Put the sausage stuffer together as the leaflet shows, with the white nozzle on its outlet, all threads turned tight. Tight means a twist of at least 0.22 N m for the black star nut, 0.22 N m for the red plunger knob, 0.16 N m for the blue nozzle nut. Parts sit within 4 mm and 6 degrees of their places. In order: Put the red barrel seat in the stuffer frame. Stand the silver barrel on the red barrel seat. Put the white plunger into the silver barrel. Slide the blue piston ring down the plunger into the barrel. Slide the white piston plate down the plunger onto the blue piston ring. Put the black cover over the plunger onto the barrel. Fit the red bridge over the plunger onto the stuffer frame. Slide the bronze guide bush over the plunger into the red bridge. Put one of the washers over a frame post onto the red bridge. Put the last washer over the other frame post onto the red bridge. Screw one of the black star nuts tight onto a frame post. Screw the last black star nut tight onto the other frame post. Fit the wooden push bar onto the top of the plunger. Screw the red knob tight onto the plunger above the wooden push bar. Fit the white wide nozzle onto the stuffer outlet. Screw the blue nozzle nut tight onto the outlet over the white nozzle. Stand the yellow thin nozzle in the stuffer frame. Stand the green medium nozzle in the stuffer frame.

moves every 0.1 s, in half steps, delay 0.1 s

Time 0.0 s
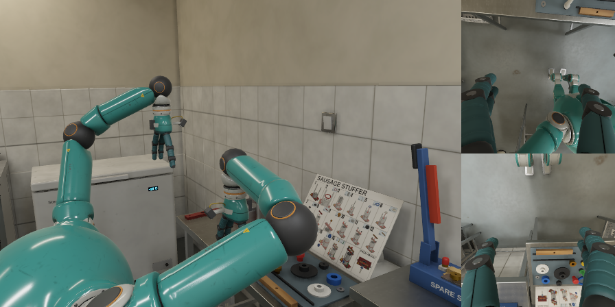C511 R504609464500600499451500587126t500425646i512574647m488574647e528563394 L447560535501600500549500413126t500575645i512426647m488426647e382539526

hold
R500494500e504508505 L500494500
R500480500e509516511 L497480499e497482499
R500464500e508510514 L497464497e496466495
R499450498501500497500e502498514 L497452499501500497500e496454491
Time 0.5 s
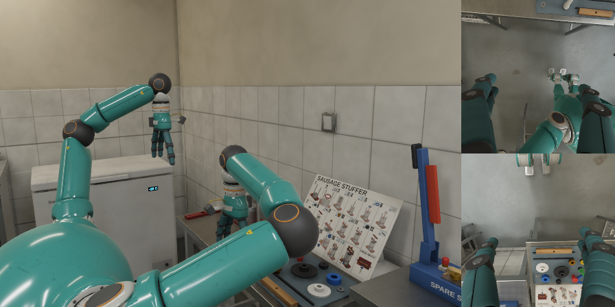C511 R504605464500600499451500587126t500425646i512574647m488574647e528564395 L446557535501600500549500413126t500575645i512426647m488426647e382537526

R497442499e497488514 L497442499e500448485
R500452500e496482510 L497450499e500452489
R500460500e494478507 L499458498e497454493
R500460500e493478505 L500462500e496452491
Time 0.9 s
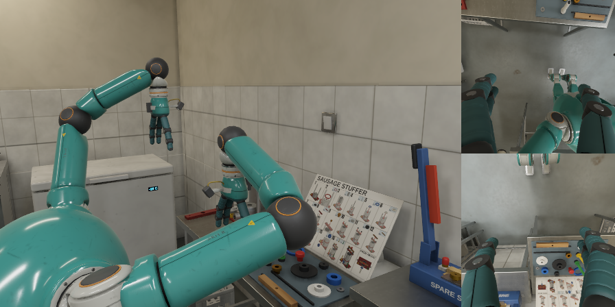C511 R504592463501600500451501587126t500425646i512574647m488574647e528561398 L446544535502600501549500413126t500575645i512426647m488426647e381524523

R500460500e492480506 L501462502e497450488
R500470500e493484503 L503470501e498452490
R503488501499500503500e493496503 L505486502499500503500e496460495
R503502501e498512505 L506500504
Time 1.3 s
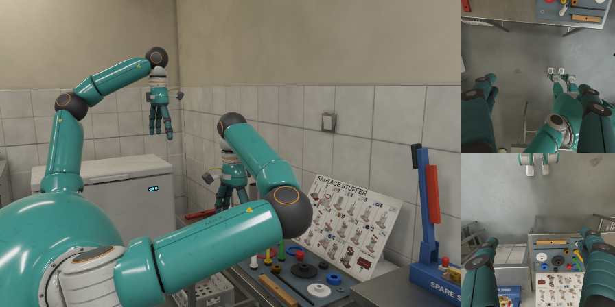C511 R504586463501600500451500587126t500425646i512574647m488574647e527557399 L446538535502600501549500413126t500575645i512426647m488426647e381516521

hold
hold
L497494499
hold
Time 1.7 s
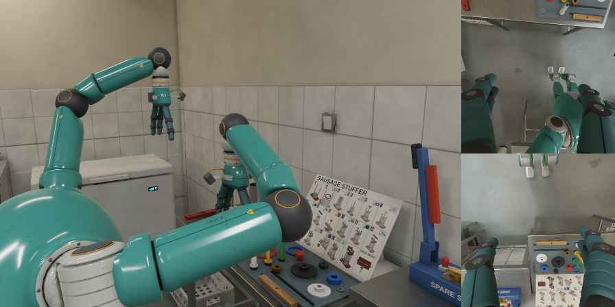C511 R504587464500600499451500587126t500425646i512574647m488574647e526559400 L447538536501600500549500413126t500575645i512426647m488426647e381514521

hold
B501502500
B502504499
B503506499
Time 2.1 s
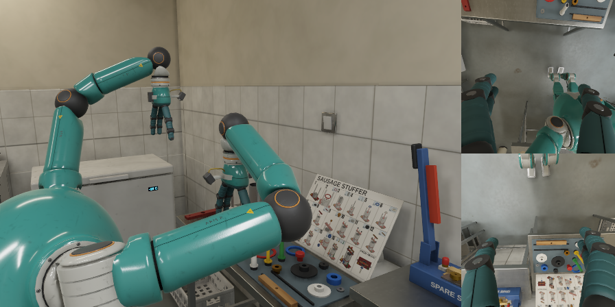C511 R504587464500600500451500587126t500425646i512574647m488574647e526559400 L447538536501600500549500413126t500575645i512426647m488426647e381514522

R501500502 B504508499
B506511499
B507513498
B508515497
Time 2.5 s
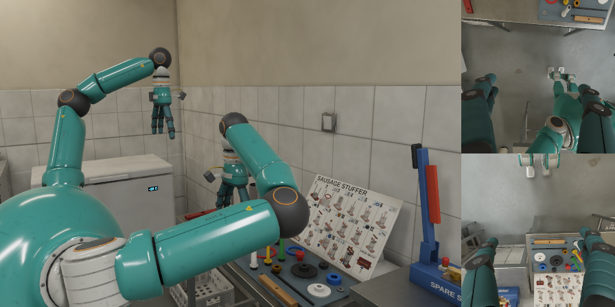C511 R505587469500600500451500587126t500425646i512574647m488574647e526559405 L447538541501600500549500413126t500575645i512426647m488426647e381514527

B509517497
B510519497
B511521497
B512523497
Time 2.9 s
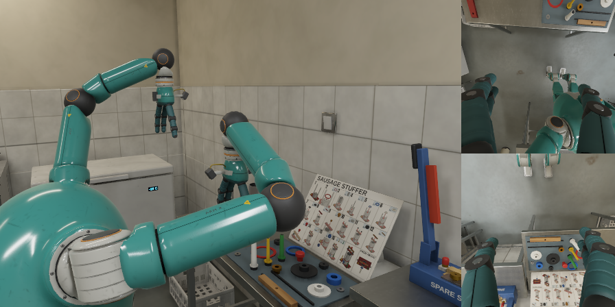C511 R505587477500600500452500588126t500425646i512574647m488574647e526559413 L448538550501600500548500412126t500575645i512426647m488426647e382514537

B513524497
B513526496
B514528496
B515529495
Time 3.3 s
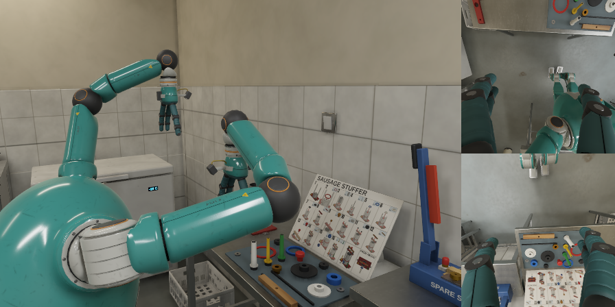C511 R505587489500600500453500588126t500425646i512574647m488574647e525559425 L449538563501600500547500412126t500575645i512426647m488426647e383514550

B516531495
B517533495
B518533495
B519534495
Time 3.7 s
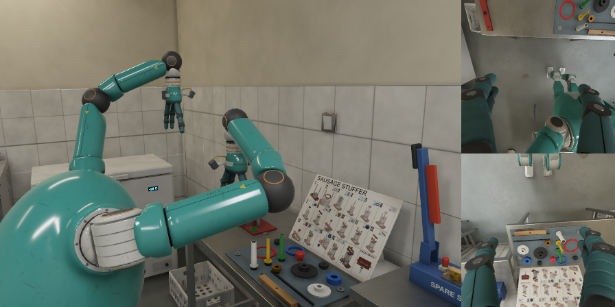C511 R506587502500600500454500589126t500425646i512574647m488574647e525559435 L451538576501600500545500411126t500575645i512426647m488426647e384514562

B519536495
B519537495
B519538494
B520538494
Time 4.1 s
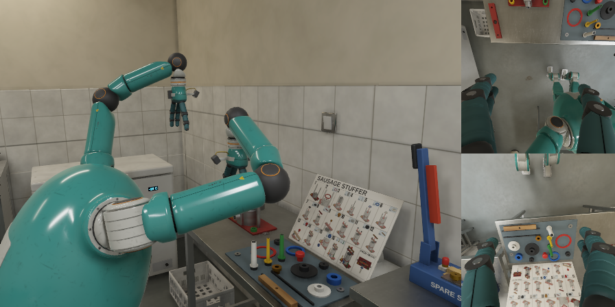C511 R506587519500600500456500590126t500425646i512574647m488574647e525559451 L453538594501600500544500410126t500575645i512426647m488426647e386514580

B520538494
B521539494
B521539494
B521539494
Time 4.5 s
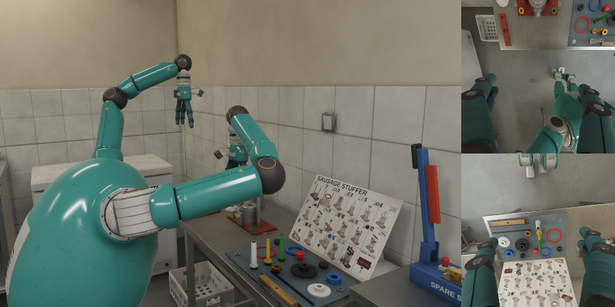C511 R508587539500600500458500591126t500425646i512574647m488574647e525559473 L456538615501600500542500409126t500575645i512426647m488426647e389514605

B521540494
B521540494
B520539495
B520538494
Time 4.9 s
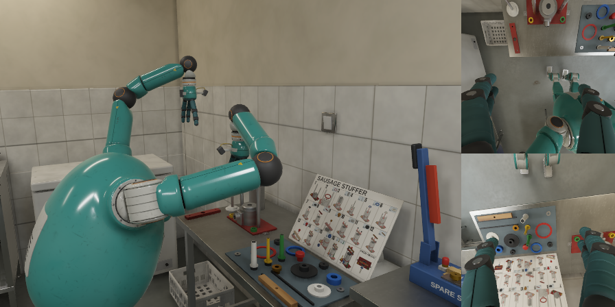C511 R510587555500600500459500591126t500425646i512574647m488574647e525559486 L459538631501600500541500409126t500575645i512426647m488426647e392514620

B520538494
R500500500 B520537494
B519537495
B519536495
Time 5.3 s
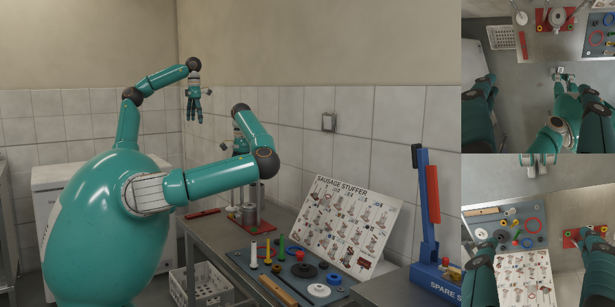C511 R512587572500600500461500592126t500425646i512574647m488574647e526559503 L462538649501600500539500408126t500575645i512426647m488426647e395514640

B518535495
B518534495
B517533495
B517532495
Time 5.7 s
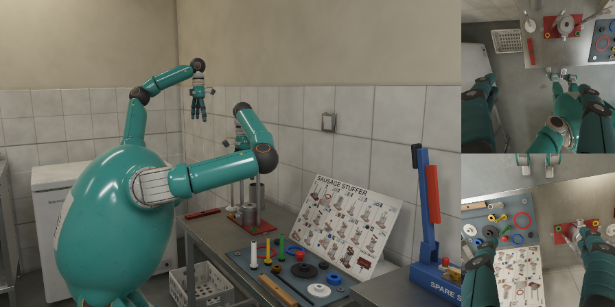C511 R514587589500600500463500593126t500425646i512574647m488574647e527559523 L466538668501600500537500407126t500575645i512426647m488426647e399514662

B516530495
B515528496
B514527496
B513525496
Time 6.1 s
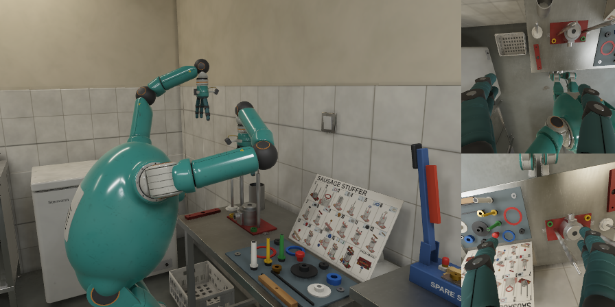C511 R516587602500600500464500593126t500425646i512574647m488574647e528559536 L469538682501600500536500407126t500575645i512426647m488426647e402514677

B512523496
B511522497
B510520497
B510518497
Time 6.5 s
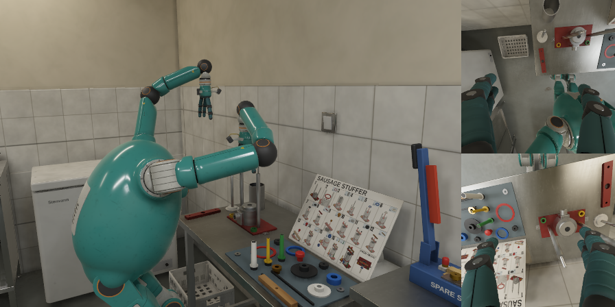C511 R517587612500600500465500594126t500425646i512574647m488574647e529559546 L471538692501600500535500406126t500575645i512426647m488426647e404514688

B509516498
B507514498
B506511498
B505509499
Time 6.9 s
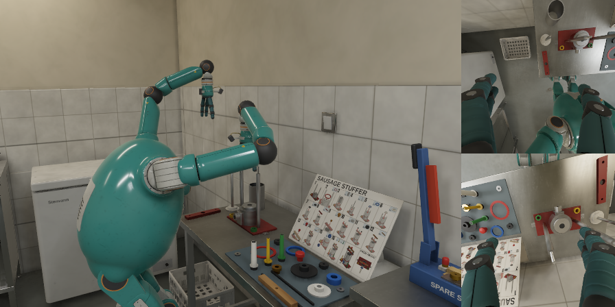C511 R518587618500600499465500594126t500425646i512574647m488574647e530559551 L473538698501600500535500406126t500575645i512426647m488426647e405514693

B503507499
B502505499
hold
hold
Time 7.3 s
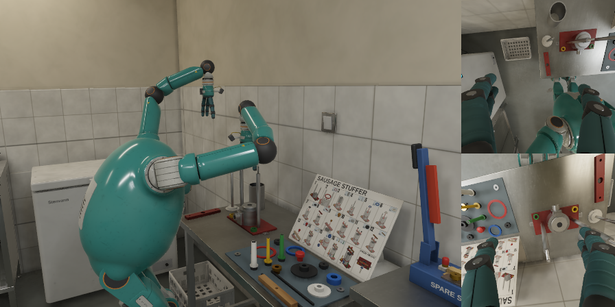C511 R519587621500600499466500594126t500425646i512574647m488574647e530559554 L473538701501600500534500406126t500575645i512426647m488426647e406514697

hold
hold
hold
hold
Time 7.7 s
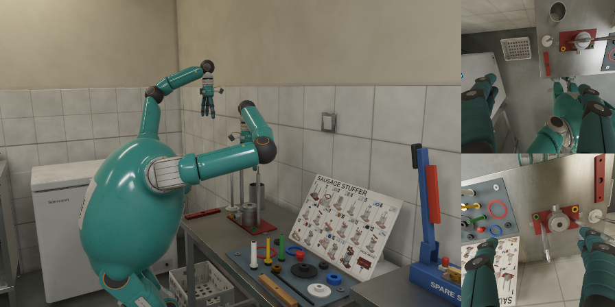C511 R519587621500600500466500594126t500425646i512574647m488574647e530559554 L473538701501600500534500406126t500575645i512426647m488426647e406514697

hold
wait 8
L498500501
L497500503500498500500
L493502509499496498500
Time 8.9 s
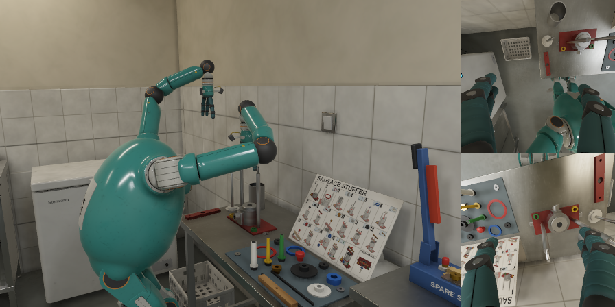C511 R519587621500600500466500594126t500425646i512574647m488574647e530559554 L473538701501600500535500406126t500575645i512426647m488426647e406514697

L489502515501494497500
L484502520500492496500e479506507
L481504521500492496500e475508508
L480508524500490496500e473512514
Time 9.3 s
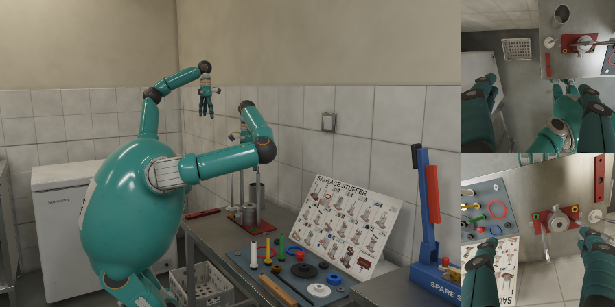C511 R519587621500600500466500594126t500425646i512574647m488574647e530559554 L470539705504600500539499408126t500575645i512426647m488426647e403515699

L478510529499488494500e470514517
L477514532499486494500e467518519
L477520532498486494500e469524520
L477524534498486494500e469528524
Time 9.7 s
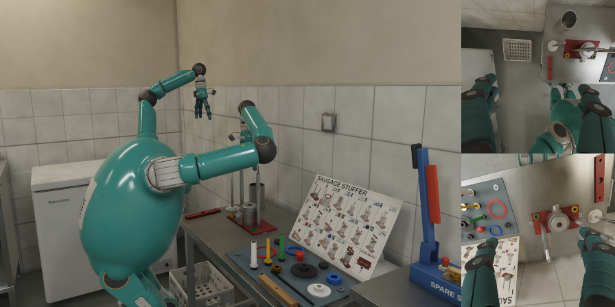C511 R519587621500600500466500594126t500425646i512574647m488574647e530559554 L465541711508600500548496412126t500575645i512426647m488426647e396518702

L479528533498488494500e470532526
L482532529497488493500e472534527
L488540527495488493500e476540530
L494544522494492496500e483542531
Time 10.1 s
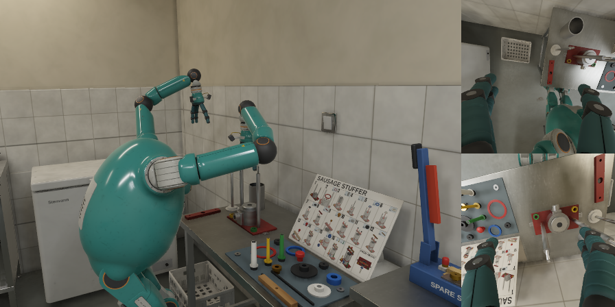C511 R519587621500600500466500594126t500425646i512574647m488574647e530559554 L461550719514599498557490418126t500575645i512426647m488426647e388528710

L502548514494494496500e489544531
L509550507496494495500e495546530
L515550500496496495500e503548532
L525552492494500496500e511546532
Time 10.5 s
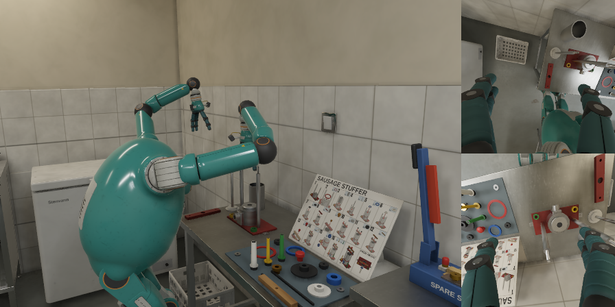C511 R519587621500600500466500594126t500425646i512574647m488574647e530559554 L462559721517598495560485421126t500575645i512426647m488426647e387536715

L534552483492502497500e522544532
L540552472491504499500e532544530
L547550458489506500500e542542528
L550546448487506501500e551536524
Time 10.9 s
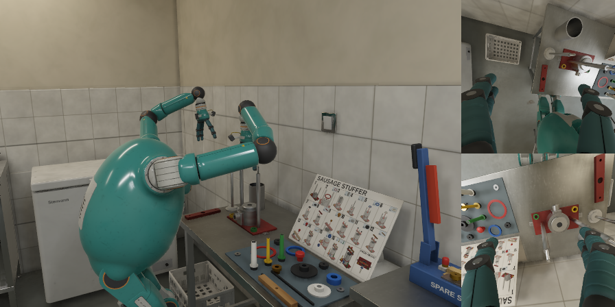C511 R519587621500600500466500594126t500425646i512574647m488574647e530559554 L470571716518598488558479421126t500575645i512426647m488426647e391546722

L552542439490508502500e556528520
L553538425493512503500e565522516
L547532421495512504500e565512509
L542526421497512503500e564504503
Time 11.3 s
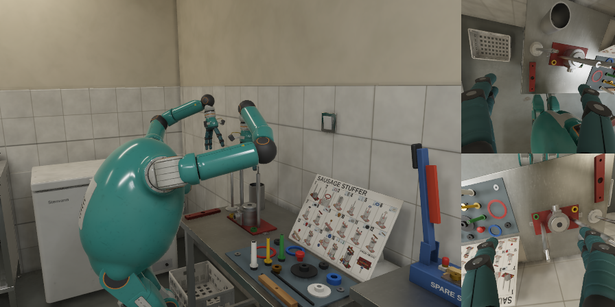C511 R519586621500600500466500594126t500425646i512574647m488574647e530559554 L481580702515597480552475419126t500575645i512426647m488426647e404553727

L536522422500514504500e566498498
L529518425502512506500e562490493
L523516427505512507500e558480488
L516514430509512505500e555478485
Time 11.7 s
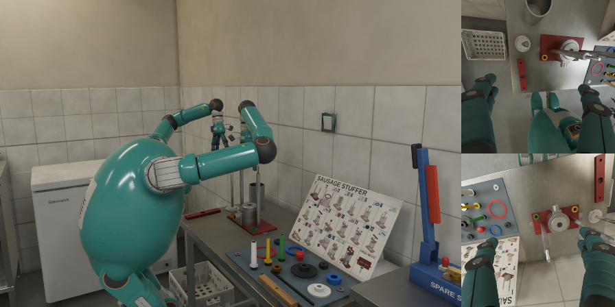C511 R519587621500600499466500594126t500425646i512574647m488574647e530559554 L489585685509598480546478414126t500575645i512426647m488426647e418552727

L512512436510510502500e549478483
L509510444510508502500e543470479
L505508450510508504500e541470478
L500508459512508503500e534472479
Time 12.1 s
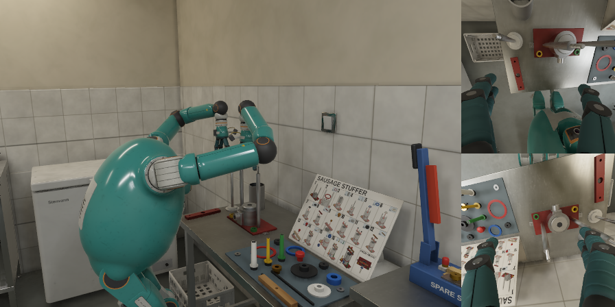C511 R519586621500600500466500594126t500425646i512574647m488574647e530559554 L491587671504599487540486409126t500575645i512426647m488426647e430546723

L499508466512506502500e526474480
L498506470509504501500e522474480
L498506475509504501500e519478483
L497504482509504501500e515480485
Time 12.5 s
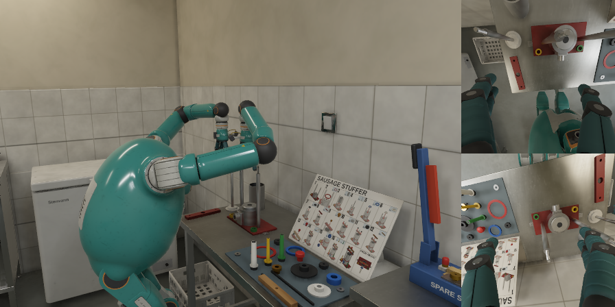C511 R519586621500600500466500594126t500425646i512574647m488574647e530559554 L491589664502600496536496407126t500575645i512426647m488426647e438539717

L496504486507502501500e512486488
L499504492e507490491
L500502496503500501500
hold
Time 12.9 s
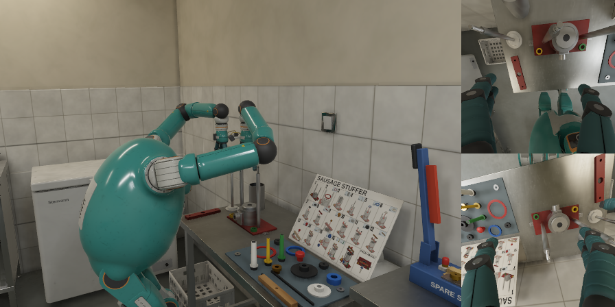C511 R519587621500600500466500594126t500425646i512574647m488574647e530559554 L491590661501600500535500406126t500575645i512426647m488426647e440537715

hold
hold
R509486490501502497500t500506500i500494500m500494500e498480481
R521474474502504495500t500512500i500488500m500488500e496458460
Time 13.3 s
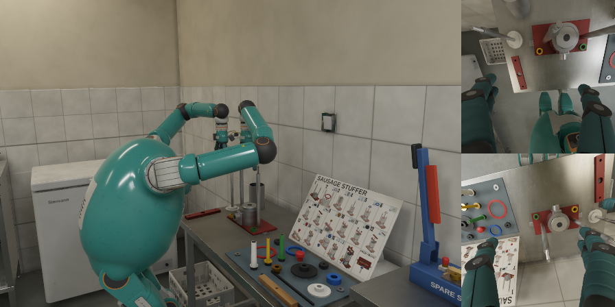C511 R519586620500600500466500594126t500426646i512572647m488572647e530557553 L491590662501600500535500406126t500575645i512426647m488426647e440536715

R540470446504508490500t500511500i500489500m500489500e493442423 L499500498
R557474424507512482500t500509499i500490499m500490499e486434391
R565470412510516478500t500507500i500489500m500489500e471432375
R566466409513518475500t500506500i500489500m500489500e466450384
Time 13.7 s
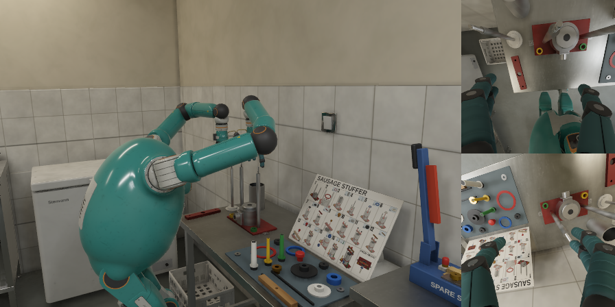C511 R529580608511599504473499596103t500439646i512559647m488559647e528547538 L491590661501600500535500406126t500575645i512426647m488426647e440536715

R564470410514520472500t500506500i500488500m500488500e468482390
R565466412517522469500t500506500i500489500m500489500
R565468412520522470500t500507500i500489500m500489500
R564470410522524469500t500508500i500488500m500488500
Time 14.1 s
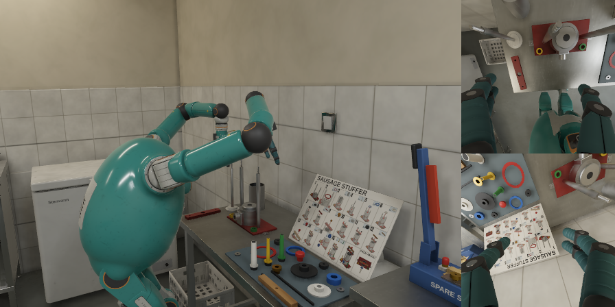C511 R545573588533594513487491599082t500446646i512545647m488545647e521541513 L491590661501600500535500406126t500575645i512426647m488426647e440536715

R564472410525524467500t500509500i500488500m500488500
R561474413525522467500t500509500i500488500m500488500
R554476423522518471500t500509500i500488500m500488500
R545480437520514476500t500509500i500488500m500488500
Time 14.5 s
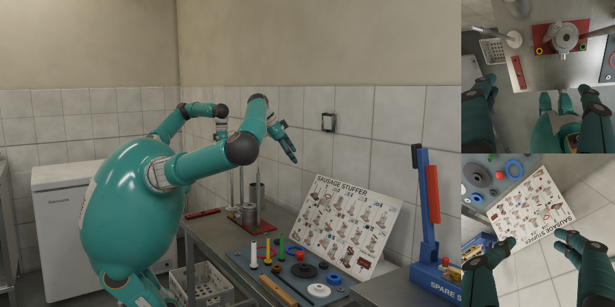C511 R559566569557579521500474597059t500456646i512532647m488532647e510545491 L491590661501600500535500406126t500575645i512426647m488426647e440536715

R536484461514510483500t500512500i500494500m500494500
R523486484507506491500t500512500i500495500m500495500
R513492495503502497500t500512500i500497500m500497500
Rt500504499i500496499m500496499
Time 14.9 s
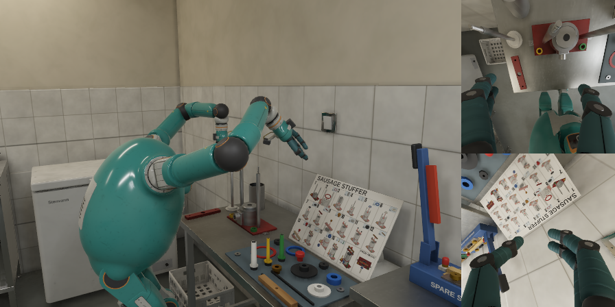C511 R567563562566571524503465594034t500471646i512522647m488522647e502547482 L491590661501600500535500406126t500575645i512426647m488426647e440536715

R500500500t500515495i500487496m500487496
Rt500503499i500498499m500498499
Rt500507498i500497499m500497499
Rt500495503i500508503m500508503
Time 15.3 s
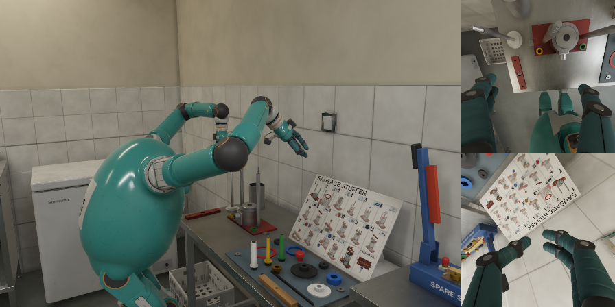C511 R567563561566571525503465594019t500479644i512516645m488516645e502547482 L491590661501600500535500406126t500575645i512426647m488426647e440536715

Rt500477507i500521505m500521505
Rt500457505i500542505m500542505
Rt500455500i500543502m500543502
Rt500467496i500535497m500536497
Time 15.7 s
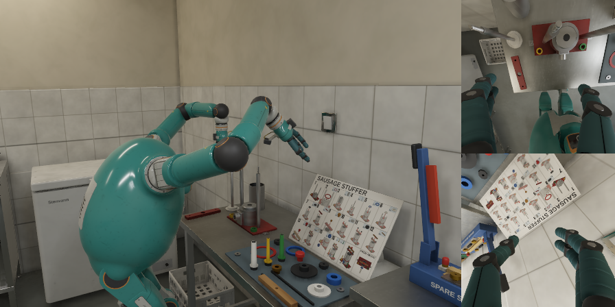C511 R567563561566571525503465594093t500443650i512552652m488552652e502547482 L491590661501600500535500406126t500575645i512426647m488426647e440536715

Rt500483496i500522495m500522495
hold
Rt500496498
R498500501t500502499i500498499m500498499 L501496502499500498500t500496500i500504500m500504500
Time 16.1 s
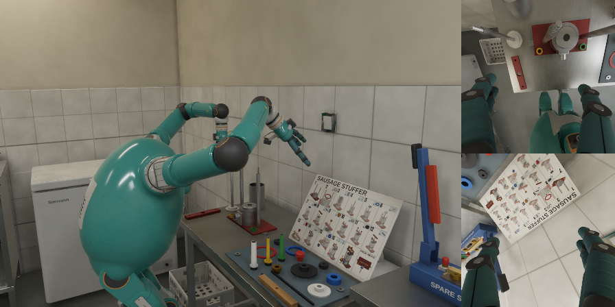C511 R567563562566571525503465594126t500426646i512573647m488573647e502547482 L491590661501600500535500406126t500575645i512426647m488426647e440536715

R492504501502502504500t500511500i500489500m500489500 L501482513502498495500t500488500i500512500m500512500
R483512501502506510500t500512500i500489500m500489500 L504468531504494490500t500488500i500512500m500512500
R468550501502510519500t500511499i500489499m500489499 L511462561507486480500t500490500i500511500m500511500
R456590504502512525500t500507499i500490499m500490499 L518460588507478471500t500493500i500511500m500511500
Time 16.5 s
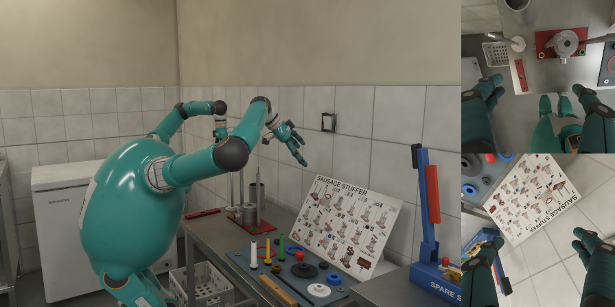C511 R564565562563574523508464593109t500437646i512563647m488563647e502547482 L491585666507600502538500407109t500564646i512438647m488438647e437536716

R451608501501514528500t500505500i500489500m500489500 L520460602507476465500t500494500i500511500m500511500
R448612500501516528500t500505500i500488500m500488500 L521462606506476463500t500495500i500511500m500511500
R448614500502516530500t500506500i500487498m500487498 L521464606505476461500t500494500i500511499m500511499
R449612502500516530500t500508500i500488494m500488494 L521466606504476459500t500493499i500511494m500511494
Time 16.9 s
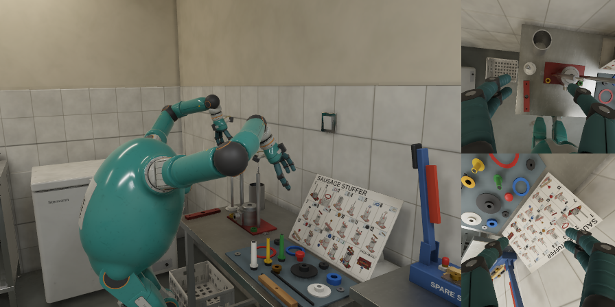C511 R550593562547587517528467590085t500445646i512547646m488547646e502551480 L497576692535593512555490417086t500556646i512452647m488452647e416541723

R449610502498516531500t500508499i500487487m500487487e515512509 L522468604504476457500t500492499i500512489m500512489
R451612501497518529500t500509499i500488486m500488486 L521470600501476456500t500491499i500513485m500513485
R451612501497520529500t500509495i500489490m500489490 L519474590499480461500t500491495i500504493m500504493
R451612503497520529500t500509492i500490496m500490496 L518476573499484466500t500491492i500503494m500503494
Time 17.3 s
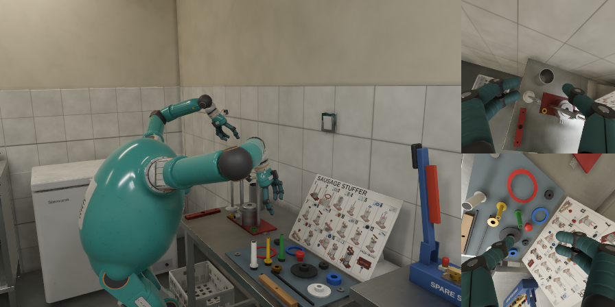C511 R540615562530595511544476586061t500454645i512532633m488532633e505554482 L501570712557580520562474426063t500547645i512467634m488467634e403546725

R453612503495520530500t500510488i500490499m500490499 L517480549499488477500t500491489i500502497m500502497
R452610501493520529500t500512488i500494499m500494499 L514484529499494487500t500490491i500500499m500500499
R457600501494520527500t500510492i500495500m500495500 L510492513t500489497i500505498m500505498
R466584501494516522500t500508496i500497500m500497500 L503498503t500502502i500501500m500501500
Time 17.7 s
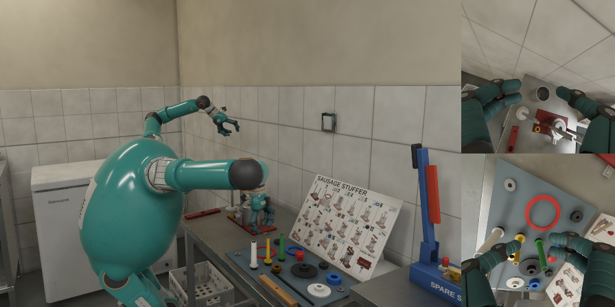C511 R527642562508600503563493578036t500469630i512522631m488522631e514565488 L504565723567571524563464431047t500532633i512469631m488469631e397548725

R477564501495510515500t500506499 Lt500501498
R487542501499506507500t500505500 Lt500498497i500503499m500503499
R496520500499502503500 Lt500487494i500509497m500509497
Rt500505499i500497499m500497499 Lt500499497i500499500m500499500
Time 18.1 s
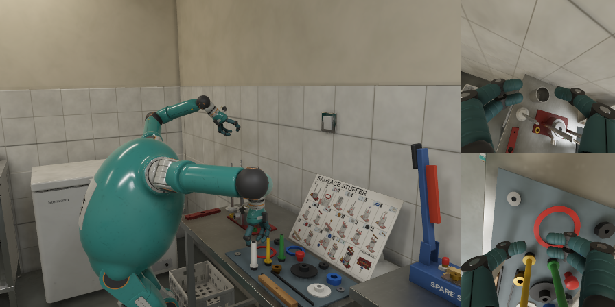C511 R524652562500600500567500574027t500476629i512520631m488520631e517571491 L504565722567571524563464431039t500529631i512473630m488473630e397548725

Rt500503500i500499500m500499500 Li500496501m500496501
Rt500503499i500497499m500497499
R500500500t500501500i500501500m500501500
hold
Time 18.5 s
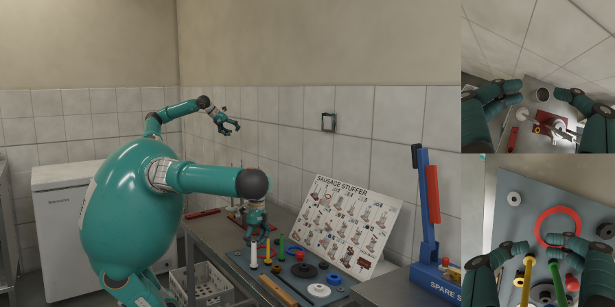C511 R524652562500600500567500574022t500479629i512518630m488518630e517571491 L504565722567571524563464431045t500532630i512470631m488470631e397548725

R500512500t500500501
R499532498e504510505
R499544498e506516508
R501544497
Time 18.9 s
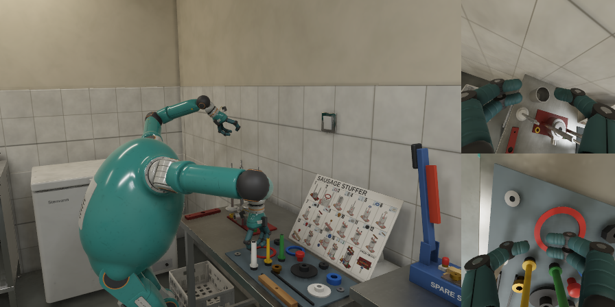C511 R523656561500600500567500574023t500479630i512519630m488519630e517572491 L504565722567571524563464431045t500532629i512469631m488469631e397548725

R499536498501500502500
R498526501
R501514502
R500510500
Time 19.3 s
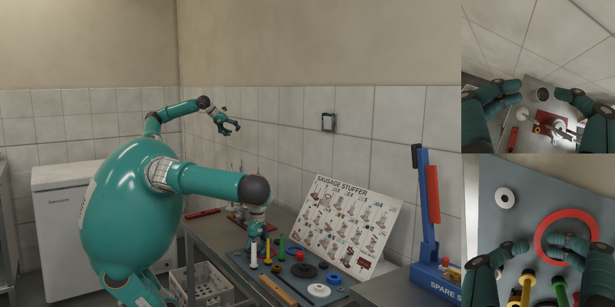C511 R523663561499600500567500574023t500479630i512519630m488519630e518576492 L504565722567571524563464431045t500532629i512469631m488469631e397547725

hold
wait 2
Rt500505500i500495500m500495500
hold
hold
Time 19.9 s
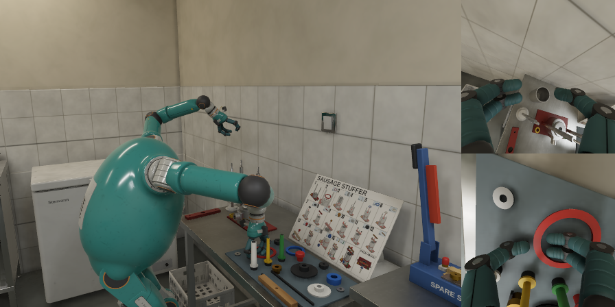C511 R523664561499600500567500574022t500480629i512519630m488519630e518576492 L504565722567571524563464431045t500532629i512469631m488469631e397547725

Rt500503500i500495500m500495500
Rt500503500i500495500m500495500
hold
Rt500503500i500495500m500495500
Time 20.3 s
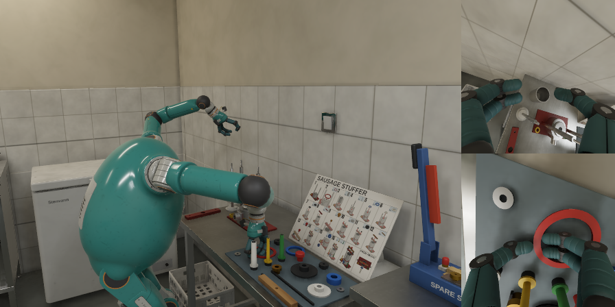C511 R523664561499600500567500574010t500485629i512512630m488512630e518576492 L504565722567571524563464431045t500532629i512469631m488469631e397547725

Rt500504500i500495500m500495500
Rt500499500i500501500m500498500
R499502498t500501499i500499499m500499499
R499502498t500504498i500497498m500498498
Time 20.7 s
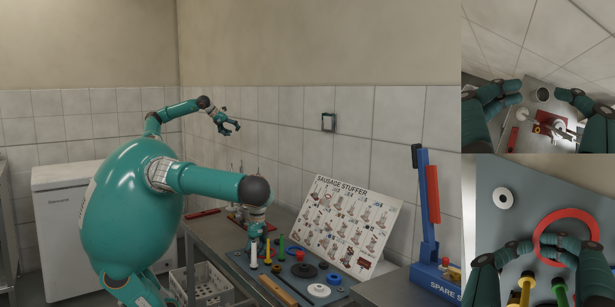C511 R523664561499600500567500574008t500486630i512511631m488510631e518576492 L504565722567571524563464431045t500532629i512469631m488469631e397547725

Rt500505497i500495498m500497498
hold
Rt500506497m500495498
Ri500494497
hold
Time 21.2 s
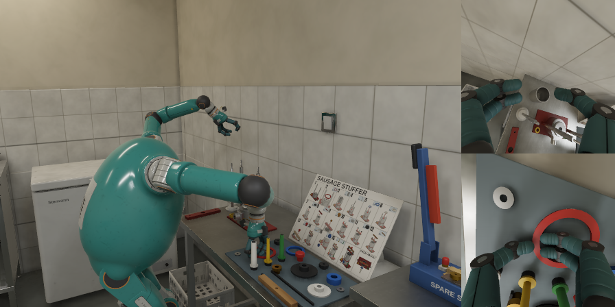C511 R523664561499600500567500574007t500486629i512511631m488510631e518576492 L504565722567571524563464431045t500532629i512469631m488469631e397547724

hold
R500494500
R500488500
R500484500
R500484500
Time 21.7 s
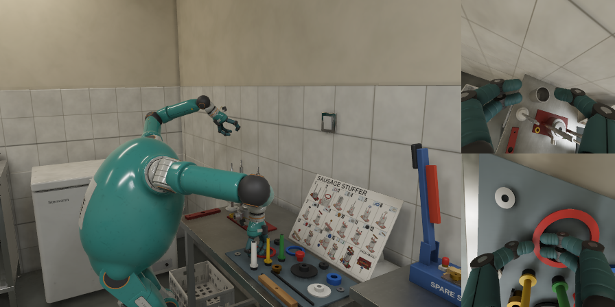C511 R523663561499600500567500574007t500486629i512511631m488510631e518576492 L504565722567571524563464431045t500532629i512469631m488469631e397547725

R501478502
R501472502
R500480500
hold
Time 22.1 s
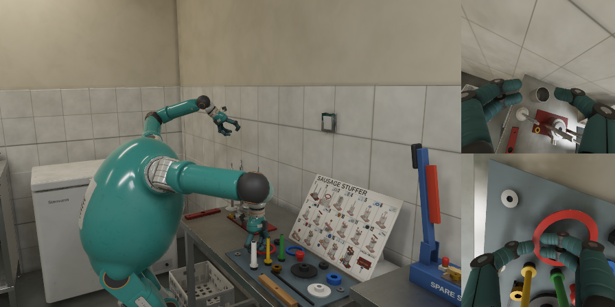C511 R523658561499600500567500574007t500486629i512511631m488509631e517573491 L504565722567571524563464431045t500532629i512469631m488469631e397547724

hold
hold
R493480525
R487462556500498500500
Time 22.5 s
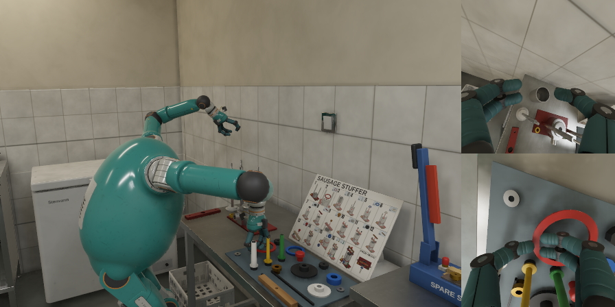C511 R523657562499600500567501574007t500486629i512511631m488509631e517573491 L504565722567571524563464431045t500532629i512469631m488469631e397547724

R481458588
R473464611500498500500
R467466621499496498500e553510619
R460468619499494498500e543502627
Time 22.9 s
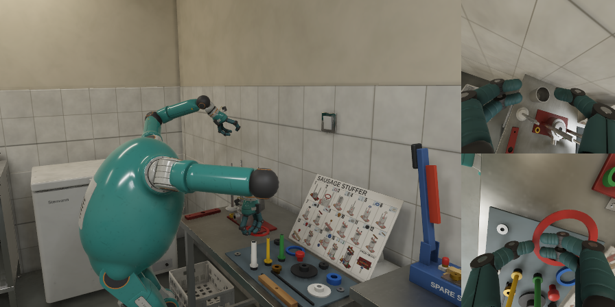C511 R517647586500600500565500576007t500486629i512511631m488509631e528575513 L504565722566571524563464431045t500532629i512469631m488469631e397547725

R451468614501492497500e530500626
R443468611501488497500e519498627
R438468609501482497500e507492629
R441468608500476496500
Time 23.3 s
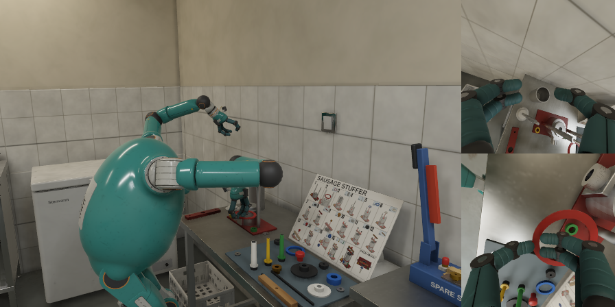C511 R506641608502600500559499581007t500486629i512511631m488509631e533575535 L504565722566571524563464431045t500532629i512469631m488469631e397548725

R484472605500474496500
R532480601502474495500
R566490583500480496500
R579496558500486496500
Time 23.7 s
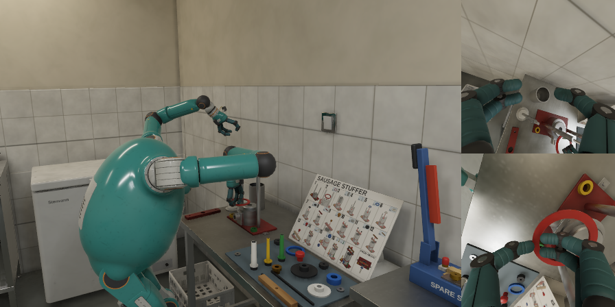C511 R506635631505600500543497590007t500486629i512511631m488509631e530572559 L504565722567571524563464431045t500532629i512469631m488469631e397548725

R562506532501492497500
R537510515502496499500
R517508504502498499500
hold
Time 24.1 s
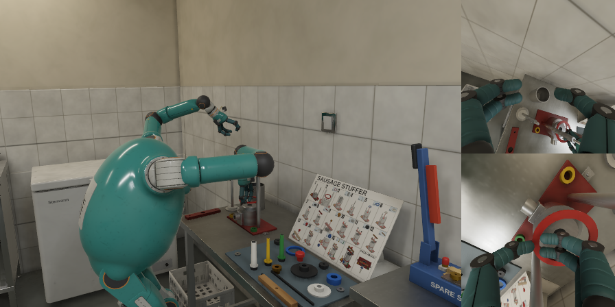C511 R518637637506600500538497593007t500486629i512511631m488509631e529573564 L504565722567571524563464431045t500532629i512469631m488469631e397548725

hold
hold
R498516501
R496528500499500503500
R497526499
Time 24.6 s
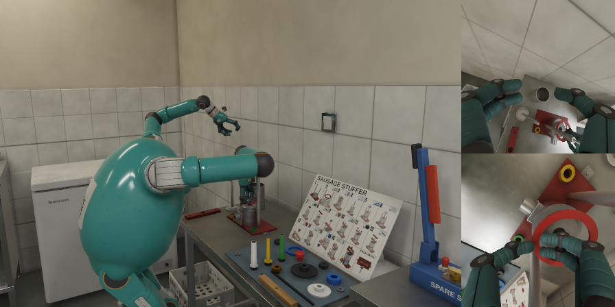C511 R518638637507600501538497593007t500486629i512511631m488509631e529574564 L504565722567571524563464431045t500532629i512469631m488469631e397548725

R500518500
R498510501
hold
hold
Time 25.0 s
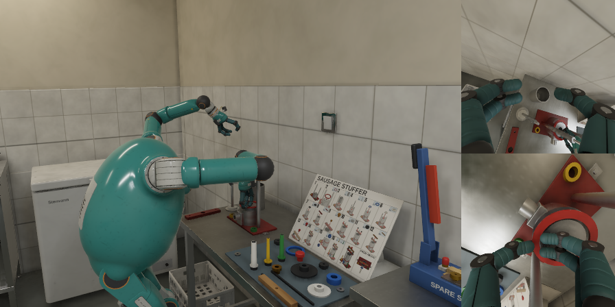C511 R517642637506600500538497593007t500486629i512511631m488509631e529577564 L504565722567571524563464431045t500532629i512469631m488469631e397548725

R500500500
hold
Lt500505506i500495506m500495506
Lt500518514i500481514m500481514
Lt500531516i500467516m500467516
Lt500532511i500464510m500464510
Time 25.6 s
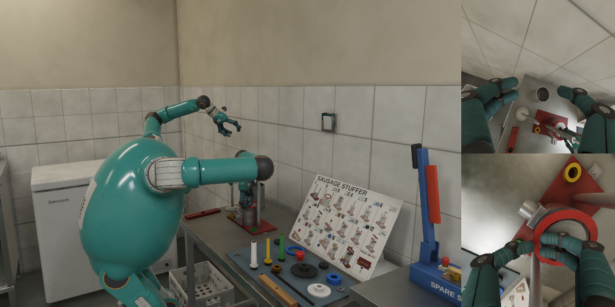C511 R517642637506600500538497593007t500486629i512511631m488509631e529577564 L504565722567571524563464431068t500543640i512457641m488457641e397548725

Lt500524503
Lt500515499i500489499m500489499
hold
Lt500503499
Rt500504498i500495498m500497498 L502500499t500496500i500504500m500504500
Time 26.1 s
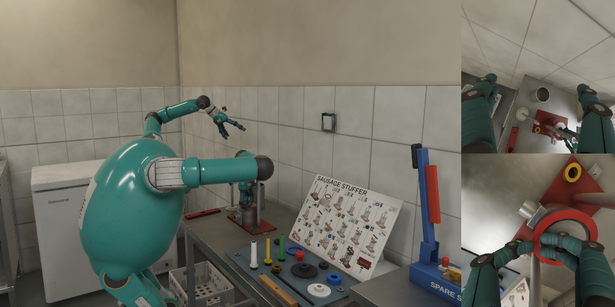C511 R517642637506600500538497593007t500486629i512511631m488509631e529577564 L504565722567571524563464431126t500575646i512427647m488427647e397548725

Rt500501499i500498499m500499499 L507500495501502506500t500488500i500512500m500512500
R500498500t500499500i500501500m500501500 L517508488499504513500t500488500i500512500m500512500
Rt500498500i500503500m500502500e499490503 L534542477500510526500t500490499i500511499m500511499e560482498
Rt500496500i500504500m500504500 L546578465499514538500t500493499i500504499m500504499
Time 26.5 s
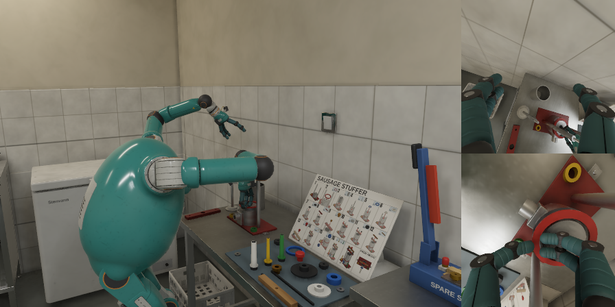C511 R517642637506600500538497593007t500486629i512511631m488509631e529577564 L506566721563574523563467430111t500565646i512437647m488437647e401547725

Rt500494500i500507500m500509500 L553594460498516540500t500497500i500499500m500499500
Rt500487501i500514500m500516500 L556602459496516541500t500495502i500508501m500508501
R500498500t500485501i500516500m500518500 L554602459495518539500t500503500i500502500m500502500
R500494500 L554602459494518537500t500496501i500506501m500506501
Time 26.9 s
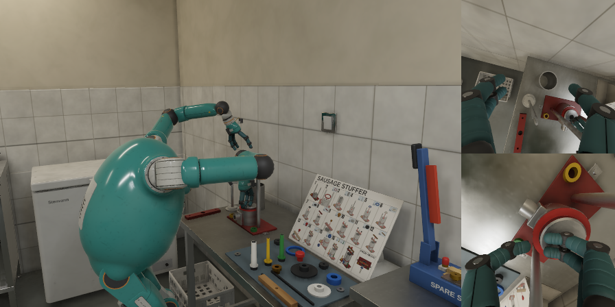C511 R517642637506600500538498593022t500479630i512518631m488518631e529576564 L517586713541590515562484423100t500559646i512441647m488441647e423544724

R498474494499500498500t500494500 L553600460493518535500t500479499i500515500m500515500e610520468
R491452484500502496500 L553600460493518534500t500499499i500498499m500498499e607526461
R476440454505506487500 L546590465492516532500i500495499m500495499
R467438423509510481500t500500499 L536578472492514527500
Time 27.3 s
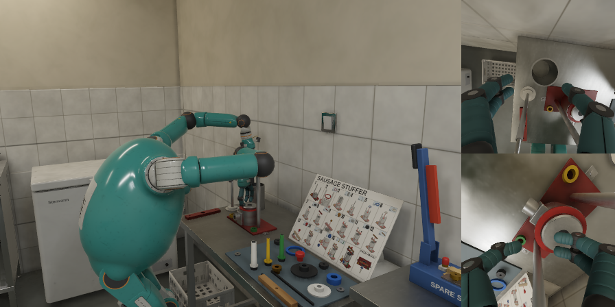C511 R516636636507600501538497592046t500468630i512530631m488531631e529572563 L529608704516599505553496415077t500547646i512452647m488452647e447549717

R475432406510510478500 L522556480494510518500
R494428405510510478500 L509538490498504510500
R518424410509510481500 L501518497497502503500
R539424414507508482500e487448399 L500506500
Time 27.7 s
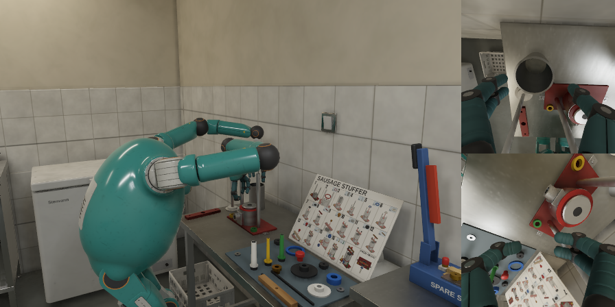C511 R513619615525596509543481588046t500468629i512531631m488531631e531559540 L534622700500600500547500412097t500558645i512444646m488444646e461557711

R558426423507506486500e478452396
R570426429506506489500e474468398
R576430433504506490500e472478403
R579432436504504490500e467484412
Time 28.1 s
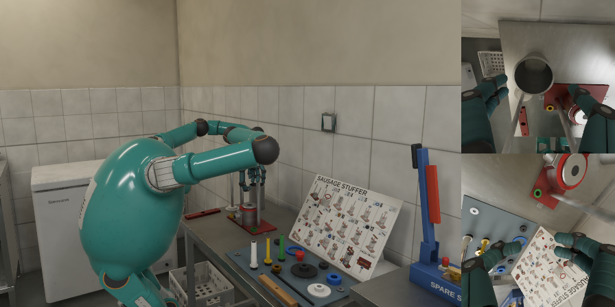C511 R527602598536592513545471584046t500468629i512531631m488531631e526551516 L534622700501600499546499411097t500558645i512444646m488444646e461557711

R577430437506504489500e461482419
R575432436507506486500
R573430432510508483500
R572430428511508480500
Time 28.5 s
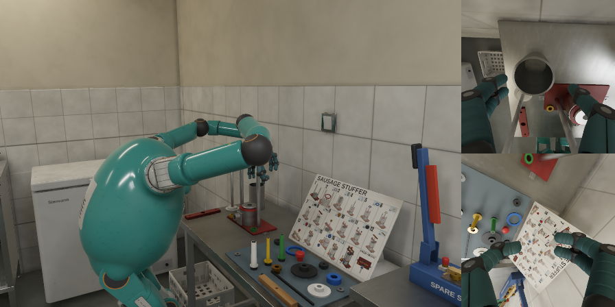C511 R542589586544589515545464581046t500468629i512531631m488531631e520549503 L534622700501600499546499411097t500558645i512444646m488444646e461557711

R566430426515508479500
R560432427516510476500
R552438432515508479500
R543446443512506482500
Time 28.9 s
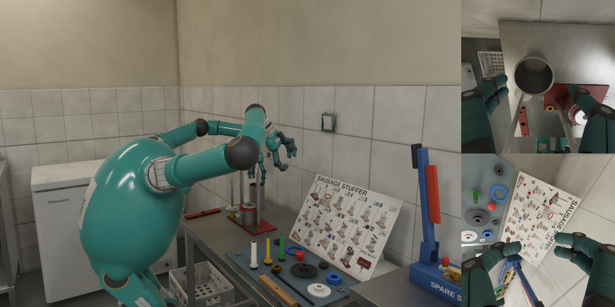C511 R558573570558579521543448574046t500468629i512531631m488531631e508548487 L534622700501600499546499411097t500558645i512444646m488444646e461557711

R532460463508504488500
R521474482506502493500
R510486493503502497500
hold
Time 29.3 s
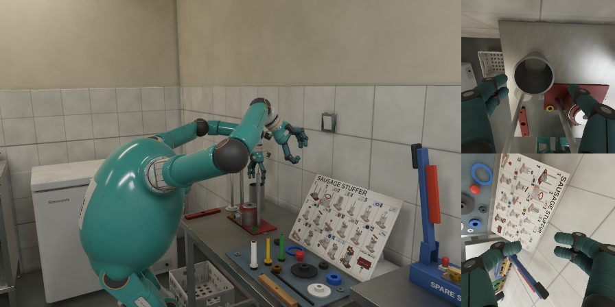C511 R566564561566571525540439568046t500468629i512531631m488531631e502548481 L534622700501600499546499411097t500558645i512444646m488444646e461557711

L500500500
hold
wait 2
L500506500
L498536505
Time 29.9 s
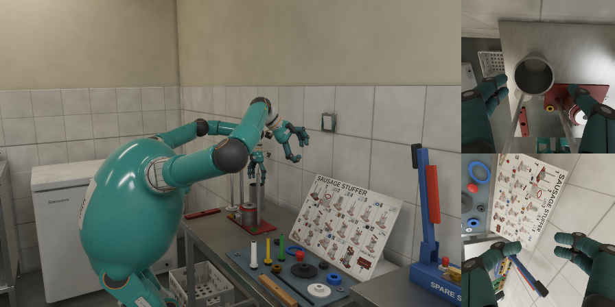C511 R566563561566571525540439568046t500468629i512531631m488531631e502548481 L534622700501600499546499411097t500558645i512444646m488444646e461557711

L498566510
L498574510
L499564507500498500500
L500550504
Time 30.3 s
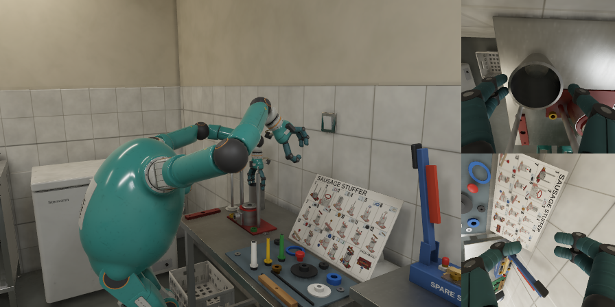C511 R566563561566571525540439568046t500468629i512531631m488531631e502548481 L533634701500600499546499411097t500558645i512444646m488444646e461562711

L499538503
L500526500
L500514500
hold
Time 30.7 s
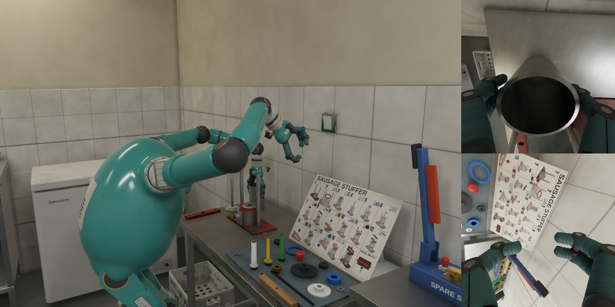C511 R566563561566571525540439568046t500468629i512531631m488531631e502548481 L533642702500600500547499412097t500558645i512444646m488444646e462567711

hold
hold
Lt500488500i500509500m500509500
Lt500484500i500512500m500512500
Lt500487500i500512500m500512500
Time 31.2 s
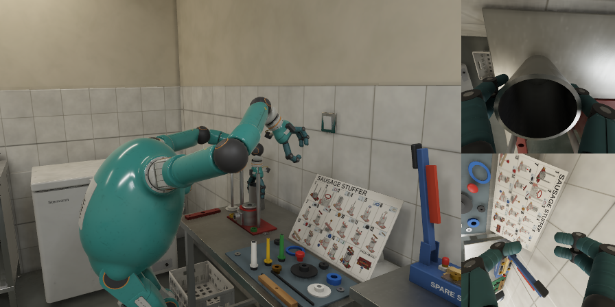C511 R566563561566571525540439568046t500468629i512531631m488531631e502548481 L533643702500600500547499412082t500549646i512450646m488450646e462567712

Lt500501500i500512500m500512500
L500500500t500501500i500505500m500505500
Lt500485499i500514499m500514499
Lt500468496i500521498m500521498
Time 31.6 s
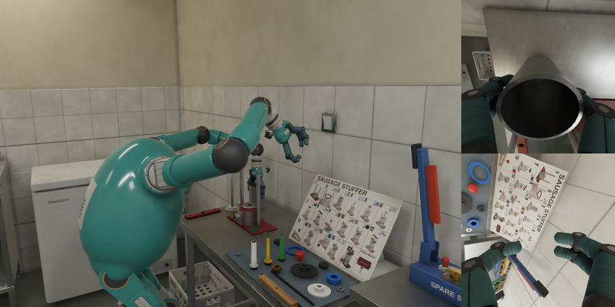C511 R566563561566571525540439568046t500468629i512531631m488531631e502548481 L533643702500600500547499412079t500551645i512455647m488455647e462567712

Lt500464494i500525497m500525497
L500492500500502500500t500462492i500530495m500530495
L499476503502504499500m500531495
L503444503502516499500
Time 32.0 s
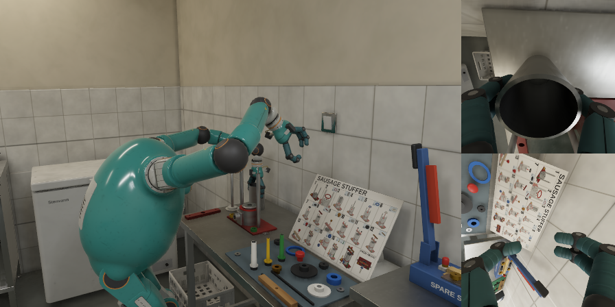C511 R566563561566571525540439568046t500468629i512531631m488531631e502548481 L533643702500600500546500411075t500547646i512455647m488455647e462567712

L508412503500534500500
L525412487500552500500
L551448461501564502500e547484452
L553476425501562502500
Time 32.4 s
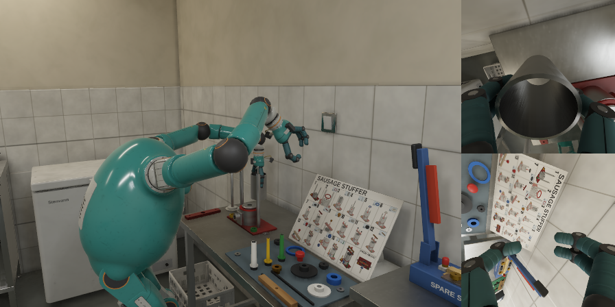C511 R566563561566571525540439568046t500468629i512531631m488531631e502548481 L537627701500600500517500402075t500547646i512455647m488455647e463561710

L527476395501550502500
L490460385500532500500
L462442386499516498500
L444438394502506499500
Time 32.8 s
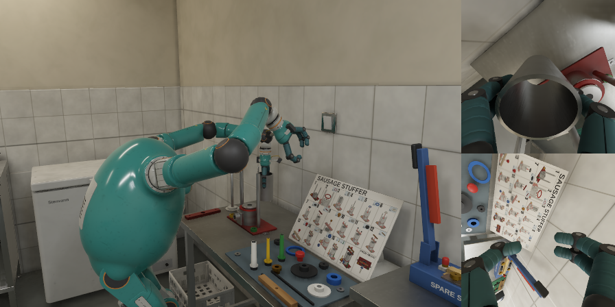C511 R566563561566571525540439568046t500468629i512531631m488531631e502548481 L540619675500600501484501401075t500547646i512455647m488455647e471556701

L436440397500502500500
L435452404500502500500e491458493
L435472413500504500500e494466492
L448496433498504501500e499486494
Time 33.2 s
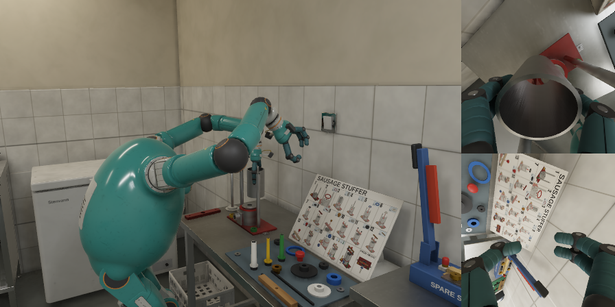C511 R566563561566571525540439568046t500468629i512531631m488531631e502548481 L528611656500600502481502402075t500547646i512455647m488455647e469549700

L470516465e503500497
L486522487498502501500
hold
hold
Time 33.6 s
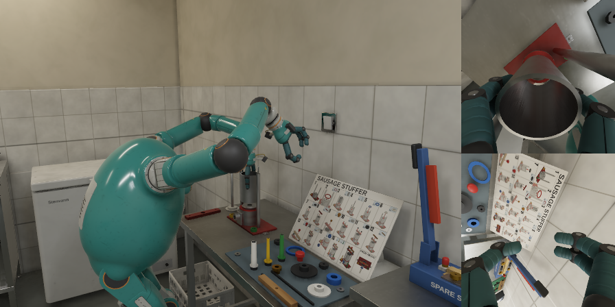C511 R566563561566571525540439568046t500468629i512531631m488531631e502548481 L522614648500600501479501402075t500547646i512455647m488455647e469548699

hold
hold
L501514502498500501500
L503530501
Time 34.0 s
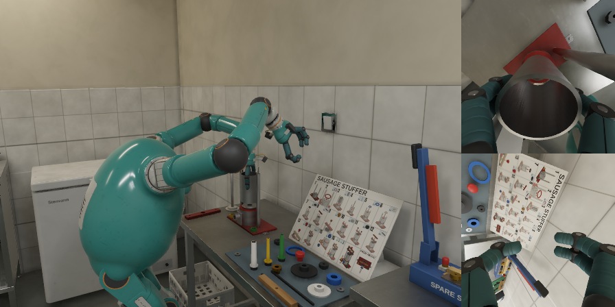C511 R566563561566571525540439568046t500468629i512531631m488531631e502548481 L522615648500600501479500402075t500547646i512455647m488455647e469548699

L500528500498500501500
L499514498
L499510498
L499510498
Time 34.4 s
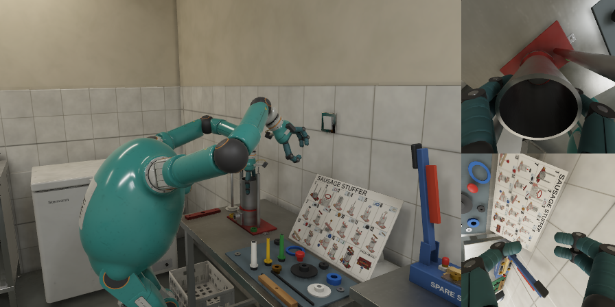C511 R566563561566571525540439568046t500468629i512531631m488531631e502548481 L522621648499600500479499402075t500547646i512455647m488455647e470552700

hold
L500498500
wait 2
Rt500499503i500502502m500502502
Rt500490511i500511510m500511510
Rt500475517i500527516m500526516
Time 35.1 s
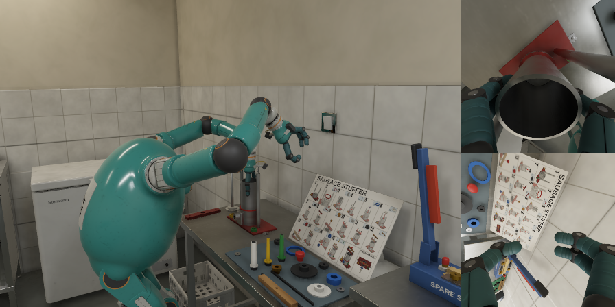C511 R566563561566571525540439568048t500467631i512532632m488532632e502548481 L522622648499600500479500402075t500547645i512455647m488455647e470553700

Rt500467514i500532514m500532514
Rt500472506i500527506m500527507
Rt500480499
Rt500490498i500510499m500509499
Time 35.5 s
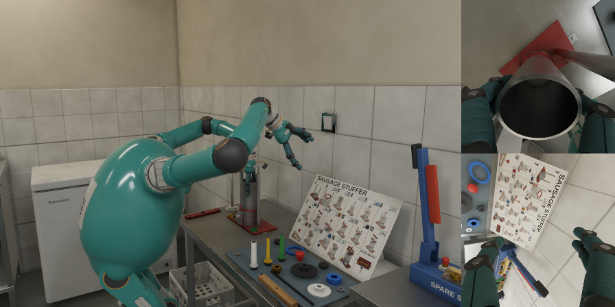C511 R566563561566571525540439568118t500432647i512567648m488567648e502548481 L522622648499600500479500402075t500547645i512455647m488455647e470553700

Rm500505499
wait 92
L500500500t500481498i500516499m500516499
Lt500501500i500500501m500500501
Lt500501500i500499500m500499500
L500498500t500502500i500498500m500498500
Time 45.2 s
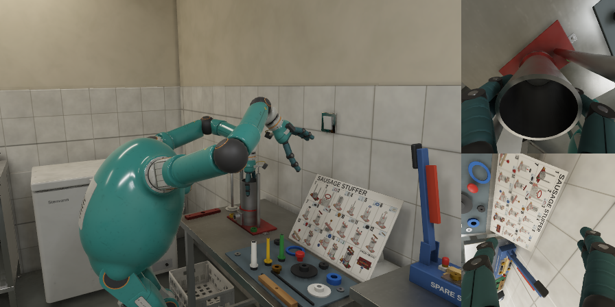C511 R566563561566571525540439568126t500425645i512575647m488574647e502548481 L522622648499600500479500402078t500549645i512454647m488454647e470553700

Lt500503500i500497500m500497500
Lt500507500i500492500m500492500
Lt500508500i500491500m500491500
L498494501t500505500m500494500
L500470500i500497500
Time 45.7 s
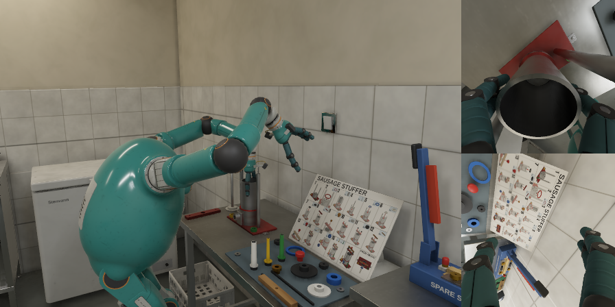C511 R566563561566571525540439568126t500425645i512575647m488574647e502548481 L522622648499600500479499402094t500556646i512446647m488445647e470553700

L500440500
L502408499
L504386500e486446487
Re497496499 L508378509502498499500
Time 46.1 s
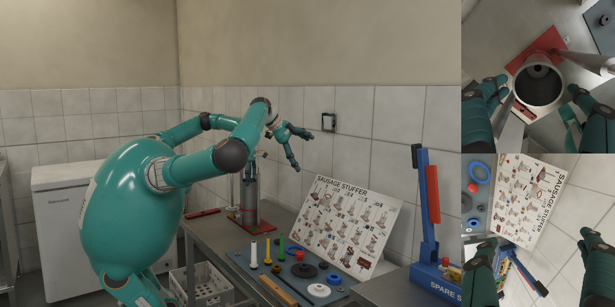C511 R566563561566571525540439568126t500425645i512575647m488574647e502548481 L522606648500600499479499402096t500557646i512444647m488444647e469547699

L515386524
L520424561503496497500
L519472601503492492500
L503488620505486481500
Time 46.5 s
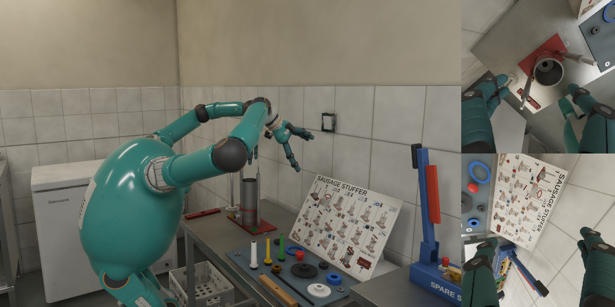C511 R566563561566571525540439568126t500425645i512575647m488574647e502548481 L526586661503600501483501401096t500557646i512444647m488444647e462538700

L480486622509480470500
L461476617510474463500
L451468610509472459500
L448464603505472456500e366506557
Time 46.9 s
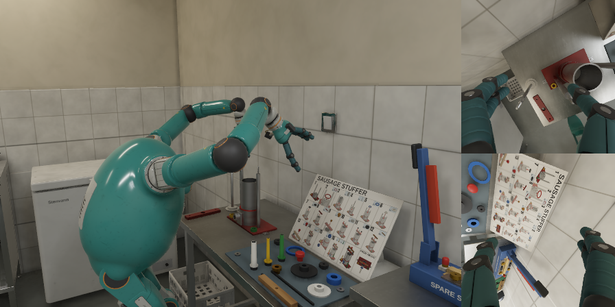C511 R566563561566571525540439568126t500425645i512575647m488574647e502548481 L520582684524597509500509400096t500557646i512444647m488444647e446539713

L445460601505470455500
L445458601502472454500
L450456602498474455500
L460458595498480464500
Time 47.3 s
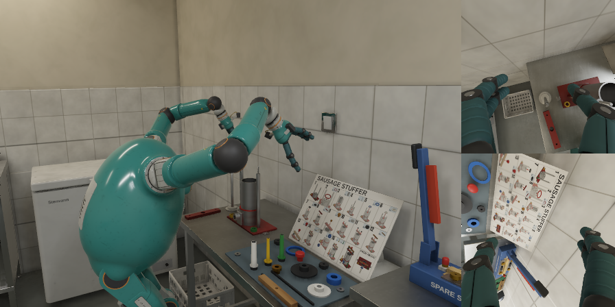C511 R566563561566571525540439568126t500425645i512575647m488574647e502548481 L507572710556580520527506404096t500557646i512444647m488444647e409544724

L474460583498484470500
L492468558498490481500
L506476534501496491500
L508486514
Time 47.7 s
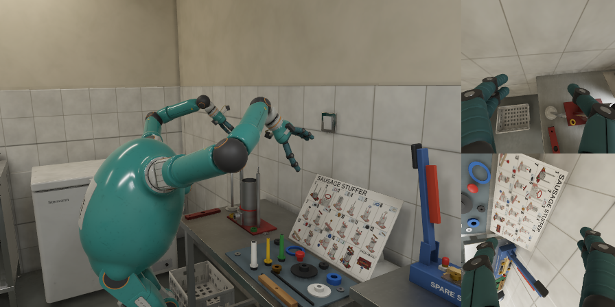C511 R566563561566571525540439568126t500425645i512575647m488574647e502548481 L504565723566571524535500406096t500557646i512444647m488444647e398548725

L503496503
hold
hold
R497472508503500501500t500509500i500491500m500492500
R491444519505502502500t500513500i500487500m500488500
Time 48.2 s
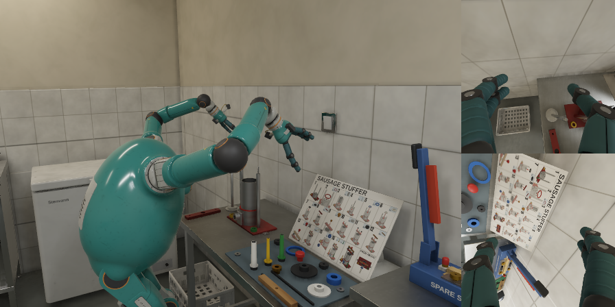C511 R566563561566571525540439568126t500425645i512574647m488573647e502548482 L505564724566571525535500406096t500557646i512444647m488444647e398548725

R479424542512504503500t500512500m500489500
R465418565520504507500t500509500i500490499m500490499e535468552
R455428584525506509500t500506500i500489500m500490500e534464559
R447446596529508512500t500506500i500489500m500489500
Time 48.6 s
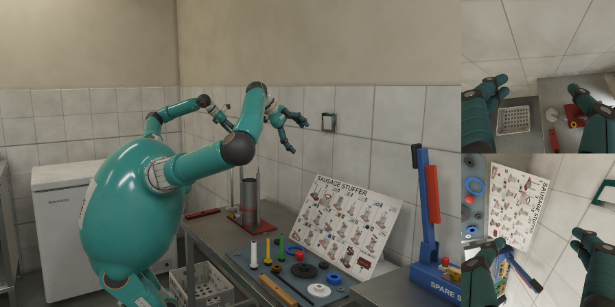C511 R560546573564570531545433559102t500440646i512559647m488558647e510541493 L505563724566571525535500406096t500557646i512444647m488444647e398547725

R444472604530508513500t500506500i500488500m500488500
R442486609534508514500t500507500i500489500m500489500
R442506609533508516500t500507500i500489500m500489500
R444518609533506516500t500508500i500488500m500488500e526492561
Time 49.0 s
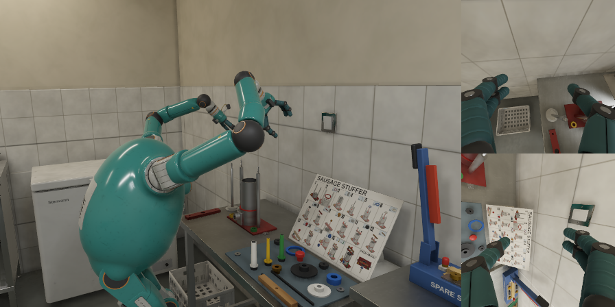C511 R549540593560568542554427541083t500446646i512547647m488546647e515538504 L505564724566571525535500406096t500557646i512444647m488444647e398548725

R444528609531506517500t500508500i500488500m500488500e523494560
R443534607531506517500t500509500i500488500m500488500
R442542605527506517500t500509500i500488500m500488500
R441546601525504518500t500510500i500488500m500488500
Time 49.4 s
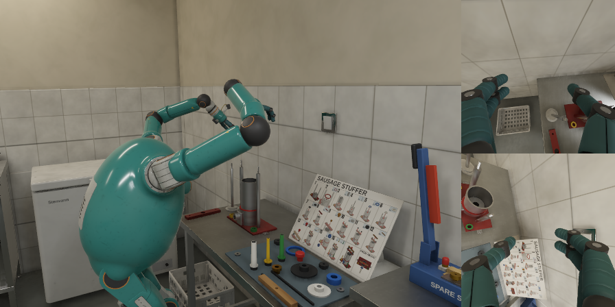C511 R536546618554564554565427521060t500456646i512533647m488533647e521537519 L505564724566571525535500406096t500557646i512444647m488444647e398547725

R439552598522504517500t500512500i500494500m500494500
R440558593519504514500t500512500i500495500m500495500e513510581
R438566589515502511500t500513500
R438570585513502510500t500504499i500494499m500494499
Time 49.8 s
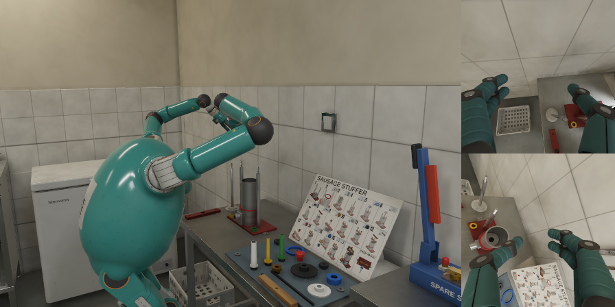C511 R522557640549561563574434507037t500469646i512523647m488523647e525539538 L505564724566571525535500406096t500557646i512444647m488444647e398547725

R440578578509502507500t500514495i500487496m500487496
R440584573506500504500t500503500i500500499m500500499
R440590569506500504500i500504501m500504501e489536592
R443592566509502507500
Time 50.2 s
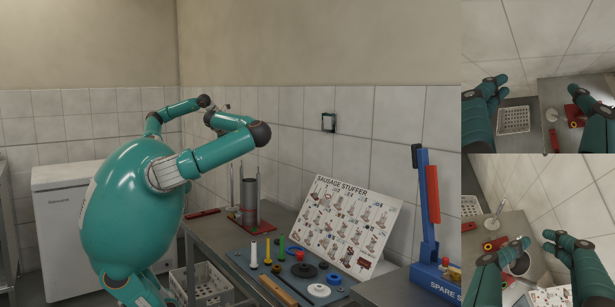C511 R508574657546559566578437502016t500481643i512514645m488514645e525546559 L505564724566571525535500406096t500557646i512444647m488444647e398547725

R452596566518502516500i500503501
R464596563527502528500
R480584556540504542500e511618515
R496570547548506551500e516632482
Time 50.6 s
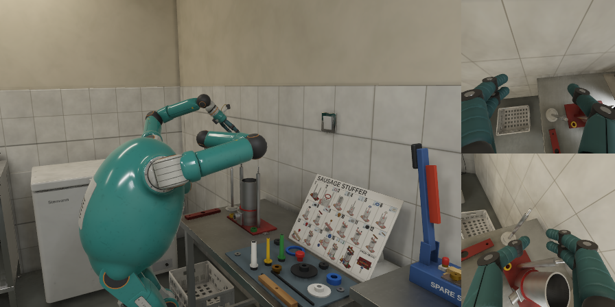C511 R495598674538554575587452490026t500478646i512521647m488521647e524568575 L505564724566571525535500406096t500557646i512444647m488444647e398547725

R511554532547502554500
R520534522541500550500e502638449
R520522517527500534500e492604466
R512514517514500518500
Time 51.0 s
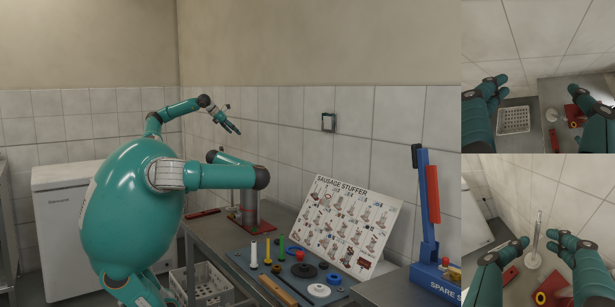C511 R497608681522540589598494479026t500478646i512521647m488521647e525596567 L505564724566571525535500406096t500557646i512444647m488444647e398548725

R505504511505500507500
R502502504
hold
hold
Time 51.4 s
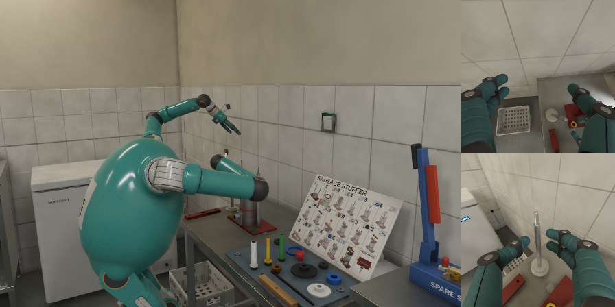C511 R498609683520538590598500479026t500478646i512521647m488521647e524598566 L505564724566571525535500406096t500557646i512444647m488444647e398547725

R502508519
R506516539501498502500
R506516541
R506514534
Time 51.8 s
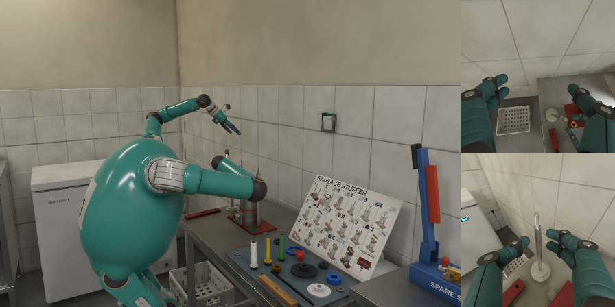C511 R499611688519538591598501479026t500478646i512521647m488521647e523599569 L505564724566571525535500406096t500557646i512444647m488444647e398547725

R505510526
R503508518
R503504512e497496508
R501502506e498496505
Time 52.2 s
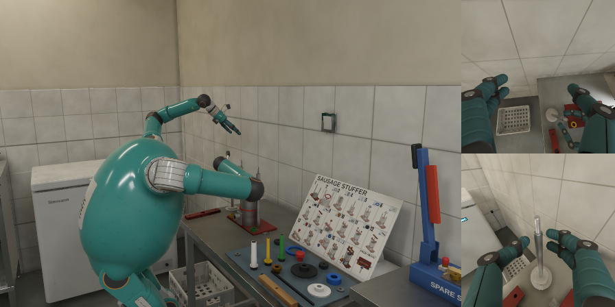C511 R500613694519538591598501480026t500478646i512521647m488521647e521600574 L505564724566571525535500406096t500557646i512444647m488444647e398547725

Re499498503
R500502500
hold
hold
Rt500506500i500495500m500495500
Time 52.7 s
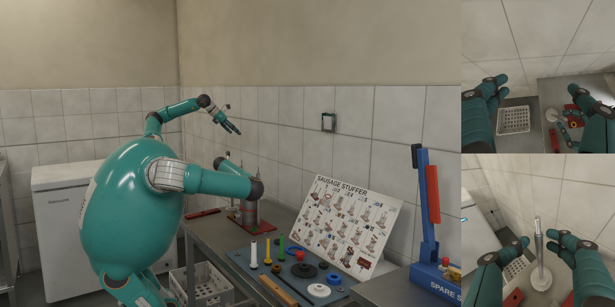C511 R500614694519538591598500480026t500478646i512521647m488521647e520600574 L505564724566571525535500406096t500557646i512444647m488444647e398547725

hold
Rt500506500i500495500m500494500
Rt500506500i500495500m500494500
Rt500505500i500495500m500494500
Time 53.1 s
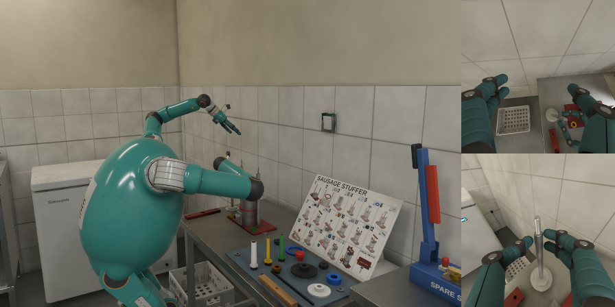C511 R500614694519538591598501480015t500484646i512516647m488516647e520600574 L505564724566571525535500406096t500557646i512444647m488444647e398547725

Rt500506500i500495500m500494500
Rt500507497i500495498m500494498
Rt500521489i500485493m500484492
Rt500532479i500475487m500474486
Rt500535476i500472485m500471484
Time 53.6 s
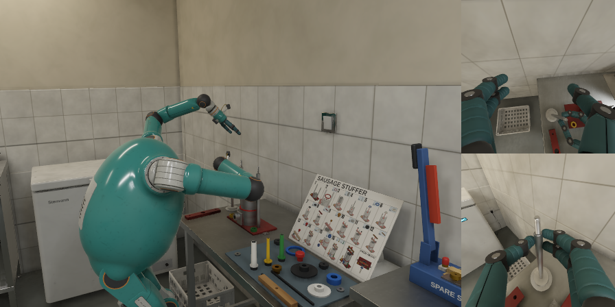C511 R500614694519538591598501480008t500488646i512513647m488513647e520600574 L505564724566571525535500406096t500557646i512444647m488444647e398547725

R500490500i500472485m500471484
R498476501
R495448498502498499500e510466502
R491418495504494500500e515446500
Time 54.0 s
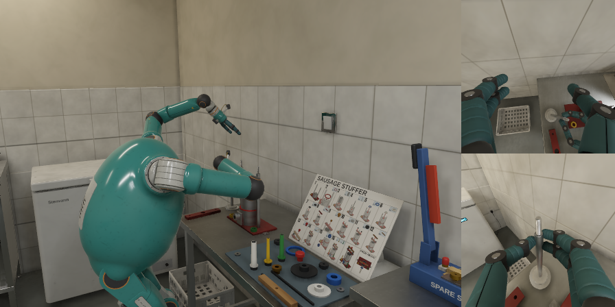C511 R500612694519538591598501479006t500489645i512512646m488512646e521598574 L505564724566571525535500406096t500557646i512444647m488444647e398547725

R493398490504492500500e517432495
R502390484502490499500e519424488
R517392478503490501500e521424474
R535398470504490500500e523430458
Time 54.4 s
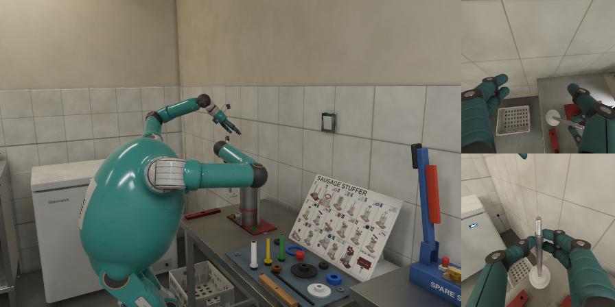C511 R500588692513536592599501486006t500489645i512512646m488513646e526580571 L505564724566571525535500406096t500557646i512444647m488444647e398547725

R553410462504490500500e523438442
R572426454504492498500
R585444449502492499500
R590458446503492501500
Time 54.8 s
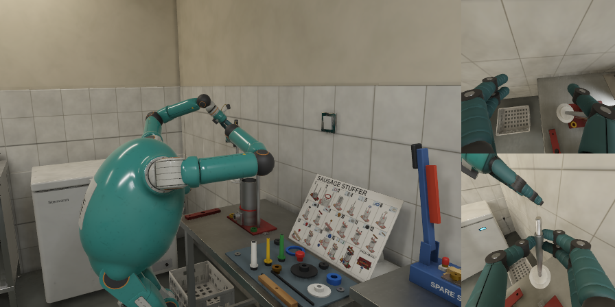C511 R513570683507534594600501493006t500489645i512512646m488512646e531569557 L505564724566571525535500406096t500557646i512444647m488444647e398547725

R587464439504490500500
R581460429504488500500
R558452421506484499500
R530446413508478499500
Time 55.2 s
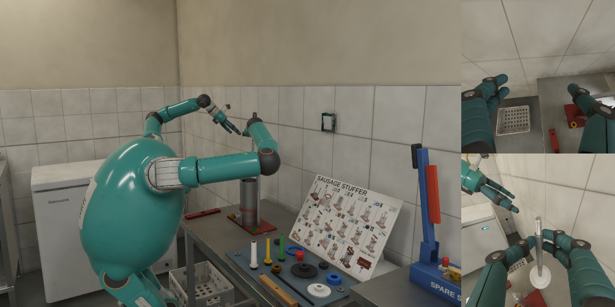C511 R531561669499531595600502500006t500489645i512512646m488513646e532568541 L505564724566571525535500406096t500557646i512444647m488444647e398547725

R498448409508474499500
R472452408511474500500
R460476411511474500500
R460508415509474501500e489548437
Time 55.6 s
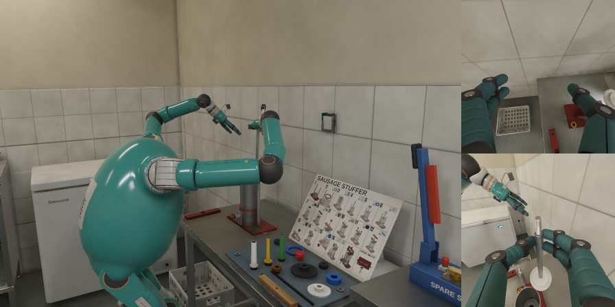C511 R531551651484525596599501516006t500489645i512512646m488513646e532572530 L505564724566571525535500406096t500557646i512444647m488444647e398547725

R467528433509478501500e488552446
R479536461506486499500
R489530485t500533478i500471484m500471484
R495510498
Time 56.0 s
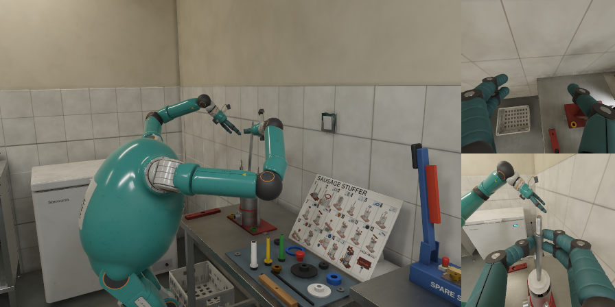C511 R524556636470519593595499531006t500489645i512513646m488512646e530582518 L505564723566571525535500406096t500557646i512444647m488444647e398548725

hold
R498502501
hold
hold
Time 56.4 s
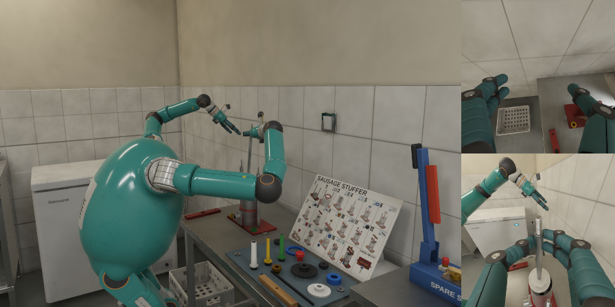C511 R524557636470519593595499531006t500489645i512513646m488512646e530583518 L505564724566571525535500406096t500557646i512444647m488444647e398547725

R500500500
R501504502
R503508503503498501500
R503508503
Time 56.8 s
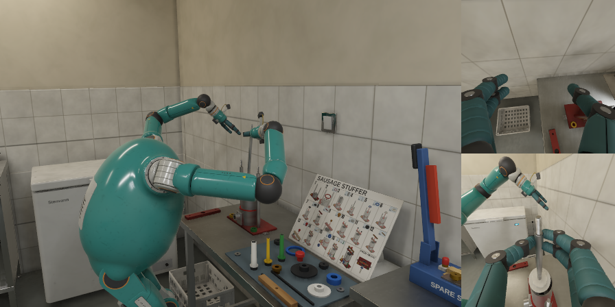C511 R524558636470519593595499531006t500489645i512513646m488512646e530583518 L505564724566571525535500406096t500557646i512444647m488444647e398547725

R503508503502500499500
R501508502
R500510500503500501500
R501508497
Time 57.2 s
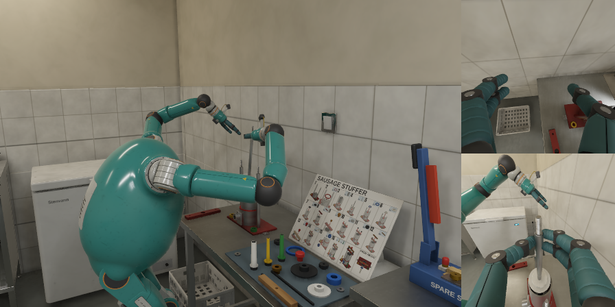C511 R525560637469518593595499532006t500489645i512513646m488512646e529586519 L505564724566571525535500406096t500557646i512444647m488444647e398547725

R500506496
R499504494
R501506493
R502506495
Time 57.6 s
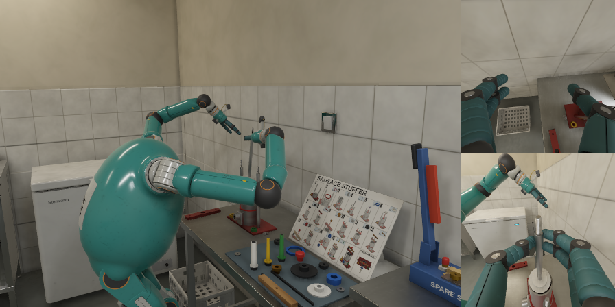C511 R525561636469517593595499532006t500489645i512513646m488512646e529587518 L505564724566571525535500406096t500557646i512444647m488444647e398547725

R501508497500500500500
R499508498
R500508500
R500504500
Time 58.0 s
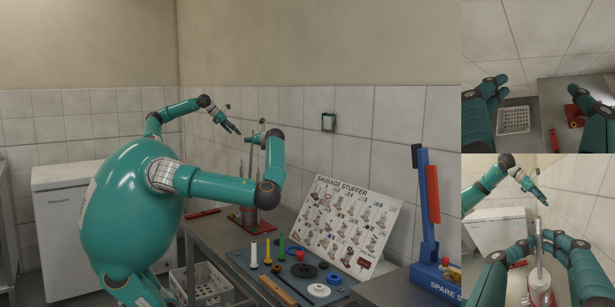C511 R525564636469518593595499532006t500489645i512512646m488512646e529589517 L505564724566571525535500406096t500557646i512444647m488444647e398547725

hold
hold
R493508520490500498500
R487518540480500493500
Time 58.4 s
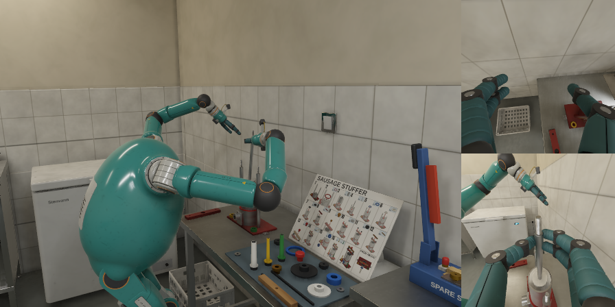C511 R525564636469518593595499532006t500489645i512512646m488512646e529589517 L505564724566571525535500406096t500557646i512444647m488444647e398547725

R483524546477500492500
R485530541480500493500
R490550524488500497500
R499570507t500532479i500470483
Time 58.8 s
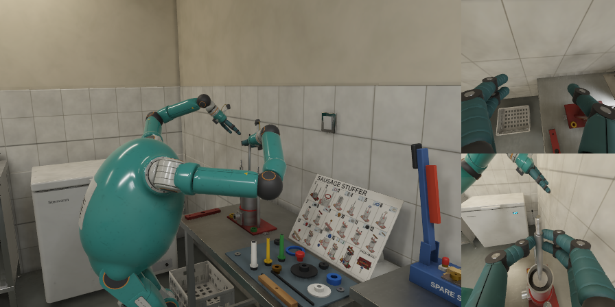C511 R522570645470534589595499532006t500489645i512512646m488512646e531581525 L505564724566571525535500406096t500557646i512444647m488444647e398547725

R500580500e492540486
R497574499500500500500
R497552499
R498528501
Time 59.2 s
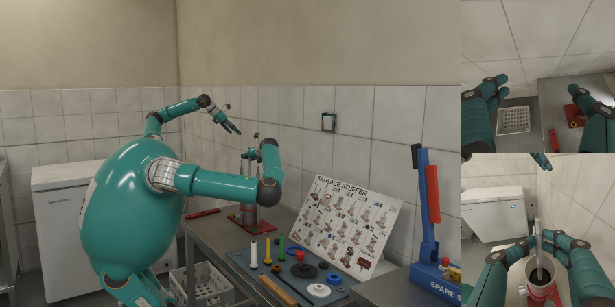C511 R521588645470536588595499532006t500489645i512512646m488512646e530590523 L505564724566571525535500406096t500557646i512444647m488444647e398547725

R500508500
hold
hold
hold
Rt500518491i500484493m500484493
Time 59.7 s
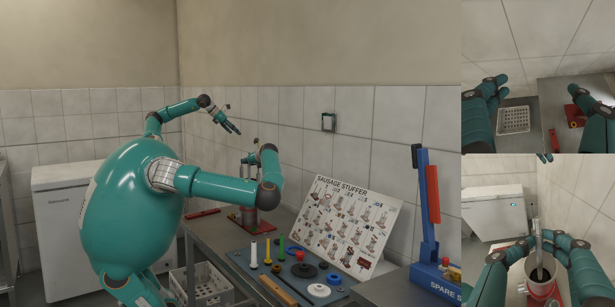C511 R521590645470536588595499532006t500489645i512512646m488512646e530591523 L505564724566571525535500406096t500557646i512444647m488444647e398547725

R501500497t500499500i500499500m500499500
Rt500499500i500501500m500501500
Rt500498500i500503500m500503500
Rt500498500i500504500m500504500
Rt500492500i500507500m500508500
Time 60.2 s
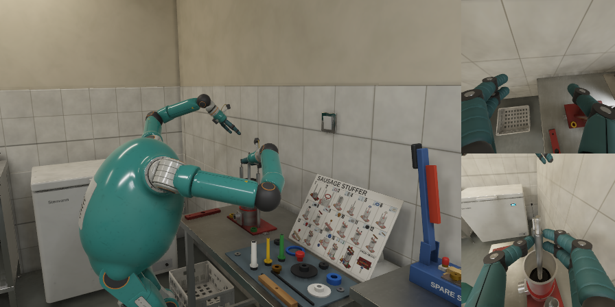C511 R521590645470536589595499532013t500486645i512516647m488515647e529591523 L505564724566571525535500406096t500557646i512444647m488444647e398547725

Rt500484500i500517499m500515500
R502498495t500477500i500522499m500522500
R508494473t500473500i500526500m500526500
R517490449497500499500t500480500i500519500m500520500
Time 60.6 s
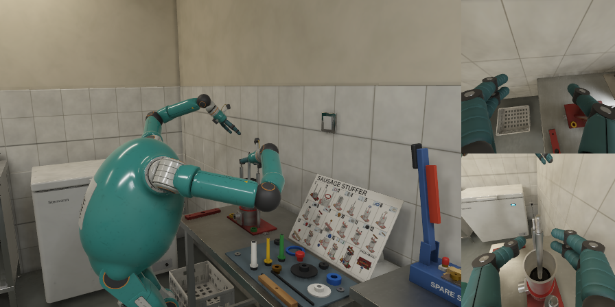C511 R522590644470536589595499532048t500467646i512533646m488532647e529591522 L505564724566571525535500406096t500557646i512444647m488444647e398547725

R531486430483502496500t500488500
R548488419467504494500
R567504423457504492500
R582524432455504491500
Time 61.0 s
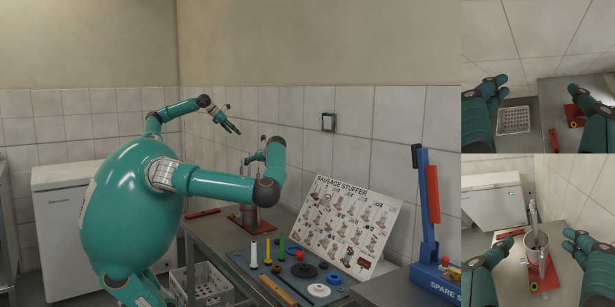C511 R533589626474555580595501530079t500452646i512548647m488547647e528581512 L505564724566571525535500406096t500557646i512444647m488444647e398547725

R592536439459504491500
R593542443462504492500e506468515
R589548445465504493500e505474517
R587552443466506493500
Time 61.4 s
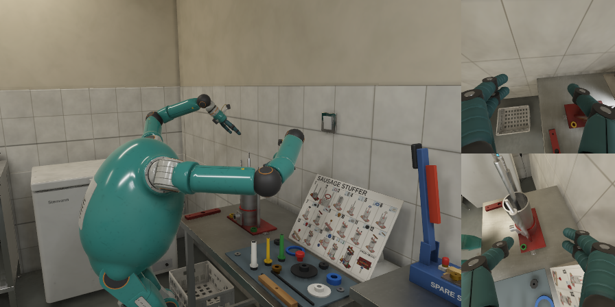C511 R551597614479575563596504527079t500451646i512548647m488548647e529576514 L505564724566571525535500406096t500557646i512444647m488444647e398547725

R576560437466506491500
R560568431464506492500
R536570422465506489500
R512572417465506489500
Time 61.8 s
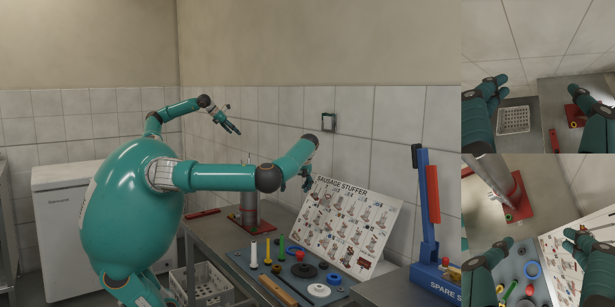C511 R566611599486590542597504522079t500451646i512548647m488548647e530574517 L505564724566571525535500406096t500557646i512444647m488444647e398547725

R484574416468506492500
R465572417471504493500
R459578420470504491500e477498445
R463578429473506492500
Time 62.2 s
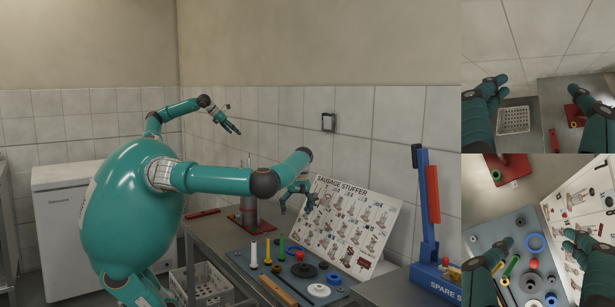C511 R562628579494598520598502518079t500451646i512548647m488548647e526575507 L505564724566571525535500406096t500557646i512444647m488444647e398547725

R483580449475506493500
R503574472478504494500
R512558493485502495500
R512538502
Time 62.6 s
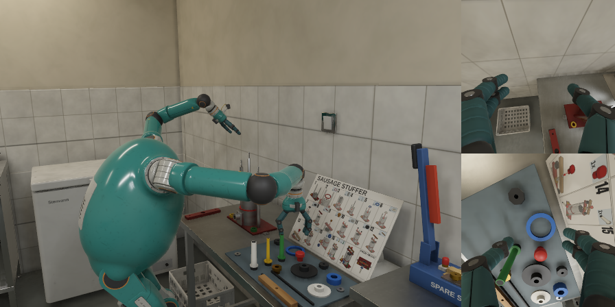C511 R560645569500600502599499514079t500451646i512548647m488548647e524578502 L505564724566571525535500406096t500557646i512444647m488444647e398548725

R508518503497500499500
hold
hold
hold
R501520502
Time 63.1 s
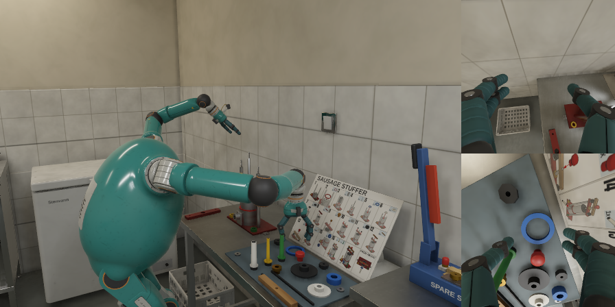C511 R561648570501600500599499514079t500451646i512548647m488548647e525580504 L505564724566571525535500406096t500557646i512444647m488444647e398548725

R500540500
R499544498
R500538500502502499500
R500530500
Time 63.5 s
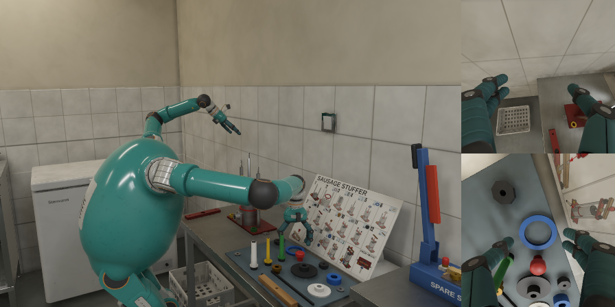C511 R561655570501600500599499514079t500451646i512548647m488548647e525583505 L505564724566571525535500406096t500557646i512444647m488444647e398548725

R500520500500500500500
R501512502
R500508500
hold
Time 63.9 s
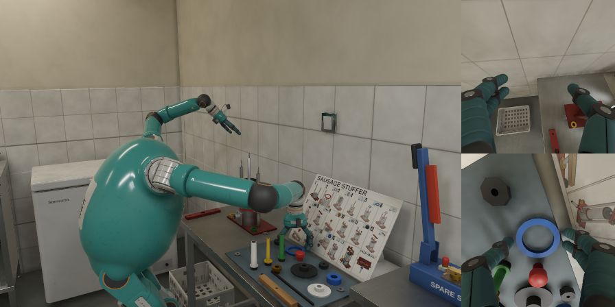C511 R561660570501600501599499514079t500451646i512548647m488548647e525586505 L505564724566571525535500406096t500557646i512444647m488444647e398548725

hold
R499504498
R500506500t500499500
R500508500
R500508500500500500500
hold
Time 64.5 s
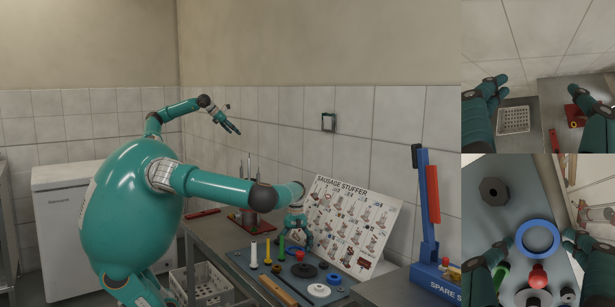C511 R561660570501600501599499514080t500451645i512548647m488548647e525586506 L505564724566571525535500406096t500557646i512444647m488444647e398548725

hold
hold
R499508498500500500500
hold
R500508500
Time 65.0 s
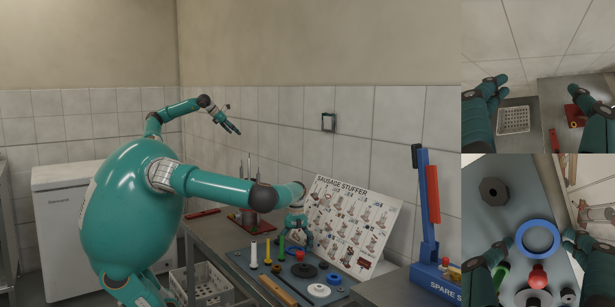C511 R561660570499600501599501513080t500451645i512548647m488548647e525586506 L505564724566571525535500406096t500557646i512444647m488444647e398548725

hold
hold
R500510500500500500500
hold
R499508498500500500500
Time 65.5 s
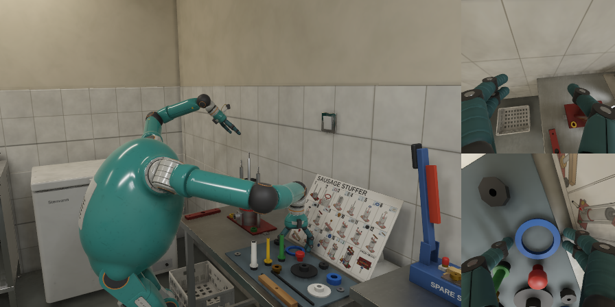C511 R562661570498600500599502513080t500451645i512548647m488548647e525587507 L504564724566571525535500406096t500557646i512444647m488444647e398548725

hold
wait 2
Rt500508500i500491500m500492500
R498510501t500512500i500488500m500488500
hold
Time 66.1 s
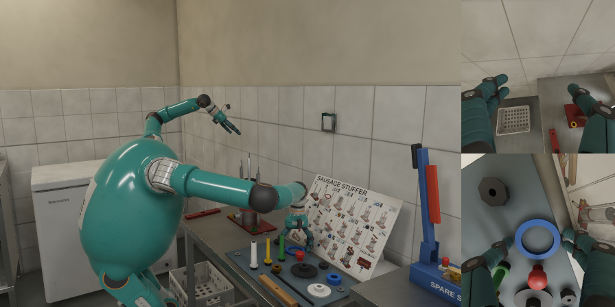C511 R561661570498600500599502513076t500451645i512542647m488547647e525587507 L504564724566571525535500406096t500557646i512444647m488444647e398548725

Rt500512500i500495500
R499510498t500502500i500499500m500498500
Rt500505500i500496500m500496500
Rt500508500i500494500m500495500
Ri500494499
Rt500509500i500493499m500493500
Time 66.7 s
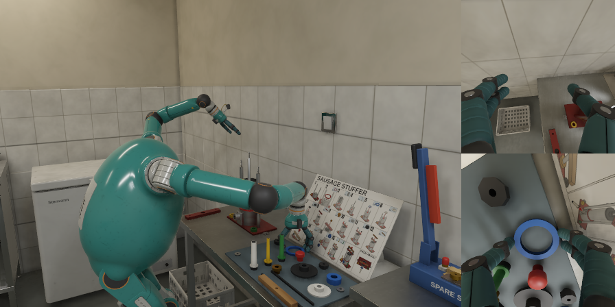C511 R561661570498600500599502513071t500453645i512538647m488545647e525587507 L504564724566571525535500406096t500557646i512444647m488444647e398548725

hold
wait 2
R499504498
R499496498
R497490499
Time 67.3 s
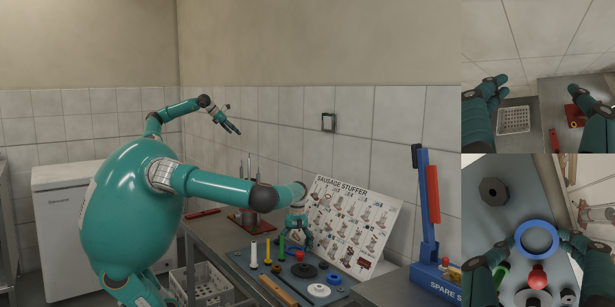C511 R562660570498600500599502514069t500455646i512538646m488544647e525587506 L505564724566571525535500406096t500557646i512444647m488444647e398548725

R497484499
R498474501t500507499i500491499m500493499
R500470500t500508499i500490499
R500482500
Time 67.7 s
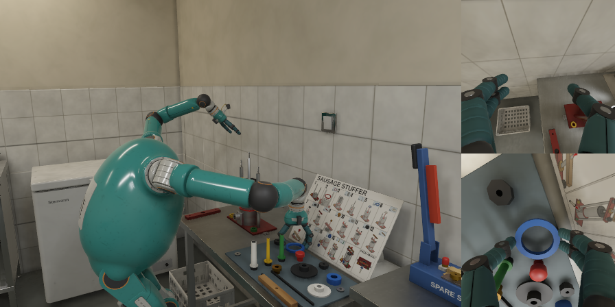C511 R561655570498600500599502513067t500456645i512539647m488540646e525584506 L505564724566571525535500406096t500557646i512444647m488444647e398548725

R501494502
hold
R500500500
R498496501500498500500
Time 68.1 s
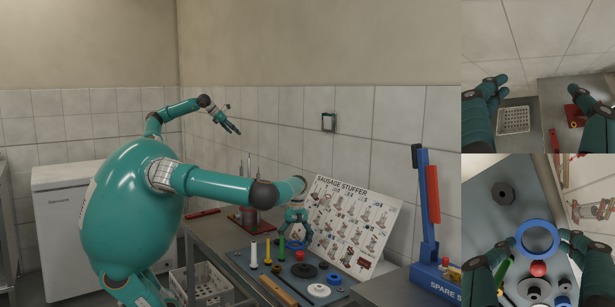C511 R561655570498600500599502513067t500456645i512539647m488540646e525584506 L505564724566571525535500406096t500557646i512444647m488444647e398548725

R491468515497490497500
R483436531492482492500
R472414551492476491500
R463402566490472491500e520456546
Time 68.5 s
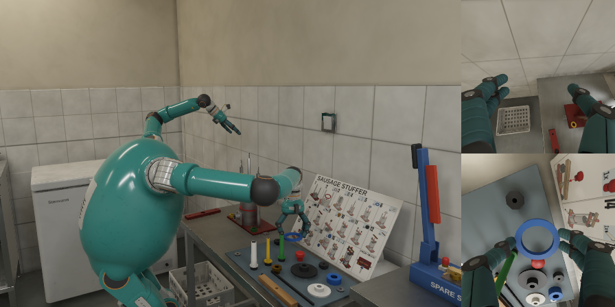C511 R558642576503600497597498526067t500456645i512539647m488540646e527579509 L505564724566571525535500406096t500557646i512444647m488444647e398548725

R459398572490476491500e521452560
R457398573491480493500e519452570
R457400573492482497500e515450576
R458398574492484497500e509434577
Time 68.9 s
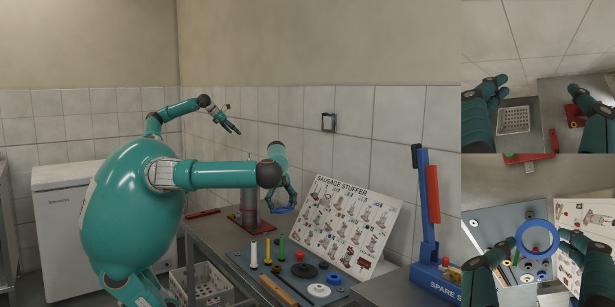C511 R549619592510599491591495542067t500456645i512539647m488540646e531568524 L505564724566571525535500406096t500557646i512444647m488444647e398547725

R458400574495488498500e499414579
R456400575495490498500e487404577
R456400575495490498500e475394580
R456404575495490498500e465404580
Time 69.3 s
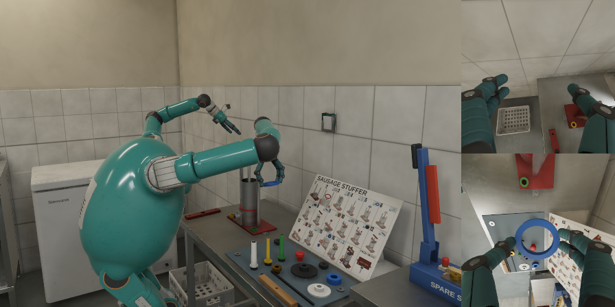C511 R540600607513598488587495549067t500456645i512539647m488540646e530553537 L505564724566571525535500406096t500557646i512444647m488444647e398547725

R455404578497488497500e456412586
R456406580494486496500e444416589
R454408585492484497500e430420595
R453418589491482495500e423438605
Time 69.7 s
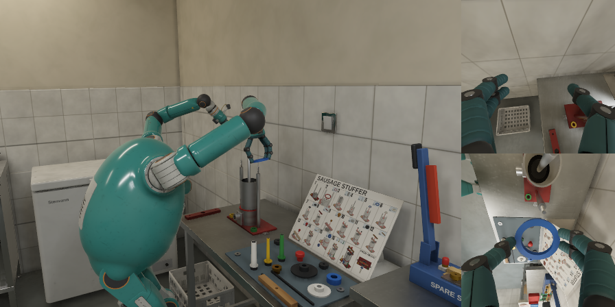C511 R531578624516597484582495557067t500456645i512539647m488540646e520533556 L505563724566571525535500406096t500557646i512444647m488444647e398547725

R453440598486474493500
R454466602484470494500
R470534573487478495500
R488594538492488497500e503540533
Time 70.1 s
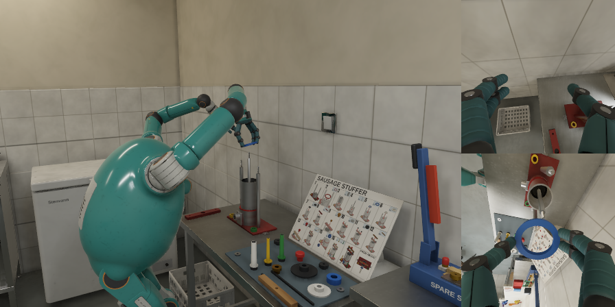C511 R520568645524595478569499572067t500456645i512539647m488540646e502526582 L504564724566571525535500406096t500557646i512444647m488444647e398547725

R500614511e527540506
R503604501e529536496
R500578500
R498548501
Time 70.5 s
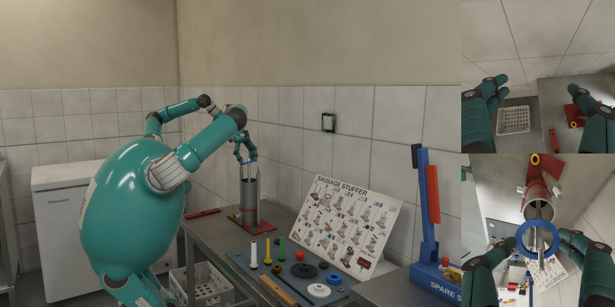C511 R520593648525594477567500574067t500456645i512539647m488540646e506536586 L505564724566571525535500406096t500557646i512444647m488444647e398548725

R500524500
hold
hold
hold
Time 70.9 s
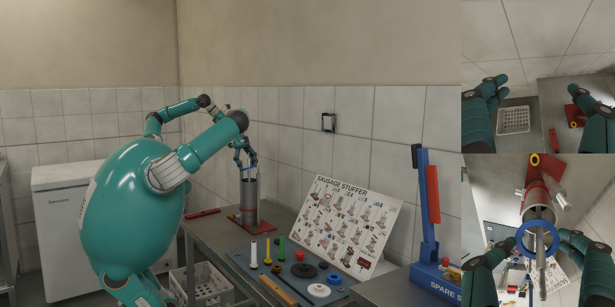C511 R520596648525594477567500574067t500456645i512539647m488540646e507537586 L505564724566571525535500406096t500557646i512444647m488444647e398548725

R505520502
R510542502
R507552501
R503546501
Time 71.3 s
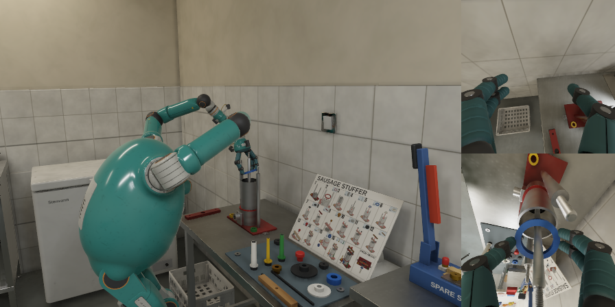C511 R521602648525594477567500574067t500456645i512539647m488540646e508540587 L505564724566571525535500406096t500557646i512444647m488444647e398548725

R500534500
R498522501
hold
hold
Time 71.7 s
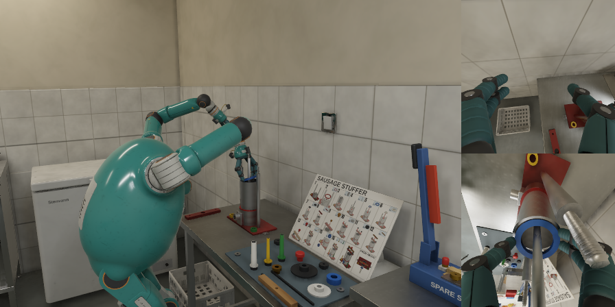C511 R521608648526594477567500574067t500456645i512538646m488540646e510544587 L505564724566571525535500406096t500557646i512444647m488444647e398548725

hold
Rt500504500i500496500m500499500
Rt500501500i500500501m500500501
R500500500t500499500i500502500m500502500
Rt500497500i500503500m500503500
Rt500496500i500504500m500504500
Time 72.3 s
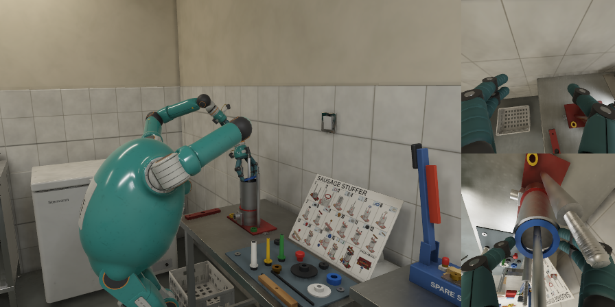C511 R521608648526594477567500574069t500454645i512539647m488541647e510544587 L505564724566571525535500406096t500557646i512444647m488444647e398548725

Rt500495500i500508500m500506500
Rt500499500i500506500
R499496498m500503500
R500486500e495488498
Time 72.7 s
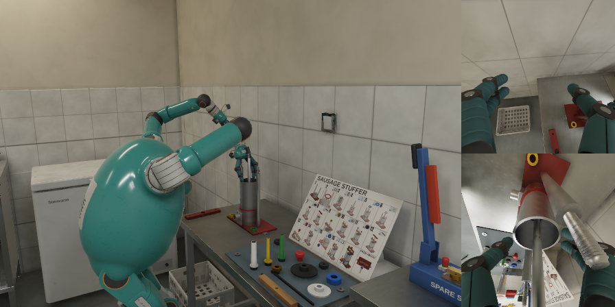C511 R521608648525594477567500574079t500450645i512546647m488546647e510544587 L505564724566571525535500406096t500557646i512444647m488444647e398548725

R500478500e493484499
R500486500
hold
R500500500
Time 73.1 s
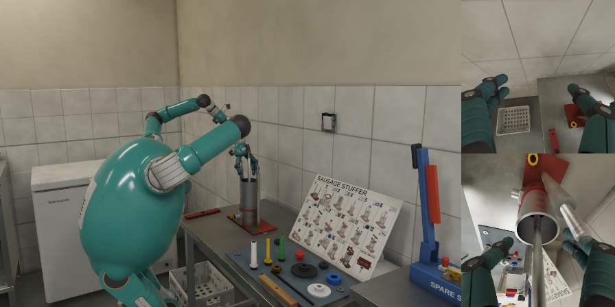C511 R521605648525594477567500574079t500451645i512547647m488547647e509542587 L505564724566571525535500406096t500557646i512444647m488444647e398547725

hold
R500494500t500505500i500496500m500496500
R500472500t500513500i500488500m500488500
R501442497502504499500i500488500m500488500
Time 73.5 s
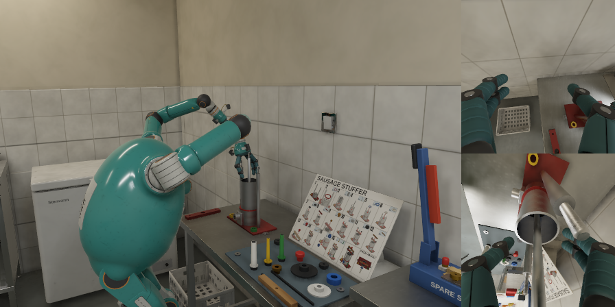C511 R521602648525594477567500574070t500456645i512543647m488543647e509540587 L505564724566571525535500406096t500557646i512444647m488444647e398547725

R505414487502510499500t500511500i500488500m500488500
R515402468501514497500t500511500i500489500m500488500e489450474
R530426437502514499500t500509498i500493499m500493499e512454441
R544462410502514499500t500502500i500497500m500498500e535470413
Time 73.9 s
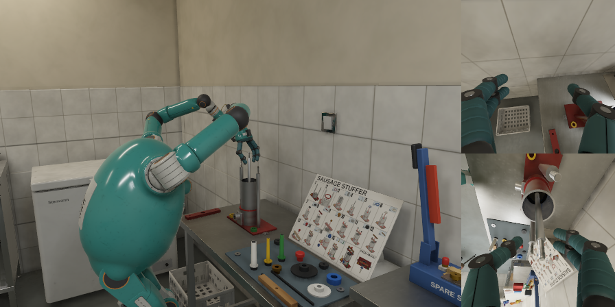C511 R523585643525594476573498569045t500468646i512531647m488531647e507533583 L505564724566571525535500406096t500557646i512444647m488444647e398547725

R555500394502510499500t500507499i500495499m500495499e546486398
R554530392500506500500t500518495i500485497m500485497
R551546396500506500500t500504500i500497500m500497500
R549556401t500495502i500502501m500502501
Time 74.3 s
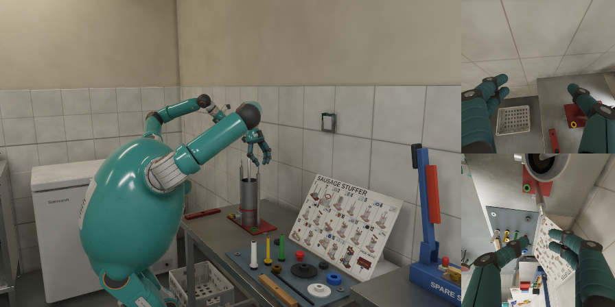C511 R536589617523594476578497563021t500482642i512520645m488520645e519531556 L505564724566571525535500406096t500557646i512444647m488444647e398547725

R547560402500504500500t500490503e526522408
R545562402i500504501e518522410
R545560401499504498500e514528411
R542560400499506498500m500501500e507528410
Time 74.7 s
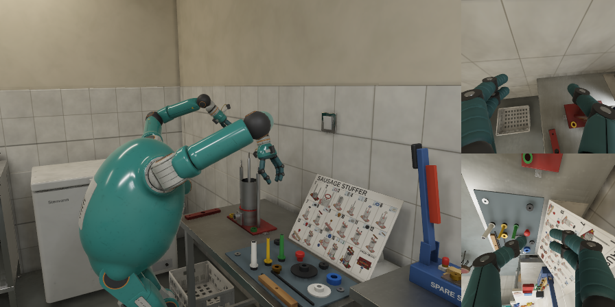C511 R545601598523594476579497562037t500473645i512526647m488526647e523535541 L505564724566571525535500406096t500557646i512444647m488444647e398547725

R540558396500508500500
R539558397500508500500
R536556396501510497500
R533556393501512497500e483526418
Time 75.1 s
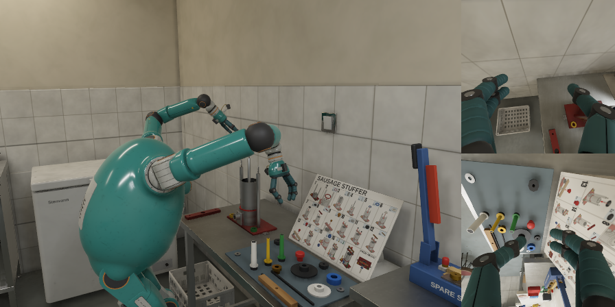C511 R554613575522594474582496557038t500472645i512527647m488527647e524542521 L505564724566571525535500406096t500557646i512444647m488444647e398547725

R530554392502514499500e476520423
R525550391502516499500
R521550387501518497500
R519548386501520497500
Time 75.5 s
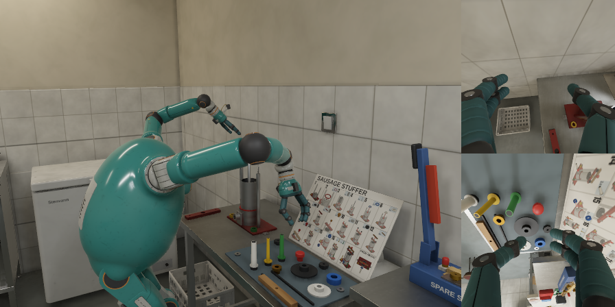C511 R561625550520594473588494547038t500472645i512527647m488527647e519548503 L505564724566571525535500406096t500557646i512444647m488444647e398547725

R516546384501522497500
R515544387502524495500
R514544385502524495500e462514451
R517544386501522497500e466510460
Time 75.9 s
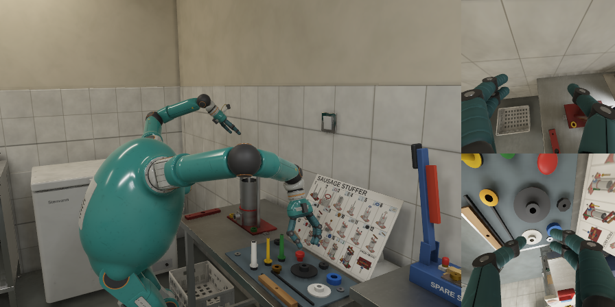C511 R564636525518594471595491531038t500472645i512527647m488527647e511553488 L505564724566571525535500406096t500557646i512444647m488444647e398547725

R518538399501520497500e475510472
R516534415501518497500
R513528444499512498500
R510524472499506498500
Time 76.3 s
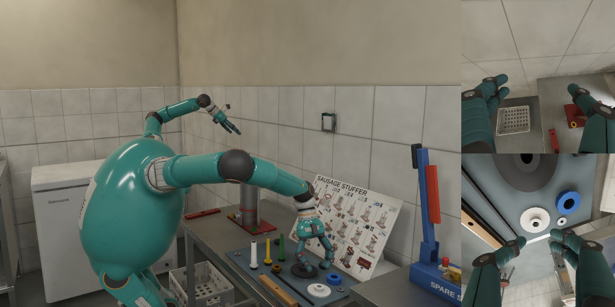C511 R568644504515594470598490517038t500472645i512527647m488527647e505555481 L505564724566571525535500406096t500557646i512444647m488444647e398547725

R505514491
hold
hold
R500520500
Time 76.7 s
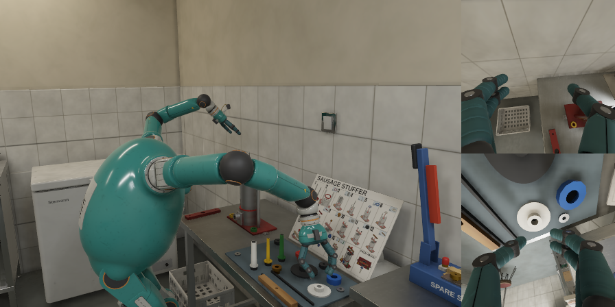C511 R569646502515594469598489515038t500472645i512527647m488527647e505556481 L505564724566571525535500406096t500557646i512444647m488444647e398547725

R500538500
R499542498
R498536501
R498528501
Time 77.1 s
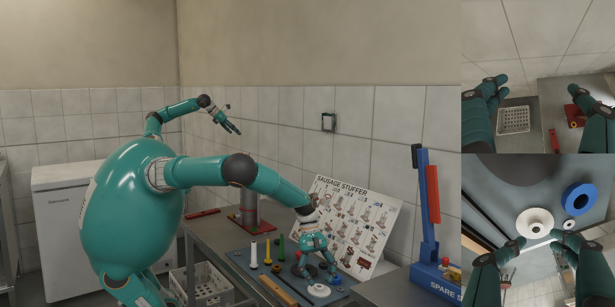C511 R568654501515594469598489515038t500472645i512527647m488527647e507558483 L505564724566571525535500406096t500557646i512444647m488444647e398547725

R500520500
R500512500
R500506500
hold
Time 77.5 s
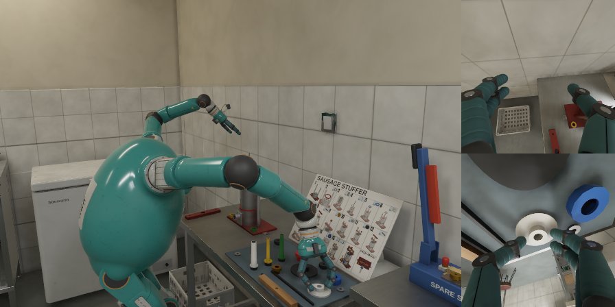C511 R568658501515594469598489516037t500473645i512527647m488527647e509560484 L505564724566571525535500406096t500557646i512444647m488444647e398547725

hold
Rt500508500i500491500m500492500
Rt500502500i500499500m500499500
Rt500506499i500495499m500495499
Rt500512496i500490497m500490497
Rt500516495i500486496m500487496
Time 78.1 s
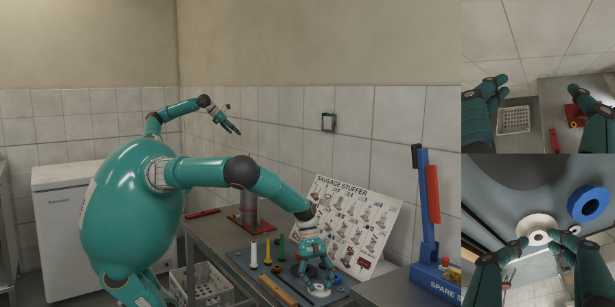C511 R568658501515594469598489516030t500477645i512523647m488523646e509560484 L505564724566571525535500406096t500557646i512444647m488444647e398547725

Rt500511497i500490498m500491498
R499494503t500504499i500492498m500499500
R499482507t500502500i500493499m500503502
R495466524501498502500i500492498
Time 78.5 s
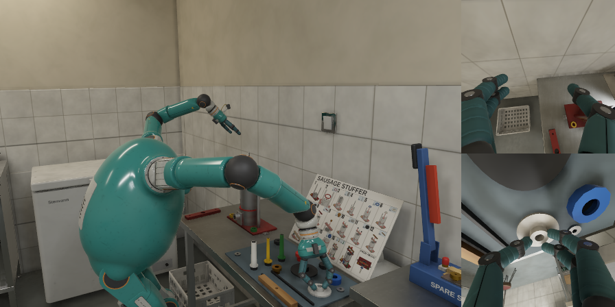C511 R568657502515594469598489516019t500482644i512522647m488513644e509560483 L505564724566571525535500406096t500557646i512444647m488444647e398547725

R486450554501494502500t500504499i500491498m500501501
R478438577500492500500t500505499m500499500e502476510
R475432589500492500500e507472517
R472428597500494500500t500506498
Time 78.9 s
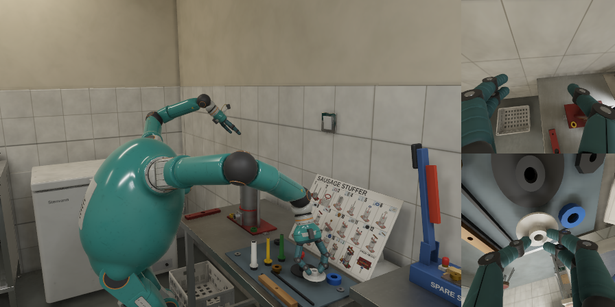C511 R565647512516594470598489519020t500481645i512521647m488515645e508556484 L505564724566571525535500406096t500557646i512444647m488444647e398547725

R470426598500494500500t500507498
R470426598501492502500t500509497i500490497m500498499
R470426598501492502500t500510497i500489497m500497499
R469426596500494500500t500511496i500487496m500496499e526468550
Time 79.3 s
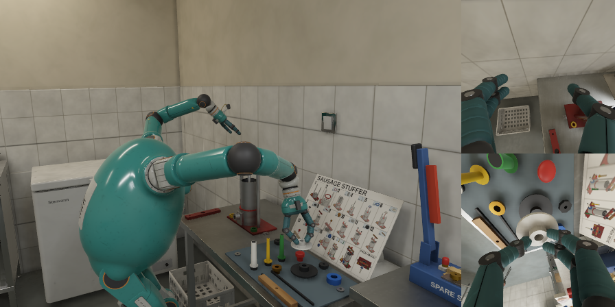C511 R558629537518594472596489525019t500481645i512521647m488514645e513550492 L505564724566571525535500406096t500557646i512444647m488444647e398547725

R469428596500494500500t500505498i500491497m500501500e523460555
R468428598501492502500m500502501
R469430596501492502500t500504499
R470428598500492500500i500492498
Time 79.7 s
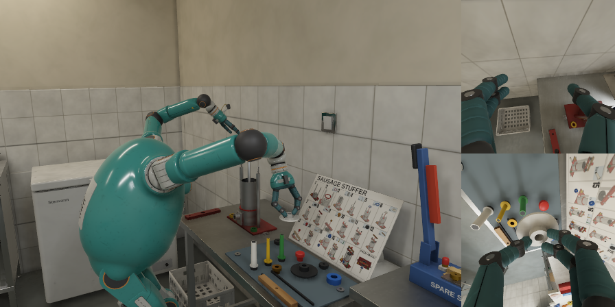C511 R551613558519594473595489531019t500481645i512521647m488513645e518542506 L505564724566571525535500406096t500557646i512444647m488444647e398547725

R470430598500492500500t500505498
R468430598500490500500t500507498i500491498m500499500e510460580
R466432599500490500500e504458585
R467432601500488500500e500464587
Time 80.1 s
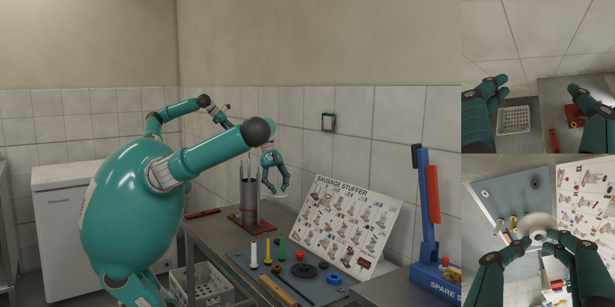C511 R545599577521594474593489536019t500481645i512521647m488514645e520536519 L505564724566571525535500406096t500557646i512444647m488444647e398547725

R469436600500488500500e495468591
R469434600502486499500e488468590
R467436601502486499500e482470590
R467438601500486500500e476474593
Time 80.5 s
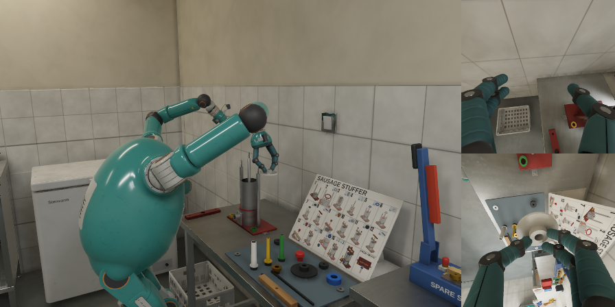C511 R538584600524594477589489545018t500482645i512521647m488513645e519528539 L505564724566571525535500406096t500557646i512444647m488444647e398547725

R467440605500484500500e470478598
R465446606499484498500e462484601
R464452609499484498500i500490497e453488605
R464466604501486497500
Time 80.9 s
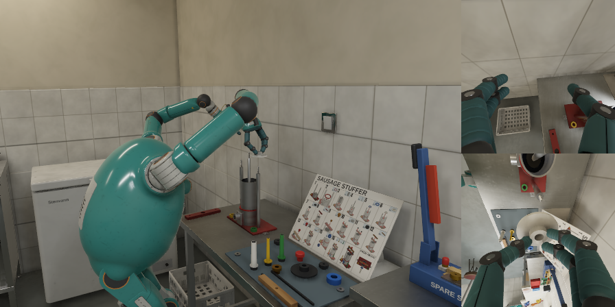C511 R530571623526594479583489555018t500482645i512521647m488513645e512523561 L505564724566571525535500406096t500557646i512444647m488444647e398547725

R466486593501488497500t500508497i500488496m500498499
R475506569500492500500t500510497i500487496m500497499
R487520540500496500500t500508497i500488496m500499499
R494522518t500505498i500490497m500502500
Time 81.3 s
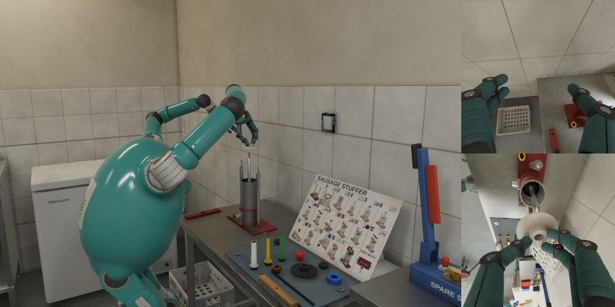C511 R522568645529594481578489562017t500482645i512521647m488511644e502525582 L505564724566571525535500406096t500557646i512444647m488444647e398547725

Rm500502501
R500502500502500499500
hold
hold
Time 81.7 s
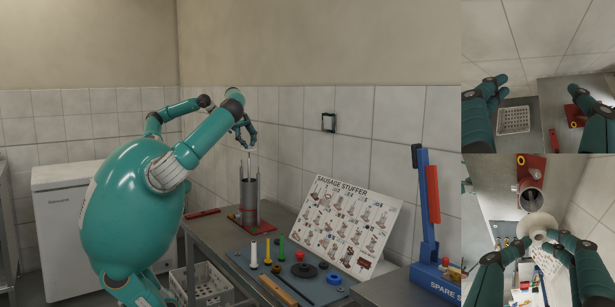C511 R521570646529594482577488562018t500482645i512521647m488513645e502526582 L505564724566571525535500406096t500557646i512444647m488444647e398547725

R500522500
R499544503501500497500
R501548502e512510497
R501542502
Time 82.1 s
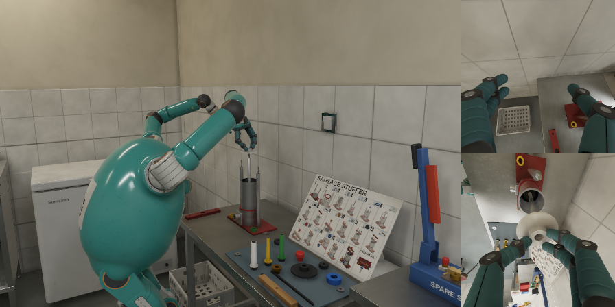C511 R521575646530594482577487562018t500482645i512521647m488513645e504527582 L505564724566571525535500406096t500557646i512444647m488444647e398547725

R500542500
R502552499
R502566499
R500576500
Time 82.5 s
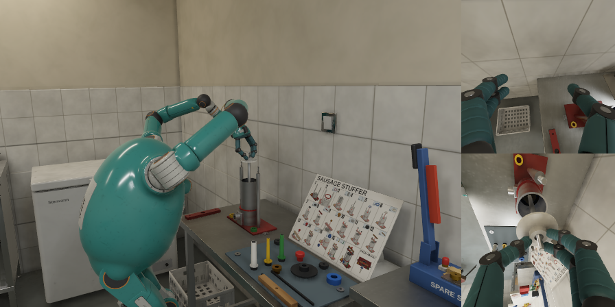C511 R522585646531594482577487562018t500482645i512521647m488513645e507531581 L505564724566571525535500406096t500557646i512444647m488444647e398547725

R500580500e516528502
R499576498
R500558500t500507498
R500538500t500506498
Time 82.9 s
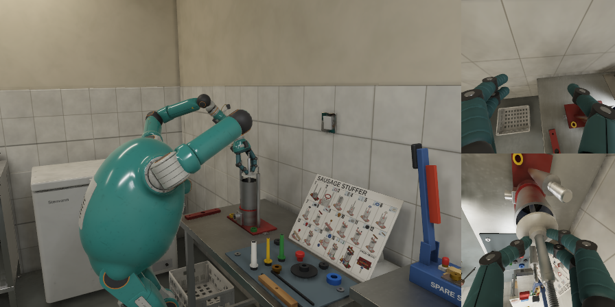C511 R521602646531594482577487562018t500481645i512521647m488513645e511537582 L505564724566571525535500406096t500557646i512444647m488444647e398547725

R500530500
R500528500
R500518500
hold
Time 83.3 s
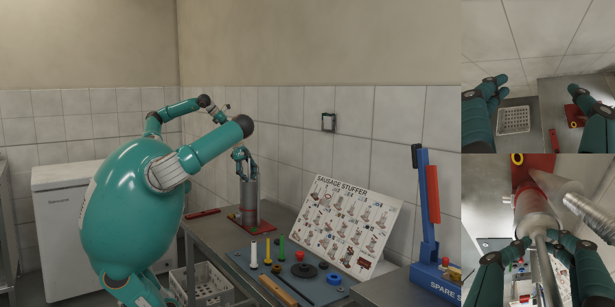C511 R521610646530594482577487562018t500482645i512521647m488513645e512542583 L505564724566571525535500406096t500557646i512444647m488444647e398547725

hold
hold
R500498500t500503499i500495499
Rt500501500i500499500
R500498500t500498500i500502500m500502500
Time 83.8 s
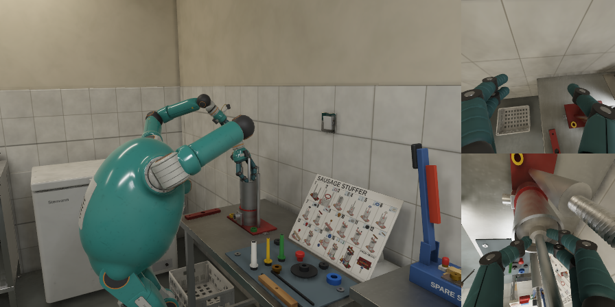C511 R521610646530594483577487562018t500481645i512521647m488513645e512542583 L505564724566571525535500406096t500557646i512444647m488444647e398547725

R500498500t500497500i500503500m500503500
Rt500496499i500504499m500505500
R500498500t500492500i500507500m500511501
Rt500492500m500512501
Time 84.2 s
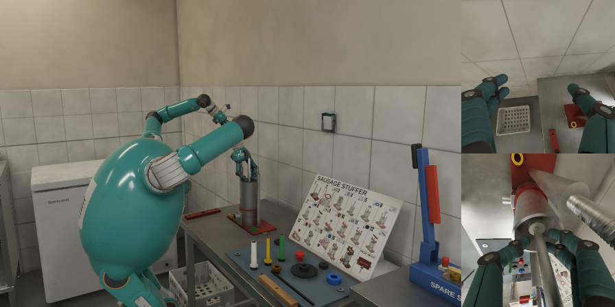C511 R521610646530594483577487562024t500478645i512524647m488516645e512541583 L505564724566571525535500406096t500557646i512444647m488444647e398547725

R500494500i500504500m500510501
R500472500
R499444498500504500500t500497500
R505414496501516502500m500502500e480460498
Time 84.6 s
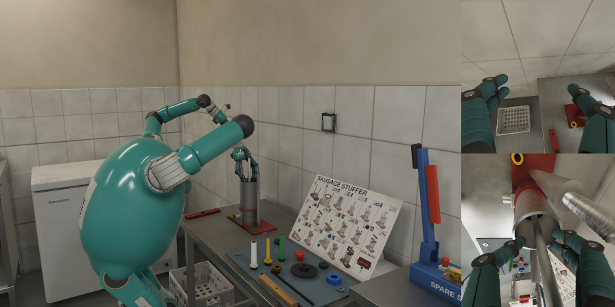C511 R521606646530594482577487562040t500471645i512529647m488527646e511539582 L505564724566571525535500406096t500557646i512444647m488444647e398547725

R515396489502532504500t500499500e475456498
R533400471502540504500
R552418449500538504500
R571458431499530503500
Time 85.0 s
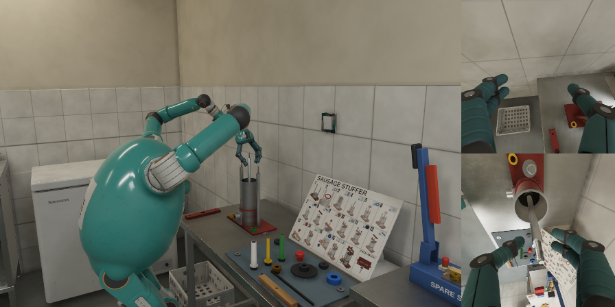C511 R527585641523594477590488542043t500470645i512530647m488529646e509531579 L504564724566571525535500406096t500557646i512444647m488444647e398547725

R579498421501522502500
R581530415500514500500e542510430
R577546415498508501500e537512428
R567556413498506501500
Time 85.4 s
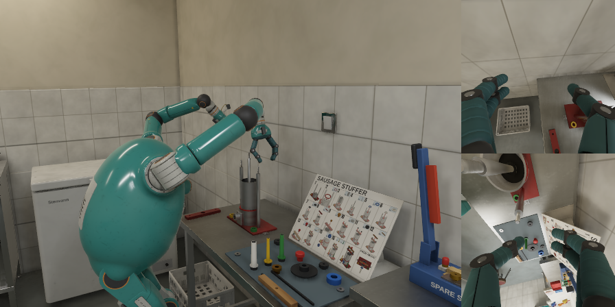C511 R542584626518595474595489528043t500470645i512530647m488529646e515532568 L505564724566571525535500406096t500557646i512444647m488444647e398547725

R557558410500506500500
R551560405499506498500
R543560401499508498500 L500500500
R532562402500510500500e514520416
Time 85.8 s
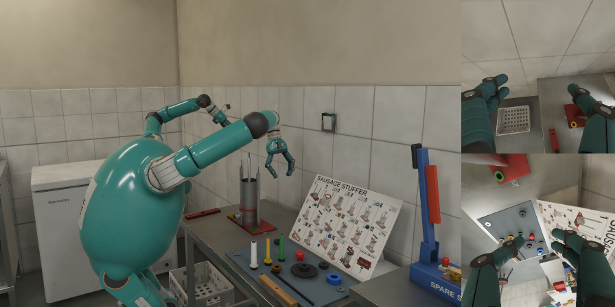C511 R555597606517595472597489524043t500470645i512530647m488529646e523537550 L505564724566571525535500406096t500557646i512444647m488444647e398547725

R524562398500510500500e508518416
R519562396498510501500e502520412
R513562397498510501500e496520415
R506562397500510500500
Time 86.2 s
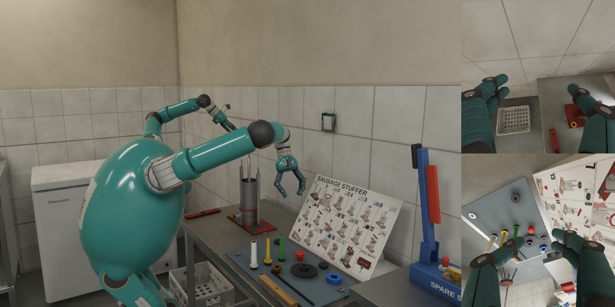C511 R561611583515594471598490516043t500470645i512530647m488529646e526542531 L505564724566571525535500406096t500557646i512444647m488444647e398547725

R503564394500510500500
R501562395498510501500
R499562396498510501500
R499562396498512501500e475518430
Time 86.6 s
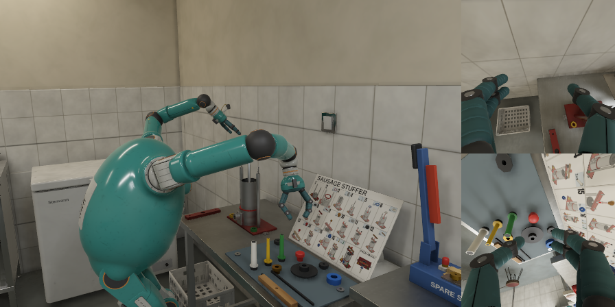C511 R562625559512594469599490509043t500470645i512530647m488529646e524548513 L505564724566571525535500406096t500557646i512444647m488444647e398547725

R499560396498512501500
R500554409500510500500
R501548421500508500500
R502536449497506499500
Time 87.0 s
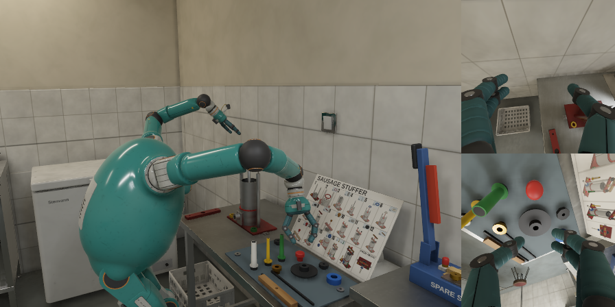C511 R562638537509594468600490501043t500470645i512530647m488529646e518553498 L505564724566571525535500406096t500557646i512444647m488444647e398547725

R502528475
R501516491
hold
hold
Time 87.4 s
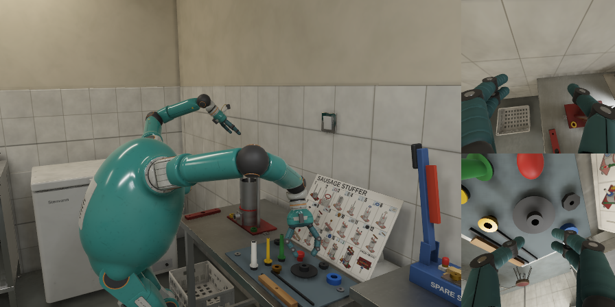C511 R562644529509594467599490498043t500470645i512530647m488529646e517555495 L505564724566571525535500406096t500557646i512444647m488444647e398547725

R500520500
R501540502501500502500
R500544500
R500536500e508506509
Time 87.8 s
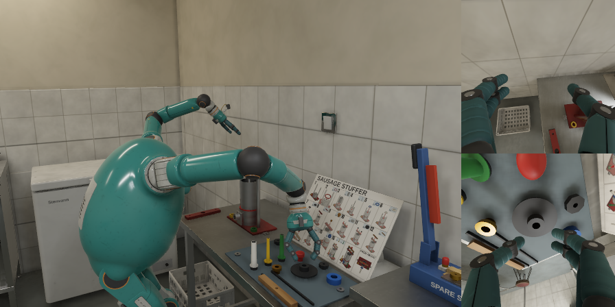C511 R562649529508594467600491498043t500470645i512530647m488529646e518557496 L505564724566571525535500406096t500557646i512444647m488444647e398547725

R500526500
R501518502
R500514500
R500508500
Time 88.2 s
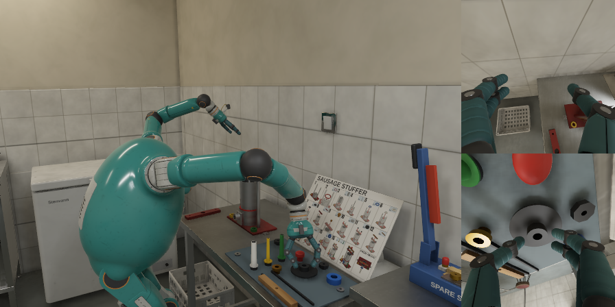C511 R562655529508594467600491498043t500470645i512530647m488529646e520559498 L505564724566571525535500406096t500557646i512444647m488444647e398547725

hold
hold
Rt500503500i500495499m500496500
Rt500511500i500487499m500489500
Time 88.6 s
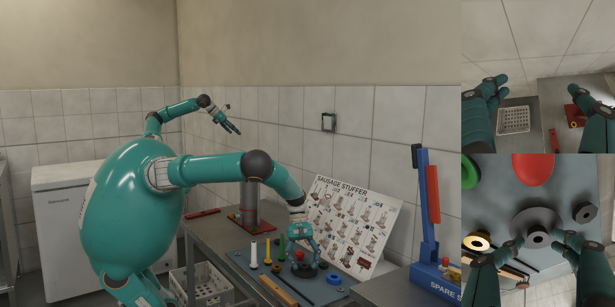C511 R562656529508594467600491498042t500470645i512529647m488529646e520559499 L505564724566571525535500406096t500557646i512444647m488444647e398547725

Ri500488500m500489501
Rt500501500i500499500m500499500
Rt500506498i500495498m500496498
Rt500513495i500490496m500492496
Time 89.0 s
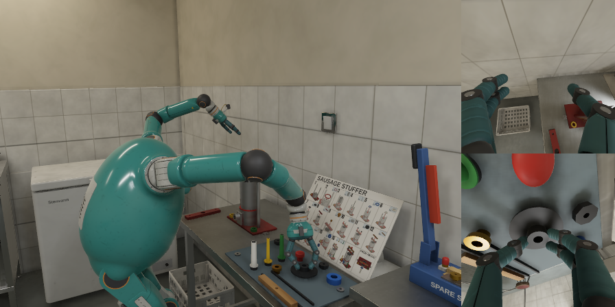C511 R562656529508594467600491498028t500477645i512522647m488521646e520559499 L505564724566571525535500406096t500557646i512444647m488444647e398547725

R502498499t500518493i500486495m500487495
R504484498i500486495m500491497
R506466499502498499500t500516494i500483495m500491498
R510438513502490499500i500482494m500493498
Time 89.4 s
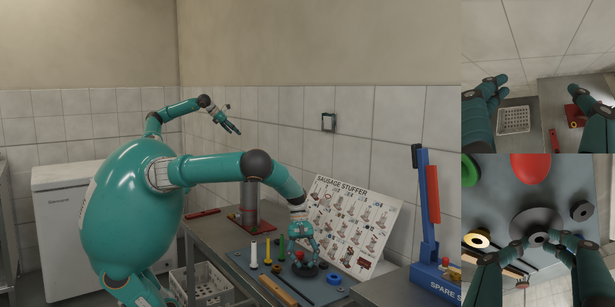C511 R563652529508594467600491499020t500480644i512522646m488513644e519558497 L505564724566571525535500406096t500557646i512444647m488444647e398547725

R511414532503482501500t500516494m500495499
R500404556501478502500i500481493
R484404579500478500500e502458525
R472408592500478500500
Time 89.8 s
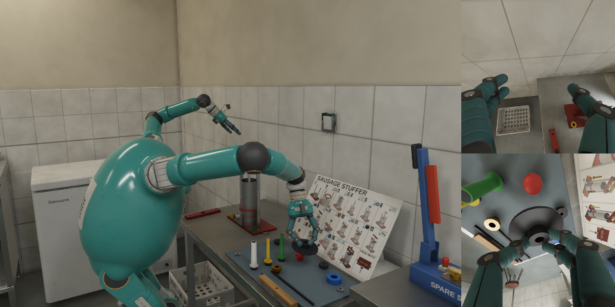C511 R564635538512595470599491512020t500481644i512522647m488513644e518553497 L505564724566571525535500406096t500557646i512444647m488444647e398547725

R467414597500480500500
R464422598501482502500
R460426600501482502500
R458426600500480500500e510460563
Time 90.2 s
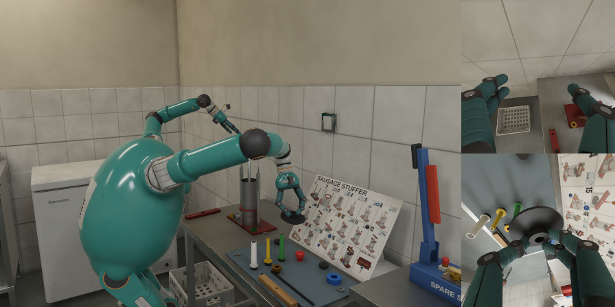C511 R555614563517595473595491528020t500481644i512522647m488513644e520543510 L505564724566571525535500406096t500557646i512444647m488444647e398547725

R458426600500482500500e506456569
R458428600500484500500e503458575
R458426600500484500500
R458428600500484500500
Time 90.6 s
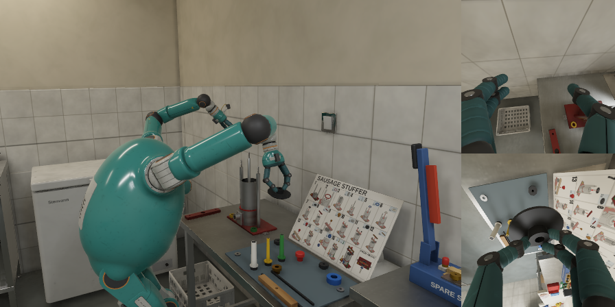C511 R545598585521595475591491541020t500481644i512522647m488513644e521533526 L505564724566571525535500406096t500557646i512444647m488444647e398547725

R458428600500484500500
R457426599502486499500e482464586
R457426599502488499500e474462592
R457426599499488498500e469468591
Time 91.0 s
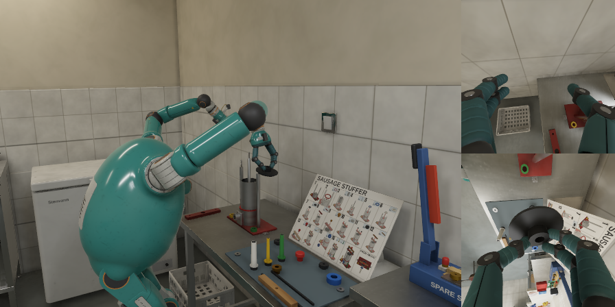C511 R537584605523595478586490549020t500481644i512522647m488513644e519528541 L505564724566571525535500406096t500557646i512444647m488444647e398547725

R455426599499490498500e463472596
R456434601500492500500e456480601
R458440605500492500500e447486605
R465462602499490498500
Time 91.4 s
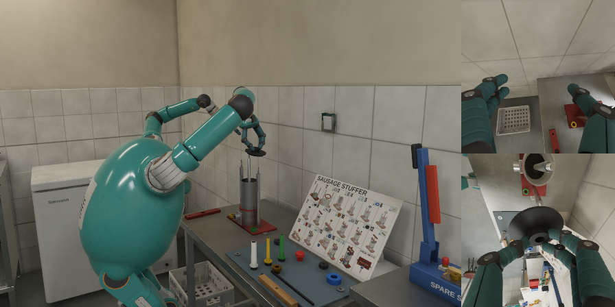C511 R527568628525595479583490556020t500481644i512522647m488513644e510522562 L505564724566571525535500406096t500557646i512444647m488444647e398547725

R475484593501488497500
R489508566501490497500
R498520536500494500500
R501516513
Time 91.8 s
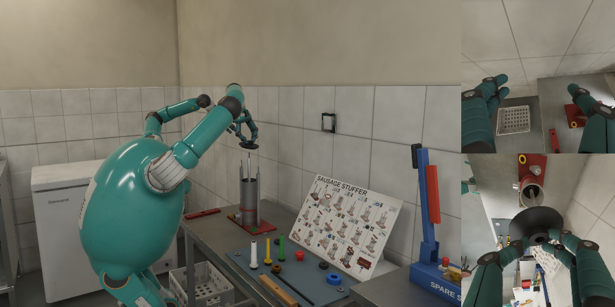C511 R522566645528594480578490562020t500481644i512522647m488513644e500524582 L505564724566571525535500406096t500557646i512444647m488444647e398547725

R501504502502498499500i500480493
hold
hold
R496508502495500487500
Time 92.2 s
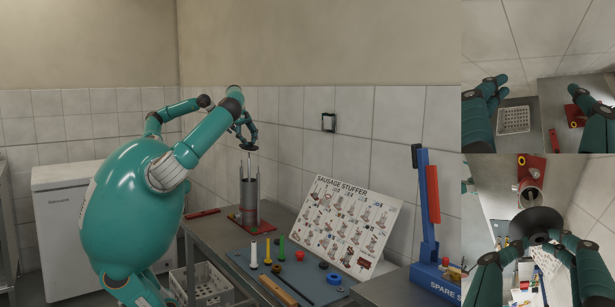C511 R522567646528594481577489563020t500481644i512522647m488513644e501525583 L505564724566571525535500406096t500557646i512444647m488444647e398547725

R493518503489500474500
R493528503490500476500
R496536502494502485500e494504511
R500540500e501506506
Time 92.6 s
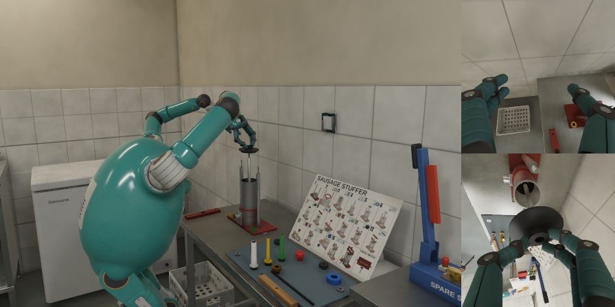C511 R521573646542587475575482563020t500481644i512522647m488513644e498525586 L504564724566571525535500406096t500557646i512444647m488444647e398547725

R500538500497500499500
R498542501
R498550501
R500562500
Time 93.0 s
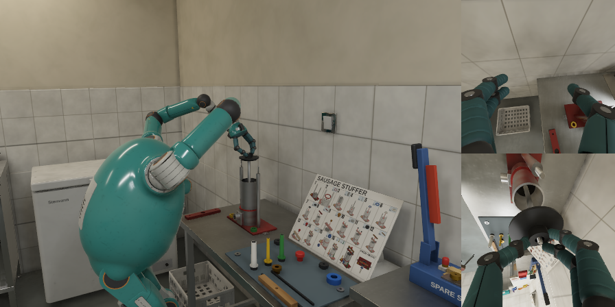C511 R521581646543587474575482563020t500481644i512522647m488513644e499527586 L505564724566571525535500406096t500557646i512444647m488444647e398547725

R502574499
R501580497e518528506
R499576498e513526505
R500554500
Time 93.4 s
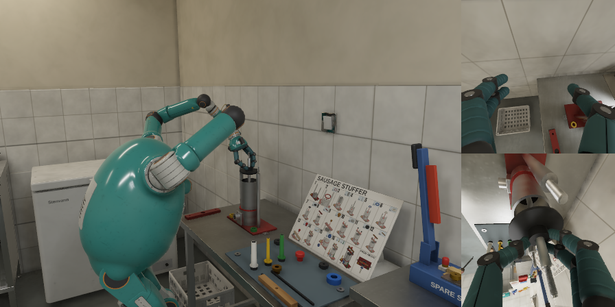C511 R521600646543587474575482564020t500481644i512522647m488513644e504534588 L505564724566571525535500406096t500557646i512444647m488444647e398547725

R500530500
R500510500t500515495i500479492m500496499
Rt500510497i500483494m500500501
Rt500509497
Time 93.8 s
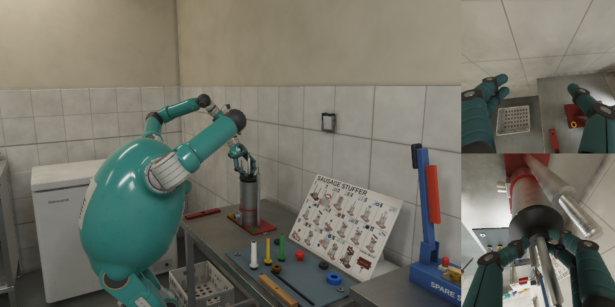C511 R521604646543587474575482564020t500481644i512522647m488513644e505536588 L505564724566571525535500406096t500557646i512444647m488444647e398548725

Rt500510497
hold
R500502500
R500506500498500501500
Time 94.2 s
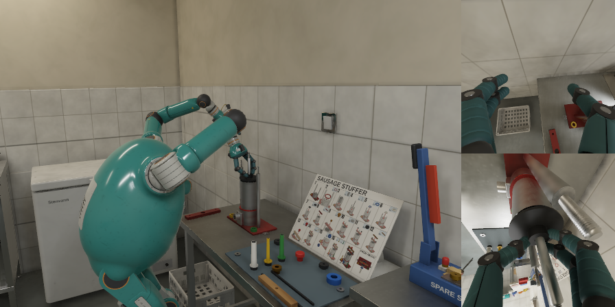C511 R521604646543587474575482564020t500480645i512522647m488513645e505536588 L505564724566571525535500406096t500557646i512444647m488444647e398548725

R502508499
R502508499
R500508500
R500508500
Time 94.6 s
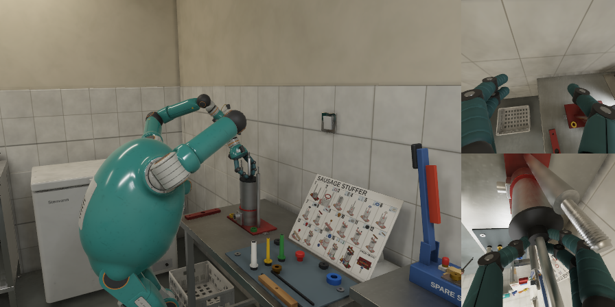C511 R521606646542587474575483564020t500480645i512522647m488513645e505537589 L505564724566571525535500406096t500557646i512444647m488444647e398548725

hold
R500502500
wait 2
Rt500505498i500492497
R500500500t500501500i500499500
Rt500498500i500501500m500502500
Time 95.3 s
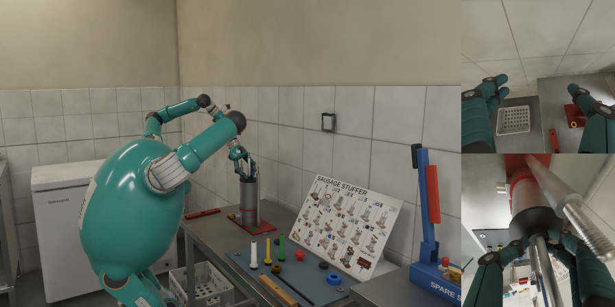C511 R521606646542587473575483564020t500480645i512522647m488513645e505538589 L505564724566571525535500406096t500557646i512444647m488444647e398548725

Rt500497500i500503500m500503500
Rt500496500i500503500m500505500
Rt500491500i500508500m500512501
R500498500t500489501i500506500m500513502
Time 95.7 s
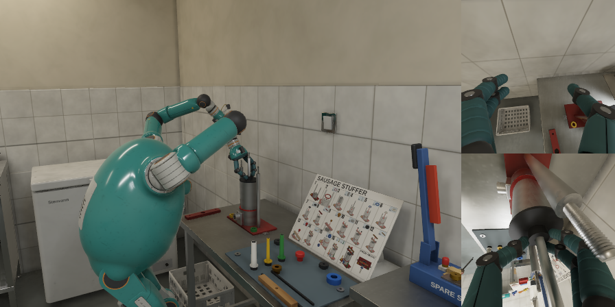C511 R521606646542587473575483564026t500478645i512525647m488515645e505538589 L505564724566571525535500406096t500557646i512444647m488444647e398548725

R500494500t500489501i500503500
R500470500t500491501m500506501
R500440500500498500500t500498500m500503500
R501408502499492503500t500502500m500502500e482458488
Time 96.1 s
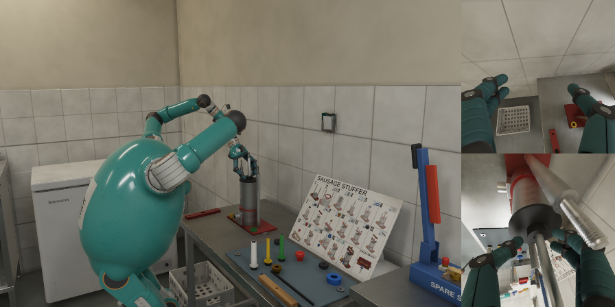C511 R521603646542587473575483564046t500466646i512530647m488528646e505537589 L505564724566571525535500406096t500557646i512444647m488444647e398548725

R498386505497488508500e475454491
R489376511496484510500t500503500m500501500e467458499
R478388520494480511500e458470514
R456440538495476513500e456490534
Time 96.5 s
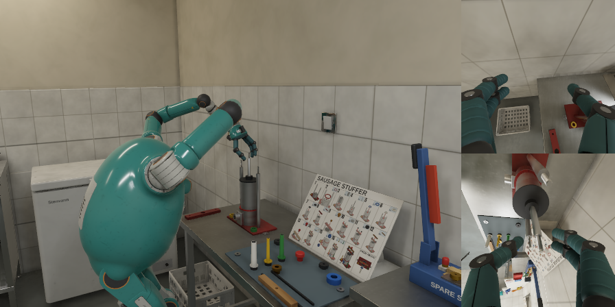C511 R520576648539589476569489572044t500468646i512530647m488529646e497526588 L505564724566571525535500406096t500557646i512444647m488444647e398547725

R437502555495476515500
R433556557495478513500
R437590551496482510500
R437602546498480510500
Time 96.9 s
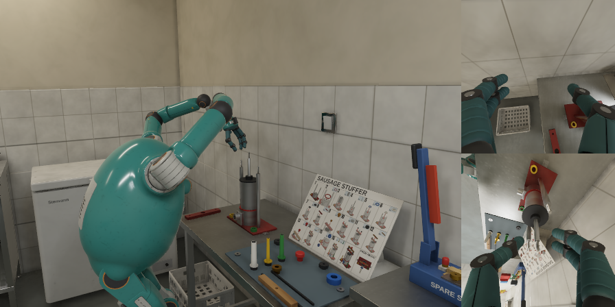C511 R506580659534592478556499583044t500469646i512530647m488530646e491533598 L504564724566571525535500406096t500557646i512444647m488444647e398547725

R434600543498476512500e487546536
R430594539497470514500e485542532
R425592538497464519500e486550534
R422584536499458522500e488548529
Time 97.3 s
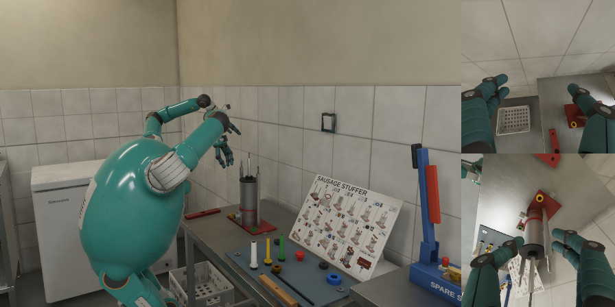C511 R493599667530594482541505591044t500469646i512530647m488530646e488540604 L505564724566571525535500406096t500557646i512444647m488444647e398547725

R420584532498450525500e491552525
R425578528499446524500e494548518
R430584523501442523500e500548511
R442594516504440524500
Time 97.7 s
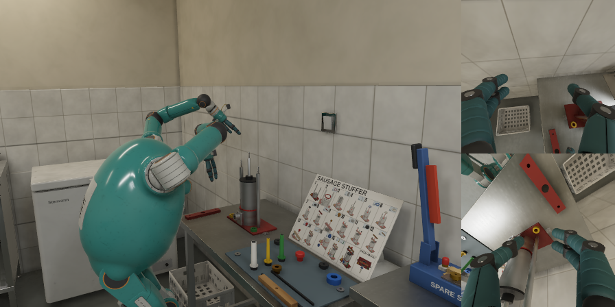C511 R475618674518598489504511599044t500469646i512530647m488530646e486552610 L505563724566571525535500406096t500557646i512444647m488444647e398547725

R455600512505440522500
R472594510508446518500
R483586505509454516500
R494564502507470510500e515538494
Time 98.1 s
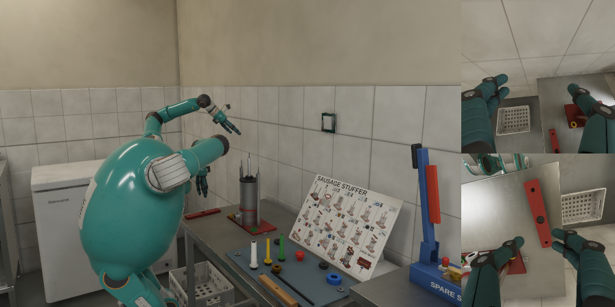C511 R464639678505600497460505591044t500469646i512530647m488530646e489566611 L505564724566571525535500406096t500557646i512444647m488444647e398547725

R500544500502484506500
R500522500
hold
hold
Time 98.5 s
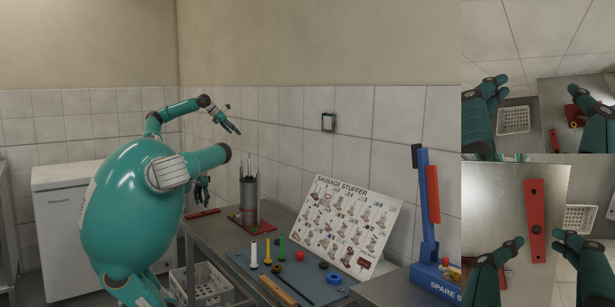C511 R463649678499600500446500584044t500469646i512530647m488530646e490572610 L505564724566571525535500406096t500557646i512444647m488444647e398547725

hold
hold
R501520497
R503542497
R503544497
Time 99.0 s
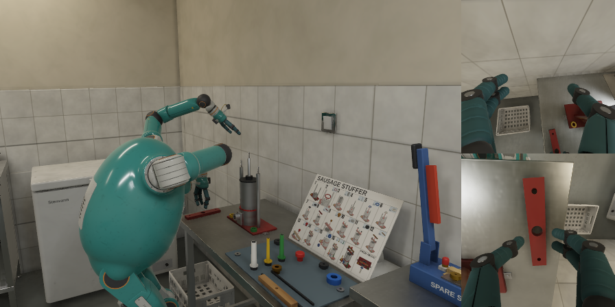C511 R463654677500600500446500584044t500469646i512530647m488530646e490575610 L505564724566571525535500406096t500557646i512444647m488444647e398547725

R501536497
R499530498499498498500
R500522500
R500512500500500500500
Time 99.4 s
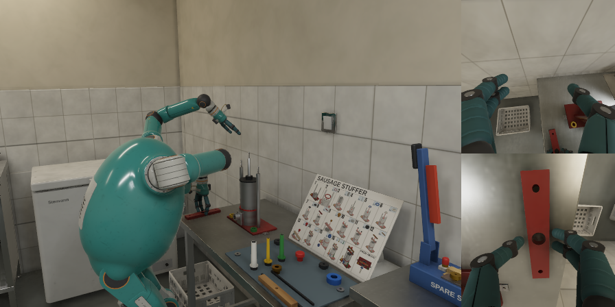C511 R463660677500600500445500584044t500469646i512530647m488530646e490579610 L505564724566571525535500406096t500557646i512444647m488444647e398547725

R500506500
R500504500
hold
hold
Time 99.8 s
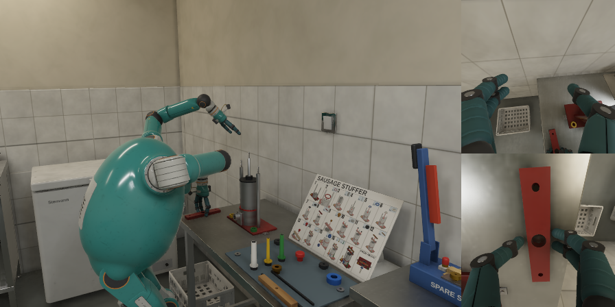C511 R463662677500600500445500584044t500469646i512530647m488530646e489580611 L505564724566571525535500406096t500557646i512444647m488444647e398547725

hold
Rt500509500i500491500m500492500
Rt500502500i500498500m500499500
Rt500508498i500494498m500494499
Rt500506500i500499500m500495500
Rt500505500
Rt500503499i500497499m500498499
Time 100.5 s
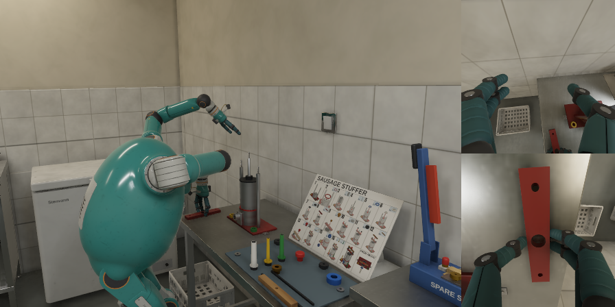C511 R463662677500600500446500584033t500475646i512526647m488525647e489580611 L505564724566571525535500406096t500557646i512444647m488444647e398547725

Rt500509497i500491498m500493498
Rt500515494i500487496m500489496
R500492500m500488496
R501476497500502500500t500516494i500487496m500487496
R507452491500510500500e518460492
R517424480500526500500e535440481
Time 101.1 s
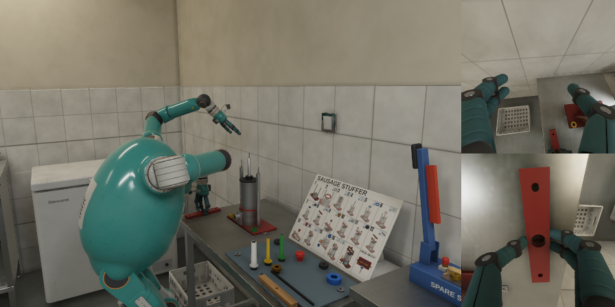C511 R464658676500600500447500585031t500476645i512524646m488524646e491576610 L505564724566571525535500406096t500557646i512444647m488444647e398547725

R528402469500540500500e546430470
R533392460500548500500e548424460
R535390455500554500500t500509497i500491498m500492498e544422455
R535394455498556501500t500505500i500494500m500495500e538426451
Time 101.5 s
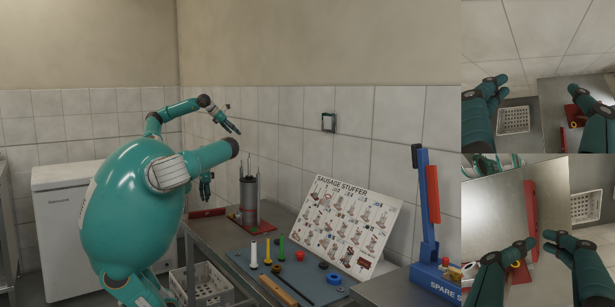C511 R469639670501600500471500596007t500490640i512514643m488514643e499563604 L505563724566571525535500406096t500557646i512444647m488444647e398547725

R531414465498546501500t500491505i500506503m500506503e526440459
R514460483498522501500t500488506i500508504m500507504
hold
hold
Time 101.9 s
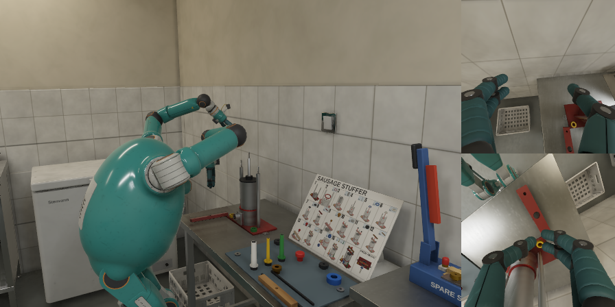C511 R475622663500600500502500600012t500486644i512515645m488515645e505551596 L505563724566571525535500406096t500557646i512444647m488444647e398547725

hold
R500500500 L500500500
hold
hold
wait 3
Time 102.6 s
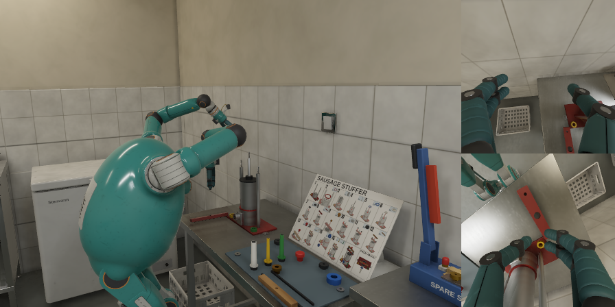C511 R475622663500600499502501600020t500481646i512518647m488518646e505551596 L505564724566571525535500406096t500557646i512444647m488444647e398547725

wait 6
Rt500498500i500501500m500502500
Rt500490500i500510500m500510500
Rt500488500i500512500m500512500
hold
hold
hold
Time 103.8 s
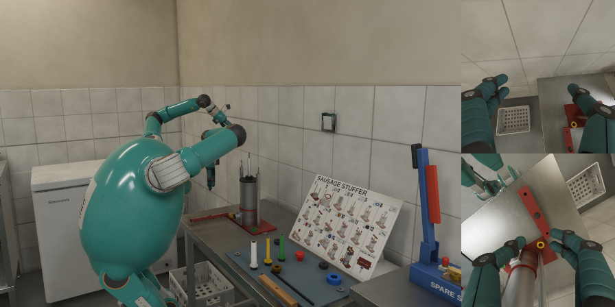C511 R475622663500600499502501600042t500470646i512529647m488529647e505551596 L505564724566571525535500406096t500557646i512444647m488444647e398547725

hold
R500482500
R500458500
R499488498500492500500
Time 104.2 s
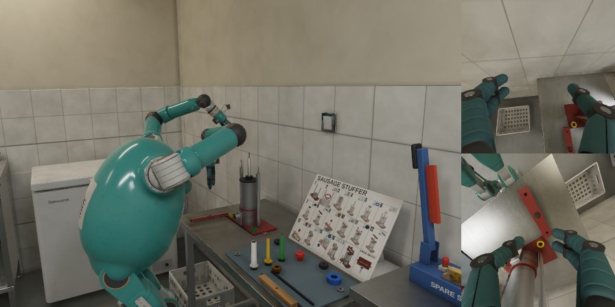C511 R475619663500600499502501600044t500469646i512530647m488530647e505551596 L505564724566571525535500406096t500557646i512444647m488444647e398547725

R497548499500478500500
R493588499500464500500e507548510
R488600497500454500500e505554511
R488596497500456500500e502552510
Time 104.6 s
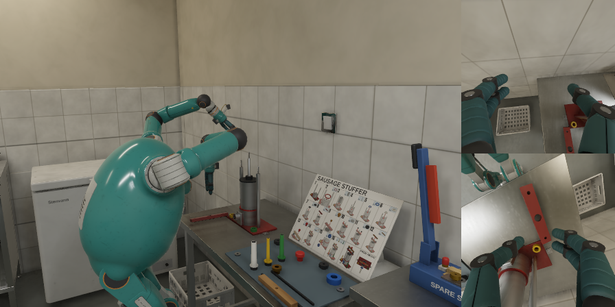C511 R474634663500600499477501597044t500469646i512530647m488530647e506558597 L505564724566571525535500406096t500557646i512444647m488444647e398547725

R490584498502464499500
R496566500502476499500
R497546499500488500500
R500524500
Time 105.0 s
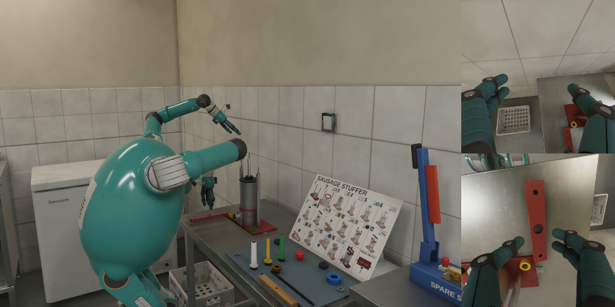C511 R472648662500600500459500591044t500469646i512530647m488530647e506567599 L505564724566571525535500406096t500557646i512444647m488444647e398547725

hold
hold
R500518500
R500536500
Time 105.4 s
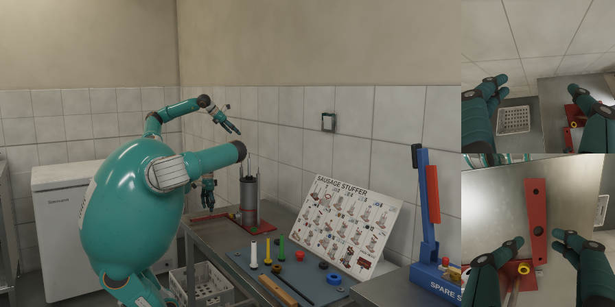C511 R472651662500600500459500591044t500469646i512530647m488530647e506569599 L505564724566571525535500406096t500557646i512444647m488444647e398547725

R500540500
R501532502
R500526500
R500520500
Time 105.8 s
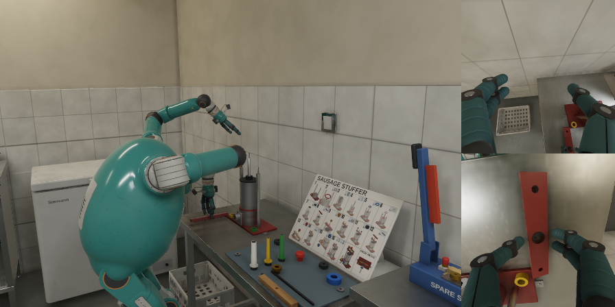C511 R472658662500600500459500591044t500469646i512530647m488530647e505573600 L505564724566571525535500406096t500557646i512444647m488444647e398547725

R500514500
R500508500
hold
hold
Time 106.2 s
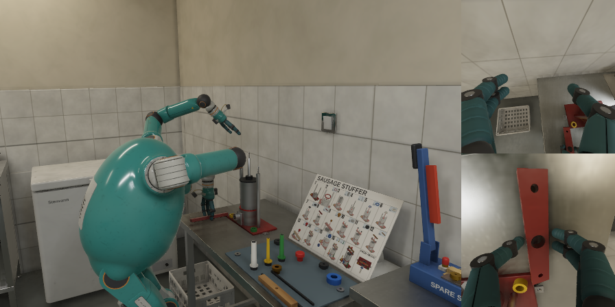C511 R472661662500600500458500591044t500469646i512530647m488530647e505575600 L505564724566571525535500406096t500557646i512444647m488444647e398547725

hold
Rt500509500i500491500m500492500
Rt500502500i500498500m500499500
Rt500507498i500494499m500494499
Rt500512496i500492497m500491497
Rt500518494i500486496m500486496
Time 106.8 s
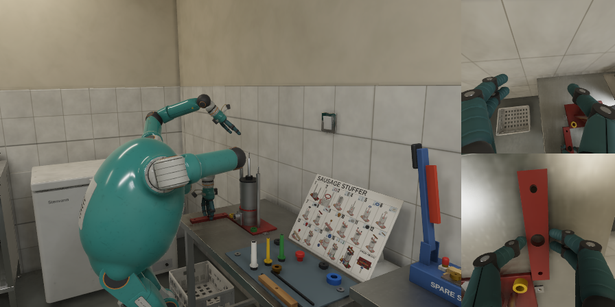C511 R472661662500600500459500591036t500473645i512526647m488526646e505575600 L505564724566571525535500406096t500557646i512444647m488444647e398547725

Rt500515495m500488497
R500492500
R500478500501502502500e502480499
R503452497501512502500i500489497
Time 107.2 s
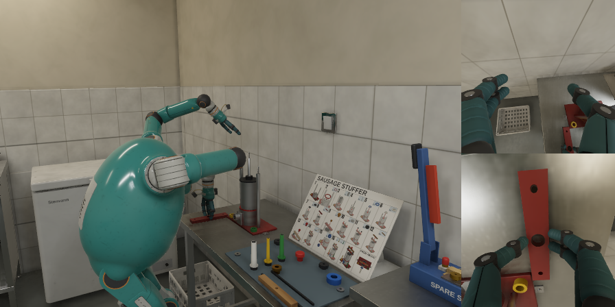C511 R472660662500600500459500591031t500476645i512523646m488524646e505575600 L505564724566571525535500406096t500557646i512444647m488444647e398547725

R506424489500526500500t500512497i500491498m500491498
R513402479500538500500t500512496
R520390470500550500500t500509498i500492499m500493499e525424461
R526388463498558501500t500505499i500494499m500494499e523418453
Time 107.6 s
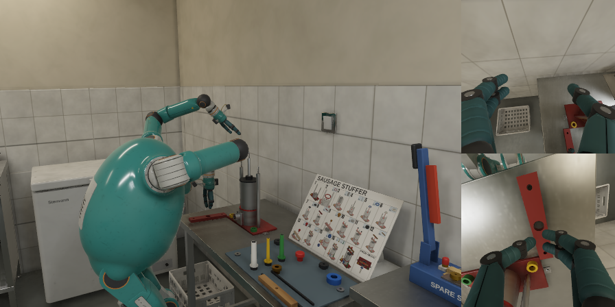C511 R474645660500600501475499597006t500490641i512513644m488513644e508565597 L505564724566571525535500406096t500557646i512444647m488444647e398547725

R526396459498556501500t500489505i500507503m500506503
R515436474498536501500
R505480491m500508503
Rt500496502
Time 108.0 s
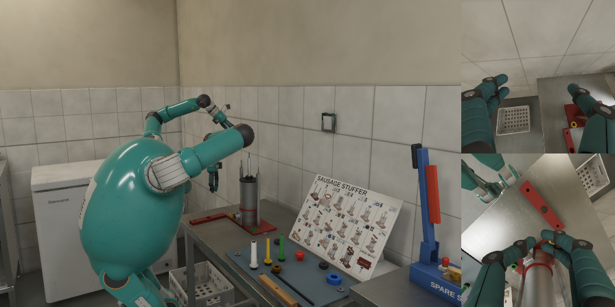C511 R479624653500600500513500599012t500485644i512514645m488514645e512550587 L505564724566571525535500406096t500557646i512444647m488444647e398547725

R500500500500500500500
hold
hold
hold
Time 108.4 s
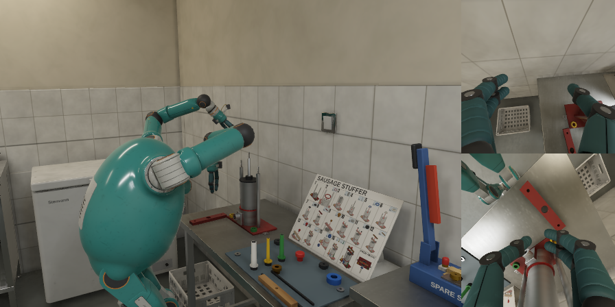C511 R479624653500600500514500599020t500481646i512518646m488518646e513550587 L505564724566571525535500406096t500557646i512444647m488444647e398547725

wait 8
Rt500498500i500502500m500502500
Rt500490500i500510500m500510500
Rt500488500i500512500m500512500
hold
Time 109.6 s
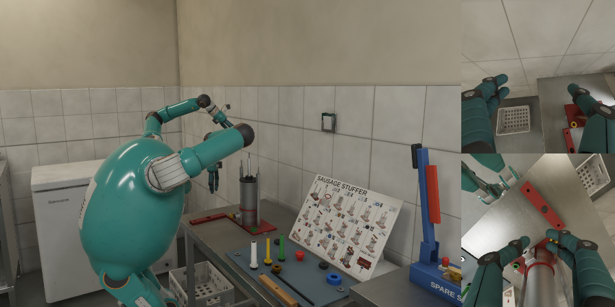C511 R479624653500600500514500599030t500476646i512523646m488522647e512550587 L505564724566571525535500406096t500557646i512444647m488444647e398547725

hold
hold
hold
R500480500
R498456501
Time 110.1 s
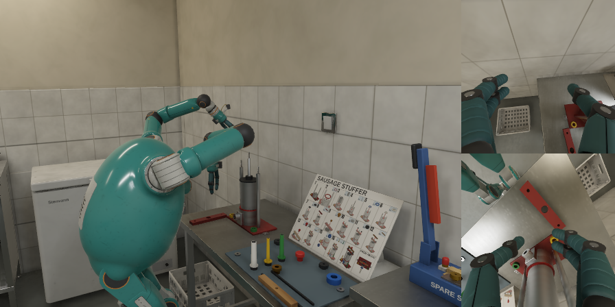C511 R479624653500600500514500599044t500469646i512530646m488530647e512550587 L505564724566571525535500406096t500557646i512444647m488444647e398547725

R492486508500482500500
R485548515500460500500
R480588524500444500500e489552535
R476596525499438498500
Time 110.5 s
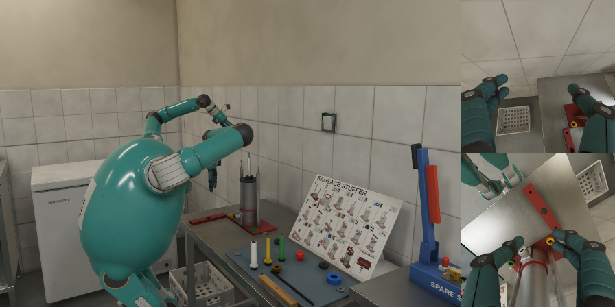C511 R477624654500600500499500600044t500469646i512530646m488530647e512551589 L504564724566571525535500406096t500557646i512444647m488444647e398547725

R479586522499440498500
R482574519500446500500
R489558511502462499500
R495542504502480499500
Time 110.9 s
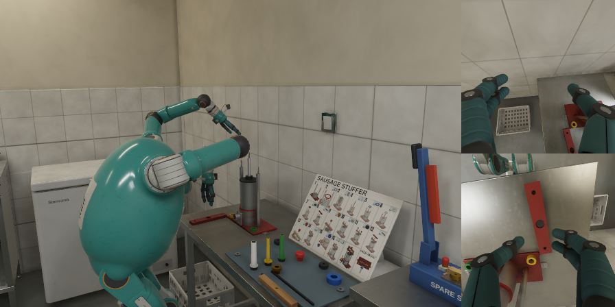C511 R472643659500600499456501590044t500469646i512530646m488530647e508564597 L505564724566571525535500406096t500557646i512444647m488444647e398547725

R499524503500492500500
hold
hold
hold
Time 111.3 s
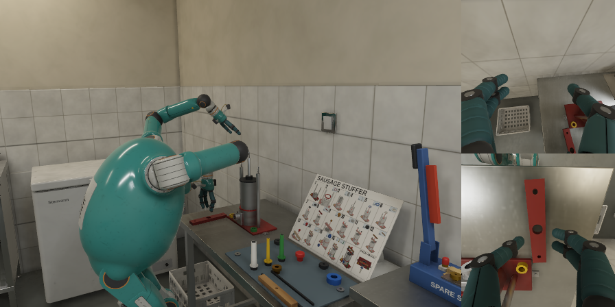C511 R471649660500600500447501585044t500469646i512530646m488530647e507568598 L505564724566571525535500406096t500557646i512444647m488444647e398547725

R502522499
R501546497501500502500
R501548497e499524503
R502540499
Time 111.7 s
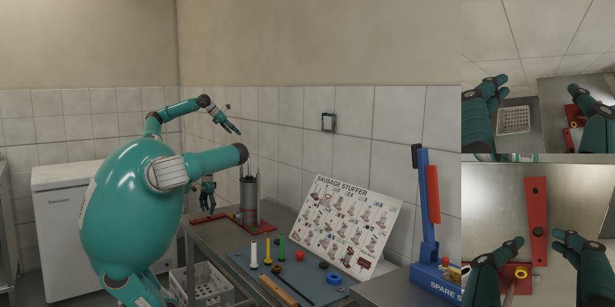C511 R471654659500600500447500585044t500469646i512530646m488530647e507571598 L505564724566571525535500406096t500557646i512444647m488444647e398547725

R500530500
R497520499
R500512500
R503508501
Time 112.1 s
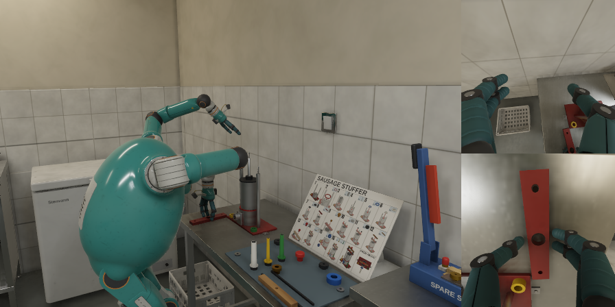C511 R471661659499600500447500585044t500469646i512530646m488530647e507575599 L505564724566571525535500406096t500557646i512444647m488444647e398547725

R500504500
hold
hold
hold
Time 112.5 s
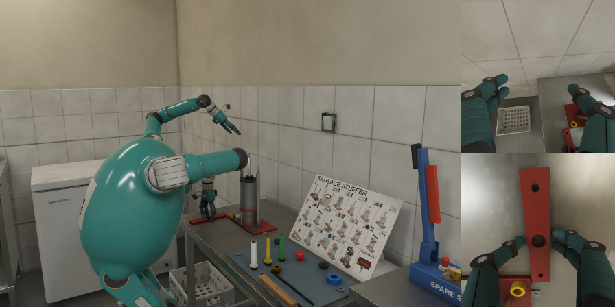C511 R471662659499600500447500585044t500469646i512530646m488530647e507576599 L505564724566571525535500406096t500557646i512444647m488444647e398547725

Rt500509500i500492500m500492500
Rt500512500i500488500m500488500
Rt500505500i500496500m500496500
Rt500504498i500498499m500497499
Rt500510495i500494497m500493497
Rt500516494i500489496m500488496
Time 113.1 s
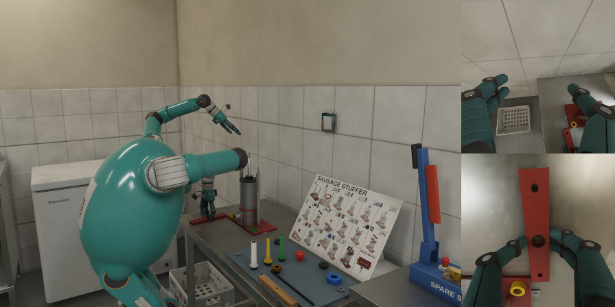C511 R471662659500600500447500585034t500475646i512525647m488525647e507576599 L505564724566571525535500406096t500557646i512444647m488444647e398547725

R500490500i500489497
R500476500500502500500t500515495i500488497m500488496
R503450497500510500500 L500500500
R505418491500524500500
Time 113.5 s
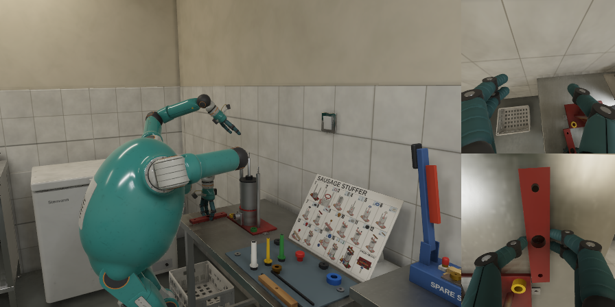C511 R472659659499600500448500585031t500476645i512524646m488524646e507574598 L505564724566571525535500406096t500557646i512444647m488444647e398547725

R509396485500540500500m500488497e515430479
R514388477500552500500e517420469
R517384469500558500500e520424459
R519384464498560501500e517424454
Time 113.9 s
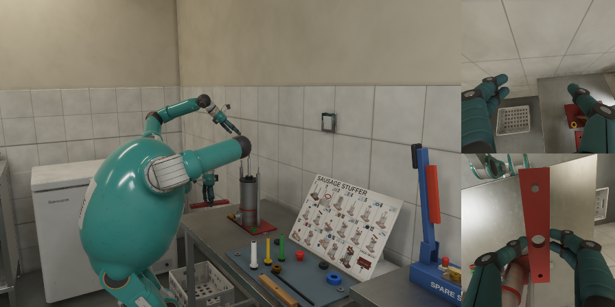C511 R474635655500600501479499598031t500476645i512524646m488524646e512556591 L505564724566571525535500406096t500557646i512444647m488444647e398547725

R521386463498558501500e512424451
R521384463500558500500e509426449
R520384461500556500500e503426445
R518384460498554501500e495428448
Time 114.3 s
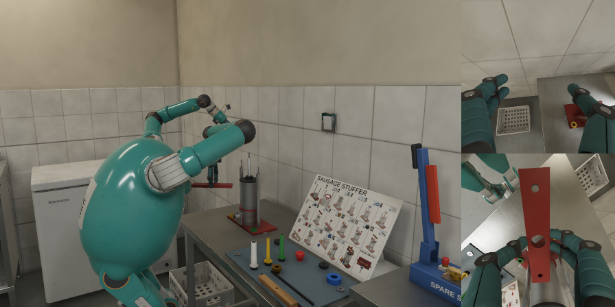C511 R479613648500600501519499598031t500476645i512524646m488524646e514544582 L505564724566571525535500406096t500557646i512444647m488444647e398547724

R520386461498554501500e493436447
R528382464500554500500e488438446
R544390470500556500500e487446449
R565404479500556500500e489460459
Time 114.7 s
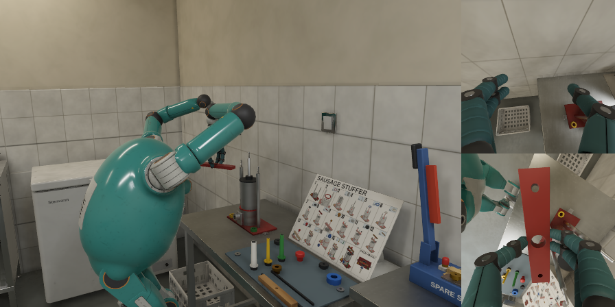C511 R485584639500600500562500579031t500476645i512524646m488524646e512526567 L505564724566571525535500406096t500557646i512444647m488444647e398547725

R584428493500552500500e493478475
R591458505500544500500e498494494
R578482510500530500500e502504506
R550498509499516498500e503506507
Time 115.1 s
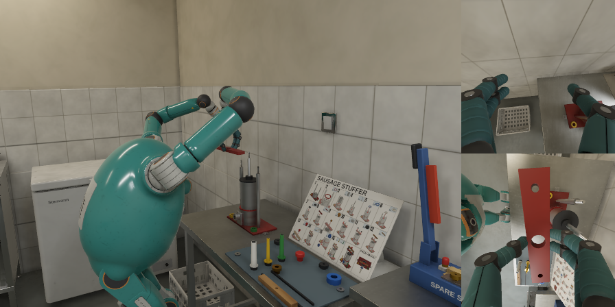C511 R501571638500600500584500554031t500476645i512524646m488524646e511523564 L505564724566571525535500406096t500557646i512444647m488444647e398548725

R525506507499508498500e501504506
R510506502
hold
hold
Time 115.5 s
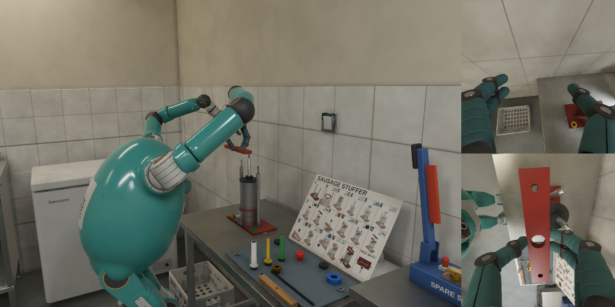C511 R509572639500600500589500546031t500476645i512524646m488524646e512525565 L505564724566571525535500406096t500557646i512444647m488444647e398547725

hold
R520502511
R541504524
R549506529
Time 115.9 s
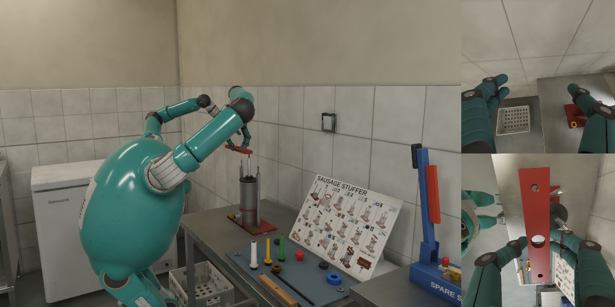C511 R510572640501600500589499546031t500476645i512524646m488524646e512525566 L505564724566571525535500406096t500557646i512444647m488444647e398547725

R549508527501500497500
R537524521
R523540514
R511554506e513520501
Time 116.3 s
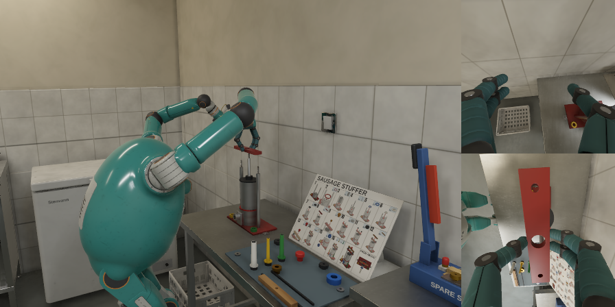C511 R520575646501600500589499546031t500476645i512524646m488524646e512530572 L505564724566571525535500406096t500557646i512444647m488444647e398547725

R503560501e515518494
R500548500e513516495
R500532500e509512496
R500530500e507510497
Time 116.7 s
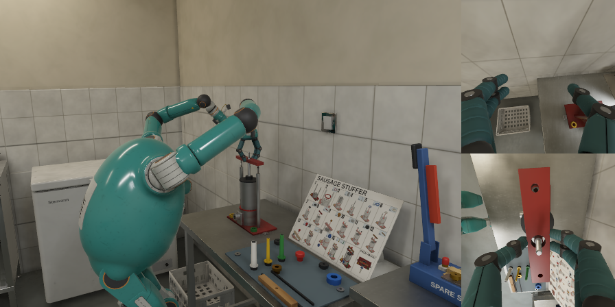C511 R522587647501600500588499547031t500476645i512524646m488524646e515534572 L505564724566571525535500406096t500557646i512444647m488444647e398547725

R500540500
R500536500
R500524500
R497514499
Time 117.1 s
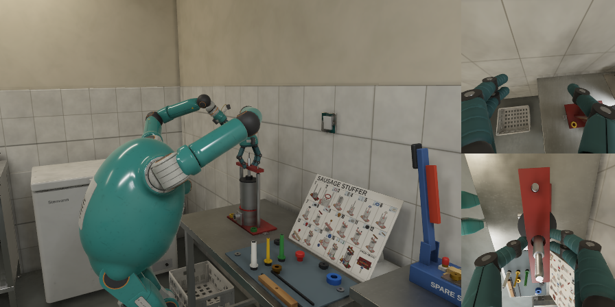C511 R522595647502600500588499547031t500476645i512524646m488524646e517537571 L505564724566571525535500406096t500557646i512444647m488444647e398547725

hold
R500500500
hold
R500502500t500511497i500491498m500490497
Rt500504499i500497499m500497499
R500500500t500499500i500501500m500501500
Rt500498500i500502500m500502500
Rt500497500i500503500m500503500
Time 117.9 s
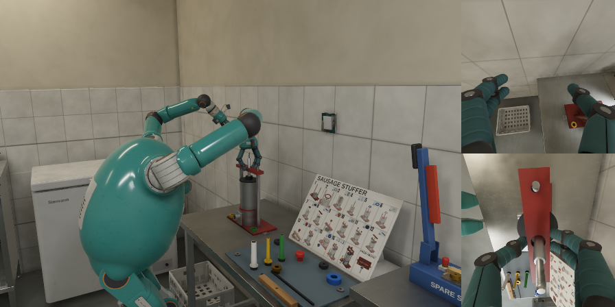C511 R521597647501600500588499547034t500475645i512525646m488525646e517538571 L505564724566571525535500406096t500557646i512444647m488444647e398547725

Rt500496500i500504500m500504500
R500498500t500495500i500504500m500504500
Rm500503500
R500494500i500502500m500502500
R500470500500504500500
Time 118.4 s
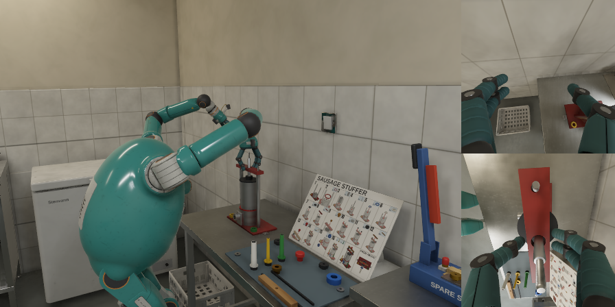C511 R521596647501600500588499547043t500469645i512530646m488530647e517538571 L505564724566571525535500406096t500557646i512444647m488444647e398547725

R504446494500512500500t500499500
R524444464501526502500
R546456430501538502500e511474434
R564482405501530502500e520484415
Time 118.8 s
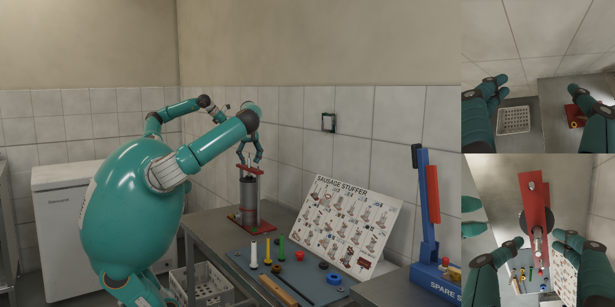C511 R525586641501600501594499533045t500468645i512531646m488531647e517533564 L504564724566571525535500406096t500557646i512444647m488444647e398547725

R568506395499516503500e525500405
R567524391
R558534391500502500500
R548546388
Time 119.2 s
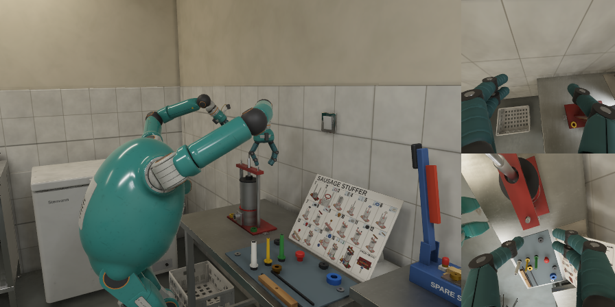C511 R540588618500600501597500522046t500468645i512531646m488531647e523535542 L505564724566571525535500406096t500557646i512444647m488444647e398547725

R537550387499502498500e504522396
R528556386e494518398
R519560387498502501500
R514564390498504501500
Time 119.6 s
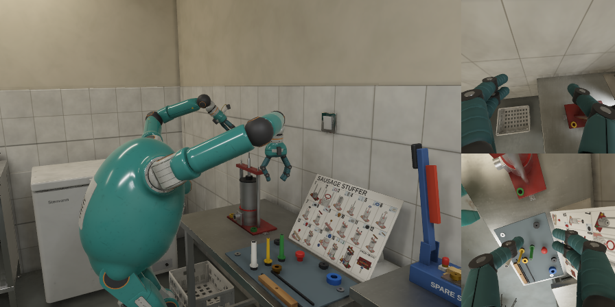C511 R548600593501600501598499521046t500468645i512531646m488531647e523541519 L505564724566571525535500406096t500557646i512444647m488444647e398547725

R509568389500504500500
R504568392500504500500
R499570392
R493572392498504501500e455520419
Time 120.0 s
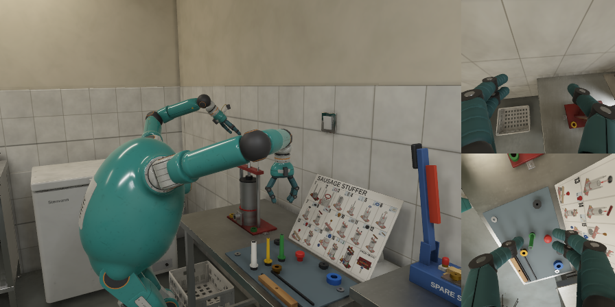C511 R549615568500600501598500518046t500468645i512531646m488531647e516548498 L505564724566571525535500406096t500557646i512444647m488444647e398547725

R490574394500504500500
R484574396500504500500
R477576399
R469570413500502500500
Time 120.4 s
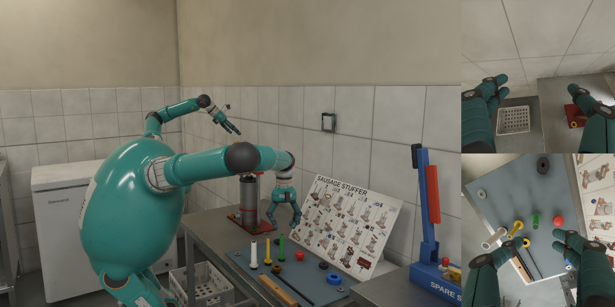C511 R547629547500600501599500516046t500468645i512531646m488531647e508552486 L505564724566571525535500406096t500557646i512444647m488444647e398547725

R465560432500502500500
R469548457
R481532480
R491516493
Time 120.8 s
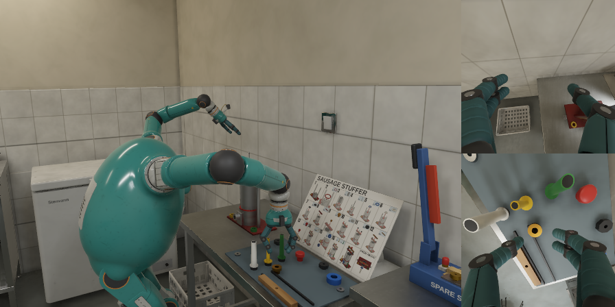C511 R539644531500600501599500515046t500468645i512531646m488531647e498555476 L505564724566571525535500406096t500557646i512444647m488444647e398547725

R497506499
R500500500500502500500
hold
R501500502
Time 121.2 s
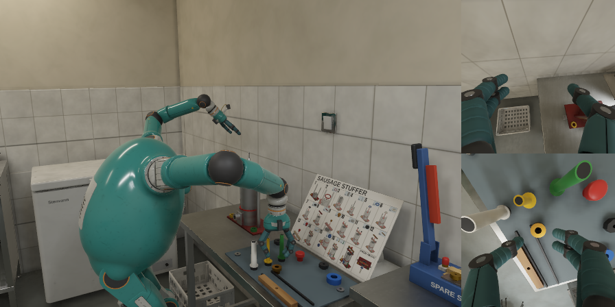C511 R539645531500600500599500514046t500468645i512531646m488531647e498555476 L505564724566571525535500406096t500557646i512444647m488444647e398547725

Rt500505499i500496499m500495499
R500500500t500502500i500498500m500498500
Rt500507499i500494499m500494499
R500504500t500499501i500500501m500501501
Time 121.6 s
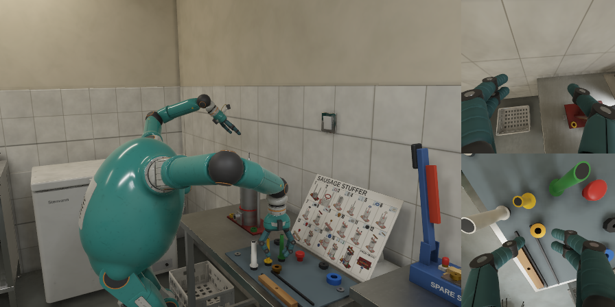C511 R539645531500600500599500514040t500471645i512528646m488528646e498555476 L505564724566571525535500406096t500557646i512444647m488444647e398547725

R500520500
R500538500
R502540499498500501500m500501500
R501536497i500501500
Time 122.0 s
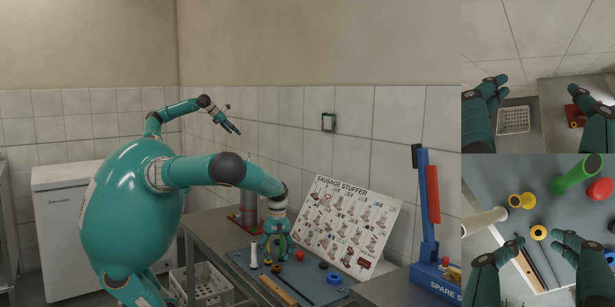C511 R539651531500600500599500514041t500470645i512528647m488529647e501557477 L505564724566571525535500406096t500557646i512444647m488444647e398547725

R500528500
R500520500
R500512500
R500506500
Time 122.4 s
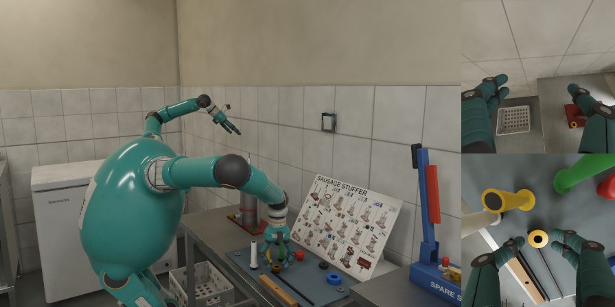C511 R539656531499600500599501514042t500470646i512529647m488529647e503558478 L505564724566571525535500406096t500557646i512444647m488444647e398547725

R500502500
hold
hold
Rt500508500i500491500m500491500
Rt500502500i500498500m500498500
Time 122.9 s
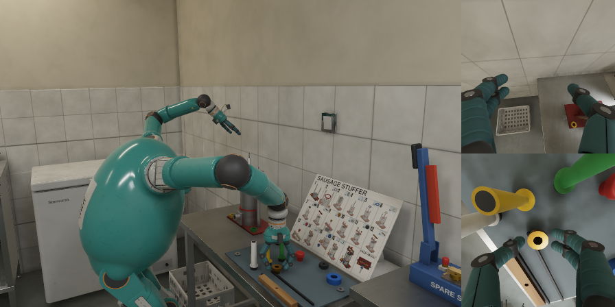C511 R539657531500600500599500514042t500470646i512529647m488529647e503558478 L505564724566571525535500406096t500557646i512444647m488444647e398547725

Rt500507499i500494499m500494499
Rt500505500i500494500m500494500
Ri500495500m500495500
Rt500499500i500496500m500495500
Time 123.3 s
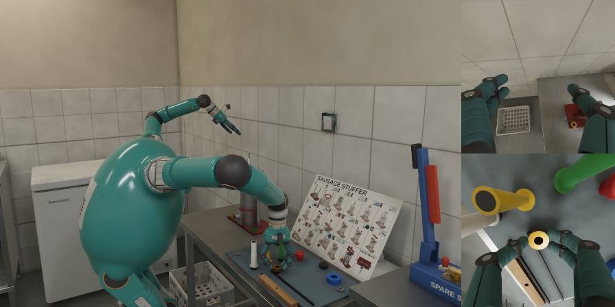C511 R539657531500600500599500514027t500477646i512522647m488521647e503558478 L505564724566571525535500406096t500557646i512444647m488444647e398547725

Rt500504499m500498499
R500502500t500511497i500493498m500494498
Rt500517494i500489496m500490496
Rt500517494i500488496
R500492500i500487495m500488496
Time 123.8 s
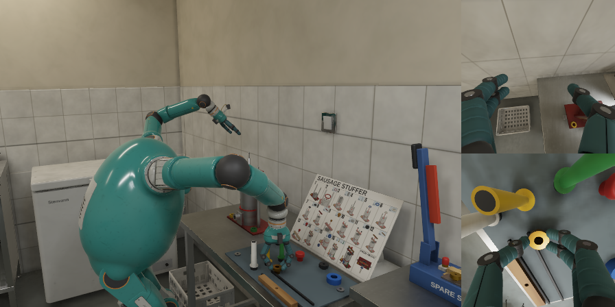C511 R539657531500600500599500514024t500479645i512521647m488519646e503558478 L505564724566571525535500406096t500557646i512444647m488444647e398547725

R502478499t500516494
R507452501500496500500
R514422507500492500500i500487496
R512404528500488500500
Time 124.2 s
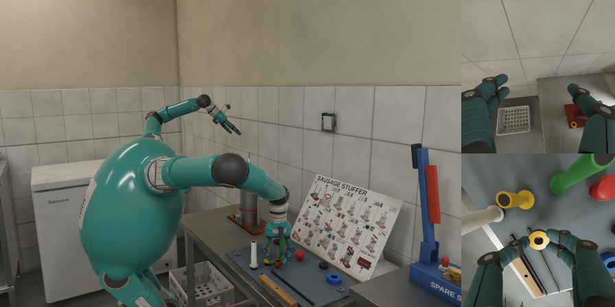C511 R540646531500600500599500517024t500479645i512520646m488519646e500556477 L505564724566571525535500406096t500557646i512444647m488444647e398547725

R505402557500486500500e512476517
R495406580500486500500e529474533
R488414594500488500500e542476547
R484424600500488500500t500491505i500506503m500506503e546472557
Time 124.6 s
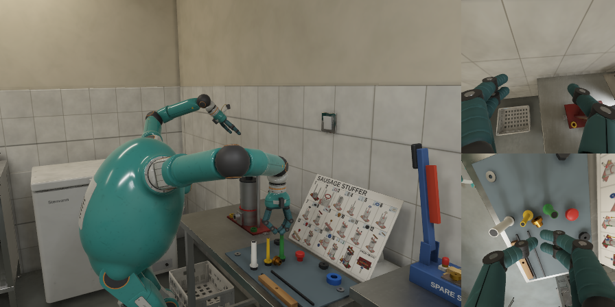C511 R540625548500600500596500527000t500494640i512509643m488509643e505551483 L505564724566571525535500406096t500557646i512444647m488444647e398547725

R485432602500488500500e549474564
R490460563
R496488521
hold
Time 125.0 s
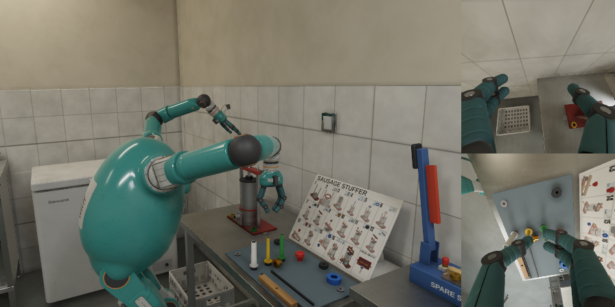C511 R538616562500600499595500532017t500483646i512516646m488516646e512547492 L505564724566571525535500406096t500557646i512444647m488444647e398547725

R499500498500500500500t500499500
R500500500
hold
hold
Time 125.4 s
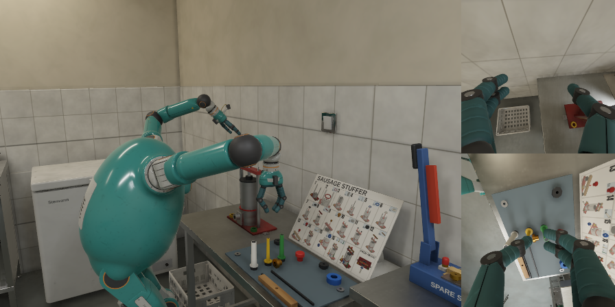C511 R538616562500600499595500532018t500482646i512517646m488516646e512547492 L505564724566571525535500406096t500557646i512444647m488444647e398547725

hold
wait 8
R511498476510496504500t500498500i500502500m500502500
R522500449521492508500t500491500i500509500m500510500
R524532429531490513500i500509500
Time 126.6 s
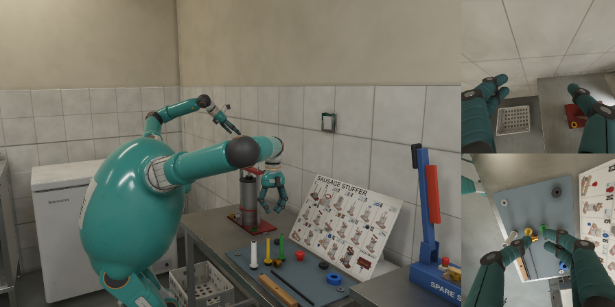C511 R539616558498600505594500533020t500481646i512518647m488517646e510548490 L505564724566571525535500406096t500557646i512444647m488444647e398547725

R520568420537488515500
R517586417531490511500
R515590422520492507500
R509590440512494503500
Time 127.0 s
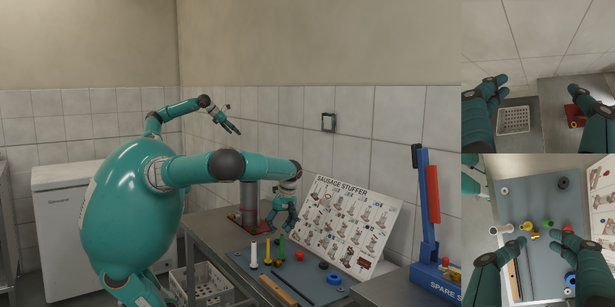C511 R543631541487595527591501540036t500473646i512526647m488526646e499553477 L505564724566571525535500406096t500557646i512444647m488444647e398547724

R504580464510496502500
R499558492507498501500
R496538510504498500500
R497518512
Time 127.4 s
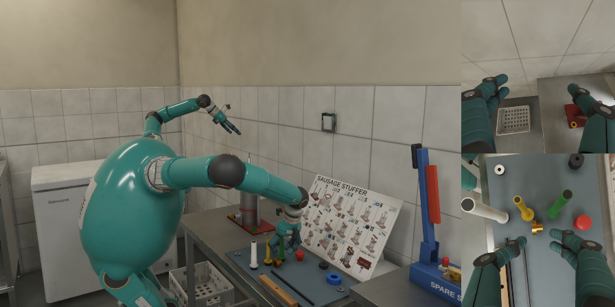C511 R544646535484593534590500543036t500473646i512526647m488526646e499557476 L505564724566571525535500406096t500557646i512444647m488444647e398547725

R498506505
hold
hold
R496518506501500502500
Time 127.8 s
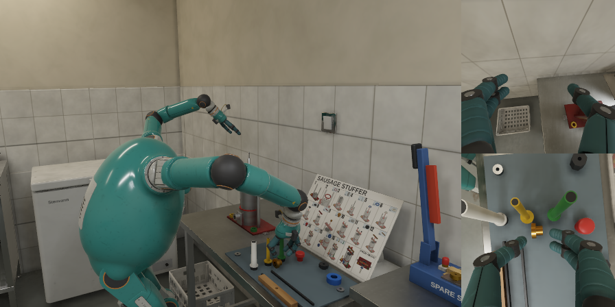C511 R543648537484593534590499543036t500473646i512526647m488526646e500558476 L505564724566571525535500406096t500557646i512444647m488444647e398547725

R495534513
R495538513e520504516
R496532510e516504513
R496524510
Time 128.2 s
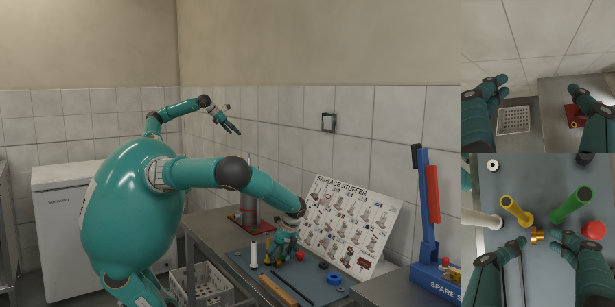C511 R542654539483592534590500543036t500473646i512526647m488526646e503559478 L505564724566571525535500406096t500557646i512444647m488444647e398547725

R496518506
R499510503
R498506501
hold
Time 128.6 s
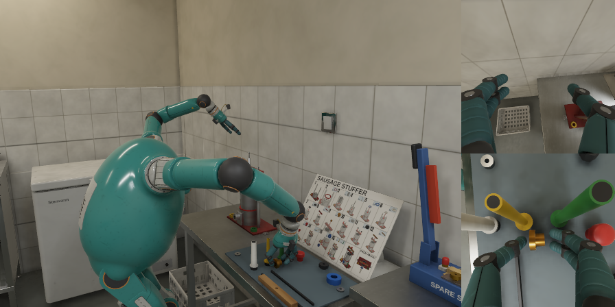C511 R541658540483593534590500543036t500473646i512526647m488526646e505560479 L505564724566571525535500406096t500557646i512444647m488444647e398547725

hold
hold
R501502502t500509500i500492500m500492500
R501504502t500512500i500488500m500489500
Rt500513500i500488500m500489500
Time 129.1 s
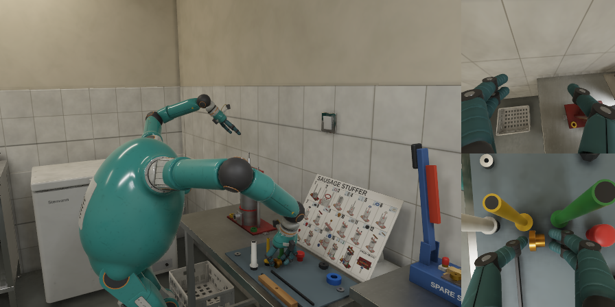C511 R541658540484593534590500543024t500479646i512520647m488521646e505561480 L505564724566571525535500406096t500557646i512444647m488444647e398547725

Rt500506500i500493500m500490500
Rt500501499i500499499m500499500
R499500498t500505498i500496498m500498499
R501494497t500510496i500493497m500495497
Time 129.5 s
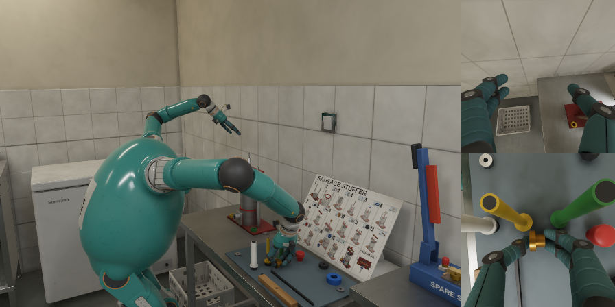C511 R541658540484593534590500543017t500483646i512517647m488517647e505561480 L505564724566571525535500406096t500557646i512444647m488444647e398547725

R502488495t500512495i500491497m500493497
R504480494m500493497
R505478491498500501500i500490497m500492497
R514480487492500501500t500506498i500495498m500491497
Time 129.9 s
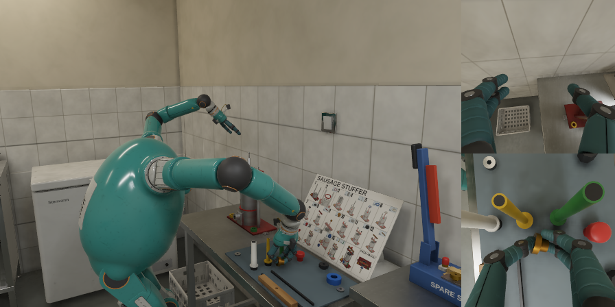C511 R542655539483593534590500543008t500489643i512512645m488515646e504560479 L505564724566571525535500406096t500557646i512444647m488444647e398547725

R525484483483498501500t500502499i500497499m500494498
R537492480475494502500t500504499m500493498
R543498478471494504500t500505499i500496499
R544500477468494503500t500507498i500495498m500492497
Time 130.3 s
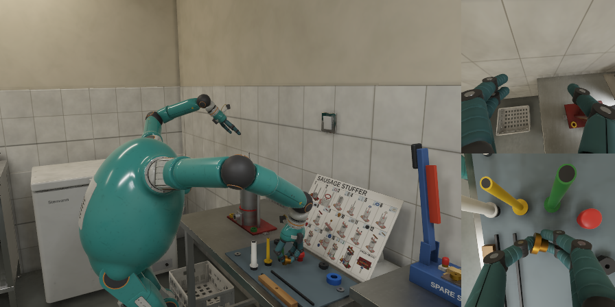C511 R548653535482596520589508545008t500488644i512512645m488515646e507559481 L505564724566571525535500406096t500557646i512444647m488444647e398547725

R544500477466494501500
R543502478466494501500i500494498m500491497
R539504479470494502500
R525512487483496501500
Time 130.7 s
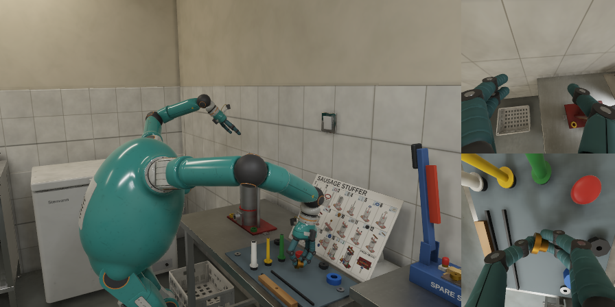C511 R558653529480598495587520546008t500489644i512512645m488515646e515561491 L505564724566571525535500406096t500557646i512444647m488444647e398547725

R509520496e512502517
R499516498
hold
hold
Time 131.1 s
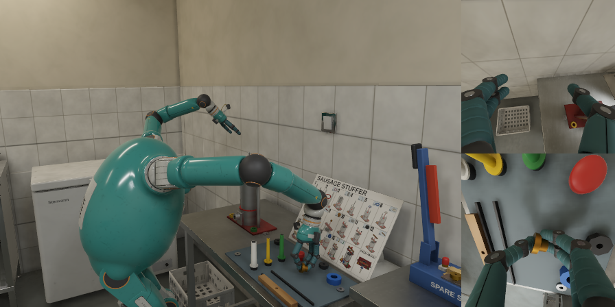C511 R560656528480597490586523546007t500489644i512512645m488515646e519562496 L505564724566571525535500406096t500557646i512444647m488444647e398547725

hold
R500500500500498500500
R498502501500486500500
R496504502500472500500
R494504502500466500500
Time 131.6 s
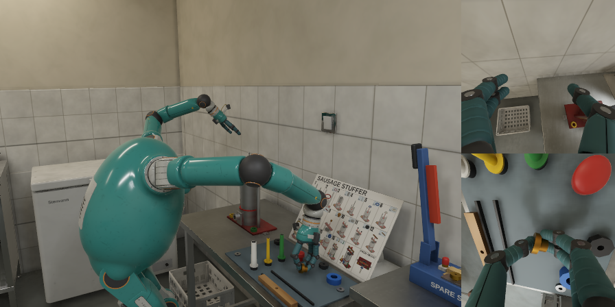C511 R560656528480597489584523550007t500489644i512512645m488515646e519562496 L505564724566571525535500406096t500557646i512444647m488444647e398547724

R494504502500466500500
R494504502500466500500
R494504502499468498500
R496506502500480500500
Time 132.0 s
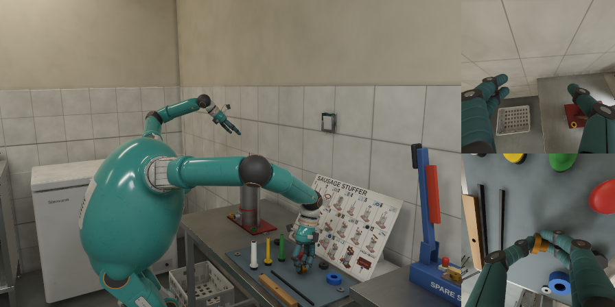C511 R559657528483597484568523570007t500489644i512512645m488515646e519562495 L505564724566571525535500406096t500557646i512444647m488444647e398547725

R500506500500492500500
R500508500
R500508500
R500500500
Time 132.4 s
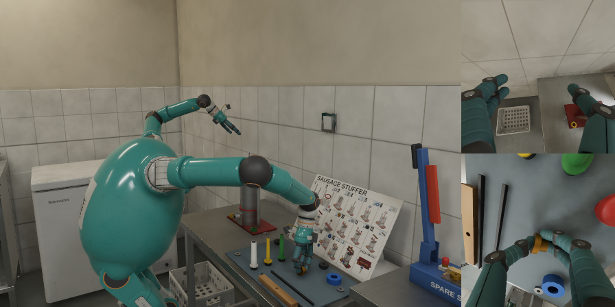C511 R558659528486597483561523576007t500489644i512511645m488514646e519563495 L505564724566571525535500406096t500557646i512444647m488444647e398547724

hold
hold
Rt500506498m500490496
hold
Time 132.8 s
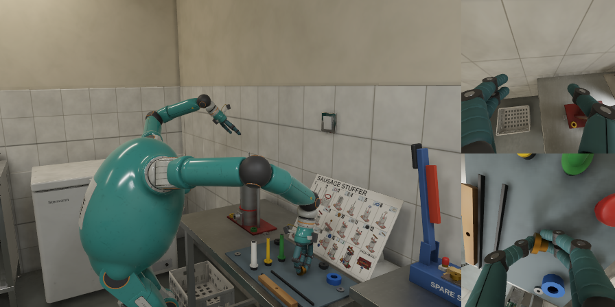C511 R558659528486597483561523576007t500488644i512511645m488514646e519563496 L505564724566571525535500406096t500557646i512444647m488444647e398547724

hold
R497498499t500505498i500495498m500492497
Rt500502499i500498499m500497499
R500498500t500499500i500501500m500501500
Rt500498500i500502500m500502500
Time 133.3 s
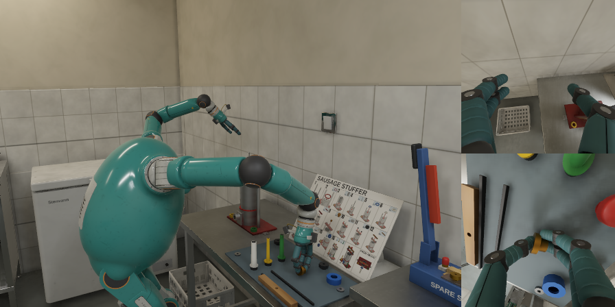C511 R558658528485597483561523576008t500488644i512511645m488514646e519563495 L505564724566571525535500406096t500557646i512444647m488444647e398547725

Rt500497500i500503500m500504500
Rt500496500i500504500m500505500
Rt500488500i500512500m500511500
R500494500t500485501i500514501m500513500
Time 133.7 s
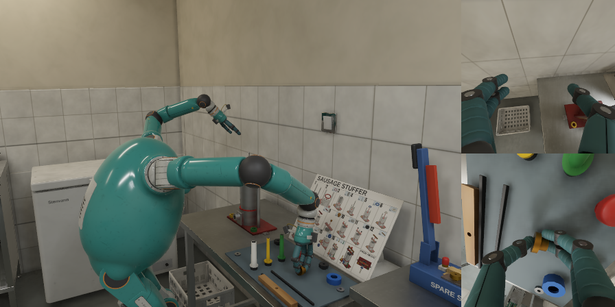C511 R558658528485597483561523576014t500485645i512514646m488518646e519563495 L505564724566571525535500406096t500557646i512444647m488444647e398547725

R500470500i500512501m500510500
R500448500502494499500m500505500
R500462500507466497500t500497500m500501500
R501488497516436496500
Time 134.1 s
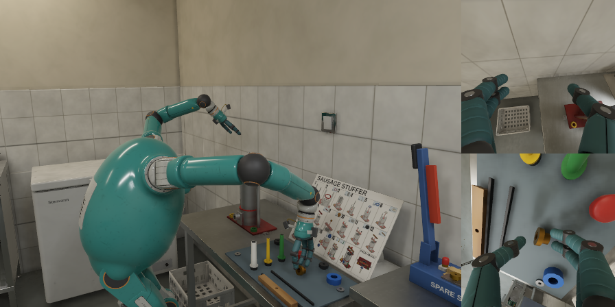C511 R558652528486598483560522577041t500471646i512528647m488530647e517560493 L505564724566571525535500406096t500557646i512444647m488444647e398547724

R501498497517424493500i500501500
R501498497515420489500e473490472
R502498499512418488500
R502498499510416487500
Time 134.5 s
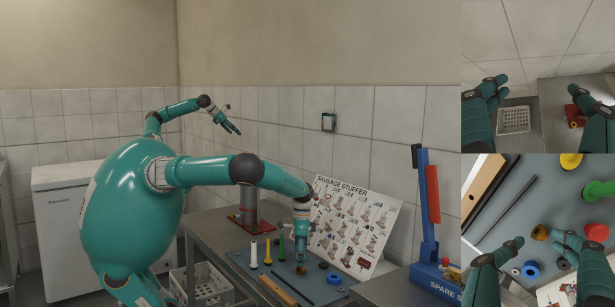C511 R559650528500600492504508600043t500469645i512529647m488530647e510558485 L505564724566571525535500406096t500557646i512444647m488444647e398547725

R500500500505418485500
R499500498501420482500
R497496497500420480500
R494496496498418479500
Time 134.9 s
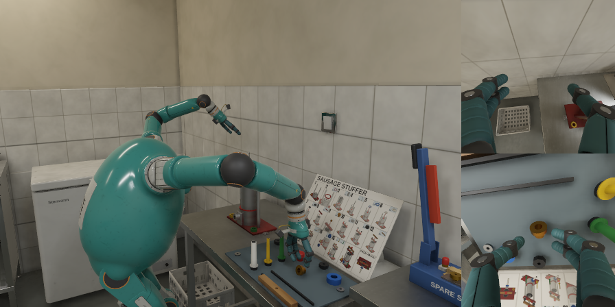C511 R559650528513599499452507587043t500469645i512529647m488530647e505558481 L505564724566571525535500406096t500557646i512444647m488444647e398547725

R494496496493420479500
R494496496491420478500
R494498496489422474500
R494498496486424473500
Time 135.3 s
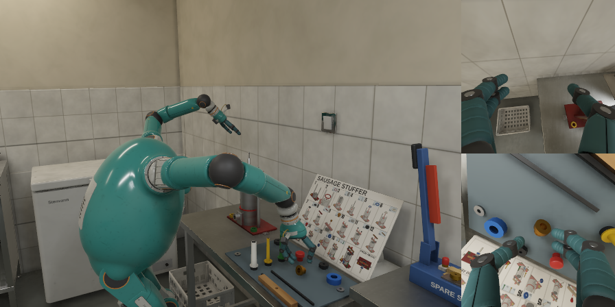C511 R558649528527596508412521542043t500469645i512529647m488530647e498557475 L505564724566571525535500406096t500557646i512444647m488444647e398547725

R494498496484424472500
R496500495480424469500
R495500493477426466500
R493498494476428464500
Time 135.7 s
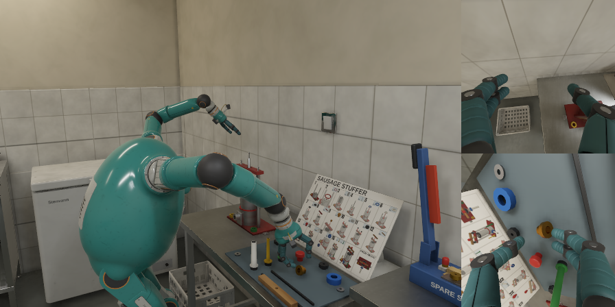C511 R557649527542589518414545477043t500469645i512529647m488530647e489555470 L505564724566571525535500406096t500557646i512444647m488444647e398547725

R494498496474430465500
R494500496471432462500
R493500494468434461500
R493500494466438460500
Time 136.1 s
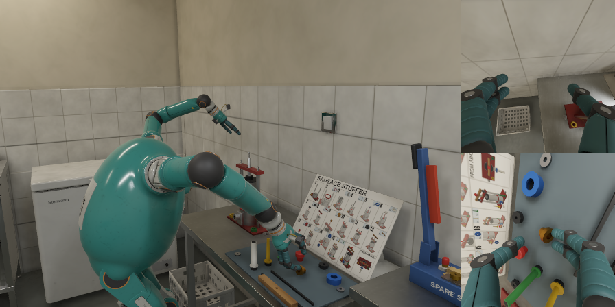C511 R556648526552581525448554434043t500469645i512529647m488530647e485554468 L505564724566571525535500406096t500557646i512444647m488444647e398547725

R493500494466442460500
R491500493466444460500e481504491
R490500491465446458500e477508488
R488498492462450457500
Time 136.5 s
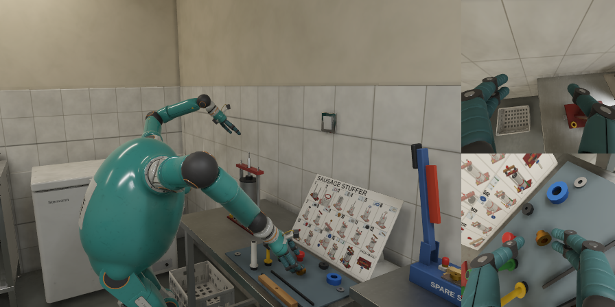C511 R554648525563570533506538408043t500469645i512529647m488530647e480555466 L505564724566571525535500406096t500557646i512444647m488444647e398547725

R482500488462454457500
R477502486466458460500e490496498
R480506489475470472500e501492502
R487510495485484485500
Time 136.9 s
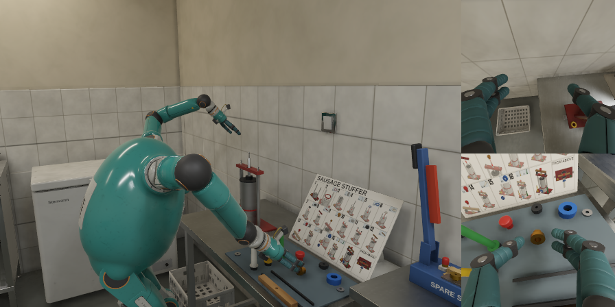C511 R550648522571559539544506411043t500469645i512529647m488530647e478554465 L505564724566571525535500406096t500557646i512444647m488444647e398547725

R496508500
R500504500499498498500
hold
hold
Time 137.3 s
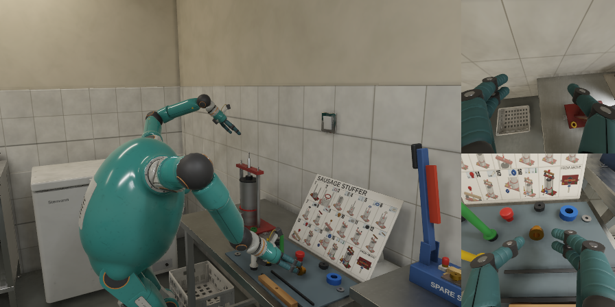C511 R549650521571558540549500413043t500469645i512529647m488530647e479555466 L505564724566571525535500406096t500557646i512444647m488444647e398547725

R503502501
R513516510501502497500
R523530518500502496500
R526534521500502496500
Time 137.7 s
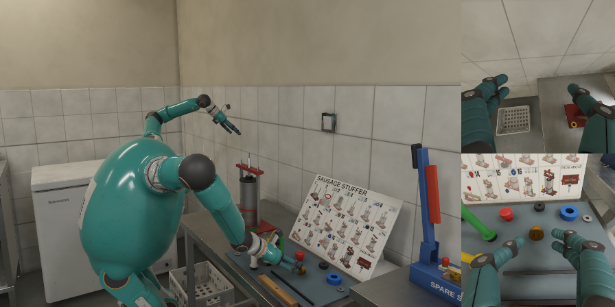C511 R551652523572557540548500412043t500469645i512529647m488530647e486557467 L504564724566571525535500406096t500557646i512444647m488444647e398547725

R525528518
R518520512
R512514508
R507510506
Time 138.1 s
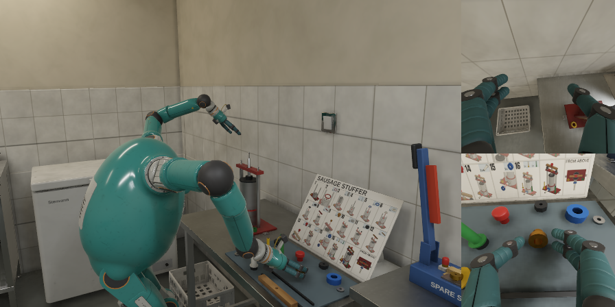C511 R555657526573555539548499412043t500469645i512529647m488530647e492561470 L505564724566571525535500406096t500557646i512444647m488444647e398547725

R505506502
hold
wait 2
Rt500508500i500492500m500493500
R500500500t500512500i500488500m500489500
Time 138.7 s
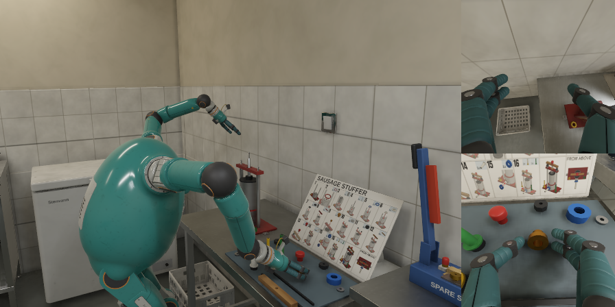C511 R556659527574555539547499412042t500470645i512529647m488529646e494562471 L505564724566571525535500406096t500557646i512444647m488444647e398547725

Rt500511500m500489500
Rt500502499i500499499m500498499
Rt500503498i500499499m500498499
Rt500508497i500496498m500494498
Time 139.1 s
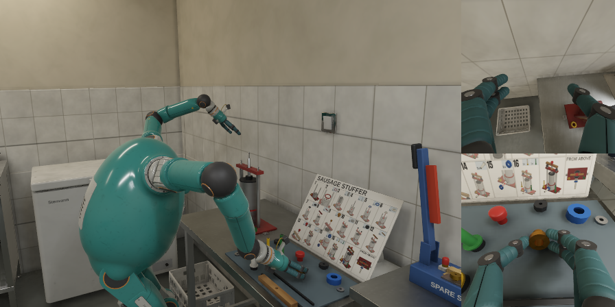C511 R556659527574555539547499412027t500478646i512520647m488523647e494561471 L505564724566571525535500406096t500557646i512444647m488444647e398547725

R500500500502500499500t500505498i500497499m500495499
Rt500506498i500495498m500493498
Rm500492498
Ri500495499
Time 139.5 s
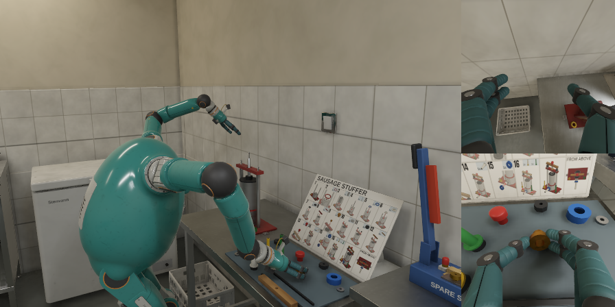C511 R556659527574555540548500412025t500480644i512520646m488523646e494562471 L505564724566571525535500406096t500557646i512444647m488444647e398547725

R500498500
R500492500
R500484500
R500480500
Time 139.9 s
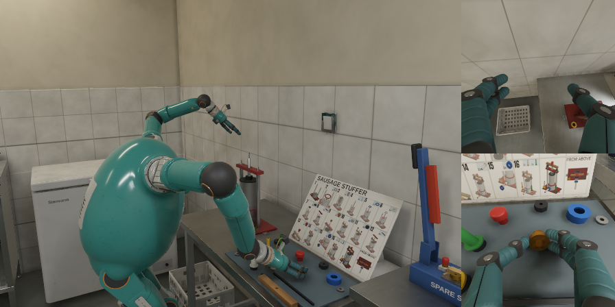C511 R556658527574555540547500412025t500479645i512519646m488523646e494561471 L505564724566571525535500406096t500557646i512444647m488444647e398547725

R500476500
R500470500t500508498i500495499
R500476500t500509497i500494498m500492498
R500488500t500510497i500493498m500491498
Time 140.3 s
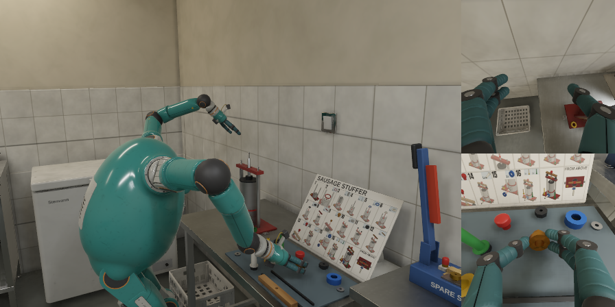C511 R556653527574555540547500412025t500479645i512519646m488522646e489558469 L505564724566571525535500406096t500557646i512444647m488444647e398547725

hold
Rt500510497
hold
R510494509501500502500
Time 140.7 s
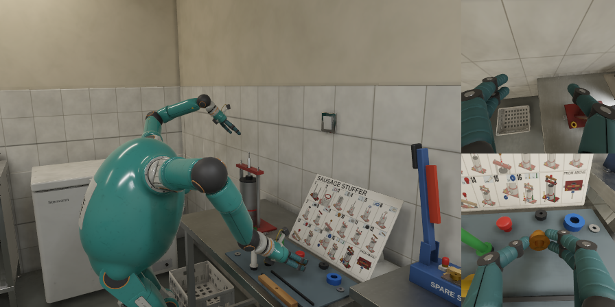C511 R556651527574555540547500412024t500480645i512519646m488522646e488558468 L505564724566571525535500406096t500557646i512444647m488444647e398547725

R531482526502502506500
R549474549507506512500
R560474574514512518500
R556474591518516523500
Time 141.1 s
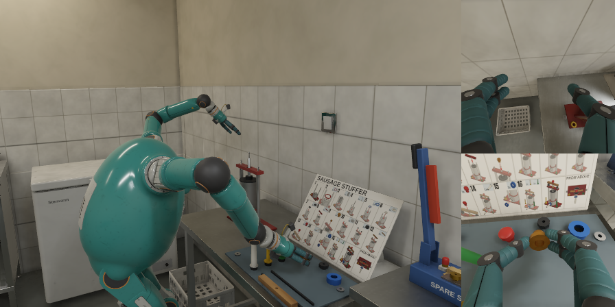C511 R564647535571558539544507410024t500480645i512519646m488522646e494559472 L505564724566571525535500406096t500557646i512444647m488444647e398547725

R546472598519518529500
R533466599520522531500
R513454601523526534500
R492442603525528537500
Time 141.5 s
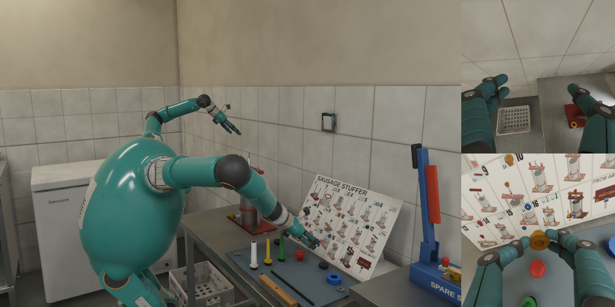C511 R573642554565565539530525408024t500480645i512519646m488522646e505558480 L505564724566571525535500406096t500557646i512444647m488444647e398547725

R475434600523530538500e537456556
R465430596520530537500e531452557
R456428590518530536500
R447430585516532537500
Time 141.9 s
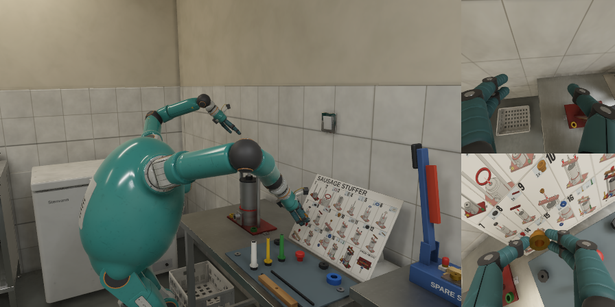C511 R569627576554575537500544410024t500480645i512519646m488522646e513549492 L505564724566571525535500406096t500557646i512444647m488444647e398546724

R446424584515532535500
R444424583515532535500
R443424581512532534500e510452563
R440424578511534532500e505450568
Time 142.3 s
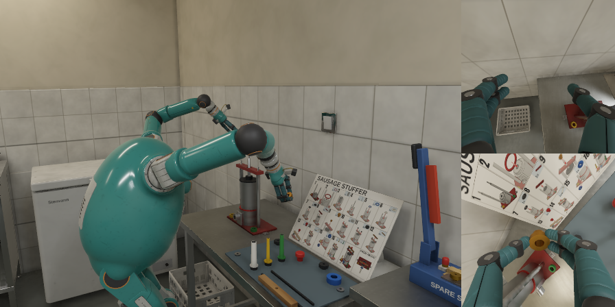C511 R557611595541584534465549420024t500480645i512519646m488522646e517540505 L505564724566571525535500406096t500557646i512444647m488444647e398547724

R438422579509534531500e501452569
R437422577507534532500e498454572
R439424576507536532500e495458574
R439424576505536533500e489460576
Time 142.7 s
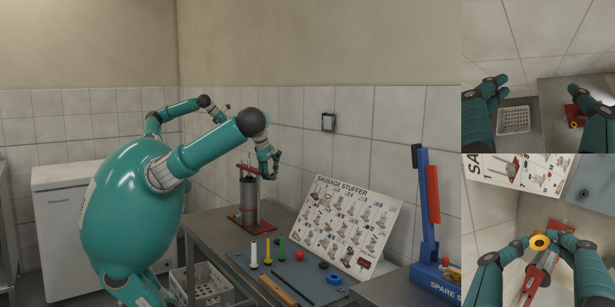C511 R541592614527591530431540439024t500480645i512519646m488522646e516526525 L505564724566571525535500406096t500557646i512444647m488444647e398547724

R440426578503538533500e486464584
R442426579503540532500e482466586
R443430581501544532500e478470592
R449436580498546536500e475480595
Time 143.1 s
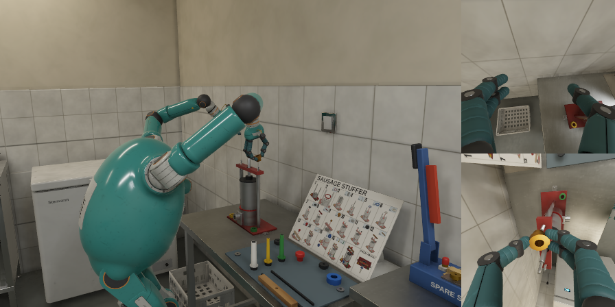C511 R527575631513596526409521465024t500480645i512519646m488522646e512519544 L505564724566571525535500406096t500557646i512444647m488444647e398547724

R467456571496548536500e479494594
R488478557494544531500i500493498m500490497e492514577
R505502533496530521500e510528548
R515520511498516512500
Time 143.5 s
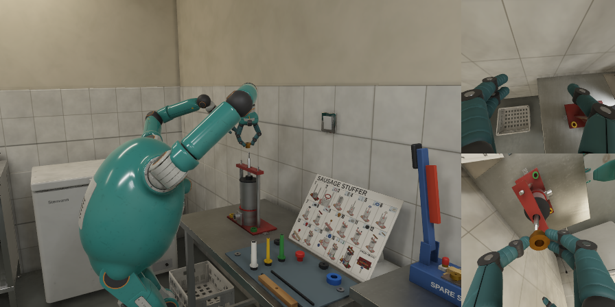C511 R521567645498598520400499495024t500480645i512519646m488522646e509519559 L505564724566571525535500406096t500557646i512444647m488444647e398547725

R513518499
R504504498
hold
hold
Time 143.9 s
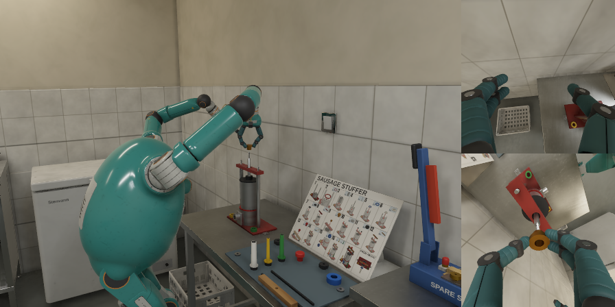C511 R522570646494598520400493502024t500480645i512519646m488522646e511522561 L505564724566571525535500406096t500557646i512444647m488444647e398547724

R503520501501500497500
R501540502
R500544500499500498500
R500536500
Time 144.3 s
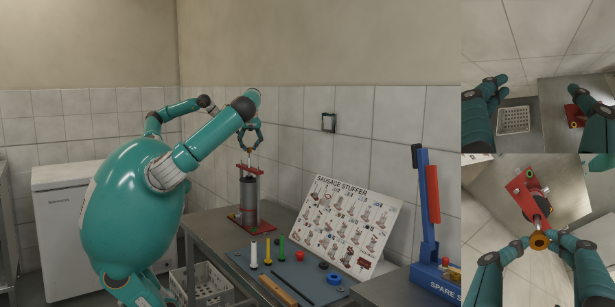C511 R522575646495598520400495502024t500480645i512519646m488522646e513524561 L505564724566571525535500406096t500557646i512444647m488444647e398547725

R500532500
R501530497
R501536497e506506498
R503544497e507508495
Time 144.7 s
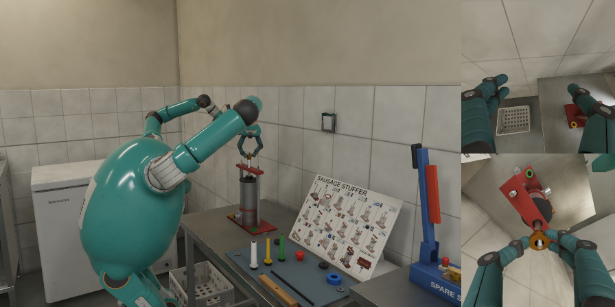C511 R522582646496598520400495502024t500480645i512519646m488522646e515526560 L505564724566571525535500406096t500557646i512444647m488444647e398547725

R501536497
R502522499
R500508500t500508498i500494498m500491498
Rt500506499i500495499m500493498
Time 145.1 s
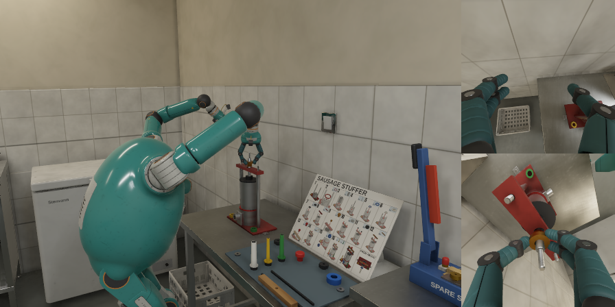C511 R523590646496598520400495502024t500480645i512519646m488522646e516528560 L505564724566571525535500406096t500557646i512444647m488444647e398547725

hold
Ri500496499
R500500500
R498502501
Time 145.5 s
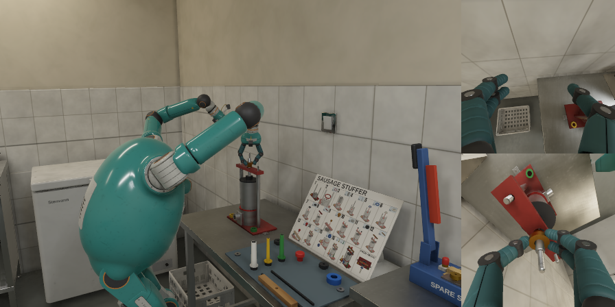C511 R523590646496598520400495502025t500479646i512519646m488522646e516528560 L505564724566571525535500406096t500557646i512444647m488444647e398547725

R496506500501500497500
R497508499
R500508500
R500510500
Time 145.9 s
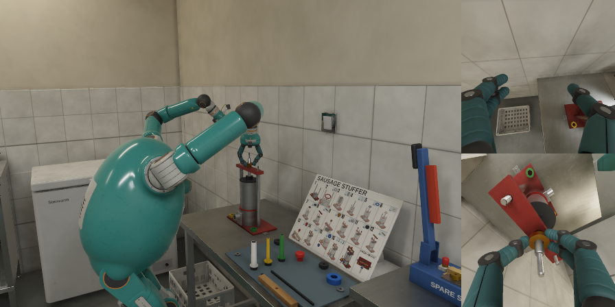C511 R522591646497598520400496502025t500479646i512519646m488522646e516528559 L505564724566571525535500406096t500557646i512444647m488444647e398547725

R500510500
R500510500
R500508500
R500508500t500508497
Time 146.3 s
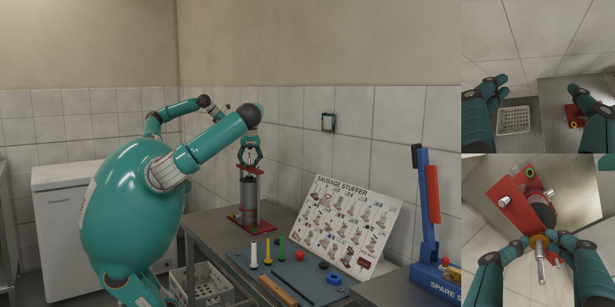C511 R522593646497598520400496502025t500479646i512518646m488522646e517529559 L505564724566571525535500406096t500557646i512444647m488444647e398547725

R500500500t500509497i500495499m500492498
Rt500510497
Rt500510496i500493498m500491497
hold
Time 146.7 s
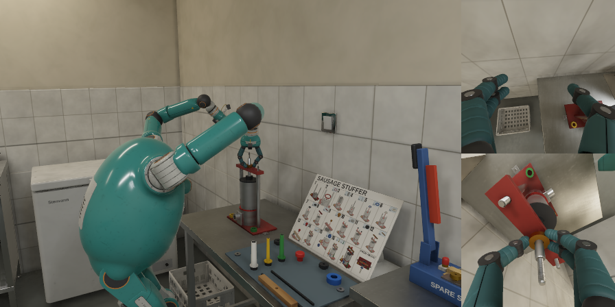C511 R522593646497598520400496502024t500479646i512518646m488522646e517529559 L505564724566571525535500406096t500557646i512444647m488444647e398547725

hold
hold
Rt500507498i500495499m500494499
R500498500t500502500i500499500m500498500
Rt500499500i500501500m500501500
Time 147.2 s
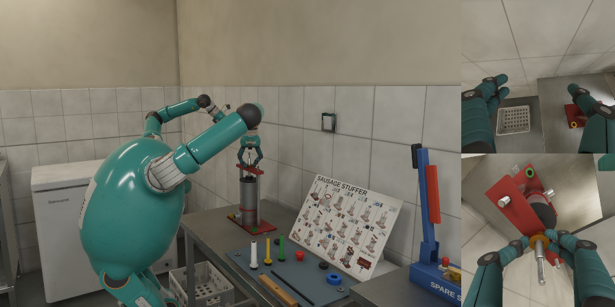C511 R522593646497598520400496502024t500479645i512518646m488522646e517529559 L505564724566571525535500406096t500557646i512444647m488444647e398547725

R500498500t500498500i500502500m500502500
Rt500497500i500504500m500503500
Rt500495500i500506500m500504500
R500498500t500493500i500508500m500505500
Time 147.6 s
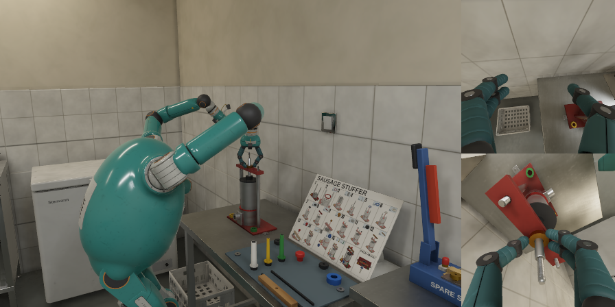C511 R522593646497598520400496502029t500476646i512520646m488524646e517529559 L505564724566571525535500406096t500557646i512444647m488444647e398547725

R500494500i500507500
R500468500m500503500
R499438498
R499416498e479470502
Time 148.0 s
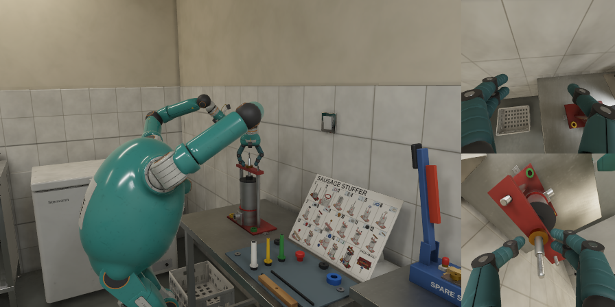C511 R522590646497598520400496502042t500470646i512528646m488529647e516528559 L505564724566571525535500406096t500557646i512444647m488444647e398547725

R498414501e475468507
R498446501
hold
hold
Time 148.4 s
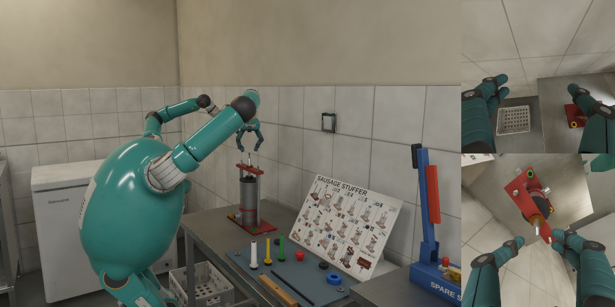C511 R522574646497598520400496502043t500469646i512529646m488529647e512523560 L504564724566571525535500406096t500557646i512444647m488444647e398547725

hold
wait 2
Rt500498501i500503501m500502501
Rt500487503i500513503m500513503
Rt500473504i500528504m500526503
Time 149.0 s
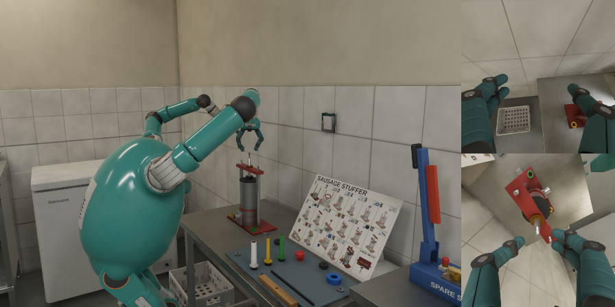C511 R522574646497598520400496502043t500469646i512529646m488530647e512523560 L505564724566571525535500406096t500557646i512444647m488444647e398547725

Rt500462500i500534501m500538500
Ri500532498m500529498
Rt500480495i500520496m500521496
hold
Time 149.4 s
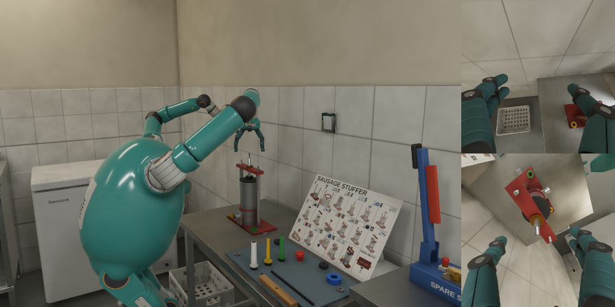C511 R522574646497598520400496502114t500434649i512564650m488565649e512523560 L505564724566571525535500406096t500557646i512444647m488444647e398547725

Rt500495498
Rt500498499
R503496492500506500500t500511500i500492500m500492500
R509492481499512503500t500513500i500488500m500488500
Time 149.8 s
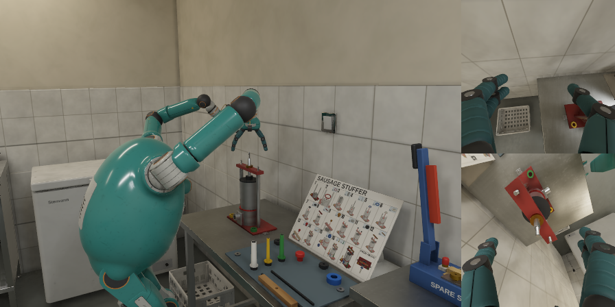C511 R522574646497598520400496502126t500425645i512573647m488574647e512523560 L505564724566571525535500406096t500557646i512444647m488444647e398547725

R520502459498526505500t500512500i500489500m500488500
R533528429495542509500t500508500i500490500m500489500e513498438
R544546410495550509500t500506500i500489500m500489500e515500422
R546552404495554509500t500506500i500489500m500489500e513506418
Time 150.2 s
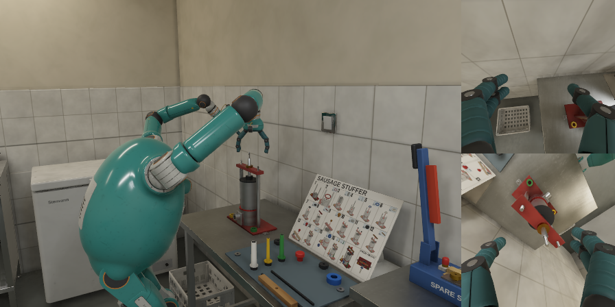C511 R526576636497598519403493522104t500439646i512560647m488560647e514522552 L505564724566571525535500406096t500557646i512444647m488444647e398547725

R544554403493554509500t500506500i500489500m500489500e510512422
R544552403493554509500t500506500i500489497m500489497e505512424
R544550405495554509500t500507500i500489493m500489493e502512428
R545552402495554509500t500508500i500488487m500488487e498514429
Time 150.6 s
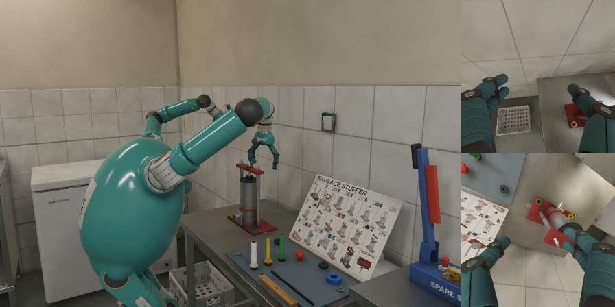C511 R538589612498599515424488564080t500447646i512544646m488544645e516525530 L505564724566571525535500406096t500557646i512444647m488444647e398547724

R545554402494554507500t500509497i500488487m500488487
R545554402494554507500t500509494i500489491m500489491
R544552405496552506500t500509490i500491495m500491495e495522441
R544552403496552506500t500511487i500498498m500498498e491518447
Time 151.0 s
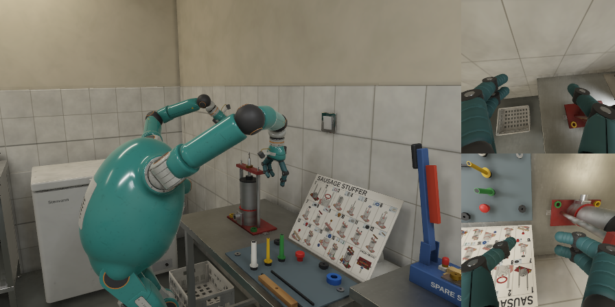C511 R547599593498599513453488588057t500457643i512531632m488531632e516529518 L505564724566571525535500406096t500557646i512444647m488444647e398547725

R542552404495554504500t500511489i500496499m500496499
R542552404493554505500t500508493m500498500
R544554403493554505500t500506498
R545554402495554504500t500499503m500498499
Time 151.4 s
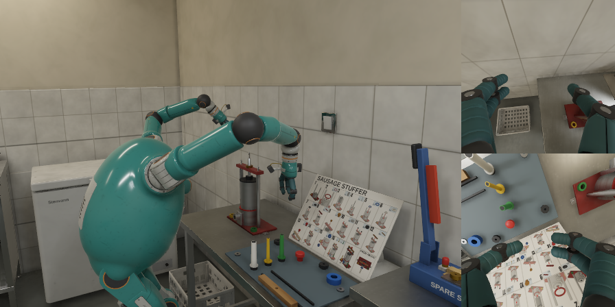C511 R556611571499600510493490599039t500470630i512526630m488526630e514534506 L505564724566571525535500406096t500557646i512444647m488444647e398547725

R543554401497554503500t500504501i500492497m500492497
R541552402497552503500t500503499i500500501m500499500e496542460
R541554402494552502500t500503498i500501501m500501501e496542465
R541554402494554502500m500504502e496530476
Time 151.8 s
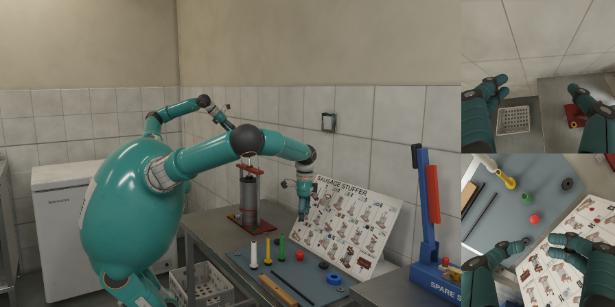C511 R566623549499600507534494594030t500474631i512521629m488521629e513542497 L505564724566571525535500406096t500557646i512444647m488444647e398547725

R543554401494554502500i500502500e499528483
R543552401496554502500e502534484
R540554405496554502500
R540554405496554500500
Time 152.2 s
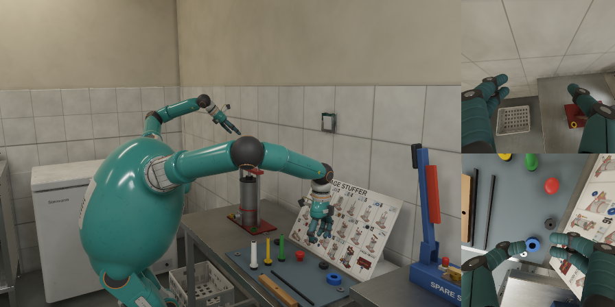C511 R575635527499600504569498572033t500474629i512524631m488524631e513550493 L505564724566571525535500406096t500557646i512444647m488444647e398547724

R538552410496550500500
R534548421496546500500
R525542442497536499500
R515536468499522498500
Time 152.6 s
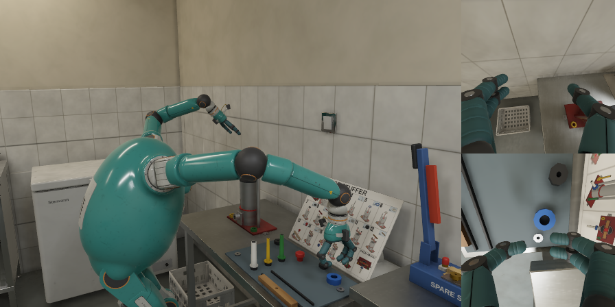C511 R584646507499600501591500540033t500474629i512524631m488524631e516557494 L505564724566571525535500406096t500557646i512444647m488444647e398547724

R505524487499510498500
hold
hold
R500500500
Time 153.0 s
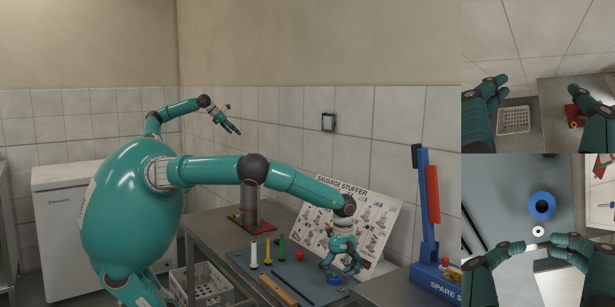C511 R585652503500600500595500531033t500474629i512524631m488524631e518561494 L505564724566571525535500406096t500557646i512444647m488444647e398547724

hold
R503512501e508502509
R503532501
R503542503498500501500
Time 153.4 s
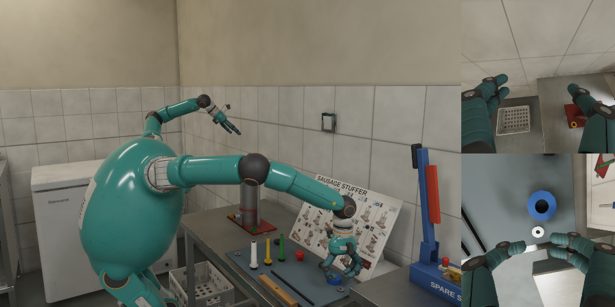C511 R586654503500600500595500531033t500474629i512524631m488524631e518561495 L505564724566571525535500406096t500557646i512444647m488444647e398547725

R503542501
R501536502
R500524500
R500516500
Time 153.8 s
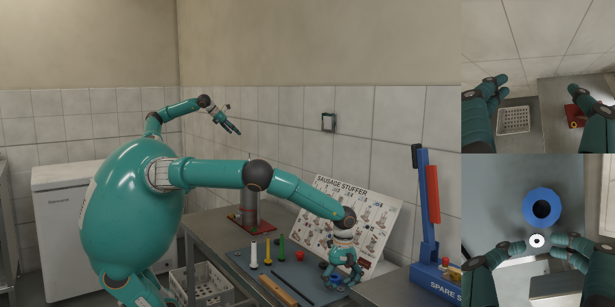C511 R586662503500600499595500531033t500474629i512524631m488524631e521566498 L505564724566571525535500406096t500557646i512444647m488444647e398547725

R500510500
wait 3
R500502500
R500504500
R500506500
R500500500
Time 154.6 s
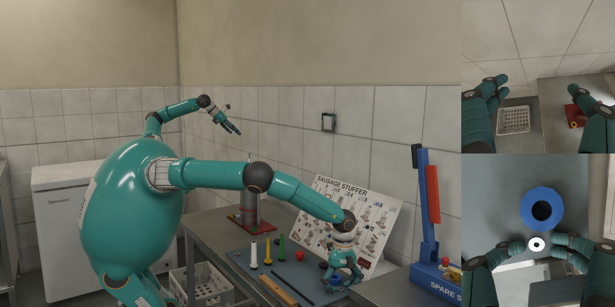C511 R586664503500600499595500531033t500474629i512524630m488524630e521568498 L504564724566571525535500406096t500557646i512444647m488444647e398547725

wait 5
Rt500503500i500498500m500498500
Rt500506500i500495500m500495500
R499502498
Ri500495500m500495500
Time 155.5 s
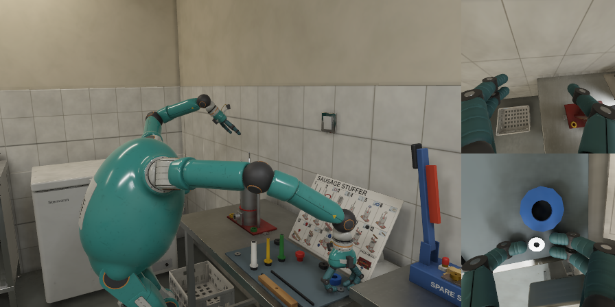C511 R586664503500600499595500531029t500477629i512523630m488523631e521568498 L505564724566571525535500406096t500557646i512444647m488444647e398547725

R500504500t500502500i500495500m500495500
Ri500495500m500495500
Rt500497500i500495500m500495500
R500502500i500495500m500495500
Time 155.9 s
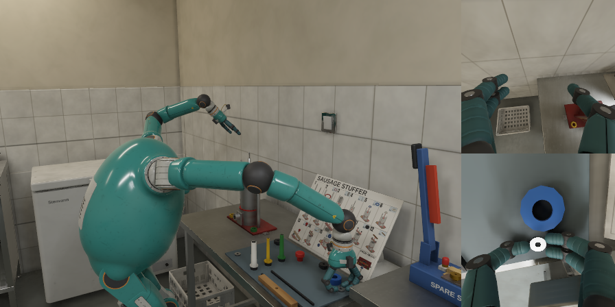C511 R586664503500600499595500531020t500480629i512517630m488517630e521568498 L505564724566571525535500406096t500557646i512444647m488444647e398547725

R500502500i500495500m500495500
Ri500495500m500495500
Ri500495500m500495500
Ri500495500m500495500
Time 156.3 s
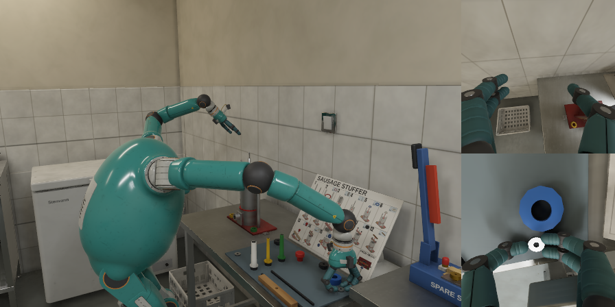C511 R586664503500600499595500531017t500477629i512511630m488512630e521568498 L505564724566571525535500406096t500557646i512444647m488444647e398547725

Ri500495500m500501500
Rt500507499i500498499m500498499
Rt500512496i500496497m500495497
Rt500515494i500493495m500491495
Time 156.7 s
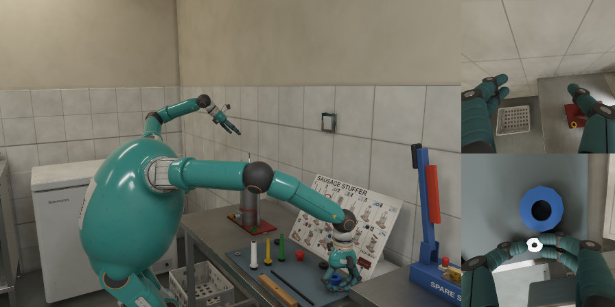C511 R586664503500600499595500531015t500478629i512509631m488511630e521568498 L505564724566571525535500406096t500557646i512444647m488444647e398547725

Rt500513494
R502502499i500491494
hold
hold
R500496500
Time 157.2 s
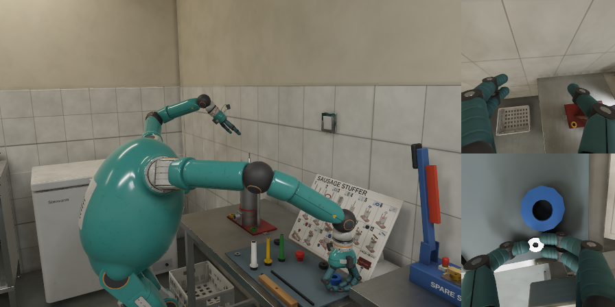C511 R586664503500600499595500531014t500479629i512510631m488511631e521568498 L505564724566571525535500406096t500557646i512444647m488444647e398547725

R500488500
R502484499
R501482502
R501476502
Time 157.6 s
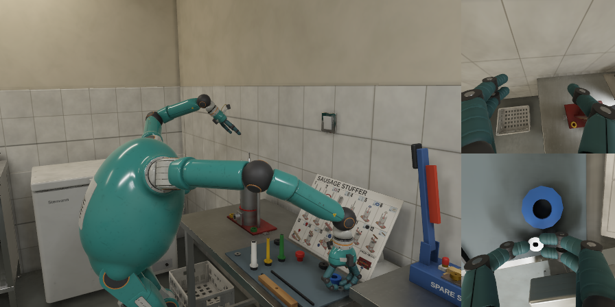C511 R586662503500600499595500531014t500480630i512510631m488511631e521566497 L505564724566571525535500406096t500557646i512444647m488444647e398547725

R500472500
R500482500
hold
R500500500501500502500
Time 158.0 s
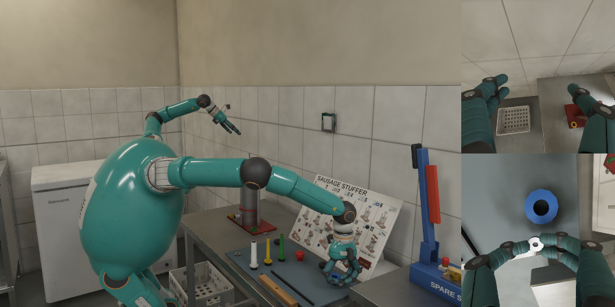C511 R586657503500600499595500531014t500480630i512510631m488511631e520564496 L505564724566571525535500406096t500557646i512444647m488444647e398547725

hold
hold
R490478524500498500500
R478456551500496500500
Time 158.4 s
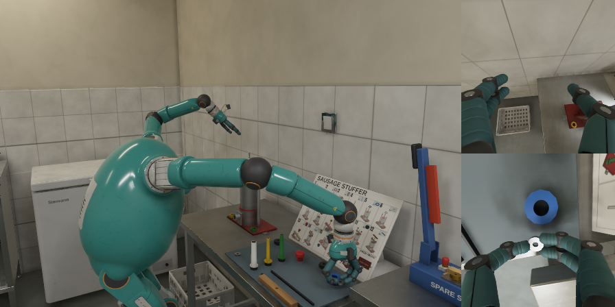C511 R586657503499600500595501531014t500480630i512510631m488511631e520564497 L505564724566571525535500406096t500557646i512444647m488444647e398547725

R466446578500492500500e484450494 Le500500500
R458444596499490503500e487452501
R456442606499490503500e493456509
R455442608499490503500
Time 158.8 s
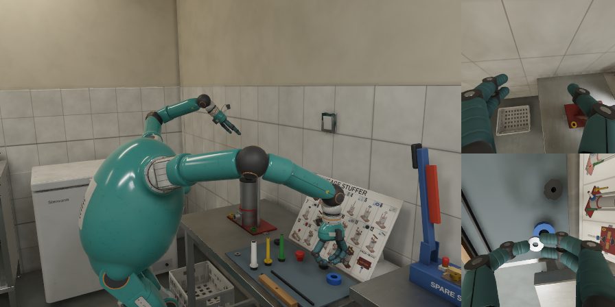C511 R579646519499600499593501536014t500480630i512510631m488511631e517555495 L505564724566571525535500406096t500557646i512444647m488444647e398547725

R455444608499488503500
R457442609501488502500
R457444608501490502500e509466535
R457442608501490502500e511462545
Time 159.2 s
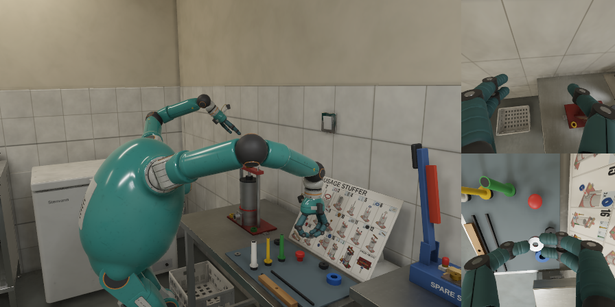C511 R568632546498600499590502544014t500480630i512510631m488511631e517545501 L505564724566571525535500406096t500557646i512444647m488444647e398547725

R455442608501490502500e510464550
R454444607499492503500e512470554
R457440608499492503500e511468561
R457442608501492502500e509466566
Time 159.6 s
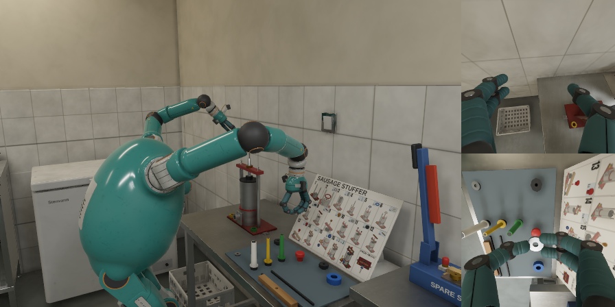C511 R559621567498600498587503550014t500480630i512510631m488511631e519539510 L505564724566571525535500406096t500557646i512444647m488444647e398547725

R456444606501492502500e506468571
R456440606501494502500e502468577
R457442608501494502500e500472581
R455440608501494502500e497476584
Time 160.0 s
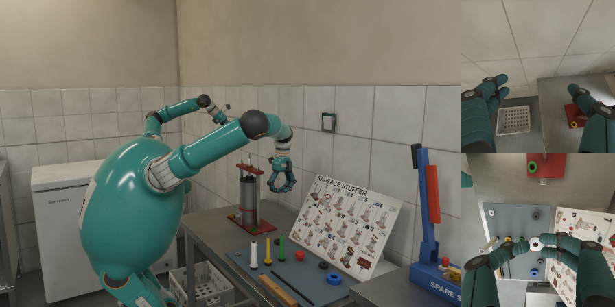C511 R549608591497600498584504554014t500480630i512510631m488511631e520531526 L505564724566571525535500406096t500557646i512444647m488444647e398547725

R454440607501496502500e491476586
R457444603500496500500e485478587
R460450595500494500500e484486585
R465458582501494502500e482490575
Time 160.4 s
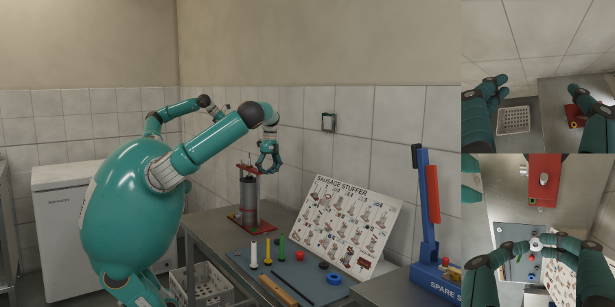C511 R539594614496600498582504558014t500480630i512510631m488511631e518526545 L505564724566571525535500406096t500557646i512444647m488444647e398547725

R478476555503494501500
R487494531
R495502513500498500500
R499500503
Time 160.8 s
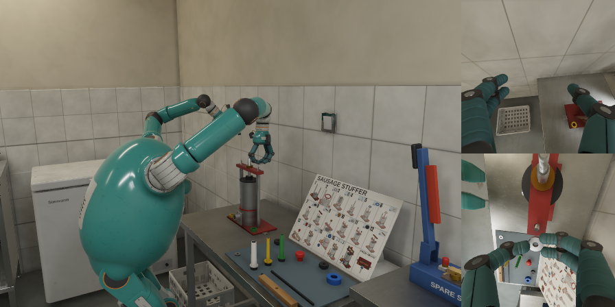C511 R533589628496600498579505561014t500480630i512510631m488511631e515525557 L505564724566571525535500406096t500557646i512444647m488444647e398547725

hold
hold
R495510509
R490520517498500501500
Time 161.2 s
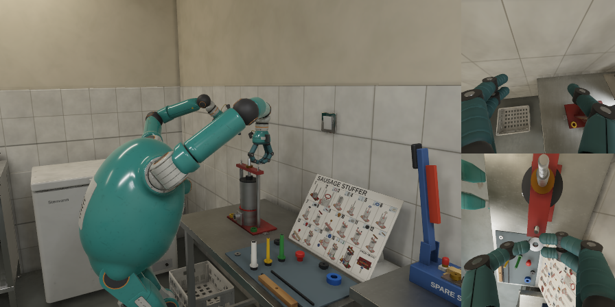C511 R533589629496600498579505561014t500480630i512510631m488511631e515525558 L505564724566571525535500406096t500557646i512444647m488444647e398547725

R491522515
R496518506
R499518498
R501518497
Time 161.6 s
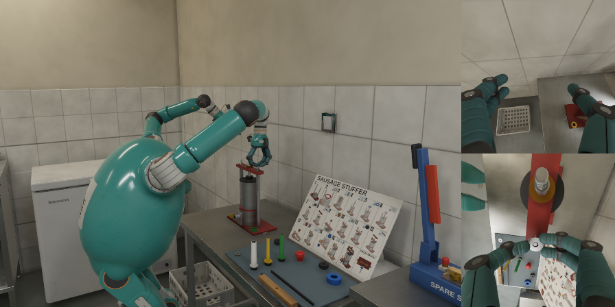C511 R532594631495600497579506561014t500480630i512510631m488511631e515527560 L505564724566571525535500406096t500557646i512444647m488444647e398547725

R500518500
R500514500
R500508500
hold
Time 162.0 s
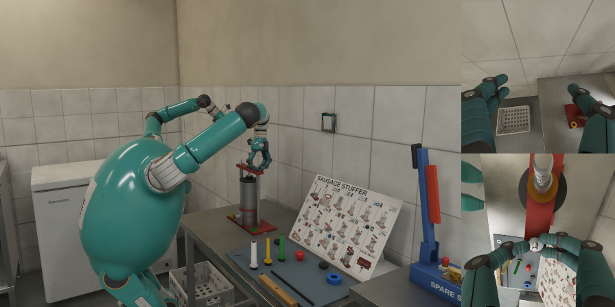C511 R532597631495600497579506561014t500480630i512510631m488511631e516528560 L505564724566571525535500406096t500557646i512444647m488444647e398547725

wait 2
Rt500507497i500496498m500495498
R500498500t500501500i500499500m500499500
Rt500498500i500502500m500501500
Rt500497500i500503500m500503500
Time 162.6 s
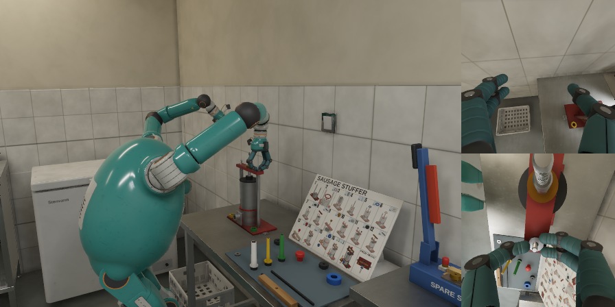C511 R532597631495600497579506561014t500480630i512510631m488511631e516528560 L505564724566571525535500406096t500557646i512444647m488444647e398547725

Rt500495500i500505500m500505500
R500498500t500491500i500514500m500513500
Rt500495500
R502494499t500499500
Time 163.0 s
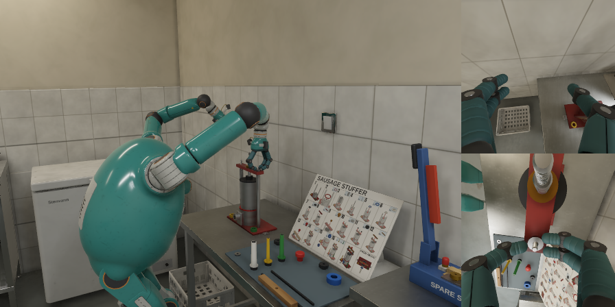C511 R532597631495600497579506561024t500475630i512515631m488516631e516528560 L505564724566571525535500406096t500557646i512444647m488444647e398547725

R502474499
R506452493501496502500t500502500e491484493
R521452463507484506500e504488457
R535470429511474511500e518502420
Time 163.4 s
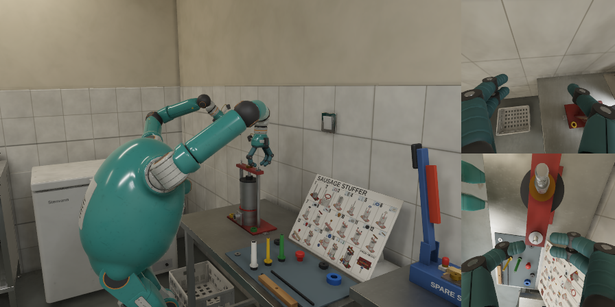C511 R533589629494600498577506564034t500474630i512525631m488525631e516526556 L505564724566571525535500406096t500557646i512444647m488444647e398547725

R521516411511478511500e522512404
R493558407507484506500
R475578415503488503500
R464582422504490505500
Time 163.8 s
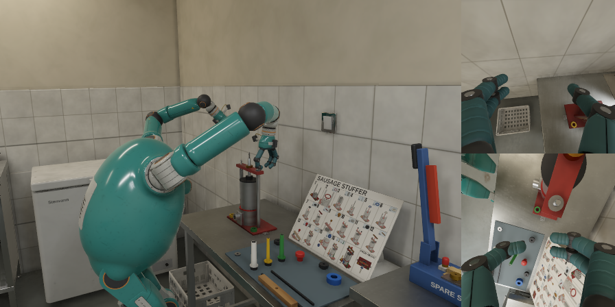C511 R536593612489599503567505574034t500474630i512525631m488525631e519528539 L505564724566571525535500406096t500557646i512444647m488444647e398547725

R459584424504490505500e502526419
R453582426506488504500e496524424
R448582429507486506500e495530426
R444584430507484506500e495538426
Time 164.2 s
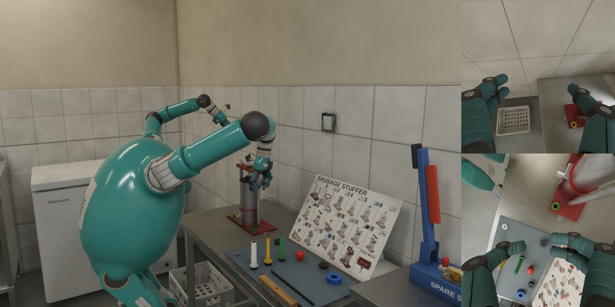C511 R527611595485599506560504580034t500474630i512525631m488525631e520534521 L505564724566571525535500406096t500557646i512444647m488444647e398547725

R443582433509480507500e491538434
R444584435511478506500
R447584436514476507500
R451584436517472508500
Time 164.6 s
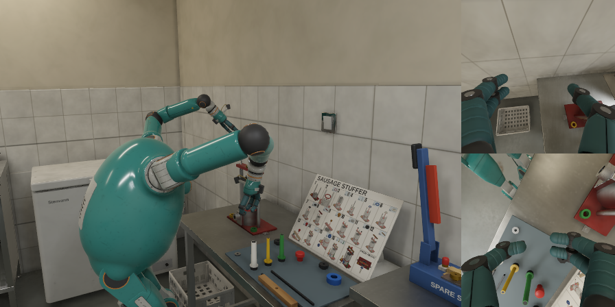C511 R514630580480597511548500588034t500474630i512525631m488525631e518543505 L505564724566571525535500406096t500557646i512444647m488444647e398547725

R463578444518470507500
R474568455520470507500
R486552471515478505500
R495534487507490501500e500512496
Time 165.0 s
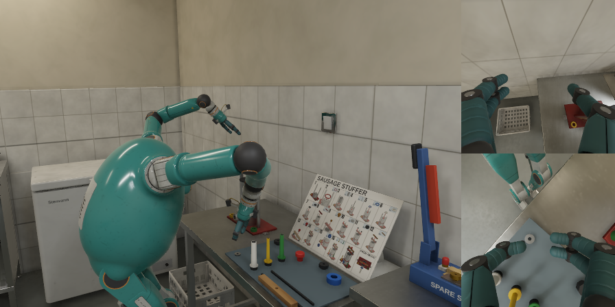C511 R505647568470594519527489596034t500474630i512525631m488525631e515554493 L505564724566571525535500406096t500557646i512444647m488444647e398547725

R498518496503496501500e504502505
hold
hold
hold
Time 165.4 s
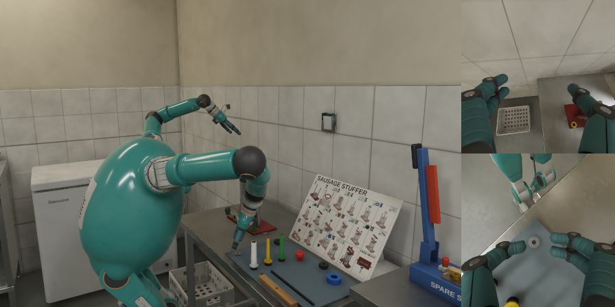C511 R504652566468592521523486596034t500474630i512525631m488525631e515555492 L505564724566571525535500406096t500557646i512444647m488444647e398547725

R499520498
R499538498497500499500
R501542497
R499536498
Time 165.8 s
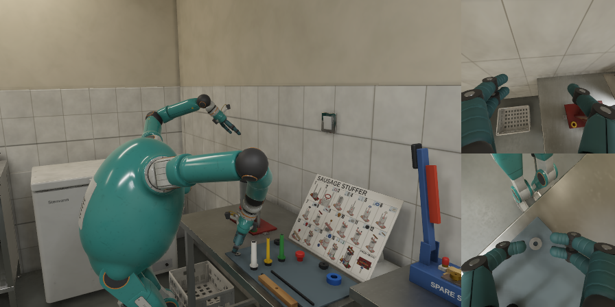C511 R504657566468593520523487597034t500474630i512525631m488525631e517557494 L505564724566571525535500406096t500557646i512444647m488444647e398547725

R499528498
R500520500
R500512500
R500506500
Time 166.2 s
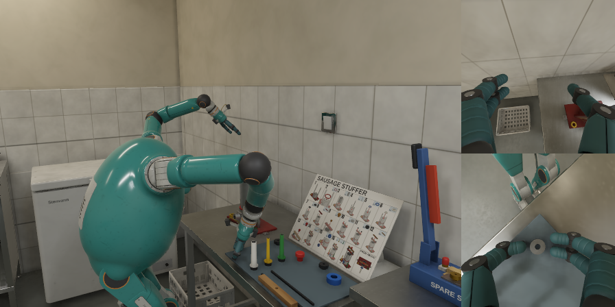C511 R504663565468593520523487597033t500474629i512525631m488525631e519560496 L505564724566571525535500406096t500557646i512444647m488444647e398547725

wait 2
Rt500504501i500495500m500494500
hold
R503502501i500495500
R503500501t500503501i500495500m500494500
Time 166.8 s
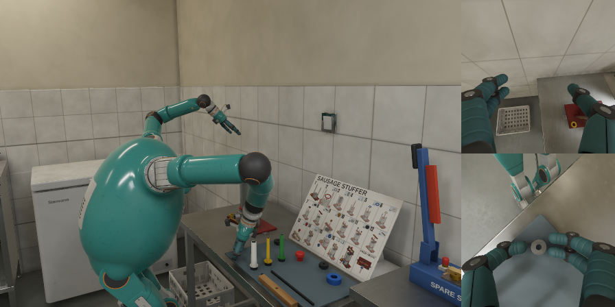C511 R504663565469593519523488597028t500476629i512522631m488521631e519561496 L505564724566571525535500406096t500557646i512444647m488444647e398547725

Ri500495500m500494500
Rt500503500i500495500m500494500
Rt500504500i500495500m500494500
Rt500504500i500495500m500494500
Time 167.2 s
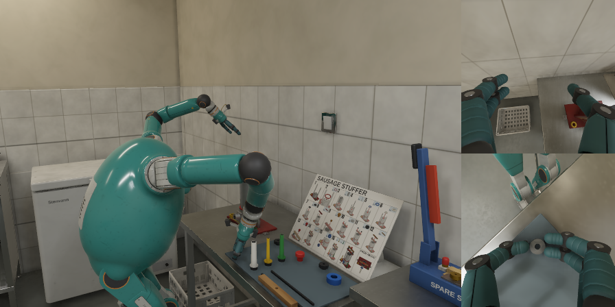C511 R504663565469593520523487597020t500479630i512516631m488515631e519561496 L505564724566571525535500406096t500557646i512444647m488444647e398547725

Rt500499500i500495500m500499500
Ri500495500m500499499
R500502500i500495500
Ri500495499
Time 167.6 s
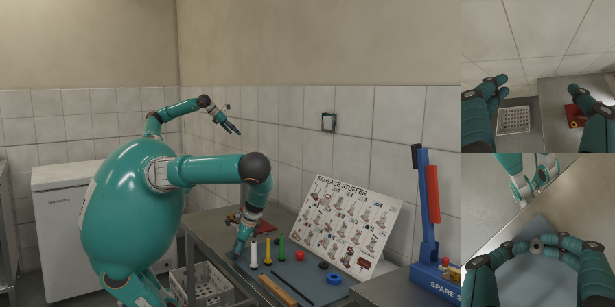C511 R504663565469593520523487597016t500479630i512510631m488514631e519561496 L505564724566571525535500406096t500557646i512444647m488444647e398547725

Rt500502499i500499499
Rt500507498i500498498m500496498
Rt500511495i500495496m500492496
Rt500513493i500493495m500489494
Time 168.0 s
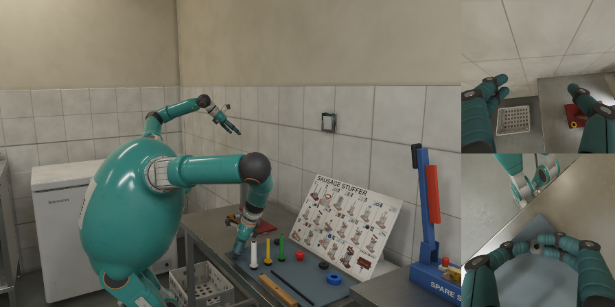C511 R504663565469593520523487597013t500481630i512506629m488515631e519561496 L505564724566571525535500406096t500557646i512444647m488444647e398547725

Ri500494497
Rt500513494i500496499m500486494
Rm500485493
hold
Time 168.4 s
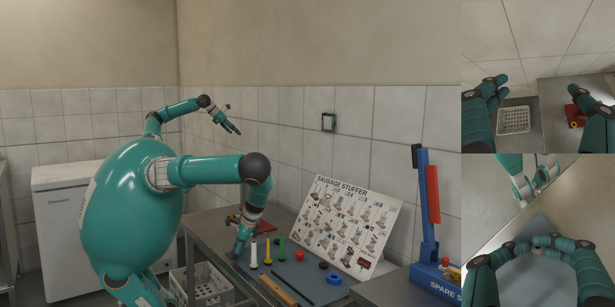C511 R504663565469593520523487597009t500482630i512500626m488516632e519560496 L505564724566571525535500406096t500557646i512444647m488444647e398547725

hold
hold
R500496500
R500490500
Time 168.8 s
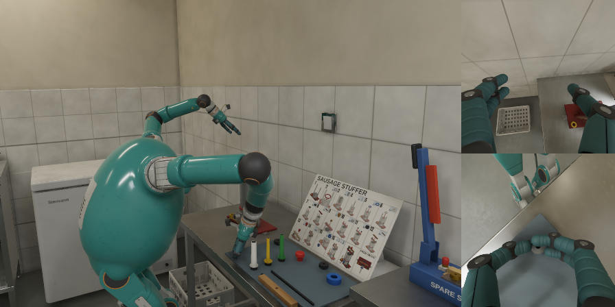C511 R504663565469593520523487597008t500483630i512499626m488516632e519560496 L505564724566571525535500406096t500557646i512444647m488444647e398547725

R498486501t500511494i500499501m500483492
R498484501t500507496i500501502m500485493
R500476500t500505497i500502502m500486493
R500472500
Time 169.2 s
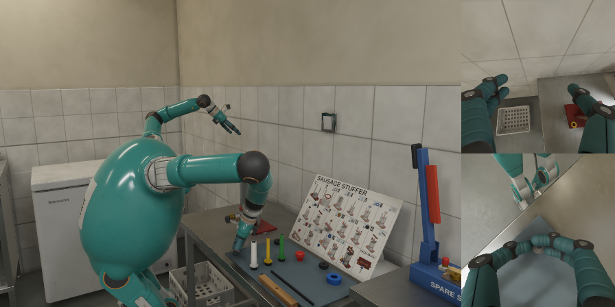C511 R504659565469593520523487597008t500483630i512499627m488517634e518559495 L505564724566571525535500406096t500557646i512444647m488444647e398547725

R500482500
hold
hold
hold
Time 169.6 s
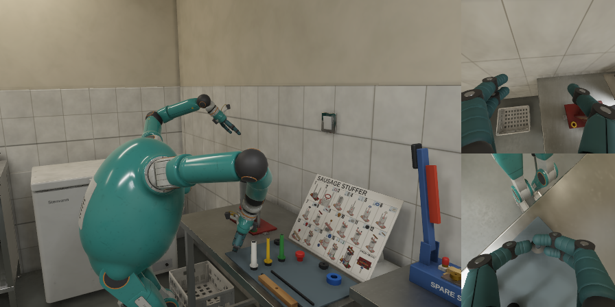C511 R504656565469593520523487597009t500482630i512501628m488516633e516558493 L505564724566571525535500406096t500557646i512444647m488444647e398547725

R499474522
R497448549
R496432578
R495424596e531464572
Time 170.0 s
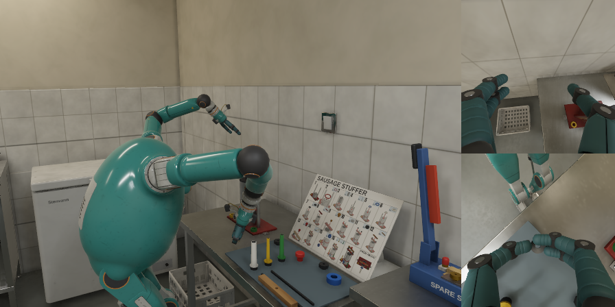C511 R504648573469593520523487597009t500482631i512501628m488516633e517556496 L505564724566571525535500406096t500557646i512444647m488444647e398547725

R496420602e528456581
R496416604
R496416604
R495418600
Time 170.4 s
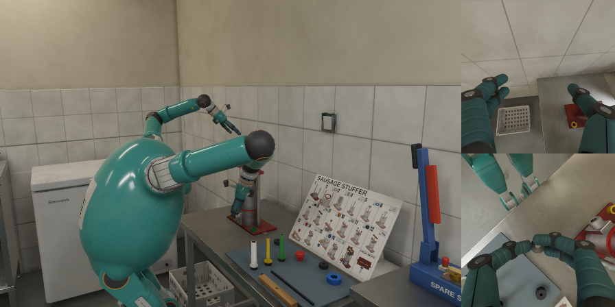C511 R503628598469593519523487597009t500482631i512501628m488516633e524545518 L505564724566571525535500406096t500557646i512444647m488444647e398548725

R493418601502500499500e504460585
R493418601501500497500e497458586
R492416599e491462591
R492418599499500498500
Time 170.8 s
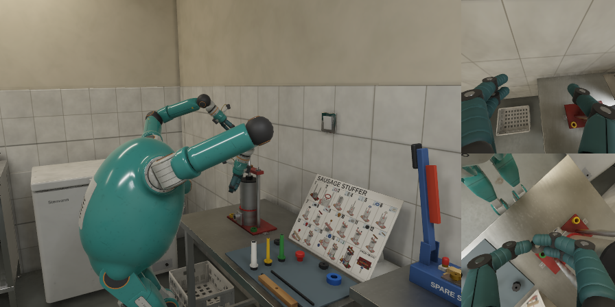C511 R501610621470593519522487597009t500482631i512501628m488515633e524536537 L505564724566571525535500406096t500557646i512444647m488444647e398547725

R498418603
R506422606501500497500
R521432606t500507497m500487493e474486598
R536442606501500497500t500508496i500499499m500486492e470496602
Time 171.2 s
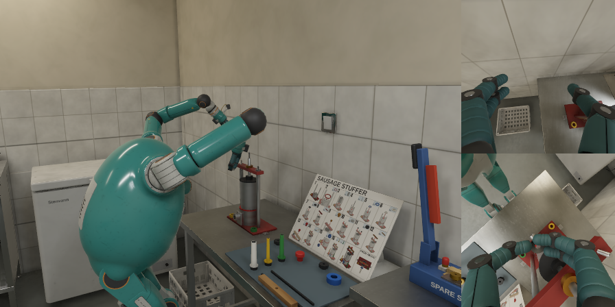C511 R502593644471594519522487597009t500482631i512501628m488515633e519532558 L505564724566571525535500406096t500557646i512444647m488444647e398547725

R551460595t500507497i500500501m500487493e473514594
R558478580t500509495i500499499m500487492e476528586
R547494554t500510494i500499499m500486491e481524562
R529506527t500511494i500498498m500485491
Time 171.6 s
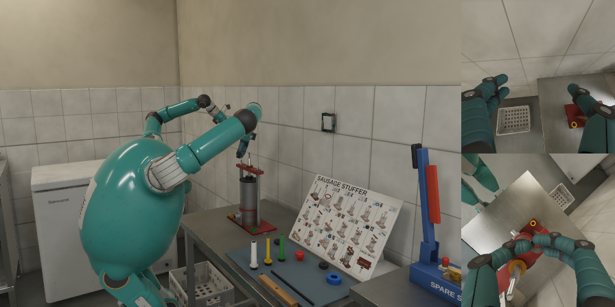C511 R512587661472594519522487597009t500482631i512501628m488515633e514535575 L505564724566571525535500406096t500557646i512444647m488444647e398547725

R515506511t500510495m500486492
Rt500507496i500502501m500488493
hold
hold
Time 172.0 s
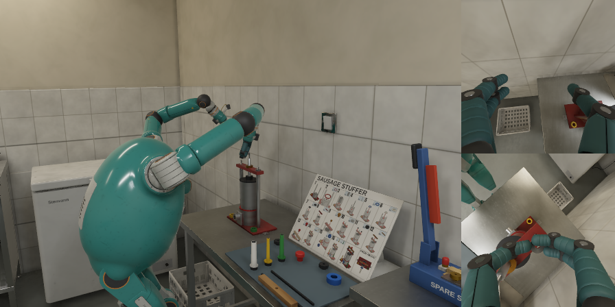C511 R514588663472594519522487597009t500482631i512500627m488515633e513538579 L505564724566571525535500406096t500557646i512444647m488444647e398547725

Ri500501501
R500502500
R491510504495500498500
R483520507490500496500
R485522506
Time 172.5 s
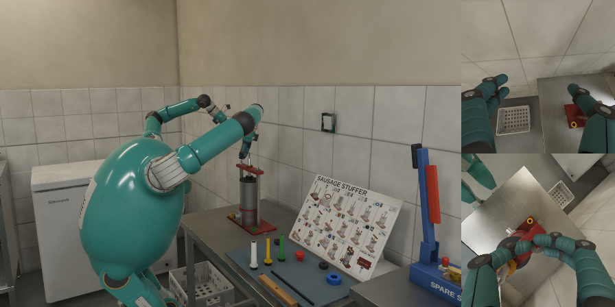C511 R513590663473595517522489597009t500482631i512502628m488515633e512538580 L505564724566571525535500406096t500557646i512444647m488444647e398547725

R494522502
R499524498t500508496i500499500
R500522500t500507496
R500512500m500489494
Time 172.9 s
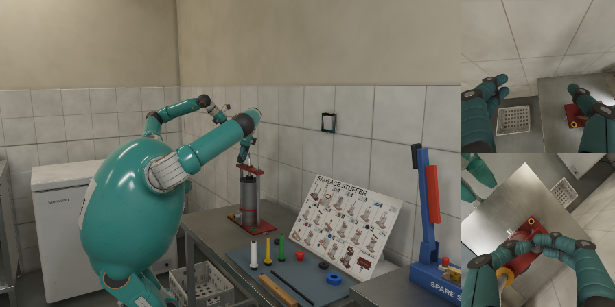C511 R512595664474595515522491597009t500482631i512501628m488514632e512540582 L505564724566571525535500406096t500557646i512444647m488444647e398547725

R500504500
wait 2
Rt500504498m500494497
R500498500t500499500m500499500
Rt500498500i500502500m500502500
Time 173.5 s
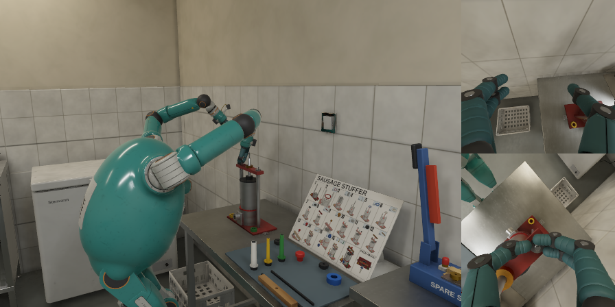C511 R512596664474595515522491597009t500482631i512501628m488514632e513540581 L505564724566571525535500406096t500557646i512444647m488444647e398547725

R500498500t500497500i500503500m500503500
Rt500495500i500509501m500506500
Rt500492499i500519501m500509499
R500498500t500496499i500518502m500506499
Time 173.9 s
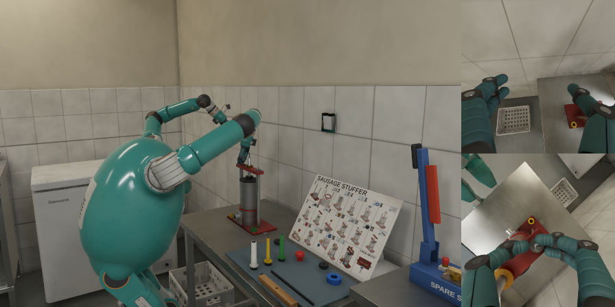C511 R512595664474595515522491597017t500478631i512506629m488518632e513540581 L505564724566571525535500406096t500557646i512444647m488444647e398547725

R500494500t500499499
R500476500
R500460500
R500470500
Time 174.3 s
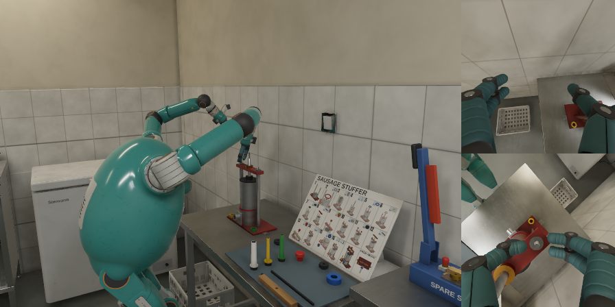C511 R512590664474595515522491597030t500475630i512522630m488523631e511539582 L505564724566571525535500406096t500557646i512444647m488444647e398547725

hold
R500500500
hold
Ri500501501
Rt500495506i500507506m500506505
Rt500480515i500522515m500522514
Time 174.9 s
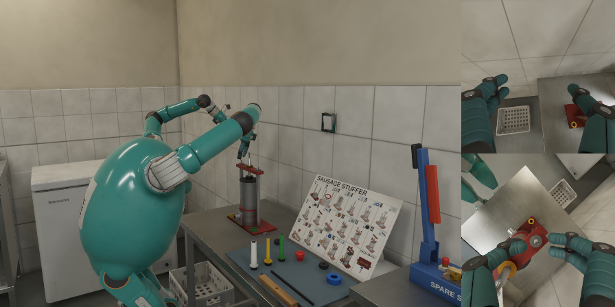C511 R512589664474595515522491597030t500476630i512522631m488523631e511538582 L505564724566571525535500406096t500557646i512444647m488444647e398547725

Rt500466516i500540516m500540516
Rt500460510i500543509m500543509
Ri500530502m500530502
Rt500481498i500515498m500515498
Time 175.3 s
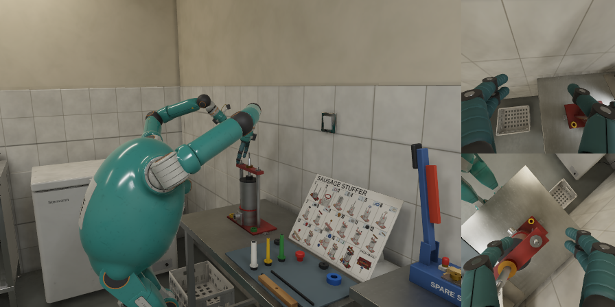C511 R512589664474595515522491597111t500437648i512565648m488565648e511538582 L505564724566571525535500406096t500557646i512444647m488444647e398547725

Ri500505499m500505499
hold
R501496497t500504500i500496500m500496500
R506478489499498498500t500513500i500488500m500488500e493482494
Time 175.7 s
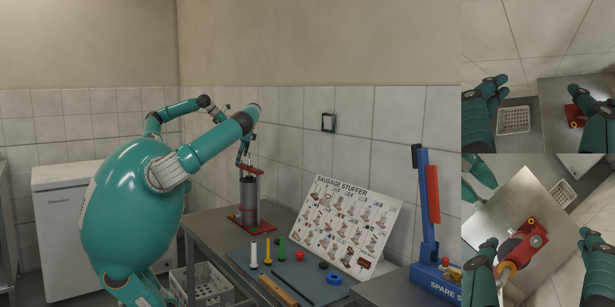C511 R512589664474595515522491597126t500425645i512574647m488574646e511538582 L505564724566571525535500406096t500557646i512444647m488444647e398547725

R517460473498498494500i500488500m500488500
R540468440496498491500t500510500i500489500m500489500
R560488411495496487500t500507500i500489500m500489500
R572510400493496488500i500489500m500488500e531486419
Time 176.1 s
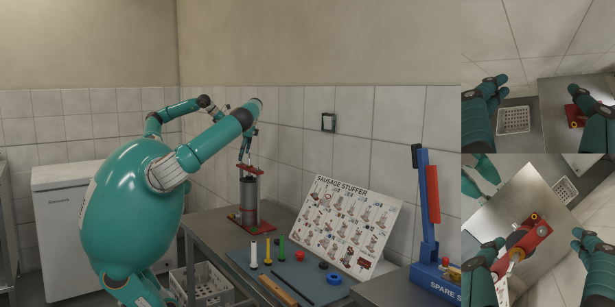C511 R519583654479597513520492598103t500439646i512559647m488559647e514533572 L504564724566571525535500406096t500557646i512444647m488444647e398548725

R574524399493496488500t500505500i500489500m500489500e528492418
R571532400493496488500t500506500i500489500m500489500e526500419
R568538399493496490500t500507500i500489500m500488500e524506418
R566544400494496492500t500508500i500489500m500488500e522514419
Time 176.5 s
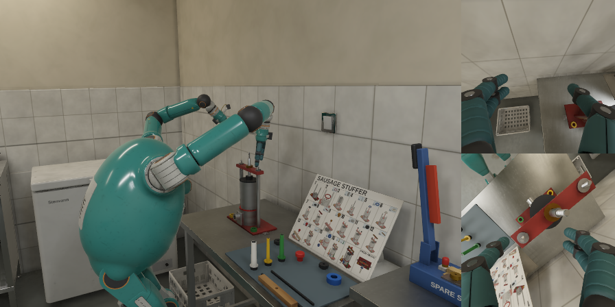C511 R535589632488599507516495599083t500446646i512546647m488546647e520532553 L505564724566571525535500406096t500557646i512444647m488444647e398548725

R563546397494496492500t500509500i500488500m500488500e516512419
R558550397495498493500t500509500i500489500m500489500e512518417
R555550399497498493500t500509500i500495500m500495500e509520420
R552554397498498494500t500509500i500495500m500496500e506524423
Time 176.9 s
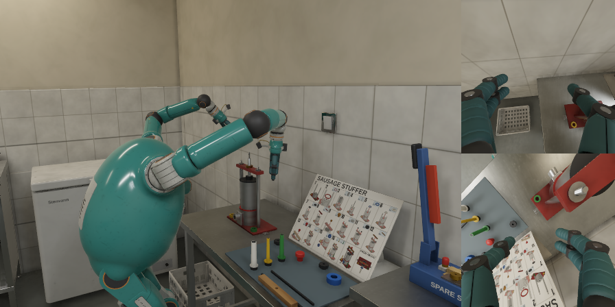C511 R547598611493600504513497599062t500455646i512534647m488534647e523535540 L505564724566571525535500406096t500557646i512444647m488444647e398547725

R549556395496500495500t500511500e502526423
R547560395t500504499i500494499m500495499e497526427
R544560394498498496500t500516496i500486497m500486497e494526431
R542564395t500505499i500497499m500497499e492534430
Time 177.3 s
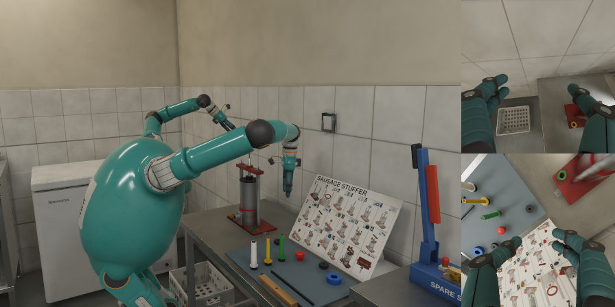C511 R559610588497600502513498599047t500466646i512529647m488529647e524540522 L505564724566571525535500406096t500557646i512444647m488444647e398547725

R541558398t500502501i500504501m500504501e489528439
R540566394497500499500t500496501e490532446
R541564398498500496500i500505501m500505501e490532452
R543568397498500496500t500499500e490534456
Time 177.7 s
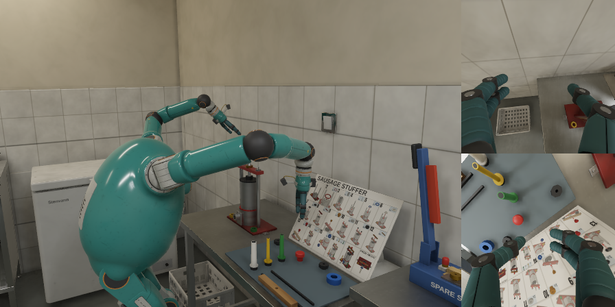C511 R568624565498600502511499599040t500470645i512528647m488528647e522547509 L505564724566571525535500406096t500557646i512444647m488444647e398547725

R543566401e493530468
R541564413499500498500
R537558428
R525548457499500498500
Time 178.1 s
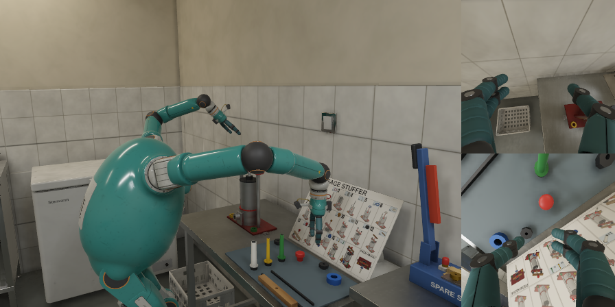C511 R578641541499600501511499599043t500469645i512529647m488530647e521557501 L505564724566571525535500406096t500557646i512444647m488444647e398547725

R516536480
R507518495
R501506497
R500500500499500498500
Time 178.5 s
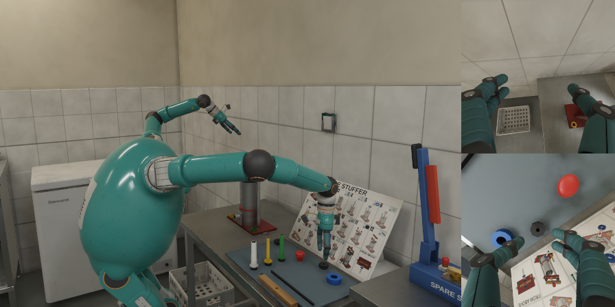C511 R581647537500600501511499599043t500469645i512529647m488530647e522560501 L505564724566571525535500406096t500557646i512444647m488444647e398547725

hold
hold
R500520500498500501500
R498540501
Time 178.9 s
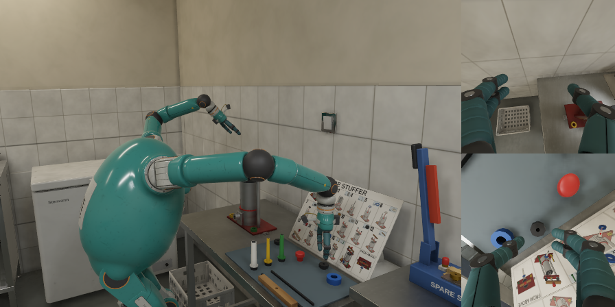C511 R581647537500600500511500599043t500469645i512529647m488530647e522559501 L505564724566571525535500406096t500557646i512444647m488444647e398547725

R498544501
R500536500e509512511
R500528500
R500520500
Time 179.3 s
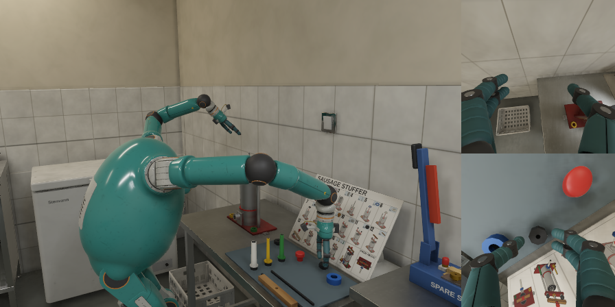C511 R581656537500600500511500599043t500469645i512529647m488530647e523563503 L505564724566571525535500406096t500557646i512444647m488444647e398547725

R500514500
R500506500
R500502500
hold
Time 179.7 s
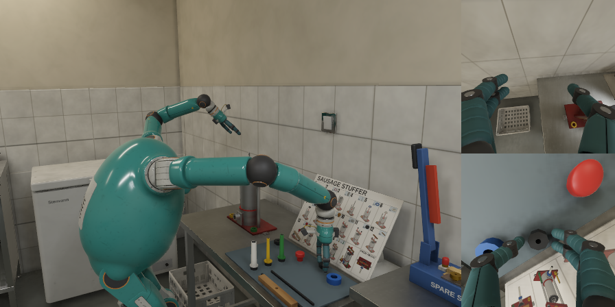C511 R581659537500600500511500599043t500469645i512529647m488530647e524564504 L505564724566571525535500406096t500557646i512444647m488444647e398547725

hold
Rt500504500i500495500m500496500
Rt500512500i500488500m500488500
Rt500512500i500488500m500488500
Rt500502499i500497499m500498499
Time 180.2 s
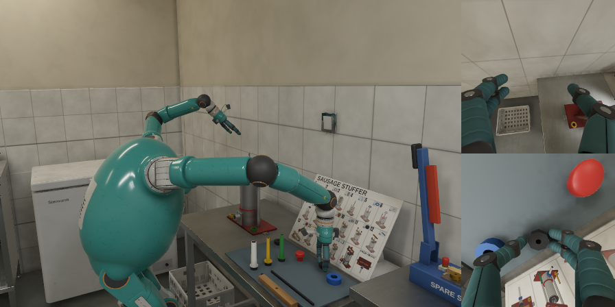C511 R581659537500600500511500599027t500478646i512522647m488521647e524564504 L505564724566571525535500406096t500557646i512444647m488444647e398547725

Rt500505498i500495498m500497498
Rt500509496i500493497m500494497
R500498500t500511497i500492498m500492498
R497488503500498500500i500492498
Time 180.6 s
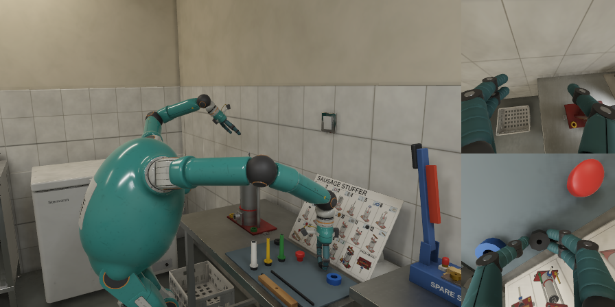C511 R581659537500600500511500599026t500478645i512521646m488521646e524564504 L505564724566571525535500406096t500557646i512444647m488444647e398547725

R491474510500494500500t500507498i500493498m500495499
R478458531500480500500t500505498i500494498m500496499
R464448552498464501500
R455438567498454501500e492460501
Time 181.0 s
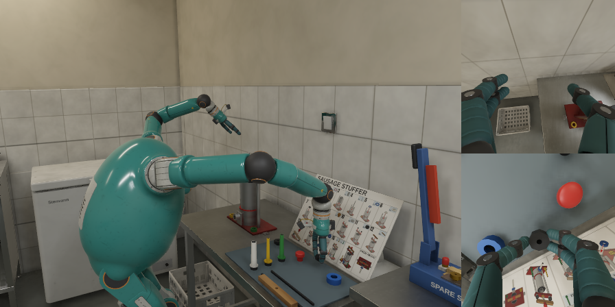C511 R576651543500600499496501600026t500478645i512521646m488520646e522560502 L505564724566571525535500406096t500557646i512444647m488444647e398547725

R450430576500446500500t500506498i500495499e497460508
R452430577501444502500e497466514
R453430579501442502500
R454430581500440500500
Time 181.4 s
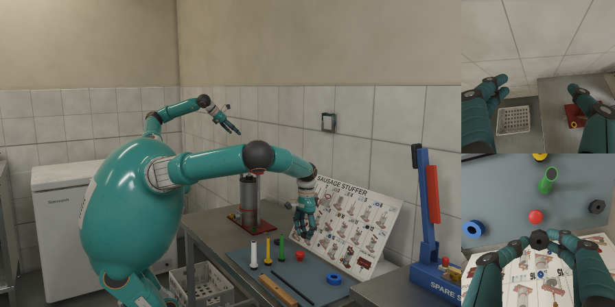C511 R567637558500600500460500592026t500478645i512521646m488520646e521553504 L505564724566571525535500406096t500557646i512444647m488444647e398547725

R458430579500440500500
R459430578499440503500
R458430579499438503500e506466545
R458430579500438500500
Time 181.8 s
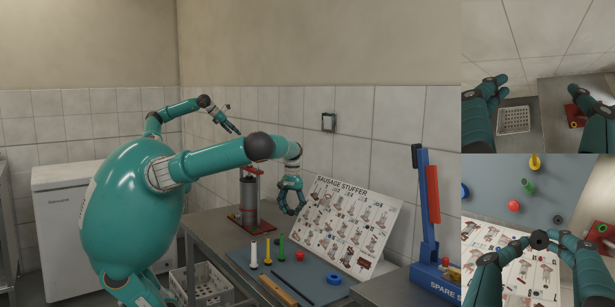C511 R556619578499600499419500559026t500478645i512521647m488520646e523545513 L505564724566571525535500406096t500557646i512444647m488444647e398547725

R459430578500440500500
R459432578501440502500
R459434578501438502500
R459436578500436500500e500472561
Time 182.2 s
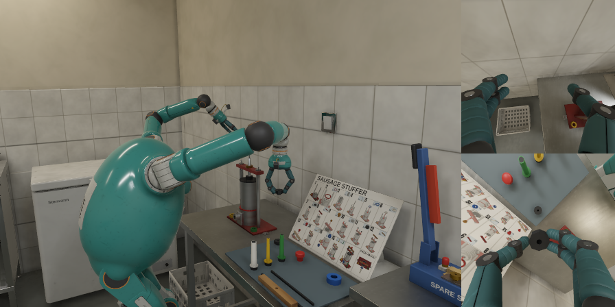C511 R548606593499600499402499521026t500478645i512521647m488520646e524541521 L505564724566571525535500406096t500557646i512444647m488444647e398547725

R458436581500436500500e497470569
R458436581500438500500e497480571
R458438581502436499500e494480572
R460442580500434500500e488480575
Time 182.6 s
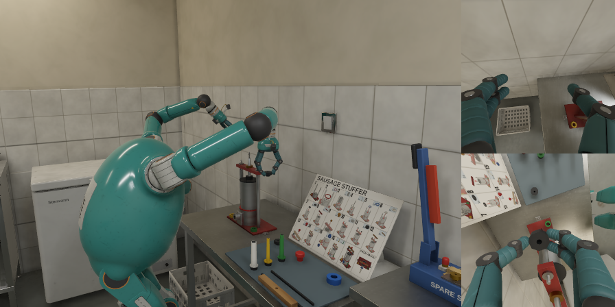C511 R537590613499600499406499466026t500478645i512521647m488520646e523535540 L505564724566571525535500406096t500557646i512444647m488444647e398547725

R460446580500434500500e486484580
R466462573501440502500
R474476561503448501500
R486500539502464499500
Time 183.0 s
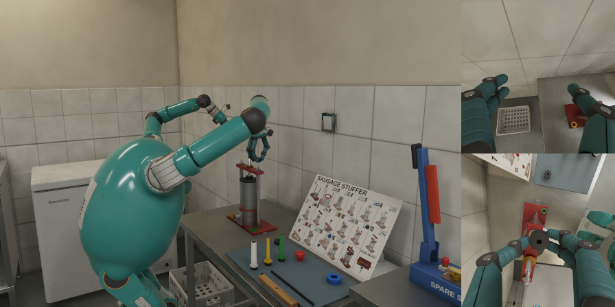C511 R530581628499600499427499431026t500478645i512521647m488520646e520533553 L505564724566571525535500406096t500557646i512444647m488444647e398547725

R495520519500482500500
R501518506500494500500
hold
hold
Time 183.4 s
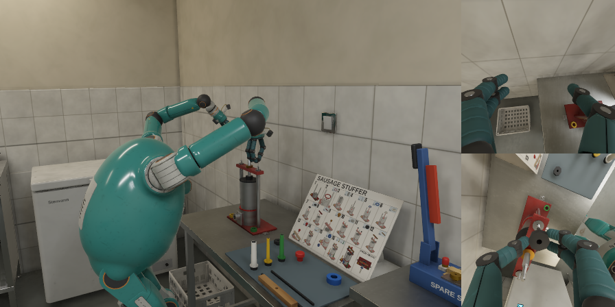C511 R529584632499600499437499422026t500478645i512521647m488520646e520535559 L505564724566571525535500406096t500557646i512444647m488444647e398547725

R507514495497500499500
R514526492495500498500
R510524493
R504516498e500500496
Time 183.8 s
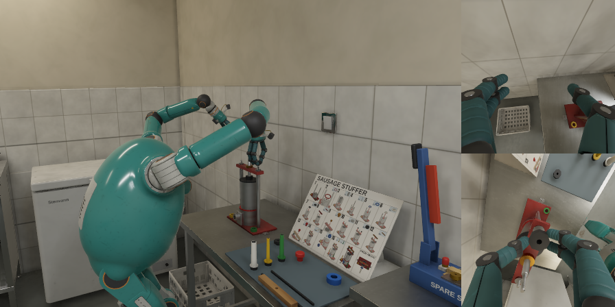C511 R531587631500600497437498422026t500478645i512521647m488520646e521537558 L505564724566571525535500406096t500557646i512444647m488444647e398547725

R500514500
R500512500
hold
hold
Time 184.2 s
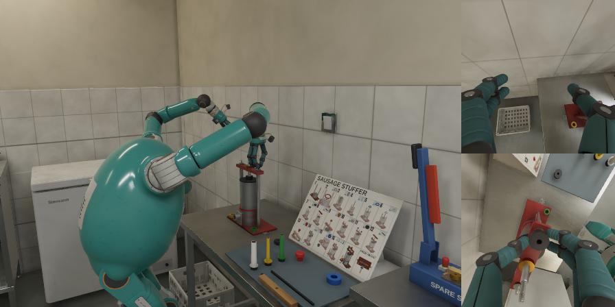C511 R531590631500600497437498422026t500478645i512521647m488520646e521537558 L505564724566571525535500406096t500557646i512444647m488444647e398547725

R500500500
hold
R500500500500506500500
R502502499500538500500
R502504499501574502500e497492497
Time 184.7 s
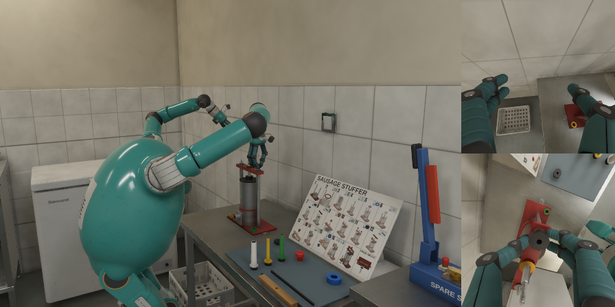C511 R531590631500600497428498431026t500478645i512521647m488520646e521537558 L505564724566571525535500406096t500557646i512444647m488444647e398547725

R502504499501590502500
R502504499500584500500t500507498i500493498m500494498e494488496
R502502499500554500500t500508498
Rt500509498i500492498m500493498
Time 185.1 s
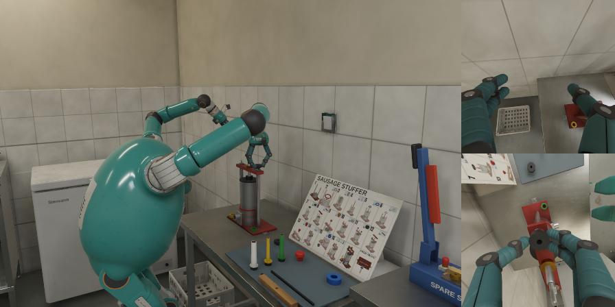C511 R531590630498600498403498477025t500478645i512521646m488520646e520535558 L505564724566571525535500406096t500557646i512444647m488444647e398547725

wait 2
R500504500t500506498i500494498m500495498
R500506500t500502499i500498499m500498499
Rt500499500i500501500m500501500
Rt500498500i500502500m500502500
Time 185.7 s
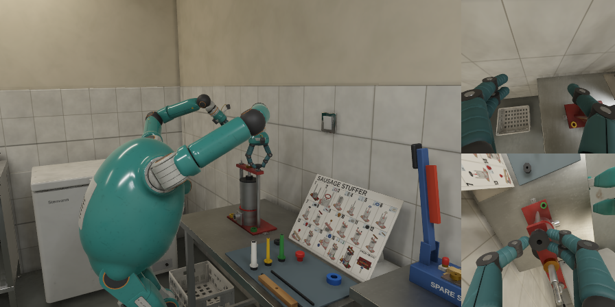C511 R531590630498600498402498481026t500478645i512521646m488521645e520534557 L505564724566571525535500406096t500557646i512444647m488444647e398547725

Rt500497500i500503500m500503500
R497500499t500496500i500504500m500504500
R480496498503500497500t500494500i500506500m500506500
R465494495504500494500m500505501
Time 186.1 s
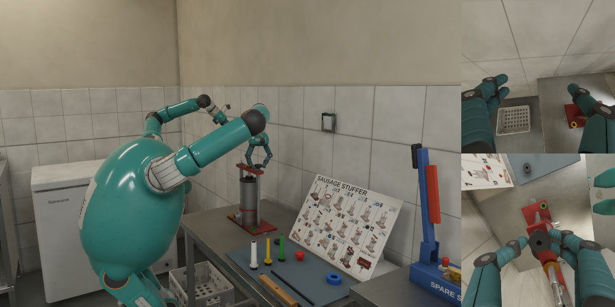C511 R531591630498600498402498481033t500474645i512525646m488524646e520534557 L505564724566571525535500406096t500557646i512444647m488444647e398547725

R474494485t500498500
R487496475m500502501e500490474
R493498468t500508499e499490468
R499498468t500510499
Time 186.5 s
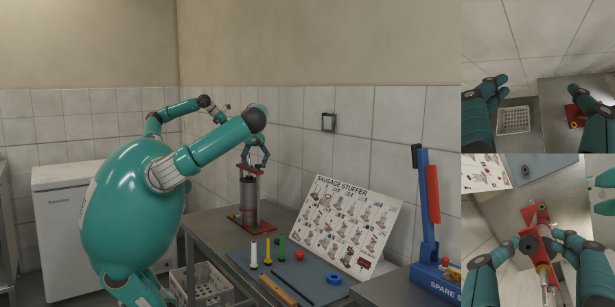C511 R527590627501600500402501481049t500463646i512529646m488528647e520532553 L505564724566571525535500406096t500557646i512444647m488444647e398547725

R537500484t500510499
R570498507
R547502534t500499500
R506500554e491504556
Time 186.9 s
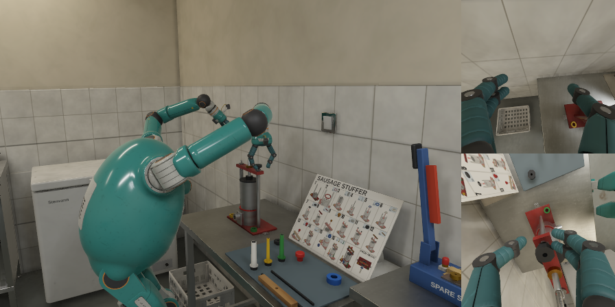C511 R536590625500600499402500481041t500473645i512529646m488533647e522534551 L505564724566571525535500406096t500557646i512444647m488444647e398548725

R493500566m500491499e485500561
R489502557m500488498e485500552
R468502511i500491499e496492500
R446502460i500489499m500499500e503480446
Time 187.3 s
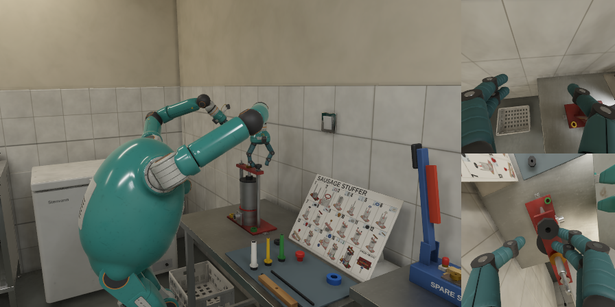C511 R533590636500600499402500480044t500470645i512535647m488528646e519535562 L504564724566571525535500406096t500557646i512444647m488444647e398547725

R460498447i500495500
R486500458i500499500
R492502466t500507499i500501500m500501500
R501502471t500509499
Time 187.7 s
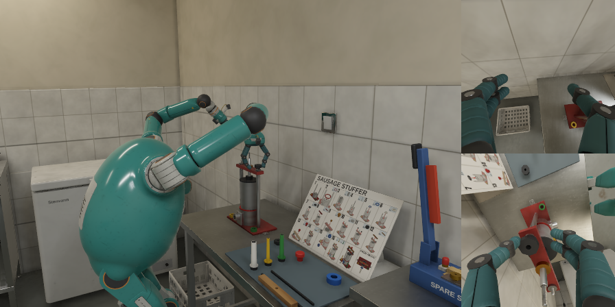C511 R527590626501600500402501481047t500464646i512528646m488528647e520532552 L505564724566571525535500406096t500557646i512444647m488444647e398547725

R538500486t500509499
R569498508e505514517
R547500534t500499500e498510542
R506502554e491504556
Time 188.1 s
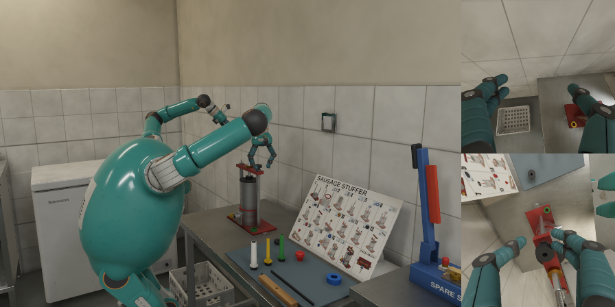C511 R536590626500600499402500481043t500472645i512529646m488537647e521534553 L505564724566571525535501406096t500557646i512444647m488444647e398547725

R493502566
R490502559m500488499
R468502511i500491499m500493499
R446502460i500489499m500498500e503478445
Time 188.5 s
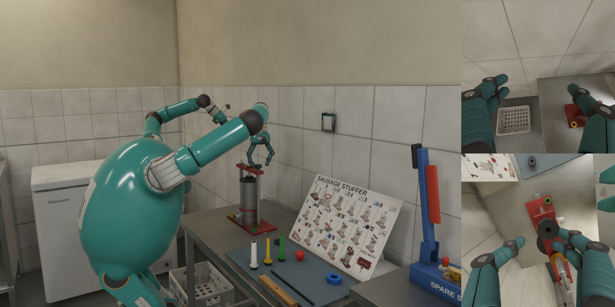C511 R533590636500600499402500480045t500470645i512535647m488529646e519535563 L504564724566571525535500406096t500557646i512444647m488444647e398547725

R458498446i500495499m500501500
R485498459i500499500
R494502466t500507499i500501500
R501502471t500510499
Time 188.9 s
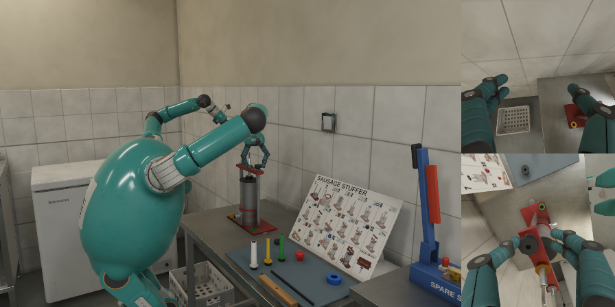C511 R527590626501600500402501481048t500463646i512527646m488528646e520532552 L505564724566571525535500406096t500557646i512444647m488444647e398547725

R536500487t500509499
R569498508e504514516
R549500533t500499500e498510542
R507502553e491504556
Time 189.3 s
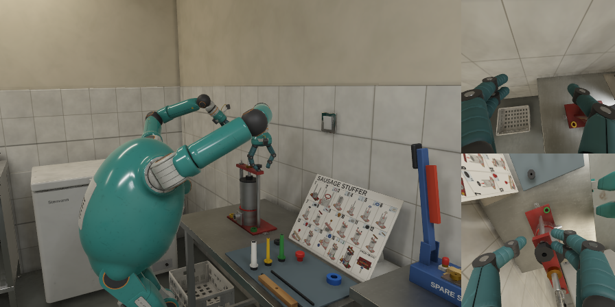C511 R536590626500600499402500481043t500472645i512528646m488537647e521534553 L505564724566571525535501406096t500557646i512444647m488444647e398548725

R493502566
R490502559m500488499
R469502513i500492499
R446502460i500490499m500498500e503478445
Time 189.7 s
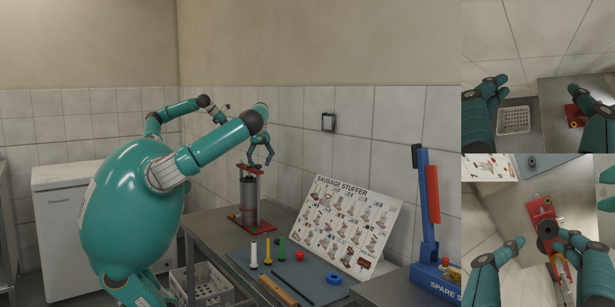C511 R532590635500600499402500481043t500470645i512532647m488528646e520535561 L505564724566571525535500406096t500557646i512444647m488444647e398547725

R458498448m500501500
R485498461i500499500
R494502466t500507499
R502502469t500509499i500501500
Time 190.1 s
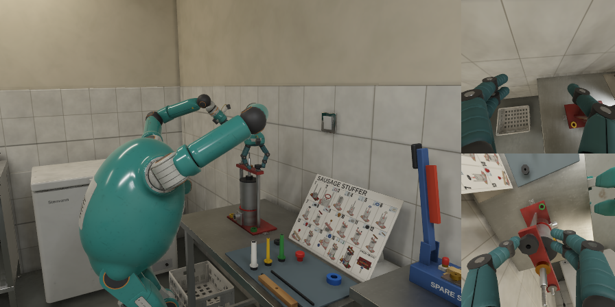C511 R527590625501600500402501481047t500464646i512528646m488528646e521532550 L505564724566571525535500406096t500557646i512444647m488444647e398547725

R538500486t500509499
R569498508t500505499e505514517
R547500534t500501500e496506543
R507502553t500498500
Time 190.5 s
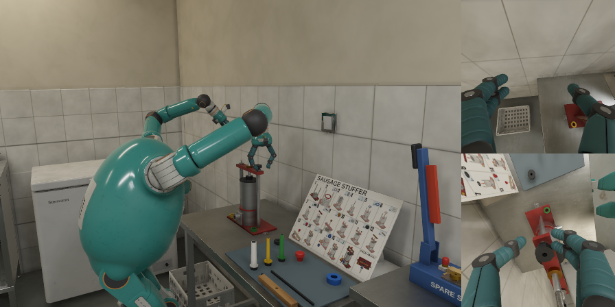C511 R536590626500600499402500481043t500472645i512529646m488537647e521534553 L505564724566571525535501406096t500557646i512444647m488444647e398547725

R491502567
R490502559m500488499
R469502513i500492499
R446502460i500490499m500498500e503478445
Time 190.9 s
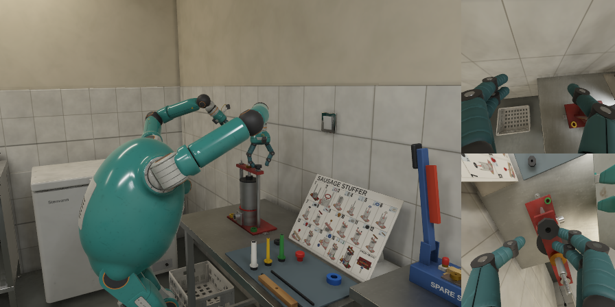C511 R533590636500600499402500480044t500470645i512535647m488529647e519535562 L504564724566571525535500406096t500557646i512444647m488444647e398547725

R458498446i500495499m500501500
R485498461i500499500
R495502467t500508499
R500502470t500509499
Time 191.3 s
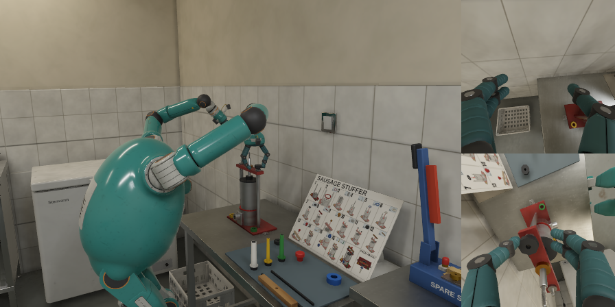C511 R527590626501600500402501481048t500463646i512528646m488528646e520532552 L505564724566571525535500406096t500557646i512444647m488444647e398547725

R535500485t500509499i500501500
R569498508e504514516
R550502535t500501500e498510542
R507502553t500498500e491504556
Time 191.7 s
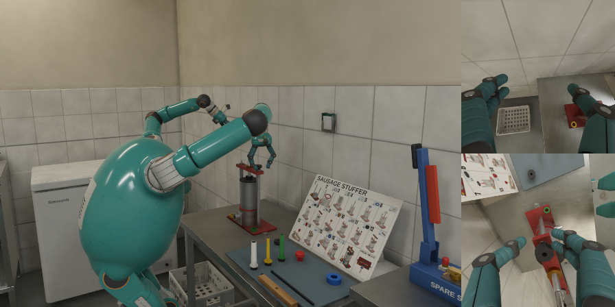C511 R536590625500600500402500481041t500473645i512529646m488533647e522534550 L505564724566571525535500406096t500557646i512444647m488444647e398547725

R493502566m500491499
R490502559m500488499
R468500511i500491499
R446502460i500489499m500499500
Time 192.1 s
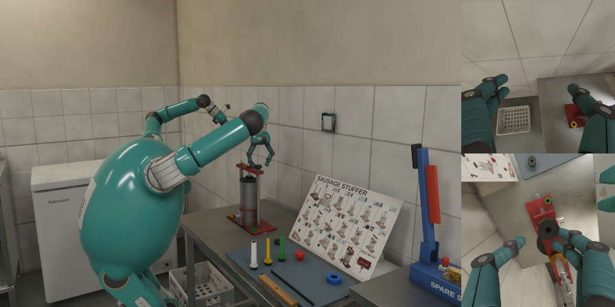C511 R533590636500600499402500480044t500470645i512535647m488528646e519535562 L504564724566571525535500406096t500557646i512444647m488444647e398547725

R460500447i500495499e504480442
R485498461i500499500m500502500
R492500466i500501500
R500502470t500509499
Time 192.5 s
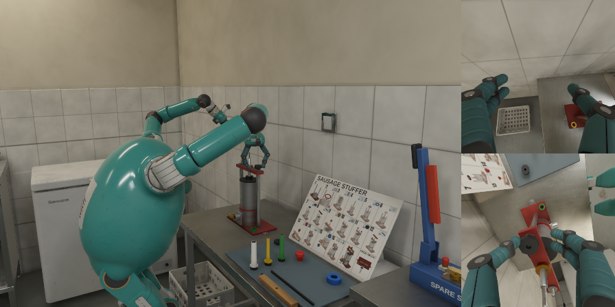C511 R527590625501600500402501481047t500465646i512528646m488529646e521532550 L505564724566571525535500406096t500557646i512444647m488444647e398547725

R538500486t500509499
R569498508
R547502534t500499500e498510542
R507502553
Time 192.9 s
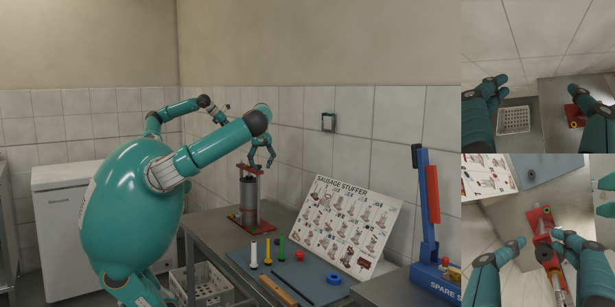C511 R536590626500600499402500481043t500472645i512528646m488536647e521535553 L505564724566571525535501406096t500557646i512444647m488444647e398547725

R493500566m500492499
R494502557m500488499
R486502513i500492499
R478502464i500489499m500499500
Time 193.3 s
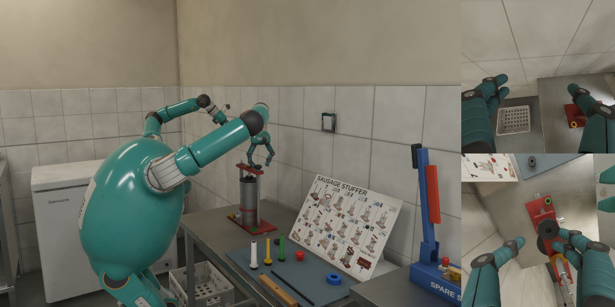C511 R533590636500600499402500480045t500470645i512536647m488529646e520536562 L504564724566571525535500406096t500557646i512444647m488444647e398547725

R485500461i500491499e504486457
R493500483i500495499
R497500499i500501500
hold
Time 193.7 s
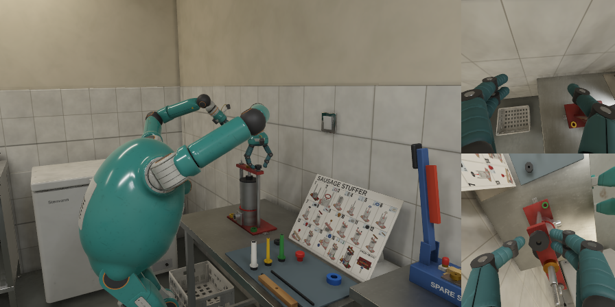C511 R531591630501600500402501481040t500470645i512526646m488528646e520534556 L505564724566571525535500406096t500557646i512444647m488444647e398547725

hold
hold
hold
R500500500
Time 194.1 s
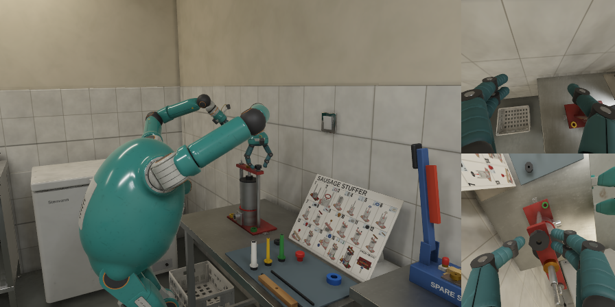C511 R531590630501600500402501481041t500470645i512529646m488529646e520534556 L505564724566571525535500406096t500557646i512444647m488444647e398547725

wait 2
R480500500
R466502497
R477500486
R490502476
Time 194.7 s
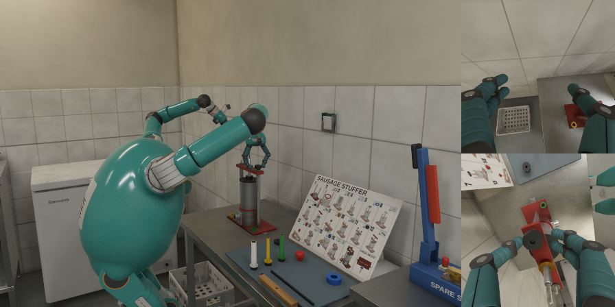C511 R528590629501600500402501481048t500464646i512529646m488529646e520533554 L505564724566571525535500406096t500557646i512444647m488444647e398547725

R493502468t500508499
R499500468t500510499
R537500484t500510499e504504490
R570500507t500506499e504512516
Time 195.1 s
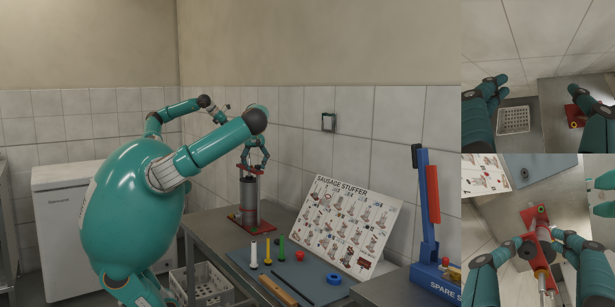C511 R528591623501600500402501481041t500470645i512529646m488529646e521533549 L505564724566571525535500406096t500557646i512444647m488444647e398547725

R547500534t500499500e500512541
R507502553e493508555
R493500566e487504562
R490502559t500498500m500489499e488506553
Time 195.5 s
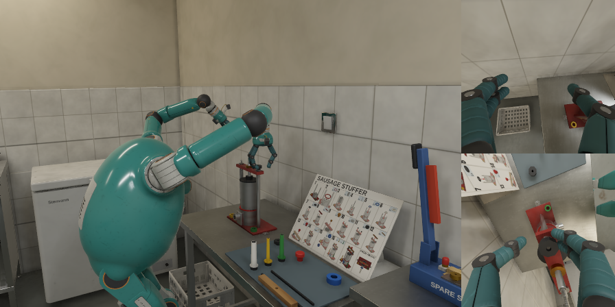C511 R535591630500600499402500480046t500471645i512533647m488536647e520535559 L504564723566571525535501406096t500557646i512444647m488444647e398547725

R466502512i500492499m500492499e494488501
R446502460i500489499m500498500
R460498447i500495499
R487500460i500499500m500502500
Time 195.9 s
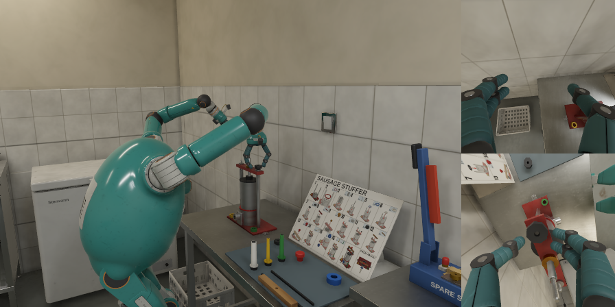C511 R528591632501600500402501481042t500469645i512530647m488527646e520533557 L505564724566571525535500406096t500557646i512444647m488444647e398547725

R494502466t500507499
R500502470t500509499m500501500
R536500487t500509499
R569498508t500504500i500501500e504514516
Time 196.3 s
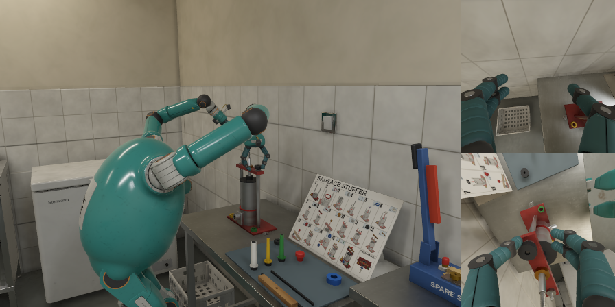C511 R527591624501600500402501481043t500468645i512528646m488529646e521533549 L505564724566571525535500406096t500557646i512444647m488444647e398547725

R549500533t500499500e499510544
R507500553e491504556
R491502567m500492499e487504562
R492502558m500488499
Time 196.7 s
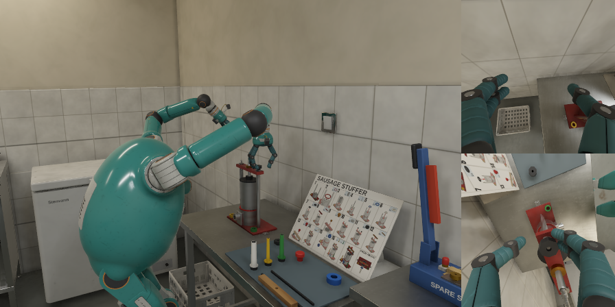C511 R535591630500600499402500480047t500471645i512533647m488537647e520535559 L504564723566571525535501406096t500557646i512444647m488444647e398548725

R487500514i500492499m500492499
R481502465i500489499m500498500
R485500459i500491499m500501500
hold
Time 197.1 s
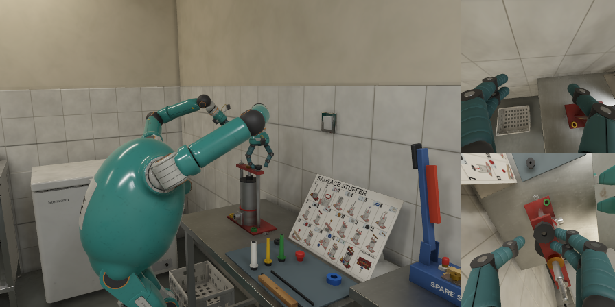C511 R532591632501600499402501481042t500470645i512531647m488527646e520535558 L505564724566571525535500406096t500557646i512444647m488444647e398548725

Ri500500501
Ri500502500
Ri500503500
hold
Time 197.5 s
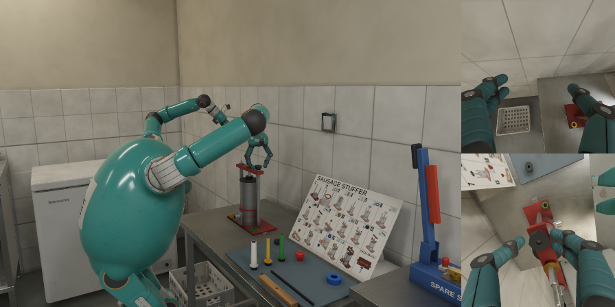C511 R531591630501600500402501481041t500470645i512527647m488529646e521534556 L505564724566571525535500406096t500557646i512444647m488444647e398547725

Rt500508500i500494500m500492500
Rt500502500i500498500m500498500
Rt500513497i500489498m500490498
Rt500504500i500495500m500495500
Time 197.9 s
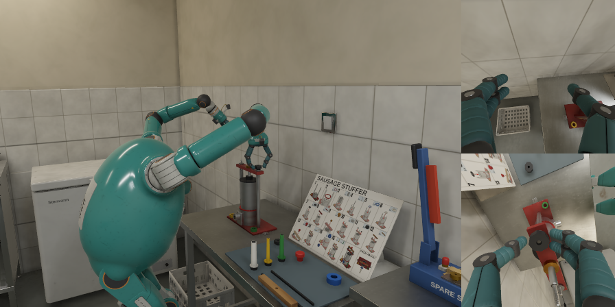C511 R531591630501600500402501481034t500474645i512525646m488525646e521534556 L505564724566571525535500406096t500557646i512444647m488444647e398547725

hold
Rt500497501i500497501m500502501
Rt500510497i500493498m500493498
Rt500523490i500484494m500483494
Rt500527487i500480491m500479491
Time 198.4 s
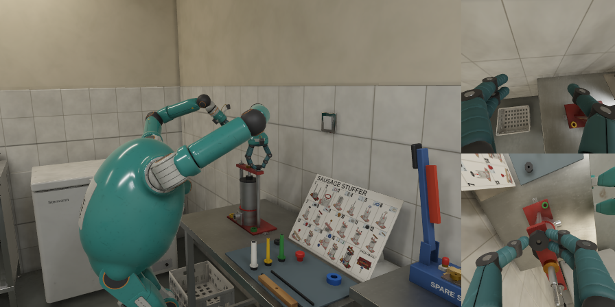C511 R531591630501600500402501481024t500479645i512519646m488521646e521534556 L505564724566571525535500406096t500557646i512444647m488444647e398547725

Rt500521491i500485494m500483494
R498500501500526500500t500521491i500484494m500482494
R500500500500572500500e489482500
R500500500502602499500
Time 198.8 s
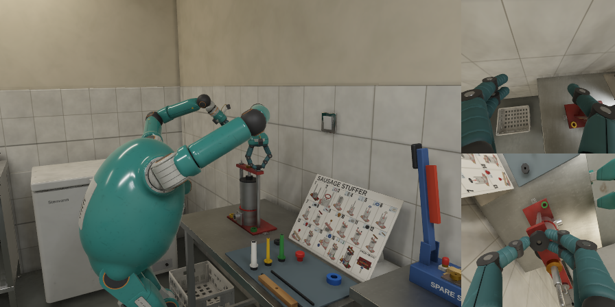C511 R531591630501600500400501497023t500480644i512518645m488521646e521534556 L505564724566571525535500406096t500557646i512444647m488444647e398547725

R500500500502610499500e487478501
R500500500503612501500t500524489i500481493m500479492
R500500500501612502500t500521491i500484494m500481493e484476503
R500500500501614502500t500524489i500482493m500479492
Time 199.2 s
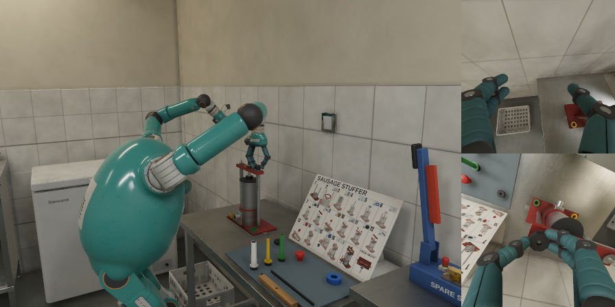C511 R531591629500600500439500579023t500480644i512518646m488521646e517528556 L505564724566571525535500406096t500557646i512444647m488444647e398547725

R500500500500612500500t500527488i500479492m500476491e483476505
R500500500500612500500t500530485i500477490m500474489
R501500502502614499500e479476507
R503500501502598499500t500529485
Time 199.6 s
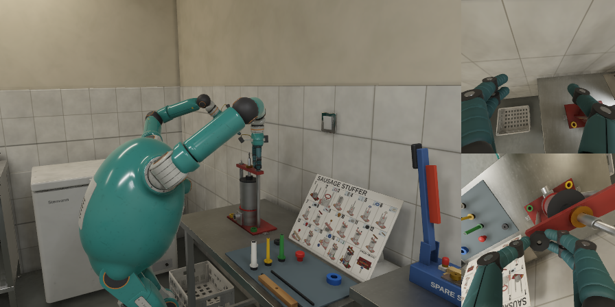C511 R530591630501600500508500600022t500480644i512518646m488521646e514524557 L505564724566571525535500406096t500557646i512444647m488444647e398547725

R502500499500568500500i500479491
R502500499500490500500e502502499 L502502499
L502504499
hold
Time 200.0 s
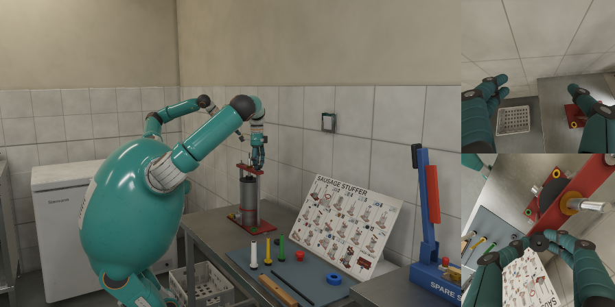C511 R530591630501600500531500595022t500480644i512517645m488521646e512522558 L505564724566571525535500406096t500557646i512444647m488444647e398548725

hold
hold
R502500499500514500500t500528486
R503500501500530500500
R503500501500536500500t500527487i500481492m500474490
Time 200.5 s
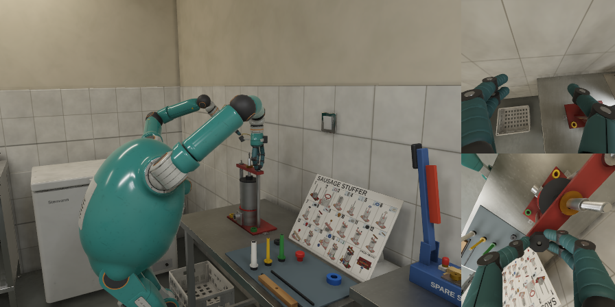C511 R530591630501600500539499592022t500480644i512516645m488522646e512522557 L505564724566571525535500406096t500557646i512444647m488444647e398548725

R503500501500534500500
R502500499500522500500
hold
Ri500483493
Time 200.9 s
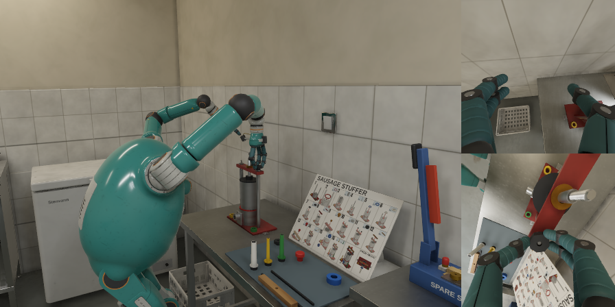C511 R530591630501600500555499584022t500480644i512516645m488522647e511521558 L505564724566571525535500406096t500557646i512444647m488444647e398548725

hold
Rt500520492i500487495m500480493
Rt500507498i500496499m500493499
Rt500499500i500501500m500501500
R504498498t500498500i500502500m500502500
Rt500497500i500503500m500503500
R502500499t500497500i500504500m500504500
R502500499t500493500i500511500m500505500
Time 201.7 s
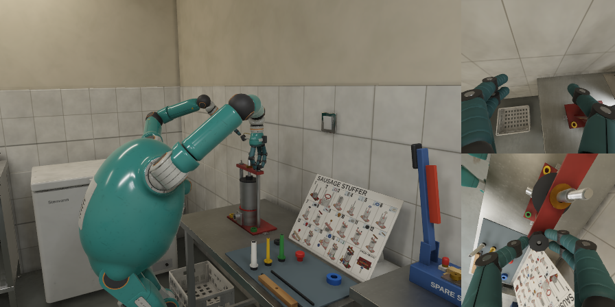C511 R530591630501600500556499583029t500476645i512519646m488525647e511521558 L505564724566571525535500406096t500557646i512444647m488444647e398548725

Ri500512500
R500496500
R500472500i500503501
R507450497500496500500t500499501e502500495
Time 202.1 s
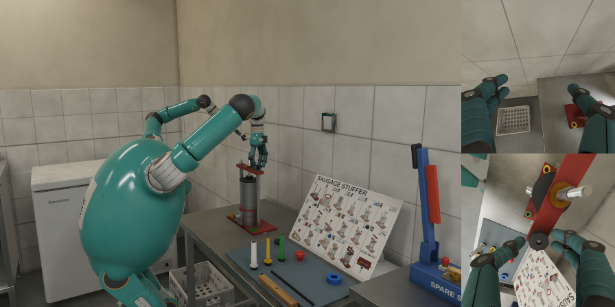C511 R530590630501600500556500583043t500470645i512530646m488529647e511521558 L505564724566571525535500406096t500557646i512444647m488444647e398548725

R536452482500482500500e516514487
R566472466500470500500i500499500
R572518450500464500500
R563562438498464501500
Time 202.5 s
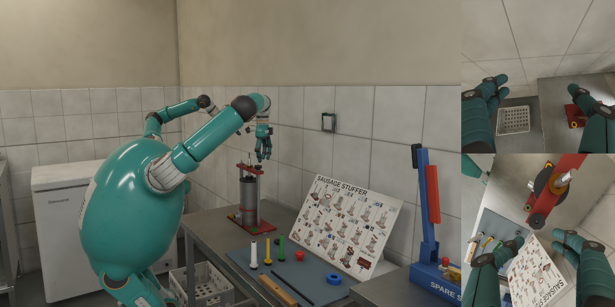C511 R538581626501600500545499589044t500469646i512530647m488529647e514523555 L505564724566571525535500406096t500557646i512444647m488444647e398548725

R547586432497460499500
R532590432499456498500e527536436
R519594431500454500500e522536434
R510596433500452500500e518538436
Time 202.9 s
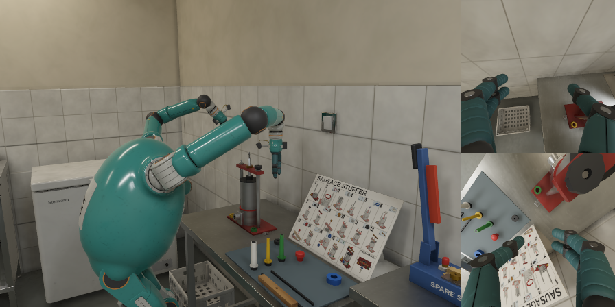C511 R549598612501600500516500599043t500469646i512530647m488530647e521532542 L505564724566571525535500406096t500557646i512444647m488444647e398548725

R505602435500452500500e517542443
R500602439500454500500e512540447
R495606441498456501500
R493604447500460500500
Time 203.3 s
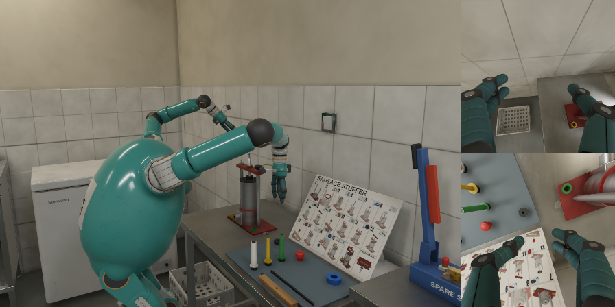C511 R550620597500600500479500598043t500469646i512530647m488530647e525541530 L505564724566571525535500406096t500557646i512444647m488444647e398548725

R490594456500466500500
R490584465500472500500e508532483
R491562480500482500500
R495540489500492500500
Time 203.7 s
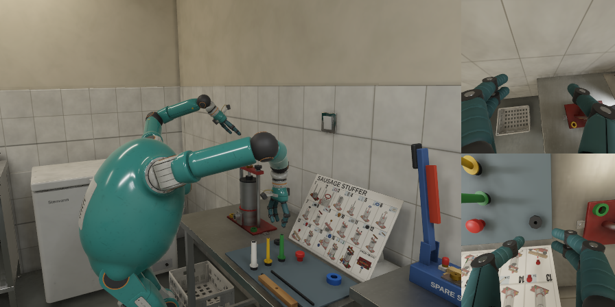C511 R548642587500600500454500589043t500469646i512530647m488530647e527550523 L505564724566571525535500406096t500557646i512444647m488444647e398548725

R498520496
hold
hold
hold
hold
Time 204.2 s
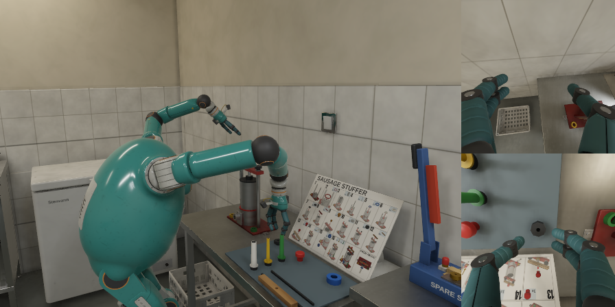C511 R547647586500600500451500587043t500469646i512530647m488530647e528553523 L505564724566571525535500406096t500557646i512444647m488444647e398548725

hold
R501500502
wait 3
R499520498
R497542497
R497546497499498498500
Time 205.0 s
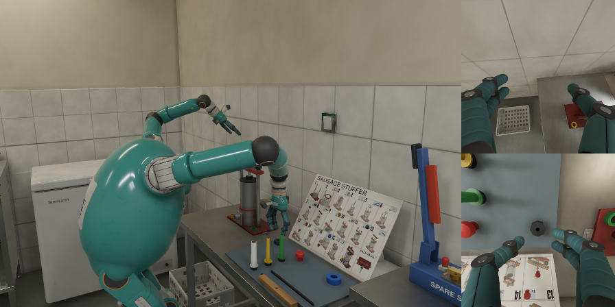C511 R547649586500600500451500587043t500469646i512530647m488530647e528554523 L505564724566571525535500406096t500557646i512444647m488444647e398548725

R499538498
R500528500500500500500
R500520500
R500512500
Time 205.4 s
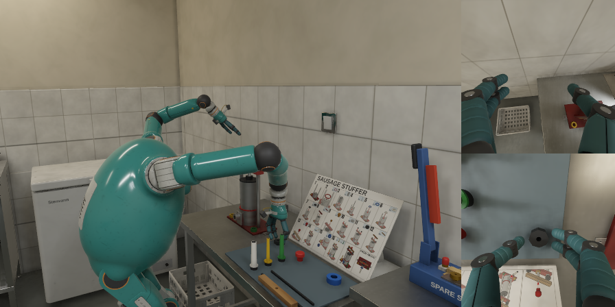C511 R547657586500600500450500587043t500469646i512530647m488530647e530558525 L505564724566571525535500406096t500557646i512444647m488444647e398548725

R500508500
hold
hold
hold
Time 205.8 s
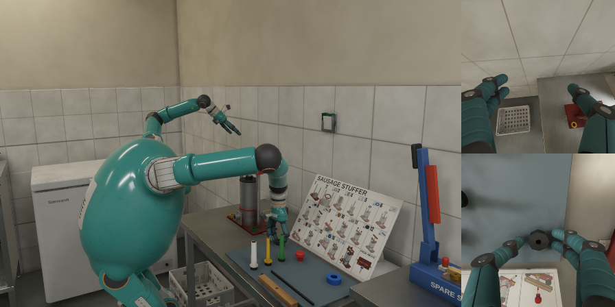C511 R547659586500600500450500587043t500469646i512530647m488530647e530560525 L505564724566571525535500406096t500557646i512444647m488444647e398548725

Rt500509500i500491500m500491500
Rt500513500i500488500m500487500
Rt500509500i500491500m500492500
Rt500505499i500496499m500496499
Rt500507497i500495498m500495498
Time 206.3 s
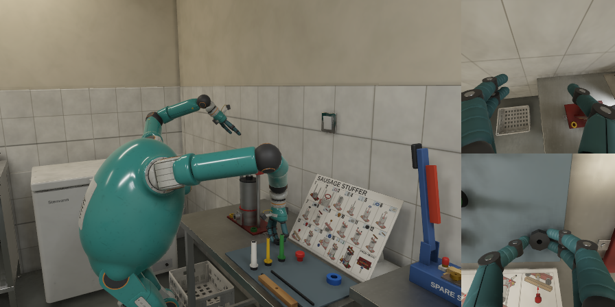C511 R547659586500600500450500587027t500478646i512522647m488522647e530559525 L505564724566571525535500406096t500557646i512444647m488444647e398548725

Rt500511495i500492497m500492497
R498494501500498500500m500492497
R496482502500496500500t500511496i500491497m500490497
R484466509500484500500e494472502
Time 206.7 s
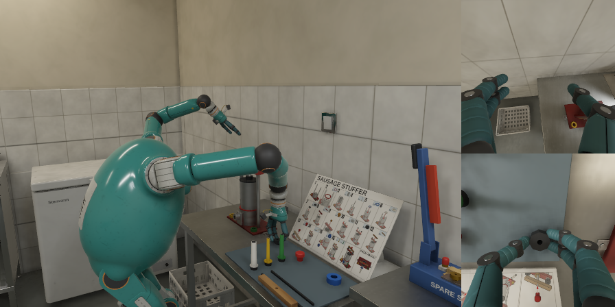C511 R547657586500600500449500586025t500479645i512521646m488521647e530559524 L505564724566571525535500406096t500557646i512444647m488444647e398548725

R464452524498466501500e494464511
R447442540498452501500
R437438551500442500500
R433436557500438500500
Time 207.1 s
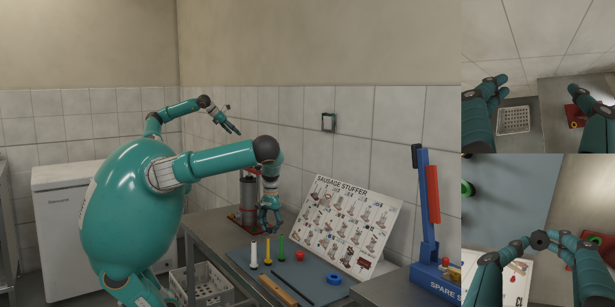C511 R538647592500600499427500568025t500479645i512521646m488521647e529553527 L505564724566571525535500406096t500557646i512444647m488444647e398548725

R432434559500438500500
R431432562498444501500e492462547
R430430565499448503500e489462557
R430430565501450502500e487464556
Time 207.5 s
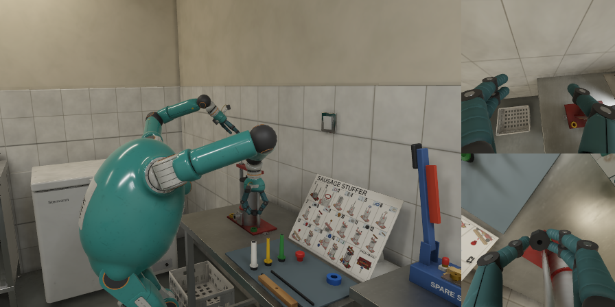C511 R521630607500600499403500525025t500479645i512521646m488521647e527543538 L505564724566571525535500406096t500557646i512444647m488444647e398548725

R431428567500454500500
R431428567500456500500 L500500500
R430428565501458502500
R431426567501460502500e473468564
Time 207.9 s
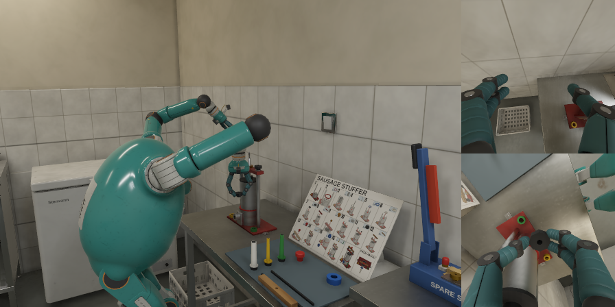C511 R507616620500600500400500494025t500479645i512521646m488521647e524538548 L505564724566571525535500406096t500557646i512444647m488444647e398548725

R433428568500462500500e466466569
R438426570500458500500e464472570
R449426574500454500500e464482570
R468428579501450502500e465492571
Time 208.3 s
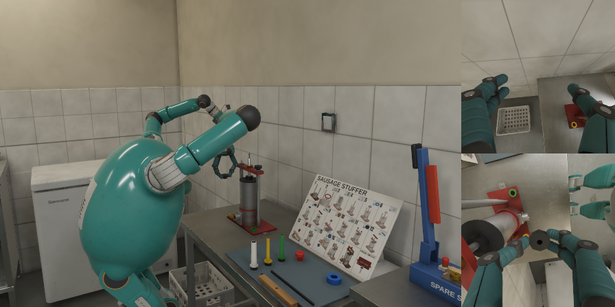C511 R493599636500600499407500463025t500479645i512521646m488521647e517531563 L505564724566571525535500406096t500557646i512444647m488444647e398548725

R494434583501444502500e467504571
R524444583500438500500e469514570
R555458579502438499500e474524566
R574470566502444499500e476526556
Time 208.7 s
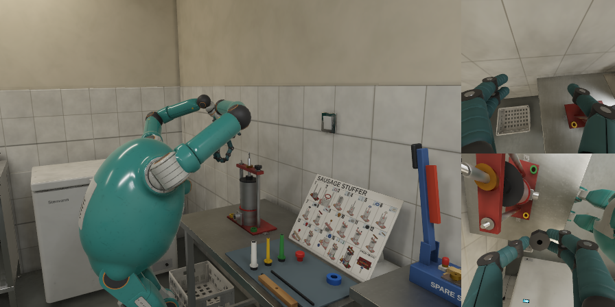C511 R494586654499600499432499427025t500479645i512521646m488521647e509532579 L505564724566571525535500406096t500557646i512444647m488444647e398548725

R580488551502454499500e481530547
R567498535502468499500e484524535
R545508518502480499500
R524508510
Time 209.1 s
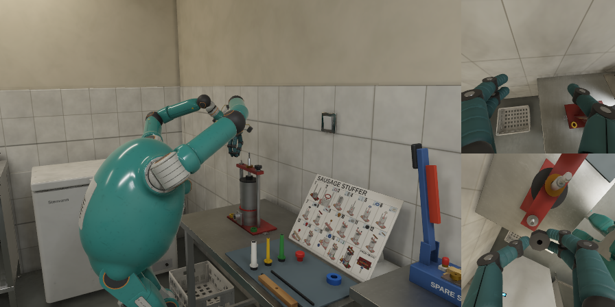C511 R508583664499600499457499410025t500479645i512521646m488521647e504538590 L505564724566571525535500406096t500557646i512444647m488444647e398547725

hold
R503500501501500497500
hold
hold
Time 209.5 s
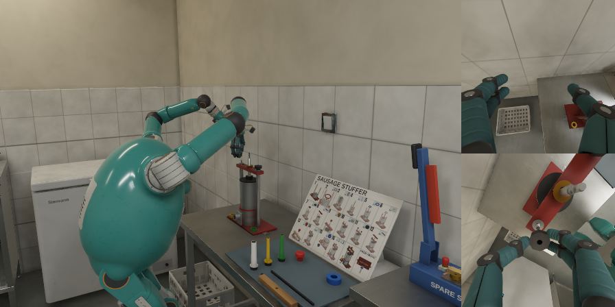C511 R510584665500600500460500409025t500479645i512521646m488521647e504539591 L505564724566571525535500406096t500557646i512444647m488444647e398547725

R512510497498500501500
R522520495496500502500
R518522497
R506516499
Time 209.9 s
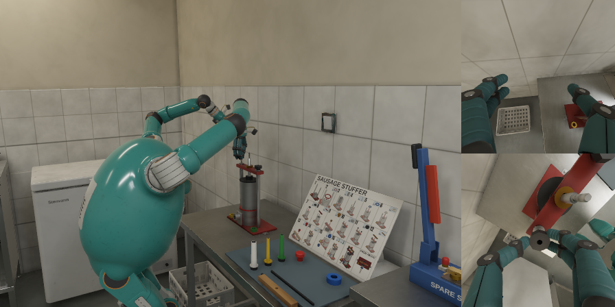C511 R513588664499600498460498409025t500479645i512521646m488521647e505541592 L505564724566571525535500406096t500557646i512444647m488444647e398547725

R500514500
R500512500
R500508500
hold
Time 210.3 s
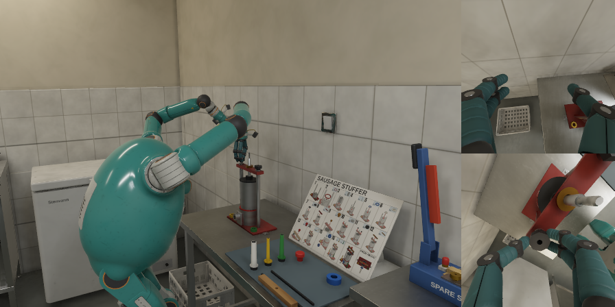C511 R513590664499600498460498409025t500479645i512521646m488521647e506542591 L505564724566571525535500406096t500557646i512444647m488444647e398547725

hold
R502502499501538502500
R504504498501578502500e501492493
R504504498501590502500
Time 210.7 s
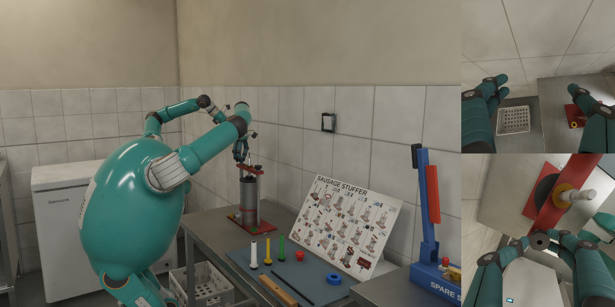C511 R513590664498600499442498418025t500479645i512521646m488521647e506542591 L505564724566571525535500406096t500557646i512444647m488444647e398547725

R502502499500584500500
R502502499500554500500
hold
hold
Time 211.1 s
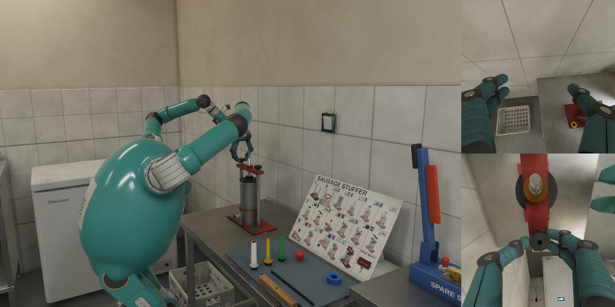C511 R514590663498600500410498456025t500479645i512521646m488521647e506541590 L505564724566571525535500406096t500557646i512444647m488444647e398548725

R502502499500500500500
hold
Rt500508498i500493498m500493498
R503504501t500503499i500498499m500497499
Rt500499500i500501500m500501500
Rt500498500i500502500m500502500
R500504500t500496500i500503500m500503500
Rt500495500i500504500m500504500
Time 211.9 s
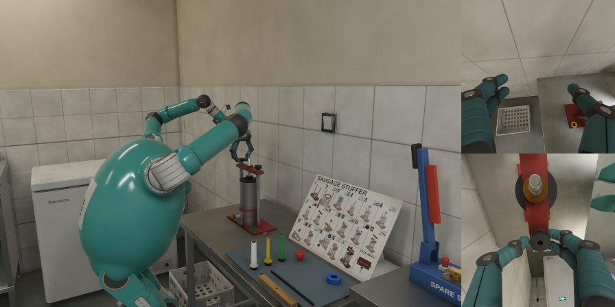C511 R514591664498600500410498456029t500477645i512523646m488523647e507541589 L505564724566571525535500406096t500557646i512444647m488444647e398548725

R497500499t500494500i500506500m500506500
R480496493500500496500t500495500i500504500m500504500e500482489
R466492486499500494500e498470481
R478494479e506478478
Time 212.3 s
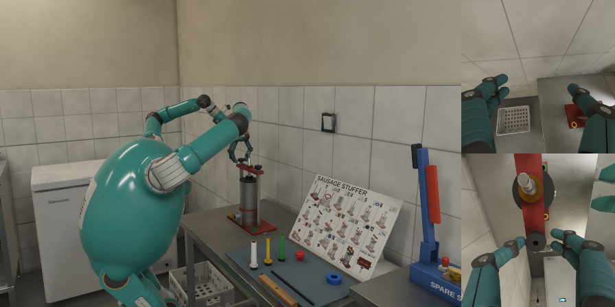C511 R511590662501600500410501456046t500466646i512528646m488529647e507538587 L505564724566571525535500406096t500557646i512444647m488444647e398548725

R495498474e517494473
R502498469t500509499e519494468
R509498470500500500500t500511499
R539498494t500510499
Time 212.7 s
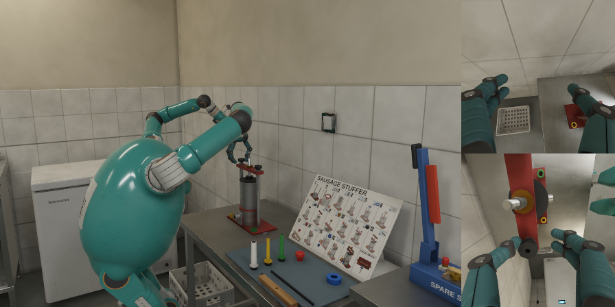C511 R511590656501600500410501456043t500468646i512528646m488529647e510536581 L505564724566571525535500406096t500557646i512444647m488444647e398548725

R565500525t500505499
R537502547t500499500
R493500555t500497500
R476500562m500491499
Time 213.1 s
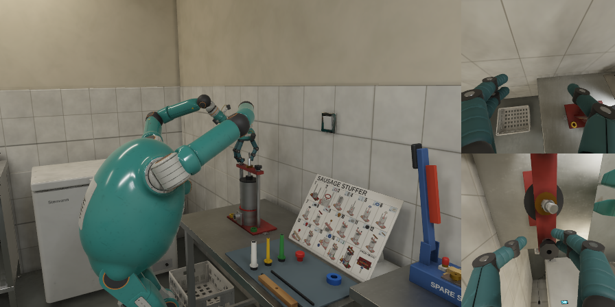C511 R518590664500600500410500456045t500472645i512529646m488539648e505541591 L505564723566571525535501406096t500557646i512444647m488444647e398548725

R476502556m500487498
R474502522i500491499
R472502475i500489499m500498500e531472454
R471500447i500492499m500501500e543462434
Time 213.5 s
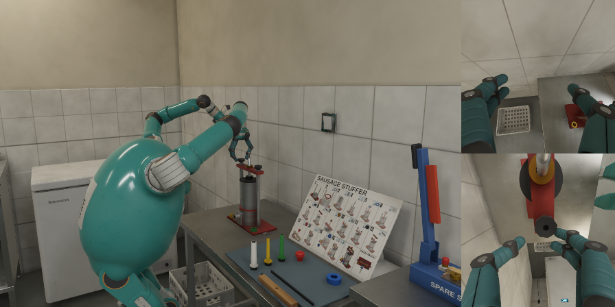C511 R513590669501600500410501456042t500470645i512531647m488527646e500543597 L504565724566571525535500406096t500557646i512444647m488444647e398548725

R479498450i500498500
R496500465i500501500m500502500
R502502469
R503500466t500509499
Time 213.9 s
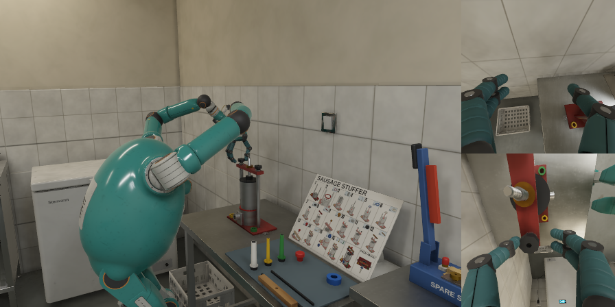C511 R511590659501600500410501456048t500464646i512528646m488529646e509537583 L505565724566571525535500406096t500557646i512444647m488444647e398548725

R525500483t500509499
R561498515t500508499
R552500541t500501500
R509502551t500498500
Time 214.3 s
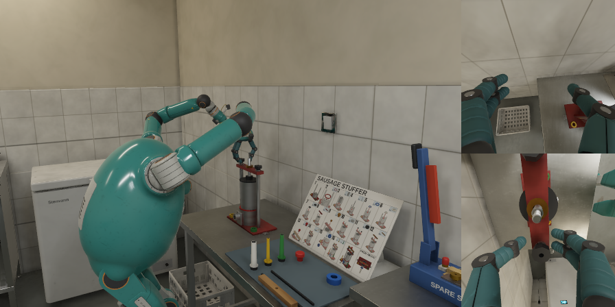C511 R519590659501600500410501456040t500473645i512529646m488530646e510539583 L505564724566571525535500406096t500557646i512444647m488444647e398548725

R479502559m500495500
R476502562m500488499
R475502539m500489499e466500532
R473502492i500489499m500496500e513476475
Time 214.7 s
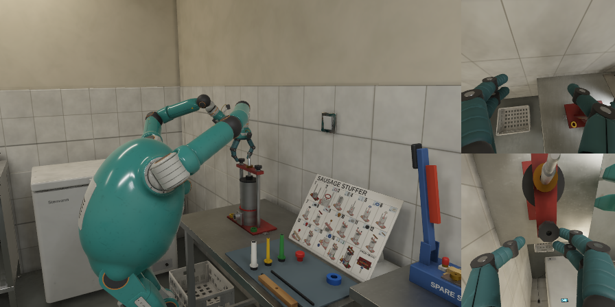C511 R514590669500600500410500455046t500470645i512537647m488530647e501543596 L504564724566571525535501406096t500557646i512444647m488444647e398548725

R470500456i500490499m500500501
R473500446i500496499m500502500
R489498459i500499500
R501502467i500502501
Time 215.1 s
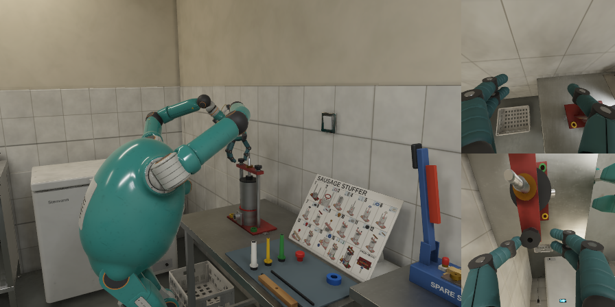C511 R510590662502600501410502456047t500463646i512527646m488528647e506538588 L505564724566571525535500406096t500557646i512444647m488444647e398548725

R504500468t500508499
R515500474t500509499i500501500
R546498502t500509499
R563500530t500503500e482518540
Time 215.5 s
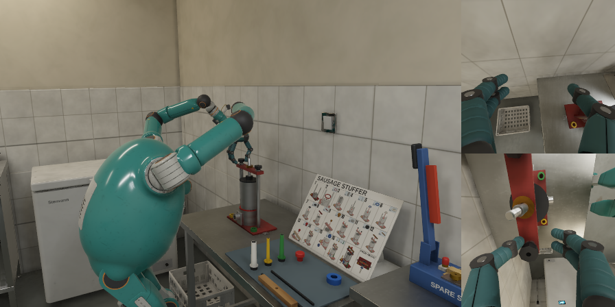C511 R515590657501600501410501456040t500471645i512528647m488529646e511538582 L505564724566571525535500406096t500557646i512444647m488444647e398548725

R527502547t500499500
R487500556
R475502563m500489499
R477502553i500499500m500487499
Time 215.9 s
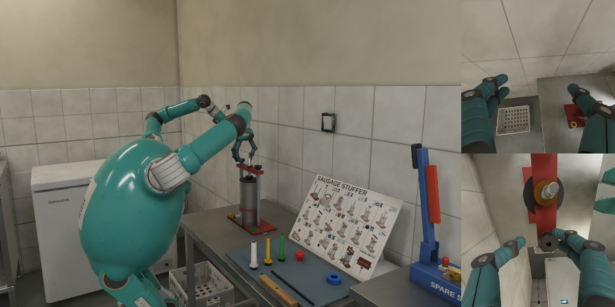C511 R517590665500600499410500456048t500471645i512535647m488536647e505541591 L505564723566571525535501406096t500557646i512444647m488444647e398548725

R474502511i500490499m500494499
R471500467i500489498m500499500
R470498445i500494499e543466434
R482500453i500499500m500502500e530474448
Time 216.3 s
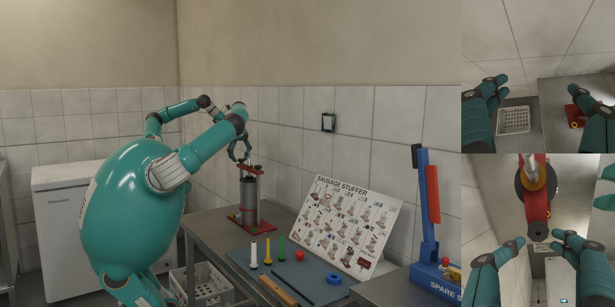C511 R511590665501600500410501456040t500470645i512528646m488527646e504541592 L505564724566571525535500406096t500557646i512444647m488444647e398548725

R499500466
R504502468m500501500
R506502467t500509499i500501500
R532500489t500509499
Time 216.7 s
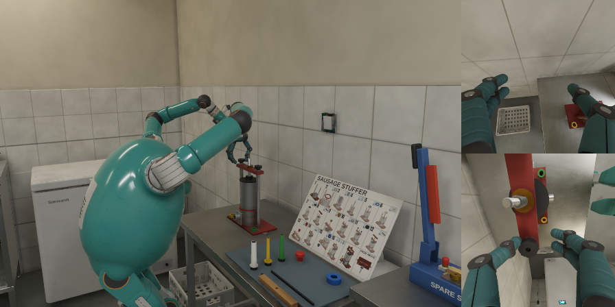C511 R511590657501600500410501456046t500465646i512528646m488529646e510537583 L505565724566571525535500406096t500557646i512444647m488444647e398548725

R563498521
R545500544t500500501
R501502554t500498500
R476500560
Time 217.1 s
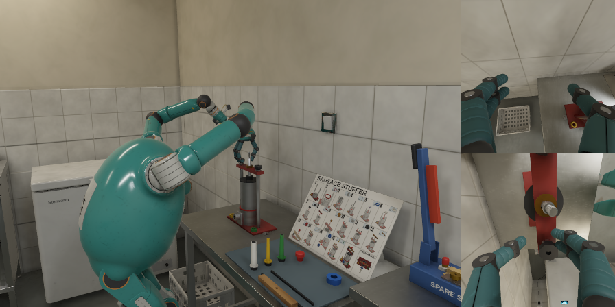C511 R518590663500600500410500456045t500471646i512529646m488539647e506541590 L505564723566571525535501406096t500557646i512444647m488444647e398548725

R476502560m500487499
R476502530t500499500m500489499e476498521
R473502483i500489499m500497500e524476464
R471500452i500491499m500501500e543466438
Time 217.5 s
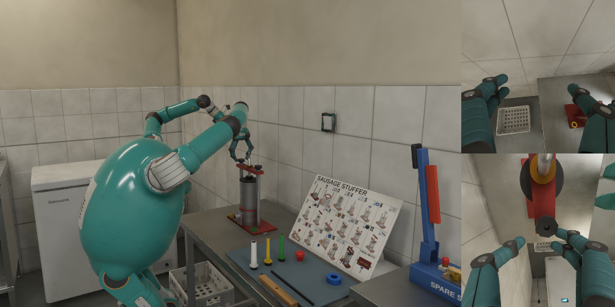C511 R512590668501600500410501456041t500470645i512531647m488526646e502541594 L505564724566571525535500406096t500557646i512444647m488444647e398548725

R475500447i500497500
R492500460i500501500
R502502469
R504500468t500509499
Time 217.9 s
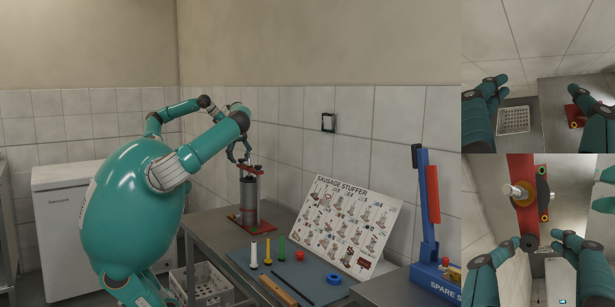C511 R510590660501600501410502456048t500463646i512528646m488528646e508537585 L505564724566571525535500406096t500557646i512444647m488444647e398548725

R519498479t500509499
R553498508t500509499
R559500536t500502500
R519504549t500499500e463514557
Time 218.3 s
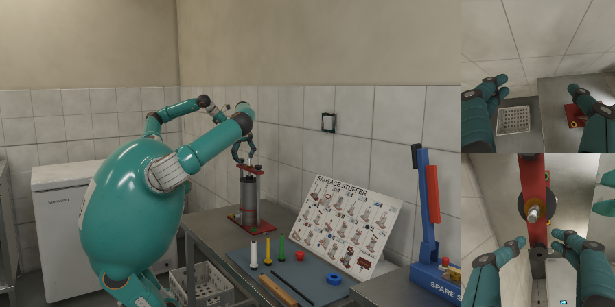C511 R518590658501600500410501456039t500473645i512529646m488529646e511539583 L505564724566571525535500406096t500557646i512444647m488444647e398548725

R483502557t500497500
R475502565m500489499
R477502547m500488499
R474502500i500489499m500495499
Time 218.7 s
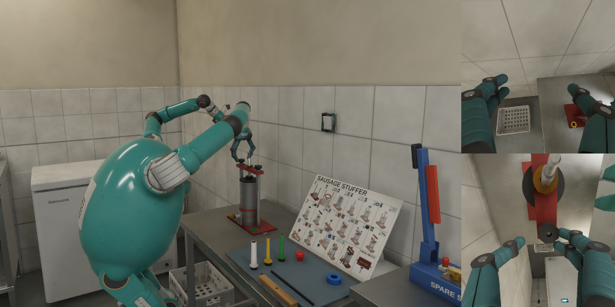C511 R515590669500600500410500455047t500470645i512538647m488530647e501542596 L504564724566571525535501406096t500557646i512444647m488444647e398548725

R470500461i500489499m500499500
R471498447i500495499m500502500
R486500456i500499500e528478453
R501502467i500502500
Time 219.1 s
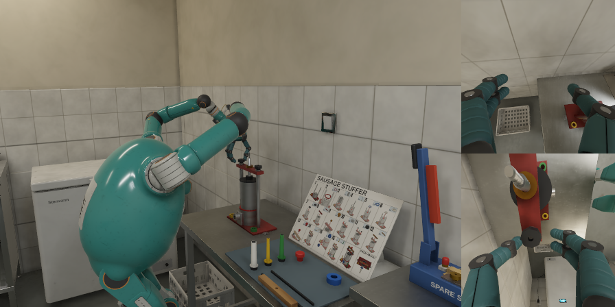C511 R510590661502600501410502456047t500463646i512527646m488528646e508538586 L505564724566571525535500406096t500557646i512444647m488444647e398548725

R504502468t500508499
R509500470t500509499
R539498494t500509499
R565500525t500504499
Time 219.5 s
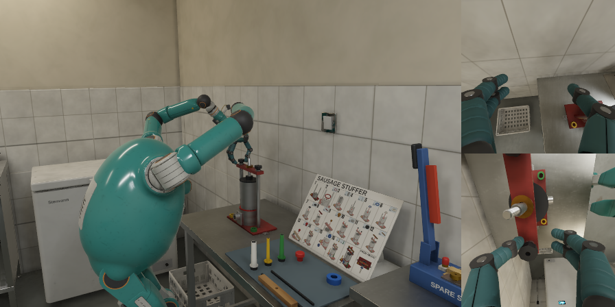C511 R514590656501600501410501456041t500471645i512529646m488529646e511538582 L505564724566571525535500406096t500557646i512444647m488444647e398548725

R537502547t500499500
R493500555
R474500561m500491500
R478502555m500487499
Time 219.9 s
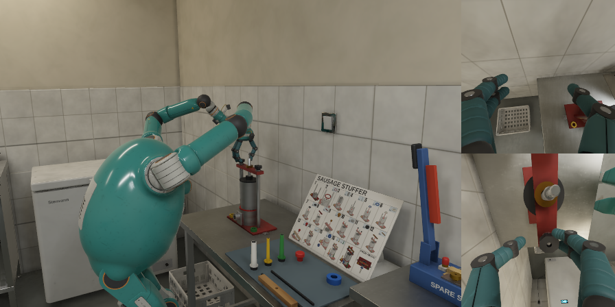C511 R516590666500600499410500455048t500471645i512537647m488534647e503543594 L504564723566571525535501406096t500557646i512444647m488444647e398548725

R485502515i500491499e490492507
R490502467i500488499m500498500e535472450
R496498454i500490499m500501500
R499500472i500492499
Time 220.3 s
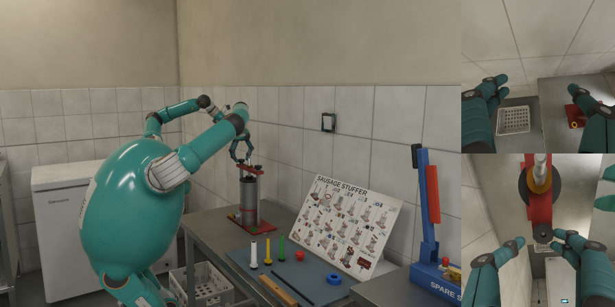C511 R514591665501600500410501456041t500471645i512530647m488527647e504541593 L505565724566571525535500406096t500557646i512444647m488444647e398548725

R498498494i500499500
Ri500502500
Ri500503500
hold
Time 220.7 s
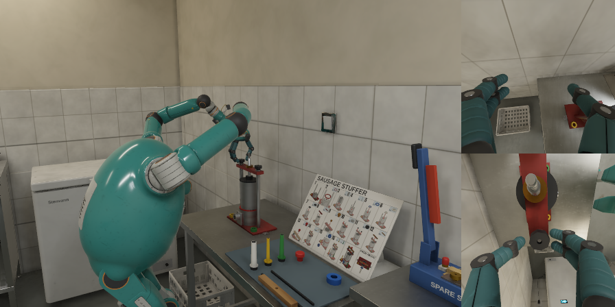C511 R513590663501600500410501456040t500471645i512527646m488529647e506539589 L505564724566571525535500406096t500557646i512444647m488444647e398548725

hold
hold
hold
R499502498
hold
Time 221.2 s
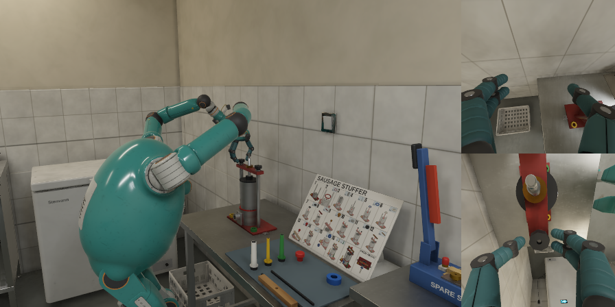C511 R513590663501600500410501456041t500471645i512528646m488529647e506539589 L505564724566571525535500406096t500557646i512444647m488444647e398548725

hold
R482500494
R467502488
R479500481
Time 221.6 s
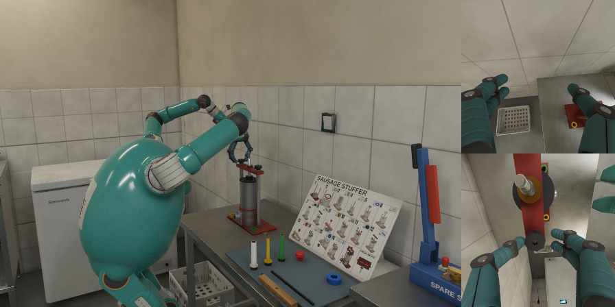C511 R511591662501600500410501456043t500468645i512528646m488529647e507539588 L505564724566571525535500406096t500557646i512444647m488444647e398548725

R495500474
R504502468t500509499
R509500470t500510499
R539500494t500509499e506506498
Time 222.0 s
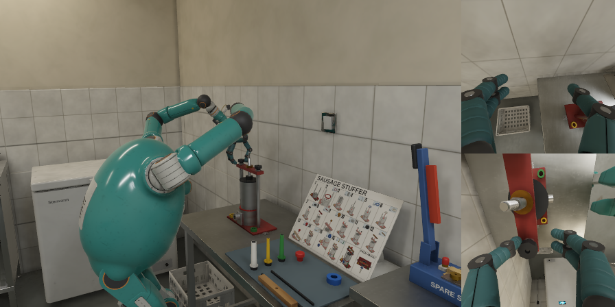C511 R511591656501600500410501456043t500469645i512528646m488529647e511538581 L505564724566571525535500406096t500557646i512444647m488444647e398548725

R565500525e487516531
R537502545t500499500
R492502553
R476502562t500497500m500492499
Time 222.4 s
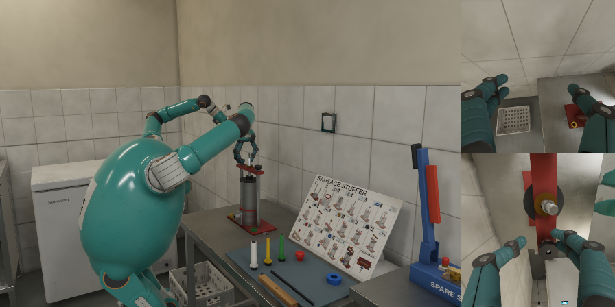C511 R518591663500600500410500456045t500472645i512529646m488538647e506541590 L505564723566571525535501406096t500557646i512444647m488444647e398547725

R478502555m500489499
R475502517
R470500471i500489499m500498500e532474454
R470498445m500501500e543466434
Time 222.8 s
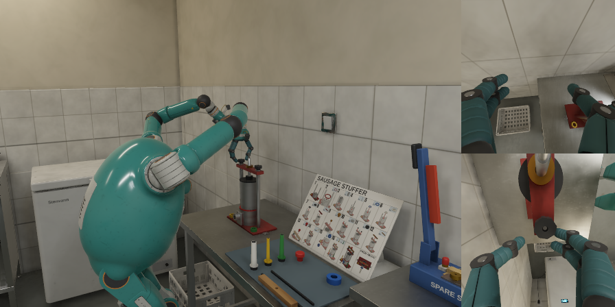C511 R512591668501600500410501456043t500470645i512531646m488528646e501543596 L504565724566571525535500406096t500557646i512444647m488444647e398547725

R481498450i500498500
R498498464i500501500
R502500469t500507499
R506500467t500509499
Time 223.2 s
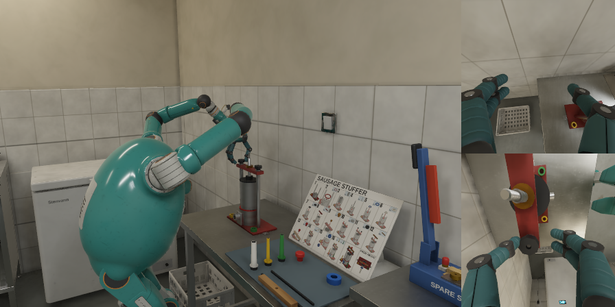C511 R511591659501600500410501456048t500464646i512528646m488529646e509538584 L505564724566571525535500406096t500557646i512444647m488444647e398547725

R532500489t500509499
R565500520
R545502544t500500501e472518551
R499502555
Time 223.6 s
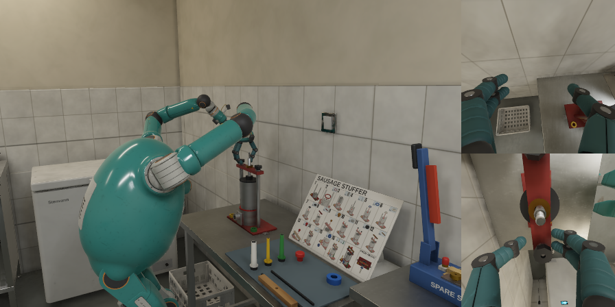C511 R519591659500600500410500456040t500472645i512529646m488530647e511540583 L505564724566571525535500406096t500557646i512444647m488444647e398547725

R476498560t500498500
R478502560t500499500m500488499
R482502525m500490499
R488502472i500488499m500497500
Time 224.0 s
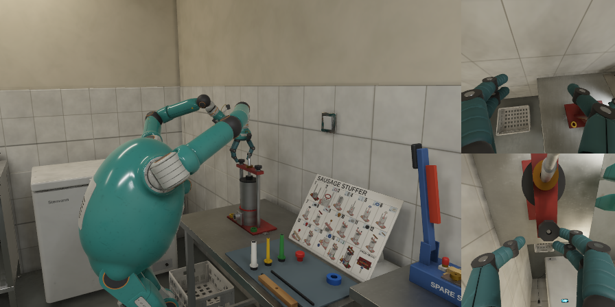C511 R514591669501600500410500456045t500470646i512535647m488528647e501543596 L504564724566571525535500406096t500557646i512444647m488444647e398547725

R495500452i500490499
Ri500492499m500502500
R498500494i500498500
Ri500502500
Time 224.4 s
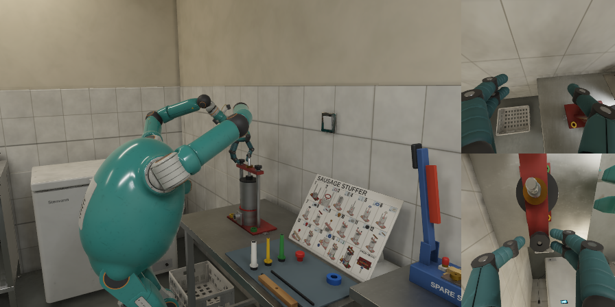C511 R514591663501600500410501456040t500470646i512526646m488529647e507541589 L505564724566571525535500406096t500557646i512444647m488444647e398547725

hold
hold
Rt500505500i500496500m500496500
Rt500508500i500493500m500492500
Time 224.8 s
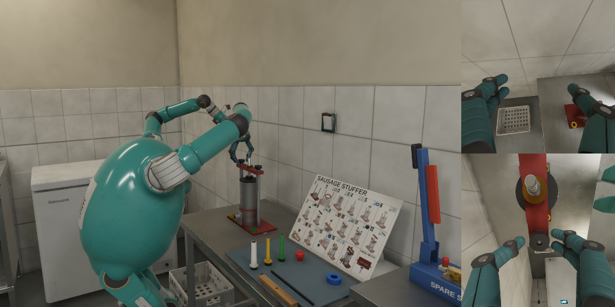C511 R514591663501600500410501456041t500470646i512528646m488529647e507541589 L505564724566571525535500406096t500557646i512444647m488444647e398547725

Rt500509498i500494499m500493499
Rt500503500i500498500m500498500
Rt500504500i500496500m500499500
Rt500499501i500497501m500500501
Rt500499500i500496501
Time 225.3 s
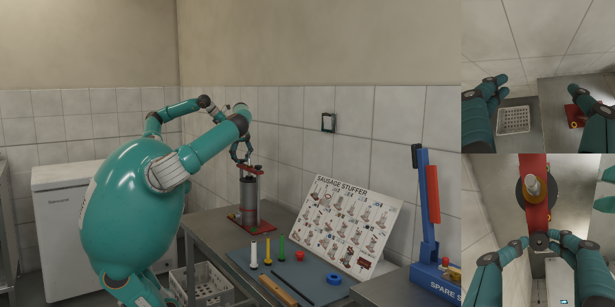C511 R514591663501600500410501456027t500478646i512521646m488524647e507541589 L505564724566571525535500406096t500557646i512444647m488444647e398547725

Rt500509497i500495499m500493498
Rt500520492i500488495m500485495
R500500500t500517494i500490496m500488496
R500498500500506500500t500516494i500489496m500488496e496494502
R499498498500544500500t500518492i500488495m500486495e493486499
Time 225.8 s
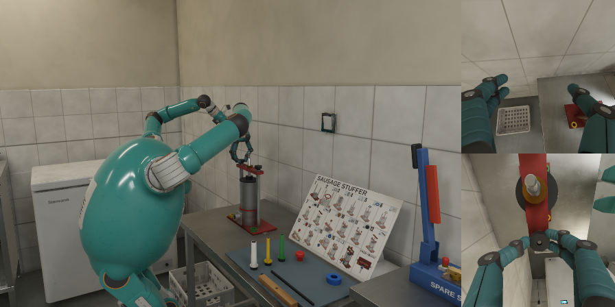C511 R514591663501600500410501457024t500480645i512519646m488522646e507541589 L505564724566571525535500406096t500557646i512444647m488444647e398547725

R499500498500586500500t500519492i500487495m500485495
R499498498503604501500
R500498500503608501500e493484499
R500498500501608502500t500520491i500487495m500484494
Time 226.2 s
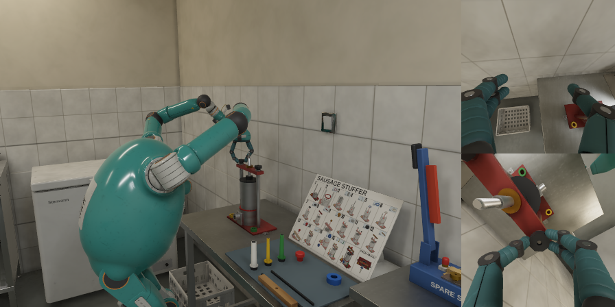C511 R513591663501600500402501518023t500480645i512519646m488522646e506538588 L505564724566571525535500406096t500557646i512444647m488444647e398548725

R500498500500608500500t500522490i500484494m500481493
R500498500501608502500t500525488i500482493m500479492e489484500
R500498500503604501500t500526487i500481492m500478491
R501500502500478500500i500482493m500478492
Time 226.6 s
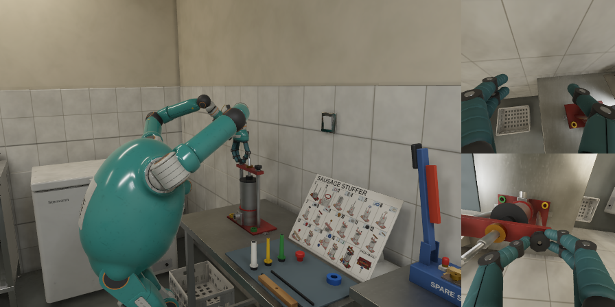C511 R513591662501600500453500588022t500481644i512518646m488522646e504534588 L505564724566571525535500406096t500557646i512444647m488444647e398548725

R503500501i500483493
hold
hold
R503500501499498498500
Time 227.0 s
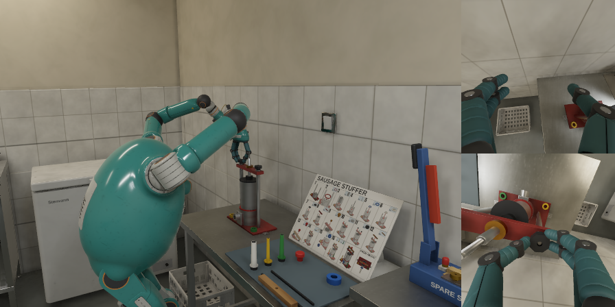C511 R513591662500600500430500572022t500481644i512518646m488522646e505536588 L505564724566571525535500406096t500557646i512444647m488444647e398548725

R503500501499502498500
R501500502500516500500
R501500502500528500500
R501500502500534500500
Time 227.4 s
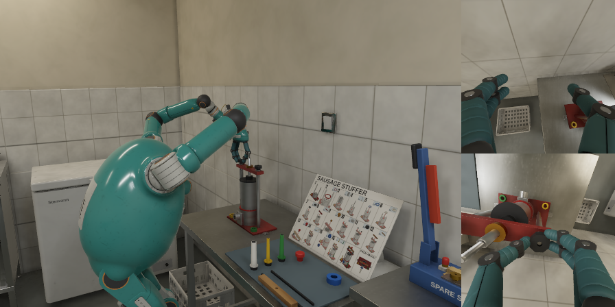C511 R513591662500600500437501578022t500481644i512517645m488522646e505536588 L505564724566571525535500406096t500557646i512444647m488444647e398548725

R501500502500532500500e492490501
R501500502500520500500
hold
hold
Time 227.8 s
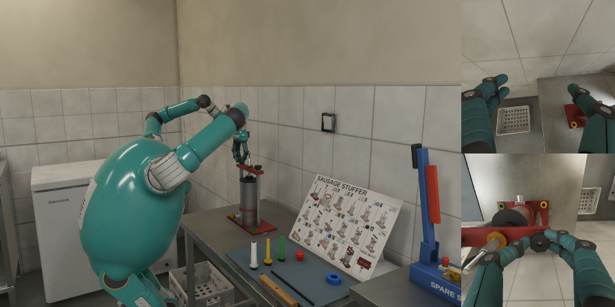C511 R513591662500600500451501587022t500481644i512517645m488523646e504535588 L505564724566571525535500406096t500557646i512444647m488444647e398548725

Rt500524489i500485494
Rt500512496i500493498m500489497
R501498502t500499500i500501500m500500501
Rt500499500i500502500m500501500
Rt500498500i500503500m500502500
R503500501t500498500i500504500m500503500
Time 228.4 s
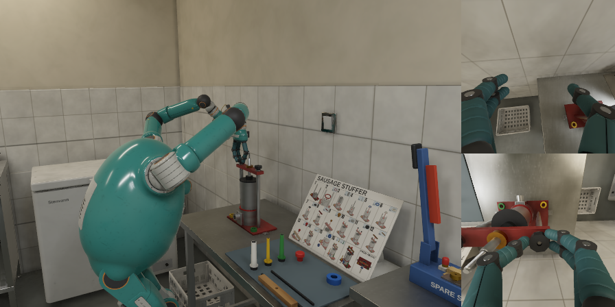C511 R513591662500600500451501587027t500478645i512519646m488524647e504535588 L505564724566571525535500406096t500557646i512444647m488444647e398548725

Rt500494500i500509501m500506500
Rt500492500i500510500m500504499
R500494500t500494500i500509500
R497470499500498500500i500503500
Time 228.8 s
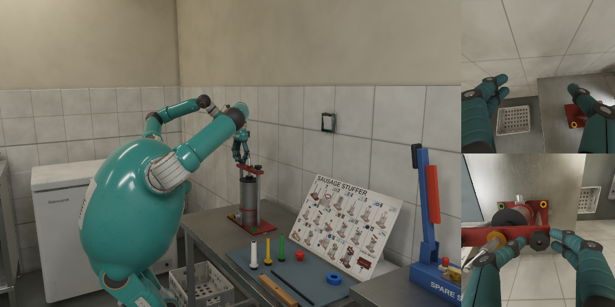C511 R513591663500600499452501588040t500471645i512528646m488529647e504535588 L505564724566571525535500406096t500557646i512444647m488444647e398548725

R493442494501492497500
R485416480502476495500
R481404460502462495500e493446457
R494426429501454493500e515446422
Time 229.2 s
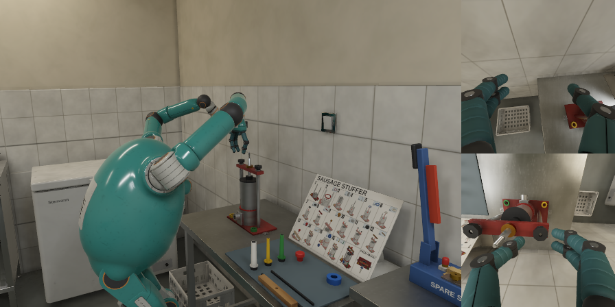C511 R511574658503600501438501578042t500470645i512529646m488529646e501526583 L505564724566571525535500406096t500557646i512444647m488444647e398548725

R513464403501452491500e538462395
R533512395501460493500e554490386
R545544396500470496500e556510387
R548564403498480496500e550524398
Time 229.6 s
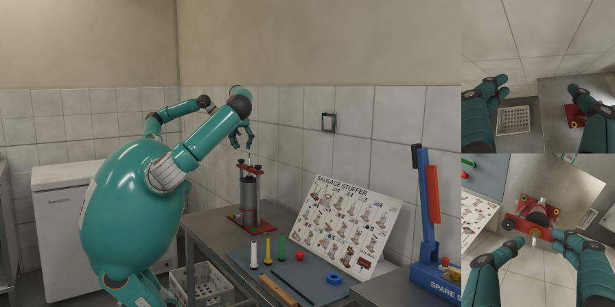C511 R515572639508600504419504558042t500470645i512529646m488529646e509522565 L505564724566571525535500406096t500557646i512444647m488444647e398548725

R547570406498484496500e541530402
R543574406499482498500e533534403
R539570403498482496500e524534398
R536566400498482496500e514532401
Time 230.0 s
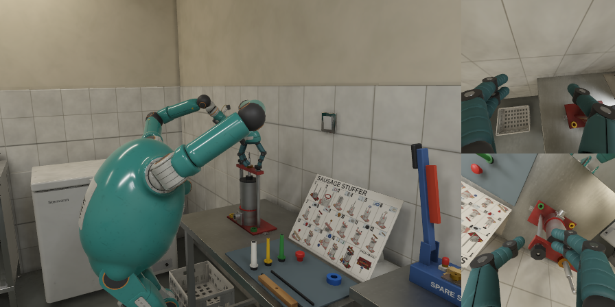C511 R527589615510599505411507544042t500470645i512529646m488529646e520530537 L505564724566571525535500406096t500557646i512444647m488444647e398548725

R532566395498480496500
R529564394498480496500
R526560393498478494500
R522560388498478494500e474536394
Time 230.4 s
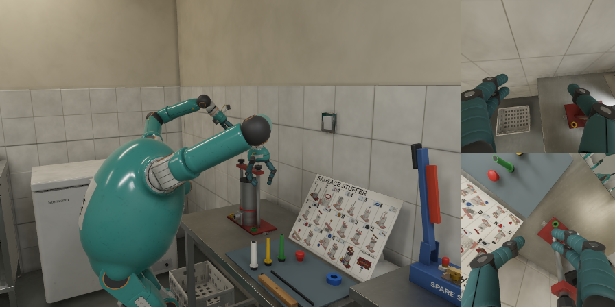C511 R534604591512599506405510529042t500470645i512529646m488529646e520539513 L505564724566571525535500406096t500557646i512444647m488444647e398548725

R518558388498478494500e462532396
R516556389498476494500e453534400
R515556387498476494500e443536402
R514554385498476494500e432532407
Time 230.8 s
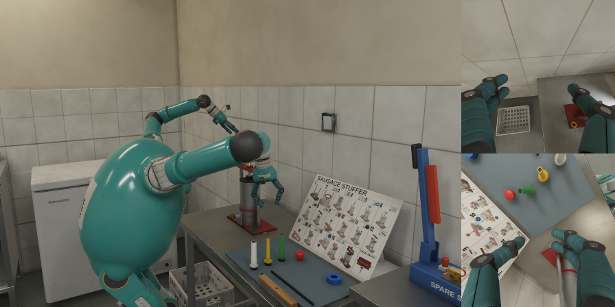C511 R537615569515599508402514514042t500470645i512529646m488529646e513544495 L505564724566571525535500406096t500557646i512444647m488444647e398548725

R511550387498476494500
R508552386495474493500
R507552384495474493500
R505552385497474493500
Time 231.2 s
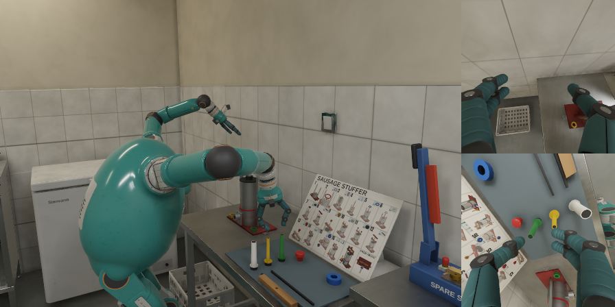C511 R540628540518598509402518492042t500470645i512529646m488529646e492553472 L505564724566571525535500406096t500557646i512444647m488444647e398548725

R503550386497472493500
R500550383494470492500
R495548385494470492500e420508471
R487542399496470491500
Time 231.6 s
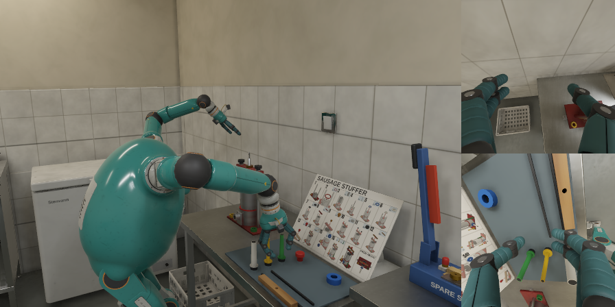C511 R540638518521597511406523473042t500470645i512529646m488529646e478554465 L505564724566571525535500406096t500557646i512444647m488444647e398548725

R482536416496472491500
R481530445495480493500
R485522474497488497500
R492512491497494499500
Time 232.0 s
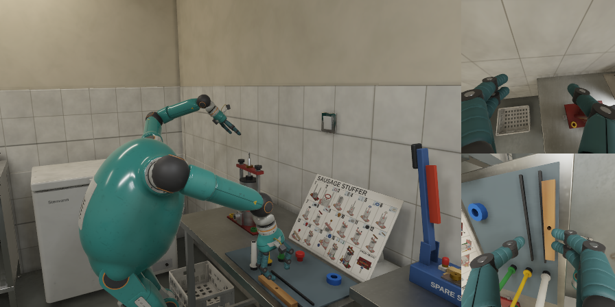C511 R536645502524596512414527456042t500470645i512529646m488529646e465555462 L505564724566571525535500406096t500557646i512444647m488444647e398548725

hold
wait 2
R501500502
Rt500503500i500497500m500497500
Rt500504500
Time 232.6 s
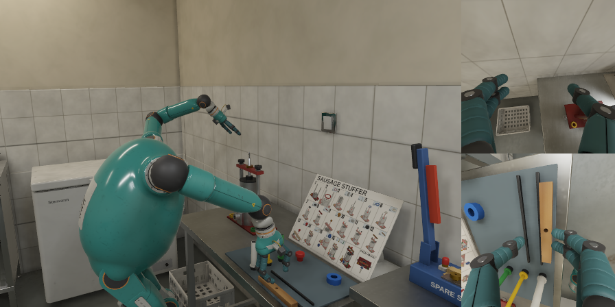C511 R535646501524596512415527455042t500470645i512529646m488529646e464555462 L505564724566571525535500406096t500557646i512444647m488444647e398548725

Rt500516496i500488498m500488498
Rt500502500i500499500m500499500
Rt500514496i500489498m500489498
Rt500494502i500503501m500503501
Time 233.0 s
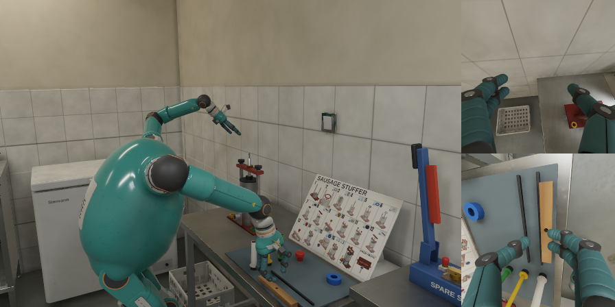C511 R535646501524596512415527455025t500480643i512522645m488522645e464555462 L505564724566571525535500406096t500557646i512444647m488444647e398548725

R500504500
R497524499
R497544499
R497546499
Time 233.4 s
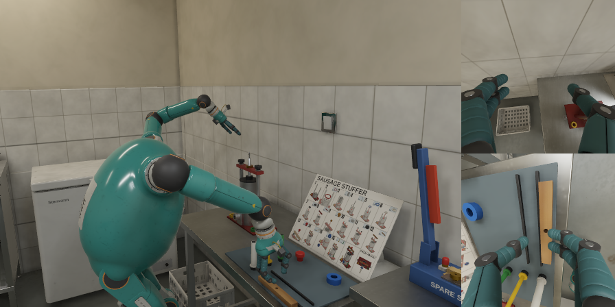C511 R535649501524596512415527455032t500475645i512524646m488524646e465554462 L505564724566571525535500406096t500557646i512444647m488444647e398548725

R497538499501502502500
R500530500
R500522500500500500500
R500512500
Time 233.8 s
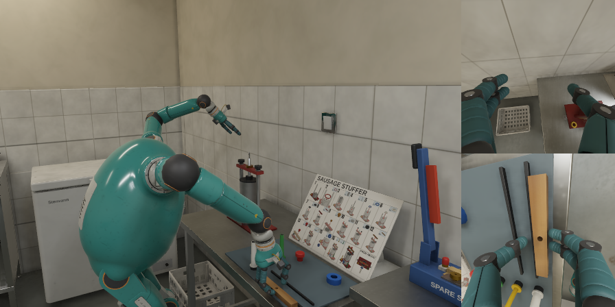C511 R535658501523597512414526456033t500474645i512525646m488525646e471555463 L505564724566571525535500406096t500557646i512444647m488444647e398548725

R500508500m500501501
Ri500502501
hold
Ri500503502m500503502
Ri500504502
R502502499m500504502
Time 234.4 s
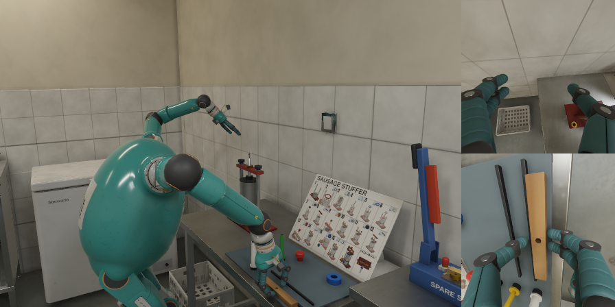C511 R534659501523597512414526455032t500474645i512523646m488523646e472555463 L504564724566571525535500406096t500557646i512444647m488444647e398548725

R497482497i500505502m500504502
R489460494m500504502
R490466496i500501500m500501500
Ri500498499m500499499
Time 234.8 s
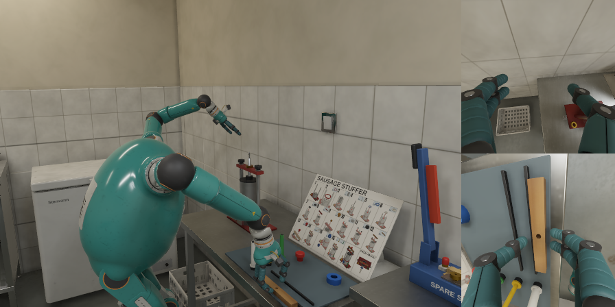C511 R533653500523597512414526455036t500474645i512527648m488527648e468554463 L505564724566571525535500406096t500557646i512444647m488444647e398548725

hold
R503500501
hold
Rt500493503i500507502m500507502
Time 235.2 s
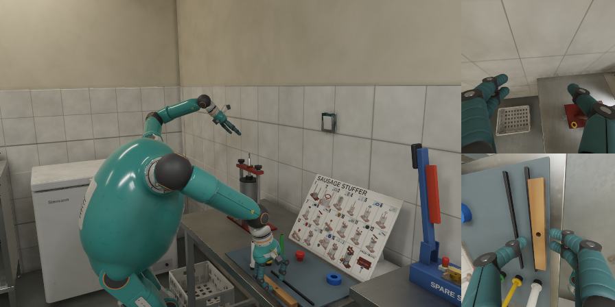C511 R533653500523597512415526455034t500474645i512525647m488525647e466554462 L505564724566571525535500406096t500557646i512444647m488444647e398548725

Rt500477505i500522504m500522504
Rt500462503i500538502m500538502
Rt500459497i500539498m500539498
Ri500529496m500529496
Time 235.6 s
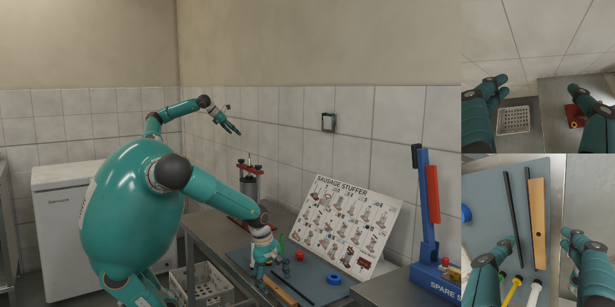C511 R533653500523596512415526455103t500439650i512559650m488559650e466554462 L505564724566571525535500406096t500557646i512444647m488444647e398548725

Rt500485496
hold
hold
R500488500503510501500t500504500i500497500m500496500
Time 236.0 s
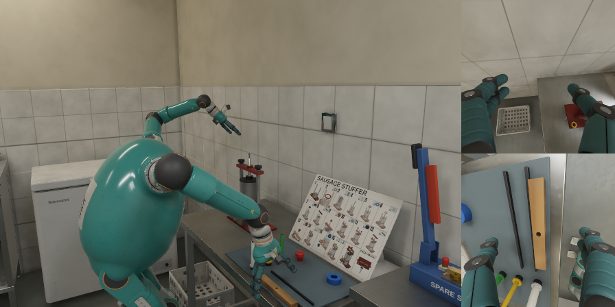C511 R533653500523596512415526455126t500425646i512573647m488574647e466554462 L505564724566571525535500406096t500557646i512444647m488444647e398548725

R500478500504524505500t500512500i500488500m500488500
R500482500508546509500t500512500
R500492500513566514500t500510499i500490499m500490499
R500498500514574513500t500507499i500490499m500490499
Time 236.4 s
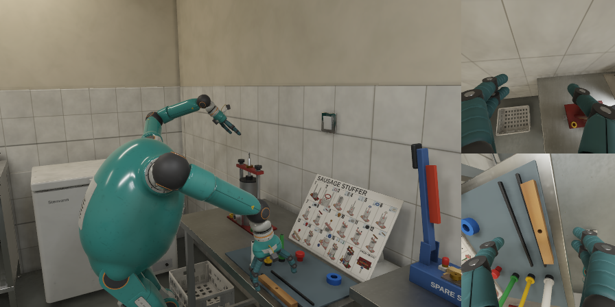C511 R533649500522597511405523480109t500436646i512562647m488562647e465553462 L505564724566571525535500406096t500557646i512444647m488444647e398548725

R502500499514578513500t500506500i500489500m500490500e509504501
R500498500513580514500t500505500i500489500m500489500
R500498500513578514500t500506500i500488498m500488498
R500498500512578512500t500508500i500489495m500489496
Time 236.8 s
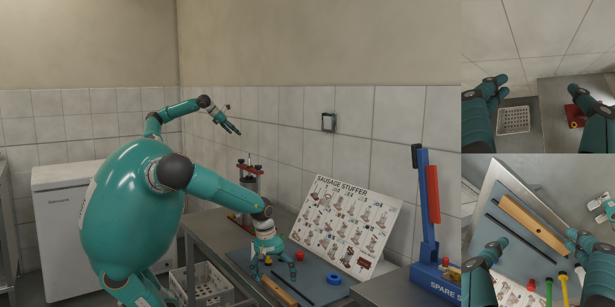C511 R533649500517598509409512539090t500443646i512550647m488550647e467553463 L505564724566571525535500406096t500557646i512444647m488444647e398548725

R502498499510580513500t500508500i500488489m500488489e512504502
R503498501510580513500t500509499i500487486m500487486
R501498502507580512500t500509496i500489489m500489489
R500498500507580510500t500509492i500490494m500490494
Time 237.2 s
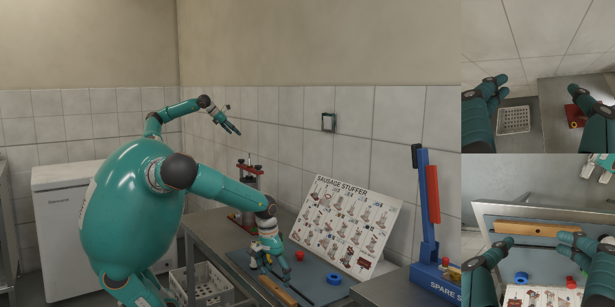C511 R533648500512599506454500589059t500455644i512531633m488531633e470553463 L505564724566571525535500406096t500557646i512444647m488444647e398548725

R502498499507580510500t500509489i500492498m500492498
R502498499507580510500t500512487m500496499e512506502
R500496500505580511500t500510491m500497499
R502496499504582509500t500508496
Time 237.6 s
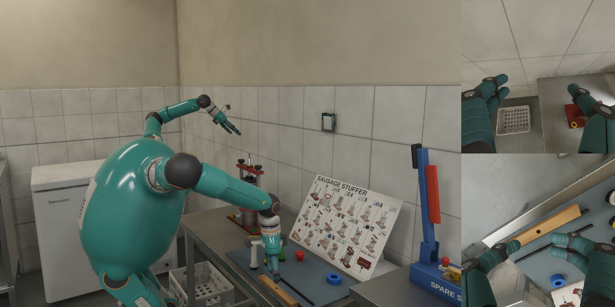C511 R533648500507600504515495599038t500469630i512524631m488525631e473554464 L505564724566571525535500406096t500557646i512444647m488444647e398548725

R502498499502582510500t500506499
R501498502501582508500t500496503i500498499m500498499
R501498502501578508500t500503500i500499500m500499500
R503502503501570506500i500501500
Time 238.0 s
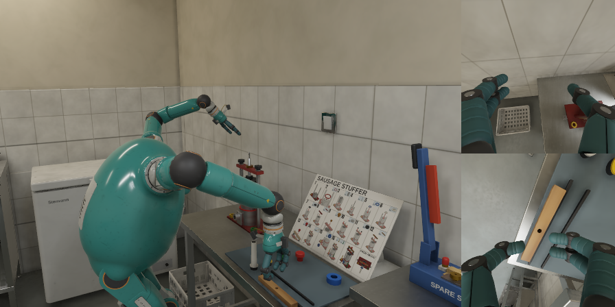C511 R533647500503600501569497572035t500471631i512523630m488523630e476553465 L505564724566571525535500406096t500557646i512444647m488444647e398548725

R507508506500560504500i500501500
R506516504499540503500
R505520502501520502500
hold
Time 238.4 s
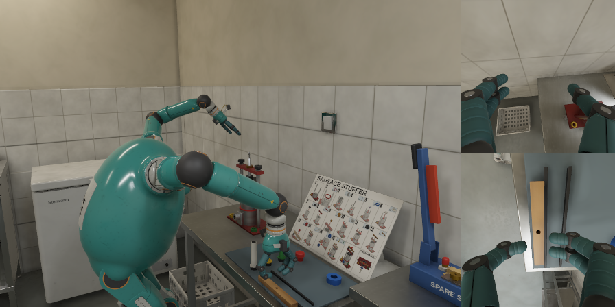C511 R535650501501600500588499547031t500475630i512523630m488523630e479553466 L505564724566571525535500406096t500557646i512444647m488444647e398548725

R500504500500502500500
hold
hold
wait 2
R500518500
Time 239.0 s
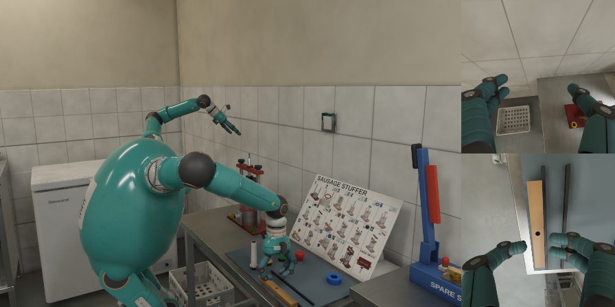C511 R535651501501600501589499546031t500475630i512523630m488523630e480554466 L505564724566571525535500406096t500557646i512444647m488444647e398548725

R500538500498498501500
R502540499
R502534499
R500526500
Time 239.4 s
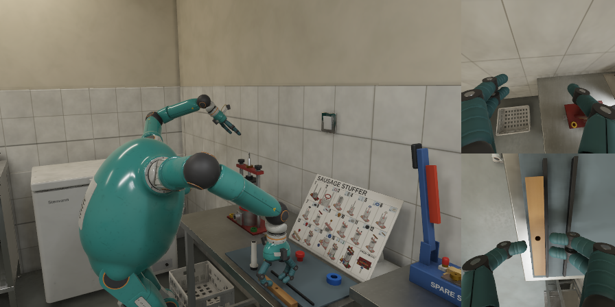C511 R535658501500600500589500546031t500475630i512523630m488523630e485555468 L505564724566571525535500406096t500557646i512444647m488444647e398548725

R500520500
R500514500
R500506500501500502500
R500502500
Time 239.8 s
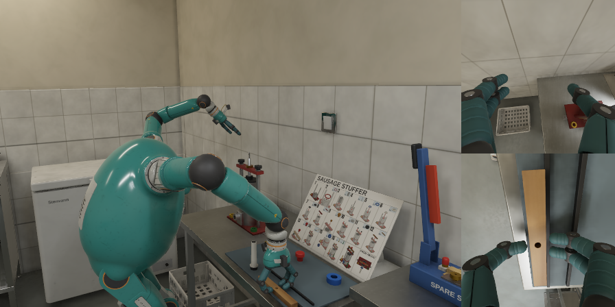C511 R535662501500600500589500547031t500475630i512523630m488523630e487556469 L505564724566571525535500406096t500557646i512444647m488444647e398548725

hold
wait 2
R500502500
R500504500
R500506500
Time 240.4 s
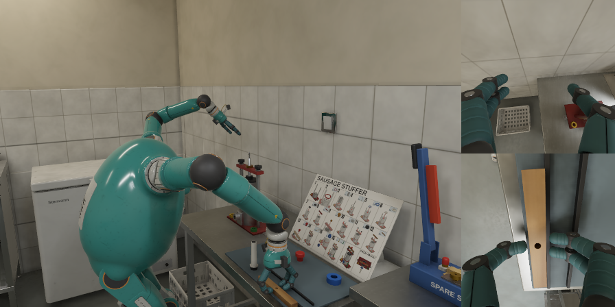C511 R535662501499600500588501547031t500475630i512523630m488523630e487556469 L505564724566571525535500406096t500557646i512444647m488444647e398548725

R500506500
hold
R497504499500500500500
R497502499m500500501
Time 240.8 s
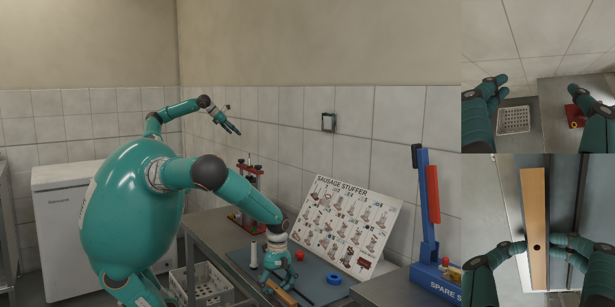C511 R535663501500600500588500547031t500475630i512524630m488523630e488556469 L505564724566571525535500406096t500557646i512444647m488444647e398548725

R500500500
R500500500i500499501
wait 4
Rt500502500i500499500
R497502499t500505500
hold
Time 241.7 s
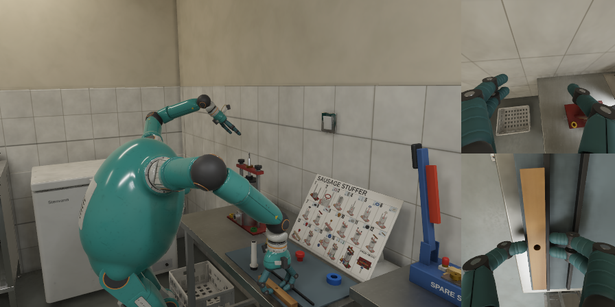C511 R535663501500600500588500547030t500476630i512523631m488524631e488556469 L505564724566571525535500406096t500557646i512444647m488444647e398548725

hold
Rt500503500
Rt500500499i500497499m500497499
R499502498t500503497i500494498m500494498
Rt500507495i500490496m500490496
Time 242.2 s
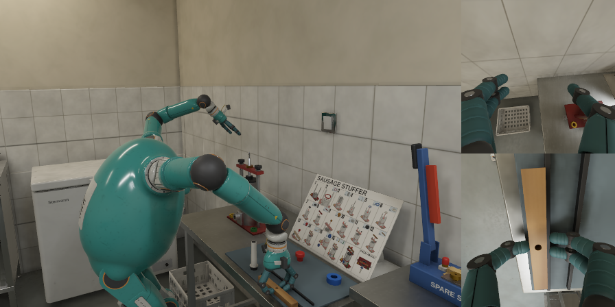C511 R535663501500600500588500547026t500480630i512523631m488524631e487556469 L505564724566571525535500406096t500557646i512444647m488444647e398548725

Rt500509495i500489496m500490496
Rt500509495m500490496
Rm500490496
Ri500490496
hold
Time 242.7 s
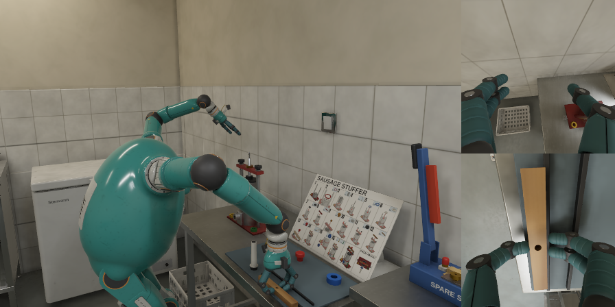C511 R535663501500600500588500547024t500481629i512522630m488522630e488556469 L505564724566571525535500406096t500557646i512444647m488444647e398548725

Rt500509495
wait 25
Ri500489495
hold
hold
hold
hold
hold
hold
Rt500509496
hold
hold
Rt500509495
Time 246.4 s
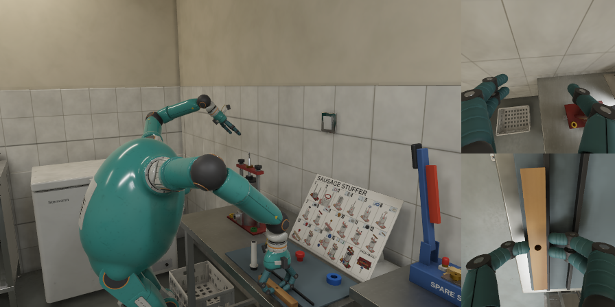C511 R535663501500600500588500547024t500481629i512522630m488522630e488556469 L505564724566571525535500406096t500557646i512444647m488444647e398548725

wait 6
R497496499
R497488499
R497484499
R500480500
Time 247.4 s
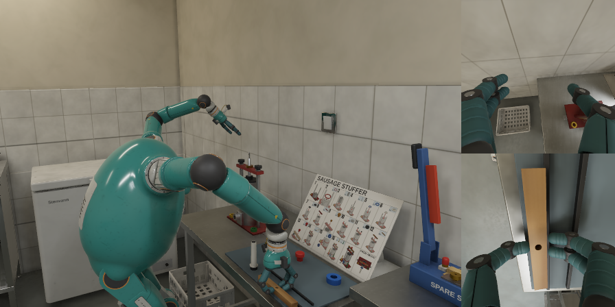C511 R535662501499600500588501547024t500481629i512522631m488522631e487556469 L505564724566571525535500406096t500557646i512444647m488444647e398548725

R502474499t500510496i500492498m500492498
R502472499t500510495
R501480502
Rt500511494i500491497m500492497
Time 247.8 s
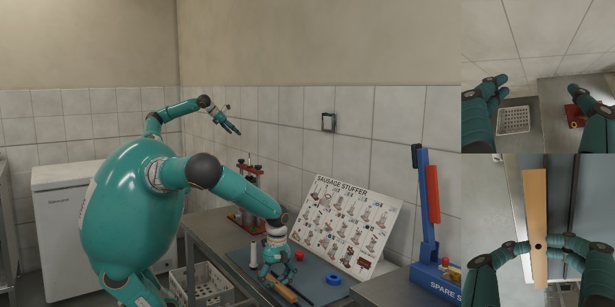C511 R535657501500600500588500547019t500482629i512518629m488518629e484555468 L505564724566571525535500406096t500557646i512444647m488444647e398548725

hold
hold
hold
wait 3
R515478520
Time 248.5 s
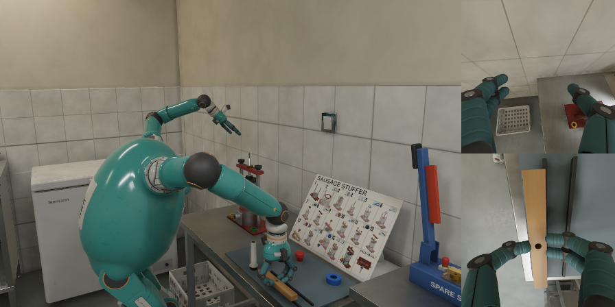C511 R535656501500600500588500547019t500482630i512518629m488518630e484554467 L505564724566571525535500406096t500557646i512444647m488444647e398548725

R528456540
R533448547
R532448545
R533448542
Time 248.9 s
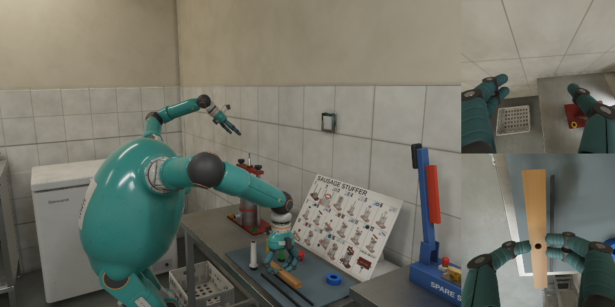C511 R540648508500600500589500547019t500482630i512518629m488518630e487554469 L505564724566571525535500406096t500557646i512444647m488444647e398548725

R530454539t500512493m500492497
R517472525
R506490508
hold
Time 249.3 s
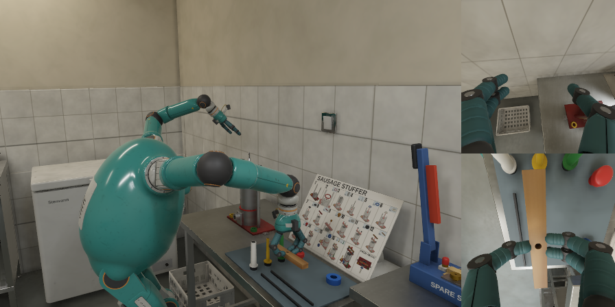C511 R545639516499600500588501547019t500482630i512518629m488518630e491554471 L505564724566571525535500406096t500557646i512444647m488444647e398548725

R500500500
R500496504
R492476523
R483452546
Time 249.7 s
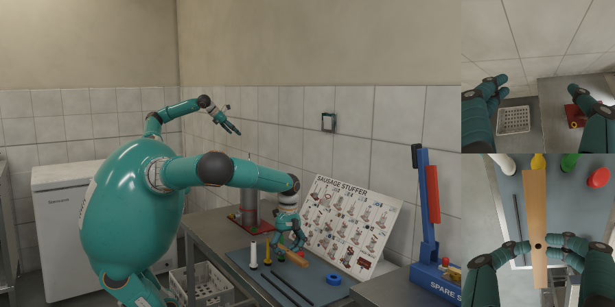C511 R545638517500600500589500546019t500482630i512518629m488518630e492554472 L505564724566571525535500406096t500557646i512444647m488444647e398548725

R474438576
R471436601501500497500
R469438611
R468440614e557486547
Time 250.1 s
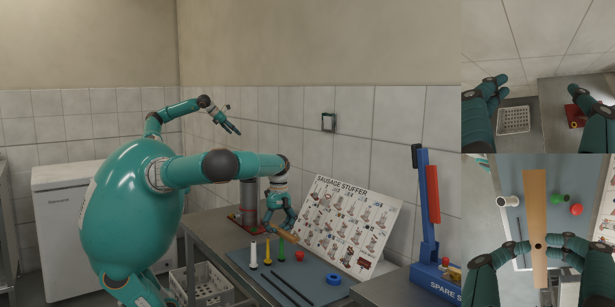C511 R540625535501600500589499546019t500482630i512518629m488518630e495553474 L505564724566571525535500406096t500557646i512444647m488444647e398548725

R471440615e562478558
R472440614502500499500e561476567
R471442615e561476576
R471442615e557470589
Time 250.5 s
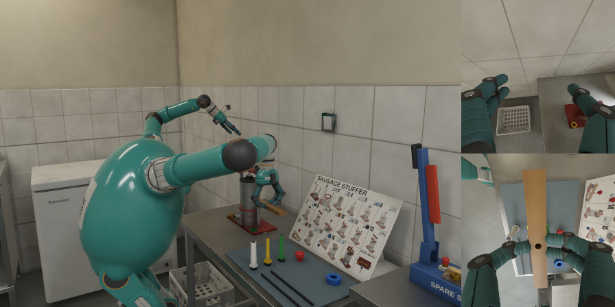C511 R532610564502600501589498547019t500482630i512518629m488518630e512548492 L505564724566571525535500406096t500557646i512444647m488444647e398548725

R472442614e549464594
R472442614502500499500
R472442614
R472442614
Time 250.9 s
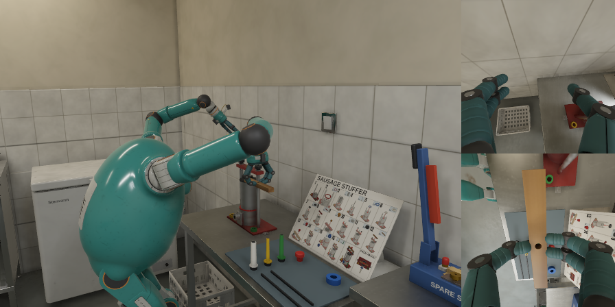C511 R527598587502600501589497546019t500482630i512518629m488518630e519542508 L505564724566571525535500406096t500557646i512444647m488444647e398548725

R471442617e513462616
R471444615e500462613
R471442615502500499500e490464615
R472444612t500512492i500492497m500493498e482470612
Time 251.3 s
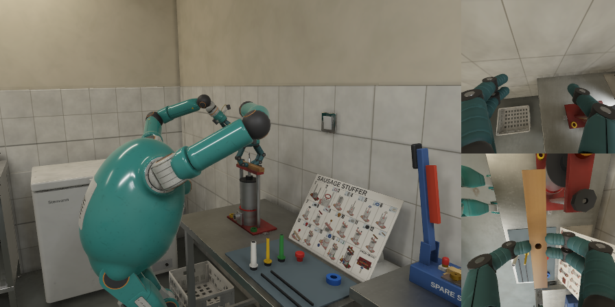C511 R519584615502600501589497546019t500482630i512518629m488518630e521532540 L505564724566571525535500406096t500557646i512444647m488444647e398548725

R475448604e476476602
R479458587e472482588
R485474563
R493490534501500497500
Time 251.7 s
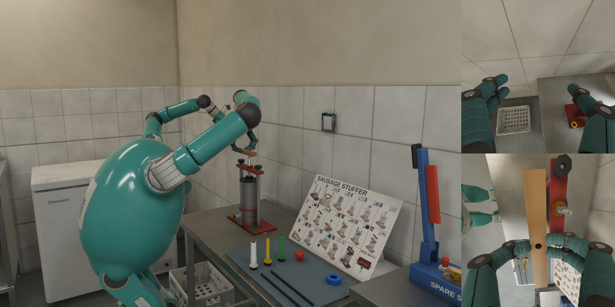C511 R515575634503600501589497546019t500482629i512518629m488518630e517528557 L505565724566571525535500406096t500557646i512444647m488444647e398548725

R497500514
R499500503502500499500
hold
R502500499
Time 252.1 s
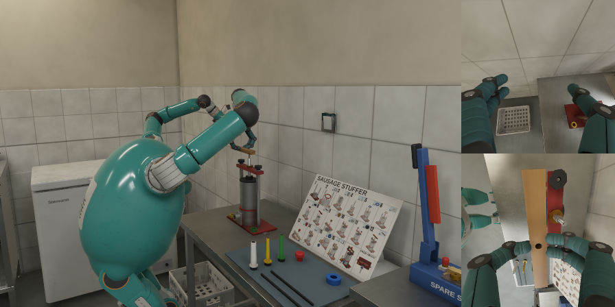C511 R514575637503600502589496546019t500482629i512518629m488518630e515528561 L505564724566571525535500406096t500557646i512444647m488444647e398548725

hold
hold
R512502517
R524504531502500499500
R529506538501500497500
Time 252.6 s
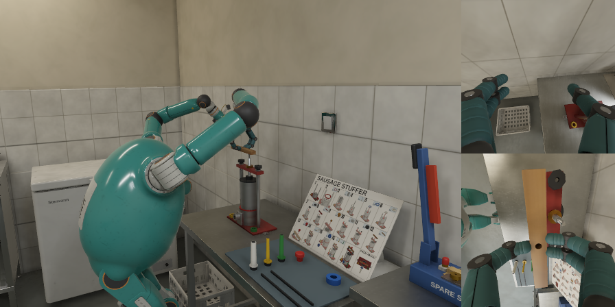C511 R515575638503600502589496546019t500482629i512518629m488518630e515528563 L505564724566571525535500406096t500557646i512444647m488444647e398548725

R526506537
R521508528
R515510520501500497500
R508506509
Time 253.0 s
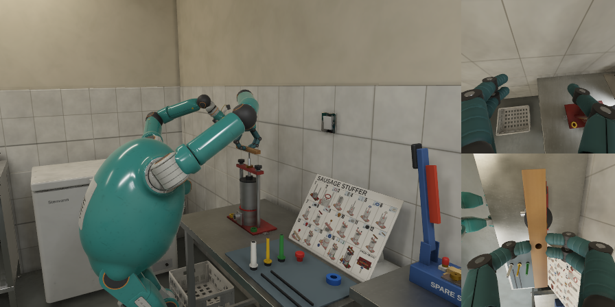C511 R521577646505600503589495546019t500482629i512518630m488518630e513531571 L505564724566571525535500406096t500557646i512444647m488444647e398548725

hold
hold
hold
hold
R500500500
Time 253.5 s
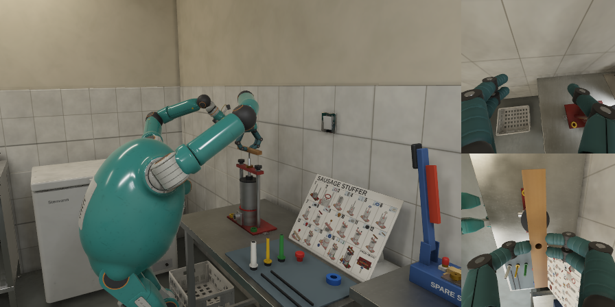C511 R522577647505600503589494546019t500482629i512518630m488518630e513532571 L505564724566571525535500406096t500557646i512444647m488444647e398548725

R500504500
R500506500
R500508500
R500506500
R500504500
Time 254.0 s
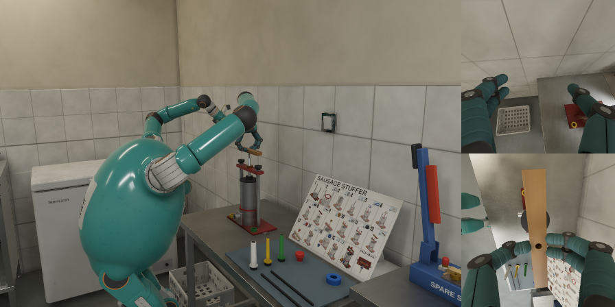C511 R522578647505600503589494546019t500482629i512518630m488518630e514532571 L505564724566571525535500406096t500557646i512444647m488444647e398548725

hold
hold
hold
R500516500
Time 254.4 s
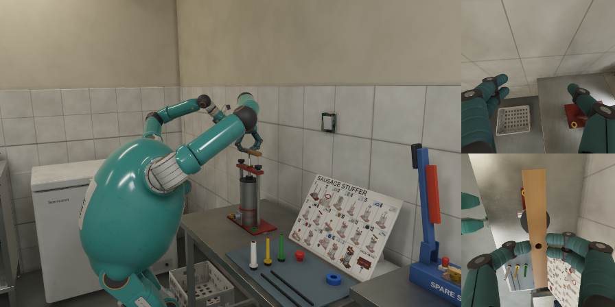C511 R522579647506600503589494546019t500482629i512518630m488518630e514532571 L505564724566571525535500406096t500557646i512444647m488444647e398548725

R500532500
R500530500
R500518500
R500508500
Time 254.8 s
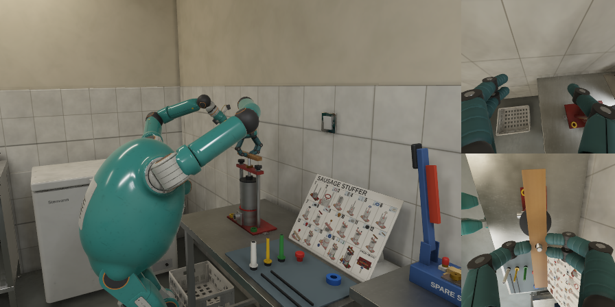C511 R522584647505600503589494546019t500482629i512518630m488518630e516534571 L505564724566571525535500406096t500557646i512444647m488444647e398548725

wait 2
Rt500510494i500493498m500494498
Rt500503498i500498499m500498499
Rt500499500i500501500m500501500
R500498500t500498500i500502500m500502500
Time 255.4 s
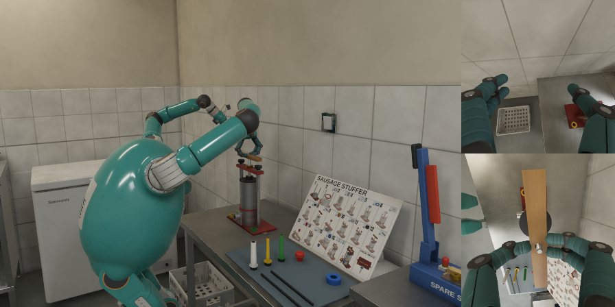C511 R522585647505600503589494546019t500482629i512518630m488519630e516535571 L505564724566571525535500406096t500557646i512444647m488444647e398548725

Rt500497500i500503500m500503500
Rt500496500i500504500m500504500
Rt500493500i500506500m500505500
R500496500i500504500
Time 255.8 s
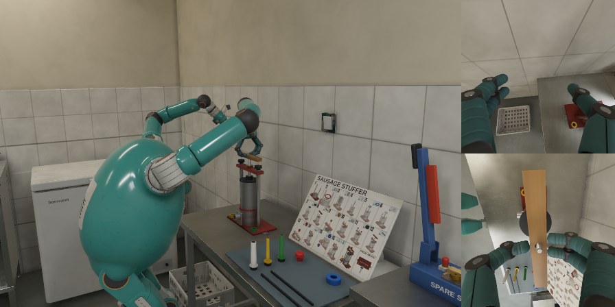C511 R522585647505600503589494546026t500479629i512521630m488522631e516535571 L505564724566571525535500406096t500557646i512444647m488444647e398548725

R500484500e492486501
R498470501t500499500i500501501
R498458501
R500456500
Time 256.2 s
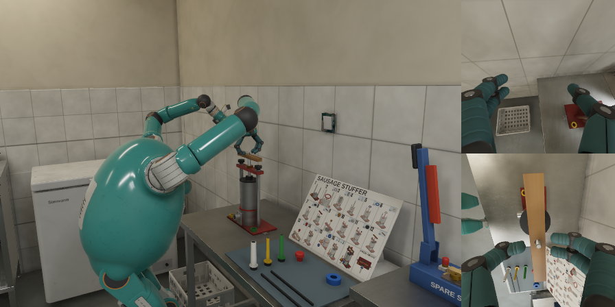C511 R521580647505600503588494546035t500473629i512526630m488525631e514532571 L505564724566571525535500406096t500557646i512444647m488444647e398548725

R499468498
hold
hold
hold
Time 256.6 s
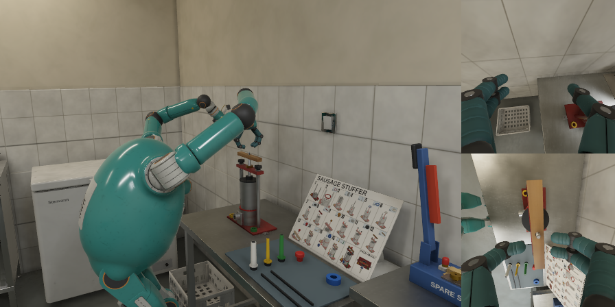C511 R521575647505600503589494546035t500473629i512526631m488525631e513530572 L505564724566571525535500406096t500557646i512444647m488444647e398548725

Rt500498502i500501502m500502502
Rt500488511i500512510m500512510
Rt500476516i500529516m500530516
Rt500463514i500537514m500537514
Rt500466507i500531507m500531507
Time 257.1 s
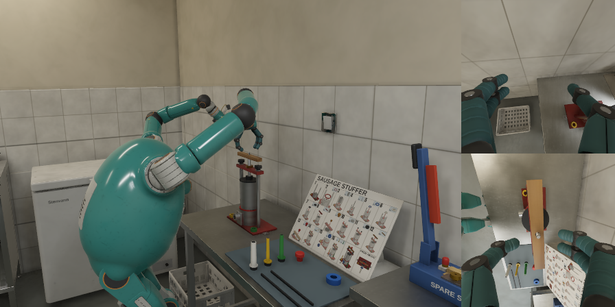C511 R521575647506600503589494546086t500450645i512553647m488553646e513530572 L505564724566571525535500406096t500557646i512444647m488444647e398548725

Rt500476500i500517501m500517501
Rt500488498i500511498m500511499
hold
Ri500504499
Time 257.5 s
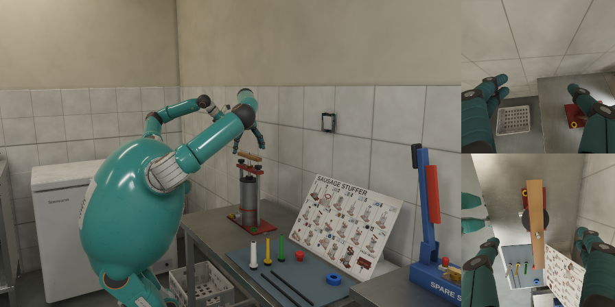C511 R521575647505600503589494546126t500426646i512571647m488572647e513530572 L505564724566571525535500406096t500557646i512444647m488444647e398548725

hold
R507496495500498500500t500509500i500491500m500491500
R520488485500494500500t500513500i500488500m500488500
R534502464498484501500i500489500m500489500
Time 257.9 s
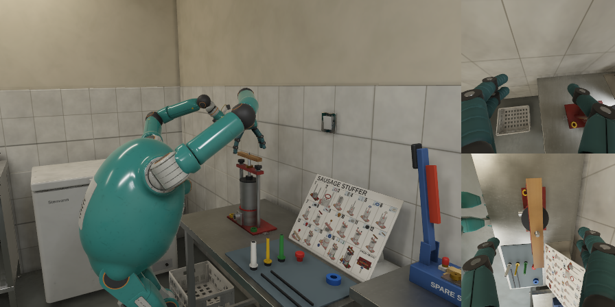C511 R523574646505600503588494547122t500430646i512569647m488569647e513530571 L505564724566571525535500406096t500557646i512444647m488444647e398548725

R547532437498470501500t500508499i500489499m500490499
R554556416497460499500t500506500i500489500m500490500e546528413
R552566408497454499500t500506500i500489500m500489500e541530407
R546570409496454502500t500506500i500488500m500489500
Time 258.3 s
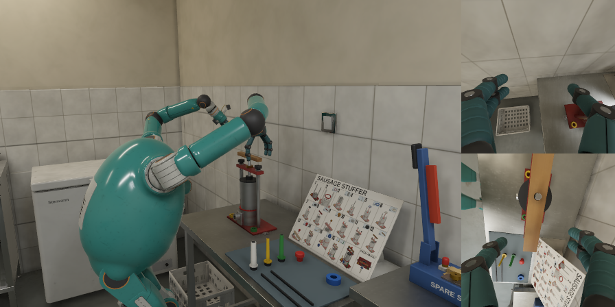C511 R533582631505600503574494567097t500441646i512554647m488555647e520534559 L505564724566571525535500406096t500557646i512444647m488444647e398548725

R542572410496454502500t500507500i500488500m500489500
R541570413497454499500t500507500i500488500m500489500
R540572409497454499500t500508500i500488500m500489500e514542416
R538572410496454502500t500509500i500488500m500488500e506536417
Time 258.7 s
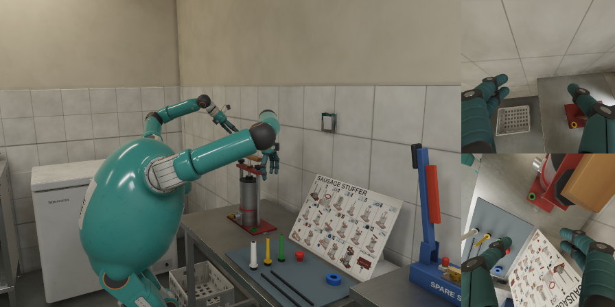C511 R543598611503600502545496589075t500449646i512541647m488543647e527544538 L505564724566571525535500406096t500557646i512444647m488444647e398548725

R537574408496454502500t500509500i500494500m500488500e499540420
R534574407498454501500t500509500i500495500m500495500e495538422
R533576408498454501500t500511500i500496500m500495500e490536426
R531574409497454499500t500511500
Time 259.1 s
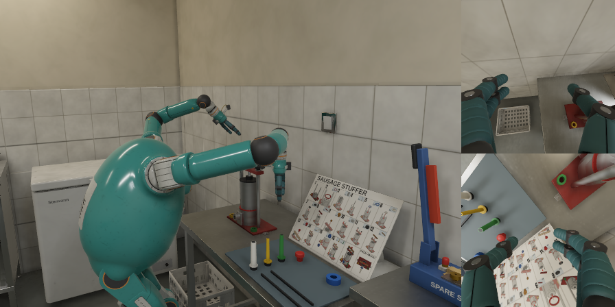C511 R550615590501600502512498599055t500460646i512532647m488532647e527552520 L505564724566571525535500406096t500557646i512444647m488444647e398548725

R528574408497454499500t500509498i500492498m500490498
R527574406498454501500t500502500i500499500m500499500
R531572409498454501500t500507499i500495499m500495499
R531568411498458501500t500501501i500502501m500503501
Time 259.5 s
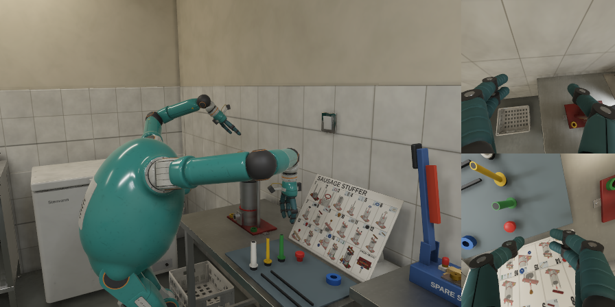C511 R558633567500600501472499596040t500470645i512527646m488526646e522562502 L505564724566571525535500406096t500557646i512444647m488444647e398548725

R529558420498464501500e479512461
R522546440500474500500m500503500
R516534465500486500500t500499500i500502500
R506524484500494500500
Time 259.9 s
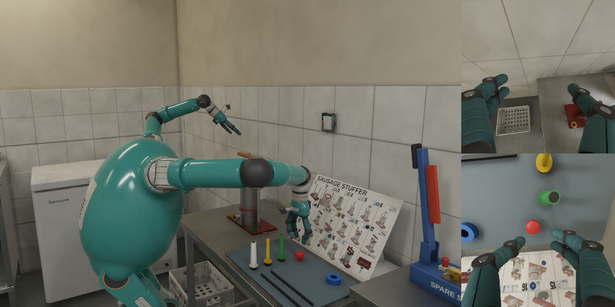C511 R563644554499600501454499589041t500471646i512528647m488528647e519565496 L505564724566571525535500406096t500557646i512444647m488444647e398547725

R503510497499498498500
hold
hold
hold
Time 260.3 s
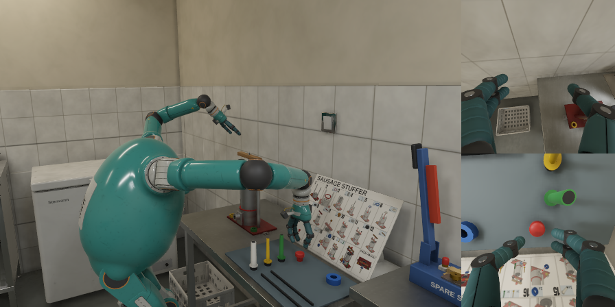C511 R563645553500600500453500588042t500470645i512529647m488529646e519565496 L505564724566571525535500406096t500557646i512444647m488444647e398547725

R499520498
R498538496498500501500
R498542496
R499536498
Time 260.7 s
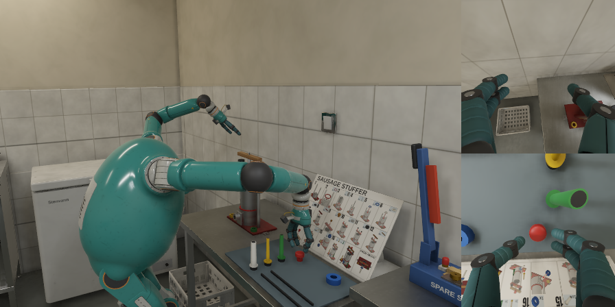C511 R563651553500600500453500588042t500470645i512529647m488529646e520567496 L505564724566571525535500406096t500557646i512444647m488444647e398547725

R499528498
R500520500
R500514500
R500508500
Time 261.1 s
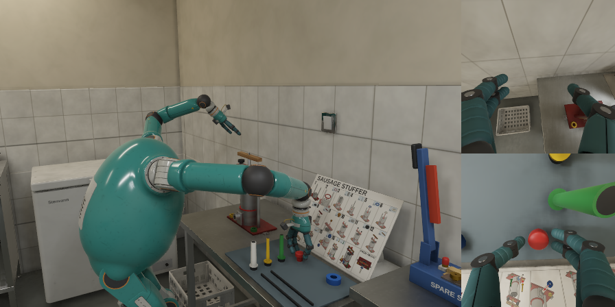C511 R563656552500600500453500588042t500470645i512529647m488529646e521570497 L505564724566571525535500406096t500557646i512444647m488444647e398547725

hold
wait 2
Rt500508500i500492500m500492500 Lt500490500i500507500m500507500
Rt500502500i500499500m500499500 Lt500486500i500511500m500511500
Rt500506499i500495499m500496499 Li500511500m500511500
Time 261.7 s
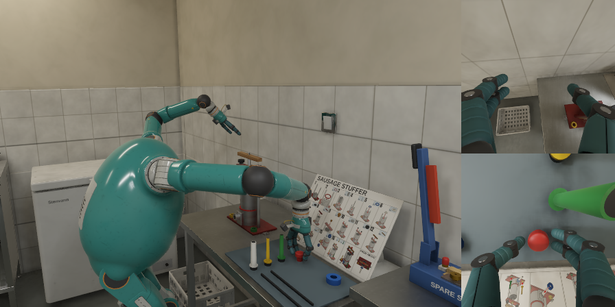C511 R563657552500600500453500588039t500471645i512528647m488527646e521570497 L505564724566571525535500406093t500555646i512445647m488445647e398547725

Rt500505500i500495500m500495500 Li500511500m500511500
Ri500495500m500496500 Li500511500m500511500
Rt500504501i500496501m500496501 Lt500497500i500511500m500511500
Rt500502500i500499500m500499500 Lt500495500i500512500m500512500
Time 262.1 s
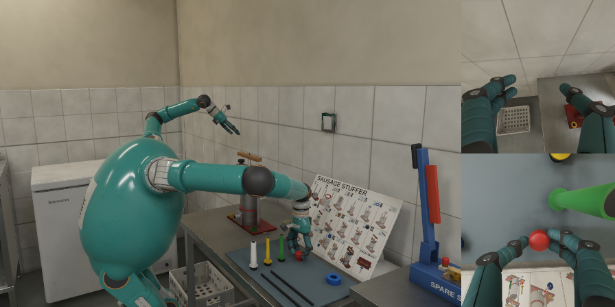C511 R563657552500600500453500588028t500477645i512522647m488522646e521570497 L505564724566571525535500406068t500544646i512459647m488459647e398547725

Rt500507497i500495498m500495498 Lt500490500i500511500m500506500
Rt500512495i500491497m500491497 Lt500488500i500506500m500506500
Rt500514495i500490497m500490497 Lt500496500i500501499m500502499
Rt500514495i500489497m500489497 Lt500497499i500505499m500507499
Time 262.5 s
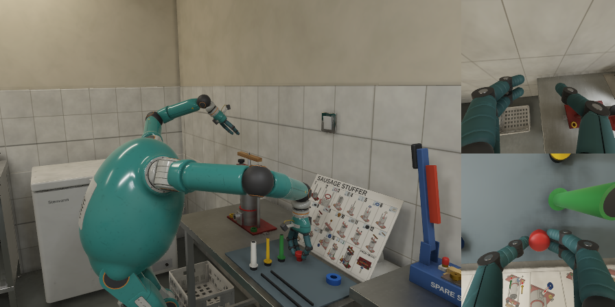C511 R563657552500600500453500588026t500479645i512522646m488522646e521570497 L505564724566571525535500406048t500535646i512471647m488469647e398547725

Lt500496500i500502500m500503500
Lt500495499i500503499m500503499
Lt500490498i500506499m500506499
R499494503 L500494496501506502500t500499500i500501500m500501500
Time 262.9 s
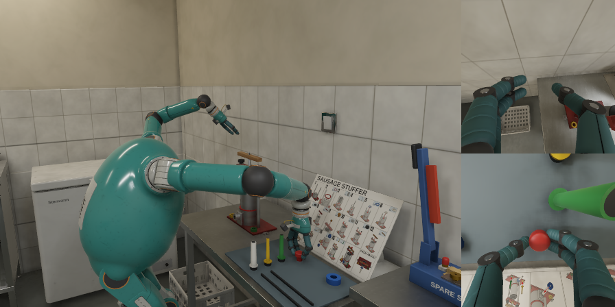C511 R563657552500600500453500588025t500480645i512521646m488521646e521570497 L505564724566571525535500406039t500530645i512474646m488474647e398547725

R496480506500498500500 L500486485500514504500t500500501i500498501m500498501
R486462519500490500500 L499488468499532509500
R472444540500478500500 L500502444497554514500
R460430558500466500500e507470517 L502516428495568515500m500499500
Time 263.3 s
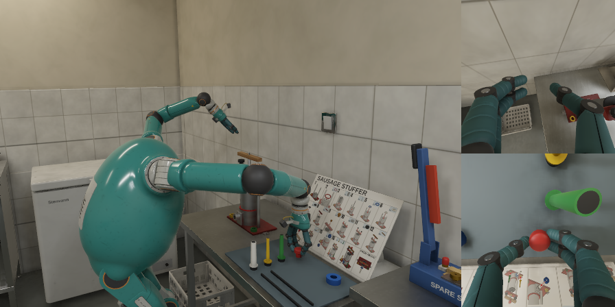C511 R561652554500600500450500587025t500480645i512521646m488521646e521569497 L505562720566573516523501403036t500528645i512474647m488474647e399547725

R451418564500460500500e507460521 L501520421496574510500
R446412567498458501500e508466523 L502520419495576504500
R445408565500458500500e507464527 L503518416493576499500
R443414566501456502500 L503524414490576496500
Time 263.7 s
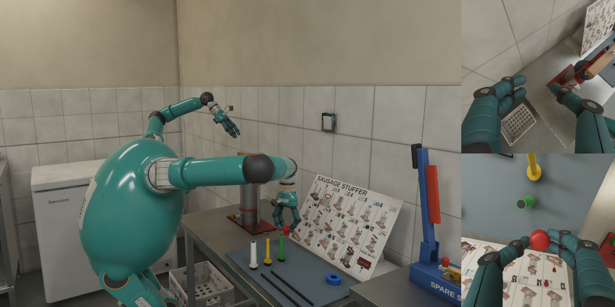C511 R550632570500600499425501566025t500480645i512521646m488521646e522559502 L505566699558577475462498407037t500528646i512473647m488473647e404546725

R446412567500454500500 L504522413487574490500
R445418569498454501500 L505526420487568486500
R444416572498452501500 L507522430487558484500
R444418572501450502500 L508522447488542488500
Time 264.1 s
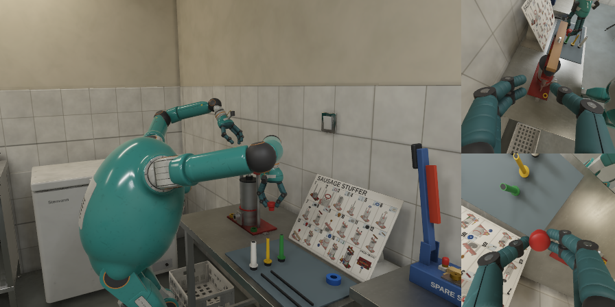C511 R539615583501600500408501540025t500480645i512521646m488521646e524554509 L507570682544571445424497435037t500528646i512473647m488473647e410547726

R444420574501450502500e510462570 L510520463492526492500e518508501
R445424575500450500500e507462577 L508514479498512494500
R444426578500448500500e502462582 L503506492
R445424580500446500500
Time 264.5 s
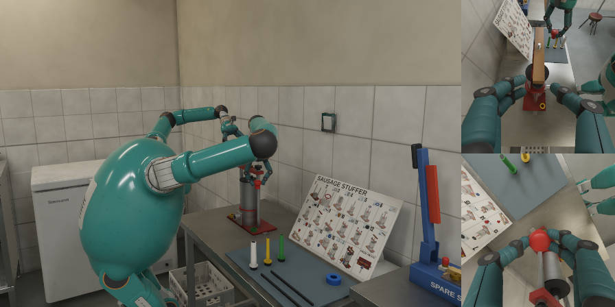C511 R525596601500600500400500498025t500480645i512521646m488521646e526544529 L509575673536564432411500454037t500528646i512473647m488473647e416548726

R448428581500446500500
R453432583500446500500
R461432588500444500500
R475436595500446500500e464460600
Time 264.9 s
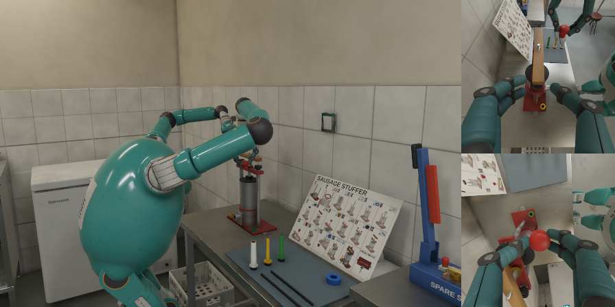C511 R514580620500600499410500457025t500480645i512521646m488521646e523538551 L509575673536564432411500453037t500528646i512473647m488473647e416548726

R494444603500448500500e453458598
R514454600500456500500e448468598
R535472587500466500500e452484586
R541490565502478499500e465500567
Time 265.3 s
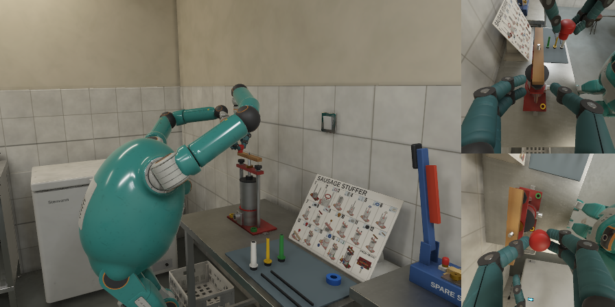C511 R513569639500600499429499430025t500480645i512521646m488521646e515531568 L508574673536564432411500453037t500528646i512473647m488473647e416548726

R534504538502490499500e482508540
R520508517502496499500
R509506507
hold
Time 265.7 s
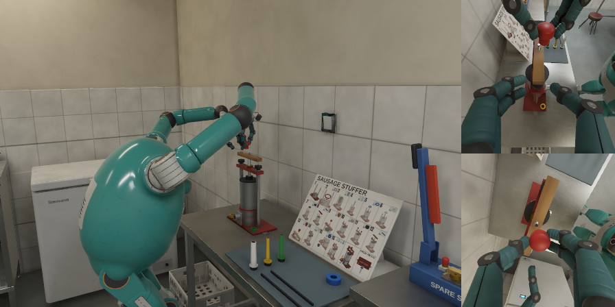C511 R519568649499600499437499422025t500480645i512521646m488521646e510532579 L509574673536564432412500453037t500528646i512473647m488473647e416548726

hold
hold
R511510491501500502500
R522518486500500504500
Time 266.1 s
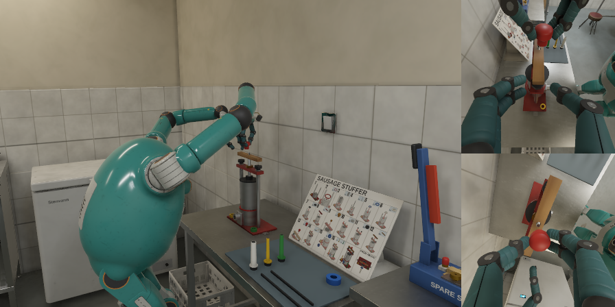C511 R520570649499600500437499422025t500480645i512521646m488521646e511533578 L508574673536564432412500453037t500528646i512473647m488473647e416548726

R518518490
R506514498
R500512500
R499510498
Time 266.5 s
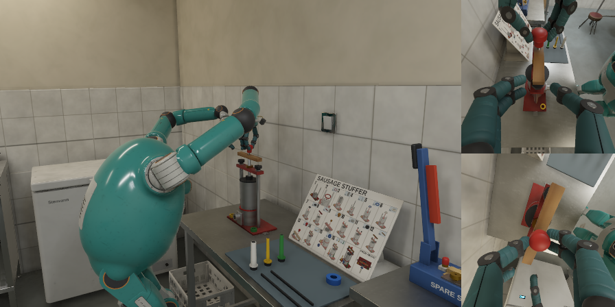C511 R522573647498600499437498422025t500480645i512521646m488521646e512535577 L509575673536564432412500453037t500528646i512473647m488473647e416548726

R500506500
R500502500
hold
L500500500
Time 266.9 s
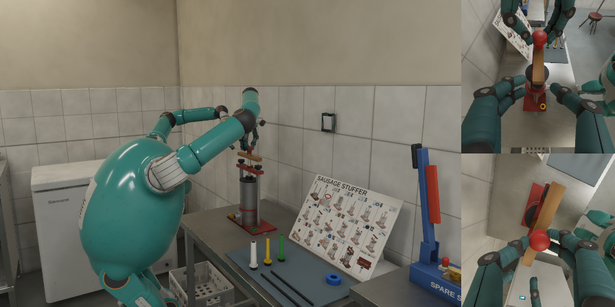C511 R522574647498600499437498422025t500480645i512521646m488521646e513535576 L509575673536564432412500453037t500528646i512473647m488473647e416548726

hold
R500500500500506500500 L501502497
R502502499501540502500 L506510489498498501500
R502502499501574502500e498490490 L510520478
R501502497500588500500 L512524473500498500500
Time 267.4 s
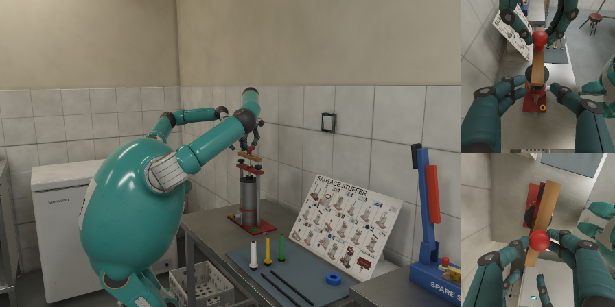C511 R523574647497600500417498444025t500480645i512521646m488521646e513534575 L510577671536564432412500453037t500528646i512473647m488473647e417549726

R501502497500584500500 L511522474499498498500
R501502497501552502500 L503518477
R500502500500518500500 L496514480
R500502500 L495508487
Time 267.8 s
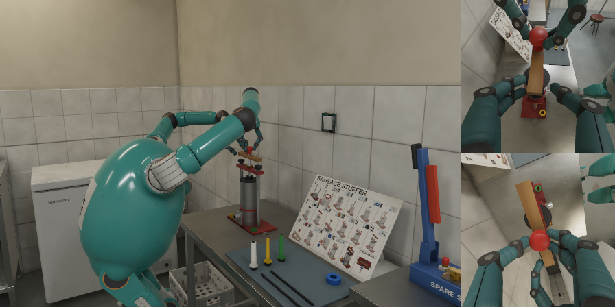C511 R523574647498600501402498481025t500480645i512521646m488521646e513533574 L511581666537564432412500452037t500528646i512473647m488473647e419549726

R500502500500500500500
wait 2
R500504500t500506498i500494498m500494498
Rt500499500i500499500m500499500
Rt500499500i500502500m500502500
Rt500498500i500503500m500503500
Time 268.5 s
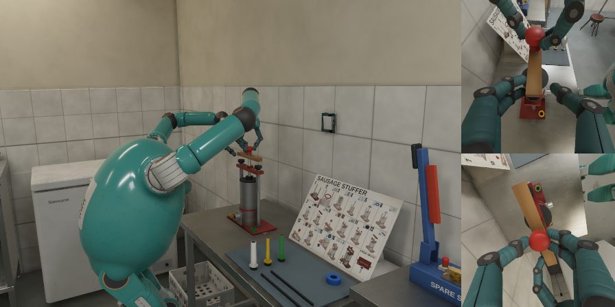C511 R523574647498600501402498481027t500478645i512521646m488522646e513533574 L511581665537564432412500452037t500528646i512473647m488473647e418550726

Rt500497500i500504500m500504500
R497502499t500493500i500507500m500507500
R480498498498500496500i500505500m500505500
R464494496497500493500e491480493
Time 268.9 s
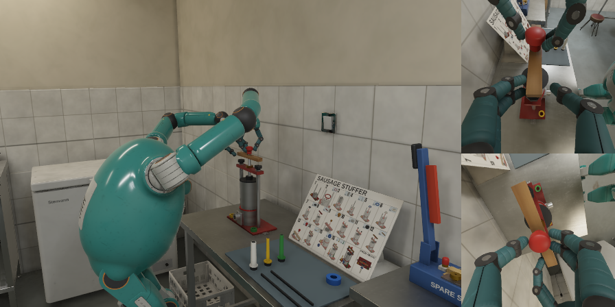C511 R522575647498600501402498481037t500473645i512527647m488527646e513533574 L511581665537564432412500452037t500528646i512473647m488473647e418550726

R473496488t500498500e496480484
R488498477
R495498467t500507499
R501498467t500508499
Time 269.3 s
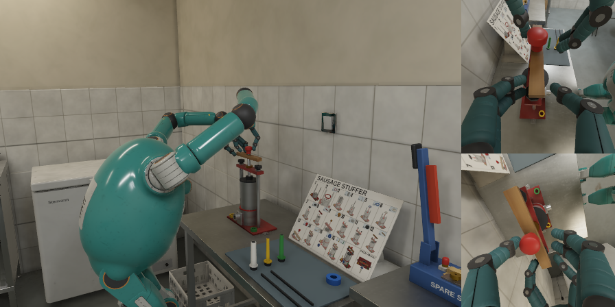C511 R518574643501600500402501481048t500464646i512529647m488529646e514530569 L511581665537564432412500452037t500528646i512473647m488473647e418549726

R539498484t500508499
R570500507t500503500
R549502533t500499500
R507502553
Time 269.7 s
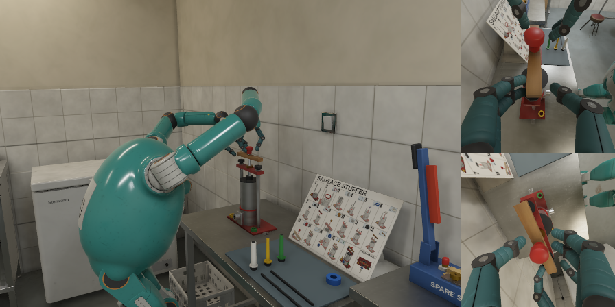C511 R526574641501600500402501481040t500472645i512529647m488529646e515532569 L510581665537564432412500452037t500528646i512473647m488473647e418549726

R491500565m500494500
R488502559m500490499e462502560
R470504517m500492499
R451502467i500492499m500498500
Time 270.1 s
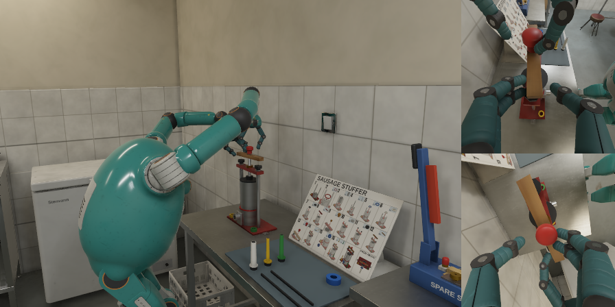C511 R525574652500600499402500481046t500470645i512535647m488530647e509534582 L510581665537564432412500452037t500528646i512473647m488473647e418549726

R458498446i500496500
R482500458i500499500m500502500
R494502466m500501500
R495502467t500508499
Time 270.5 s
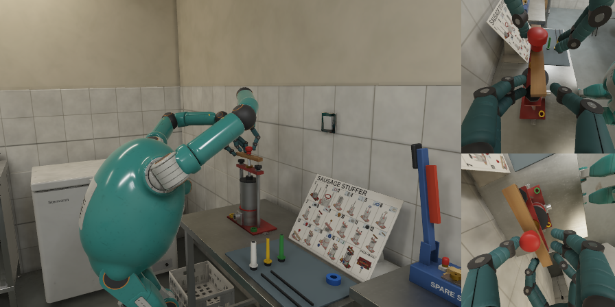C511 R518574644502600501402502481047t500464646i512528647m488528647e513531571 L511581665537564432412500452037t500528646i512473647m488473647e418549726

R524500481t500508499e507500480
R567498500e499506509
R559500527t500501500
R517502549t500499500
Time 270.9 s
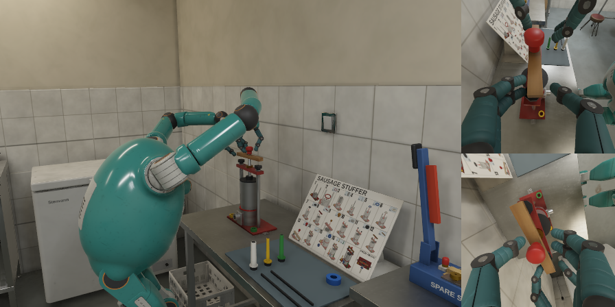C511 R527574641501600500402501481040t500472645i512529647m488529647e514532570 L511581665537564432412500452037t500528646i512473647m488473647e418549726

R492500562
R491504567m500491499
R478502531m500491499
R455504480i500492499m500497499e516484456
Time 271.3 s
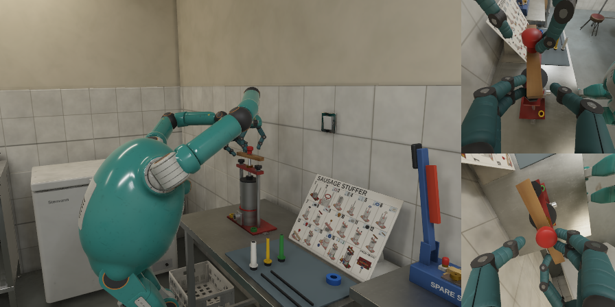C511 R525574652500600499402500481045t500471645i512535647m488530647e509534581 L510581665537564432412500452037t500528646i512473647m488473647e418549726

R452500449m500501500e527476430
R473498453i500499500
R491500465t500502500
R495502467t500507499
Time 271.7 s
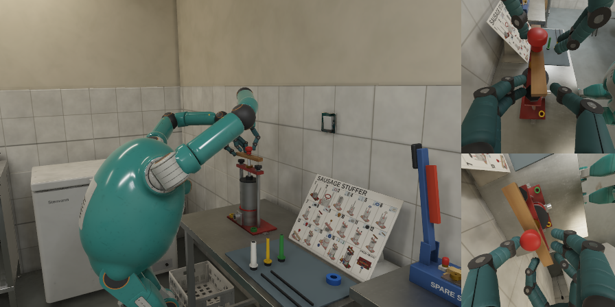C511 R518574645502600500402502481047t500464646i512528646m488529646e513531572 L511581665537564432412500452037t500528646i512473647m488473647e418549726

R513500475t500507499
R556498494t500506499
R567500519t500501500
R530502544e480508550
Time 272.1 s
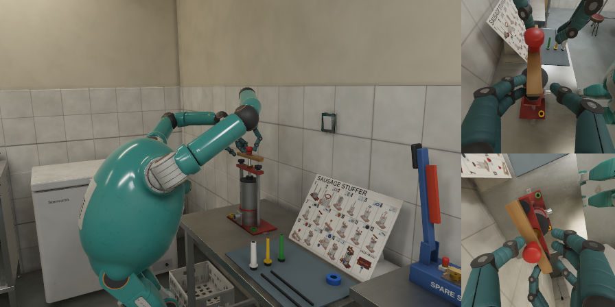C511 R525574641501600500402501481040t500472645i512529647m488529646e515533570 L510581665537564432412500452037t500528646i512473647m488473647e418549726

R496500558t500498501m500499500e468502562
R491502567m500492499e461508567
R484504544t500499500m500491499
R464504496
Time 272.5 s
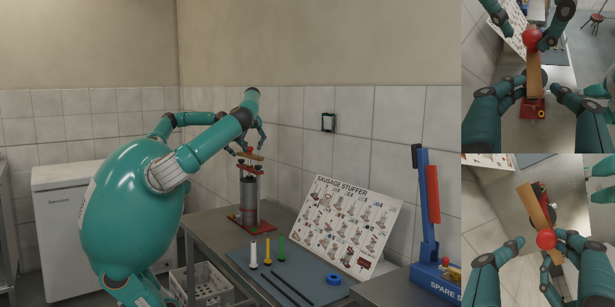C511 R525574650500600499402500481046t500470646i512535647m488532647e510534580 L510581665537564432412500452037t500528646i512473647m488473647e418549726

R448502455i500494499m500499500
R465498448i500498500m500501500
R490500461
R495502467t500507499e511492465
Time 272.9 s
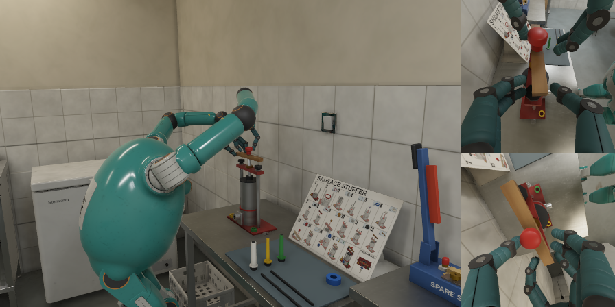C511 R518574645502600501402502481047t500464646i512529646m488528646e513532572 L511581665537564432412500452037t500528646i512473647m488473647e418549726

R503500472t500508499
R540498487t500508499
R569500510t500503500
R544502538t500499500
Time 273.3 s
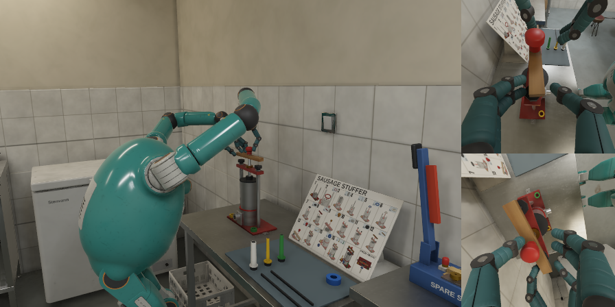C511 R524574640501600500402501481040t500472645i512529647m488529646e515533569 L510581665537564432412500452037t500528646i512473647m488473647e418549726

R505500557
R491500565
R488502553m500490499
R470504511e495488493
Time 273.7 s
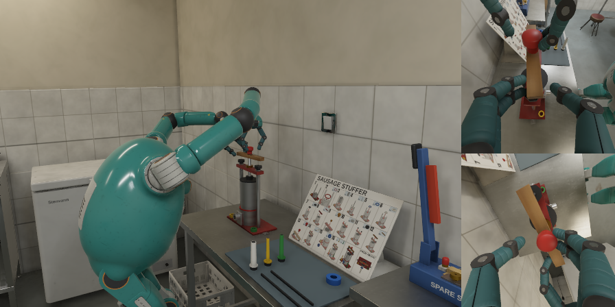C511 R525574651500600499402500481046t500470645i512535647m488531647e509535582 L510581665537564432412500452037t500528646i512473647m488473647e418549726

R449504463i500493499m500498500e522476440
R458500446m500501500e526480434
R485498459i500499499
R494502466
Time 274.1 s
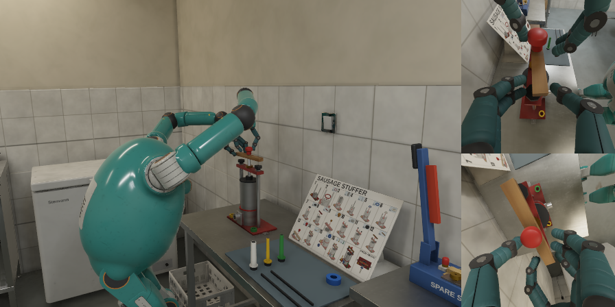C511 R518574645502600500402502481048t500464646i512528647m488528646e514531571 L511581665537564432412500452037t500528646i512473647m488473647e418549726

R497502468t500508499i500501500
R530500483t500507499
R569498503t500504500
R554500529t500500501
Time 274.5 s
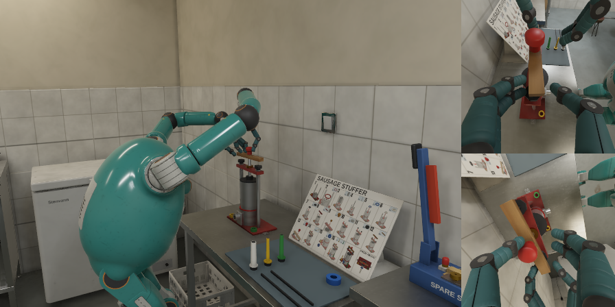C511 R520574640501600500402501481041t500471645i512529646m488529646e516532567 L510581665537564432412500452037t500528646i512473647m488473647e418549726

R513500551t500499500
R492500562t500498500e465502565
R492502564t500499500m500491500e458502566
R476502525i500497500m500492500
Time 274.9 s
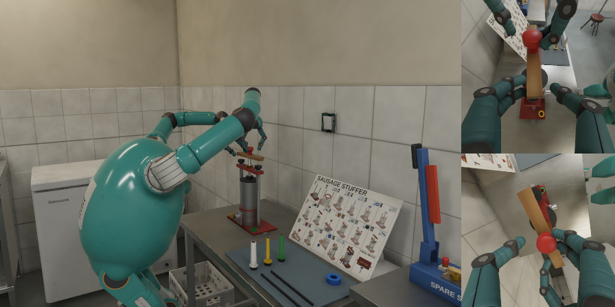C511 R526574648500600499402500481045t500471645i512532647m488534647e511534578 L510581665537564432412500452037t500528646i512473647m488473647e418549726

R452504475i500492499m500497500
R455500450m500501500
R477500456i500499500m500501500
R491500465m500501500
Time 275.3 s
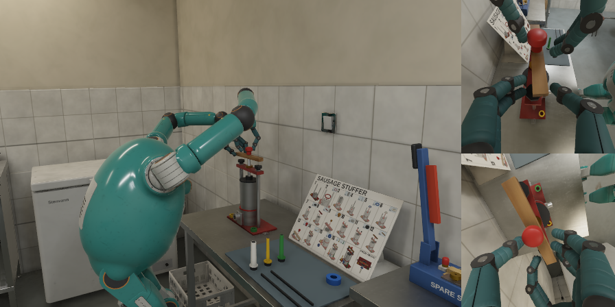C511 R519574646502600501402502481046t500465646i512529646m488528647e514532571 L511581665537564432412500452037t500528646i512473647m488473647e418549726

R494502466t500507499
R518502475t500508499
R559500496t500506499e502506504
R563500521t500501500
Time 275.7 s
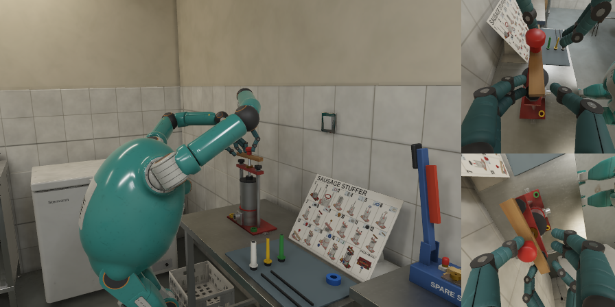C511 R521574640501600500402501481041t500471645i512529647m488529647e516532567 L510581665537564432412500452037t500528646i512473647m488473647e418549726

R524500546t500499500
R495502561t500498500
R491502567m500493499
R490502537m500491499
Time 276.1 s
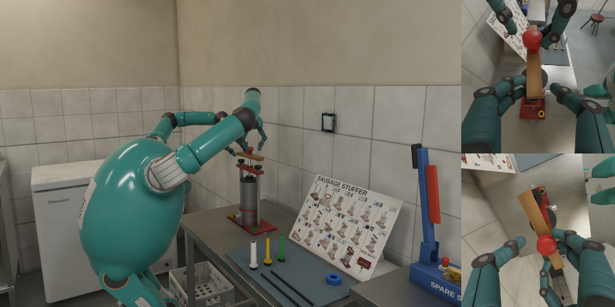C511 R526574648500600500402500481045t500471645i512530647m488535647e512534577 L510581665537564432412500452037t500528646i512473647m488473647e418549726

R482502484i500492499m500496499
R482500458i500492499m500499500
R489500470m500501500
R495500493i500498500
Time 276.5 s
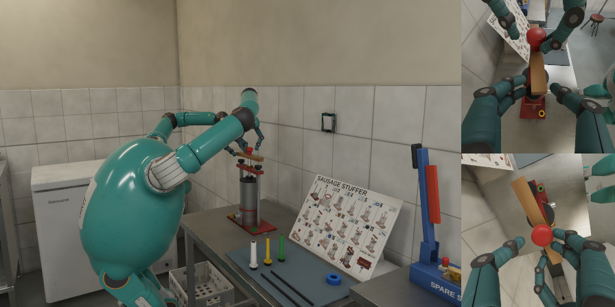C511 R523574647501600500402501481041t500470645i512528646m488528646e513533574 L511581665537564432412500452037t500528646i512473647m488473647e418549726

Ri500501500
hold
hold
hold
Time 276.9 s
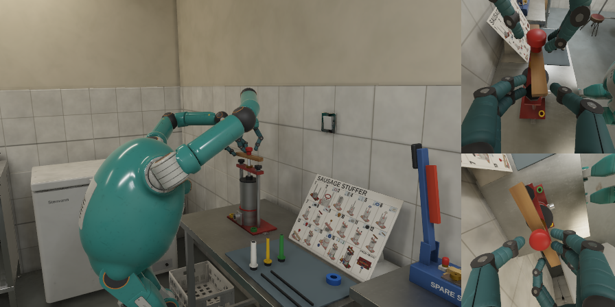C511 R522575647501600500402501481041t500470645i512528646m488529646e513533574 L511581665537564432412500452037t500528646i512473647m488473647e418549726

R499498498
hold
hold
hold
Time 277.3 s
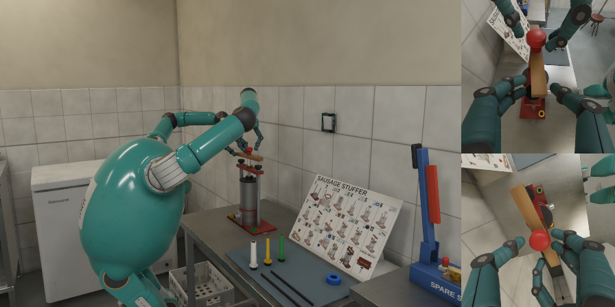C511 R522574646501600500402501481042t500470645i512528646m488529646e513533574 L511581665537564432412500452037t500528646i512473647m488473647e418549726

R482502499e497490493
R466504497
R475502487 L500500500
R490502476
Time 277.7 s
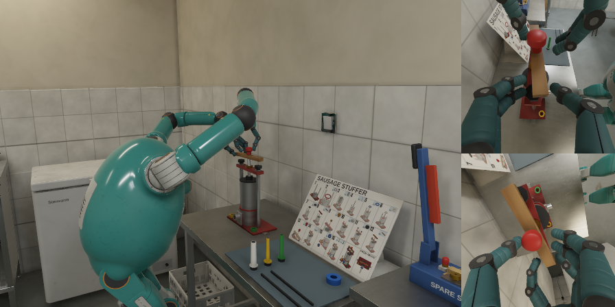C511 R519574646501600500402501481047t500465646i512529646m488529646e513532573 L511581665537564432412500452037t500528646i512473647m488473647e418549726

R495502467t500507499
R501502467t500509499
R537500484t500508499
R570500507t500503500
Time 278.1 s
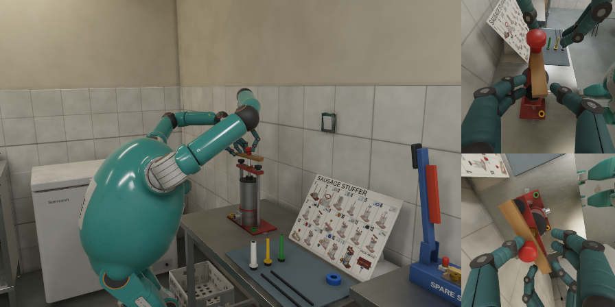C511 R521574640501600500402501481040t500471645i512529646m488529646e516532567 L511581665537564432412500452037t500528646i512473647m488473647e418549726

R547502534t500499500
R507500553e471502560
R491500565
R488502559m500491499
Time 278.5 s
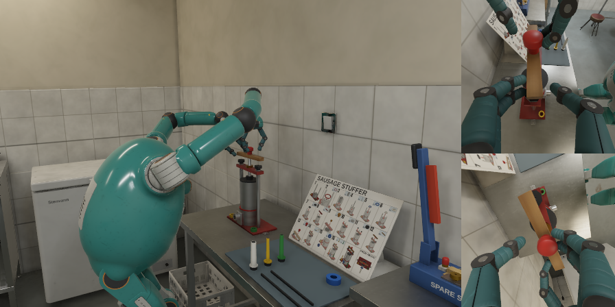C511 R526574649500600499402500481046t500471645i512532647m488534647e511534578 L510581665537564432412500452037t500528646i512473647m488473647e419549726

R472502516m500492500
R451504467i500493499m500498500
R458500446i500497500e526480434
R481498456i500499500e516486452
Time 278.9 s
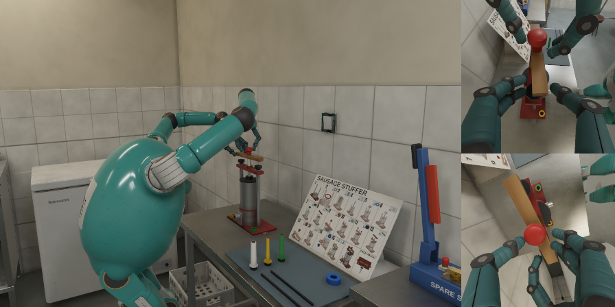C511 R519575646501600500402502481046t500466646i512529646m488528647e513532573 L511581665537564432412500452037t500528646i512473647m488473647e418549726

R494502466m500501500e513494464
R496502469t500507499
R524500481t500507499
R567498500t500504500
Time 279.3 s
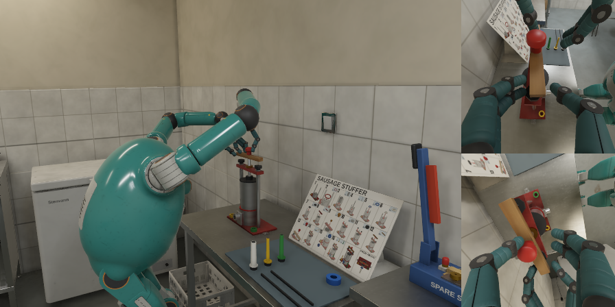C511 R518575640501600500402501481042t500470645i512529646m488529647e515531567 L511581665537564432412500452037t500528646i512473647m488473647e418549726

R559500527t500500501
R517500549
R492500562t500498500
R490502567m500491499
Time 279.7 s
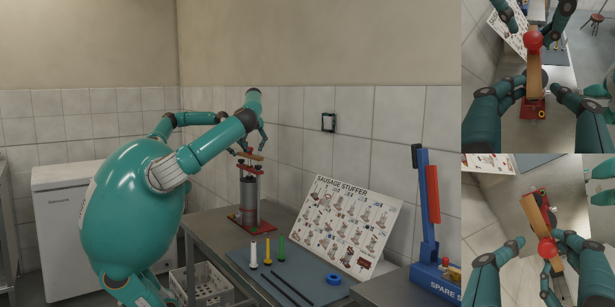C511 R527574646500600500402500481045t500471646i512529646m488537647e514534573 L511581665537564432412500452037t500528646i512473647m488473647e418549726

R477502532i500499500m500491499e481492521
R454504478i500493500m500497500
R452500449i500495499
R476498454i500498500m500501500
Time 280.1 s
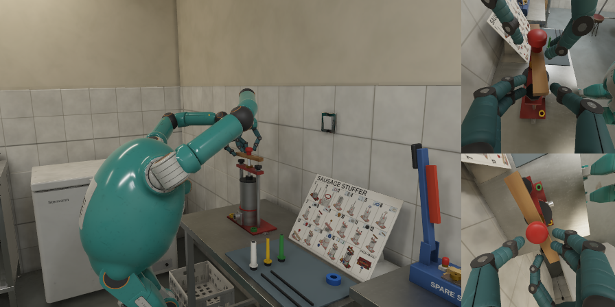C511 R519575648501600500402501481042t500469645i512530647m488528647e511533577 L511581665537563432412500452037t500528646i512473647m488473647e418549726

R493500464t500503500
R495500467t500507499i500501500
R513500475t500507499
R556500494t500505499
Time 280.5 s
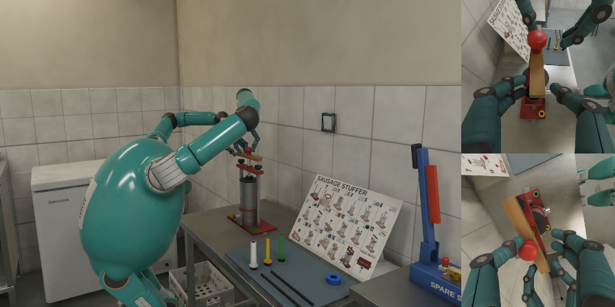C511 R519575640501600500402501481042t500470645i512529647m488529647e516532567 L511581665537564432412500452037t500528646i512473647m488473647e418549726

R566500517t500501500e494510527
R530502544t500499500e479506548
R497498560e468504562
R490500567
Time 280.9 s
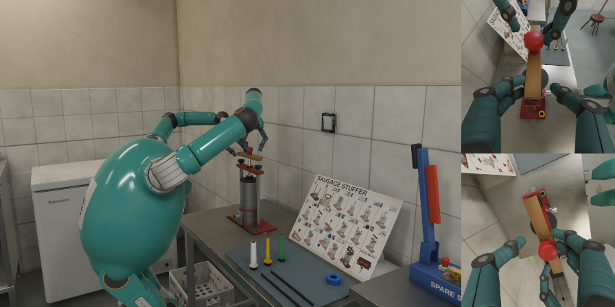C511 R526575647500600500402500480045t500471645i512529646m488537647e512534576 L511581665537564432412500452038t500528646i512472647m488473647e419549726

R490502543m500490499
R481504495i500493499m500492499
R479502461i500491499m500498500 Li500502499
R489500468m500501500
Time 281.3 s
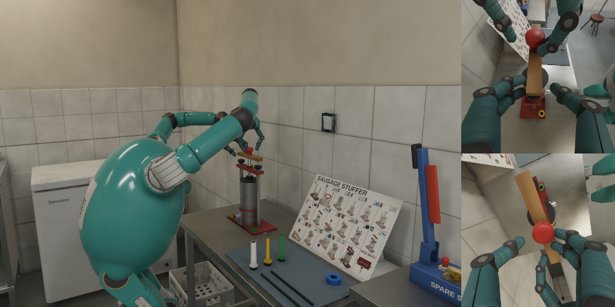C511 R523575649501600500402501481042t500470645i512531647m488527646e511534579 L511581666537563432412500452038t500528646i512472647m488473647e418549726

Ri500498500 Li500501500
Ri500501500
Li500499500
hold
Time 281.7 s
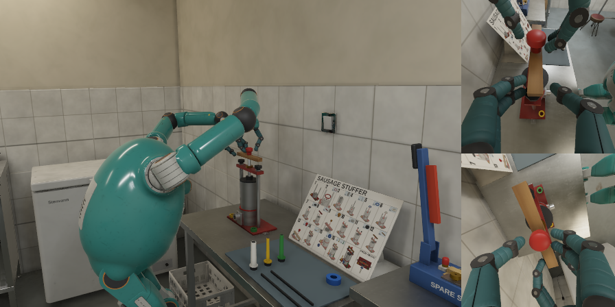C511 R522575647501600500402501481041t500470645i512528646m488529646e513533574 L511581665537564432412500452038t500528646i512473647m488473647e418549726

Rt500503500i500497500m500497500
Rt500510500i500490500m500490500
Rt500507499i500495499m500494499
Rt500501500i500499500m500498500
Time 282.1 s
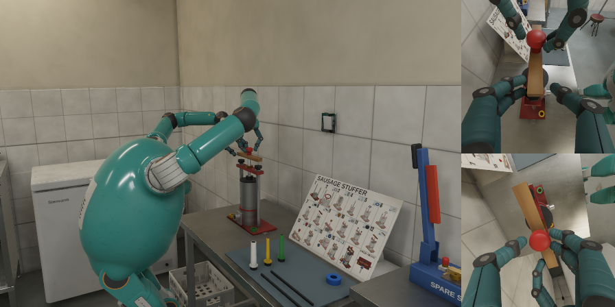C511 R522575646501600500402501481029t500477645i512523646m488523647e513533574 L511581665537564432412500452038t500528646i512473646m488473647e418549726

Rt500502500i500498500m500499500
Rt500514496i500489498m500488497
Rt500527488i500479493m500478492
Rt500532483i500474489m500473489
R500500500500504500500t500530484i500476490m500475490
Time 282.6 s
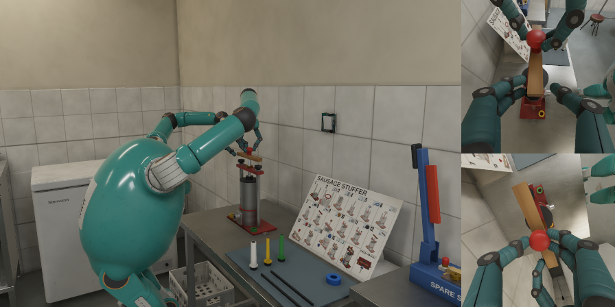C511 R522575646501600500402501481023t500480644i512520646m488521646e513534574 L511581665537564432412500452038t500528646i512473646m488473647e418549726

R500498500502542499500t500529485i500476490m500475490
R499498498502588499500e493484494
R499500498501608502500t500528486i500477491 Li500501500
R500500500501608502500m500476490e490484498
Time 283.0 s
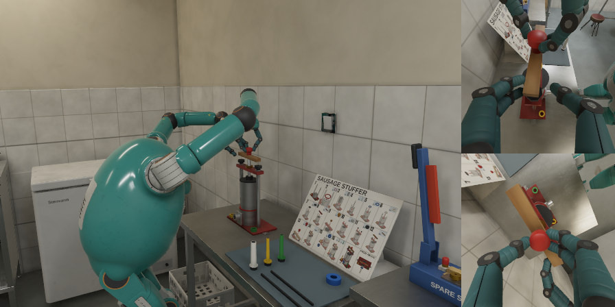C511 R522575646501600500403501524023t500481644i512520646m488521646e512531573 L511581665537563432412500452040t500528646i512471647m488470647e419549726

R500500500502586499500 Li500503500m500505499
R500500500500468500500t500527486 L498500501500500500500i500504500
L497500499i500506499m500509498
hold
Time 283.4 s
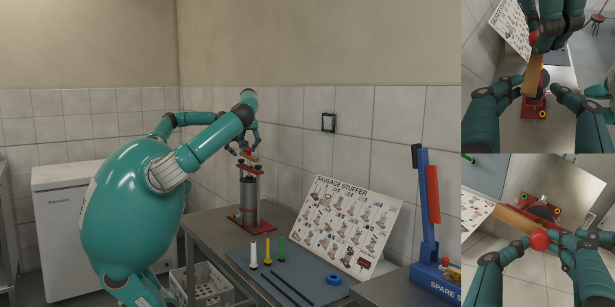C511 R522575646500600500412500547023t500481644i512520646m488521646e512531573 L511581665537563432412500452040t500528646i512471647m488470647e419549726

Li500501500m500501500
Li500499500m500498501
R500500500500506500500
R500500500500516500500
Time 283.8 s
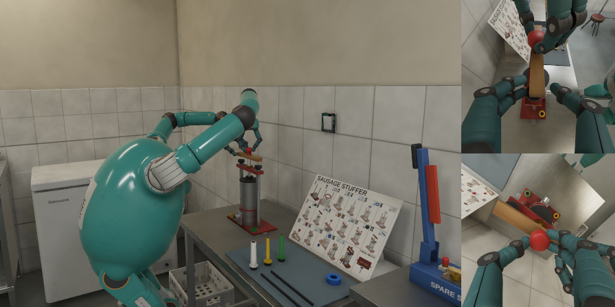C511 R522575646500600500408500539023t500481644i512520646m488521646e513532573 L511581665538563432412500452036t500528646i512474647m488474646e418549726

R499500498500526500500
R497500499500530500500
R498500501500530500500
R498500501500530500500e493490499 Lm500502499
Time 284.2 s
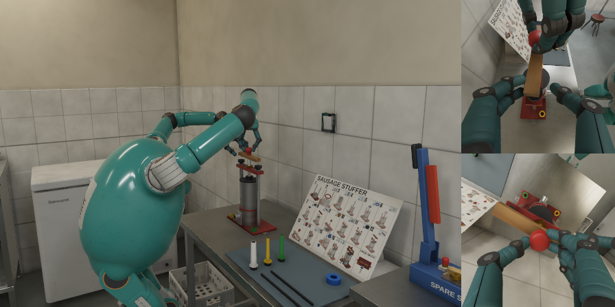C511 R522575646500600500416500554023t500481644i512520646m488521646e512531573 L511581665538563432413500452039t500528646i512472647m488471647e419549726

R499500498500524500500 Lm500504499
R499500498500514500500 Li500504500m500506499
R498500501500498500500 L500500500500500500500i500505499m500508498
Li500506499m500510498
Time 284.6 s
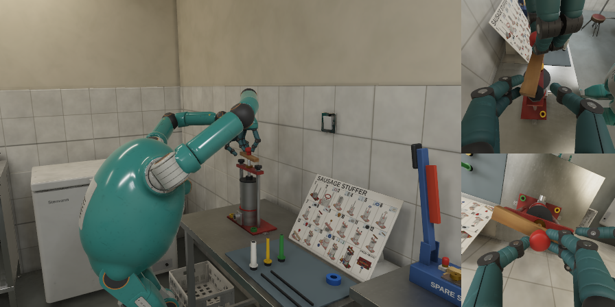C511 R522575646500600500425500566023t500481644i512520646m488521646e512530573 L512581666538563433413501451042t500528646i512469647m488467648e419549726

L496500500i500506499m500510498
Lm500510498
Li500505499m500510498
R500500500500500500500 Li500505499
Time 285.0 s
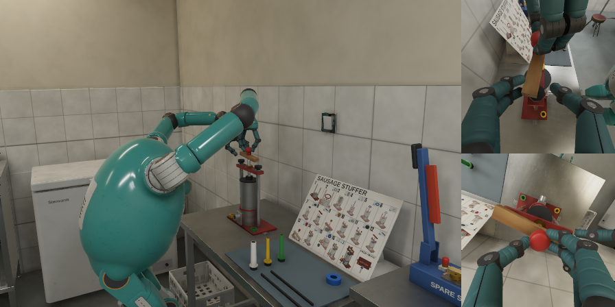C511 R522575646500600500422500563023t500481644i512520646m488521646e512530573 L512581666538563433413501451040t500528646i512472647m488470647e419550726

R500500500500478500500 Lm500510498
R502500499500456500500 Lm500510497
R502500499500464500500
Li500499500
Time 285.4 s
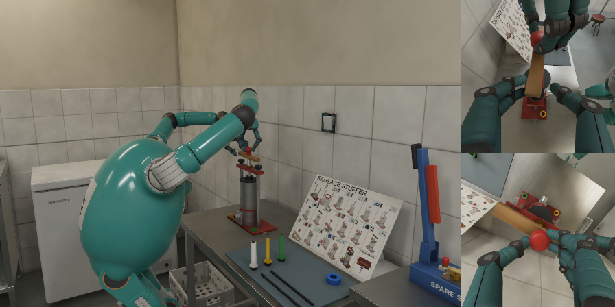C511 R522575646500600500412500548023t500481644i512520646m488521646e512532573 L512581666538563433413501451035t500528646i512475646m488476646e419550726

Li500497501m500498501
Lm500495502
Rt500522490i500482493m500481493 Lt500502500i500496500m500492502
R500498500t500509497i500493498m500493498 Li500497500
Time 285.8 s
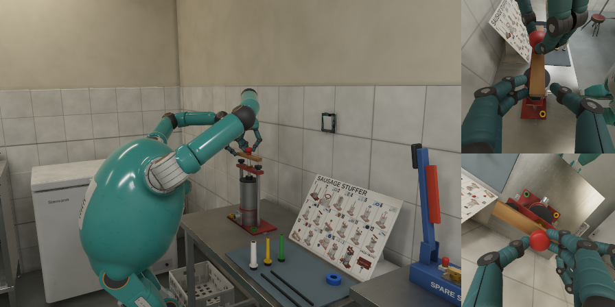C511 R522575646500600500410500543023t500481644i512520646m488521646e513532573 L511581666538563433413501451035t500528646i512474647m488478646e419550726

Rt500499500i500501500m500501500 L501498502t500502500
Rt500498500i500502500m500502500 L493482518
R500498500t500497500i500503500m500503500 L486462534
Rt500496500i500503500m500503500 L487436531
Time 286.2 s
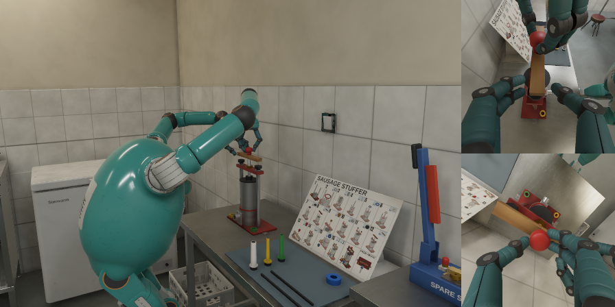C511 R522575646500600500410500543027t500479644i512522646m488523646e513532574 L511579667538563433413501451041t500530646i512472647m488472647e418549726

Rt500494500i500506500m500506500 L493420518
Rt500494501m500504500 L499444507
R500496500m500503500
R500476500t500497501 L502498499
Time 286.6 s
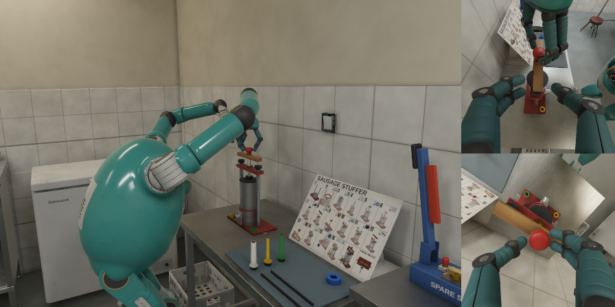C511 R522575646500600500410500543038t500473645i512527646m488528646e512532574 L509566672538563432413501452041t500530646i512471647m488472647e416547725

R498452501e478476509 L500500500
R498434501
R499428498
R497452499
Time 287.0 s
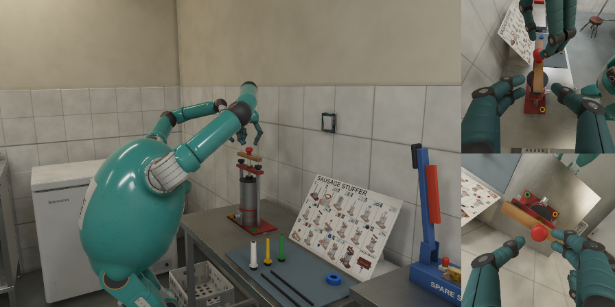C511 R522565646500600500410500543041t500470646i512529646m488529646e508528576 L509565672538563432412501452041t500530646i512471647m488472647e417547725

hold
hold
hold
hold
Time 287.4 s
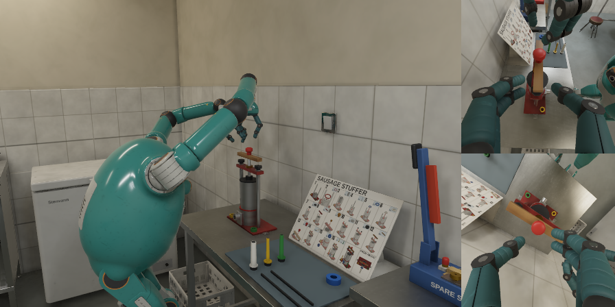C511 R522559646500600500410500543041t500470646i512529646m488529646e506526578 L509565672538563432412501452041t500530646i512471647m488472647e417547725

hold
R501500502
hold
R501500502
hold
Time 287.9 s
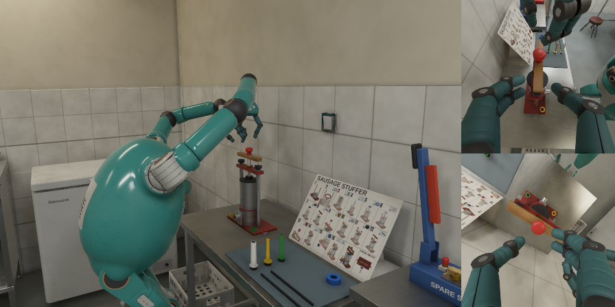C511 R522559646500600500410500543041t500470646i512529646m488529646e505526578 L509565672538563432413501452041t500530646i512471647m488472647e417547725

hold
hold
B494498507
B484494522
B472489538
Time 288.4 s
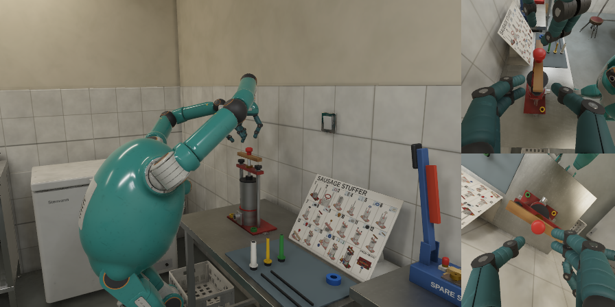C511 R522559647500600500409500542041t500470646i512529646m488529646e505526578 L508566672538563433413500451041t500530646i512471647m488472647e415547725

B462485551
B454482561
B451480566
B451479567
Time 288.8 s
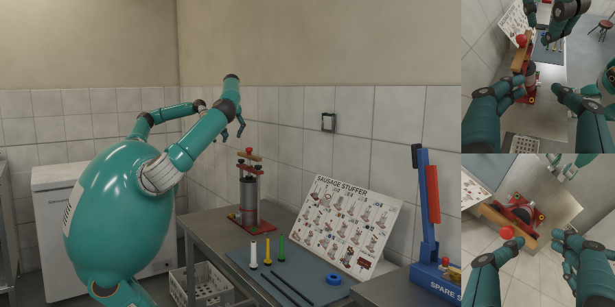C511 R499559650500600500404500529041t500470646i512529646m488529646e493526580 L482565674548563439421501439041t500530646i512471647m488472647e383547712

B453480564
B459483556
R503502501 B468487544
R507504506500500500500 B479492530
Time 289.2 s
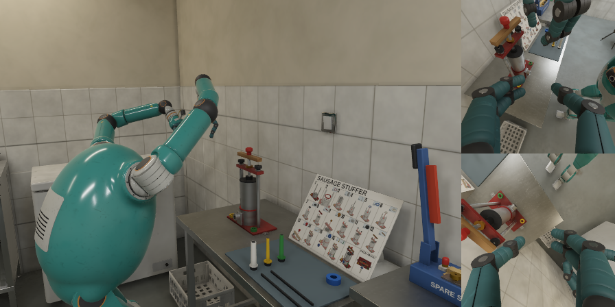C511 R466559649500600500400500508042t500470646i512529646m488529646e474526580 L445565668560563451436501423041t500530646i512471647m488472647e337547683

B491497513
hold
hold
hold
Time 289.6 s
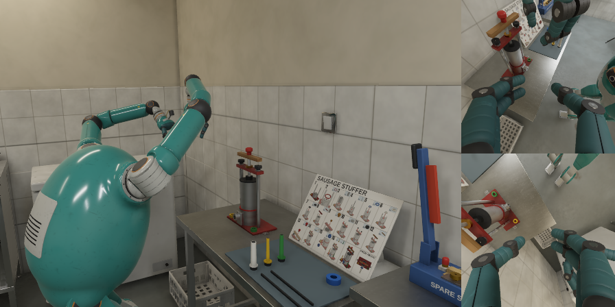C511 R461559649500600500400500504042t500470646i512529646m488529646e473526579 L439565667562563453439501421041t500530646i512471647m488472647e333547679

hold
hold
hold
hold
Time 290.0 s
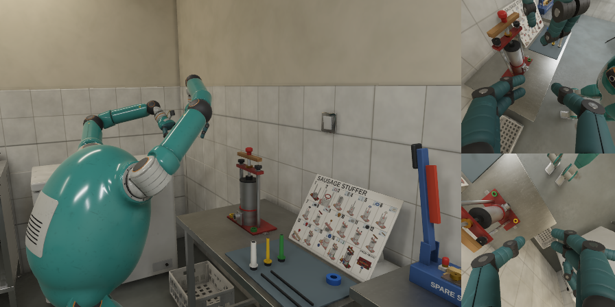C511 R461559649500600500400500504042t500470646i512529646m488529646e473526580 L439565667562563453439501421041t500530646i512471647m488472647e333547680

R506498489497496497500t500505500i500496500m500495500 L495488515508498499500t500502500i500498500m500497500
R513502470493492494500 L485478532521494498500
R525530446488488488500t500505500i500496500 L473484559540490498500t500502500i500498500m500498500
R535562424484482483500t500501500i500500501m500500501 L462498584558486497500
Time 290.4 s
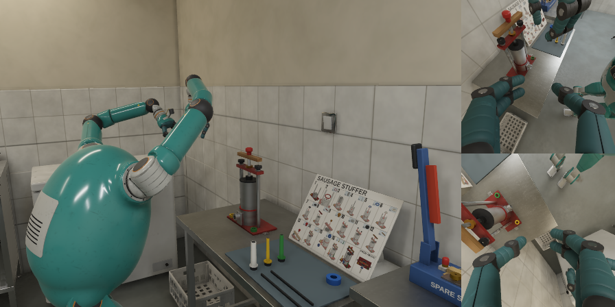C511 R463559646502600498400502501036t500473646i512526646m488526646e475526578 L438563671563566459440507420044t500531646i512470647m488470647e332547679

R542576415482480484500t500508498i500495499m500495499e563496438 L454504596565484499500
R543578412480480484500t500501500i500497500m500498500e550492439 L449504595567484504500
R540578411479480485500t500506499i500495499m500495499e546504450 L447504590569486508500
R540582411477480486500t500497501i500500501m500500501e547516456 L447504590567486510500
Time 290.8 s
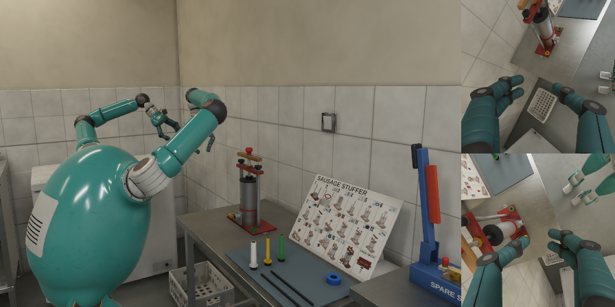C511 R472574628516598486402514486027t500479645i512523646m488522646e488525566 L428564691564576500449543426045t500532646i512469647m488469647e323547675

R541580413477480486500e540518461 L455504582562486513500
R541580413476480484500e527506462 L463504570551488513500
R541578413475482487500t500499500m500501500e521504467 L479498548534490509500
R539576414475482487500e525514472 L494490527520494507500
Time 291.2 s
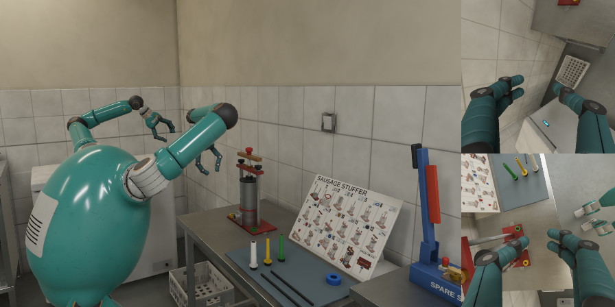C511 R483594605532590472409522465029t500476646i512523647m488522647e498528555 L416565711554572543449569448045t500532646i512469647m488469647e317548672

R541580413473482488500e528526479 L503494512
R541580413471482488500
R539580414471482488500
R539580414471482488500e515528500
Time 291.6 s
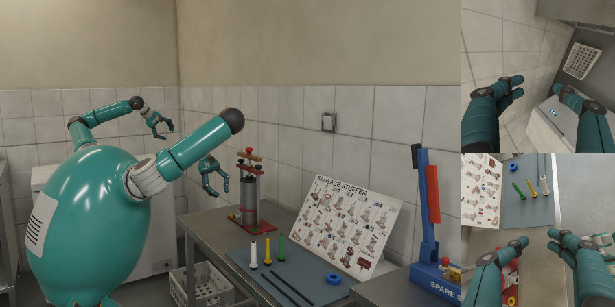C511 R491609588543581461416521450029t500477645i512523647m488523647e503533552 L416564713552571548448570451045t500532646i512469647m488469647e318548673

R539580414469484489500e508524509
R539580414467484490500e510536518
R541582413466484491500
R540580416466486493500 L500500500
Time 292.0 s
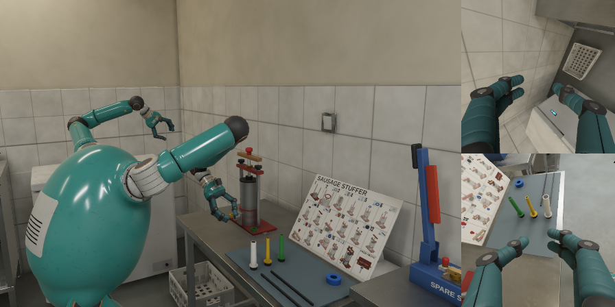C511 R501627568556566450425514435029t500477645i512523647m488523647e506541553 L416564713552571548448570451045t500532646i512469647m488469647e318548673

R536572422471488493500
R532560432475490493500
R525544452482494494500e514552498
R520528470490496498500
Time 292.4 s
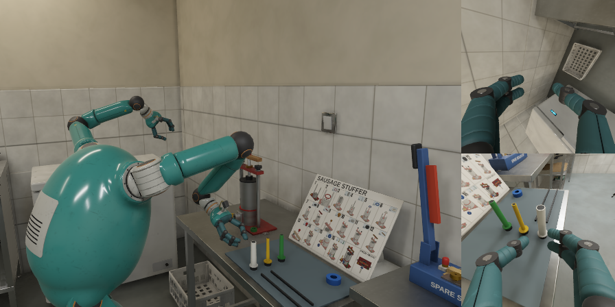C511 R510644549565549442433502426029t500477645i512523647m488523647e511558555 L416564713552571548448570451045t500532646i512469647m488469647e318548672

R511512485496498500500
hold
hold
hold
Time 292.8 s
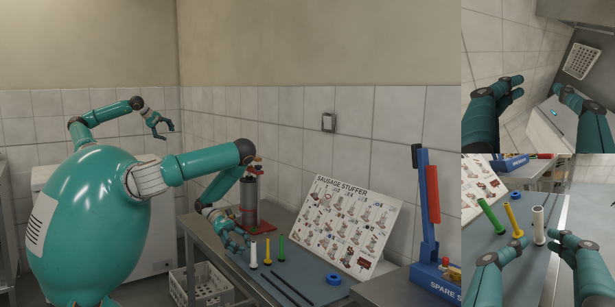C511 R512646546566547441434500425029t500477645i512523647m488523647e512559554 L416564713552571548448570451045t500532646i512469647m488469647e317548672

hold
R511512489
R519522479
R523522477500502500500
R520518481
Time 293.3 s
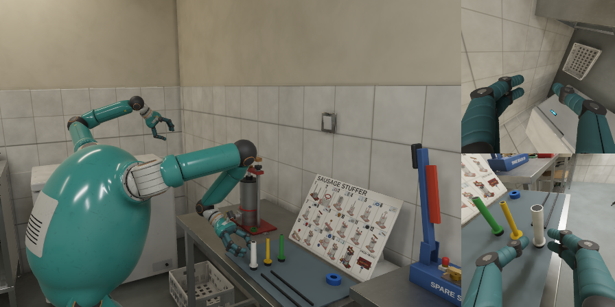C511 R514648544566547441434500425029t500477645i512523647m488523647e513561553 L416564713552571548448570451045t500532646i512469647m488469647e318548672

R517514484
R512510488
R508506492
R505504496
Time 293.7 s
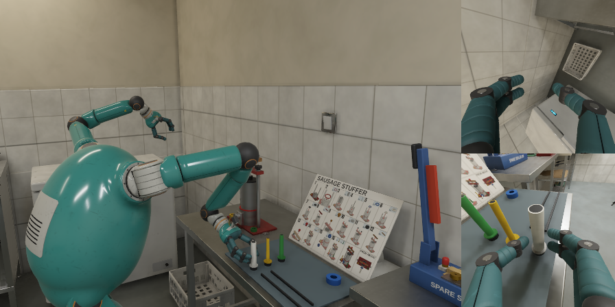C511 R518652540566547441433500426029t500477645i512523647m488523647e514562550 L416564713552571548448570451045t500532646i512469647m488469647e318548672

hold
hold
hold
Rt500505500i500494500m500494500
hold
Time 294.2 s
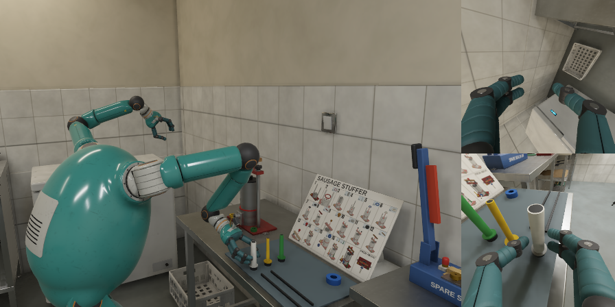C511 R518652540566547441433500426029t500477645i512523647m488523647e514562549 L416564713552571548448570451045t500532646i512469647m488469647e318548672

Rt500505500i500494500m500494500
Rt500505500i500494499m500494499
Rt500505500i500494500m500494500
Rt500499500i500494500m500499500
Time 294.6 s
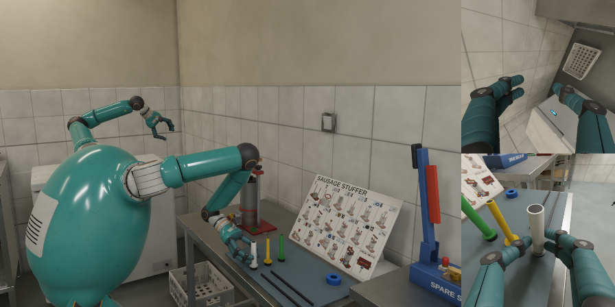C511 R518652540566547441433500426017t500482646i512516647m488516647e514562549 L416564713552571548448570451045t500532646i512469647m488469647e318548672

Rt500505498i500496499m500496499
Rt500511495i500493496m500492496
R502500499t500517493i500490495m500489495
hold
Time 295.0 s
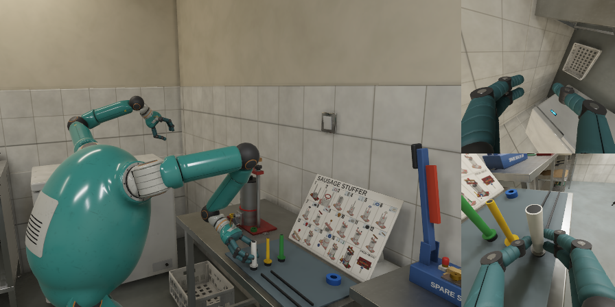C511 R518652540566547441433500426014t500483645i512514647m488514646e514562549 L416564713552571548448570451045t500532646i512469647m488469647e318548672

R500494500i500489496m500489496
R500484500
R501472508507502497500
R505460526520506491500
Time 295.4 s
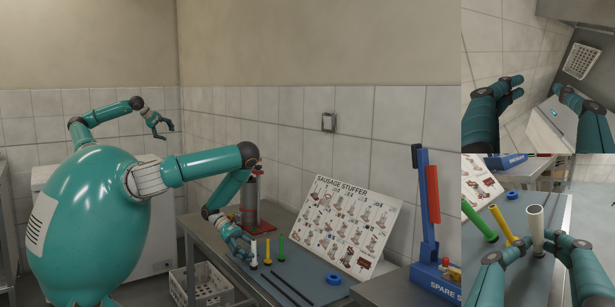C511 R519650540566547441433500426014t500484645i512514646m488514646e514561548 L416564713552571548448570451045t500532646i512469647m488469647e318548672

R500456550538510486500
R492462573553518482500
R483474588564524482500
R479488594568526482500
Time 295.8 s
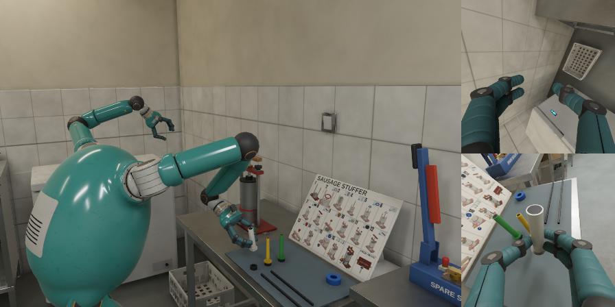C511 R517641553566558451427531439014t500484645i512514646m488514646e514553544 L416564713552571548448570451045t500532646i512469647m488469647e318548672

R475500595567528484500
R472508597567530489500e492506527
R469510596566534491500e494506527
R466512595566536496500e494514527
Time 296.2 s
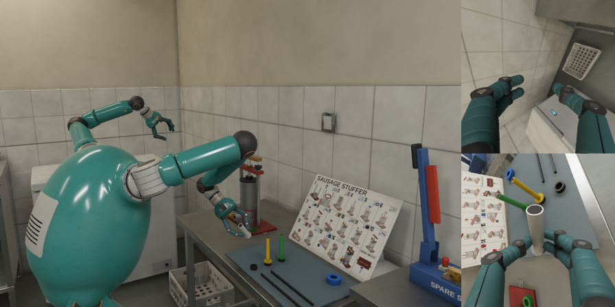C511 R511642574563571470423560480014t500484645i512514646m488514646e512552548 L416564713551571548448570451045t500532646i512469647m488469647e318548673

R466516593565536499500 L500498500502500499500
R465522591564538501500
R463522592563540506500
R461524593560540509500 L500500500
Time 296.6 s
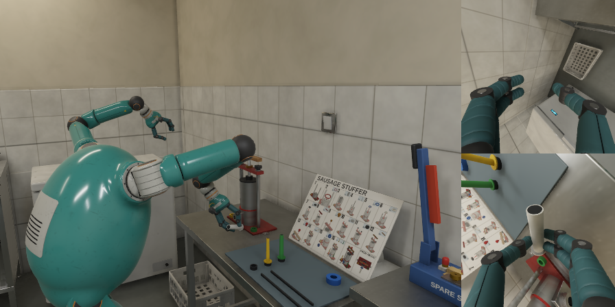C511 R503646596558581490425557533014t500484645i512514646m488514646e511556554 L416564713552571549448571452045t500532646i512469647m488469647e317548672

R461526593560540514500
R460526591557542517500e495540524
R464526583554540519500e491540525
R467524575546536517500
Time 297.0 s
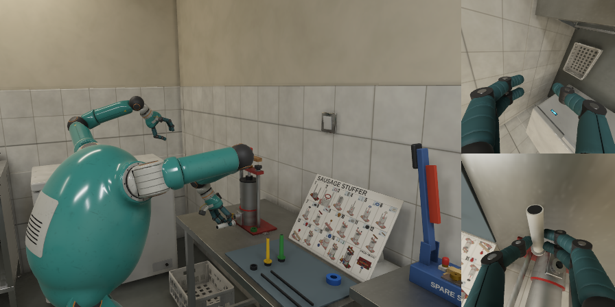C511 R494652617548587510438525574014t500484645i512514646m488514646e510565560 L416564713552571549448571452045t500532646i512469647m488469647e317548672

R479518559535528516500
R495512539523518512500
R505506522511508506500
R505502507505502502500
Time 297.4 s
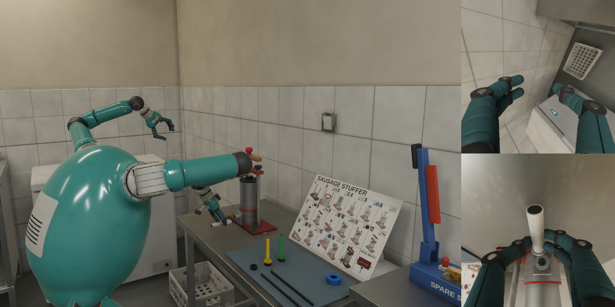C511 R490656628542588522452501588014t500484645i512514646m488514646e509573563 L416564713552571549448571452045t500532646i512469647m488469647e317548672

R501500502
hold
hold
R504486505501500497500
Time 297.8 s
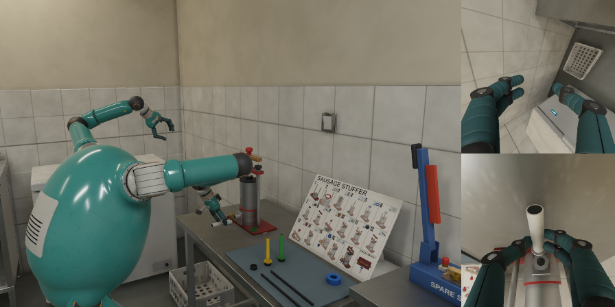C511 R490656629542588523453500588014t500484645i512514646m488514646e509573563 L416564713552571549448571452045t500532646i512469647m488469647e317548672

R508474509
R511478511
R510490509499502498500
hold
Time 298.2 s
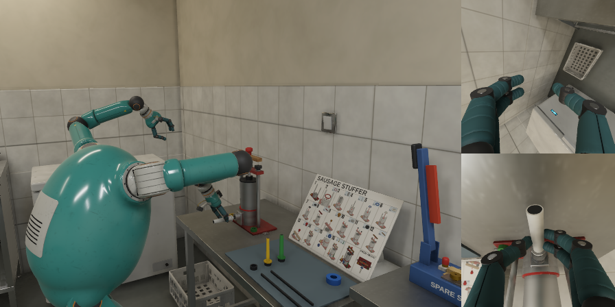C511 R492652631543587523453500588014t500484645i512514646m488514646e509571562 L416564713552571549448571452045t500532646i512469647m488469647e317548672

hold
hold
R503500501t500522490i500483493m500484494
R508500503t500526487i500480491m500481492
R510500504t500526486i500479490m500480491
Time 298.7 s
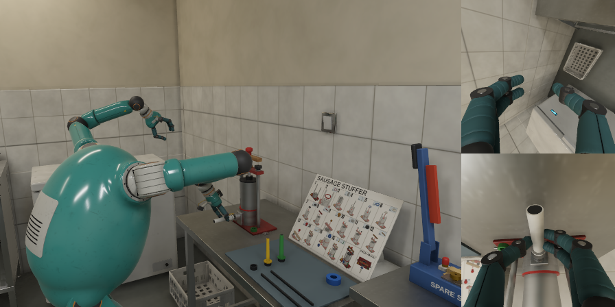C511 R493652631544587523453500589013t500484645i512514646m488514646e509571563 L416564713552571549448571452045t500532646i512469647m488469647e317548672

R509500505
R509500505
R511500506
R516500506502500499500
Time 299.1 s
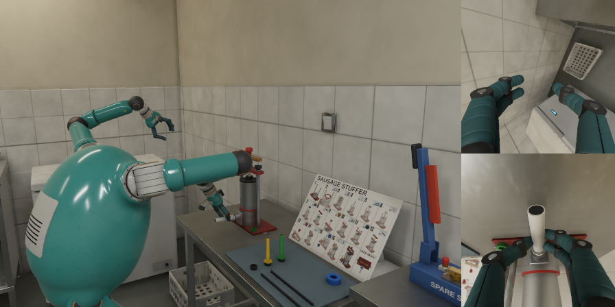C511 R494652632543587522453500588012t500485645i512514646m488514646e509571563 L416564713552571549449571452045t500532646i512469647m488469647e317548672

R519500509
R522500510
R523500512
R525500513
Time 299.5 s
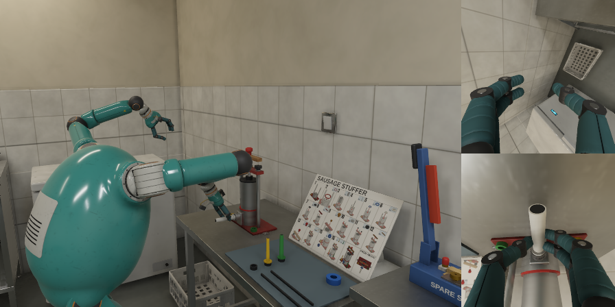C511 R495652632543587523453500588012t500485644i512515646m488514646e509571562 L415564713552570549449571452045t500532646i512469647m488469647e317548672

R528500514
R530500515
R535500516
R533498516
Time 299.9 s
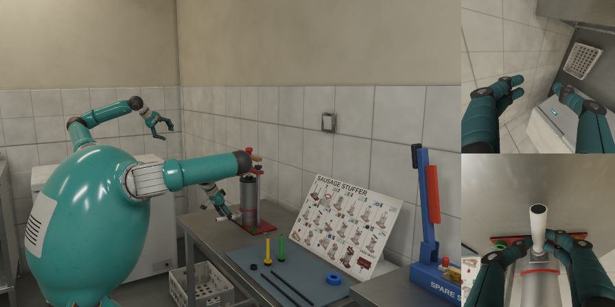C511 R496652633543588522453500588012t500485644i512514646m488514646e509572562 L415563713552570549449571452045t500532646i512469647m488469647e317548672

R534498518
R503502503500500500500
R503500503502502499500
hold
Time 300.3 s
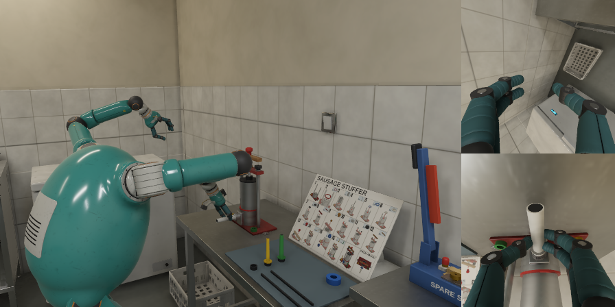C511 R496652633542588522452501588012t500485644i512514646m488514646e510572562 L415563713552570549449571452045t500532646i512469647m488469647e317548672

R506500504
hold
hold
R503498503503500497500
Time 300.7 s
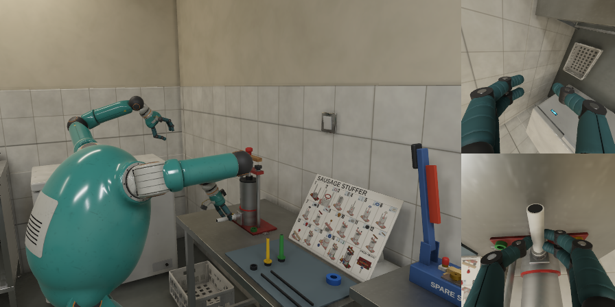C511 R496652633542588522453500588012t500484644i512514646m488514646e510572562 L416564713552571549449571452045t500532646i512469647m488469647e317548672

hold
R502498504
R502498504500502500500
hold
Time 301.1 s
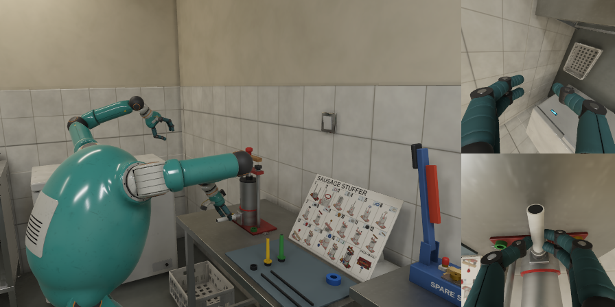C511 R496652633543587523453500588012t500484644i512514646m488514646e510572562 L416564713552571549448571452045t500532646i512469647m488469647e317548672

hold
R501498502t500513495i500489496m500489496
R501496502t500501500i500499500m500499500
Rt500499500i500501500m500501500
Rt500498500i500503500m500503500
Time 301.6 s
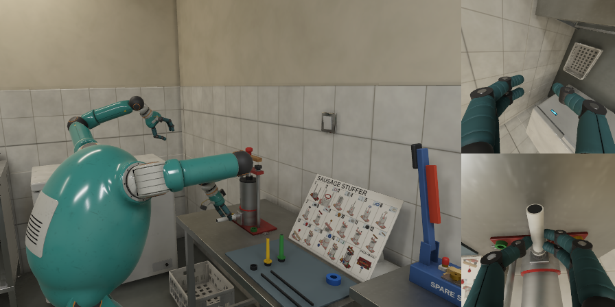C511 R496652633543587523453500588015t500483645i512515647m488514646e510572562 L416564713552571549448571452045t500532646i512469647m488469647e317548672

Rt500497499i500504499m500504499
Rt500492500i500510500m500509500
Rt500482500i500517500m500517500
R497496497t500484501i500517501m500517501
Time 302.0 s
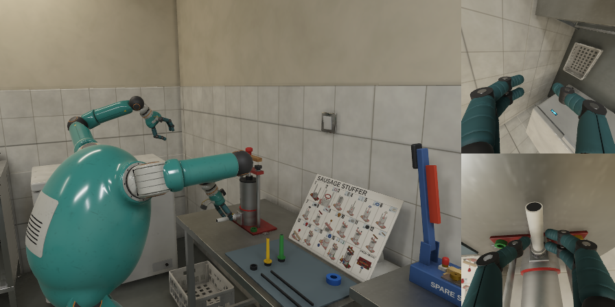C511 R496651633544587523453500589033t500474645i512524647m488523646e510572562 L416564713552571549448571452045t500532646i512469647m488469647e317548672

R486474493i500512500
R477448488
R476418484497502508500m500503500e501446487
R486400478494506516500
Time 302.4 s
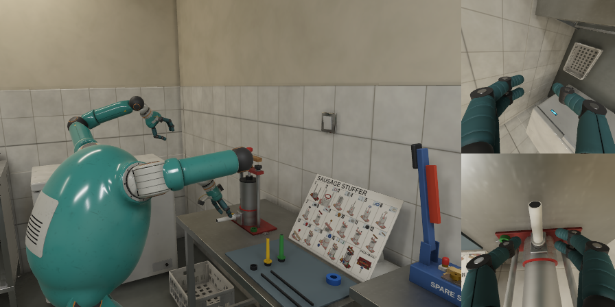C511 R493643631543588523454500589055t500464646i512536647m488535647e510568561 L416564713552571548448571452045t500532646i512469647m488469647e317548672

R521414456493508518500
R557446430493510518500
R582476417495508513500
R590500414497504508500e524492388
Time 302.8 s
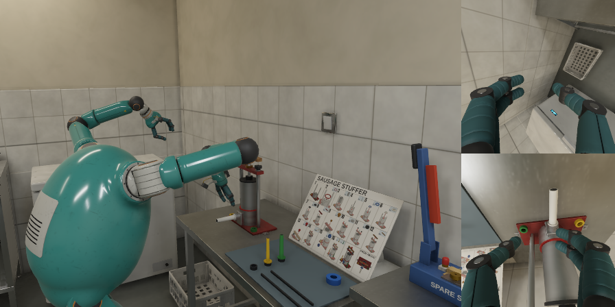C511 R500627619532593516460498591056t500463646i512536647m488536647e514558548 L416564713552571548448571452045t500532646i512469647m488469647e317548672

R590514416498502505500
R590520416497502503500
R590524414499502503500
R589522412499502503500
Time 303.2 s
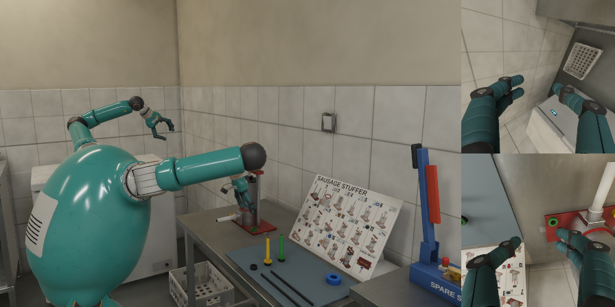C511 R520631601529595514461498592056t500463646i512536647m488536647e518558524 L416564713552571548448571452045t500532646i512469647m488469647e317548672

R586520411
R584520412e482496421
R583518410498502501500
R582516411
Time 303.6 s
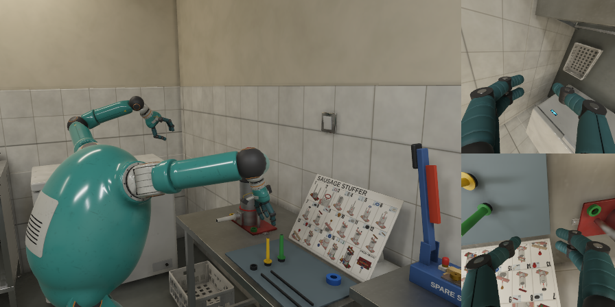C511 R539635581528595513462499592056t500463646i512536647m488536647e516559504 L416564713552571548448571452045t500532646i512469647m488469647e317548672

R582516406
R579516404500500500500
R577514404
R576512402500500500500
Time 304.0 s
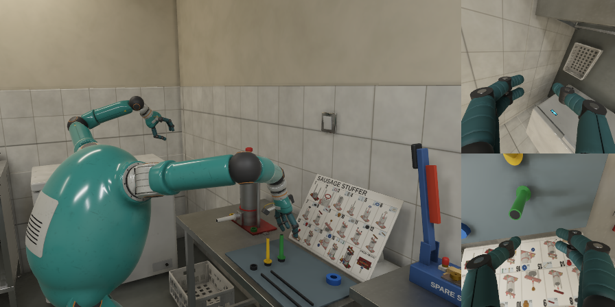C511 R559639557527596512462498593056t500463646i512536647m488536647e510559488 L416564713552571548449571452045t500532646i512469647m488469647e317548672

R575512401
R572512400499502503500
R569512397498502505500
R563512397496504506500
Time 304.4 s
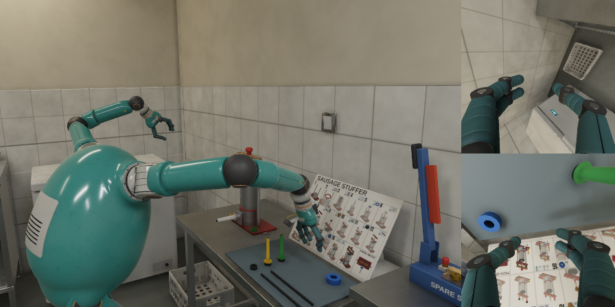C511 R576642535525596512464498593056t500463646i512536647m488536647e508559483 L416564713552571548448571452045t500532646i512469647m488469647e317548672

R553512404495506509500e506506508
R539512418495504509500
R523512447496504506500
R509518470496504506500
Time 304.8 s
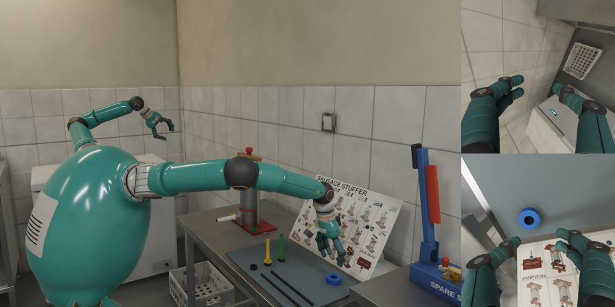C511 R585645517519598508467499595056t500463646i512536647m488536647e509561484 L416564713552571548448571452045t500532646i512469647m488469647e317548672

R504512490
hold
R500500500
hold
R498504501
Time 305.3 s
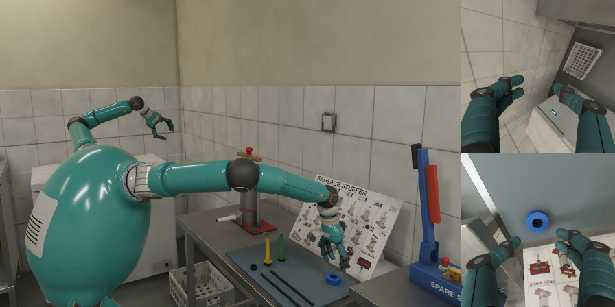C511 R585646515518598507468499595056t500463646i512536647m488536647e510562485 L416564713552571549448571452045t500532646i512469647m488469647e317548672

R496522500498500501500
R492542497496498502500
R492546497
R495540498499500503500
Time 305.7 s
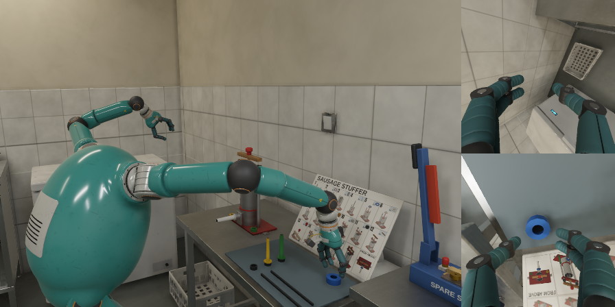C511 R584652515517598505467501594056t500463646i512536647m488536647e510564486 L416564713552571548448571452045t500532646i512469647m488469647e317548672

R497530499
R500520500
R499512498
R500508500
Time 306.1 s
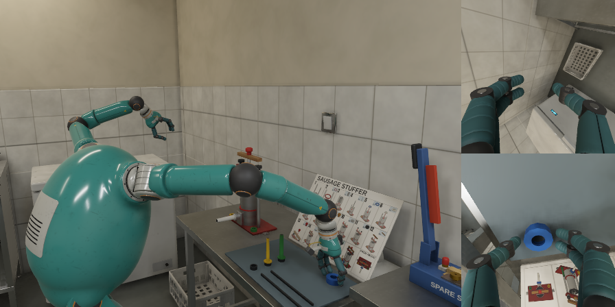C511 R583659515516599505467501595056t500463646i512536647m488536647e512567487 L416564713552571548448571452045t500532646i512469647m488469647e317548672

hold
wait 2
Rt500508500i500492500m500492500
Rt500512500i500488500m500488500
Rt500508500i500492500m500492500
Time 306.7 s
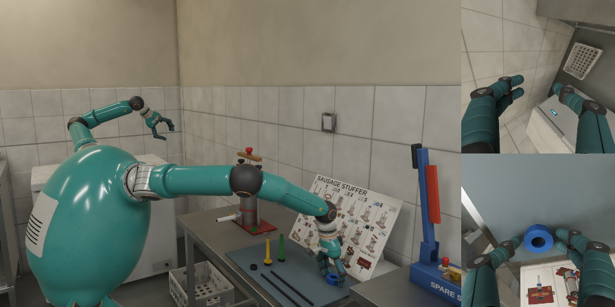C511 R583659515516599505467500595049t500467646i512533647m488533647e512567488 L416564713552571549448571452045t500532646i512469647m488469647e317548672

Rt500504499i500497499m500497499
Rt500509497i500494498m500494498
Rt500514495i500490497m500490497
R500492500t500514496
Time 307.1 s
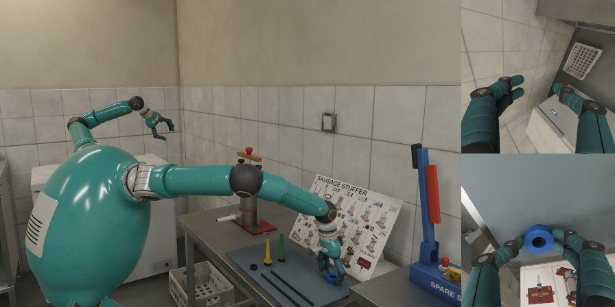C511 R583659515516599505467500595041t500471645i512529646m488529646e512567488 L416564713552571549448571452045t500532646i512469647m488469647e317548672

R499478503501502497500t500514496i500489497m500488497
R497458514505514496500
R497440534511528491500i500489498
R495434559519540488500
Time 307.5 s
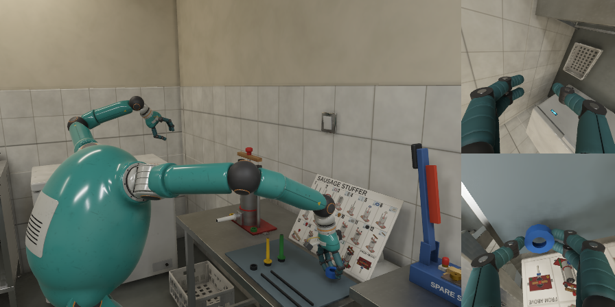C511 R583652517519598506475499597040t500472645i512529646m488529646e510564486 L416564713552571549448571452045t500532646i512469647m488469647e317548672

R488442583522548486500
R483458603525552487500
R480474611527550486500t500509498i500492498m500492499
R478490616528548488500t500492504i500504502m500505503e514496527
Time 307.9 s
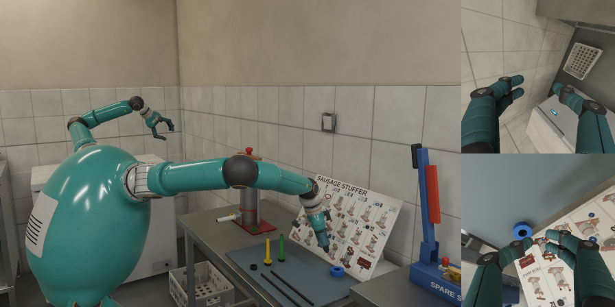C511 R580641540535593514513480597015t500485641i512518644m488517644e508559484 L416564713552571549448571452045t500532646i512469647m488469647e317548672

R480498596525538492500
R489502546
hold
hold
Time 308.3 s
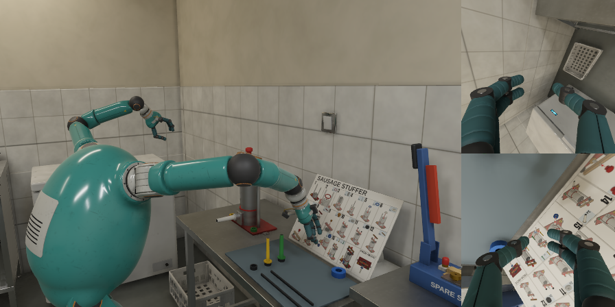C511 R577641553541589518528469591030t500476646i512523647m488523647e510559488 L416564713552571548448571452045t500532646i512469647m488469647e317548672

hold
hold
R500500500
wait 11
Rt500494500i500506500m500505500
Rt500487500i500513500m500513500
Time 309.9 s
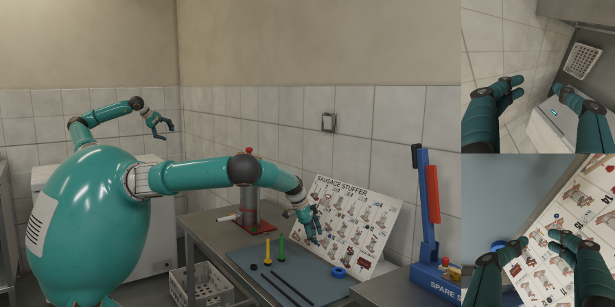C511 R577641553541589518528469591031t500476646i512523647m488524647e510559488 L416564713552571549448571452045t500532646i512469647m488469647e317548672

Rm500512500
hold
hold
hold
R500492500
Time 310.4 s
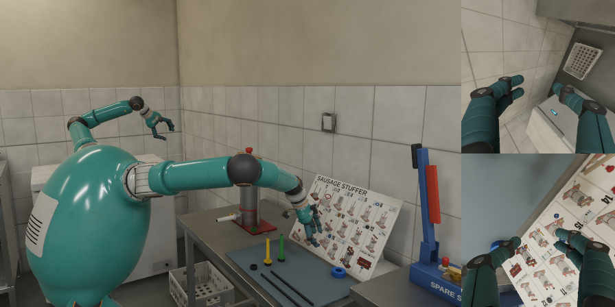C511 R577641553541589518528469591055t500463646i512536647m488536647e510559488 L416564713552571549448571452045t500532646i512469647m488469647e317548672

R500470500
R504460490496496502500
R522486460488486507500
R540516431479474513500
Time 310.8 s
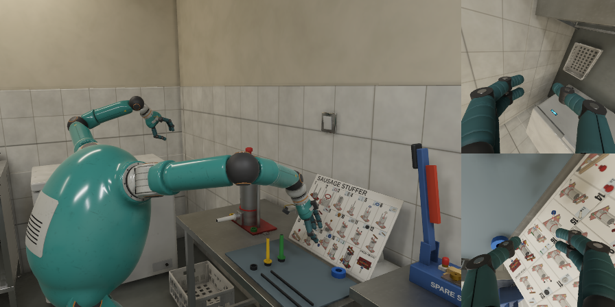C511 R577636552541590517527470592056t500463646i512536647m488536647e509558486 L416564713552571549448571452045t500532646i512469647m488469647e317548672

R543532417471464519500
R536534417470460521500
R531532426476464519500
R527528441482472514500
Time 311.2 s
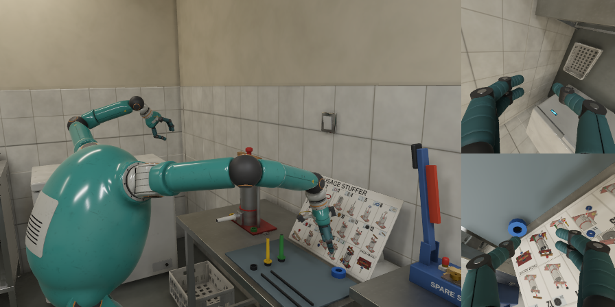C511 R586641534525597507506491599056t500463646i512536647m488536647e512562490 L416564713552571549448571452045t500532646i512469647m488469647e317548672

R518526462490484507500
R510522483494492502500
R504512494
hold
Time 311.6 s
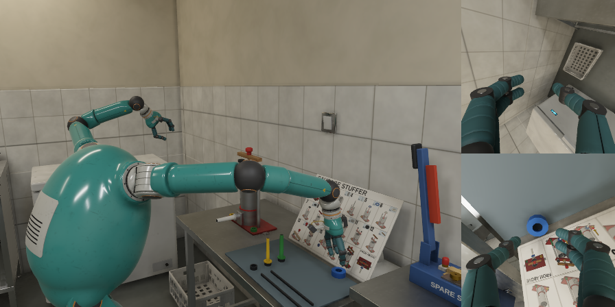C511 R590647525517599501492500600056t500463646i512536647m488536647e515567495 L416564713552571549448571452045t500532646i512469647m488469647e317548672

hold
hold
hold
R503520501
R504542500
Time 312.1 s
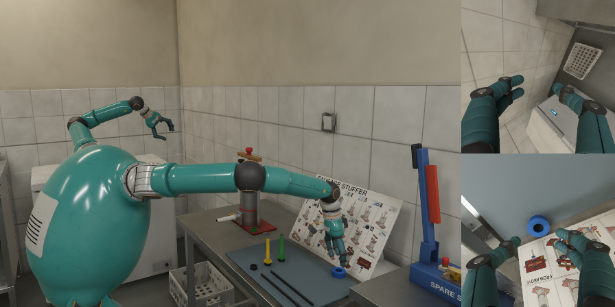C511 R590647525518598501492500600056t500463646i512536647m488536647e515567495 L416564713552571549448571452045t500532646i512469647m488469647e317548672

R503546501e510518518
R503538503
R501528502500500500500
R497522499
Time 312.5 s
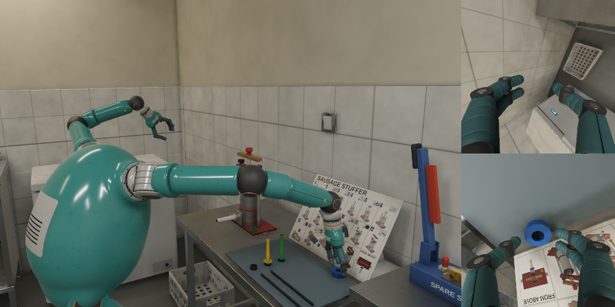C511 R591657525517598501492500600056t500463646i512536647m488536647e516570498 L416564713552571549448571452045t500532646i512469647m488469647e317547672

R500512500
R501506502
hold
R500502500
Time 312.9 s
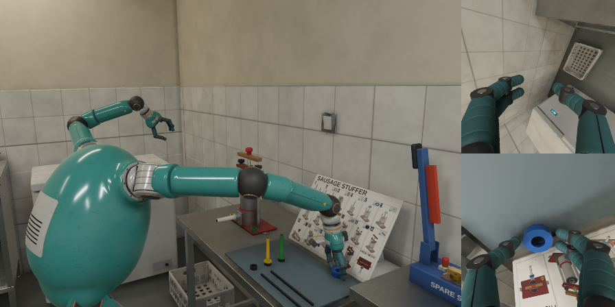C511 R591659525517599501492500600056t500463646i512536647m488536647e516572499 L416564713552571549448571452045t500532646i512469647m488469647e317547672

hold
hold
Rt500504500i500496500m500496500
Rt500512500i500488500m500488500
Ri500488500m500488500
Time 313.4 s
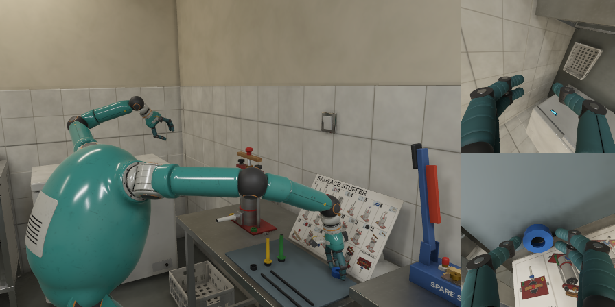C511 R591659525517599501492500600052t500465646i512534647m488534647e516572499 L416564713552571549448571452045t500532646i512469647m488469647e317547672

Rt500504499i500497499m500496499
Rt500508497i500495498m500494498
Rt500514495i500491497m500491497
R500498500t500514496i500490498m500490498
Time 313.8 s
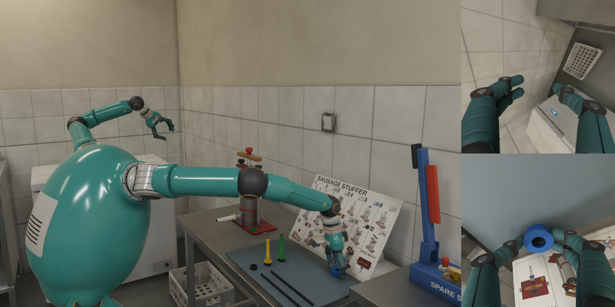C511 R591659525517599501492500600041t500471645i512529646m488529646e516572499 L416564713552571549448571452045t500532646i512469647m488469647e317547672

R499486503500502500500t500514497i500489498m500489498
R495474513504506498500
R480466539508518492500
R467460566512530488500m500489497
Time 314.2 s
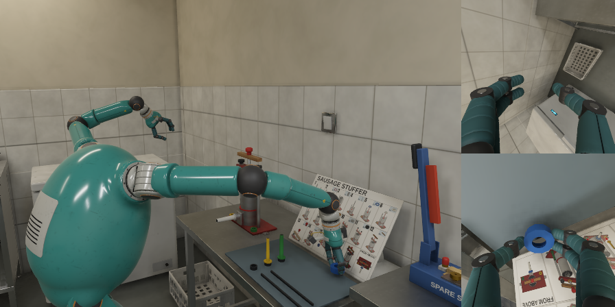C511 R590656528519598502496499600040t500472645i512528646m488528647e516570498 L416564713552571549448571452045t500532646i512469647m488469647e317547672

R460462589518538486500
R459468602522544484500
R459476609526548485500e499480509 Le500502500
R459482607531548485500e505488517
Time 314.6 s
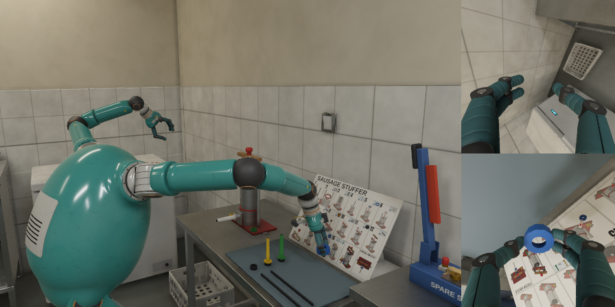C511 R581648548532594508524483596039t500472645i512528646m488528646e514564494 L416564713552571549448571452045t500532646i512469647m488469647e317547672

R452490603531546485500
R445494595533546486500e509512516
R431498584536546487500e508526508 Le503506501
R420500573538544488500e507530510
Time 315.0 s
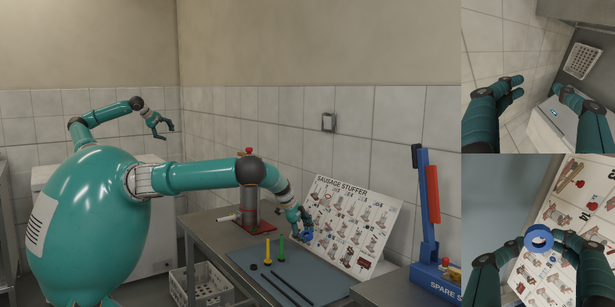C511 R569646570547587516551458575039t500472645i512528646m488528646e515563498 L416564713552571548448571452045t500532646i512469647m488469647e317548672

R413500567541544489500
R404506560543542488500
R397510555544540490500
R395508554546540491500
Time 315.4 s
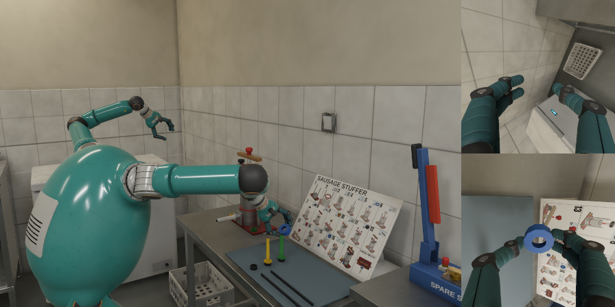C511 R549646585561576525565435539039t500472645i512528646m488528646e517570501 L416564713552571548448571452045t500532646i512469647m488469647e317548672

R392510548547536493500e511564563
R389512545547534493500e507574573
R391510540547532493500e498588581
R388512539548530495500e486602589
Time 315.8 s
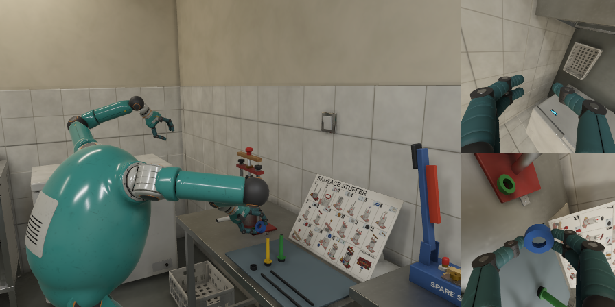C511 R522648596573560532566425491039t500472645i512528646m488528646e519589519 L416564713552571549449571452045t500532646i512469647m488469647e317547672

R389514536549528497500e472610592
R390512538550524496500e449624585
R411510536539514499500e426652529
R451506519523508499500e405664466
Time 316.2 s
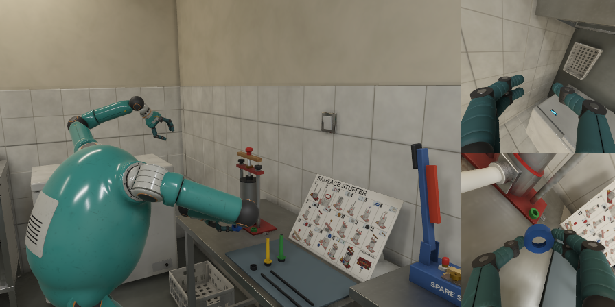C511 R500650604579548538561433458039t500472645i512528646m488528646e513608533 L416564713552571548449571452045t500532646i512469647m488469647e317548672

R484504498512508497500e420618456
R488500498509506496500e452558484
R482502508509504496500e468532503
R481504510510504498500e472526505
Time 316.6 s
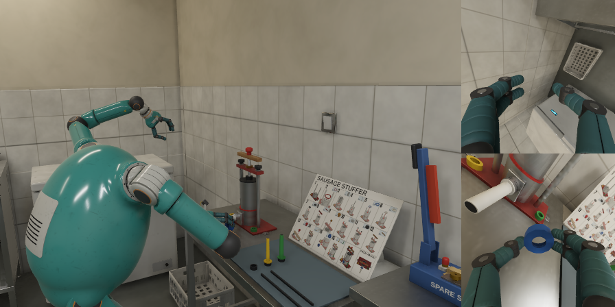C511 R494650605582543537557438446039t500472645i512528646m488528646e495635528 L416564713552571548449571452045t500532646i512469647m488469647e317548672

R480504509511504500500e472526505
R479504507512504497500e472526505
R477504508512504497500e469524504
R474502511513504499500e463528505
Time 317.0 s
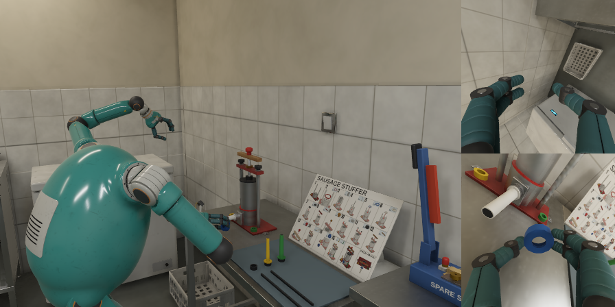C511 R490651607584539538555442440039t500472645i512528646m488528646e490640529 L416564713552571548448571452045t500532646i512469647m488469647e317548672

R447508525530508500500e421554508
R420514541549514499500e369576508
R423512550558514497500e359566506
R449508550556510498500e383542502
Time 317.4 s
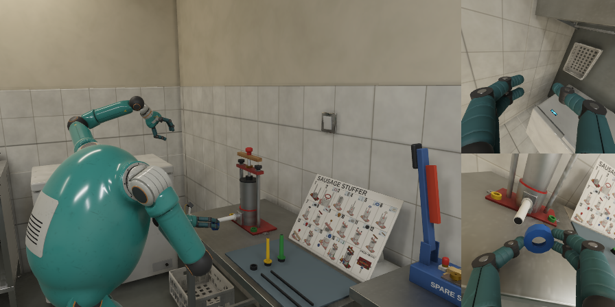C511 R477652614587528541549461422039t500472645i512528646m488528646e472651531 L416564713552571548448571452045t500532646i512469647m488469647e317548672

R486506539539506499500e426522499
R515502524519502498500e474506500
R518502512
hold
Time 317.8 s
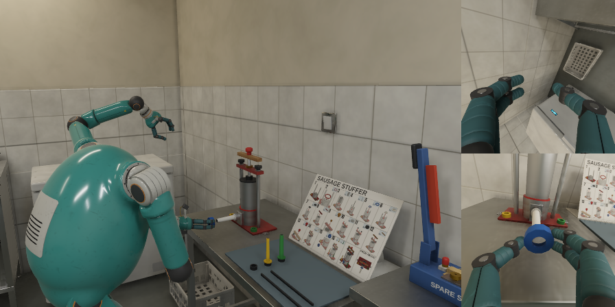C511 R475653621589518542545481413039t500472645i512528646m488528646e455657531 L416564713552571548448571452045t500532646i512469647m488469647e317548672

hold
hold
hold
R511500511502500499500
R522498521501500497500
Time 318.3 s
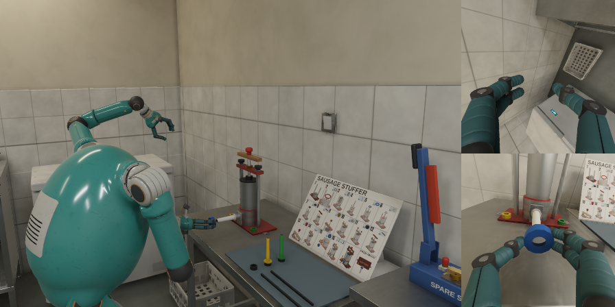C511 R475653621589517542545481413039t500472645i512528646m488528646e456657531 L416564713552571548448571452045t500532646i512469647m488469647e317548672

R526498521
R529500518
R542500521e525490513
R554498529e531486517
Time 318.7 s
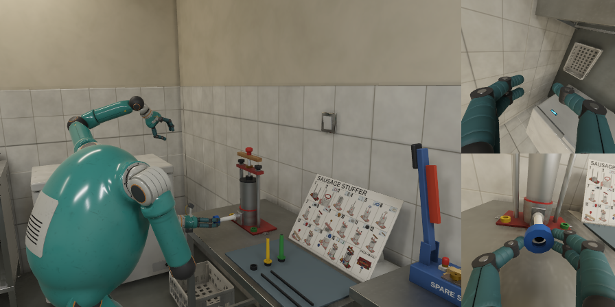C511 R481653626589516542545481413039t500472645i512528646m488528646e458656533 L416564713552571548448571452045t500532646i512469647m488469647e317548672

R562498532e532486519
R561500531e529486518
R545500524e521490515
R529498516e513492510
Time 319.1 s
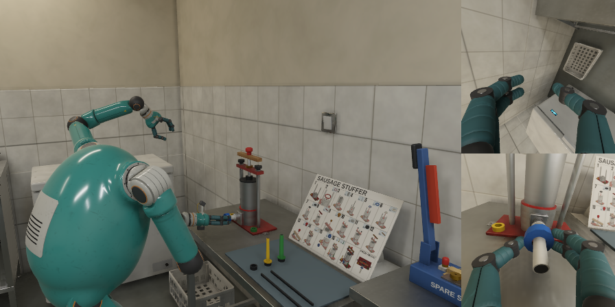C511 R493653633589516542545481413039t500472645i512528646m488528646e464653538 L416564713552571548448571452045t500532646i512469647m488469647e317548672

R514500507e506496504
hold
hold
hold
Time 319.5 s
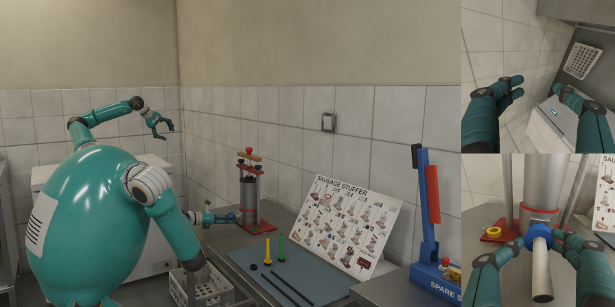C511 R497653635589516543545481413039t500472645i512528646m488528646e466652539 L416564713552571548448571452045t500532646i512469647m488469647e317548672

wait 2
R501500502
R503500503
R506498504
R509498505502500499500
R509500505
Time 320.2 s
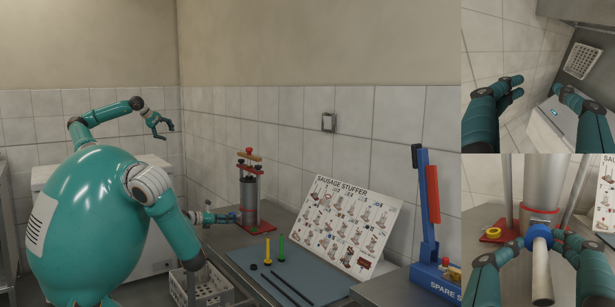C511 R498653635589516543545481413039t500472645i512528646m488528646e467652539 L416564713552571548448571452045t500532646i512469647m488469647e317548672

R509500505
R506498504
R500500500
hold
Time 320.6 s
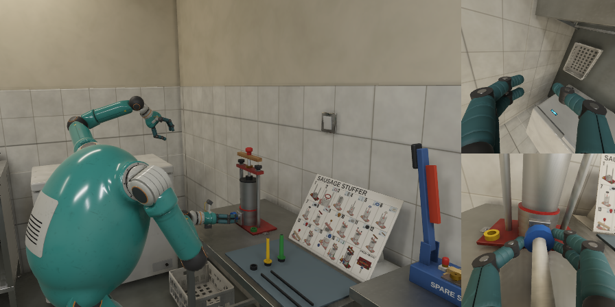C511 R499653636589516542545481413039t500472645i512528646m488529646e467652539 L416564713552571548448571452045t500532646i512469647m488469647e317548672

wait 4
R499498503503500503500
R501498502518500512500
R501498502535498520500e477512486
R501498502544498522500e455520480
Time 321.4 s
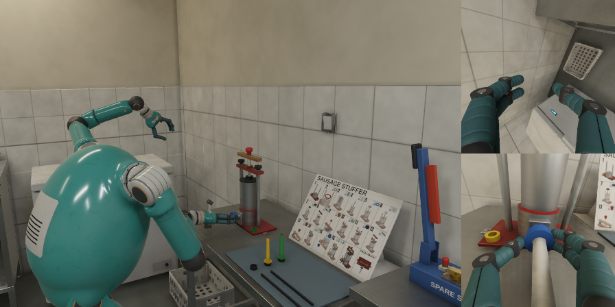C511 R499653636588517544545492411039t500472645i512528646m488529646e464653538 L416564713552571548448571452045t500532646i512469647m488469647e317547672

R501498502542500521500e445522482
R501500502525500513500
hold
hold
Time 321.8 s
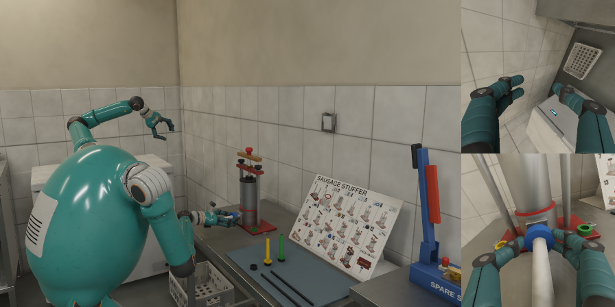C511 R499653636586517547544519412039t500472645i512528646m488529646e457656535 L416564713552571548448571452045t500532646i512469647m488469647e317548672

hold
R502500504t500506498i500494499m500494499e489502500
Rt500501500i500499500m500499500e480504500
Rt500498500i500501500m500501500e480504500
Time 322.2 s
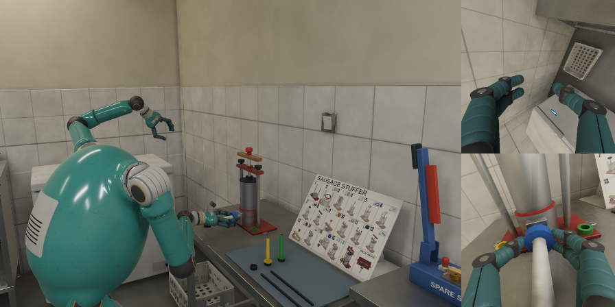C511 R499653636586517547544519412040t500472645i512529646m488529646e456656535 L416564713552571549449571452045t500532646i512469647m488469647e317548672

Rt500497500i500502500m500502500e483504501
Rt500496500i500503500m500503500e483504501
R503500501498498501500t500494500i500505500m500505500e479504502
R502502499481498512500t500495500i500505500m500505500e474502511
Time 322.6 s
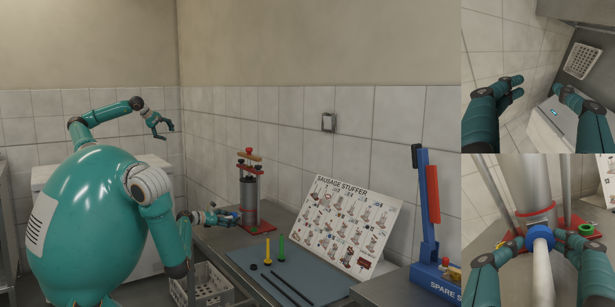C511 R500653636586517548545519413046t500469645i512532646m488532646e452657535 L416564713552571548448571452045t500532646i512469647m488469647e317548672

R501504497464496524500i500503500m500503500
R500504500459492531500i500501500m500501500
R502504499462490529500t500499500m500499500
R507504486475494517500
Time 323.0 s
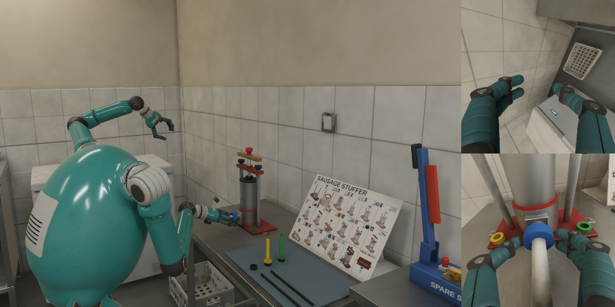C511 R500654636580540544546506411054t500465645i512535646m488536646e449656540 L416564713552571548449571452045t500532646i512469647m488469647e317548672

R513502475
R511482480e513500490
R507460491500500500500
R506446493t500506499
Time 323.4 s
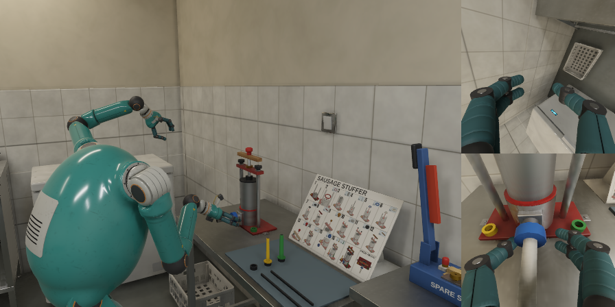C511 R501652633575551542549500413060t500458646i512535646m488535647e451655542 L416564714552571548449571452045t500532646i512469647m488469647e317547672

R505450496t500508499
R488470527t500507499
R470496556t500502500e492484547
R477522542t500499500e494494522
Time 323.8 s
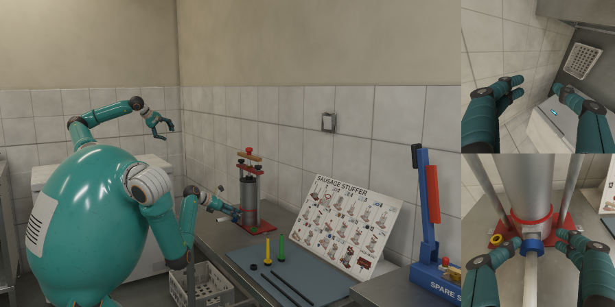C511 R501644634575551542548500413053t500465645i512535646m488535647e451653547 L416564713552571549448571452045t500532646i512469647m488469647e317547672

R493540514t500498501e495504493
R499556503m500495500e493510479
R502552499m500489500e496510476
R512534477i500496500m500487500e503512462
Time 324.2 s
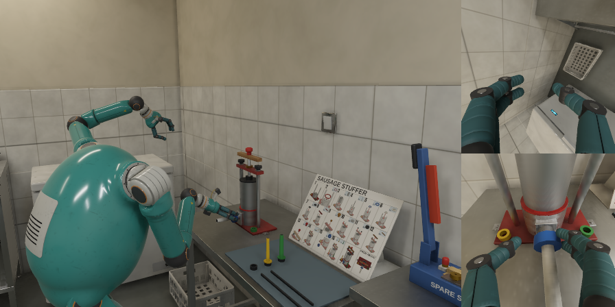C511 R499651639576550541548499412060t500464646i512539646m488544647e450653548 L416564713552571549448571452045t500532646i512469647m488469647e317547672

R525510457i500492500m500490499e511514454
R521480463i500494500m500498500e511506474
R508458483i500498500m500502500e508498503
R505444491t500505499e509492516
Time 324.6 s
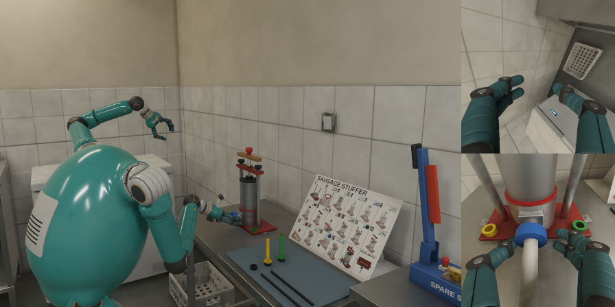C511 R502654633575551542549500413057t500459646i512535647m488532646e451655542 L416564713552571548448571452045t500532646i512469647m488469647e317548672

R502450495t500507499i500501500e509492520
R488470527t500507499e499488538
R470498558t500502500m500501500e488484549
R478522544e489492524
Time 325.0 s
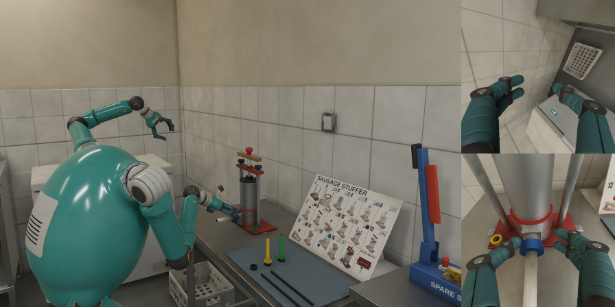C511 R501644634575551542548500413053t500465645i512535647m488534647e452653547 L416564713552571549448571452045t500532646i512469647m488469647e317548672

R493540514t500499500e492504492
R498556501t500499500m500495500e493512479
R502554499m500489500e494512476
R512534477m500487500e501512462
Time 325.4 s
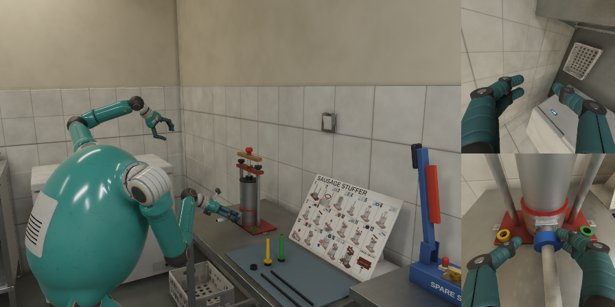C511 R499651639576550541548499412060t500465645i512538647m488544647e450653548 L416564713552571548448571452045t500532646i512469647m488469647e317548672

R524510455i500491500m500490499e510512452
R521480463m500498500e512506473
R508458483i500498500m500502500e510498504
R507446491
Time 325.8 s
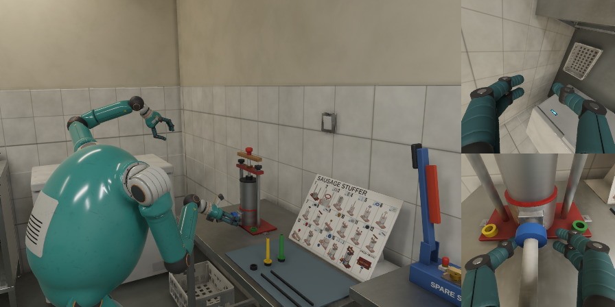C511 R502654633575551542549500413057t500459646i512535647m488532646e452655542 L416564713552571548448571452045t500532646i512469647m488469647e317548672

R503450497t500507500i500501500
R486470528t500507500
R470496556t500502500e490484548
R477524542e492492523
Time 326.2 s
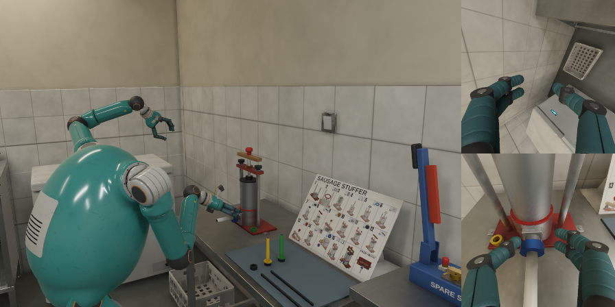C511 R501644635575551542548500413053t500465646i512535647m488534647e452653547 L416564713552571549448571452045t500532646i512469647m488469647e317548672

R493542514t500499500e494504492
R499554503t500499500e493510479
R502554499m500489500e496510476
R512534477i500496500m500487500e503514462
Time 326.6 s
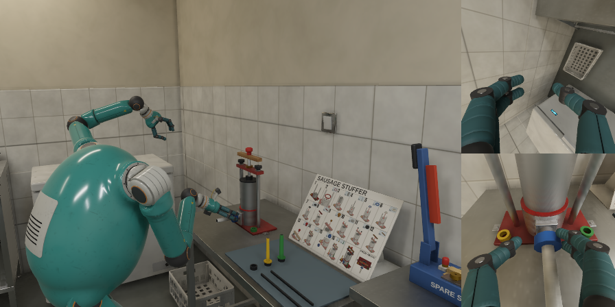C511 R499652639576550541548499412060t500465646i512541647m488543647e451654547 L416564713552571549448571452045t500532646i512469647m488469647e317548672

R525510457i500492500m500489499e511514454
R521480463i500494500m500498500
R510458483i500498500m500502500
R507446491
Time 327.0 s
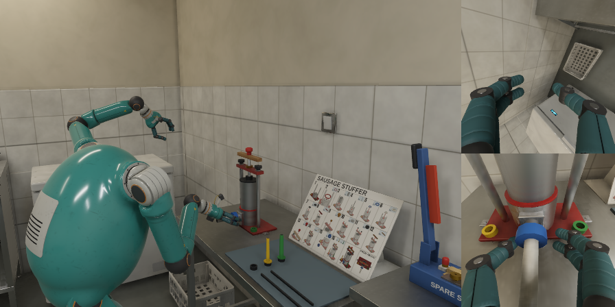C511 R502652633575551542549500413058t500458646i512534647m488532647e452655543 L416564713552571548449571452045t500532646i512469647m488469647e317548672

R502450495t500507499i500501500
R486472528t500507499e502486536
R470496558t500502500m500501500e494482548
R477522542e489494524
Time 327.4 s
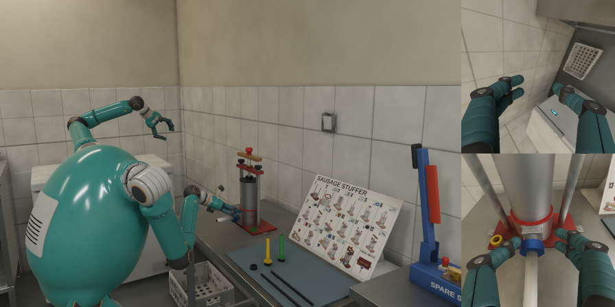C511 R501644637575551542548500413052t500465645i512535647m488534647e452652550 L416564713552571549449571452045t500532646i512469647m488469647e317547672

R493542514t500498500e492506492
R498556501t500499500e493510479
R502552499m500488500e496510476
R512534477m500487499e503512462
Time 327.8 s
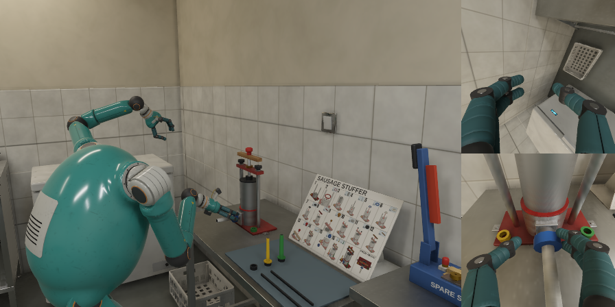C511 R499651639576550541548499412060t500464645i512539647m488544647e451653548 L416564713552571549448571452045t500532646i512469647m488469647e317548672

R524512455i500491499m500490499e508514453
R521480463m500498500e511506474
R508458483i500498500m500502500e510498502
R505444491e511492515
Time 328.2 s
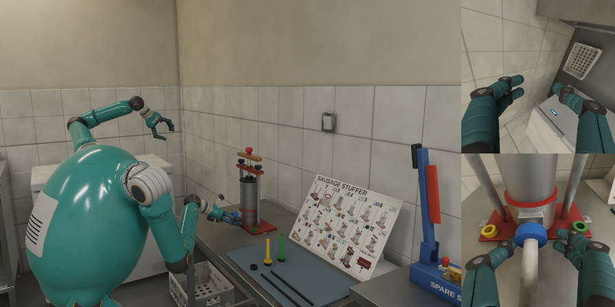C511 R502652633575551542549500413058t500458646i512534646m488532646e453655543 L416564713552571548449571452045t500532646i512469647m488469647e317548672

R502450495t500507499i500501500
R488472527t500507499
R470498558t500502500m500501500
R478522544t500499500e490494524
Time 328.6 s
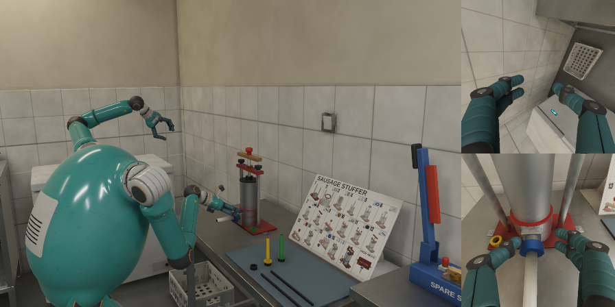C511 R501644637575551542548500413052t500465645i512535646m488534646e452652550 L416564713552571549448571452045t500532646i512469647m488469647e317547672

R493540514e497504493
R498556501e495510478
R500554500m500489500e495510478
R505534491m500486500e501510476
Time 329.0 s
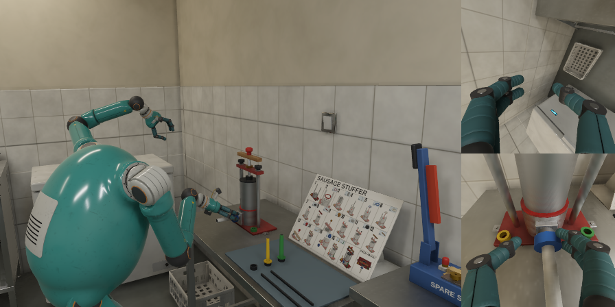C511 R499651639576550541548499412060t500464645i512538646m488545647e452653549 L416564713552571549448571452045t500532646i512469647m488469647e317547672

R509512481i500491500m500489499e504508474
R508502483i500491500m500497500
Rm500502500
Ri500499500
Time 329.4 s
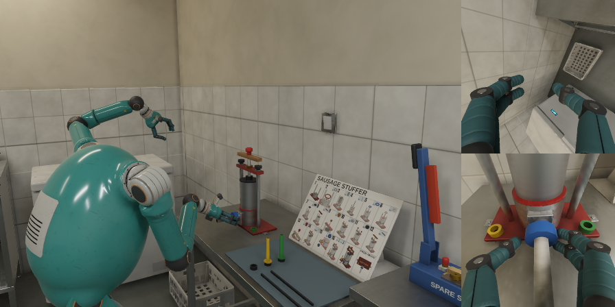C511 R501655637575551542548500413052t500464645i512535646m488531646e452654544 L416564713552571548449571452045t500532646i512469647m488469647e317547672

Ri500501500m500503500
R503500497
R509500485
R513498475
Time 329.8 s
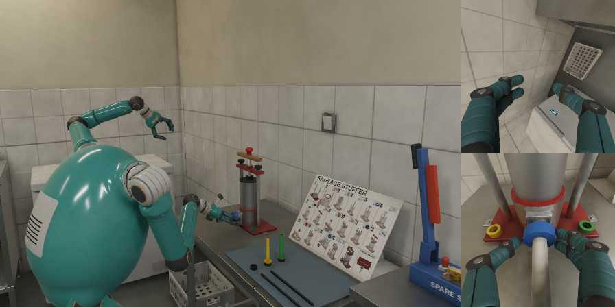C511 R501655637575551542548500413053t500464645i512534646m488534646e452655544 L416564713552571548449571452045t500532646i512469647m488469647e317547672

R509480481
R507458491
R506444493t500506500e514492518
R505448496t500508500e515490520
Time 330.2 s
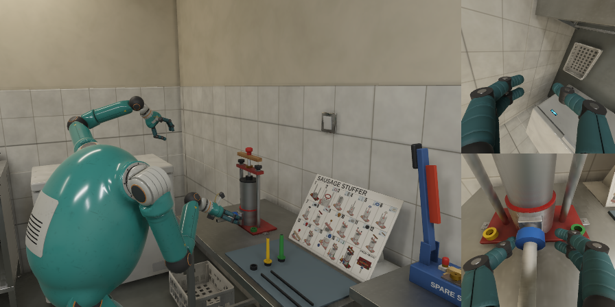C511 R503651633575551542549500413060t500458646i512534646m488535646e453655543 L416564714552571548449571452045t500532646i512469647m488469647e317547672

R488472527t500507500e500488537
R469496559t500502500e488484549
R476522545t500499500e487494525
R493540514e492504492
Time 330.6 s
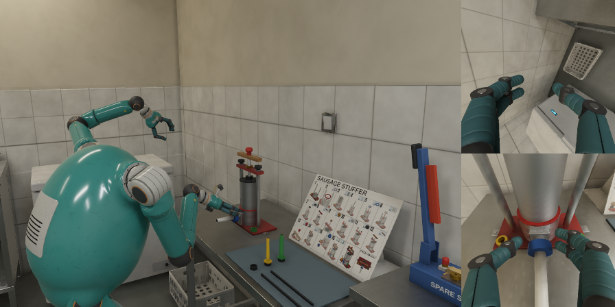C511 R500645639575551542548500412052t500466646i512534646m488535646e453652550 L416564713552571548448571452045t500532646i512469647m488469647e317548672

R498556501m500495500e493510479
R501550502497498499500m500488500e497508482
R504524494470498487500m500486500e510496504
R507494486447498473500i500492500m500489500e525486524
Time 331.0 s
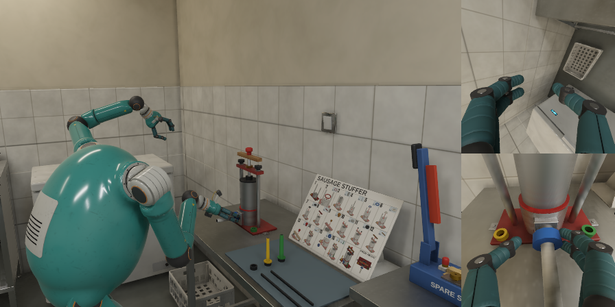C511 R500653639576550540548498412060t500464646i512542647m488541647e452653548 L416564713552571549448571452045t500532646i512469647m488469647e317547672

R508484488463500479500i500491500m500493500
R504492494486500493500i500495500m500494499
Ri500499500m500496499
Ri500501500m500498499
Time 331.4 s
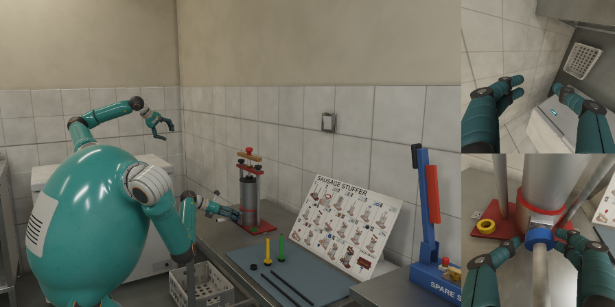C511 R501652637583548528546470417051t500464646i512533647m488531647e456651551 L416564713552571548448571452045t500532646i512469647m488469647e317548672

Rt500504500i500496500m500497500
Rt500505500i500495500m500499500
Rt500505500i500495500m500499500
Rt500505500i500495500m500500499
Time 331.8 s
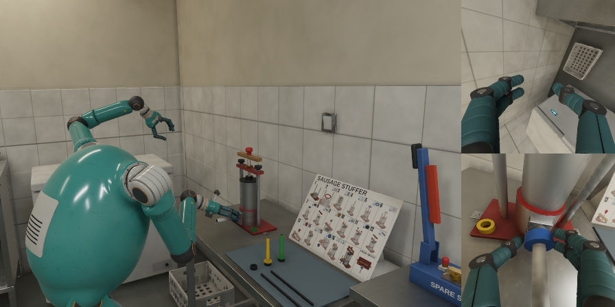C511 R501652637583548528546470417046t500468646i512530647m488531647e456651551 L416564713552571548449571452045t500532646i512469647m488469647e317548672

Rt500505500i500495500m500500499
Rt500507498i500494499m500494499
Rt500517494i500486496m500485497
Rt500526490i500479493m500477495
Rt500526490i500478493m500478494
R499500498509500505500t500527490i500477493m500477494
R499500498520500511500t500527489i500478493
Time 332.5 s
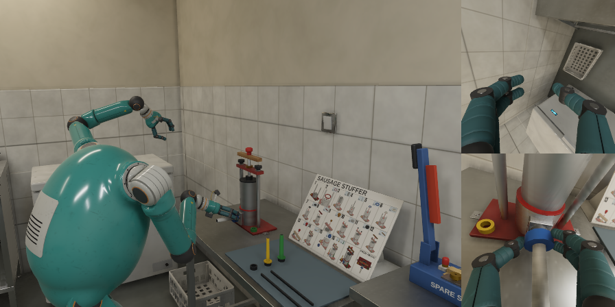C511 R501652637583548528546470417039t500472645i512527646m488529646e456651551 L416564713552571548448571452045t500532646i512469647m488469647e317548672

R499500498525500513500
R499500498525500513500
R499500498523500512500
R499500498523500512500e496508480
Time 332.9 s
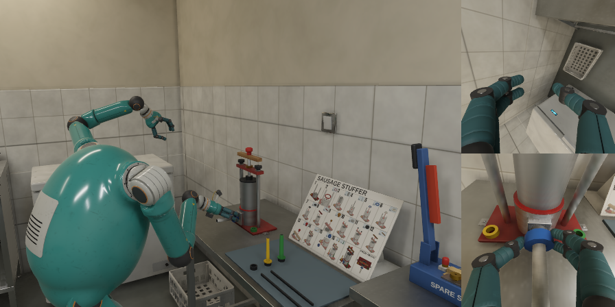C511 R501652637578550537548491413039t500472645i512527646m488529646e453653547 L416564713552571548448571452045t500532646i512469647m488469647e317548672

R499500498525500513500
R499500498525498513500
R499500498525498513500
R499502498524500511500
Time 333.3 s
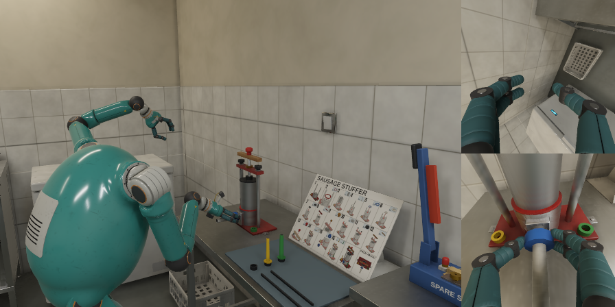C511 R502652637573550545548509413039t500473645i512527646m488529646e452655543 L416564713552571548448571452045t500532646i512469647m488469647e317548672

R497502499523500512500
R497502499523500514500e493506479
R498502501523500514500
R498502501523498512500
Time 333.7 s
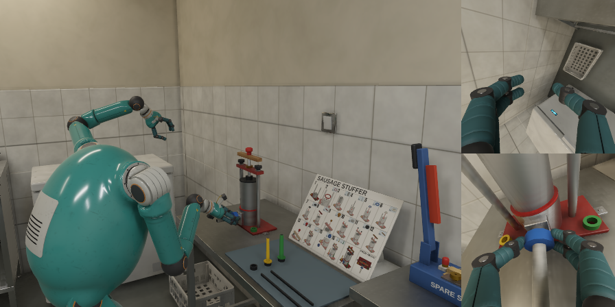C511 R502652636568548555545532417039t500473645i512527646m488529646e449657538 L416564713552571548448571452045t500532646i512469647m488469647e317547672

R498502501514498507500
hold
hold
Rt500514496i500488497m500488497
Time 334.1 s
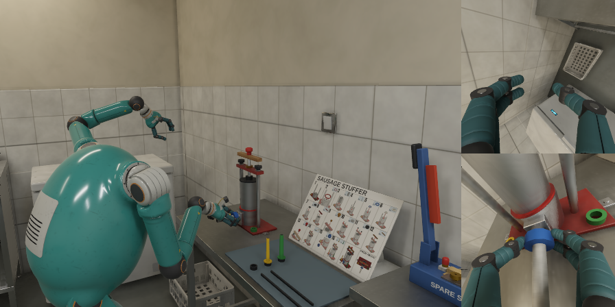C511 R502652636566546559544541420041t500471645i512528647m488531647e448657536 L416564713552571548448571452045t500532646i512469647m488469647e317547672

R499502503t500499500i500499500m500499500
Rt500499500i500501500m500501500
Rt500498500i500502500m500502500
Rt500497500i500503500m500503500
R499502503497500497500t500494500i500506500m500505500
R498504501480500489500
R496508502463500479500i500504500m500502500e517492525
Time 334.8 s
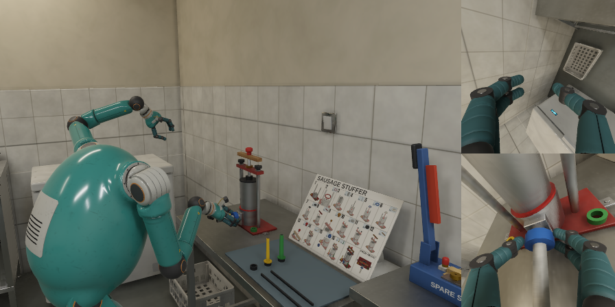C511 R502652637566546559544540419048t500468645i512532647m488534647e448657537 L416564713552571548448571452045t500532646i512469647m488469647e317547672

R497510503454500474500i500501500e520488533
R498510501455500476500m500499500e518488532
R505508487470500487500e513494510
R513504475e510502487
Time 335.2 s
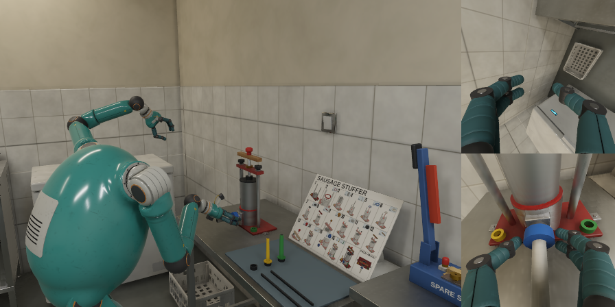C511 R501654637575550544548505413054t500465645i512535647m488536647e452655543 L416564713552571549449571452045t500532646i512469647m488469647e317548672

R511482480e508500492
R506460489t500502500e508496508
R506444493t500506500e510492518
R505450496t500508500e509492520
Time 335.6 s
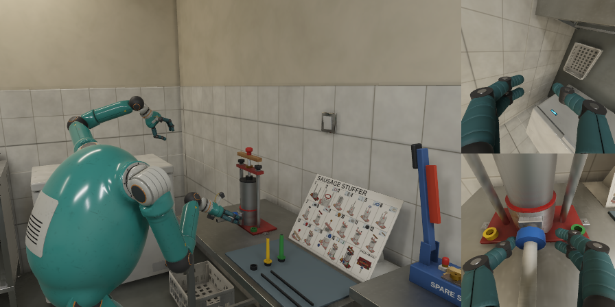C511 R503651633575551542549500413060t500458646i512535647m488535647e454655543 L416564714552571548449571452045t500532646i512469647m488469647e317547672

R488470527t500507500e499488538
R470498556t500502500e487486547
R476522545t500499500e487494525
R493540514e491504493
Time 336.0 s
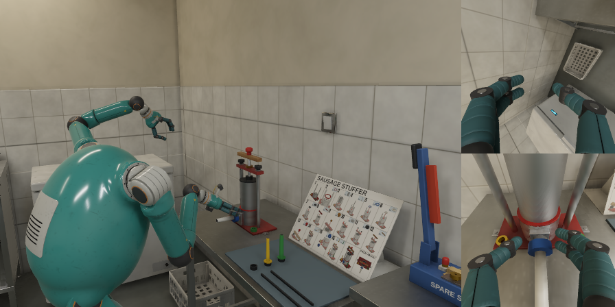C511 R500645640576551542548500412054t500465646i512535647m488537647e453652551 L416564713552571548448571452045t500532646i512469647m488469647e317548672

R498556501e493510479
R502554499m500489500e496510476
R512534477m500487500e501512462
R522512456i500492500m500489499e508514453
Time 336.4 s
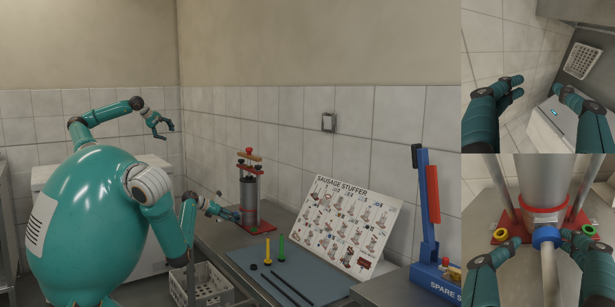C511 R500653639576550541548499412060t500464646i512542647m488541647e452653547 L416564713552571549448571452045t500532646i512469647m488469647e317548672

R521480463m500498500e512506473
R508460483i500498500m500502500e510498502
R508442492t500505499e511492515
R502450495t500507499e509492520
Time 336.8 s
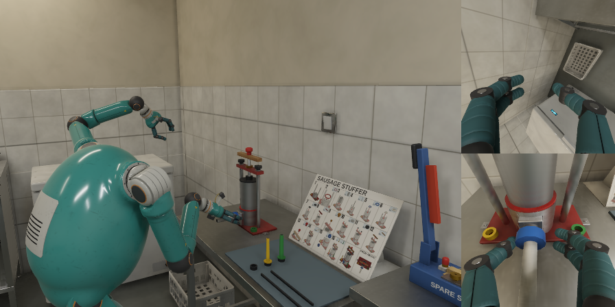C511 R503649633575551542549500413059t500458646i512535647m488533647e454654544 L416564714552571548449571452045t500532646i512469647m488469647e317548672

R486470528t500507499e499488538
R470496556t500502500e488484549
R476522545t500499500
R493542514
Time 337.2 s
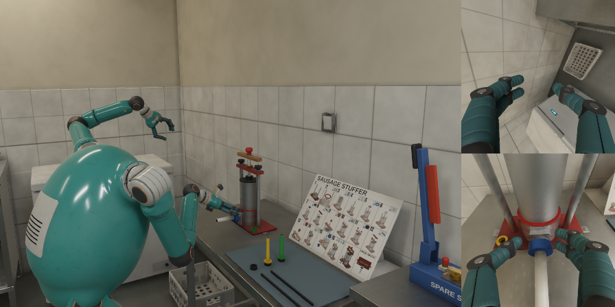C511 R500645640576550542548500412053t500465645i512535647m488537647e453652551 L416564713552571549449571452045t500532646i512469647m488469647e317547672

R498558501
R502564499496500502500m500491500
R506528493470498487500i500499500m500487500e514498503
R508506483447498477500i500494500m500487499e530486520
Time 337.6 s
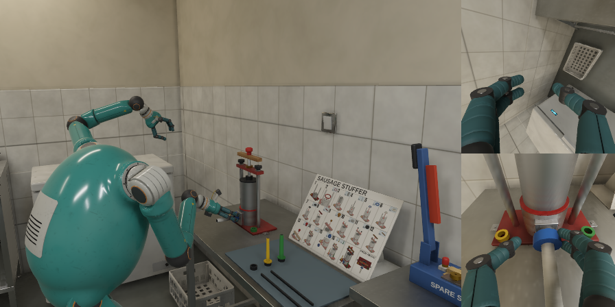C511 R500653639578550538547494412060t500464645i512541647m488540647e453653549 L416564713552571549448571452045t500532646i512469647m488469647e317548672

R508486488464500481500i500492500m500491500
R504492494488500492500i500495500
R501500497497500499500i500499500m500496500
Ri500501500m500498500
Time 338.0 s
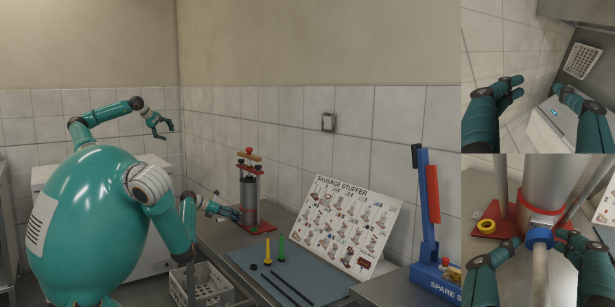C511 R501652637583548528546470417052t500464645i512534647m488531647e456651551 L416564713552571548449571452045t500532646i512469647m488469647e317547672

Rt500504501i500496500m500497500
Rt500510500i500495500m500499500
Rt500505500i500495500m500499500
Rt500505500i500495500m500500499
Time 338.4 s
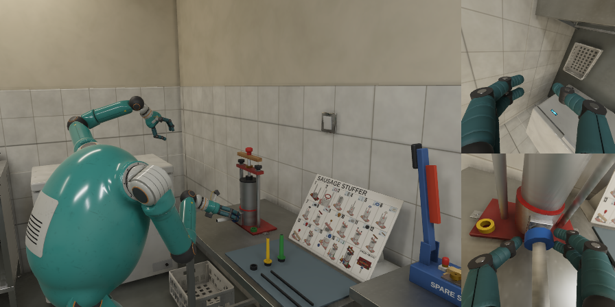C511 R501652637583548528546469417047t500467646i512531647m488531647e456651551 L416564713552571548448571452045t500532646i512469647m488469647e317547672

Rt500501500i500499500m500499500
Rt500511497i500492498m500491498
Rt500521493i500484496m500482496
Rt500528489i500478493m500477493
R500500500503500501500
R500500500511500506500t500528489m500477493
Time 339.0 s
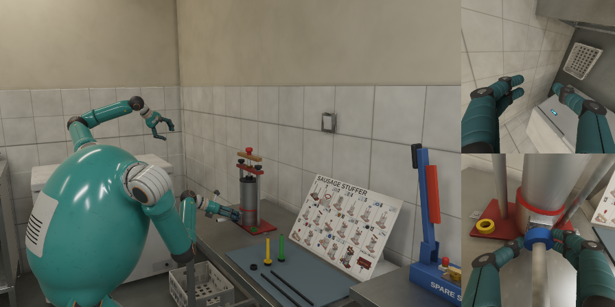C511 R501652637583548528546470416039t500472645i512527646m488529646e456651551 L416564713552571548448571452045t500532646i512469647m488469647e317547672

R499500498519498509500
R499500498523498512500
R499500498523500514500
R499500498518500512500
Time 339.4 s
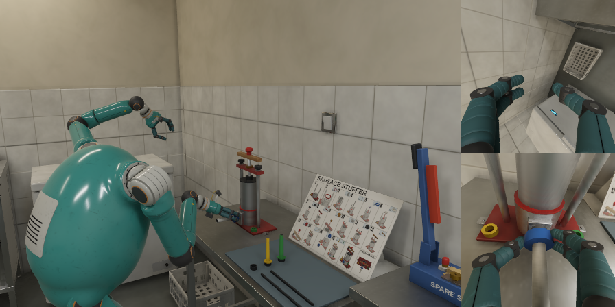C511 R501652637579550535547487413038t500472645i512527646m488529646e454653548 L416564713552571548448571452045t500532646i512469647m488469647e317547672

R500500500514498507500
R500500500497500497500
hold
hold
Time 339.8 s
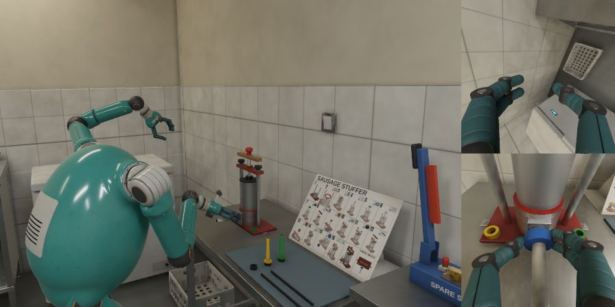C511 R501652637579550535547487413038t500472645i512526646m488529646e454653548 L416564713552571548448571452045t500532646i512469647m488469647e317547672

hold
hold
R500500500511500506500
R501500497520500511500
R501500497517500508500
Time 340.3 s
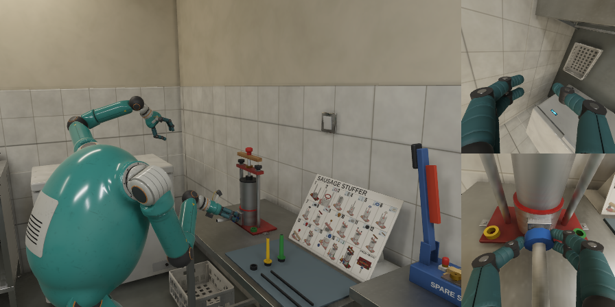C511 R501652637578550537548490413038t500472645i512526646m488529646e453653547 L416564713552571548448571452045t500532646i512469647m488469647e317547672

hold
R500500500497500499500
hold
hold
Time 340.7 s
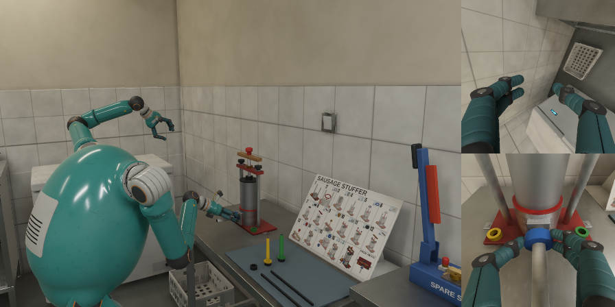C511 R501652637577550539548493412039t500472645i512526645m488529646e453653547 L416564713552571548448571452045t500532646i512469647m488469647e317547672

hold
Ri500482495
Rt500516495i500490498m500487497
Rt500502500i500499500m500499500
R499498498t500499500i500501500m500501500
Rt500498500i500503500m500502500
Rt500497500i500504500m500503500
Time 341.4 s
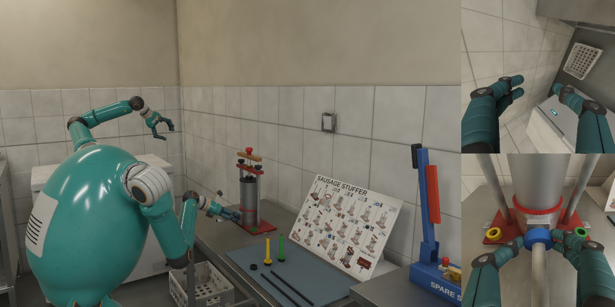C511 R501651637577550539548494412042t500470646i512527646m488530646e452653547 L416564713552571548448571452045t500532646i512469647m488469647e317547672

Rt500494499i500507500m500507500
R498500501t500493499i500507500m500506500
Rt500495500i500506501m500503500
R491492495t500498500
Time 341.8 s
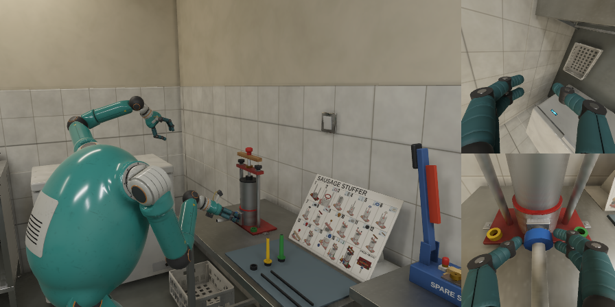C511 R501651637577550539548495412055t500463645i512534646m488536646e452654546 L416564713552571548448571452045t500532646i512469647m488469647e317547672

R474476485
R469472483
R483484490
hold
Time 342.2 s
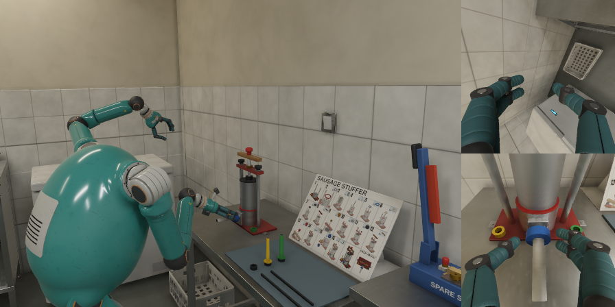C511 R497647634577550539548495412057t500462645i512536647m488536646e450654546 L416564713552571548448571452045t500532646i512469647m488469647e317547672

hold
hold
R501472493500502500500t500507500i500492500m500493500
R506444478501508502500t500512500i500488500m500488500e509490520
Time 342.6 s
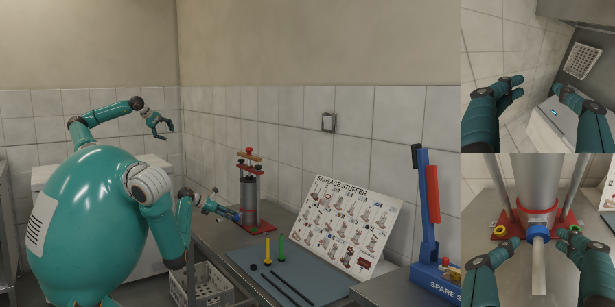C511 R497646633577550539548495412057t500462645i512536647m488536646e449654547 L416564713552571548448571452045t500532646i512469647m488469647e317547672

R520442444500518504500t500512500i500488500m500488500e508492514
R531454409501530506500t500512500i500488500m500488500e496500502
R535474387501536506500t500504499i500496499m500497499e465508493
R536492380501540506500t500516495i500487496m500488497e437512490
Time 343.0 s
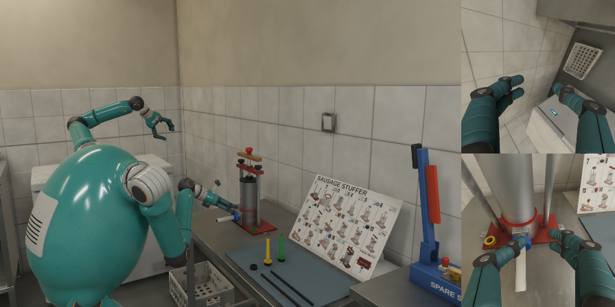C511 R501636622580553529536497407032t500475645i512524647m488524647e450653548 L416564713552571548448571452045t500532646i512469647m488469647e317547672

R536504376500542504500t500502500i500498500m500498500e451512482
R536508376502544504500t500514496i500489497m500489497e472510475
R537510378501546502500t500496503i500503502m500502502e464506483
R535510378500548500500t500506499i500494499m500494499
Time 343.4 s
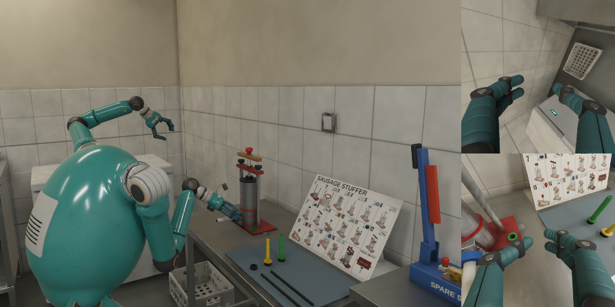C511 R510635591583556501502499400011t500487643i512514645m488515645e438656543 L416564713552571548449571452045t500532646i512469647m488469647e317547672

R534510381501552497500t500493503i500505502m500504502
R534510386499556494500
R532514395499550492500
R528520412499542494500e492502492
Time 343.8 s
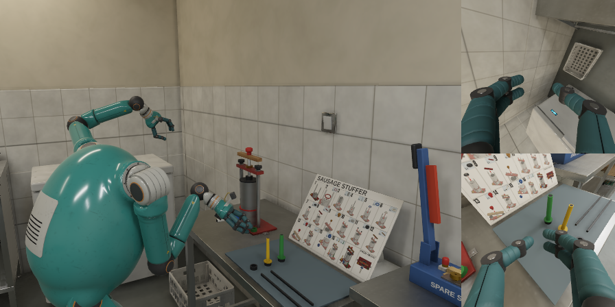C511 R518638564578554469463500407019t500482645i512517646m488517646e437657540 L416564713552571548448571452045t500532646i512469647m488469647e317547672

R524520438498528496500e488500498
R519516464498514496500e497502493
R510510483
hold
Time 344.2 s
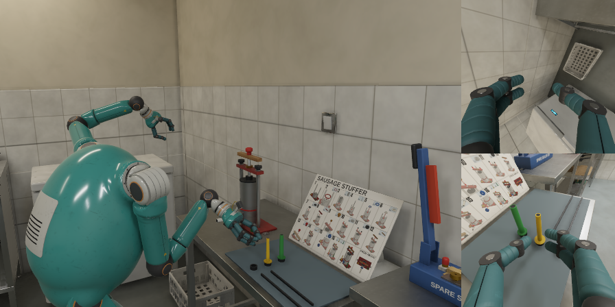C511 R522641552573551456448501415021t500480646i512519647m488518647e436657539 L416564713552571548449571452045t500532646i512469647m488469647e317547672

hold
hold
R515506494
R529514486497500499500
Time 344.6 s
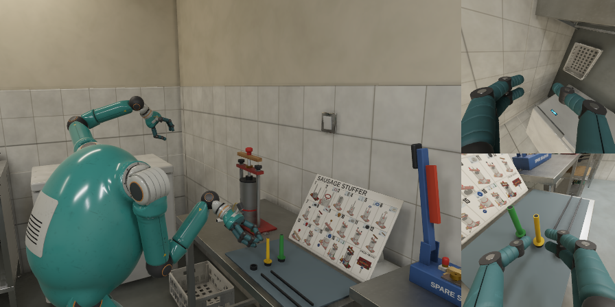C511 R524642551573551455448501415021t500480646i512519647m488518647e437657538 L416564713552571548449571452045t500532646i512469647m488469647e317547672

R530516483
R524514485
R519512490
R516510491
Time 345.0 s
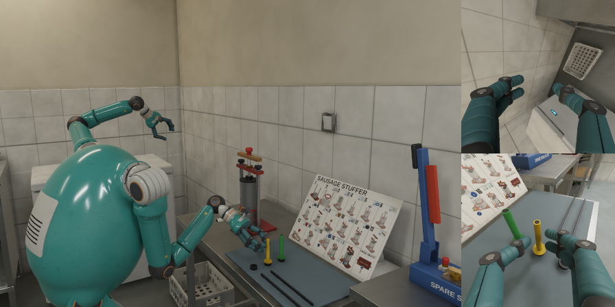C511 R529645548574550455447500415021t500480646i512519647m488518647e439658536 L416564713552571548448571452045t500532646i512469647m488469647e317547672

R510506493
R505504496
hold
hold
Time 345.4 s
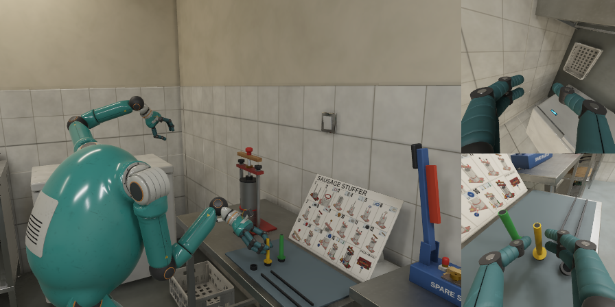C511 R531646547574550455448500415021t500480646i512519647m488518647e440658535 L416564713552571548448571452045t500532646i512469647m488469647e317547672

hold
Rt500505500i500495500m500495500
hold
Rt500505500i500495500m500495500
Rt500505500i500495500m500495500
Rt500505500i500495500m500495500
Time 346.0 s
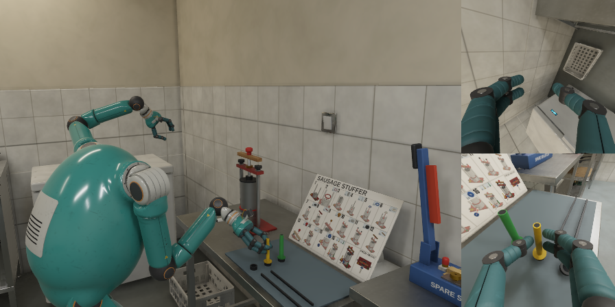C511 R531646547574550455448500415012t500485646i512514647m488514647e440658535 L416564713552571548448571452045t500532646i512469647m488469647e317547672

Rt500505500i500495500m500495500
Rt500500499i500495500m500500499
Rt500504498i500498499m500497499
Rt500508497i500496498m500495498
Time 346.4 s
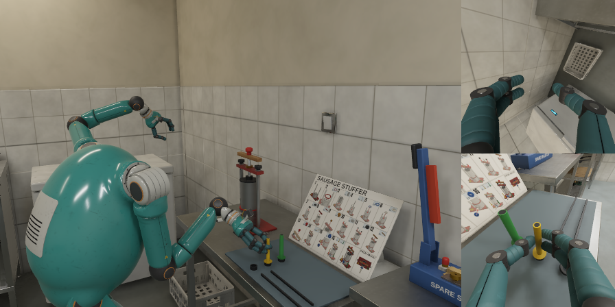C511 R531646547574550455448500415007t500487646i512511647m488512647e440658535 L416564713552571548448571452045t500532646i512469647m488469647e317547672

Rt500509497
R500494500i500495498m500494498
R500484500t500507497
R498470505500496500500
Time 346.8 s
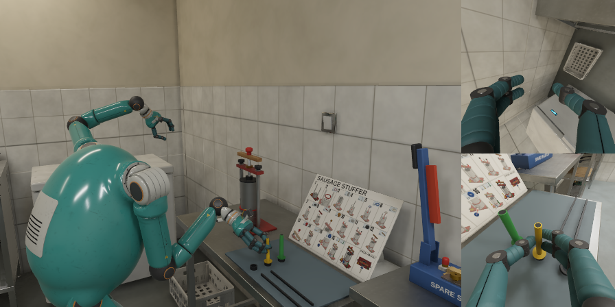C511 R531646547574550455448500415006t500489646i512511647m488512647e440658535 L416564713552571548448571452045t500532646i512469647m488469647e317547672

R493454518499492503500e521496519
R470450543500484504500e509494527
R441458571502474506500e478492531
R419470586503468507500e456492530
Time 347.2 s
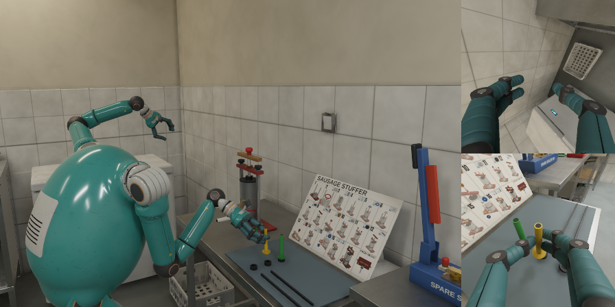C511 R528637552576552460454499411005t500489645i512511647m488511647e442657540 L416564713552571548448571452045t500532646i512469647m488469647e317547672

R411480592501466506500e452494520
R414488593501466506500e471498508
R417492596502466506500e490498507
R424492602502466504500e497496514
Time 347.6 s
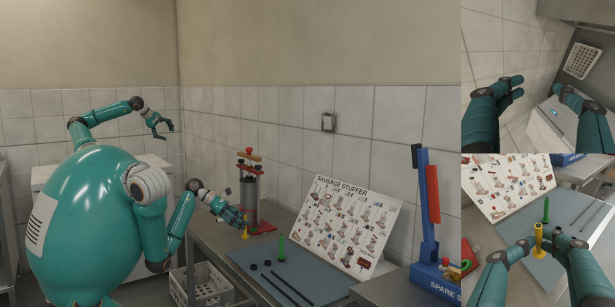C511 R507632575581556484481499402005t500489645i512511647m488511647e433656544 L416564713552571548448571452045t500532646i512469647m488469647e317547672

R433492609501466502500e506492524
R447492616501464502500e510488533
R462492620501462502500e506484539
R477492625503462501500e506480545
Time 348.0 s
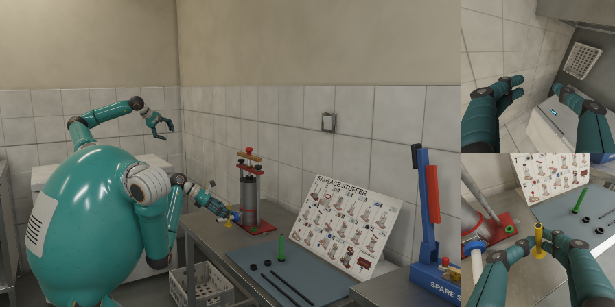C511 R494630596582557503504499400005t500489645i512511647m488511647e434654549 L416564713552571549448571452045t500532646i512469647m488469647e317547672

R493490627504464498500e513478547
R509490629503464497500e524476546
R523492630503464497500e534474544
R528498627503466497500e547474539
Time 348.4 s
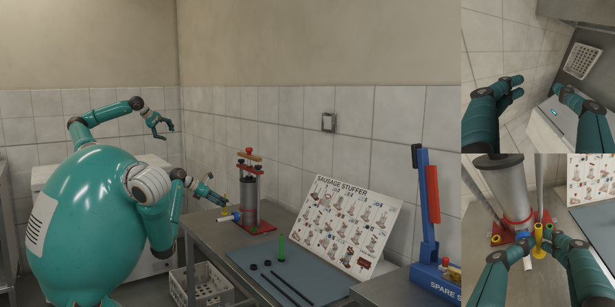C511 R492628629578556528534500406005t500489645i512511647m488511647e439647562 L416564713552571549449571452045t500532646i512469647m488469647e317547672

R532502626504466494500e570474531
R531512615504468494500e566478522
R529528599504472494500t500506498i500494497e544484512
R522538571505480496500e526494500
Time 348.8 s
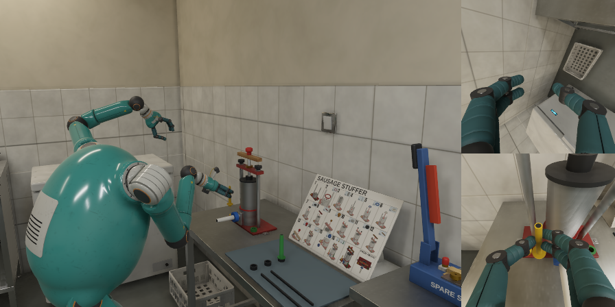C511 R497630655571553547556500417005t500489645i512511647m488511647e451642568 L416564713552571548448571452045t500532646i512469647m488469647e317547672

R513542536504488498500
R507534510
R503516501
hold
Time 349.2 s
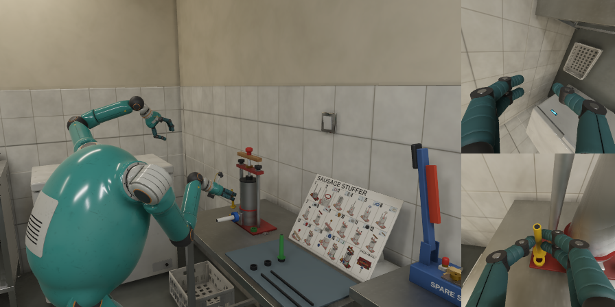C511 R499637663568551553562500421005t500488646i512510646m488511647e452643567 L416564713552571548448571452045t500532646i512469647m488469647e317547672

hold
R498516501496500506500
R496530502493500509500
R496528502
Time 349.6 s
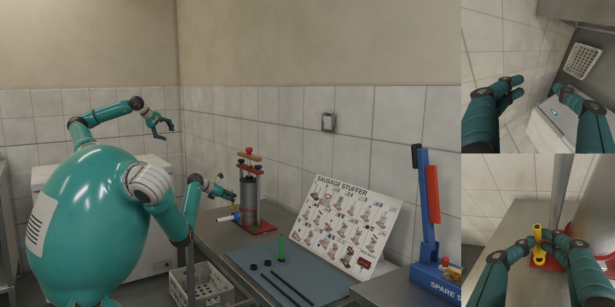C511 R499640663566554552562500421005t500488646i512510646m488511647e452643567 L416564713552571548448571452045t500532646i512469647m488469647e317547672

R500518500
R500514500
R502514499
R502514499
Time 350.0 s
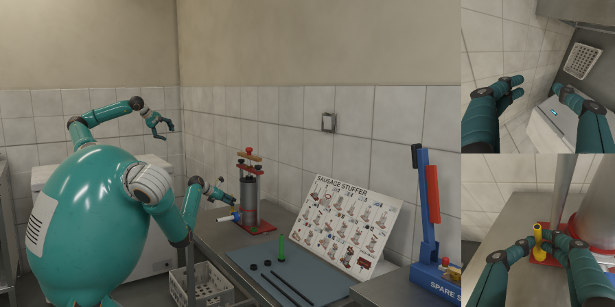C511 R499644663566555552562500421005t500488646i512510646m488511647e451643566 L416564713552571548448571452045t500532646i512469647m488469647e317547672

R500512500
R500508500
hold
R500500500
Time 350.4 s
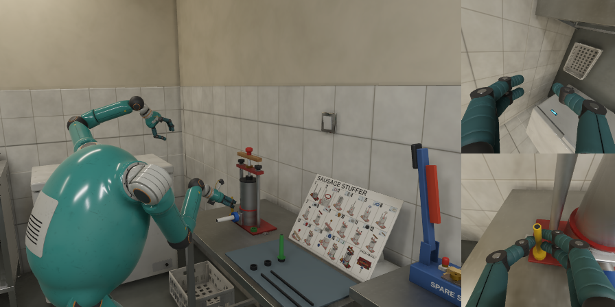C511 R499646663566555552562500421005t500488646i512510646m488511647e451644565 L416564713552571548448571452045t500532646i512469647m488469647e317547672

hold
Rt500505498i500497499m500496499
Rt500502499i500499499m500499499
R497500499t500499500i500501500m500501500
Rt500498500i500502500m500502500
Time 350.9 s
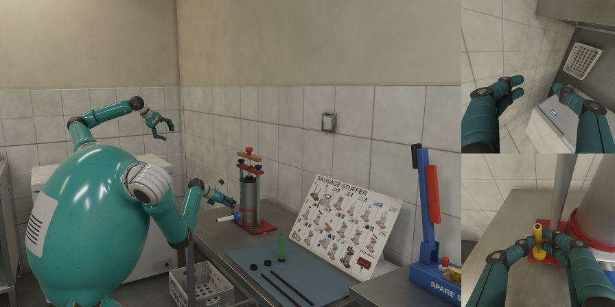C511 R499646663566555552562500421007t500488646i512511646m488512647e451644565 L416564713552571548448571452045t500532646i512469647m488469647e317547672

Rt500497500i500503500m500503500
Rt500496500i500504500m500504500
Rt500492500i500507500m500507500
hold
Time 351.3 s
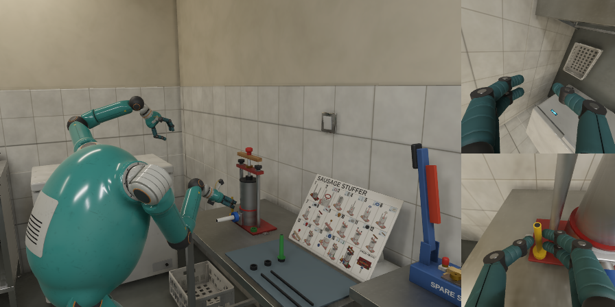C511 R498646663566555552562500421014t500484646i512515646m488515647e451644565 L416564713552571548448571452045t500532646i512469647m488469647e317547672

R496496495i500505500
R477488482e493508490
R463478464
R479472435498504501500
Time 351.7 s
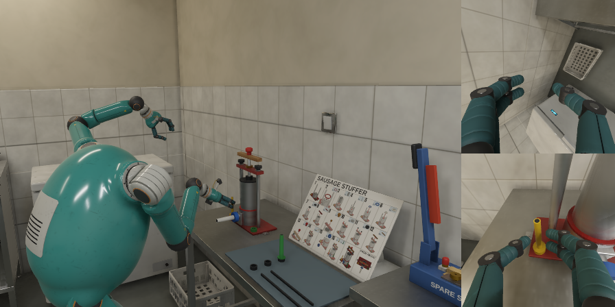C511 R494643659565555552562501421025t500478646i512520646m488520647e449646563 L416564713552571548448571452045t500532646i512469647m488469647e317547672

R505468409499510503500
R527464395499518503500e499520466
R537464387497526503500e505514472
R541474382497532503500e502512475
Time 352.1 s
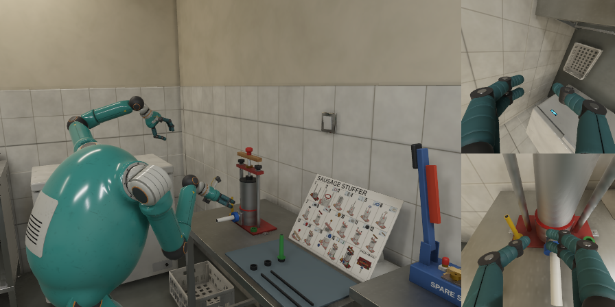C511 R498636636570557543552501414025t500478646i512521647m488520647e447650555 L416564713552571548448571452045t500532646i512469647m488469647e317547672

R542484380496536502500e502514473
R542494380496538502500e500514470
R543500382498540501500e482512473
R545506381499540498500e469512474
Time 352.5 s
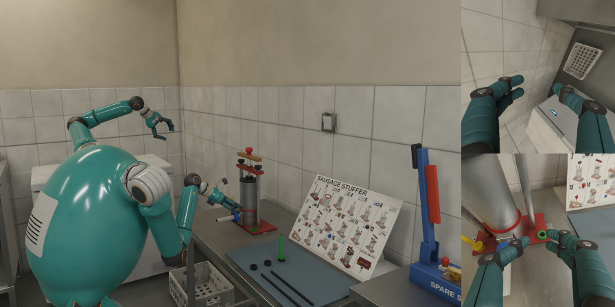C511 R507634613577558525530500405025t500478646i512521647m488520647e447653550 L416564713552571548449571452045t500532646i512469647m488469647e317548672

R543510382498540496500e480514469
R544510384498542496500e486512471
R547512385498542496500e476508480
R547514386499542494500e485508474
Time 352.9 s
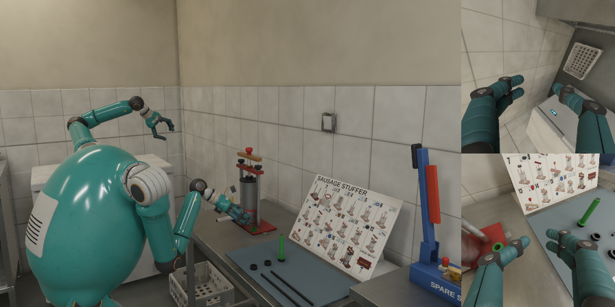C511 R517636586582557499500499400025t500478646i512521647m488520647e443656543 L416564713552571548448571452045t500532646i512469647m488469647e317548672

R551514389499540492500e504508468
R554512401498538490500e518506471
R553512421499532492500e523504477
R546512450499522494500e522502486
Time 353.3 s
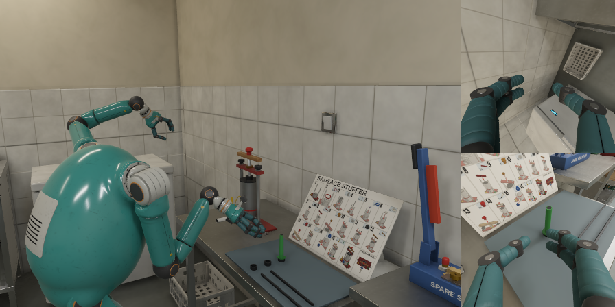C511 R529639563582552475471500404025t500478646i512521647m488520647e442657537 L416564713552571548448571452045t500532646i512469647m488469647e317547672

R536510476500512496500
R520506491
hold
hold
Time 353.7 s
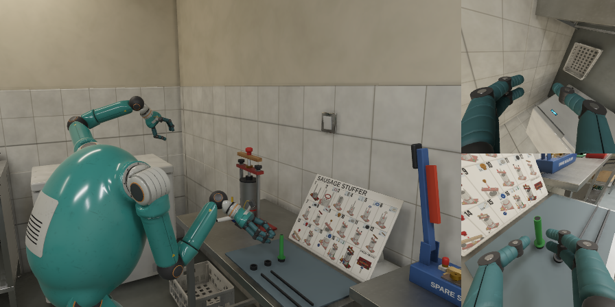C511 R535640557581550468463501407025t500478646i512521647m488520647e446658536 L416564713552571548448571452045t500532646i512469647m488469647e317547672

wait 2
R515512494
R529522487498500501500
R533524486
R529520487
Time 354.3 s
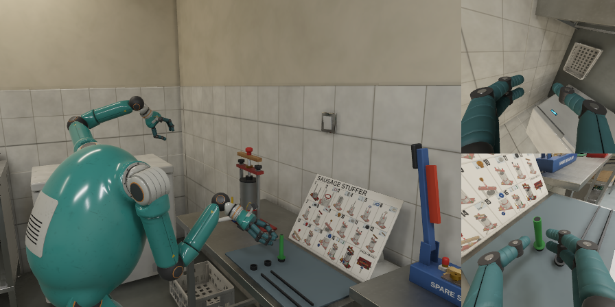C511 R539644556581550468463500407025t500478646i512521647m488520647e448658534 L416564713552571548448571452045t500532646i512469647m488469647e317547672

R522514491
R517510493
R509506496
R506504498
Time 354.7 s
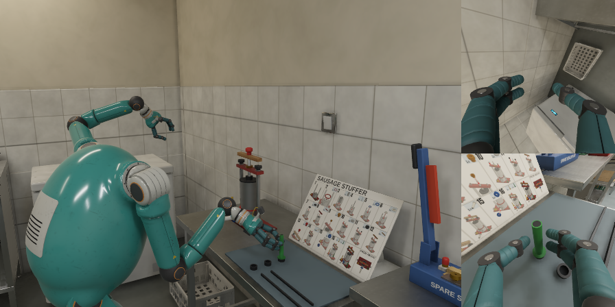C511 R544646554581550468463500407025t500478646i512521647m488520647e449658532 L416564713552571548448571452045t500532646i512469647m488469647e317547672

hold
hold
hold
Rt500506499i500495500m500494499
hold
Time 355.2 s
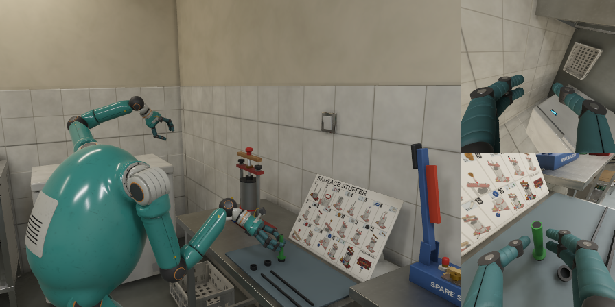C511 R544647554581550468463500407023t500479646i512520647m488519647e449658532 L416564713552571548448571452045t500532646i512469647m488469647e317547672

Rt500506500i500495500m500494500
Rt500505500i500495500m500495500
Rt500505500i500495500m500496500
Rt500501500i500495500m500499500
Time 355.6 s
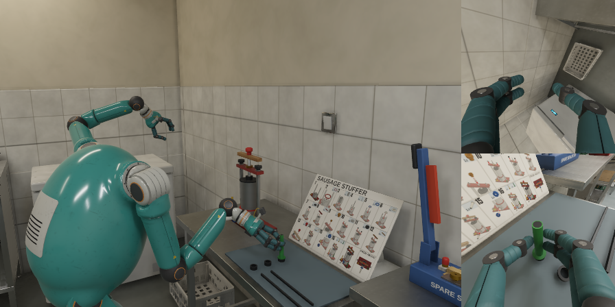C511 R544647554581550468463500407012t500485646i512514647m488514647e449658532 L416564713552571548448571452045t500532646i512469647m488469647e317547672

Rt500502499i500499499m500498499
Rt500505498i500497499m500496499
Rt500508497i500496498m500494498
hold
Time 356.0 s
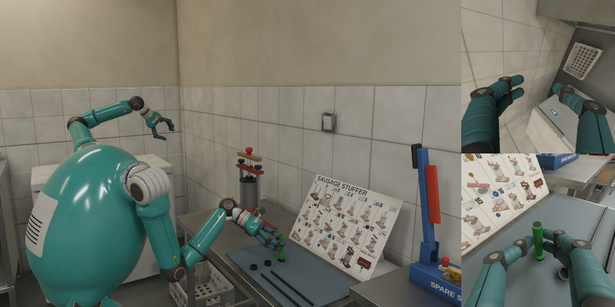C511 R544647554581550468463500407011t500486646i512513647m488514647e449658532 L416564713552571548448571452045t500532646i512469647m488469647e317547672

R500496500i500495498
R500486500m500494498
R499474507501494502500e515498500
R496464517501480502500
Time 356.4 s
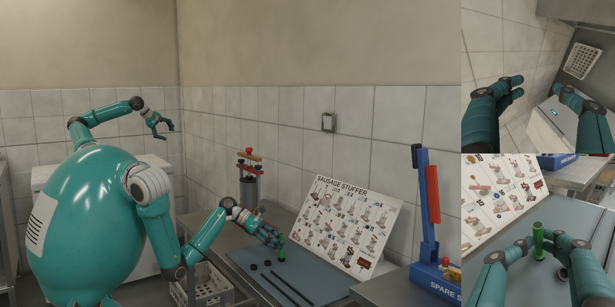C511 R544645554581550469464500407010t500486645i512513646m488513647e450658533 L416564713552571548448571452045t500532646i512469647m488469647e317547672

R490468543501474502500
R481484582499476503500
R473494609499476503500e496492541
R469498615500478500500e494492542
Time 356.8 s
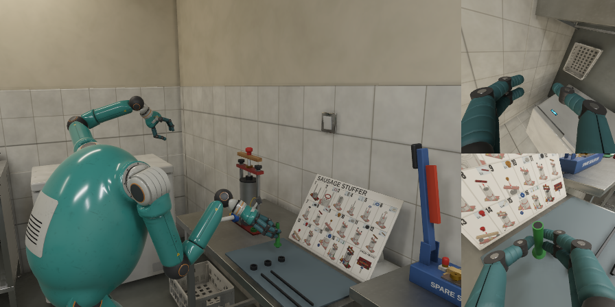C511 R541639568584552484481499402010t500486645i512513646m488513647e452657535 L416564713552571549448571452045t500532646i512469647m488469647e317547672

R463496613500480500500e491490545
R459494613500480500500e489488546
R459490613502478499500e491484545
R459490613502478499500e493484544
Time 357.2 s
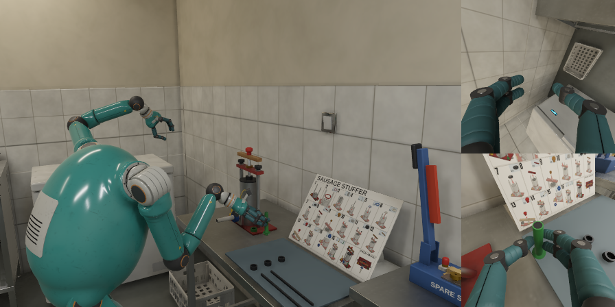C511 R531638596586551499499499400010t500486645i512513646m488513647e449653548 L416564713552571549449571452045t500532646i512469647m488469647e317547672

R462492605500480500500e494484542
R467494592499482498500e496484536
R475498569499486498500
R483506542500490500500
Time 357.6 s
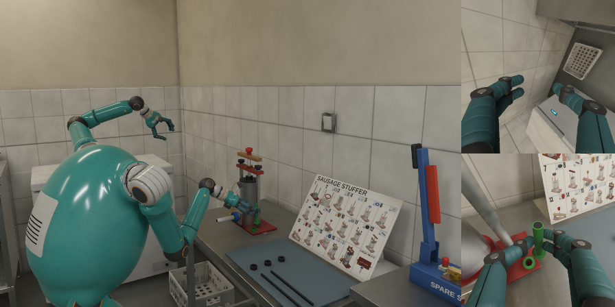C511 R524637617586550510512499401010t500486645i512513646m488513647e448650556 L416564713552571549448571452045t500532646i512469647m488469647e317547672

R493510520
R499506507
R500502500502498499500
R499500498
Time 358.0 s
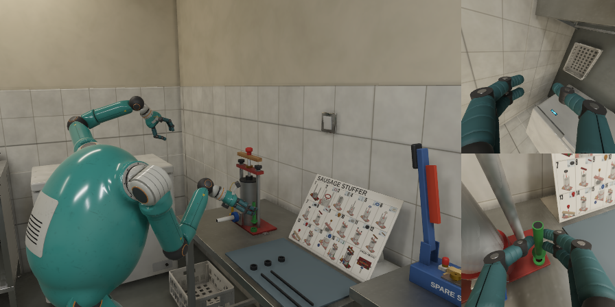C511 R523638620585550513515499401010t500486645i512513646m488513647e447650556 L416564713552571548448571452045t500532646i512469647m488469647e317547672

hold
R500508500499500503500
R499524503497500503500
R497530503497500503500
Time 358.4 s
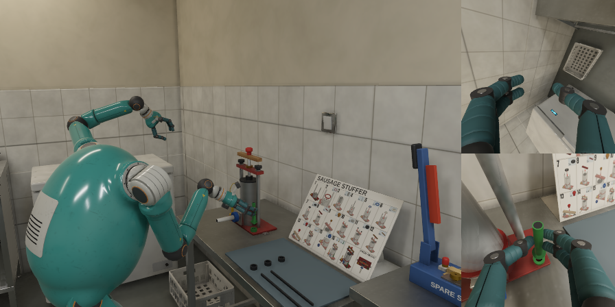C511 R523639620585551513515499401010t500486645i512513646m488513647e447650556 L416564713552571548448571452045t500532646i512469647m488469647e317547672

R498526501
R500520500
R500518500
R500512500
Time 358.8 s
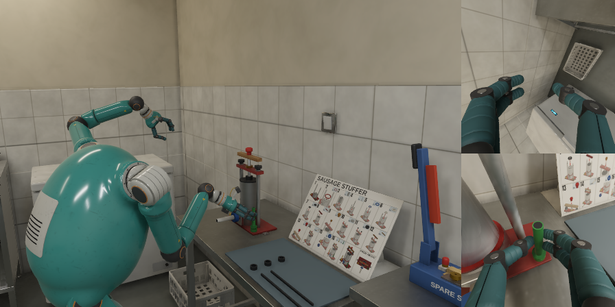C511 R522645620584552512515498401010t500486645i512513646m488513647e446651555 L416564713552571548448571452045t500532646i512469647m488469647e317547672

R500506500
hold
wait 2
Rt500503499i500498499m500497499
R499498498t500499500i500499500m500499500
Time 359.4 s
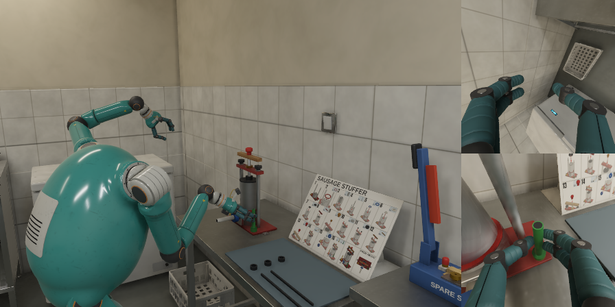C511 R522646620584552512515498401010t500486645i512513646m488513647e445651554 L416564713552571548448571452045t500532646i512469647m488469647e317547672

Rt500498500i500501500m500502500
R498500501t500497500i500503500m500503500
Rt500497500i500504500m500504500
Rt500495500i500506500m500506500
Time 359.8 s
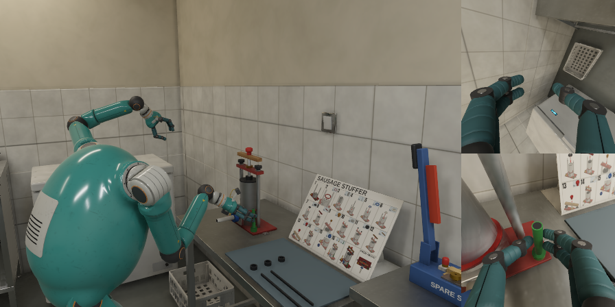C511 R522646620584552512515498401014t500484646i512514647m488515647e445651554 L416564713552571548448571452045t500532646i512469647m488469647e317547672

hold
R495498498
R472488495e490502498
R446478495e476502499
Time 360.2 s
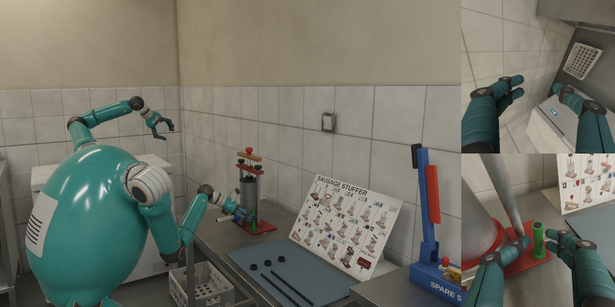C511 R521646620584552512515498401024t500479646i512520647m488520647e445652554 L416564713552571548448571452045t500532646i512469647m488469647e317547672

R434464493e468498507
R433450491
R435440491
R438434492e493488525
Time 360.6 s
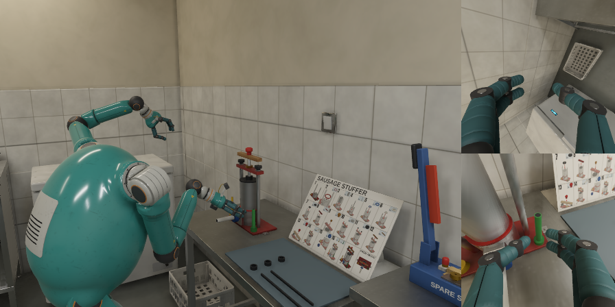C511 R506636618584552512515499401025t500479646i512520647m488521647e437651556 L416564713552571548449571452045t500532646i512469647m488469647e317547672

R440432493e514486527
R445438493e506482530
R466464497498502501500
R489488500
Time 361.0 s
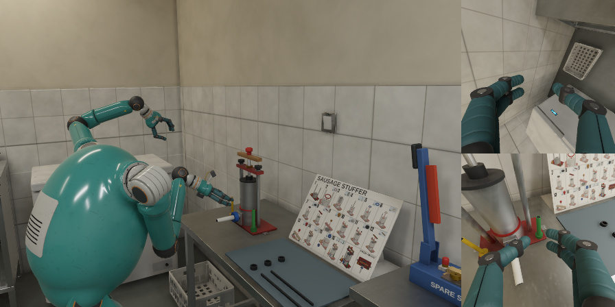C511 R494622616584552512515499401025t500479646i512520647m488521647e438648561 L416564713552571549449571452045t500532646i512469647m488469647e317547672

hold
R502500499
hold
hold
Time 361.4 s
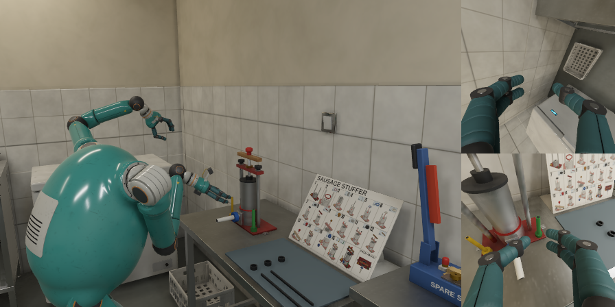C511 R494622616584552511515498401025t500479646i512520647m488521647e438648561 L416564713552571548448571452045t500532646i512469647m488469647e317547672

hold
hold
hold
hold
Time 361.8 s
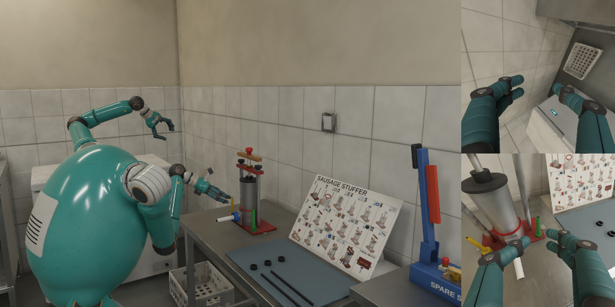C511 R494622616584552511515498401025t500479646i512520647m488521647e437648561 L416564713552571548448571452045t500532646i512469647m488469647e317547672

hold
hold
hold
hold
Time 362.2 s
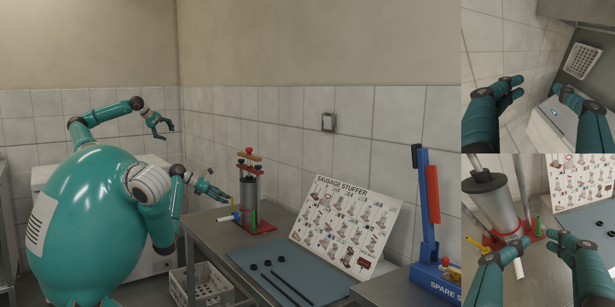C511 R494622616584552511515498401025t500479646i512520647m488521647e437648561 L416564713552571548448571452045t500532646i512469647m488469647e317547672

done
